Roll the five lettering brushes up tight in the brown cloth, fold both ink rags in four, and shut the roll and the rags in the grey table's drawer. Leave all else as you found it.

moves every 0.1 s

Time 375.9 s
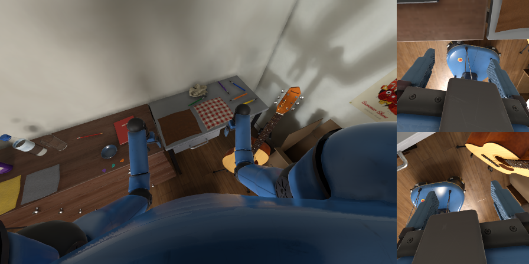C558 R559692367500600500597500523094e554646288 L430683334500600500597500523094e442648259 E487558

hold
B501498504
B502493513
B504486526
B507479538
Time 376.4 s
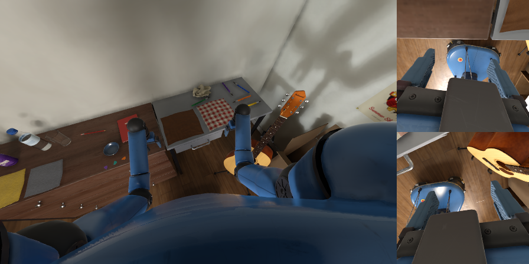C558 R559692367500600500597500523094e555647287 L430683334500600500597500523094e443648260 E487558

B509473549
B511469558
L501500501 B513465565
B514463571
B514462574
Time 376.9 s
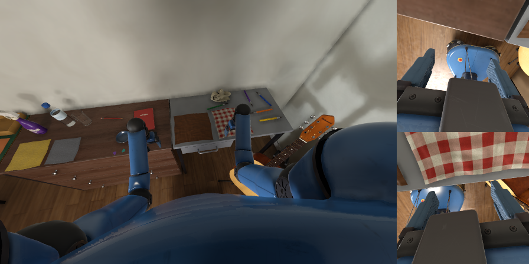C558 R559693367500600500597500523094e553646285 L429683334500600500597500523094e441648260 E487558

B514461574
B514462572
B514464568
B512468562
B510472554
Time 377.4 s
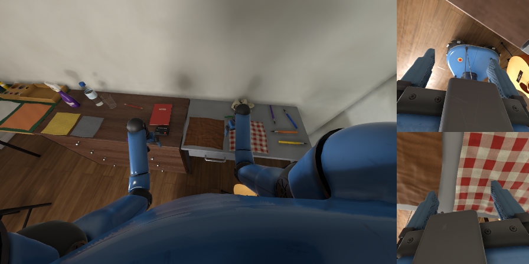C558 R559693367500600500597500523094e553646288 L429683334500600500597500523094e442648259 E487558

B508477544
B506483533
B503489521
hold
hold
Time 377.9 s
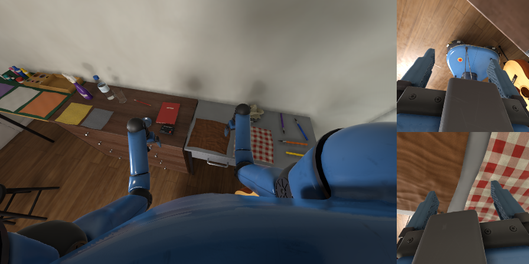C559 R559693366500600500597500523094e553646287 L429683334500600500597500523094e442648258 E487558

hold
hold
hold
hold
E498499
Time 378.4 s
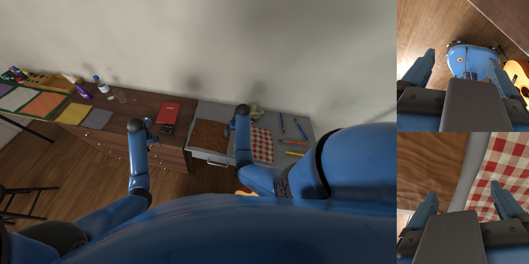C558 R559693367500600500597500523094e554646288 L429683334500600500597500523094e442648258 E487558

E481495
E452486
E421477
E405472
E408474
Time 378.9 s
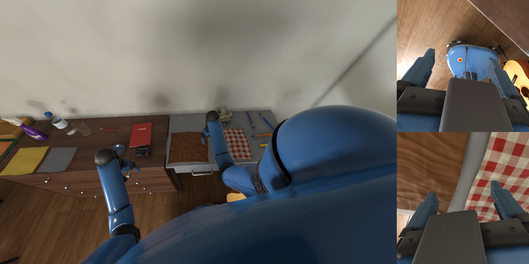C553 R512694376500600500584500554094e533648300 L400685303500600500584500554094e437649236 E468553

E433481
hold
hold
hold
hold
hold
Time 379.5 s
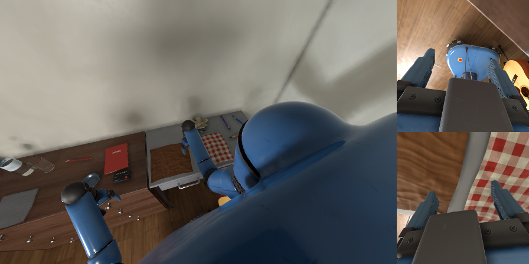C550 R486695375500600500573500568094e520649304 L389686283500600500573500568094e437650224 E458550

hold
R500500500500500500497 L500499500
R501499502500498500500 L502496503503503501500
R501499505500496500500 L503492506505507502500
R501499506500494500500 L504488507507509503500
R501499507500494500500 L505486508508510504500
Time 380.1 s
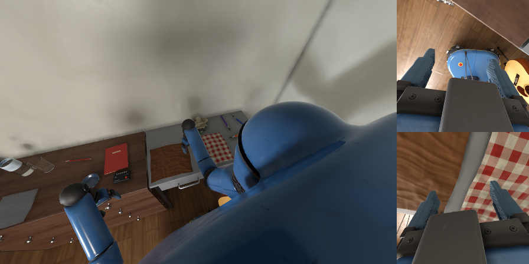C550 R486695377500600500568500573091e520649305 L390682286497600509580498560094e439651222 E458550

R501499508500493500494 L506486510509511505500
R501498509500493500491 L506486511509512505500
R502498509500492500500 L506487511509512505500
R502499509500492500496 L505488512509512506500
R502499510500491500500 L505491512508513506500
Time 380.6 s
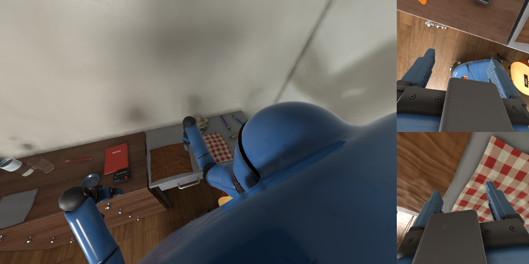C550 R487695382500600500557500582078e519647309 L393675292490596527592499539094e442652219 E458550

R502498511500491500497 L505494511507513505500
R501498511501491500500 L506497511507512505500
R501498512501490500497 L506499511506512505500
R502498511500490500500 L505500512505513505500
R502498512500490500497 L505500513506513506500
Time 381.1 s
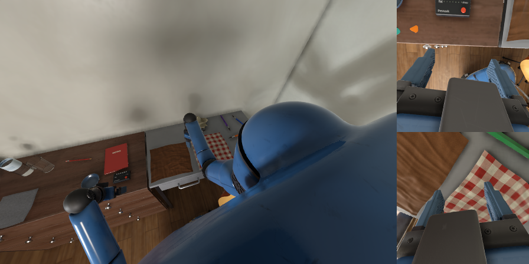C550 R488694389500600500540500592069e518645314 L396674299489591540599505515094e445653216 E458550

R502499513500489500500 L506500513506514506500
R502499512500489500497 L506500513505514506500
R502498512500489500500 L506500514505514507500
R502498513500489500497 L506500514505515508500
R502497513500489500500 L506500515505515507500
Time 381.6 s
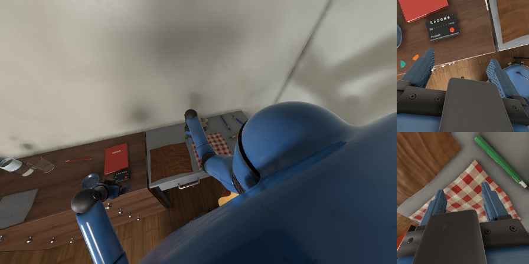C550 R489693396500600500520500598063e516641321 L399674307490585552598519488094e446653214 E458550

R502498512500490500497 L506499515504515507500
R502498513501490500500 L505499515504515508500
R502498513501489500497 L506500515504515508500
R502498513500489500500 L506500515504515508500
R502498512500489500497 L506500515504515508500
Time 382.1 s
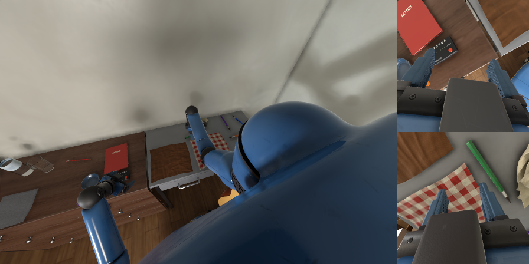C550 R490692403500600500499500600054e516637327 L402674315494580560586535463094e446653216 E458550

R502498512500489500500 L506499515503515508500
R502498512500490500497 L505499514503515508500
R502498512500490500500 L505499514503514508500
R502498512500490500496 L505500514502513508500
R502498511500491500500 L506500514502513508500
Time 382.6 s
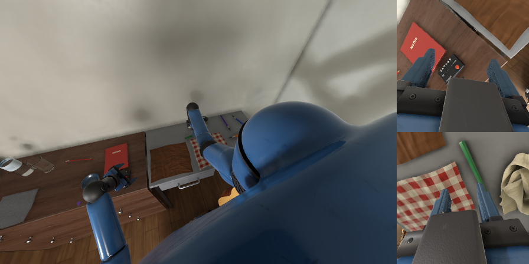C550 R491691410500600500479500598047e515632333 L405674323499576565566549443094e445653219 E458550

R502498510500491500497 L506500513502513508500
R501499510501491500500 L505499512502512508500
R501498510501492500497 L504499511502512507500
R502498508500493500500 L504500511501511507500
R501498509500493500497 L504500511501510507500
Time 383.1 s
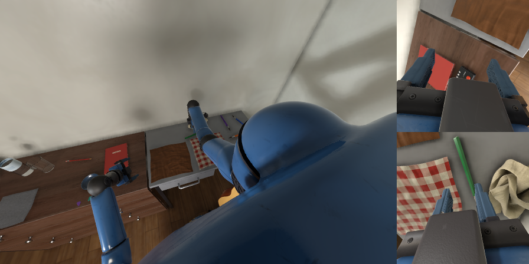C550 R491690415500600500464500593038e514627338 L408674330503575566544559432094e443651223 E458550

R501499508500493500500 L504499510501509506500
R502499507500494500497 L503499509501508506500
R502499506500495500500 L503500508501507505500
R501498506500495500497 L503500506501507504500
R500498505500496500500 L503500505501506504500
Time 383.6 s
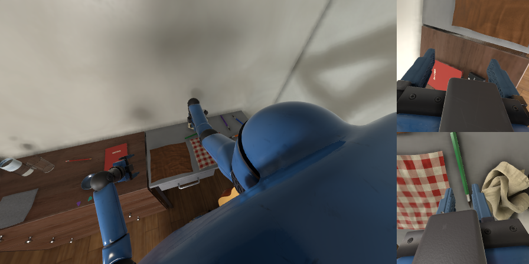C550 R492690419500600500454500589032e514623343 L409674335505574567527563428094e442650227 E458550

R500499503500497500500 L502499505500504503500
R500500502501498500500 L501499503500502502500
hold
hold
hold
hold
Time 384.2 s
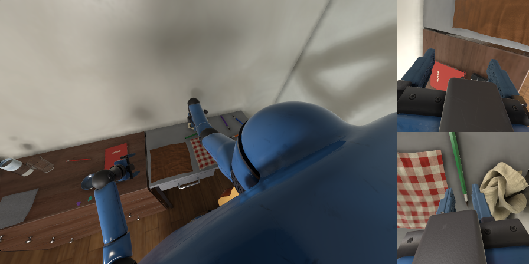C550 R492690420500600500452500588032e514622343 L410674336505574567524564427094e442650228 E458550

hold
R500499499 L500499499
hold
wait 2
R500499500
Re500503501 L500499500e499503501
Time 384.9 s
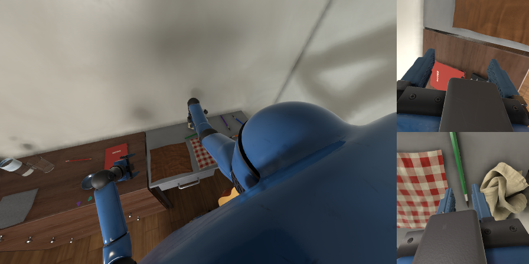C550 R492690420500600500452500588032e514622343 L410674336505574567524564427094e442650227 E458550

Re501508500 Le499508502
R500499500e501513500 Le498511503
Re501516500 Le498514504
Re501518500 Le497516505
Re500518500 Le497517506
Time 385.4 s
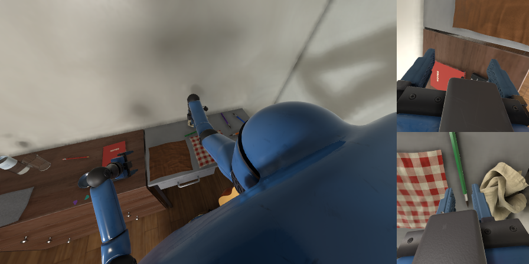C550 R492683420500600501452500588032e514623343 L410667336505574567524564427094e441650229 E458550

Re500518501 Le497516506
Re500517501 Le497516506
Re500516502 Le497515506
Re500513502 L500500500e497513506
R500500500e500510502 Le497510505
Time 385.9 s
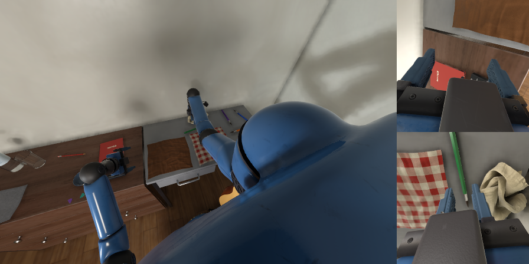C550 R492672420500600501452500588032e514621343 L410656336505574567524564427094e439648232 E458550

Re500507502 Le498507503
hold
hold
hold
hold
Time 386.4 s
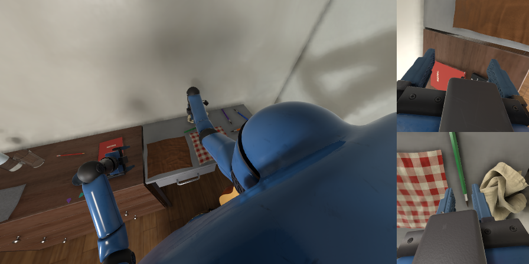C550 R492671420500600500452500588032e514622343 L410655336505574567524564427094e439648233 E458550

R500511499
R500522498
R499528498
R499529499
R499527498
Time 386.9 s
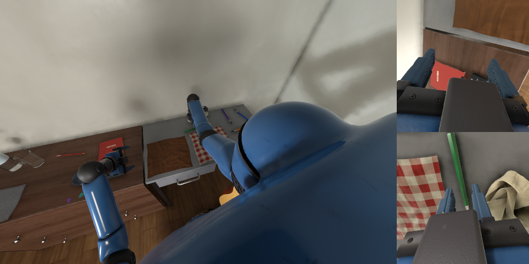C550 R491684419500600500452500588032e514623342 L410655336505574567524564427094e439648233 E458550

R500523498
R500517499499500501500
R500511500
R500507500
R500506500
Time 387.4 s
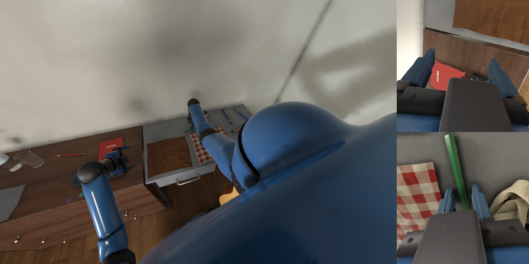C550 R491691419499600499452500588032e514622343 L410655336505574567524564427094e439648233 E458550

R500505500
R500507500
hold
hold
R500503499
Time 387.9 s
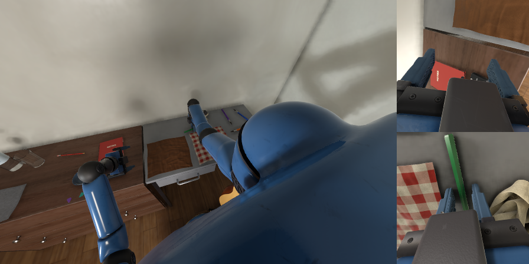C550 R491691420500600500452500588032e513622344 L410655336505574567524564427094e439648234 E458550

R500500499
hold
hold
hold
R500499499500500500468
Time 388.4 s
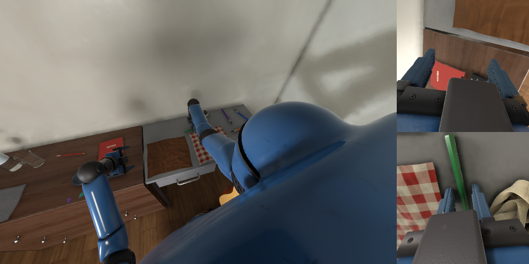C550 R491691419500600500452500588032e514622343 L410655336505574567524564427094e439648233 E458550

hold
R500500500
hold
hold
hold
hold
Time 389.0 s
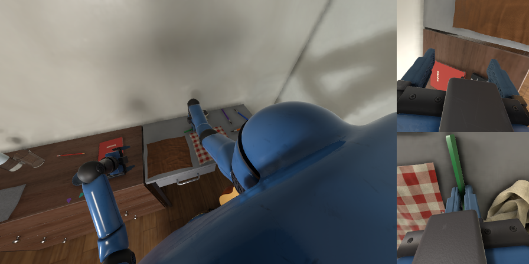C550 R491691419500600500452500588011e514622343 L410655336505574567524564427094e439648233 E458550

hold
R499492499
R498485497
R497483495500501500500
R495484493 L500500499
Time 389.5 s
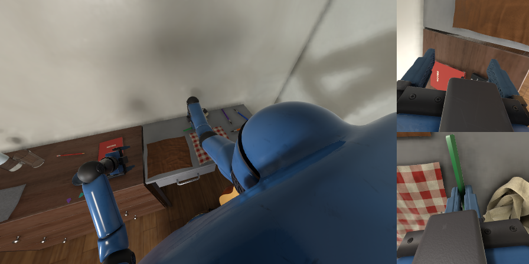C550 R490686417500600500452500588011e514624341 L410655336505574567524564427094e439648233 E458550

R491486489500502500500
R487490485500503500500
R481493480500503500500
R476493475499503500500
R472493471499503500500
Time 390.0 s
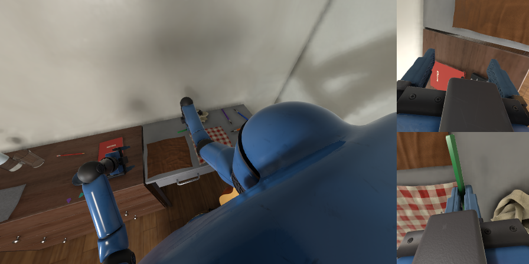C550 R480680406500600500457500590011e511630334 L410655336505574567524564427094e439648233 E458550

R470494470500504500500
R470496470500504500500
R471498471499503500500
R471500472499503500500
R471501471500504500500
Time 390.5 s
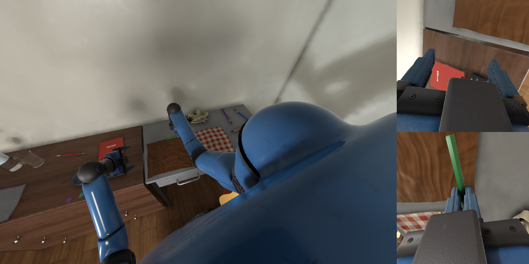C550 R464679390500600500464500593011e505636324 L410655336505574567524564427094e439648233 E458550

R470503470500504500500
R470505470500503500500
R471506472500503501500
R474506475500503501500
R480507481499502500500
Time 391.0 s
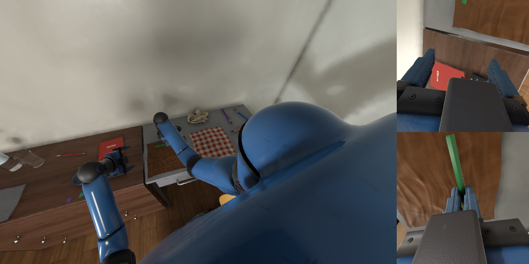C550 R449682374500600500470500595011e500639315 L410655336505574567524564427094e439648233 E458550

R486507487499501500500
R492508492
R496510496
R498510498
R498509499
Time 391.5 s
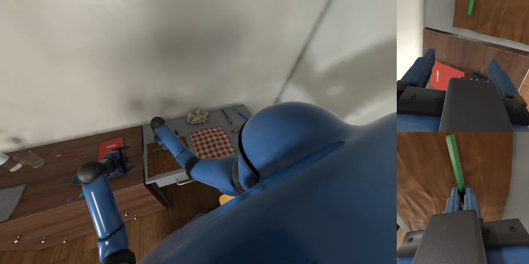C550 R445687371500600499470501596011e499639313 L410655336505574567524564427094e439648233 E458550

R499509499
R499507499
hold
R500501500
hold
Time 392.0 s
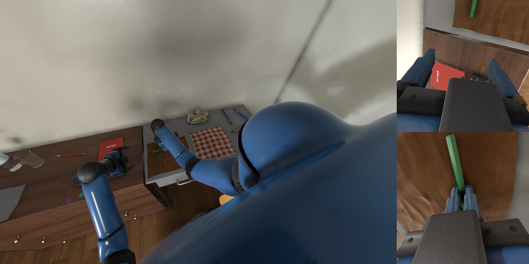C550 R445690371500600499470501595011e499639313 L410655336505574567524564427094e439648233 E458550

hold
R500499500500500500510
R500499500500500500508
hold
hold
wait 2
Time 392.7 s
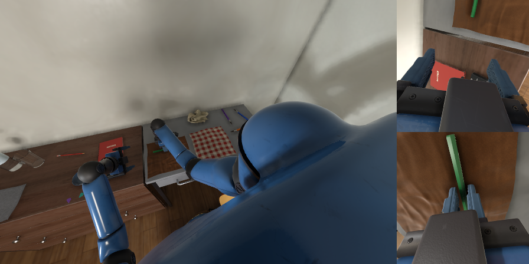C550 R445690371500600499470501595019e499639313 L410655336505574567524564427094e439648233 E458550

hold
hold
R501492500
R502485501
R503483502
R504484503
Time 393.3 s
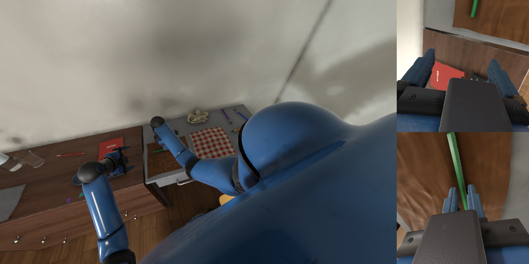C550 R446685371500600499470501595019e499639313 L410655336505574567524564427094e439648233 E458550

R507487505
R511492506500500500503
R516494509
R521495513500500500504
R527495516
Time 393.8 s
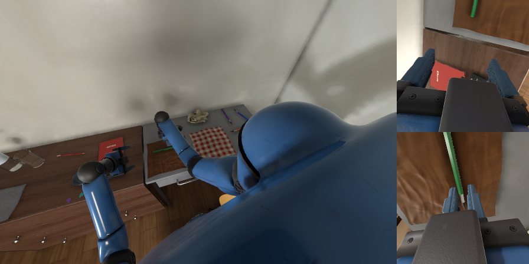C550 R453680376499600499470500595019e502639316 L410655336505574567524564427094e439648233 E458550

R531495518500500500506
R535495520500499500500
R538496521
R540497521
R542497522
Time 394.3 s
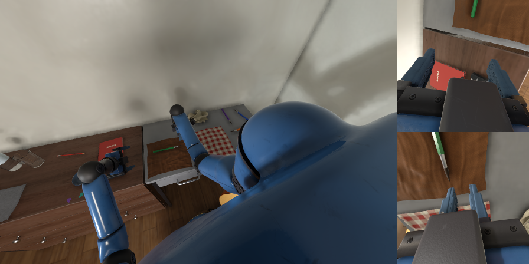C550 R472678388499600499469501595025e510640320 L410655336505574567524564427094e439648233 E458550

R543497522501499499500
R544497521500499499504
R543498520500499500500
R542498519500499500505
R541499517
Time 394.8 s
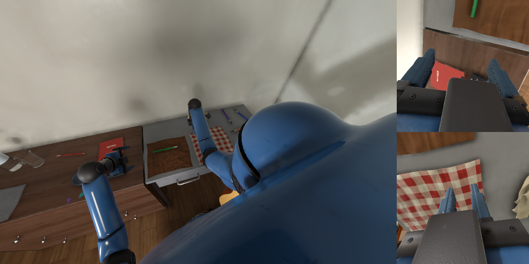C550 R496676400499600499468501595030e519638326 L410655336505574567524564427094e439648233 E458550

R540499515
R540500513
R540500511501499500500
R542500510
R544500510
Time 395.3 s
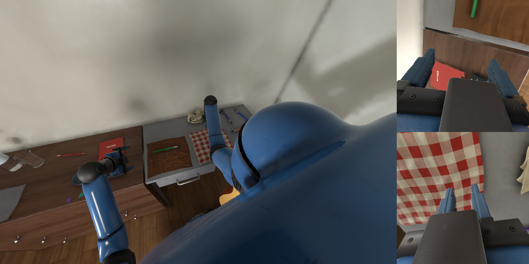C550 R517676406499600500467500594030e528637330 L410655336505574567524564427094e439648233 E458550

R545501510500499499500
R546501509
R547501509
R547502508
R546501508500499500500
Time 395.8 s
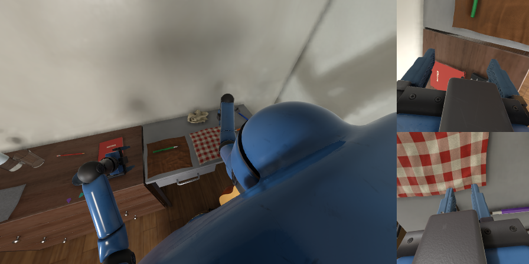C550 R545677413500600499466500594030e538633335 L410655336505574567524564427094e439648233 E458550

R546501508
R544501508
R542502506
R539501505501499500500
R536501505
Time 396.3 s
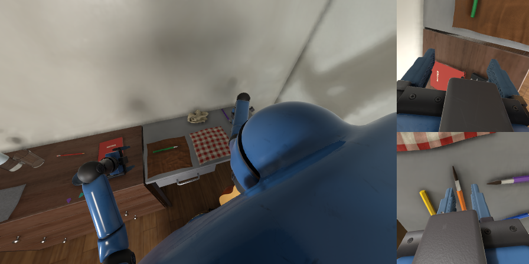C550 R569678417499600499464500593030e550626340 L410655336505574567524564427094e439648233 E458550

R533501505
R529501505500500499500
R523500504
R517500503
R509500501
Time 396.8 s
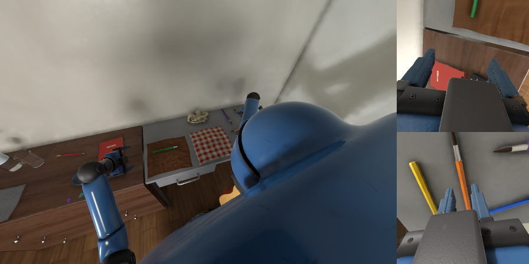C550 R583679419500600499464500593030e557619344 L410655336505574567524564427094e439648233 E458550

R503499500
R500499500500499500500
hold
R500500500
R500502500
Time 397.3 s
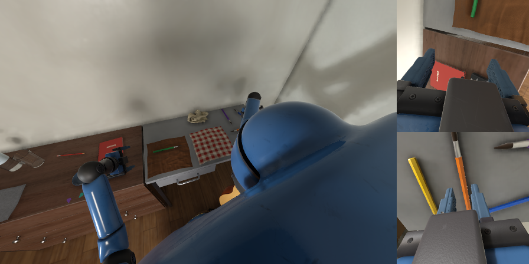C550 R584679420500600499463500593030e558618345 L410655336505574567524564427094e439648233 E458550

R500509500
R500517500
R500520500
R500519500
R500515500
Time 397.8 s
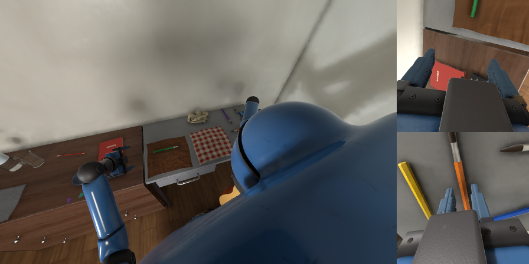C550 R584688420500600499463501593030e558617346 L410655336505574567524564427094e439648233 E458550

R500510500
R500506500
R500504500
hold
hold
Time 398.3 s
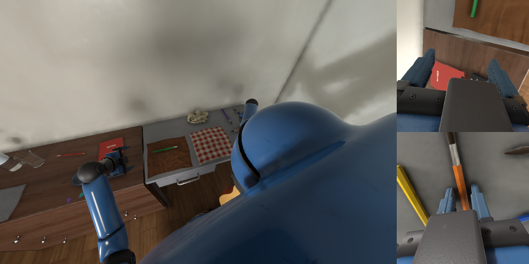C550 R584691420500600499463500593030e558615347 L410655336505574567524564427094e439648233 E458550

R500500500500500500470
hold
hold
hold
hold
hold
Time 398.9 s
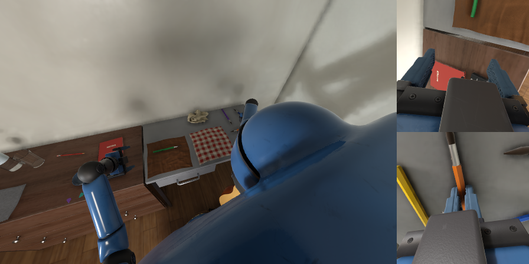C550 R584691420500600499463500593012e558615347 L410655336505574567524564427094e439648233 E458550

hold
hold
R498491499
R496483498
R495481498
R493482498
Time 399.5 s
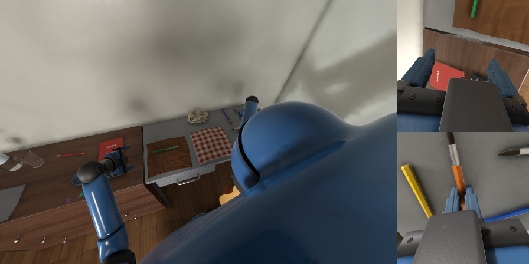C550 R582684419500600500463500593012e557619344 L410655336505574567524564427094e439648233 E458550

R488486498
R484491497
R478494496500501500500
R471495494
R465494492
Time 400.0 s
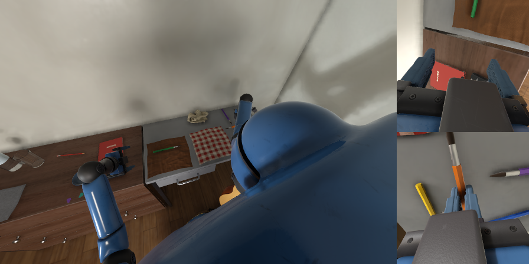C550 R570680417500600500464500593012e551625340 L410655336505574567524564427094e439648233 E458550

R460494492
R456495491500501500500
R453496490
R450497489
R449497489499501501500
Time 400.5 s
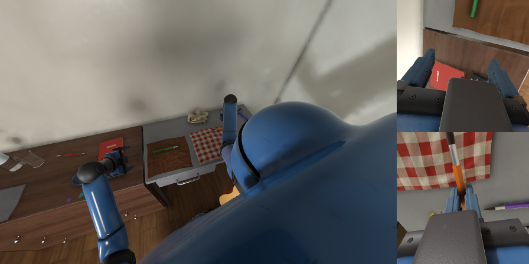C550 R547678412500600500465500594012e539634333 L410655336505574567524564427094e439648233 E458550

R448497488
R448497488500501500500
R449498488500501500500
R451498487
R454498487500501501500
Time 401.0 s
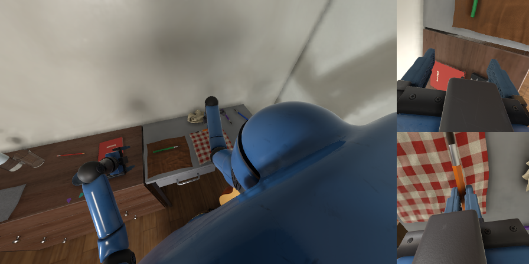C550 R516676404500600500467500594012e527638328 L410655336505574567524564427094e439648233 E458550

R456499488
R458500486
R459500483
R458501480500501500500
R457502477
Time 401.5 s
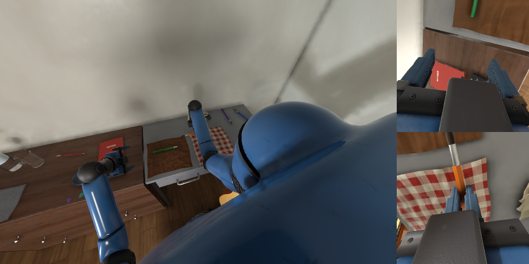C550 R495677395500600500468500595012e518640322 L410655336505574567524564427094e439648233 E458550

R457502475
R458502474500501501500
R459503473
R460504472499501500500
R463504473
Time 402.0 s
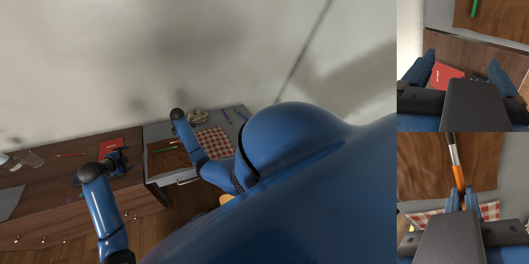C550 R471678380500600500470500595012e510643314 L410655336505574567524564427094e439648233 E458550

R466505475
R470505478500501501500
R474505481
R480505486
R485506490
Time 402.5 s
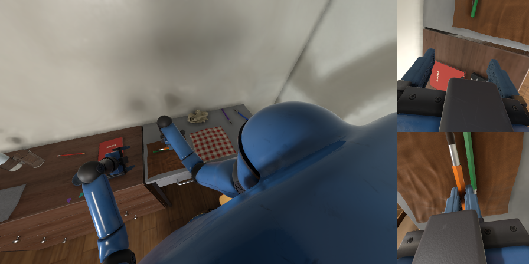C550 R455682368500600500471500596012e506643310 L410655336505574567524564427094e439648233 E458550

R489508494
R493509496
R495509498
R497508498
R498504499
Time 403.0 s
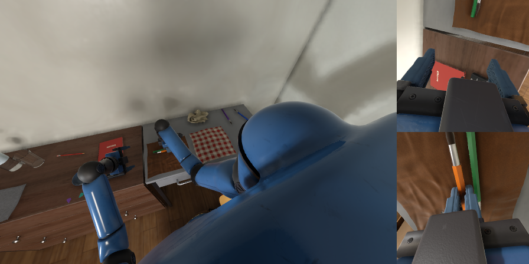C550 R452686366500600499471500596012e504644308 L410655336505574567524564427094e439648233 E458550

hold
hold
hold
R501503500
R501507500
R500507499
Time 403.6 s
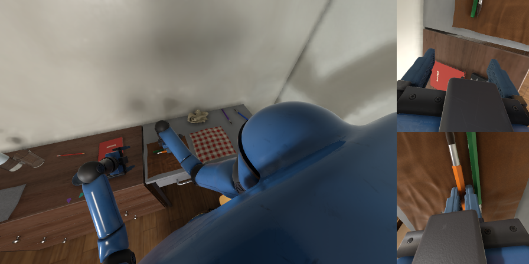C550 R452689366500600499471500596012e505644308 L410655336505574567524564427094e439648233 E458550

R500506499500500500510
R500504500500500500505
hold
hold
hold
hold
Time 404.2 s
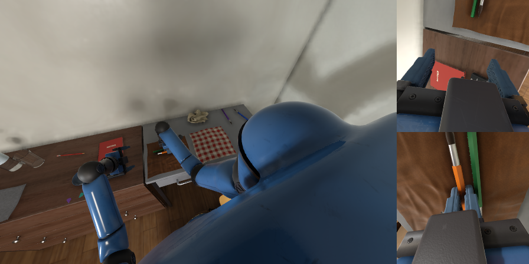C550 R452690366500600499471500596012e505644308 L410655336505574567524564427094e439648233 E458550

hold
hold
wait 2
R501493500
R501487500
R500485500
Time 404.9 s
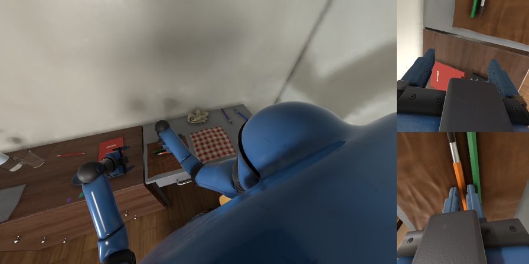C550 R452687366499600500471500596017e505644308 L410655336505574567524564427094e439648233 E458550

R501486500
R504489502
R508491506500500500503
R515493510
R521493513500500500505
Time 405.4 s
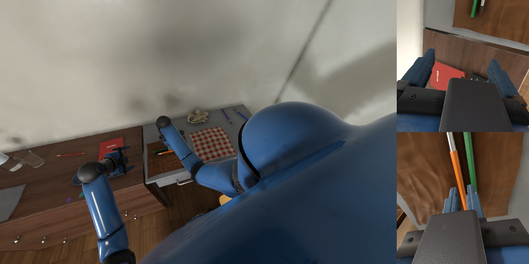C550 R456681369499600500471500596017e505643310 L410655336505574567524564427094e439648233 E458550

R527494517
R532495520500500500503
R537495523
R540495525500499499500
R542495526
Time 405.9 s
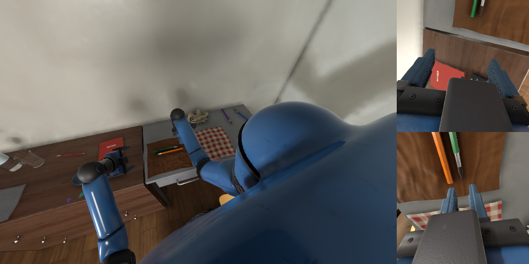C550 R474678381499600499470500595024e512643315 L410655336505574567524564427094e439648233 E458550

R544496526500500500503
R546496526
R547497525
R546498523501499499500
R545498521501499499503
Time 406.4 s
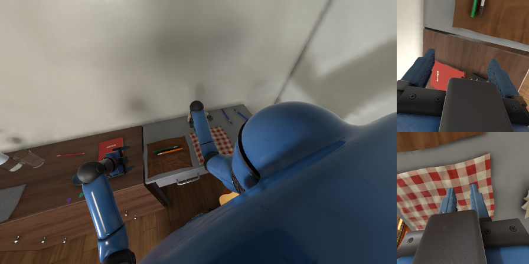C550 R499677395499600499470500595027e520641322 L410655336505574567524564427094e439648233 E458550

R543498519
R541499517500500500500
R541500513
R542500509
R544500506
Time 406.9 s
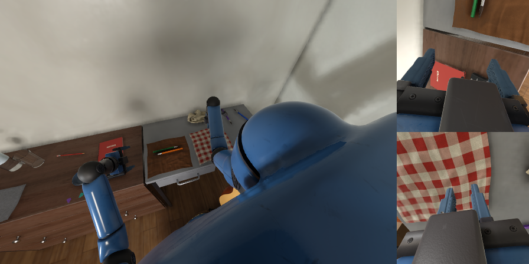C550 R523676404499600499469500595030e529638327 L410655336505574567524564427094e439648233 E458550

R545501505
R547501503500499500500
R549502501
R551502499
R551502498
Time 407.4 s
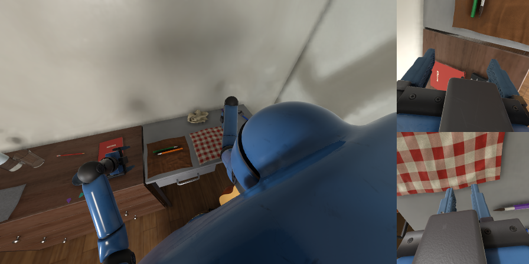C550 R547677406499600499468500595030e540637329 L410655336505574567524564427094e439648233 E458550

R550502497501499499500
R549502496
R547502495
R545502495
R542502495
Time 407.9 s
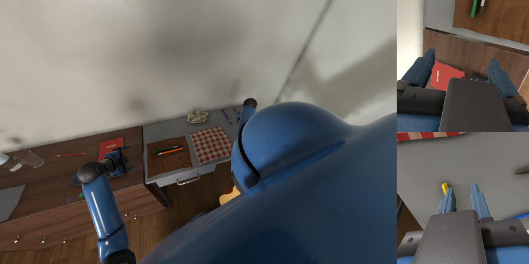C550 R577679404499600500467500595030e552635330 L410655336505574567524564427094e439648233 E458550

R539502495
R535502496500499500500
R530502496
R524501497
R519500498
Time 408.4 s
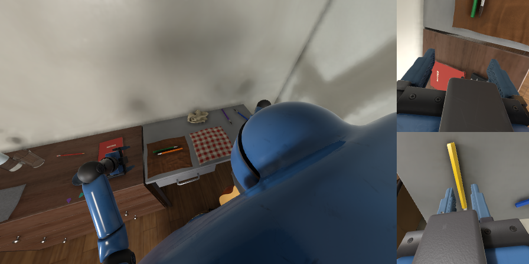C550 R595680402499600500466500594030e560631331 L410655336505574567524564427094e439648233 E458550

R511500499
hold
hold
hold
hold
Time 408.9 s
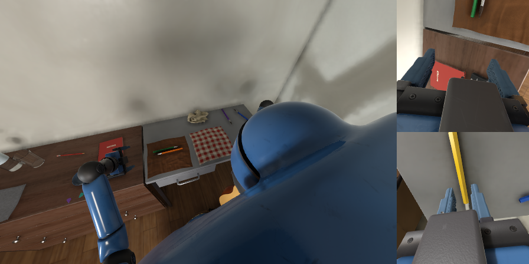C550 R598680402499600500467500594030e562630331 L410655336505574567524564427094e439648233 E458550

R500508500
R500516500
R499518500
R500517500
R500513499
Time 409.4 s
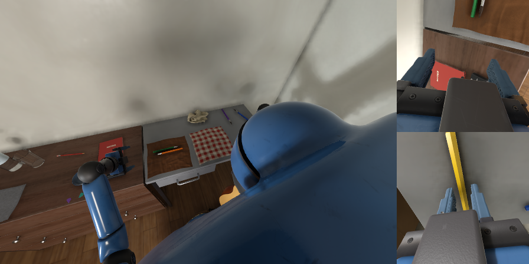C550 R598688402499600500467500594030e561630331 L410655336505574567524564427094e439648233 E458550

R500508499
R500504500
R500503500
hold
hold
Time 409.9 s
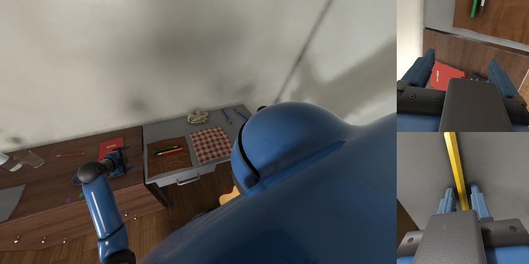C550 R598691402499600500467500594030e561630331 L410655336505574567524564427094e439648233 E458550

R500499500500500500470
hold
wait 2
R500500500
hold
hold
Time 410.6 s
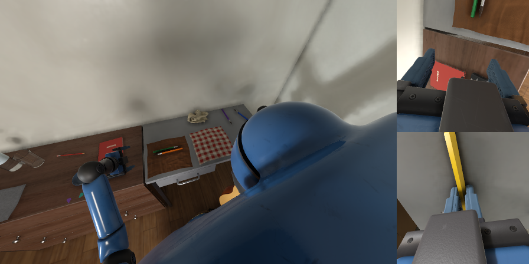C550 R598691402499600500467500594013e561630331 L410655336505574567524564427094e439648233 E458550

hold
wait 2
R497492500
R494484501
R492481501
R490483501
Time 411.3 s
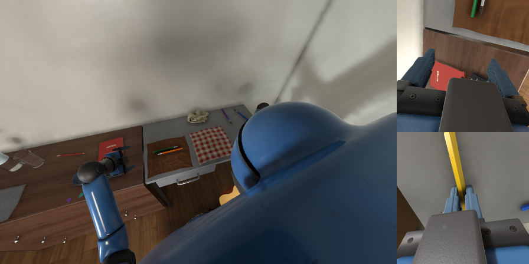C550 R595684402500600500467500594013e560631331 L410655336505574567524564427094e439648233 E458550

R487487502
R483492503
R478495503
R473495503
R468494504
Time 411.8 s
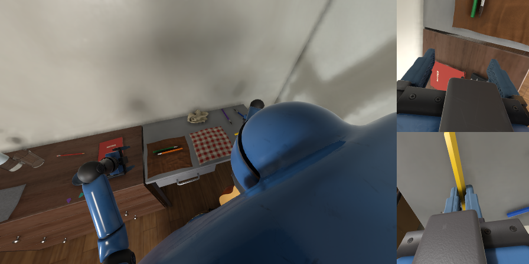C550 R583680404500600500467500594013e555633330 L410655336505574567524564427094e439648233 E458550

R464495504
R461496504500501500500
R459496504
R456496503
R454496503
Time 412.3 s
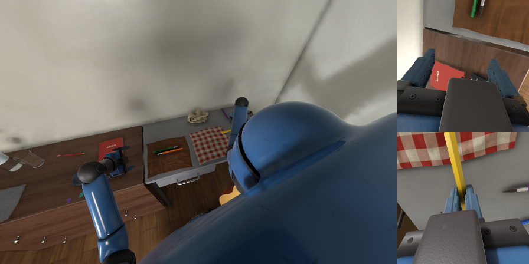C550 R560678406500600500467500595013e545636329 L410655336505574567524564427094e439648233 E458550

R453496502
R452497501
R451498500500501500500
R452498499
R453498497
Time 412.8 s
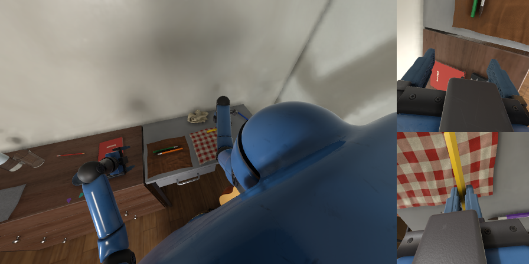C550 R533677406500600500468500595013e534638328 L410655336505574567524564427094e439648233 E458550

R455498495500501501500
R458499493
R459499491
R459500488
R459500486
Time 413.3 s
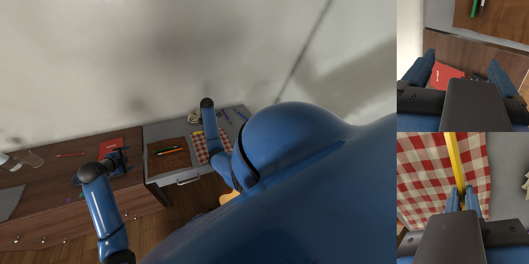C550 R509676400500600500469500595013e525640325 L410655336505574567524564427094e439648233 E458550

R458500483
R456500480
R454501479499501500500
R453501478
R454502476
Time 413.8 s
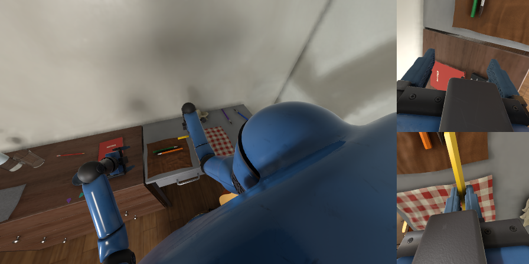C550 R484677388500600499470501595013e515642319 L410655336505574567524564427094e439648233 E458550

R455502476
R456502476
R457502477
R461503479500501501500
R464502481
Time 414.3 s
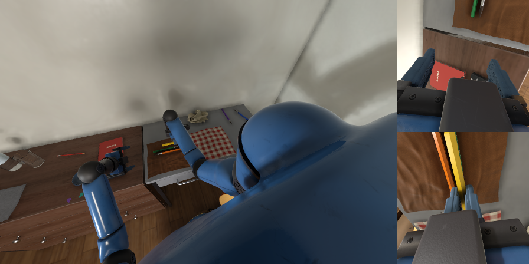C550 R461679375500600500471500596013e507642314 L410655336505574567524564427094e439648233 E458550

R469503483
R474503485
R480503489
R485504492
R490506495
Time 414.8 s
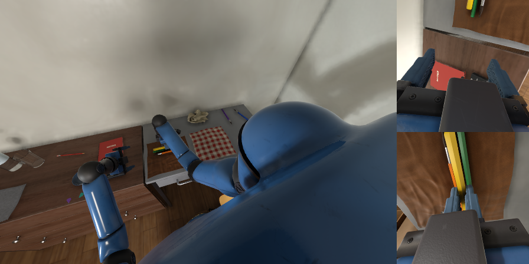C550 R449681369500600499471501596013e501641312 L410655336505574567524564427094e439648233 E458550

R494506497
R496508498
R496509498
R497508499
R498506499
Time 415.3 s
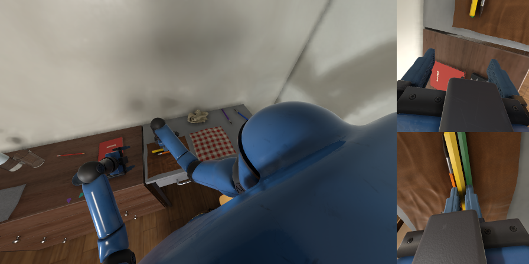C550 R447685368500600499471500596013e501641311 L410655336505574567524564427094e439648233 E458550

R499503499
hold
hold
R501501500
R500502500
R500502500
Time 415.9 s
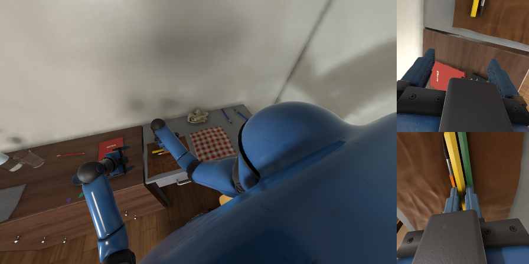C550 R446686368499600499471500596013e501641311 L410655336505574567524564427094e439648233 E458550

R500501501500500500510
R500501500500500500506
R500500500
hold
hold
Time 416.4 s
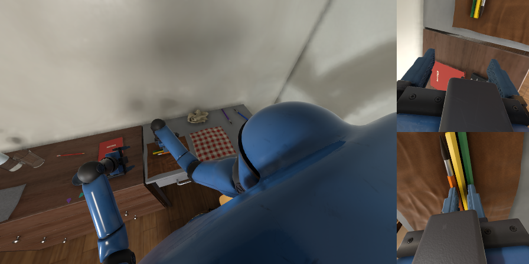C550 R446687368499600499471500596019e501641311 L410655336505574567524564427094e439648233 E458550

hold
hold
hold
R501493500
R501486501
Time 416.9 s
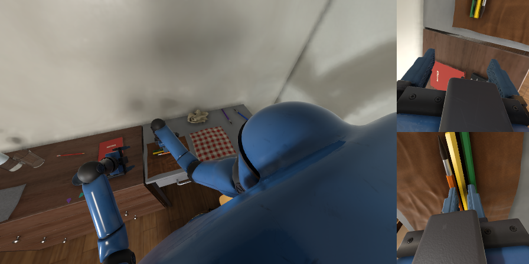C550 R447686368500600499471501596019e501641311 L410655336505574567524564427094e439648233 E458550

R501483502
R502484502
R505486504500501500500
R509488507500502501503
R515490510499504501500
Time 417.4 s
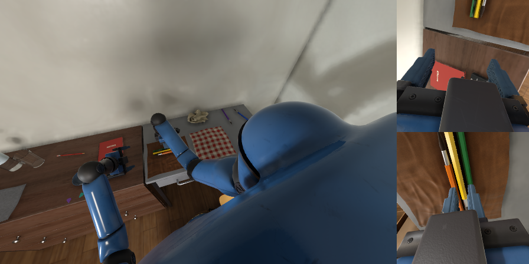C550 R449678370499600499472500596019e501640313 L410655336505574567524564427094e439648233 E458550

R521491513499506502504
R527491516500508503500
R532492518500510504500
R535492520499511504500
R538493522499512505503
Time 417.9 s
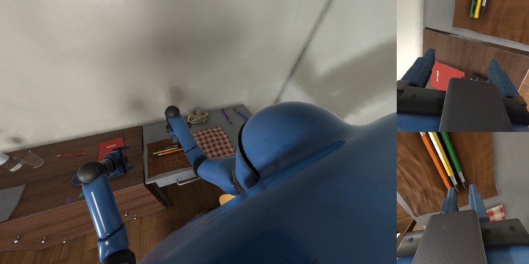C550 R464673380492600499488500599023e508641316 L410655336505574567524564427094e439648233 E458550

R541493524500513505500
R542494525500514505500
R543494525500514505500
R543495525501514505500
R542496525501514505500
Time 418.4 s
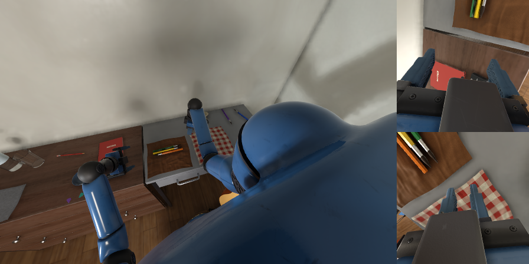C550 R487670394482598502515501599026e520641321 L410655336505574567524564427094e439648233 E458550

R541497525501515505504
R539498525502514504500
R536499524502513504500
R535500523502514504500
R534501523502514504500
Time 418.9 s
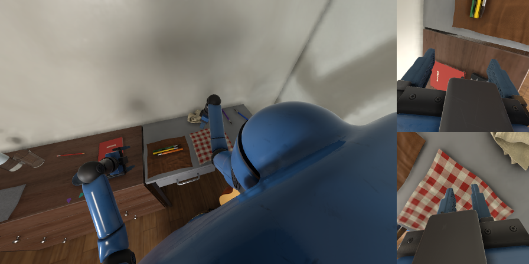C550 R509669408475596510541501591030e529639326 L410655336505574567524564427094e439648233 E458550

R534502525503514504500
R536504527503516504500
R537505527503517504500
R537506528503517503500
R537507528504517503500
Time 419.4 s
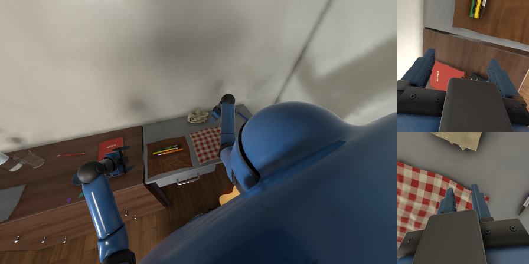C550 R528672423472593523566501575030e538635332 L410655336505574567524564427094e439648233 E458550

R537507528504517503500
R535508527504517503500
R533507526505517502500
R532507525505516502500
R529507524504514501500
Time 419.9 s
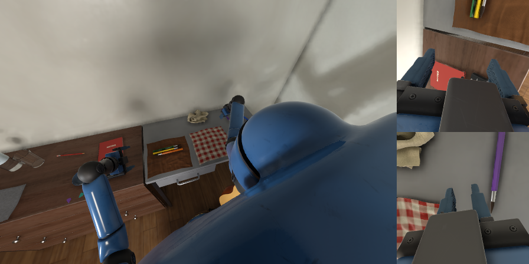C550 R548676438477589538587501550030e545629338 L410655336505574567524564427094e439648233 E458550

R526506521503513501500
R522505518503511501500
R518504515503509500500
R514503511502507500500
R508501506501504500500
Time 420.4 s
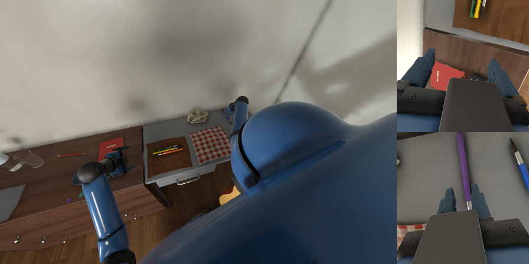C550 R559679448484587546595501532030e550623343 L410655336505574567524564427094e439648233 E458550

hold
hold
hold
R499507503
R498514505
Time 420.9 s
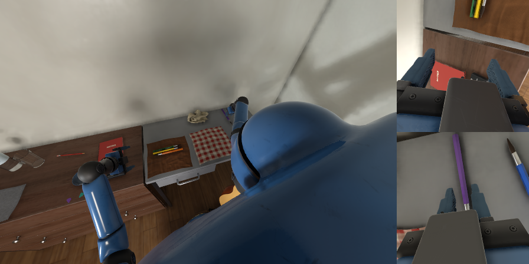C550 R559681449484587547595501531030e550621344 L410655336505574567524564427094e439648233 E458550

R497516506
R498516506
R498512505
R499508502
R499505501
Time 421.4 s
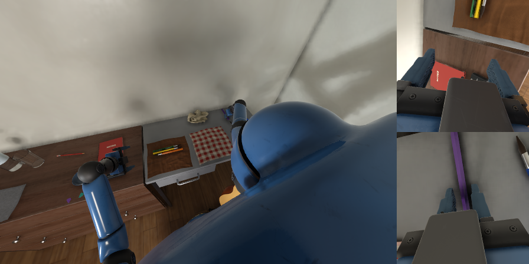C550 R559689452484587547595501531030e550615349 L410655336505574567524564427094e439648233 E458550

R500503501
hold
hold
R500499500501500500470
hold
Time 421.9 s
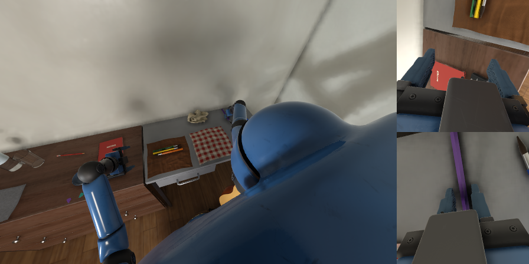C550 R558689452484587547595500531030e550614350 L410655336505574567524564427094e439648233 E458550

hold
R500500500
hold
hold
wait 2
R500493497
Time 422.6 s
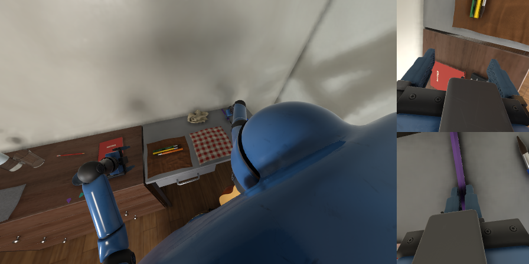C550 R558689452484587547595500531013e550614350 L410655336505574567524564427094e439648233 E458550

R500486495
R499482493
R498482491
R496486488500499500500
R494489487500497500500
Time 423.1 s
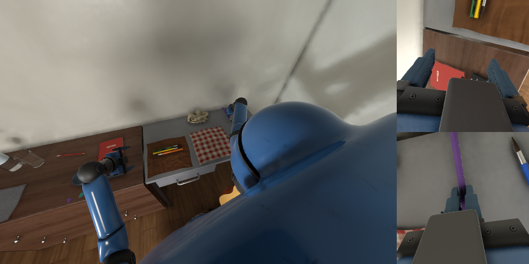C550 R558681447484587547595500532013e549624342 L410655336505574567524564427094e439648233 E458550

R489490484500495500500
R485490481500492501500
R482491479499490501500
R479491477500489500500
R475492474500487500500
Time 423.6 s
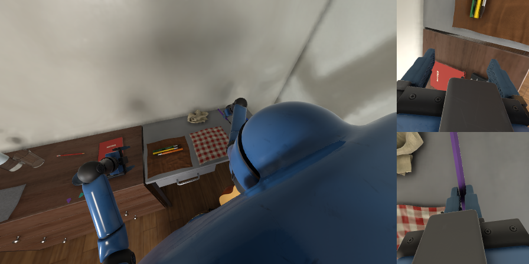C550 R549675436477587544589500546013e546634333 L410655336505574567524564427094e439648233 E458550

R473492473500485500500
R471493473500484500500
R469494472500483500500
R468494472499483501500
R467495472499483501500
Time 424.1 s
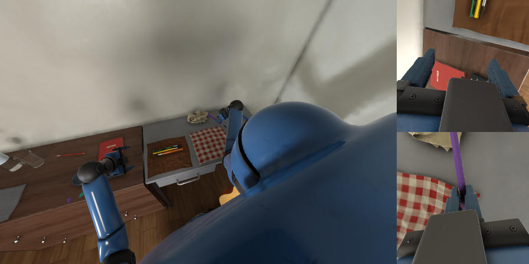C550 R533672421465587535571500570013e541641324 L410655336505574567524564427094e439648233 E458550

R466496473500483501500
R467496475500484500500
R468497477500485500500
R469499478500486500500
R468499479500486501500
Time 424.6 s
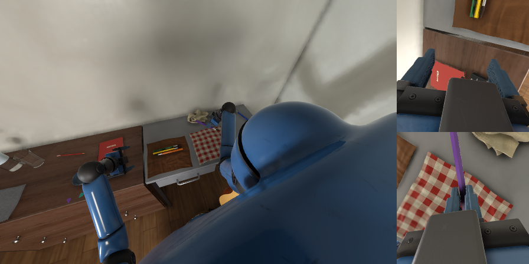C550 R515670407456587524547500588013e536645317 L410655336505574567524564427094e439648233 E458550

R465500479500486501500
R463501478500485500500
R460501477499484500500
R458502477499484500500
R457503477500484500500
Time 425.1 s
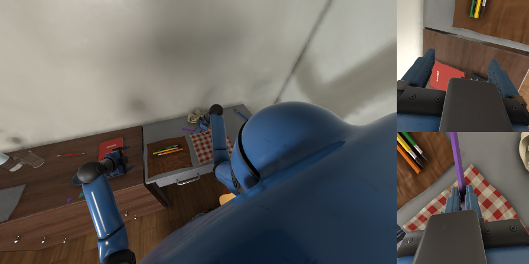C550 R494671394451587509519501598013e530646313 L410655336505574567524564427094e439648233 E458550

R456503477500484501500
R456503477500484501500
R458504478500485501500
R459504480500486500500
R462504481500487500500
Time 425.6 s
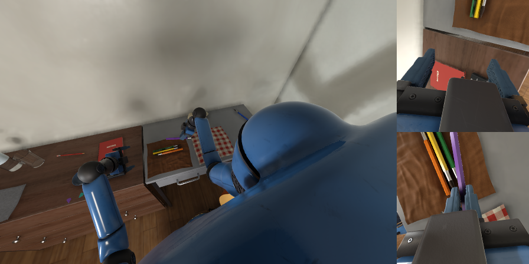C550 R470673381450587495490500599013e522646312 L410655336505574567524564427094e439648233 E458550

R465505483500488501500
R469505485500490501500
R474505488500492500500
R480505490500494500500
R485506493500496500500
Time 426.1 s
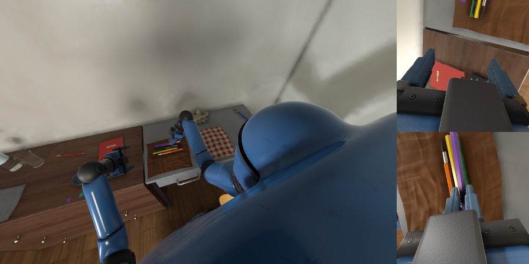C550 R454676373452587486472500596013e516645312 L410655336505574567524564427094e439648233 E458550

R490507495
R493508497
R495510498
R496510498
R497509499
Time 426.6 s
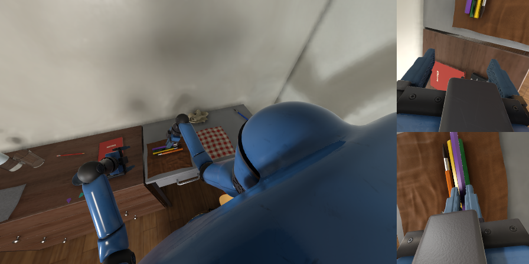C550 R450681372452587485471500596013e515645311 L410655336505574567524564427094e439648233 E458550

R498507499
R499504499
hold
hold
hold
R500501500
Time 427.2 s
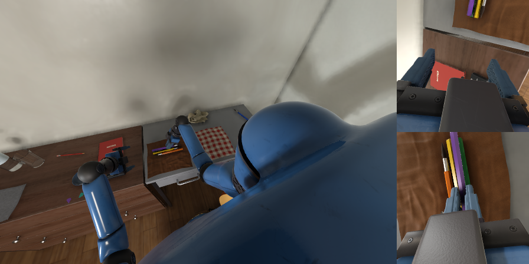C550 R449683371452587485471500596013e515646311 L410655336505574567524564427094e439648233 E458550

R500502500
R500502500
R500502500500500500510
R500501500500500500505
hold
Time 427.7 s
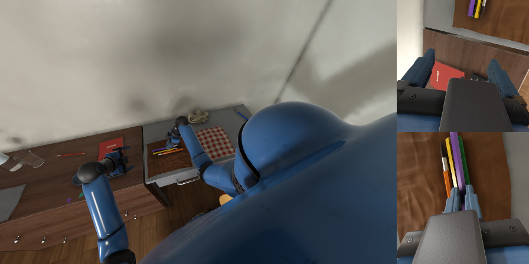C550 R449685371452587485471500596013e515646311 L410655336505574567524564427094e439648233 E458550

hold
hold
hold
hold
hold
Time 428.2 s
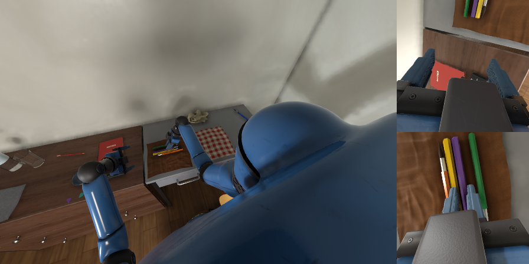C550 R449685371452587485471500596018e515646311 L410655336505574567524564427094e439648233 E458550

hold
hold
R501499499
R502494500
R503489501
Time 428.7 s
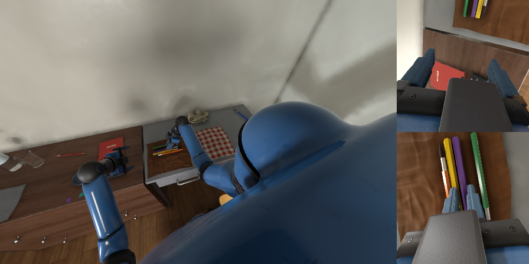C550 R449684371452587485471500596018e515646311 L410655336505574567524564427094e439648233 E458550

R504486502
R505485503500500500503
R509487504500501500500
R513490506500502501500
R518492509500504501500
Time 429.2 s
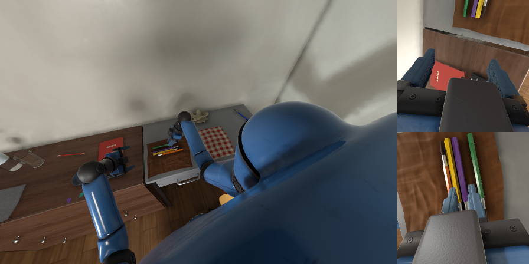C550 R454677373452586486472500596021e516645312 L410655336505574567524564427094e439648233 E458550

R523492512500505500500
R528492514500507500500
R532492517500509500503
R536493519499510500500
R539494521500511500500
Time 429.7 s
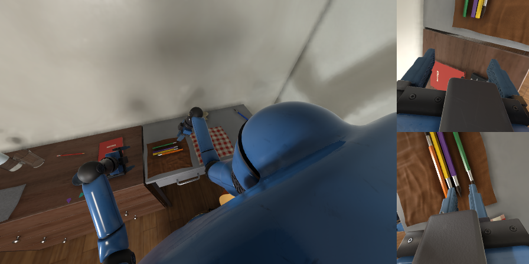C550 R470672382449586493487501599024e522646314 L410655336505574567524564427094e439648233 E458550

R542494522500512500500
R544495522500512500503
R544495523500512500500
R544495523500512500500
R544496523500512500500
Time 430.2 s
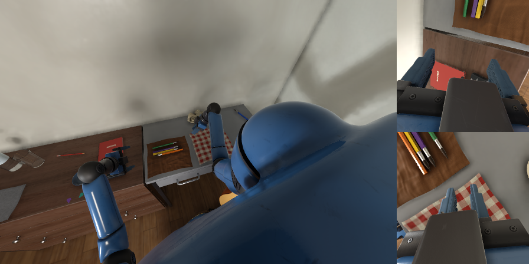C550 R494670395449586505510501600027e530645317 L410655336505574567524564427094e439648233 E458550

R544497522500512500503
R542498521500512500500
R541499520501512500500
R540500519501511500500
R541501519500511500500
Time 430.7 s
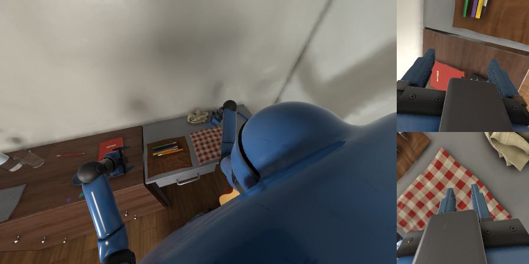C550 R517669407450585516532500595030e538642322 L410655336505574567524564427094e439648233 E458550

R544502521500511500500
R546504521500511500500
R547504522500512499500
R548505522500513499500
R548505521501512500500
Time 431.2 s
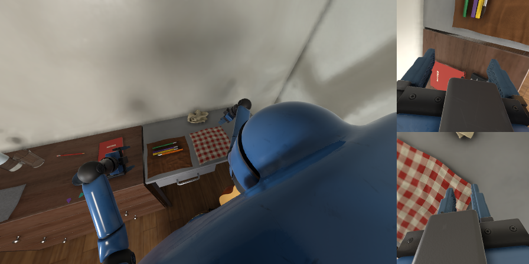C550 R540671418455585525550501587030e548636329 L410655336505574567524564427094e439648233 E458550

R546505521501512500500
R544505520500511500500
R541505519500510500500
R537505517501510500500
R533504514501509499500
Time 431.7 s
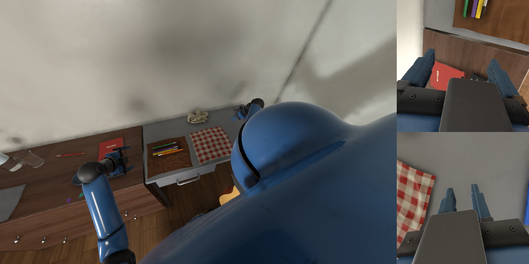C550 R566674431461585536569501573030e558627336 L410655336505574567524564427094e439648233 E458550

R527503511500507499500
R520502509500505500500
R510501505
hold
R500499500500501499500
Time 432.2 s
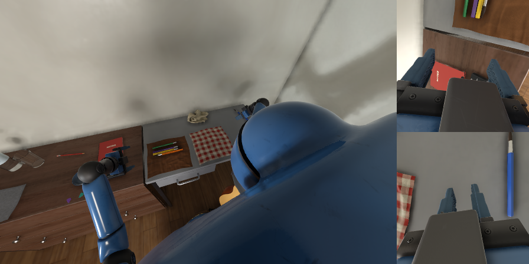C550 R575675435463585539574501567030e563621340 L410655336505574567524564427094e439648233 E458550

hold
hold
hold
L500499500
Re500505500 Le499504502
hold
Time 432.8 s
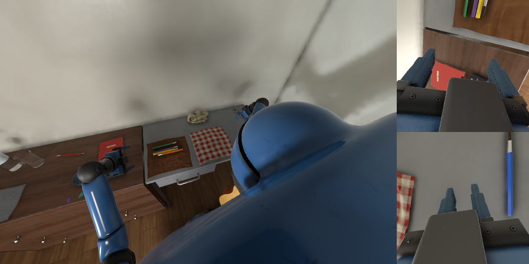C550 R575675435464585539574500567030e562622340 L410654336505574567524564427094e439648233 E458550

R500499499e500509500 Le498507504
Re501512500 Le497509505
Re501514500 Le497511506
Re501513501 L500498500e496511507
Re501514501 Le496512508
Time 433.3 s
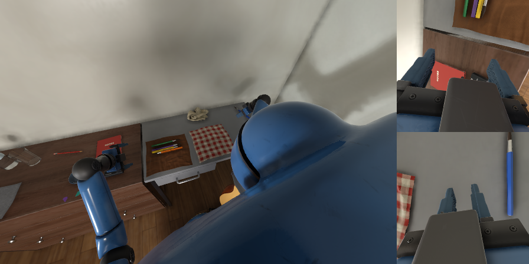C550 R575668435465585539574501567030e563622340 L410648336505574567524564427094e437646236 E458550

Re501515501 L500499500e496513508
Re501516502 Le495513509
R500499500e501516502 Le495514510
Re502516502 Le495514510
Re502516503 Le495514511
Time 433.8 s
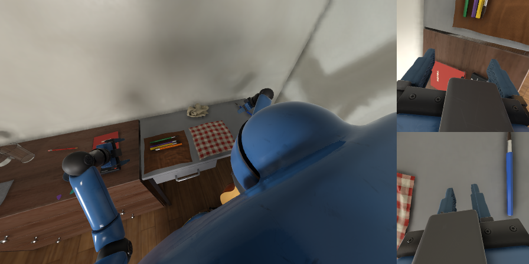C550 R575658435465585539574500567030e563621340 L410637336505574567524564427094e435644241 E458550

Re502516503 Le494514511
Re502516503 Le494513511
Re502515504 Le494512511
Re502514504 Le494512511
Re502514504 Le494512511
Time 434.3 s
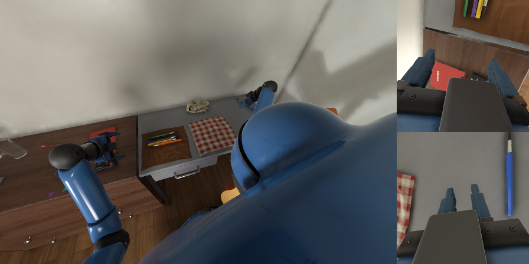C550 R575647435465585539574501567030e564618342 L410626336505574567524564427094e432640247 E458550

Re502514504 Le494511511
Re502513504 Le494511511
Re502513504 Le494510511
R500500500e502513504 Le494510511
Re502511504 Le495509510
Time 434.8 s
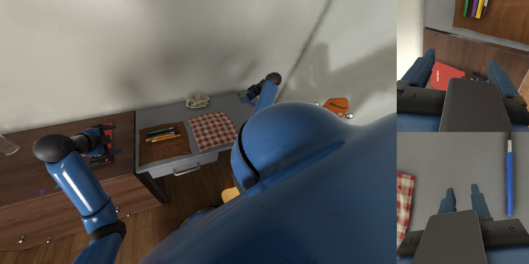C550 R575636435465585539574500567030e565615344 L410615336505574567524564427094e429635253 E458550

R500500500e502508503 L500500500e496507508
Re501506502 Le497505505
Re501505501 Le498504504
hold
L500501500
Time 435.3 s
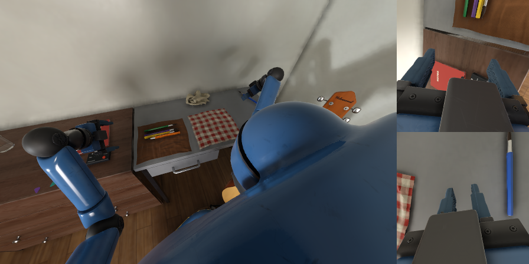C550 R575630435464585539574501567030e565612346 L410610336505574567524564427094e427632256 E458550

hold
hold
hold
R507503503500501500500
R515505507501502500500
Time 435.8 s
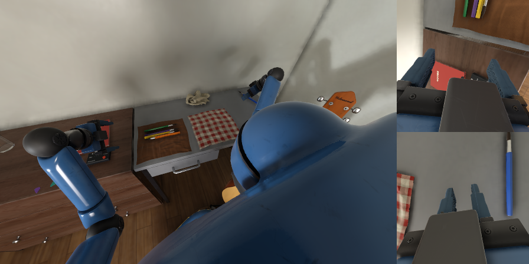C550 R576631436465585539575501566030e566612346 L410610336505574567524564427094e427632256 E458550

R520506509501503500500
R523508510500504500500
R525508512500504500500
R526508512500504500500
R525507512500505500500
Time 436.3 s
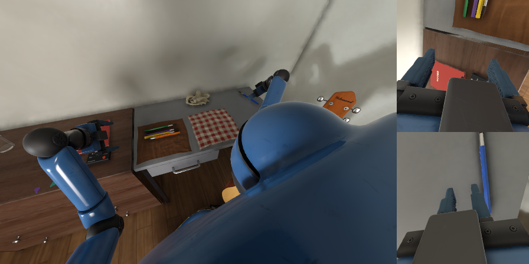C550 R589635442467585542579501561030e572603349 L410610336505574567524564427094e427632256 E458550

R522507511501504499500
R518505508501503499500
R514504506500503500500
R507502503
R502500500
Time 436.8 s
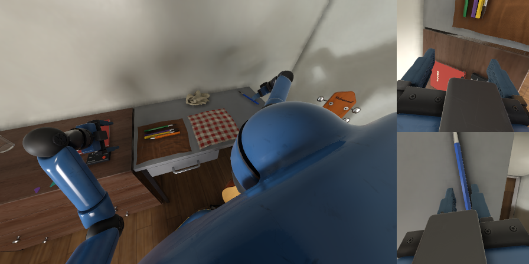C550 R598638446469585544582501557030e576592351 L410610336505574567524564427094e427632256 E458550

hold
hold
R499503502
R498507504
R497509504
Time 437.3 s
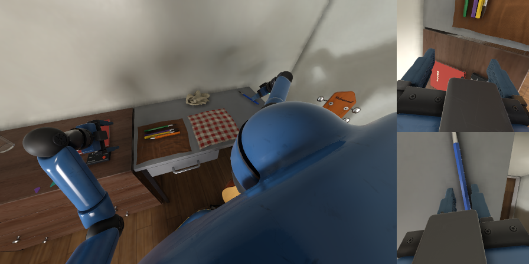C550 R597639447470585544582500557030e576591352 L410610336505574567524564427094e427632256 E458550

R498510503
R499508502
R500505501
R500504500
R500503500
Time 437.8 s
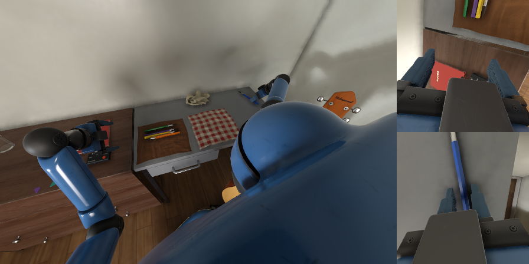C550 R597644448470585544582500557030e576588353 L410610336505574567524564427094e427632256 E458550

hold
R500500500
R500500500500500500470
hold
hold
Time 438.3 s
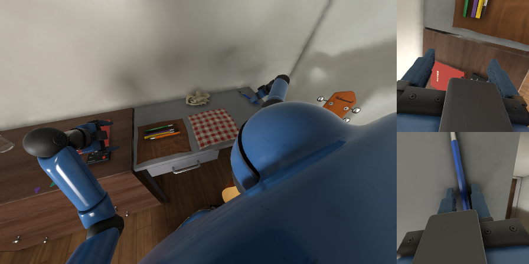C550 R597644448470585544582500557030e576587353 L410610336505574567524564427094e427632256 E458550

hold
hold
hold
hold
hold
R499494498
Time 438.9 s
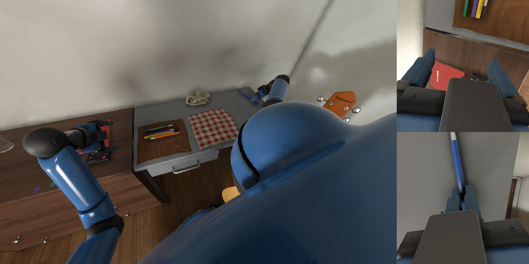C550 R597644448470585544582500557012e576587353 L410610336505574567524564427094e427632256 E458550

R498488496
R497486495
R495485494
R489485492500498500500
R482487489500496500500
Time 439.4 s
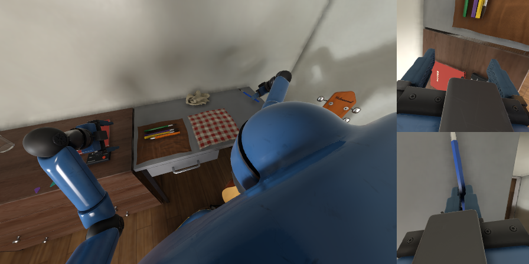C550 R594637445469585543582500557012e574598350 L410610336505574567524564427094e427632256 E458550

R474488485500495500500
R467489482500493500500
R464489481500492500500
R464490482500492501500
R470492485500493501500
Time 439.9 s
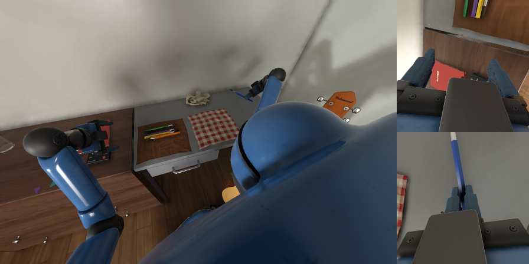C550 R579631436466585540575499566012e566612345 L410610336505574567524564427094e427632256 E458550

R477494489500494501500
R488497494
hold
hold
hold
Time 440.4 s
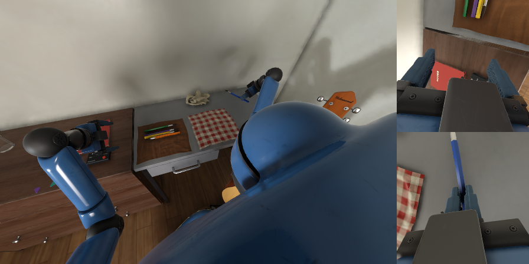C550 R571629432462584538571500571012e564615344 L410610336505574567524564427094e427632256 E458550

hold
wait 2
R500500500e499497500 Le501499497
Re499495499 Le502497495
Re498494498 Le503496493
Re498493497 L500501499e504495492
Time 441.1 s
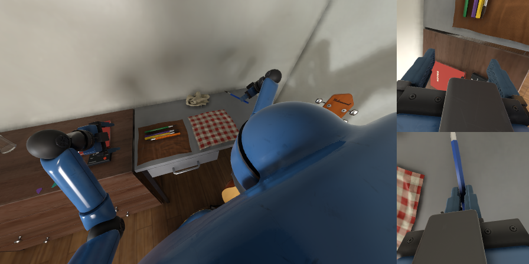C550 R571632432462584538571500571012e563616344 L410613336505574567524564427094e428634254 E458550

Re498491496 Le504494491
Re498490496 Le505492490
Re498489496 Le505491489
Re498488496 Le505490489
R500501499e498487496 Le506489489
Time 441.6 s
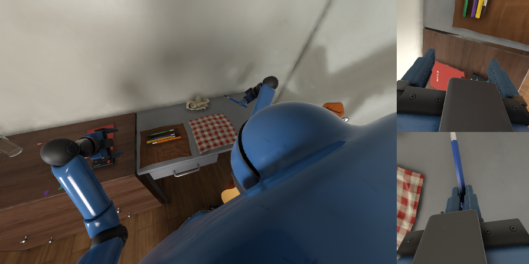C550 R571641432462584538571500571012e562619342 L410622336505574567524564427094e431638249 E458550

Re498486496 Le506488488
Re498485496 Le506488488
Re498485496 Le506488488
Re498485497 Le505487489
Re498484497 Le505487489
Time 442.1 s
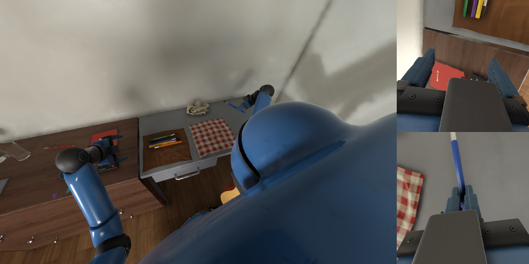C550 R571653432462584538571500571012e561623339 L410634336505574567524564427094e434643243 E458550

Re498483497 L500500500e505486489
Re498483497 Le505485489
Re498482498 Le505485490
R500499500e499482498 Le505485490
R500499500500500499500e499484499 Le504486491
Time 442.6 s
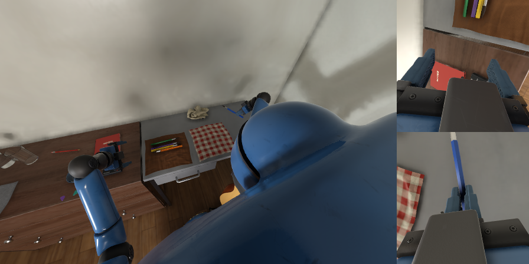C550 R571665432462584538571500571012e561625338 L410645336505574567524564427094e437646237 E458550

Re499486499 Le503488493
R500499500e500488499 L500499500e503489494
Re500489499 Le502491495
Re500491500 Le502493496
hold
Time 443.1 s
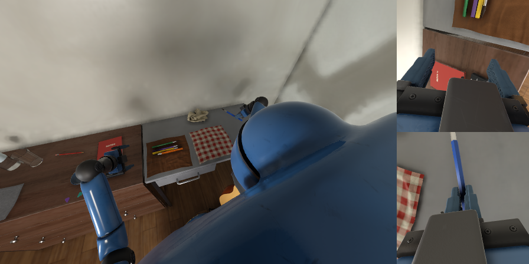C550 R571672432463585538571500571012e560625337 L410653336505574567524564427094e438647234 E458550

Re500495500 L500498499e501496498
hold
L500499500
hold
hold
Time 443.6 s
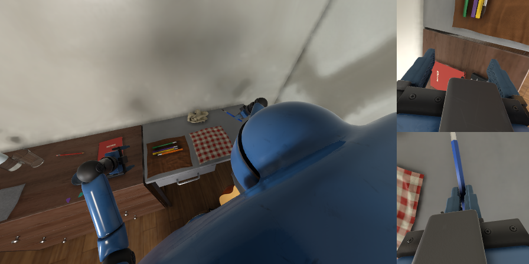C550 R571673432463585538571500571012e560625337 L410654336505574567524564427094e439648233 E458550

hold
R488498494500496500500
R474497488500493500500
R465497485500491500500
R461496483500489501500
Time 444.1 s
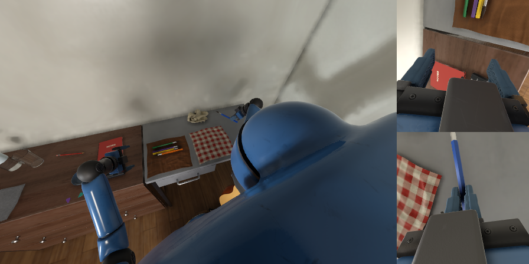C550 R559672427459585533562499578012e556630334 L410654336505574567524564427094e439648233 E458550

R457496481500487501500
R454497479500486500500
R452497478499486500500
R451496478499486501500
R450496478500485501500
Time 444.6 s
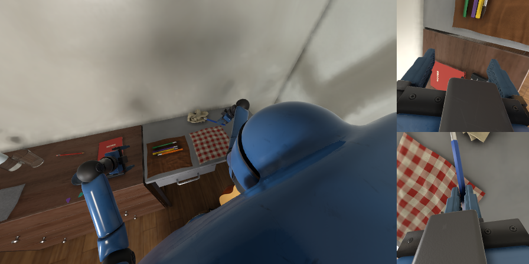C550 R533670415451585521540500592012e545638327 L410654336505574567524564427094e439648233 E458550

R451497479500486500500
R454498480500487500500
R457499480500487501500
R459499480499488501500
R460500481499488501500
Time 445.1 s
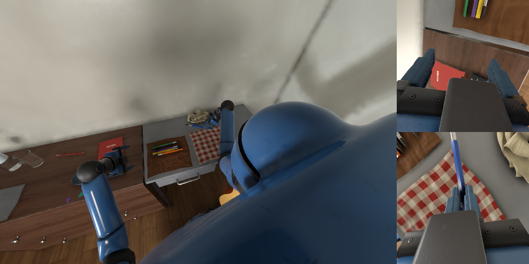C550 R508670403448585508516500599012e536642322 L410654336505574567524564427094e439648233 E458550

R459501481500488500500
R457501481500488500500
R457502480500488500500
R458503479500487501500
R459504480500488501500
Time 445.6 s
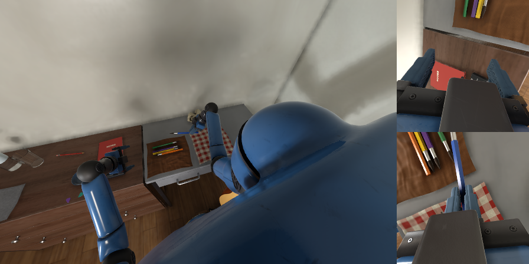C550 R485671392447585496492500600012e528644319 L410654336505574567524564427094e439648234 E458550

R460504481500489500500
R463504482500489500500
R466504484500490500500
R470504486500492501500
R475505488500494501500
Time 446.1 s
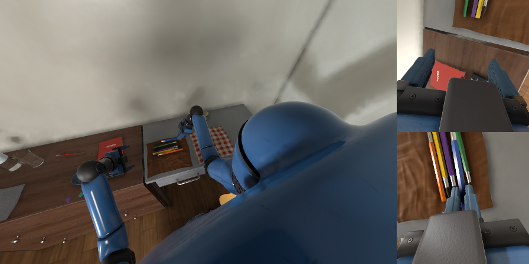C550 R466674383449585486474500597012e521644317 L410654336505574567524564427094e439648233 E458550

R481505491500496500500
R486505493500497500500
R490506495
R493507497
R495508498
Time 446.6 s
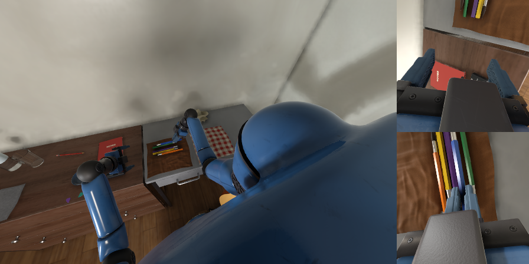C550 R459678379449585484470500595012e518644316 L410654336505574567524564427094e439648234 E458550

R496509498
R497508499
R498506499
R499503499
hold
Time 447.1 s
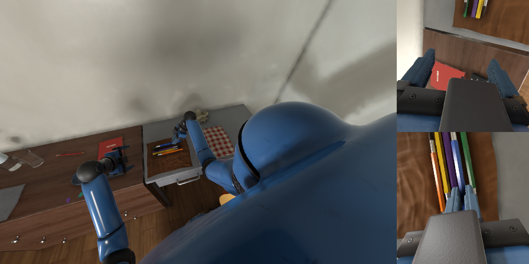C550 R458681379449585484470500595012e517644315 L410654336505574567524564427094e439648234 E458550

R500500500
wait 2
R500502499
R500505499
R500506499
R501504500500500500510
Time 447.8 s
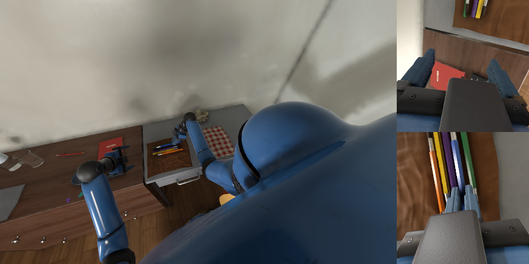C550 R458683379449585484470500595012e518644315 L410654336505574567524564427094e439648234 E458550

R501502500500500500507
hold
hold
hold
hold
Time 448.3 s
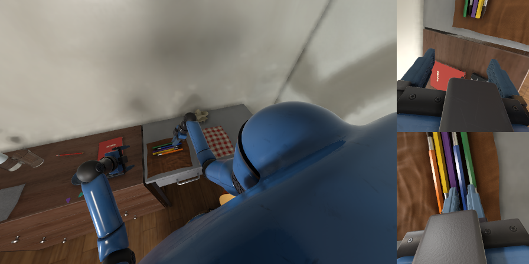C550 R458684379449585484470500595019e518644315 L410654336505574567524564427094e439648234 E458550

hold
hold
R501495500
R502491501
R504488502
R506485503500500499508
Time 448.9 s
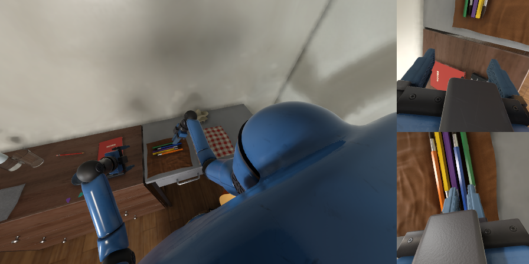C550 R459680379449585484470500596019e518644315 L410654336505574567524564427094e439648234 E458550

R511482508502500495500
R515480513503500490516
R516480516503500487500
R515482515503500487500
R510490509502500492500
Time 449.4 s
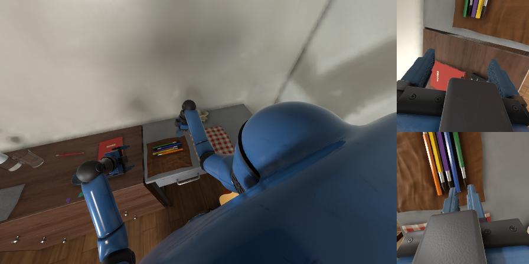C550 R467669387466593489471500596021e515640322 L410654336505574567524564427094e439648233 E458550

R503497503
hold
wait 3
L500500499
R499500499500499500500 L499500498 B500501498
R497500498 L498500497 B501501496
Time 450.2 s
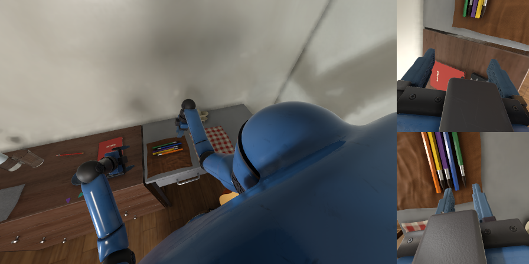C550 R467670387467594489470500595035e515639322 L410654336505574567524564427094e439648233 E458550

R495499498501499500500 L497499495500499500500 B502501494
R493499497501498500500 L496500494500498500500 B502501492
R491500496500498500500 L495500493500498500500 B502502490
R490500496499498500500 L495500491500498500500 B503502489
R489499495500497500500 L494499489500497500500 B504502487
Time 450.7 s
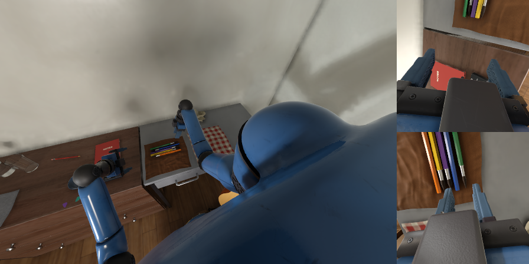C550 R463670385467594488467500594035e513639322 L407654332503574567526564428094e439649231 E458550

R488499494500497500500 L493500488500497500500 B504503486
R487500494500497500500 L493500488500497500500 B504503484
R486500493500496500500 L492499487500496500500 B504503482
R485500492500496500500 L492500485500496500500 B505503481
R484500491500496500500 L493500484500496500500 B505504480
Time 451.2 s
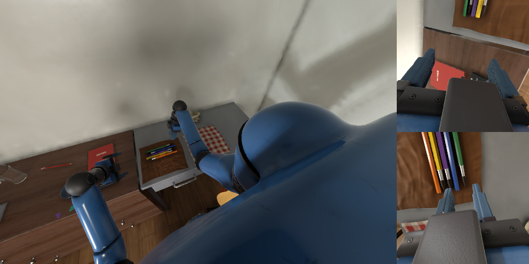C550 R455670381469594486460500592035e509638322 L403654324499574567531564430094e440650226 E458550

R484500491500496500500 L492500483500496500500 B506504479
R483500490500495500500 L491500482500496500500 B506504478
R483499489500495500500 L492500482500495500500 B506503478
R483499489500496500500 L492500482500495500500 B506504478
R483499489500496501500 L493499481500495500500 B506504477
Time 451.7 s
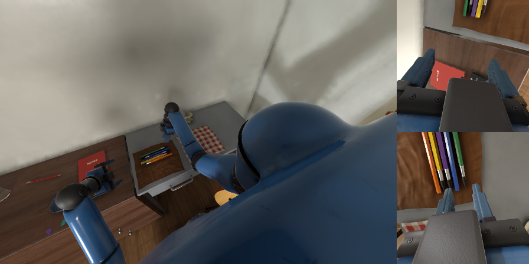C550 R446670376470594484453500588035e505638321 L399654315493574567537565433094e443652219 E458550

R482500488500495501500 L493500480500495500500 B506504476
R482500488500495500500 L493500481500496500500 B506504476
R483499488500496500500 L493500481499496500500 B506504477
R484499487500496500500 L493500481499495500500 B506504477
R485500487500495500500 L494500481500495500500 B506504478
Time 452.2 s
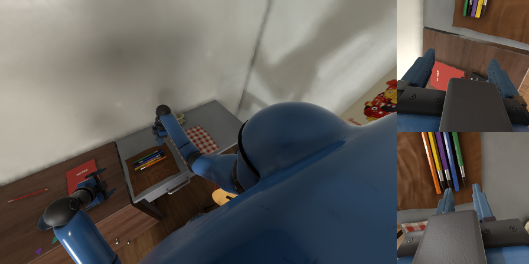C550 R436669369471594481445500584035e500637319 L395654304487574566543564436094e446653213 E458550

R485500488500495500500 L495500481500496500500 B506504478
R486500488500496500500 L496500482500496500500 B505503479
R487499488500496500500 L496499483500496500500 B505503480
R488499489500496500500 L497500484500496500500 B505503481
R488499489500497500500 L497500485500496500500 B505503482
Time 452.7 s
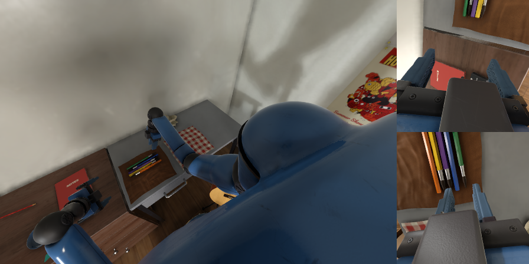C550 R429669362473594479438500579035e496636317 L393654294482574565548564440094e450654207 E458550

R489500490500497500500 L497500486500497500500 B504503484
R491500491500497500500 L497500487500497500500 B504503485
R492500491500497501500 L498500488500497500500 B504503487
R493500492 L499499490 B503502489
R494500494500498500500 L499499492500498500500 B502501490
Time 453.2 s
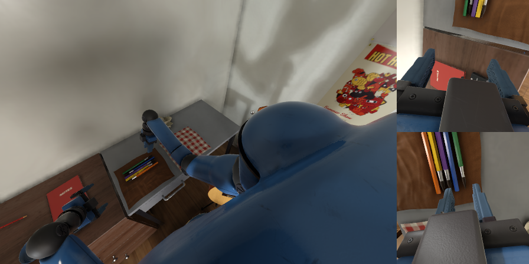C550 R424670357474594478434500575035e494635315 L392654287478574564551564443094e453654204 E458550

R496499495 L499500493 B502501492
R498499496500499500500 L500500495 B502501494
R498500497 L500500497500499500500 B501501496
L499500498
hold
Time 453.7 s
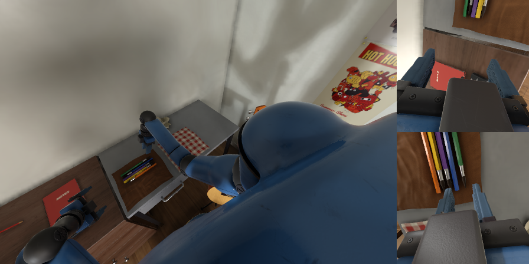C550 R422670355474594477433500574035e493635315 L391654284477574563552564444094e455655202 E458550

hold
L501499500
hold
hold
hold
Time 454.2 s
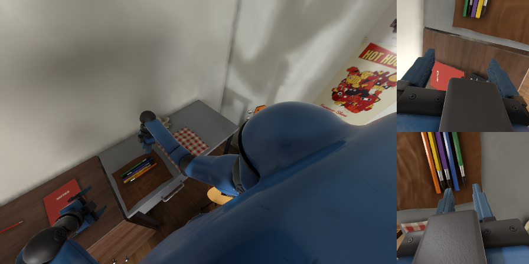C550 R422670355474594477433500574035e493635315 L391654284477574563552564444094e454655203 E458550

E509501
E533502
E565504
E592506
E602506
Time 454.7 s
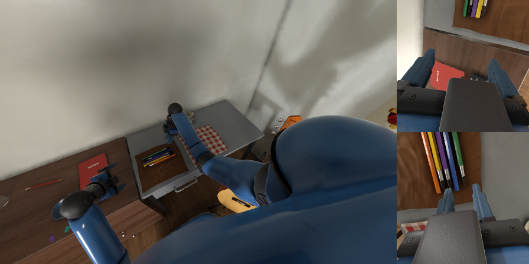C551 R461669373469594485457500590035e517635314 L411653314496574567534564431094e448654218 E474551

E591506
E561504
hold
hold
hold
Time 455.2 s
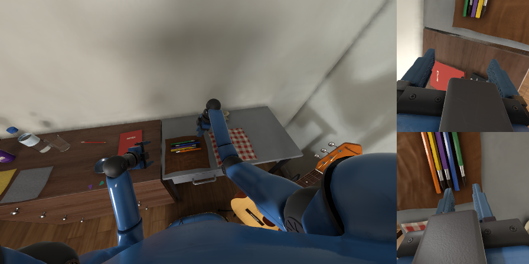C552 R500669379466594494482500598035e539634308 L437653335514574566515564425094e447654233 E490552

hold
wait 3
R500500500 L500500500
Re500495499 Le501494496
R500500500e501490497 Le502488492
Re501487497 L500501499e503485490
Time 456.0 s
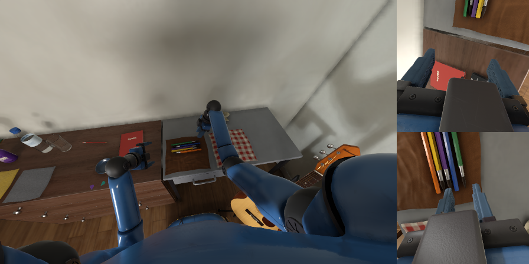C552 R500671379466594494483500598035e539635307 L437656336514574566515564425094e447654231 E490552

Re501487497 L500501499e503484490
Re501485497 Le503482490
Re501485497 Le502482491
Re501487498 Le502485493
Re500491498 L500499500e501489495
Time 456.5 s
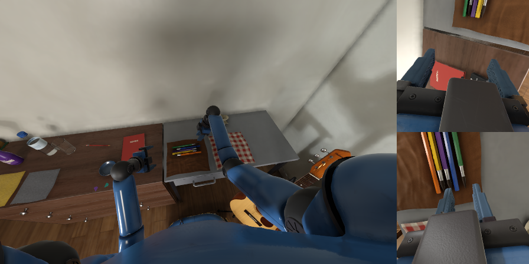C552 R500681379466594494482500598035e540637306 L437665336514574566515564425094e449654227 E490552

R500499499 Le501493497
hold
hold
R499502501500500498500 L504504509496499500486
R497504503501500497497 L508507521492498501473
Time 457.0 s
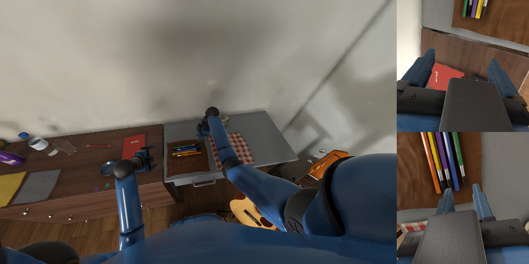C552 R500683380468595494482500598035e539636306 L438668339513577563515561422094e448654229 E490552

R496506504501500496500 L511510529489498502500
R496508504501500494500 L512511533486498502460
R495508504501500494500 L513512534485498502500
R495508504501499494500 L514513534486497502467
R495509504501500493500 L515514532486498502500
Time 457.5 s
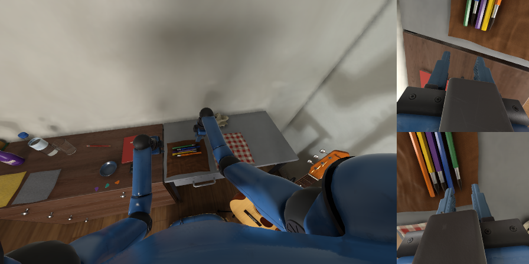C552 R497688381478598496482500598032e536634307 L445675357508591541517540410040e445651255 E490552

R494510504501500492496 L515515529486499502492
R494510505501500493500 L515517526487498502500
R495509505502500493500 L515519524488498502496
R495508504502500493500 L516522522488499502500
R495509503501500494500 L516524521488500503496
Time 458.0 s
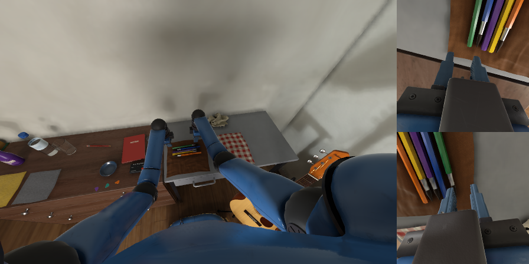C552 R494693384492600499482500598028e530630310 L453686371503598517519516403028e448641280 E490552

R495507503501500495500 L516524519488500503500
R496506503501499495497 L514522517489499502496
R497505502501499496500 L512519514492500501500
R498504501501500497500 L509514510494500501500
L505507504496500501500
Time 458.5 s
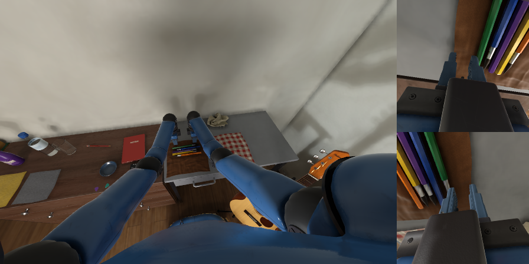C552 R492697385500600500481500598025e526626313 L460696379500600500519500402024e453624300 E490552

R499499500
hold
hold
hold
hold
hold
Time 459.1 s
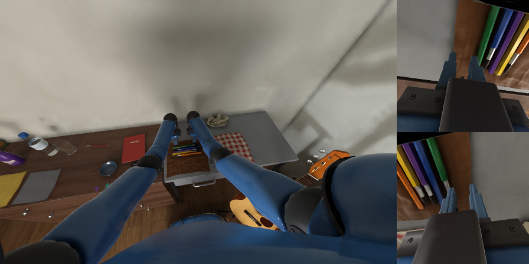C552 R492696385500600500481500598025e525626313 L460696379500600500519500402024e453622301 E490552

hold
R501500500 L501500499
hold
hold
hold
R500503500 L500504499
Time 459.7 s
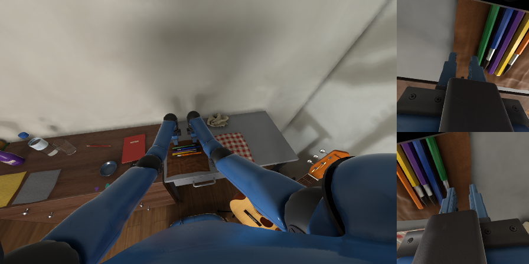C552 R493697385500600500481500598025e525626313 L460697379500600500519500402024e453622301 E490552

R500507499 L500508498
R500509499 L500509498
R500510499 L501509498
R500508500 L501507499
R500506500 L500505499
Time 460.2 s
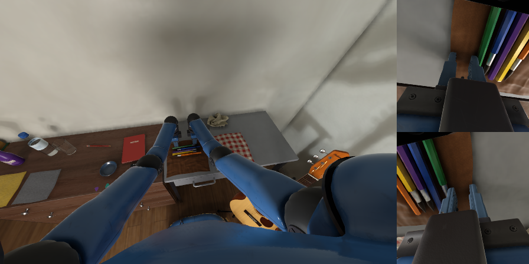C552 R493701385500600500481500598025e525625314 L460701378500600500519500402024e453622302 E490552

R500504500 L500504500
R500503500 L500504500
hold
hold
hold
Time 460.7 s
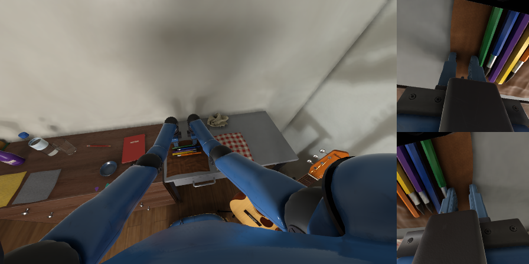C552 R492702386500600501481499598025e525624315 L460702379500600500519500402024e453621303 E490552

hold
R500501500499500500495 L500501499500500500495
hold
R500501500500500500495
hold
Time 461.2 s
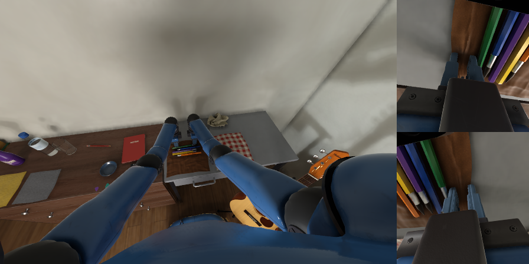C552 R492702386500600500481500598020e525623315 L460702379500600500519500402019e453622302 E490552

hold
R500501499500500500496 L500501500500500500496
hold
hold
R500501500500500500496 L500501499500500500496
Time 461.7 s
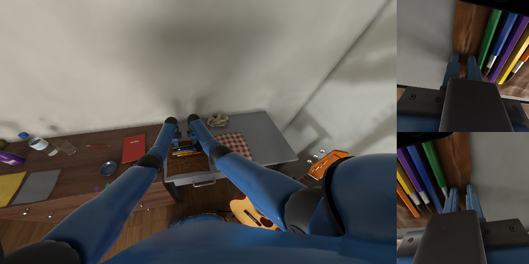C552 R492702385500600500481500598012e525624315 L460702379500600501519501402012e453622302 E490552

hold
hold
hold
R500501500500500500497 L499501500499500500497
R500501500500500500497
hold
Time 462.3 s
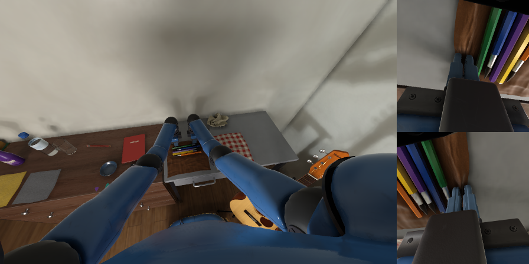C552 R492702385500600501481499598008e525624315 L460702379500600500518500402007e453621302 E490552

hold
R500501500499500500497 L500501500500500500497
hold
R501501500500500500505 L500501500500500500507
hold
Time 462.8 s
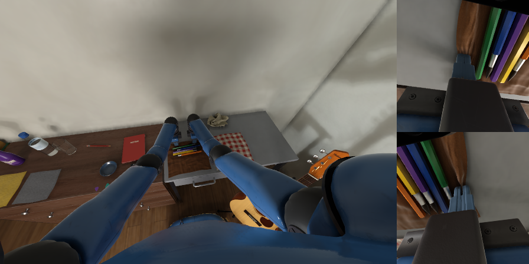C552 R492702385500600500481500598002e525624315 L460702379500600500518500402000e453622302 E490552

hold
hold
R500501501500500500495 L500501500500500500495
hold
R500501500
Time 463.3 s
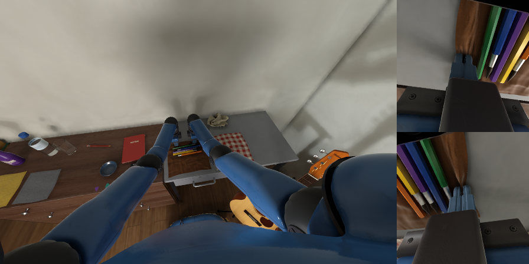C552 R492702385500600500481500598002e525624315 L460702379500600500518500402004e453622302 E490552

hold
hold
hold
hold
hold
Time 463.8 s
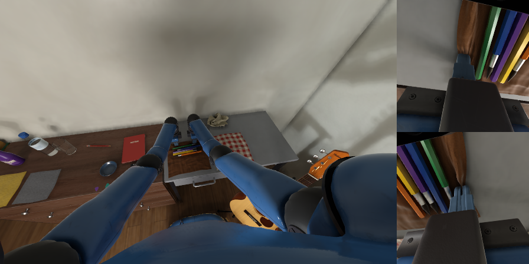C552 R492702385500600500481500598002e525624315 L460702379500600500518500402000e453622302 E490552

hold
hold
L500497499
L500494498500500500514
L500493499
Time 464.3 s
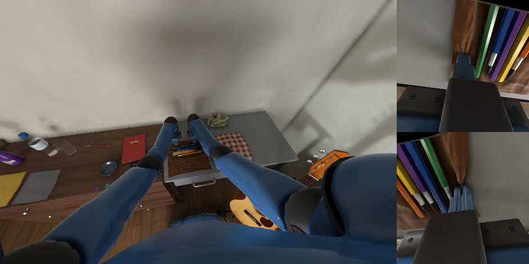C552 R492702385500600500481500598002e525624315 L460701378500600500518500402000e453623301 E490552

L500495500500500500527
L500497500
L500498499
hold
hold
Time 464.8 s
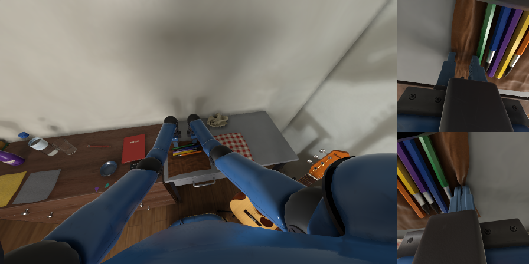C552 R492702385500600500481500598002e525624315 L460700378500600500518500402027e453624300 E490552

hold
L503503502
L505506503501500500500
L504506502
L502505501
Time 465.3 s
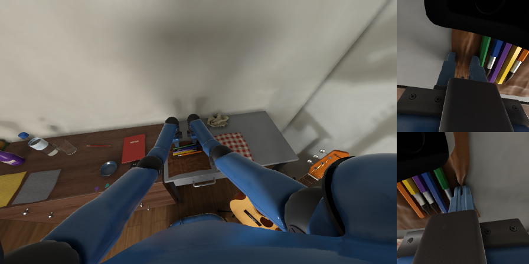C552 R492702385500600500481500598002e525624315 L462702378500600501518501402027e454623301 E490552

L500504501
hold
L500502500
hold
hold
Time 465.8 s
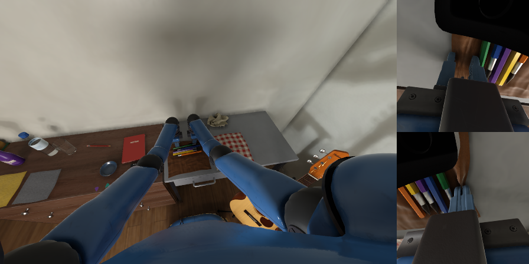C552 R492702385500600500481500598002e525624315 L462702379500600501518501402027e454622302 E490552

hold
L500502500500500500495
hold
hold
hold
L499502499500500500496
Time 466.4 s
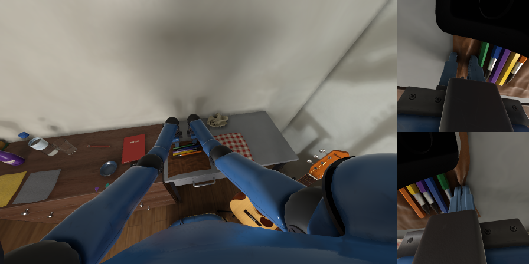C552 R492702385500600500481500598002e525624315 L462702379500600501518501402022e454622302 E490552

hold
hold
L500502500
L500502500500500500496
hold
hold
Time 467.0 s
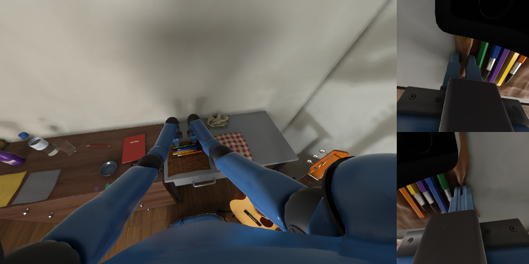C552 R492702385500600500481500598002e525624315 L462702379500600501519501402015e454622302 E490552

hold
L499502499500500500496
hold
hold
hold
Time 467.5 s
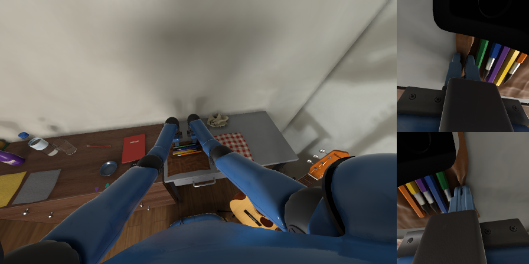C552 R492702385500600500481500598002e525624315 L462702379500600501519501402011e454622302 E490552

L500502500500500500497
hold
hold
hold
L499502499500500500497
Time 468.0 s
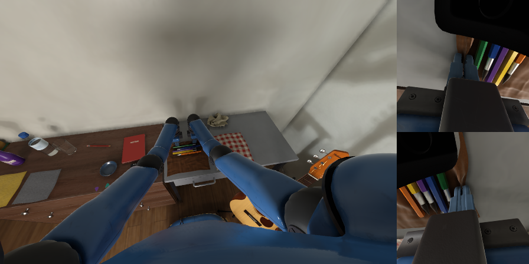C552 R492702385500600500481500598002e525624315 L462702379500600501519501402003e454622302 E490552

hold
L499503499500500500505
hold
L499502499499500501495
hold
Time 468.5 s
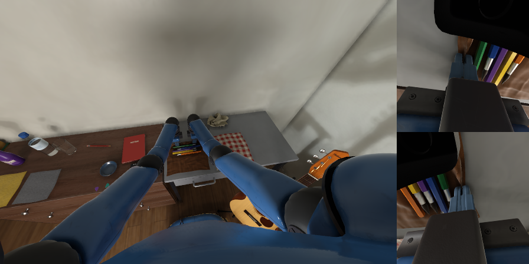C552 R492702385500600500481500598002e525624315 L462702379500600501519501402005e454622302 E490552

L500502499500500500500
hold
L499503499
hold
hold
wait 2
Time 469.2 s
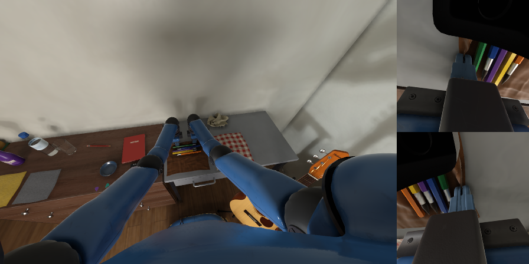C552 R492702385500600500481500598002e525624315 L462702379500600502519502402002e454622302 E490552

hold
R500498499501500500500 L500499499
R501495498 L500496498
R501492497502500500500 L500492497501500501500
R501490496503500500500 L501490496503500501500
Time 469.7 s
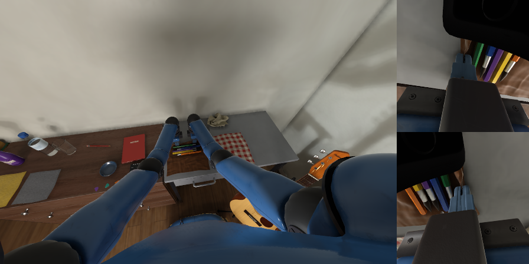C552 R493700384499600502481498598002e526627311 L462701378500600502519502402002e454625299 E490552

R501492495504500500500 L501491495503500500500
R501492495504500501500 L501492495504500500500
R501493494505500501500 L501493495505500501500
R501494493506500501500 L501494494506500502500
R501494493507500501500 L501494493507500502500
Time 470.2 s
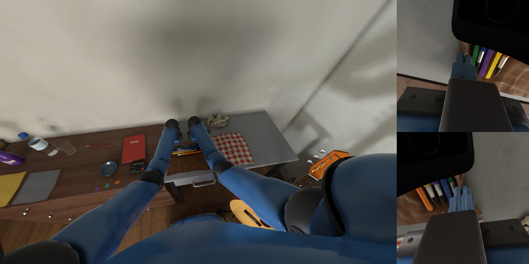C552 R493696381498599512482487597002e529635302 L463696375498599512518513403002e454633289 E490552

R501494493507500501500 L501494492507500501500
R502496492507500501500 L501496491507500501500
R502497490508500501500 L501497490508500501500
R502498489509500501500 L502498490509500502500
R502498489508500502500 L502497489508500502500
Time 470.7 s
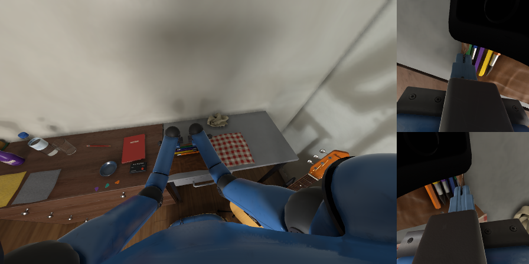C552 R494694376495596527482472594002e534644290 L464694370495596527518528406002e454642276 E490552

R502498491507500502500 L502497490507500501500
R501498493506500501500 L501499493506500501500
L500500497
R500500499
hold
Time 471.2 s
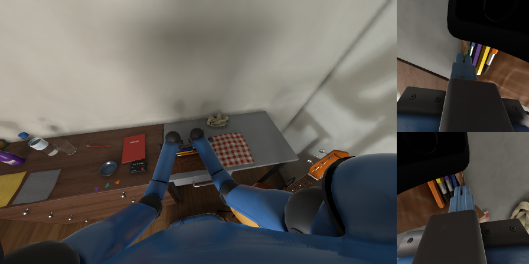C552 R495693373493594534483466592002e536647284 L464693367494594534517534408002e454646269 E490552

hold
hold
hold
R501500497503500500500 L501500496503500501500
R501500494507500501500 L501500493507500501500
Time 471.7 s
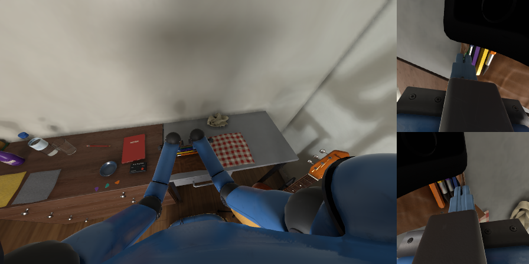C552 R495694372493593536483463591002e537647282 L465694366493593536517537409002e454646268 E490552

R502499491509500502500 L501499491509500501500
R502499489510500502500 L501498489510500502500
R502500489510500501500 L502499489510500502500
R502500490510500501500 L502500490509500502500
R502500490509500502500 L501501490509499502500
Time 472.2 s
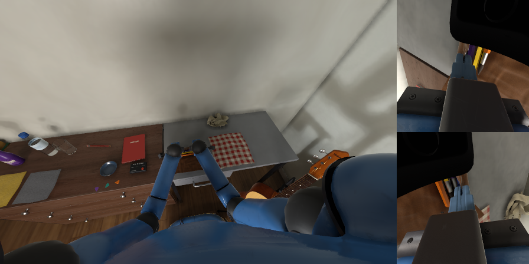C552 R496693367490584553484446583002e543652270 L465693361490585552515553417002e452651254 E490552

R502501490509500502500 L502502490509500501500
R502501490509500501500 L502502489509500501500
R502501489508500501500 L501501489509500502500
R501501490507500501500 L501500491507500501500
R501501493506500501500 L501501493505500501500
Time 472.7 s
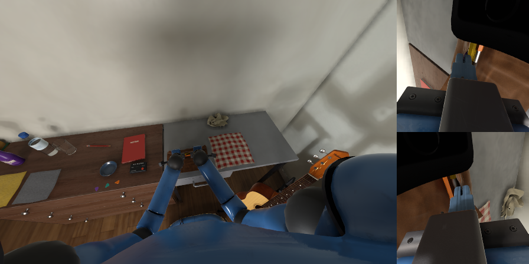C552 R497694362488575565486434574002e549654259 L466694356488575565514566426002e450653242 E490552

hold
L500500499501500500500
R500500500
L500500500
hold
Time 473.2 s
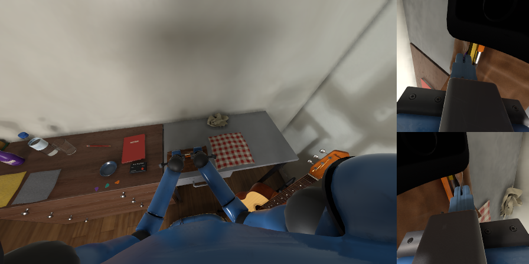C552 R497694361488574566486433573002e550654257 L466694355488574566514567427002e449653240 E490552

hold
hold
hold
hold
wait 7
R501501497501500500500 L500501497501500500500
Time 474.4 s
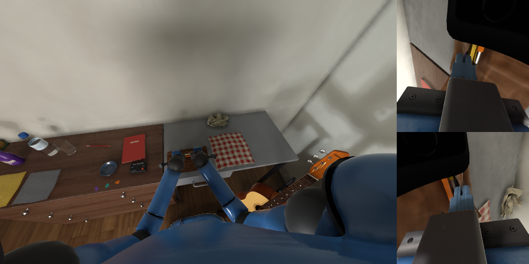C552 R497694361488574566486433573002e550654257 L467694355488574566514567427002e449653240 E490552

R501502494502500501500 L501501494502500501500
R502502492503500501500 L502502492503500501500
R502501491503500500500 L501502491503500500500
R501501491502500500500 L501501492502500500500
R501502493502500500500 L501501493502500501500
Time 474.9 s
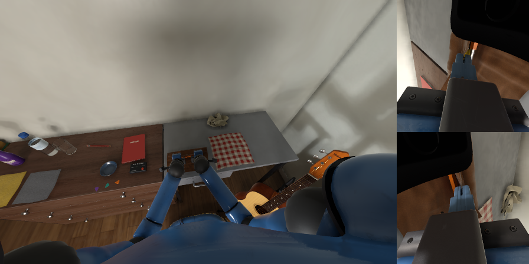C552 R498695357487571569487430570002e553654253 L467695351487571569513570430002e448654235 E490552

hold
hold
hold
hold
hold
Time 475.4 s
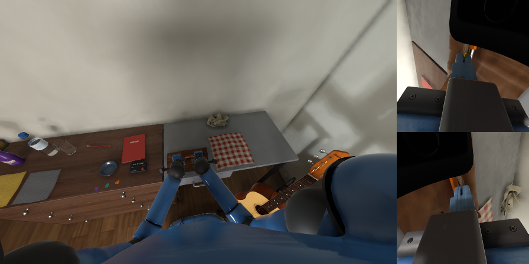C552 R498696356487571570487429569002e554654252 L467695350487571570513571431002e447654234 E490552

hold
hold
hold
hold
R500500500500500500514
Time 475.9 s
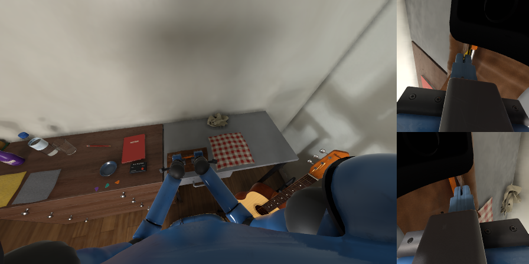C552 R498696356487571570487429569002e554654252 L467695350487571570513571431002e447654234 E490552

hold
hold
hold
hold
hold
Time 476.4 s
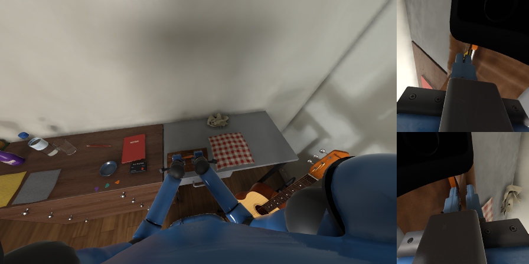C552 R498696356487571570487429569016e554654252 L467695350487571570513571431002e447654234 E490552

R500499499500500500505
R501498497
R501498494499500500505
R501496491497500500500
R502494489496500500504
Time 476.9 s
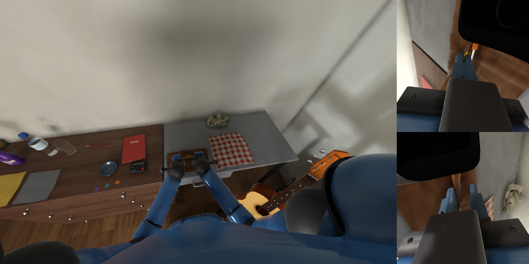C552 R499694353487573567487431571030e555654251 L467695350487571570513571431002e447654234 E490552

R502494490495500499500
R501494493495500499514
R500493498493500499500 L500500500
R499493502490499499513
R499493506486499499500
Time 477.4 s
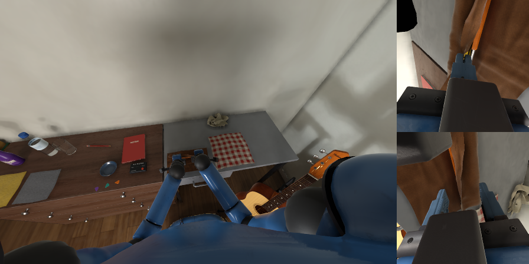C552 R499691351488582556485443581056e553654253 L467695350487571570513571431002e447654234 E490552

R499493508484499500514
R498494508483499500500
R499496508482499499506
R498498509483499498500
R498500509483500498506
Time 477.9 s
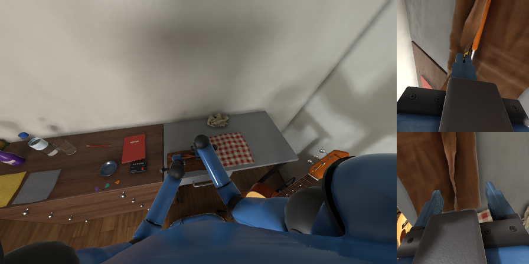C552 R498689356489596526482472594081e543652271 L467695350487571570513571431002e447654234 E490552

R498501509483500498500
R498502509483500498506
R498502507485500498500
R498501506489500499500
R499500503494500499500
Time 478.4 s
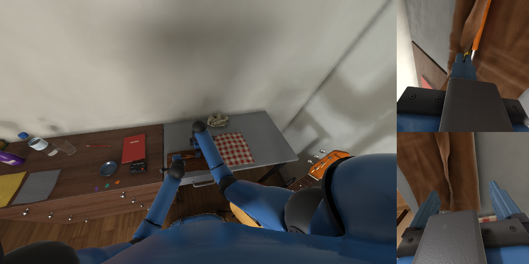C552 R497690360493600499482499598088e536645289 L467696350487571570513571431002e448654234 E490552

hold
hold
L500500499500500500514
hold
L500500500
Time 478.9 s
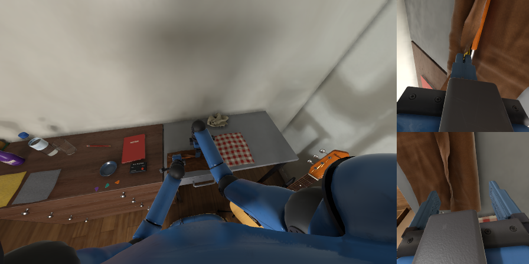C552 R497690360493600499482500598088e535644290 L467696350487571569513571431007e447654234 E490552

hold
hold
R500500500
L500499500500500500503
L500499497
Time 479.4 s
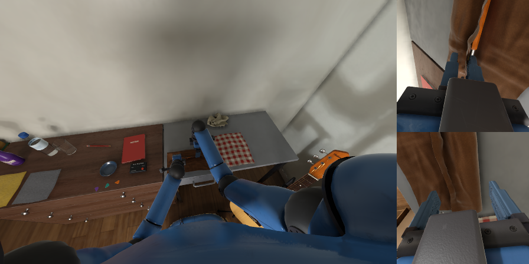C552 R497690360493600499482500598088e535644290 L467695350487571570513571431019e447654234 E490552

L501498494499500499504
L502497490498500499500
L502495488498500500503
L502494489498500500500
L502495492497500499511
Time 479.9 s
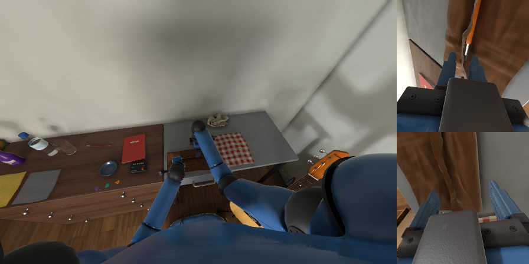C552 R497690360493600499482500598088e535644290 L468693345487573567514569428026e446654231 E490552

L500495496495500499500
L499494500493500499511
L499494503491501498500
L499494505489501496511
L498494506487501496500
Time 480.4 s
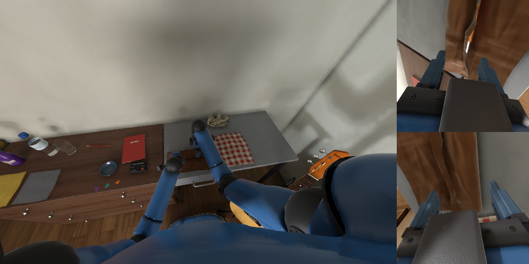C552 R497690360493600499482500598088e535644290 L468690345492584554516554418059e448654237 E490552

L498494506486501496511
L498495506485501496500
L498497506485501496506
L498499508485500496500
L499500509484500496506
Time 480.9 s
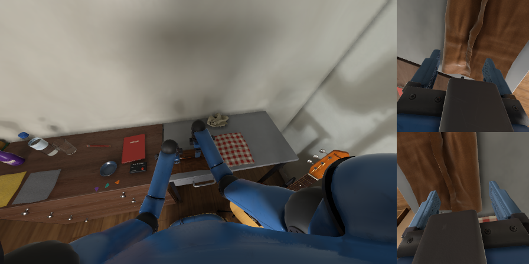C552 R497690360493600499482500598088e535644290 L467689349500596528518527406082e451651254 E490552

L499501510483500496500
L499502510484500496506
L499502509486500497500
L499501507489500498500
L500500504493500499500
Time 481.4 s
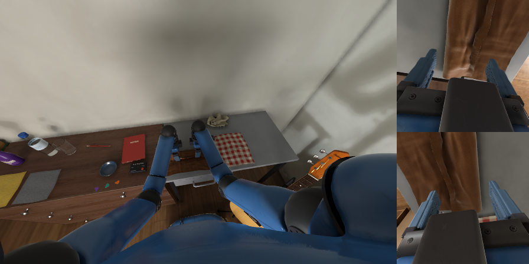C552 R497690360493600499482500598088e535644290 L466690354507600502519501402088e452644273 E490552

hold
hold
R499504504500500500496 L499504503501500500496
R497509509500500500492 L499509507501500500492
R497511510 L499512508
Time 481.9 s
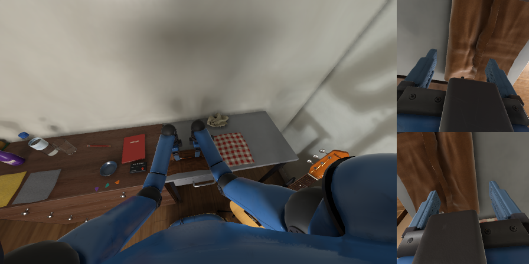C552 R496692363493600499482500598088e534643292 L466692356507600502519500402081e452643276 E490552

R498511508 L499512507
R499510504 L499510504
R500508501 L500508501
R500507499 L500506499
R500506499 L500505499
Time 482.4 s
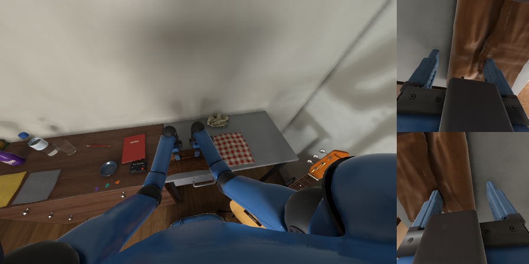C552 R495697364493600499482500598080e534642293 L466697358507600502519500402080e452642278 E490552

R500505499 L500505499
R500504500 L500504499
R500503499 L501503499
R500502498 L501503498
R500502497 L500503497
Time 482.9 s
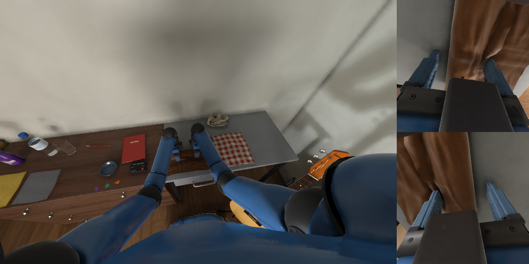C552 R496700364493600499482500598080e534643292 L466700357507600502519500402080e452642277 E490552

R501502497 L500502497
R501502497 L500502498
R500502498 L501502498
R500503498 L501502498
R501503498 L500502498
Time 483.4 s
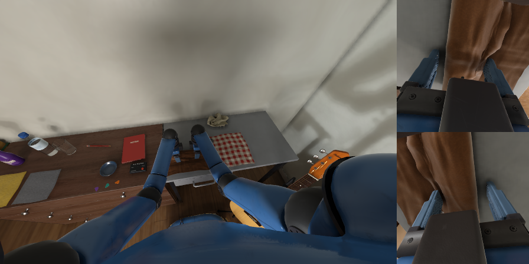C552 R496701362493600499482500598080e534643291 L466701356507600502519500402080e452643275 E490552

R501502498 L500502498
R500501498 L500501498
hold
hold
hold
R500500499500500500496 L500500500500500500496
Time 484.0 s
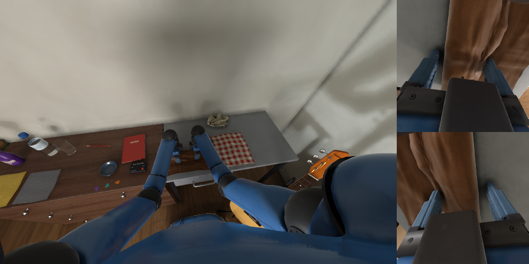C552 R496702362493600499482500598080e535644291 L466701355507600502519500402080e452643275 E490552

R501500497
R501500496500500500496 L500500499500500500496
hold
R500499499
R500499499500500500496 L501500500500500500496
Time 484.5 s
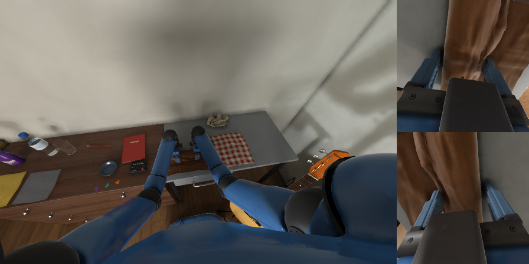C552 R496702361493600499482500598076e535644290 L466702355507600502519500402076e452643275 E490552

R500500500
R500500501500500500496 L500500501500500500496
L499500501500500500496
R500500500500500500496
L500499500500500500495
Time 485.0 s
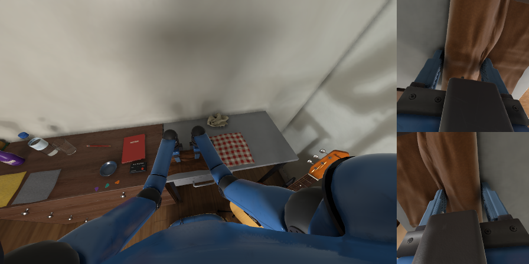C552 R496702361493600499482500598064e535644290 L466702355507600501519500402069e452643275 E490552

hold
hold
R500499500500500500496 L500500500500500500496
R500499501
R500500502500500500496 L500500502500500500496
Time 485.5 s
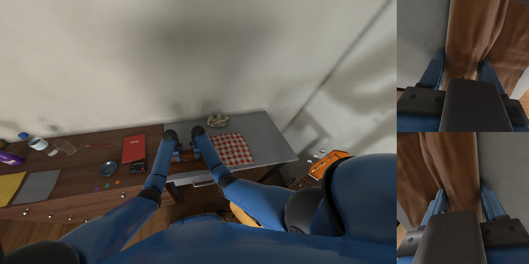C552 R496702361493600499482500598060e535644290 L466702355507600501519500402060e452643275 E490552

R499500503 L500500503
R499500503500500500496 L499499503500500500496
R500500503 L499499503
R500500502500500500496 L500500503500500500496
R500499502 L500500502
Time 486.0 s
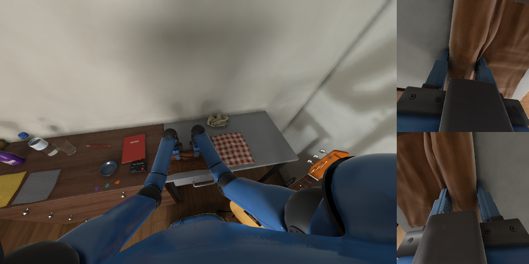C552 R496702363493600499482500598048e534643291 L466702357507600501519500402048e452642277 E490552

hold
hold
R499500500 L500500500
hold
hold
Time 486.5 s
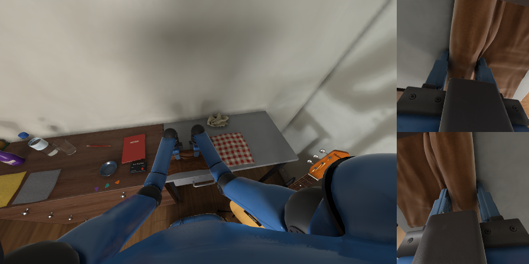C552 R496702363493600499482500598048e534643292 L466702357507600501519500402048e452642277 E490552

hold
hold
R500499501500500500496 L500499500500500500496
L500499501
R500500502500500500496 L500500502500500500496
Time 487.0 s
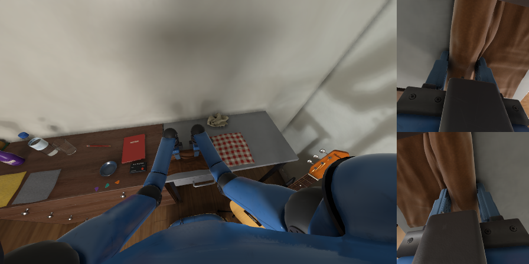C552 R496702363493600499482500598046e534643292 L466702358507600501519500402045e452642277 E490552

R500500503500500500496 L499500503500500500496
R500500503500500500496 L499500503
R500500502500500500496 L500500502500500500496
R499500502500500500496 L500499502
L500499502500500500496
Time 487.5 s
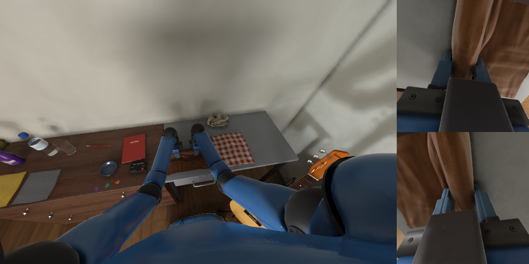C552 R495702365493600499481500598041e534642294 L465702359507600501519500402038e452641279 E490552

R500499501500500500496 L500500502
R500499502500500500496 L500500502500500500496
hold
R500501500500500500496 L500500500500500500497
hold
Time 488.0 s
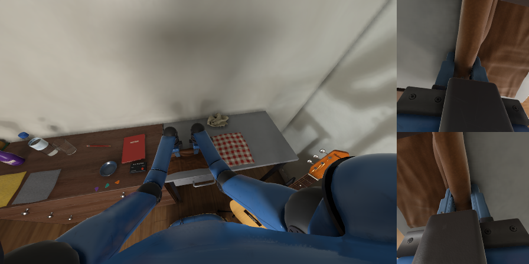C552 R495702366493600499481500598030e533642294 L465701360507600501519500402030e452641280 E490552

hold
hold
R500500500
R500500500500500500496 L500501500500500500496
L500501500500500500505
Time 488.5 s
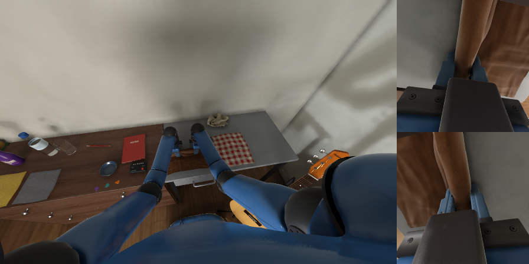C552 R495701366493600499481500598029e533642294 L465701360506600501519500402029e452641280 E490552

hold
hold
R500500499500500500497
hold
hold
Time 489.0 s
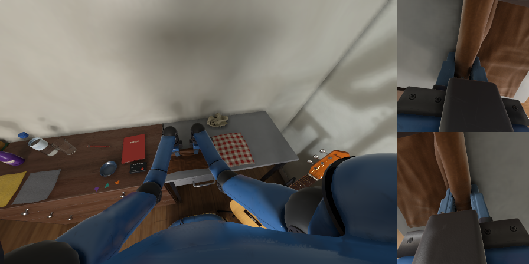C552 R495702365493600499482500598028e533642294 L465701360506600502518500402029e452640280 E490552

hold
hold
hold
hold
R500499499504499501500 L500501496503499500500
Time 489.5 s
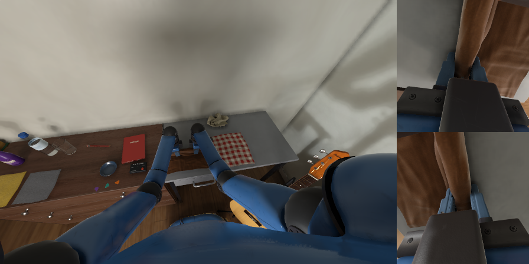C552 R495702365493600499482500598028e533642294 L465701360506600502518500402029e452640280 E490552

R500498499507499502500 L500500496507499501500
R500497498510500502500 L500499496509500501500
R500497498512500502500 L501499496511500502500
R500497499513500502500 L501499496512500502500
R500496500513500502500 L500498497513500502500
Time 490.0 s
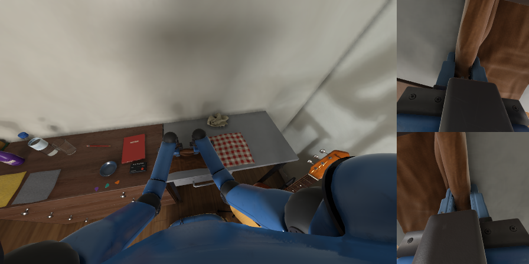C552 R495701365490598515482483597027e538647283 L465700360504598518518517403028e452646269 E490552

R500496500515499502500 L500498497514500502500
R500497499516499503500 L501498497515499503500
R500496499517500503500 L501498497517499503500
R500496499517500503500 L500497497518500503500
R500497499517500503500 L500496498518500503500
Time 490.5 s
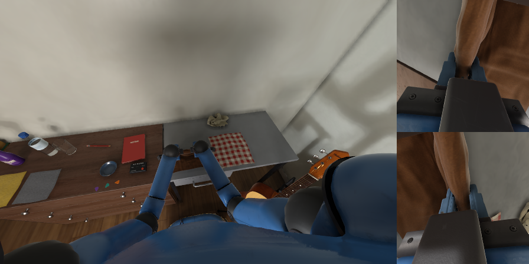C552 R495699365484587546484452586026e544652269 L465699359498588548517548414026e451652253 E490552

R500497499517500503500 L500496499518500503490
R500497498517500503500 L500497499517500503500
R501498498517500503500 L500497498516500503500
R501498498515500503500 L501497498515500503500
R501498498514500502500 L501498498514500502500
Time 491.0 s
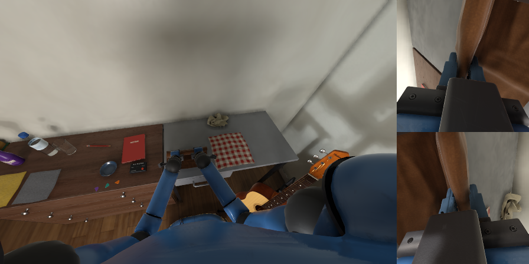C552 R496697364480568571488427567025e551654256 L466697358493568573513573433019e449654239 E490552

R500498498513500502500 L500499498513500502506
R500499498508500502500 L500499499508500501500
hold
R500500501
hold
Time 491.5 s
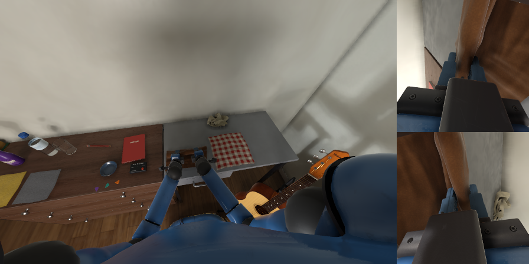C552 R496697363478558578490419557025e554654252 L466697358492558581511581443025e447654234 E490552

hold
hold
hold
hold
hold
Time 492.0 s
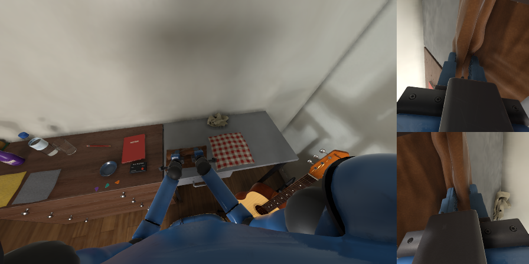C552 R496697363478558578490419557025e554654252 L466697358492559581511581442025e447654234 E490552

hold
hold
hold
R500499499 L500499499
R500498498 L501498498
R500498497 L501498497
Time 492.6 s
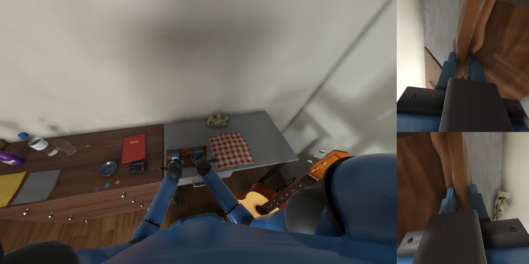C552 R496696363478558578490419557025e554654252 L466696357492559581511581442025e447654234 E490552

R501498496 L500497496
R501497495 L501496495
R501495495 L501496495
R501494494 L501494494
R501494493 L501493493
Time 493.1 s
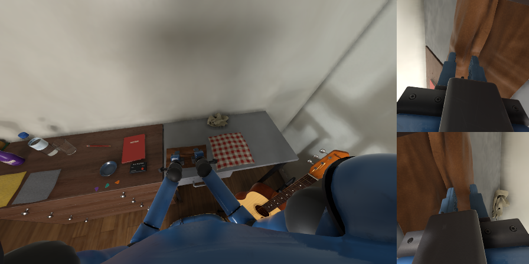C552 R496694360478558578490419557025e555654250 L466694355492559581511581442025e447654231 E490552

R501494492 L501495492
R502495491 L502495492
R502496491498500499500 L502496492498500500500
R502496492496500499500 L501496491496500500500
R502497492493500499500 L500497491493500500500
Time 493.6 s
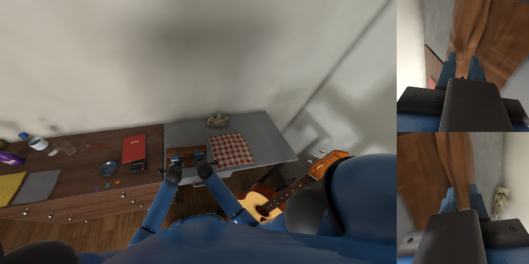C552 R497692355479562576489422561025e558653247 L467692350492562578511578439025e445654229 E490552

R503498492491501498500 L500498491491500499500
R503498492488501497500 L499498491488499498500
R503498491486501497500 L499498491486499498500
R503498491485501497500 L500497491485499498500
R503498490485500496500 L500498490484499498500
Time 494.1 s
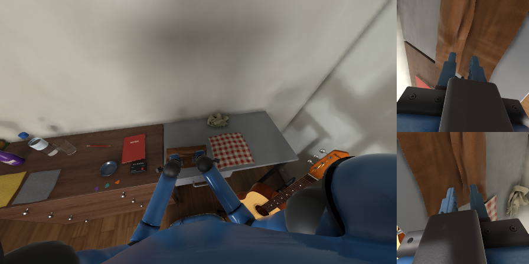C552 R499691351483578561486437577025e555654250 L467691345493578562515563424025e447654232 E490552

R503498491485500496500 L500499490485500499500
R503499491486501497500 L500499490486500499500
R503500490487501497500 L501500490486499498500
R503502490486500496500 L501502490486499498500
R503504490485500496500 L501503490485500499500
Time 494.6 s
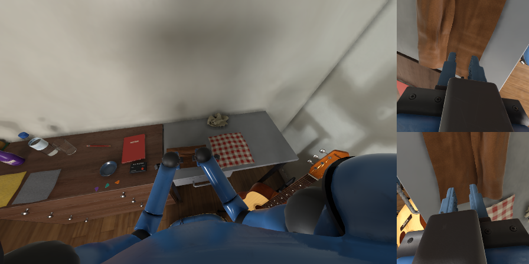C552 R501691345491593535482464592025e550654258 L467691339496593536517536408025e449653241 E490552

R502505490485501497500 L501504489485500499500
R503505489485501496500 L501506489485500499500
R503505489486500496500 L501506489485500499500
R502506490487500497500 L502505490486499498500
R502506491488500497500 L501505491488499498500
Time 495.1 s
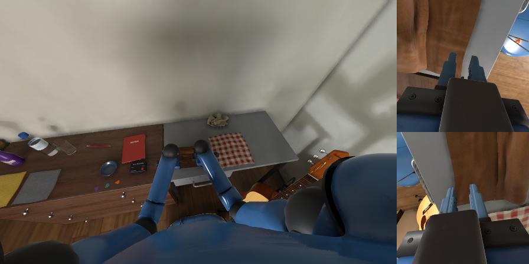C552 R502694339498600509482490598025e545653266 L468694333499600509519509402025e451652250 E490552

R502504493490500497500 L501504493490500499500
R501502495493500498500 L501503494492500500500
R501501497496500499500 L500502497496500500500
L500500499
R500500499
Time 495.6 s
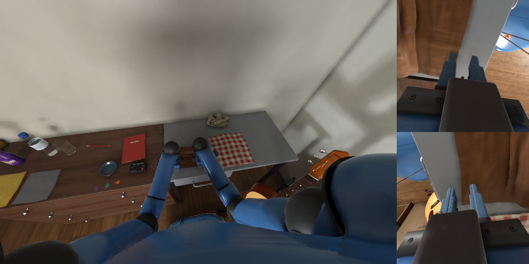C552 R503695337500600500481500598025e543652270 L468695331500600500519500402025e452651254 E490552

hold
hold
L500500500
R500501502 L500502502
R499504504500501500500 L499504505500501500500
R499506506500503500500 L498506509499502500500
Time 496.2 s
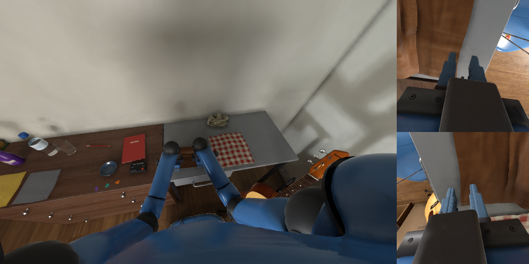C552 R503696338500600500482500598025e543652270 L468696331500600500518500402025e452651255 E490552

R499507508499503500500 L498507511499502500500
R499508508499503500500 L498508510
R499508506 L499508508500501500500
R499508503500501500500 L499508505
R499508501 L500508501
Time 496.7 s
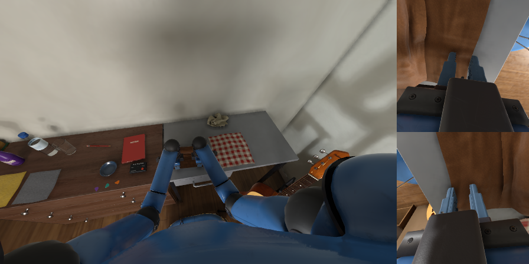C552 R502700341500600499486501599025e541651273 L467700336500600499515499401025e452650259 E490552

R500507500 L500507500
R500505500 L500506500
R500504500 L500504500
hold
hold
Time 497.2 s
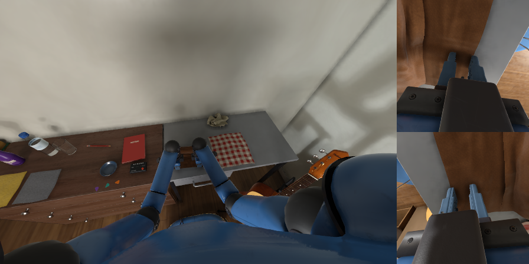C552 R502703342500600500487501599025e541651274 L467703337500600500516500401025e452650260 E490552

hold
R500503499500500500497 L500503499499500500497
hold
L500503499500500500497
L500503499500501500497
hold
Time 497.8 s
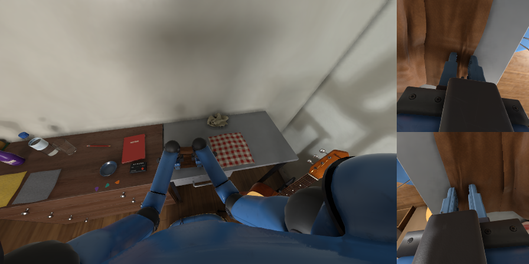C552 R502702342500600500487500599023e541651273 L467703337500600500515500401022e452650259 E490552

L500503500499500500500
R501503500499500500495 L500503500499500500495
hold
hold
hold
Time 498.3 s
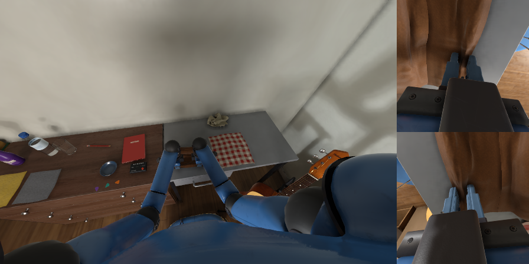C552 R502702342500600499487501599018e541651274 L468702337500600500515500401018e452650260 E490552

R501503500500500500495 L499503499499499500495
hold
L500503499500500500500
R500503499500500499496 L500503499500500500496
hold
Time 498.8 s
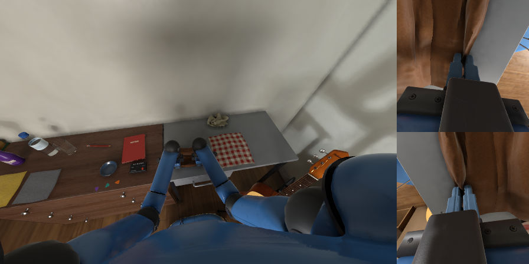C552 R502702342500600500487500599008e541651273 L468703337500600500515500401009e452650259 E490552

R501503500499500500500
R501503500499500500497 L499503500499500500497
hold
R500503499500500500503 L499503499500500500505
R500503499500500500495 L500503499500500500495
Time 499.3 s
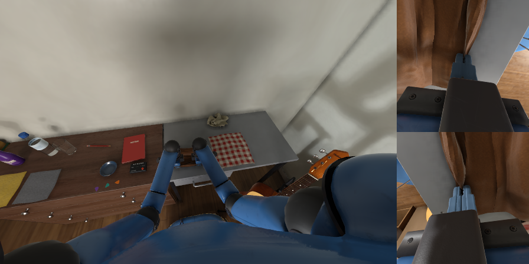C552 R502702342500600500487500599005e541651273 L467702337500600500515500401002e452650259 E490552

hold
hold
hold
hold
L499503500
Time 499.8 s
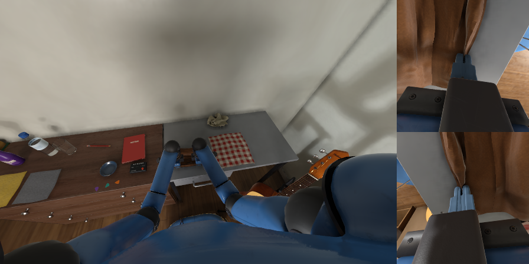C552 R502702342500600500487500599002e541651273 L468702337500600500515500401002e452650259 E490552

hold
hold
hold
hold
R501502497 L500502496
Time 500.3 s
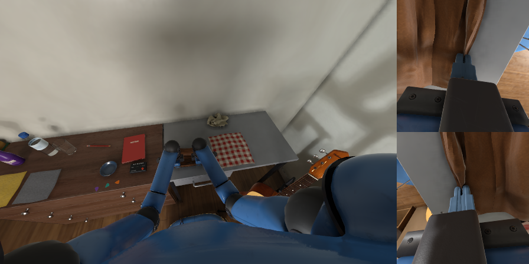C552 R502702342500600500487500599002e541651273 L467702337500600500515499401002e452650259 E490552

R502501494499499500500 L501501492
R502500491500498500500 L501500489500499500500
R502498490500497500500 L501499487500498500500
R502497489 L502497487
R501496491500498500500 L502496489500499501500
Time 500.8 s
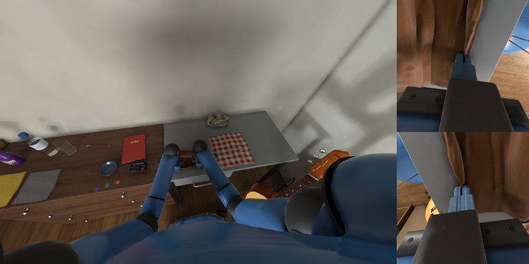C552 R503702337500600500483500599002e543652269 L468702331500600500517500401002e451651254 E490552

R501496494 L501495492500499501500
R501495496500499500500 L501495494500499500500
R500493498 L500493498
R499490502 L500490502
R499487505 L499487505
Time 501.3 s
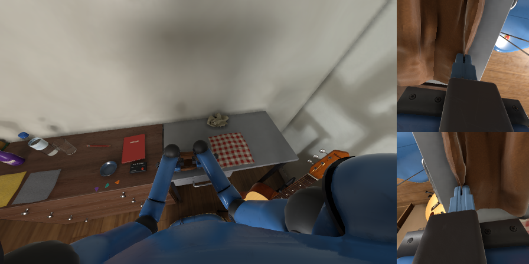C552 R503698336500600500482500598002e544652268 L469698329500600500518500402002e451652252 E490552

R500486506 L499486506
R499486507 L499486507
R498486509 L498486509
R498488511 L498488511
R498490513 L498490513
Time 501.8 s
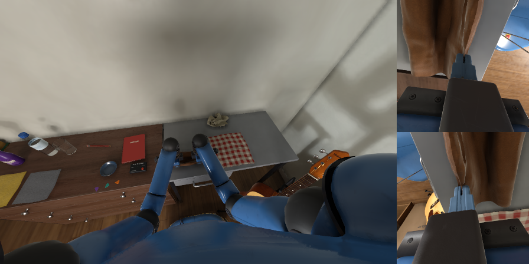C552 R502691340500600500482500598002e541651273 L468691334500600500518500402002e452650258 E490552

R497490516 L497490517
R497490519 L496491519
R497493520 L496493520
R497496520 L497495520
R496499521 L497498520
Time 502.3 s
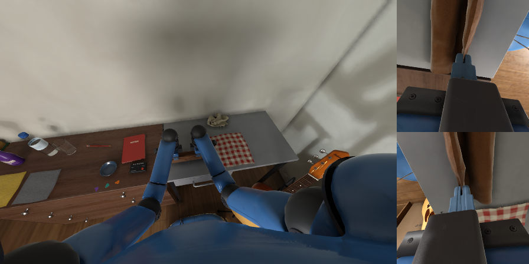C552 R500686350500600499482500598002e537648282 L466686344500600500518500402002e453647268 E490552

R496501521 L496501520
R497503521 L496504521
R497504520 L497505521
R497504517 L497504517
R498503513 L497503513
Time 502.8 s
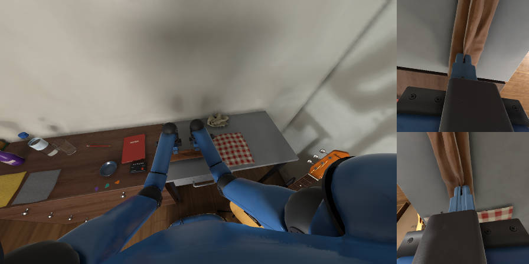C552 R498688361500600499482501598002e534643291 L464688355500600500518500402002e453642277 E490552

R499501507 L499501507
hold
hold
hold
hold
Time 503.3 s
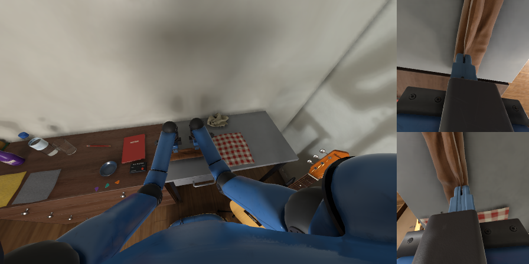C552 R498689364500600500482500598002e533642293 L464689357500600500518500402002e453641279 E490552

hold
R500501500 L499500501
R499502504 L499502504
R498503509 L498504508
R498505512 L498505512
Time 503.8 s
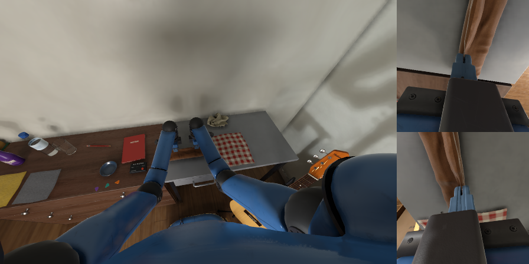C552 R497690366500600500482500598002e532641295 L463690360500600500518500402002e453640280 E490552

R498506514 L498506514
R498506515 L498506515
R498506514 L497506514
R498507512 L498507512
R498508511 L498508511
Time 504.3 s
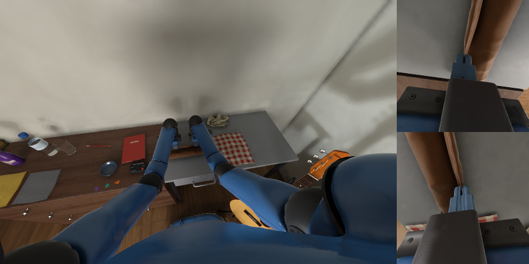C552 R496693373500600499482500598002e530637301 L462693366500600500518500402002e453635287 E490552

R498507510 L498508510
R498506508 L498506508
R499503504 L499503504
R500500501
hold
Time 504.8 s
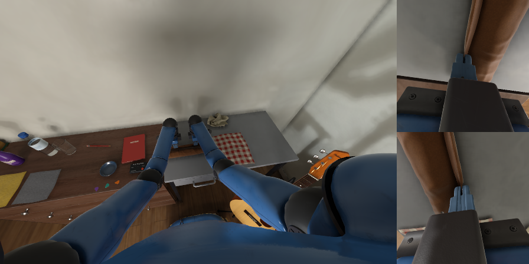C552 R495696376500600500482500598002e529634304 L461696370500600500518500402002e453633290 E490552

hold
hold
hold
R500502503 L499502503
R499503506 L499503506
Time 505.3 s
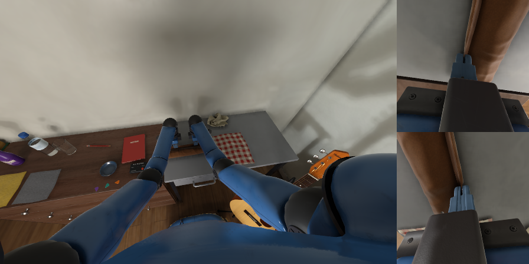C552 R495697377500600500482500598002e529634305 L461697371500600500518500402002e453632291 E490552

R499503507 L499503506
R499504506 L499504506
R499505505 L499504505
R499505504 L499505503
R500504502 L500505502
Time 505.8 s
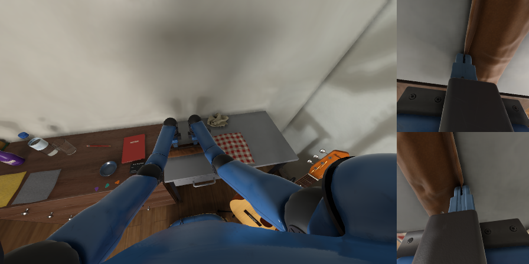C552 R494699380500600500482500598002e528631308 L460699374500600500518500402002e453629295 E490552

R500503501 L500504502
R500502501
hold
hold
hold
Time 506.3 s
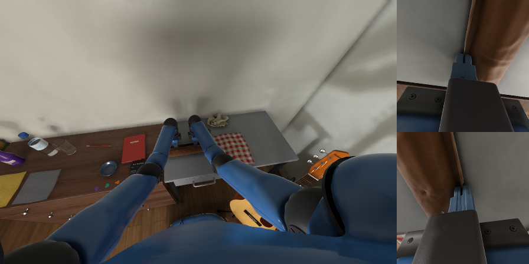C552 R494700380500600500482500598002e528631308 L460700374500600500518500402002e453629295 E490552

hold
hold
hold
R500500502500500500510 L499500502500500500510
R499499504500500500520 L499499504500500500520
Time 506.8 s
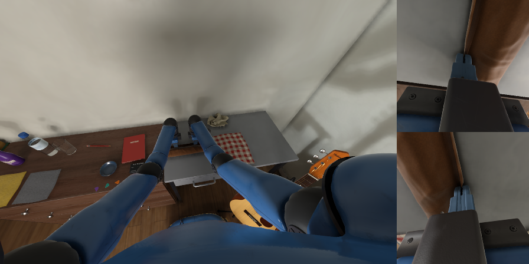C552 R494700381500600500482500598002e527630309 L460700375500600500518500402002e453628296 E490552

R499499505 L499499505
R499498505500500500522 L499499505500500500522
R500496504 L499496504
R500494502500500500508 L500494502500500500524
R500492501 L500491501
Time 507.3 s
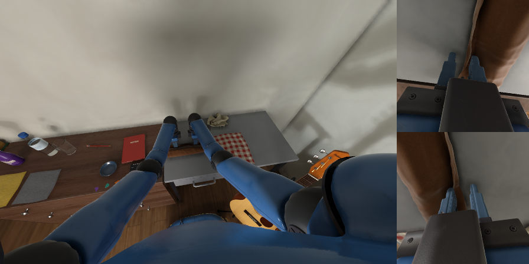C552 R494698383500600500482500598027e527628311 L460698377500600500518500402026e453626298 E490552

R500489501501500500506 L500489501500500500507
R500488500 L500488500
R500488500500500500508 L500488501500500500507
R500489500 L500489500
R500490500 L500490500
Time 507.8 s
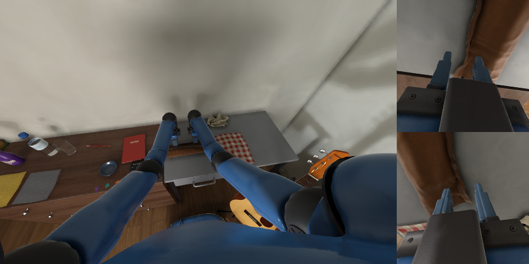C552 R494693383499600500482499598041e527629310 L460693377500600500518500402040e453626298 E490552

R500495500 L500494500
R500498500
hold
hold
R499499495500500500511 L502499495500500499512
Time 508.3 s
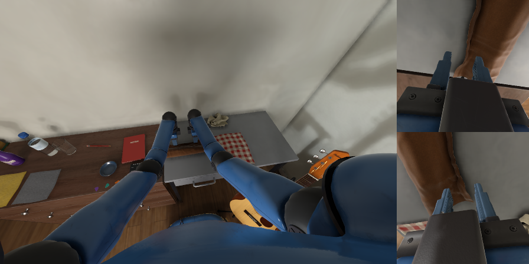C552 R494691383500600500482500598041e527629310 L460691377500600500518500402040e453626298 E490552

R499498490499500501524 L504498491501500498524
R499498487499500502500 L505498488501500498500
R499498486500500503536 L506498487500500498528
R499498485500500503500 L506498486500500497500
R500498485499500503529 L506498487501500497512
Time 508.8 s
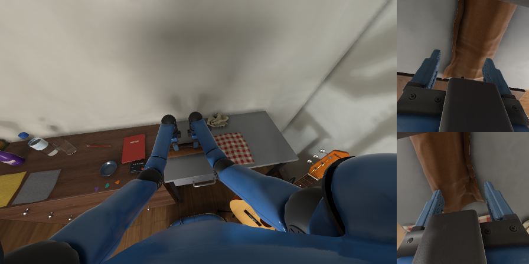C552 R493690376495600499482500598080e529634304 L463690370505600501518500402083e452633291 E490552

R500498488 L504498489500500498500
R499499491500500501500 L503498492500500499500
R499499495500500501500 L502499495500500499500
hold
hold
hold
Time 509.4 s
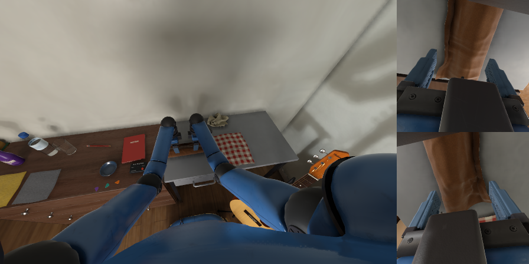C552 R493690373493600499482500598088e531637301 L464690367507600501518500402088e452636287 E490552

R500500500
R500501499500500500495 L500501499500500500495
R501505494 L501505494
R502510488 L502510488
R502513486 L502513486500500500495
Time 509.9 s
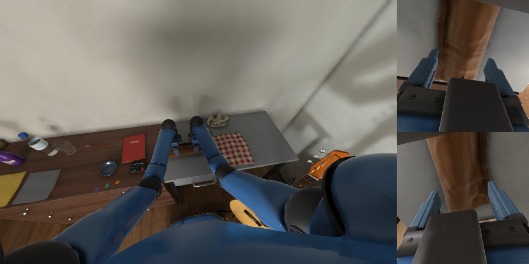C552 R494693369493600499482500598083e532639298 L465693364507600501518500402078e452637284 E490552

R502514488500500500496 L502513488
R501513493500500500495 L502512493
R500510498499500500500 L501511497
R500509499 L500509499499500500500
R501508500 L500508500
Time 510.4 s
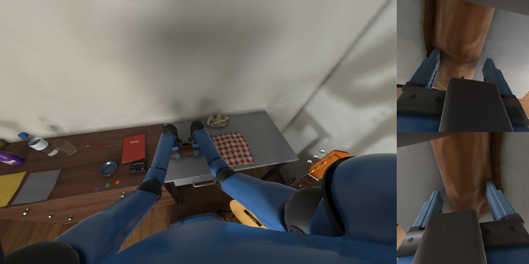C552 R494699367493600498482501598078e533641296 L465699361507600500518499402078e452640281 E490552

R501506500499500500500 L500506501
R500505500 L500505500499500500497
R500504500500500500497 L500504499
R500503500 L500503500499500500496
R500502501499500500496 L500502501
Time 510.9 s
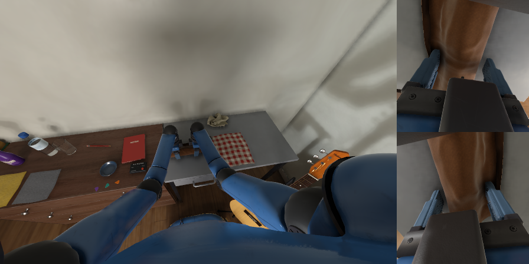C552 R495702367493600497482502598074e533640296 L465702361507600499518497402074e453639283 E490552

R500500501499500500496
R500499502500500500496 L499499502500500500496
R499500502500500500496 L499499503
R499500502500500500496 L500500502500500499496
R500499502500500500496 L500500502
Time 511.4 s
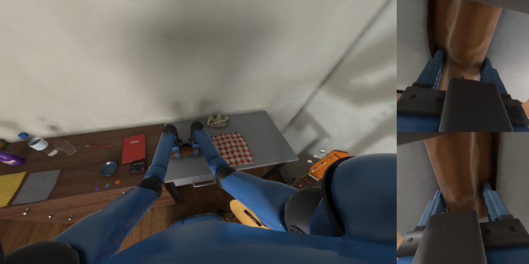C552 R494702368493600496482502598064e532639298 L465702362508600499518497402066e452638284 E490552

R500499502500500500496 L499499502500500500496
R499500503500500500496 L499499502
R499500503499500500496 L499500502499500500496
R500499502499500500496 L499500503
R500499502500500500496 L500500503500500500496
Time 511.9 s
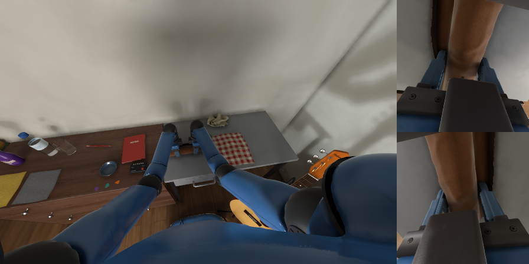C552 R494702369493600495482503598056e531638300 L465702364508600498518496402058e452637286 E490552

R500500502500500500496 L500499502
R500500502500500500496 L500499501500500500496
R500500501500500500496 L500500501
R500500500500500500496 L500500501500500500496
hold
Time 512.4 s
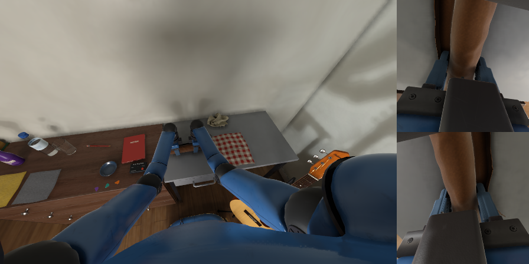C552 R494702370493600495482503598047e531637300 L465702365508600498518496402048e452636287 E490552

R500500499 L500500499500500500497
R500499500500500500497
hold
R500500500
hold
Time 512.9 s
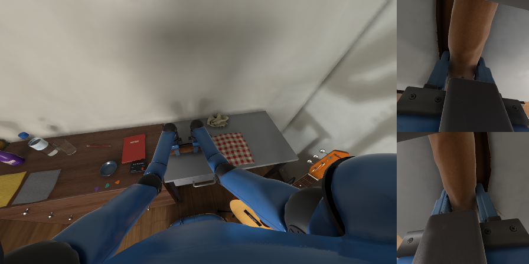C552 R494702370493600495482504598044e531637301 L465702365508600498518496402045e452636287 E490552

hold
hold
R500500499500500499503
hold
hold
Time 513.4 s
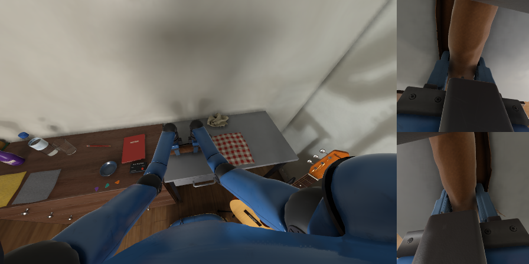C552 R494702370494600495482504598044e531637301 L465702365508600498518496402045e452636287 E490552

hold
R500500502499500500496 L500501501499500500496
R499501503498500500496 L499501503498500500500
R499501503 L499501503498500500496
R500501503499500500496 L500501503499500500496
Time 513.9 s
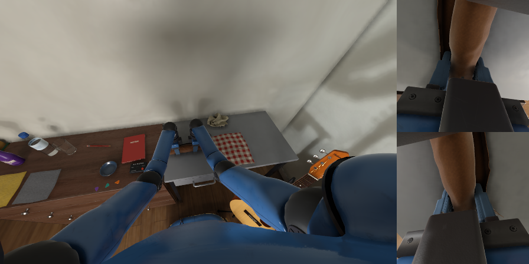C552 R494702371494600494482505598040e530636303 L464702366508600496518494402041e452634289 E490552

R500501503499500500496 L500501503499500499500
R500501502499500500500 L499501502499500499496
R499501502499500500496 L499501502
R500501502 L500501502499500500505
R500501501499500500496 L500501500499500500505
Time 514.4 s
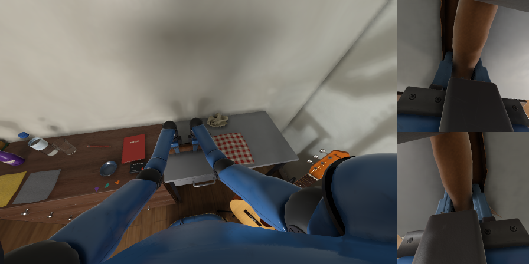C552 R493702373494600492482507598030e529634305 L464702367508599494518493402032e452632291 E490552

L500501500499500500505
R500501500499500500497 L500501500500500500505
L500501500500500500505
R500501500500500500500 L500501500500500500508
hold
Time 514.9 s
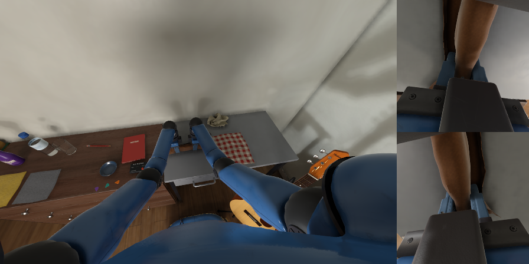C552 R493702373494600492481507598027e529634305 L464702367508600495518493402028e452632292 E490552

hold
hold
hold
hold
hold
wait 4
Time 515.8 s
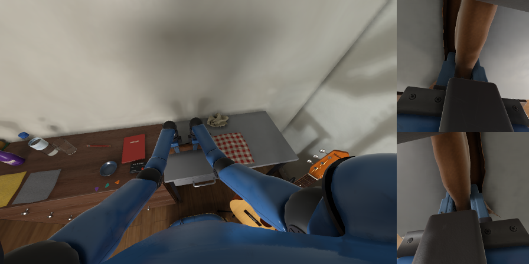C552 R493702373494600492481507598027e529634305 L464702367508600495518493402028e452632292 E490552

hold
hold
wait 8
R500501501499500500503
R500501501499500500507
R500501502
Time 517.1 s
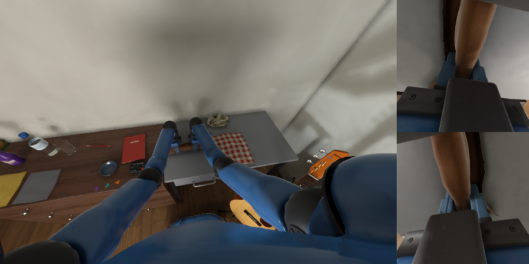C552 R493702373495599491481508598027e529633306 L464702367508600495518493402028e452632292 E490552

R500501502500500500512
R500501503
R500502503500500500506
R500502503
R499502503500500500505
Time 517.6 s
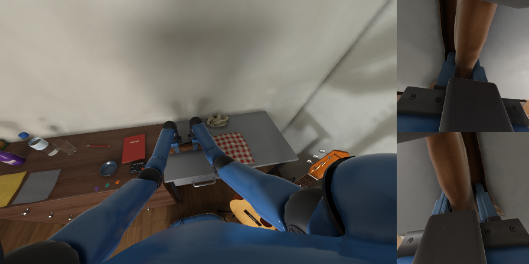C552 R493702374495599491481507598043e529632307 L464702367508600495518493402028e452632292 E490552

R499502504
R500502504501500500505
R500502503
R500502503500500500506
R500502503500500500500
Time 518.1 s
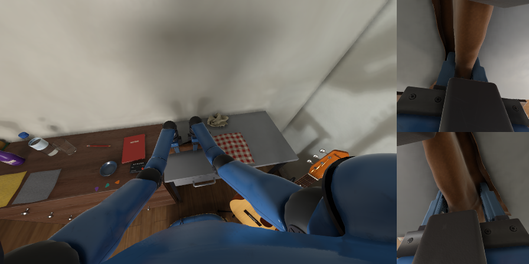C552 R493702376495600493481506598058e528631308 L464702367508600495518493402028e452632292 E490552

R500502503501500501505
R500502503
hold
hold
hold
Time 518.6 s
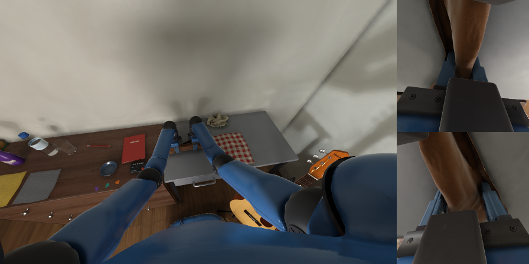C552 R492702377494600494481505598063e528631309 L464702367508600495518493402028e452632292 E490552

R500502502500501500505
R500502503500501500510
R501502503
R501502504500500499505
R501502504
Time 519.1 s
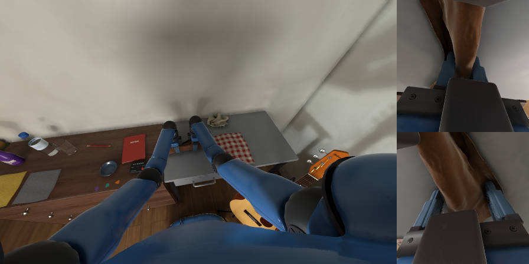C552 R492702378494600495481504598077e528630309 L464702368509600495518493402028e452632292 E490552

R501502503
hold
hold
hold
hold
R502498501500500500500
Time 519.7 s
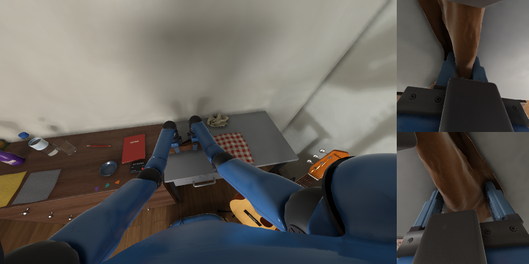C552 R492702379494600495481504598077e528630310 L464702367508600495518493402028e452632292 E490552

R502495500501500500500
R500492499
R500490498501501500496
R501487496502500500500
R501486494502500500496
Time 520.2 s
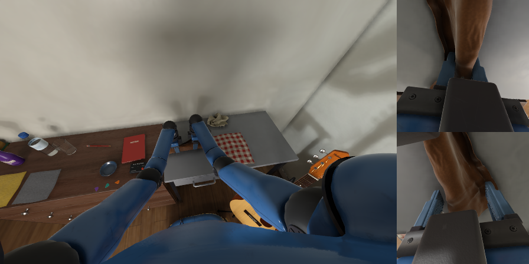C552 R493697378494600497481501598075e529633306 L464702367508600494518493402028e452632292 E490552

R501488493501500501496
R501490493500500501496
R501495493500500500496
R501499494500500500496
R501500494500500500496
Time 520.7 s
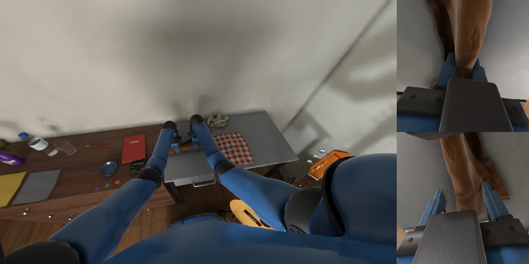C552 R493693373493600499481500598063e531637302 L464702367508600495518493402028e452632292 E490552

R500500496500500500496
R500502498500500500496
R500505499500500500496
R500508500500500500496
R500510500500500500496
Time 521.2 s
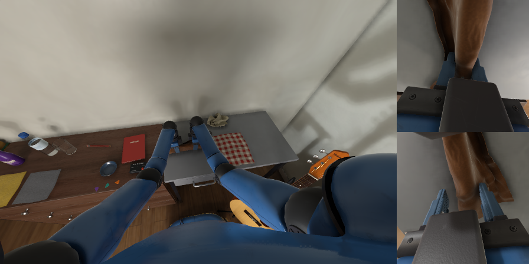C552 R493695373493600499482500598055e531637301 L464702367508600495518493402028e452632292 E490552

R500511500500500500496
R500511500500500500496 L500501500499500500490
R500509500499500499496
R500508500498500499496
R500507501497500500496
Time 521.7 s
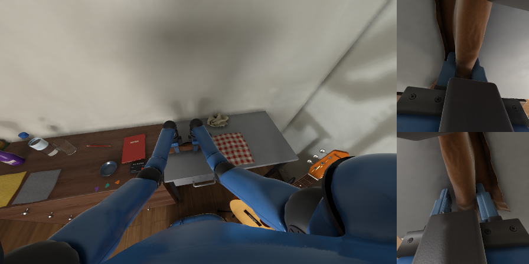C552 R493701373494600497481502598043e530637302 L464702367508599494518492402025e452632292 E490552

R500505501497500500496 L500501500500500500510
R500503500498500500496 L500501500500500500503
R500501500499500500496
R500500500500500500496
R500500500500500500496 L500502500500500500496
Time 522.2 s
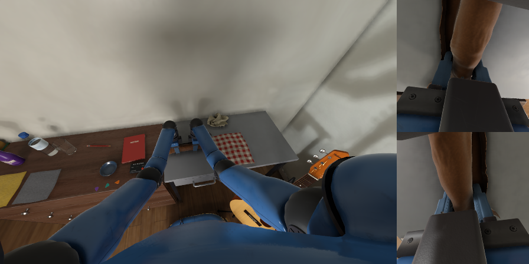C552 R493702373494600494481505598036e530635304 L464702367508599494518493402037e452632292 E490552

R500500500500500500496 L500500500
L500500500500500500490
L500500500500500500496
R500500500
hold
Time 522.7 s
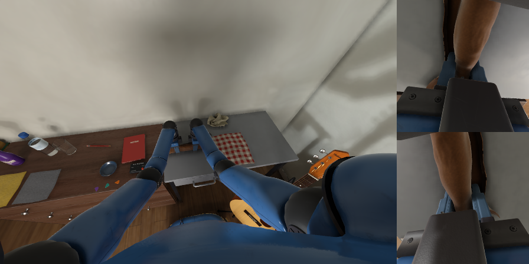C552 R493702373494600494481505598033e530635304 L464702367508600494518493402025e452632292 E490552

R500500500500500500497
R500500500500500500490 L500500500500500500497
hold
R500500500500500500504
hold
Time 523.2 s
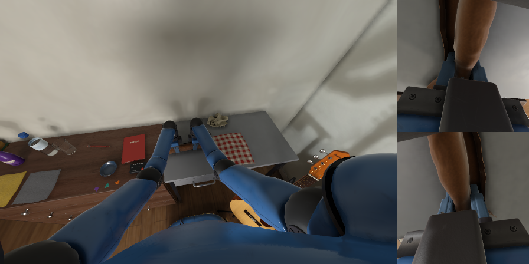C552 R493701374493600495481503598028e530635304 L464702367508600494518493402028e452632292 E490552

L500500500500500500496
hold
hold
hold
hold
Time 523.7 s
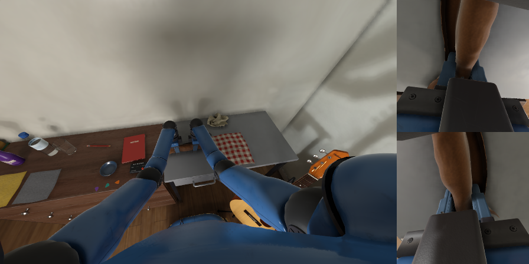C552 R493702373494600494481504598031e530635304 L464702367508600494518493402026e452632292 E490552

hold
hold
hold
hold
hold
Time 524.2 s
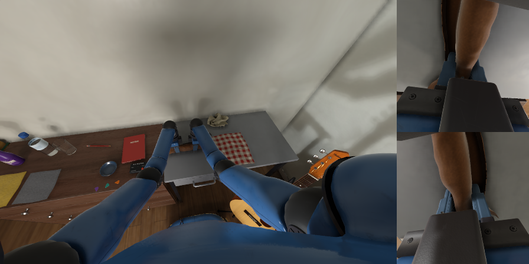C552 R493702373494600494481504598031e530635304 L464702367508600494518493402026e452632292 E490552

hold
hold
hold
hold
hold
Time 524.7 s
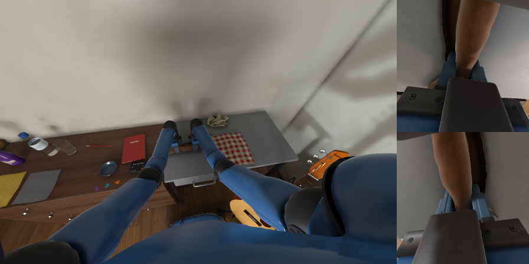C552 R493702373494600494481504598031e530635304 L464702367508600494518493402026e452632292 E490552

hold
hold
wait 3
R500499500501500500503 L500500500500500500503
R500499500501500500504 L500500501500500500504
R500499500501500500500 L500501501
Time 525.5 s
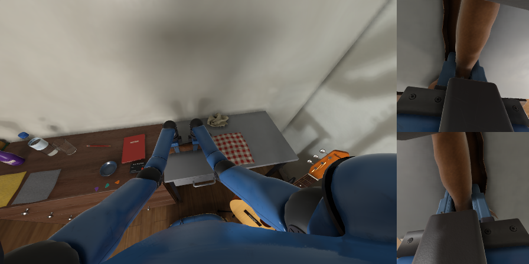C552 R493702373494600495481504598034e530636303 L464702367508600494518492402026e452632292 E490552

R500499500502500500500 L500501501500499499509
L500501501
L500501502499500500506
L500501502
L500502502500500500505
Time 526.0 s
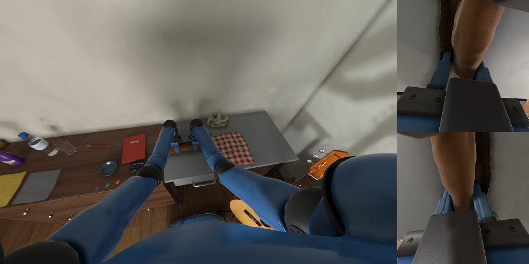C552 R493702373494600497481502598035e530636302 L464702369508599493518492402040e452630294 E490552

L500502503501500500500
L499502503501500500506
L499502503
L499502503500500500505
L499502503501500500500
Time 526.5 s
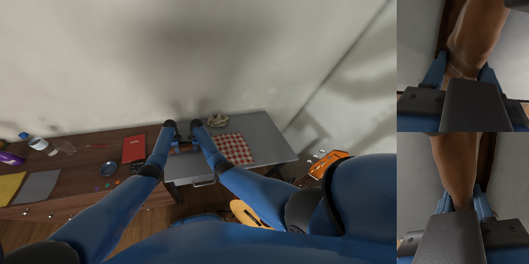C552 R493702373494600497481502598035e530636302 L464702370508600495519494402055e452629295 E490552

L499502503501500500506
L499501503
L499501503500500500506
L500501503
L500501503501500500505
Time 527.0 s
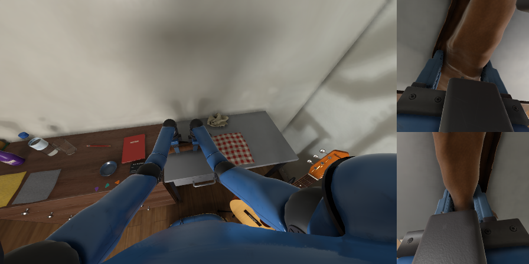C552 R493702373494600497481502598035e530636302 L463702372508600497519495402067e452629296 E490552

hold
L499501501
hold
L500501500
hold
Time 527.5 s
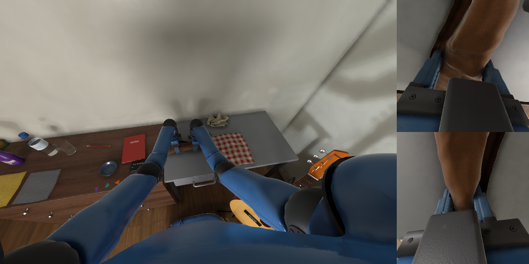C552 R493702373494600497481502598036e530636302 L463702373508600498519496402072e452628296 E490552

hold
hold
hold
hold
hold
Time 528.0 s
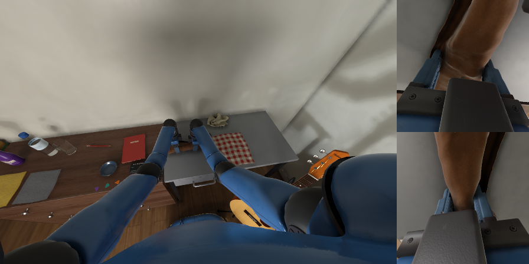C552 R493702373494600497481502598036e530636302 L463702373507600498519497402072e452628296 E490552

R500499500500500500512 L500501500500500500503
L500498500
R500499501501500500525 L500494499500500500506
R499499502 L500490500501500500500
R499496501501500501536 L500487500502500499500
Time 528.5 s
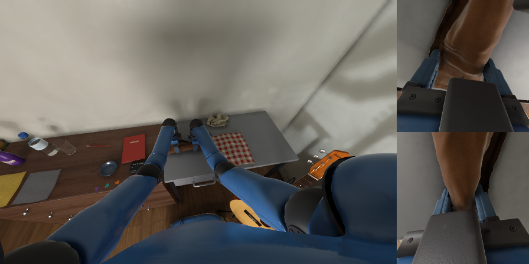C552 R493701373494600498481501598041e530636302 L463700372507600498519497402077e452630294 E490552

R500487501 L500483499502500497500
R500479501500500501520 L501480498502500495500
R500474501500500502500 L502480498502500492500
R499474500499500503500 L501483498503500490500
R495483499499500504500 L502489497503500488500
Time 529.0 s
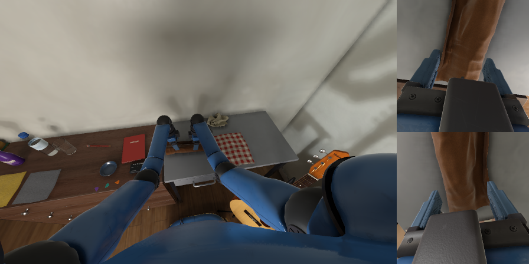C552 R493690374490599498481500598082e531637302 L464690372519598504518500402078e449634290 E490552

R490492499499500505500 L504494498502500486500
R484496497499500506500 L505496498502500484500
R479497497499500507500 L506497498503500484503
R480498496499500507500 L506498498502500487500
R485499497499500505500 L504499498502500490500
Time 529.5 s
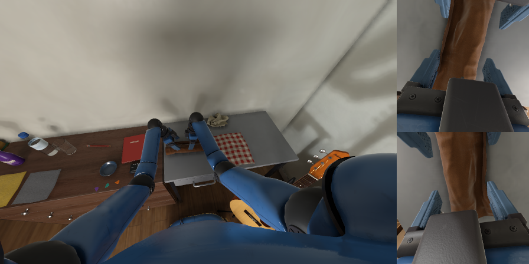C552 R484687372479598496481500598082e530636302 L467688371545589508518500402078e444637286 E490552

R492499498 L502499499501500494500
R497499499500500501500
hold
hold
hold
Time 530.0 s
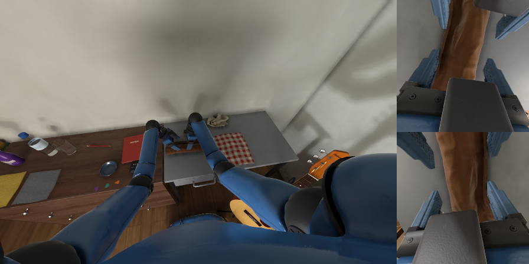C552 R482687372476597496482500598082e530636302 L467687371549586509518500402081e443637285 E490552

hold
R499504499500501498500 L502504499499501500503
R498509498500502496500 L504508497498502500505
R496512497501502495500 L505511496498502500500
R496513497501503495500 L504513497498502499503
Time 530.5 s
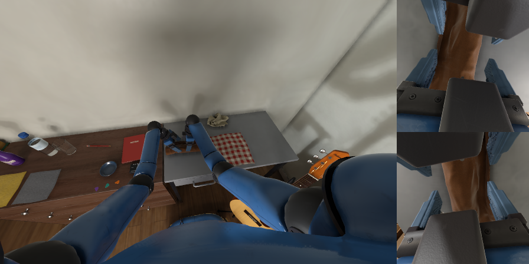C552 R481692371482598497484500599082e528636301 L469691369550587505516497401088e444636286 E490552

R497513497501503495500 L504513497498502499500
R498512498 L503511497498502500500
R499511499500500498500 L501510498
R500511499500500499497 L500510500
R500510500 L500509500
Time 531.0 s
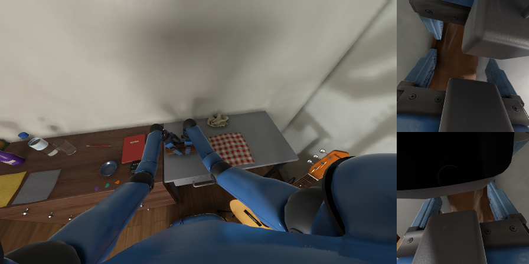C552 R480698370486599498486500599082e526635301 L470698369550586502513495401088e444635288 E490552

R500509500 L500508500
R500507500500500500497 L500506500
R500505499 L500505500
hold
R500500500
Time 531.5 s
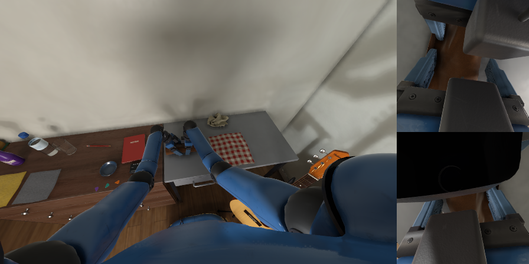C552 R480701370487599498486500599079e526635302 L470700369550586503513495401088e444634289 E490552

hold
L500501499
R500500501500500500496
hold
R499500501500500500496
R499500502500500500496
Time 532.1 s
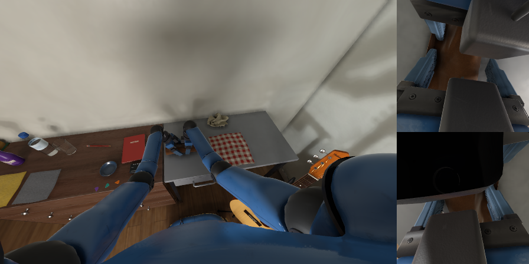C552 R480702371486599498486500599071e526635302 L470700369550586503513495401088e444635289 E490552

hold
R500500502500500500496
R500500502
R500499503500500500496
R500500503
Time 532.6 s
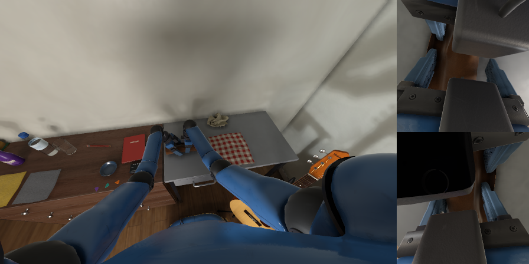C552 R480701372486599498486500599063e526634303 L470700369550586503513495401088e444635289 E490552

R499500503500500500496
hold
R499499503500500500496
R500500503
R500500503500500500496
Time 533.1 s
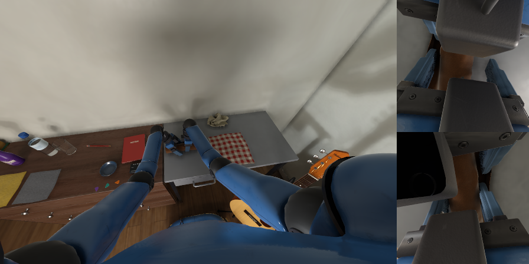C552 R480701373487599498486501599052e525632305 L470700369550586503513495401088e444635289 E490552

R500500503
R499500503500500500496
hold
R500500502500500500496
R500500502
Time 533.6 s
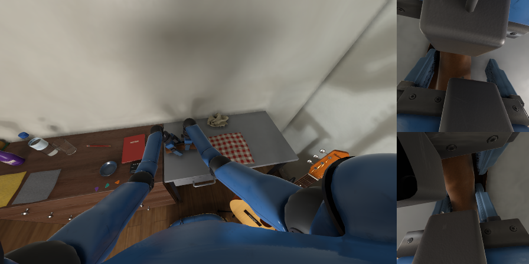C552 R479701375486599498486501599043e524631306 L470700369550586503513495401088e444635289 E490552

R500499502500500500496
R500500501
R500501500500500500496
R500500500
R500500500500500500496
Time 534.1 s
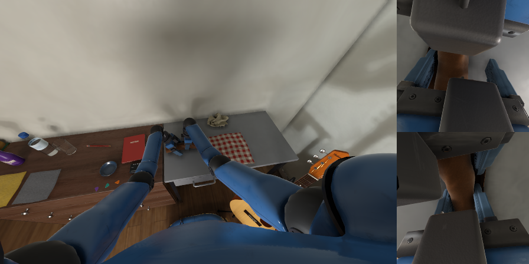C552 R479701375486599498486500599037e524631307 L470700369550586503513495401088e444635289 E490552

hold
R500501499500500500496
hold
R500502499500500500496
hold
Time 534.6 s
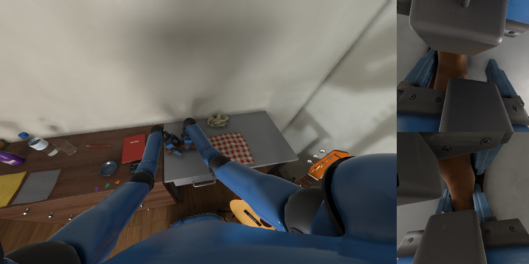C552 R479701375486599498486500599036e524631307 L470700369550586503513495401088e444635289 E490552

hold
hold
R500501499500500500510
hold
R500501499500500500504
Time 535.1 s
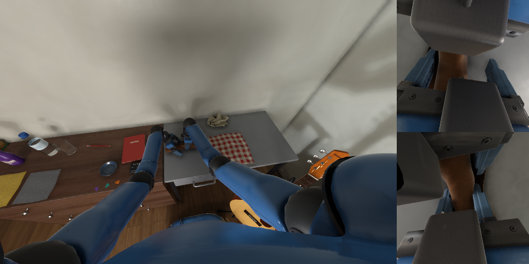C552 R479701375486599498486500599035e524631306 L470700369550586503513495401088e444635289 E490552

hold
L500502500
hold
L500502501
R500500501500500500497 L500502502
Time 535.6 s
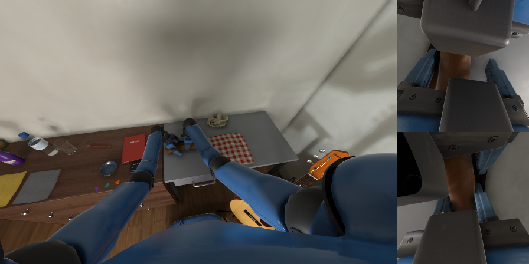C552 R479701375486599498486500599039e524631306 L470700370550586503513496401088e444634290 E490552

L499502504
L499502505
L499502506
L499502506
L498502507
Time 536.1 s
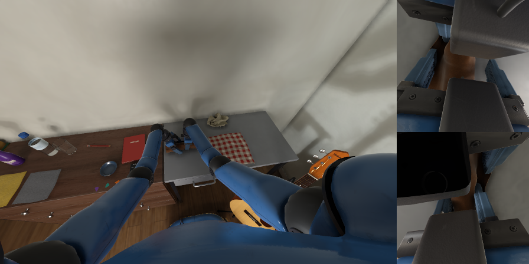C552 R479701375486599498486500599039e524631307 L469700372551586503513496401088e444631293 E490552

L498502507
L498502507
L498502507
L498502507
L498502505
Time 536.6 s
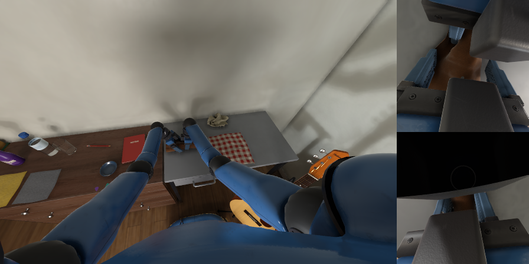C552 R479701376486599499486499599039e524631307 L469700376551586503513495401088e443627298 E490552

L498502504
L498502503
hold
hold
L500502497
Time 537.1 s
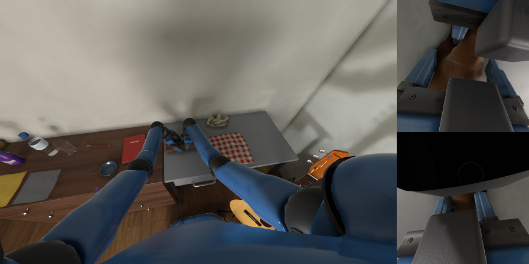C552 R479701376486599499486499599039e524631307 L468700376551586503513495401087e443625299 E490552

L500502493
L501502489
L502501487
L502501489
L502500492
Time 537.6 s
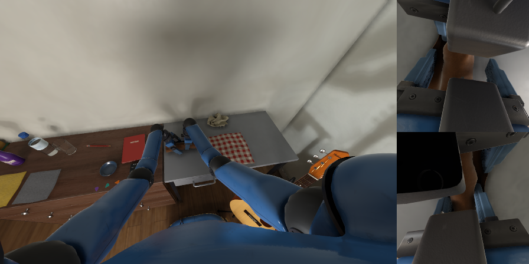C552 R479701375486599498486500599039e525631306 L469700371550586503514496401088e444632292 E490552

L501495496
L500489499
L500483501
L499480501
L497480499
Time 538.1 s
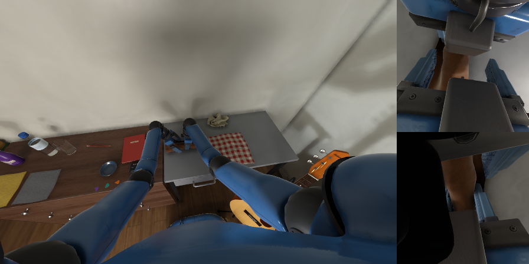C552 R479701375486599498486500599039e525631306 L469694371550586502514495401088e444634290 E490552

L495481497501500500500
L491482494503500500500
L487483492503500500500
L485484490502500500500
L483484489502500500500
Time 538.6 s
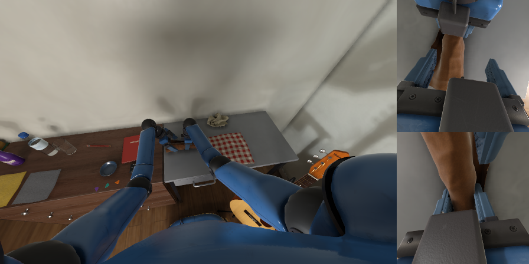C552 R479701375486599498486500599039e525631306 L462683366550586507514500401088e442638284 E490552

L481485487501500501500
L479486485500499503500
L477488481499498504500
L476488480499497504500
L478490482499497504500
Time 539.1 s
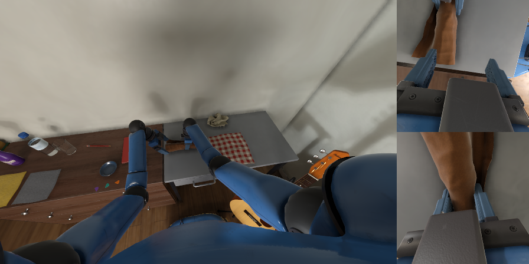C552 R479701375486599498486500599039e525631306 L450675357544589508518501402088e439642276 E490552

L483493486499498504500
L491496493
hold
hold
hold
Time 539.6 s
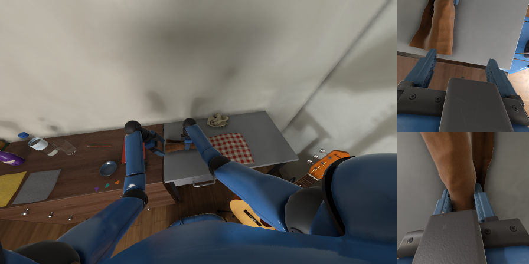C552 R479701375486599498486500599039e525631306 L447674354542591508519500402088e438643274 E490552

hold
hold
R500500500499500500496
hold
hold
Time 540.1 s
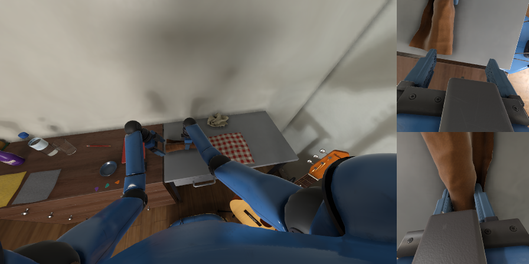C552 R479701375486599497486501599039e524631307 L447674354542591508519500402088e438643274 E490552

hold
hold
hold
hold
hold
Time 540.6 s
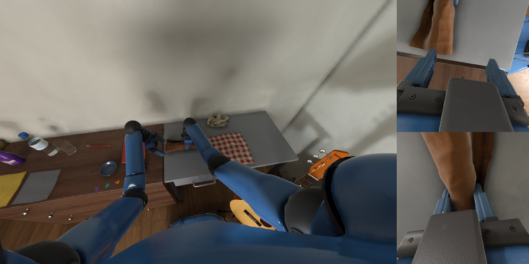C552 R479701375486599498486501599038e524631307 L447674354542591508519500402088e438643274 E490552

R500501499
hold
hold
R500501500
hold
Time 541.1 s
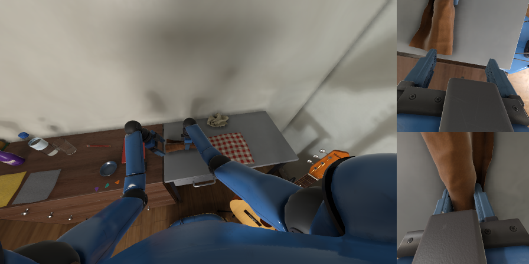C552 R479701375486599498486500599038e524631307 L447674354542591508519500402088e438643274 E490552

hold
hold
hold
R500499499
R500497499
R500496499
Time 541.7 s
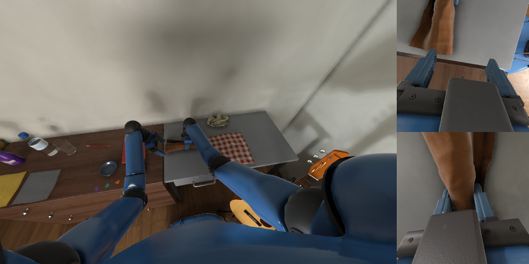C552 R479701375486599498486501599038e524631306 L447674354542591508519500402088e438643274 E490552

R500494499500500500506
R500494499500500500506
R500492499501500500506
R501491497
R501491494500500500496
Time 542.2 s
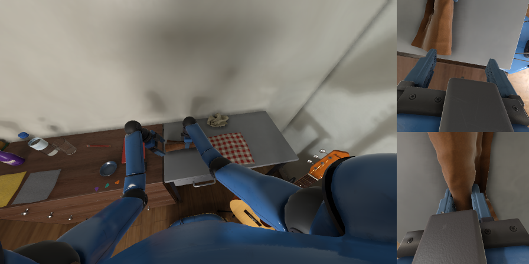C552 R480697374486599498486500599031e525633305 L447674354542591508519500402088e438643274 E490552

R501490491499499500500 L500499499
R502489488500498500496
R503489485500498500500
R503490484500498500496
R502490485
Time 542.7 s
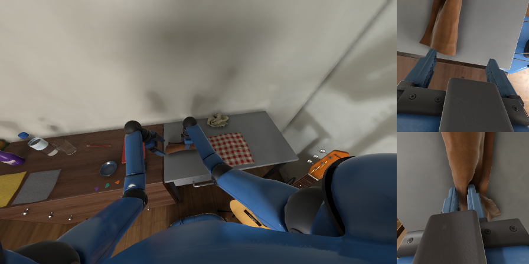C552 R481691367486599498483500599019e528638299 L447674354542591508519500402088e438643274 E490552

R502491486500499500496 L500500500
R502493489499498500500
R501496494499499500500
hold
hold
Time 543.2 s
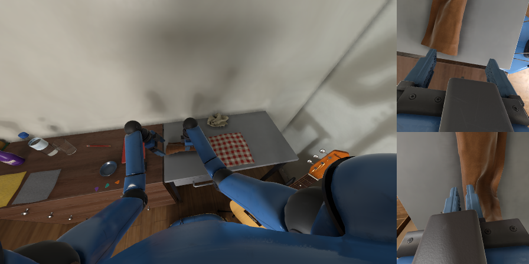C552 R482688363486599497482500598015e529640295 L447674354542591508519500402088e438643274 E490552

R500500500
hold
hold
hold
R501499501500500500504 L501500501500500501490
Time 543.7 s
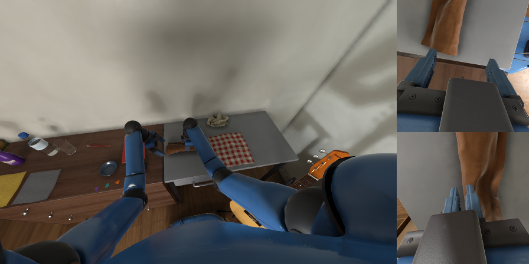C552 R482688362486599497482500598015e529640295 L447674354542591508519500402088e438643274 E490552

R503498506500500499500 L504503507499500503500
R507496512501500498509 L508507514499500506481
R509495516501500497500 L511510520499500509500
R510495518500500497504 L512511523498500511488
R510496519500500497500 L513511523498500511500
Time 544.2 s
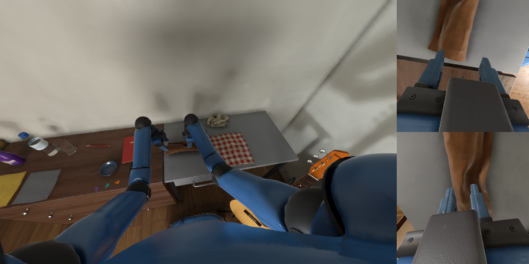C552 R485686369490599498482500598028e528637300 L451678362530595505519500402060e442640281 E490552

R510497519501500497504 L513512522499500510494
R509500519501500496500 L513513522499500510500
R507503518501500496504 L512513521499500511493
R506506518501499497500 L512514521499500511500
R506508518501499497504 L513514520499500510493
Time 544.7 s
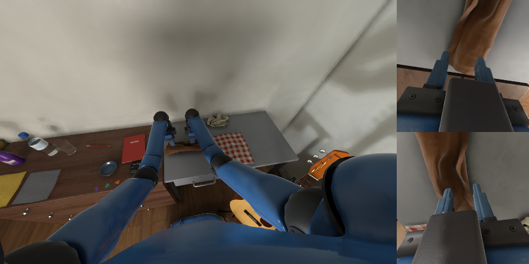C552 R489688380497600499481500598036e526630309 L458686375510600502518500402047e449630294 E490552

R505508516501500497500 L511512517499500508500
R504506512501500498500 L508509513499499506500
L504504507
R500500501 L501500501500500501500
hold
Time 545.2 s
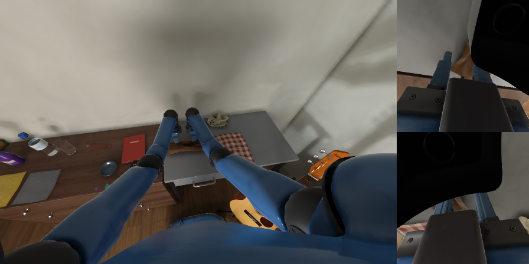C552 R491690385500600500481500598040e525626313 L461690380500600500519500402040e454622301 E490552

L500500499
hold
R500501499 L500501500
R501507497 L500507500
R501514496 L500514499
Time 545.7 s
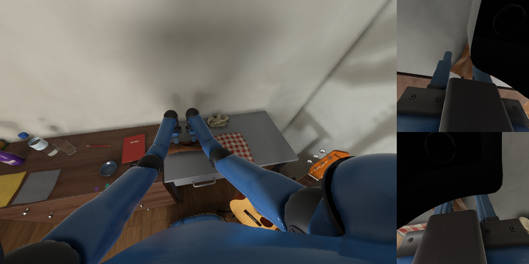C552 R491692385500600500481500598040e525626312 L462692380500600500519500402040e454622301 E490552

R500516495 L500516499
R500515495 L500515499
R501511497 L500510500
R501507499 L501506499
R500503499 L501503499
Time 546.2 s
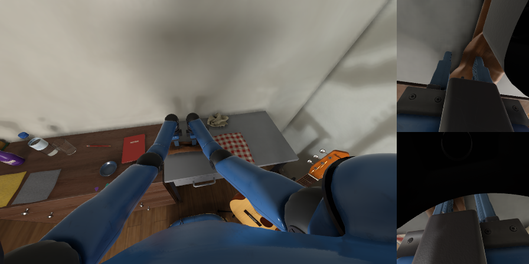C552 R492699383500600500481500598040e525627312 L462699380500600500519500402040e454620303 E490552

R500502499 L500502499
hold
L500502500
L500502500
hold
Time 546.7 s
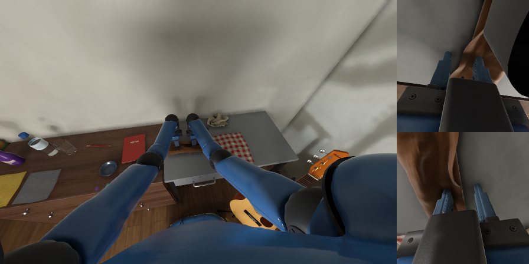C552 R491699383500600500481500598040e525627312 L462699380500600500519500402040e454620303 E490552

hold
hold
R501500495 L501502494
R502500489 L502502488
R503500484 L503502484
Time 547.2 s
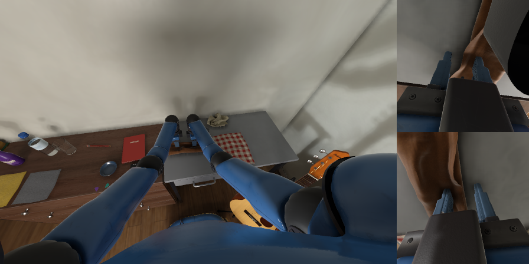C552 R492699381500600500481500598040e526630309 L462699378500600500519500402040e454624300 E490552

R503500482 L503502481
R503500480 L504502479
R504500479 L504502478
R504501479 L504500479
R504501480 L504500478
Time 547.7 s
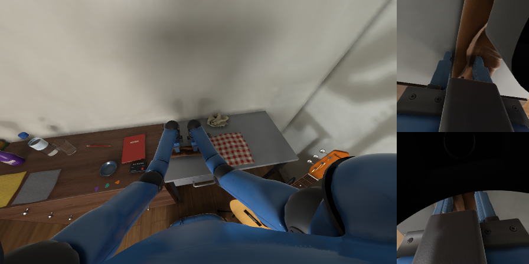C552 R494699370499600500481500598040e530639298 L464699367500600500519500402040e454635288 E490552

R503501481 L504502479
R503501483 L503501482
R503501486 L503502486
R502501490 L503502490
L501500494
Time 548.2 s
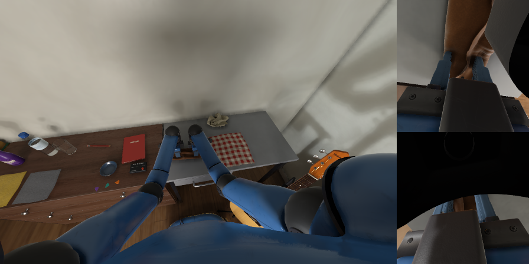C552 R496699361500600500481500598040e533644291 L466699359500600500519500402040e454641279 E490552

hold
L500500500
hold
hold
hold
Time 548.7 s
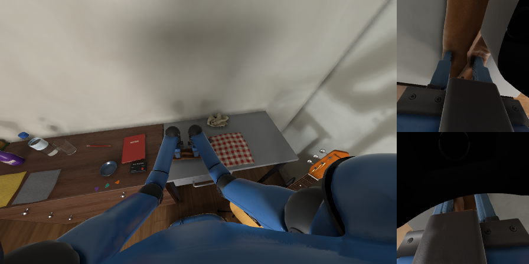C552 R496699361500600500481500598040e533644290 L466699358500600500519500402040e454641279 E490552

hold
hold
R501500492 L502500493
R503500485 L503500486
R504500481 L503500480
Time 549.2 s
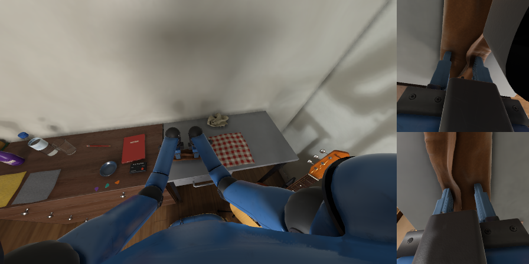C552 R496699358500600500481500598040e535645287 L467699355500600500519500402040e454643276 E490552

R504500478 L504501477
R503500479 L504502478
R502500481 L503502480
R502498485 L502500484
R503497487 L502497487
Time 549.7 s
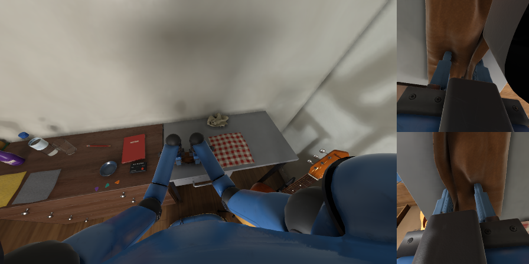C552 R498699347500600500481500598040e538649278 L469699344500600500519500402040e453647266 E490552

R502495489 L502495489
R501493490500500499490 L502492490500500500490
R501491492 L502492491
R502491492500500500481 L501492491500500500490
R502491492 L501491492
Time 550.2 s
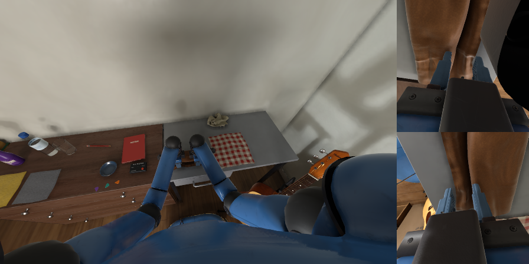C552 R499695342500600500481500598026e540650274 L470695339500600501519501402039e453649261 E490552

R501491493499500500486 L502491492
R501492495 L502492493500500500482
R501494496500500500500 L501494495
L500497498
hold
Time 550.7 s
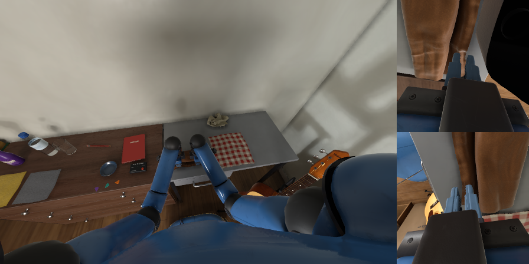C552 R500691339500600500481500598012e541651273 L470692336500600501519501402012e453650259 E490552

hold
hold
hold
hold
hold
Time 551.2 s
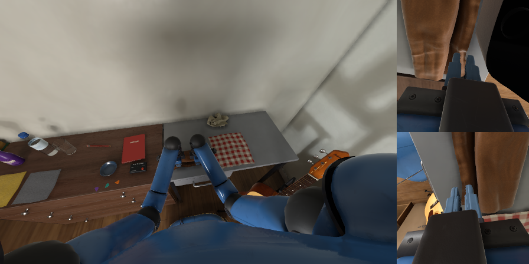C552 R500692339500600500481500598012e541651273 L470692336500600501519500402012e453650259 E490552

hold
hold
hold
hold
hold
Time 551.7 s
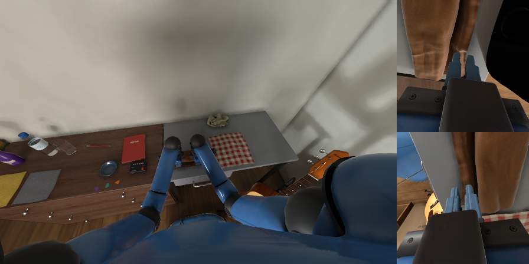C552 R500692339500600500481500598012e541651273 L470692336500600501519500402012e453650259 E490552

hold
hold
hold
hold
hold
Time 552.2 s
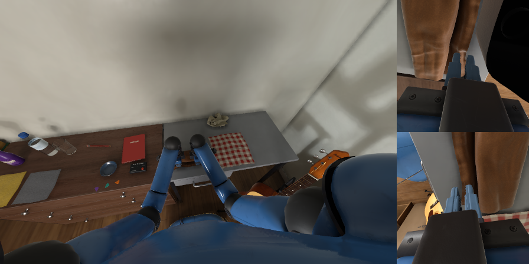C552 R500692339500600500481500598012e541651273 L470692336500600501519500402012e453650259 E490552

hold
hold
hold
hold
R499503502503500501503 L500503501502500501503
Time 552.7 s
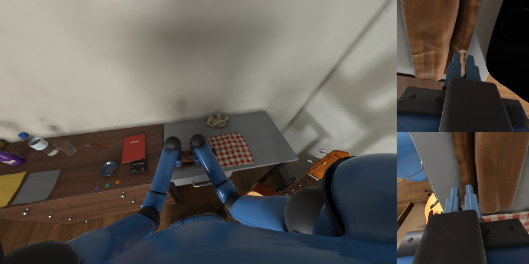C552 R500692340500600501481499598012e541651273 L470692336500600501519501402012e453650259 E490552

R499507504505500501497 L500507502505500501500
R499509505507500501500 L499509502507500501500
R499510506508500501496 L499510502507500501494
R499511505506500501500 L500511502506500501500
R499511505504500501500 L500511502505500501500
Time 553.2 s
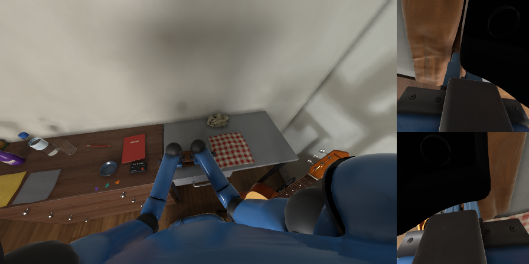C552 R499697342498599511481488598010e543652269 L470697337498599511519512402015e452651254 E490552

R500509504 L500509502
R500508502501500500500 L500508502
R500507501 L500507501
R500506500 L499506500
R500505500 L500505500
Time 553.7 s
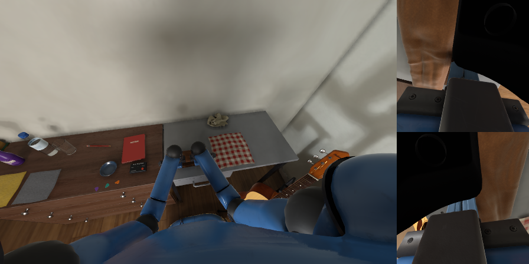C552 R499702343498599513481486597007e543652268 L470702338498599514519514403006e452651253 E490552

R500503500 L500503500
R500501500 L500502500
R500502500
hold
hold
R500502502498500500506 L500502501499500500506
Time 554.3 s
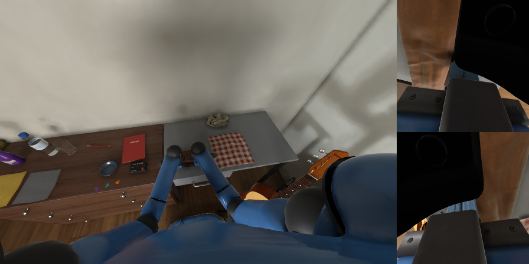C552 R499702344498599514481486597006e543652269 L470702338498599514519514403006e452651253 E490552

R499501503497500500512 L500502503497500500512
R499501504497500499500 L499502504497500499500
R499501505498500499518 L499502504497500499514
R500502504498500500500 L499502503
R500502502498500500506 L499502503498500500506
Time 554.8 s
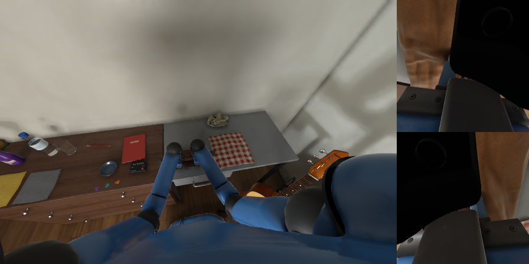C552 R499702345498600509481491598025e541651272 L470702340499600509519509402024e453650257 E490552

R500502503 L499502504
R499502504499500500506 L499502504499500500506
R499502504499500500500 L499502504499500500500
R500502504499500500500 L499502504
hold
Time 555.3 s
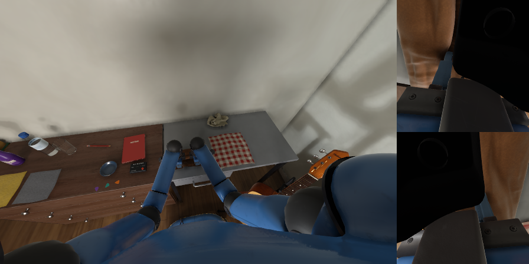C552 R498702347499600506481493598036e540650275 L469702342499600507519507402036e453650260 E490552

hold
L499502501500500500500
hold
R500501501500500500505 L500502501500500500505
R499502502499500499500 L499502502499500500500
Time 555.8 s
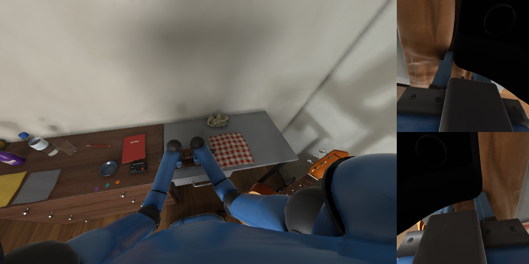C552 R498702347499600506481494598036e540650275 L469702342499600506519506402036e453649261 E490552

R499502503498500499510 L499502503498500499510
R499502504498500500500 L499502504
R500502503498500500507 L499502504499500500515
R500502503 L499502503
R500501503500500500504 L499502502499500500504
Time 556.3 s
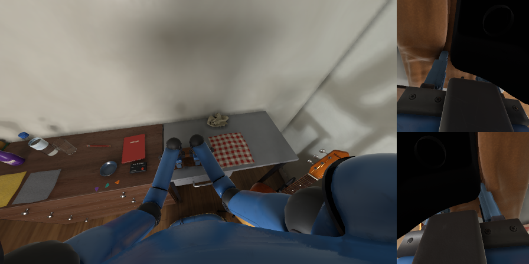C552 R498702348499600503481497598051e538649278 L469702343500600503519503402051e453648263 E490552

R500501503 L499502503
R499502503
L499502502
hold
hold
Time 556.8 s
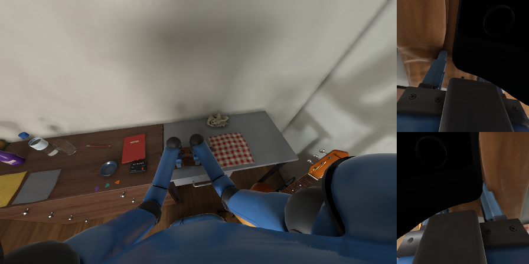C552 R498702350500600502481498598055e538649279 L469702344500600503519503402055e453648265 E490552

hold
hold
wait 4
R501495499500500500500 L501495500
R503489498499500500496 L502489500499500500492
R507488498 L503486505
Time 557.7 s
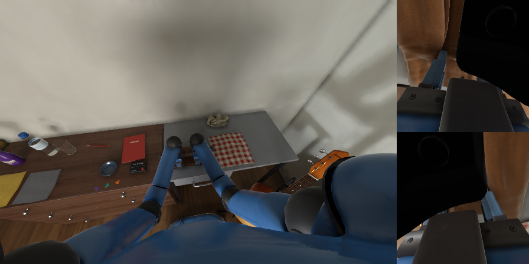C552 R499700349500600502481498598055e538649279 L469700344500600502519502402055e453648265 E490552

R511490498499500500493 L505486510499500500487
R515493498 L506489515
R517496500499500499496 L506492519499500500495
R518499501 L507496526
R517501502500500500497 L507499531500500500496
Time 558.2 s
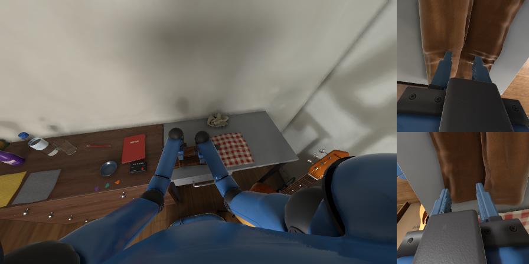C552 R507697349500600500481500598046e541650277 L472695354500600500519500402038e456643276 E490552

R517503502 L507500534
R517504502 L507500536500500500496
R514505502 L506500532
R510505501 L505500525
R506505501 L503502517
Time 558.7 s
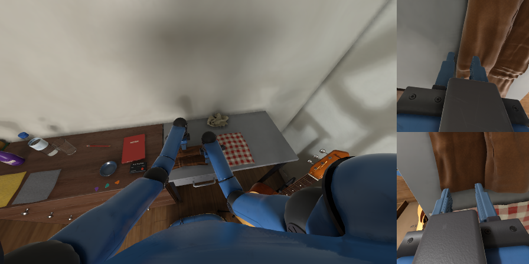C552 R515699350500600500481500598043e544651276 L475695371500600500519500402030e459630293 E490552

R503506500499500500497 L502504510
R501506500 L501506505
R500505500 L501507504
R500504500 L500507502
R500503500 L500505500
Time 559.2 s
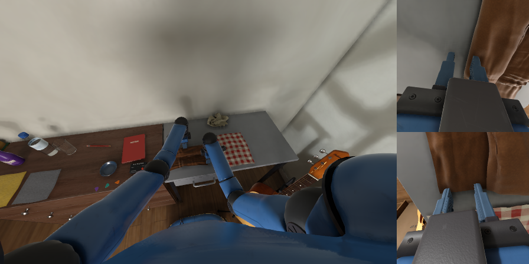C552 R516702350500600499481501598040e544650276 L476699375500600500519500402030e460625298 E490552

R500502500
hold
hold
L500502500
hold
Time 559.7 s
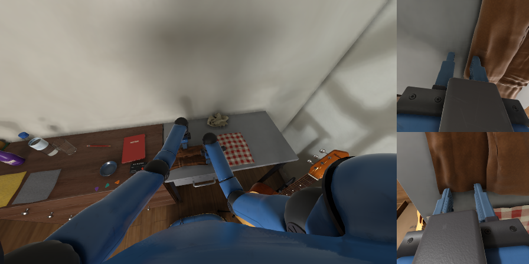C552 R516702350500600500481500598040e544651276 L476699375500600500519500402030e460625298 E490552

hold
L501501496
L502501492
L502502489
L502502487
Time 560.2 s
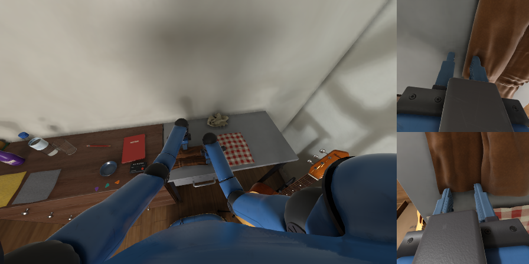C552 R516702350500600500481500598040e544651276 L476699372500600500519500402030e460628295 E490552

L503503486
L502503487
L502503489
L502503491
hold
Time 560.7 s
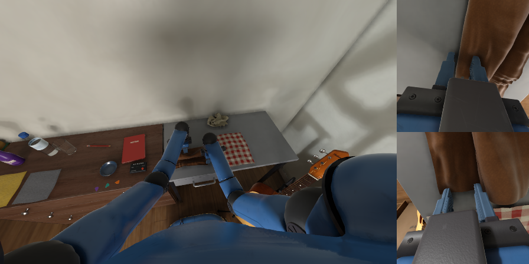C552 R516702350500600500481500598040e544651276 L478699366500600500519500402030e460634288 E490552

L500502498
hold
hold
L500502496
L501502491
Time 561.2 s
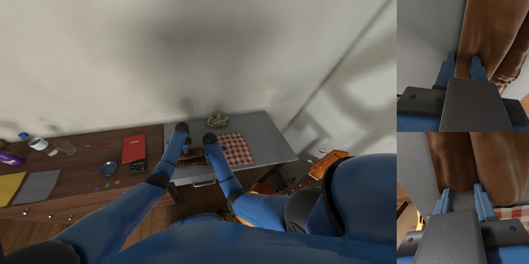C552 R515702350500600500481500598040e544651276 L478699365500600500519500402030e460635287 E490552

L502501487
L503501485
L503501485
L503501485
L502501487
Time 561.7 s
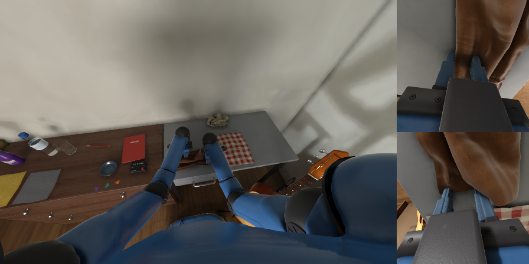C552 R516702350500600500481500598040e544651276 L479699358500600500519500402030e459640280 E490552

L501501491
L501501495
hold
hold
hold
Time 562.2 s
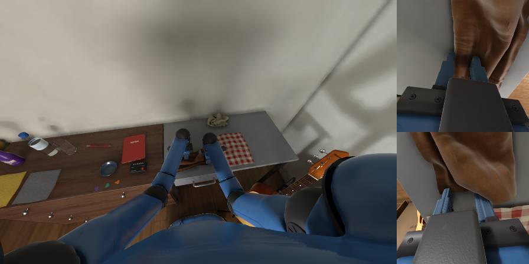C552 R516702350500600500481500598040e544651276 L480699355500600500519500402030e459641277 E490552

hold
hold
R501501494
R502501489
R502501487
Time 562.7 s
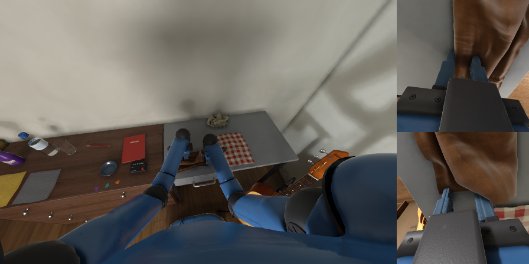C552 R516702348500600500481500598040e545651274 L480699354500600500519500402030e459641277 E490552

R502499488499500499500 L500499500
R502493492 L499492500
R500486497500500500490 L499485498501500500493
R497482497502500501492 L496484492502500500500
R494481495503500501483 L493488484503500500488
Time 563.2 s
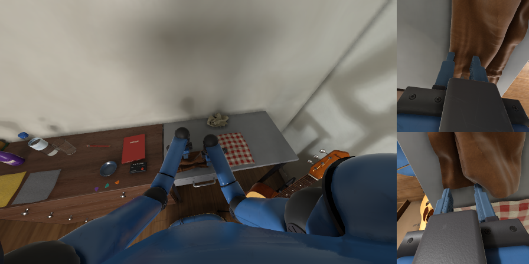C552 R516697344500600501482499598040e546652270 L479694352500600502519502402030e458643274 E490552

R491484493504500501500 L490491478504500501500
R488489493506500501481 L489494475505500501496
R485495492505500500500 L490498476504500501500
R483500493504500500481 L491502477503500501496
R482503493504500501500 L492505479503500501500
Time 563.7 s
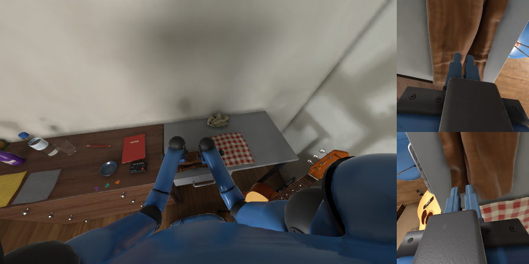C552 R510692341499600509482491598012e546653266 L474692341499600509519509402010e454650259 E490552

R482504493503500501496 L492506480503500501500
R484504493502500501500 L494505483503500500500
R487503495502500501500 L496504487502500500500
R493501497 L497502493
L499500498500500500503
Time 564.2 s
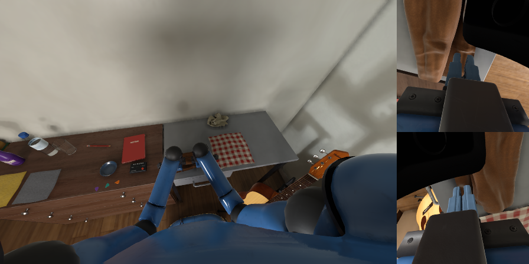C552 R502694337497599514482486597006e546653264 L471694332498599514519514403010e451652249 E490552

hold
hold
R500500500
L500500500500500500495
hold
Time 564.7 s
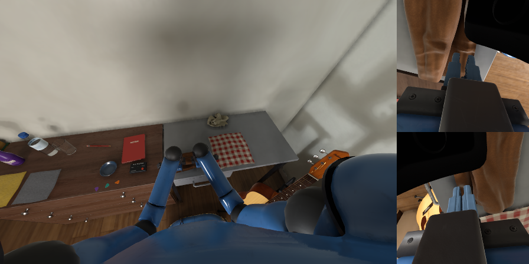C552 R501694337497599514482486597006e546653264 L471694332498599514519514403013e451652248 E490552

hold
hold
R500504501 L500504499
R499509502 L500509499
R499511503 L500512499
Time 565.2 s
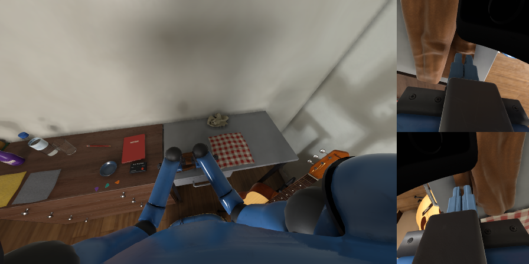C552 R501696337497599514482486597006e546653264 L471696332498599514519514403006e451652248 E490552

R499512504 L501512498
R499511504 L501512499
R499510503 L500510500
R500507502 L500506500
R500503501 L500503499
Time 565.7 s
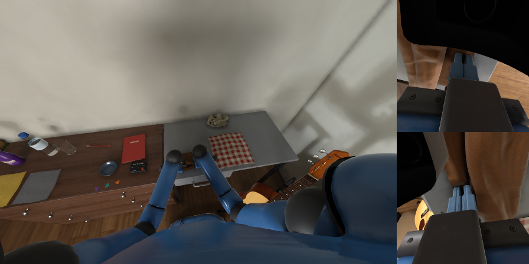C552 R501702339497599513482486597006e546653264 L471702331498599514519514403006e451653247 E490552

R500501500 L500502500
R500502500500500500508 L500502500500500500507
R500502502497500499500 L499503502497500500500
R499502504495500499516 L499503505495500499515
R499502505494500499500 L499503507494500499500
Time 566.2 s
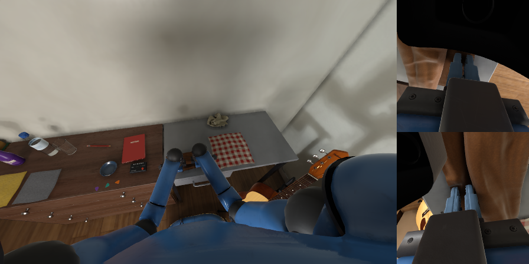C552 R500702341498599510482489598019e544652268 L471702333498599511519511402015e451652250 E490552

R499502504495500499510 L498503507495500499513
R499502505497500499500 L498503506497500499500
R500502504498500500508 L498503505498500500507
R500502504499500500500 L498502506
R500502504499500500507 L498502507500500500507
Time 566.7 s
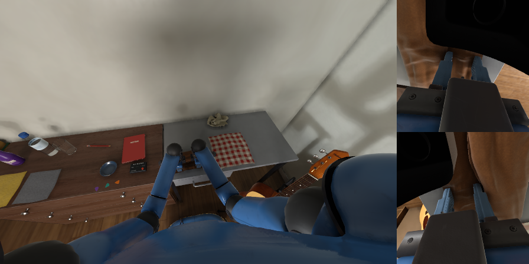C552 R500702343499600504482496598038e542651272 L470702336499600504519504402036e452651256 E490552

R499502505 L498502507500500500500
R499502505500500500508 L498502507499500500507
R499501505 L498502507
R499502504500500499508 L499502507500500500507
R499502505 L499502507
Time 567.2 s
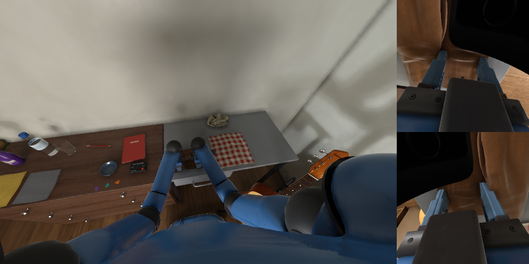C552 R500702345500600503482497598061e540650275 L470702339500600503518503402057e453650260 E490552

R499502504499500500500 L498502506
R500501503
hold
hold
R500501500 L500502501
hold
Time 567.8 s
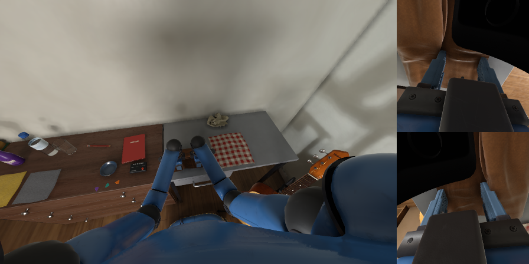C552 R499702346500600502482498598060e540650276 L469702341500600503518503402057e453649261 E490552

hold
hold
R500501502502500500506 L499501502502499501506
R499500503503500500513 L499501504504499501513
R499500504504500501500 L499500505505500501500
R499499505505500501520 L499500504505500501514
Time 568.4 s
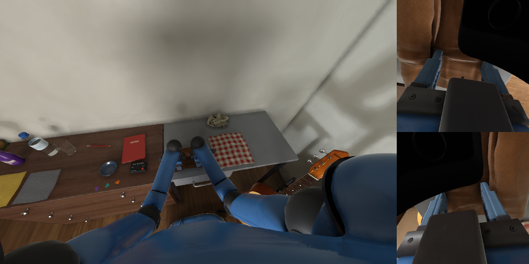C552 R499702347499600506482494598066e540650275 L469702342499600507519507402070e453650260 E490552

R500499504505500501500 L499500504505500501500
R499499503504500501508 L499500503505500501507
R499500504503500501500 L499501504
R499501504502500500506 L499502504502500500506
R500501505 L499502505501500500500
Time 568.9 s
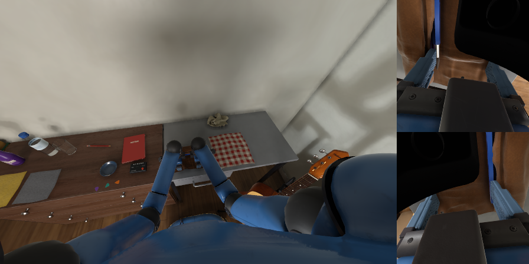C552 R499701349498599512482488598094e541651274 L469701344498599513518513403090e453650259 E490552

R500501504 L498502504
hold
R499500502 L499501502
R499495501499500500497 L500495501500500500500
R500489500498500500490 L500489499499500500490
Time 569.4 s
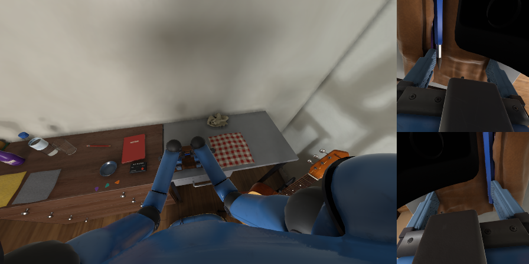C552 R499700350498599511482489598094e540650275 L469700344498599511519512402090e453650260 E490552

R501489495498500500480 L501490495498500500481
R502494490498500499461 L502494490497500499462
R502497486497500499500 L502497486497500499500
R502498484496500500460 L502499484496500500467
R502501485496499500473 L503502485496500499500
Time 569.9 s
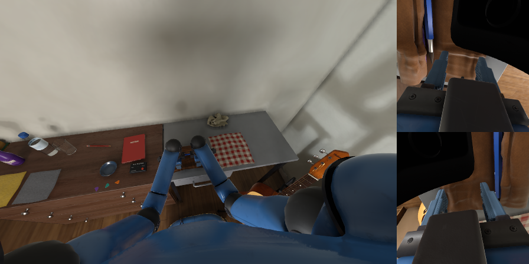C552 R500697345499600506482493598060e541651273 L469697339499600507519507402050e453650258 E490552

R503505488496499499474 L502504488496500499483
R502506490496500499500 L501505490496500500500
R501505492496501499500 L502506492496500500500
R501503496
hold
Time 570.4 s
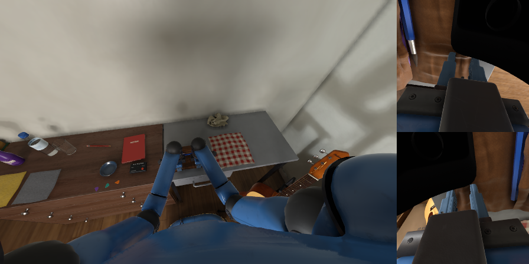C552 R501699339500600499482501598026e542651272 L471699334500600499519500402026e453650257 E490552

hold
hold
R500505499 L500505498
R500510499 L500510496
R500509499 L500509497
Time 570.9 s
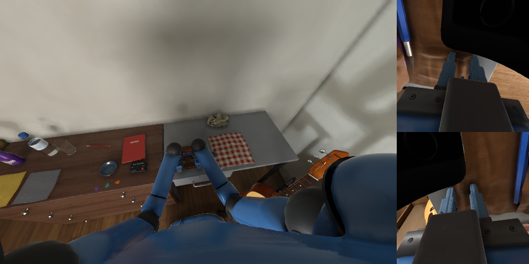C552 R501702339500600499482501598026e542651271 L471702333500600499519499402026e452651256 E490552

R500505500 L500505499
R500503500 L500503499
R500503500
L500504500
R500503500499500500494 L500504500499500499495
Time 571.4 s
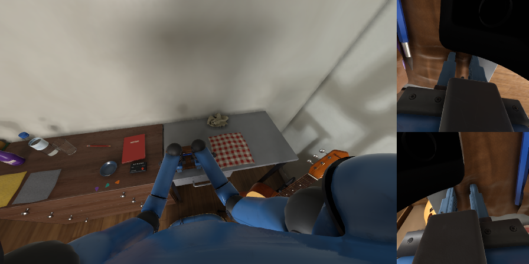C552 R501703339500600500482500598026e542651272 L471703333500600500519500402026e452651256 E490552

hold
L500504500500500500494
hold
L500504499499500500500
hold
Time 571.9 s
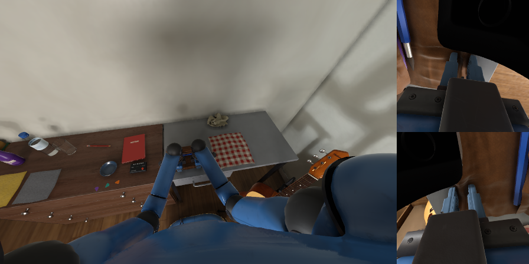C552 R501703340500600499482501598021e542651272 L471703333500600500519500402020e452651256 E490552

R500503499500499500496 L500504499499500500496
hold
R501503500499500500500
R501503500499500500496 L500504499500500500495
hold
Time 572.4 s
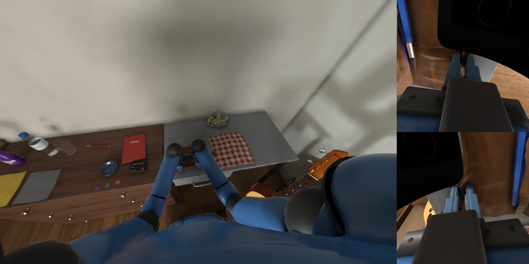C552 R501702340500600500481500598013e542651272 L471703333500600500519500402012e452651256 E490552

R500503499499500500496 L500504499499500500497
hold
hold
R500503500500500499497 L500504500500500500497
hold
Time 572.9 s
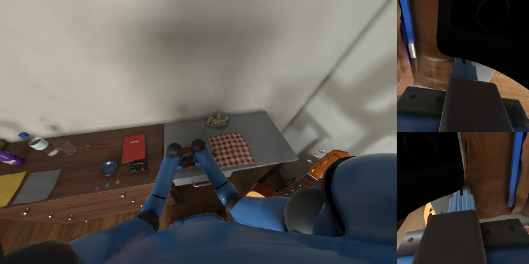C552 R501702339501600500481501598003e542651272 L471703333500600500519500402003e452651256 E490552

R501503500499500500504 L499504500499500500504
R501503500499500500495 L499504500499500500495
hold
R500503500500500500500
hold
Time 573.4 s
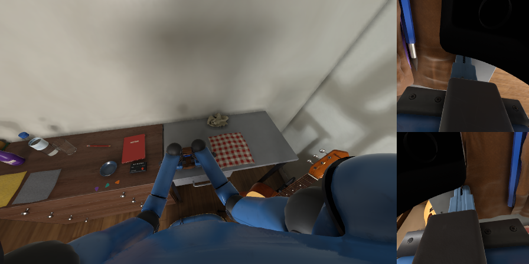C552 R501702339500600499481501598002e542651272 L471703333500600499519499402002e452651256 E490552

hold
hold
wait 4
R500489506 L499490505
R498476513499500500500 L498477511
R496470523 L496470522
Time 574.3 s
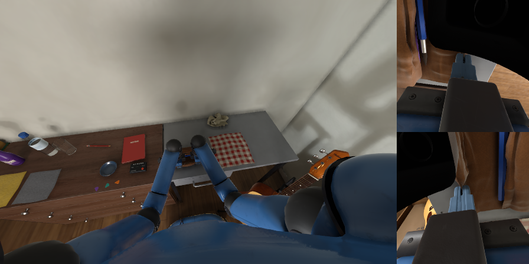C552 R500696343500600499481501598002e540650274 L470696336500600499519499402002e453650258 E490552

R495472529 L494471529499500500500
R494479534499500499500 L494478534498500499500
R494488538498500499500 L494488537
R493501539 L493501539
R494511536 L493512537
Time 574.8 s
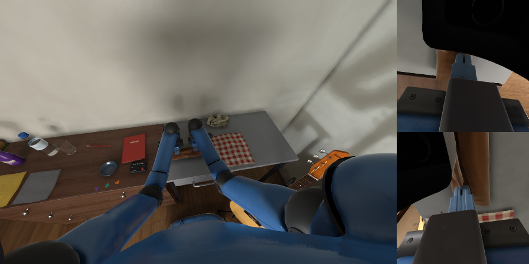C552 R496690363501600496481504598002e532642293 L466690356501600497519496402002e454642277 E490552

R496514527 L495514527500500500500
R497513517500500500500 L497512518
R498510511 L498510512500500500500
R498508509500500500500 L498508509499500500500
R499506508 L498506508
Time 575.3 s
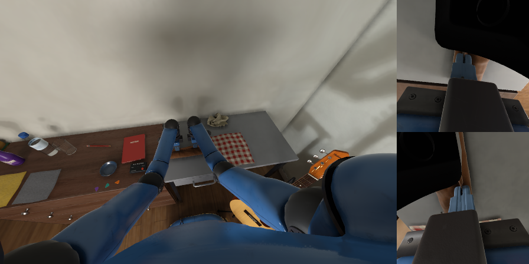C552 R495696372501600495481505598002e529636302 L465696365501600495519495402002e454635288 E490552

R499505507 L498505508
R499503506 L499504507
R499502505 L500503505
R500501502
L500500500
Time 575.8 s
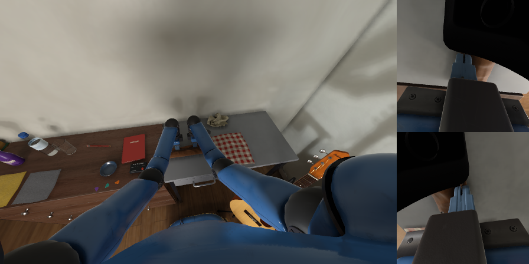C552 R494697374501600495481505598002e528634305 L464697368501600495519495402002e454632291 E490552

hold
R500500500
hold
hold
R500502500 L500502500
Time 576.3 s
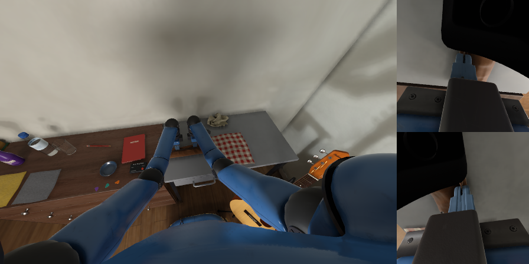C552 R494697374501600495481505598002e528634305 L464698368501600495519495402002e454632291 E490552

R500505499 L500504499
R500505498 L500504498
R501503497 L500504497
R501501494 L501502494
R502500490499500500500 L502500490
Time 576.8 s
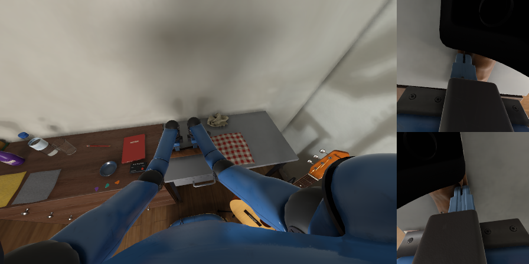C552 R494699372501600495481505598002e528635303 L465699366501600495519495402002e454633290 E490552

R503501486 L502500487
R503500484 L503500483
R503500481 L503500481
R504501480 L503500480
R504500481 L503500481
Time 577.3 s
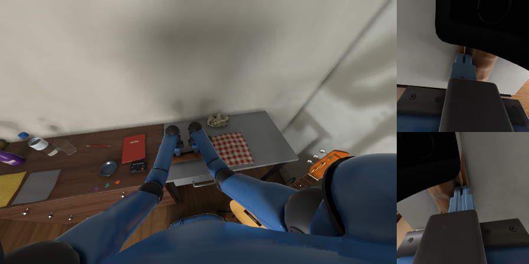C552 R496699364501600495481505598002e532641295 L466699357501600496519495402002e454640281 E490552

R503500482 L503501483
R502501485 L503501486
R502501490 L502500489
R501500494
R501500498 L500500499
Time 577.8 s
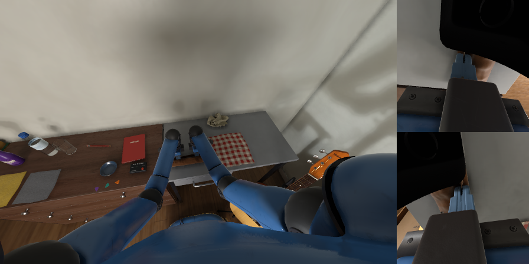C552 R497699357501600495481505598002e534644289 L467699351501600495519495402002e454643275 E490552

hold
hold
hold
hold
hold
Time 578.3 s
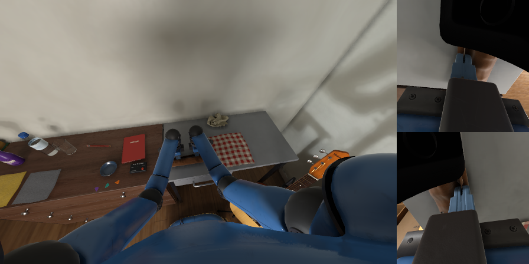C552 R498699357501600495481505598002e534644289 L467699351501600495519495402002e454643274 E490552

hold
hold
hold
hold
hold
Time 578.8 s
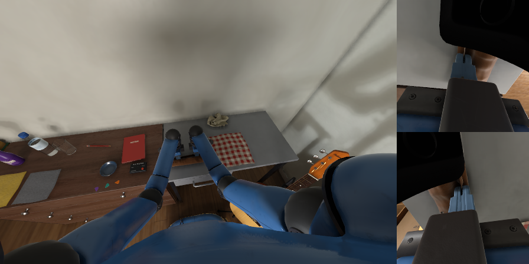C552 R498699357501600495481505598002e534644289 L467699351501600495519495402002e454643274 E490552

hold
hold
hold
hold
hold
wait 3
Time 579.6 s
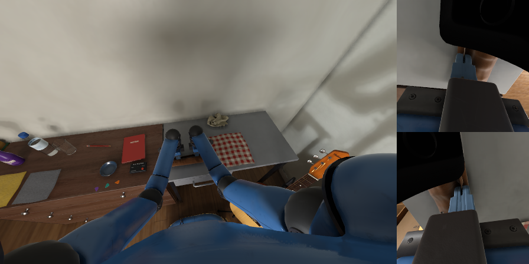C552 R498699357501600495481505598002e534644289 L467699351501600495519495402002e454643274 E490552

hold
R500500500494500499500 L500500499494500499500
R500500499489500498500 L500499499488500498500
R500500499488500498500 L500499500487500498500
R500499499489500498500 L500499499489500499500
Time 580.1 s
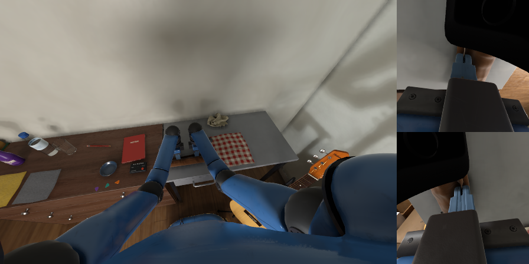C552 R498699356503598482482518597002e531640296 L467699350504598482518481403002e454639282 E490552

R501499497493500499500 L501499496494500499500
R501499493 L501499493
R502499489 L501499490
R502499487 L502499488
R502500486 L503500486
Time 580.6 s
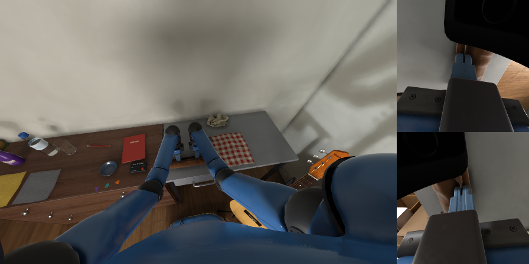C552 R498699353504597476482524595002e532641295 L468699347505597477518476405002e454640281 E490552

R502500486 L503501486
R502500487 L502501486
R503500487 L502500487
R502500489 L502500489
R502501492 L501500492
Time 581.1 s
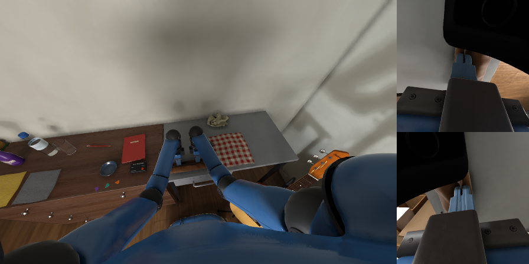C552 R500699345504597476482524595002e534645289 L470699339505597477518476405002e454644274 E490552

R501500496 L501500495
hold
hold
hold
hold
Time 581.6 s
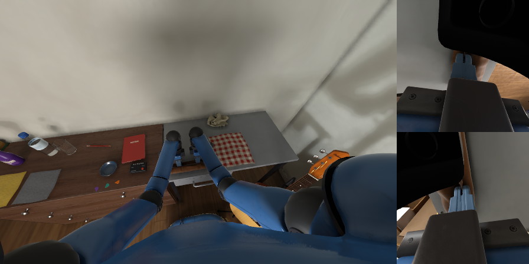C552 R500699344504597476482524595002e535645288 L470699338505597477518476405002e454644273 E490552

hold
R500499503502500500500 L499498503502500500500
R499498506504500500500 L499497506504500501500
R498498508504500501500 L498498509504500501500
R498499510503500501500 L498499510503500501500
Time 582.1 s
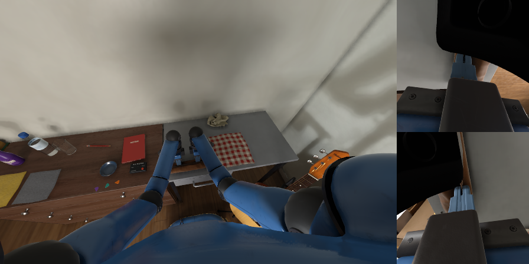C552 R499698347504598480482520596002e534645288 L469698341504598481518480404002e454644273 E490552

R499500510502500500500 L498500510502500500500
R499500509502500500500 L499500509502500500500
R499499506 L499500505
hold
hold
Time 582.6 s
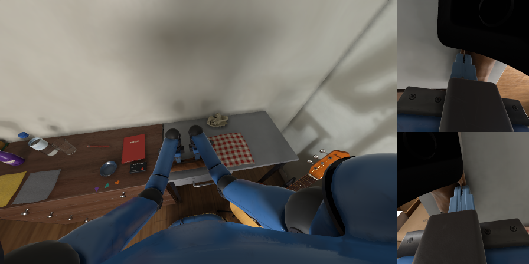C552 R499698350504598483481518597002e534644290 L469699344503599483518483403002e454643275 E490552

hold
hold
hold
R500500499500500500510 L500500500500500500510
R500500498500500500518 L500499500500500500518
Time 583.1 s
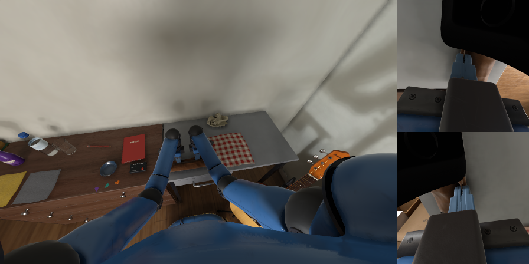C552 R499698350504598483481517597002e534644289 L469698344503599484518483403002e454643275 E490552

R500499498
R500498498 L500498500
R500493499502500500500 L500493499501500500500
R500487499503500501500 L500487499503500501500
R501484499504500501500 L500484499504500501500
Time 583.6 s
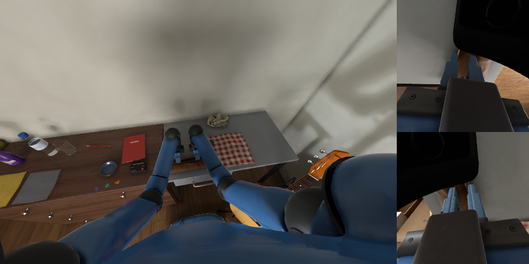C552 R499694349503599486481514597020e534645288 L469694344503599486518486403020e454644273 E490552

R501486498505500501497 L501485498505500501497
R501492493505500501500 L501491494505500501500
R502497488505500501493 L502498487505500501500
R503499481504500501500 L504500480505500501494
R504500475504500500497 L505500475504500501493
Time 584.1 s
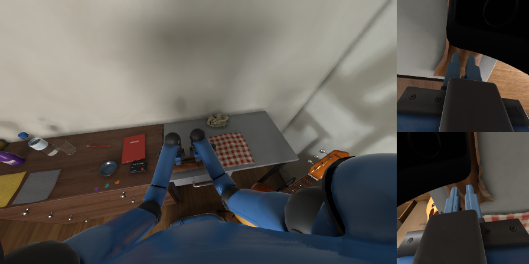C552 R500691343501600495481505598010e538649279 L470691337501600496519496402010e454648264 E490552

R505500473505500500500 L504500474504500500500
R504500475504500501500 L504501475504500500500
R504504478504500501500 L504504478504500501500
R503510481504500501500 L504509482504500501500
R502514485503500501500 L503513485503500501500
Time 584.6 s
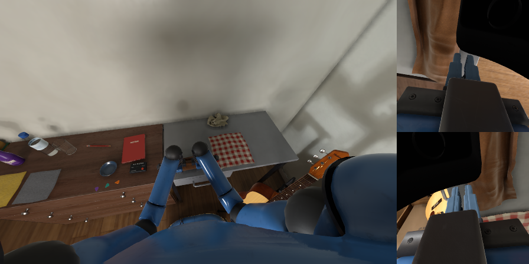C552 R502694331499600504481496598010e545653265 L472694325499600504519504402010e451652249 E490552

R502515490502500500500 L502515489502500500500
R502514494501500500500 L501515494
R500513498 L500513498
R500511500 L500510500
R500507502 L499508502
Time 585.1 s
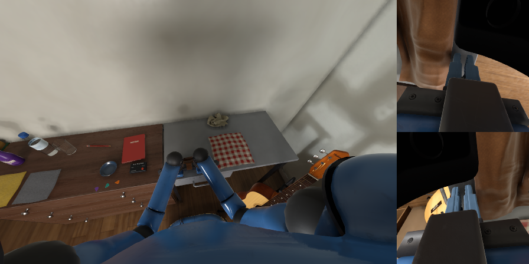C552 R503701328499600505481495598010e548653260 L473701323499600505519505402010e450653244 E490552

R499503506 L499504506
R498500512 L498500512
R496500521499500500500 L496499521
R495500529 L495500529499500500500
R494500534499500499500 L494500535
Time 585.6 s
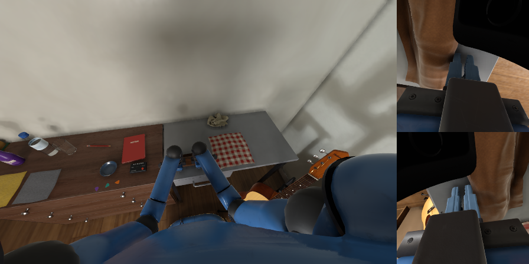C552 R501702339499600504481496598010e544652268 L471702334500600504519504402010e452652252 E490552

R493500537499500499500 L493500537499500500500
R494499535499500500500 L494499535499500500500
R495499531 L495499531499500500500
R496499523500500500500 L496499523
R498498515500500500500 L497498514500500500500
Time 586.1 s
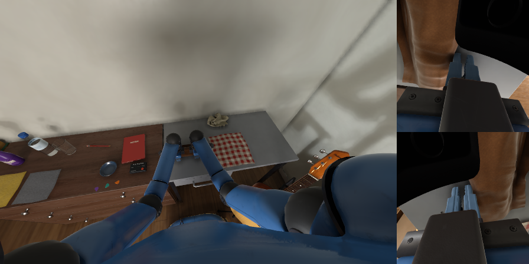C552 R498702355500600502481498598010e536647283 L468702349500600502519502402010e454646269 E490552

R499496504 L499495504
R500492497500500500503 L501492498500500500500
R500487497499500500503 L501487497499500500500
R500482500497500500503 L500482500497500500503
R500483503495500499503 L499482503496500499503
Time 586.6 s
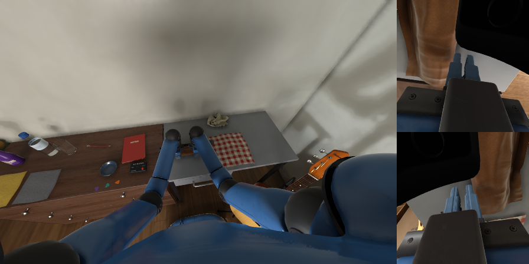C552 R498695356500600499481501598013e535646286 L467695351500600499519499402010e454645272 E490552

R499486506494500499494 L499486505495500499503
R498492511494500499500 L498492510493500499503
R497497515493500499493 L497498516492500499493
R496499521493500498500 L496500522492500499500
R496500525493500498495 L496500525493500498487
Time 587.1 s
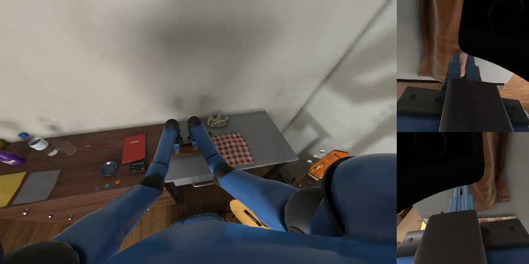C552 R496692364503599486481514597000e530638299 L466692359503599486518485403013e454636286 E490552

R496500523493500499500 L496499523494500498500
R497499518495500500500 L497499518495500499500
R499499509498500500500 L499499509
R500499502
hold
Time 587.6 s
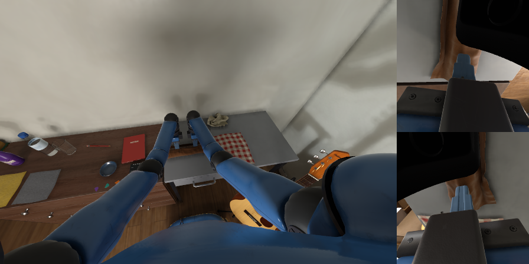C552 R495692371504598479482521596000e526628310 L465692365504598480518479404000e454626298 E490552

hold
hold
hold
hold
hold
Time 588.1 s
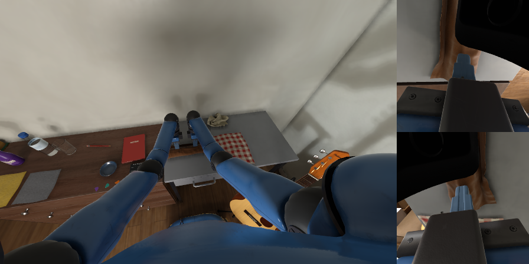C552 R495692371504598480482521596000e526629310 L465692365504598480518479404000e454626298 E490552

R499504503 L499504503
R499509506 L499509505
R499511507 L499510507
R499511506 L499511506
R499508503 L499508503
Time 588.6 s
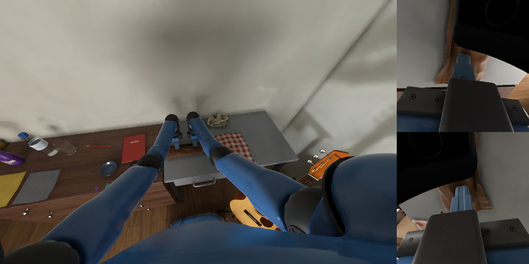C552 R494697373504598480482521596000e525625314 L464697368504598480518479404000e454621302 E490552

R500505500 L500505500
R500503499 L500503499
R500502498 L501502498
R501501496 L501501496
R501501493 L501500494
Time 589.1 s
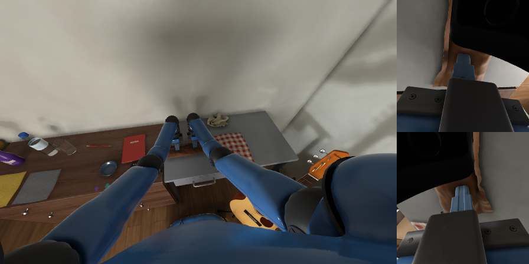C552 R495699373504598480482520596000e525625314 L464699367504598480518480404000e454622302 E490552

R502500489 L502500489
R503500485 L503500485
R503501483 L503500483
R503501483 L503500483
R502500486 L502501486
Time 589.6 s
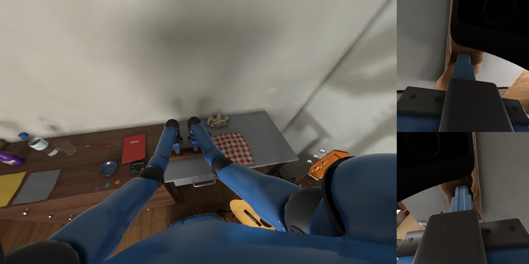C552 R496699365504598480482520596000e528633306 L466698359504598480518480404000e454631293 E490552

R502500490 L502502489
R501501495 L501502494
hold
hold
hold
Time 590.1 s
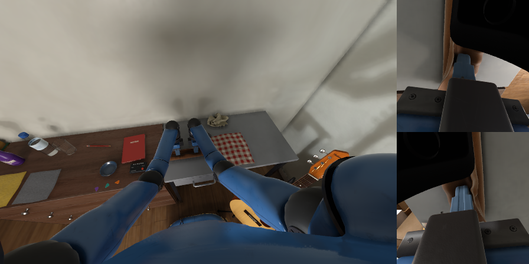C552 R496699363504598480482520596000e529635303 L466699357504598480518480404000e454634290 E490552

R500499500
hold
hold
L500501500
R500496501 L500497501
R499492503 L499494503
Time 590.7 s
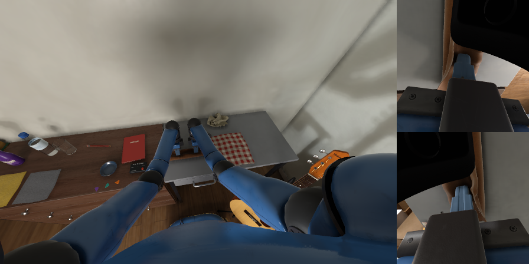C552 R496698363504598480482521596000e529635303 L466698357504598480518479404000e454634290 E490552

R498493510 L498494510
R497497516 L498497514
R498502512 L498501511
R500504505 L499504505
R500505501 L500504502
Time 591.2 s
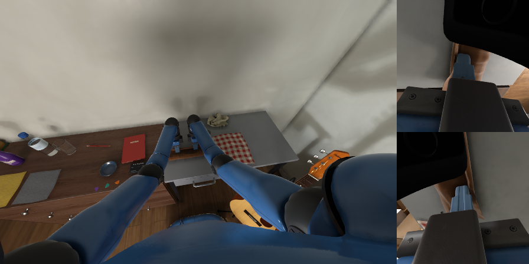C552 R495697368504598480482521596000e527631307 L465698361504598480518479404000e454629294 E490552

R500504499 L500504500
R500502497 L501502497
R501501494 L501501493
R502501489 L502501489
R502501485 L503500486
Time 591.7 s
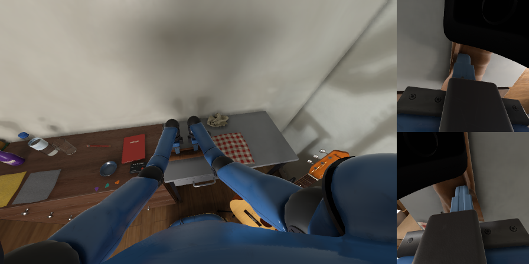C552 R496699366504598480482520596000e528633305 L466699359504598480518480404000e454631292 E490552

R503501482 L503500482
R504500481 L503501481
R503500482 L503502481
R503500483 L503502482
R502500486 L503500486
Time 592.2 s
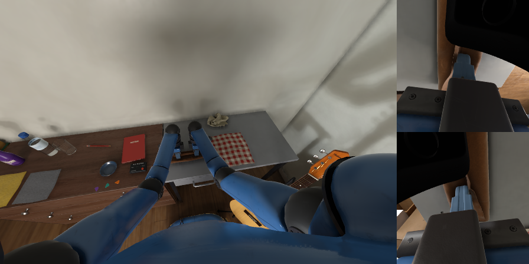C552 R498699356504598480482520596000e531640296 L467699350504598480518480404000e454639282 E490552

R502500489 L502500489
hold
R500500499
L500501500
hold
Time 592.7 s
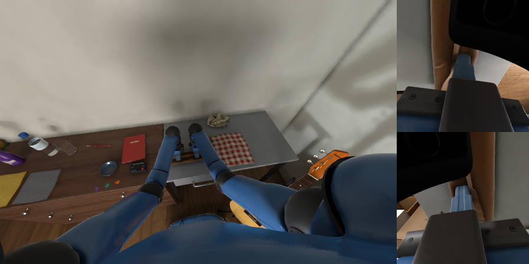C552 R498699353504598480482520596000e532642294 L468699347504598480518480404000e454640280 E490552

hold
hold
hold
hold
R501500495 L501501495
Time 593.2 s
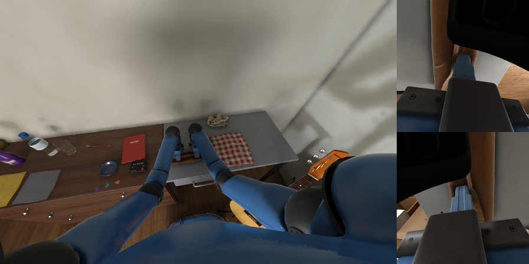C552 R498699353504598480482521596000e532642294 L468699347504598480518480404000e454640280 E490552

R502500489 L502501489
R502500485 L502501485
R503500483 L503502483
R503501483 L503502482
R503501484 L502501484
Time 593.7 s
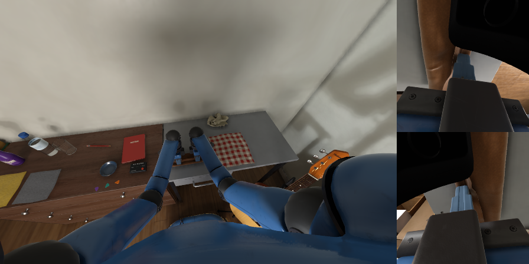C552 R500699346504598480482520596000e535646287 L469699340504598480518480404000e454645273 E490552

R503501486 L502500487
R502500488 L502499489
R501498491501500500500 L502498491501500500500
R501495494503500500500 L501495494503500501500
R501492496505500501500 L501492496505500501500
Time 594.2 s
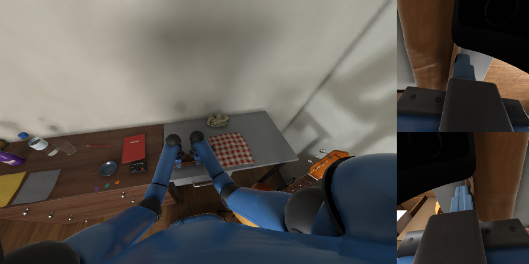C552 R501698340504598482482518597000e537648280 L471698334503598482518482403000e453647266 E490552

R501490495507500501510 L501490495507500501510
R501488493509500501507 L501489494509500502507
R501488492510500502508 L501489493510500502508
R501490493510500502500 L501490493510500501500
R502492494509500501500 L501491494509500501500
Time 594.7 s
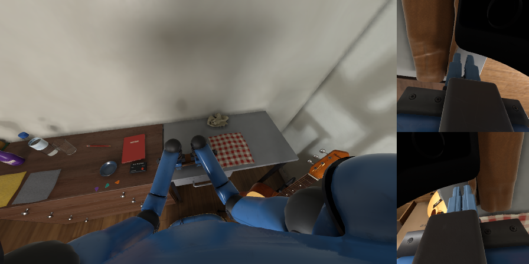C552 R501692336500600499481501598010e542651271 L471692331501600499519499402010e452651255 E490552

R501495496505500501500 L501495497505500501500
L500499499
hold
hold
hold
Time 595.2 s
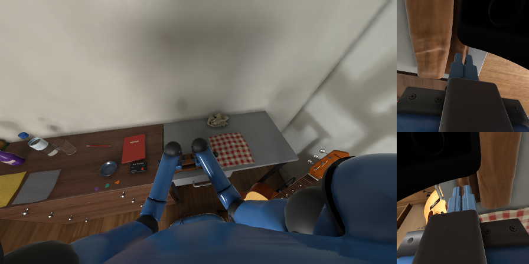C552 R502691335499600504481496598006e544652268 L471691330500600504519504402006e452651252 E490552

hold
hold
hold
R498502511496500499504 L499502510496500500504
R496503522492500498494 L497503521492500499494
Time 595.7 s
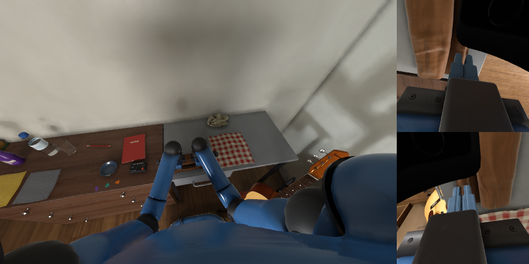C552 R501691337500600501481499598006e542652271 L471691332500600501519501402006e452651256 E490552

R495504527490500498500 L496504526490500498500
R496506526489500499500 L495506525490500498500
R497507520491500499500 L496507518491500498500
R498508513493500499500 L498507511492500498500
R498508507495500499500 L499508507495500499500
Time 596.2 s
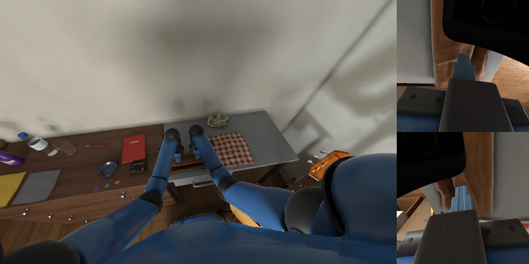C552 R499695348503598483481517597000e534645288 L469695342504598483518483403000e454644273 E490552

R499508505497500499500 L499508505497500500500
R499507503498500500500 L500508503498500500500
R500506501 L500506501
R500505500 L500504499
R500503498 L500502498
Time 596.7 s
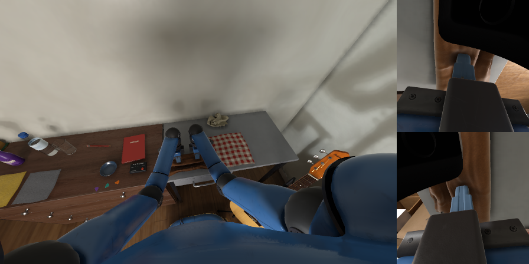C552 R499699350504598479482521596000e533643291 L469699344504598480518479404000e454642277 E490552

R500501496 L501501496
R501500494 L501501494
R502499491 L501501492
R502500488 L502501489
R502500487 L502501487
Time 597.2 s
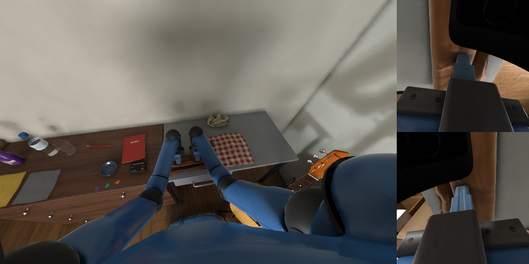C552 R499699347504598480482521596000e535645288 L469699341504598480518480404000e454644274 E490552

R503500487 L502501486
R502500488 L502502487
R502500489501500500500 L502501489500500500500
R501495492505500500500 L502497492504500501500
R501491493509500501500 L501492493509500502500
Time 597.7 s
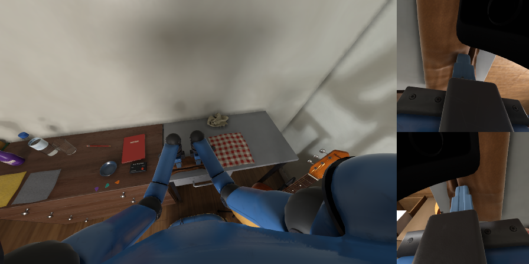C552 R501698340503599483482517597000e537648281 L470698334503598483518482403000e454647266 E490552

R501491492513500502500 L501490492514500502500
R502493490515500503500 L502492490516500502500
R502494490514500503500 L502495490514500503500
R502496492512500502500 L501496492512500502500
R501498496507500501500 L501498496507500501500
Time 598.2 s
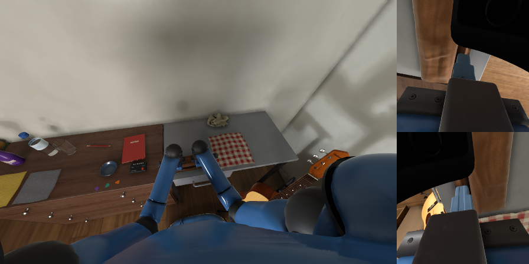C552 R501694336498600508481492598000e545653266 L471694330499600509519509402000e451652250 E490552

R500500499
hold
R500501501500500500500
R500500500 L500500500
R500500499
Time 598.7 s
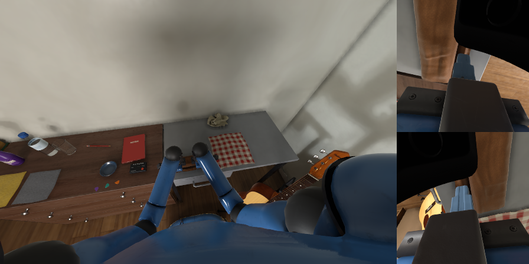C552 R502694335498599510481490598000e546653264 L471694330498599510519510402000e451652248 E490552

R500504500501500500500 L500505500501500500500
R500509501502500500500 L500510500502500500500
R500512501502500500500 L500512500503500501500
R500513500502500501500 L500513500
R500512500 L500512499501500500500
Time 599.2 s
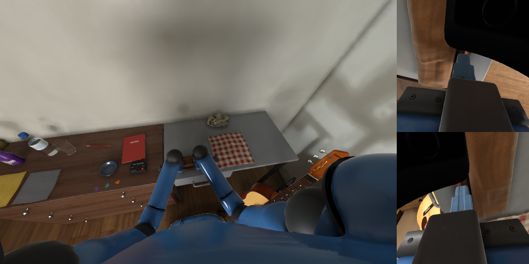C552 R502699336497599513482487597000e547653262 L471700330497599513518514403000e451653246 E490552

R500509500 L500509499
R500506500 L500505500
R500503500 L500503500
L500502500
R500502501500500500510 L500502501500500500510
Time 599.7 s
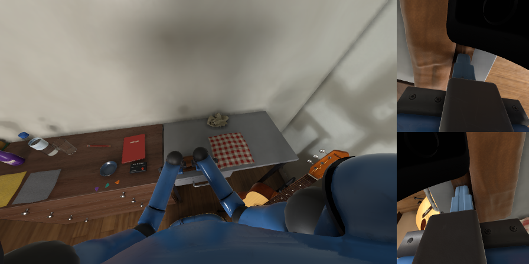C552 R502702336497599514482486597000e547653262 L471702330497599514519514403000e451653246 E490552

R499502502498500499508 L500503502497500499508
R499502504495500499514 L499503504495500499514
R499502505495500499500 L499502505496500499500
R500502505497500499511 L499502505497500500521
R500502504498500500500 L499502504497500500500
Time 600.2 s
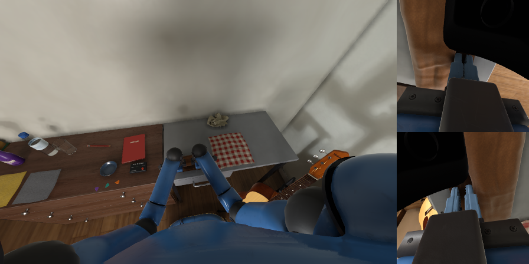C552 R501702338499600508481492598019e545653266 L471702332499600508519508402006e452652250 E490552

R500502503498500500509 L499502505498500500522
R500502504498500499500 L499503504
R499502504498500499507 L499503504499500499507
R499502504 L499503505499500499500
R499502504499500500507 L499503504499500500507
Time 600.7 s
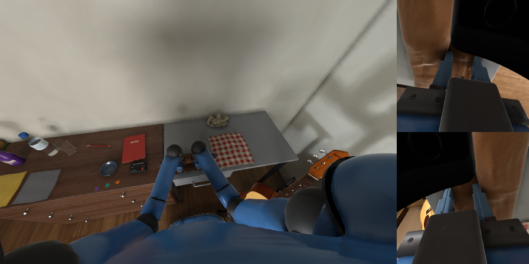C552 R501702340499600505481495598035e543652270 L471702334500600505519505402035e452651254 E490552

R500502505 L499503505
R500502504 L499503504
R500502503 L499503503500500500500
hold
hold
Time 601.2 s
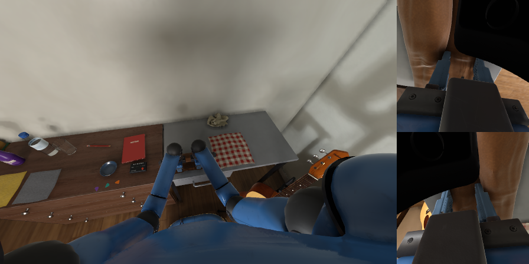C552 R500702341499600504481496598042e542651271 L470702336500600504519504402042e452651256 E490552

hold
R500502502500500500505 L499503502500500500505
R500502503500500500510 L499503504500500500510
R500502504 L498503504
R500502504500500500515 L498503504500500500515
R500502503 L499503504
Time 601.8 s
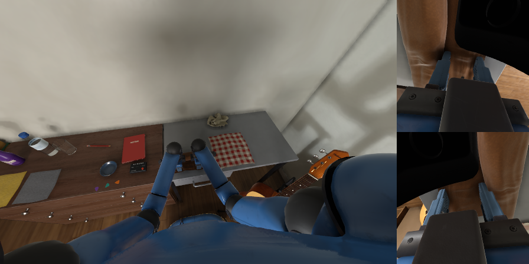C552 R500702343499600504481496598057e541651272 L470702337500600503519503402042e452650258 E490552

R500502503499500500505 L499503504501500500520
R499502504 L499503502
R499502503 L499503502
L499503502500500501500
R500502501 L499503501500500500497
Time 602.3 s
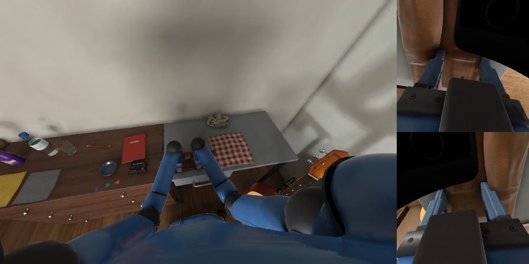C552 R500702344499600502481497598062e541651274 L470702338500600503519503402063e453650259 E490552

L499503501501500500496
L499503501501500500490
L499503500501500500509
L499503500501500500490
L500503501500500501509
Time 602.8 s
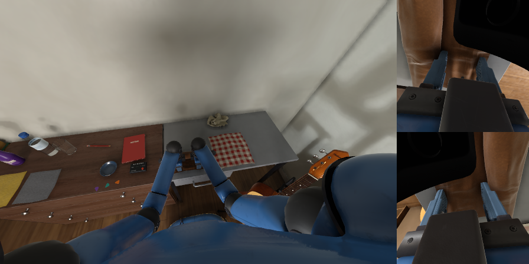C552 R500702344499600502481497598062e541651274 L470702338500600503519503402053e452650259 E490552

hold
hold
L499503500501500500500
hold
hold
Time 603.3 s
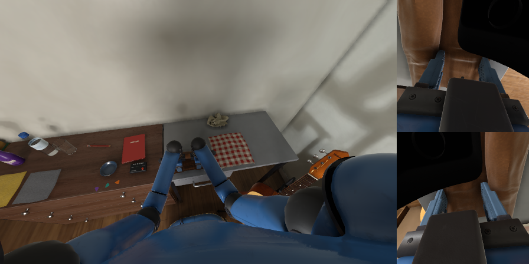C552 R500702344499600502481497598062e541651274 L470702338500600503519503402062e453650259 E490552

hold
hold
hold
R500502502501500500504 L500503500500500500504
R500502503501500500508 L499503501500500500508
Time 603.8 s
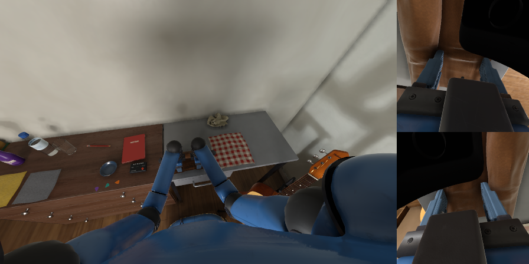C552 R500702344499600503481497598062e541651274 L470702339500600503519503402066e453650259 E490552

R500502503 L499503501
R500502502500500500507 L499503501500500500504
R500502502 L499503502
R499502502500500500504 L499503502501500500504
R499502503 L499503503
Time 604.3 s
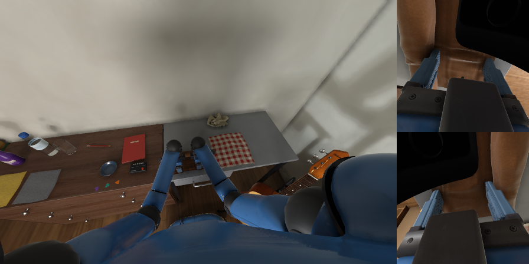C552 R500702345499600502482498598078e540650275 L470702339500600502519502402078e453650260 E490552

R500502503 L499503502
R500502502 L499503502
hold
hold
hold
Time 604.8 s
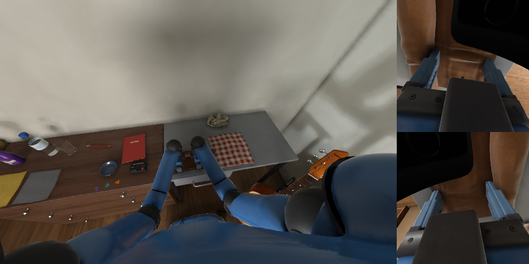C552 R500702346499600502481498598078e540650276 L469702340500600502519502402078e453649261 E490552

hold
hold
hold
hold
R498502508 L498503509
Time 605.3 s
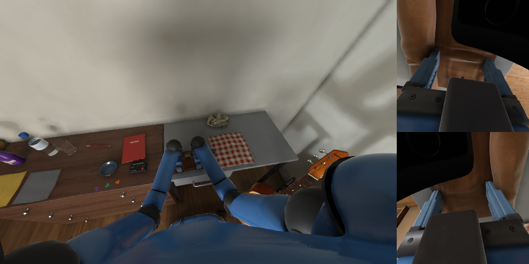C552 R500702346499600502481498598078e540650276 L469702340500600502519502402078e453649261 E490552

R497502516500500500503 L497503517501500501503
R496502523 L496503522
R496502526 L495502526
R496502526501500500500 L495502526
R496501523 L495502524501500500504
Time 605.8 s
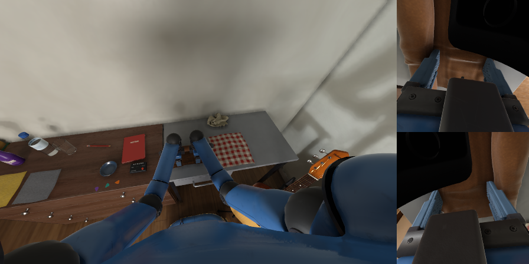C552 R498702355500600502481498598081e535646286 L468702350500600502519502402078e454645271 E490552

R497501518 L496502518
R498502513 L497502513
R499502507
hold
L500501500500500500496
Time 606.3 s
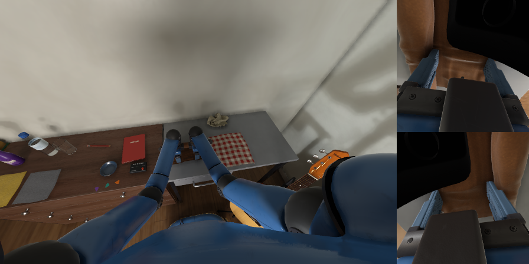C552 R496702362500600502481498598080e533644291 L466702356500600502519502402082e454643276 E490552

L500499498500500500493
L500496497500500500500
L501493498499500500490
L501487500499500500486
L500481503499500500475
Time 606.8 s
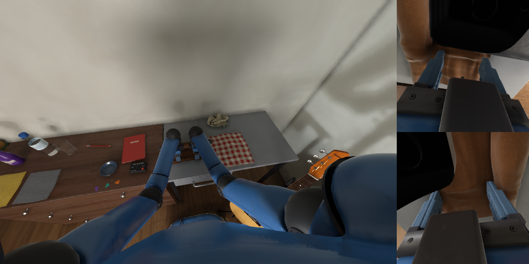C552 R496702362500600502481498598081e534644290 L467699355500600501519501402061e454643276 E490552

L499480506
L498482509500500500487
L497489514
L497494519500500500489
L496498523
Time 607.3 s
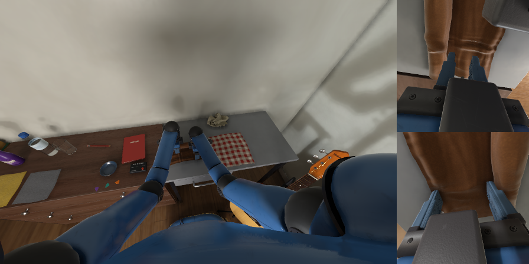C552 R496702362500600502481498598081e534644291 L465691362500600501519501402023e454639283 E490552

L495498526500500500489
L496498524
L497499519
L498500510
L499500503
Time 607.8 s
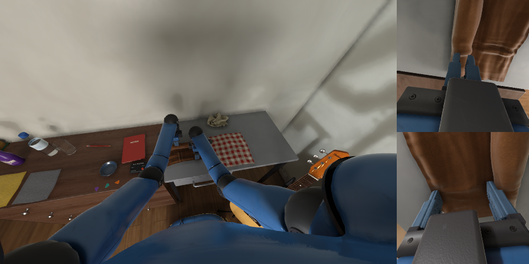C552 R496702362500600502481498598081e533644290 L463690372500600500519500402012e454631293 E490552

hold
hold
hold
R500500498500500500497
R501498497500500500493
R501495497500500500500
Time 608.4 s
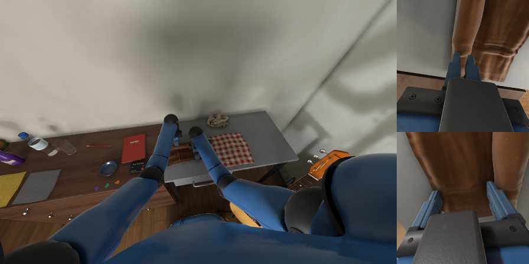C552 R497702361500600502481498598081e534644289 L463690372500600501519501402012e454631292 E490552

R500492498499500500490
R500486500
R499481503499500500474
R499480506
R499483509499500500479
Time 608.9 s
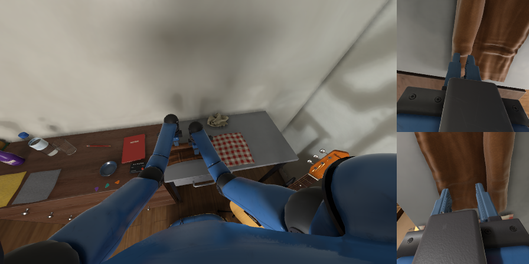C552 R496693363500600500481500598038e533643292 L463690372500600501519501402012e454631292 E490552

R498490512
R497497515499500499491 L500500500500500500503
R496500520 L500501501499500500500
R496501523499500500491 L500502503
R496501523498500500500 L499504504499500499496
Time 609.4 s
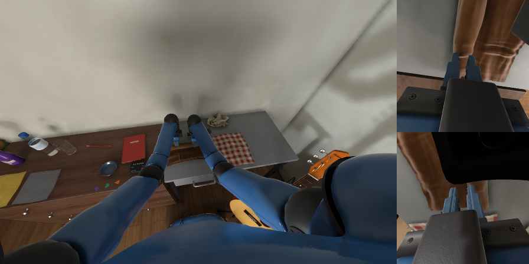C552 R495692372500600498481502598018e529636301 L463691373500600500519500402015e454630294 E490552

R496501522499500500491 L499506503498500499500
R497502518500500500500 L500506503498500500500
R498502513 L500506503
R499502507500500500500 L500505502
R499503503 L500503500
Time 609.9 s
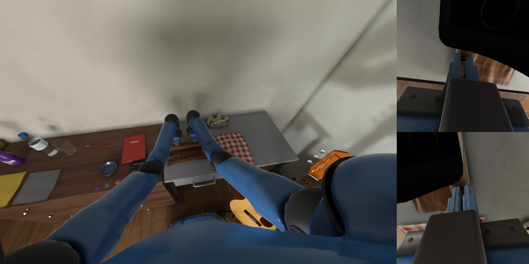C552 R493693381501600496481504598008e526628310 L463695375500600497519497402009e454627297 E490552

R499505501 L500503500
R500506501 L500504500
R500505501 L500503500
R500504501 L500503500
hold
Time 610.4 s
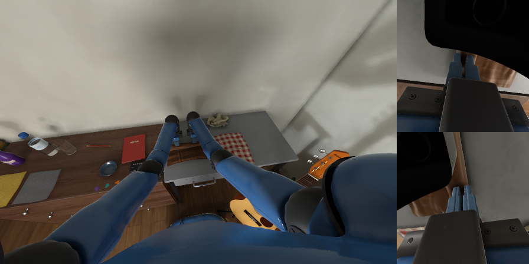C552 R493696382501600497481503598008e526627311 L463696375500600497519497402009e454626297 E490552

hold
L500500499
hold
hold
R500501499 L500501499
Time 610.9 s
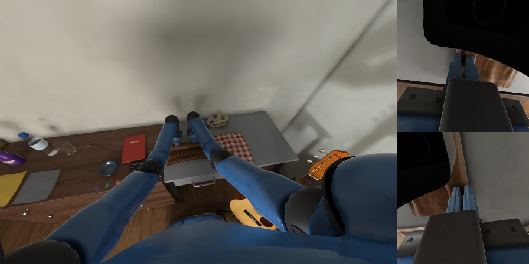C552 R493696382501600497481503598008e526627311 L463696375501600497519497402009e454626297 E490552

R500501498 L500501498
R500500496 L501501496
R501500493 L501501493
R502500491 L501501490499500500497
R502501489 L502502488
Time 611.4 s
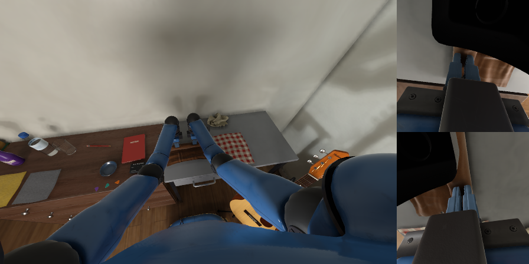C552 R493696379501600497482503598007e527630309 L463696372501600497519497402010e454629295 E490552

R502501488 L502502488
R502500488 L502502488
R502500490 L502501490500500500506
R501500493 L501501492
R501500496
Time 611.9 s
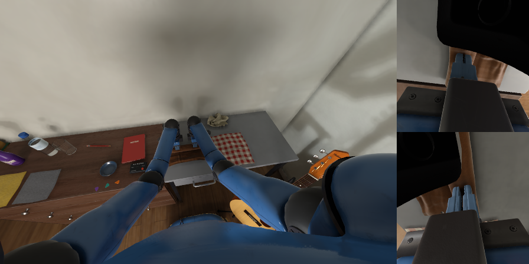C552 R494696373501600497481503598008e529635303 L464696367501600497519497402003e454634289 E490552

L500501498
hold
hold
hold
R500500500
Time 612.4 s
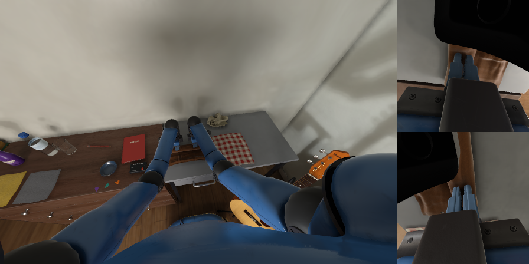C552 R494696373501600497481503598008e529635303 L464696366501600497519497402008e454634289 E490552

hold
hold
hold
hold
hold
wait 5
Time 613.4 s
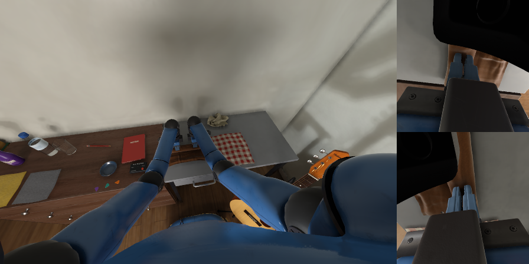C552 R494696373501600497481503598008e529635303 L464696366501600497519497402008e454634289 E490552

hold
hold
hold
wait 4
R500493499 L500493499
R501487495500500500515 L501487496500500500515
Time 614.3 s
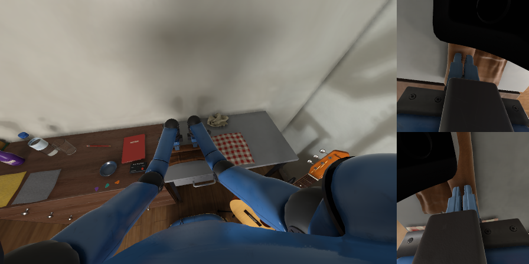C552 R494695373501600497481503598008e529635303 L464695366501600497519497402007e454634288 E490552

R502490486501500500500 L503491487501500500500
R504497476502500500529 L504498478502500500529
R505501470503500501500 L504501473503500501500
R505504471504500501529 L505503473504500501515
R504508479 L504508481
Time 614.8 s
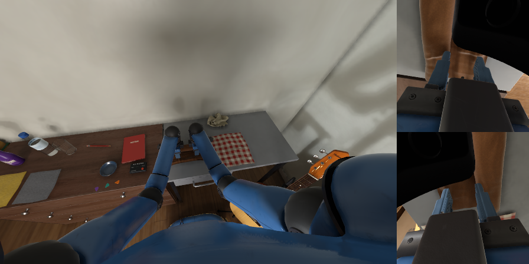C552 R497694361500600502481498598043e534644290 L467694355500600502519502402043e454643276 E490552

R502512489501500500508 L502512490502500500507
R501516495501500500500 L501515495
R500516497 L500516497
R500512498 L500512499
R500508499 L500508499
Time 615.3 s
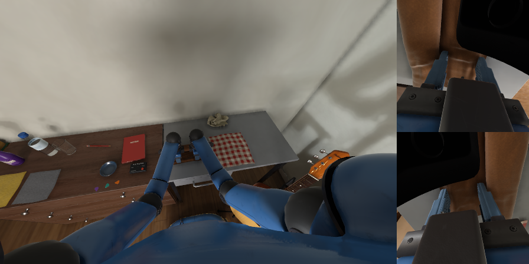C552 R497701357500600503481497598051e536646285 L467702351500600503519503402050e454645270 E490552

R500505499 L500505499
R500503500500500500505 L500504500500500500505
R500502502 L500503501
R500502503500500500510 L499503502500500500510
R500502503 L499503503
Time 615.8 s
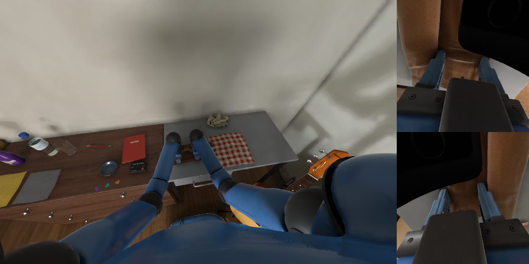C552 R497702358499600503481497598054e535646286 L467702352500600503519503402060e454645272 E490552

R500502503500500500514 L499503503500500500505
R500502503 L499503503
R500502503500500500504 L499503503500500500504
R499502504 L499503503
R500502503500500500504 L499503503501500500503
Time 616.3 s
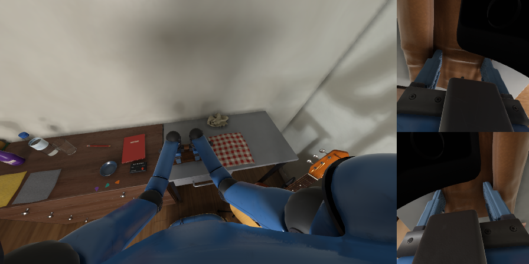C552 R497702359499600503481497598073e535645287 L467702354500600502519502402073e454644274 E490552

R500502503 L499503504
R500502503 L499503503
hold
hold
hold
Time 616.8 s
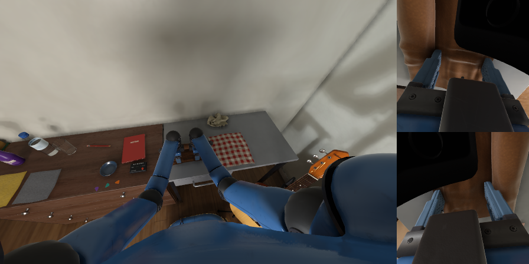C552 R497702360500600502481498598073e534645288 L467702354500600503519502402073e454644274 E490552

hold
hold
hold
hold
hold
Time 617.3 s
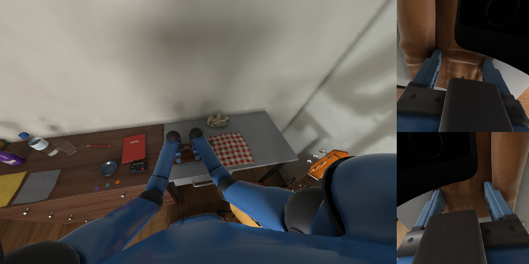C552 R497702360500600502481498598073e534645288 L467702354500600503519503402073e454644274 E490552

hold
hold
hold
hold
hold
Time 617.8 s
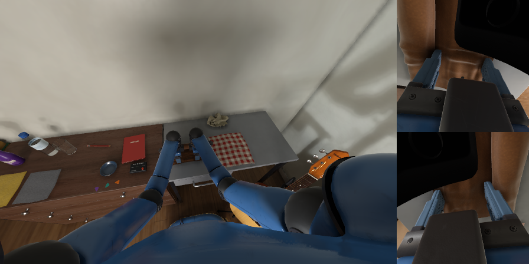C552 R497702360500600502481498598073e534645288 L467702354500600503519503402073e454644274 E490552

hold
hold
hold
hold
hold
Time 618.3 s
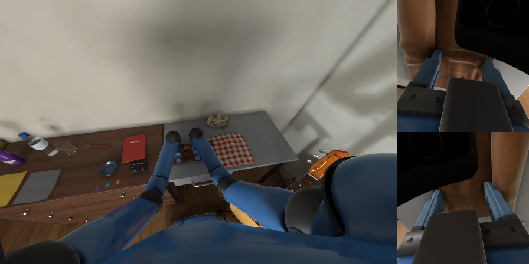C552 R497702360500600502481498598073e534645288 L467702354500600503519503402073e454644274 E490552

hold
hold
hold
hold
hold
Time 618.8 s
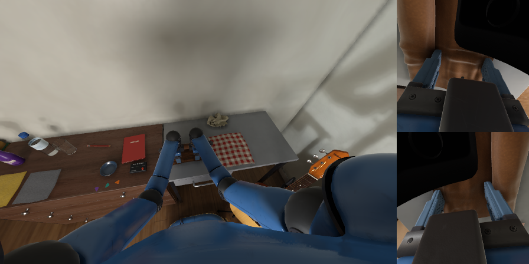C552 R497702360500600502481498598073e534645288 L467702354500600503519503402073e454644274 E490552

R500502502500500500503 L499503502500500501503
R500502502500500500504 L499503502500500501506
R500502502
R500502502
L499503502
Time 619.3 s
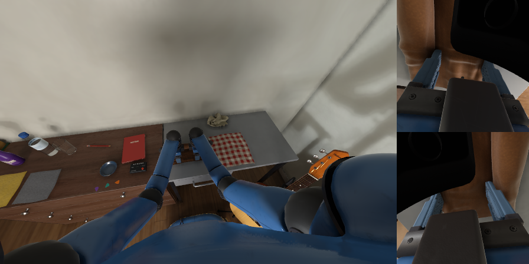C552 R497702360500600502481498598077e534645289 L467702355499600502519502402073e454643275 E490552

hold
hold
R500501500501500500490 L500502500501500500490
R501497498500500500490 L500498497501500500490
R501493495500500500490 L501493494500500500490
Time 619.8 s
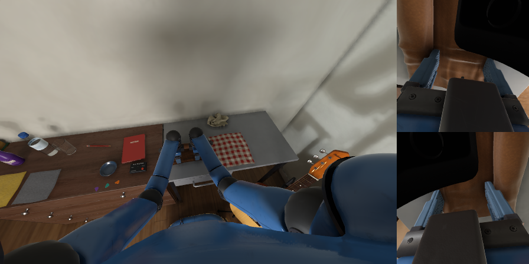C552 R497701359500600502481498598068e534645288 L467701354500600502519502402079e454644274 E490552

R502491492500500500490 L501491491
R502492489499500500477 L502492489499500500467
R502494489 L502495488
R502497489499500500479 L502497488499500499476
R501500490 L502500490498500499500
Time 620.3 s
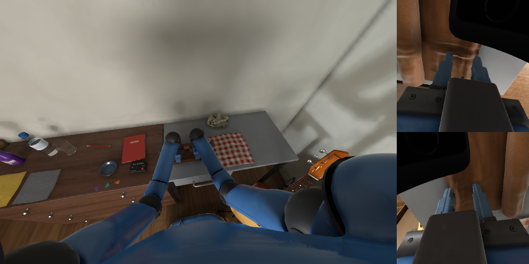C552 R498698354500600500481500598035e536647284 L468698348500600501519501402035e453646269 E490552

R501502492499500499491 L502503492498500500491
R501504493 L502504493
R501504495499500500500 L501503494
R501502497
hold
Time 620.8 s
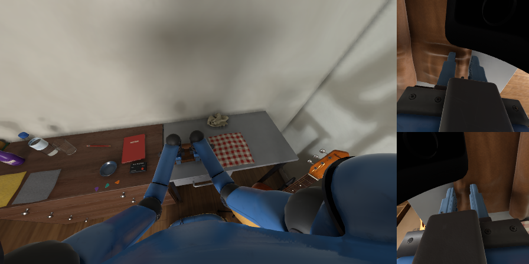C552 R499700351500600499481501598026e537648282 L468700345500600499519499402026e453647267 E490552

hold
hold
R499504501 L500505501
R499508502 L500508501
R500507501 L500507501
R500504500 L500505501
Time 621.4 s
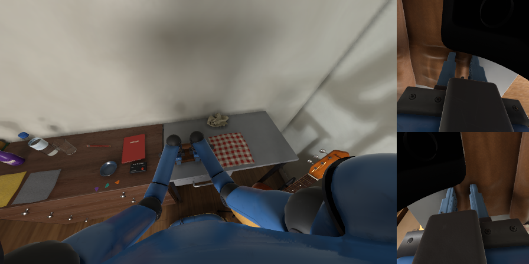C552 R498702352500600499481501598026e537648282 L468702346500600499519499402026e454647267 E490552

R500503499 L500503500
R500503500
L500504500
hold
R500503500499500500494 L500504500499500500494
hold
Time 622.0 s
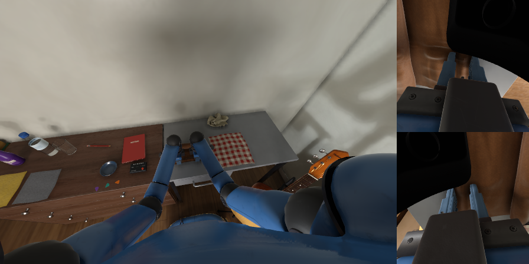C552 R498703352500600499481501598026e537648283 L468703346500600499519499402026e453647268 E490552

hold
hold
hold
hold
R501503499500500500496 L500504499500500500496
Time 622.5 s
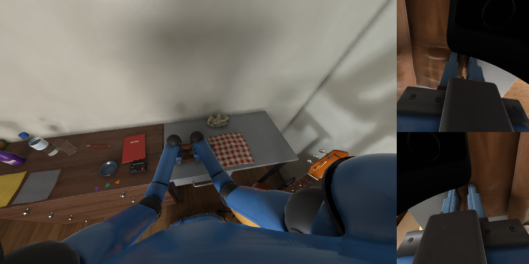C552 R498702352500600499481501598021e537647283 L468703346500600500519500402021e453647268 E490552

hold
hold
R500503500
R500503500499500500496 L499504499499501500495
hold
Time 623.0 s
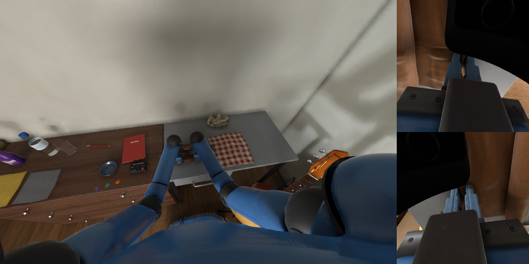C552 R498702352500600499482501598013e537648283 L468703346500600500519500402012e453647268 E490552

hold
hold
R501503500500500499496 L500504500500499500497
hold
hold
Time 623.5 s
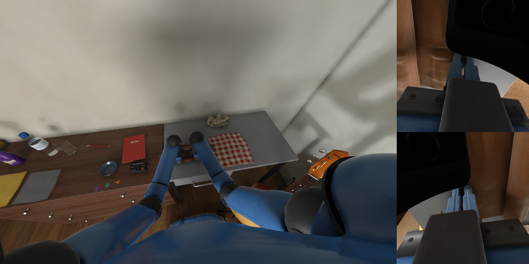C552 R498702352500600500481500598008e537648283 L468703346500600500519500402009e454647268 E490552

R500503500499500500500
R500503500499500500497 L500504500499500500497
hold
L499504500500500500504
hold
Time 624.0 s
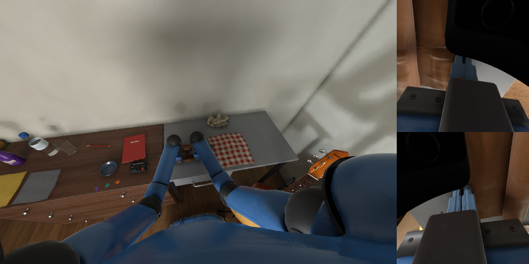C552 R498702352500600499482501598005e537647283 L468703346500600500519500402003e453647268 E490552

L500504499500500500495
R501503500500500500490
L499504500
hold
hold
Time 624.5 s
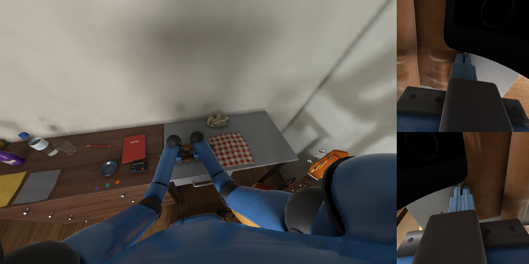C552 R498702352500600499481501598002e537648283 L468703346500600500519500402002e453647268 E490552

hold
hold
hold
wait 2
R499490505 L499490505
R498477511 L497476512
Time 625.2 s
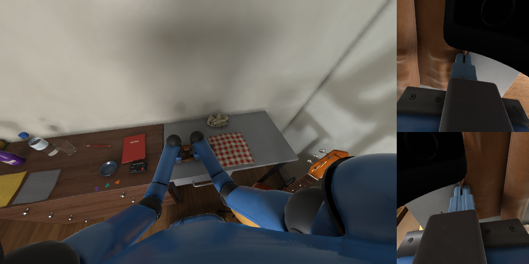C552 R498701353500600499481501598002e536647283 L468701347500600500519500402002e453646269 E490552

R497470521501500500500 L496468522501500500500
R495470528 L495469529
R494476533 L494476536
R494486537 L493487539
R494500537 L493500538
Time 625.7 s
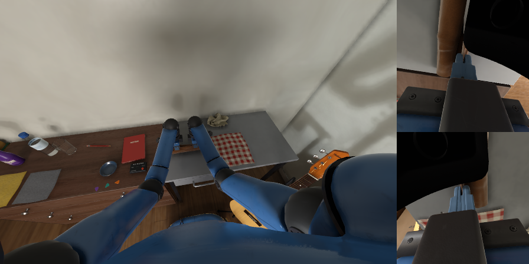C552 R495687368500600500481500598002e531639298 L465687363500600500519500402002e454637285 E490552

R494511533 L494511535
R496515523 L495516525
R498514514 L497516515
R499511506 L499512506
R500507502 L500507502
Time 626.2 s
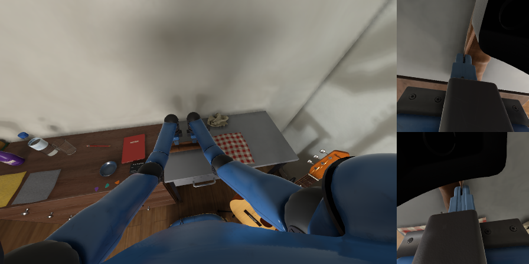C552 R493694379500600500481500598002e527631307 L463694375500600500519500402002e454628296 E490552

R500505500 L500505501
R500503500 L500503501
R500502500
hold
hold
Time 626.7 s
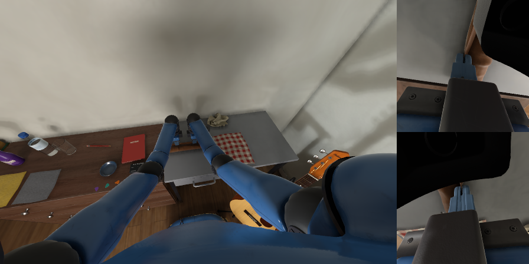C552 R493696380500600500481500598002e527631308 L463696376500600501519501402002e454627296 E490552

hold
hold
hold
hold
hold
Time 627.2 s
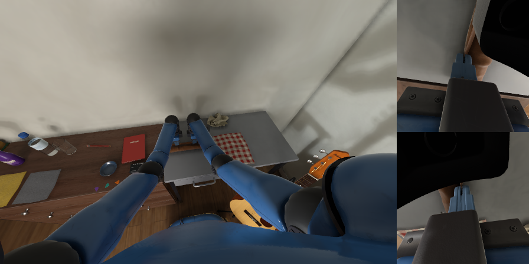C552 R493696380500600500481500598002e527631308 L463696376500600501519501402002e454627297 E490552

hold
hold
hold
hold
hold
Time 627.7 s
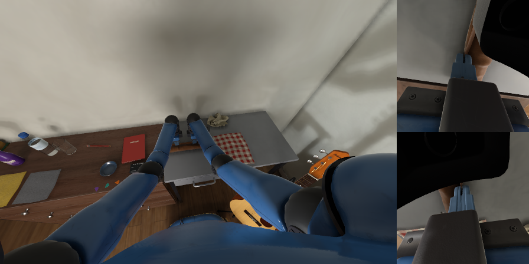C552 R493696380500600500481500598002e527631308 L463696376500600501519501402002e454627297 E490552

R500500501500500500510 L499500501500500500510
R500500502500500500513 L499500502500500500513
R500499503 L499499503
R499499503500500500516 L500500503500500500514
R499500503 L500500502
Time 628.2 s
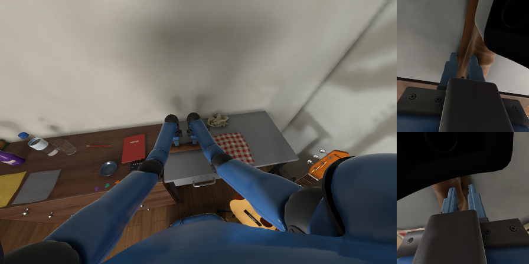C552 R493696381500600500481500598022e527630309 L462696377500600500519500402022e454626298 E490552

R499499502 L500499501
R500492501 L500493500
R500486499 L500486500
R500484499 L500484499
R500486498500500500513 L500485497500500500512
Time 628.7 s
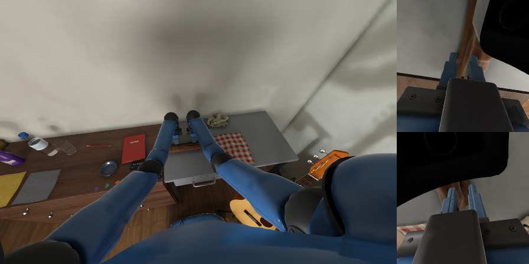C552 R493692382500600500481500598022e527630309 L462692377500600501519501402022e454626297 E490552

R501492496 L501492495
R501498493500500500526 L502498492499500500525
R502501489 L502501489
R503502487500500500516 L502502487500500500536
R502501488 L502502487
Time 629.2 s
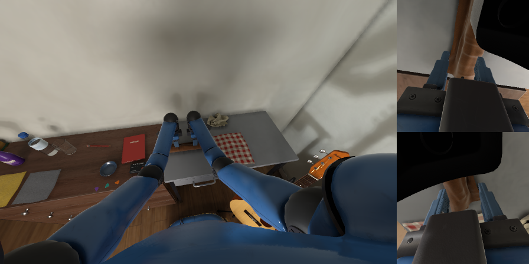C552 R494689377500600500481500598060e528634305 L463690372500600500519500402053e454631293 E490552

R501501490 L502501490
R501501494 L501500495
hold
L500500500
hold
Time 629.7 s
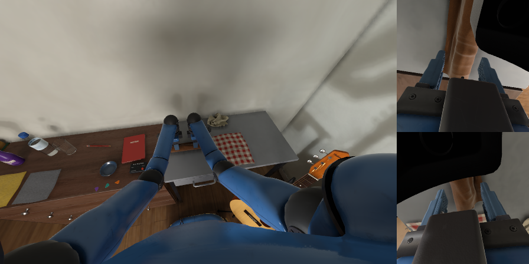C552 R494690375500600500481500598060e529635302 L464690370500600500519500402060e454633290 E490552

R500500500500500500497 L500501499500500500497
R500505499501500500500 L501505498501500500500
R501511498502500500500 L501511497502500500500
R501514497502500500500 L501514497503500501497
R500515497502500500500 L500515497
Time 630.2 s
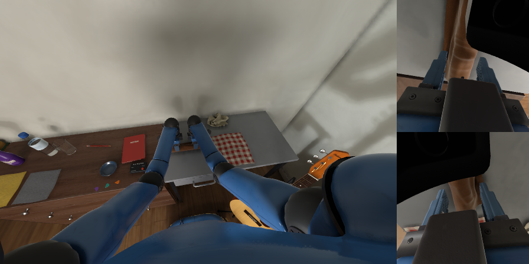C552 R494693374500600502481498598057e530637301 L464693369500600502519502402054e454635288 E490552

R500513498501500500497 L500513498
R500512499 L500511499
R500511500 L500511500
R500509500 L500510500
R500506500 L500506500501500500497
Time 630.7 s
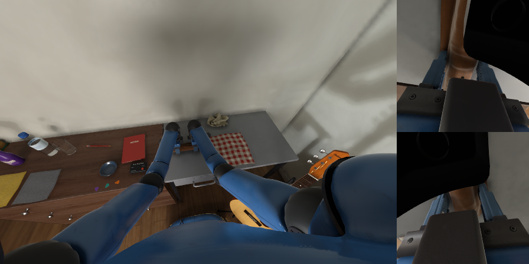C552 R494701373500600503481497598054e530637300 L464701368499600503519503402054e454635287 E490552

R500504499 L500504500
R500502499500500500497
hold
hold
R500499500500500500497 L500500500500500500497
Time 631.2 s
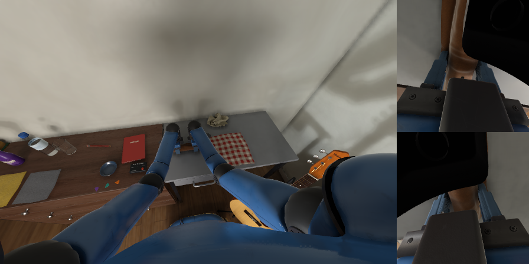C552 R494702373500600503481497598051e530637300 L464702368499600504519504402051e454635287 E490552

hold
R501500500500500500497 L500499499500500500497
hold
R500499500500500500497 L500500500500500500497
hold
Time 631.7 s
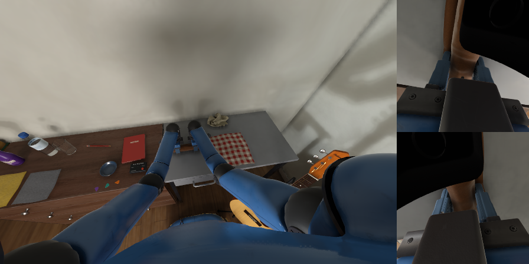C552 R494702374500600503481497598042e530637300 L464702368499600504519504402043e454635287 E490552

R500500500500500500497 L500500500500500500497
hold
R500500500500500500497 L500499499500500500497
hold
R500500499 L500500500500500500497
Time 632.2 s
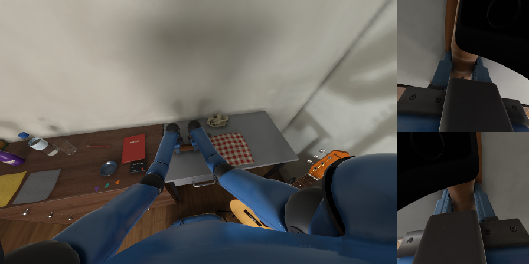C552 R494702374500600503481497598039e530637300 L464702368499600504519504402038e454636287 E490552

R500500499500500500497
L500501500500500500497
hold
L500501500500500500497
hold
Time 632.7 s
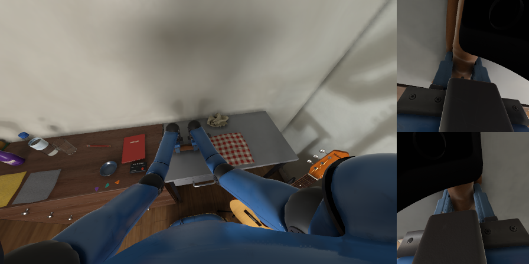C552 R494702374500600504482496598038e530637300 L464702369499600504519504402035e454636287 E490552

hold
hold
hold
hold
hold
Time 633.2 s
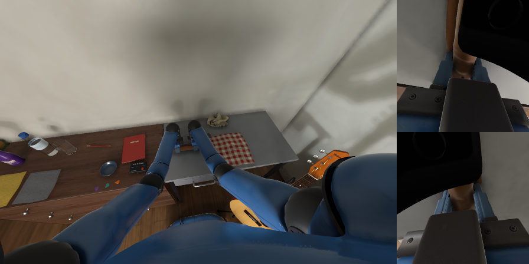C552 R494701374500600504482496598038e530637300 L464702369499600504519504402034e454636287 E490552

hold
hold
hold
hold
hold
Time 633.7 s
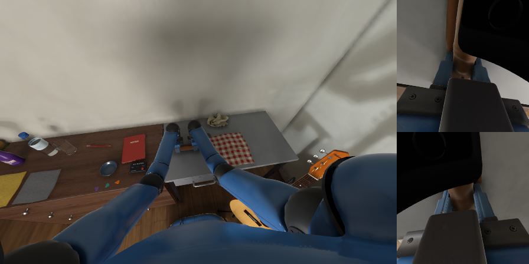C552 R494701374500600504482496598038e530637300 L464702369499600504519504402034e454636287 E490552

hold
hold
hold
R500501500500499500497 L500501500499500500497
hold
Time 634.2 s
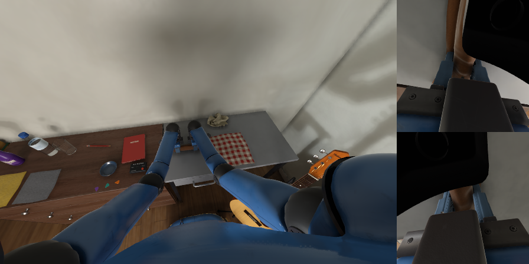C552 R494702374500600504481496598036e530637300 L464702368499600504519504402033e454635287 E490552

hold
hold
R500498499499500500500 L500499499
R501496498498500500497 L500497499499500500497
R501494498498500500500 L500494498498500499500
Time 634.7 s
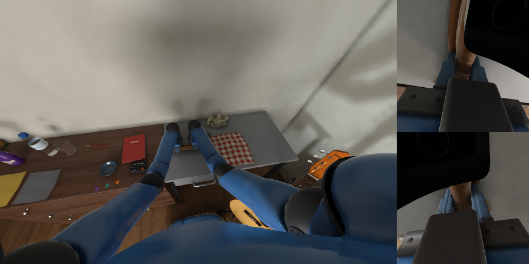C552 R495701373500600502481498598030e530637300 L464701368500600502519502402029e454635287 E490552

R500493498498500500497 L500493497497500499497
R500493495496500499500 L501493495496500499500
R501493492494500499497 L502494493494500499497
R502494489492500499500 L502494490492500499500
R502495487491500498500 L502494487491500499500
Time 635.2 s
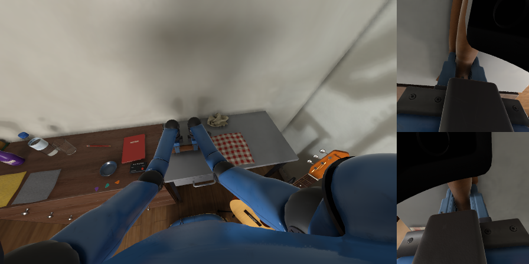C552 R495697369502600491481509598026e529636302 L465698364502600491519491402026e454634290 E490552

R503495485490500498500 L503494486491500498500
R503494484490500498500 L503494485490500498500
R502494485490500498500 L502495485490500498500
R502495486490499499500 L502496486491500499500
R502497488492499499500 L502496488492500499500
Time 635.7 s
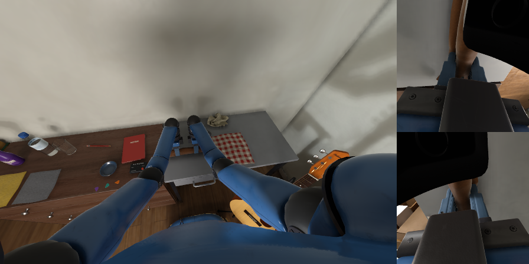C552 R497695361505596473482527594026e528634305 L466695356505596474518473405026e454631292 E490552

R502497492494500499500 L502497492494500499500
R501498496 L501498496
hold
hold
R500499499
hold
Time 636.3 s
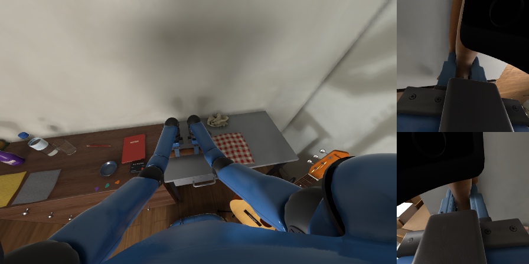C552 R497694360506595470482531593026e528633305 L467694354506595470518470406026e454631293 E490552

hold
R502500490503500500500 L502500490503500500500
R504500479506500501500 L504500478505500501500
R505499469507499502500 L506499469507500501500
R506497465508499502500 L506498465509500502500
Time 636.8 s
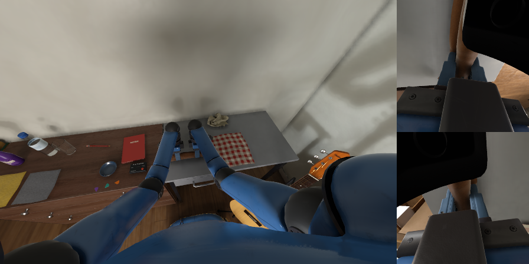C552 R499694351504597477482524595026e532641293 L468694346505597477518476405026e454640280 E490552

R506498462509500501500 L506498461509500502500
R506499462509500501500 L507499461509500501500
R506499463508500502500 L507500463508500501500
R506500464506500502500 L506500464506500501500
R506501464505499501500 L506501463505500501500
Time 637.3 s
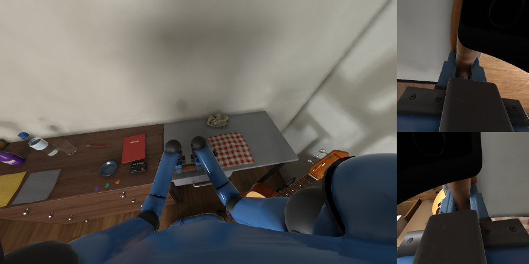C552 R502694331501600493482507598026e543652269 L472694326502600493519493402026e452651254 E490552

R507501463504499500500 L507502462504500501500
R507502462503500501500 L507502462503500501500
R506503464503500501500 L506503464503500500500
R505505471 L505505471502500500500
R504507479501500500500 L504507479501500500500
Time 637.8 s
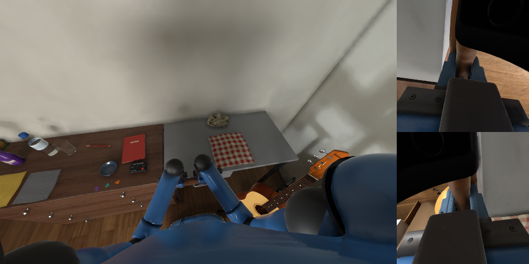C552 R506695312500600499481501598026e554654252 L476696306500600500519500402026e447654234 E490552

R502513488 L502513488
R501519495 L501519495
R500520498 L501521498
R500517500 L500518500
R499510506 L499509506
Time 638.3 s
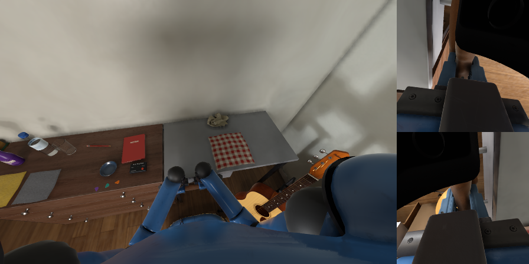C552 R507704308500600500481500598026e558653247 L477705303500600500519500402026e445654229 E490552

R498503513 L498502513
R497499517 L497500518
R497499517500500500497 L497499517
R498497511 L498497510
R499495503 L499494503
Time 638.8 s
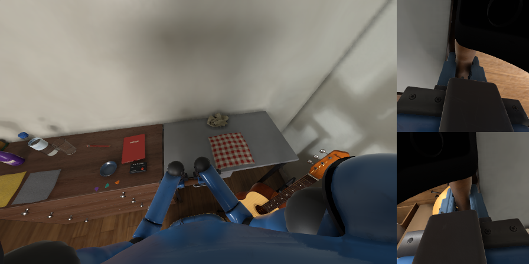C552 R505705315500600499481501598026e554654252 L475705310501600500519500402026e448654235 E490552

R500492500 L500492500
R500491500 L500491500
R500492502 L500492503
R499493505 L499493505
R498494508 L498495508
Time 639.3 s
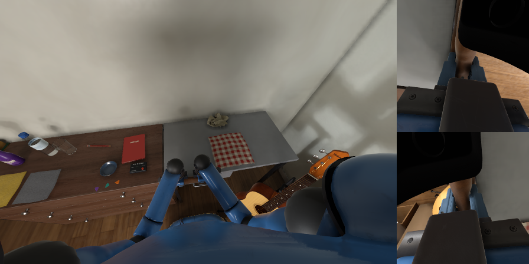C552 R505701317500600500481500598026e552654254 L475701311500600500519500402026e448654237 E490552

R498496510 L498496510
R498498514 L498497513
R497498517 L497498517
R496499521 L496500522
R496500524 L496500524
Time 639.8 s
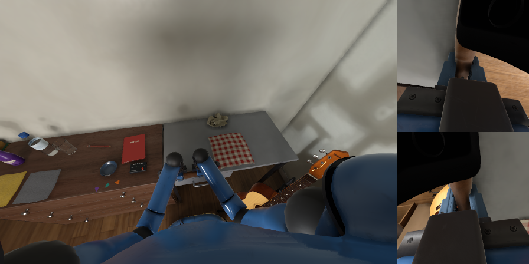C552 R504699324500600500481500598026e548653261 L473700319500600500519500402026e450653245 E490552

R496500522 L496500522
R497500517 L497500517
R499500508 L499499508
L500500502
hold
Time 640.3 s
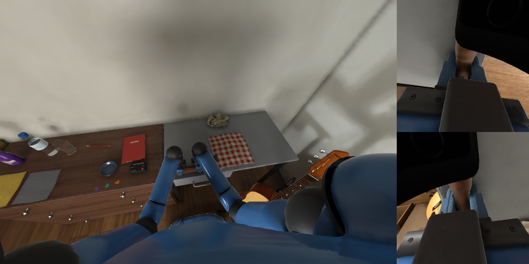C552 R502699333500600500481500598026e545653266 L472700327500600500519500402026e452652250 E490552

R500500500
hold
hold
hold
hold
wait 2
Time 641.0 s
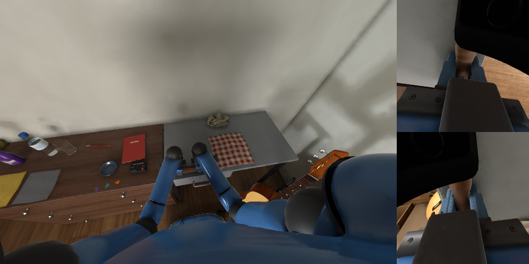C552 R502699333500600500481500598026e545653266 L472700327500600500519500402026e452652250 E490552

hold
hold
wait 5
R498500510 L498500511
R496500522 L496500522
R495501532 L494500531
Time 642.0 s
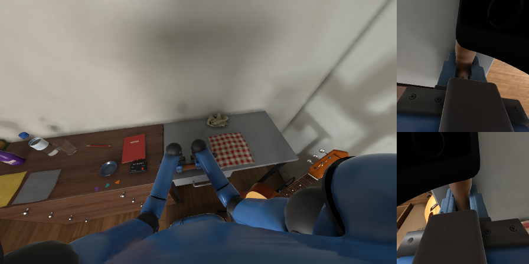C552 R501699338500600500481500598025e542652271 L471700332500600500519500402026e452651255 E490552

R494501537 L494501537
R493501540 L493501540
R493501541 L492500541
R493501541 L492500542
R493501541 L493501541
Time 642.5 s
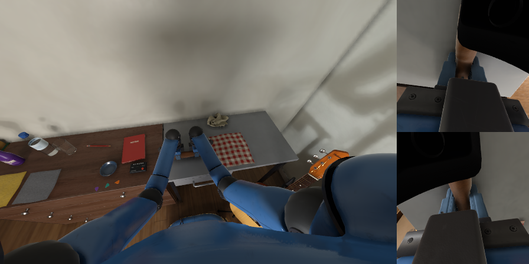C552 R497700361500600499481501598026e534645289 L466700356501600500519500402026e454643275 E490552

R493501539 L493501538
R494501535 L494500535
R495501528 L495500529
R497501521 L496500521
R499501511 L498500511
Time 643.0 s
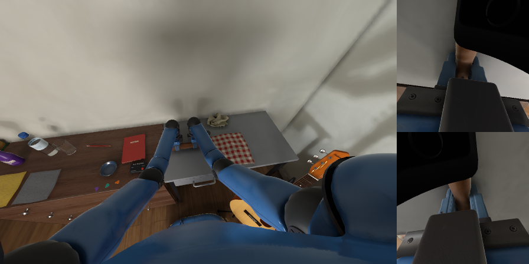C552 R494700376500600499481501598026e528634304 L464700370501600500519500402026e454632291 E490552

hold
hold
hold
hold
hold
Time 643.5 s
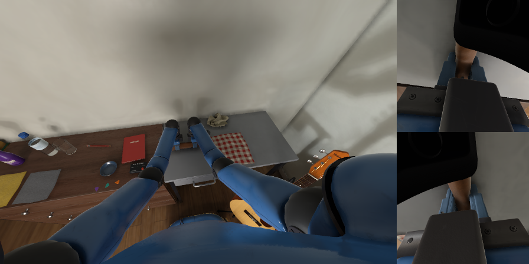C552 R494700377500600500481500598026e528633305 L463700371500600500519500402026e454631292 E490552

R500500500
Re500505499 Le500505499
Re501509498 Le500509499
Re501512498 Le500511499
Re501513499 Le500513499
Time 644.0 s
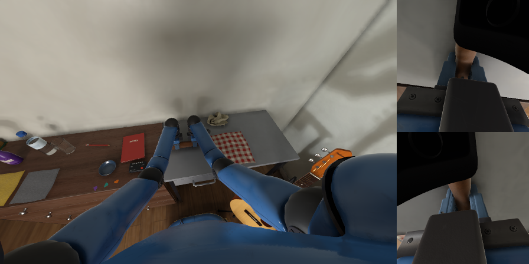C552 R494696377500600500481500598026e528633305 L463696371500600500519500402026e454631292 E490552

Re500516499 Le500516499
Re500518499 L500499500e500518499
Re500519500 Le500519500
Re500519500 Le500519500
Re500519501 Le500519501
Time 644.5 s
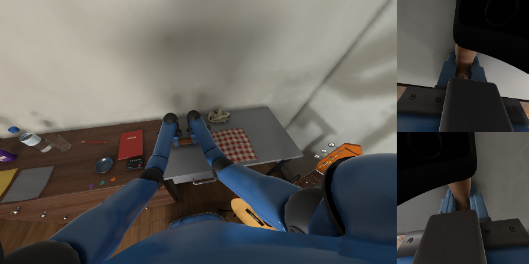C552 R494687377500600500481500598026e528634305 L463687371500600500519500402026e454632292 E490552

Re499519501 Le500519502
Re499519502 Le501519502
Re499518502 Le501518502
Re499516502 L500500500e501516503
Re499514502 Le501514503
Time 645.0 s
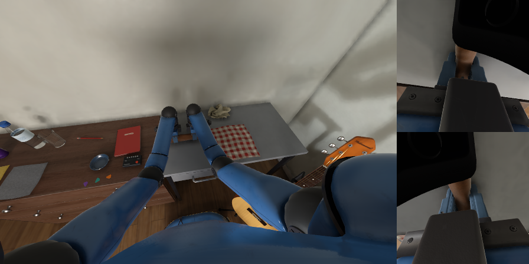C552 R494675377500600500481500598026e527632306 L463675371500600500519500402026e454630293 E490552

Re499512502 Le500512502
Re499510502 L500501500e500510502
Le500507501
R500501500
hold
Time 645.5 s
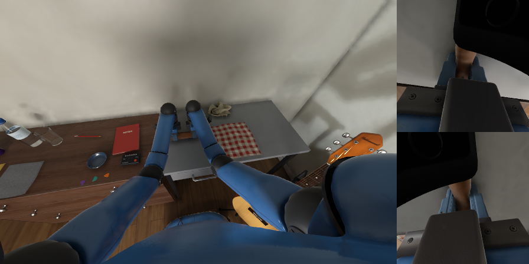C552 R494671377500600500481500598026e527632307 L463670371500600500519500402026e454630294 E490552

hold
hold
hold
hold
hold
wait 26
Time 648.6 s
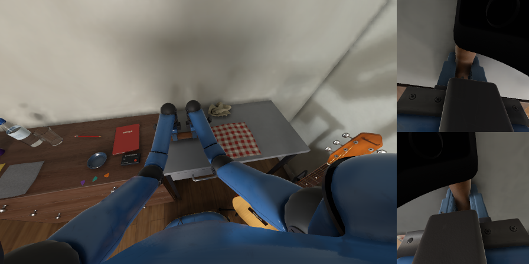C552 R494671377500600500481500598026e527632307 L463671371500600500519500402026e454630294 E490552

hold
hold
R498501511501500500500 L498500511501500500500
R496501523502500500500 L496500524502501501500
R495501534503500501500 L494500534503501501500
R494501538503500501500 L493501538503500500500
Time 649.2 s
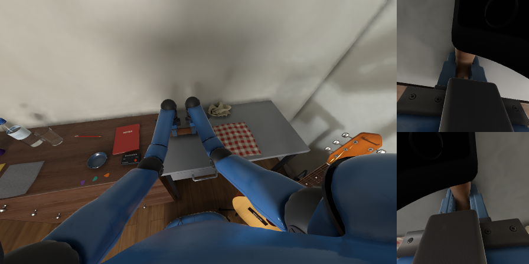C552 R492671388499600503481497598026e525626313 L462671382500600503518503402026e454624300 E490552

R494501538503500500500 L493501538503500500500
R494500536503500500500 L494500535503500501500
R495500527503500501500 L495500527503500501500
R497500518502500501503 L497500518502500500503
R499501509 L498500508501500500500
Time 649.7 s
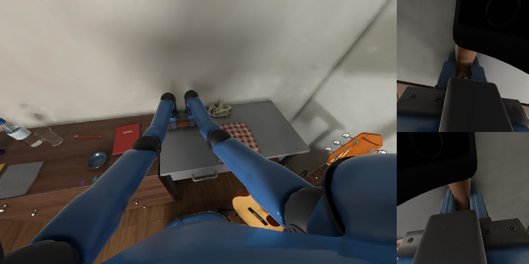C552 R489671402498600506481494598026e522610325 L459671397499600507519507402027e453606313 E490552

R500501503501500500506 L499500503501500500506
L500501501
R499501500501500500503 L500501500500500500503
hold
R500501499500500500504 L500501500500500501504
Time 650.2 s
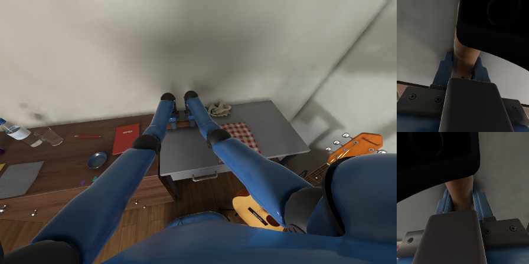C552 R489671402498600507481493598039e522609325 L458671397499600507519507402039e453605313 E490552

R500501500
R500501500500500500503 L501501500500500500503
hold
R500501499500500500504 L500500499500500500504
L500500499
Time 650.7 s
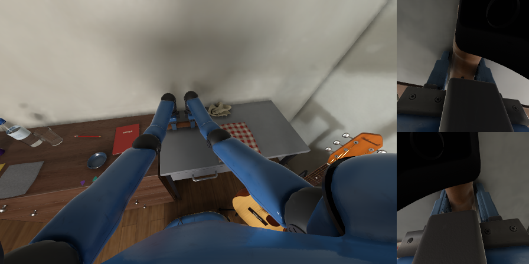C552 R489672402498600507481493598046e522609325 L459672397498600507519507402046e453604314 E490552

R500500500500500500504 L500501500500500500504
L500500500
R501500500500500500504 L500500500500500500504
L500500499
R500500500500500500504 L500499500500500500504
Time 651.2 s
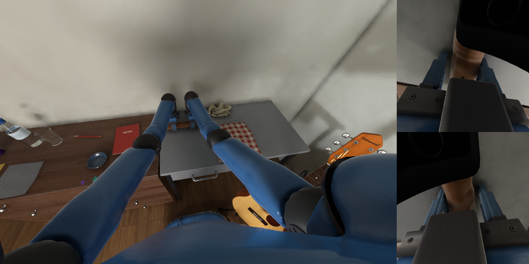C552 R489672402498600507481493598054e522609325 L459672397498600507519507402054e453604314 E490552

hold
hold
L500500499
hold
hold
hold
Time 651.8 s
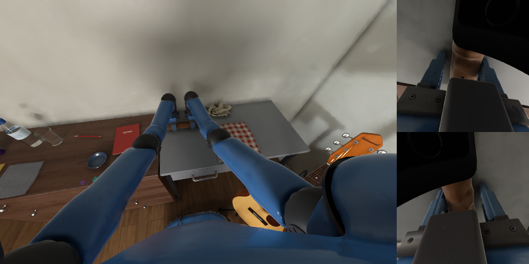C552 R489672403498600507481493598058e522609325 L459672397498600507519507402058e453604314 E490552

R500491499501500500500 L500491499501500500500
R500482498502500500500 L500483499502500500500
R500479497502500500500 L501479498503500500500
R501479497502500500500 L501479496
R501482495502500501500 L501482494502500501500
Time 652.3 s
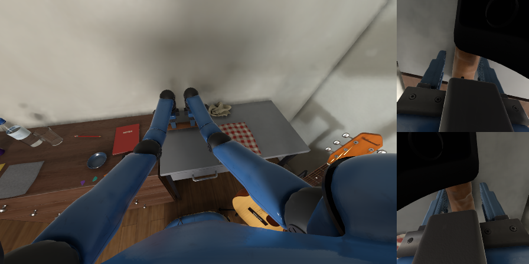C552 R489664402498599510482490598058e522613323 L459664396498599510519510402058e453610311 E490552

R501485492503500501500 L501485492503500501500
R502489490 L502489490
R502491491502500500500 L502491491501500500500
R501495495 L501495495501500500500
R500499498 L500499498
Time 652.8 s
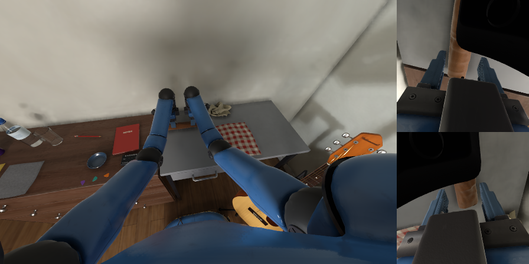C552 R490658398497599514482485597058e523619319 L460658392497599514518514403058e454617306 E490552

hold
hold
R500499500 L500499500
R500494500 L500494500
R500487499e500490501 L500487500e500491500
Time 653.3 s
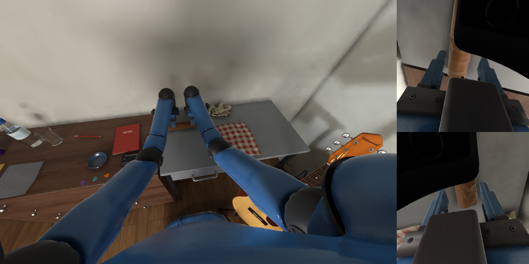C552 R490658397497599514482486597058e523619319 L460658392497599514518514403058e454616306 E490552

R500479499e500482501 L500479499e500482500
R500474500e500477501 L500474499e500478500
R500476500e500478501 L500477499e500479500
R501480499e500480500 L500480500e500480500
R501481499e500480500 L500481500e500480500
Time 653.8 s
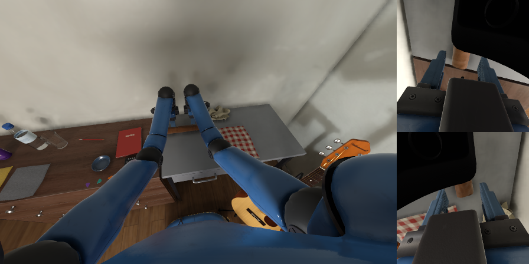C552 R490656398497599514482486597058e523617319 L460656392497599514518514403058e454615306 E490552

R500482500e500480500 L500481500e500480499
R500487500e500481499 L500486500e500482498
hold
R500499500
hold
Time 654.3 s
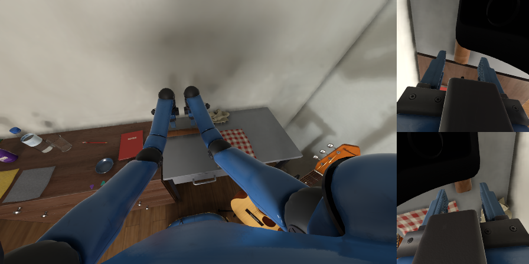C552 R490658398497599514482486597058e523619319 L459658392497599514518514403058e454616306 E490552

hold
hold
R511501492500500500497 L510501490500500500496
R522503485501500500494 L520504480500500500493
R531506481 L527506473
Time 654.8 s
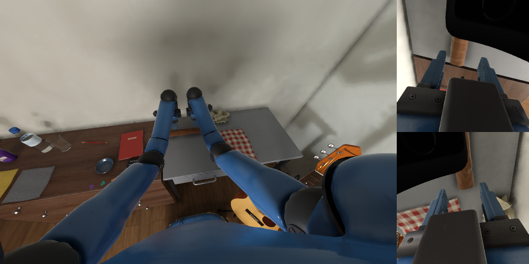C552 R495659395497599515482485597052e527624315 L464659388498599514519514403058e456620303 E490552

R535506478502500501497 L532505469500501500489
R538507476 L535507466
R540508474501500500497 L536508465499500500497
R542509474502500500500 L536509466
R543510473502500500497 L537509467499500500496
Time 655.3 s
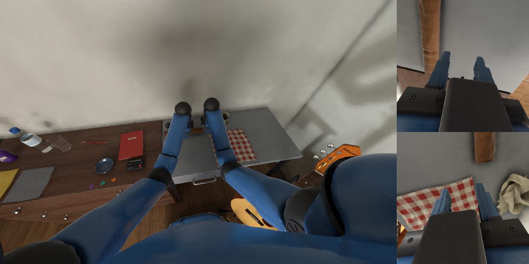C552 R516663382496598518482481597046e539639301 L483663370497599513518514403044e464632290 E490552

R544510473 L536510469
R543509475501500500497 L535510472499500500500
R540509477 L535511475
R538510478 L535511477498500499495
R537511479 L535513478497500499500
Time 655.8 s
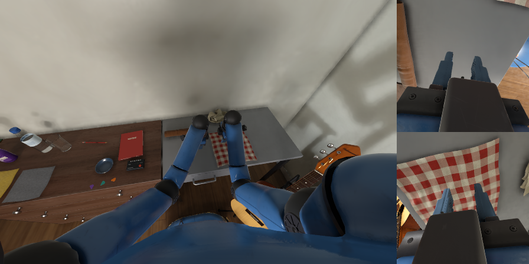C552 R540668368496598520482479596040e549648286 L503669355497599512518512402035e471636281 E490552

R536511480499500499495 L536514479497500499500
R536511481497500499500 L538515480497500499500
R538513481496501499500 L538515481497500499495
R538513481496501499500 L536515482496500499500
R537513481496500499495 L534514483496500499500
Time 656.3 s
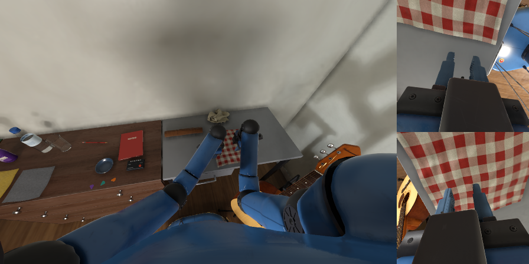C552 R561675358497599516482484597035e555651276 L524677344499600505518505402030e479635278 E490552

R535513482495500499500 L531512485497500499500
R533513483495500499500 L527511487497500499495
R530511485496500498500 L521510489
R526510487496500498495 L516507492499500499500
R521508489497500499500 L509503496
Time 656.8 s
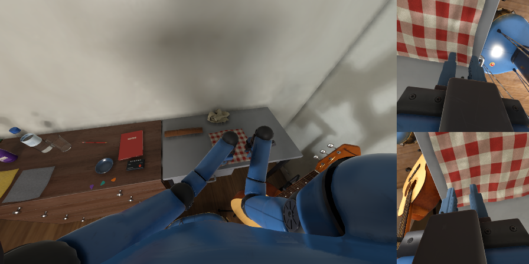C552 R578682349499600507482493598025e558651273 L538683338500600501518501402025e486632277 E490552

R516506492498500500500
R508503496
R502500499499500499500 L499500500
hold
hold
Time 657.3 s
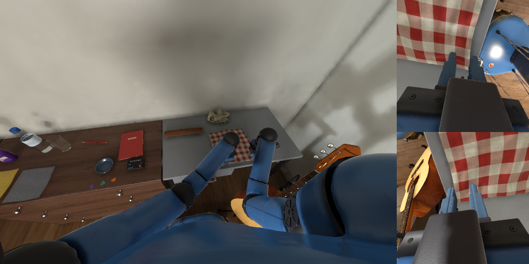C552 R583684347499600505482495598025e559651273 L539684338500600501518501402025e486632277 E490552

R500506500498500500500 L500506500499500500500
R500513500497500500500 L500513500
R500514500496500499500 L501515501
R500513500496500499500 L501514501
R500510500 L500510501
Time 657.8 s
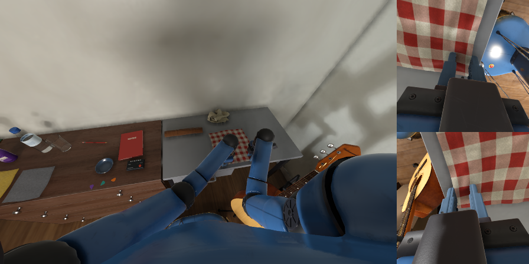C552 R583690347500600499482501598025e559651274 L539690338500600500518500402025e486631278 E490552

R500506500 L500506500
R500503500 L500503499
R500503500 L500503499
R500503500
hold
R500503500500500500495 L500503500499500500495
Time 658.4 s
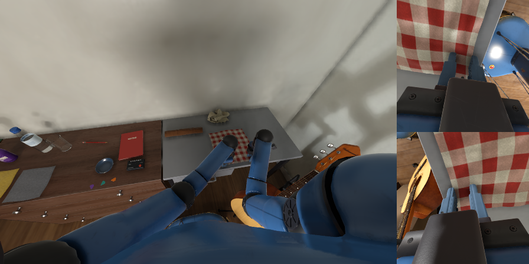C552 R583691348500600499482501598025e560651274 L539691339500600500518500402025e487631278 E490552

hold
hold
hold
R500503500499500500495 L500503500500500500495
hold
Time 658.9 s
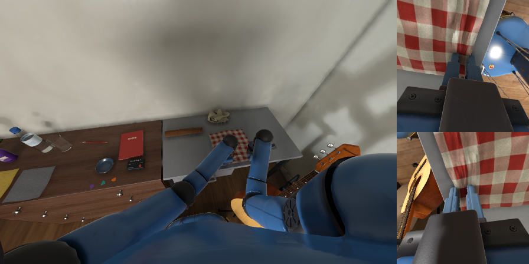C552 R583691348501600499482501598017e559651274 L539691339500600500519499402016e487631279 E490552

hold
R500503499500500501495 L499503500500500501495
hold
hold
R500503500499500500497 L500503500499500500497
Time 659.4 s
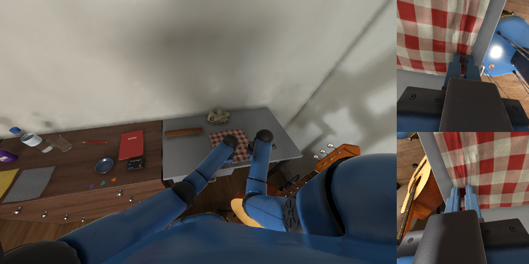C552 R583691348500600500482500598012e559651274 L539691339500600500518500402012e487631279 E490552

R500503500499500500497 L500503500499500500497
hold
R500503500500500500497 L499503500500500500497
hold
R500503500500500500504 L499503500500500500504
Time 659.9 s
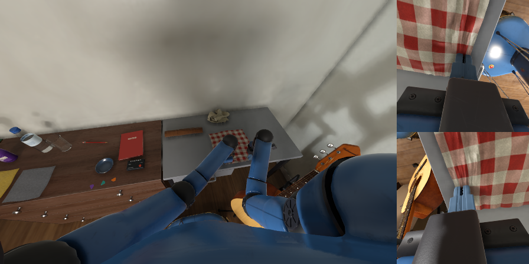C552 R583691347500600499482501598003e559651274 L539691339500600499519499402003e487631279 E490552

R500503500500500500495 L499503500500500500495
hold
hold
hold
hold
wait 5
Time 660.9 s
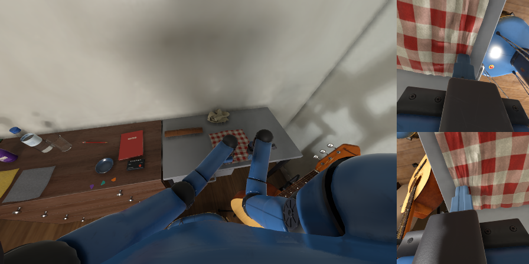C552 R583691347500600499482501598000e559651274 L539691339501600500519499402000e486631279 E490552

R500497501501500501500 L500497500
R500491501502500501513 L500491500500500501513
R500491502 L500491501
R499495502501500500527 L499494502500500500527
R499497503 L499497503
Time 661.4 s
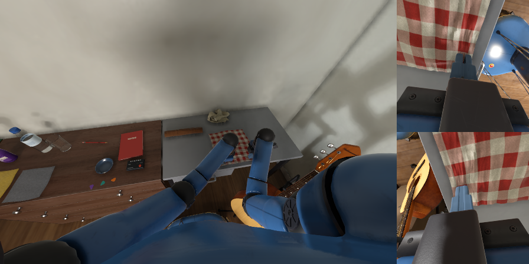C552 R583688348499600502482498598000e559651274 L539688339500600499519499402010e486631279 E490552

R499498504500500500540 L499498504500500500537
R499499505 L499499504
R499500504
L500500501
hold
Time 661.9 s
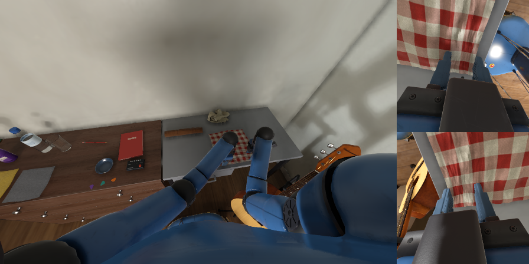C552 R582688350499600501482498598040e560651275 L538688340500600499519499402040e487630279 E490552

hold
hold
hold
R500505500499500500500 L500506501
R500510500498500499500 L499511501
R500508501 L499509501
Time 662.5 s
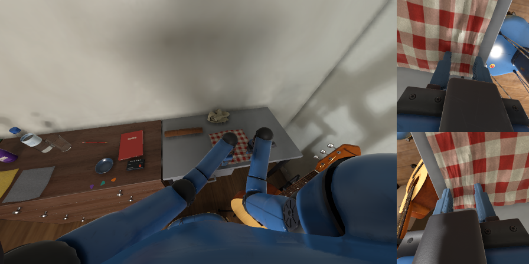C552 R582689350500600500482500598040e560651276 L538689341500600499519499402040e487630280 E490552

R500504500 L500504500
R500502500 L501501500
L500502500
hold
R500502500
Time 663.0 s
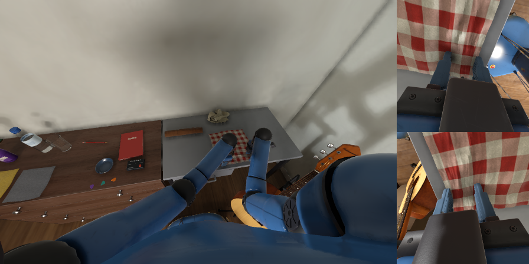C552 R582691350500600500482500598040e560651276 L538691341500600500519500402040e487630280 E490552

R500502500500500500496 L500501500500500500496
hold
hold
hold
hold
hold
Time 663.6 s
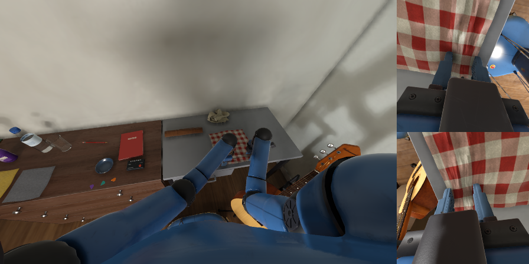C552 R582691350500600500482500598036e560651276 L538691341500600500519500402036e487630280 E490552

R500501500500500501496 L500501500500500500496
hold
R500502500500500500500
hold
R500501500500500500497 L500502500500500500497
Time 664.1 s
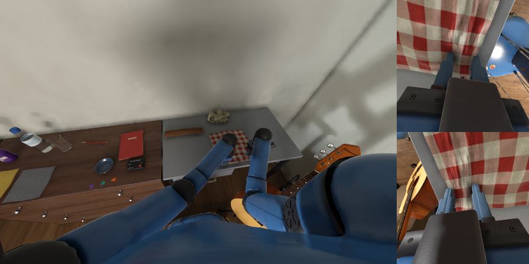C552 R582691350500600500482500598030e560651276 L538691341500600500519500402030e487630280 E490552

hold
hold
hold
R500502500500500500496 L500501500500500500496
hold
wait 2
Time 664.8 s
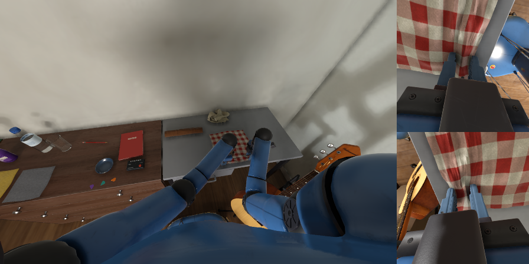C552 R582691350500600500482500598026e560651276 L538691341500600500518500402026e487630280 E490552

R500502500500500500496 L500502500500500500496
hold
hold
hold
R500502500500500500496 L500501500500500500497
hold
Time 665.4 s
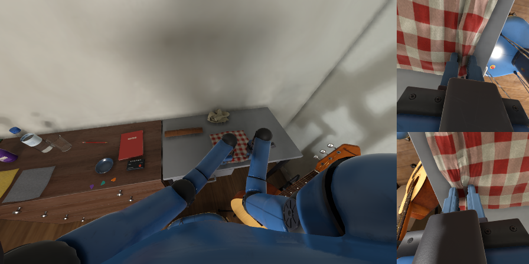C552 R582691350500600500482500598019e560651276 L539691341500600500518500402019e487630280 E490552

hold
hold
R500502500499500500497 L499502500500500501496
hold
R500502501500500500500
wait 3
R501502500500500500494 L500501501500500500495
hold
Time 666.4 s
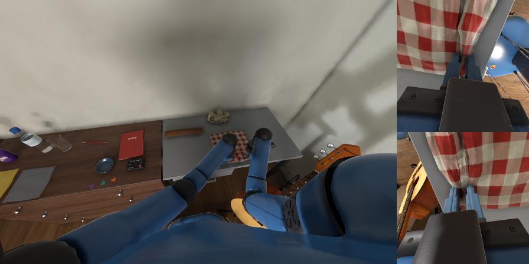C552 R582691350500600500482500598016e560651276 L539691341500600500518500402015e487630280 E490552

R500502500500500500494 L499502500500500500495
L499502500500500500504
hold
hold
R500502500500500500496 L499501500500500501504
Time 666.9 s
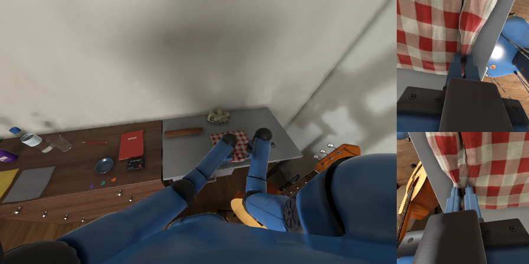C552 R582691350500600500481500598009e560651276 L538691341500600500518500402005e487630280 E490552

hold
L500502500
hold
L500501500500500500490
hold
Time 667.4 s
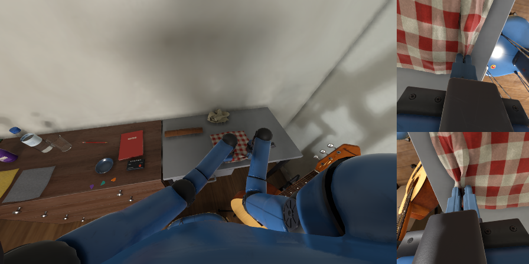C552 R582691350500600500481500598009e560651276 L538691341500600500518500402002e487630280 E490552

hold
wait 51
R501496501501500500500 L500495501
R501490503503500500500 L499489502501500499500
R500485504505500500500 L499484504
R499483505505500501495 L499482505502500499500
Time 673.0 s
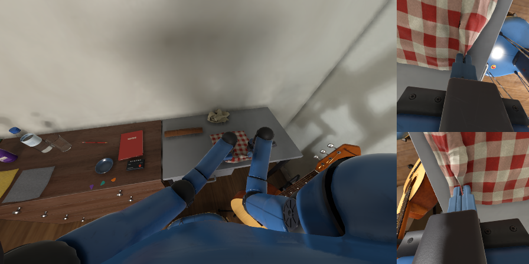C552 R582687351499600504481496598005e560651275 L538687341501600501518501402002e486630279 E490552

R498482509505500501500 L499480509503500498500
R498481513505500501500 L497480513503500498500
R497483517505500501500 L497482518504500498500
R497486520 L497484521504500497500
R498492513501500500500 L498490514
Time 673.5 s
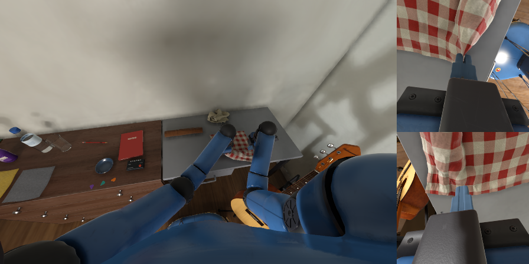C552 R581678358498599513482487597000e561649280 L537678348504600507518506402002e485629282 E490552

R499497504501500500500 L499497505
L500500500501500500500
hold
hold
hold
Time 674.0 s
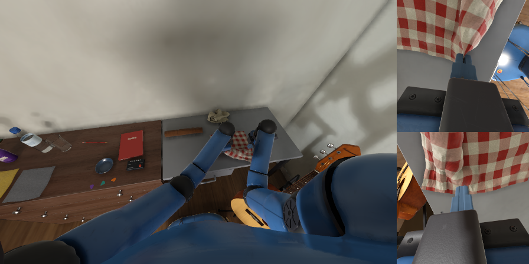C552 R581677360497599513482486597000e561649281 L536676351506599509519508402002e485629283 E490552

R501503496499500500511 L501507492498500501500
R501507491498500500522 L503514483497500502500
R502509487497500499500 L503518480496500503500
R503510485496500499533 L503518482496500503500
R503511485496500499500 L503517487497500502500
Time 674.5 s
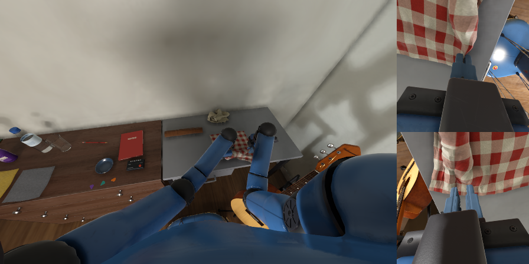C552 R581680355498600510482490598015e560650278 L538682344502600504518503402002e486630280 E490552

R502511486497500499522 L501516492498500501500
R502509488497500500500 L500513495498500501500
R501507491 L500510496
R500504495499500500500 L500505498
L500502499
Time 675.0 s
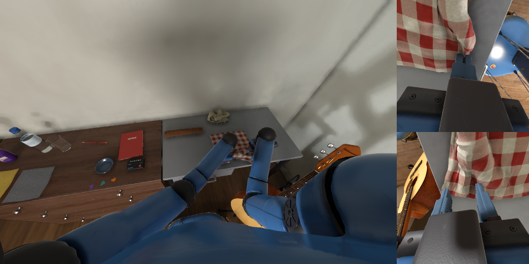C552 R582686349499600505482495598044e559651274 L538690340500600500518500402002e486630279 E490552

hold
R500499500
hold
hold
R498501500499505500500
R496502500499510500497
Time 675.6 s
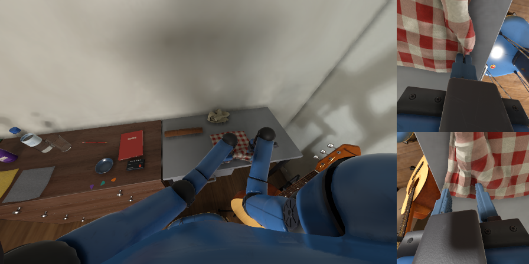C552 R582686349499600504487496599044e559651274 L538690340500600500518500402002e486630279 E490552

R495502500499513500500
R495503500498515500500
R495503500498514500500
R495503500498511500500
R496504500499509500500
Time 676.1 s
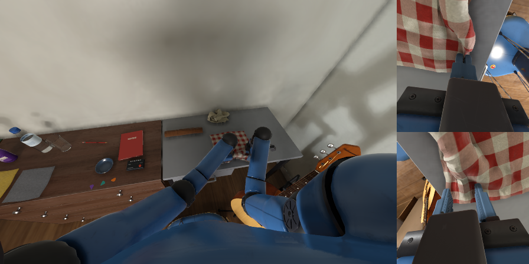C552 R579688349500600501511499599041e559651275 L538690340500600500518500402002e486630279 E490552

R497505500499507500500
R497506499499505500500
R498506499500503500500
R499505500
R500503500
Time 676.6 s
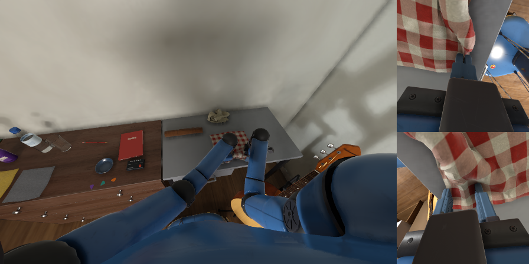C552 R578691349500600500518500598041e558651274 L538690340500600500518500402002e486630279 E490552

R500502500
R500502500500500500497
hold
hold
R500501500500500500496
R500501500500500500509
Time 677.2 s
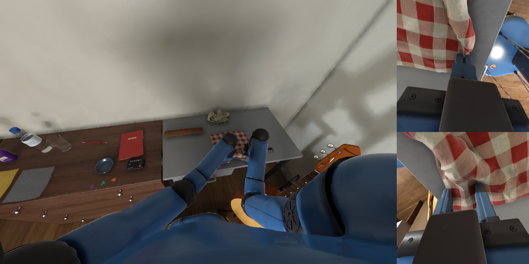C552 R578691349500600500518500598038e558651274 L538690341500600500518500402002e487630279 E490552

hold
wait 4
R500501499500500500496
hold
R500501500500500500496
hold
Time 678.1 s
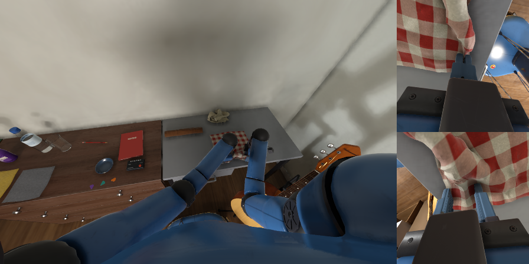C552 R578691349500600500518500598036e558651274 L538690340500600500518500402002e487630279 E490552

hold
hold
R500501500500500500495
hold
hold
hold
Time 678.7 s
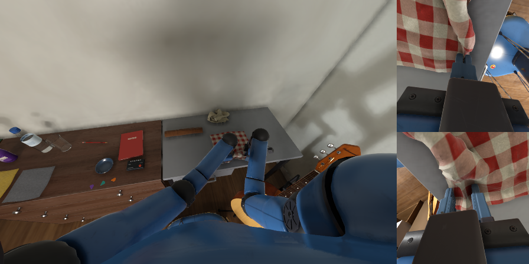C552 R578691349500600500518500598031e558651274 L538690341500600500518500402002e487630279 E490552

R500501500500500500496
hold
hold
hold
R500501500500500500496
hold
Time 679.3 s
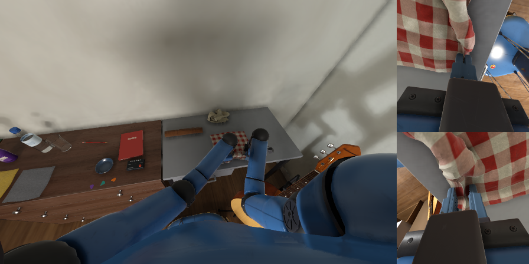C552 R578691349500600500518500598024e558651274 L538690341500600500518500402002e487630279 E490552

hold
hold
R500501500500500500496
hold
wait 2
R500501500500500500496
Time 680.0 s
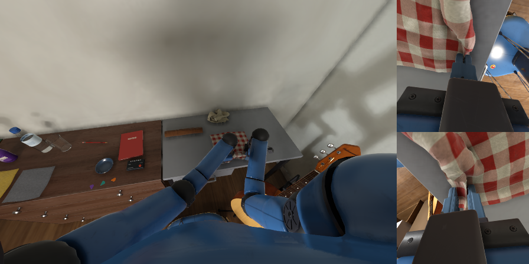C552 R578691349500600500518500598016e558651274 L538690341500600500518500402002e487630279 E490552

hold
hold
hold
R500501500500500500495
hold
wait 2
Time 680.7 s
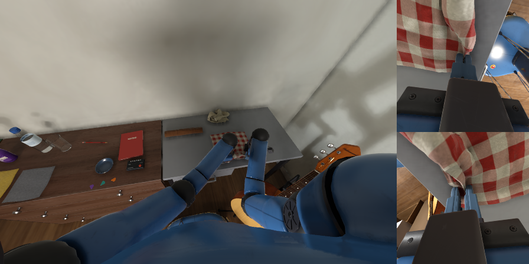C552 R578691349500600500518500598012e558651274 L538690341500600500518500402002e487630279 E490552

R500501499501499500497
hold
R500501500500500500500
hold
R499501500500500500497
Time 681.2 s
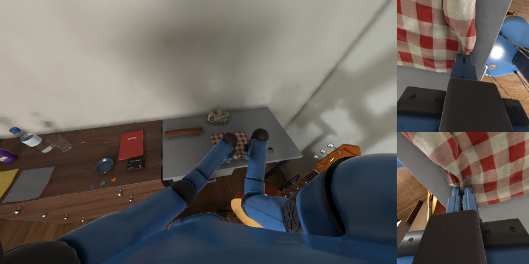C552 R578691349500600500518500598003e558651274 L538690341500600500518500402002e487630279 E490552

hold
R500501500500500501504
hold
R500501500500500500495
hold
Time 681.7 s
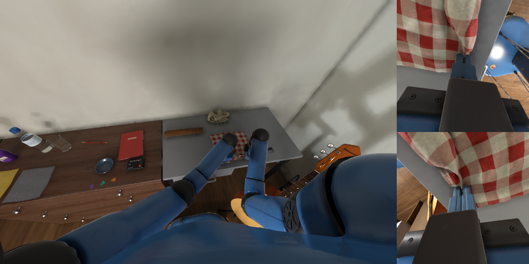C552 R578691349500600500518500598004e558651274 L538690341500600500518500402002e487630279 E490552

hold
hold
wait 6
R501499500500497500500 L500499500
R503498500500495500500
R505497501501493500500 L500498500
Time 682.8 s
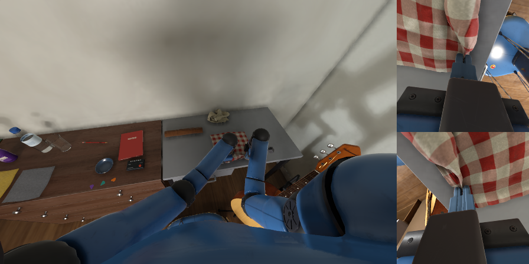C552 R579691349500600500515500599003e558651274 L538690340500600500518500402002e487630279 E490552

R505496502502492500500 L500498499
R505495502502492500500 L500498499
R505495502501491500500 L500497499
R505495502501491500500 L500496500
R506495502502491500500 L500496501501500499500
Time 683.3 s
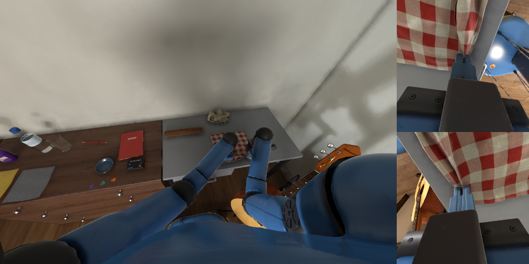C552 R581689350499600503500497600003e559651275 L538688340500600500518500402002e486630279 E490552

R507494503502491500500 L499495502
R507494503502491499500 L498495501
R506495503503492499500 L497496501
R506496503502494499500 L496498501500499501500
R505497502501497499500 L496499500
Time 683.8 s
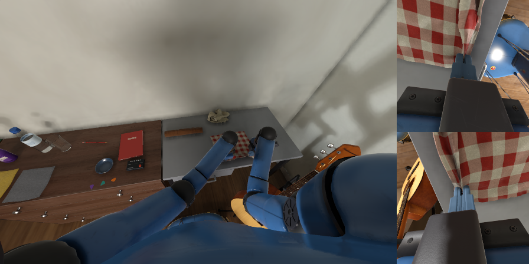C552 R583686351498600506483493598003e560651276 L539685341503600502518501402002e486631279 E490552

hold
hold
R501496502501501498500 L496497502500500502500
R499492504502501498500 L498493505501500501500
R498490506503500499500 L499491507
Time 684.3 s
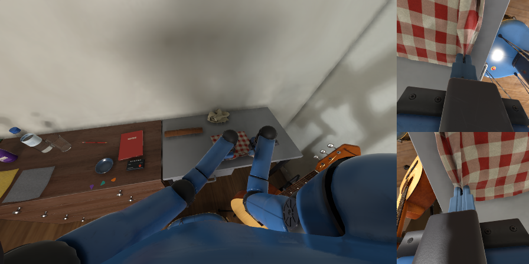C552 R583684353498600508481492598003e560651276 L539684343503600503519502402002e486630280 E490552

R497490507503500500500 L499490509501500500500
R497489509503501500500 L499488512502500499500
R498489512503500500500 L498488513503500498500
R497490514502500501500 L497489515503500498500
R497491515502500501500 L497490517503500498500
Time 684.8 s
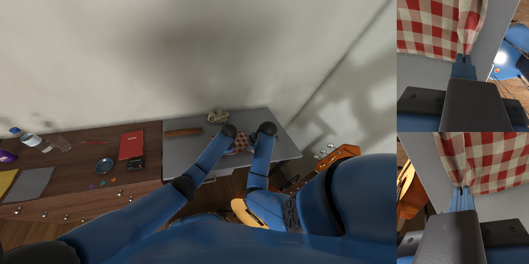C552 R581678358497599513482487597003e561649280 L538678349505600507519506402002e486628283 E490552

R497491517501500500500 L497491518503499498500
R497493518 L497492519504499498500
R497494519499500500500 L496494519504500497500
R496496520 L496496520504500497500
R496500521498500499500 L496500522504500497500
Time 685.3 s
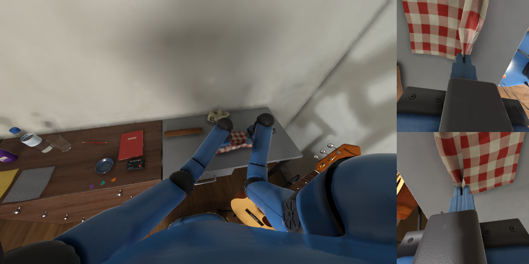C552 R580675369497599512482487597003e562646289 L536674360509599513520511403002e485625287 E490552

R496504521497500499500 L496504522504499497500
R497506521497500499500 L496507521504499497500
R497508520497500499500 L497509520504500497500
R497510518497500499500 L497510518504500498500
R497511515497500499500 L496512516504499498500
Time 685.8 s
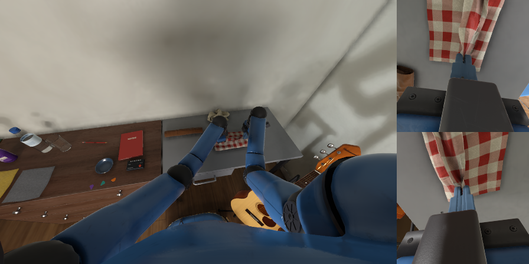C552 R578678379499600506482494598003e562640300 L535678370514597520521516404002e484622291 E490552

R498512513497500500500 L497512514503499498500
R498512511497500500500 L498512512503499498500
R499510509 L498511509
R499509506499500499500 L498510506
R499507504 L499507504501500500500
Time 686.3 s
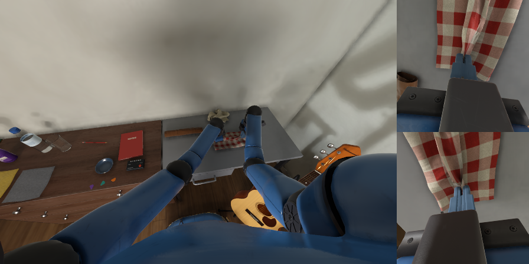C552 R576685385500600501482499598003e562636307 L533685377516596524523520405002e483619295 E490552

R500505503 L499505503
R500503502
L500500501
R500499500 L500500500
hold
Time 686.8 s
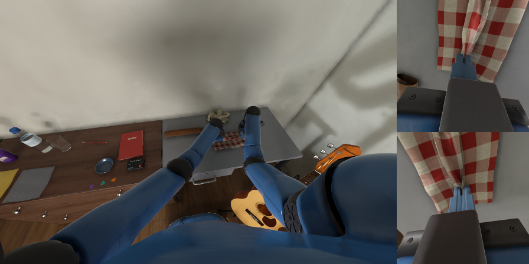C552 R576687387500600501482499598003e562635308 L533687378516595525523521405002e484618296 E490552

L500500499
R501501498 L500501498
R502502496 L500502496
R502502495 L500502495
R502502495 L500502494
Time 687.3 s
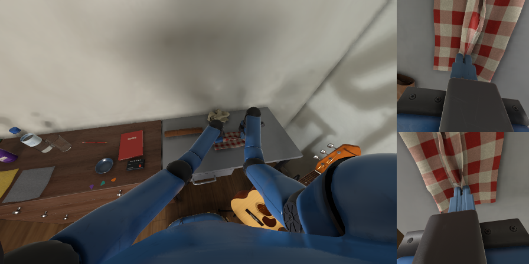C552 R577688385500600501482499598003e562636306 L533687377517595525523521405002e483619294 E490552

R502503496 L500502496
R501503497499500500510 L499503497500500500510
R501501499499500500506 L499502498500500500506
R501500500
L499500500
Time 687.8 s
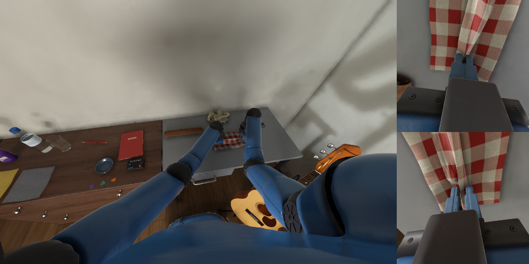C552 R577689384500600500482500598013e563636306 L533688376517595525523521405007e483621293 E490552

hold
hold
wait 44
R500500500500500500506 L500500500500500500506
L500500501
R500500501500500500511 L500500501500500500511
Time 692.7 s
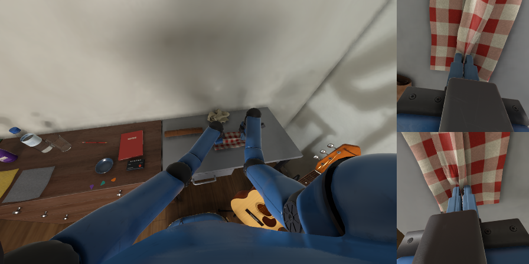C552 R577689384500600500482500598007e563636306 L533689376517595525523521405007e483620293 E490552

R499499502 L500499501
R499499502500500500504 L499499502500500500504
R500499502 L499499502
R500498502500500500504 L499499502500500500504
R499497502 L500498502
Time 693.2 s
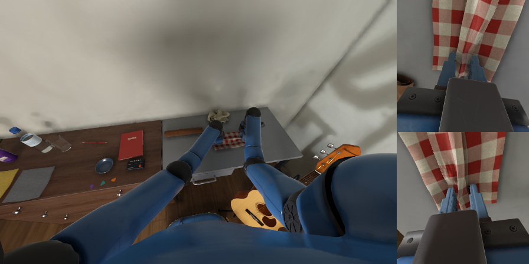C552 R577689385500600500482500598026e563635307 L533688377517595525523521405026e483619294 E490552

R499497502 L500497502
R500497502 L500496502
R500496502 L500496502
R500496502 L500495501
R499495501 L499495501
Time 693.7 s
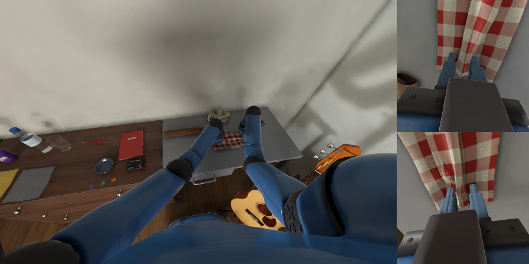C552 R577687387500600500482500598026e563634308 L533686378517595525523521405026e483618295 E490552

R499496500 L499496501
R500497501 L500497501
L500498500
R500499500
hold
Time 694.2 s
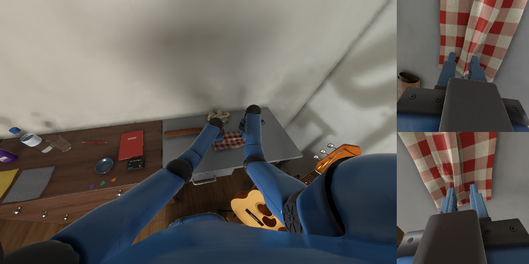C552 R577686387500600500482500598026e563634309 L533685378517595525523521405026e483618295 E490552

hold
R500501498502500500500 L500501500
R500503497504500500500 L501503499
R500504496505500501500 L501503499
R500504496506500501500 L501504499
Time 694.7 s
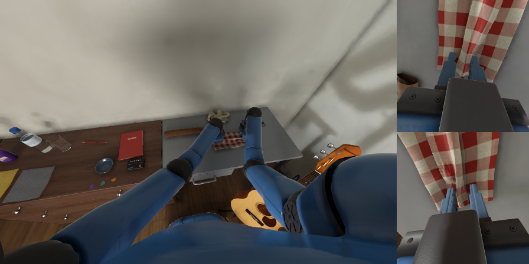C552 R577687386499600506482494598026e563637305 L533686378517595525523521405026e483618295 E490552

R500505496506500501500 L501504499501500500500
R500504496506500501500 L501504499
R500503497505500501500 L500503499
R500502498504500501500 L500502500
R499501501503500500500 L500501501
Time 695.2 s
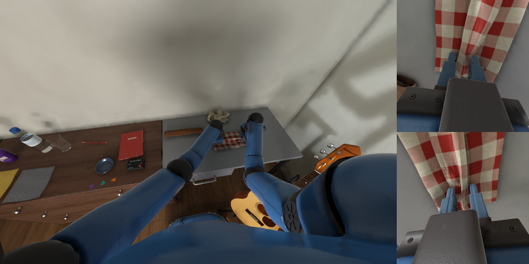C552 R577689384497599515482484597026e562641298 L533688378517595526523522405026e484618295 E490552

R499501503502500500500 L500500503
R499500505 L499500505501500499500
R499500506501500500500 L498500506
R499499507 L498500506501499500500
R499500507 L499499507501499500500
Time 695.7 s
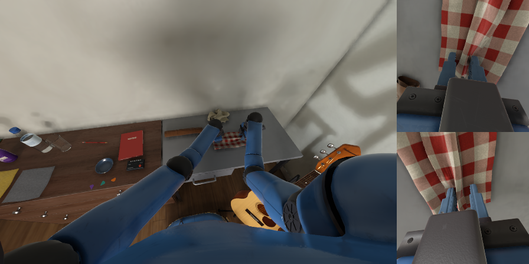C552 R576689388497598517482483597026e562641299 L533688381517595527524523406026e484616297 E490552

R498500507 L499499507501500499500
R498499508 L499499507
R499499507 L499500507501500499500
R499500505 L499500505
L499499502
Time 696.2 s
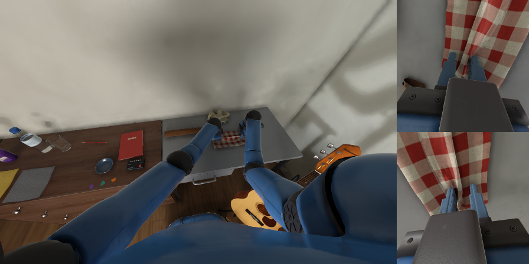C552 R575689391497599517482483597026e562639303 L532688384518594528524524406026e484611300 E490552

R500499501
R500499500 L500500500
hold
hold
R500497500 L499497499
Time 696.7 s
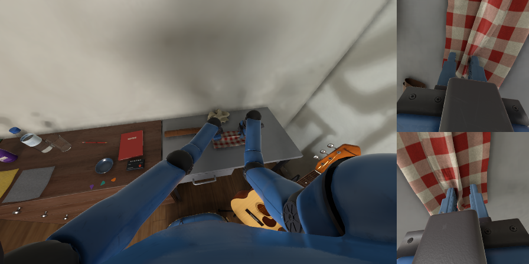C552 R575689391497598517482483597026e562638303 L532688385518594528524524406026e484611300 E490552

R500493500499500500500 L499494498
R500491499 L499493498499500501500
R500490499498500500500 L499492497
R500492499 L499490497499500501500
R500493499498500500495 L498491495498500501500
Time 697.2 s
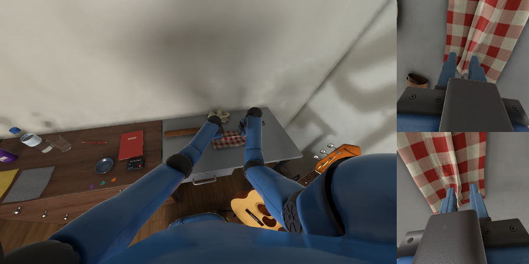C552 R575685391497599514482485597026e562637304 L531684383517595527523523405026e483614299 E490552

R498495496498500499500 L496490492497501501500
R497496494498500499490 L493490488497501502500
R495497491498500500500 L489489483496501503500
R492498488497500500494 L486489478496501503500
R491499487 L484490477495500503500
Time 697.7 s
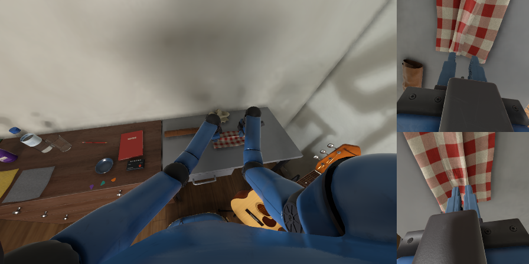C552 R573683386498599510482490598010e561638303 L526678374513597520521517404026e480622293 E490552

R491499487498500499500 L483492477495500504500
R490499488 L481494478495501504500
R489501489498500500500 L480496479494501504500
R488502489498500500500 L478496479493501504500
R487503488498500500497 L477497479493501505500
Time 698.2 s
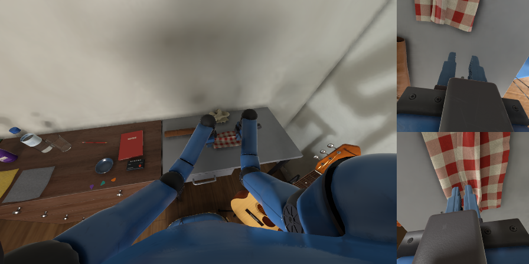C552 R567684380499600507482493598010e558641298 L515675362506599509519508402026e475630287 E490552

R487504488 L477497480494500505500
R488504490499500500491 L478497482494500504500
R490504492 L482498485495500503500
R492505494 L487499489496500503500
R493507496499500500500 L493499495
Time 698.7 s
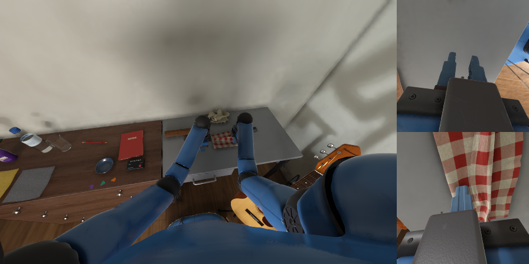C552 R561686375499600506482494598000e556644294 L506674354500600500519500402026e472634284 E490552

R494508498
R496508499 L500500500
R498507499
R499505499
R499503499
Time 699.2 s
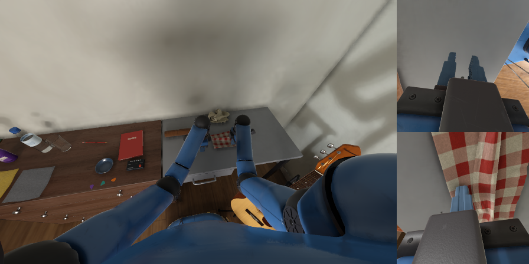C552 R559690374499600505482495598000e555645293 L505674354500600500519500402026e472634284 E490552

R500502500
R500502500
hold
hold
R500500500
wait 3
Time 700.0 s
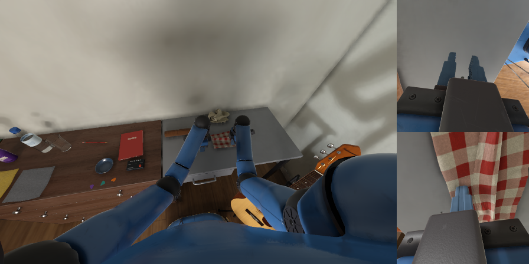C552 R559691375499600505482495598000e555645293 L505674354500600500519500402026e472634284 E490552

R500500501499500500510
R500500503499500500514
R499500504499500500500
R499500504499500499519
R499500504
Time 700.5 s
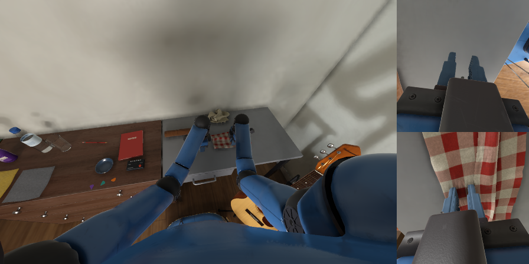C552 R559691376500600503482497598019e555643295 L505674354500600500519500402026e472634284 E490552

R499500503499500500506
R500500503
R500500503500500500505
R500500503
R499500503500500500506
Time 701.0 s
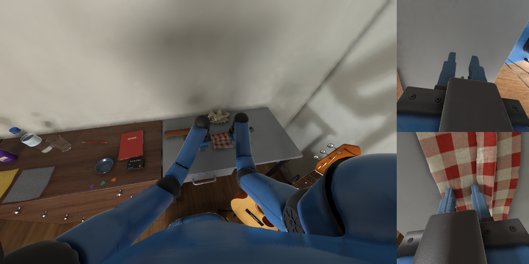C552 R559691378500600502482498598036e555642297 L505674354500600500519500402026e472634284 E490552

R499500503
R499501503500500500505
R499500503
R500500503500500500506
R500500503
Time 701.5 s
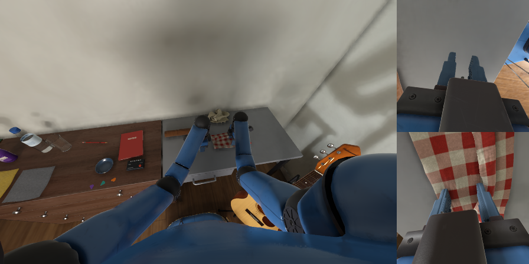C552 R558691380500600502482498598048e555641299 L505674354500600500519500402026e472634284 E490552

R499500503500500500505
R499500503
R499500503500500500506
R500500503
R500500503
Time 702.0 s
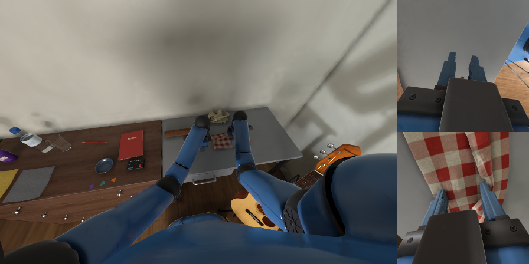C552 R558691381500600501482499598059e555640301 L505674354500600500519500402026e472634284 E490552

R500500502500500500497
hold
R500500500500500500509
hold
hold
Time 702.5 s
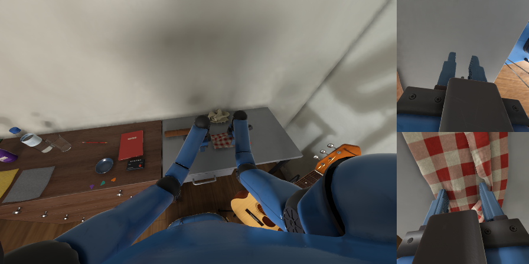C552 R558691382500600501482499598056e555640302 L505674354500600500519500402026e472634284 E490552

hold
hold
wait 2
R499500501500500500506
R499500502500500500513
R499500503
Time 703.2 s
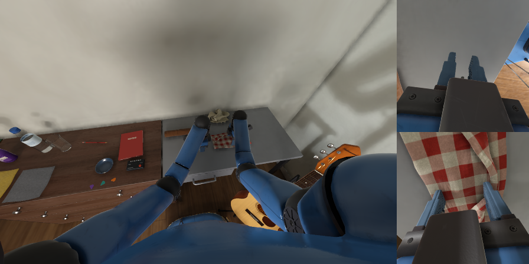C552 R558691382500600501482499598071e555640302 L505674354500600500519500402026e472634284 E490552

R499500504500500500506
R500500504
R500500503500500500506
R499500503
R499500504500500500504
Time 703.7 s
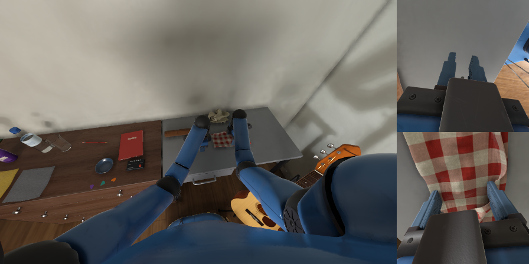C552 R558691384500600501482499598082e555638304 L505674354500600500519500402026e472634284 E490552

R499500503
R500500502500500500504
R500500502
R500500502500500500504
R499500502
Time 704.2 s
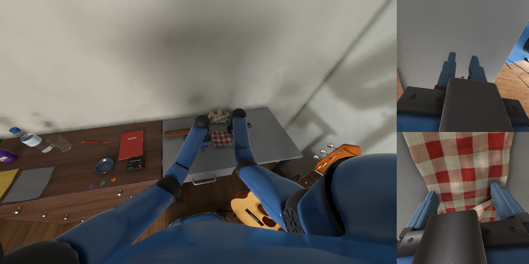C552 R557691386500600501482499598094e555637306 L505674354500600500519500402026e472634284 E490552

R499500502
hold
hold
hold
R500497500
R500494500501500500500
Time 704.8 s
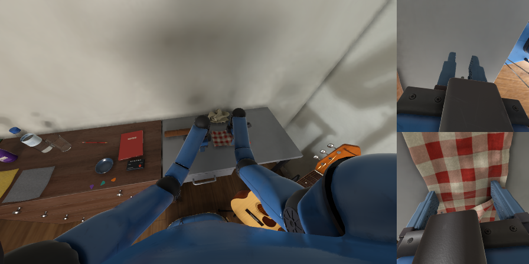C552 R557690386500600501482499598094e554637306 L505674354500600500519500402026e472634284 E490552

R500492500
R501492499501500500483
R505489498
R509488496501500501466
R513490494
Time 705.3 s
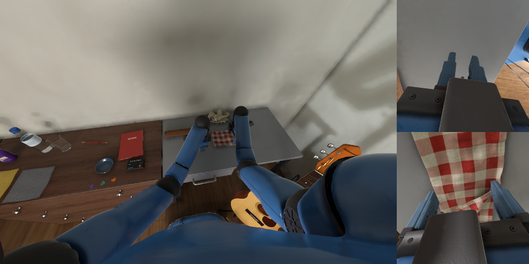C552 R559685385499600503482497598094e555638305 L505674354500600500519500402026e472634284 E490552

R516492493501500500460
R516495492501500500465
R516499492500500500464
R516500491500500500500
R517500491501500500478
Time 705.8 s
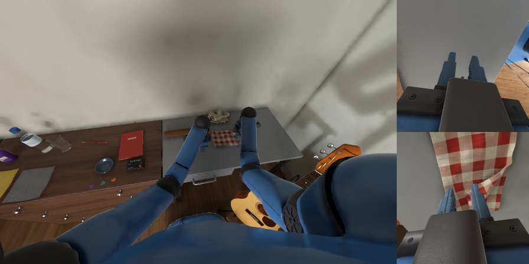C552 R568683381499600504482496598030e559640301 L505674354500600500519500402026e472634284 E490552

R516500491
R515500492500500500484
R512500493
R509499495
R505499497
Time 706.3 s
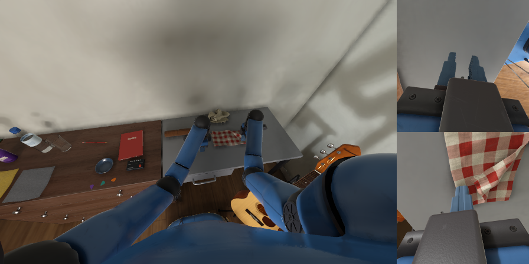C552 R576683377499600505482495598000e561642298 L505674354500600500519500402026e471634284 E490552

hold
hold
hold
R498501500501505500500
R496502500501511499500
R494503500500515499500
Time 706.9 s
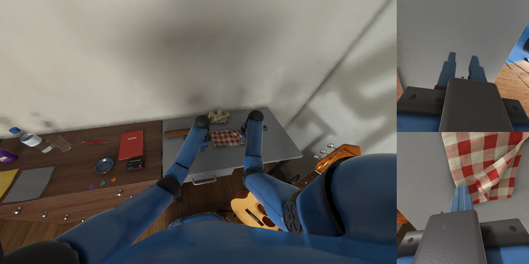C552 R575683377499600506487494599000e561642297 L505674354500600500519500402026e472634284 E490552

R493504500500517500500
R494505500500518500500
R494505500500518500500
R495505500500517500500
R496505500501515500500
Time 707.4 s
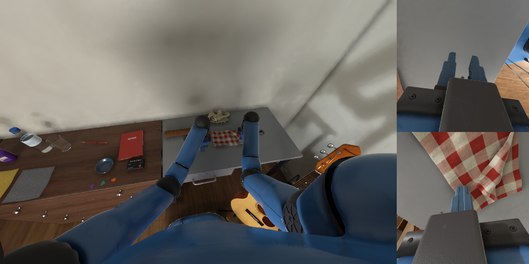C552 R572686377502600505523495597000e559643296 L505674354500600500519500402026e472634284 E490552

R497505501501512500500
R498506501500510500500
R499506501500508500500
R499506501500506501500
R499504500
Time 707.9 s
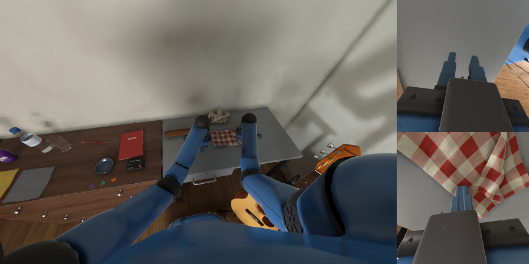C552 R571689378503600505539494592000e559643296 L505674354500600500519500402026e472634284 E490552

R500503500500501500500
R500503499
R500502499
R500501500
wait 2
R501501501500500500510
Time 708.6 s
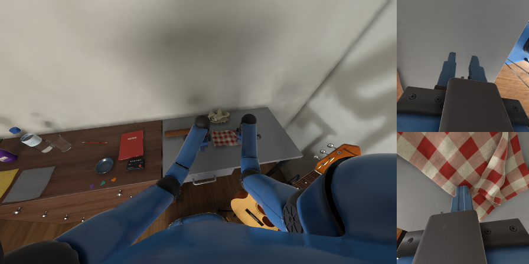C552 R571691378502600505541494591000e559643296 L505674354500600500519500402026e472634284 E490552

R501501502500500500514
R502500504499500500500
R502500505499500501522
R502501504499500501500
R502501503499500500509
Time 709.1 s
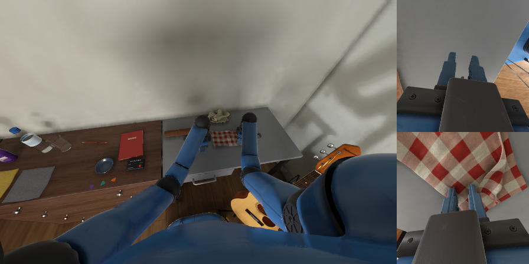C552 R571691380501600504541496591022e559641299 L505674354500600500519500402026e472634284 E490552

R502501504499500500500
R502501504499500500508
R503501504
R502501504500500500508
R502501505
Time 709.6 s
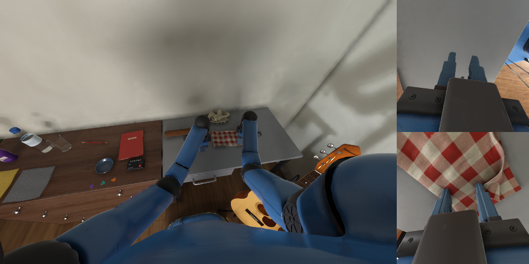C552 R573691382501600502541497591046e560639302 L505674354500600500519500402026e472634284 E490552

R502501504500500500508
R502501504
R502501504500500500508
R503501504
R502501504500500500508
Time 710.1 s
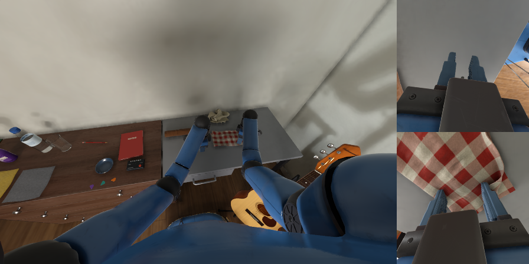C552 R574691384501600502541498591063e561638304 L505674354500600500519500402026e472634284 E490552

R502501505
R502501504500500500508
R502501505
R502501504500500500505
R502501504
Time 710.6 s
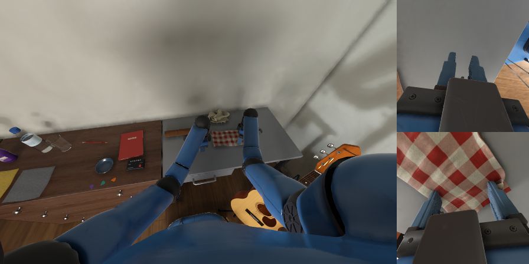C552 R575691387501600501541499591084e562636307 L505674354500600500519500402026e472634284 E490552

R502501504501500500505
R502500504
R501501503500500500505
R501501503
hold
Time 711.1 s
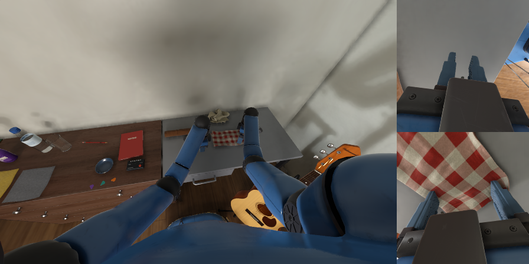C552 R575691388500600501541499591094e562634309 L505674354500600500519500402026e472634284 E490552

hold
R500501501
hold
hold
R500497500501500500500 L495499498
R499494500 L489497495
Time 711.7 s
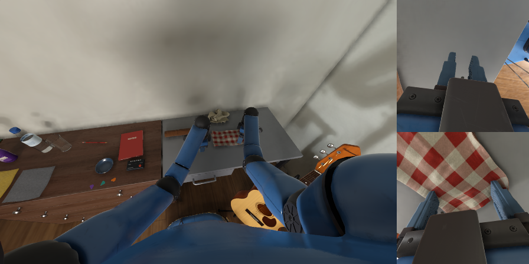C552 R575690388500600501541499591094e562634309 L504674353500600500519500402026e471635283 E490552

R498491500501501501500 L485496493
R497489499500502501496 L483496493
R494489499500505500500 L482496492
R491489500500507500500 L486497495
R494493499 L493499498
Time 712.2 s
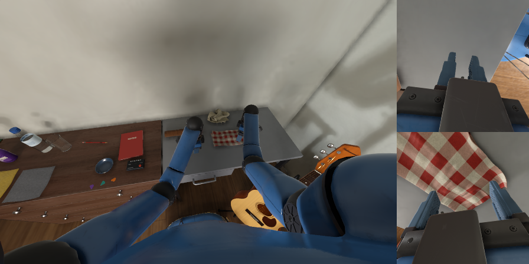C552 R573685388500600502548499588090e561635309 L496672350500600500519500402026e467638280 E490552

R498498500 L498500500
R500500500500501500500 L500500500
R501500500
hold
hold
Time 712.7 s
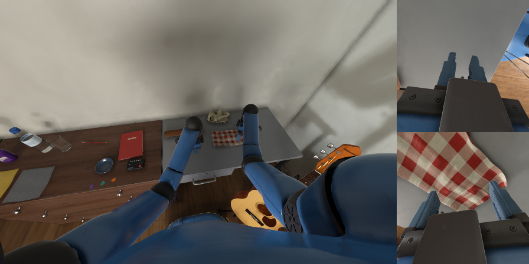C552 R572685388500600502549499587090e561635308 L495672350500600500519500402026e466638279 E490552

hold
R501499501499504500496 L496500502504500500500
R503499501499509500491 L492500505507500500500
R505498501499512500500 L489500505508500500500
R506498502499514501490 L487499505508500500500
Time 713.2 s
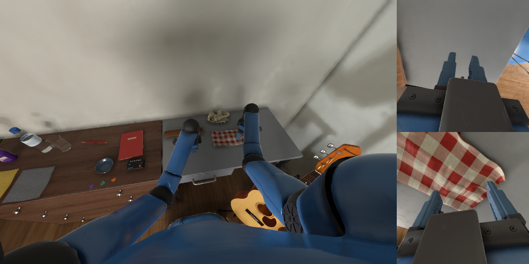C552 R574684389500600500561500579076e562634310 L492672351500599510518510402026e464641276 E490552

R506497503499515501500 L485499503506500500500
R506498502499516500496 L484500502504500501500
R506499501499515500500 L482501500503500501500
R506499502500515501497 L480500500503500501500
R505499502500515501500 L478499499503500501500
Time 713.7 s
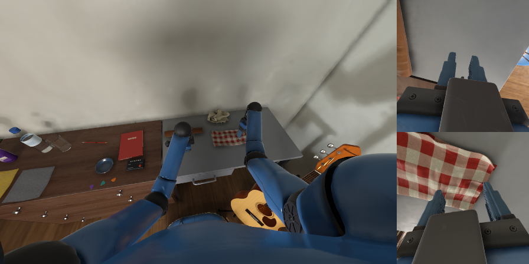C552 R577684390498600499582502557069e564631312 L482672352498598517518517403026e460644272 E490552

R505501501500514500497 L476500498503500501500
R505502500500514500500 L476500498503499501500
R505503500500515500496 L476500498502499501500
R504504501499515500500 L477500498502500501500
R504504501499514501497 L478500498
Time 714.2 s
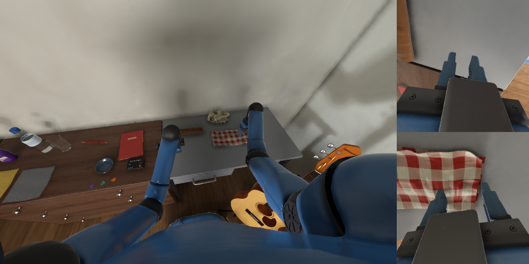C552 R580685391498600499595503532059e565630313 L468672351497597522518522404026e455647267 E490552

R504504501500513501500 L480499499501500501500
R504504500500512500497 L482500498501500501500
R503503500500510500500 L486500498502500501500
R502501501500507500500 L490500499
R501500500500504500500 L494500500
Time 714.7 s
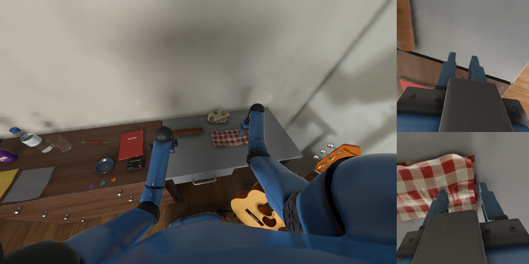C552 R582687391497600499599503514056e566630314 L460672350496597524518524405026e452648264 E490552

hold
hold
hold
R500503499
R500505498 L500499499
R500506498
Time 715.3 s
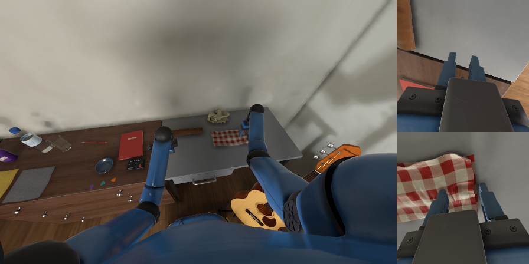C552 R582688391497600499599503513056e566630313 L460672350496597524518524405026e452648264 E490552

R500507499
R500506499
R500504499
hold
R500502500
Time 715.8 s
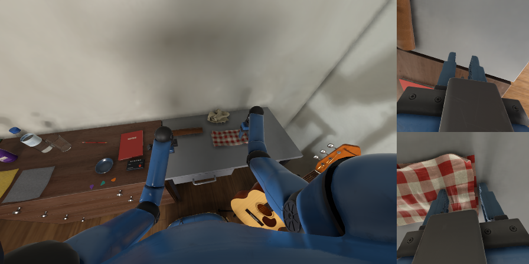C552 R582691390497600499599503513056e566630313 L460672350496597524518524405026e452648264 E490552

hold
hold
hold
R499501500500500501495
R498501500500500501490
R497501499
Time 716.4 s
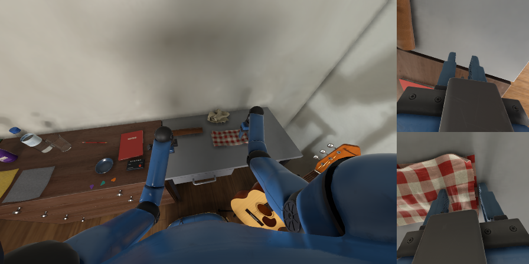C552 R582691390496600499599504513049e566630313 L460672350496597524518524405026e452648264 E490552

R496501499500499501490
R496501499
R496501499499500501497
R496501499
R496501499500500501494
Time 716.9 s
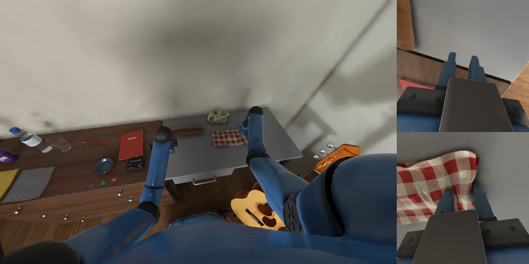C552 R580691390495600499599505514036e566631313 L460672350496597524518524405026e452648264 E490552

R496501499
R496501499500500501494
R496501499
R497501500499500501500
hold
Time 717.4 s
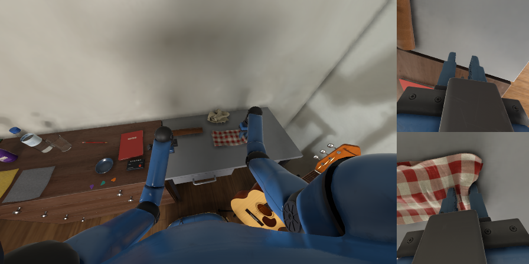C552 R578691390494600499599506513025e565631312 L460672350496597524518524405026e452648264 E490552

R499501500
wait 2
R499501500500500501496
R498501500500500501490
R497500499500500502490
R496500499
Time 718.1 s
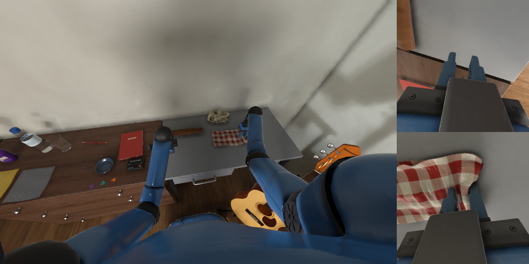C552 R577691390492600499599508513017e565631312 L460672350496597524518524405026e452648264 E490552

R497500500
R498500500500500501493
R498500500
R498500500
R498499499
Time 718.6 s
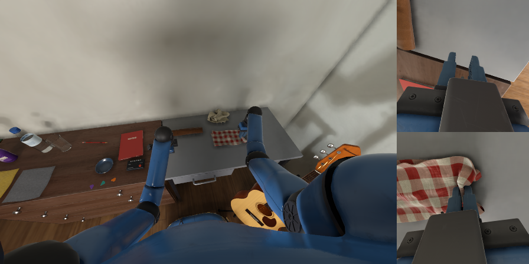C552 R576691390491600499599509513008e565631312 L460672350496597524518524405026e452648264 E490552

R498500499500500500497
L500500500
R499500500500500500503
R500500500500500500495
R500500500
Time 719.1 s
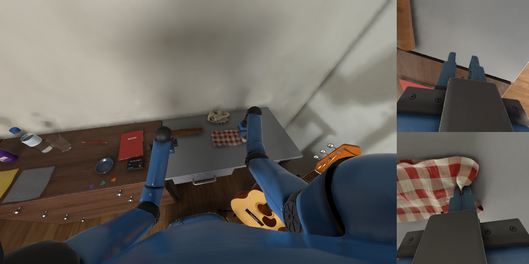C552 R576691389491600499599509513004e565631312 L460672350496597524518524405026e452648264 E490552

hold
R499500500
hold
hold
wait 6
R500497500500500499500
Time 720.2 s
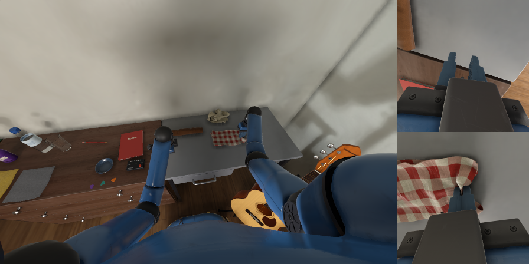C552 R575691389491600498599509513004e565631312 L460672350496597524518524405026e452648264 E490552

R499494500500500498500
R498492499500500498500
R497491499500500497500
R496489500500500496500
R495488499501500495500
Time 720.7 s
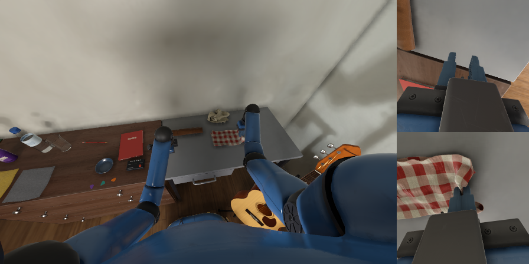C552 R574686389498600499599503513004e563632311 L460672350496597524518524405026e452648264 E490552

R494488499501499494500
R492487499501499492500
R489485499502500490500
R486485499502500489500
R486487499501500490500
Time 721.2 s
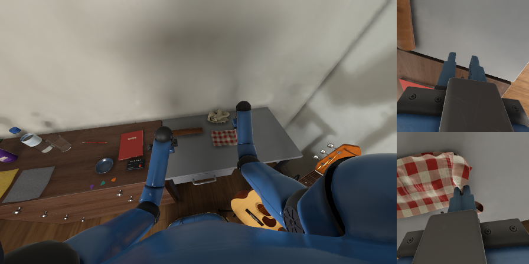C552 R568678389515599503598485514004e556635309 L460672350496597524518524405026e452648264 E490552

R487489499501500492500
R492493499501500495500
hold
hold
hold
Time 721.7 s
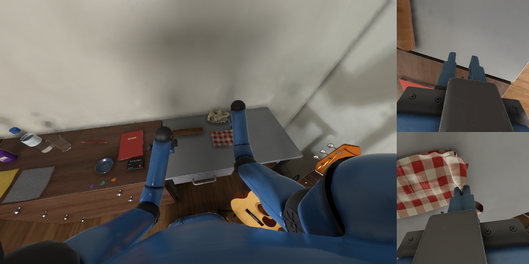C552 R565676388521598503597479514004e553635308 L460672350496597524518524405026e452648264 E490552

hold
hold
R492496499501500495500
R484493498502500490500
R480492497502500488500
R478494497502500487500
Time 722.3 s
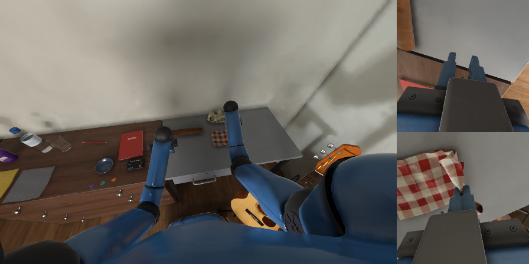C552 R559674388532595506594467513004e548636307 L460672350496597524518524405026e452648264 E490552

R477498498502500487500
R477503498502500487500
R478506498502500487500
R478508498502500488500
R479510498502500489500
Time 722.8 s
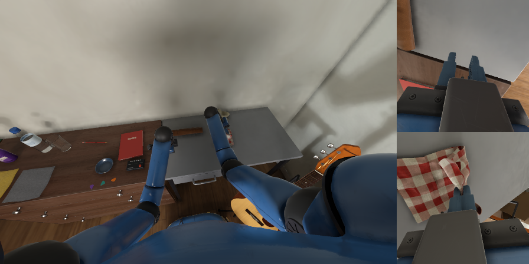C552 R547675386554583510583445511004e538636304 L460672350496597524518524405026e452648264 E490552

R481513498502500490500
R484514498502500492500
R486514498502500493500
R489513499501500494500
R493512500501500495500
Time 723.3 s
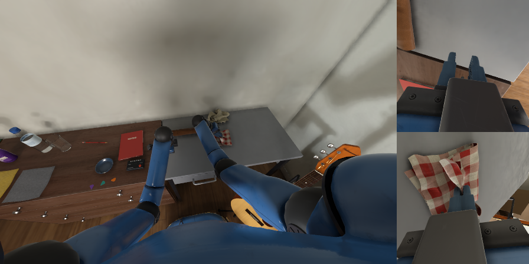C552 R538683385567573512573432509004e531634305 L460672350496597524518524405026e452648264 E490552

R495510500501499497500
R496508499500499498500
R498504499500500499500
hold
hold
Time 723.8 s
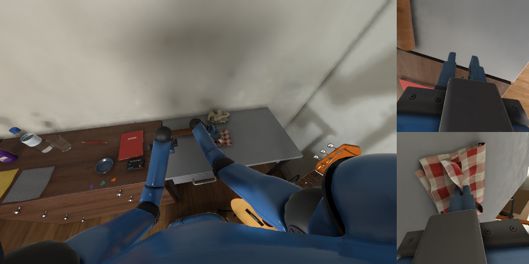C552 R537687385569571513570429509004e529633305 L460672350496597524518524405026e452648264 E490552

R498500500
R496501499
R495501499
R495501499
R495501499
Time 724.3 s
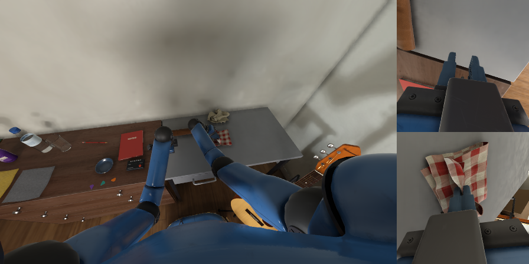C552 R534687385569571513570429509004e528633306 L460672350496597524518524405026e452648264 E490552

R497501499500500500510
R499500499500500500504
R501499500500500500507
R502498500
R503498500500500500506
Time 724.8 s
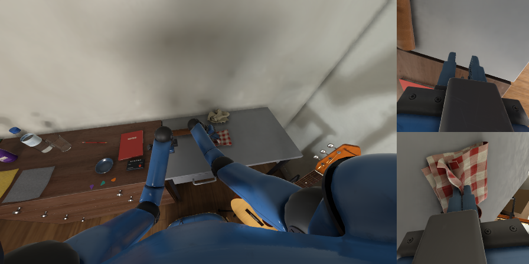C552 R534687385569571513570430509013e527633306 L460672350496597524518524405026e452648264 E490552

R502498500
R502497500500500500506
R501497500
R501497500500500500506
R501497500
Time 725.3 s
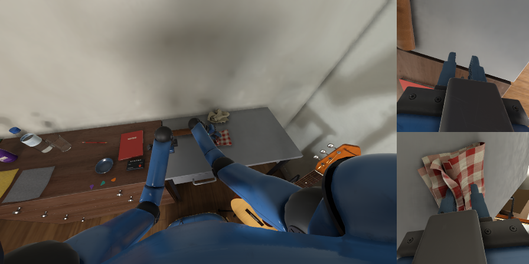C552 R535686385569571513570430509028e528633306 L460672350496597524518524405026e452648264 E490552

R501497500500500499506
R500497500
hold
R500499500
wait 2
R499499500500500505505
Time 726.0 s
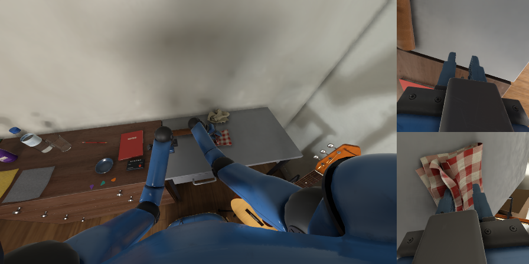C552 R535685385570570513570429509034e528633306 L460672350496597524518524405026e452648264 E490552

R497500499499500509511
R496501499498500512500
R496501499497500513516
R497500499497500514500
R496501499498500514509
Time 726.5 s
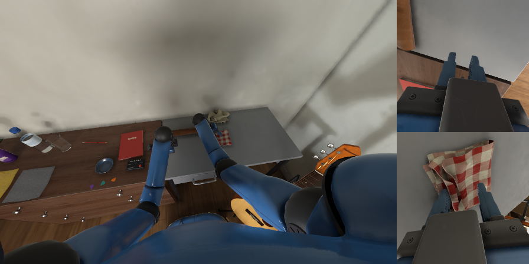C552 R533685385552585510584447512050e532635305 L460672350496597524518524405026e452648264 E490552

R497501499498500514500
R497502499497500514506
R497503499497501514500
R497503499497501514505
R497503499498500514500
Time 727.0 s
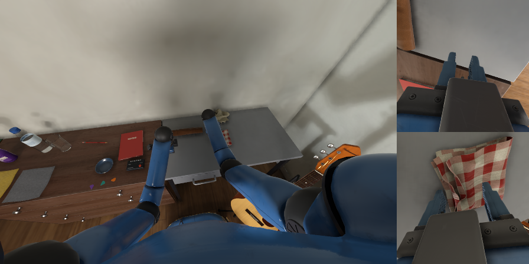C552 R531686384528596505595472513067e538636305 L460672350496597524518524405026e452648264 E490552

R497502500498500513506
R498502500498500511500
R498501500499500508500
R499501499499500504500
hold
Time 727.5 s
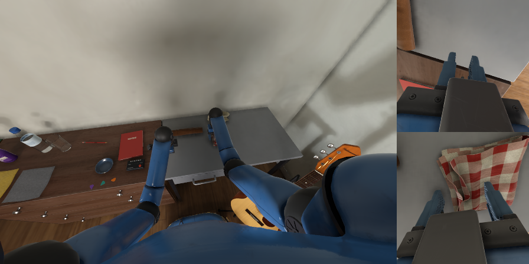C552 R530688384510599501598489514073e541637305 L460672350496597524518524405026e452648264 E490552

hold
R498501500500500503500
R496502500499500506500
R495502500499500507500
R495502500499500506500
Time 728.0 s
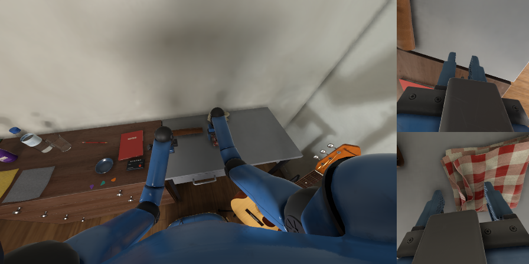C552 R529688384503600500599497514073e542636306 L460672350496597524518524405026e452648264 E490552

R494502499
R492501500500500501500
R489500499
R489500499
R489500499
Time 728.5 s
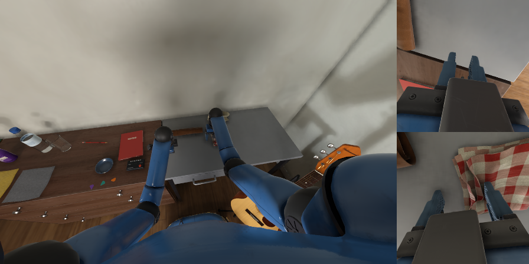C552 R524689384500600500599500514073e541636306 L460672350496597524518524405026e452648264 E490552

R489500498
R490500498
R490501498
R489500499
R489500499
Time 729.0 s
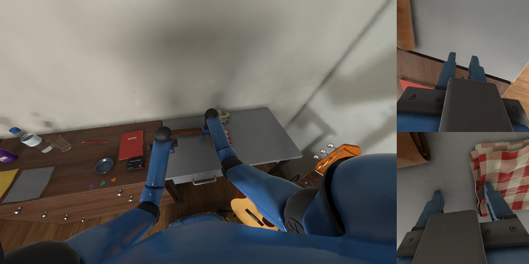C552 R518689383500600500599500514073e539636306 L460672350496597524518524405026e452648264 E490552

R490500498
R491500498
R493498499
R494496499
R496494499
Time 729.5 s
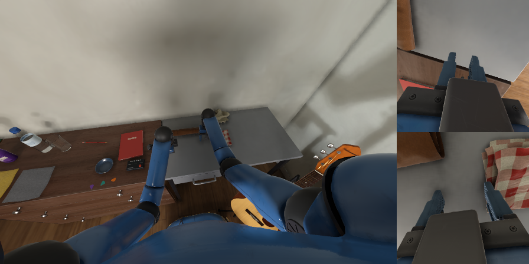C552 R513689382500600500599500514073e537635306 L460672350496597524518524405026e452648264 E490552

R498492500500500500497
R505488501502500500500
R512483501503500501494
R517482501504500501500
R517484501504500501500
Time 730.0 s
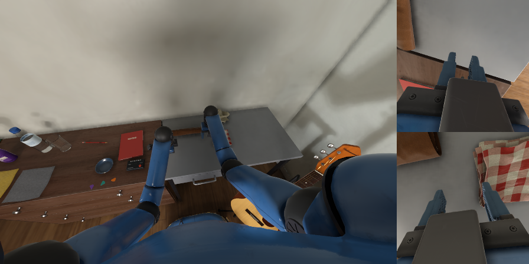C552 R517681383499600504599500514067e539637304 L460672350496597524518524405026e452648264 E490552

R511490500
R503497500501500500500
hold
hold
R511496506502496501496
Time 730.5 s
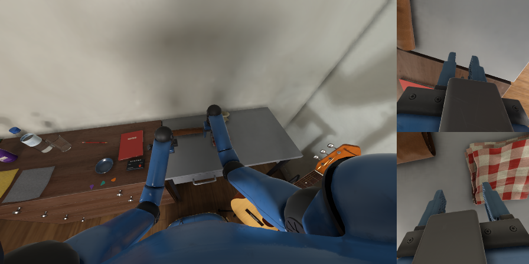C552 R520679383499600507599500514067e540638303 L460672350496597524518524405026e452648264 E490552

R523491513505491501492
R530489517507487502500
R533488520508486502491
R534490521509486501500
R532493521509486501497
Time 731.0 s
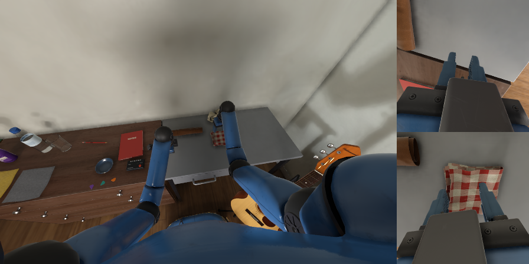C552 R536674393493598519593500537056e548637305 L460672350496597524518524405026e452648264 E490552

R530496521509487501500
R529498522509488500497
R528499524509488500500
R527500525509488500497
R527500525509488499500
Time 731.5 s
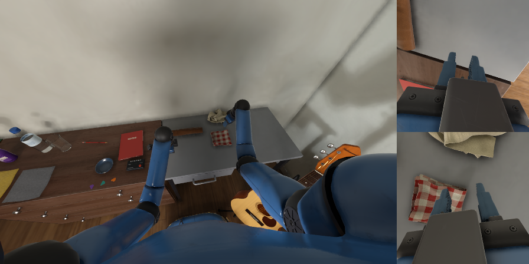C552 R552673406485594532581493558047e556635309 L460672350496597524518524405026e452648264 E490552

R526499524509489499497
R522499522508490499500
R519500520507492499497
R516499516506493499500
R512499512505495499500
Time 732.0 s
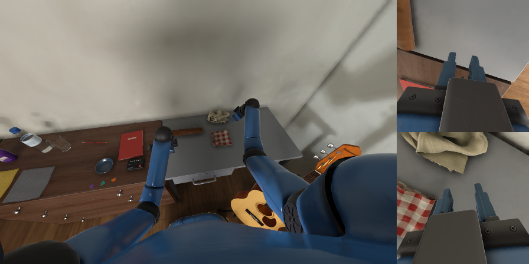C552 R563673418480589541569483570041e563629315 L460672350496597524518524405026e452648264 E490552

R507499507
hold
hold
hold
R500500499500503503500
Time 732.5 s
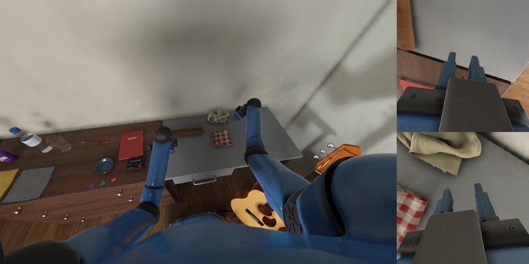C552 R565673420480588543568481571041e564628316 L460672350496597524518524405026e452648264 E490552

R500501498499506505497
R501502497499509507500
R501502496499511508500
R501502496498511509500
R500502496498512510500
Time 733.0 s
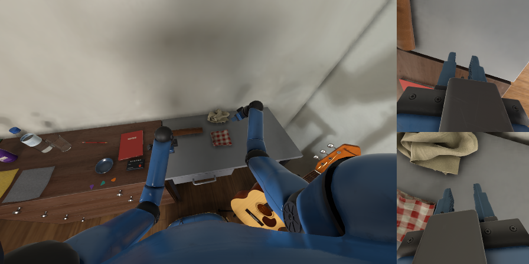C552 R566674418475586545582495556038e565630313 L460672350496597524518524405026e452648264 E490552

R500502496498513511500
R501503496497513511500
R501503497497513511497
R500502497497513510500
R500502498497512510500
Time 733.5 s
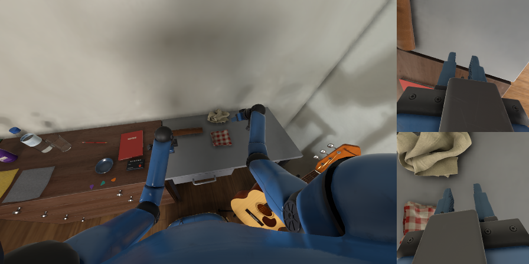C552 R566675416469582548593515533036e566632311 L460672350496597524518524405026e452648264 E490552

R500503498497512510496
R500503499498511510500
R500502500498511510500
R499502500497512511500
R499502500497512511500
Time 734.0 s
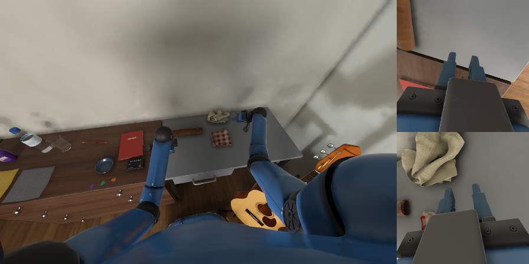C552 R566677416464578551593536511034e567633309 L460672350496597524518524405026e452648264 E490552

R499502501497512511500
R498502501497513512500
R497502502497513512500
R497502502497513512497
R498502501496513512497
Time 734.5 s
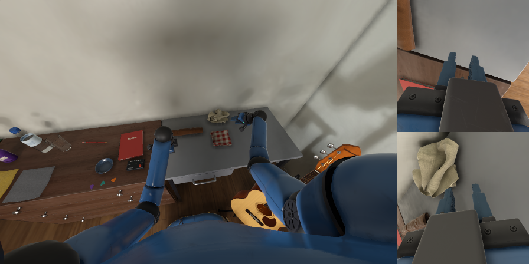C552 R564678417460573555582556485034e567634307 L460672350496597524518524405026e452648264 E490552

R498503501496512513500
R497502502497512512500
R497502503497512512500
R496502503497511512500
R496502503497510511500
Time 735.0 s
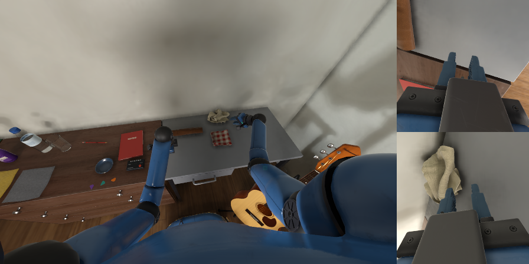C552 R563680418456567560561571465031e567635306 L460672350496597524518524405026e452648264 E490552

R496503503497509510500
R496503503497508510500
R497503503497508509500
R497503503498507507497
R496503503498505506497
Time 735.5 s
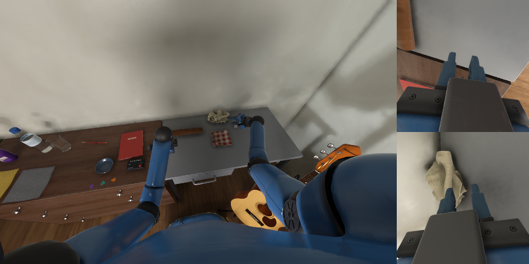C552 R561682420455563563542577453031e567635306 L460672350496597524518524405026e452648264 E490552

R496503503498504505500
R496503504499503504500
R496504504
R495505505500501501500
R495506506
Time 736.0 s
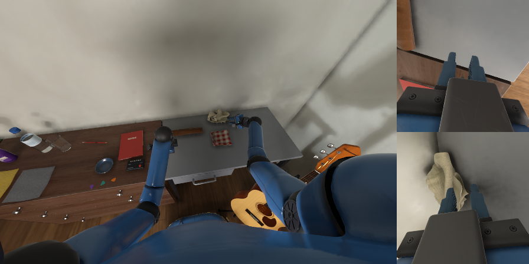C552 R558685423454562564536579450028e566634309 L460672350496597524518524405026e452648264 E490552

R496505506
R497504505
R498503503
hold
hold
hold
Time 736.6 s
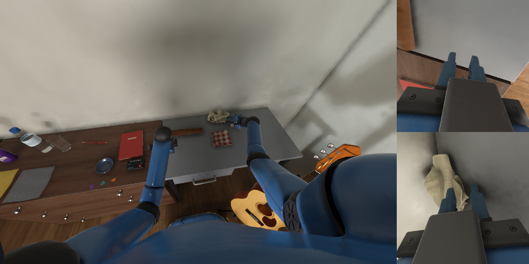C552 R557686425454562564536579450028e566631311 L460672350496597524518524405026e452648264 E490552

R498500502
R496500504
R495500506
R494500507
R494500507
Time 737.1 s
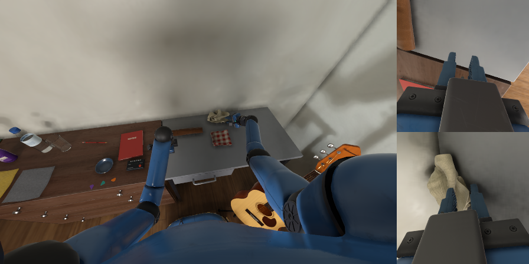C552 R554686428454562564536579450028e566629314 L460672350496597524518524405026e452648264 E490552

R495499507
R496500505
R498500504
R499500501
hold
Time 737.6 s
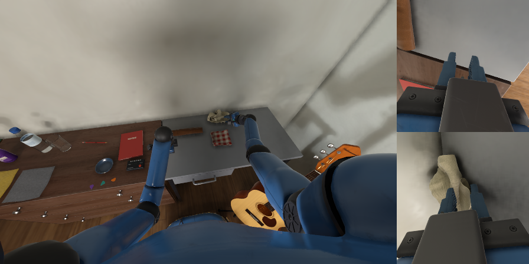C552 R553687430454562564536579450028e565626317 L460672350496597524518524405026e452648264 E490552

hold
R500500500500500500495
hold
R500500500
hold
hold
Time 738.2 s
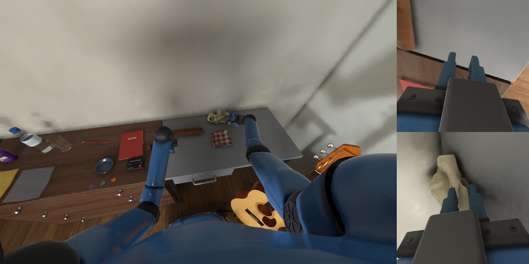C552 R553687430454562564536579450023e565626317 L460672350496597524518524405026e452648264 E490552

hold
R500500500500500500495
hold
R500500499
R500500499500500500495
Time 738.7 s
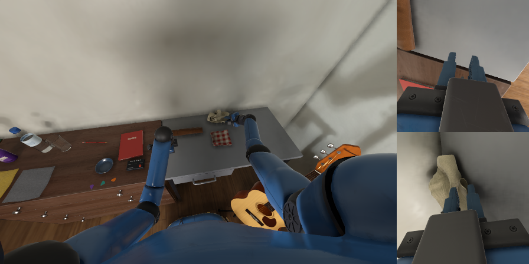C552 R553687430454562564536579450018e565626317 L460672350496597524518524405026e452648264 E490552

hold
R500500500500500500496
hold
R500500500500500500497
hold
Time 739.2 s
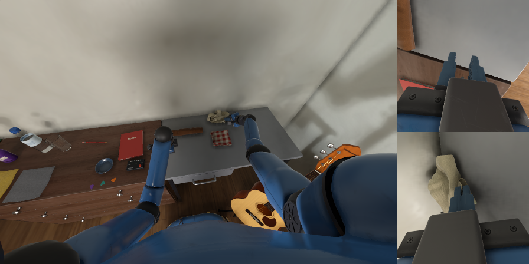C552 R553687430454562564536578450002e565626318 L460672350496597524518524405026e452648264 E490552

hold
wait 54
R499493500
R498487500
R498483499
R498480499
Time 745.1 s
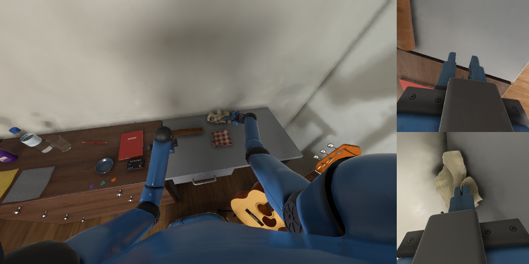C552 R552682429454562564536578450002e565628315 L460672350496597524518524405026e452648264 E490552

R497478500
R496477500
R496475500
R496472501
R495470501
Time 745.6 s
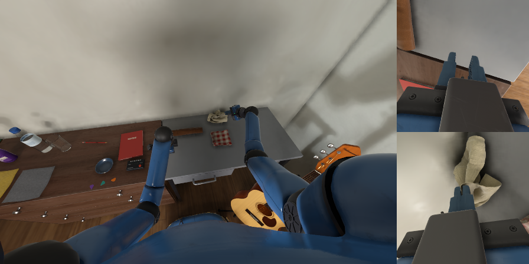C552 R550669430454562564536578450002e563630313 L460672350496597524518524405026e452648264 E490552

R495468500500501500500
R494466500
R494465501500501500500
R494463501
R494463500499501500500
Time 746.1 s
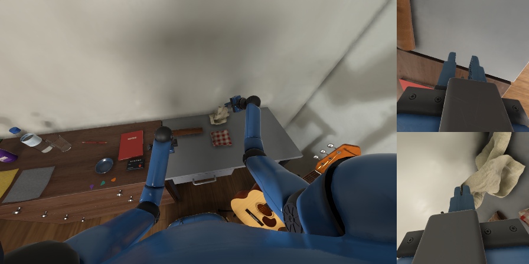C552 R548652430455562564535578449002e562629315 L460672350496597524518524405026e452648264 E490552

R494463500
R495464500500501500500
R496464500500501500500
R496464499500501500500
R496463499500501500500
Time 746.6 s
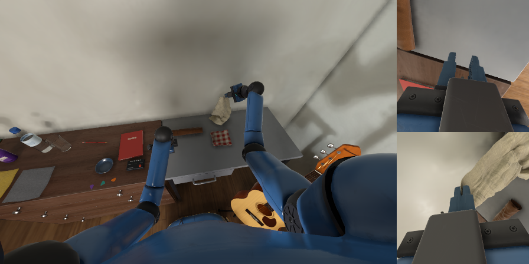C552 R545630430457563565534578447002e561625319 L460672350496597524518524405026e452648264 E490552

R496462499500502500500
R496462498
R497462498500501501500
R497463498500502501500
R497464498
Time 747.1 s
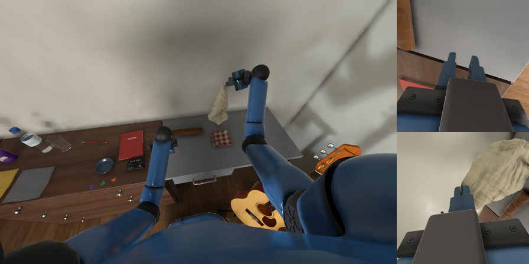C552 R543609429459563566532578446002e560618325 L460672350496597524518524405026e452648264 E490552

R497466498501501501500
R497467498501501501500
R497468497501501501500
R497469495500501501500
R498470494500502501500
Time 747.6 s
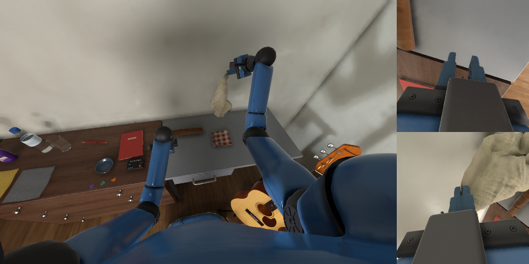C552 R541591427459561568530579446002e560611330 L460672350496597524518524405026e452648264 E490552

R498469493501502501500
R498471492501501501500
R498475492501501501500
R499479494
R499485496500500501500
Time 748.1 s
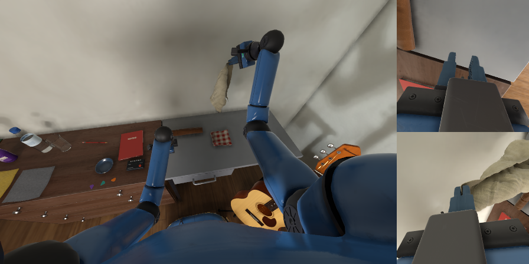C552 R540576423460560570527580447002e560605334 L460672350496597524518524405026e452648264 E490552

R500491498
hold
hold
hold
hold
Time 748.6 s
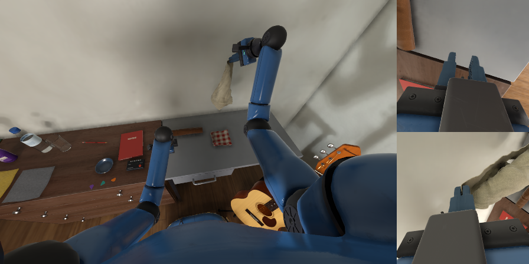C552 R540574423460559570526580447002e560603334 L460672350496597524518524405026e452648264 E490552

hold
hold
hold
R500500499500501500500
hold
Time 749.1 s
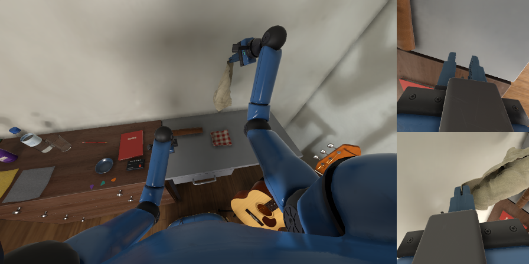C552 R540574423460559570526580447002e560603334 L460672350496597524518524405026e452648264 E490552

hold
hold
R500499500
hold
hold
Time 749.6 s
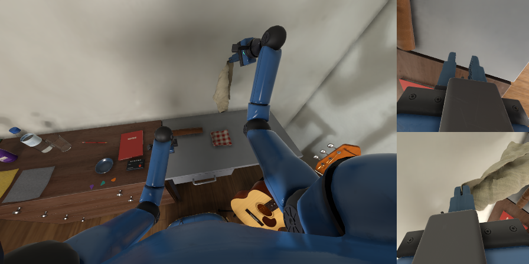C552 R540574423460559570526580447002e560603334 L460672350496597524518524405026e452648264 E490552

hold
hold
hold
hold
hold
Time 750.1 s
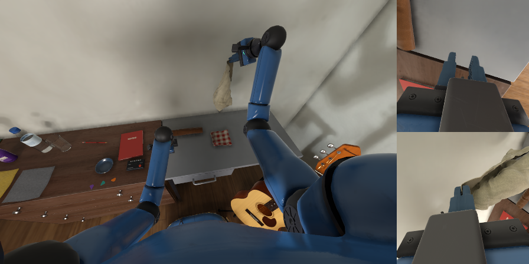C552 R540574423460559570526580447002e560603334 L460672350496597524518524405026e452648264 E490552

hold
hold
hold
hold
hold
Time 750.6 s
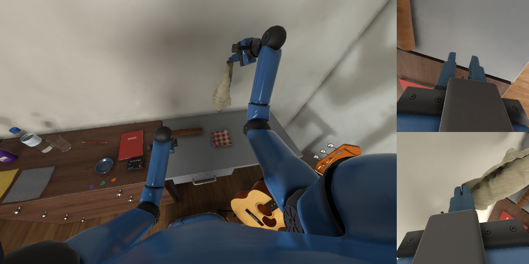C552 R540574423460559570526580447002e560603334 L460672350496597524518524405026e452648264 E490552

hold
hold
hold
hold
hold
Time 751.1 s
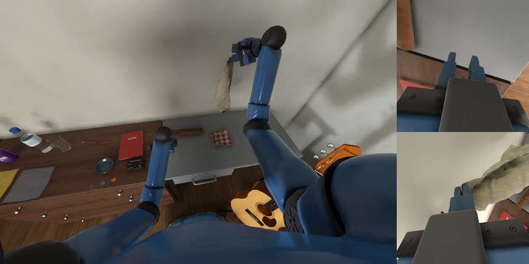C552 R540574423460559570526580447002e560603334 L460672350496597524518524405026e452648264 E490552

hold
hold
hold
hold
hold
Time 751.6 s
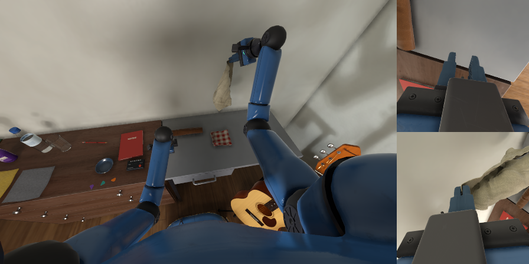C552 R540574423460559570526580447002e560603334 L460672350496597524518524405026e452648264 E490552

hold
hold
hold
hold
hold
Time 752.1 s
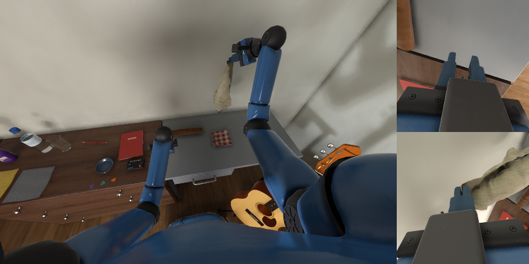C552 R540574423460559570526580447002e560603334 L460672350496597524518524405026e452648264 E490552

R500500500 L500498500
Re500500498 L500496500e500496500
Re500499497 L500493500e500492500
R500500499e500498495 L500490499e500489499
Re500497494 L500487499e500487500
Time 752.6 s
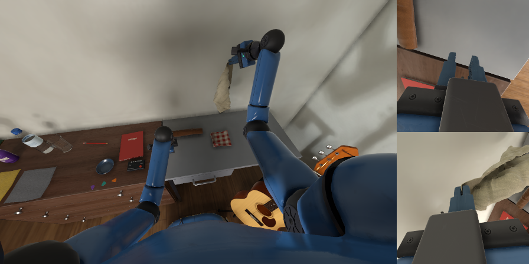C552 R540577423460559570526580447002e560606333 L460672350496597524518524405026e452648264 E490552

Re499496494 L500484500e500484500
Re499495493 L500483500e500483500
Re499495492 L500481500e500481500
Re499494491 L500480499e500480500
Re499493491 L500479499e500480500
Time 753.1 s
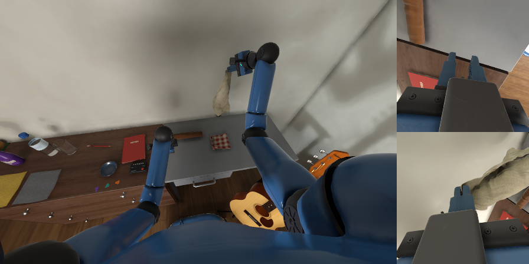C552 R540587423460559570526580447002e559612329 L460672350496597524518524405026e452648264 E490552

Re499493491 L500480500e500480500
Re499493491 L500480500e500480500
Re499492491 L500481500e500480499
Re499493492 L500483500e500482499
Re499493493 L500485500e500485500
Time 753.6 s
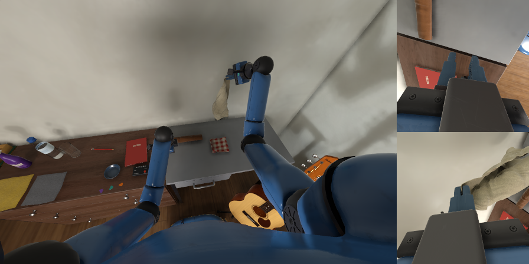C552 R540597423460559570526581447002e559618325 L460672350496597524518524405026e452647264 E490552

Re500494494 L500487499e500487500
Re500495496 L500489499e500490500
R500499500 L500492500e500493500
L500496500
hold
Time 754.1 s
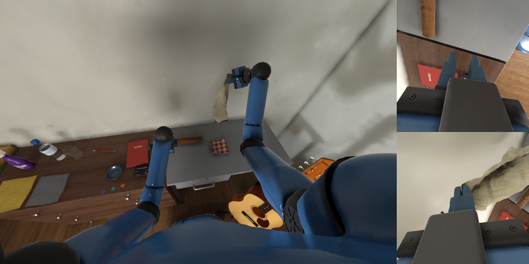C552 R540603423460559570526580447002e559621323 L460672350496597524518524405026e452648264 E490552

hold
hold
hold
hold
hold
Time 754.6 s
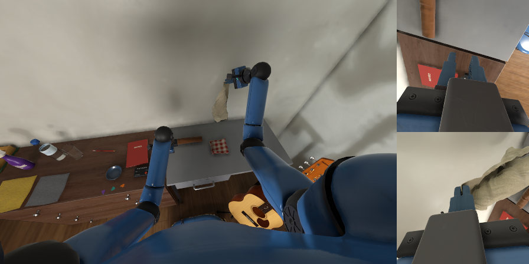C552 R540603423460559570526580447002e559621323 L460672350496597524518524405026e452648264 E490552

hold
hold
hold
hold
R497500496499502502500 L501499498502498498500
R494500493497504505500 L503498496503495496503
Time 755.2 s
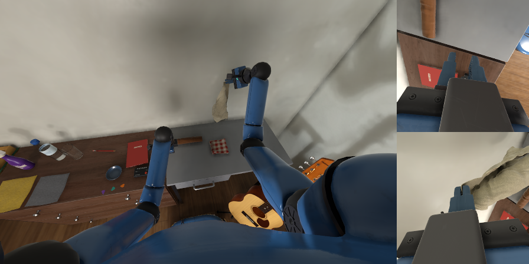C552 R540603422460559570524580446002e558622322 L461672350497597525520525405026e452648263 E490552

R493500491496505506500 L504498495504494495500
R492500490495505507500 L504498495505493494500
R491500490494506508500 L505498494505492493500
R490500489494507508500 L505497494506491493505
R490501488494507509500 L506498493506490492500
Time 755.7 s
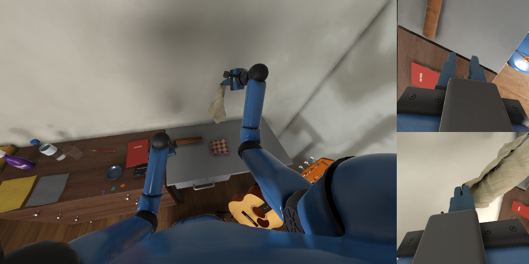C552 R535603417460561568507577436002e556624320 L463671347503594534536531412026e450651256 E490552

R490500488493507509500 L506498493506490491506
R489500488493508509500 L506497493506491491500
R489500487493508509500 L507497493506491491500
R489501487493508509500 L507498494506491491500
R489501488493508509500 L507498494506491490500
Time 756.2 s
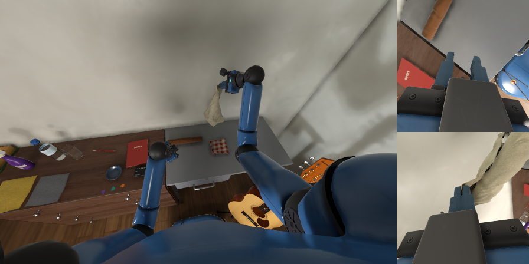C552 R530604410459563566484566427002e553626318 L467670343511588547557533425032e449653245 E490552

R489500489493508509500 L507497494505492490503
R490500489493508509500 L507496495505493491500
R490501489494508509500 L508497496506494490500
R489501488494507508500 L509497496506494490500
R489500488493508509500 L510495497507494490500
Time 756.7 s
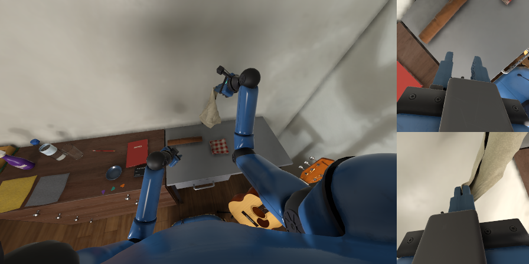C552 R524604404459564564462552424002e550629316 L471668341520579558572528437035e447654235 E490552

R489500488493509509500 L512494497507494489500
R489501488492509509500 L513494496507494488500
R488501488492509510500 L513494497507494487503
R488500488493509510500 L513494498507494487500
R489500488493508509500 L514494498506494487500
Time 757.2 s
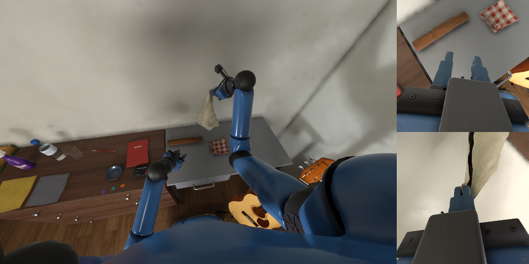C552 R517605397458566562441532426002e547630314 L478665340529564571585517450035e445653224 E490552

R489501489493508508500 L514494497506495488500
R490501490493508508500 L512494498506495489500
R491500491494507507500 L511495498505495490500
R492500492495506506500 L510496498504496491500
R494500494496505505500 L508496499503497493500
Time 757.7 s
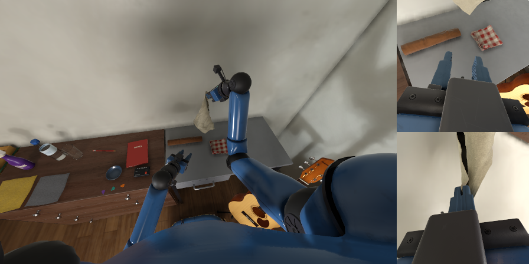C552 R512605392457567560428514433002e544632312 L485662339533550580591504459038e442652218 E490552

R496500495497504504500 L506497499502497494503
R498500497498502502500 L503498499
R499500499
hold
hold
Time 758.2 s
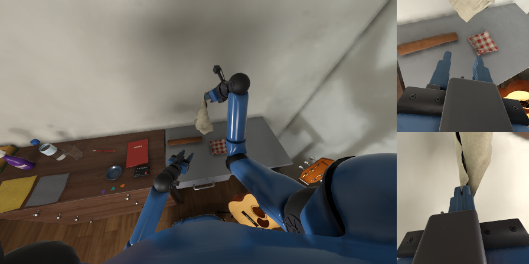C552 R511605390457568559425509435002e543632312 L487661338534547581592500462041e442652217 E490552

hold
hold
L501500500
hold
hold
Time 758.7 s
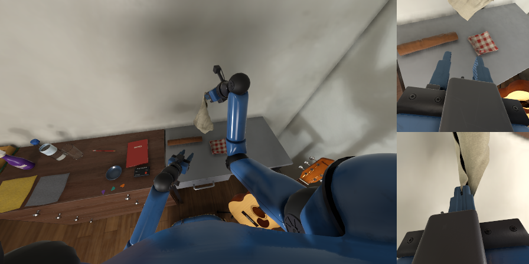C552 R511605390457568559425509435002e543632312 L487661338534547581592500462041e442652217 E490552

hold
hold
hold
hold
hold
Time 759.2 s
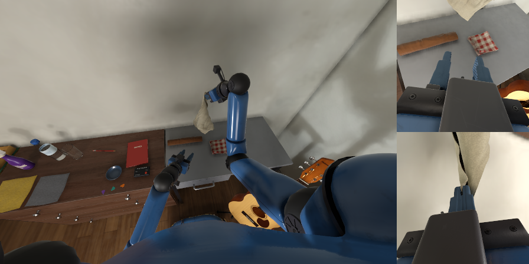C552 R511605390457568559425509435002e543632312 L487661338534547581592500462041e442652217 E490552

hold
hold
hold
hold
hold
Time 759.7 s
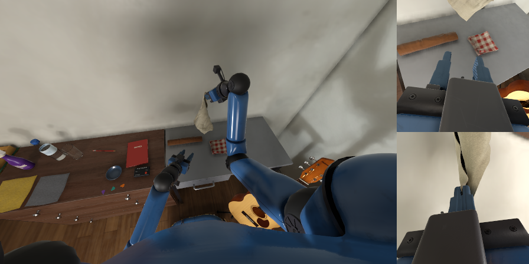C552 R511605390457568559425509435002e543632312 L487661338534547581592500462041e442652217 E490552

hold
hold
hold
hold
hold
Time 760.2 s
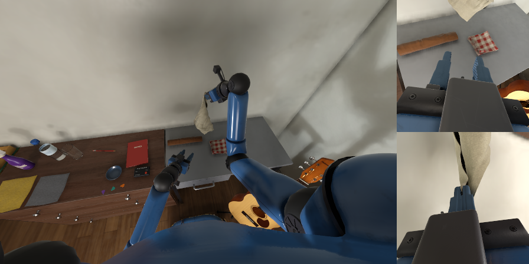C552 R511605390457568559425509435002e543632312 L487661338534547581592500462041e442652217 E490552

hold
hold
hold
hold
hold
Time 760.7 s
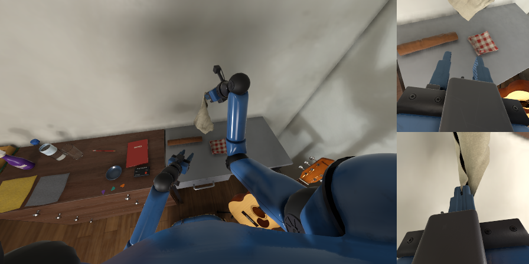C552 R511605390457568559425509435002e543632312 L487661338534547581592500462041e442652217 E490552

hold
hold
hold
R500501500500498501500 L499500501500502500500
R501503499499496501500 L497501503500505500500
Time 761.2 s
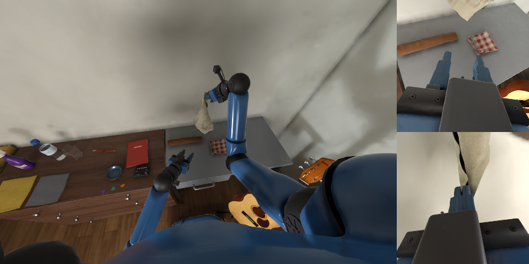C552 R511605391456568559426509434002e544632312 L487661339535547581592500461041e442652217 E490552

R501505499499494501500 L496501505500506499500
R501505500500494501500 L497501505500507499500
R501506500500493501500 L497501505501508499500
R501506499499492501500 L496500505501509499500
R501507499499492501500 L495500506501509499500
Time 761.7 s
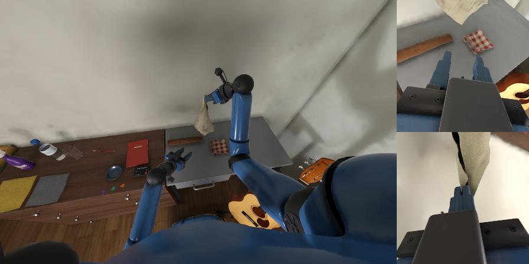C552 R511609390448568552434507425002e547632312 L485662341547546576585499448041e445653220 E490552

R501507499500491501500 L495501506502510499500
R501507499500490502500 L496501506502510499500
R501507499500490503500 L496502507502510499500
R501507499501491503500 L496501507502510499500
R501507499501491502500 L497501507502510499500
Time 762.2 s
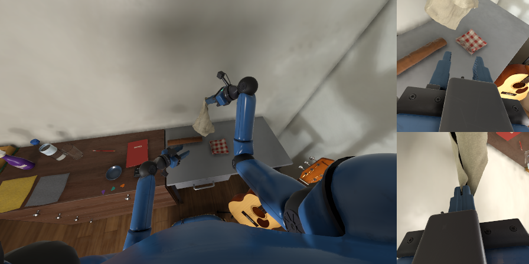C552 R512613390437565542449505414002e551633311 L482662345562542567574499432041e447654227 E490552

R501506498500490502500 L498500507502509498500
R501505498500490503500 L498501507502509498500
R502505499501491504500 L498502507501509499500
R501506499501490504500 L499501508501508499500
R501506498500489504500 L500500508501509499500
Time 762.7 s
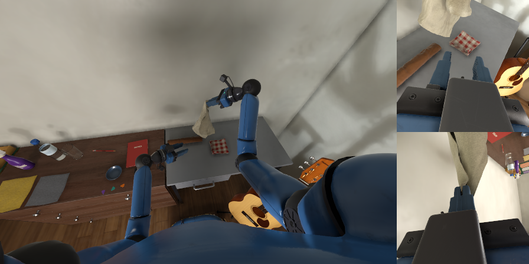C552 R513616389426561529465503406002e554633311 L481663349573538556561500421041e446654238 E490552

R502505497500488505500 L501500509501510499500
R502505497501488505500 L502501510500509498500
R502506497501488506500 L503501510500509498500
R501505497501488506500 L503501510501510499500
R501505497501488506500 L502501510501509499500
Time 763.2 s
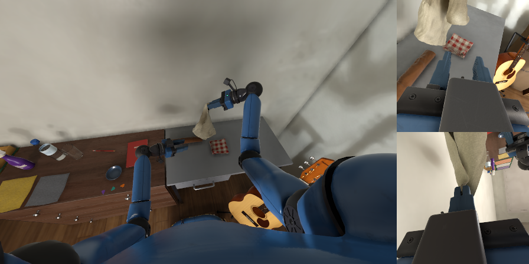C552 R513619388416552512488502401002e558631313 L482664355584535542545500411041e444652252 E490552

R502505497501488506500 L502501509500509498500
R502505497501489506500 L503501509500508498500
R501503497502490506500 L503501508501507499500
R501503497502491505500 L502500506501507499500
R501503498502493504500 L501500505501505499500
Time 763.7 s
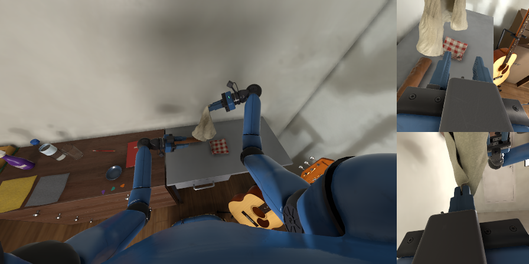C552 R514622386410542495508505400002e559628316 L483664359590532529530500405041e442648263 E490552

R500502498501495504500 L501499504501504499500
L501499502
hold
hold
hold
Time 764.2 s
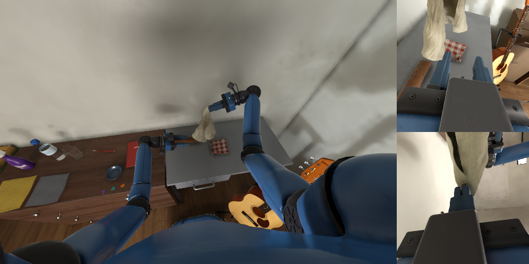C552 R514623386408539491512506401002e560628317 L484664361592531526527500404041e442647267 E490552

hold
hold
hold
hold
hold
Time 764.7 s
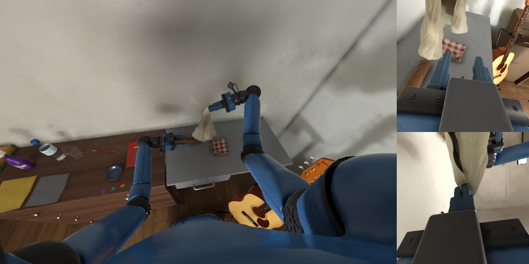C552 R514623386408539491512506401002e560628317 L484664361592531526527500404041e442647266 E490552

hold
hold
hold
L500500500
hold
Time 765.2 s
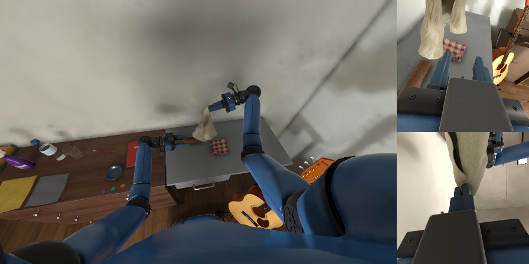C552 R514623386408539491512506401002e560628317 L484664361592531526527500404041e442647267 E490552

hold
hold
hold
hold
hold
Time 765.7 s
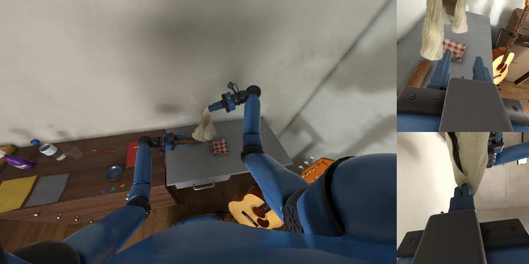C552 R514623386408539491512506401002e560628317 L484664361592531526527500404041e442647267 E490552

hold
hold
hold
hold
hold
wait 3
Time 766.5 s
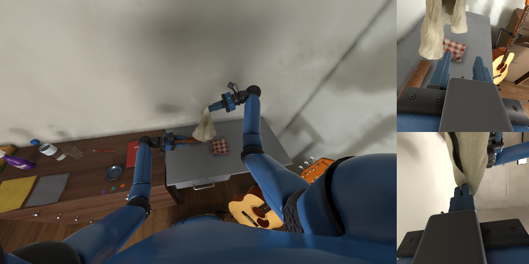C552 R514623386408539491512506401002e560628317 L484664361592531526527500404041e442647267 E490552

hold
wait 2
L505501504500501498503
L511503508500503496506
L515503511501504495500
L516503513502504494506
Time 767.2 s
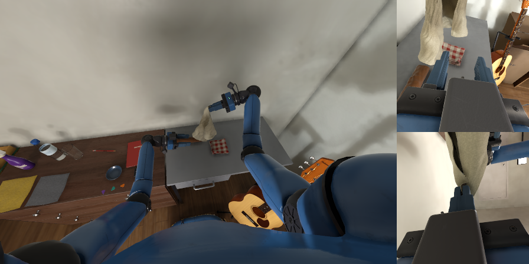C552 R514623386408539491512506401002e560628317 L487665363594527523524500403047e442645272 E490552

L517503512501504495500
L516503509501503496500
L515501506501502496500
L514501504501502497500
L514500504501502498500
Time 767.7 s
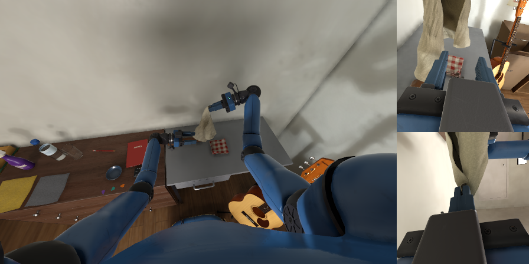C552 R514623386408539491512506401002e560628317 L497667369597517517517500402050e444640281 E490552

L514500503500501498500
L513500503
L512501502500501499500
L509500502
L506499502500501499500
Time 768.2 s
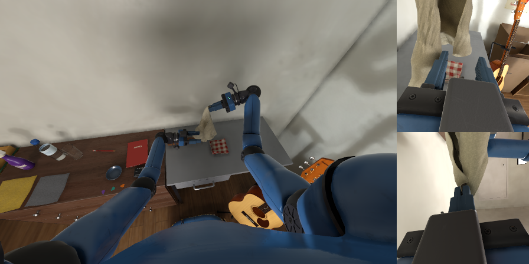C552 R514623386408539491512506401002e560628317 L503667371598515515516500401050e446638284 E490552

L503500501
L501500500
hold
hold
hold
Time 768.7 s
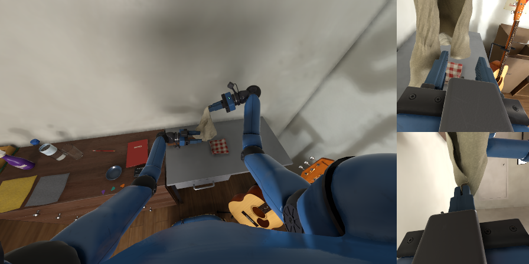C552 R514623386408539491512506401002e560628317 L504667371598514515515500401050e447637285 E490552

hold
hold
hold
hold
L504499500
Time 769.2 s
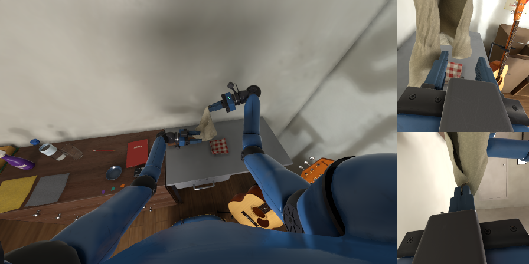C552 R514623386408539491512506401002e560628317 L504667371598514515515500401050e447637285 E490552

L508499501
L511500501
L512500501
L513499502
L512499502
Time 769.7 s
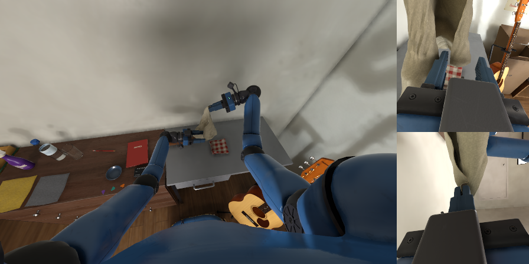C552 R514623386408539491512506401002e560628317 L510667372598514515515500401050e449636287 E490552

L508500501
L506500500
hold
hold
L499500500500500500494
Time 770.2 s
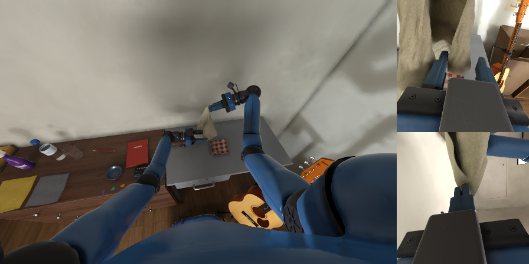C552 R514623386408539491512506401002e560628317 L513667372598514515515500401050e450636287 E490552

L500500499
hold
hold
L500500499500500500494
hold
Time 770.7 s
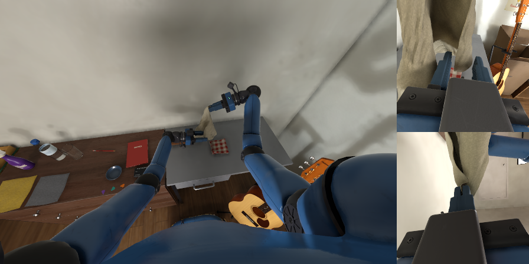C552 R514623386408539491512506401002e560628317 L513667372598514515515500401038e450636287 E490552

L500499499501500500494
L500499499
L500500498500500500494
L500500498
L500500498500500500494
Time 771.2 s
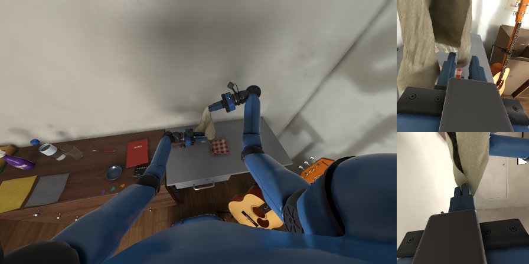C552 R514623386408539491512506401002e560628317 L513667372598514515515500401026e450636286 E490552

L500500498
L500499498500500500494
hold
L500500499
L500500499500500500495
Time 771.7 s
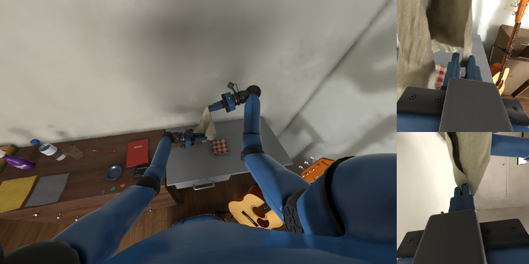C552 R514623386408539491512506401002e560628317 L513667371598514515515500401014e450637285 E490552

hold
L501499499
hold
L500500499
L499500499500500500497
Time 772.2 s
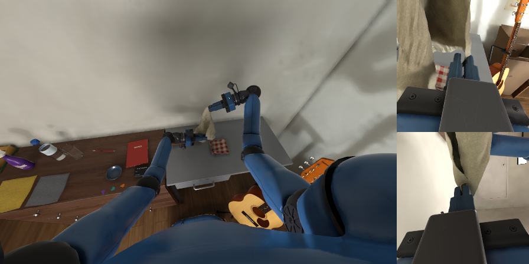C552 R514623386408539491512506401002e560628317 L513667371598514515515500401009e450637285 E490552

hold
L500500499500500500505
L500500499500500500495
hold
hold
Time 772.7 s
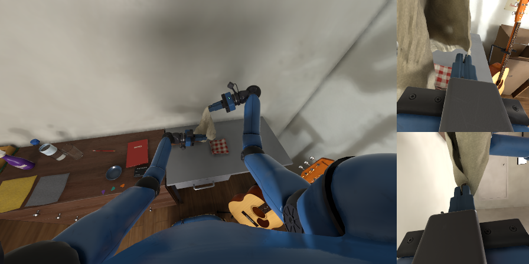C552 R514623386408539491512506401002e560628317 L513667370598514515515500401004e450638285 E490552

hold
hold
hold
hold
hold
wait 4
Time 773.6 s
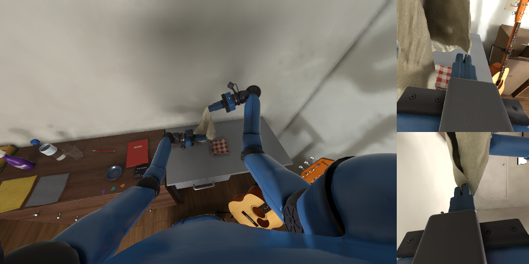C552 R514623386408539491512506401002e560628317 L513667370598514515515500401002e450638285 E490552

R500499499501501499500 L494497499499498503500
R500499498502503497500 L487495498499497506500
R499500497502504496500 L482493496500497507500
R498500497502504496500 L480491496500496508500
R498499497503505495500 L478491497499495509500
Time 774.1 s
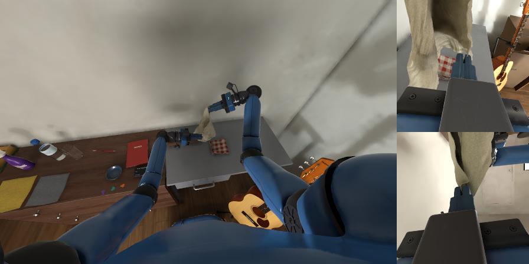C552 R514623385411545499506509401002e559630314 L504664369594526521521501402002e448642278 E490552

R499500497503505495500 L478491497499495510500
R499501497503505495500 L478490496500495510500
R499500497504505494500 L478489496500495510500
R499499496504505494500 L480488497500495510500
R499500495504505495500 L480488497501495511500
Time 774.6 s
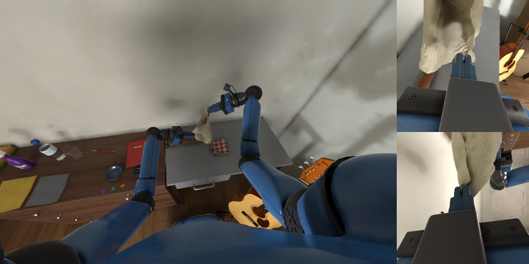C552 R513623383416553510498515401002e557634310 L493659367586543529530505405002e446645271 E490552

R499501494504505495500 L480486496501495511500
R499502493504505494500 L480484496501495511500
R499502493504505493500 L481483496502495511500
R499502493504504493500 L481484496502495511500
R499502493504504493500 L482484496502495512500
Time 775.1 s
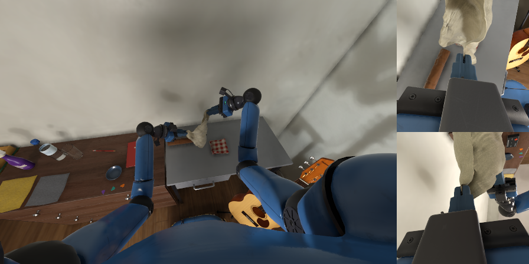C552 R513624380424561522491524403002e555638305 L482650365571559538537515408002e445646269 E490552

R498503492505504493500 L482484496502495512500
R498504493505504494500 L484486496502495511500
R499504493504503494500 L485488497503496511500
R498504493504503493500 L486489497503496512500
R498505493504503493500 L486490497502496512500
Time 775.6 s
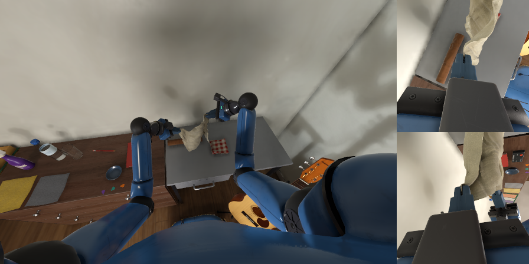C552 R512626376434568533488533407002e552641299 L473643363553571547540528413002e445646269 E490552

R498506493504502493500 L486491497503497512500
R498507493505502493500 L487492496503497513500
R498509492505502493500 L487492496503496513500
R497509492504502493500 L487492496504497513500
R497508492504502493500 L489492497504498513500
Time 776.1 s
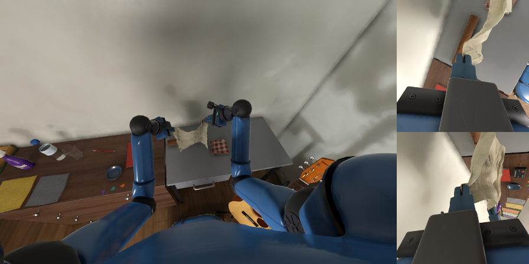C552 R511631372447573542490544411002e549645292 L465638360529579554536543418002e447646270 E490552

R497508493504501494500 L489494497503497512500
R498508494503501495500 L490494497503498511500
R499507495503501495500 L492495497502499510500
R498505496502501496500 L493496498502499508500
R499504496502501497500 L495497499502499506500
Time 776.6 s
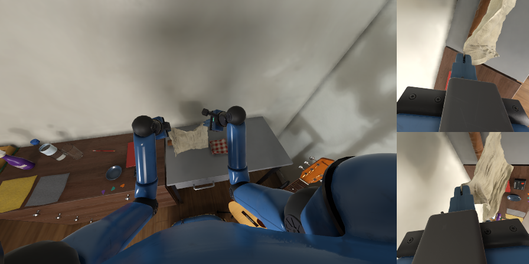C552 R510634369454575547492549413002e547647286 L460635359513580558530553420002e449646270 E490552

L497498499
hold
hold
hold
hold
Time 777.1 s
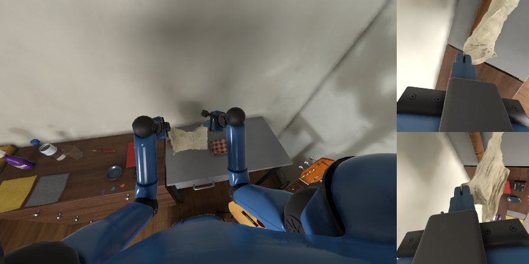C552 R510635368455575548492550414002e547648285 L460635359511580559529554421002e450646270 E490552

hold
hold
hold
hold
hold
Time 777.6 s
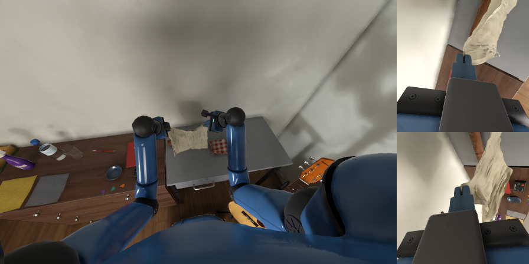C552 R510635368455575548492550414002e547648285 L460635359511580559529554421002e450646270 E490552

hold
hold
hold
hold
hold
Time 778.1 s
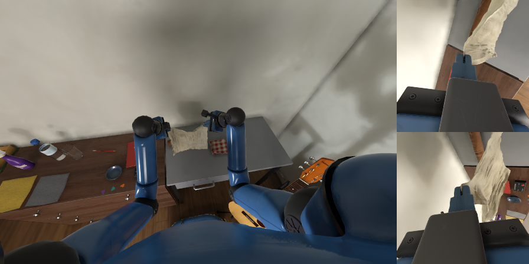C552 R510635368455575548492550414002e547648285 L460635359511580559529554421002e450646270 E490552

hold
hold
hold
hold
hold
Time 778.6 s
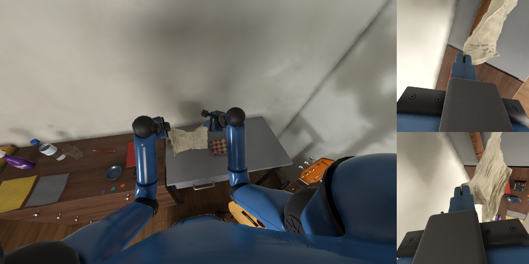C552 R510635368455575548492550414002e547648285 L460635359511580559529554421002e450646270 E490552

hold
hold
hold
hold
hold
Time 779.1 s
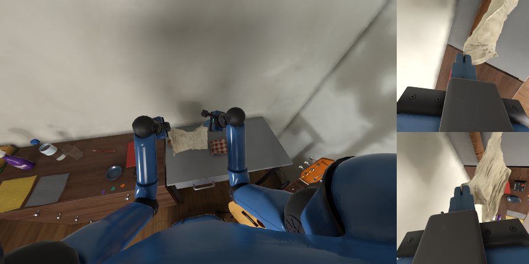C552 R510635368455575548492550414002e547648285 L460635359511580559529554421002e450646270 E490552

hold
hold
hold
R500502494 L499502494
R501504489 L498504488
R503505484 L498505484
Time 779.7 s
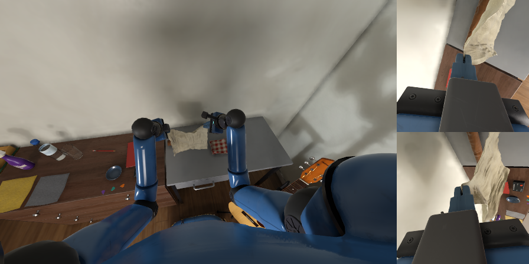C552 R510636366455575548492550414002e547649282 L459636356511580559529554421002e449647267 E490552

R504506482 L497506481
R503507481 L497507479
R503507481 L498508480
R503508482 L499508482
R503508483 L500508483
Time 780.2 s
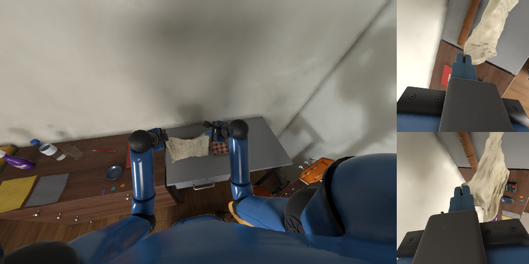C552 R512640356455575548492551414002e549652272 L458640346511580559529554421002e448651256 E490552

R503507484 L501507484
R503507485 L502507485
R503507485499500499500 L503507484
R503507484 L503507484499500500500
R502507485499499500500 L503507485
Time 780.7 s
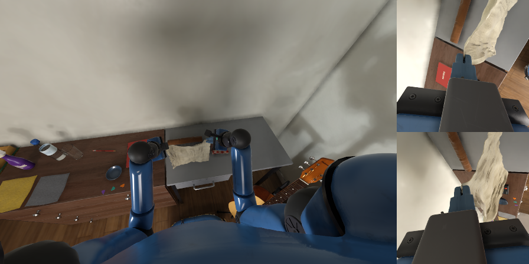C552 R514644347456576548493550414002e551653262 L460644337511580558530554421002e448653246 E490552

R502507486 L502507486499501500500
R503507488499499500500 L502507488499501500500
R502507489 L502507490499500500500
R501507492499500500500 L501507493499500500500
R500507495499500500500 L501508495
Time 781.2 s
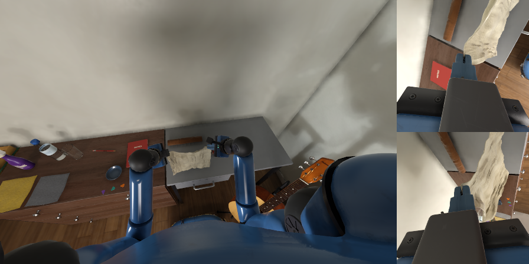C552 R515648341455577546494549413002e553654254 L461648331511581557529552420002e448654239 E490552

R500508498 L500508498499500499500
R500507500499499500500 L500507500
R500507500 L500507500499500500500
R500507500499500499500 L500507500
R501507500 L500507500499501500500
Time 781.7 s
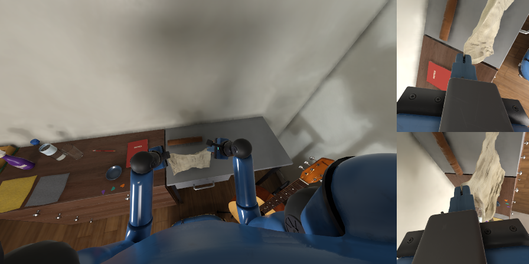C552 R515652341455578544495547412002e553654251 L461652330512582555529550419002e447654236 E490552

R500508500 L500507500
R500509502499499500500 L500508502
R499509505 L499510504
R498510508 L498511508499500500500
R498511511 L498511511
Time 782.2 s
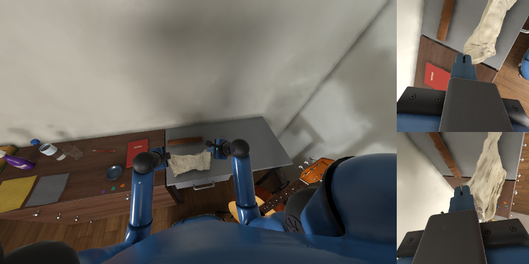C552 R514658343455578543496546411002e553654251 L460658332513583554529549418002e447654235 E490552

R498512513499500500500 L498511513
R498511513 L498511513499500500500
R498510512 L498511513
R498511512499500500500 L498510512
R498511512499499500500 L498510512499500500500
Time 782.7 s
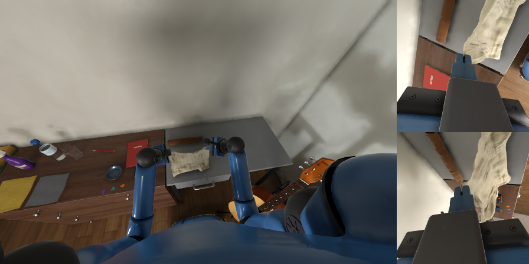C552 R513664350455579541496544410002e552654255 L459664339513584553529548417002e447654239 E490552

R498510512 L497510512
R498510512499500499500 L497510512499501500500
R498510513 L498510513
R498510514499499500500 L498511514499500500500
R498511513 L498511513
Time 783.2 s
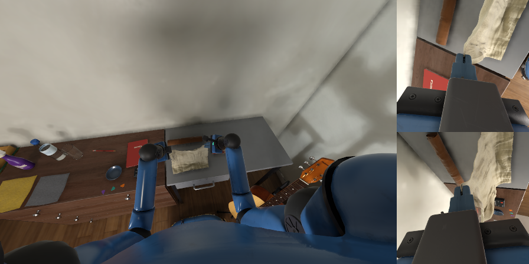C552 R512670357455580539497542410002e551653261 L458670347513585551528546416002e447653244 E490552

R498511514 L497510514499500500500
R498512514499500499500 L497511514
R497512515 L498512515499501500500
R497511516499499499500 L498512515
R497511515 L497512515499500501500
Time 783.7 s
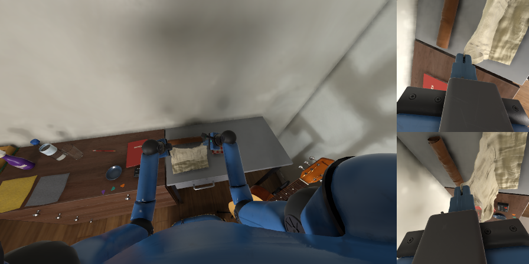C552 R510677365455581537499541409002e550653268 L456677355514586549528544415002e447652251 E490552

R498512514499500499500 L497512515499500501500
R498512513 L498511514499500500500
R498511512 L498510512499500500500
R498510511500499500500 L498510511
R498511510499499500500 L498511510499501500500
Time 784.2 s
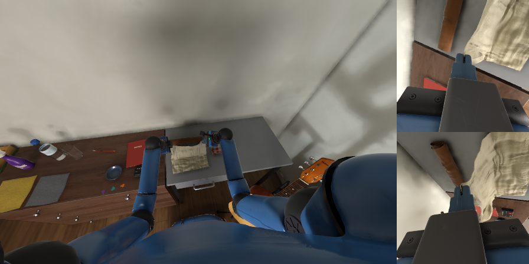C552 R509684373456582536500540408002e549651274 L455683363513587547527543414002e447650257 E490552

R498511510 L498511509
R499510509499500499500 L498510509
R499508507 L499509507
R499506505 L499506505500500500500
hold
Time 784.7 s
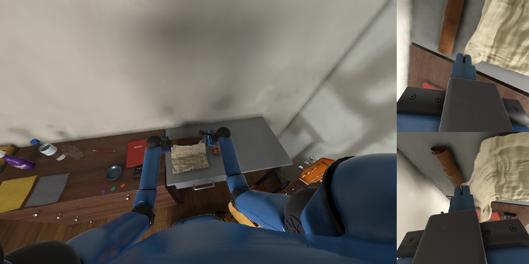C552 R508689377456583534500538408002e548650279 L454689367514588546527541413002e447649261 E490552

L500500500
hold
hold
R500500500
L500500500499500500500
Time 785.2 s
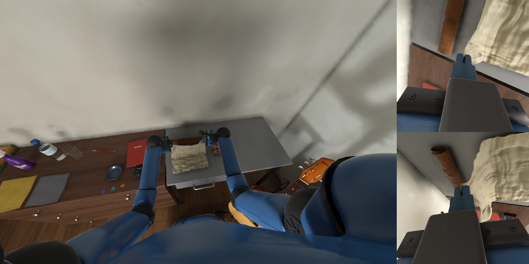C552 R508689377456583534500538408002e548650279 L454689367514588546527541413002e447649261 E490552

hold
hold
R501502495501500500500 L501501494501500500500
R502505490502501500500 L502503488503499500500
R503507486503501500500 L503505484504499501500
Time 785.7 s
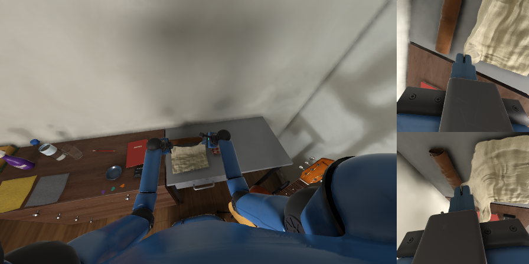C552 R509690375457583536500540408002e549651276 L454690365513587547527542414002e447650258 E490552

R503507485504501499500 L503506483504499501500
R503508486504502499500 L503506484504499501500
R503509487504502500500 L503507485503500501500
R503509488504501500500 L502508485503500500500
R503509488503501500500 L502508485504499500500
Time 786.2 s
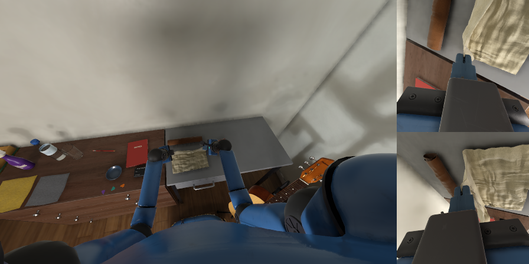C552 R510696367458580544497547412002e551653264 L456694355511584554528549418002e447653245 E490552

R503509487503501500500 L503508485504499501500
R502509486504501500500 L503509485504499501500
R502509487504502500500 L502510485504499501500
R503511487504502499500 L502511485504499501500
R503512487504501499500 L503512486504499501500
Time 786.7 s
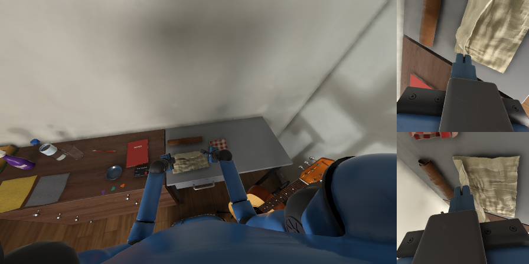C552 R512701360460577550495553415002e553654254 L458700347508579560529556422002e447654233 E490552

R503512487504501499500 L503513486504499501500
R502512488504501499500 L502513487503499501500
R502511489503501499500 L502513488503499502500
R502511490503501499500 L502512489503500502500
R502510492503501499500 L502511490502500501500
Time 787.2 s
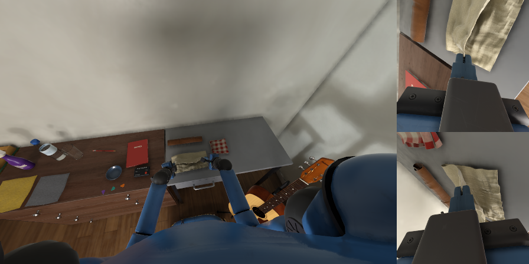C552 R513708354463574556495559419002e555653245 L459707340505576565528561426002e446653224 E490552

R502510492503501499500 L501511491502499501500
R501509492503501498500 L501511491502499501500
R501509492502501499500 L502510492502500501500
R501508494502501500500 L501509493502500501500
R501507495 L501509494
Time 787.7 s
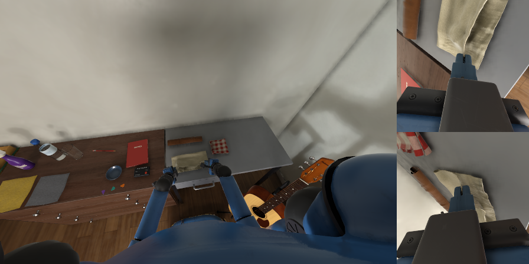C552 R514713350465572560494562422002e557653240 L460713336503574567527564428002e445653220 E490552

R501507495501500500500 L501508495502500500500
R501507496 L501506496
R501505497501500500500 L500505497
R500502499
hold
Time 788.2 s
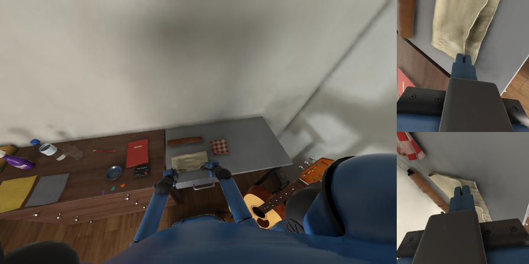C552 R514715348465571561494563423002e557653239 L460715334504573568527565429002e444653218 E490552

L500500500
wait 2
R501500498 L500500499
R501501496 L501501497
R501501495 L501501496
R501501495 L500501495
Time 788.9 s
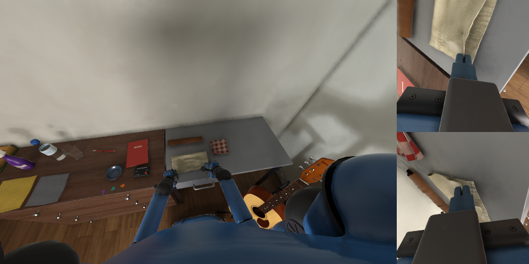C552 R515716347465571561494563423002e558652238 L460716334504573568527565429002e444652217 E490552

R501501495 L500501496500499501500
R500500497500500500505 L500501498500499501510
L500501499500500500505
R500499501500500500508 L499500501500500500508
R500498502 L499498502500500500500
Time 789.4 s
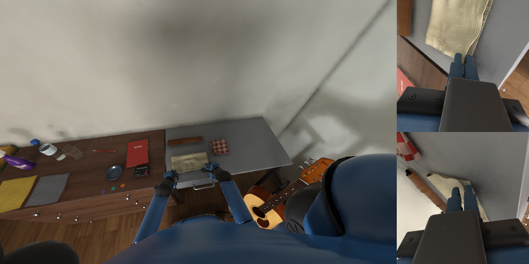C552 R515716346465571561494563423010e558652237 L460716333503573568527565429012e444652217 E490552

R500498503500500500504 L499497502
R501498503 L499498502500500500510
R501498501500500500503 L499498502500500500507
R500498499 L500498500
R500499497500500500503 L501498497500500500503
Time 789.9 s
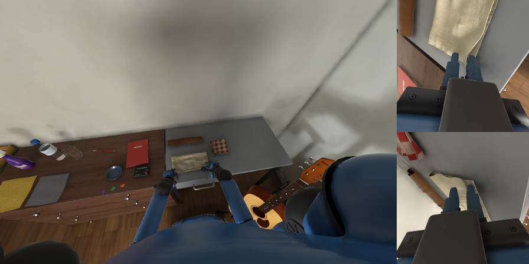C552 R515715347465571561494563423017e558652237 L460715333503573568527565429017e444652217 E490552

R501499495 L501499495
R502499494 L501499493
R502498492 L501499491
R502497489 L502498490
R502497487 L502496488
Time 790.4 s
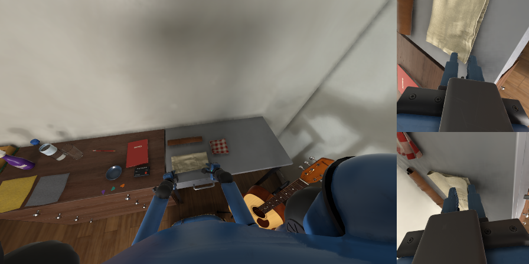C552 R516714343465571561494563423020e559651233 L461714329503573568527565429020e443652213 E490552

R502495488500500500504 L502494487500500500504
R502489489 L502489489
R501484491500501500506 L502484491500500500506
R501482493 L501481493
R501482495 L501483494
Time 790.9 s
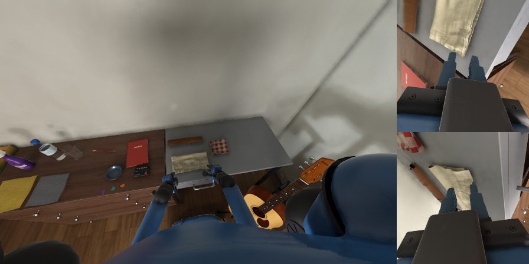C552 R517707337465571561494563423026e561649227 L462707324503573568527565429026e440650207 E490552

R500489497 L501490497
hold
R500500500
hold
hold
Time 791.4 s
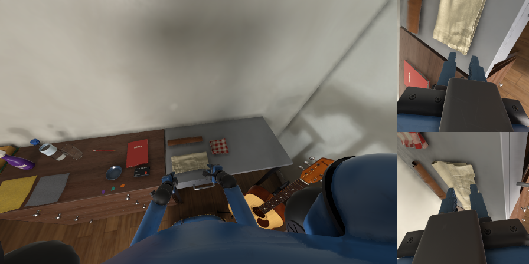C552 R517705336465571561494563423026e562649225 L462705323503573568527565429026e440650206 E490552

L500499500
hold
hold
hold
R497499502500496497503 L493497498500499500500
R494497503500493493504 L485492495500497499500
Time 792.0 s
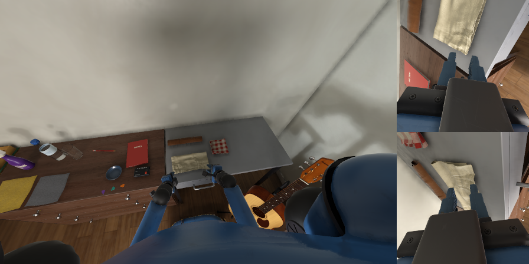C552 R517705337465572560497563423026e562649226 L461704322502573568528565430026e440649206 E490552

R492496504500491491500 L480489493500496499500
R491496504500490490506 L477488493499496500500
R489495505499489489500 L475487493499496500500
R489495506499488489500 L474487493500495500500
R488496507499487489500 L474488492500495500500
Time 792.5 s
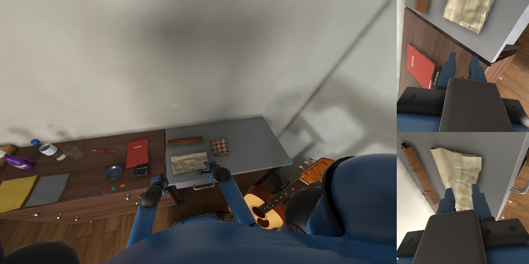C552 R511702339468578553524561425032e561651234 L448698318498573568534564432026e445647199 E490552

R488497506499487488504 L474489492499496499500
R487497505498487489500 L474491491499496499500
R487498505498487490500 L474491491500496500500
R486499505498487490500 L473491490500496500500
R485500505498488490503 L472492490500495500500
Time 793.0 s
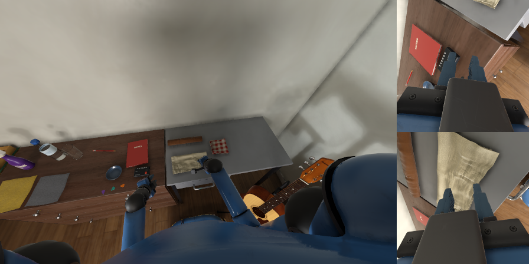C552 R505701342473585545552552432036e557653246 L435693314494574567540563433026e456646196 E490552

R484501505497488491500 L472492490500495500500
R483501505496487491500 L473493490500496500500
R482501505496487491500 L479494493500497500500
R482501505497488492500 L489497497
R489501503498493495500 L497499499
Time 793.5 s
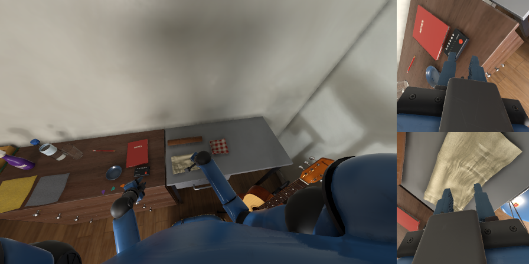C552 R494702345480592533577536447039e549654258 L421689308490574566545563437026e465645199 E490552

R496500501499498498503
hold
hold
hold
hold
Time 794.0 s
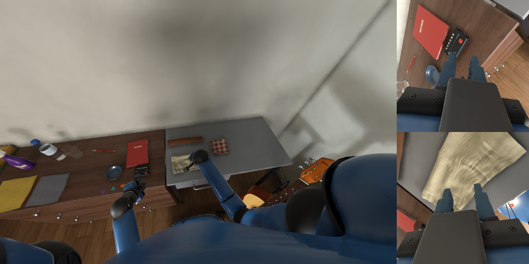C552 R493702345481593532578534448039e548653260 L421689308489574566545563437026e465645199 E490552

hold
hold
L500500500
hold
hold
R496501501499496498510
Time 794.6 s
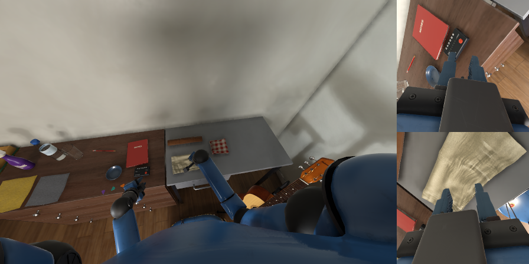C552 R493702345481593532579533448049e548653260 L421689308489574566545563437026e465645199 E490552

R491502502498493496509
R487501503497491495500
R485502503496490495500
R484502503496489494500
R483503503496487494500
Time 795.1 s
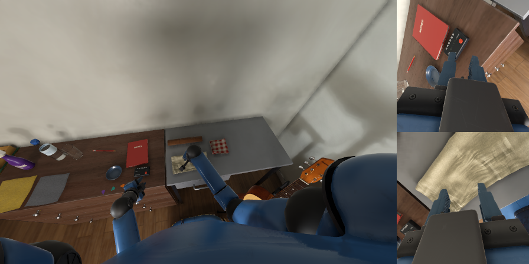C552 R485703347486596523590522463051e542652268 L421689308489574566545563437026e465645199 E490552

R483503503496487494497
R483503503496487494500
R483503502496487494500
R483504502496488495500
R483505501496489496500
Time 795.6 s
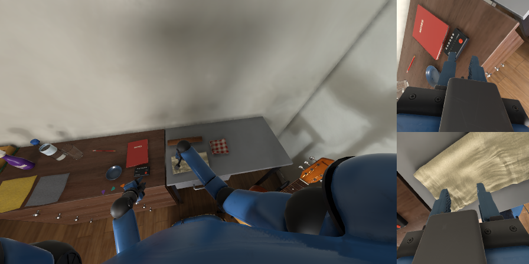C552 R476706348492599512598509485048e532648278 L421689308489574566545563437026e465645199 E490552

R483506499497489496500
R483507499497488495503
R482509499497487495500
R481510499497487496500
R483510499496488496504
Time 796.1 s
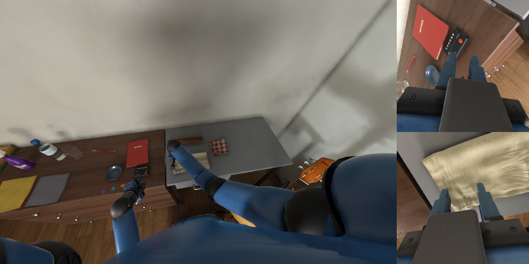C552 R467710347499600506600501507048e522642286 L421689308489574566545563437026e465645199 E490552

R484509499497490497500
R486509499497491498500
R488508499498492498500
R491505499499494498500
R496502499499497499500
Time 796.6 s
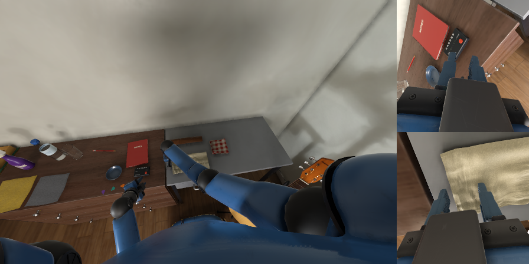C552 R459715347504600501597496524052e513634292 L421689308489574566545563437026e465645199 E490552

R499500500
hold
hold
R500503501
R500506501
R500507501
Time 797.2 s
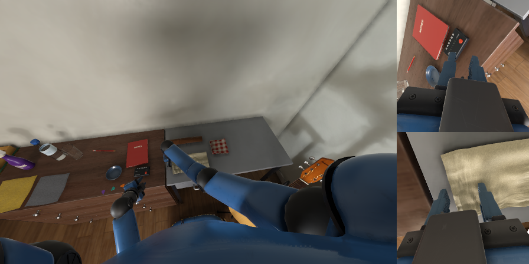C552 R459717347504600501597496524052e511633293 L421689308489574566545563437026e465645199 E490552

R500507501
R500506501
R500505500
R500503500
hold
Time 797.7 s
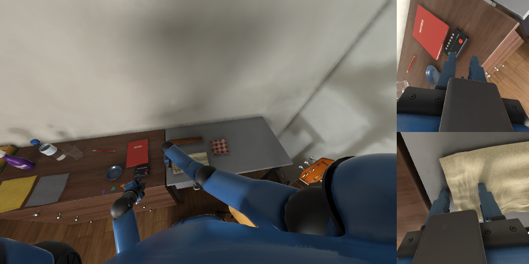C552 R459720347504600501597496524052e510632295 L421689308489574566545563437026e465645199 E490552

R500501500
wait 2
R501501500500500500497
R502501500500500500492
R503501501500500499500
R503501501500500499493
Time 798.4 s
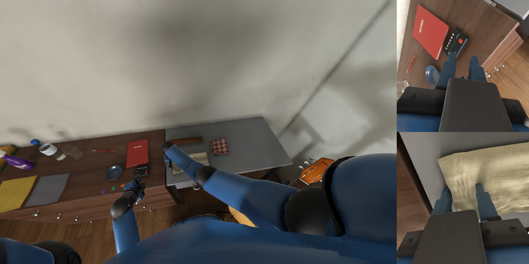C552 R460720348504600501597496524044e510632295 L421689308489574566545563437026e465645199 E490552

R503501500
R504501500500500499494
R504501501
R504501501500500499495
R504501500
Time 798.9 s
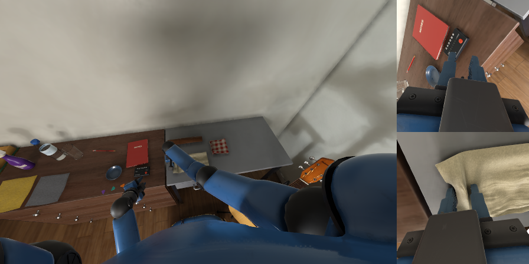C552 R461720348505600501597495524028e511632295 L421689308489574566545563437026e465645199 E490552

R504501500501500499495
hold
R502501500500500499500
R502501500
R502501500500500499500
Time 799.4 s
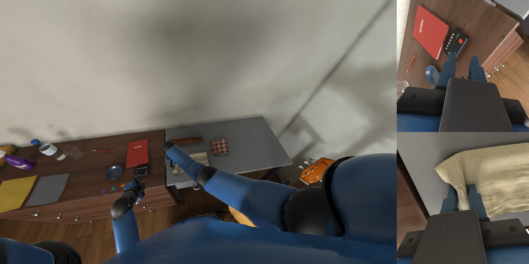C552 R462720348506600502597493524023e512633295 L421689308489574566545563437026e465645199 E490552

hold
hold
R502501500500500499497
R503501500500500499492
R503501500
R503500500500500499490
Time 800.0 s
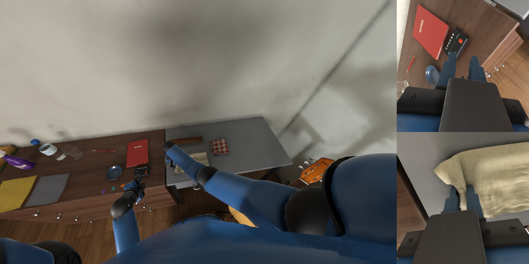C552 R463720348508600502597492524014e512633295 L421689308489574566545563437026e465645199 E490552

R503500501
R503500501500500499495
hold
R501500500500500500494
R502499500
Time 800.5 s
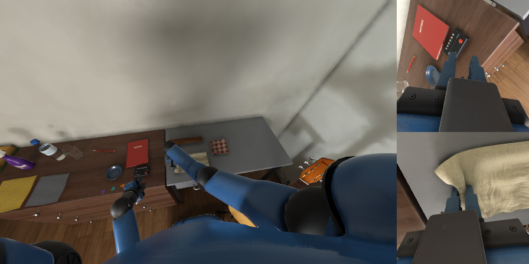C552 R464720349508600502597491524012e512633294 L421689308489574566545563437026e465645199 E490552

hold
R501500500
hold
hold
R500499501
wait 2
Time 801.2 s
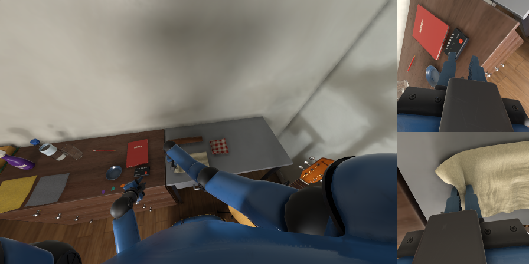C552 R465719349508600502597492524012e512633294 L421689308489574566545563437026e465645199 E490552

hold
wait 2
R501497500500500501500
R502494500
R503493500499500502500
R503492500499500503500
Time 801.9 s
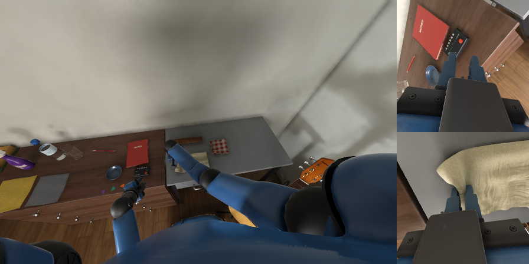C552 R466717349506600501597494524012e515635293 L421689308489574566545563437026e465645199 E490552

R503490501499500504500
R505488501499500505500
R506487500499501506500
R508487501499501507500
R511486502498501509500
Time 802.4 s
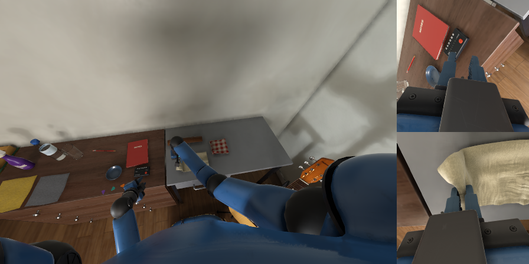C552 R469710350494600499597506523012e522640289 L421689308489574566545563437026e465645199 E490552

R514486502498501511500
R515487502498500510500
R514489502498500508500
R508494501499500505500
R502498501
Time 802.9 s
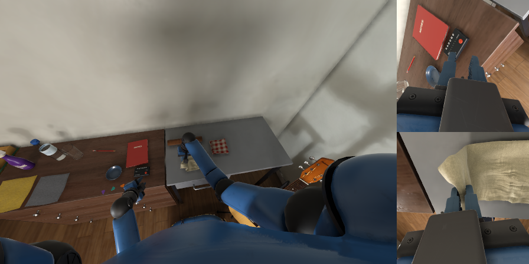C552 R475704351479598496595521522012e531645286 L421689308489574566545563437026e465645199 E490552

hold
hold
hold
R508497501499500504500
R517493502498501509500
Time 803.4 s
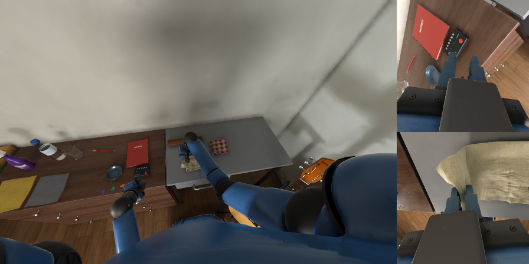C552 R478704351475597495594525522012e533645286 L422689308490574566545563437026e465645199 E490552

R523493503498501512500
R524495504497500513500
R524498504497500514500
R523503503498501513500
R522506503498501512500
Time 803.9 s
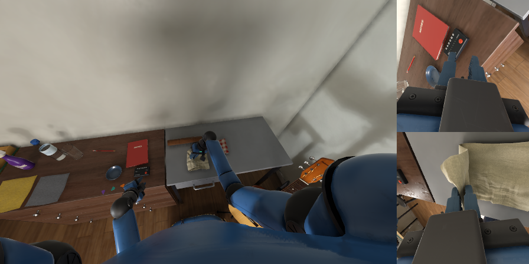C552 R490703353452587491585549518004e543648283 L421689308489574566545563437026e465645199 E490552

R521508503498500511495
R520510503498501511500
R519512503497501510500
R517513502497501508500
R514512502498501507500
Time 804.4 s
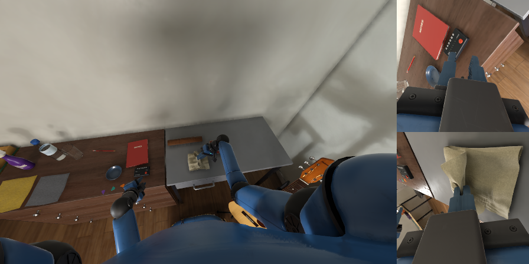C552 R501709355436576488574565514003e548648284 L421689308489574566545563437026e465645199 E490552

R511512502499500506500
R508510501499500505500
R506508501499500503500
R504507501500500502500
R502504500
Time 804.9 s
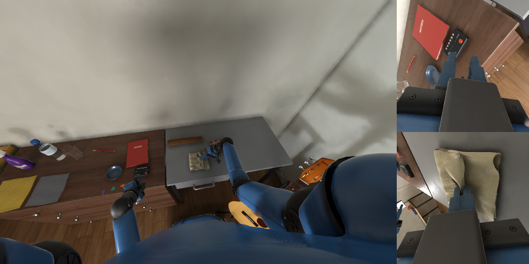C552 R504714356430571487569571513003e550647288 L421689308489574566545563437026e465645199 E490552

hold
hold
R502501500
R503502501
R504503501
R504503501
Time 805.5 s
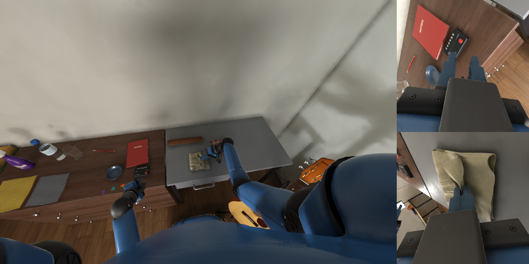C552 R505715356430571487569571513003e551647288 L421689308489574566545563437026e465645199 E490552

R503502500
R502501500500500500504
hold
R500499500500500500507
R498498500
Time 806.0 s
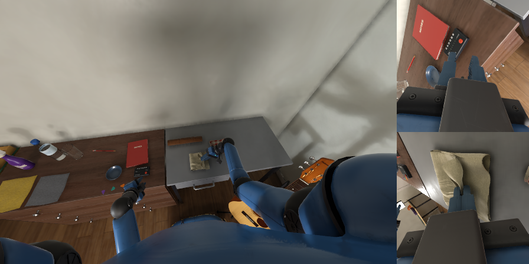C552 R507716356430571487569571513010e551647289 L421689308489574566545563437026e465645199 E490552

R497498500500500500506
R498498499
R498497499500500500506
R499497500
R499497500500500500506
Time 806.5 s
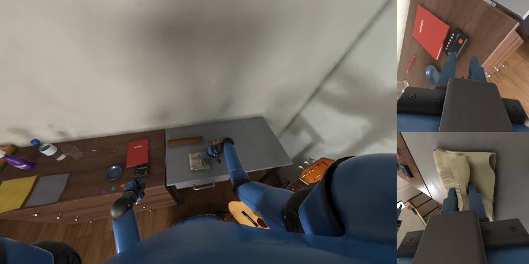C552 R505714356430571487569571513022e551647288 L421689308489574566545563437026e465645199 E490552

R499497500
R499497499500500500506
hold
R500499500500500500506
R501499500500500497500
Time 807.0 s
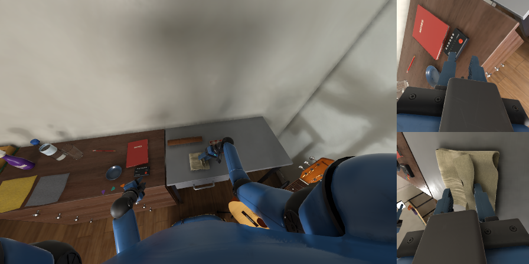C552 R505713356431571487569571513040e551647288 L421689308489574566545563437026e465645199 E490552

R502499500501500494506
R502501500502500490500
R503501500502500486506
R503500501503500484500
R503501501503500485507
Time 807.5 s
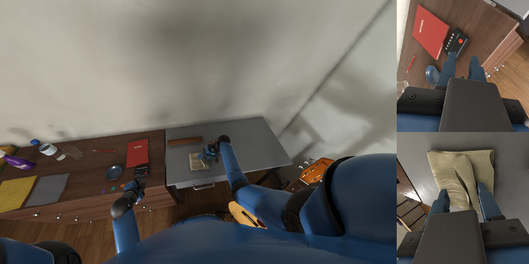C552 R506713356444582489581557515052e548648284 L421689308489574566545563437026e465645199 E490552

R503502500503500486500
R502502500502500486506
R502502500502500485500
R502502501503500485507
R501502500503500486500
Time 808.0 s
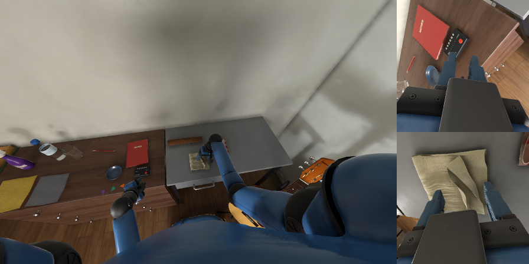C552 R508714356470595494594531518071e545649283 L421689308489574566545563437026e465645199 E490552

R501502500502500488506
R501502500502500490500
R501501500501500492500
hold
R500500500500499499500
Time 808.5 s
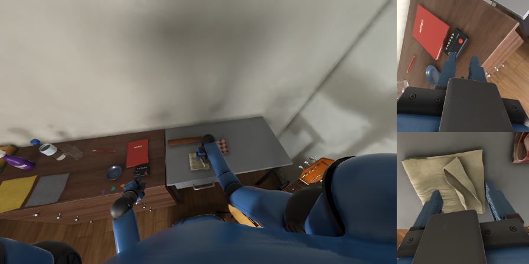C552 R508715356489599498598511518078e542648283 L421689308489574566545563437026e465645199 E490552

hold
hold
R501502504501500497500
R502503507501500493500
R502503508501500493500
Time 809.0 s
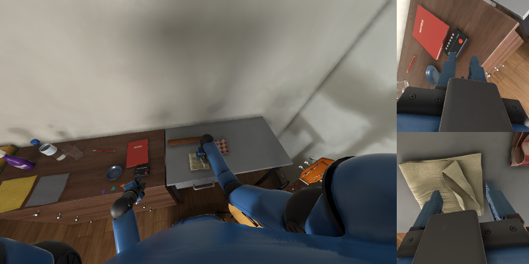C552 R509716358494600499598506519078e540647285 L421689308489574566545563437026e465645199 E490552

R502502508501500494493
R503502506
R505501505501500499486
R506501503
R505501502500500500492
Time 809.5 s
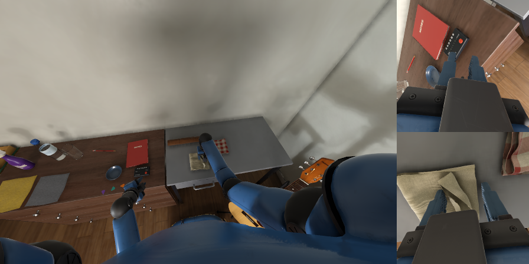C552 R511717361500600500598500519064e539646287 L421689308489574566545563437026e465645199 E490552

R505501502
R505501502500500500494
R505500502
R506500501500500500494
R506500500
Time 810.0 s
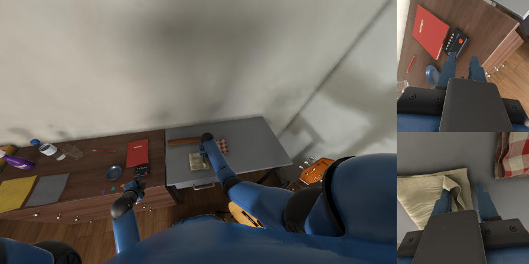C552 R514718362500600500598500519044e540646288 L421689308489574566545563437026e465645199 E490552

R505500500500500500494
R504500500
R505500500500500500494
R505500500
R505500500500500500494
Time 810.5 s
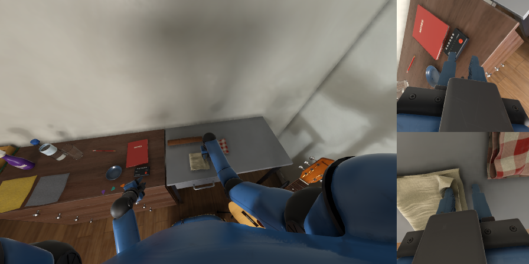C552 R516718362500600500598500519032e541646287 L421689308489574566545563437026e465645199 E490552

R506500500
R506500499500500500494
R506499499
R505499499
R505498499
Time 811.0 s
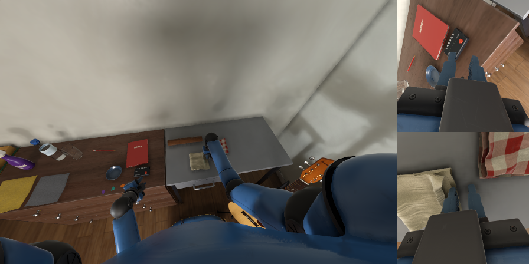C552 R520718362500600500598500519020e543647287 L421689308489574566545563437026e465645199 E490552

R505496498
R503494498
R502491497500500500503
R498485494502500500500
R494479492504500501506
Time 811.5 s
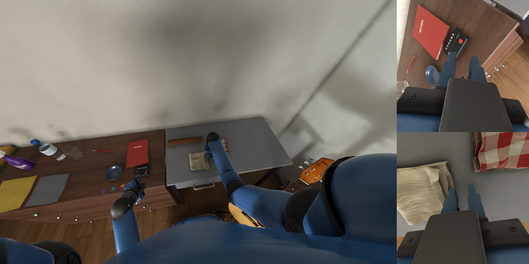C552 R521713360500600502598500519020e544648283 L421689308489574566545563436026e465645199 E490552

R492478490505500501500
R491480491505501501500
R494488495503500501500
R499496499501500500500
hold
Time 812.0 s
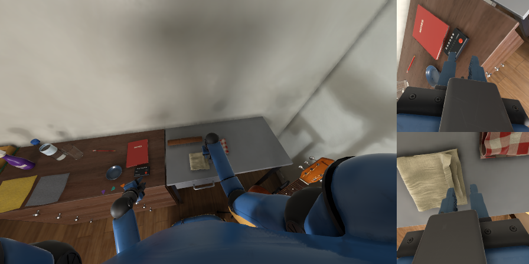C552 R518705357498600508598500519026e545650277 L421689309489574566545563437026e465645199 E490552

R500500501500500500500
hold
hold
R500500499
hold
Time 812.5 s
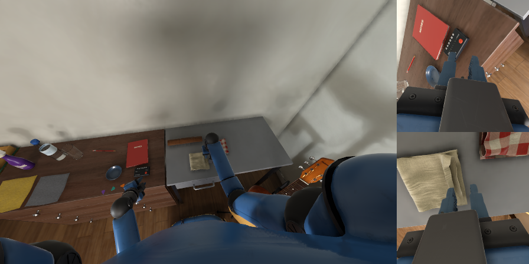C552 R518705357498600508598500519026e545650277 L421689308489574566545563437026e465645199 E490552

hold
R500499495501496500500
R500499490502492500500
R499499486503489499500
R499498483503488499500
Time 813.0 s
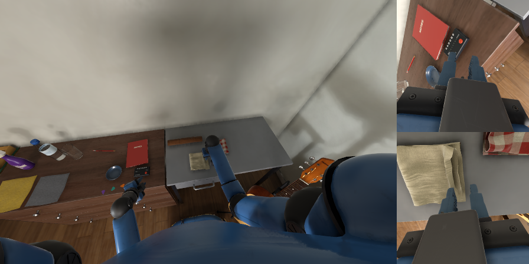C552 R517705353498599511596499529026e546652272 L421689308489574566545563436026e465645199 E490552

R500497481504487499500
R500498481504485499500
R499498480504484498500
R499498479504484498500
R499498478504484498500
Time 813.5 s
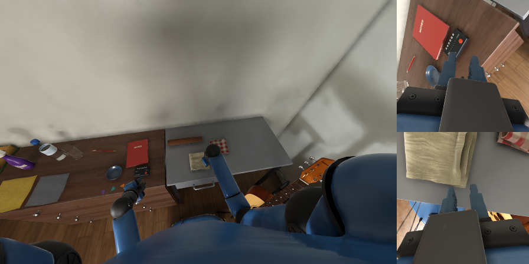C552 R517703342496598518583493555026e551654258 L421689308489574566545563437026e465645199 E490552

R499498478504484497500
R500498478505484497500
R500499479505484497500
R499499480504485497500
R498500481504486497500
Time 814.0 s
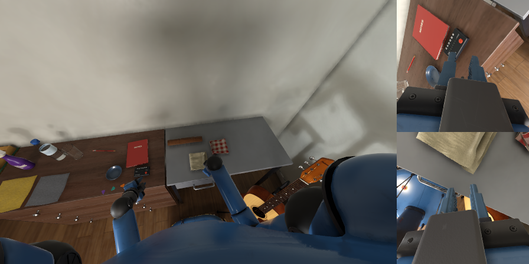C552 R517703331495597525562483576026e557653245 L421689308489574566545563437026e465645199 E490552

R499501482504486497500
R499502482504486497500
R498504481505486497500
R498505480505485496500
R499507480505485495500
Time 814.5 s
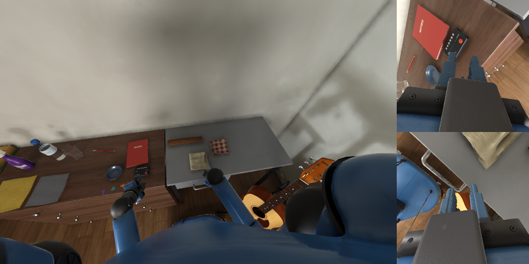C552 R516704320494594532538472588026e565651235 L421689308489574566545563437026e465645199 E490552

R498509480505485496500
R498510481505486496500
R498511482505487495500
R498512483505487495500
R498513484504487496500
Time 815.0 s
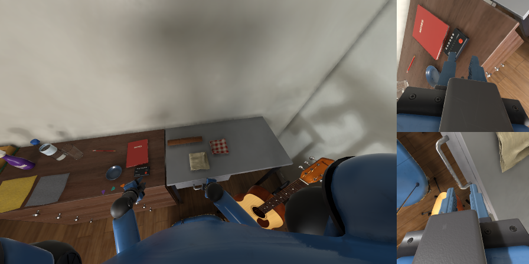C552 R515710309493591540510461591026e576648230 L421689308489574566545563437026e465645199 E490552

R498514487504489496500
R498515489504491496500
R499515492503492497500
R499516496502493497500
R498519501502495498500
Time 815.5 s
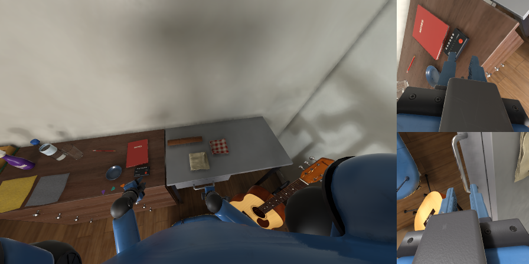C552 R515719304491589544491455589026e582646232 L421689308489574566545563437026e465645199 E490552

R497522506501496499500
R497526511501497498500
R496528514501498499500
R497525513501498499500
R498519511500498499500
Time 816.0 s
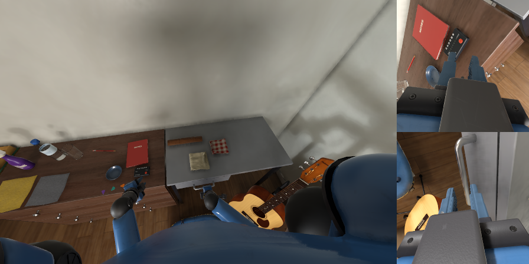C552 R513733310491588546484453587026e574649235 L421689308489574566545563437026e465645199 E490552

R499510506
R500503501
hold
hold
R503503503
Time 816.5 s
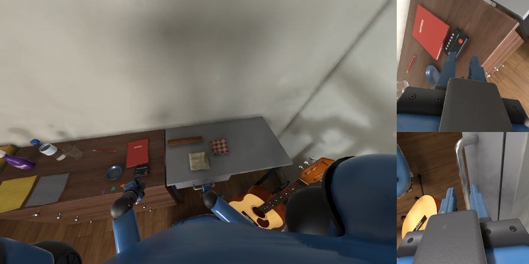C552 R513736312491589546483453587026e572650236 L421689308489574566545563437026e465645199 E490552

R507508506
R508510507
R507511507
R505511507
R503510506
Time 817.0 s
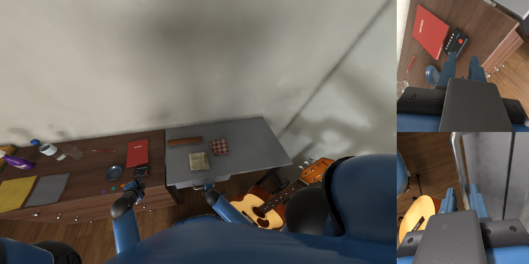C552 R516741315491589546483454587026e568651236 L421689308489574566545563437026e465645199 E490552

R501509505
R501508504
R500506504
R500505503
hold
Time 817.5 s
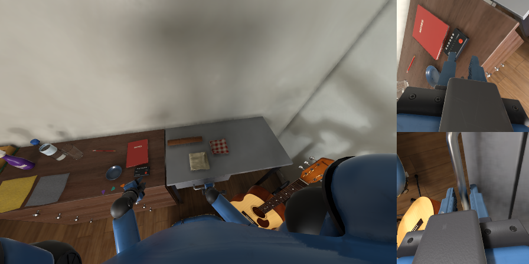C552 R516745318491588546483453587026e565652238 L421689308489574566545563437026e465645199 E490552

hold
R500499500501500500493
hold
hold
hold
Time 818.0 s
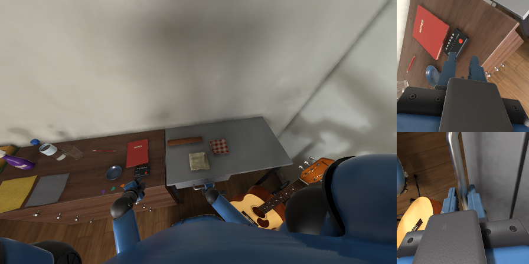C552 R516745318491588546483453586020e565652238 L421689308489574566545563437026e465645199 E490552

hold
R500500500500500500494
hold
hold
R501502498499500500500
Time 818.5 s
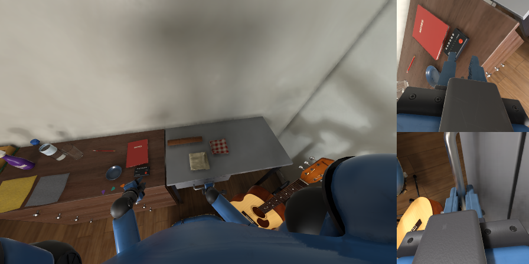C552 R516745318491588547483452586014e565652238 L421689308489574566545563437026e465645199 E490552

R501502498499500500494
hold
R501502497
hold
R501502497499500500494
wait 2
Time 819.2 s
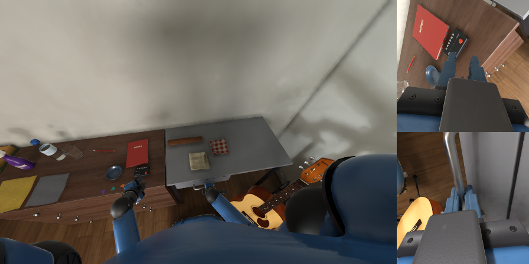C552 R516745318491588546483453586012e565652238 L421689308489574566545563437026e465645199 E490552

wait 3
R501502495
R502502493
R502502490
R503502488
R503502487498500500500
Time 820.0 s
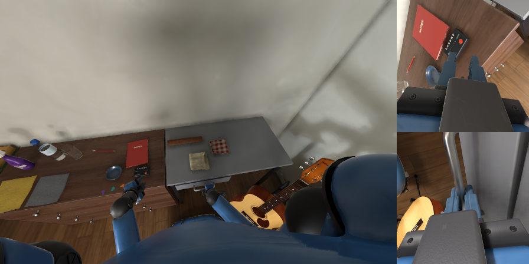C552 R517745316491588546483453586012e567651237 L421689308489574566545563436026e465645198 E490552

R503502488
R502502489
R502502491
R502502493498500500500
hold
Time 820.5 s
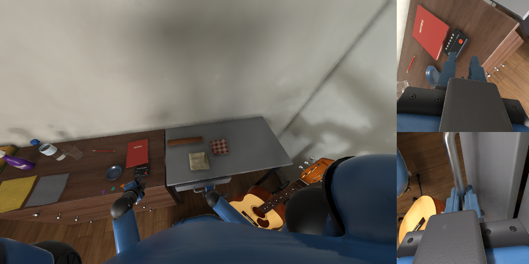C552 R517745314491589545483454587012e568651236 L421689308489574566545563436026e465645198 E490552

hold
R502502490498500500500
R503502484496500499500
R504501480495500499500
R505501478495500499500
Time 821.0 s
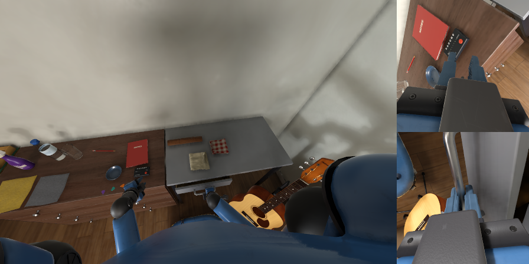C552 R518745308492590542483457589012e570650235 L421689308489574566545563436026e465645198 E490552

R505501476495500499500
R505500475495500499500
R505500475494500499500
R505500475494500499500
R505500476494500499500
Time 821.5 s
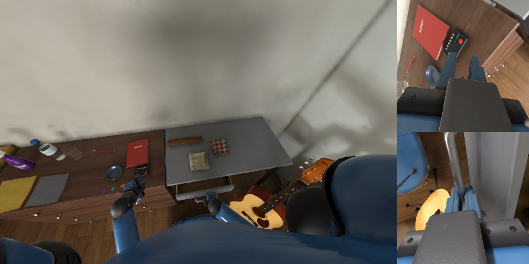C552 R520745297493594534482465592012e576649233 L421689308489574566545563436026e465645198 E490552

R505499477494500499500
R505499477495500499500
R505499478495500500500
R505499478495500499500
R505499477494500499500
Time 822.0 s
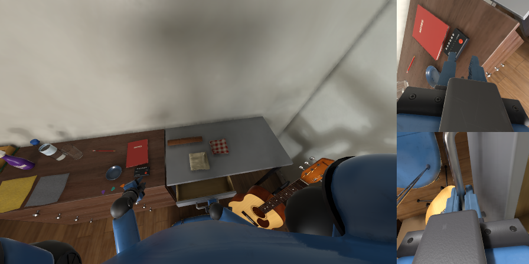C552 R522745287495596526482473595012e581647233 L421689308489574566545563436026e465645198 E490552

R505500478494500499500
R505500478494500499488
R505500478494500499500
R505500479494500499500
R505500480495500499500
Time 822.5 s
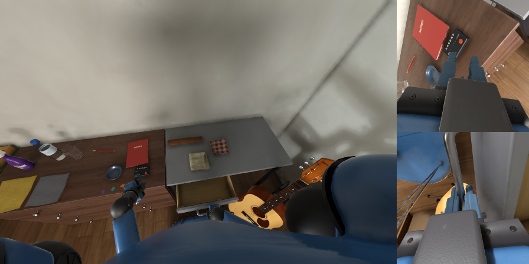C552 R524745279496598518481481596012e586646235 L421689308489574566545563436026e465645198 E490552

R505500481495500499500
R505500482495500499500
R504500484496500499500
R504500486496500499500
R504500489
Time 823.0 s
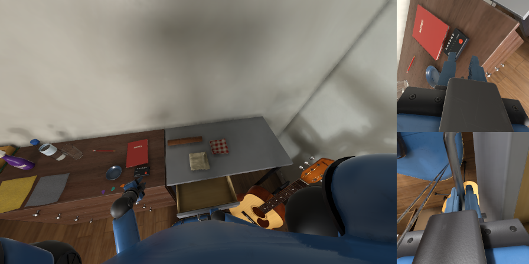C552 R525745271497599512481488597012e589645237 L421689308489574566545563436026e465645198 E490552

R503500492
hold
hold
hold
R502500497498500500506
R502500498498500500510
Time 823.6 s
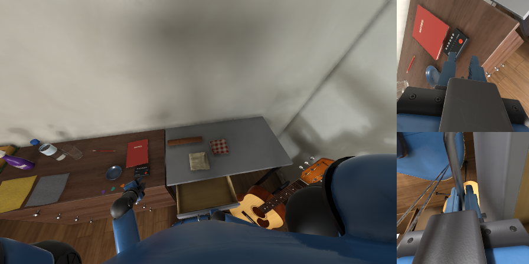C552 R525745270497599511481488597012e590645237 L421689308489574566545563436026e465645198 E490552

R502500499499500500505
R500500501500500500505
hold
hold
R499500501
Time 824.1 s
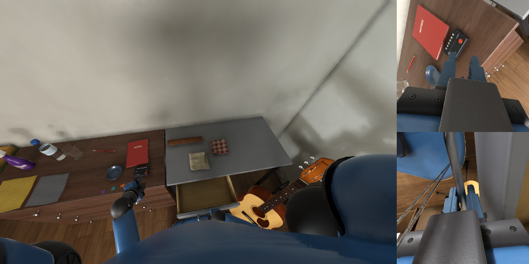C552 R525745271498599510481490598017e589645237 L421689308489574566545563437026e465645199 E490552

hold
hold
R500498500
R501491499
R501482497
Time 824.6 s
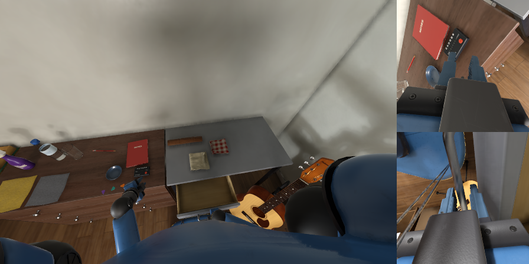C552 R525743271498599510481490598026e590644237 L421689308489574566545563437026e465645199 E490552

R501473497500500500503
R500467498500500500505 L500500500500500500503
R499463502 L501500502499500500500
R498460507501500500503 L503500506498501501506
R496461512 L505500510497502502500
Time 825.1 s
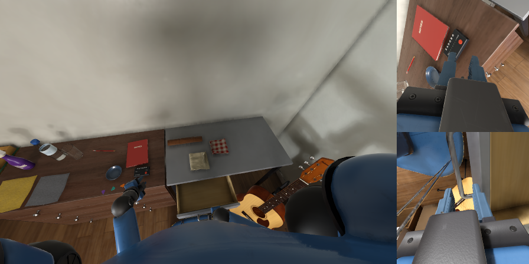C552 R525725271497599511481489598034e596641234 L422689310489575565544562435026e463646200 E490552

R494463517501500500504 L507501514497502502509
R492467524502500500500 L509501519496503502500
R491472529503500500504 L511501522494504502503
R490475535503500500500 L512502524493504502500
R490477541503500500504 L513502525494504503503
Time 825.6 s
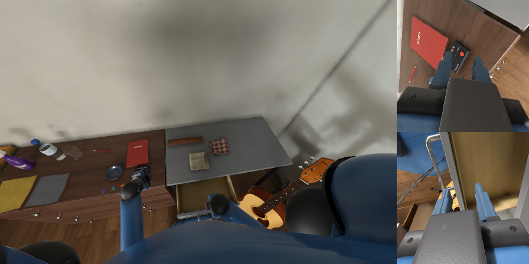C552 R521707285497599515481485597042e586644228 L427690320490581558537558427038e453650209 E490552

R489480545503500500500 L514502526494504502500
R488483547504500501504 L514502526494504502503
R488487546 L514502525494503502500
R489492545502500500500 L514502523494503501503
R489496544503500500500 L514503522495503500500
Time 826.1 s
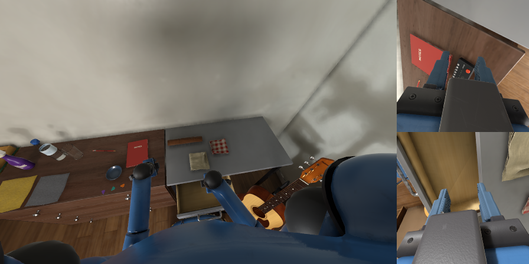C552 R514699310496598519481480596050e566651237 L435691334490586549530550419047e448654227 E490552

R489499543502501500503 L514503523495503500500
R488500543502501500500 L516504524495503501500
R487501545 L517505525495502501504
R487501546 L518506525495502500500
R487501547501500500503 L519506526495503499500
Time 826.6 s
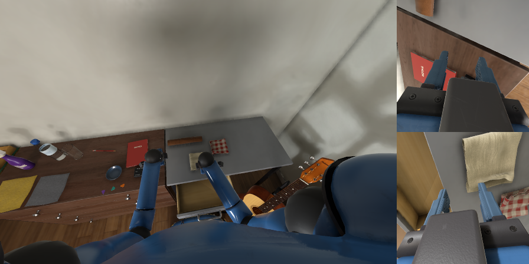C552 R507699335496598522482478596053e551654256 L444694348492591541526542413051e447653245 E490552

R487501547502500501500 L519506527495503500500
R487501546 L519507526495503500505
R488501544501500500500 L519507525495502500500
R488501543502500500503 L518506524495502500500
R489501540 L517506523496502500500
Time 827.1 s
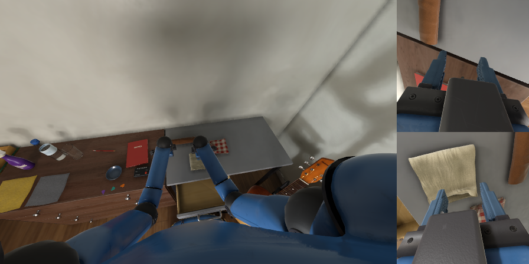C552 R500700358495597523482476595059e540650277 L453698361493594533522534408056e450648265 E490552

R490501536 L516505521496502499504
R491501532 L515505519496502499500
R492501528501500500503 L513504516497502500500
R493500523 L510503513498501500500
R495500518 L508502510499501500500
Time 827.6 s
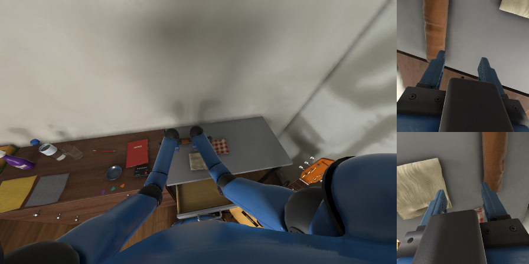C552 R494701378495597525482475595062e533643292 L461701373495596526518526405060e453641278 E490552

R497499510 L505501505
R499499502 L501500501500500500503
hold
hold
hold
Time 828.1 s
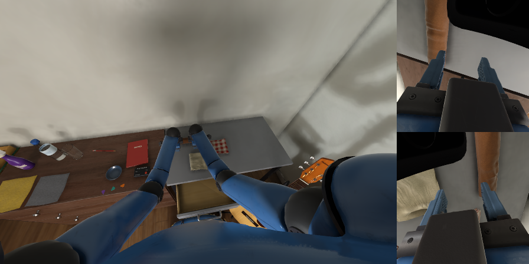C552 R494701381495597525482474595062e532641294 L462701375495597525518526405060e454640281 E490552

hold
hold
hold
L500499500
hold
R500499500e500505499 Le500504500
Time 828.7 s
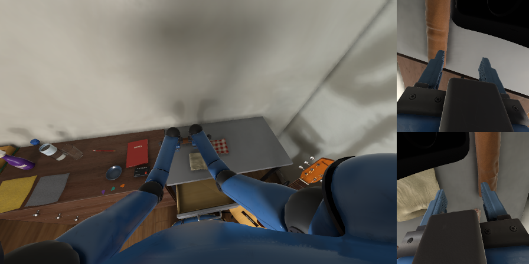C552 R494701381495597525482474595062e532641294 L462701375495597525518526405063e454640281 E490552

Re501508499 Le500508500
Re500510499 Le500510500
Re500511500 L500499500e500511500
Re500513500 Le500513500
Re500515500 Le500515501
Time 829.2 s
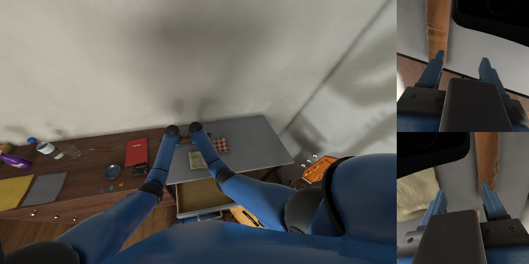C552 R494696381495597525482474595062e532641294 L462696375495597525518526405063e454640280 E490552

Re500516500 Le500516501
Re500517501 Le500517501
Re499518502 Le500518502
R500499500e499519502 Le500518503
Re499519502 Le500518503
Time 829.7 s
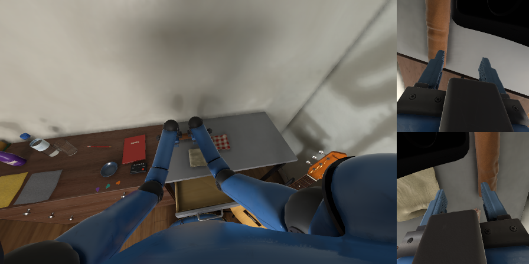C552 R494686381495597525482474595062e532642295 L462686375495597526518526405063e454641281 E490552

Re499518503 Le500518504
Re498518503 Le501518504
Re498518504 Le501518504
Re498518504 Le501517505
Re498517504 Le501517505
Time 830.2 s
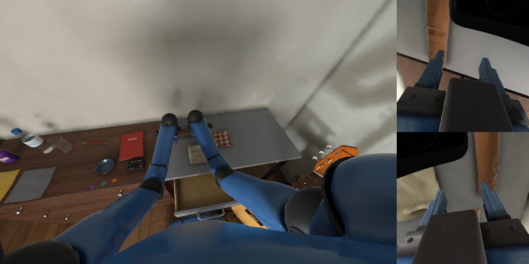C552 R494673381495597525482474595062e531639297 L462674375495597525518526405063e454638283 E490552

Re498517505 Le501516506
Re498517505 Le501516506
Re498516505 Le501516506
Re498515505 Le501514506
Re498512504 Le501512505
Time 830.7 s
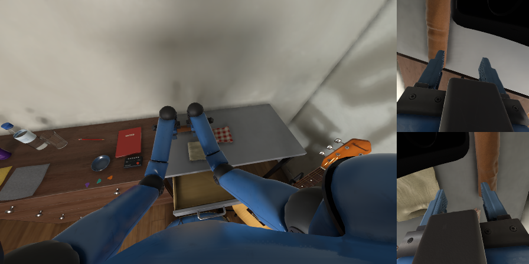C552 R494662381495597525482474595062e529637300 L462662375495597525518526405063e455636286 E490552

R500500500e498510503 Le501510504
Re499508503 Le500508504
R500501499e499507502 Le500506503
Re499506501 L500501500
hold
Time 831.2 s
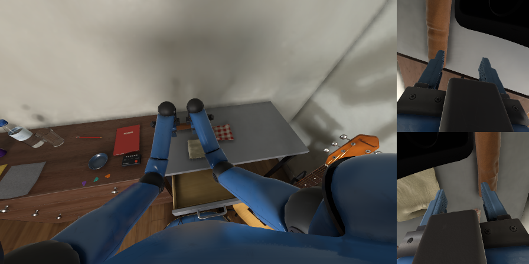C552 R494657380495597525482474595062e528636302 L462657375495597525518526405063e455635288 E490552

hold
hold
hold
R498501507498500500500 L499501507498500499500
R497502515497500500500 L498502515496500499500
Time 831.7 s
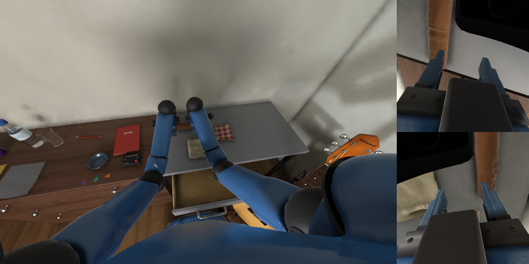C552 R493657383495597523482476595062e528635304 L462657377496597523518524405063e455633290 E490552

R496503522495500499500 L497503521495500499500
R495504524494500499500 L497504523494500499500
R495503522495500499500 L497503522494500499500
R496504518495500499500 L498504519495500499500
R497505515495500499500 L498505515496500499500
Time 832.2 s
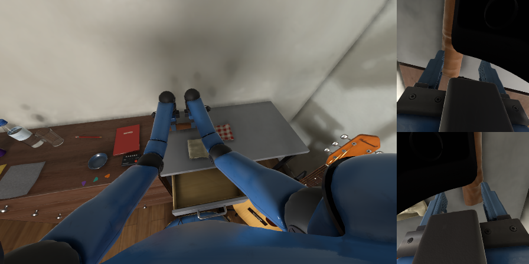C552 R490659394498599513482487597062e524623315 L460660388498599513518513403063e454621302 E490552

R498506513496500500500 L497507513496500499500
R498509511496500500500 L497509512496500500500
R498510510497500499500 L498510510497500500500
R499509509497500499500 L499509508497500499500
R499507506 L500507506
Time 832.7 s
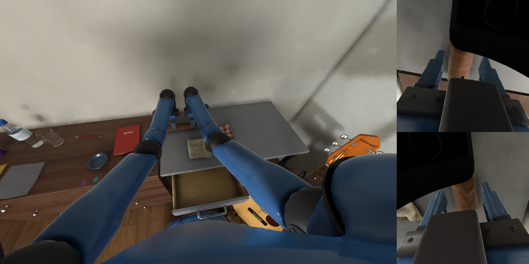C552 R489664400499600505482494598062e522612323 L459665394499600505519505402063e453610310 E490552

R499503503499500500500 L500503503499500500500
hold
hold
hold
R500504499 L500503499
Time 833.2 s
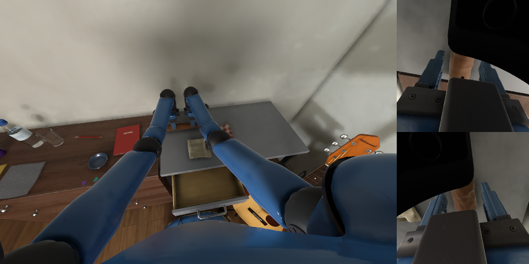C552 R489665400499600505482495598062e522610324 L459665395499600505519505402063e453607312 E490552

R500508499 L500508499
R500510500 L500511499
R500511500 L500511499
R500510500499500500500 L500510499499500500500
R500509500 L500509499
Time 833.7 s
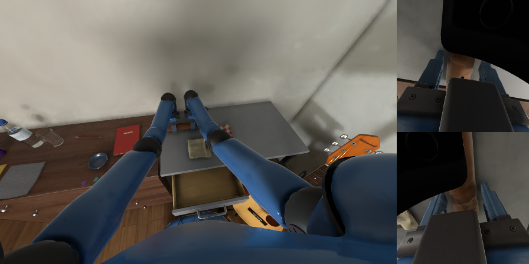C552 R489671400499600504481496598062e522610324 L459671394499600504519504402063e453607312 E490552

R500507500 L500507499
R500506499 L500506499500500500497
R500505499 L500504500
R500504500 L500504500
R500502500 L500503500
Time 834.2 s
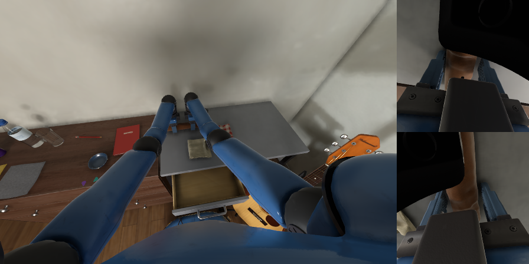C552 R489674400499600504481496598062e522609325 L459674394499600504519504402060e453606312 E490552

R500502500499500500500 L500502500499500500500
hold
hold
hold
R500499499500500500497 L500500500500500500497
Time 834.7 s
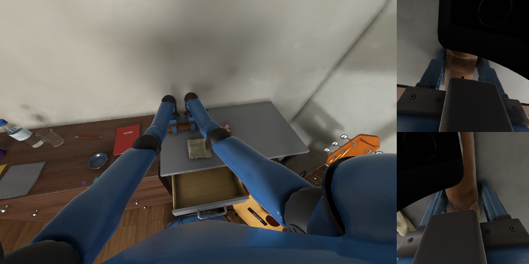C552 R489675400499600503481497598062e521608325 L459675394499600503519503402060e453605313 E490552

hold
R500500500
hold
R500500500500500500497
L500499500501500500497
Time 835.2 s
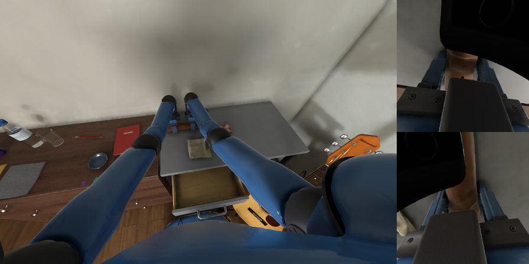C552 R489675400499600503482497598056e521608325 L459675394499600503519503402054e453604313 E490552

R500499500500500500497
hold
hold
hold
R500500499501500500497 L501500499500500500497
hold
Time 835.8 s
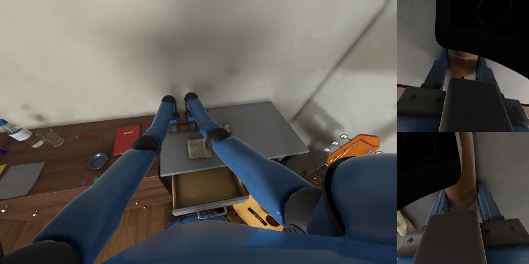C552 R489675400499600504482496598050e521609325 L459675394499600504519504402051e453606313 E490552

hold
R500499500500500500497
hold
hold
R500500500500500500497 L500500500500500500497
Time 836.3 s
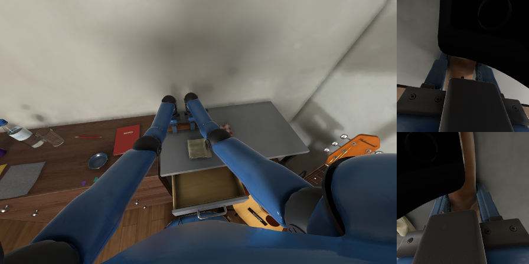C552 R489675400499600504482496598047e521609325 L459675394499600504519504402051e454606313 E490552

hold
hold
hold
R500499500500500500497 L500499500500500500497
hold
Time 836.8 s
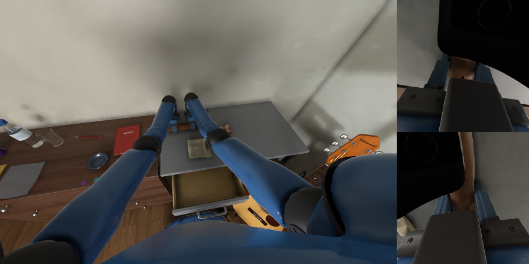C552 R489675400499600504482496598041e521609325 L459675394499600504519504402045e454605313 E490552

R500500500500500500497 L500499499500500500497
L500500499
L500500500500500500497
hold
hold
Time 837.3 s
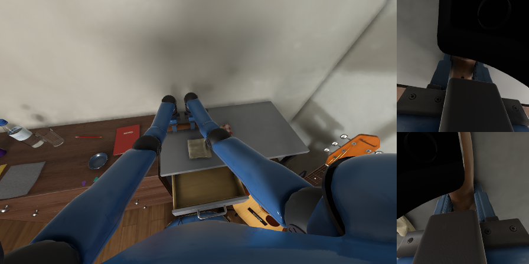C552 R489675401499600504481496598039e521609325 L459675394499600504519504402039e453605313 E490552

R500500499500500500497 L500500499499500500497
hold
L500500499500500500497
hold
L500501500
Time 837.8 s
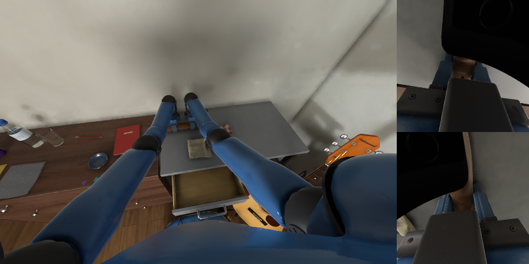C552 R489675400499600504481496598037e521609325 L459675394499600503519503402036e453605313 E490552

R500500500500500500497 L500501500500500500497
hold
R500501501500500500497 L500501500500501500497
hold
R500501501500500500497
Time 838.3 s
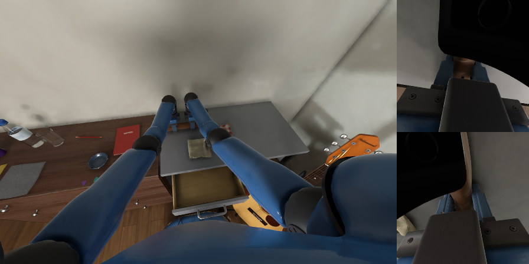C552 R489674401499600504481496598033e521608326 L459675394499600504518504402033e453605313 E490552

hold
R500501500500500500497 L500501500500500500497
hold
R500500500500500500497 L500500500500500500497
hold
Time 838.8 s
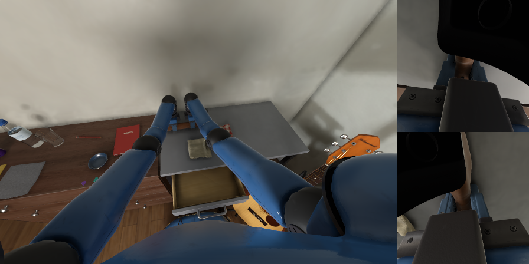C552 R489675400499600503481496598028e521609325 L459675394499600503518504402028e453605313 E490552

L500500500500500500497
hold
hold
hold
hold
hold
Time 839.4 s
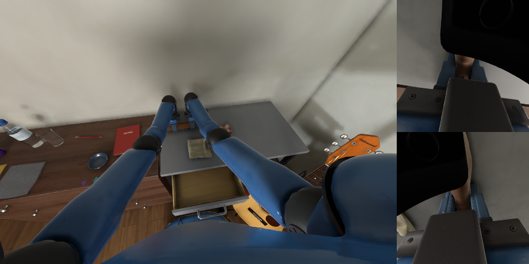C552 R489675400499600503481497598028e521608325 L459675394499600503519504402027e453605313 E490552

hold
hold
hold
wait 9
R500498500 L500498500
R500492500e500493500 L500492500e500492500
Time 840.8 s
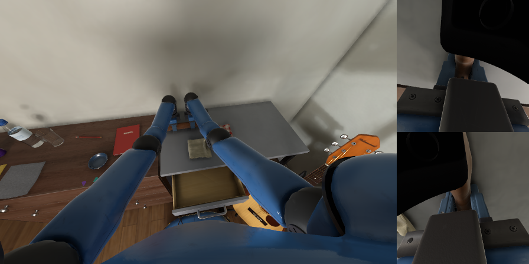C552 R489674400499600503481497598028e521609325 L459675394499600503519504402027e453605313 E490552

R500483500e500484500 L500483500e500483500
R500476500500501500497e500479500 L500475499e500480500
R500474499e500480500 L500474498e500481499
R500475499e500481499 L500476499e500481500
R500479500e500481500 L500479500e500480500
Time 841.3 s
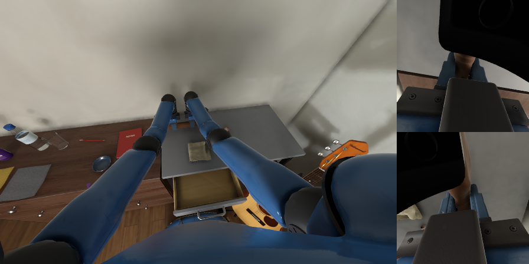C552 R489673400499600503481496598027e521608325 L459673394499600503519504402027e453605313 E490552

R500482500500500500500e500481500 L500481500e500480500
R500484500e500479500 L500484500e500478501
R500491500e500484501 L500492499e500483501
hold
hold
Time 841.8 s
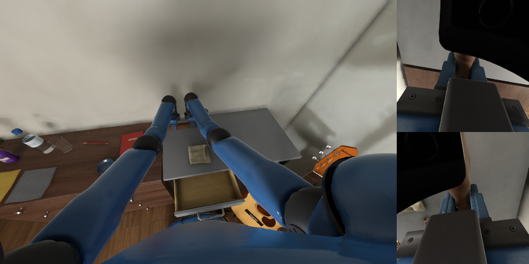C552 R489675400499600503481496598027e521608326 L459675394499600503519504402027e453605313 E490552

L500499500
hold
hold
hold
hold
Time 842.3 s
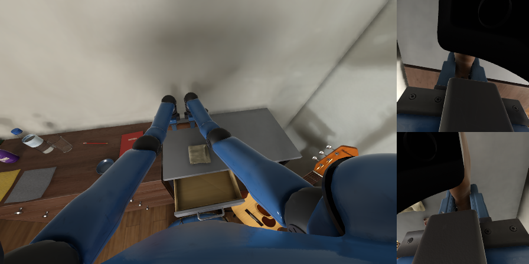C552 R489675400499600503481497598027e521608325 L459675394499600503519504402027e453606313 E490552

hold
B498500500
B496500500
B494500500
B493500500
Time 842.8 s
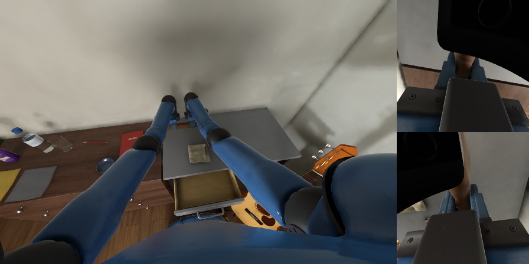C552 R489675400499600503481497598027e521608325 L459675394499600503519503402027e453605313 E490552

B492500500
B492500500
B491500500
B490500500
B490500500
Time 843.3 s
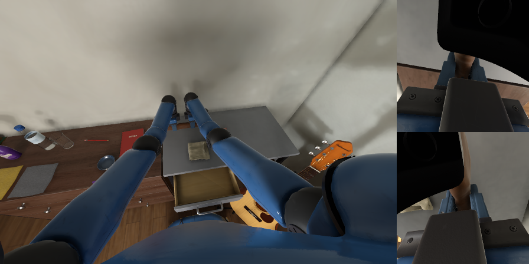C552 R489675400499600503481497598027e521608326 L459675394499600503519504402027e453605313 E490552

B490500500
B491500500
B491500500
B492500500
R500500500 B493500500
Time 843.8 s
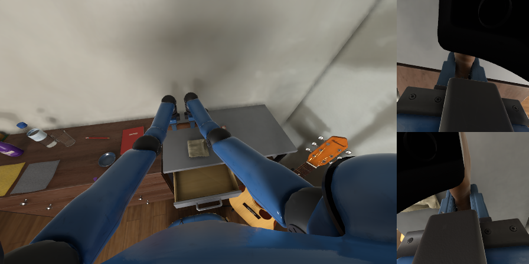C552 R489674400499600503481497598027e521608326 L459675394499600503519504402027e453606313 E490552

B495500500
B496500500
hold
B499500500
B499500500
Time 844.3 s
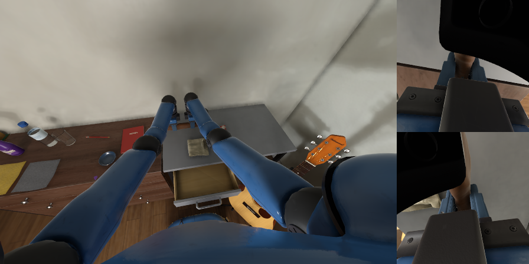C552 R489675400499600503481497598027e521609325 L459675394499600503519504402027e453606313 E490552

B497500500
B495500500
B493500500
B492500500
B491500500
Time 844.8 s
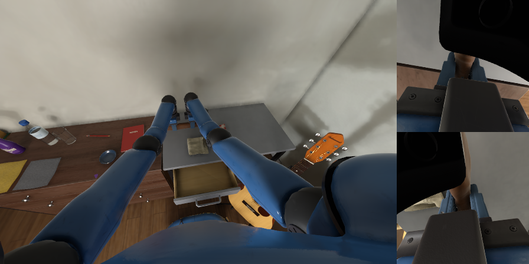C552 R489674400499600503481497598027e521609326 L459675394499600503519504402027e453606313 E490552

B491500500
B490500500
B491500500
B492500500
B493500500
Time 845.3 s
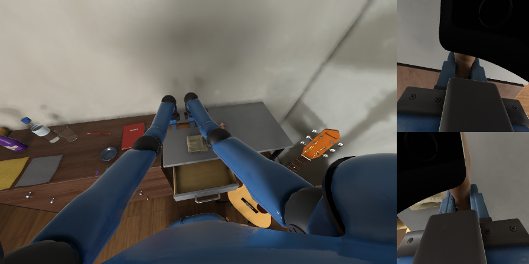C552 R489674400499600503481497598027e521609326 L459675394499600504519504402027e453606313 E490552

B493500500
B495500500
B497500500
hold
hold
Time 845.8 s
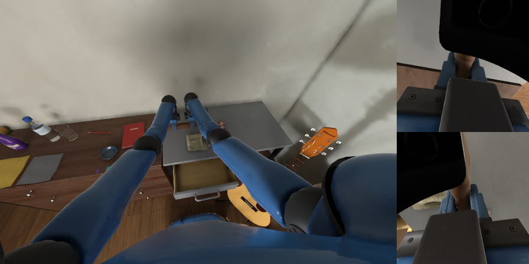C552 R489674400499600503481496598027e521609325 L459675394499600504519504402027e453606313 E490552

R503500493501500500500 L504500493501500500500
R507500485 L508500485
R510501479502500500500 L510501478502500500500
R512499476503500501500 L512499475
R513500472502501501500 L513501473502501501500
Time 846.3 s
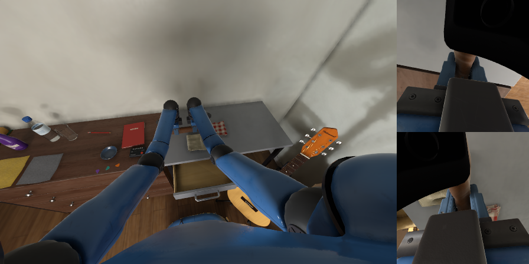C552 R494675391498600507481493598027e526624315 L464675384499600507519507402027e455621303 E490552

R514501472502501500500 L513501473503501501500
R514502472502500500500 L514502472502500500500
R514501472502500500500 L514502471502500500500
R514501472502500500500 L514501472502500500500
R514502472502500500500 L513501472502500500500
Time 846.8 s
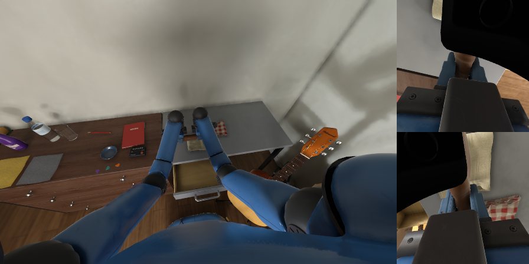C552 R501676376498599511481489598027e533639299 L471676370498599511519511402027e458635287 E490552

R513502474502501501500 L513502473
R513502475 L512502474501500501500
R513502475501500500500 L512502475
R513502475 L513502475501501500500
R513502474501500500500 L513502474
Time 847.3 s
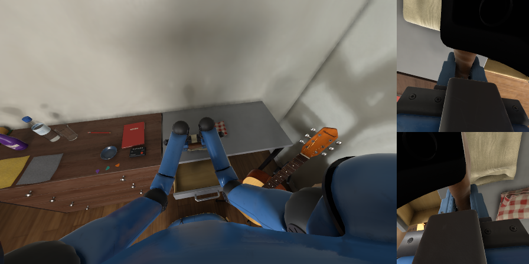C552 R509677361497599514481486597027e539647285 L479677355497599515518515403027e459643274 E490552

R513502474502500500500 L512503474501500500500
R513503474 L512503474
R512503475501501500500 L512503474501500501500
R512503476 L512503476
R511504477 L511504477501500500500
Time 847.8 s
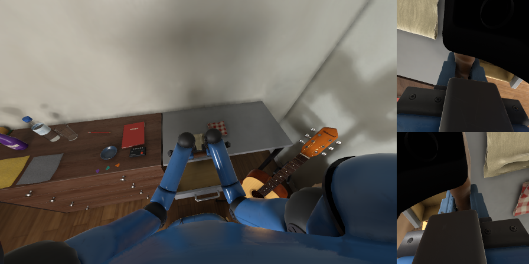C552 R516679347497599517482483597027e546652271 L486679341496599517518517403027e459648263 E490552

R510504478500500500500 L510504477
R510505478 L509505478
R509506479 L509507479
R509508480 L508508479499500500500
R508511479498500500500 L508511479498501499500
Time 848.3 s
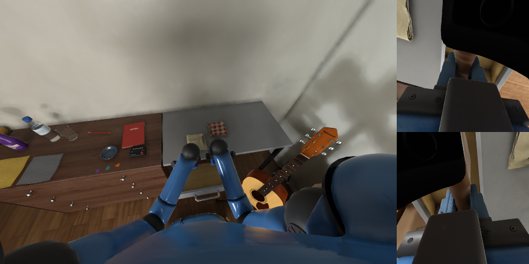C552 R522682335497599516482483597027e551654258 L492682329497599517519517403027e458651254 E490552

R508513480497500499500 L508513480497500499500
R508515481497500499500 L507515481496500500500
R507516483497500500500 L506516482496500500500
R505516486496500500500 L505516485496500499500
R504516488496500499500 L504516488496500499500
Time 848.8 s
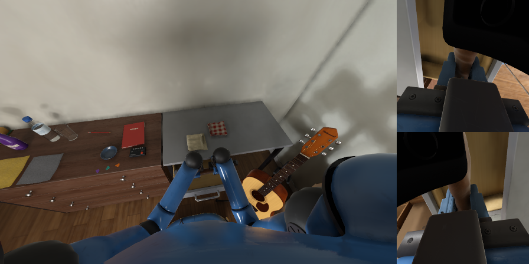C552 R525691326498599510481490598027e555654249 L495691320498600510519510402027e456652248 E490552

R503517491495500499500 L503518491495500499500
R503518493495500499500 L502519493495500499500
R502519495494501499500 L502519495494500499500
R502520495493501499500 L502519495493501499500
R502518496494500499500 L501518496494501499500
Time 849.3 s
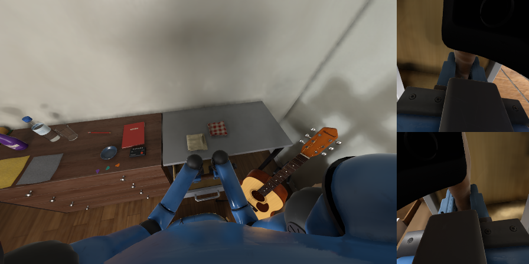C552 R527702322500600499482501598027e555654248 L497702316500600499518499402027e456652248 E490552

R501516497495500499500 L501516497494500499500
R500514498495500499500 L500514497495500499500
R500513498495500499500 L500513498496500499500
R501511498496500499500 L500512498496500499500
R501510499496500499500 L500510498496500499500
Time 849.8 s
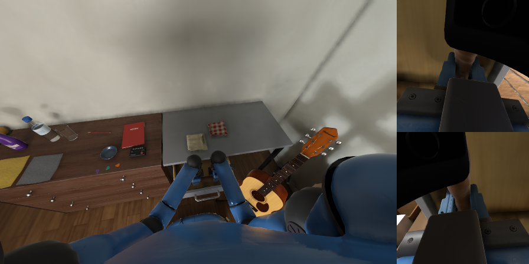C552 R527709321502599489481511598027e553654252 L497710315502599490518489402026e457651251 E490552

R500508499497500499500 L500508498496500499500
R500506499498500500500 L500506499
L500503500499500500500
hold
R500500500
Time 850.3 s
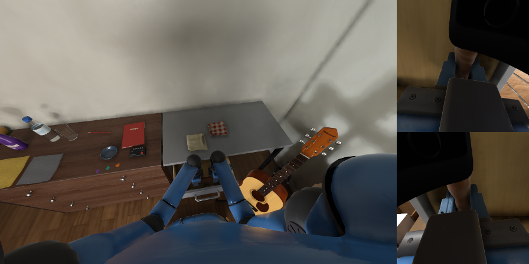C552 R527712321502599487481513597027e553654253 L497712315503599486519486403026e457651252 E490552

hold
hold
hold
R500501499 L500501499
R500503498 L500503498
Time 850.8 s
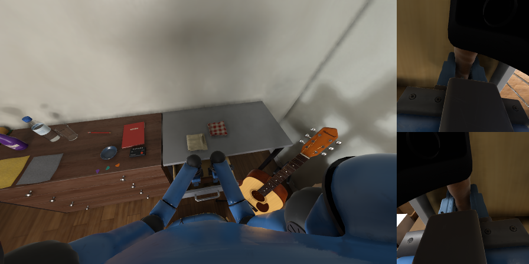C552 R527712320502599487481513597027e553654253 L497712314503599486519486403026e457651252 E490552

R501504497 L500504497
R501505497 L501505497
R500505498 L500505498
R500505499 L500505499
R500505501 L500505501
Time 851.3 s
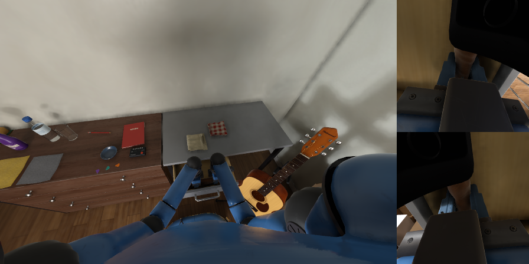C552 R527715319502599487481514597027e553654252 L497715313503599486519486403026e457651252 E490552

R500505503 L500505502
R499504505 L499505504
R499504505 L499504505
R499503505 L499503505
R499503505 L499503504
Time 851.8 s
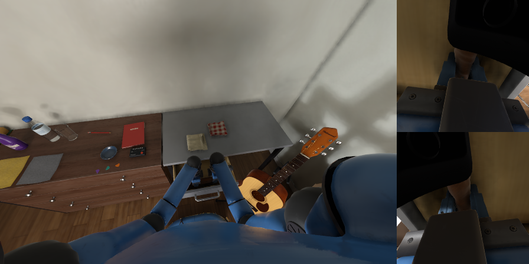C552 R527718322502599487481514597027e552654254 L497718316503599486519486403026e458651253 E490552

R499502505 L499503504501500500500
R499502504 L499502504
R499502504501500500500 L499502504501500500500
R500502505502500500500 L499502505
R500502504 L499501505502500501500
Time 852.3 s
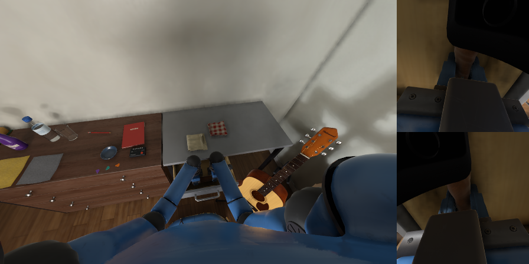C552 R526719324502599488481512597027e552654256 L496719318503599488519487403026e458650255 E490552

R499501504502501500500 L499501504
R499501504503501500500 L499502503502501500500
R500502504503500501500 L499501504503501500500
R500501504502500501500 L499501504503500501500
R500501503502500500500 L500501503503500501500
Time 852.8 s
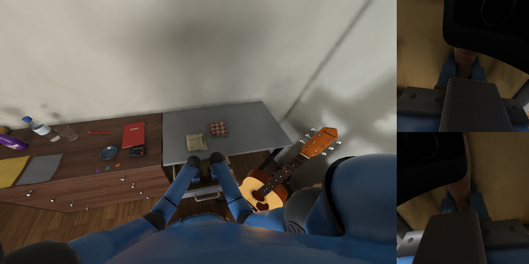C552 R526720327501600492482508598027e552654256 L496720321501600493519493402026e458650255 E490552

R499501503503500500500 L500501503
R499501502 L499501502501500500500
L500500501501500500500
R500500501
hold
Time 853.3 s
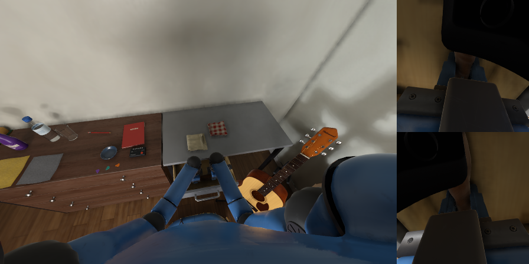C552 R526721328501600495482506598027e552654256 L496721322501600495518495402026e458650255 E490552

hold
hold
hold
hold
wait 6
R500500500501500500500 L500500500
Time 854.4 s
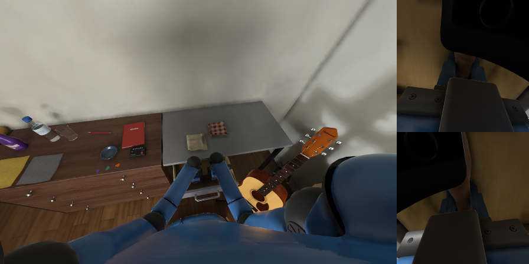C552 R526721328501600495481506598027e552654256 L496721321501600495519495402026e458650255 E490552

R500500501 L499500501501500500500
R500501501 L499501501
R500501502501500500500 L500501501501500500500
R500501501 L500501501
R500501501501500500503 L499501501501500500503
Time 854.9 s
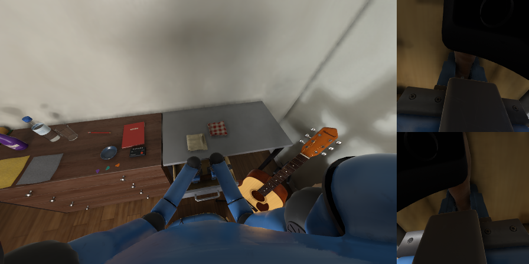C552 R526721328501600496481504598027e552654256 L496721322501600496519496402026e458650254 E490552

hold
R500501500500500500506 L500501500500500500506
hold
R500501500500500501510 L500500500500500500504
L500500500
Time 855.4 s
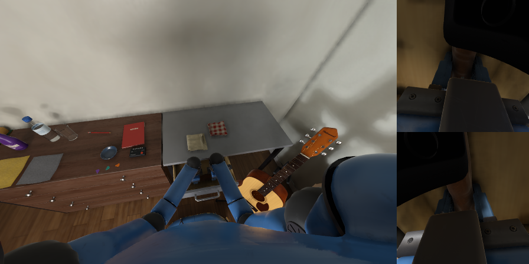C552 R526721328501600497481503598036e552654255 L495722322501600497519497402036e458651254 E490552

R500500500501500500503 L500501499501500501503
R500500500
R500500499501500500504 L500500500501500500503
hold
R500500500500500500503 L500500500500500500504
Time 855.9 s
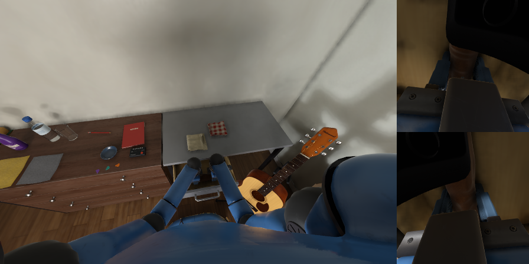C552 R526722328500600498481502598043e552654255 L495722322500600498519498402043e458651254 E490552

hold
R500500500500500500504 L500500500500500500504
hold
R500500500500500500503 L500500500500500500503
hold
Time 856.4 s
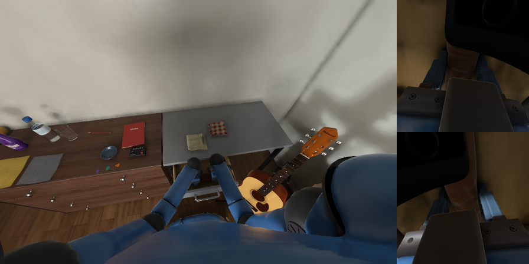C552 R526722328500600498481502598053e552654255 L495722322500600498519498402054e458651254 E490552

R500500500500500500504 L500499500500500500503
hold
R500500500500500500503 L500500499500500500504
hold
R500499500500500500504 L500500500500500500504
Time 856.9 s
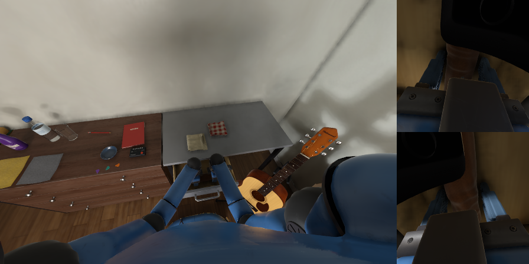C552 R526722328500600498481502598060e552654255 L495722322500600498519498402061e458651254 E490552

hold
hold
hold
R500495499 L500495500
R500489499501500500500 L500491500501500500500
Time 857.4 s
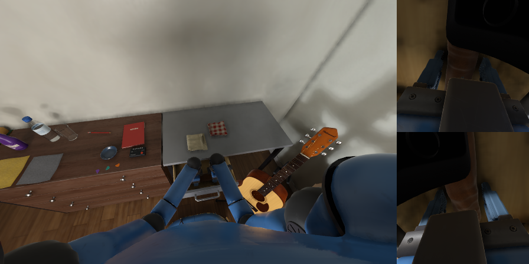C552 R526721328500600498481502598064e552654255 L495721322500600498519498402065e458651254 E490552

R500485500 L500488499
R500484500501500500500 L500486499
R500485500 L500484500501500500500
R500488499501500500488 L500483500
R499490498 L500481500501500500500
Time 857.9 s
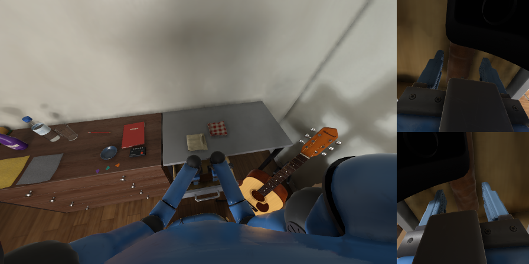C552 R526713328500600500481500598064e553654253 L495712322500600500519500402065e457651252 E490552

R498492496500500500476 L500479500502500501500
R497494494 L500477500502499501500
R497497493500500500471 L499476501502498500500
R498498492 L498475501502498500500
R498499491499500500489 L498474501502497501500
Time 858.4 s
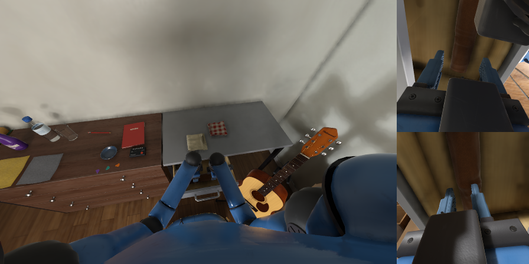C552 R524710324500600500481500598024e554654250 L495699322499600504522504402065e457651251 E490552

R498500490 L498473503503495501500
R498500489500500500491 L498472506504492500500
R499500488 L496471509504489500500
R499500488500500500490 L495472511505486500497
R500500490 L496477513504484499500
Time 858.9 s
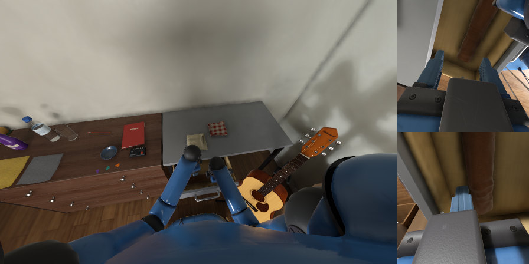C552 R524710318500600500481500598000e556653246 L493683327498599512541512410065e458651253 E490552

R500500491 L496484514503484498500
R500500493 L497490514502485498500
R501499494 L497495514501486498500
R501500494 L497497515500486498500
R501500494 L497497515500486498500
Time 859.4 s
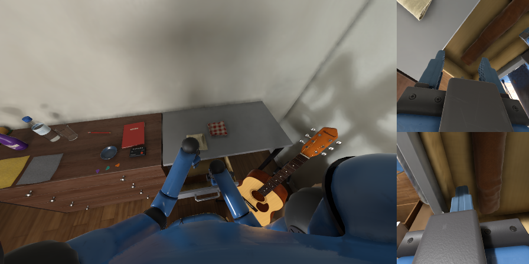C552 R524710314500600500481500598000e558653242 L491679335498599514565512425062e460649259 E490552

R501500495 L498497516500486498500
R501500495 L497498517500485498500
R501500494 L497498517500485498500
R501500493 L497498517500486498497
R501499493 L497498518499486498500
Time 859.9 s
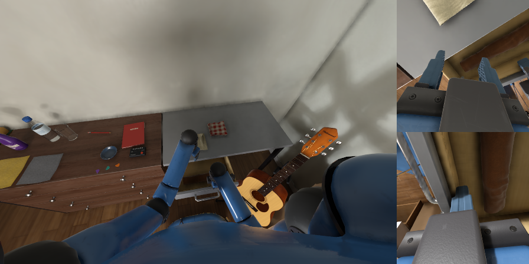C552 R525710312500600500481500598000e559653240 L489678344498599512584508446062e461646266 E490552

R501499492 L497498519499486498500
R502499489 L496499518500486498500
R502499487 L496499517500486499500
R503499486 L497498517500486499500
R502499486 L497498517500486498500
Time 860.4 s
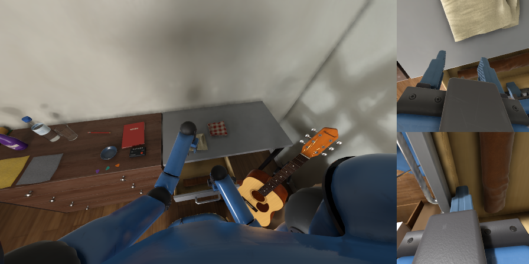C552 R525710307500600501482499598000e562652236 L487678355498599510596505471059e463642275 E490552

R502499487 L497500519499486498500
R502499488 L497503521499485497500
R502499489 L497505523499485497500
R502499488 L497507523498485497500
R502499489 L498507522498486496500
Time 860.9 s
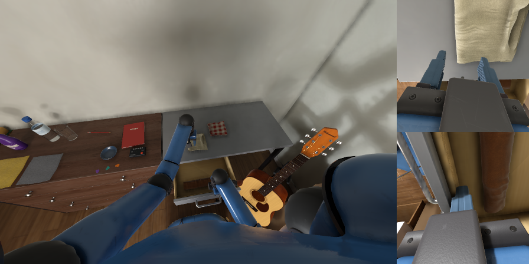C552 R526710303500600501482499598000e564651232 L485681367501600506600499500059e463634286 E490552

R502499490 L497507521498487496500
R502499491 L498506517498489497500
R501499492 L499505513499492498500
L499502507500496499500
R501499495
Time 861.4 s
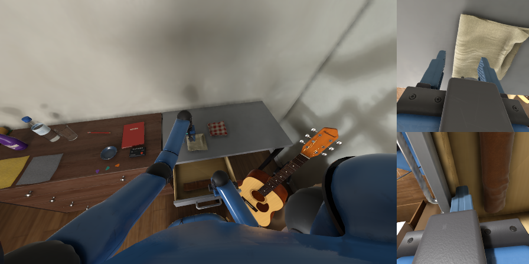C552 R526710301500600501482499598000e565650230 L484684375504600504599495515059e462627295 E490552

hold
hold
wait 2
L501499498
L501498498
hold
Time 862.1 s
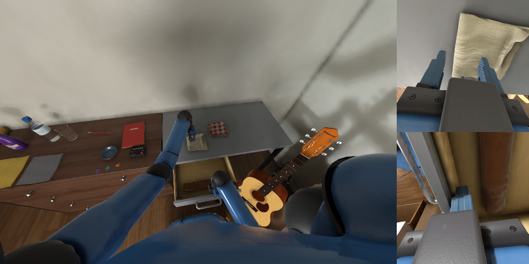C552 R527710301500600501482499598000e565650231 L485684375504600504599495515059e463627295 E490552

hold
hold
R501499493
R502499490
R502499489
R502499490
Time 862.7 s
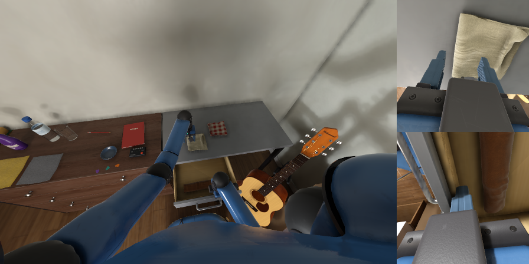C552 R527710300500600501482499598000e566650229 L485684375504600504599495515059e463627294 E490552

R502499492
R501499494499500500500
hold
hold
R501499493
R502499490
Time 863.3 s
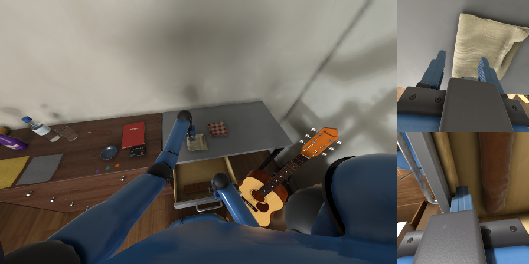C552 R527710298500600501482499598000e567649228 L485684375504600504599495515059e463627294 E490552

R502499489
R502499490
hold
hold
hold
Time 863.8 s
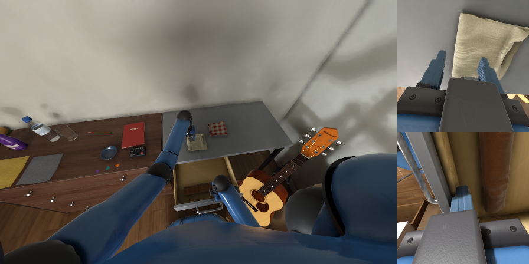C552 R528710296500600501482499598000e569649227 L485684375504600504599495515059e463627295 E490552

R502499493
R502499490
R502499489
R502499490
hold
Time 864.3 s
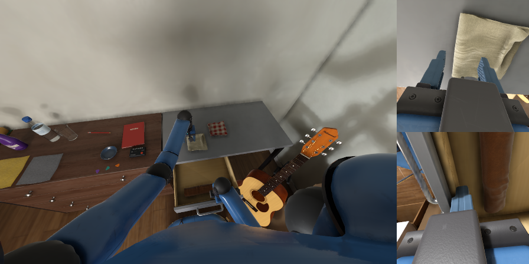C552 R528710293500600501482499598000e570648225 L484684375504600504599495515059e463627295 E490552

R501499494
hold
hold
R501495499
R500491502
R499487506
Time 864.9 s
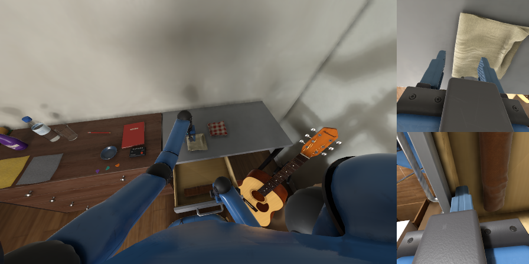C552 R528709294500600500482500598000e570648226 L485684375504600504599495515059e463627295 E490552

R498486509500500500510
R499483512501501500507
R500480513502503501510
R502477513504505501500
R504475514505506501504
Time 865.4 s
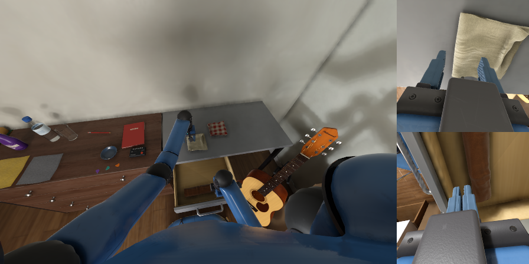C552 R528698300499600504486496599004e567649228 L485684375504600504599495515059e463627295 E490552

R504477516505507501500
R505479517505508501505
R505482520504509501500 L500500500
R504484523504510502504
R504486525504511502500
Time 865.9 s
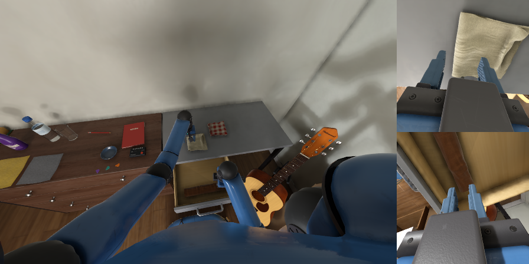C552 R530687311497599513502487599022e562651232 L485684375504600504599495515059e463627295 E490552

R505486527504512502505
R506486530503513503500
R506487532503514504504
R506489533503514504500
R506490534503515503504
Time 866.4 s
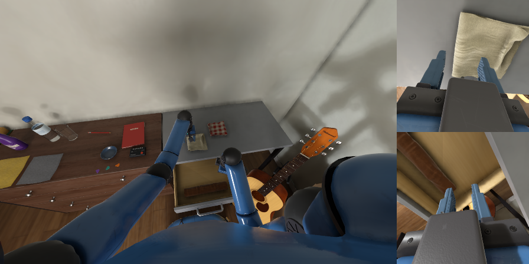C552 R533680328495598519528483594031e555653245 L485684375504600504599495515059e463627295 E490552

R506491535502515504500
R507492535502515504505
R507494534501515504500
R507496534500515504500
R507498535500515504500
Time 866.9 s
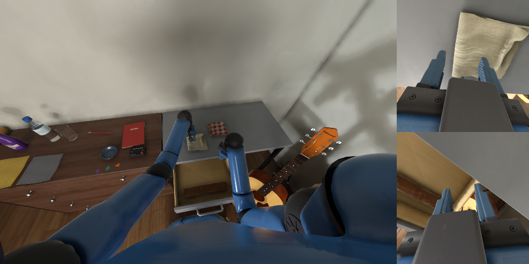C552 R537677347494597523556485582040e551653262 L485684375504600504599495515059e463627295 E490552

R506500535499515504504
R507500535498515504500
R508500537498515504503
R509501538498515503500
R508501538498516503500
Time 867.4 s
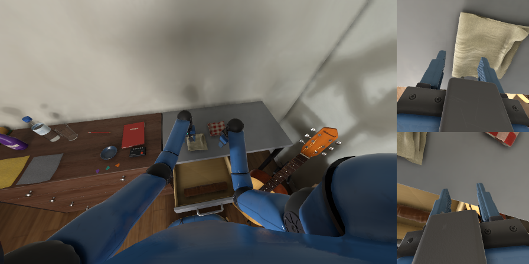C552 R540677366493597521576492564047e551649282 L485684375504600504599495515059e463627295 E490552

R508501537498516504500
R508501537498515504504
R507501536497515503500
R507502533497514503503
R506502531498513503500 L500501500
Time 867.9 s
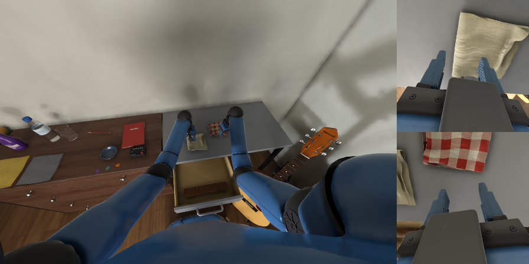C552 R545678388492598517593501537054e551640301 L485684375504600504599495515059e463627295 E490552

R504503529498512502500 L500502500500500499497
R503506527497511502500 L500503500
R503509525497510502500 L500504500500500499500
R503512524498509502500 L501505501
R503514522498508502500 L501505501500500499500
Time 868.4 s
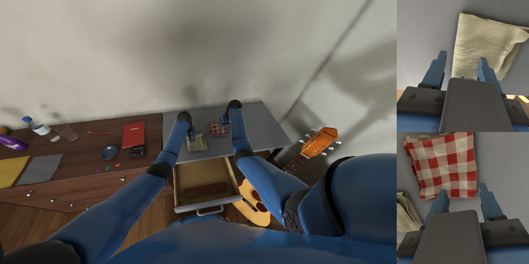C552 R546683403491599513598507517054e552629316 L485686375506600504599494515056e462627295 E490552

R502513518498507502500 L500504500
R501510513498506502500 L500503500500500499500
R500505507
L500500500501500500497
hold
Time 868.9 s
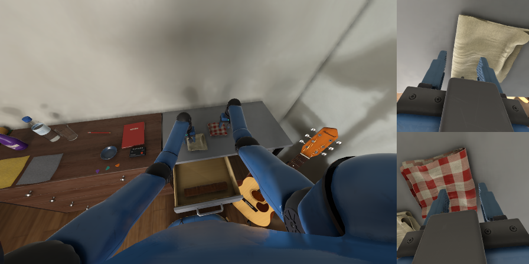C552 R547687410490599511599509508054e553620324 L485688376507600505599492515056e462627295 E490552

L500499499
hold
hold
hold
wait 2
R500499499 L499500501
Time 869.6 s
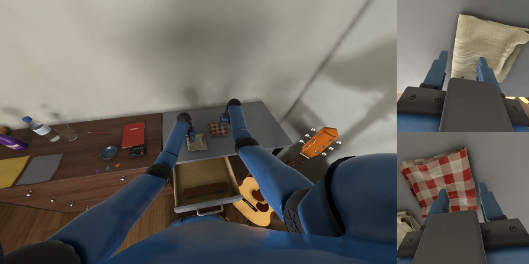C552 R547687410490599511599509508054e553621323 L485688376507600505599492515053e462628295 E490552

hold
R500500499
hold
hold
R500503500 L501504500
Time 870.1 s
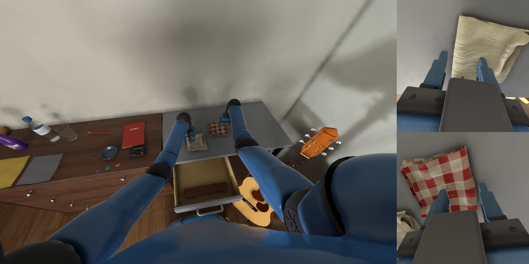C552 R547687409490599511599509508054e553621323 L485688376507600505599492515053e462627295 E490552

R500508500 L501508500
R500509500 L501509500
R500508500 L501509500
R500506500 L501506500
R500504500 L500504500
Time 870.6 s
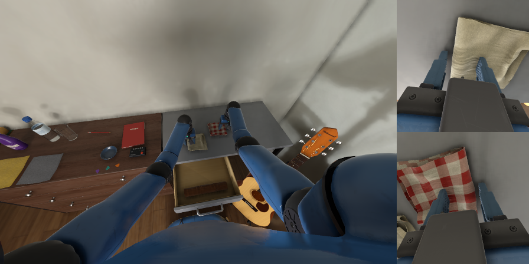C552 R547692409490599511599509508054e553620324 L485692376507600505599492515053e462627296 E490552

R500502499 L500503500
R500502499
R500502500 L500501499
hold
L500501500
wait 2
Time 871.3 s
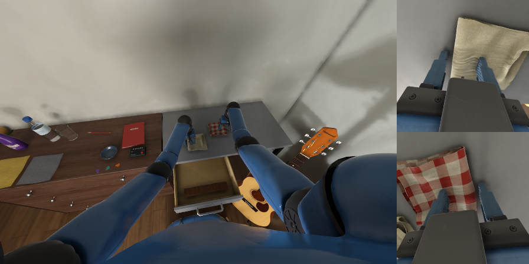C552 R547693410490599511599509508054e553620325 L485693376507600505599493515052e462626296 E490552

R499501500500500500495 L501501500500500499496
R498501500500500501500 L502501500
R497501500 L503501500
R496501500500500502500 L504501501500500498500
R496501500500500502496 L504501501
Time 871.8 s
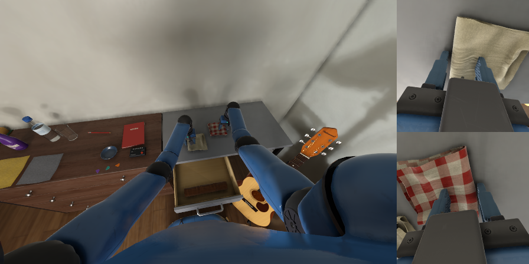C552 R546693409489599511599510508050e553620325 L486693376508600505599492515049e462626297 E490552

R496501500 L504501501500500498496
R496501500500500502496 L504501501500500498500
R496501500 L504501501501500498496
R497501500500500502496 L504501501501500497500
R496502500500500503500 L504501501500500497496
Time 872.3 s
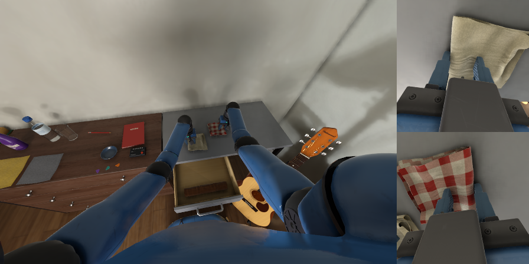C552 R544693409487599511599512508039e552620324 L487693377510599505598489515043e462626297 E490552

R497501500500500503496 L504502501
R497502500 L504502501501500498496
R498502501500500501496
L502502501500500498496
R499502501500500501496
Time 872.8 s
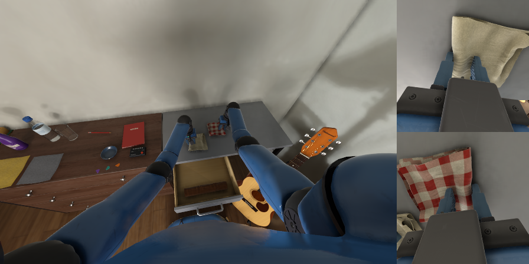C552 R544693409485598511599514508032e553620325 L488693377512599505598487515033e462626297 E490552

L502502501500499499496
R499501501500500501497
L501502500500500500496
hold
R500501501 L499501500
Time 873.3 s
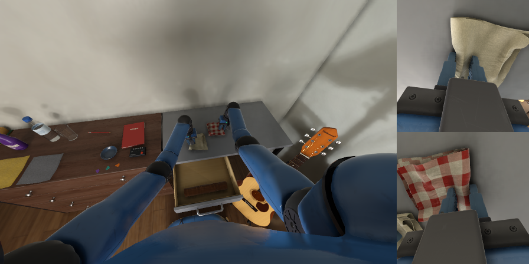C552 R543693409484598511599515508025e553620325 L489693377513599505598487515026e462626297 E490552

R500501501500500500495 L499501500500500500495
R499501501 L500501500
R498500501500500500496 L501501501500500500496
R497500500 L502500501
R497500500501500500494 L502500501500500500493
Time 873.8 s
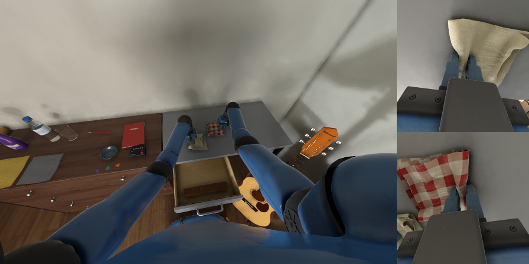C552 R543693409484598510599515508017e552619325 L489693377513599505598486515017e463626297 E490552

R498499500 L502500500
R498499500500500500496 L502500500500500500495
hold
R499500500 L501499500
R499500500 L501499500
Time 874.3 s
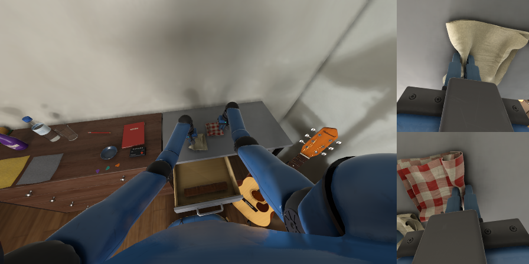C552 R542692409484598511599515508010e552620324 L490693377513599505598486515011e463626297 E490552

R499500499500500501497 L501500500501500500496
hold
R500500500500500500497 L500500500500500500500
R500500500500500500497
R500500500500500500497
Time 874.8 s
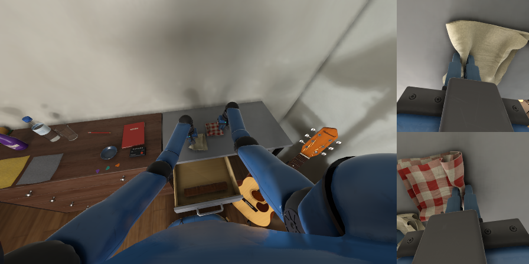C552 R541692409484598511598516508010e552620324 L490693377513599506598486515011e463626297 E490552

R500500500500500500497
R500500500500500500497
R500500500500500500497
R500500500500500500497
R500500500500500500497
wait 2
R500498499 L500498500
R499496499 L501496500
R499494499500500500497 L501494499501500499500
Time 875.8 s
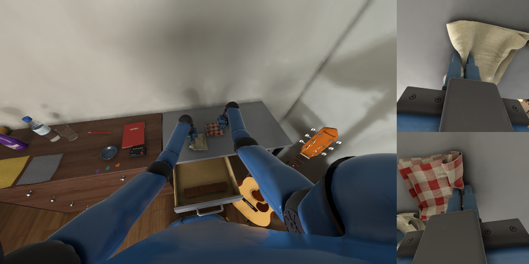C552 R541692409484598511598516508008e552620324 L490692377513599506598486515011e463626296 E490552

R500493500500500501500 L501493499
R500492500 L500493500501500499500
R499490499500500501497 L501491500502500499500
R497488499500500501500 L502489500
R496485499500500501500 L504487500501499499500
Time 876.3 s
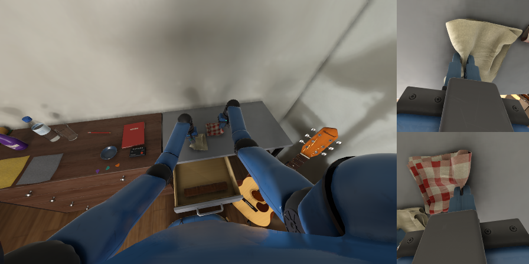C552 R541687408482598511598517508004e552622322 L491688377515599508598484515011e463628294 E490552

R494482498500499502500 L506485501502499499500
R493480498501499502504 L506483500502500499500
R493479498501499502500 L506482500502500498500
R494479497 L505483500
R495480497501500501500 L504483499502500499500
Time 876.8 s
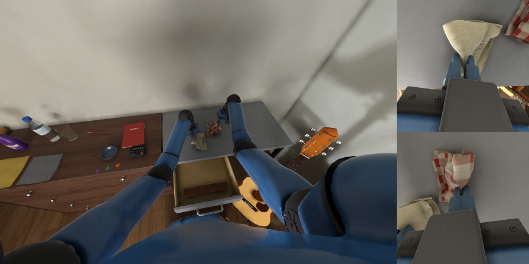C552 R537676407479597512597520510004e551624321 L494678377517598512597481515011e463629293 E490552

R496481496502499501500 L504483499503499500500
R497481495502499501500 L504484497503499500500
R498481495503499501500 L504483496503499500500
R498482495503499501500 L503484496503498500500
R498483495502499501500 L502485496503498500500
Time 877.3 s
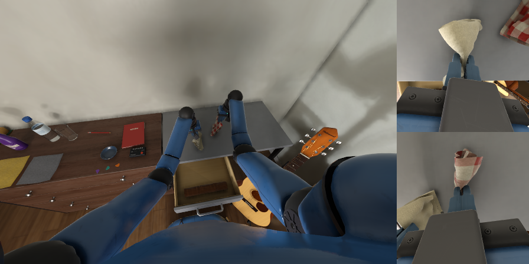C552 R536665405477596516597521512004e551627318 L496669376517597518597480516011e464631291 E490552

R498487496502500501500 L502488497
R499490497502500501500 L501491498501500500500
L501495499501500500500
R500498499
hold
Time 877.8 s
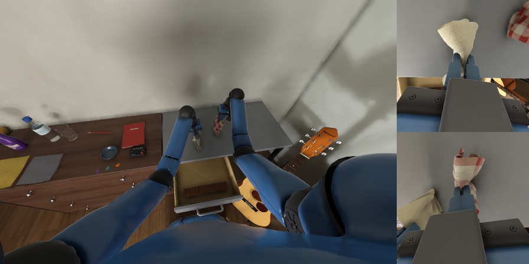C552 R535661404476595518597522513004e551628316 L497665375517596521597480517011e464632290 E490552

hold
hold
hold
hold
hold
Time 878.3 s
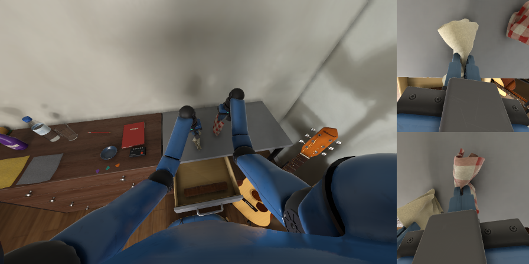C552 R535661404476595518597522513004e551628316 L497665375517596520597480517011e464632290 E490552

hold
hold
hold
hold
hold
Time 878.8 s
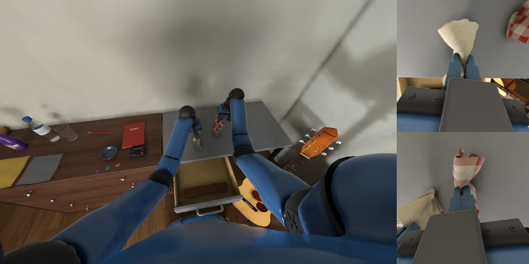C552 R535661404476595518597522513004e551628316 L497665375517596520597480517011e464632290 E490552

hold
hold
R500499491501500500500
R500499482503500500500
R501499476504500500500
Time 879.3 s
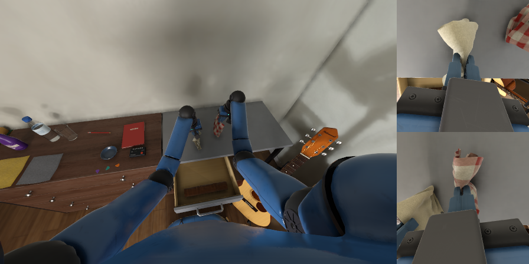C552 R535661398476595521597522514004e551632312 L497665375517596520597480517011e464632289 E490552

R501497472504500500500
R501497469504500500500
R501498468504499500500
R501499467504499500500
R500499467504500500500
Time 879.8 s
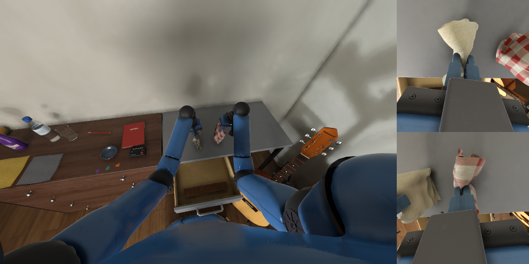C552 R536660381476593529597520516004e552643296 L497665375517596520597480517011e464632290 E490552

R500499467504500500500
R500499467504500500500
R499500467504500500500
R499501467504500500500
R499501465504500501500
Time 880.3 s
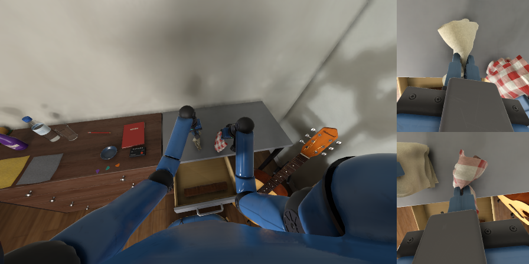C552 R536660362476590537597519517004e552651276 L497665375517596520597480517011e464632290 E490552

R498501464504500501500
R498502463503500500500
R497503464503500500500
R496504467503500500500
R495504471503500500500
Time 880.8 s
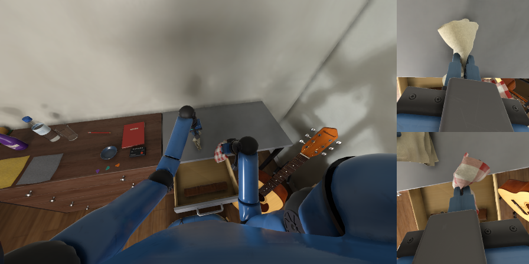C552 R535661343476587543597518518004e553654253 L497665375517596520597480517011e464632290 E490552

R494504477502500500500
R491505481501500499500
R488507486500500499500
R486510489499499499500
R483514491497499498500
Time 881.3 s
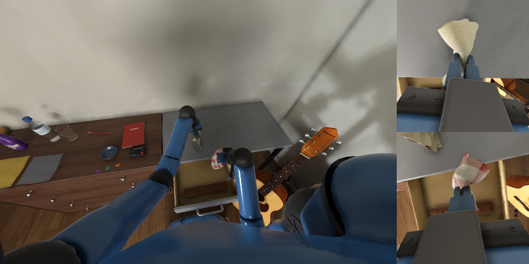C552 R529665334477587543597516519004e555653240 L497665375517596521597480517011e464632290 E490552

R480517491495499498500
R479518491494499498500
R480519492494499498500
R481519494494499498500
R482518495494499499500
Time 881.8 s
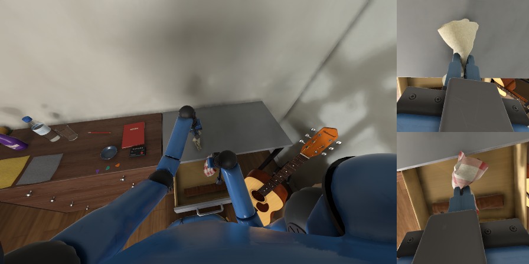C552 R518676330481592533597514518004e557653242 L497665375517596521597480517011e464632290 E490552

R483517496494499499500
R485517497493499499500
R486516498493499499500
R487515499493499499500
R489513499494499499500
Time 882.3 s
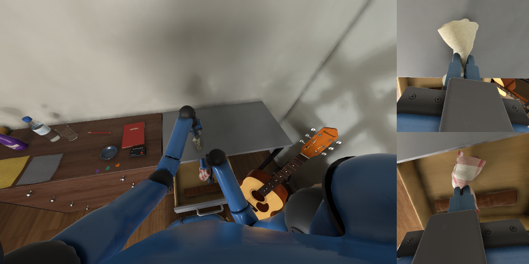C552 R510685329483596521597514518004e555654248 L497665375517596520597480517011e464632290 E490552

R492510499496499500500
R496505499
hold
hold
hold
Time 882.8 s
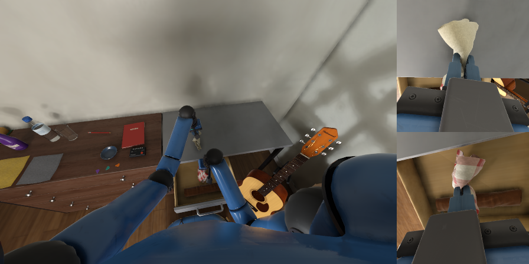C552 R508687328482597518597514518004e554654250 L497665375517596521597480517011e464632290 E490552

hold
hold
hold
hold
hold
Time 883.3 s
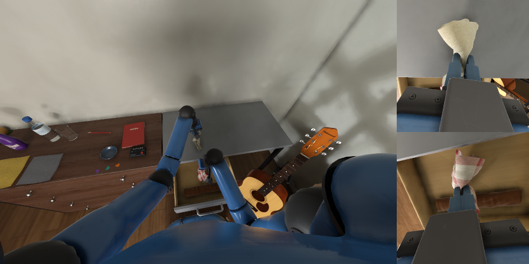C552 R508687328482597518597514518004e554654250 L497665375517596520597480517011e464632290 E490552

hold
hold
hold
hold
hold
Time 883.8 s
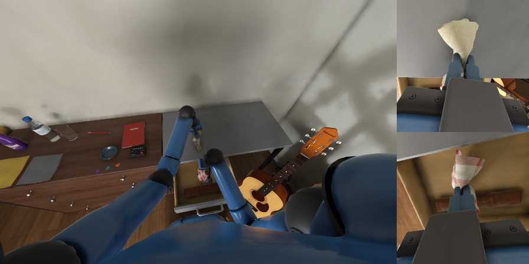C552 R508687328482597518597514518004e554654250 L497665375517596520597480517011e464632290 E490552

hold
hold
hold
hold
hold
hold
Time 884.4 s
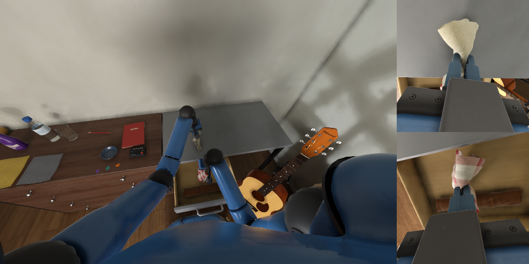C552 R508687328482597518597514518004e554654250 L497665375517596520597480517011e464632290 E490552

R503502501
R505504501499500499500
R507506501
R509507502
R510507503499500500500
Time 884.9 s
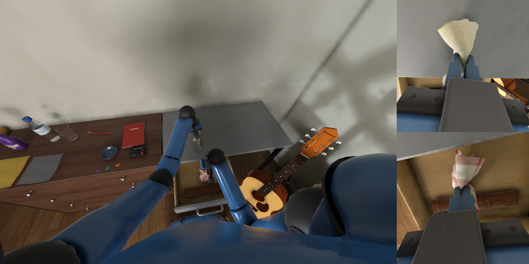C552 R511689329483597517597514518004e555654249 L497665375517596520597480517011e464632290 E490552

R510507503
R510508502499499500500
R511509502499499500500
R512510502499500500500
R512510503498500499500
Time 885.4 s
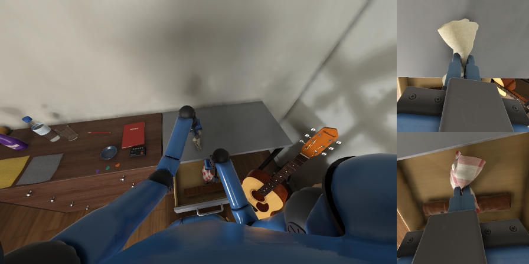C552 R517695331483597515597514519004e555654249 L497665375517596520597480517011e464632290 E490552

R513510503
R513511503499500500500
R513512502499500500500
R513512502
R513512503499500499500
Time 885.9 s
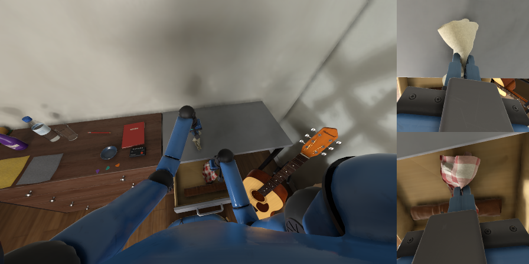C552 R524701333483598512597514518004e554654248 L497665375517596520597480517011e464632290 E490552

R514513503
R513513503
R512513503500500500500
R512512503
R512512503
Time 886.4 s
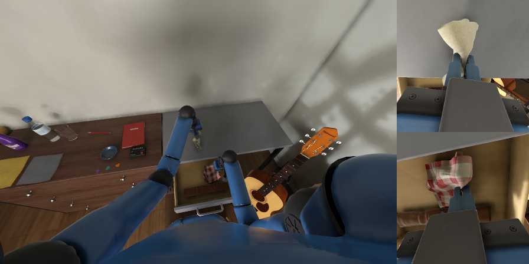C552 R532709334484598511597514518004e553654249 L497665375517596520597480517011e464632290 E490552

R511513502500500499500
R510512502
R509511502500500499500
R508510502
R506509502500500499500
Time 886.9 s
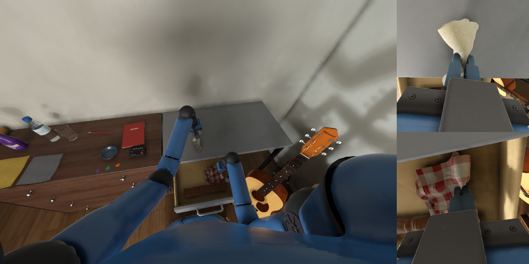C552 R537715336485598511597513518004e553654250 L497665375517596520597480517011e464632290 E490552

R505508501
R504507500501500499500
R503507500501500498500
R503506500
R502504500
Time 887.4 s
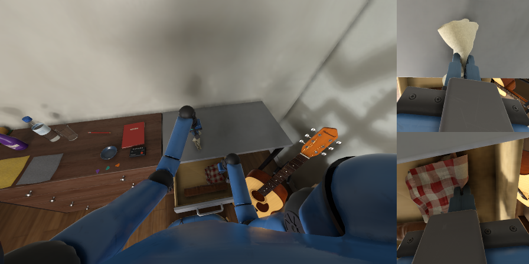C552 R539720336487598512598510519004e553654250 L497665375517596521597480517011e464632290 E490552

R501503500
hold
hold
hold
R498497499
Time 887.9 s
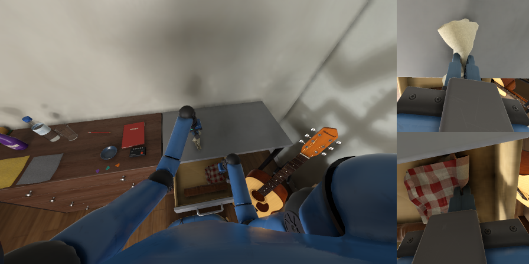C552 R539720336487598512598511519004e553654250 L497665375517596520597480517011e464632290 E490552

R496493499
R494490498500500501500
R492488498
R491487498499500501500
R490486498499500501500
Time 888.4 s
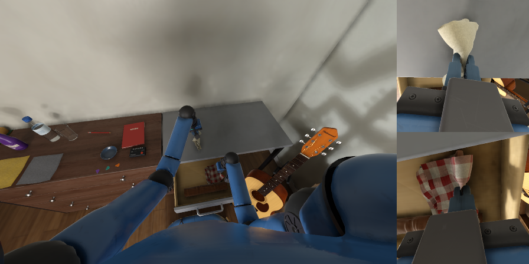C552 R536715335486598511598512518004e553654249 L497665375517596520597480517011e464632290 E490552

R489484498
R487483497
R484482496499500501500
R482481495
R481480495499500501500
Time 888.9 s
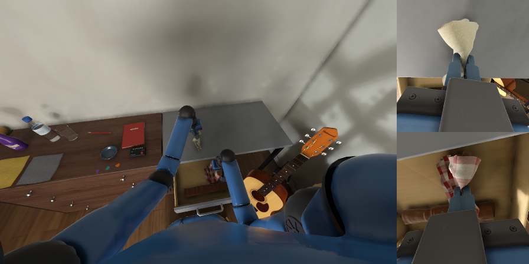C552 R527704333485598510598513518004e554654249 L497665375517596520597480517011e464632290 E490552

R481480496499499501500
R482481496498499501500
R482481496498500501500
R482480496498500501500
R482481496
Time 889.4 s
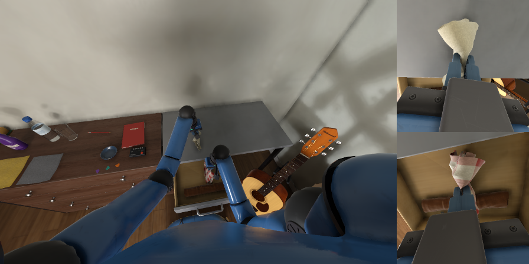C552 R517693331484598507597515518004e553654253 L497665375517596520597480517011e464632290 E490552

R481484496498500501500
R481488496
R481491496498499501500
R480494496
R479496497499500500500
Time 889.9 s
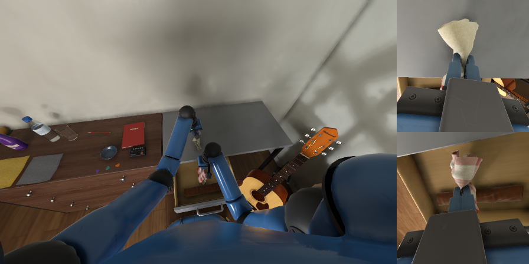C552 R506688328483598504597516519004e551654257 L497665375517596520597480517011e464632290 E490552

R479497497499500500500
R480497496498500501500
R482497496
R485497497499500501500
R489498498
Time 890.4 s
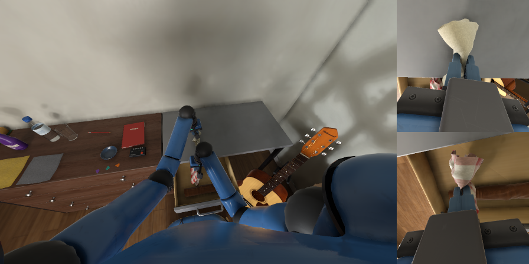C552 R496686327482598502597517518004e548653261 L497665375517596520597480517011e464632290 E490552

R494499499
hold
R500500500
hold
hold
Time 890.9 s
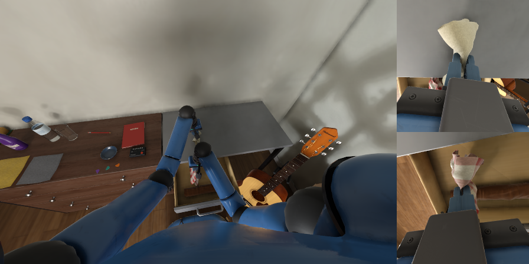C552 R495686326482598502597518518004e547653262 L497665375517596520597480517011e464632290 E490552

hold
R500502501
R501504502
R501505503
R501506504501500500500
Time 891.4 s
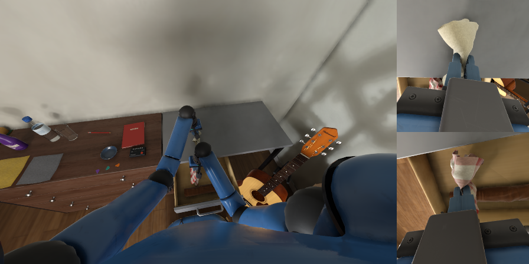C552 R495688328482598502597517518004e547653262 L497665375517596520597480517011e464632290 E490552

R501506504
R502506502501500500500
R504505502
R506505502501500500500
R509505501
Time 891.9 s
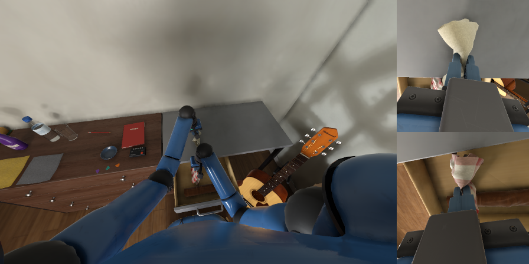C552 R498692329482598504597517518004e548653261 L497665375517596520597480517011e464632290 E490552

R511505501501500500500
R512504502
R513504503
R513504503
R513504502501500500500
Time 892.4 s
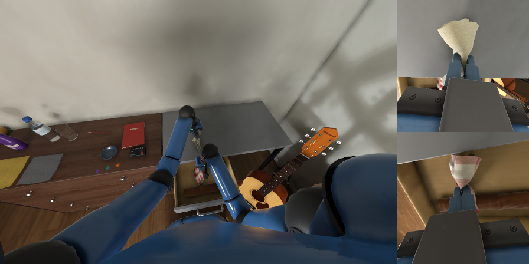C552 R504694330482598505597517518004e550654258 L497665375517596521597480517011e464632290 E490552

R512504501
R511504501
R511503502
R511503502
R511504502
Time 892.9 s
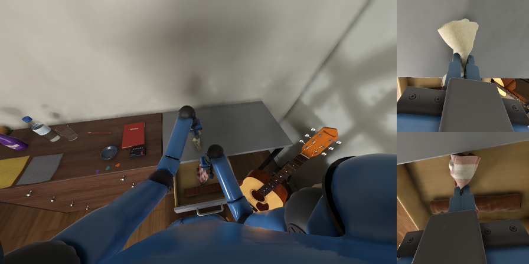C552 R511696332481598505597517518004e552654256 L497665375517596520597480517011e464632290 E490552

R511504501501500500500
R511504501
R511504502
R511504502
R511505502501500500500
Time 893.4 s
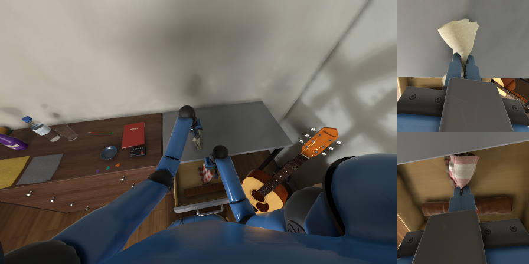C552 R517699333481598507597517519004e552654254 L497665375517596521597480517011e464632290 E490552

R511506502
R511506501
R512507501
R512508502501500500500
R512508502
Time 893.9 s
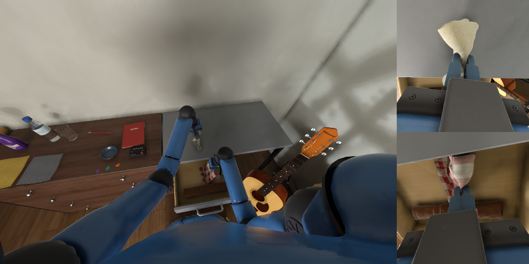C552 R524703334481598508597517519004e553654252 L497665375517596521597480517011e464632290 E490552

R511508501501501500500
R509507501
R506505501
hold
R501500500
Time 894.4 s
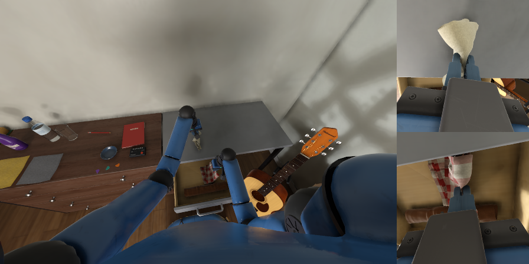C552 R527706335481598508597517518004e553654251 L497665375517596520597480517011e464632290 E490552

hold
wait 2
R504504500
R508508501501500500500
R511511502502500499500
R513512502502500498500
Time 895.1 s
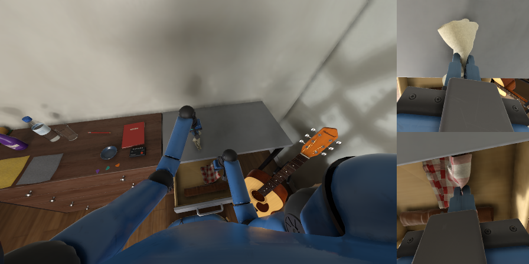C552 R530709335482598510597516518004e553654250 L497665375517596520597480517011e464632290 E490552

R512513502501500498500
R510512502
R509511502501500498500
R508511501501500497500
R507511500
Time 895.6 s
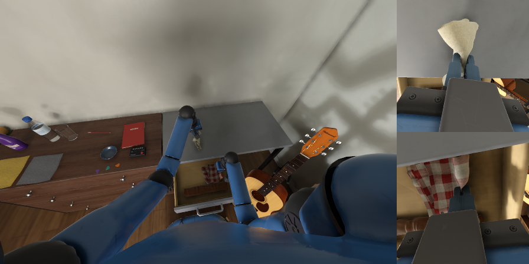C552 R536715336485598511597513519004e553654250 L497665375517596520597480517011e464632290 E490552

R506510501500500498500
R504508501500500497500
R502505500501500497510
R501502500501500498505
R500501499500500499510
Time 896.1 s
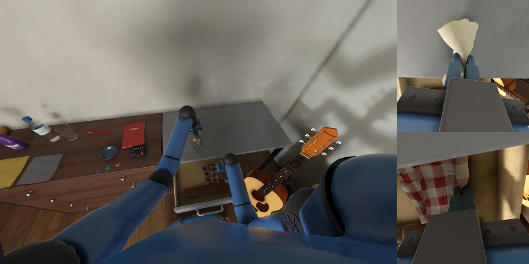C552 R538720337489599512598508519004e553654250 L497665375517596520597480517011e464632290 E490552

R499500500500500499500
R499500500500500499518
hold
R499499500500500499511
hold
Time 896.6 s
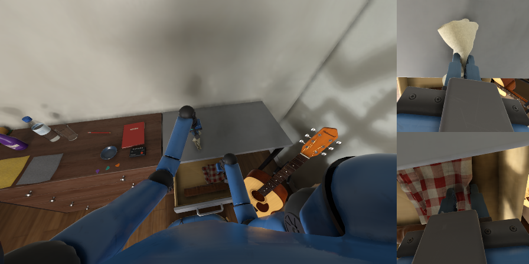C552 R537720337491599512598507519028e553654250 L497665375517596520597480517011e464632290 E490552

R500499500501500499508
hold
R500498499
R500495499
R500493499
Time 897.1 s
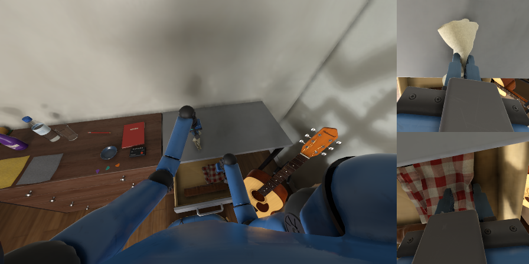C552 R538719336492599513598506519036e553654250 L497665375517596520597480517011e464632290 E490552

R500490499
R500487499499500500504
R500488500
R500491500
R500495500
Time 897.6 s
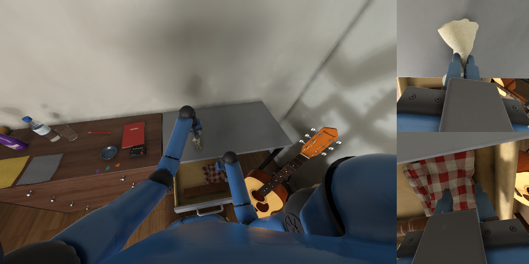C552 R538713336492599512598506519040e553654250 L497665375517596520597480517011e464632290 E490552

hold
hold
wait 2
R496499502503500499504
R491500504506500499509
R487501505508500499500
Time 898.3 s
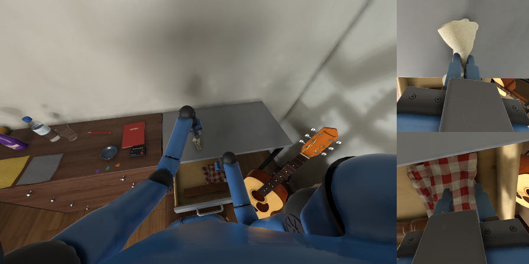C552 R536713337493598516598504519040e554654248 L497665375517596520597480517011e464632290 E490552

R485501506509501499514
R484501506509500499500
R484501507508500499504
R484502507507500499500
R483504507507500499503
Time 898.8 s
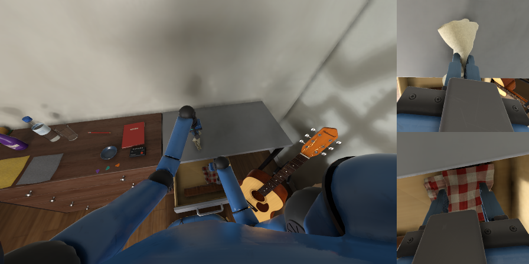C552 R527714341495595532598499518057e555654246 L497665375517596520597480517011e464632290 E490552

R483506507507500500500
R483507507507499500500
R486507506505499499500
R491506504503500499500
R496505502502500500500
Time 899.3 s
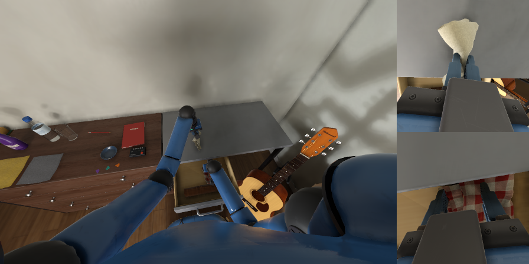C552 R519717344496591541598496519060e555654248 L497665375517596521597480517011e464632290 E490552

R499505500501500501503
R500504499500500500500
R500503500
R500503500
R500503500
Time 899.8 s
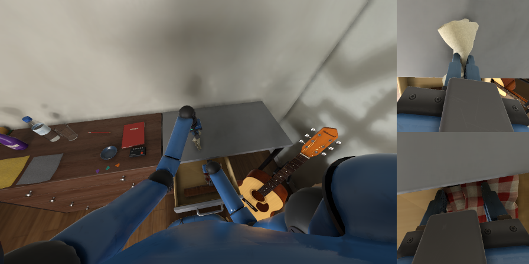C552 R518720344496591542598496519063e555654248 L497665375517596521597480517011e464632290 E490552

hold
hold
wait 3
R500501499
hold
R500501500
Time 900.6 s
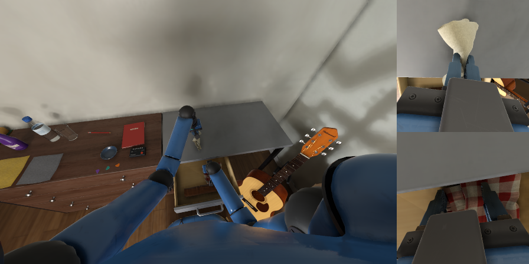C552 R518721344496591542598496519063e555654248 L497665375517596520597480517011e464632290 E490552

hold
hold
R500501500
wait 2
R500501500500500500494
R499501500
R498501499500500500493
R497501499500500499504
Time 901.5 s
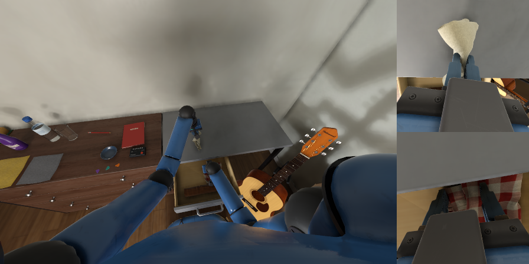C552 R518721344496591542598496519056e555654249 L497665375517596521597480517011e464632290 E490552

R497501499500500499504
R498501499500500499504
R498501500
R497501500500500500504
R497501499
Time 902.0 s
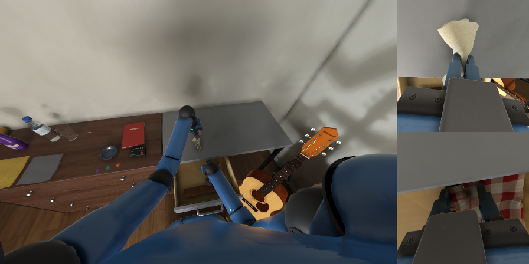C552 R517721344496591542598495519049e555654249 L497665375517596521597480517011e464632290 E490552

R497501499500500499493
hold
R498501499
R499501500500500499493
hold
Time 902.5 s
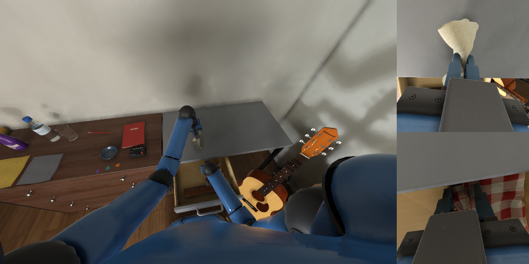C552 R516721344497590543598494518038e555654249 L497665375517596521597480517011e464632290 E490552

hold
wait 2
R500497500
R500494500
R500493500
R500493500500500500512
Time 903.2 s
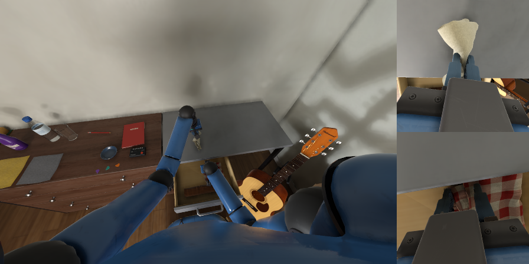C552 R516719343498591542598494519038e555654249 L497665375517596520597480517011e464632290 E490552

R502496500
R504498501500500501523
R506500501500500502500
R508500501500500502518
R508500501
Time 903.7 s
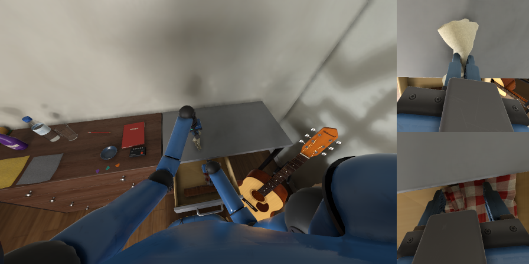C552 R518718344495591542598496519073e555654248 L497665375517596520597480517011e464632290 E490552

R506500501500500501500
R502502500
R500503500
R500505500
R500506500
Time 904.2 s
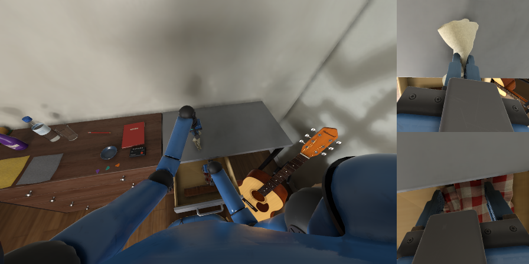C552 R520719344495591542598497519073e555654247 L497665375517596520597480517011e464632290 E490552

R500505500
R500503500
R500502500
hold
hold
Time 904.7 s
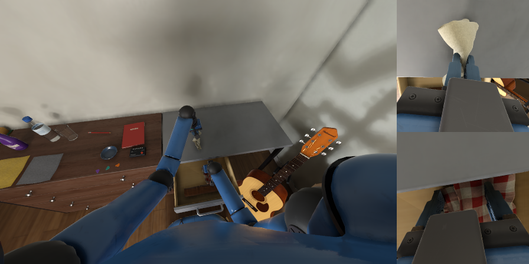C552 R520721344494590542598497519073e555654248 L497665375517596521597480517011e464632290 E490552

R500501500499500500495
R499501500
R498501499500500499493
R498501499
R498501499500500500495
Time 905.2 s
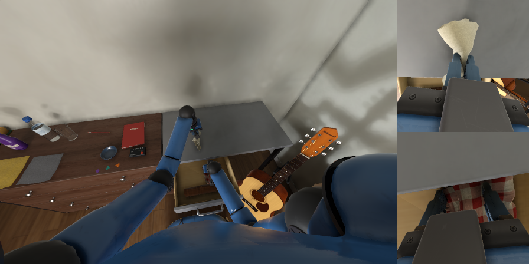C552 R519721344495591542598497519065e555654248 L497665375517596520597480517011e464632290 E490552

R498501499
R498501499500500499497
R498501499500500499493
R498501499
R498501499500500500497
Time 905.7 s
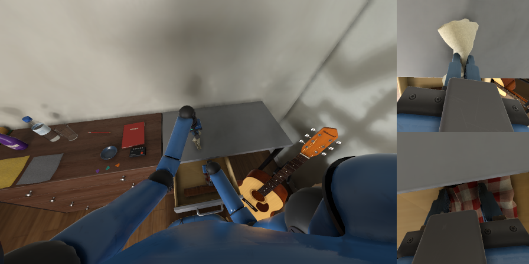C552 R518721344495591542598497519053e555654248 L497665375517596521597480517011e464632290 E490552

R498501499
R498501499
hold
hold
R500501500
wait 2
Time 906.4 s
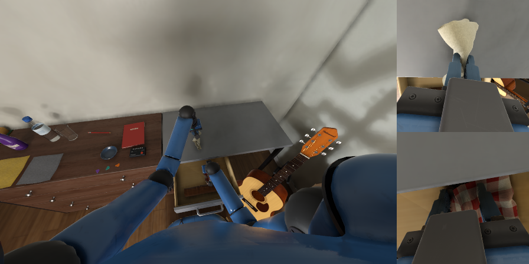C552 R517721344495591542598497519050e555654249 L497665375517596521597480517011e464632290 E490552

R500498500500500499500
R500494500500500499503
R500491500500500499500
R500490499500500499503
R500489496499500500503
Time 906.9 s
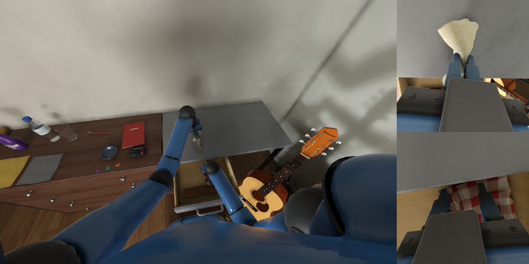C552 R517717343496591542598496519053e555654248 L497665375517596520597480517011e464632290 E490552

R501489492497500500503
R502489490497500500500
R501491490497500500500
R500495494
R500499498499500500500
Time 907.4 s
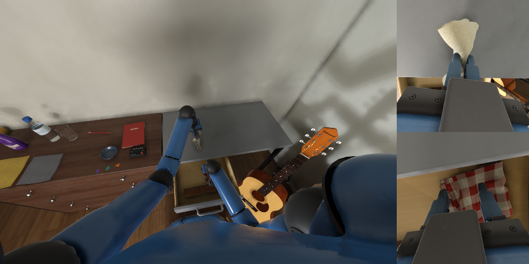C552 R518713339496593538598496519053e556653246 L497665375517596521597480517011e464632290 E490552

hold
hold
hold
hold
R504491488498498499496
R508482475495496498494
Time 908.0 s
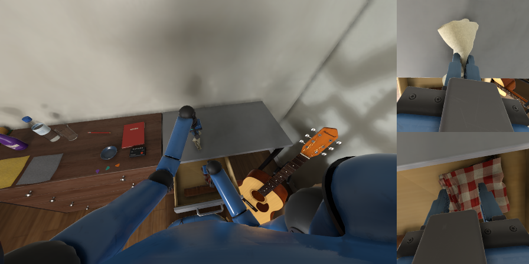C552 R519710335496594535598496521053e557653245 L497665375517596520597480517011e465632289 E490552

R510478466494494498500
R511476463493493498500
R510478467493494498500
R508483475494495498500
R504491486
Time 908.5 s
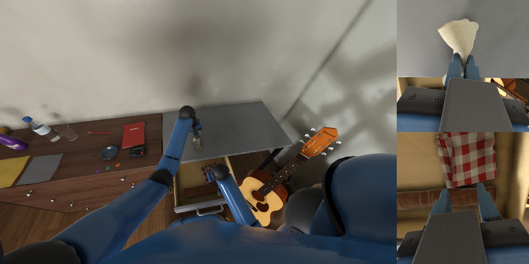C552 R524699319497597524595495532047e562651235 L497665375517596521597480517011e464632290 E490552

hold
hold
R500500501500500500497
R501499499
R501498494499496499500 L502499496501499500500
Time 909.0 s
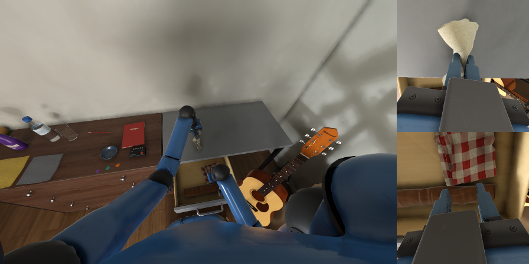C552 R525699318497597524594495533044e563651234 L497665375517596521597480517011e464632290 E490552

R502497489499492498495 L504498492
R503495484499489498500 L506498488501499500500
R503494481498487498500 L507498486502499501500
R504494479498485498500 L508498485502499501500
R504494478498484498500 L509498484501499501500
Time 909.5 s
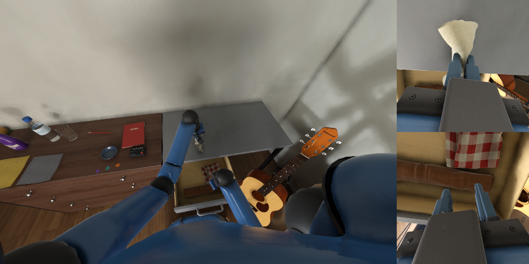C552 R527696309495598520583493555042e566649228 L501664368515596524596480518011e466636284 E490552

R504494477498484497500 L509498483501499501500
R504494478498484497496 L509499482
R503494479498483498500 L510500480501500501500
R503495479498483498494 L512500479
R504497480498484498500 L513500477501500501500
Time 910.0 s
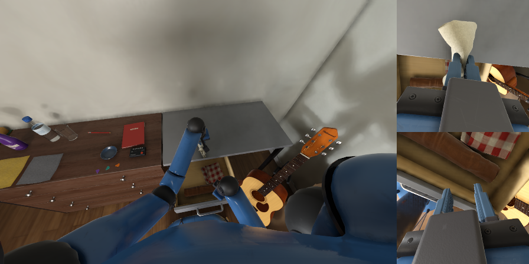C552 R529693297495599515561492579036e572646221 L507664357513596526597482518011e467640277 E490552

R503498482498485499500 L514499475
R502499484498485499500 L515500474
R502500485499485498500 L514500475500500501500
R501501485499484498500 L514501475
R500501485499484498497 L514501475500500500500
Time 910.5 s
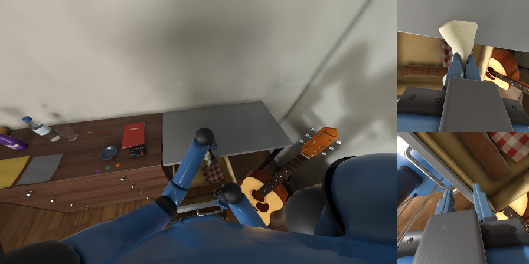C552 R530693288494599510535492594036e578642216 L515664343512596527597483518011e469644268 E490552

R499502486499484498500 L514503474
R498502486499484499500 L514504475
R498502486499484499500 L513506479
R498502487499484499500 L512507485
R497502487499485499500 L511514490498500499500
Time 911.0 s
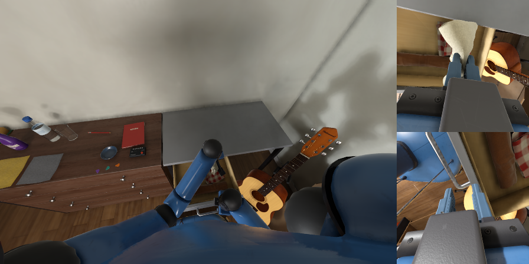C552 R529694280494600507504493600033e585640216 L522668332512596526597483519011e470646261 E490552

R497502488499487499497 L511521494496501499500
R498502490499488499500 L510526497494501499500
R498502492499489500500 L507528499494501499500
R498501493499491500500 L503526500495501499500
R499501494499494500500 L501522500496501499500
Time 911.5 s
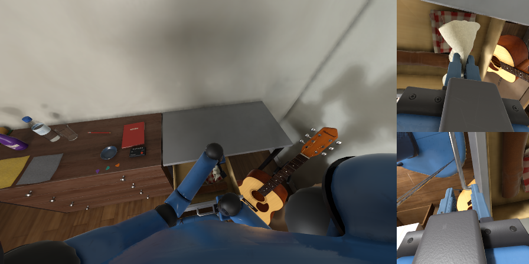C552 R528695275494600504483495598030e590638218 L526682331514598516597483519011e470646261 E490552

R499500496500497500500 L500519500497501499500
R500500499 L499517500497501499500
L499515501497500499500
L500511501
L500505501
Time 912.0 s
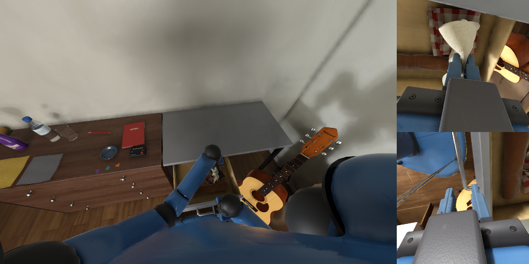C552 R528695275494600504482495598030e591638219 L526690331515598512597483519011e469646261 E490552

hold
hold
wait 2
L495501502
L489503505
L486505506
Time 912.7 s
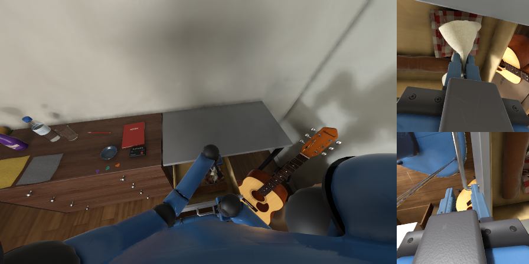C552 R528695275494600504482495598030e591638219 L524691332515598512597483519011e468647261 E490552

L485506505
L484506502
L483506499
L483507497
L482507497501500500500
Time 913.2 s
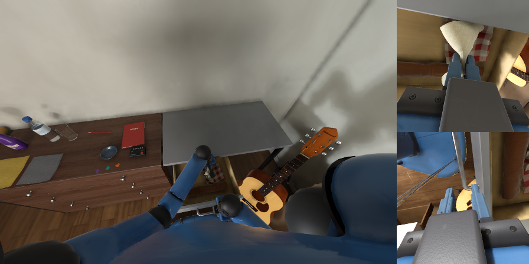C552 R528695275494600504482495598030e591638219 L515695333515598512597482519011e463648259 E490552

L482508497
L482508497501500501500
L481508497
L481510497501500500500
L481510497
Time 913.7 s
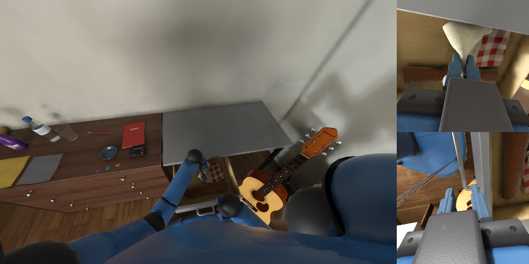C552 R528695275494600504482495598030e591638219 L504699331515598514597483518011e458651253 E490552

L480510496501500500500
L483508497
L488506497
L493503499
L498501500
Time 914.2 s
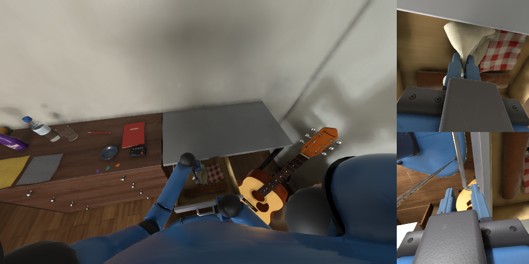C552 R528695275494600504482495598030e591638219 L497703329515598515597482518011e454652248 E490552

hold
hold
hold
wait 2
L494504499500500501500
L488508498
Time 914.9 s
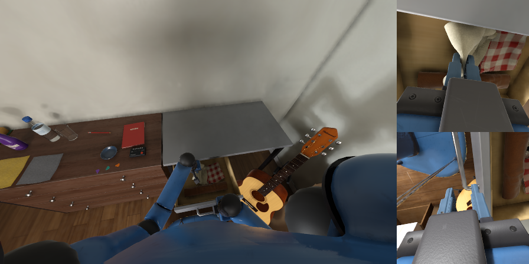C552 R528695275494600504482495598030e591638219 L496704329514598515597483518011e454652248 E490552

L485511497500500501500
L483512497500499502500
L482513497
L483513497500500502500
L484514497
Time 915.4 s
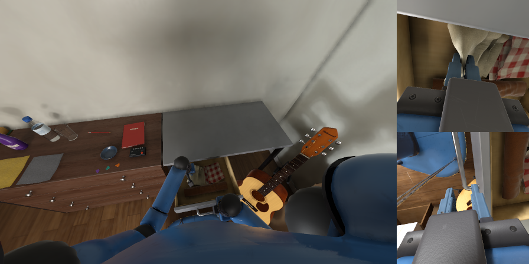C552 R528695275494600504482495598030e591638219 L487711328512598515597486519011e451653244 E490552

L485514497500500503500
L486514497499500503500
L487513498499500503500
L489511498500500502500
L491509498500500502500
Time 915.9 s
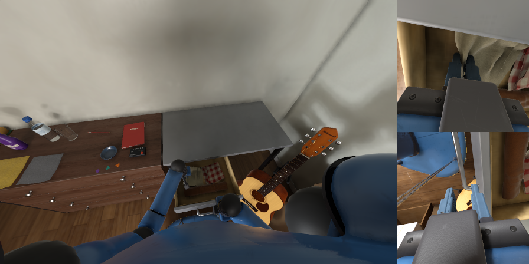C552 R528695275494600504482495598030e591638219 L479718326507599514598490519011e450653242 E490552

hold
hold
L500500500
hold
L500500500500500500525
hold
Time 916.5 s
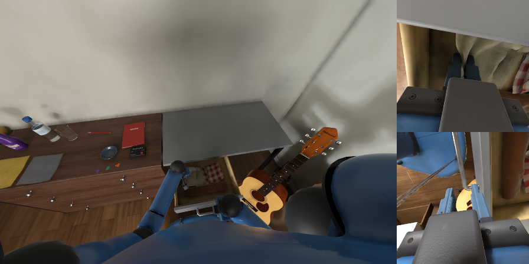C552 R528695275494600504482495598030e591638219 L478720326506599513598492519011e450653242 E490552

hold
hold
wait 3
L500499500
hold
L500499500
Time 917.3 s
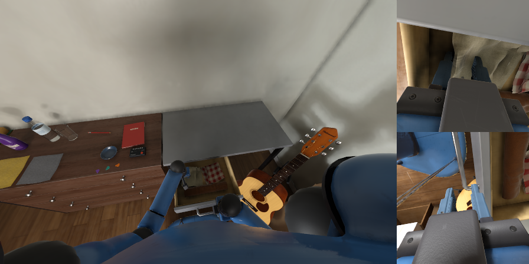C552 R528695275494600504482495598030e591638219 L478720326506599513598492519036e450653242 E490552

L501498500
L502495500
L502491499
L503488498500500501500
L504487497
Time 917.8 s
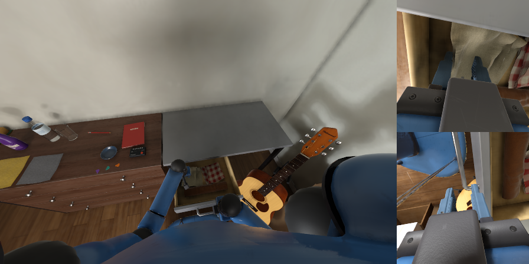C552 R528695275494600504482495598030e591638219 L479716325505599513598492519036e450653242 E490552

L506485496500500501500
L507484495499500502500
L508486495
L507488495500500501500
L504493497
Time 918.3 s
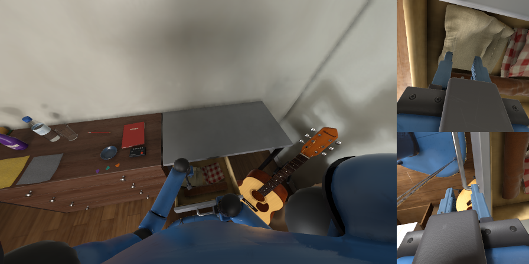C552 R528695275494600504482495598030e591638219 L483708323503599513598495519036e450653241 E490552

hold
hold
L500500500
R500501500500500500497 L500498499500500500508
R499505500501500499500 L498488494
R497511499502500498500 L496476488501500500514
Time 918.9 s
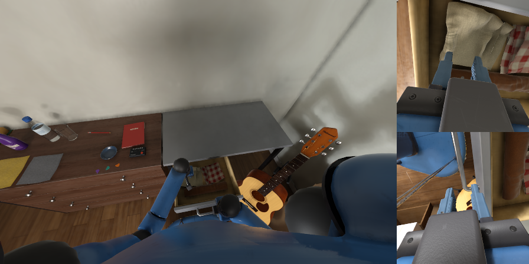C552 R528697275495600505482494598030e592638220 L482704321503599513598495519036e450653240 E490552

R496515499503500498500 L494470485
R497518500503500498500 L493468484501500500520
R497518500503500498500 L490471484501500501500
R497518500 L487475484501500502507
R497517500 L483477484501500503500
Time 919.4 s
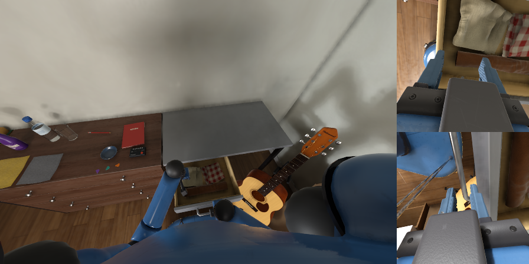C552 R526707275498600510482490598027e595639227 L477688312501599516598496519063e447654233 E490552

R498516500 L480479484502500504507
R498516500 L480481486502500503500
R497516501 L479484488502500503506
R498515502 L478486489502500502500
R498513502 L478487491502500501507
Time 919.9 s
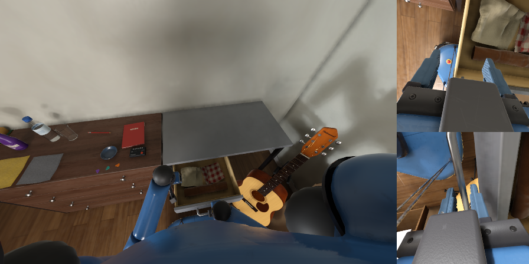C552 R525716275498600510482490598027e593641229 L465678305497598520598500518082e444653224 E490552

R498511501 L478489492502499501500
R499508500 L478490492502499501507
R500504500 L481492494502500501500
L486494495
L493497497501500500500
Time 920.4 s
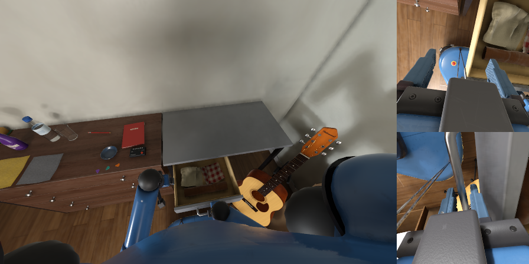C552 R524719276498600510482490598027e592641230 L456674301496597523598500519090e444652218 E490552

hold
hold
L500500501
R500500500500500500473
hold
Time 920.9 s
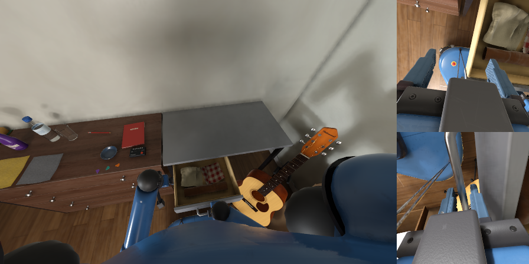C552 R524719275498600510482490598027e592641230 L455674301496597524598500519090e444652217 E490552

hold
hold
hold
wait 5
R500500499
R500500502
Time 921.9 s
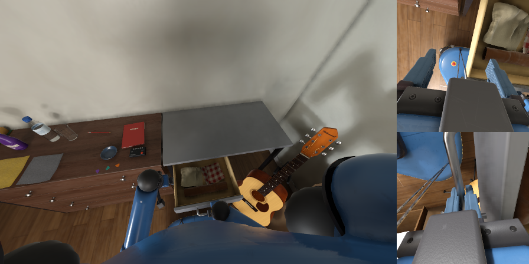C552 R524719276498599510481490598012e592642229 L455674301496597524598500519090e444652217 E490552

R499500505501500500500
R498500510
R497500515
R497500519502501500500
R496500521
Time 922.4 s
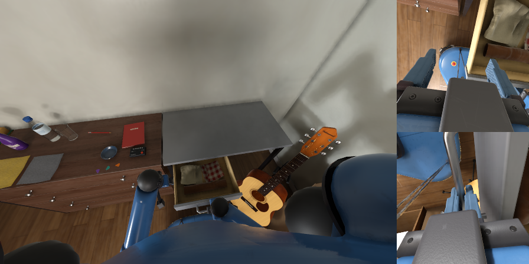C552 R523719280498599510481490598012e587643228 L455674301496597524598500519090e444652217 E490552

R496500523503501500500
R495500526
R495500527504501500500
R495500528504501501500
R495500529505501501500
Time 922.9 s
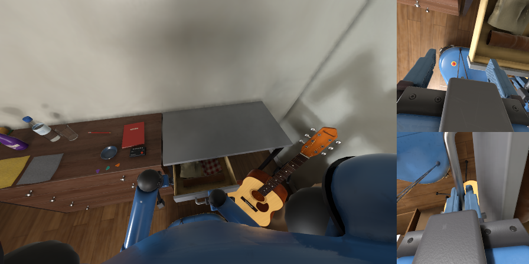C552 R521719290497599513481487597012e578646228 L455674301496597524598500519090e444652217 E490552

R495500530506501501500
R494500530506501501500
R494500531507501501500
R494500532508501501500
R494500532508501501500
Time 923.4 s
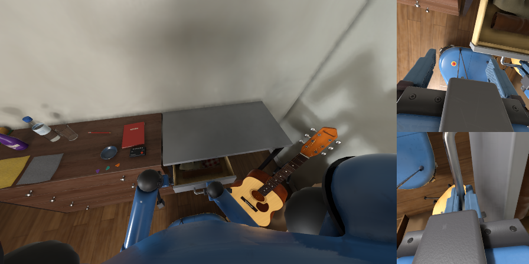C552 R518719306495597523481476595012e571649231 L455674301495597524598500519090e444652217 E490552

R494499531508501501500
R494499530507501501500
R494499529507501501500
R494499528507500502500
R494499527507500502500
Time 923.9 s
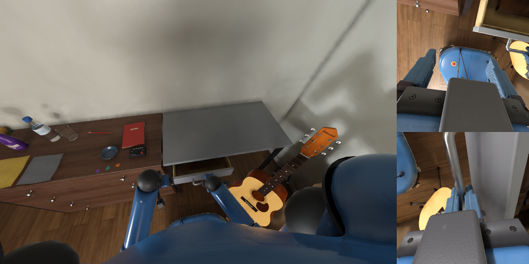C552 R516719319493594534482466592012e566651236 L455674301496597524598500519090e444652217 E490552

R495499527507501501500
R495499526507501501500
R495499525506501501500
R495499523505500501500
R495499521504500501500
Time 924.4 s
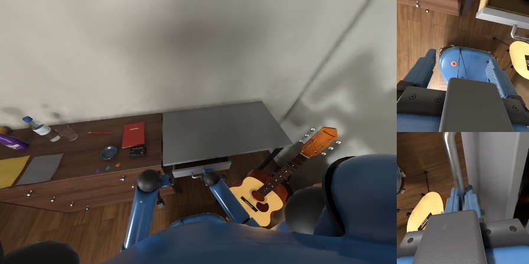C552 R514719331492590542483457589012e562652240 L455674301496597524598500519090e444652217 E490552

R496499518503500501500
R496499517503500501500
R496499515
R497499514
R497499513502501501500
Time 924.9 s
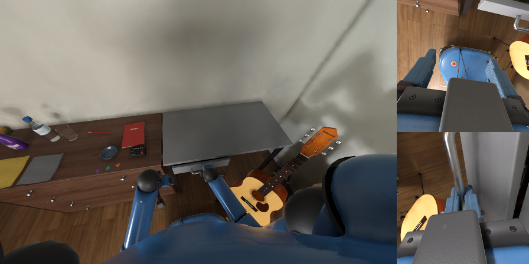C552 R513719337492589544483455588012e559653244 L455674301496597524598500519090e444652217 E490552

R497499512
R497499511
R497499511
R497499511
R497499510
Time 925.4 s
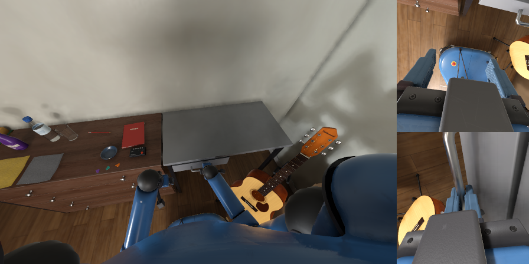C552 R512719341491589545483454587012e557653246 L455674301496597524598500519090e444652217 E490552

hold
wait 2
R498500505
R498500506
R498500507
hold
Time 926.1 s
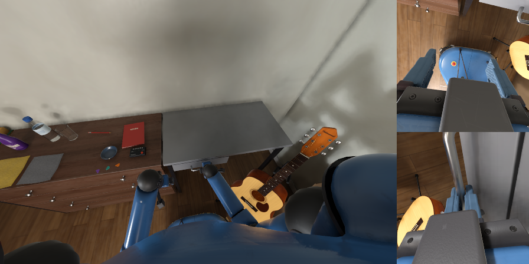C552 R512719342491589545483454587012e556654247 L455674301496597524598500519090e444652217 E490552

R498500506
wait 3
R498500506
R497500507
R497500508
hold
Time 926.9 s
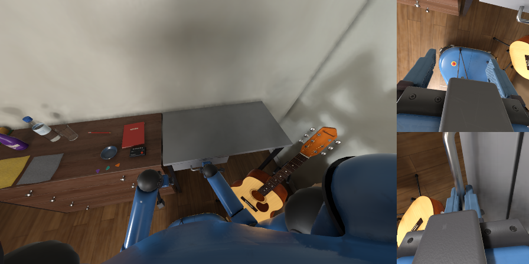C552 R512719342491589545483454587012e556654248 L455674301495597524598500519090e443652218 E490552

hold
R499499503
R500499500501500500514
R500499499
hold
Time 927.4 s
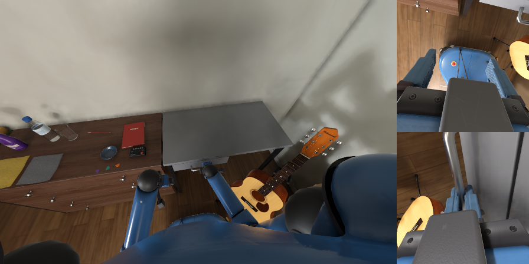C552 R512719341491589545483454587012e557653246 L455674301496597524598500519090e444652216 E490552

hold
hold
hold
hold
hold
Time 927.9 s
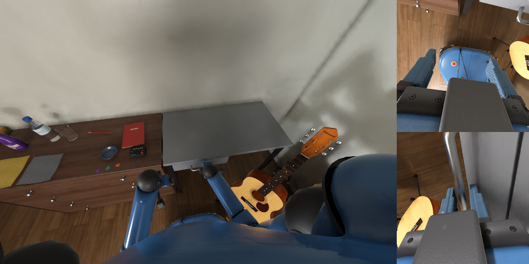C552 R512718341491589546483453587026e557653246 L455674301496597524598500519090e444652217 E490552

R500498499
R501492496
R501487493
R501482490
R502478489500500500504
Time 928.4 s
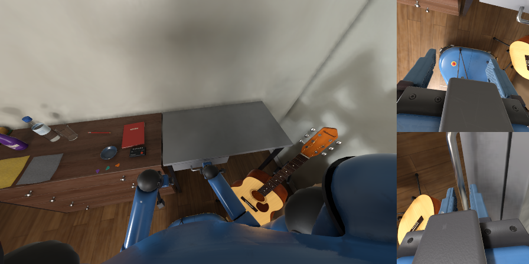C552 R512713339491588546483453587026e559653244 L455674301496597524598500519090e444652217 E490552

R504477487
R504477486499500500508
R505478484498500500500
R507478483497501500519
R510478480496502500500
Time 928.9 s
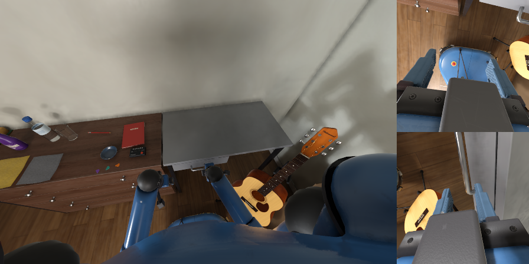C552 R515700330492590543484456588048e563652237 L455674301496597524598500519090e444652217 E490552

R512478477494502500515
R515479474492504500500
R517480471492506501514
R518481472492507501500
R518483474491507501514
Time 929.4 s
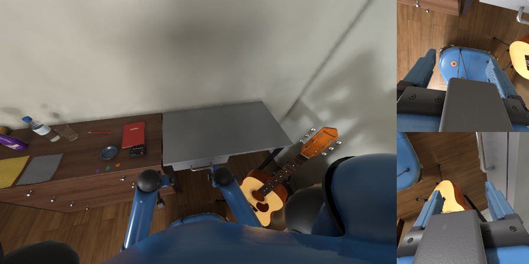C552 R524688316494595532492468594076e567650229 L455674301496597524598500519090e444652217 E490552

R515486478492506500500
R511490484494505500500
R506495492
hold
hold
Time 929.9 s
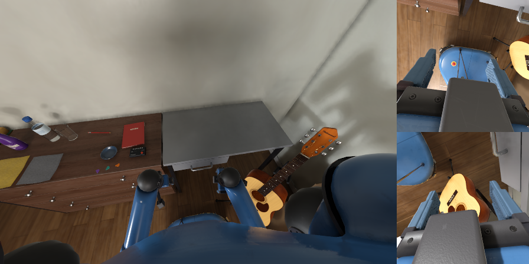C552 R529684308495597524499476597090e567648226 L455674301496597524598500519090e444652217 E490552

hold
hold
hold
hold
hold
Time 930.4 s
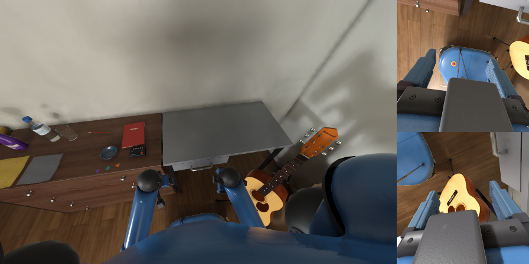C552 R529684308495597524499476597090e567649226 L455674301496597524598500519090e444652217 E490552

hold
hold
hold
hold
hold
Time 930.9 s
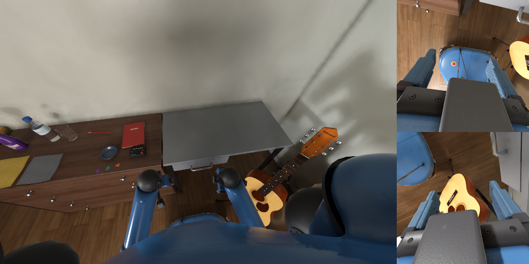C552 R529684308495597524499476597090e567649226 L455674301496597524598500519090e444652217 E490552

done
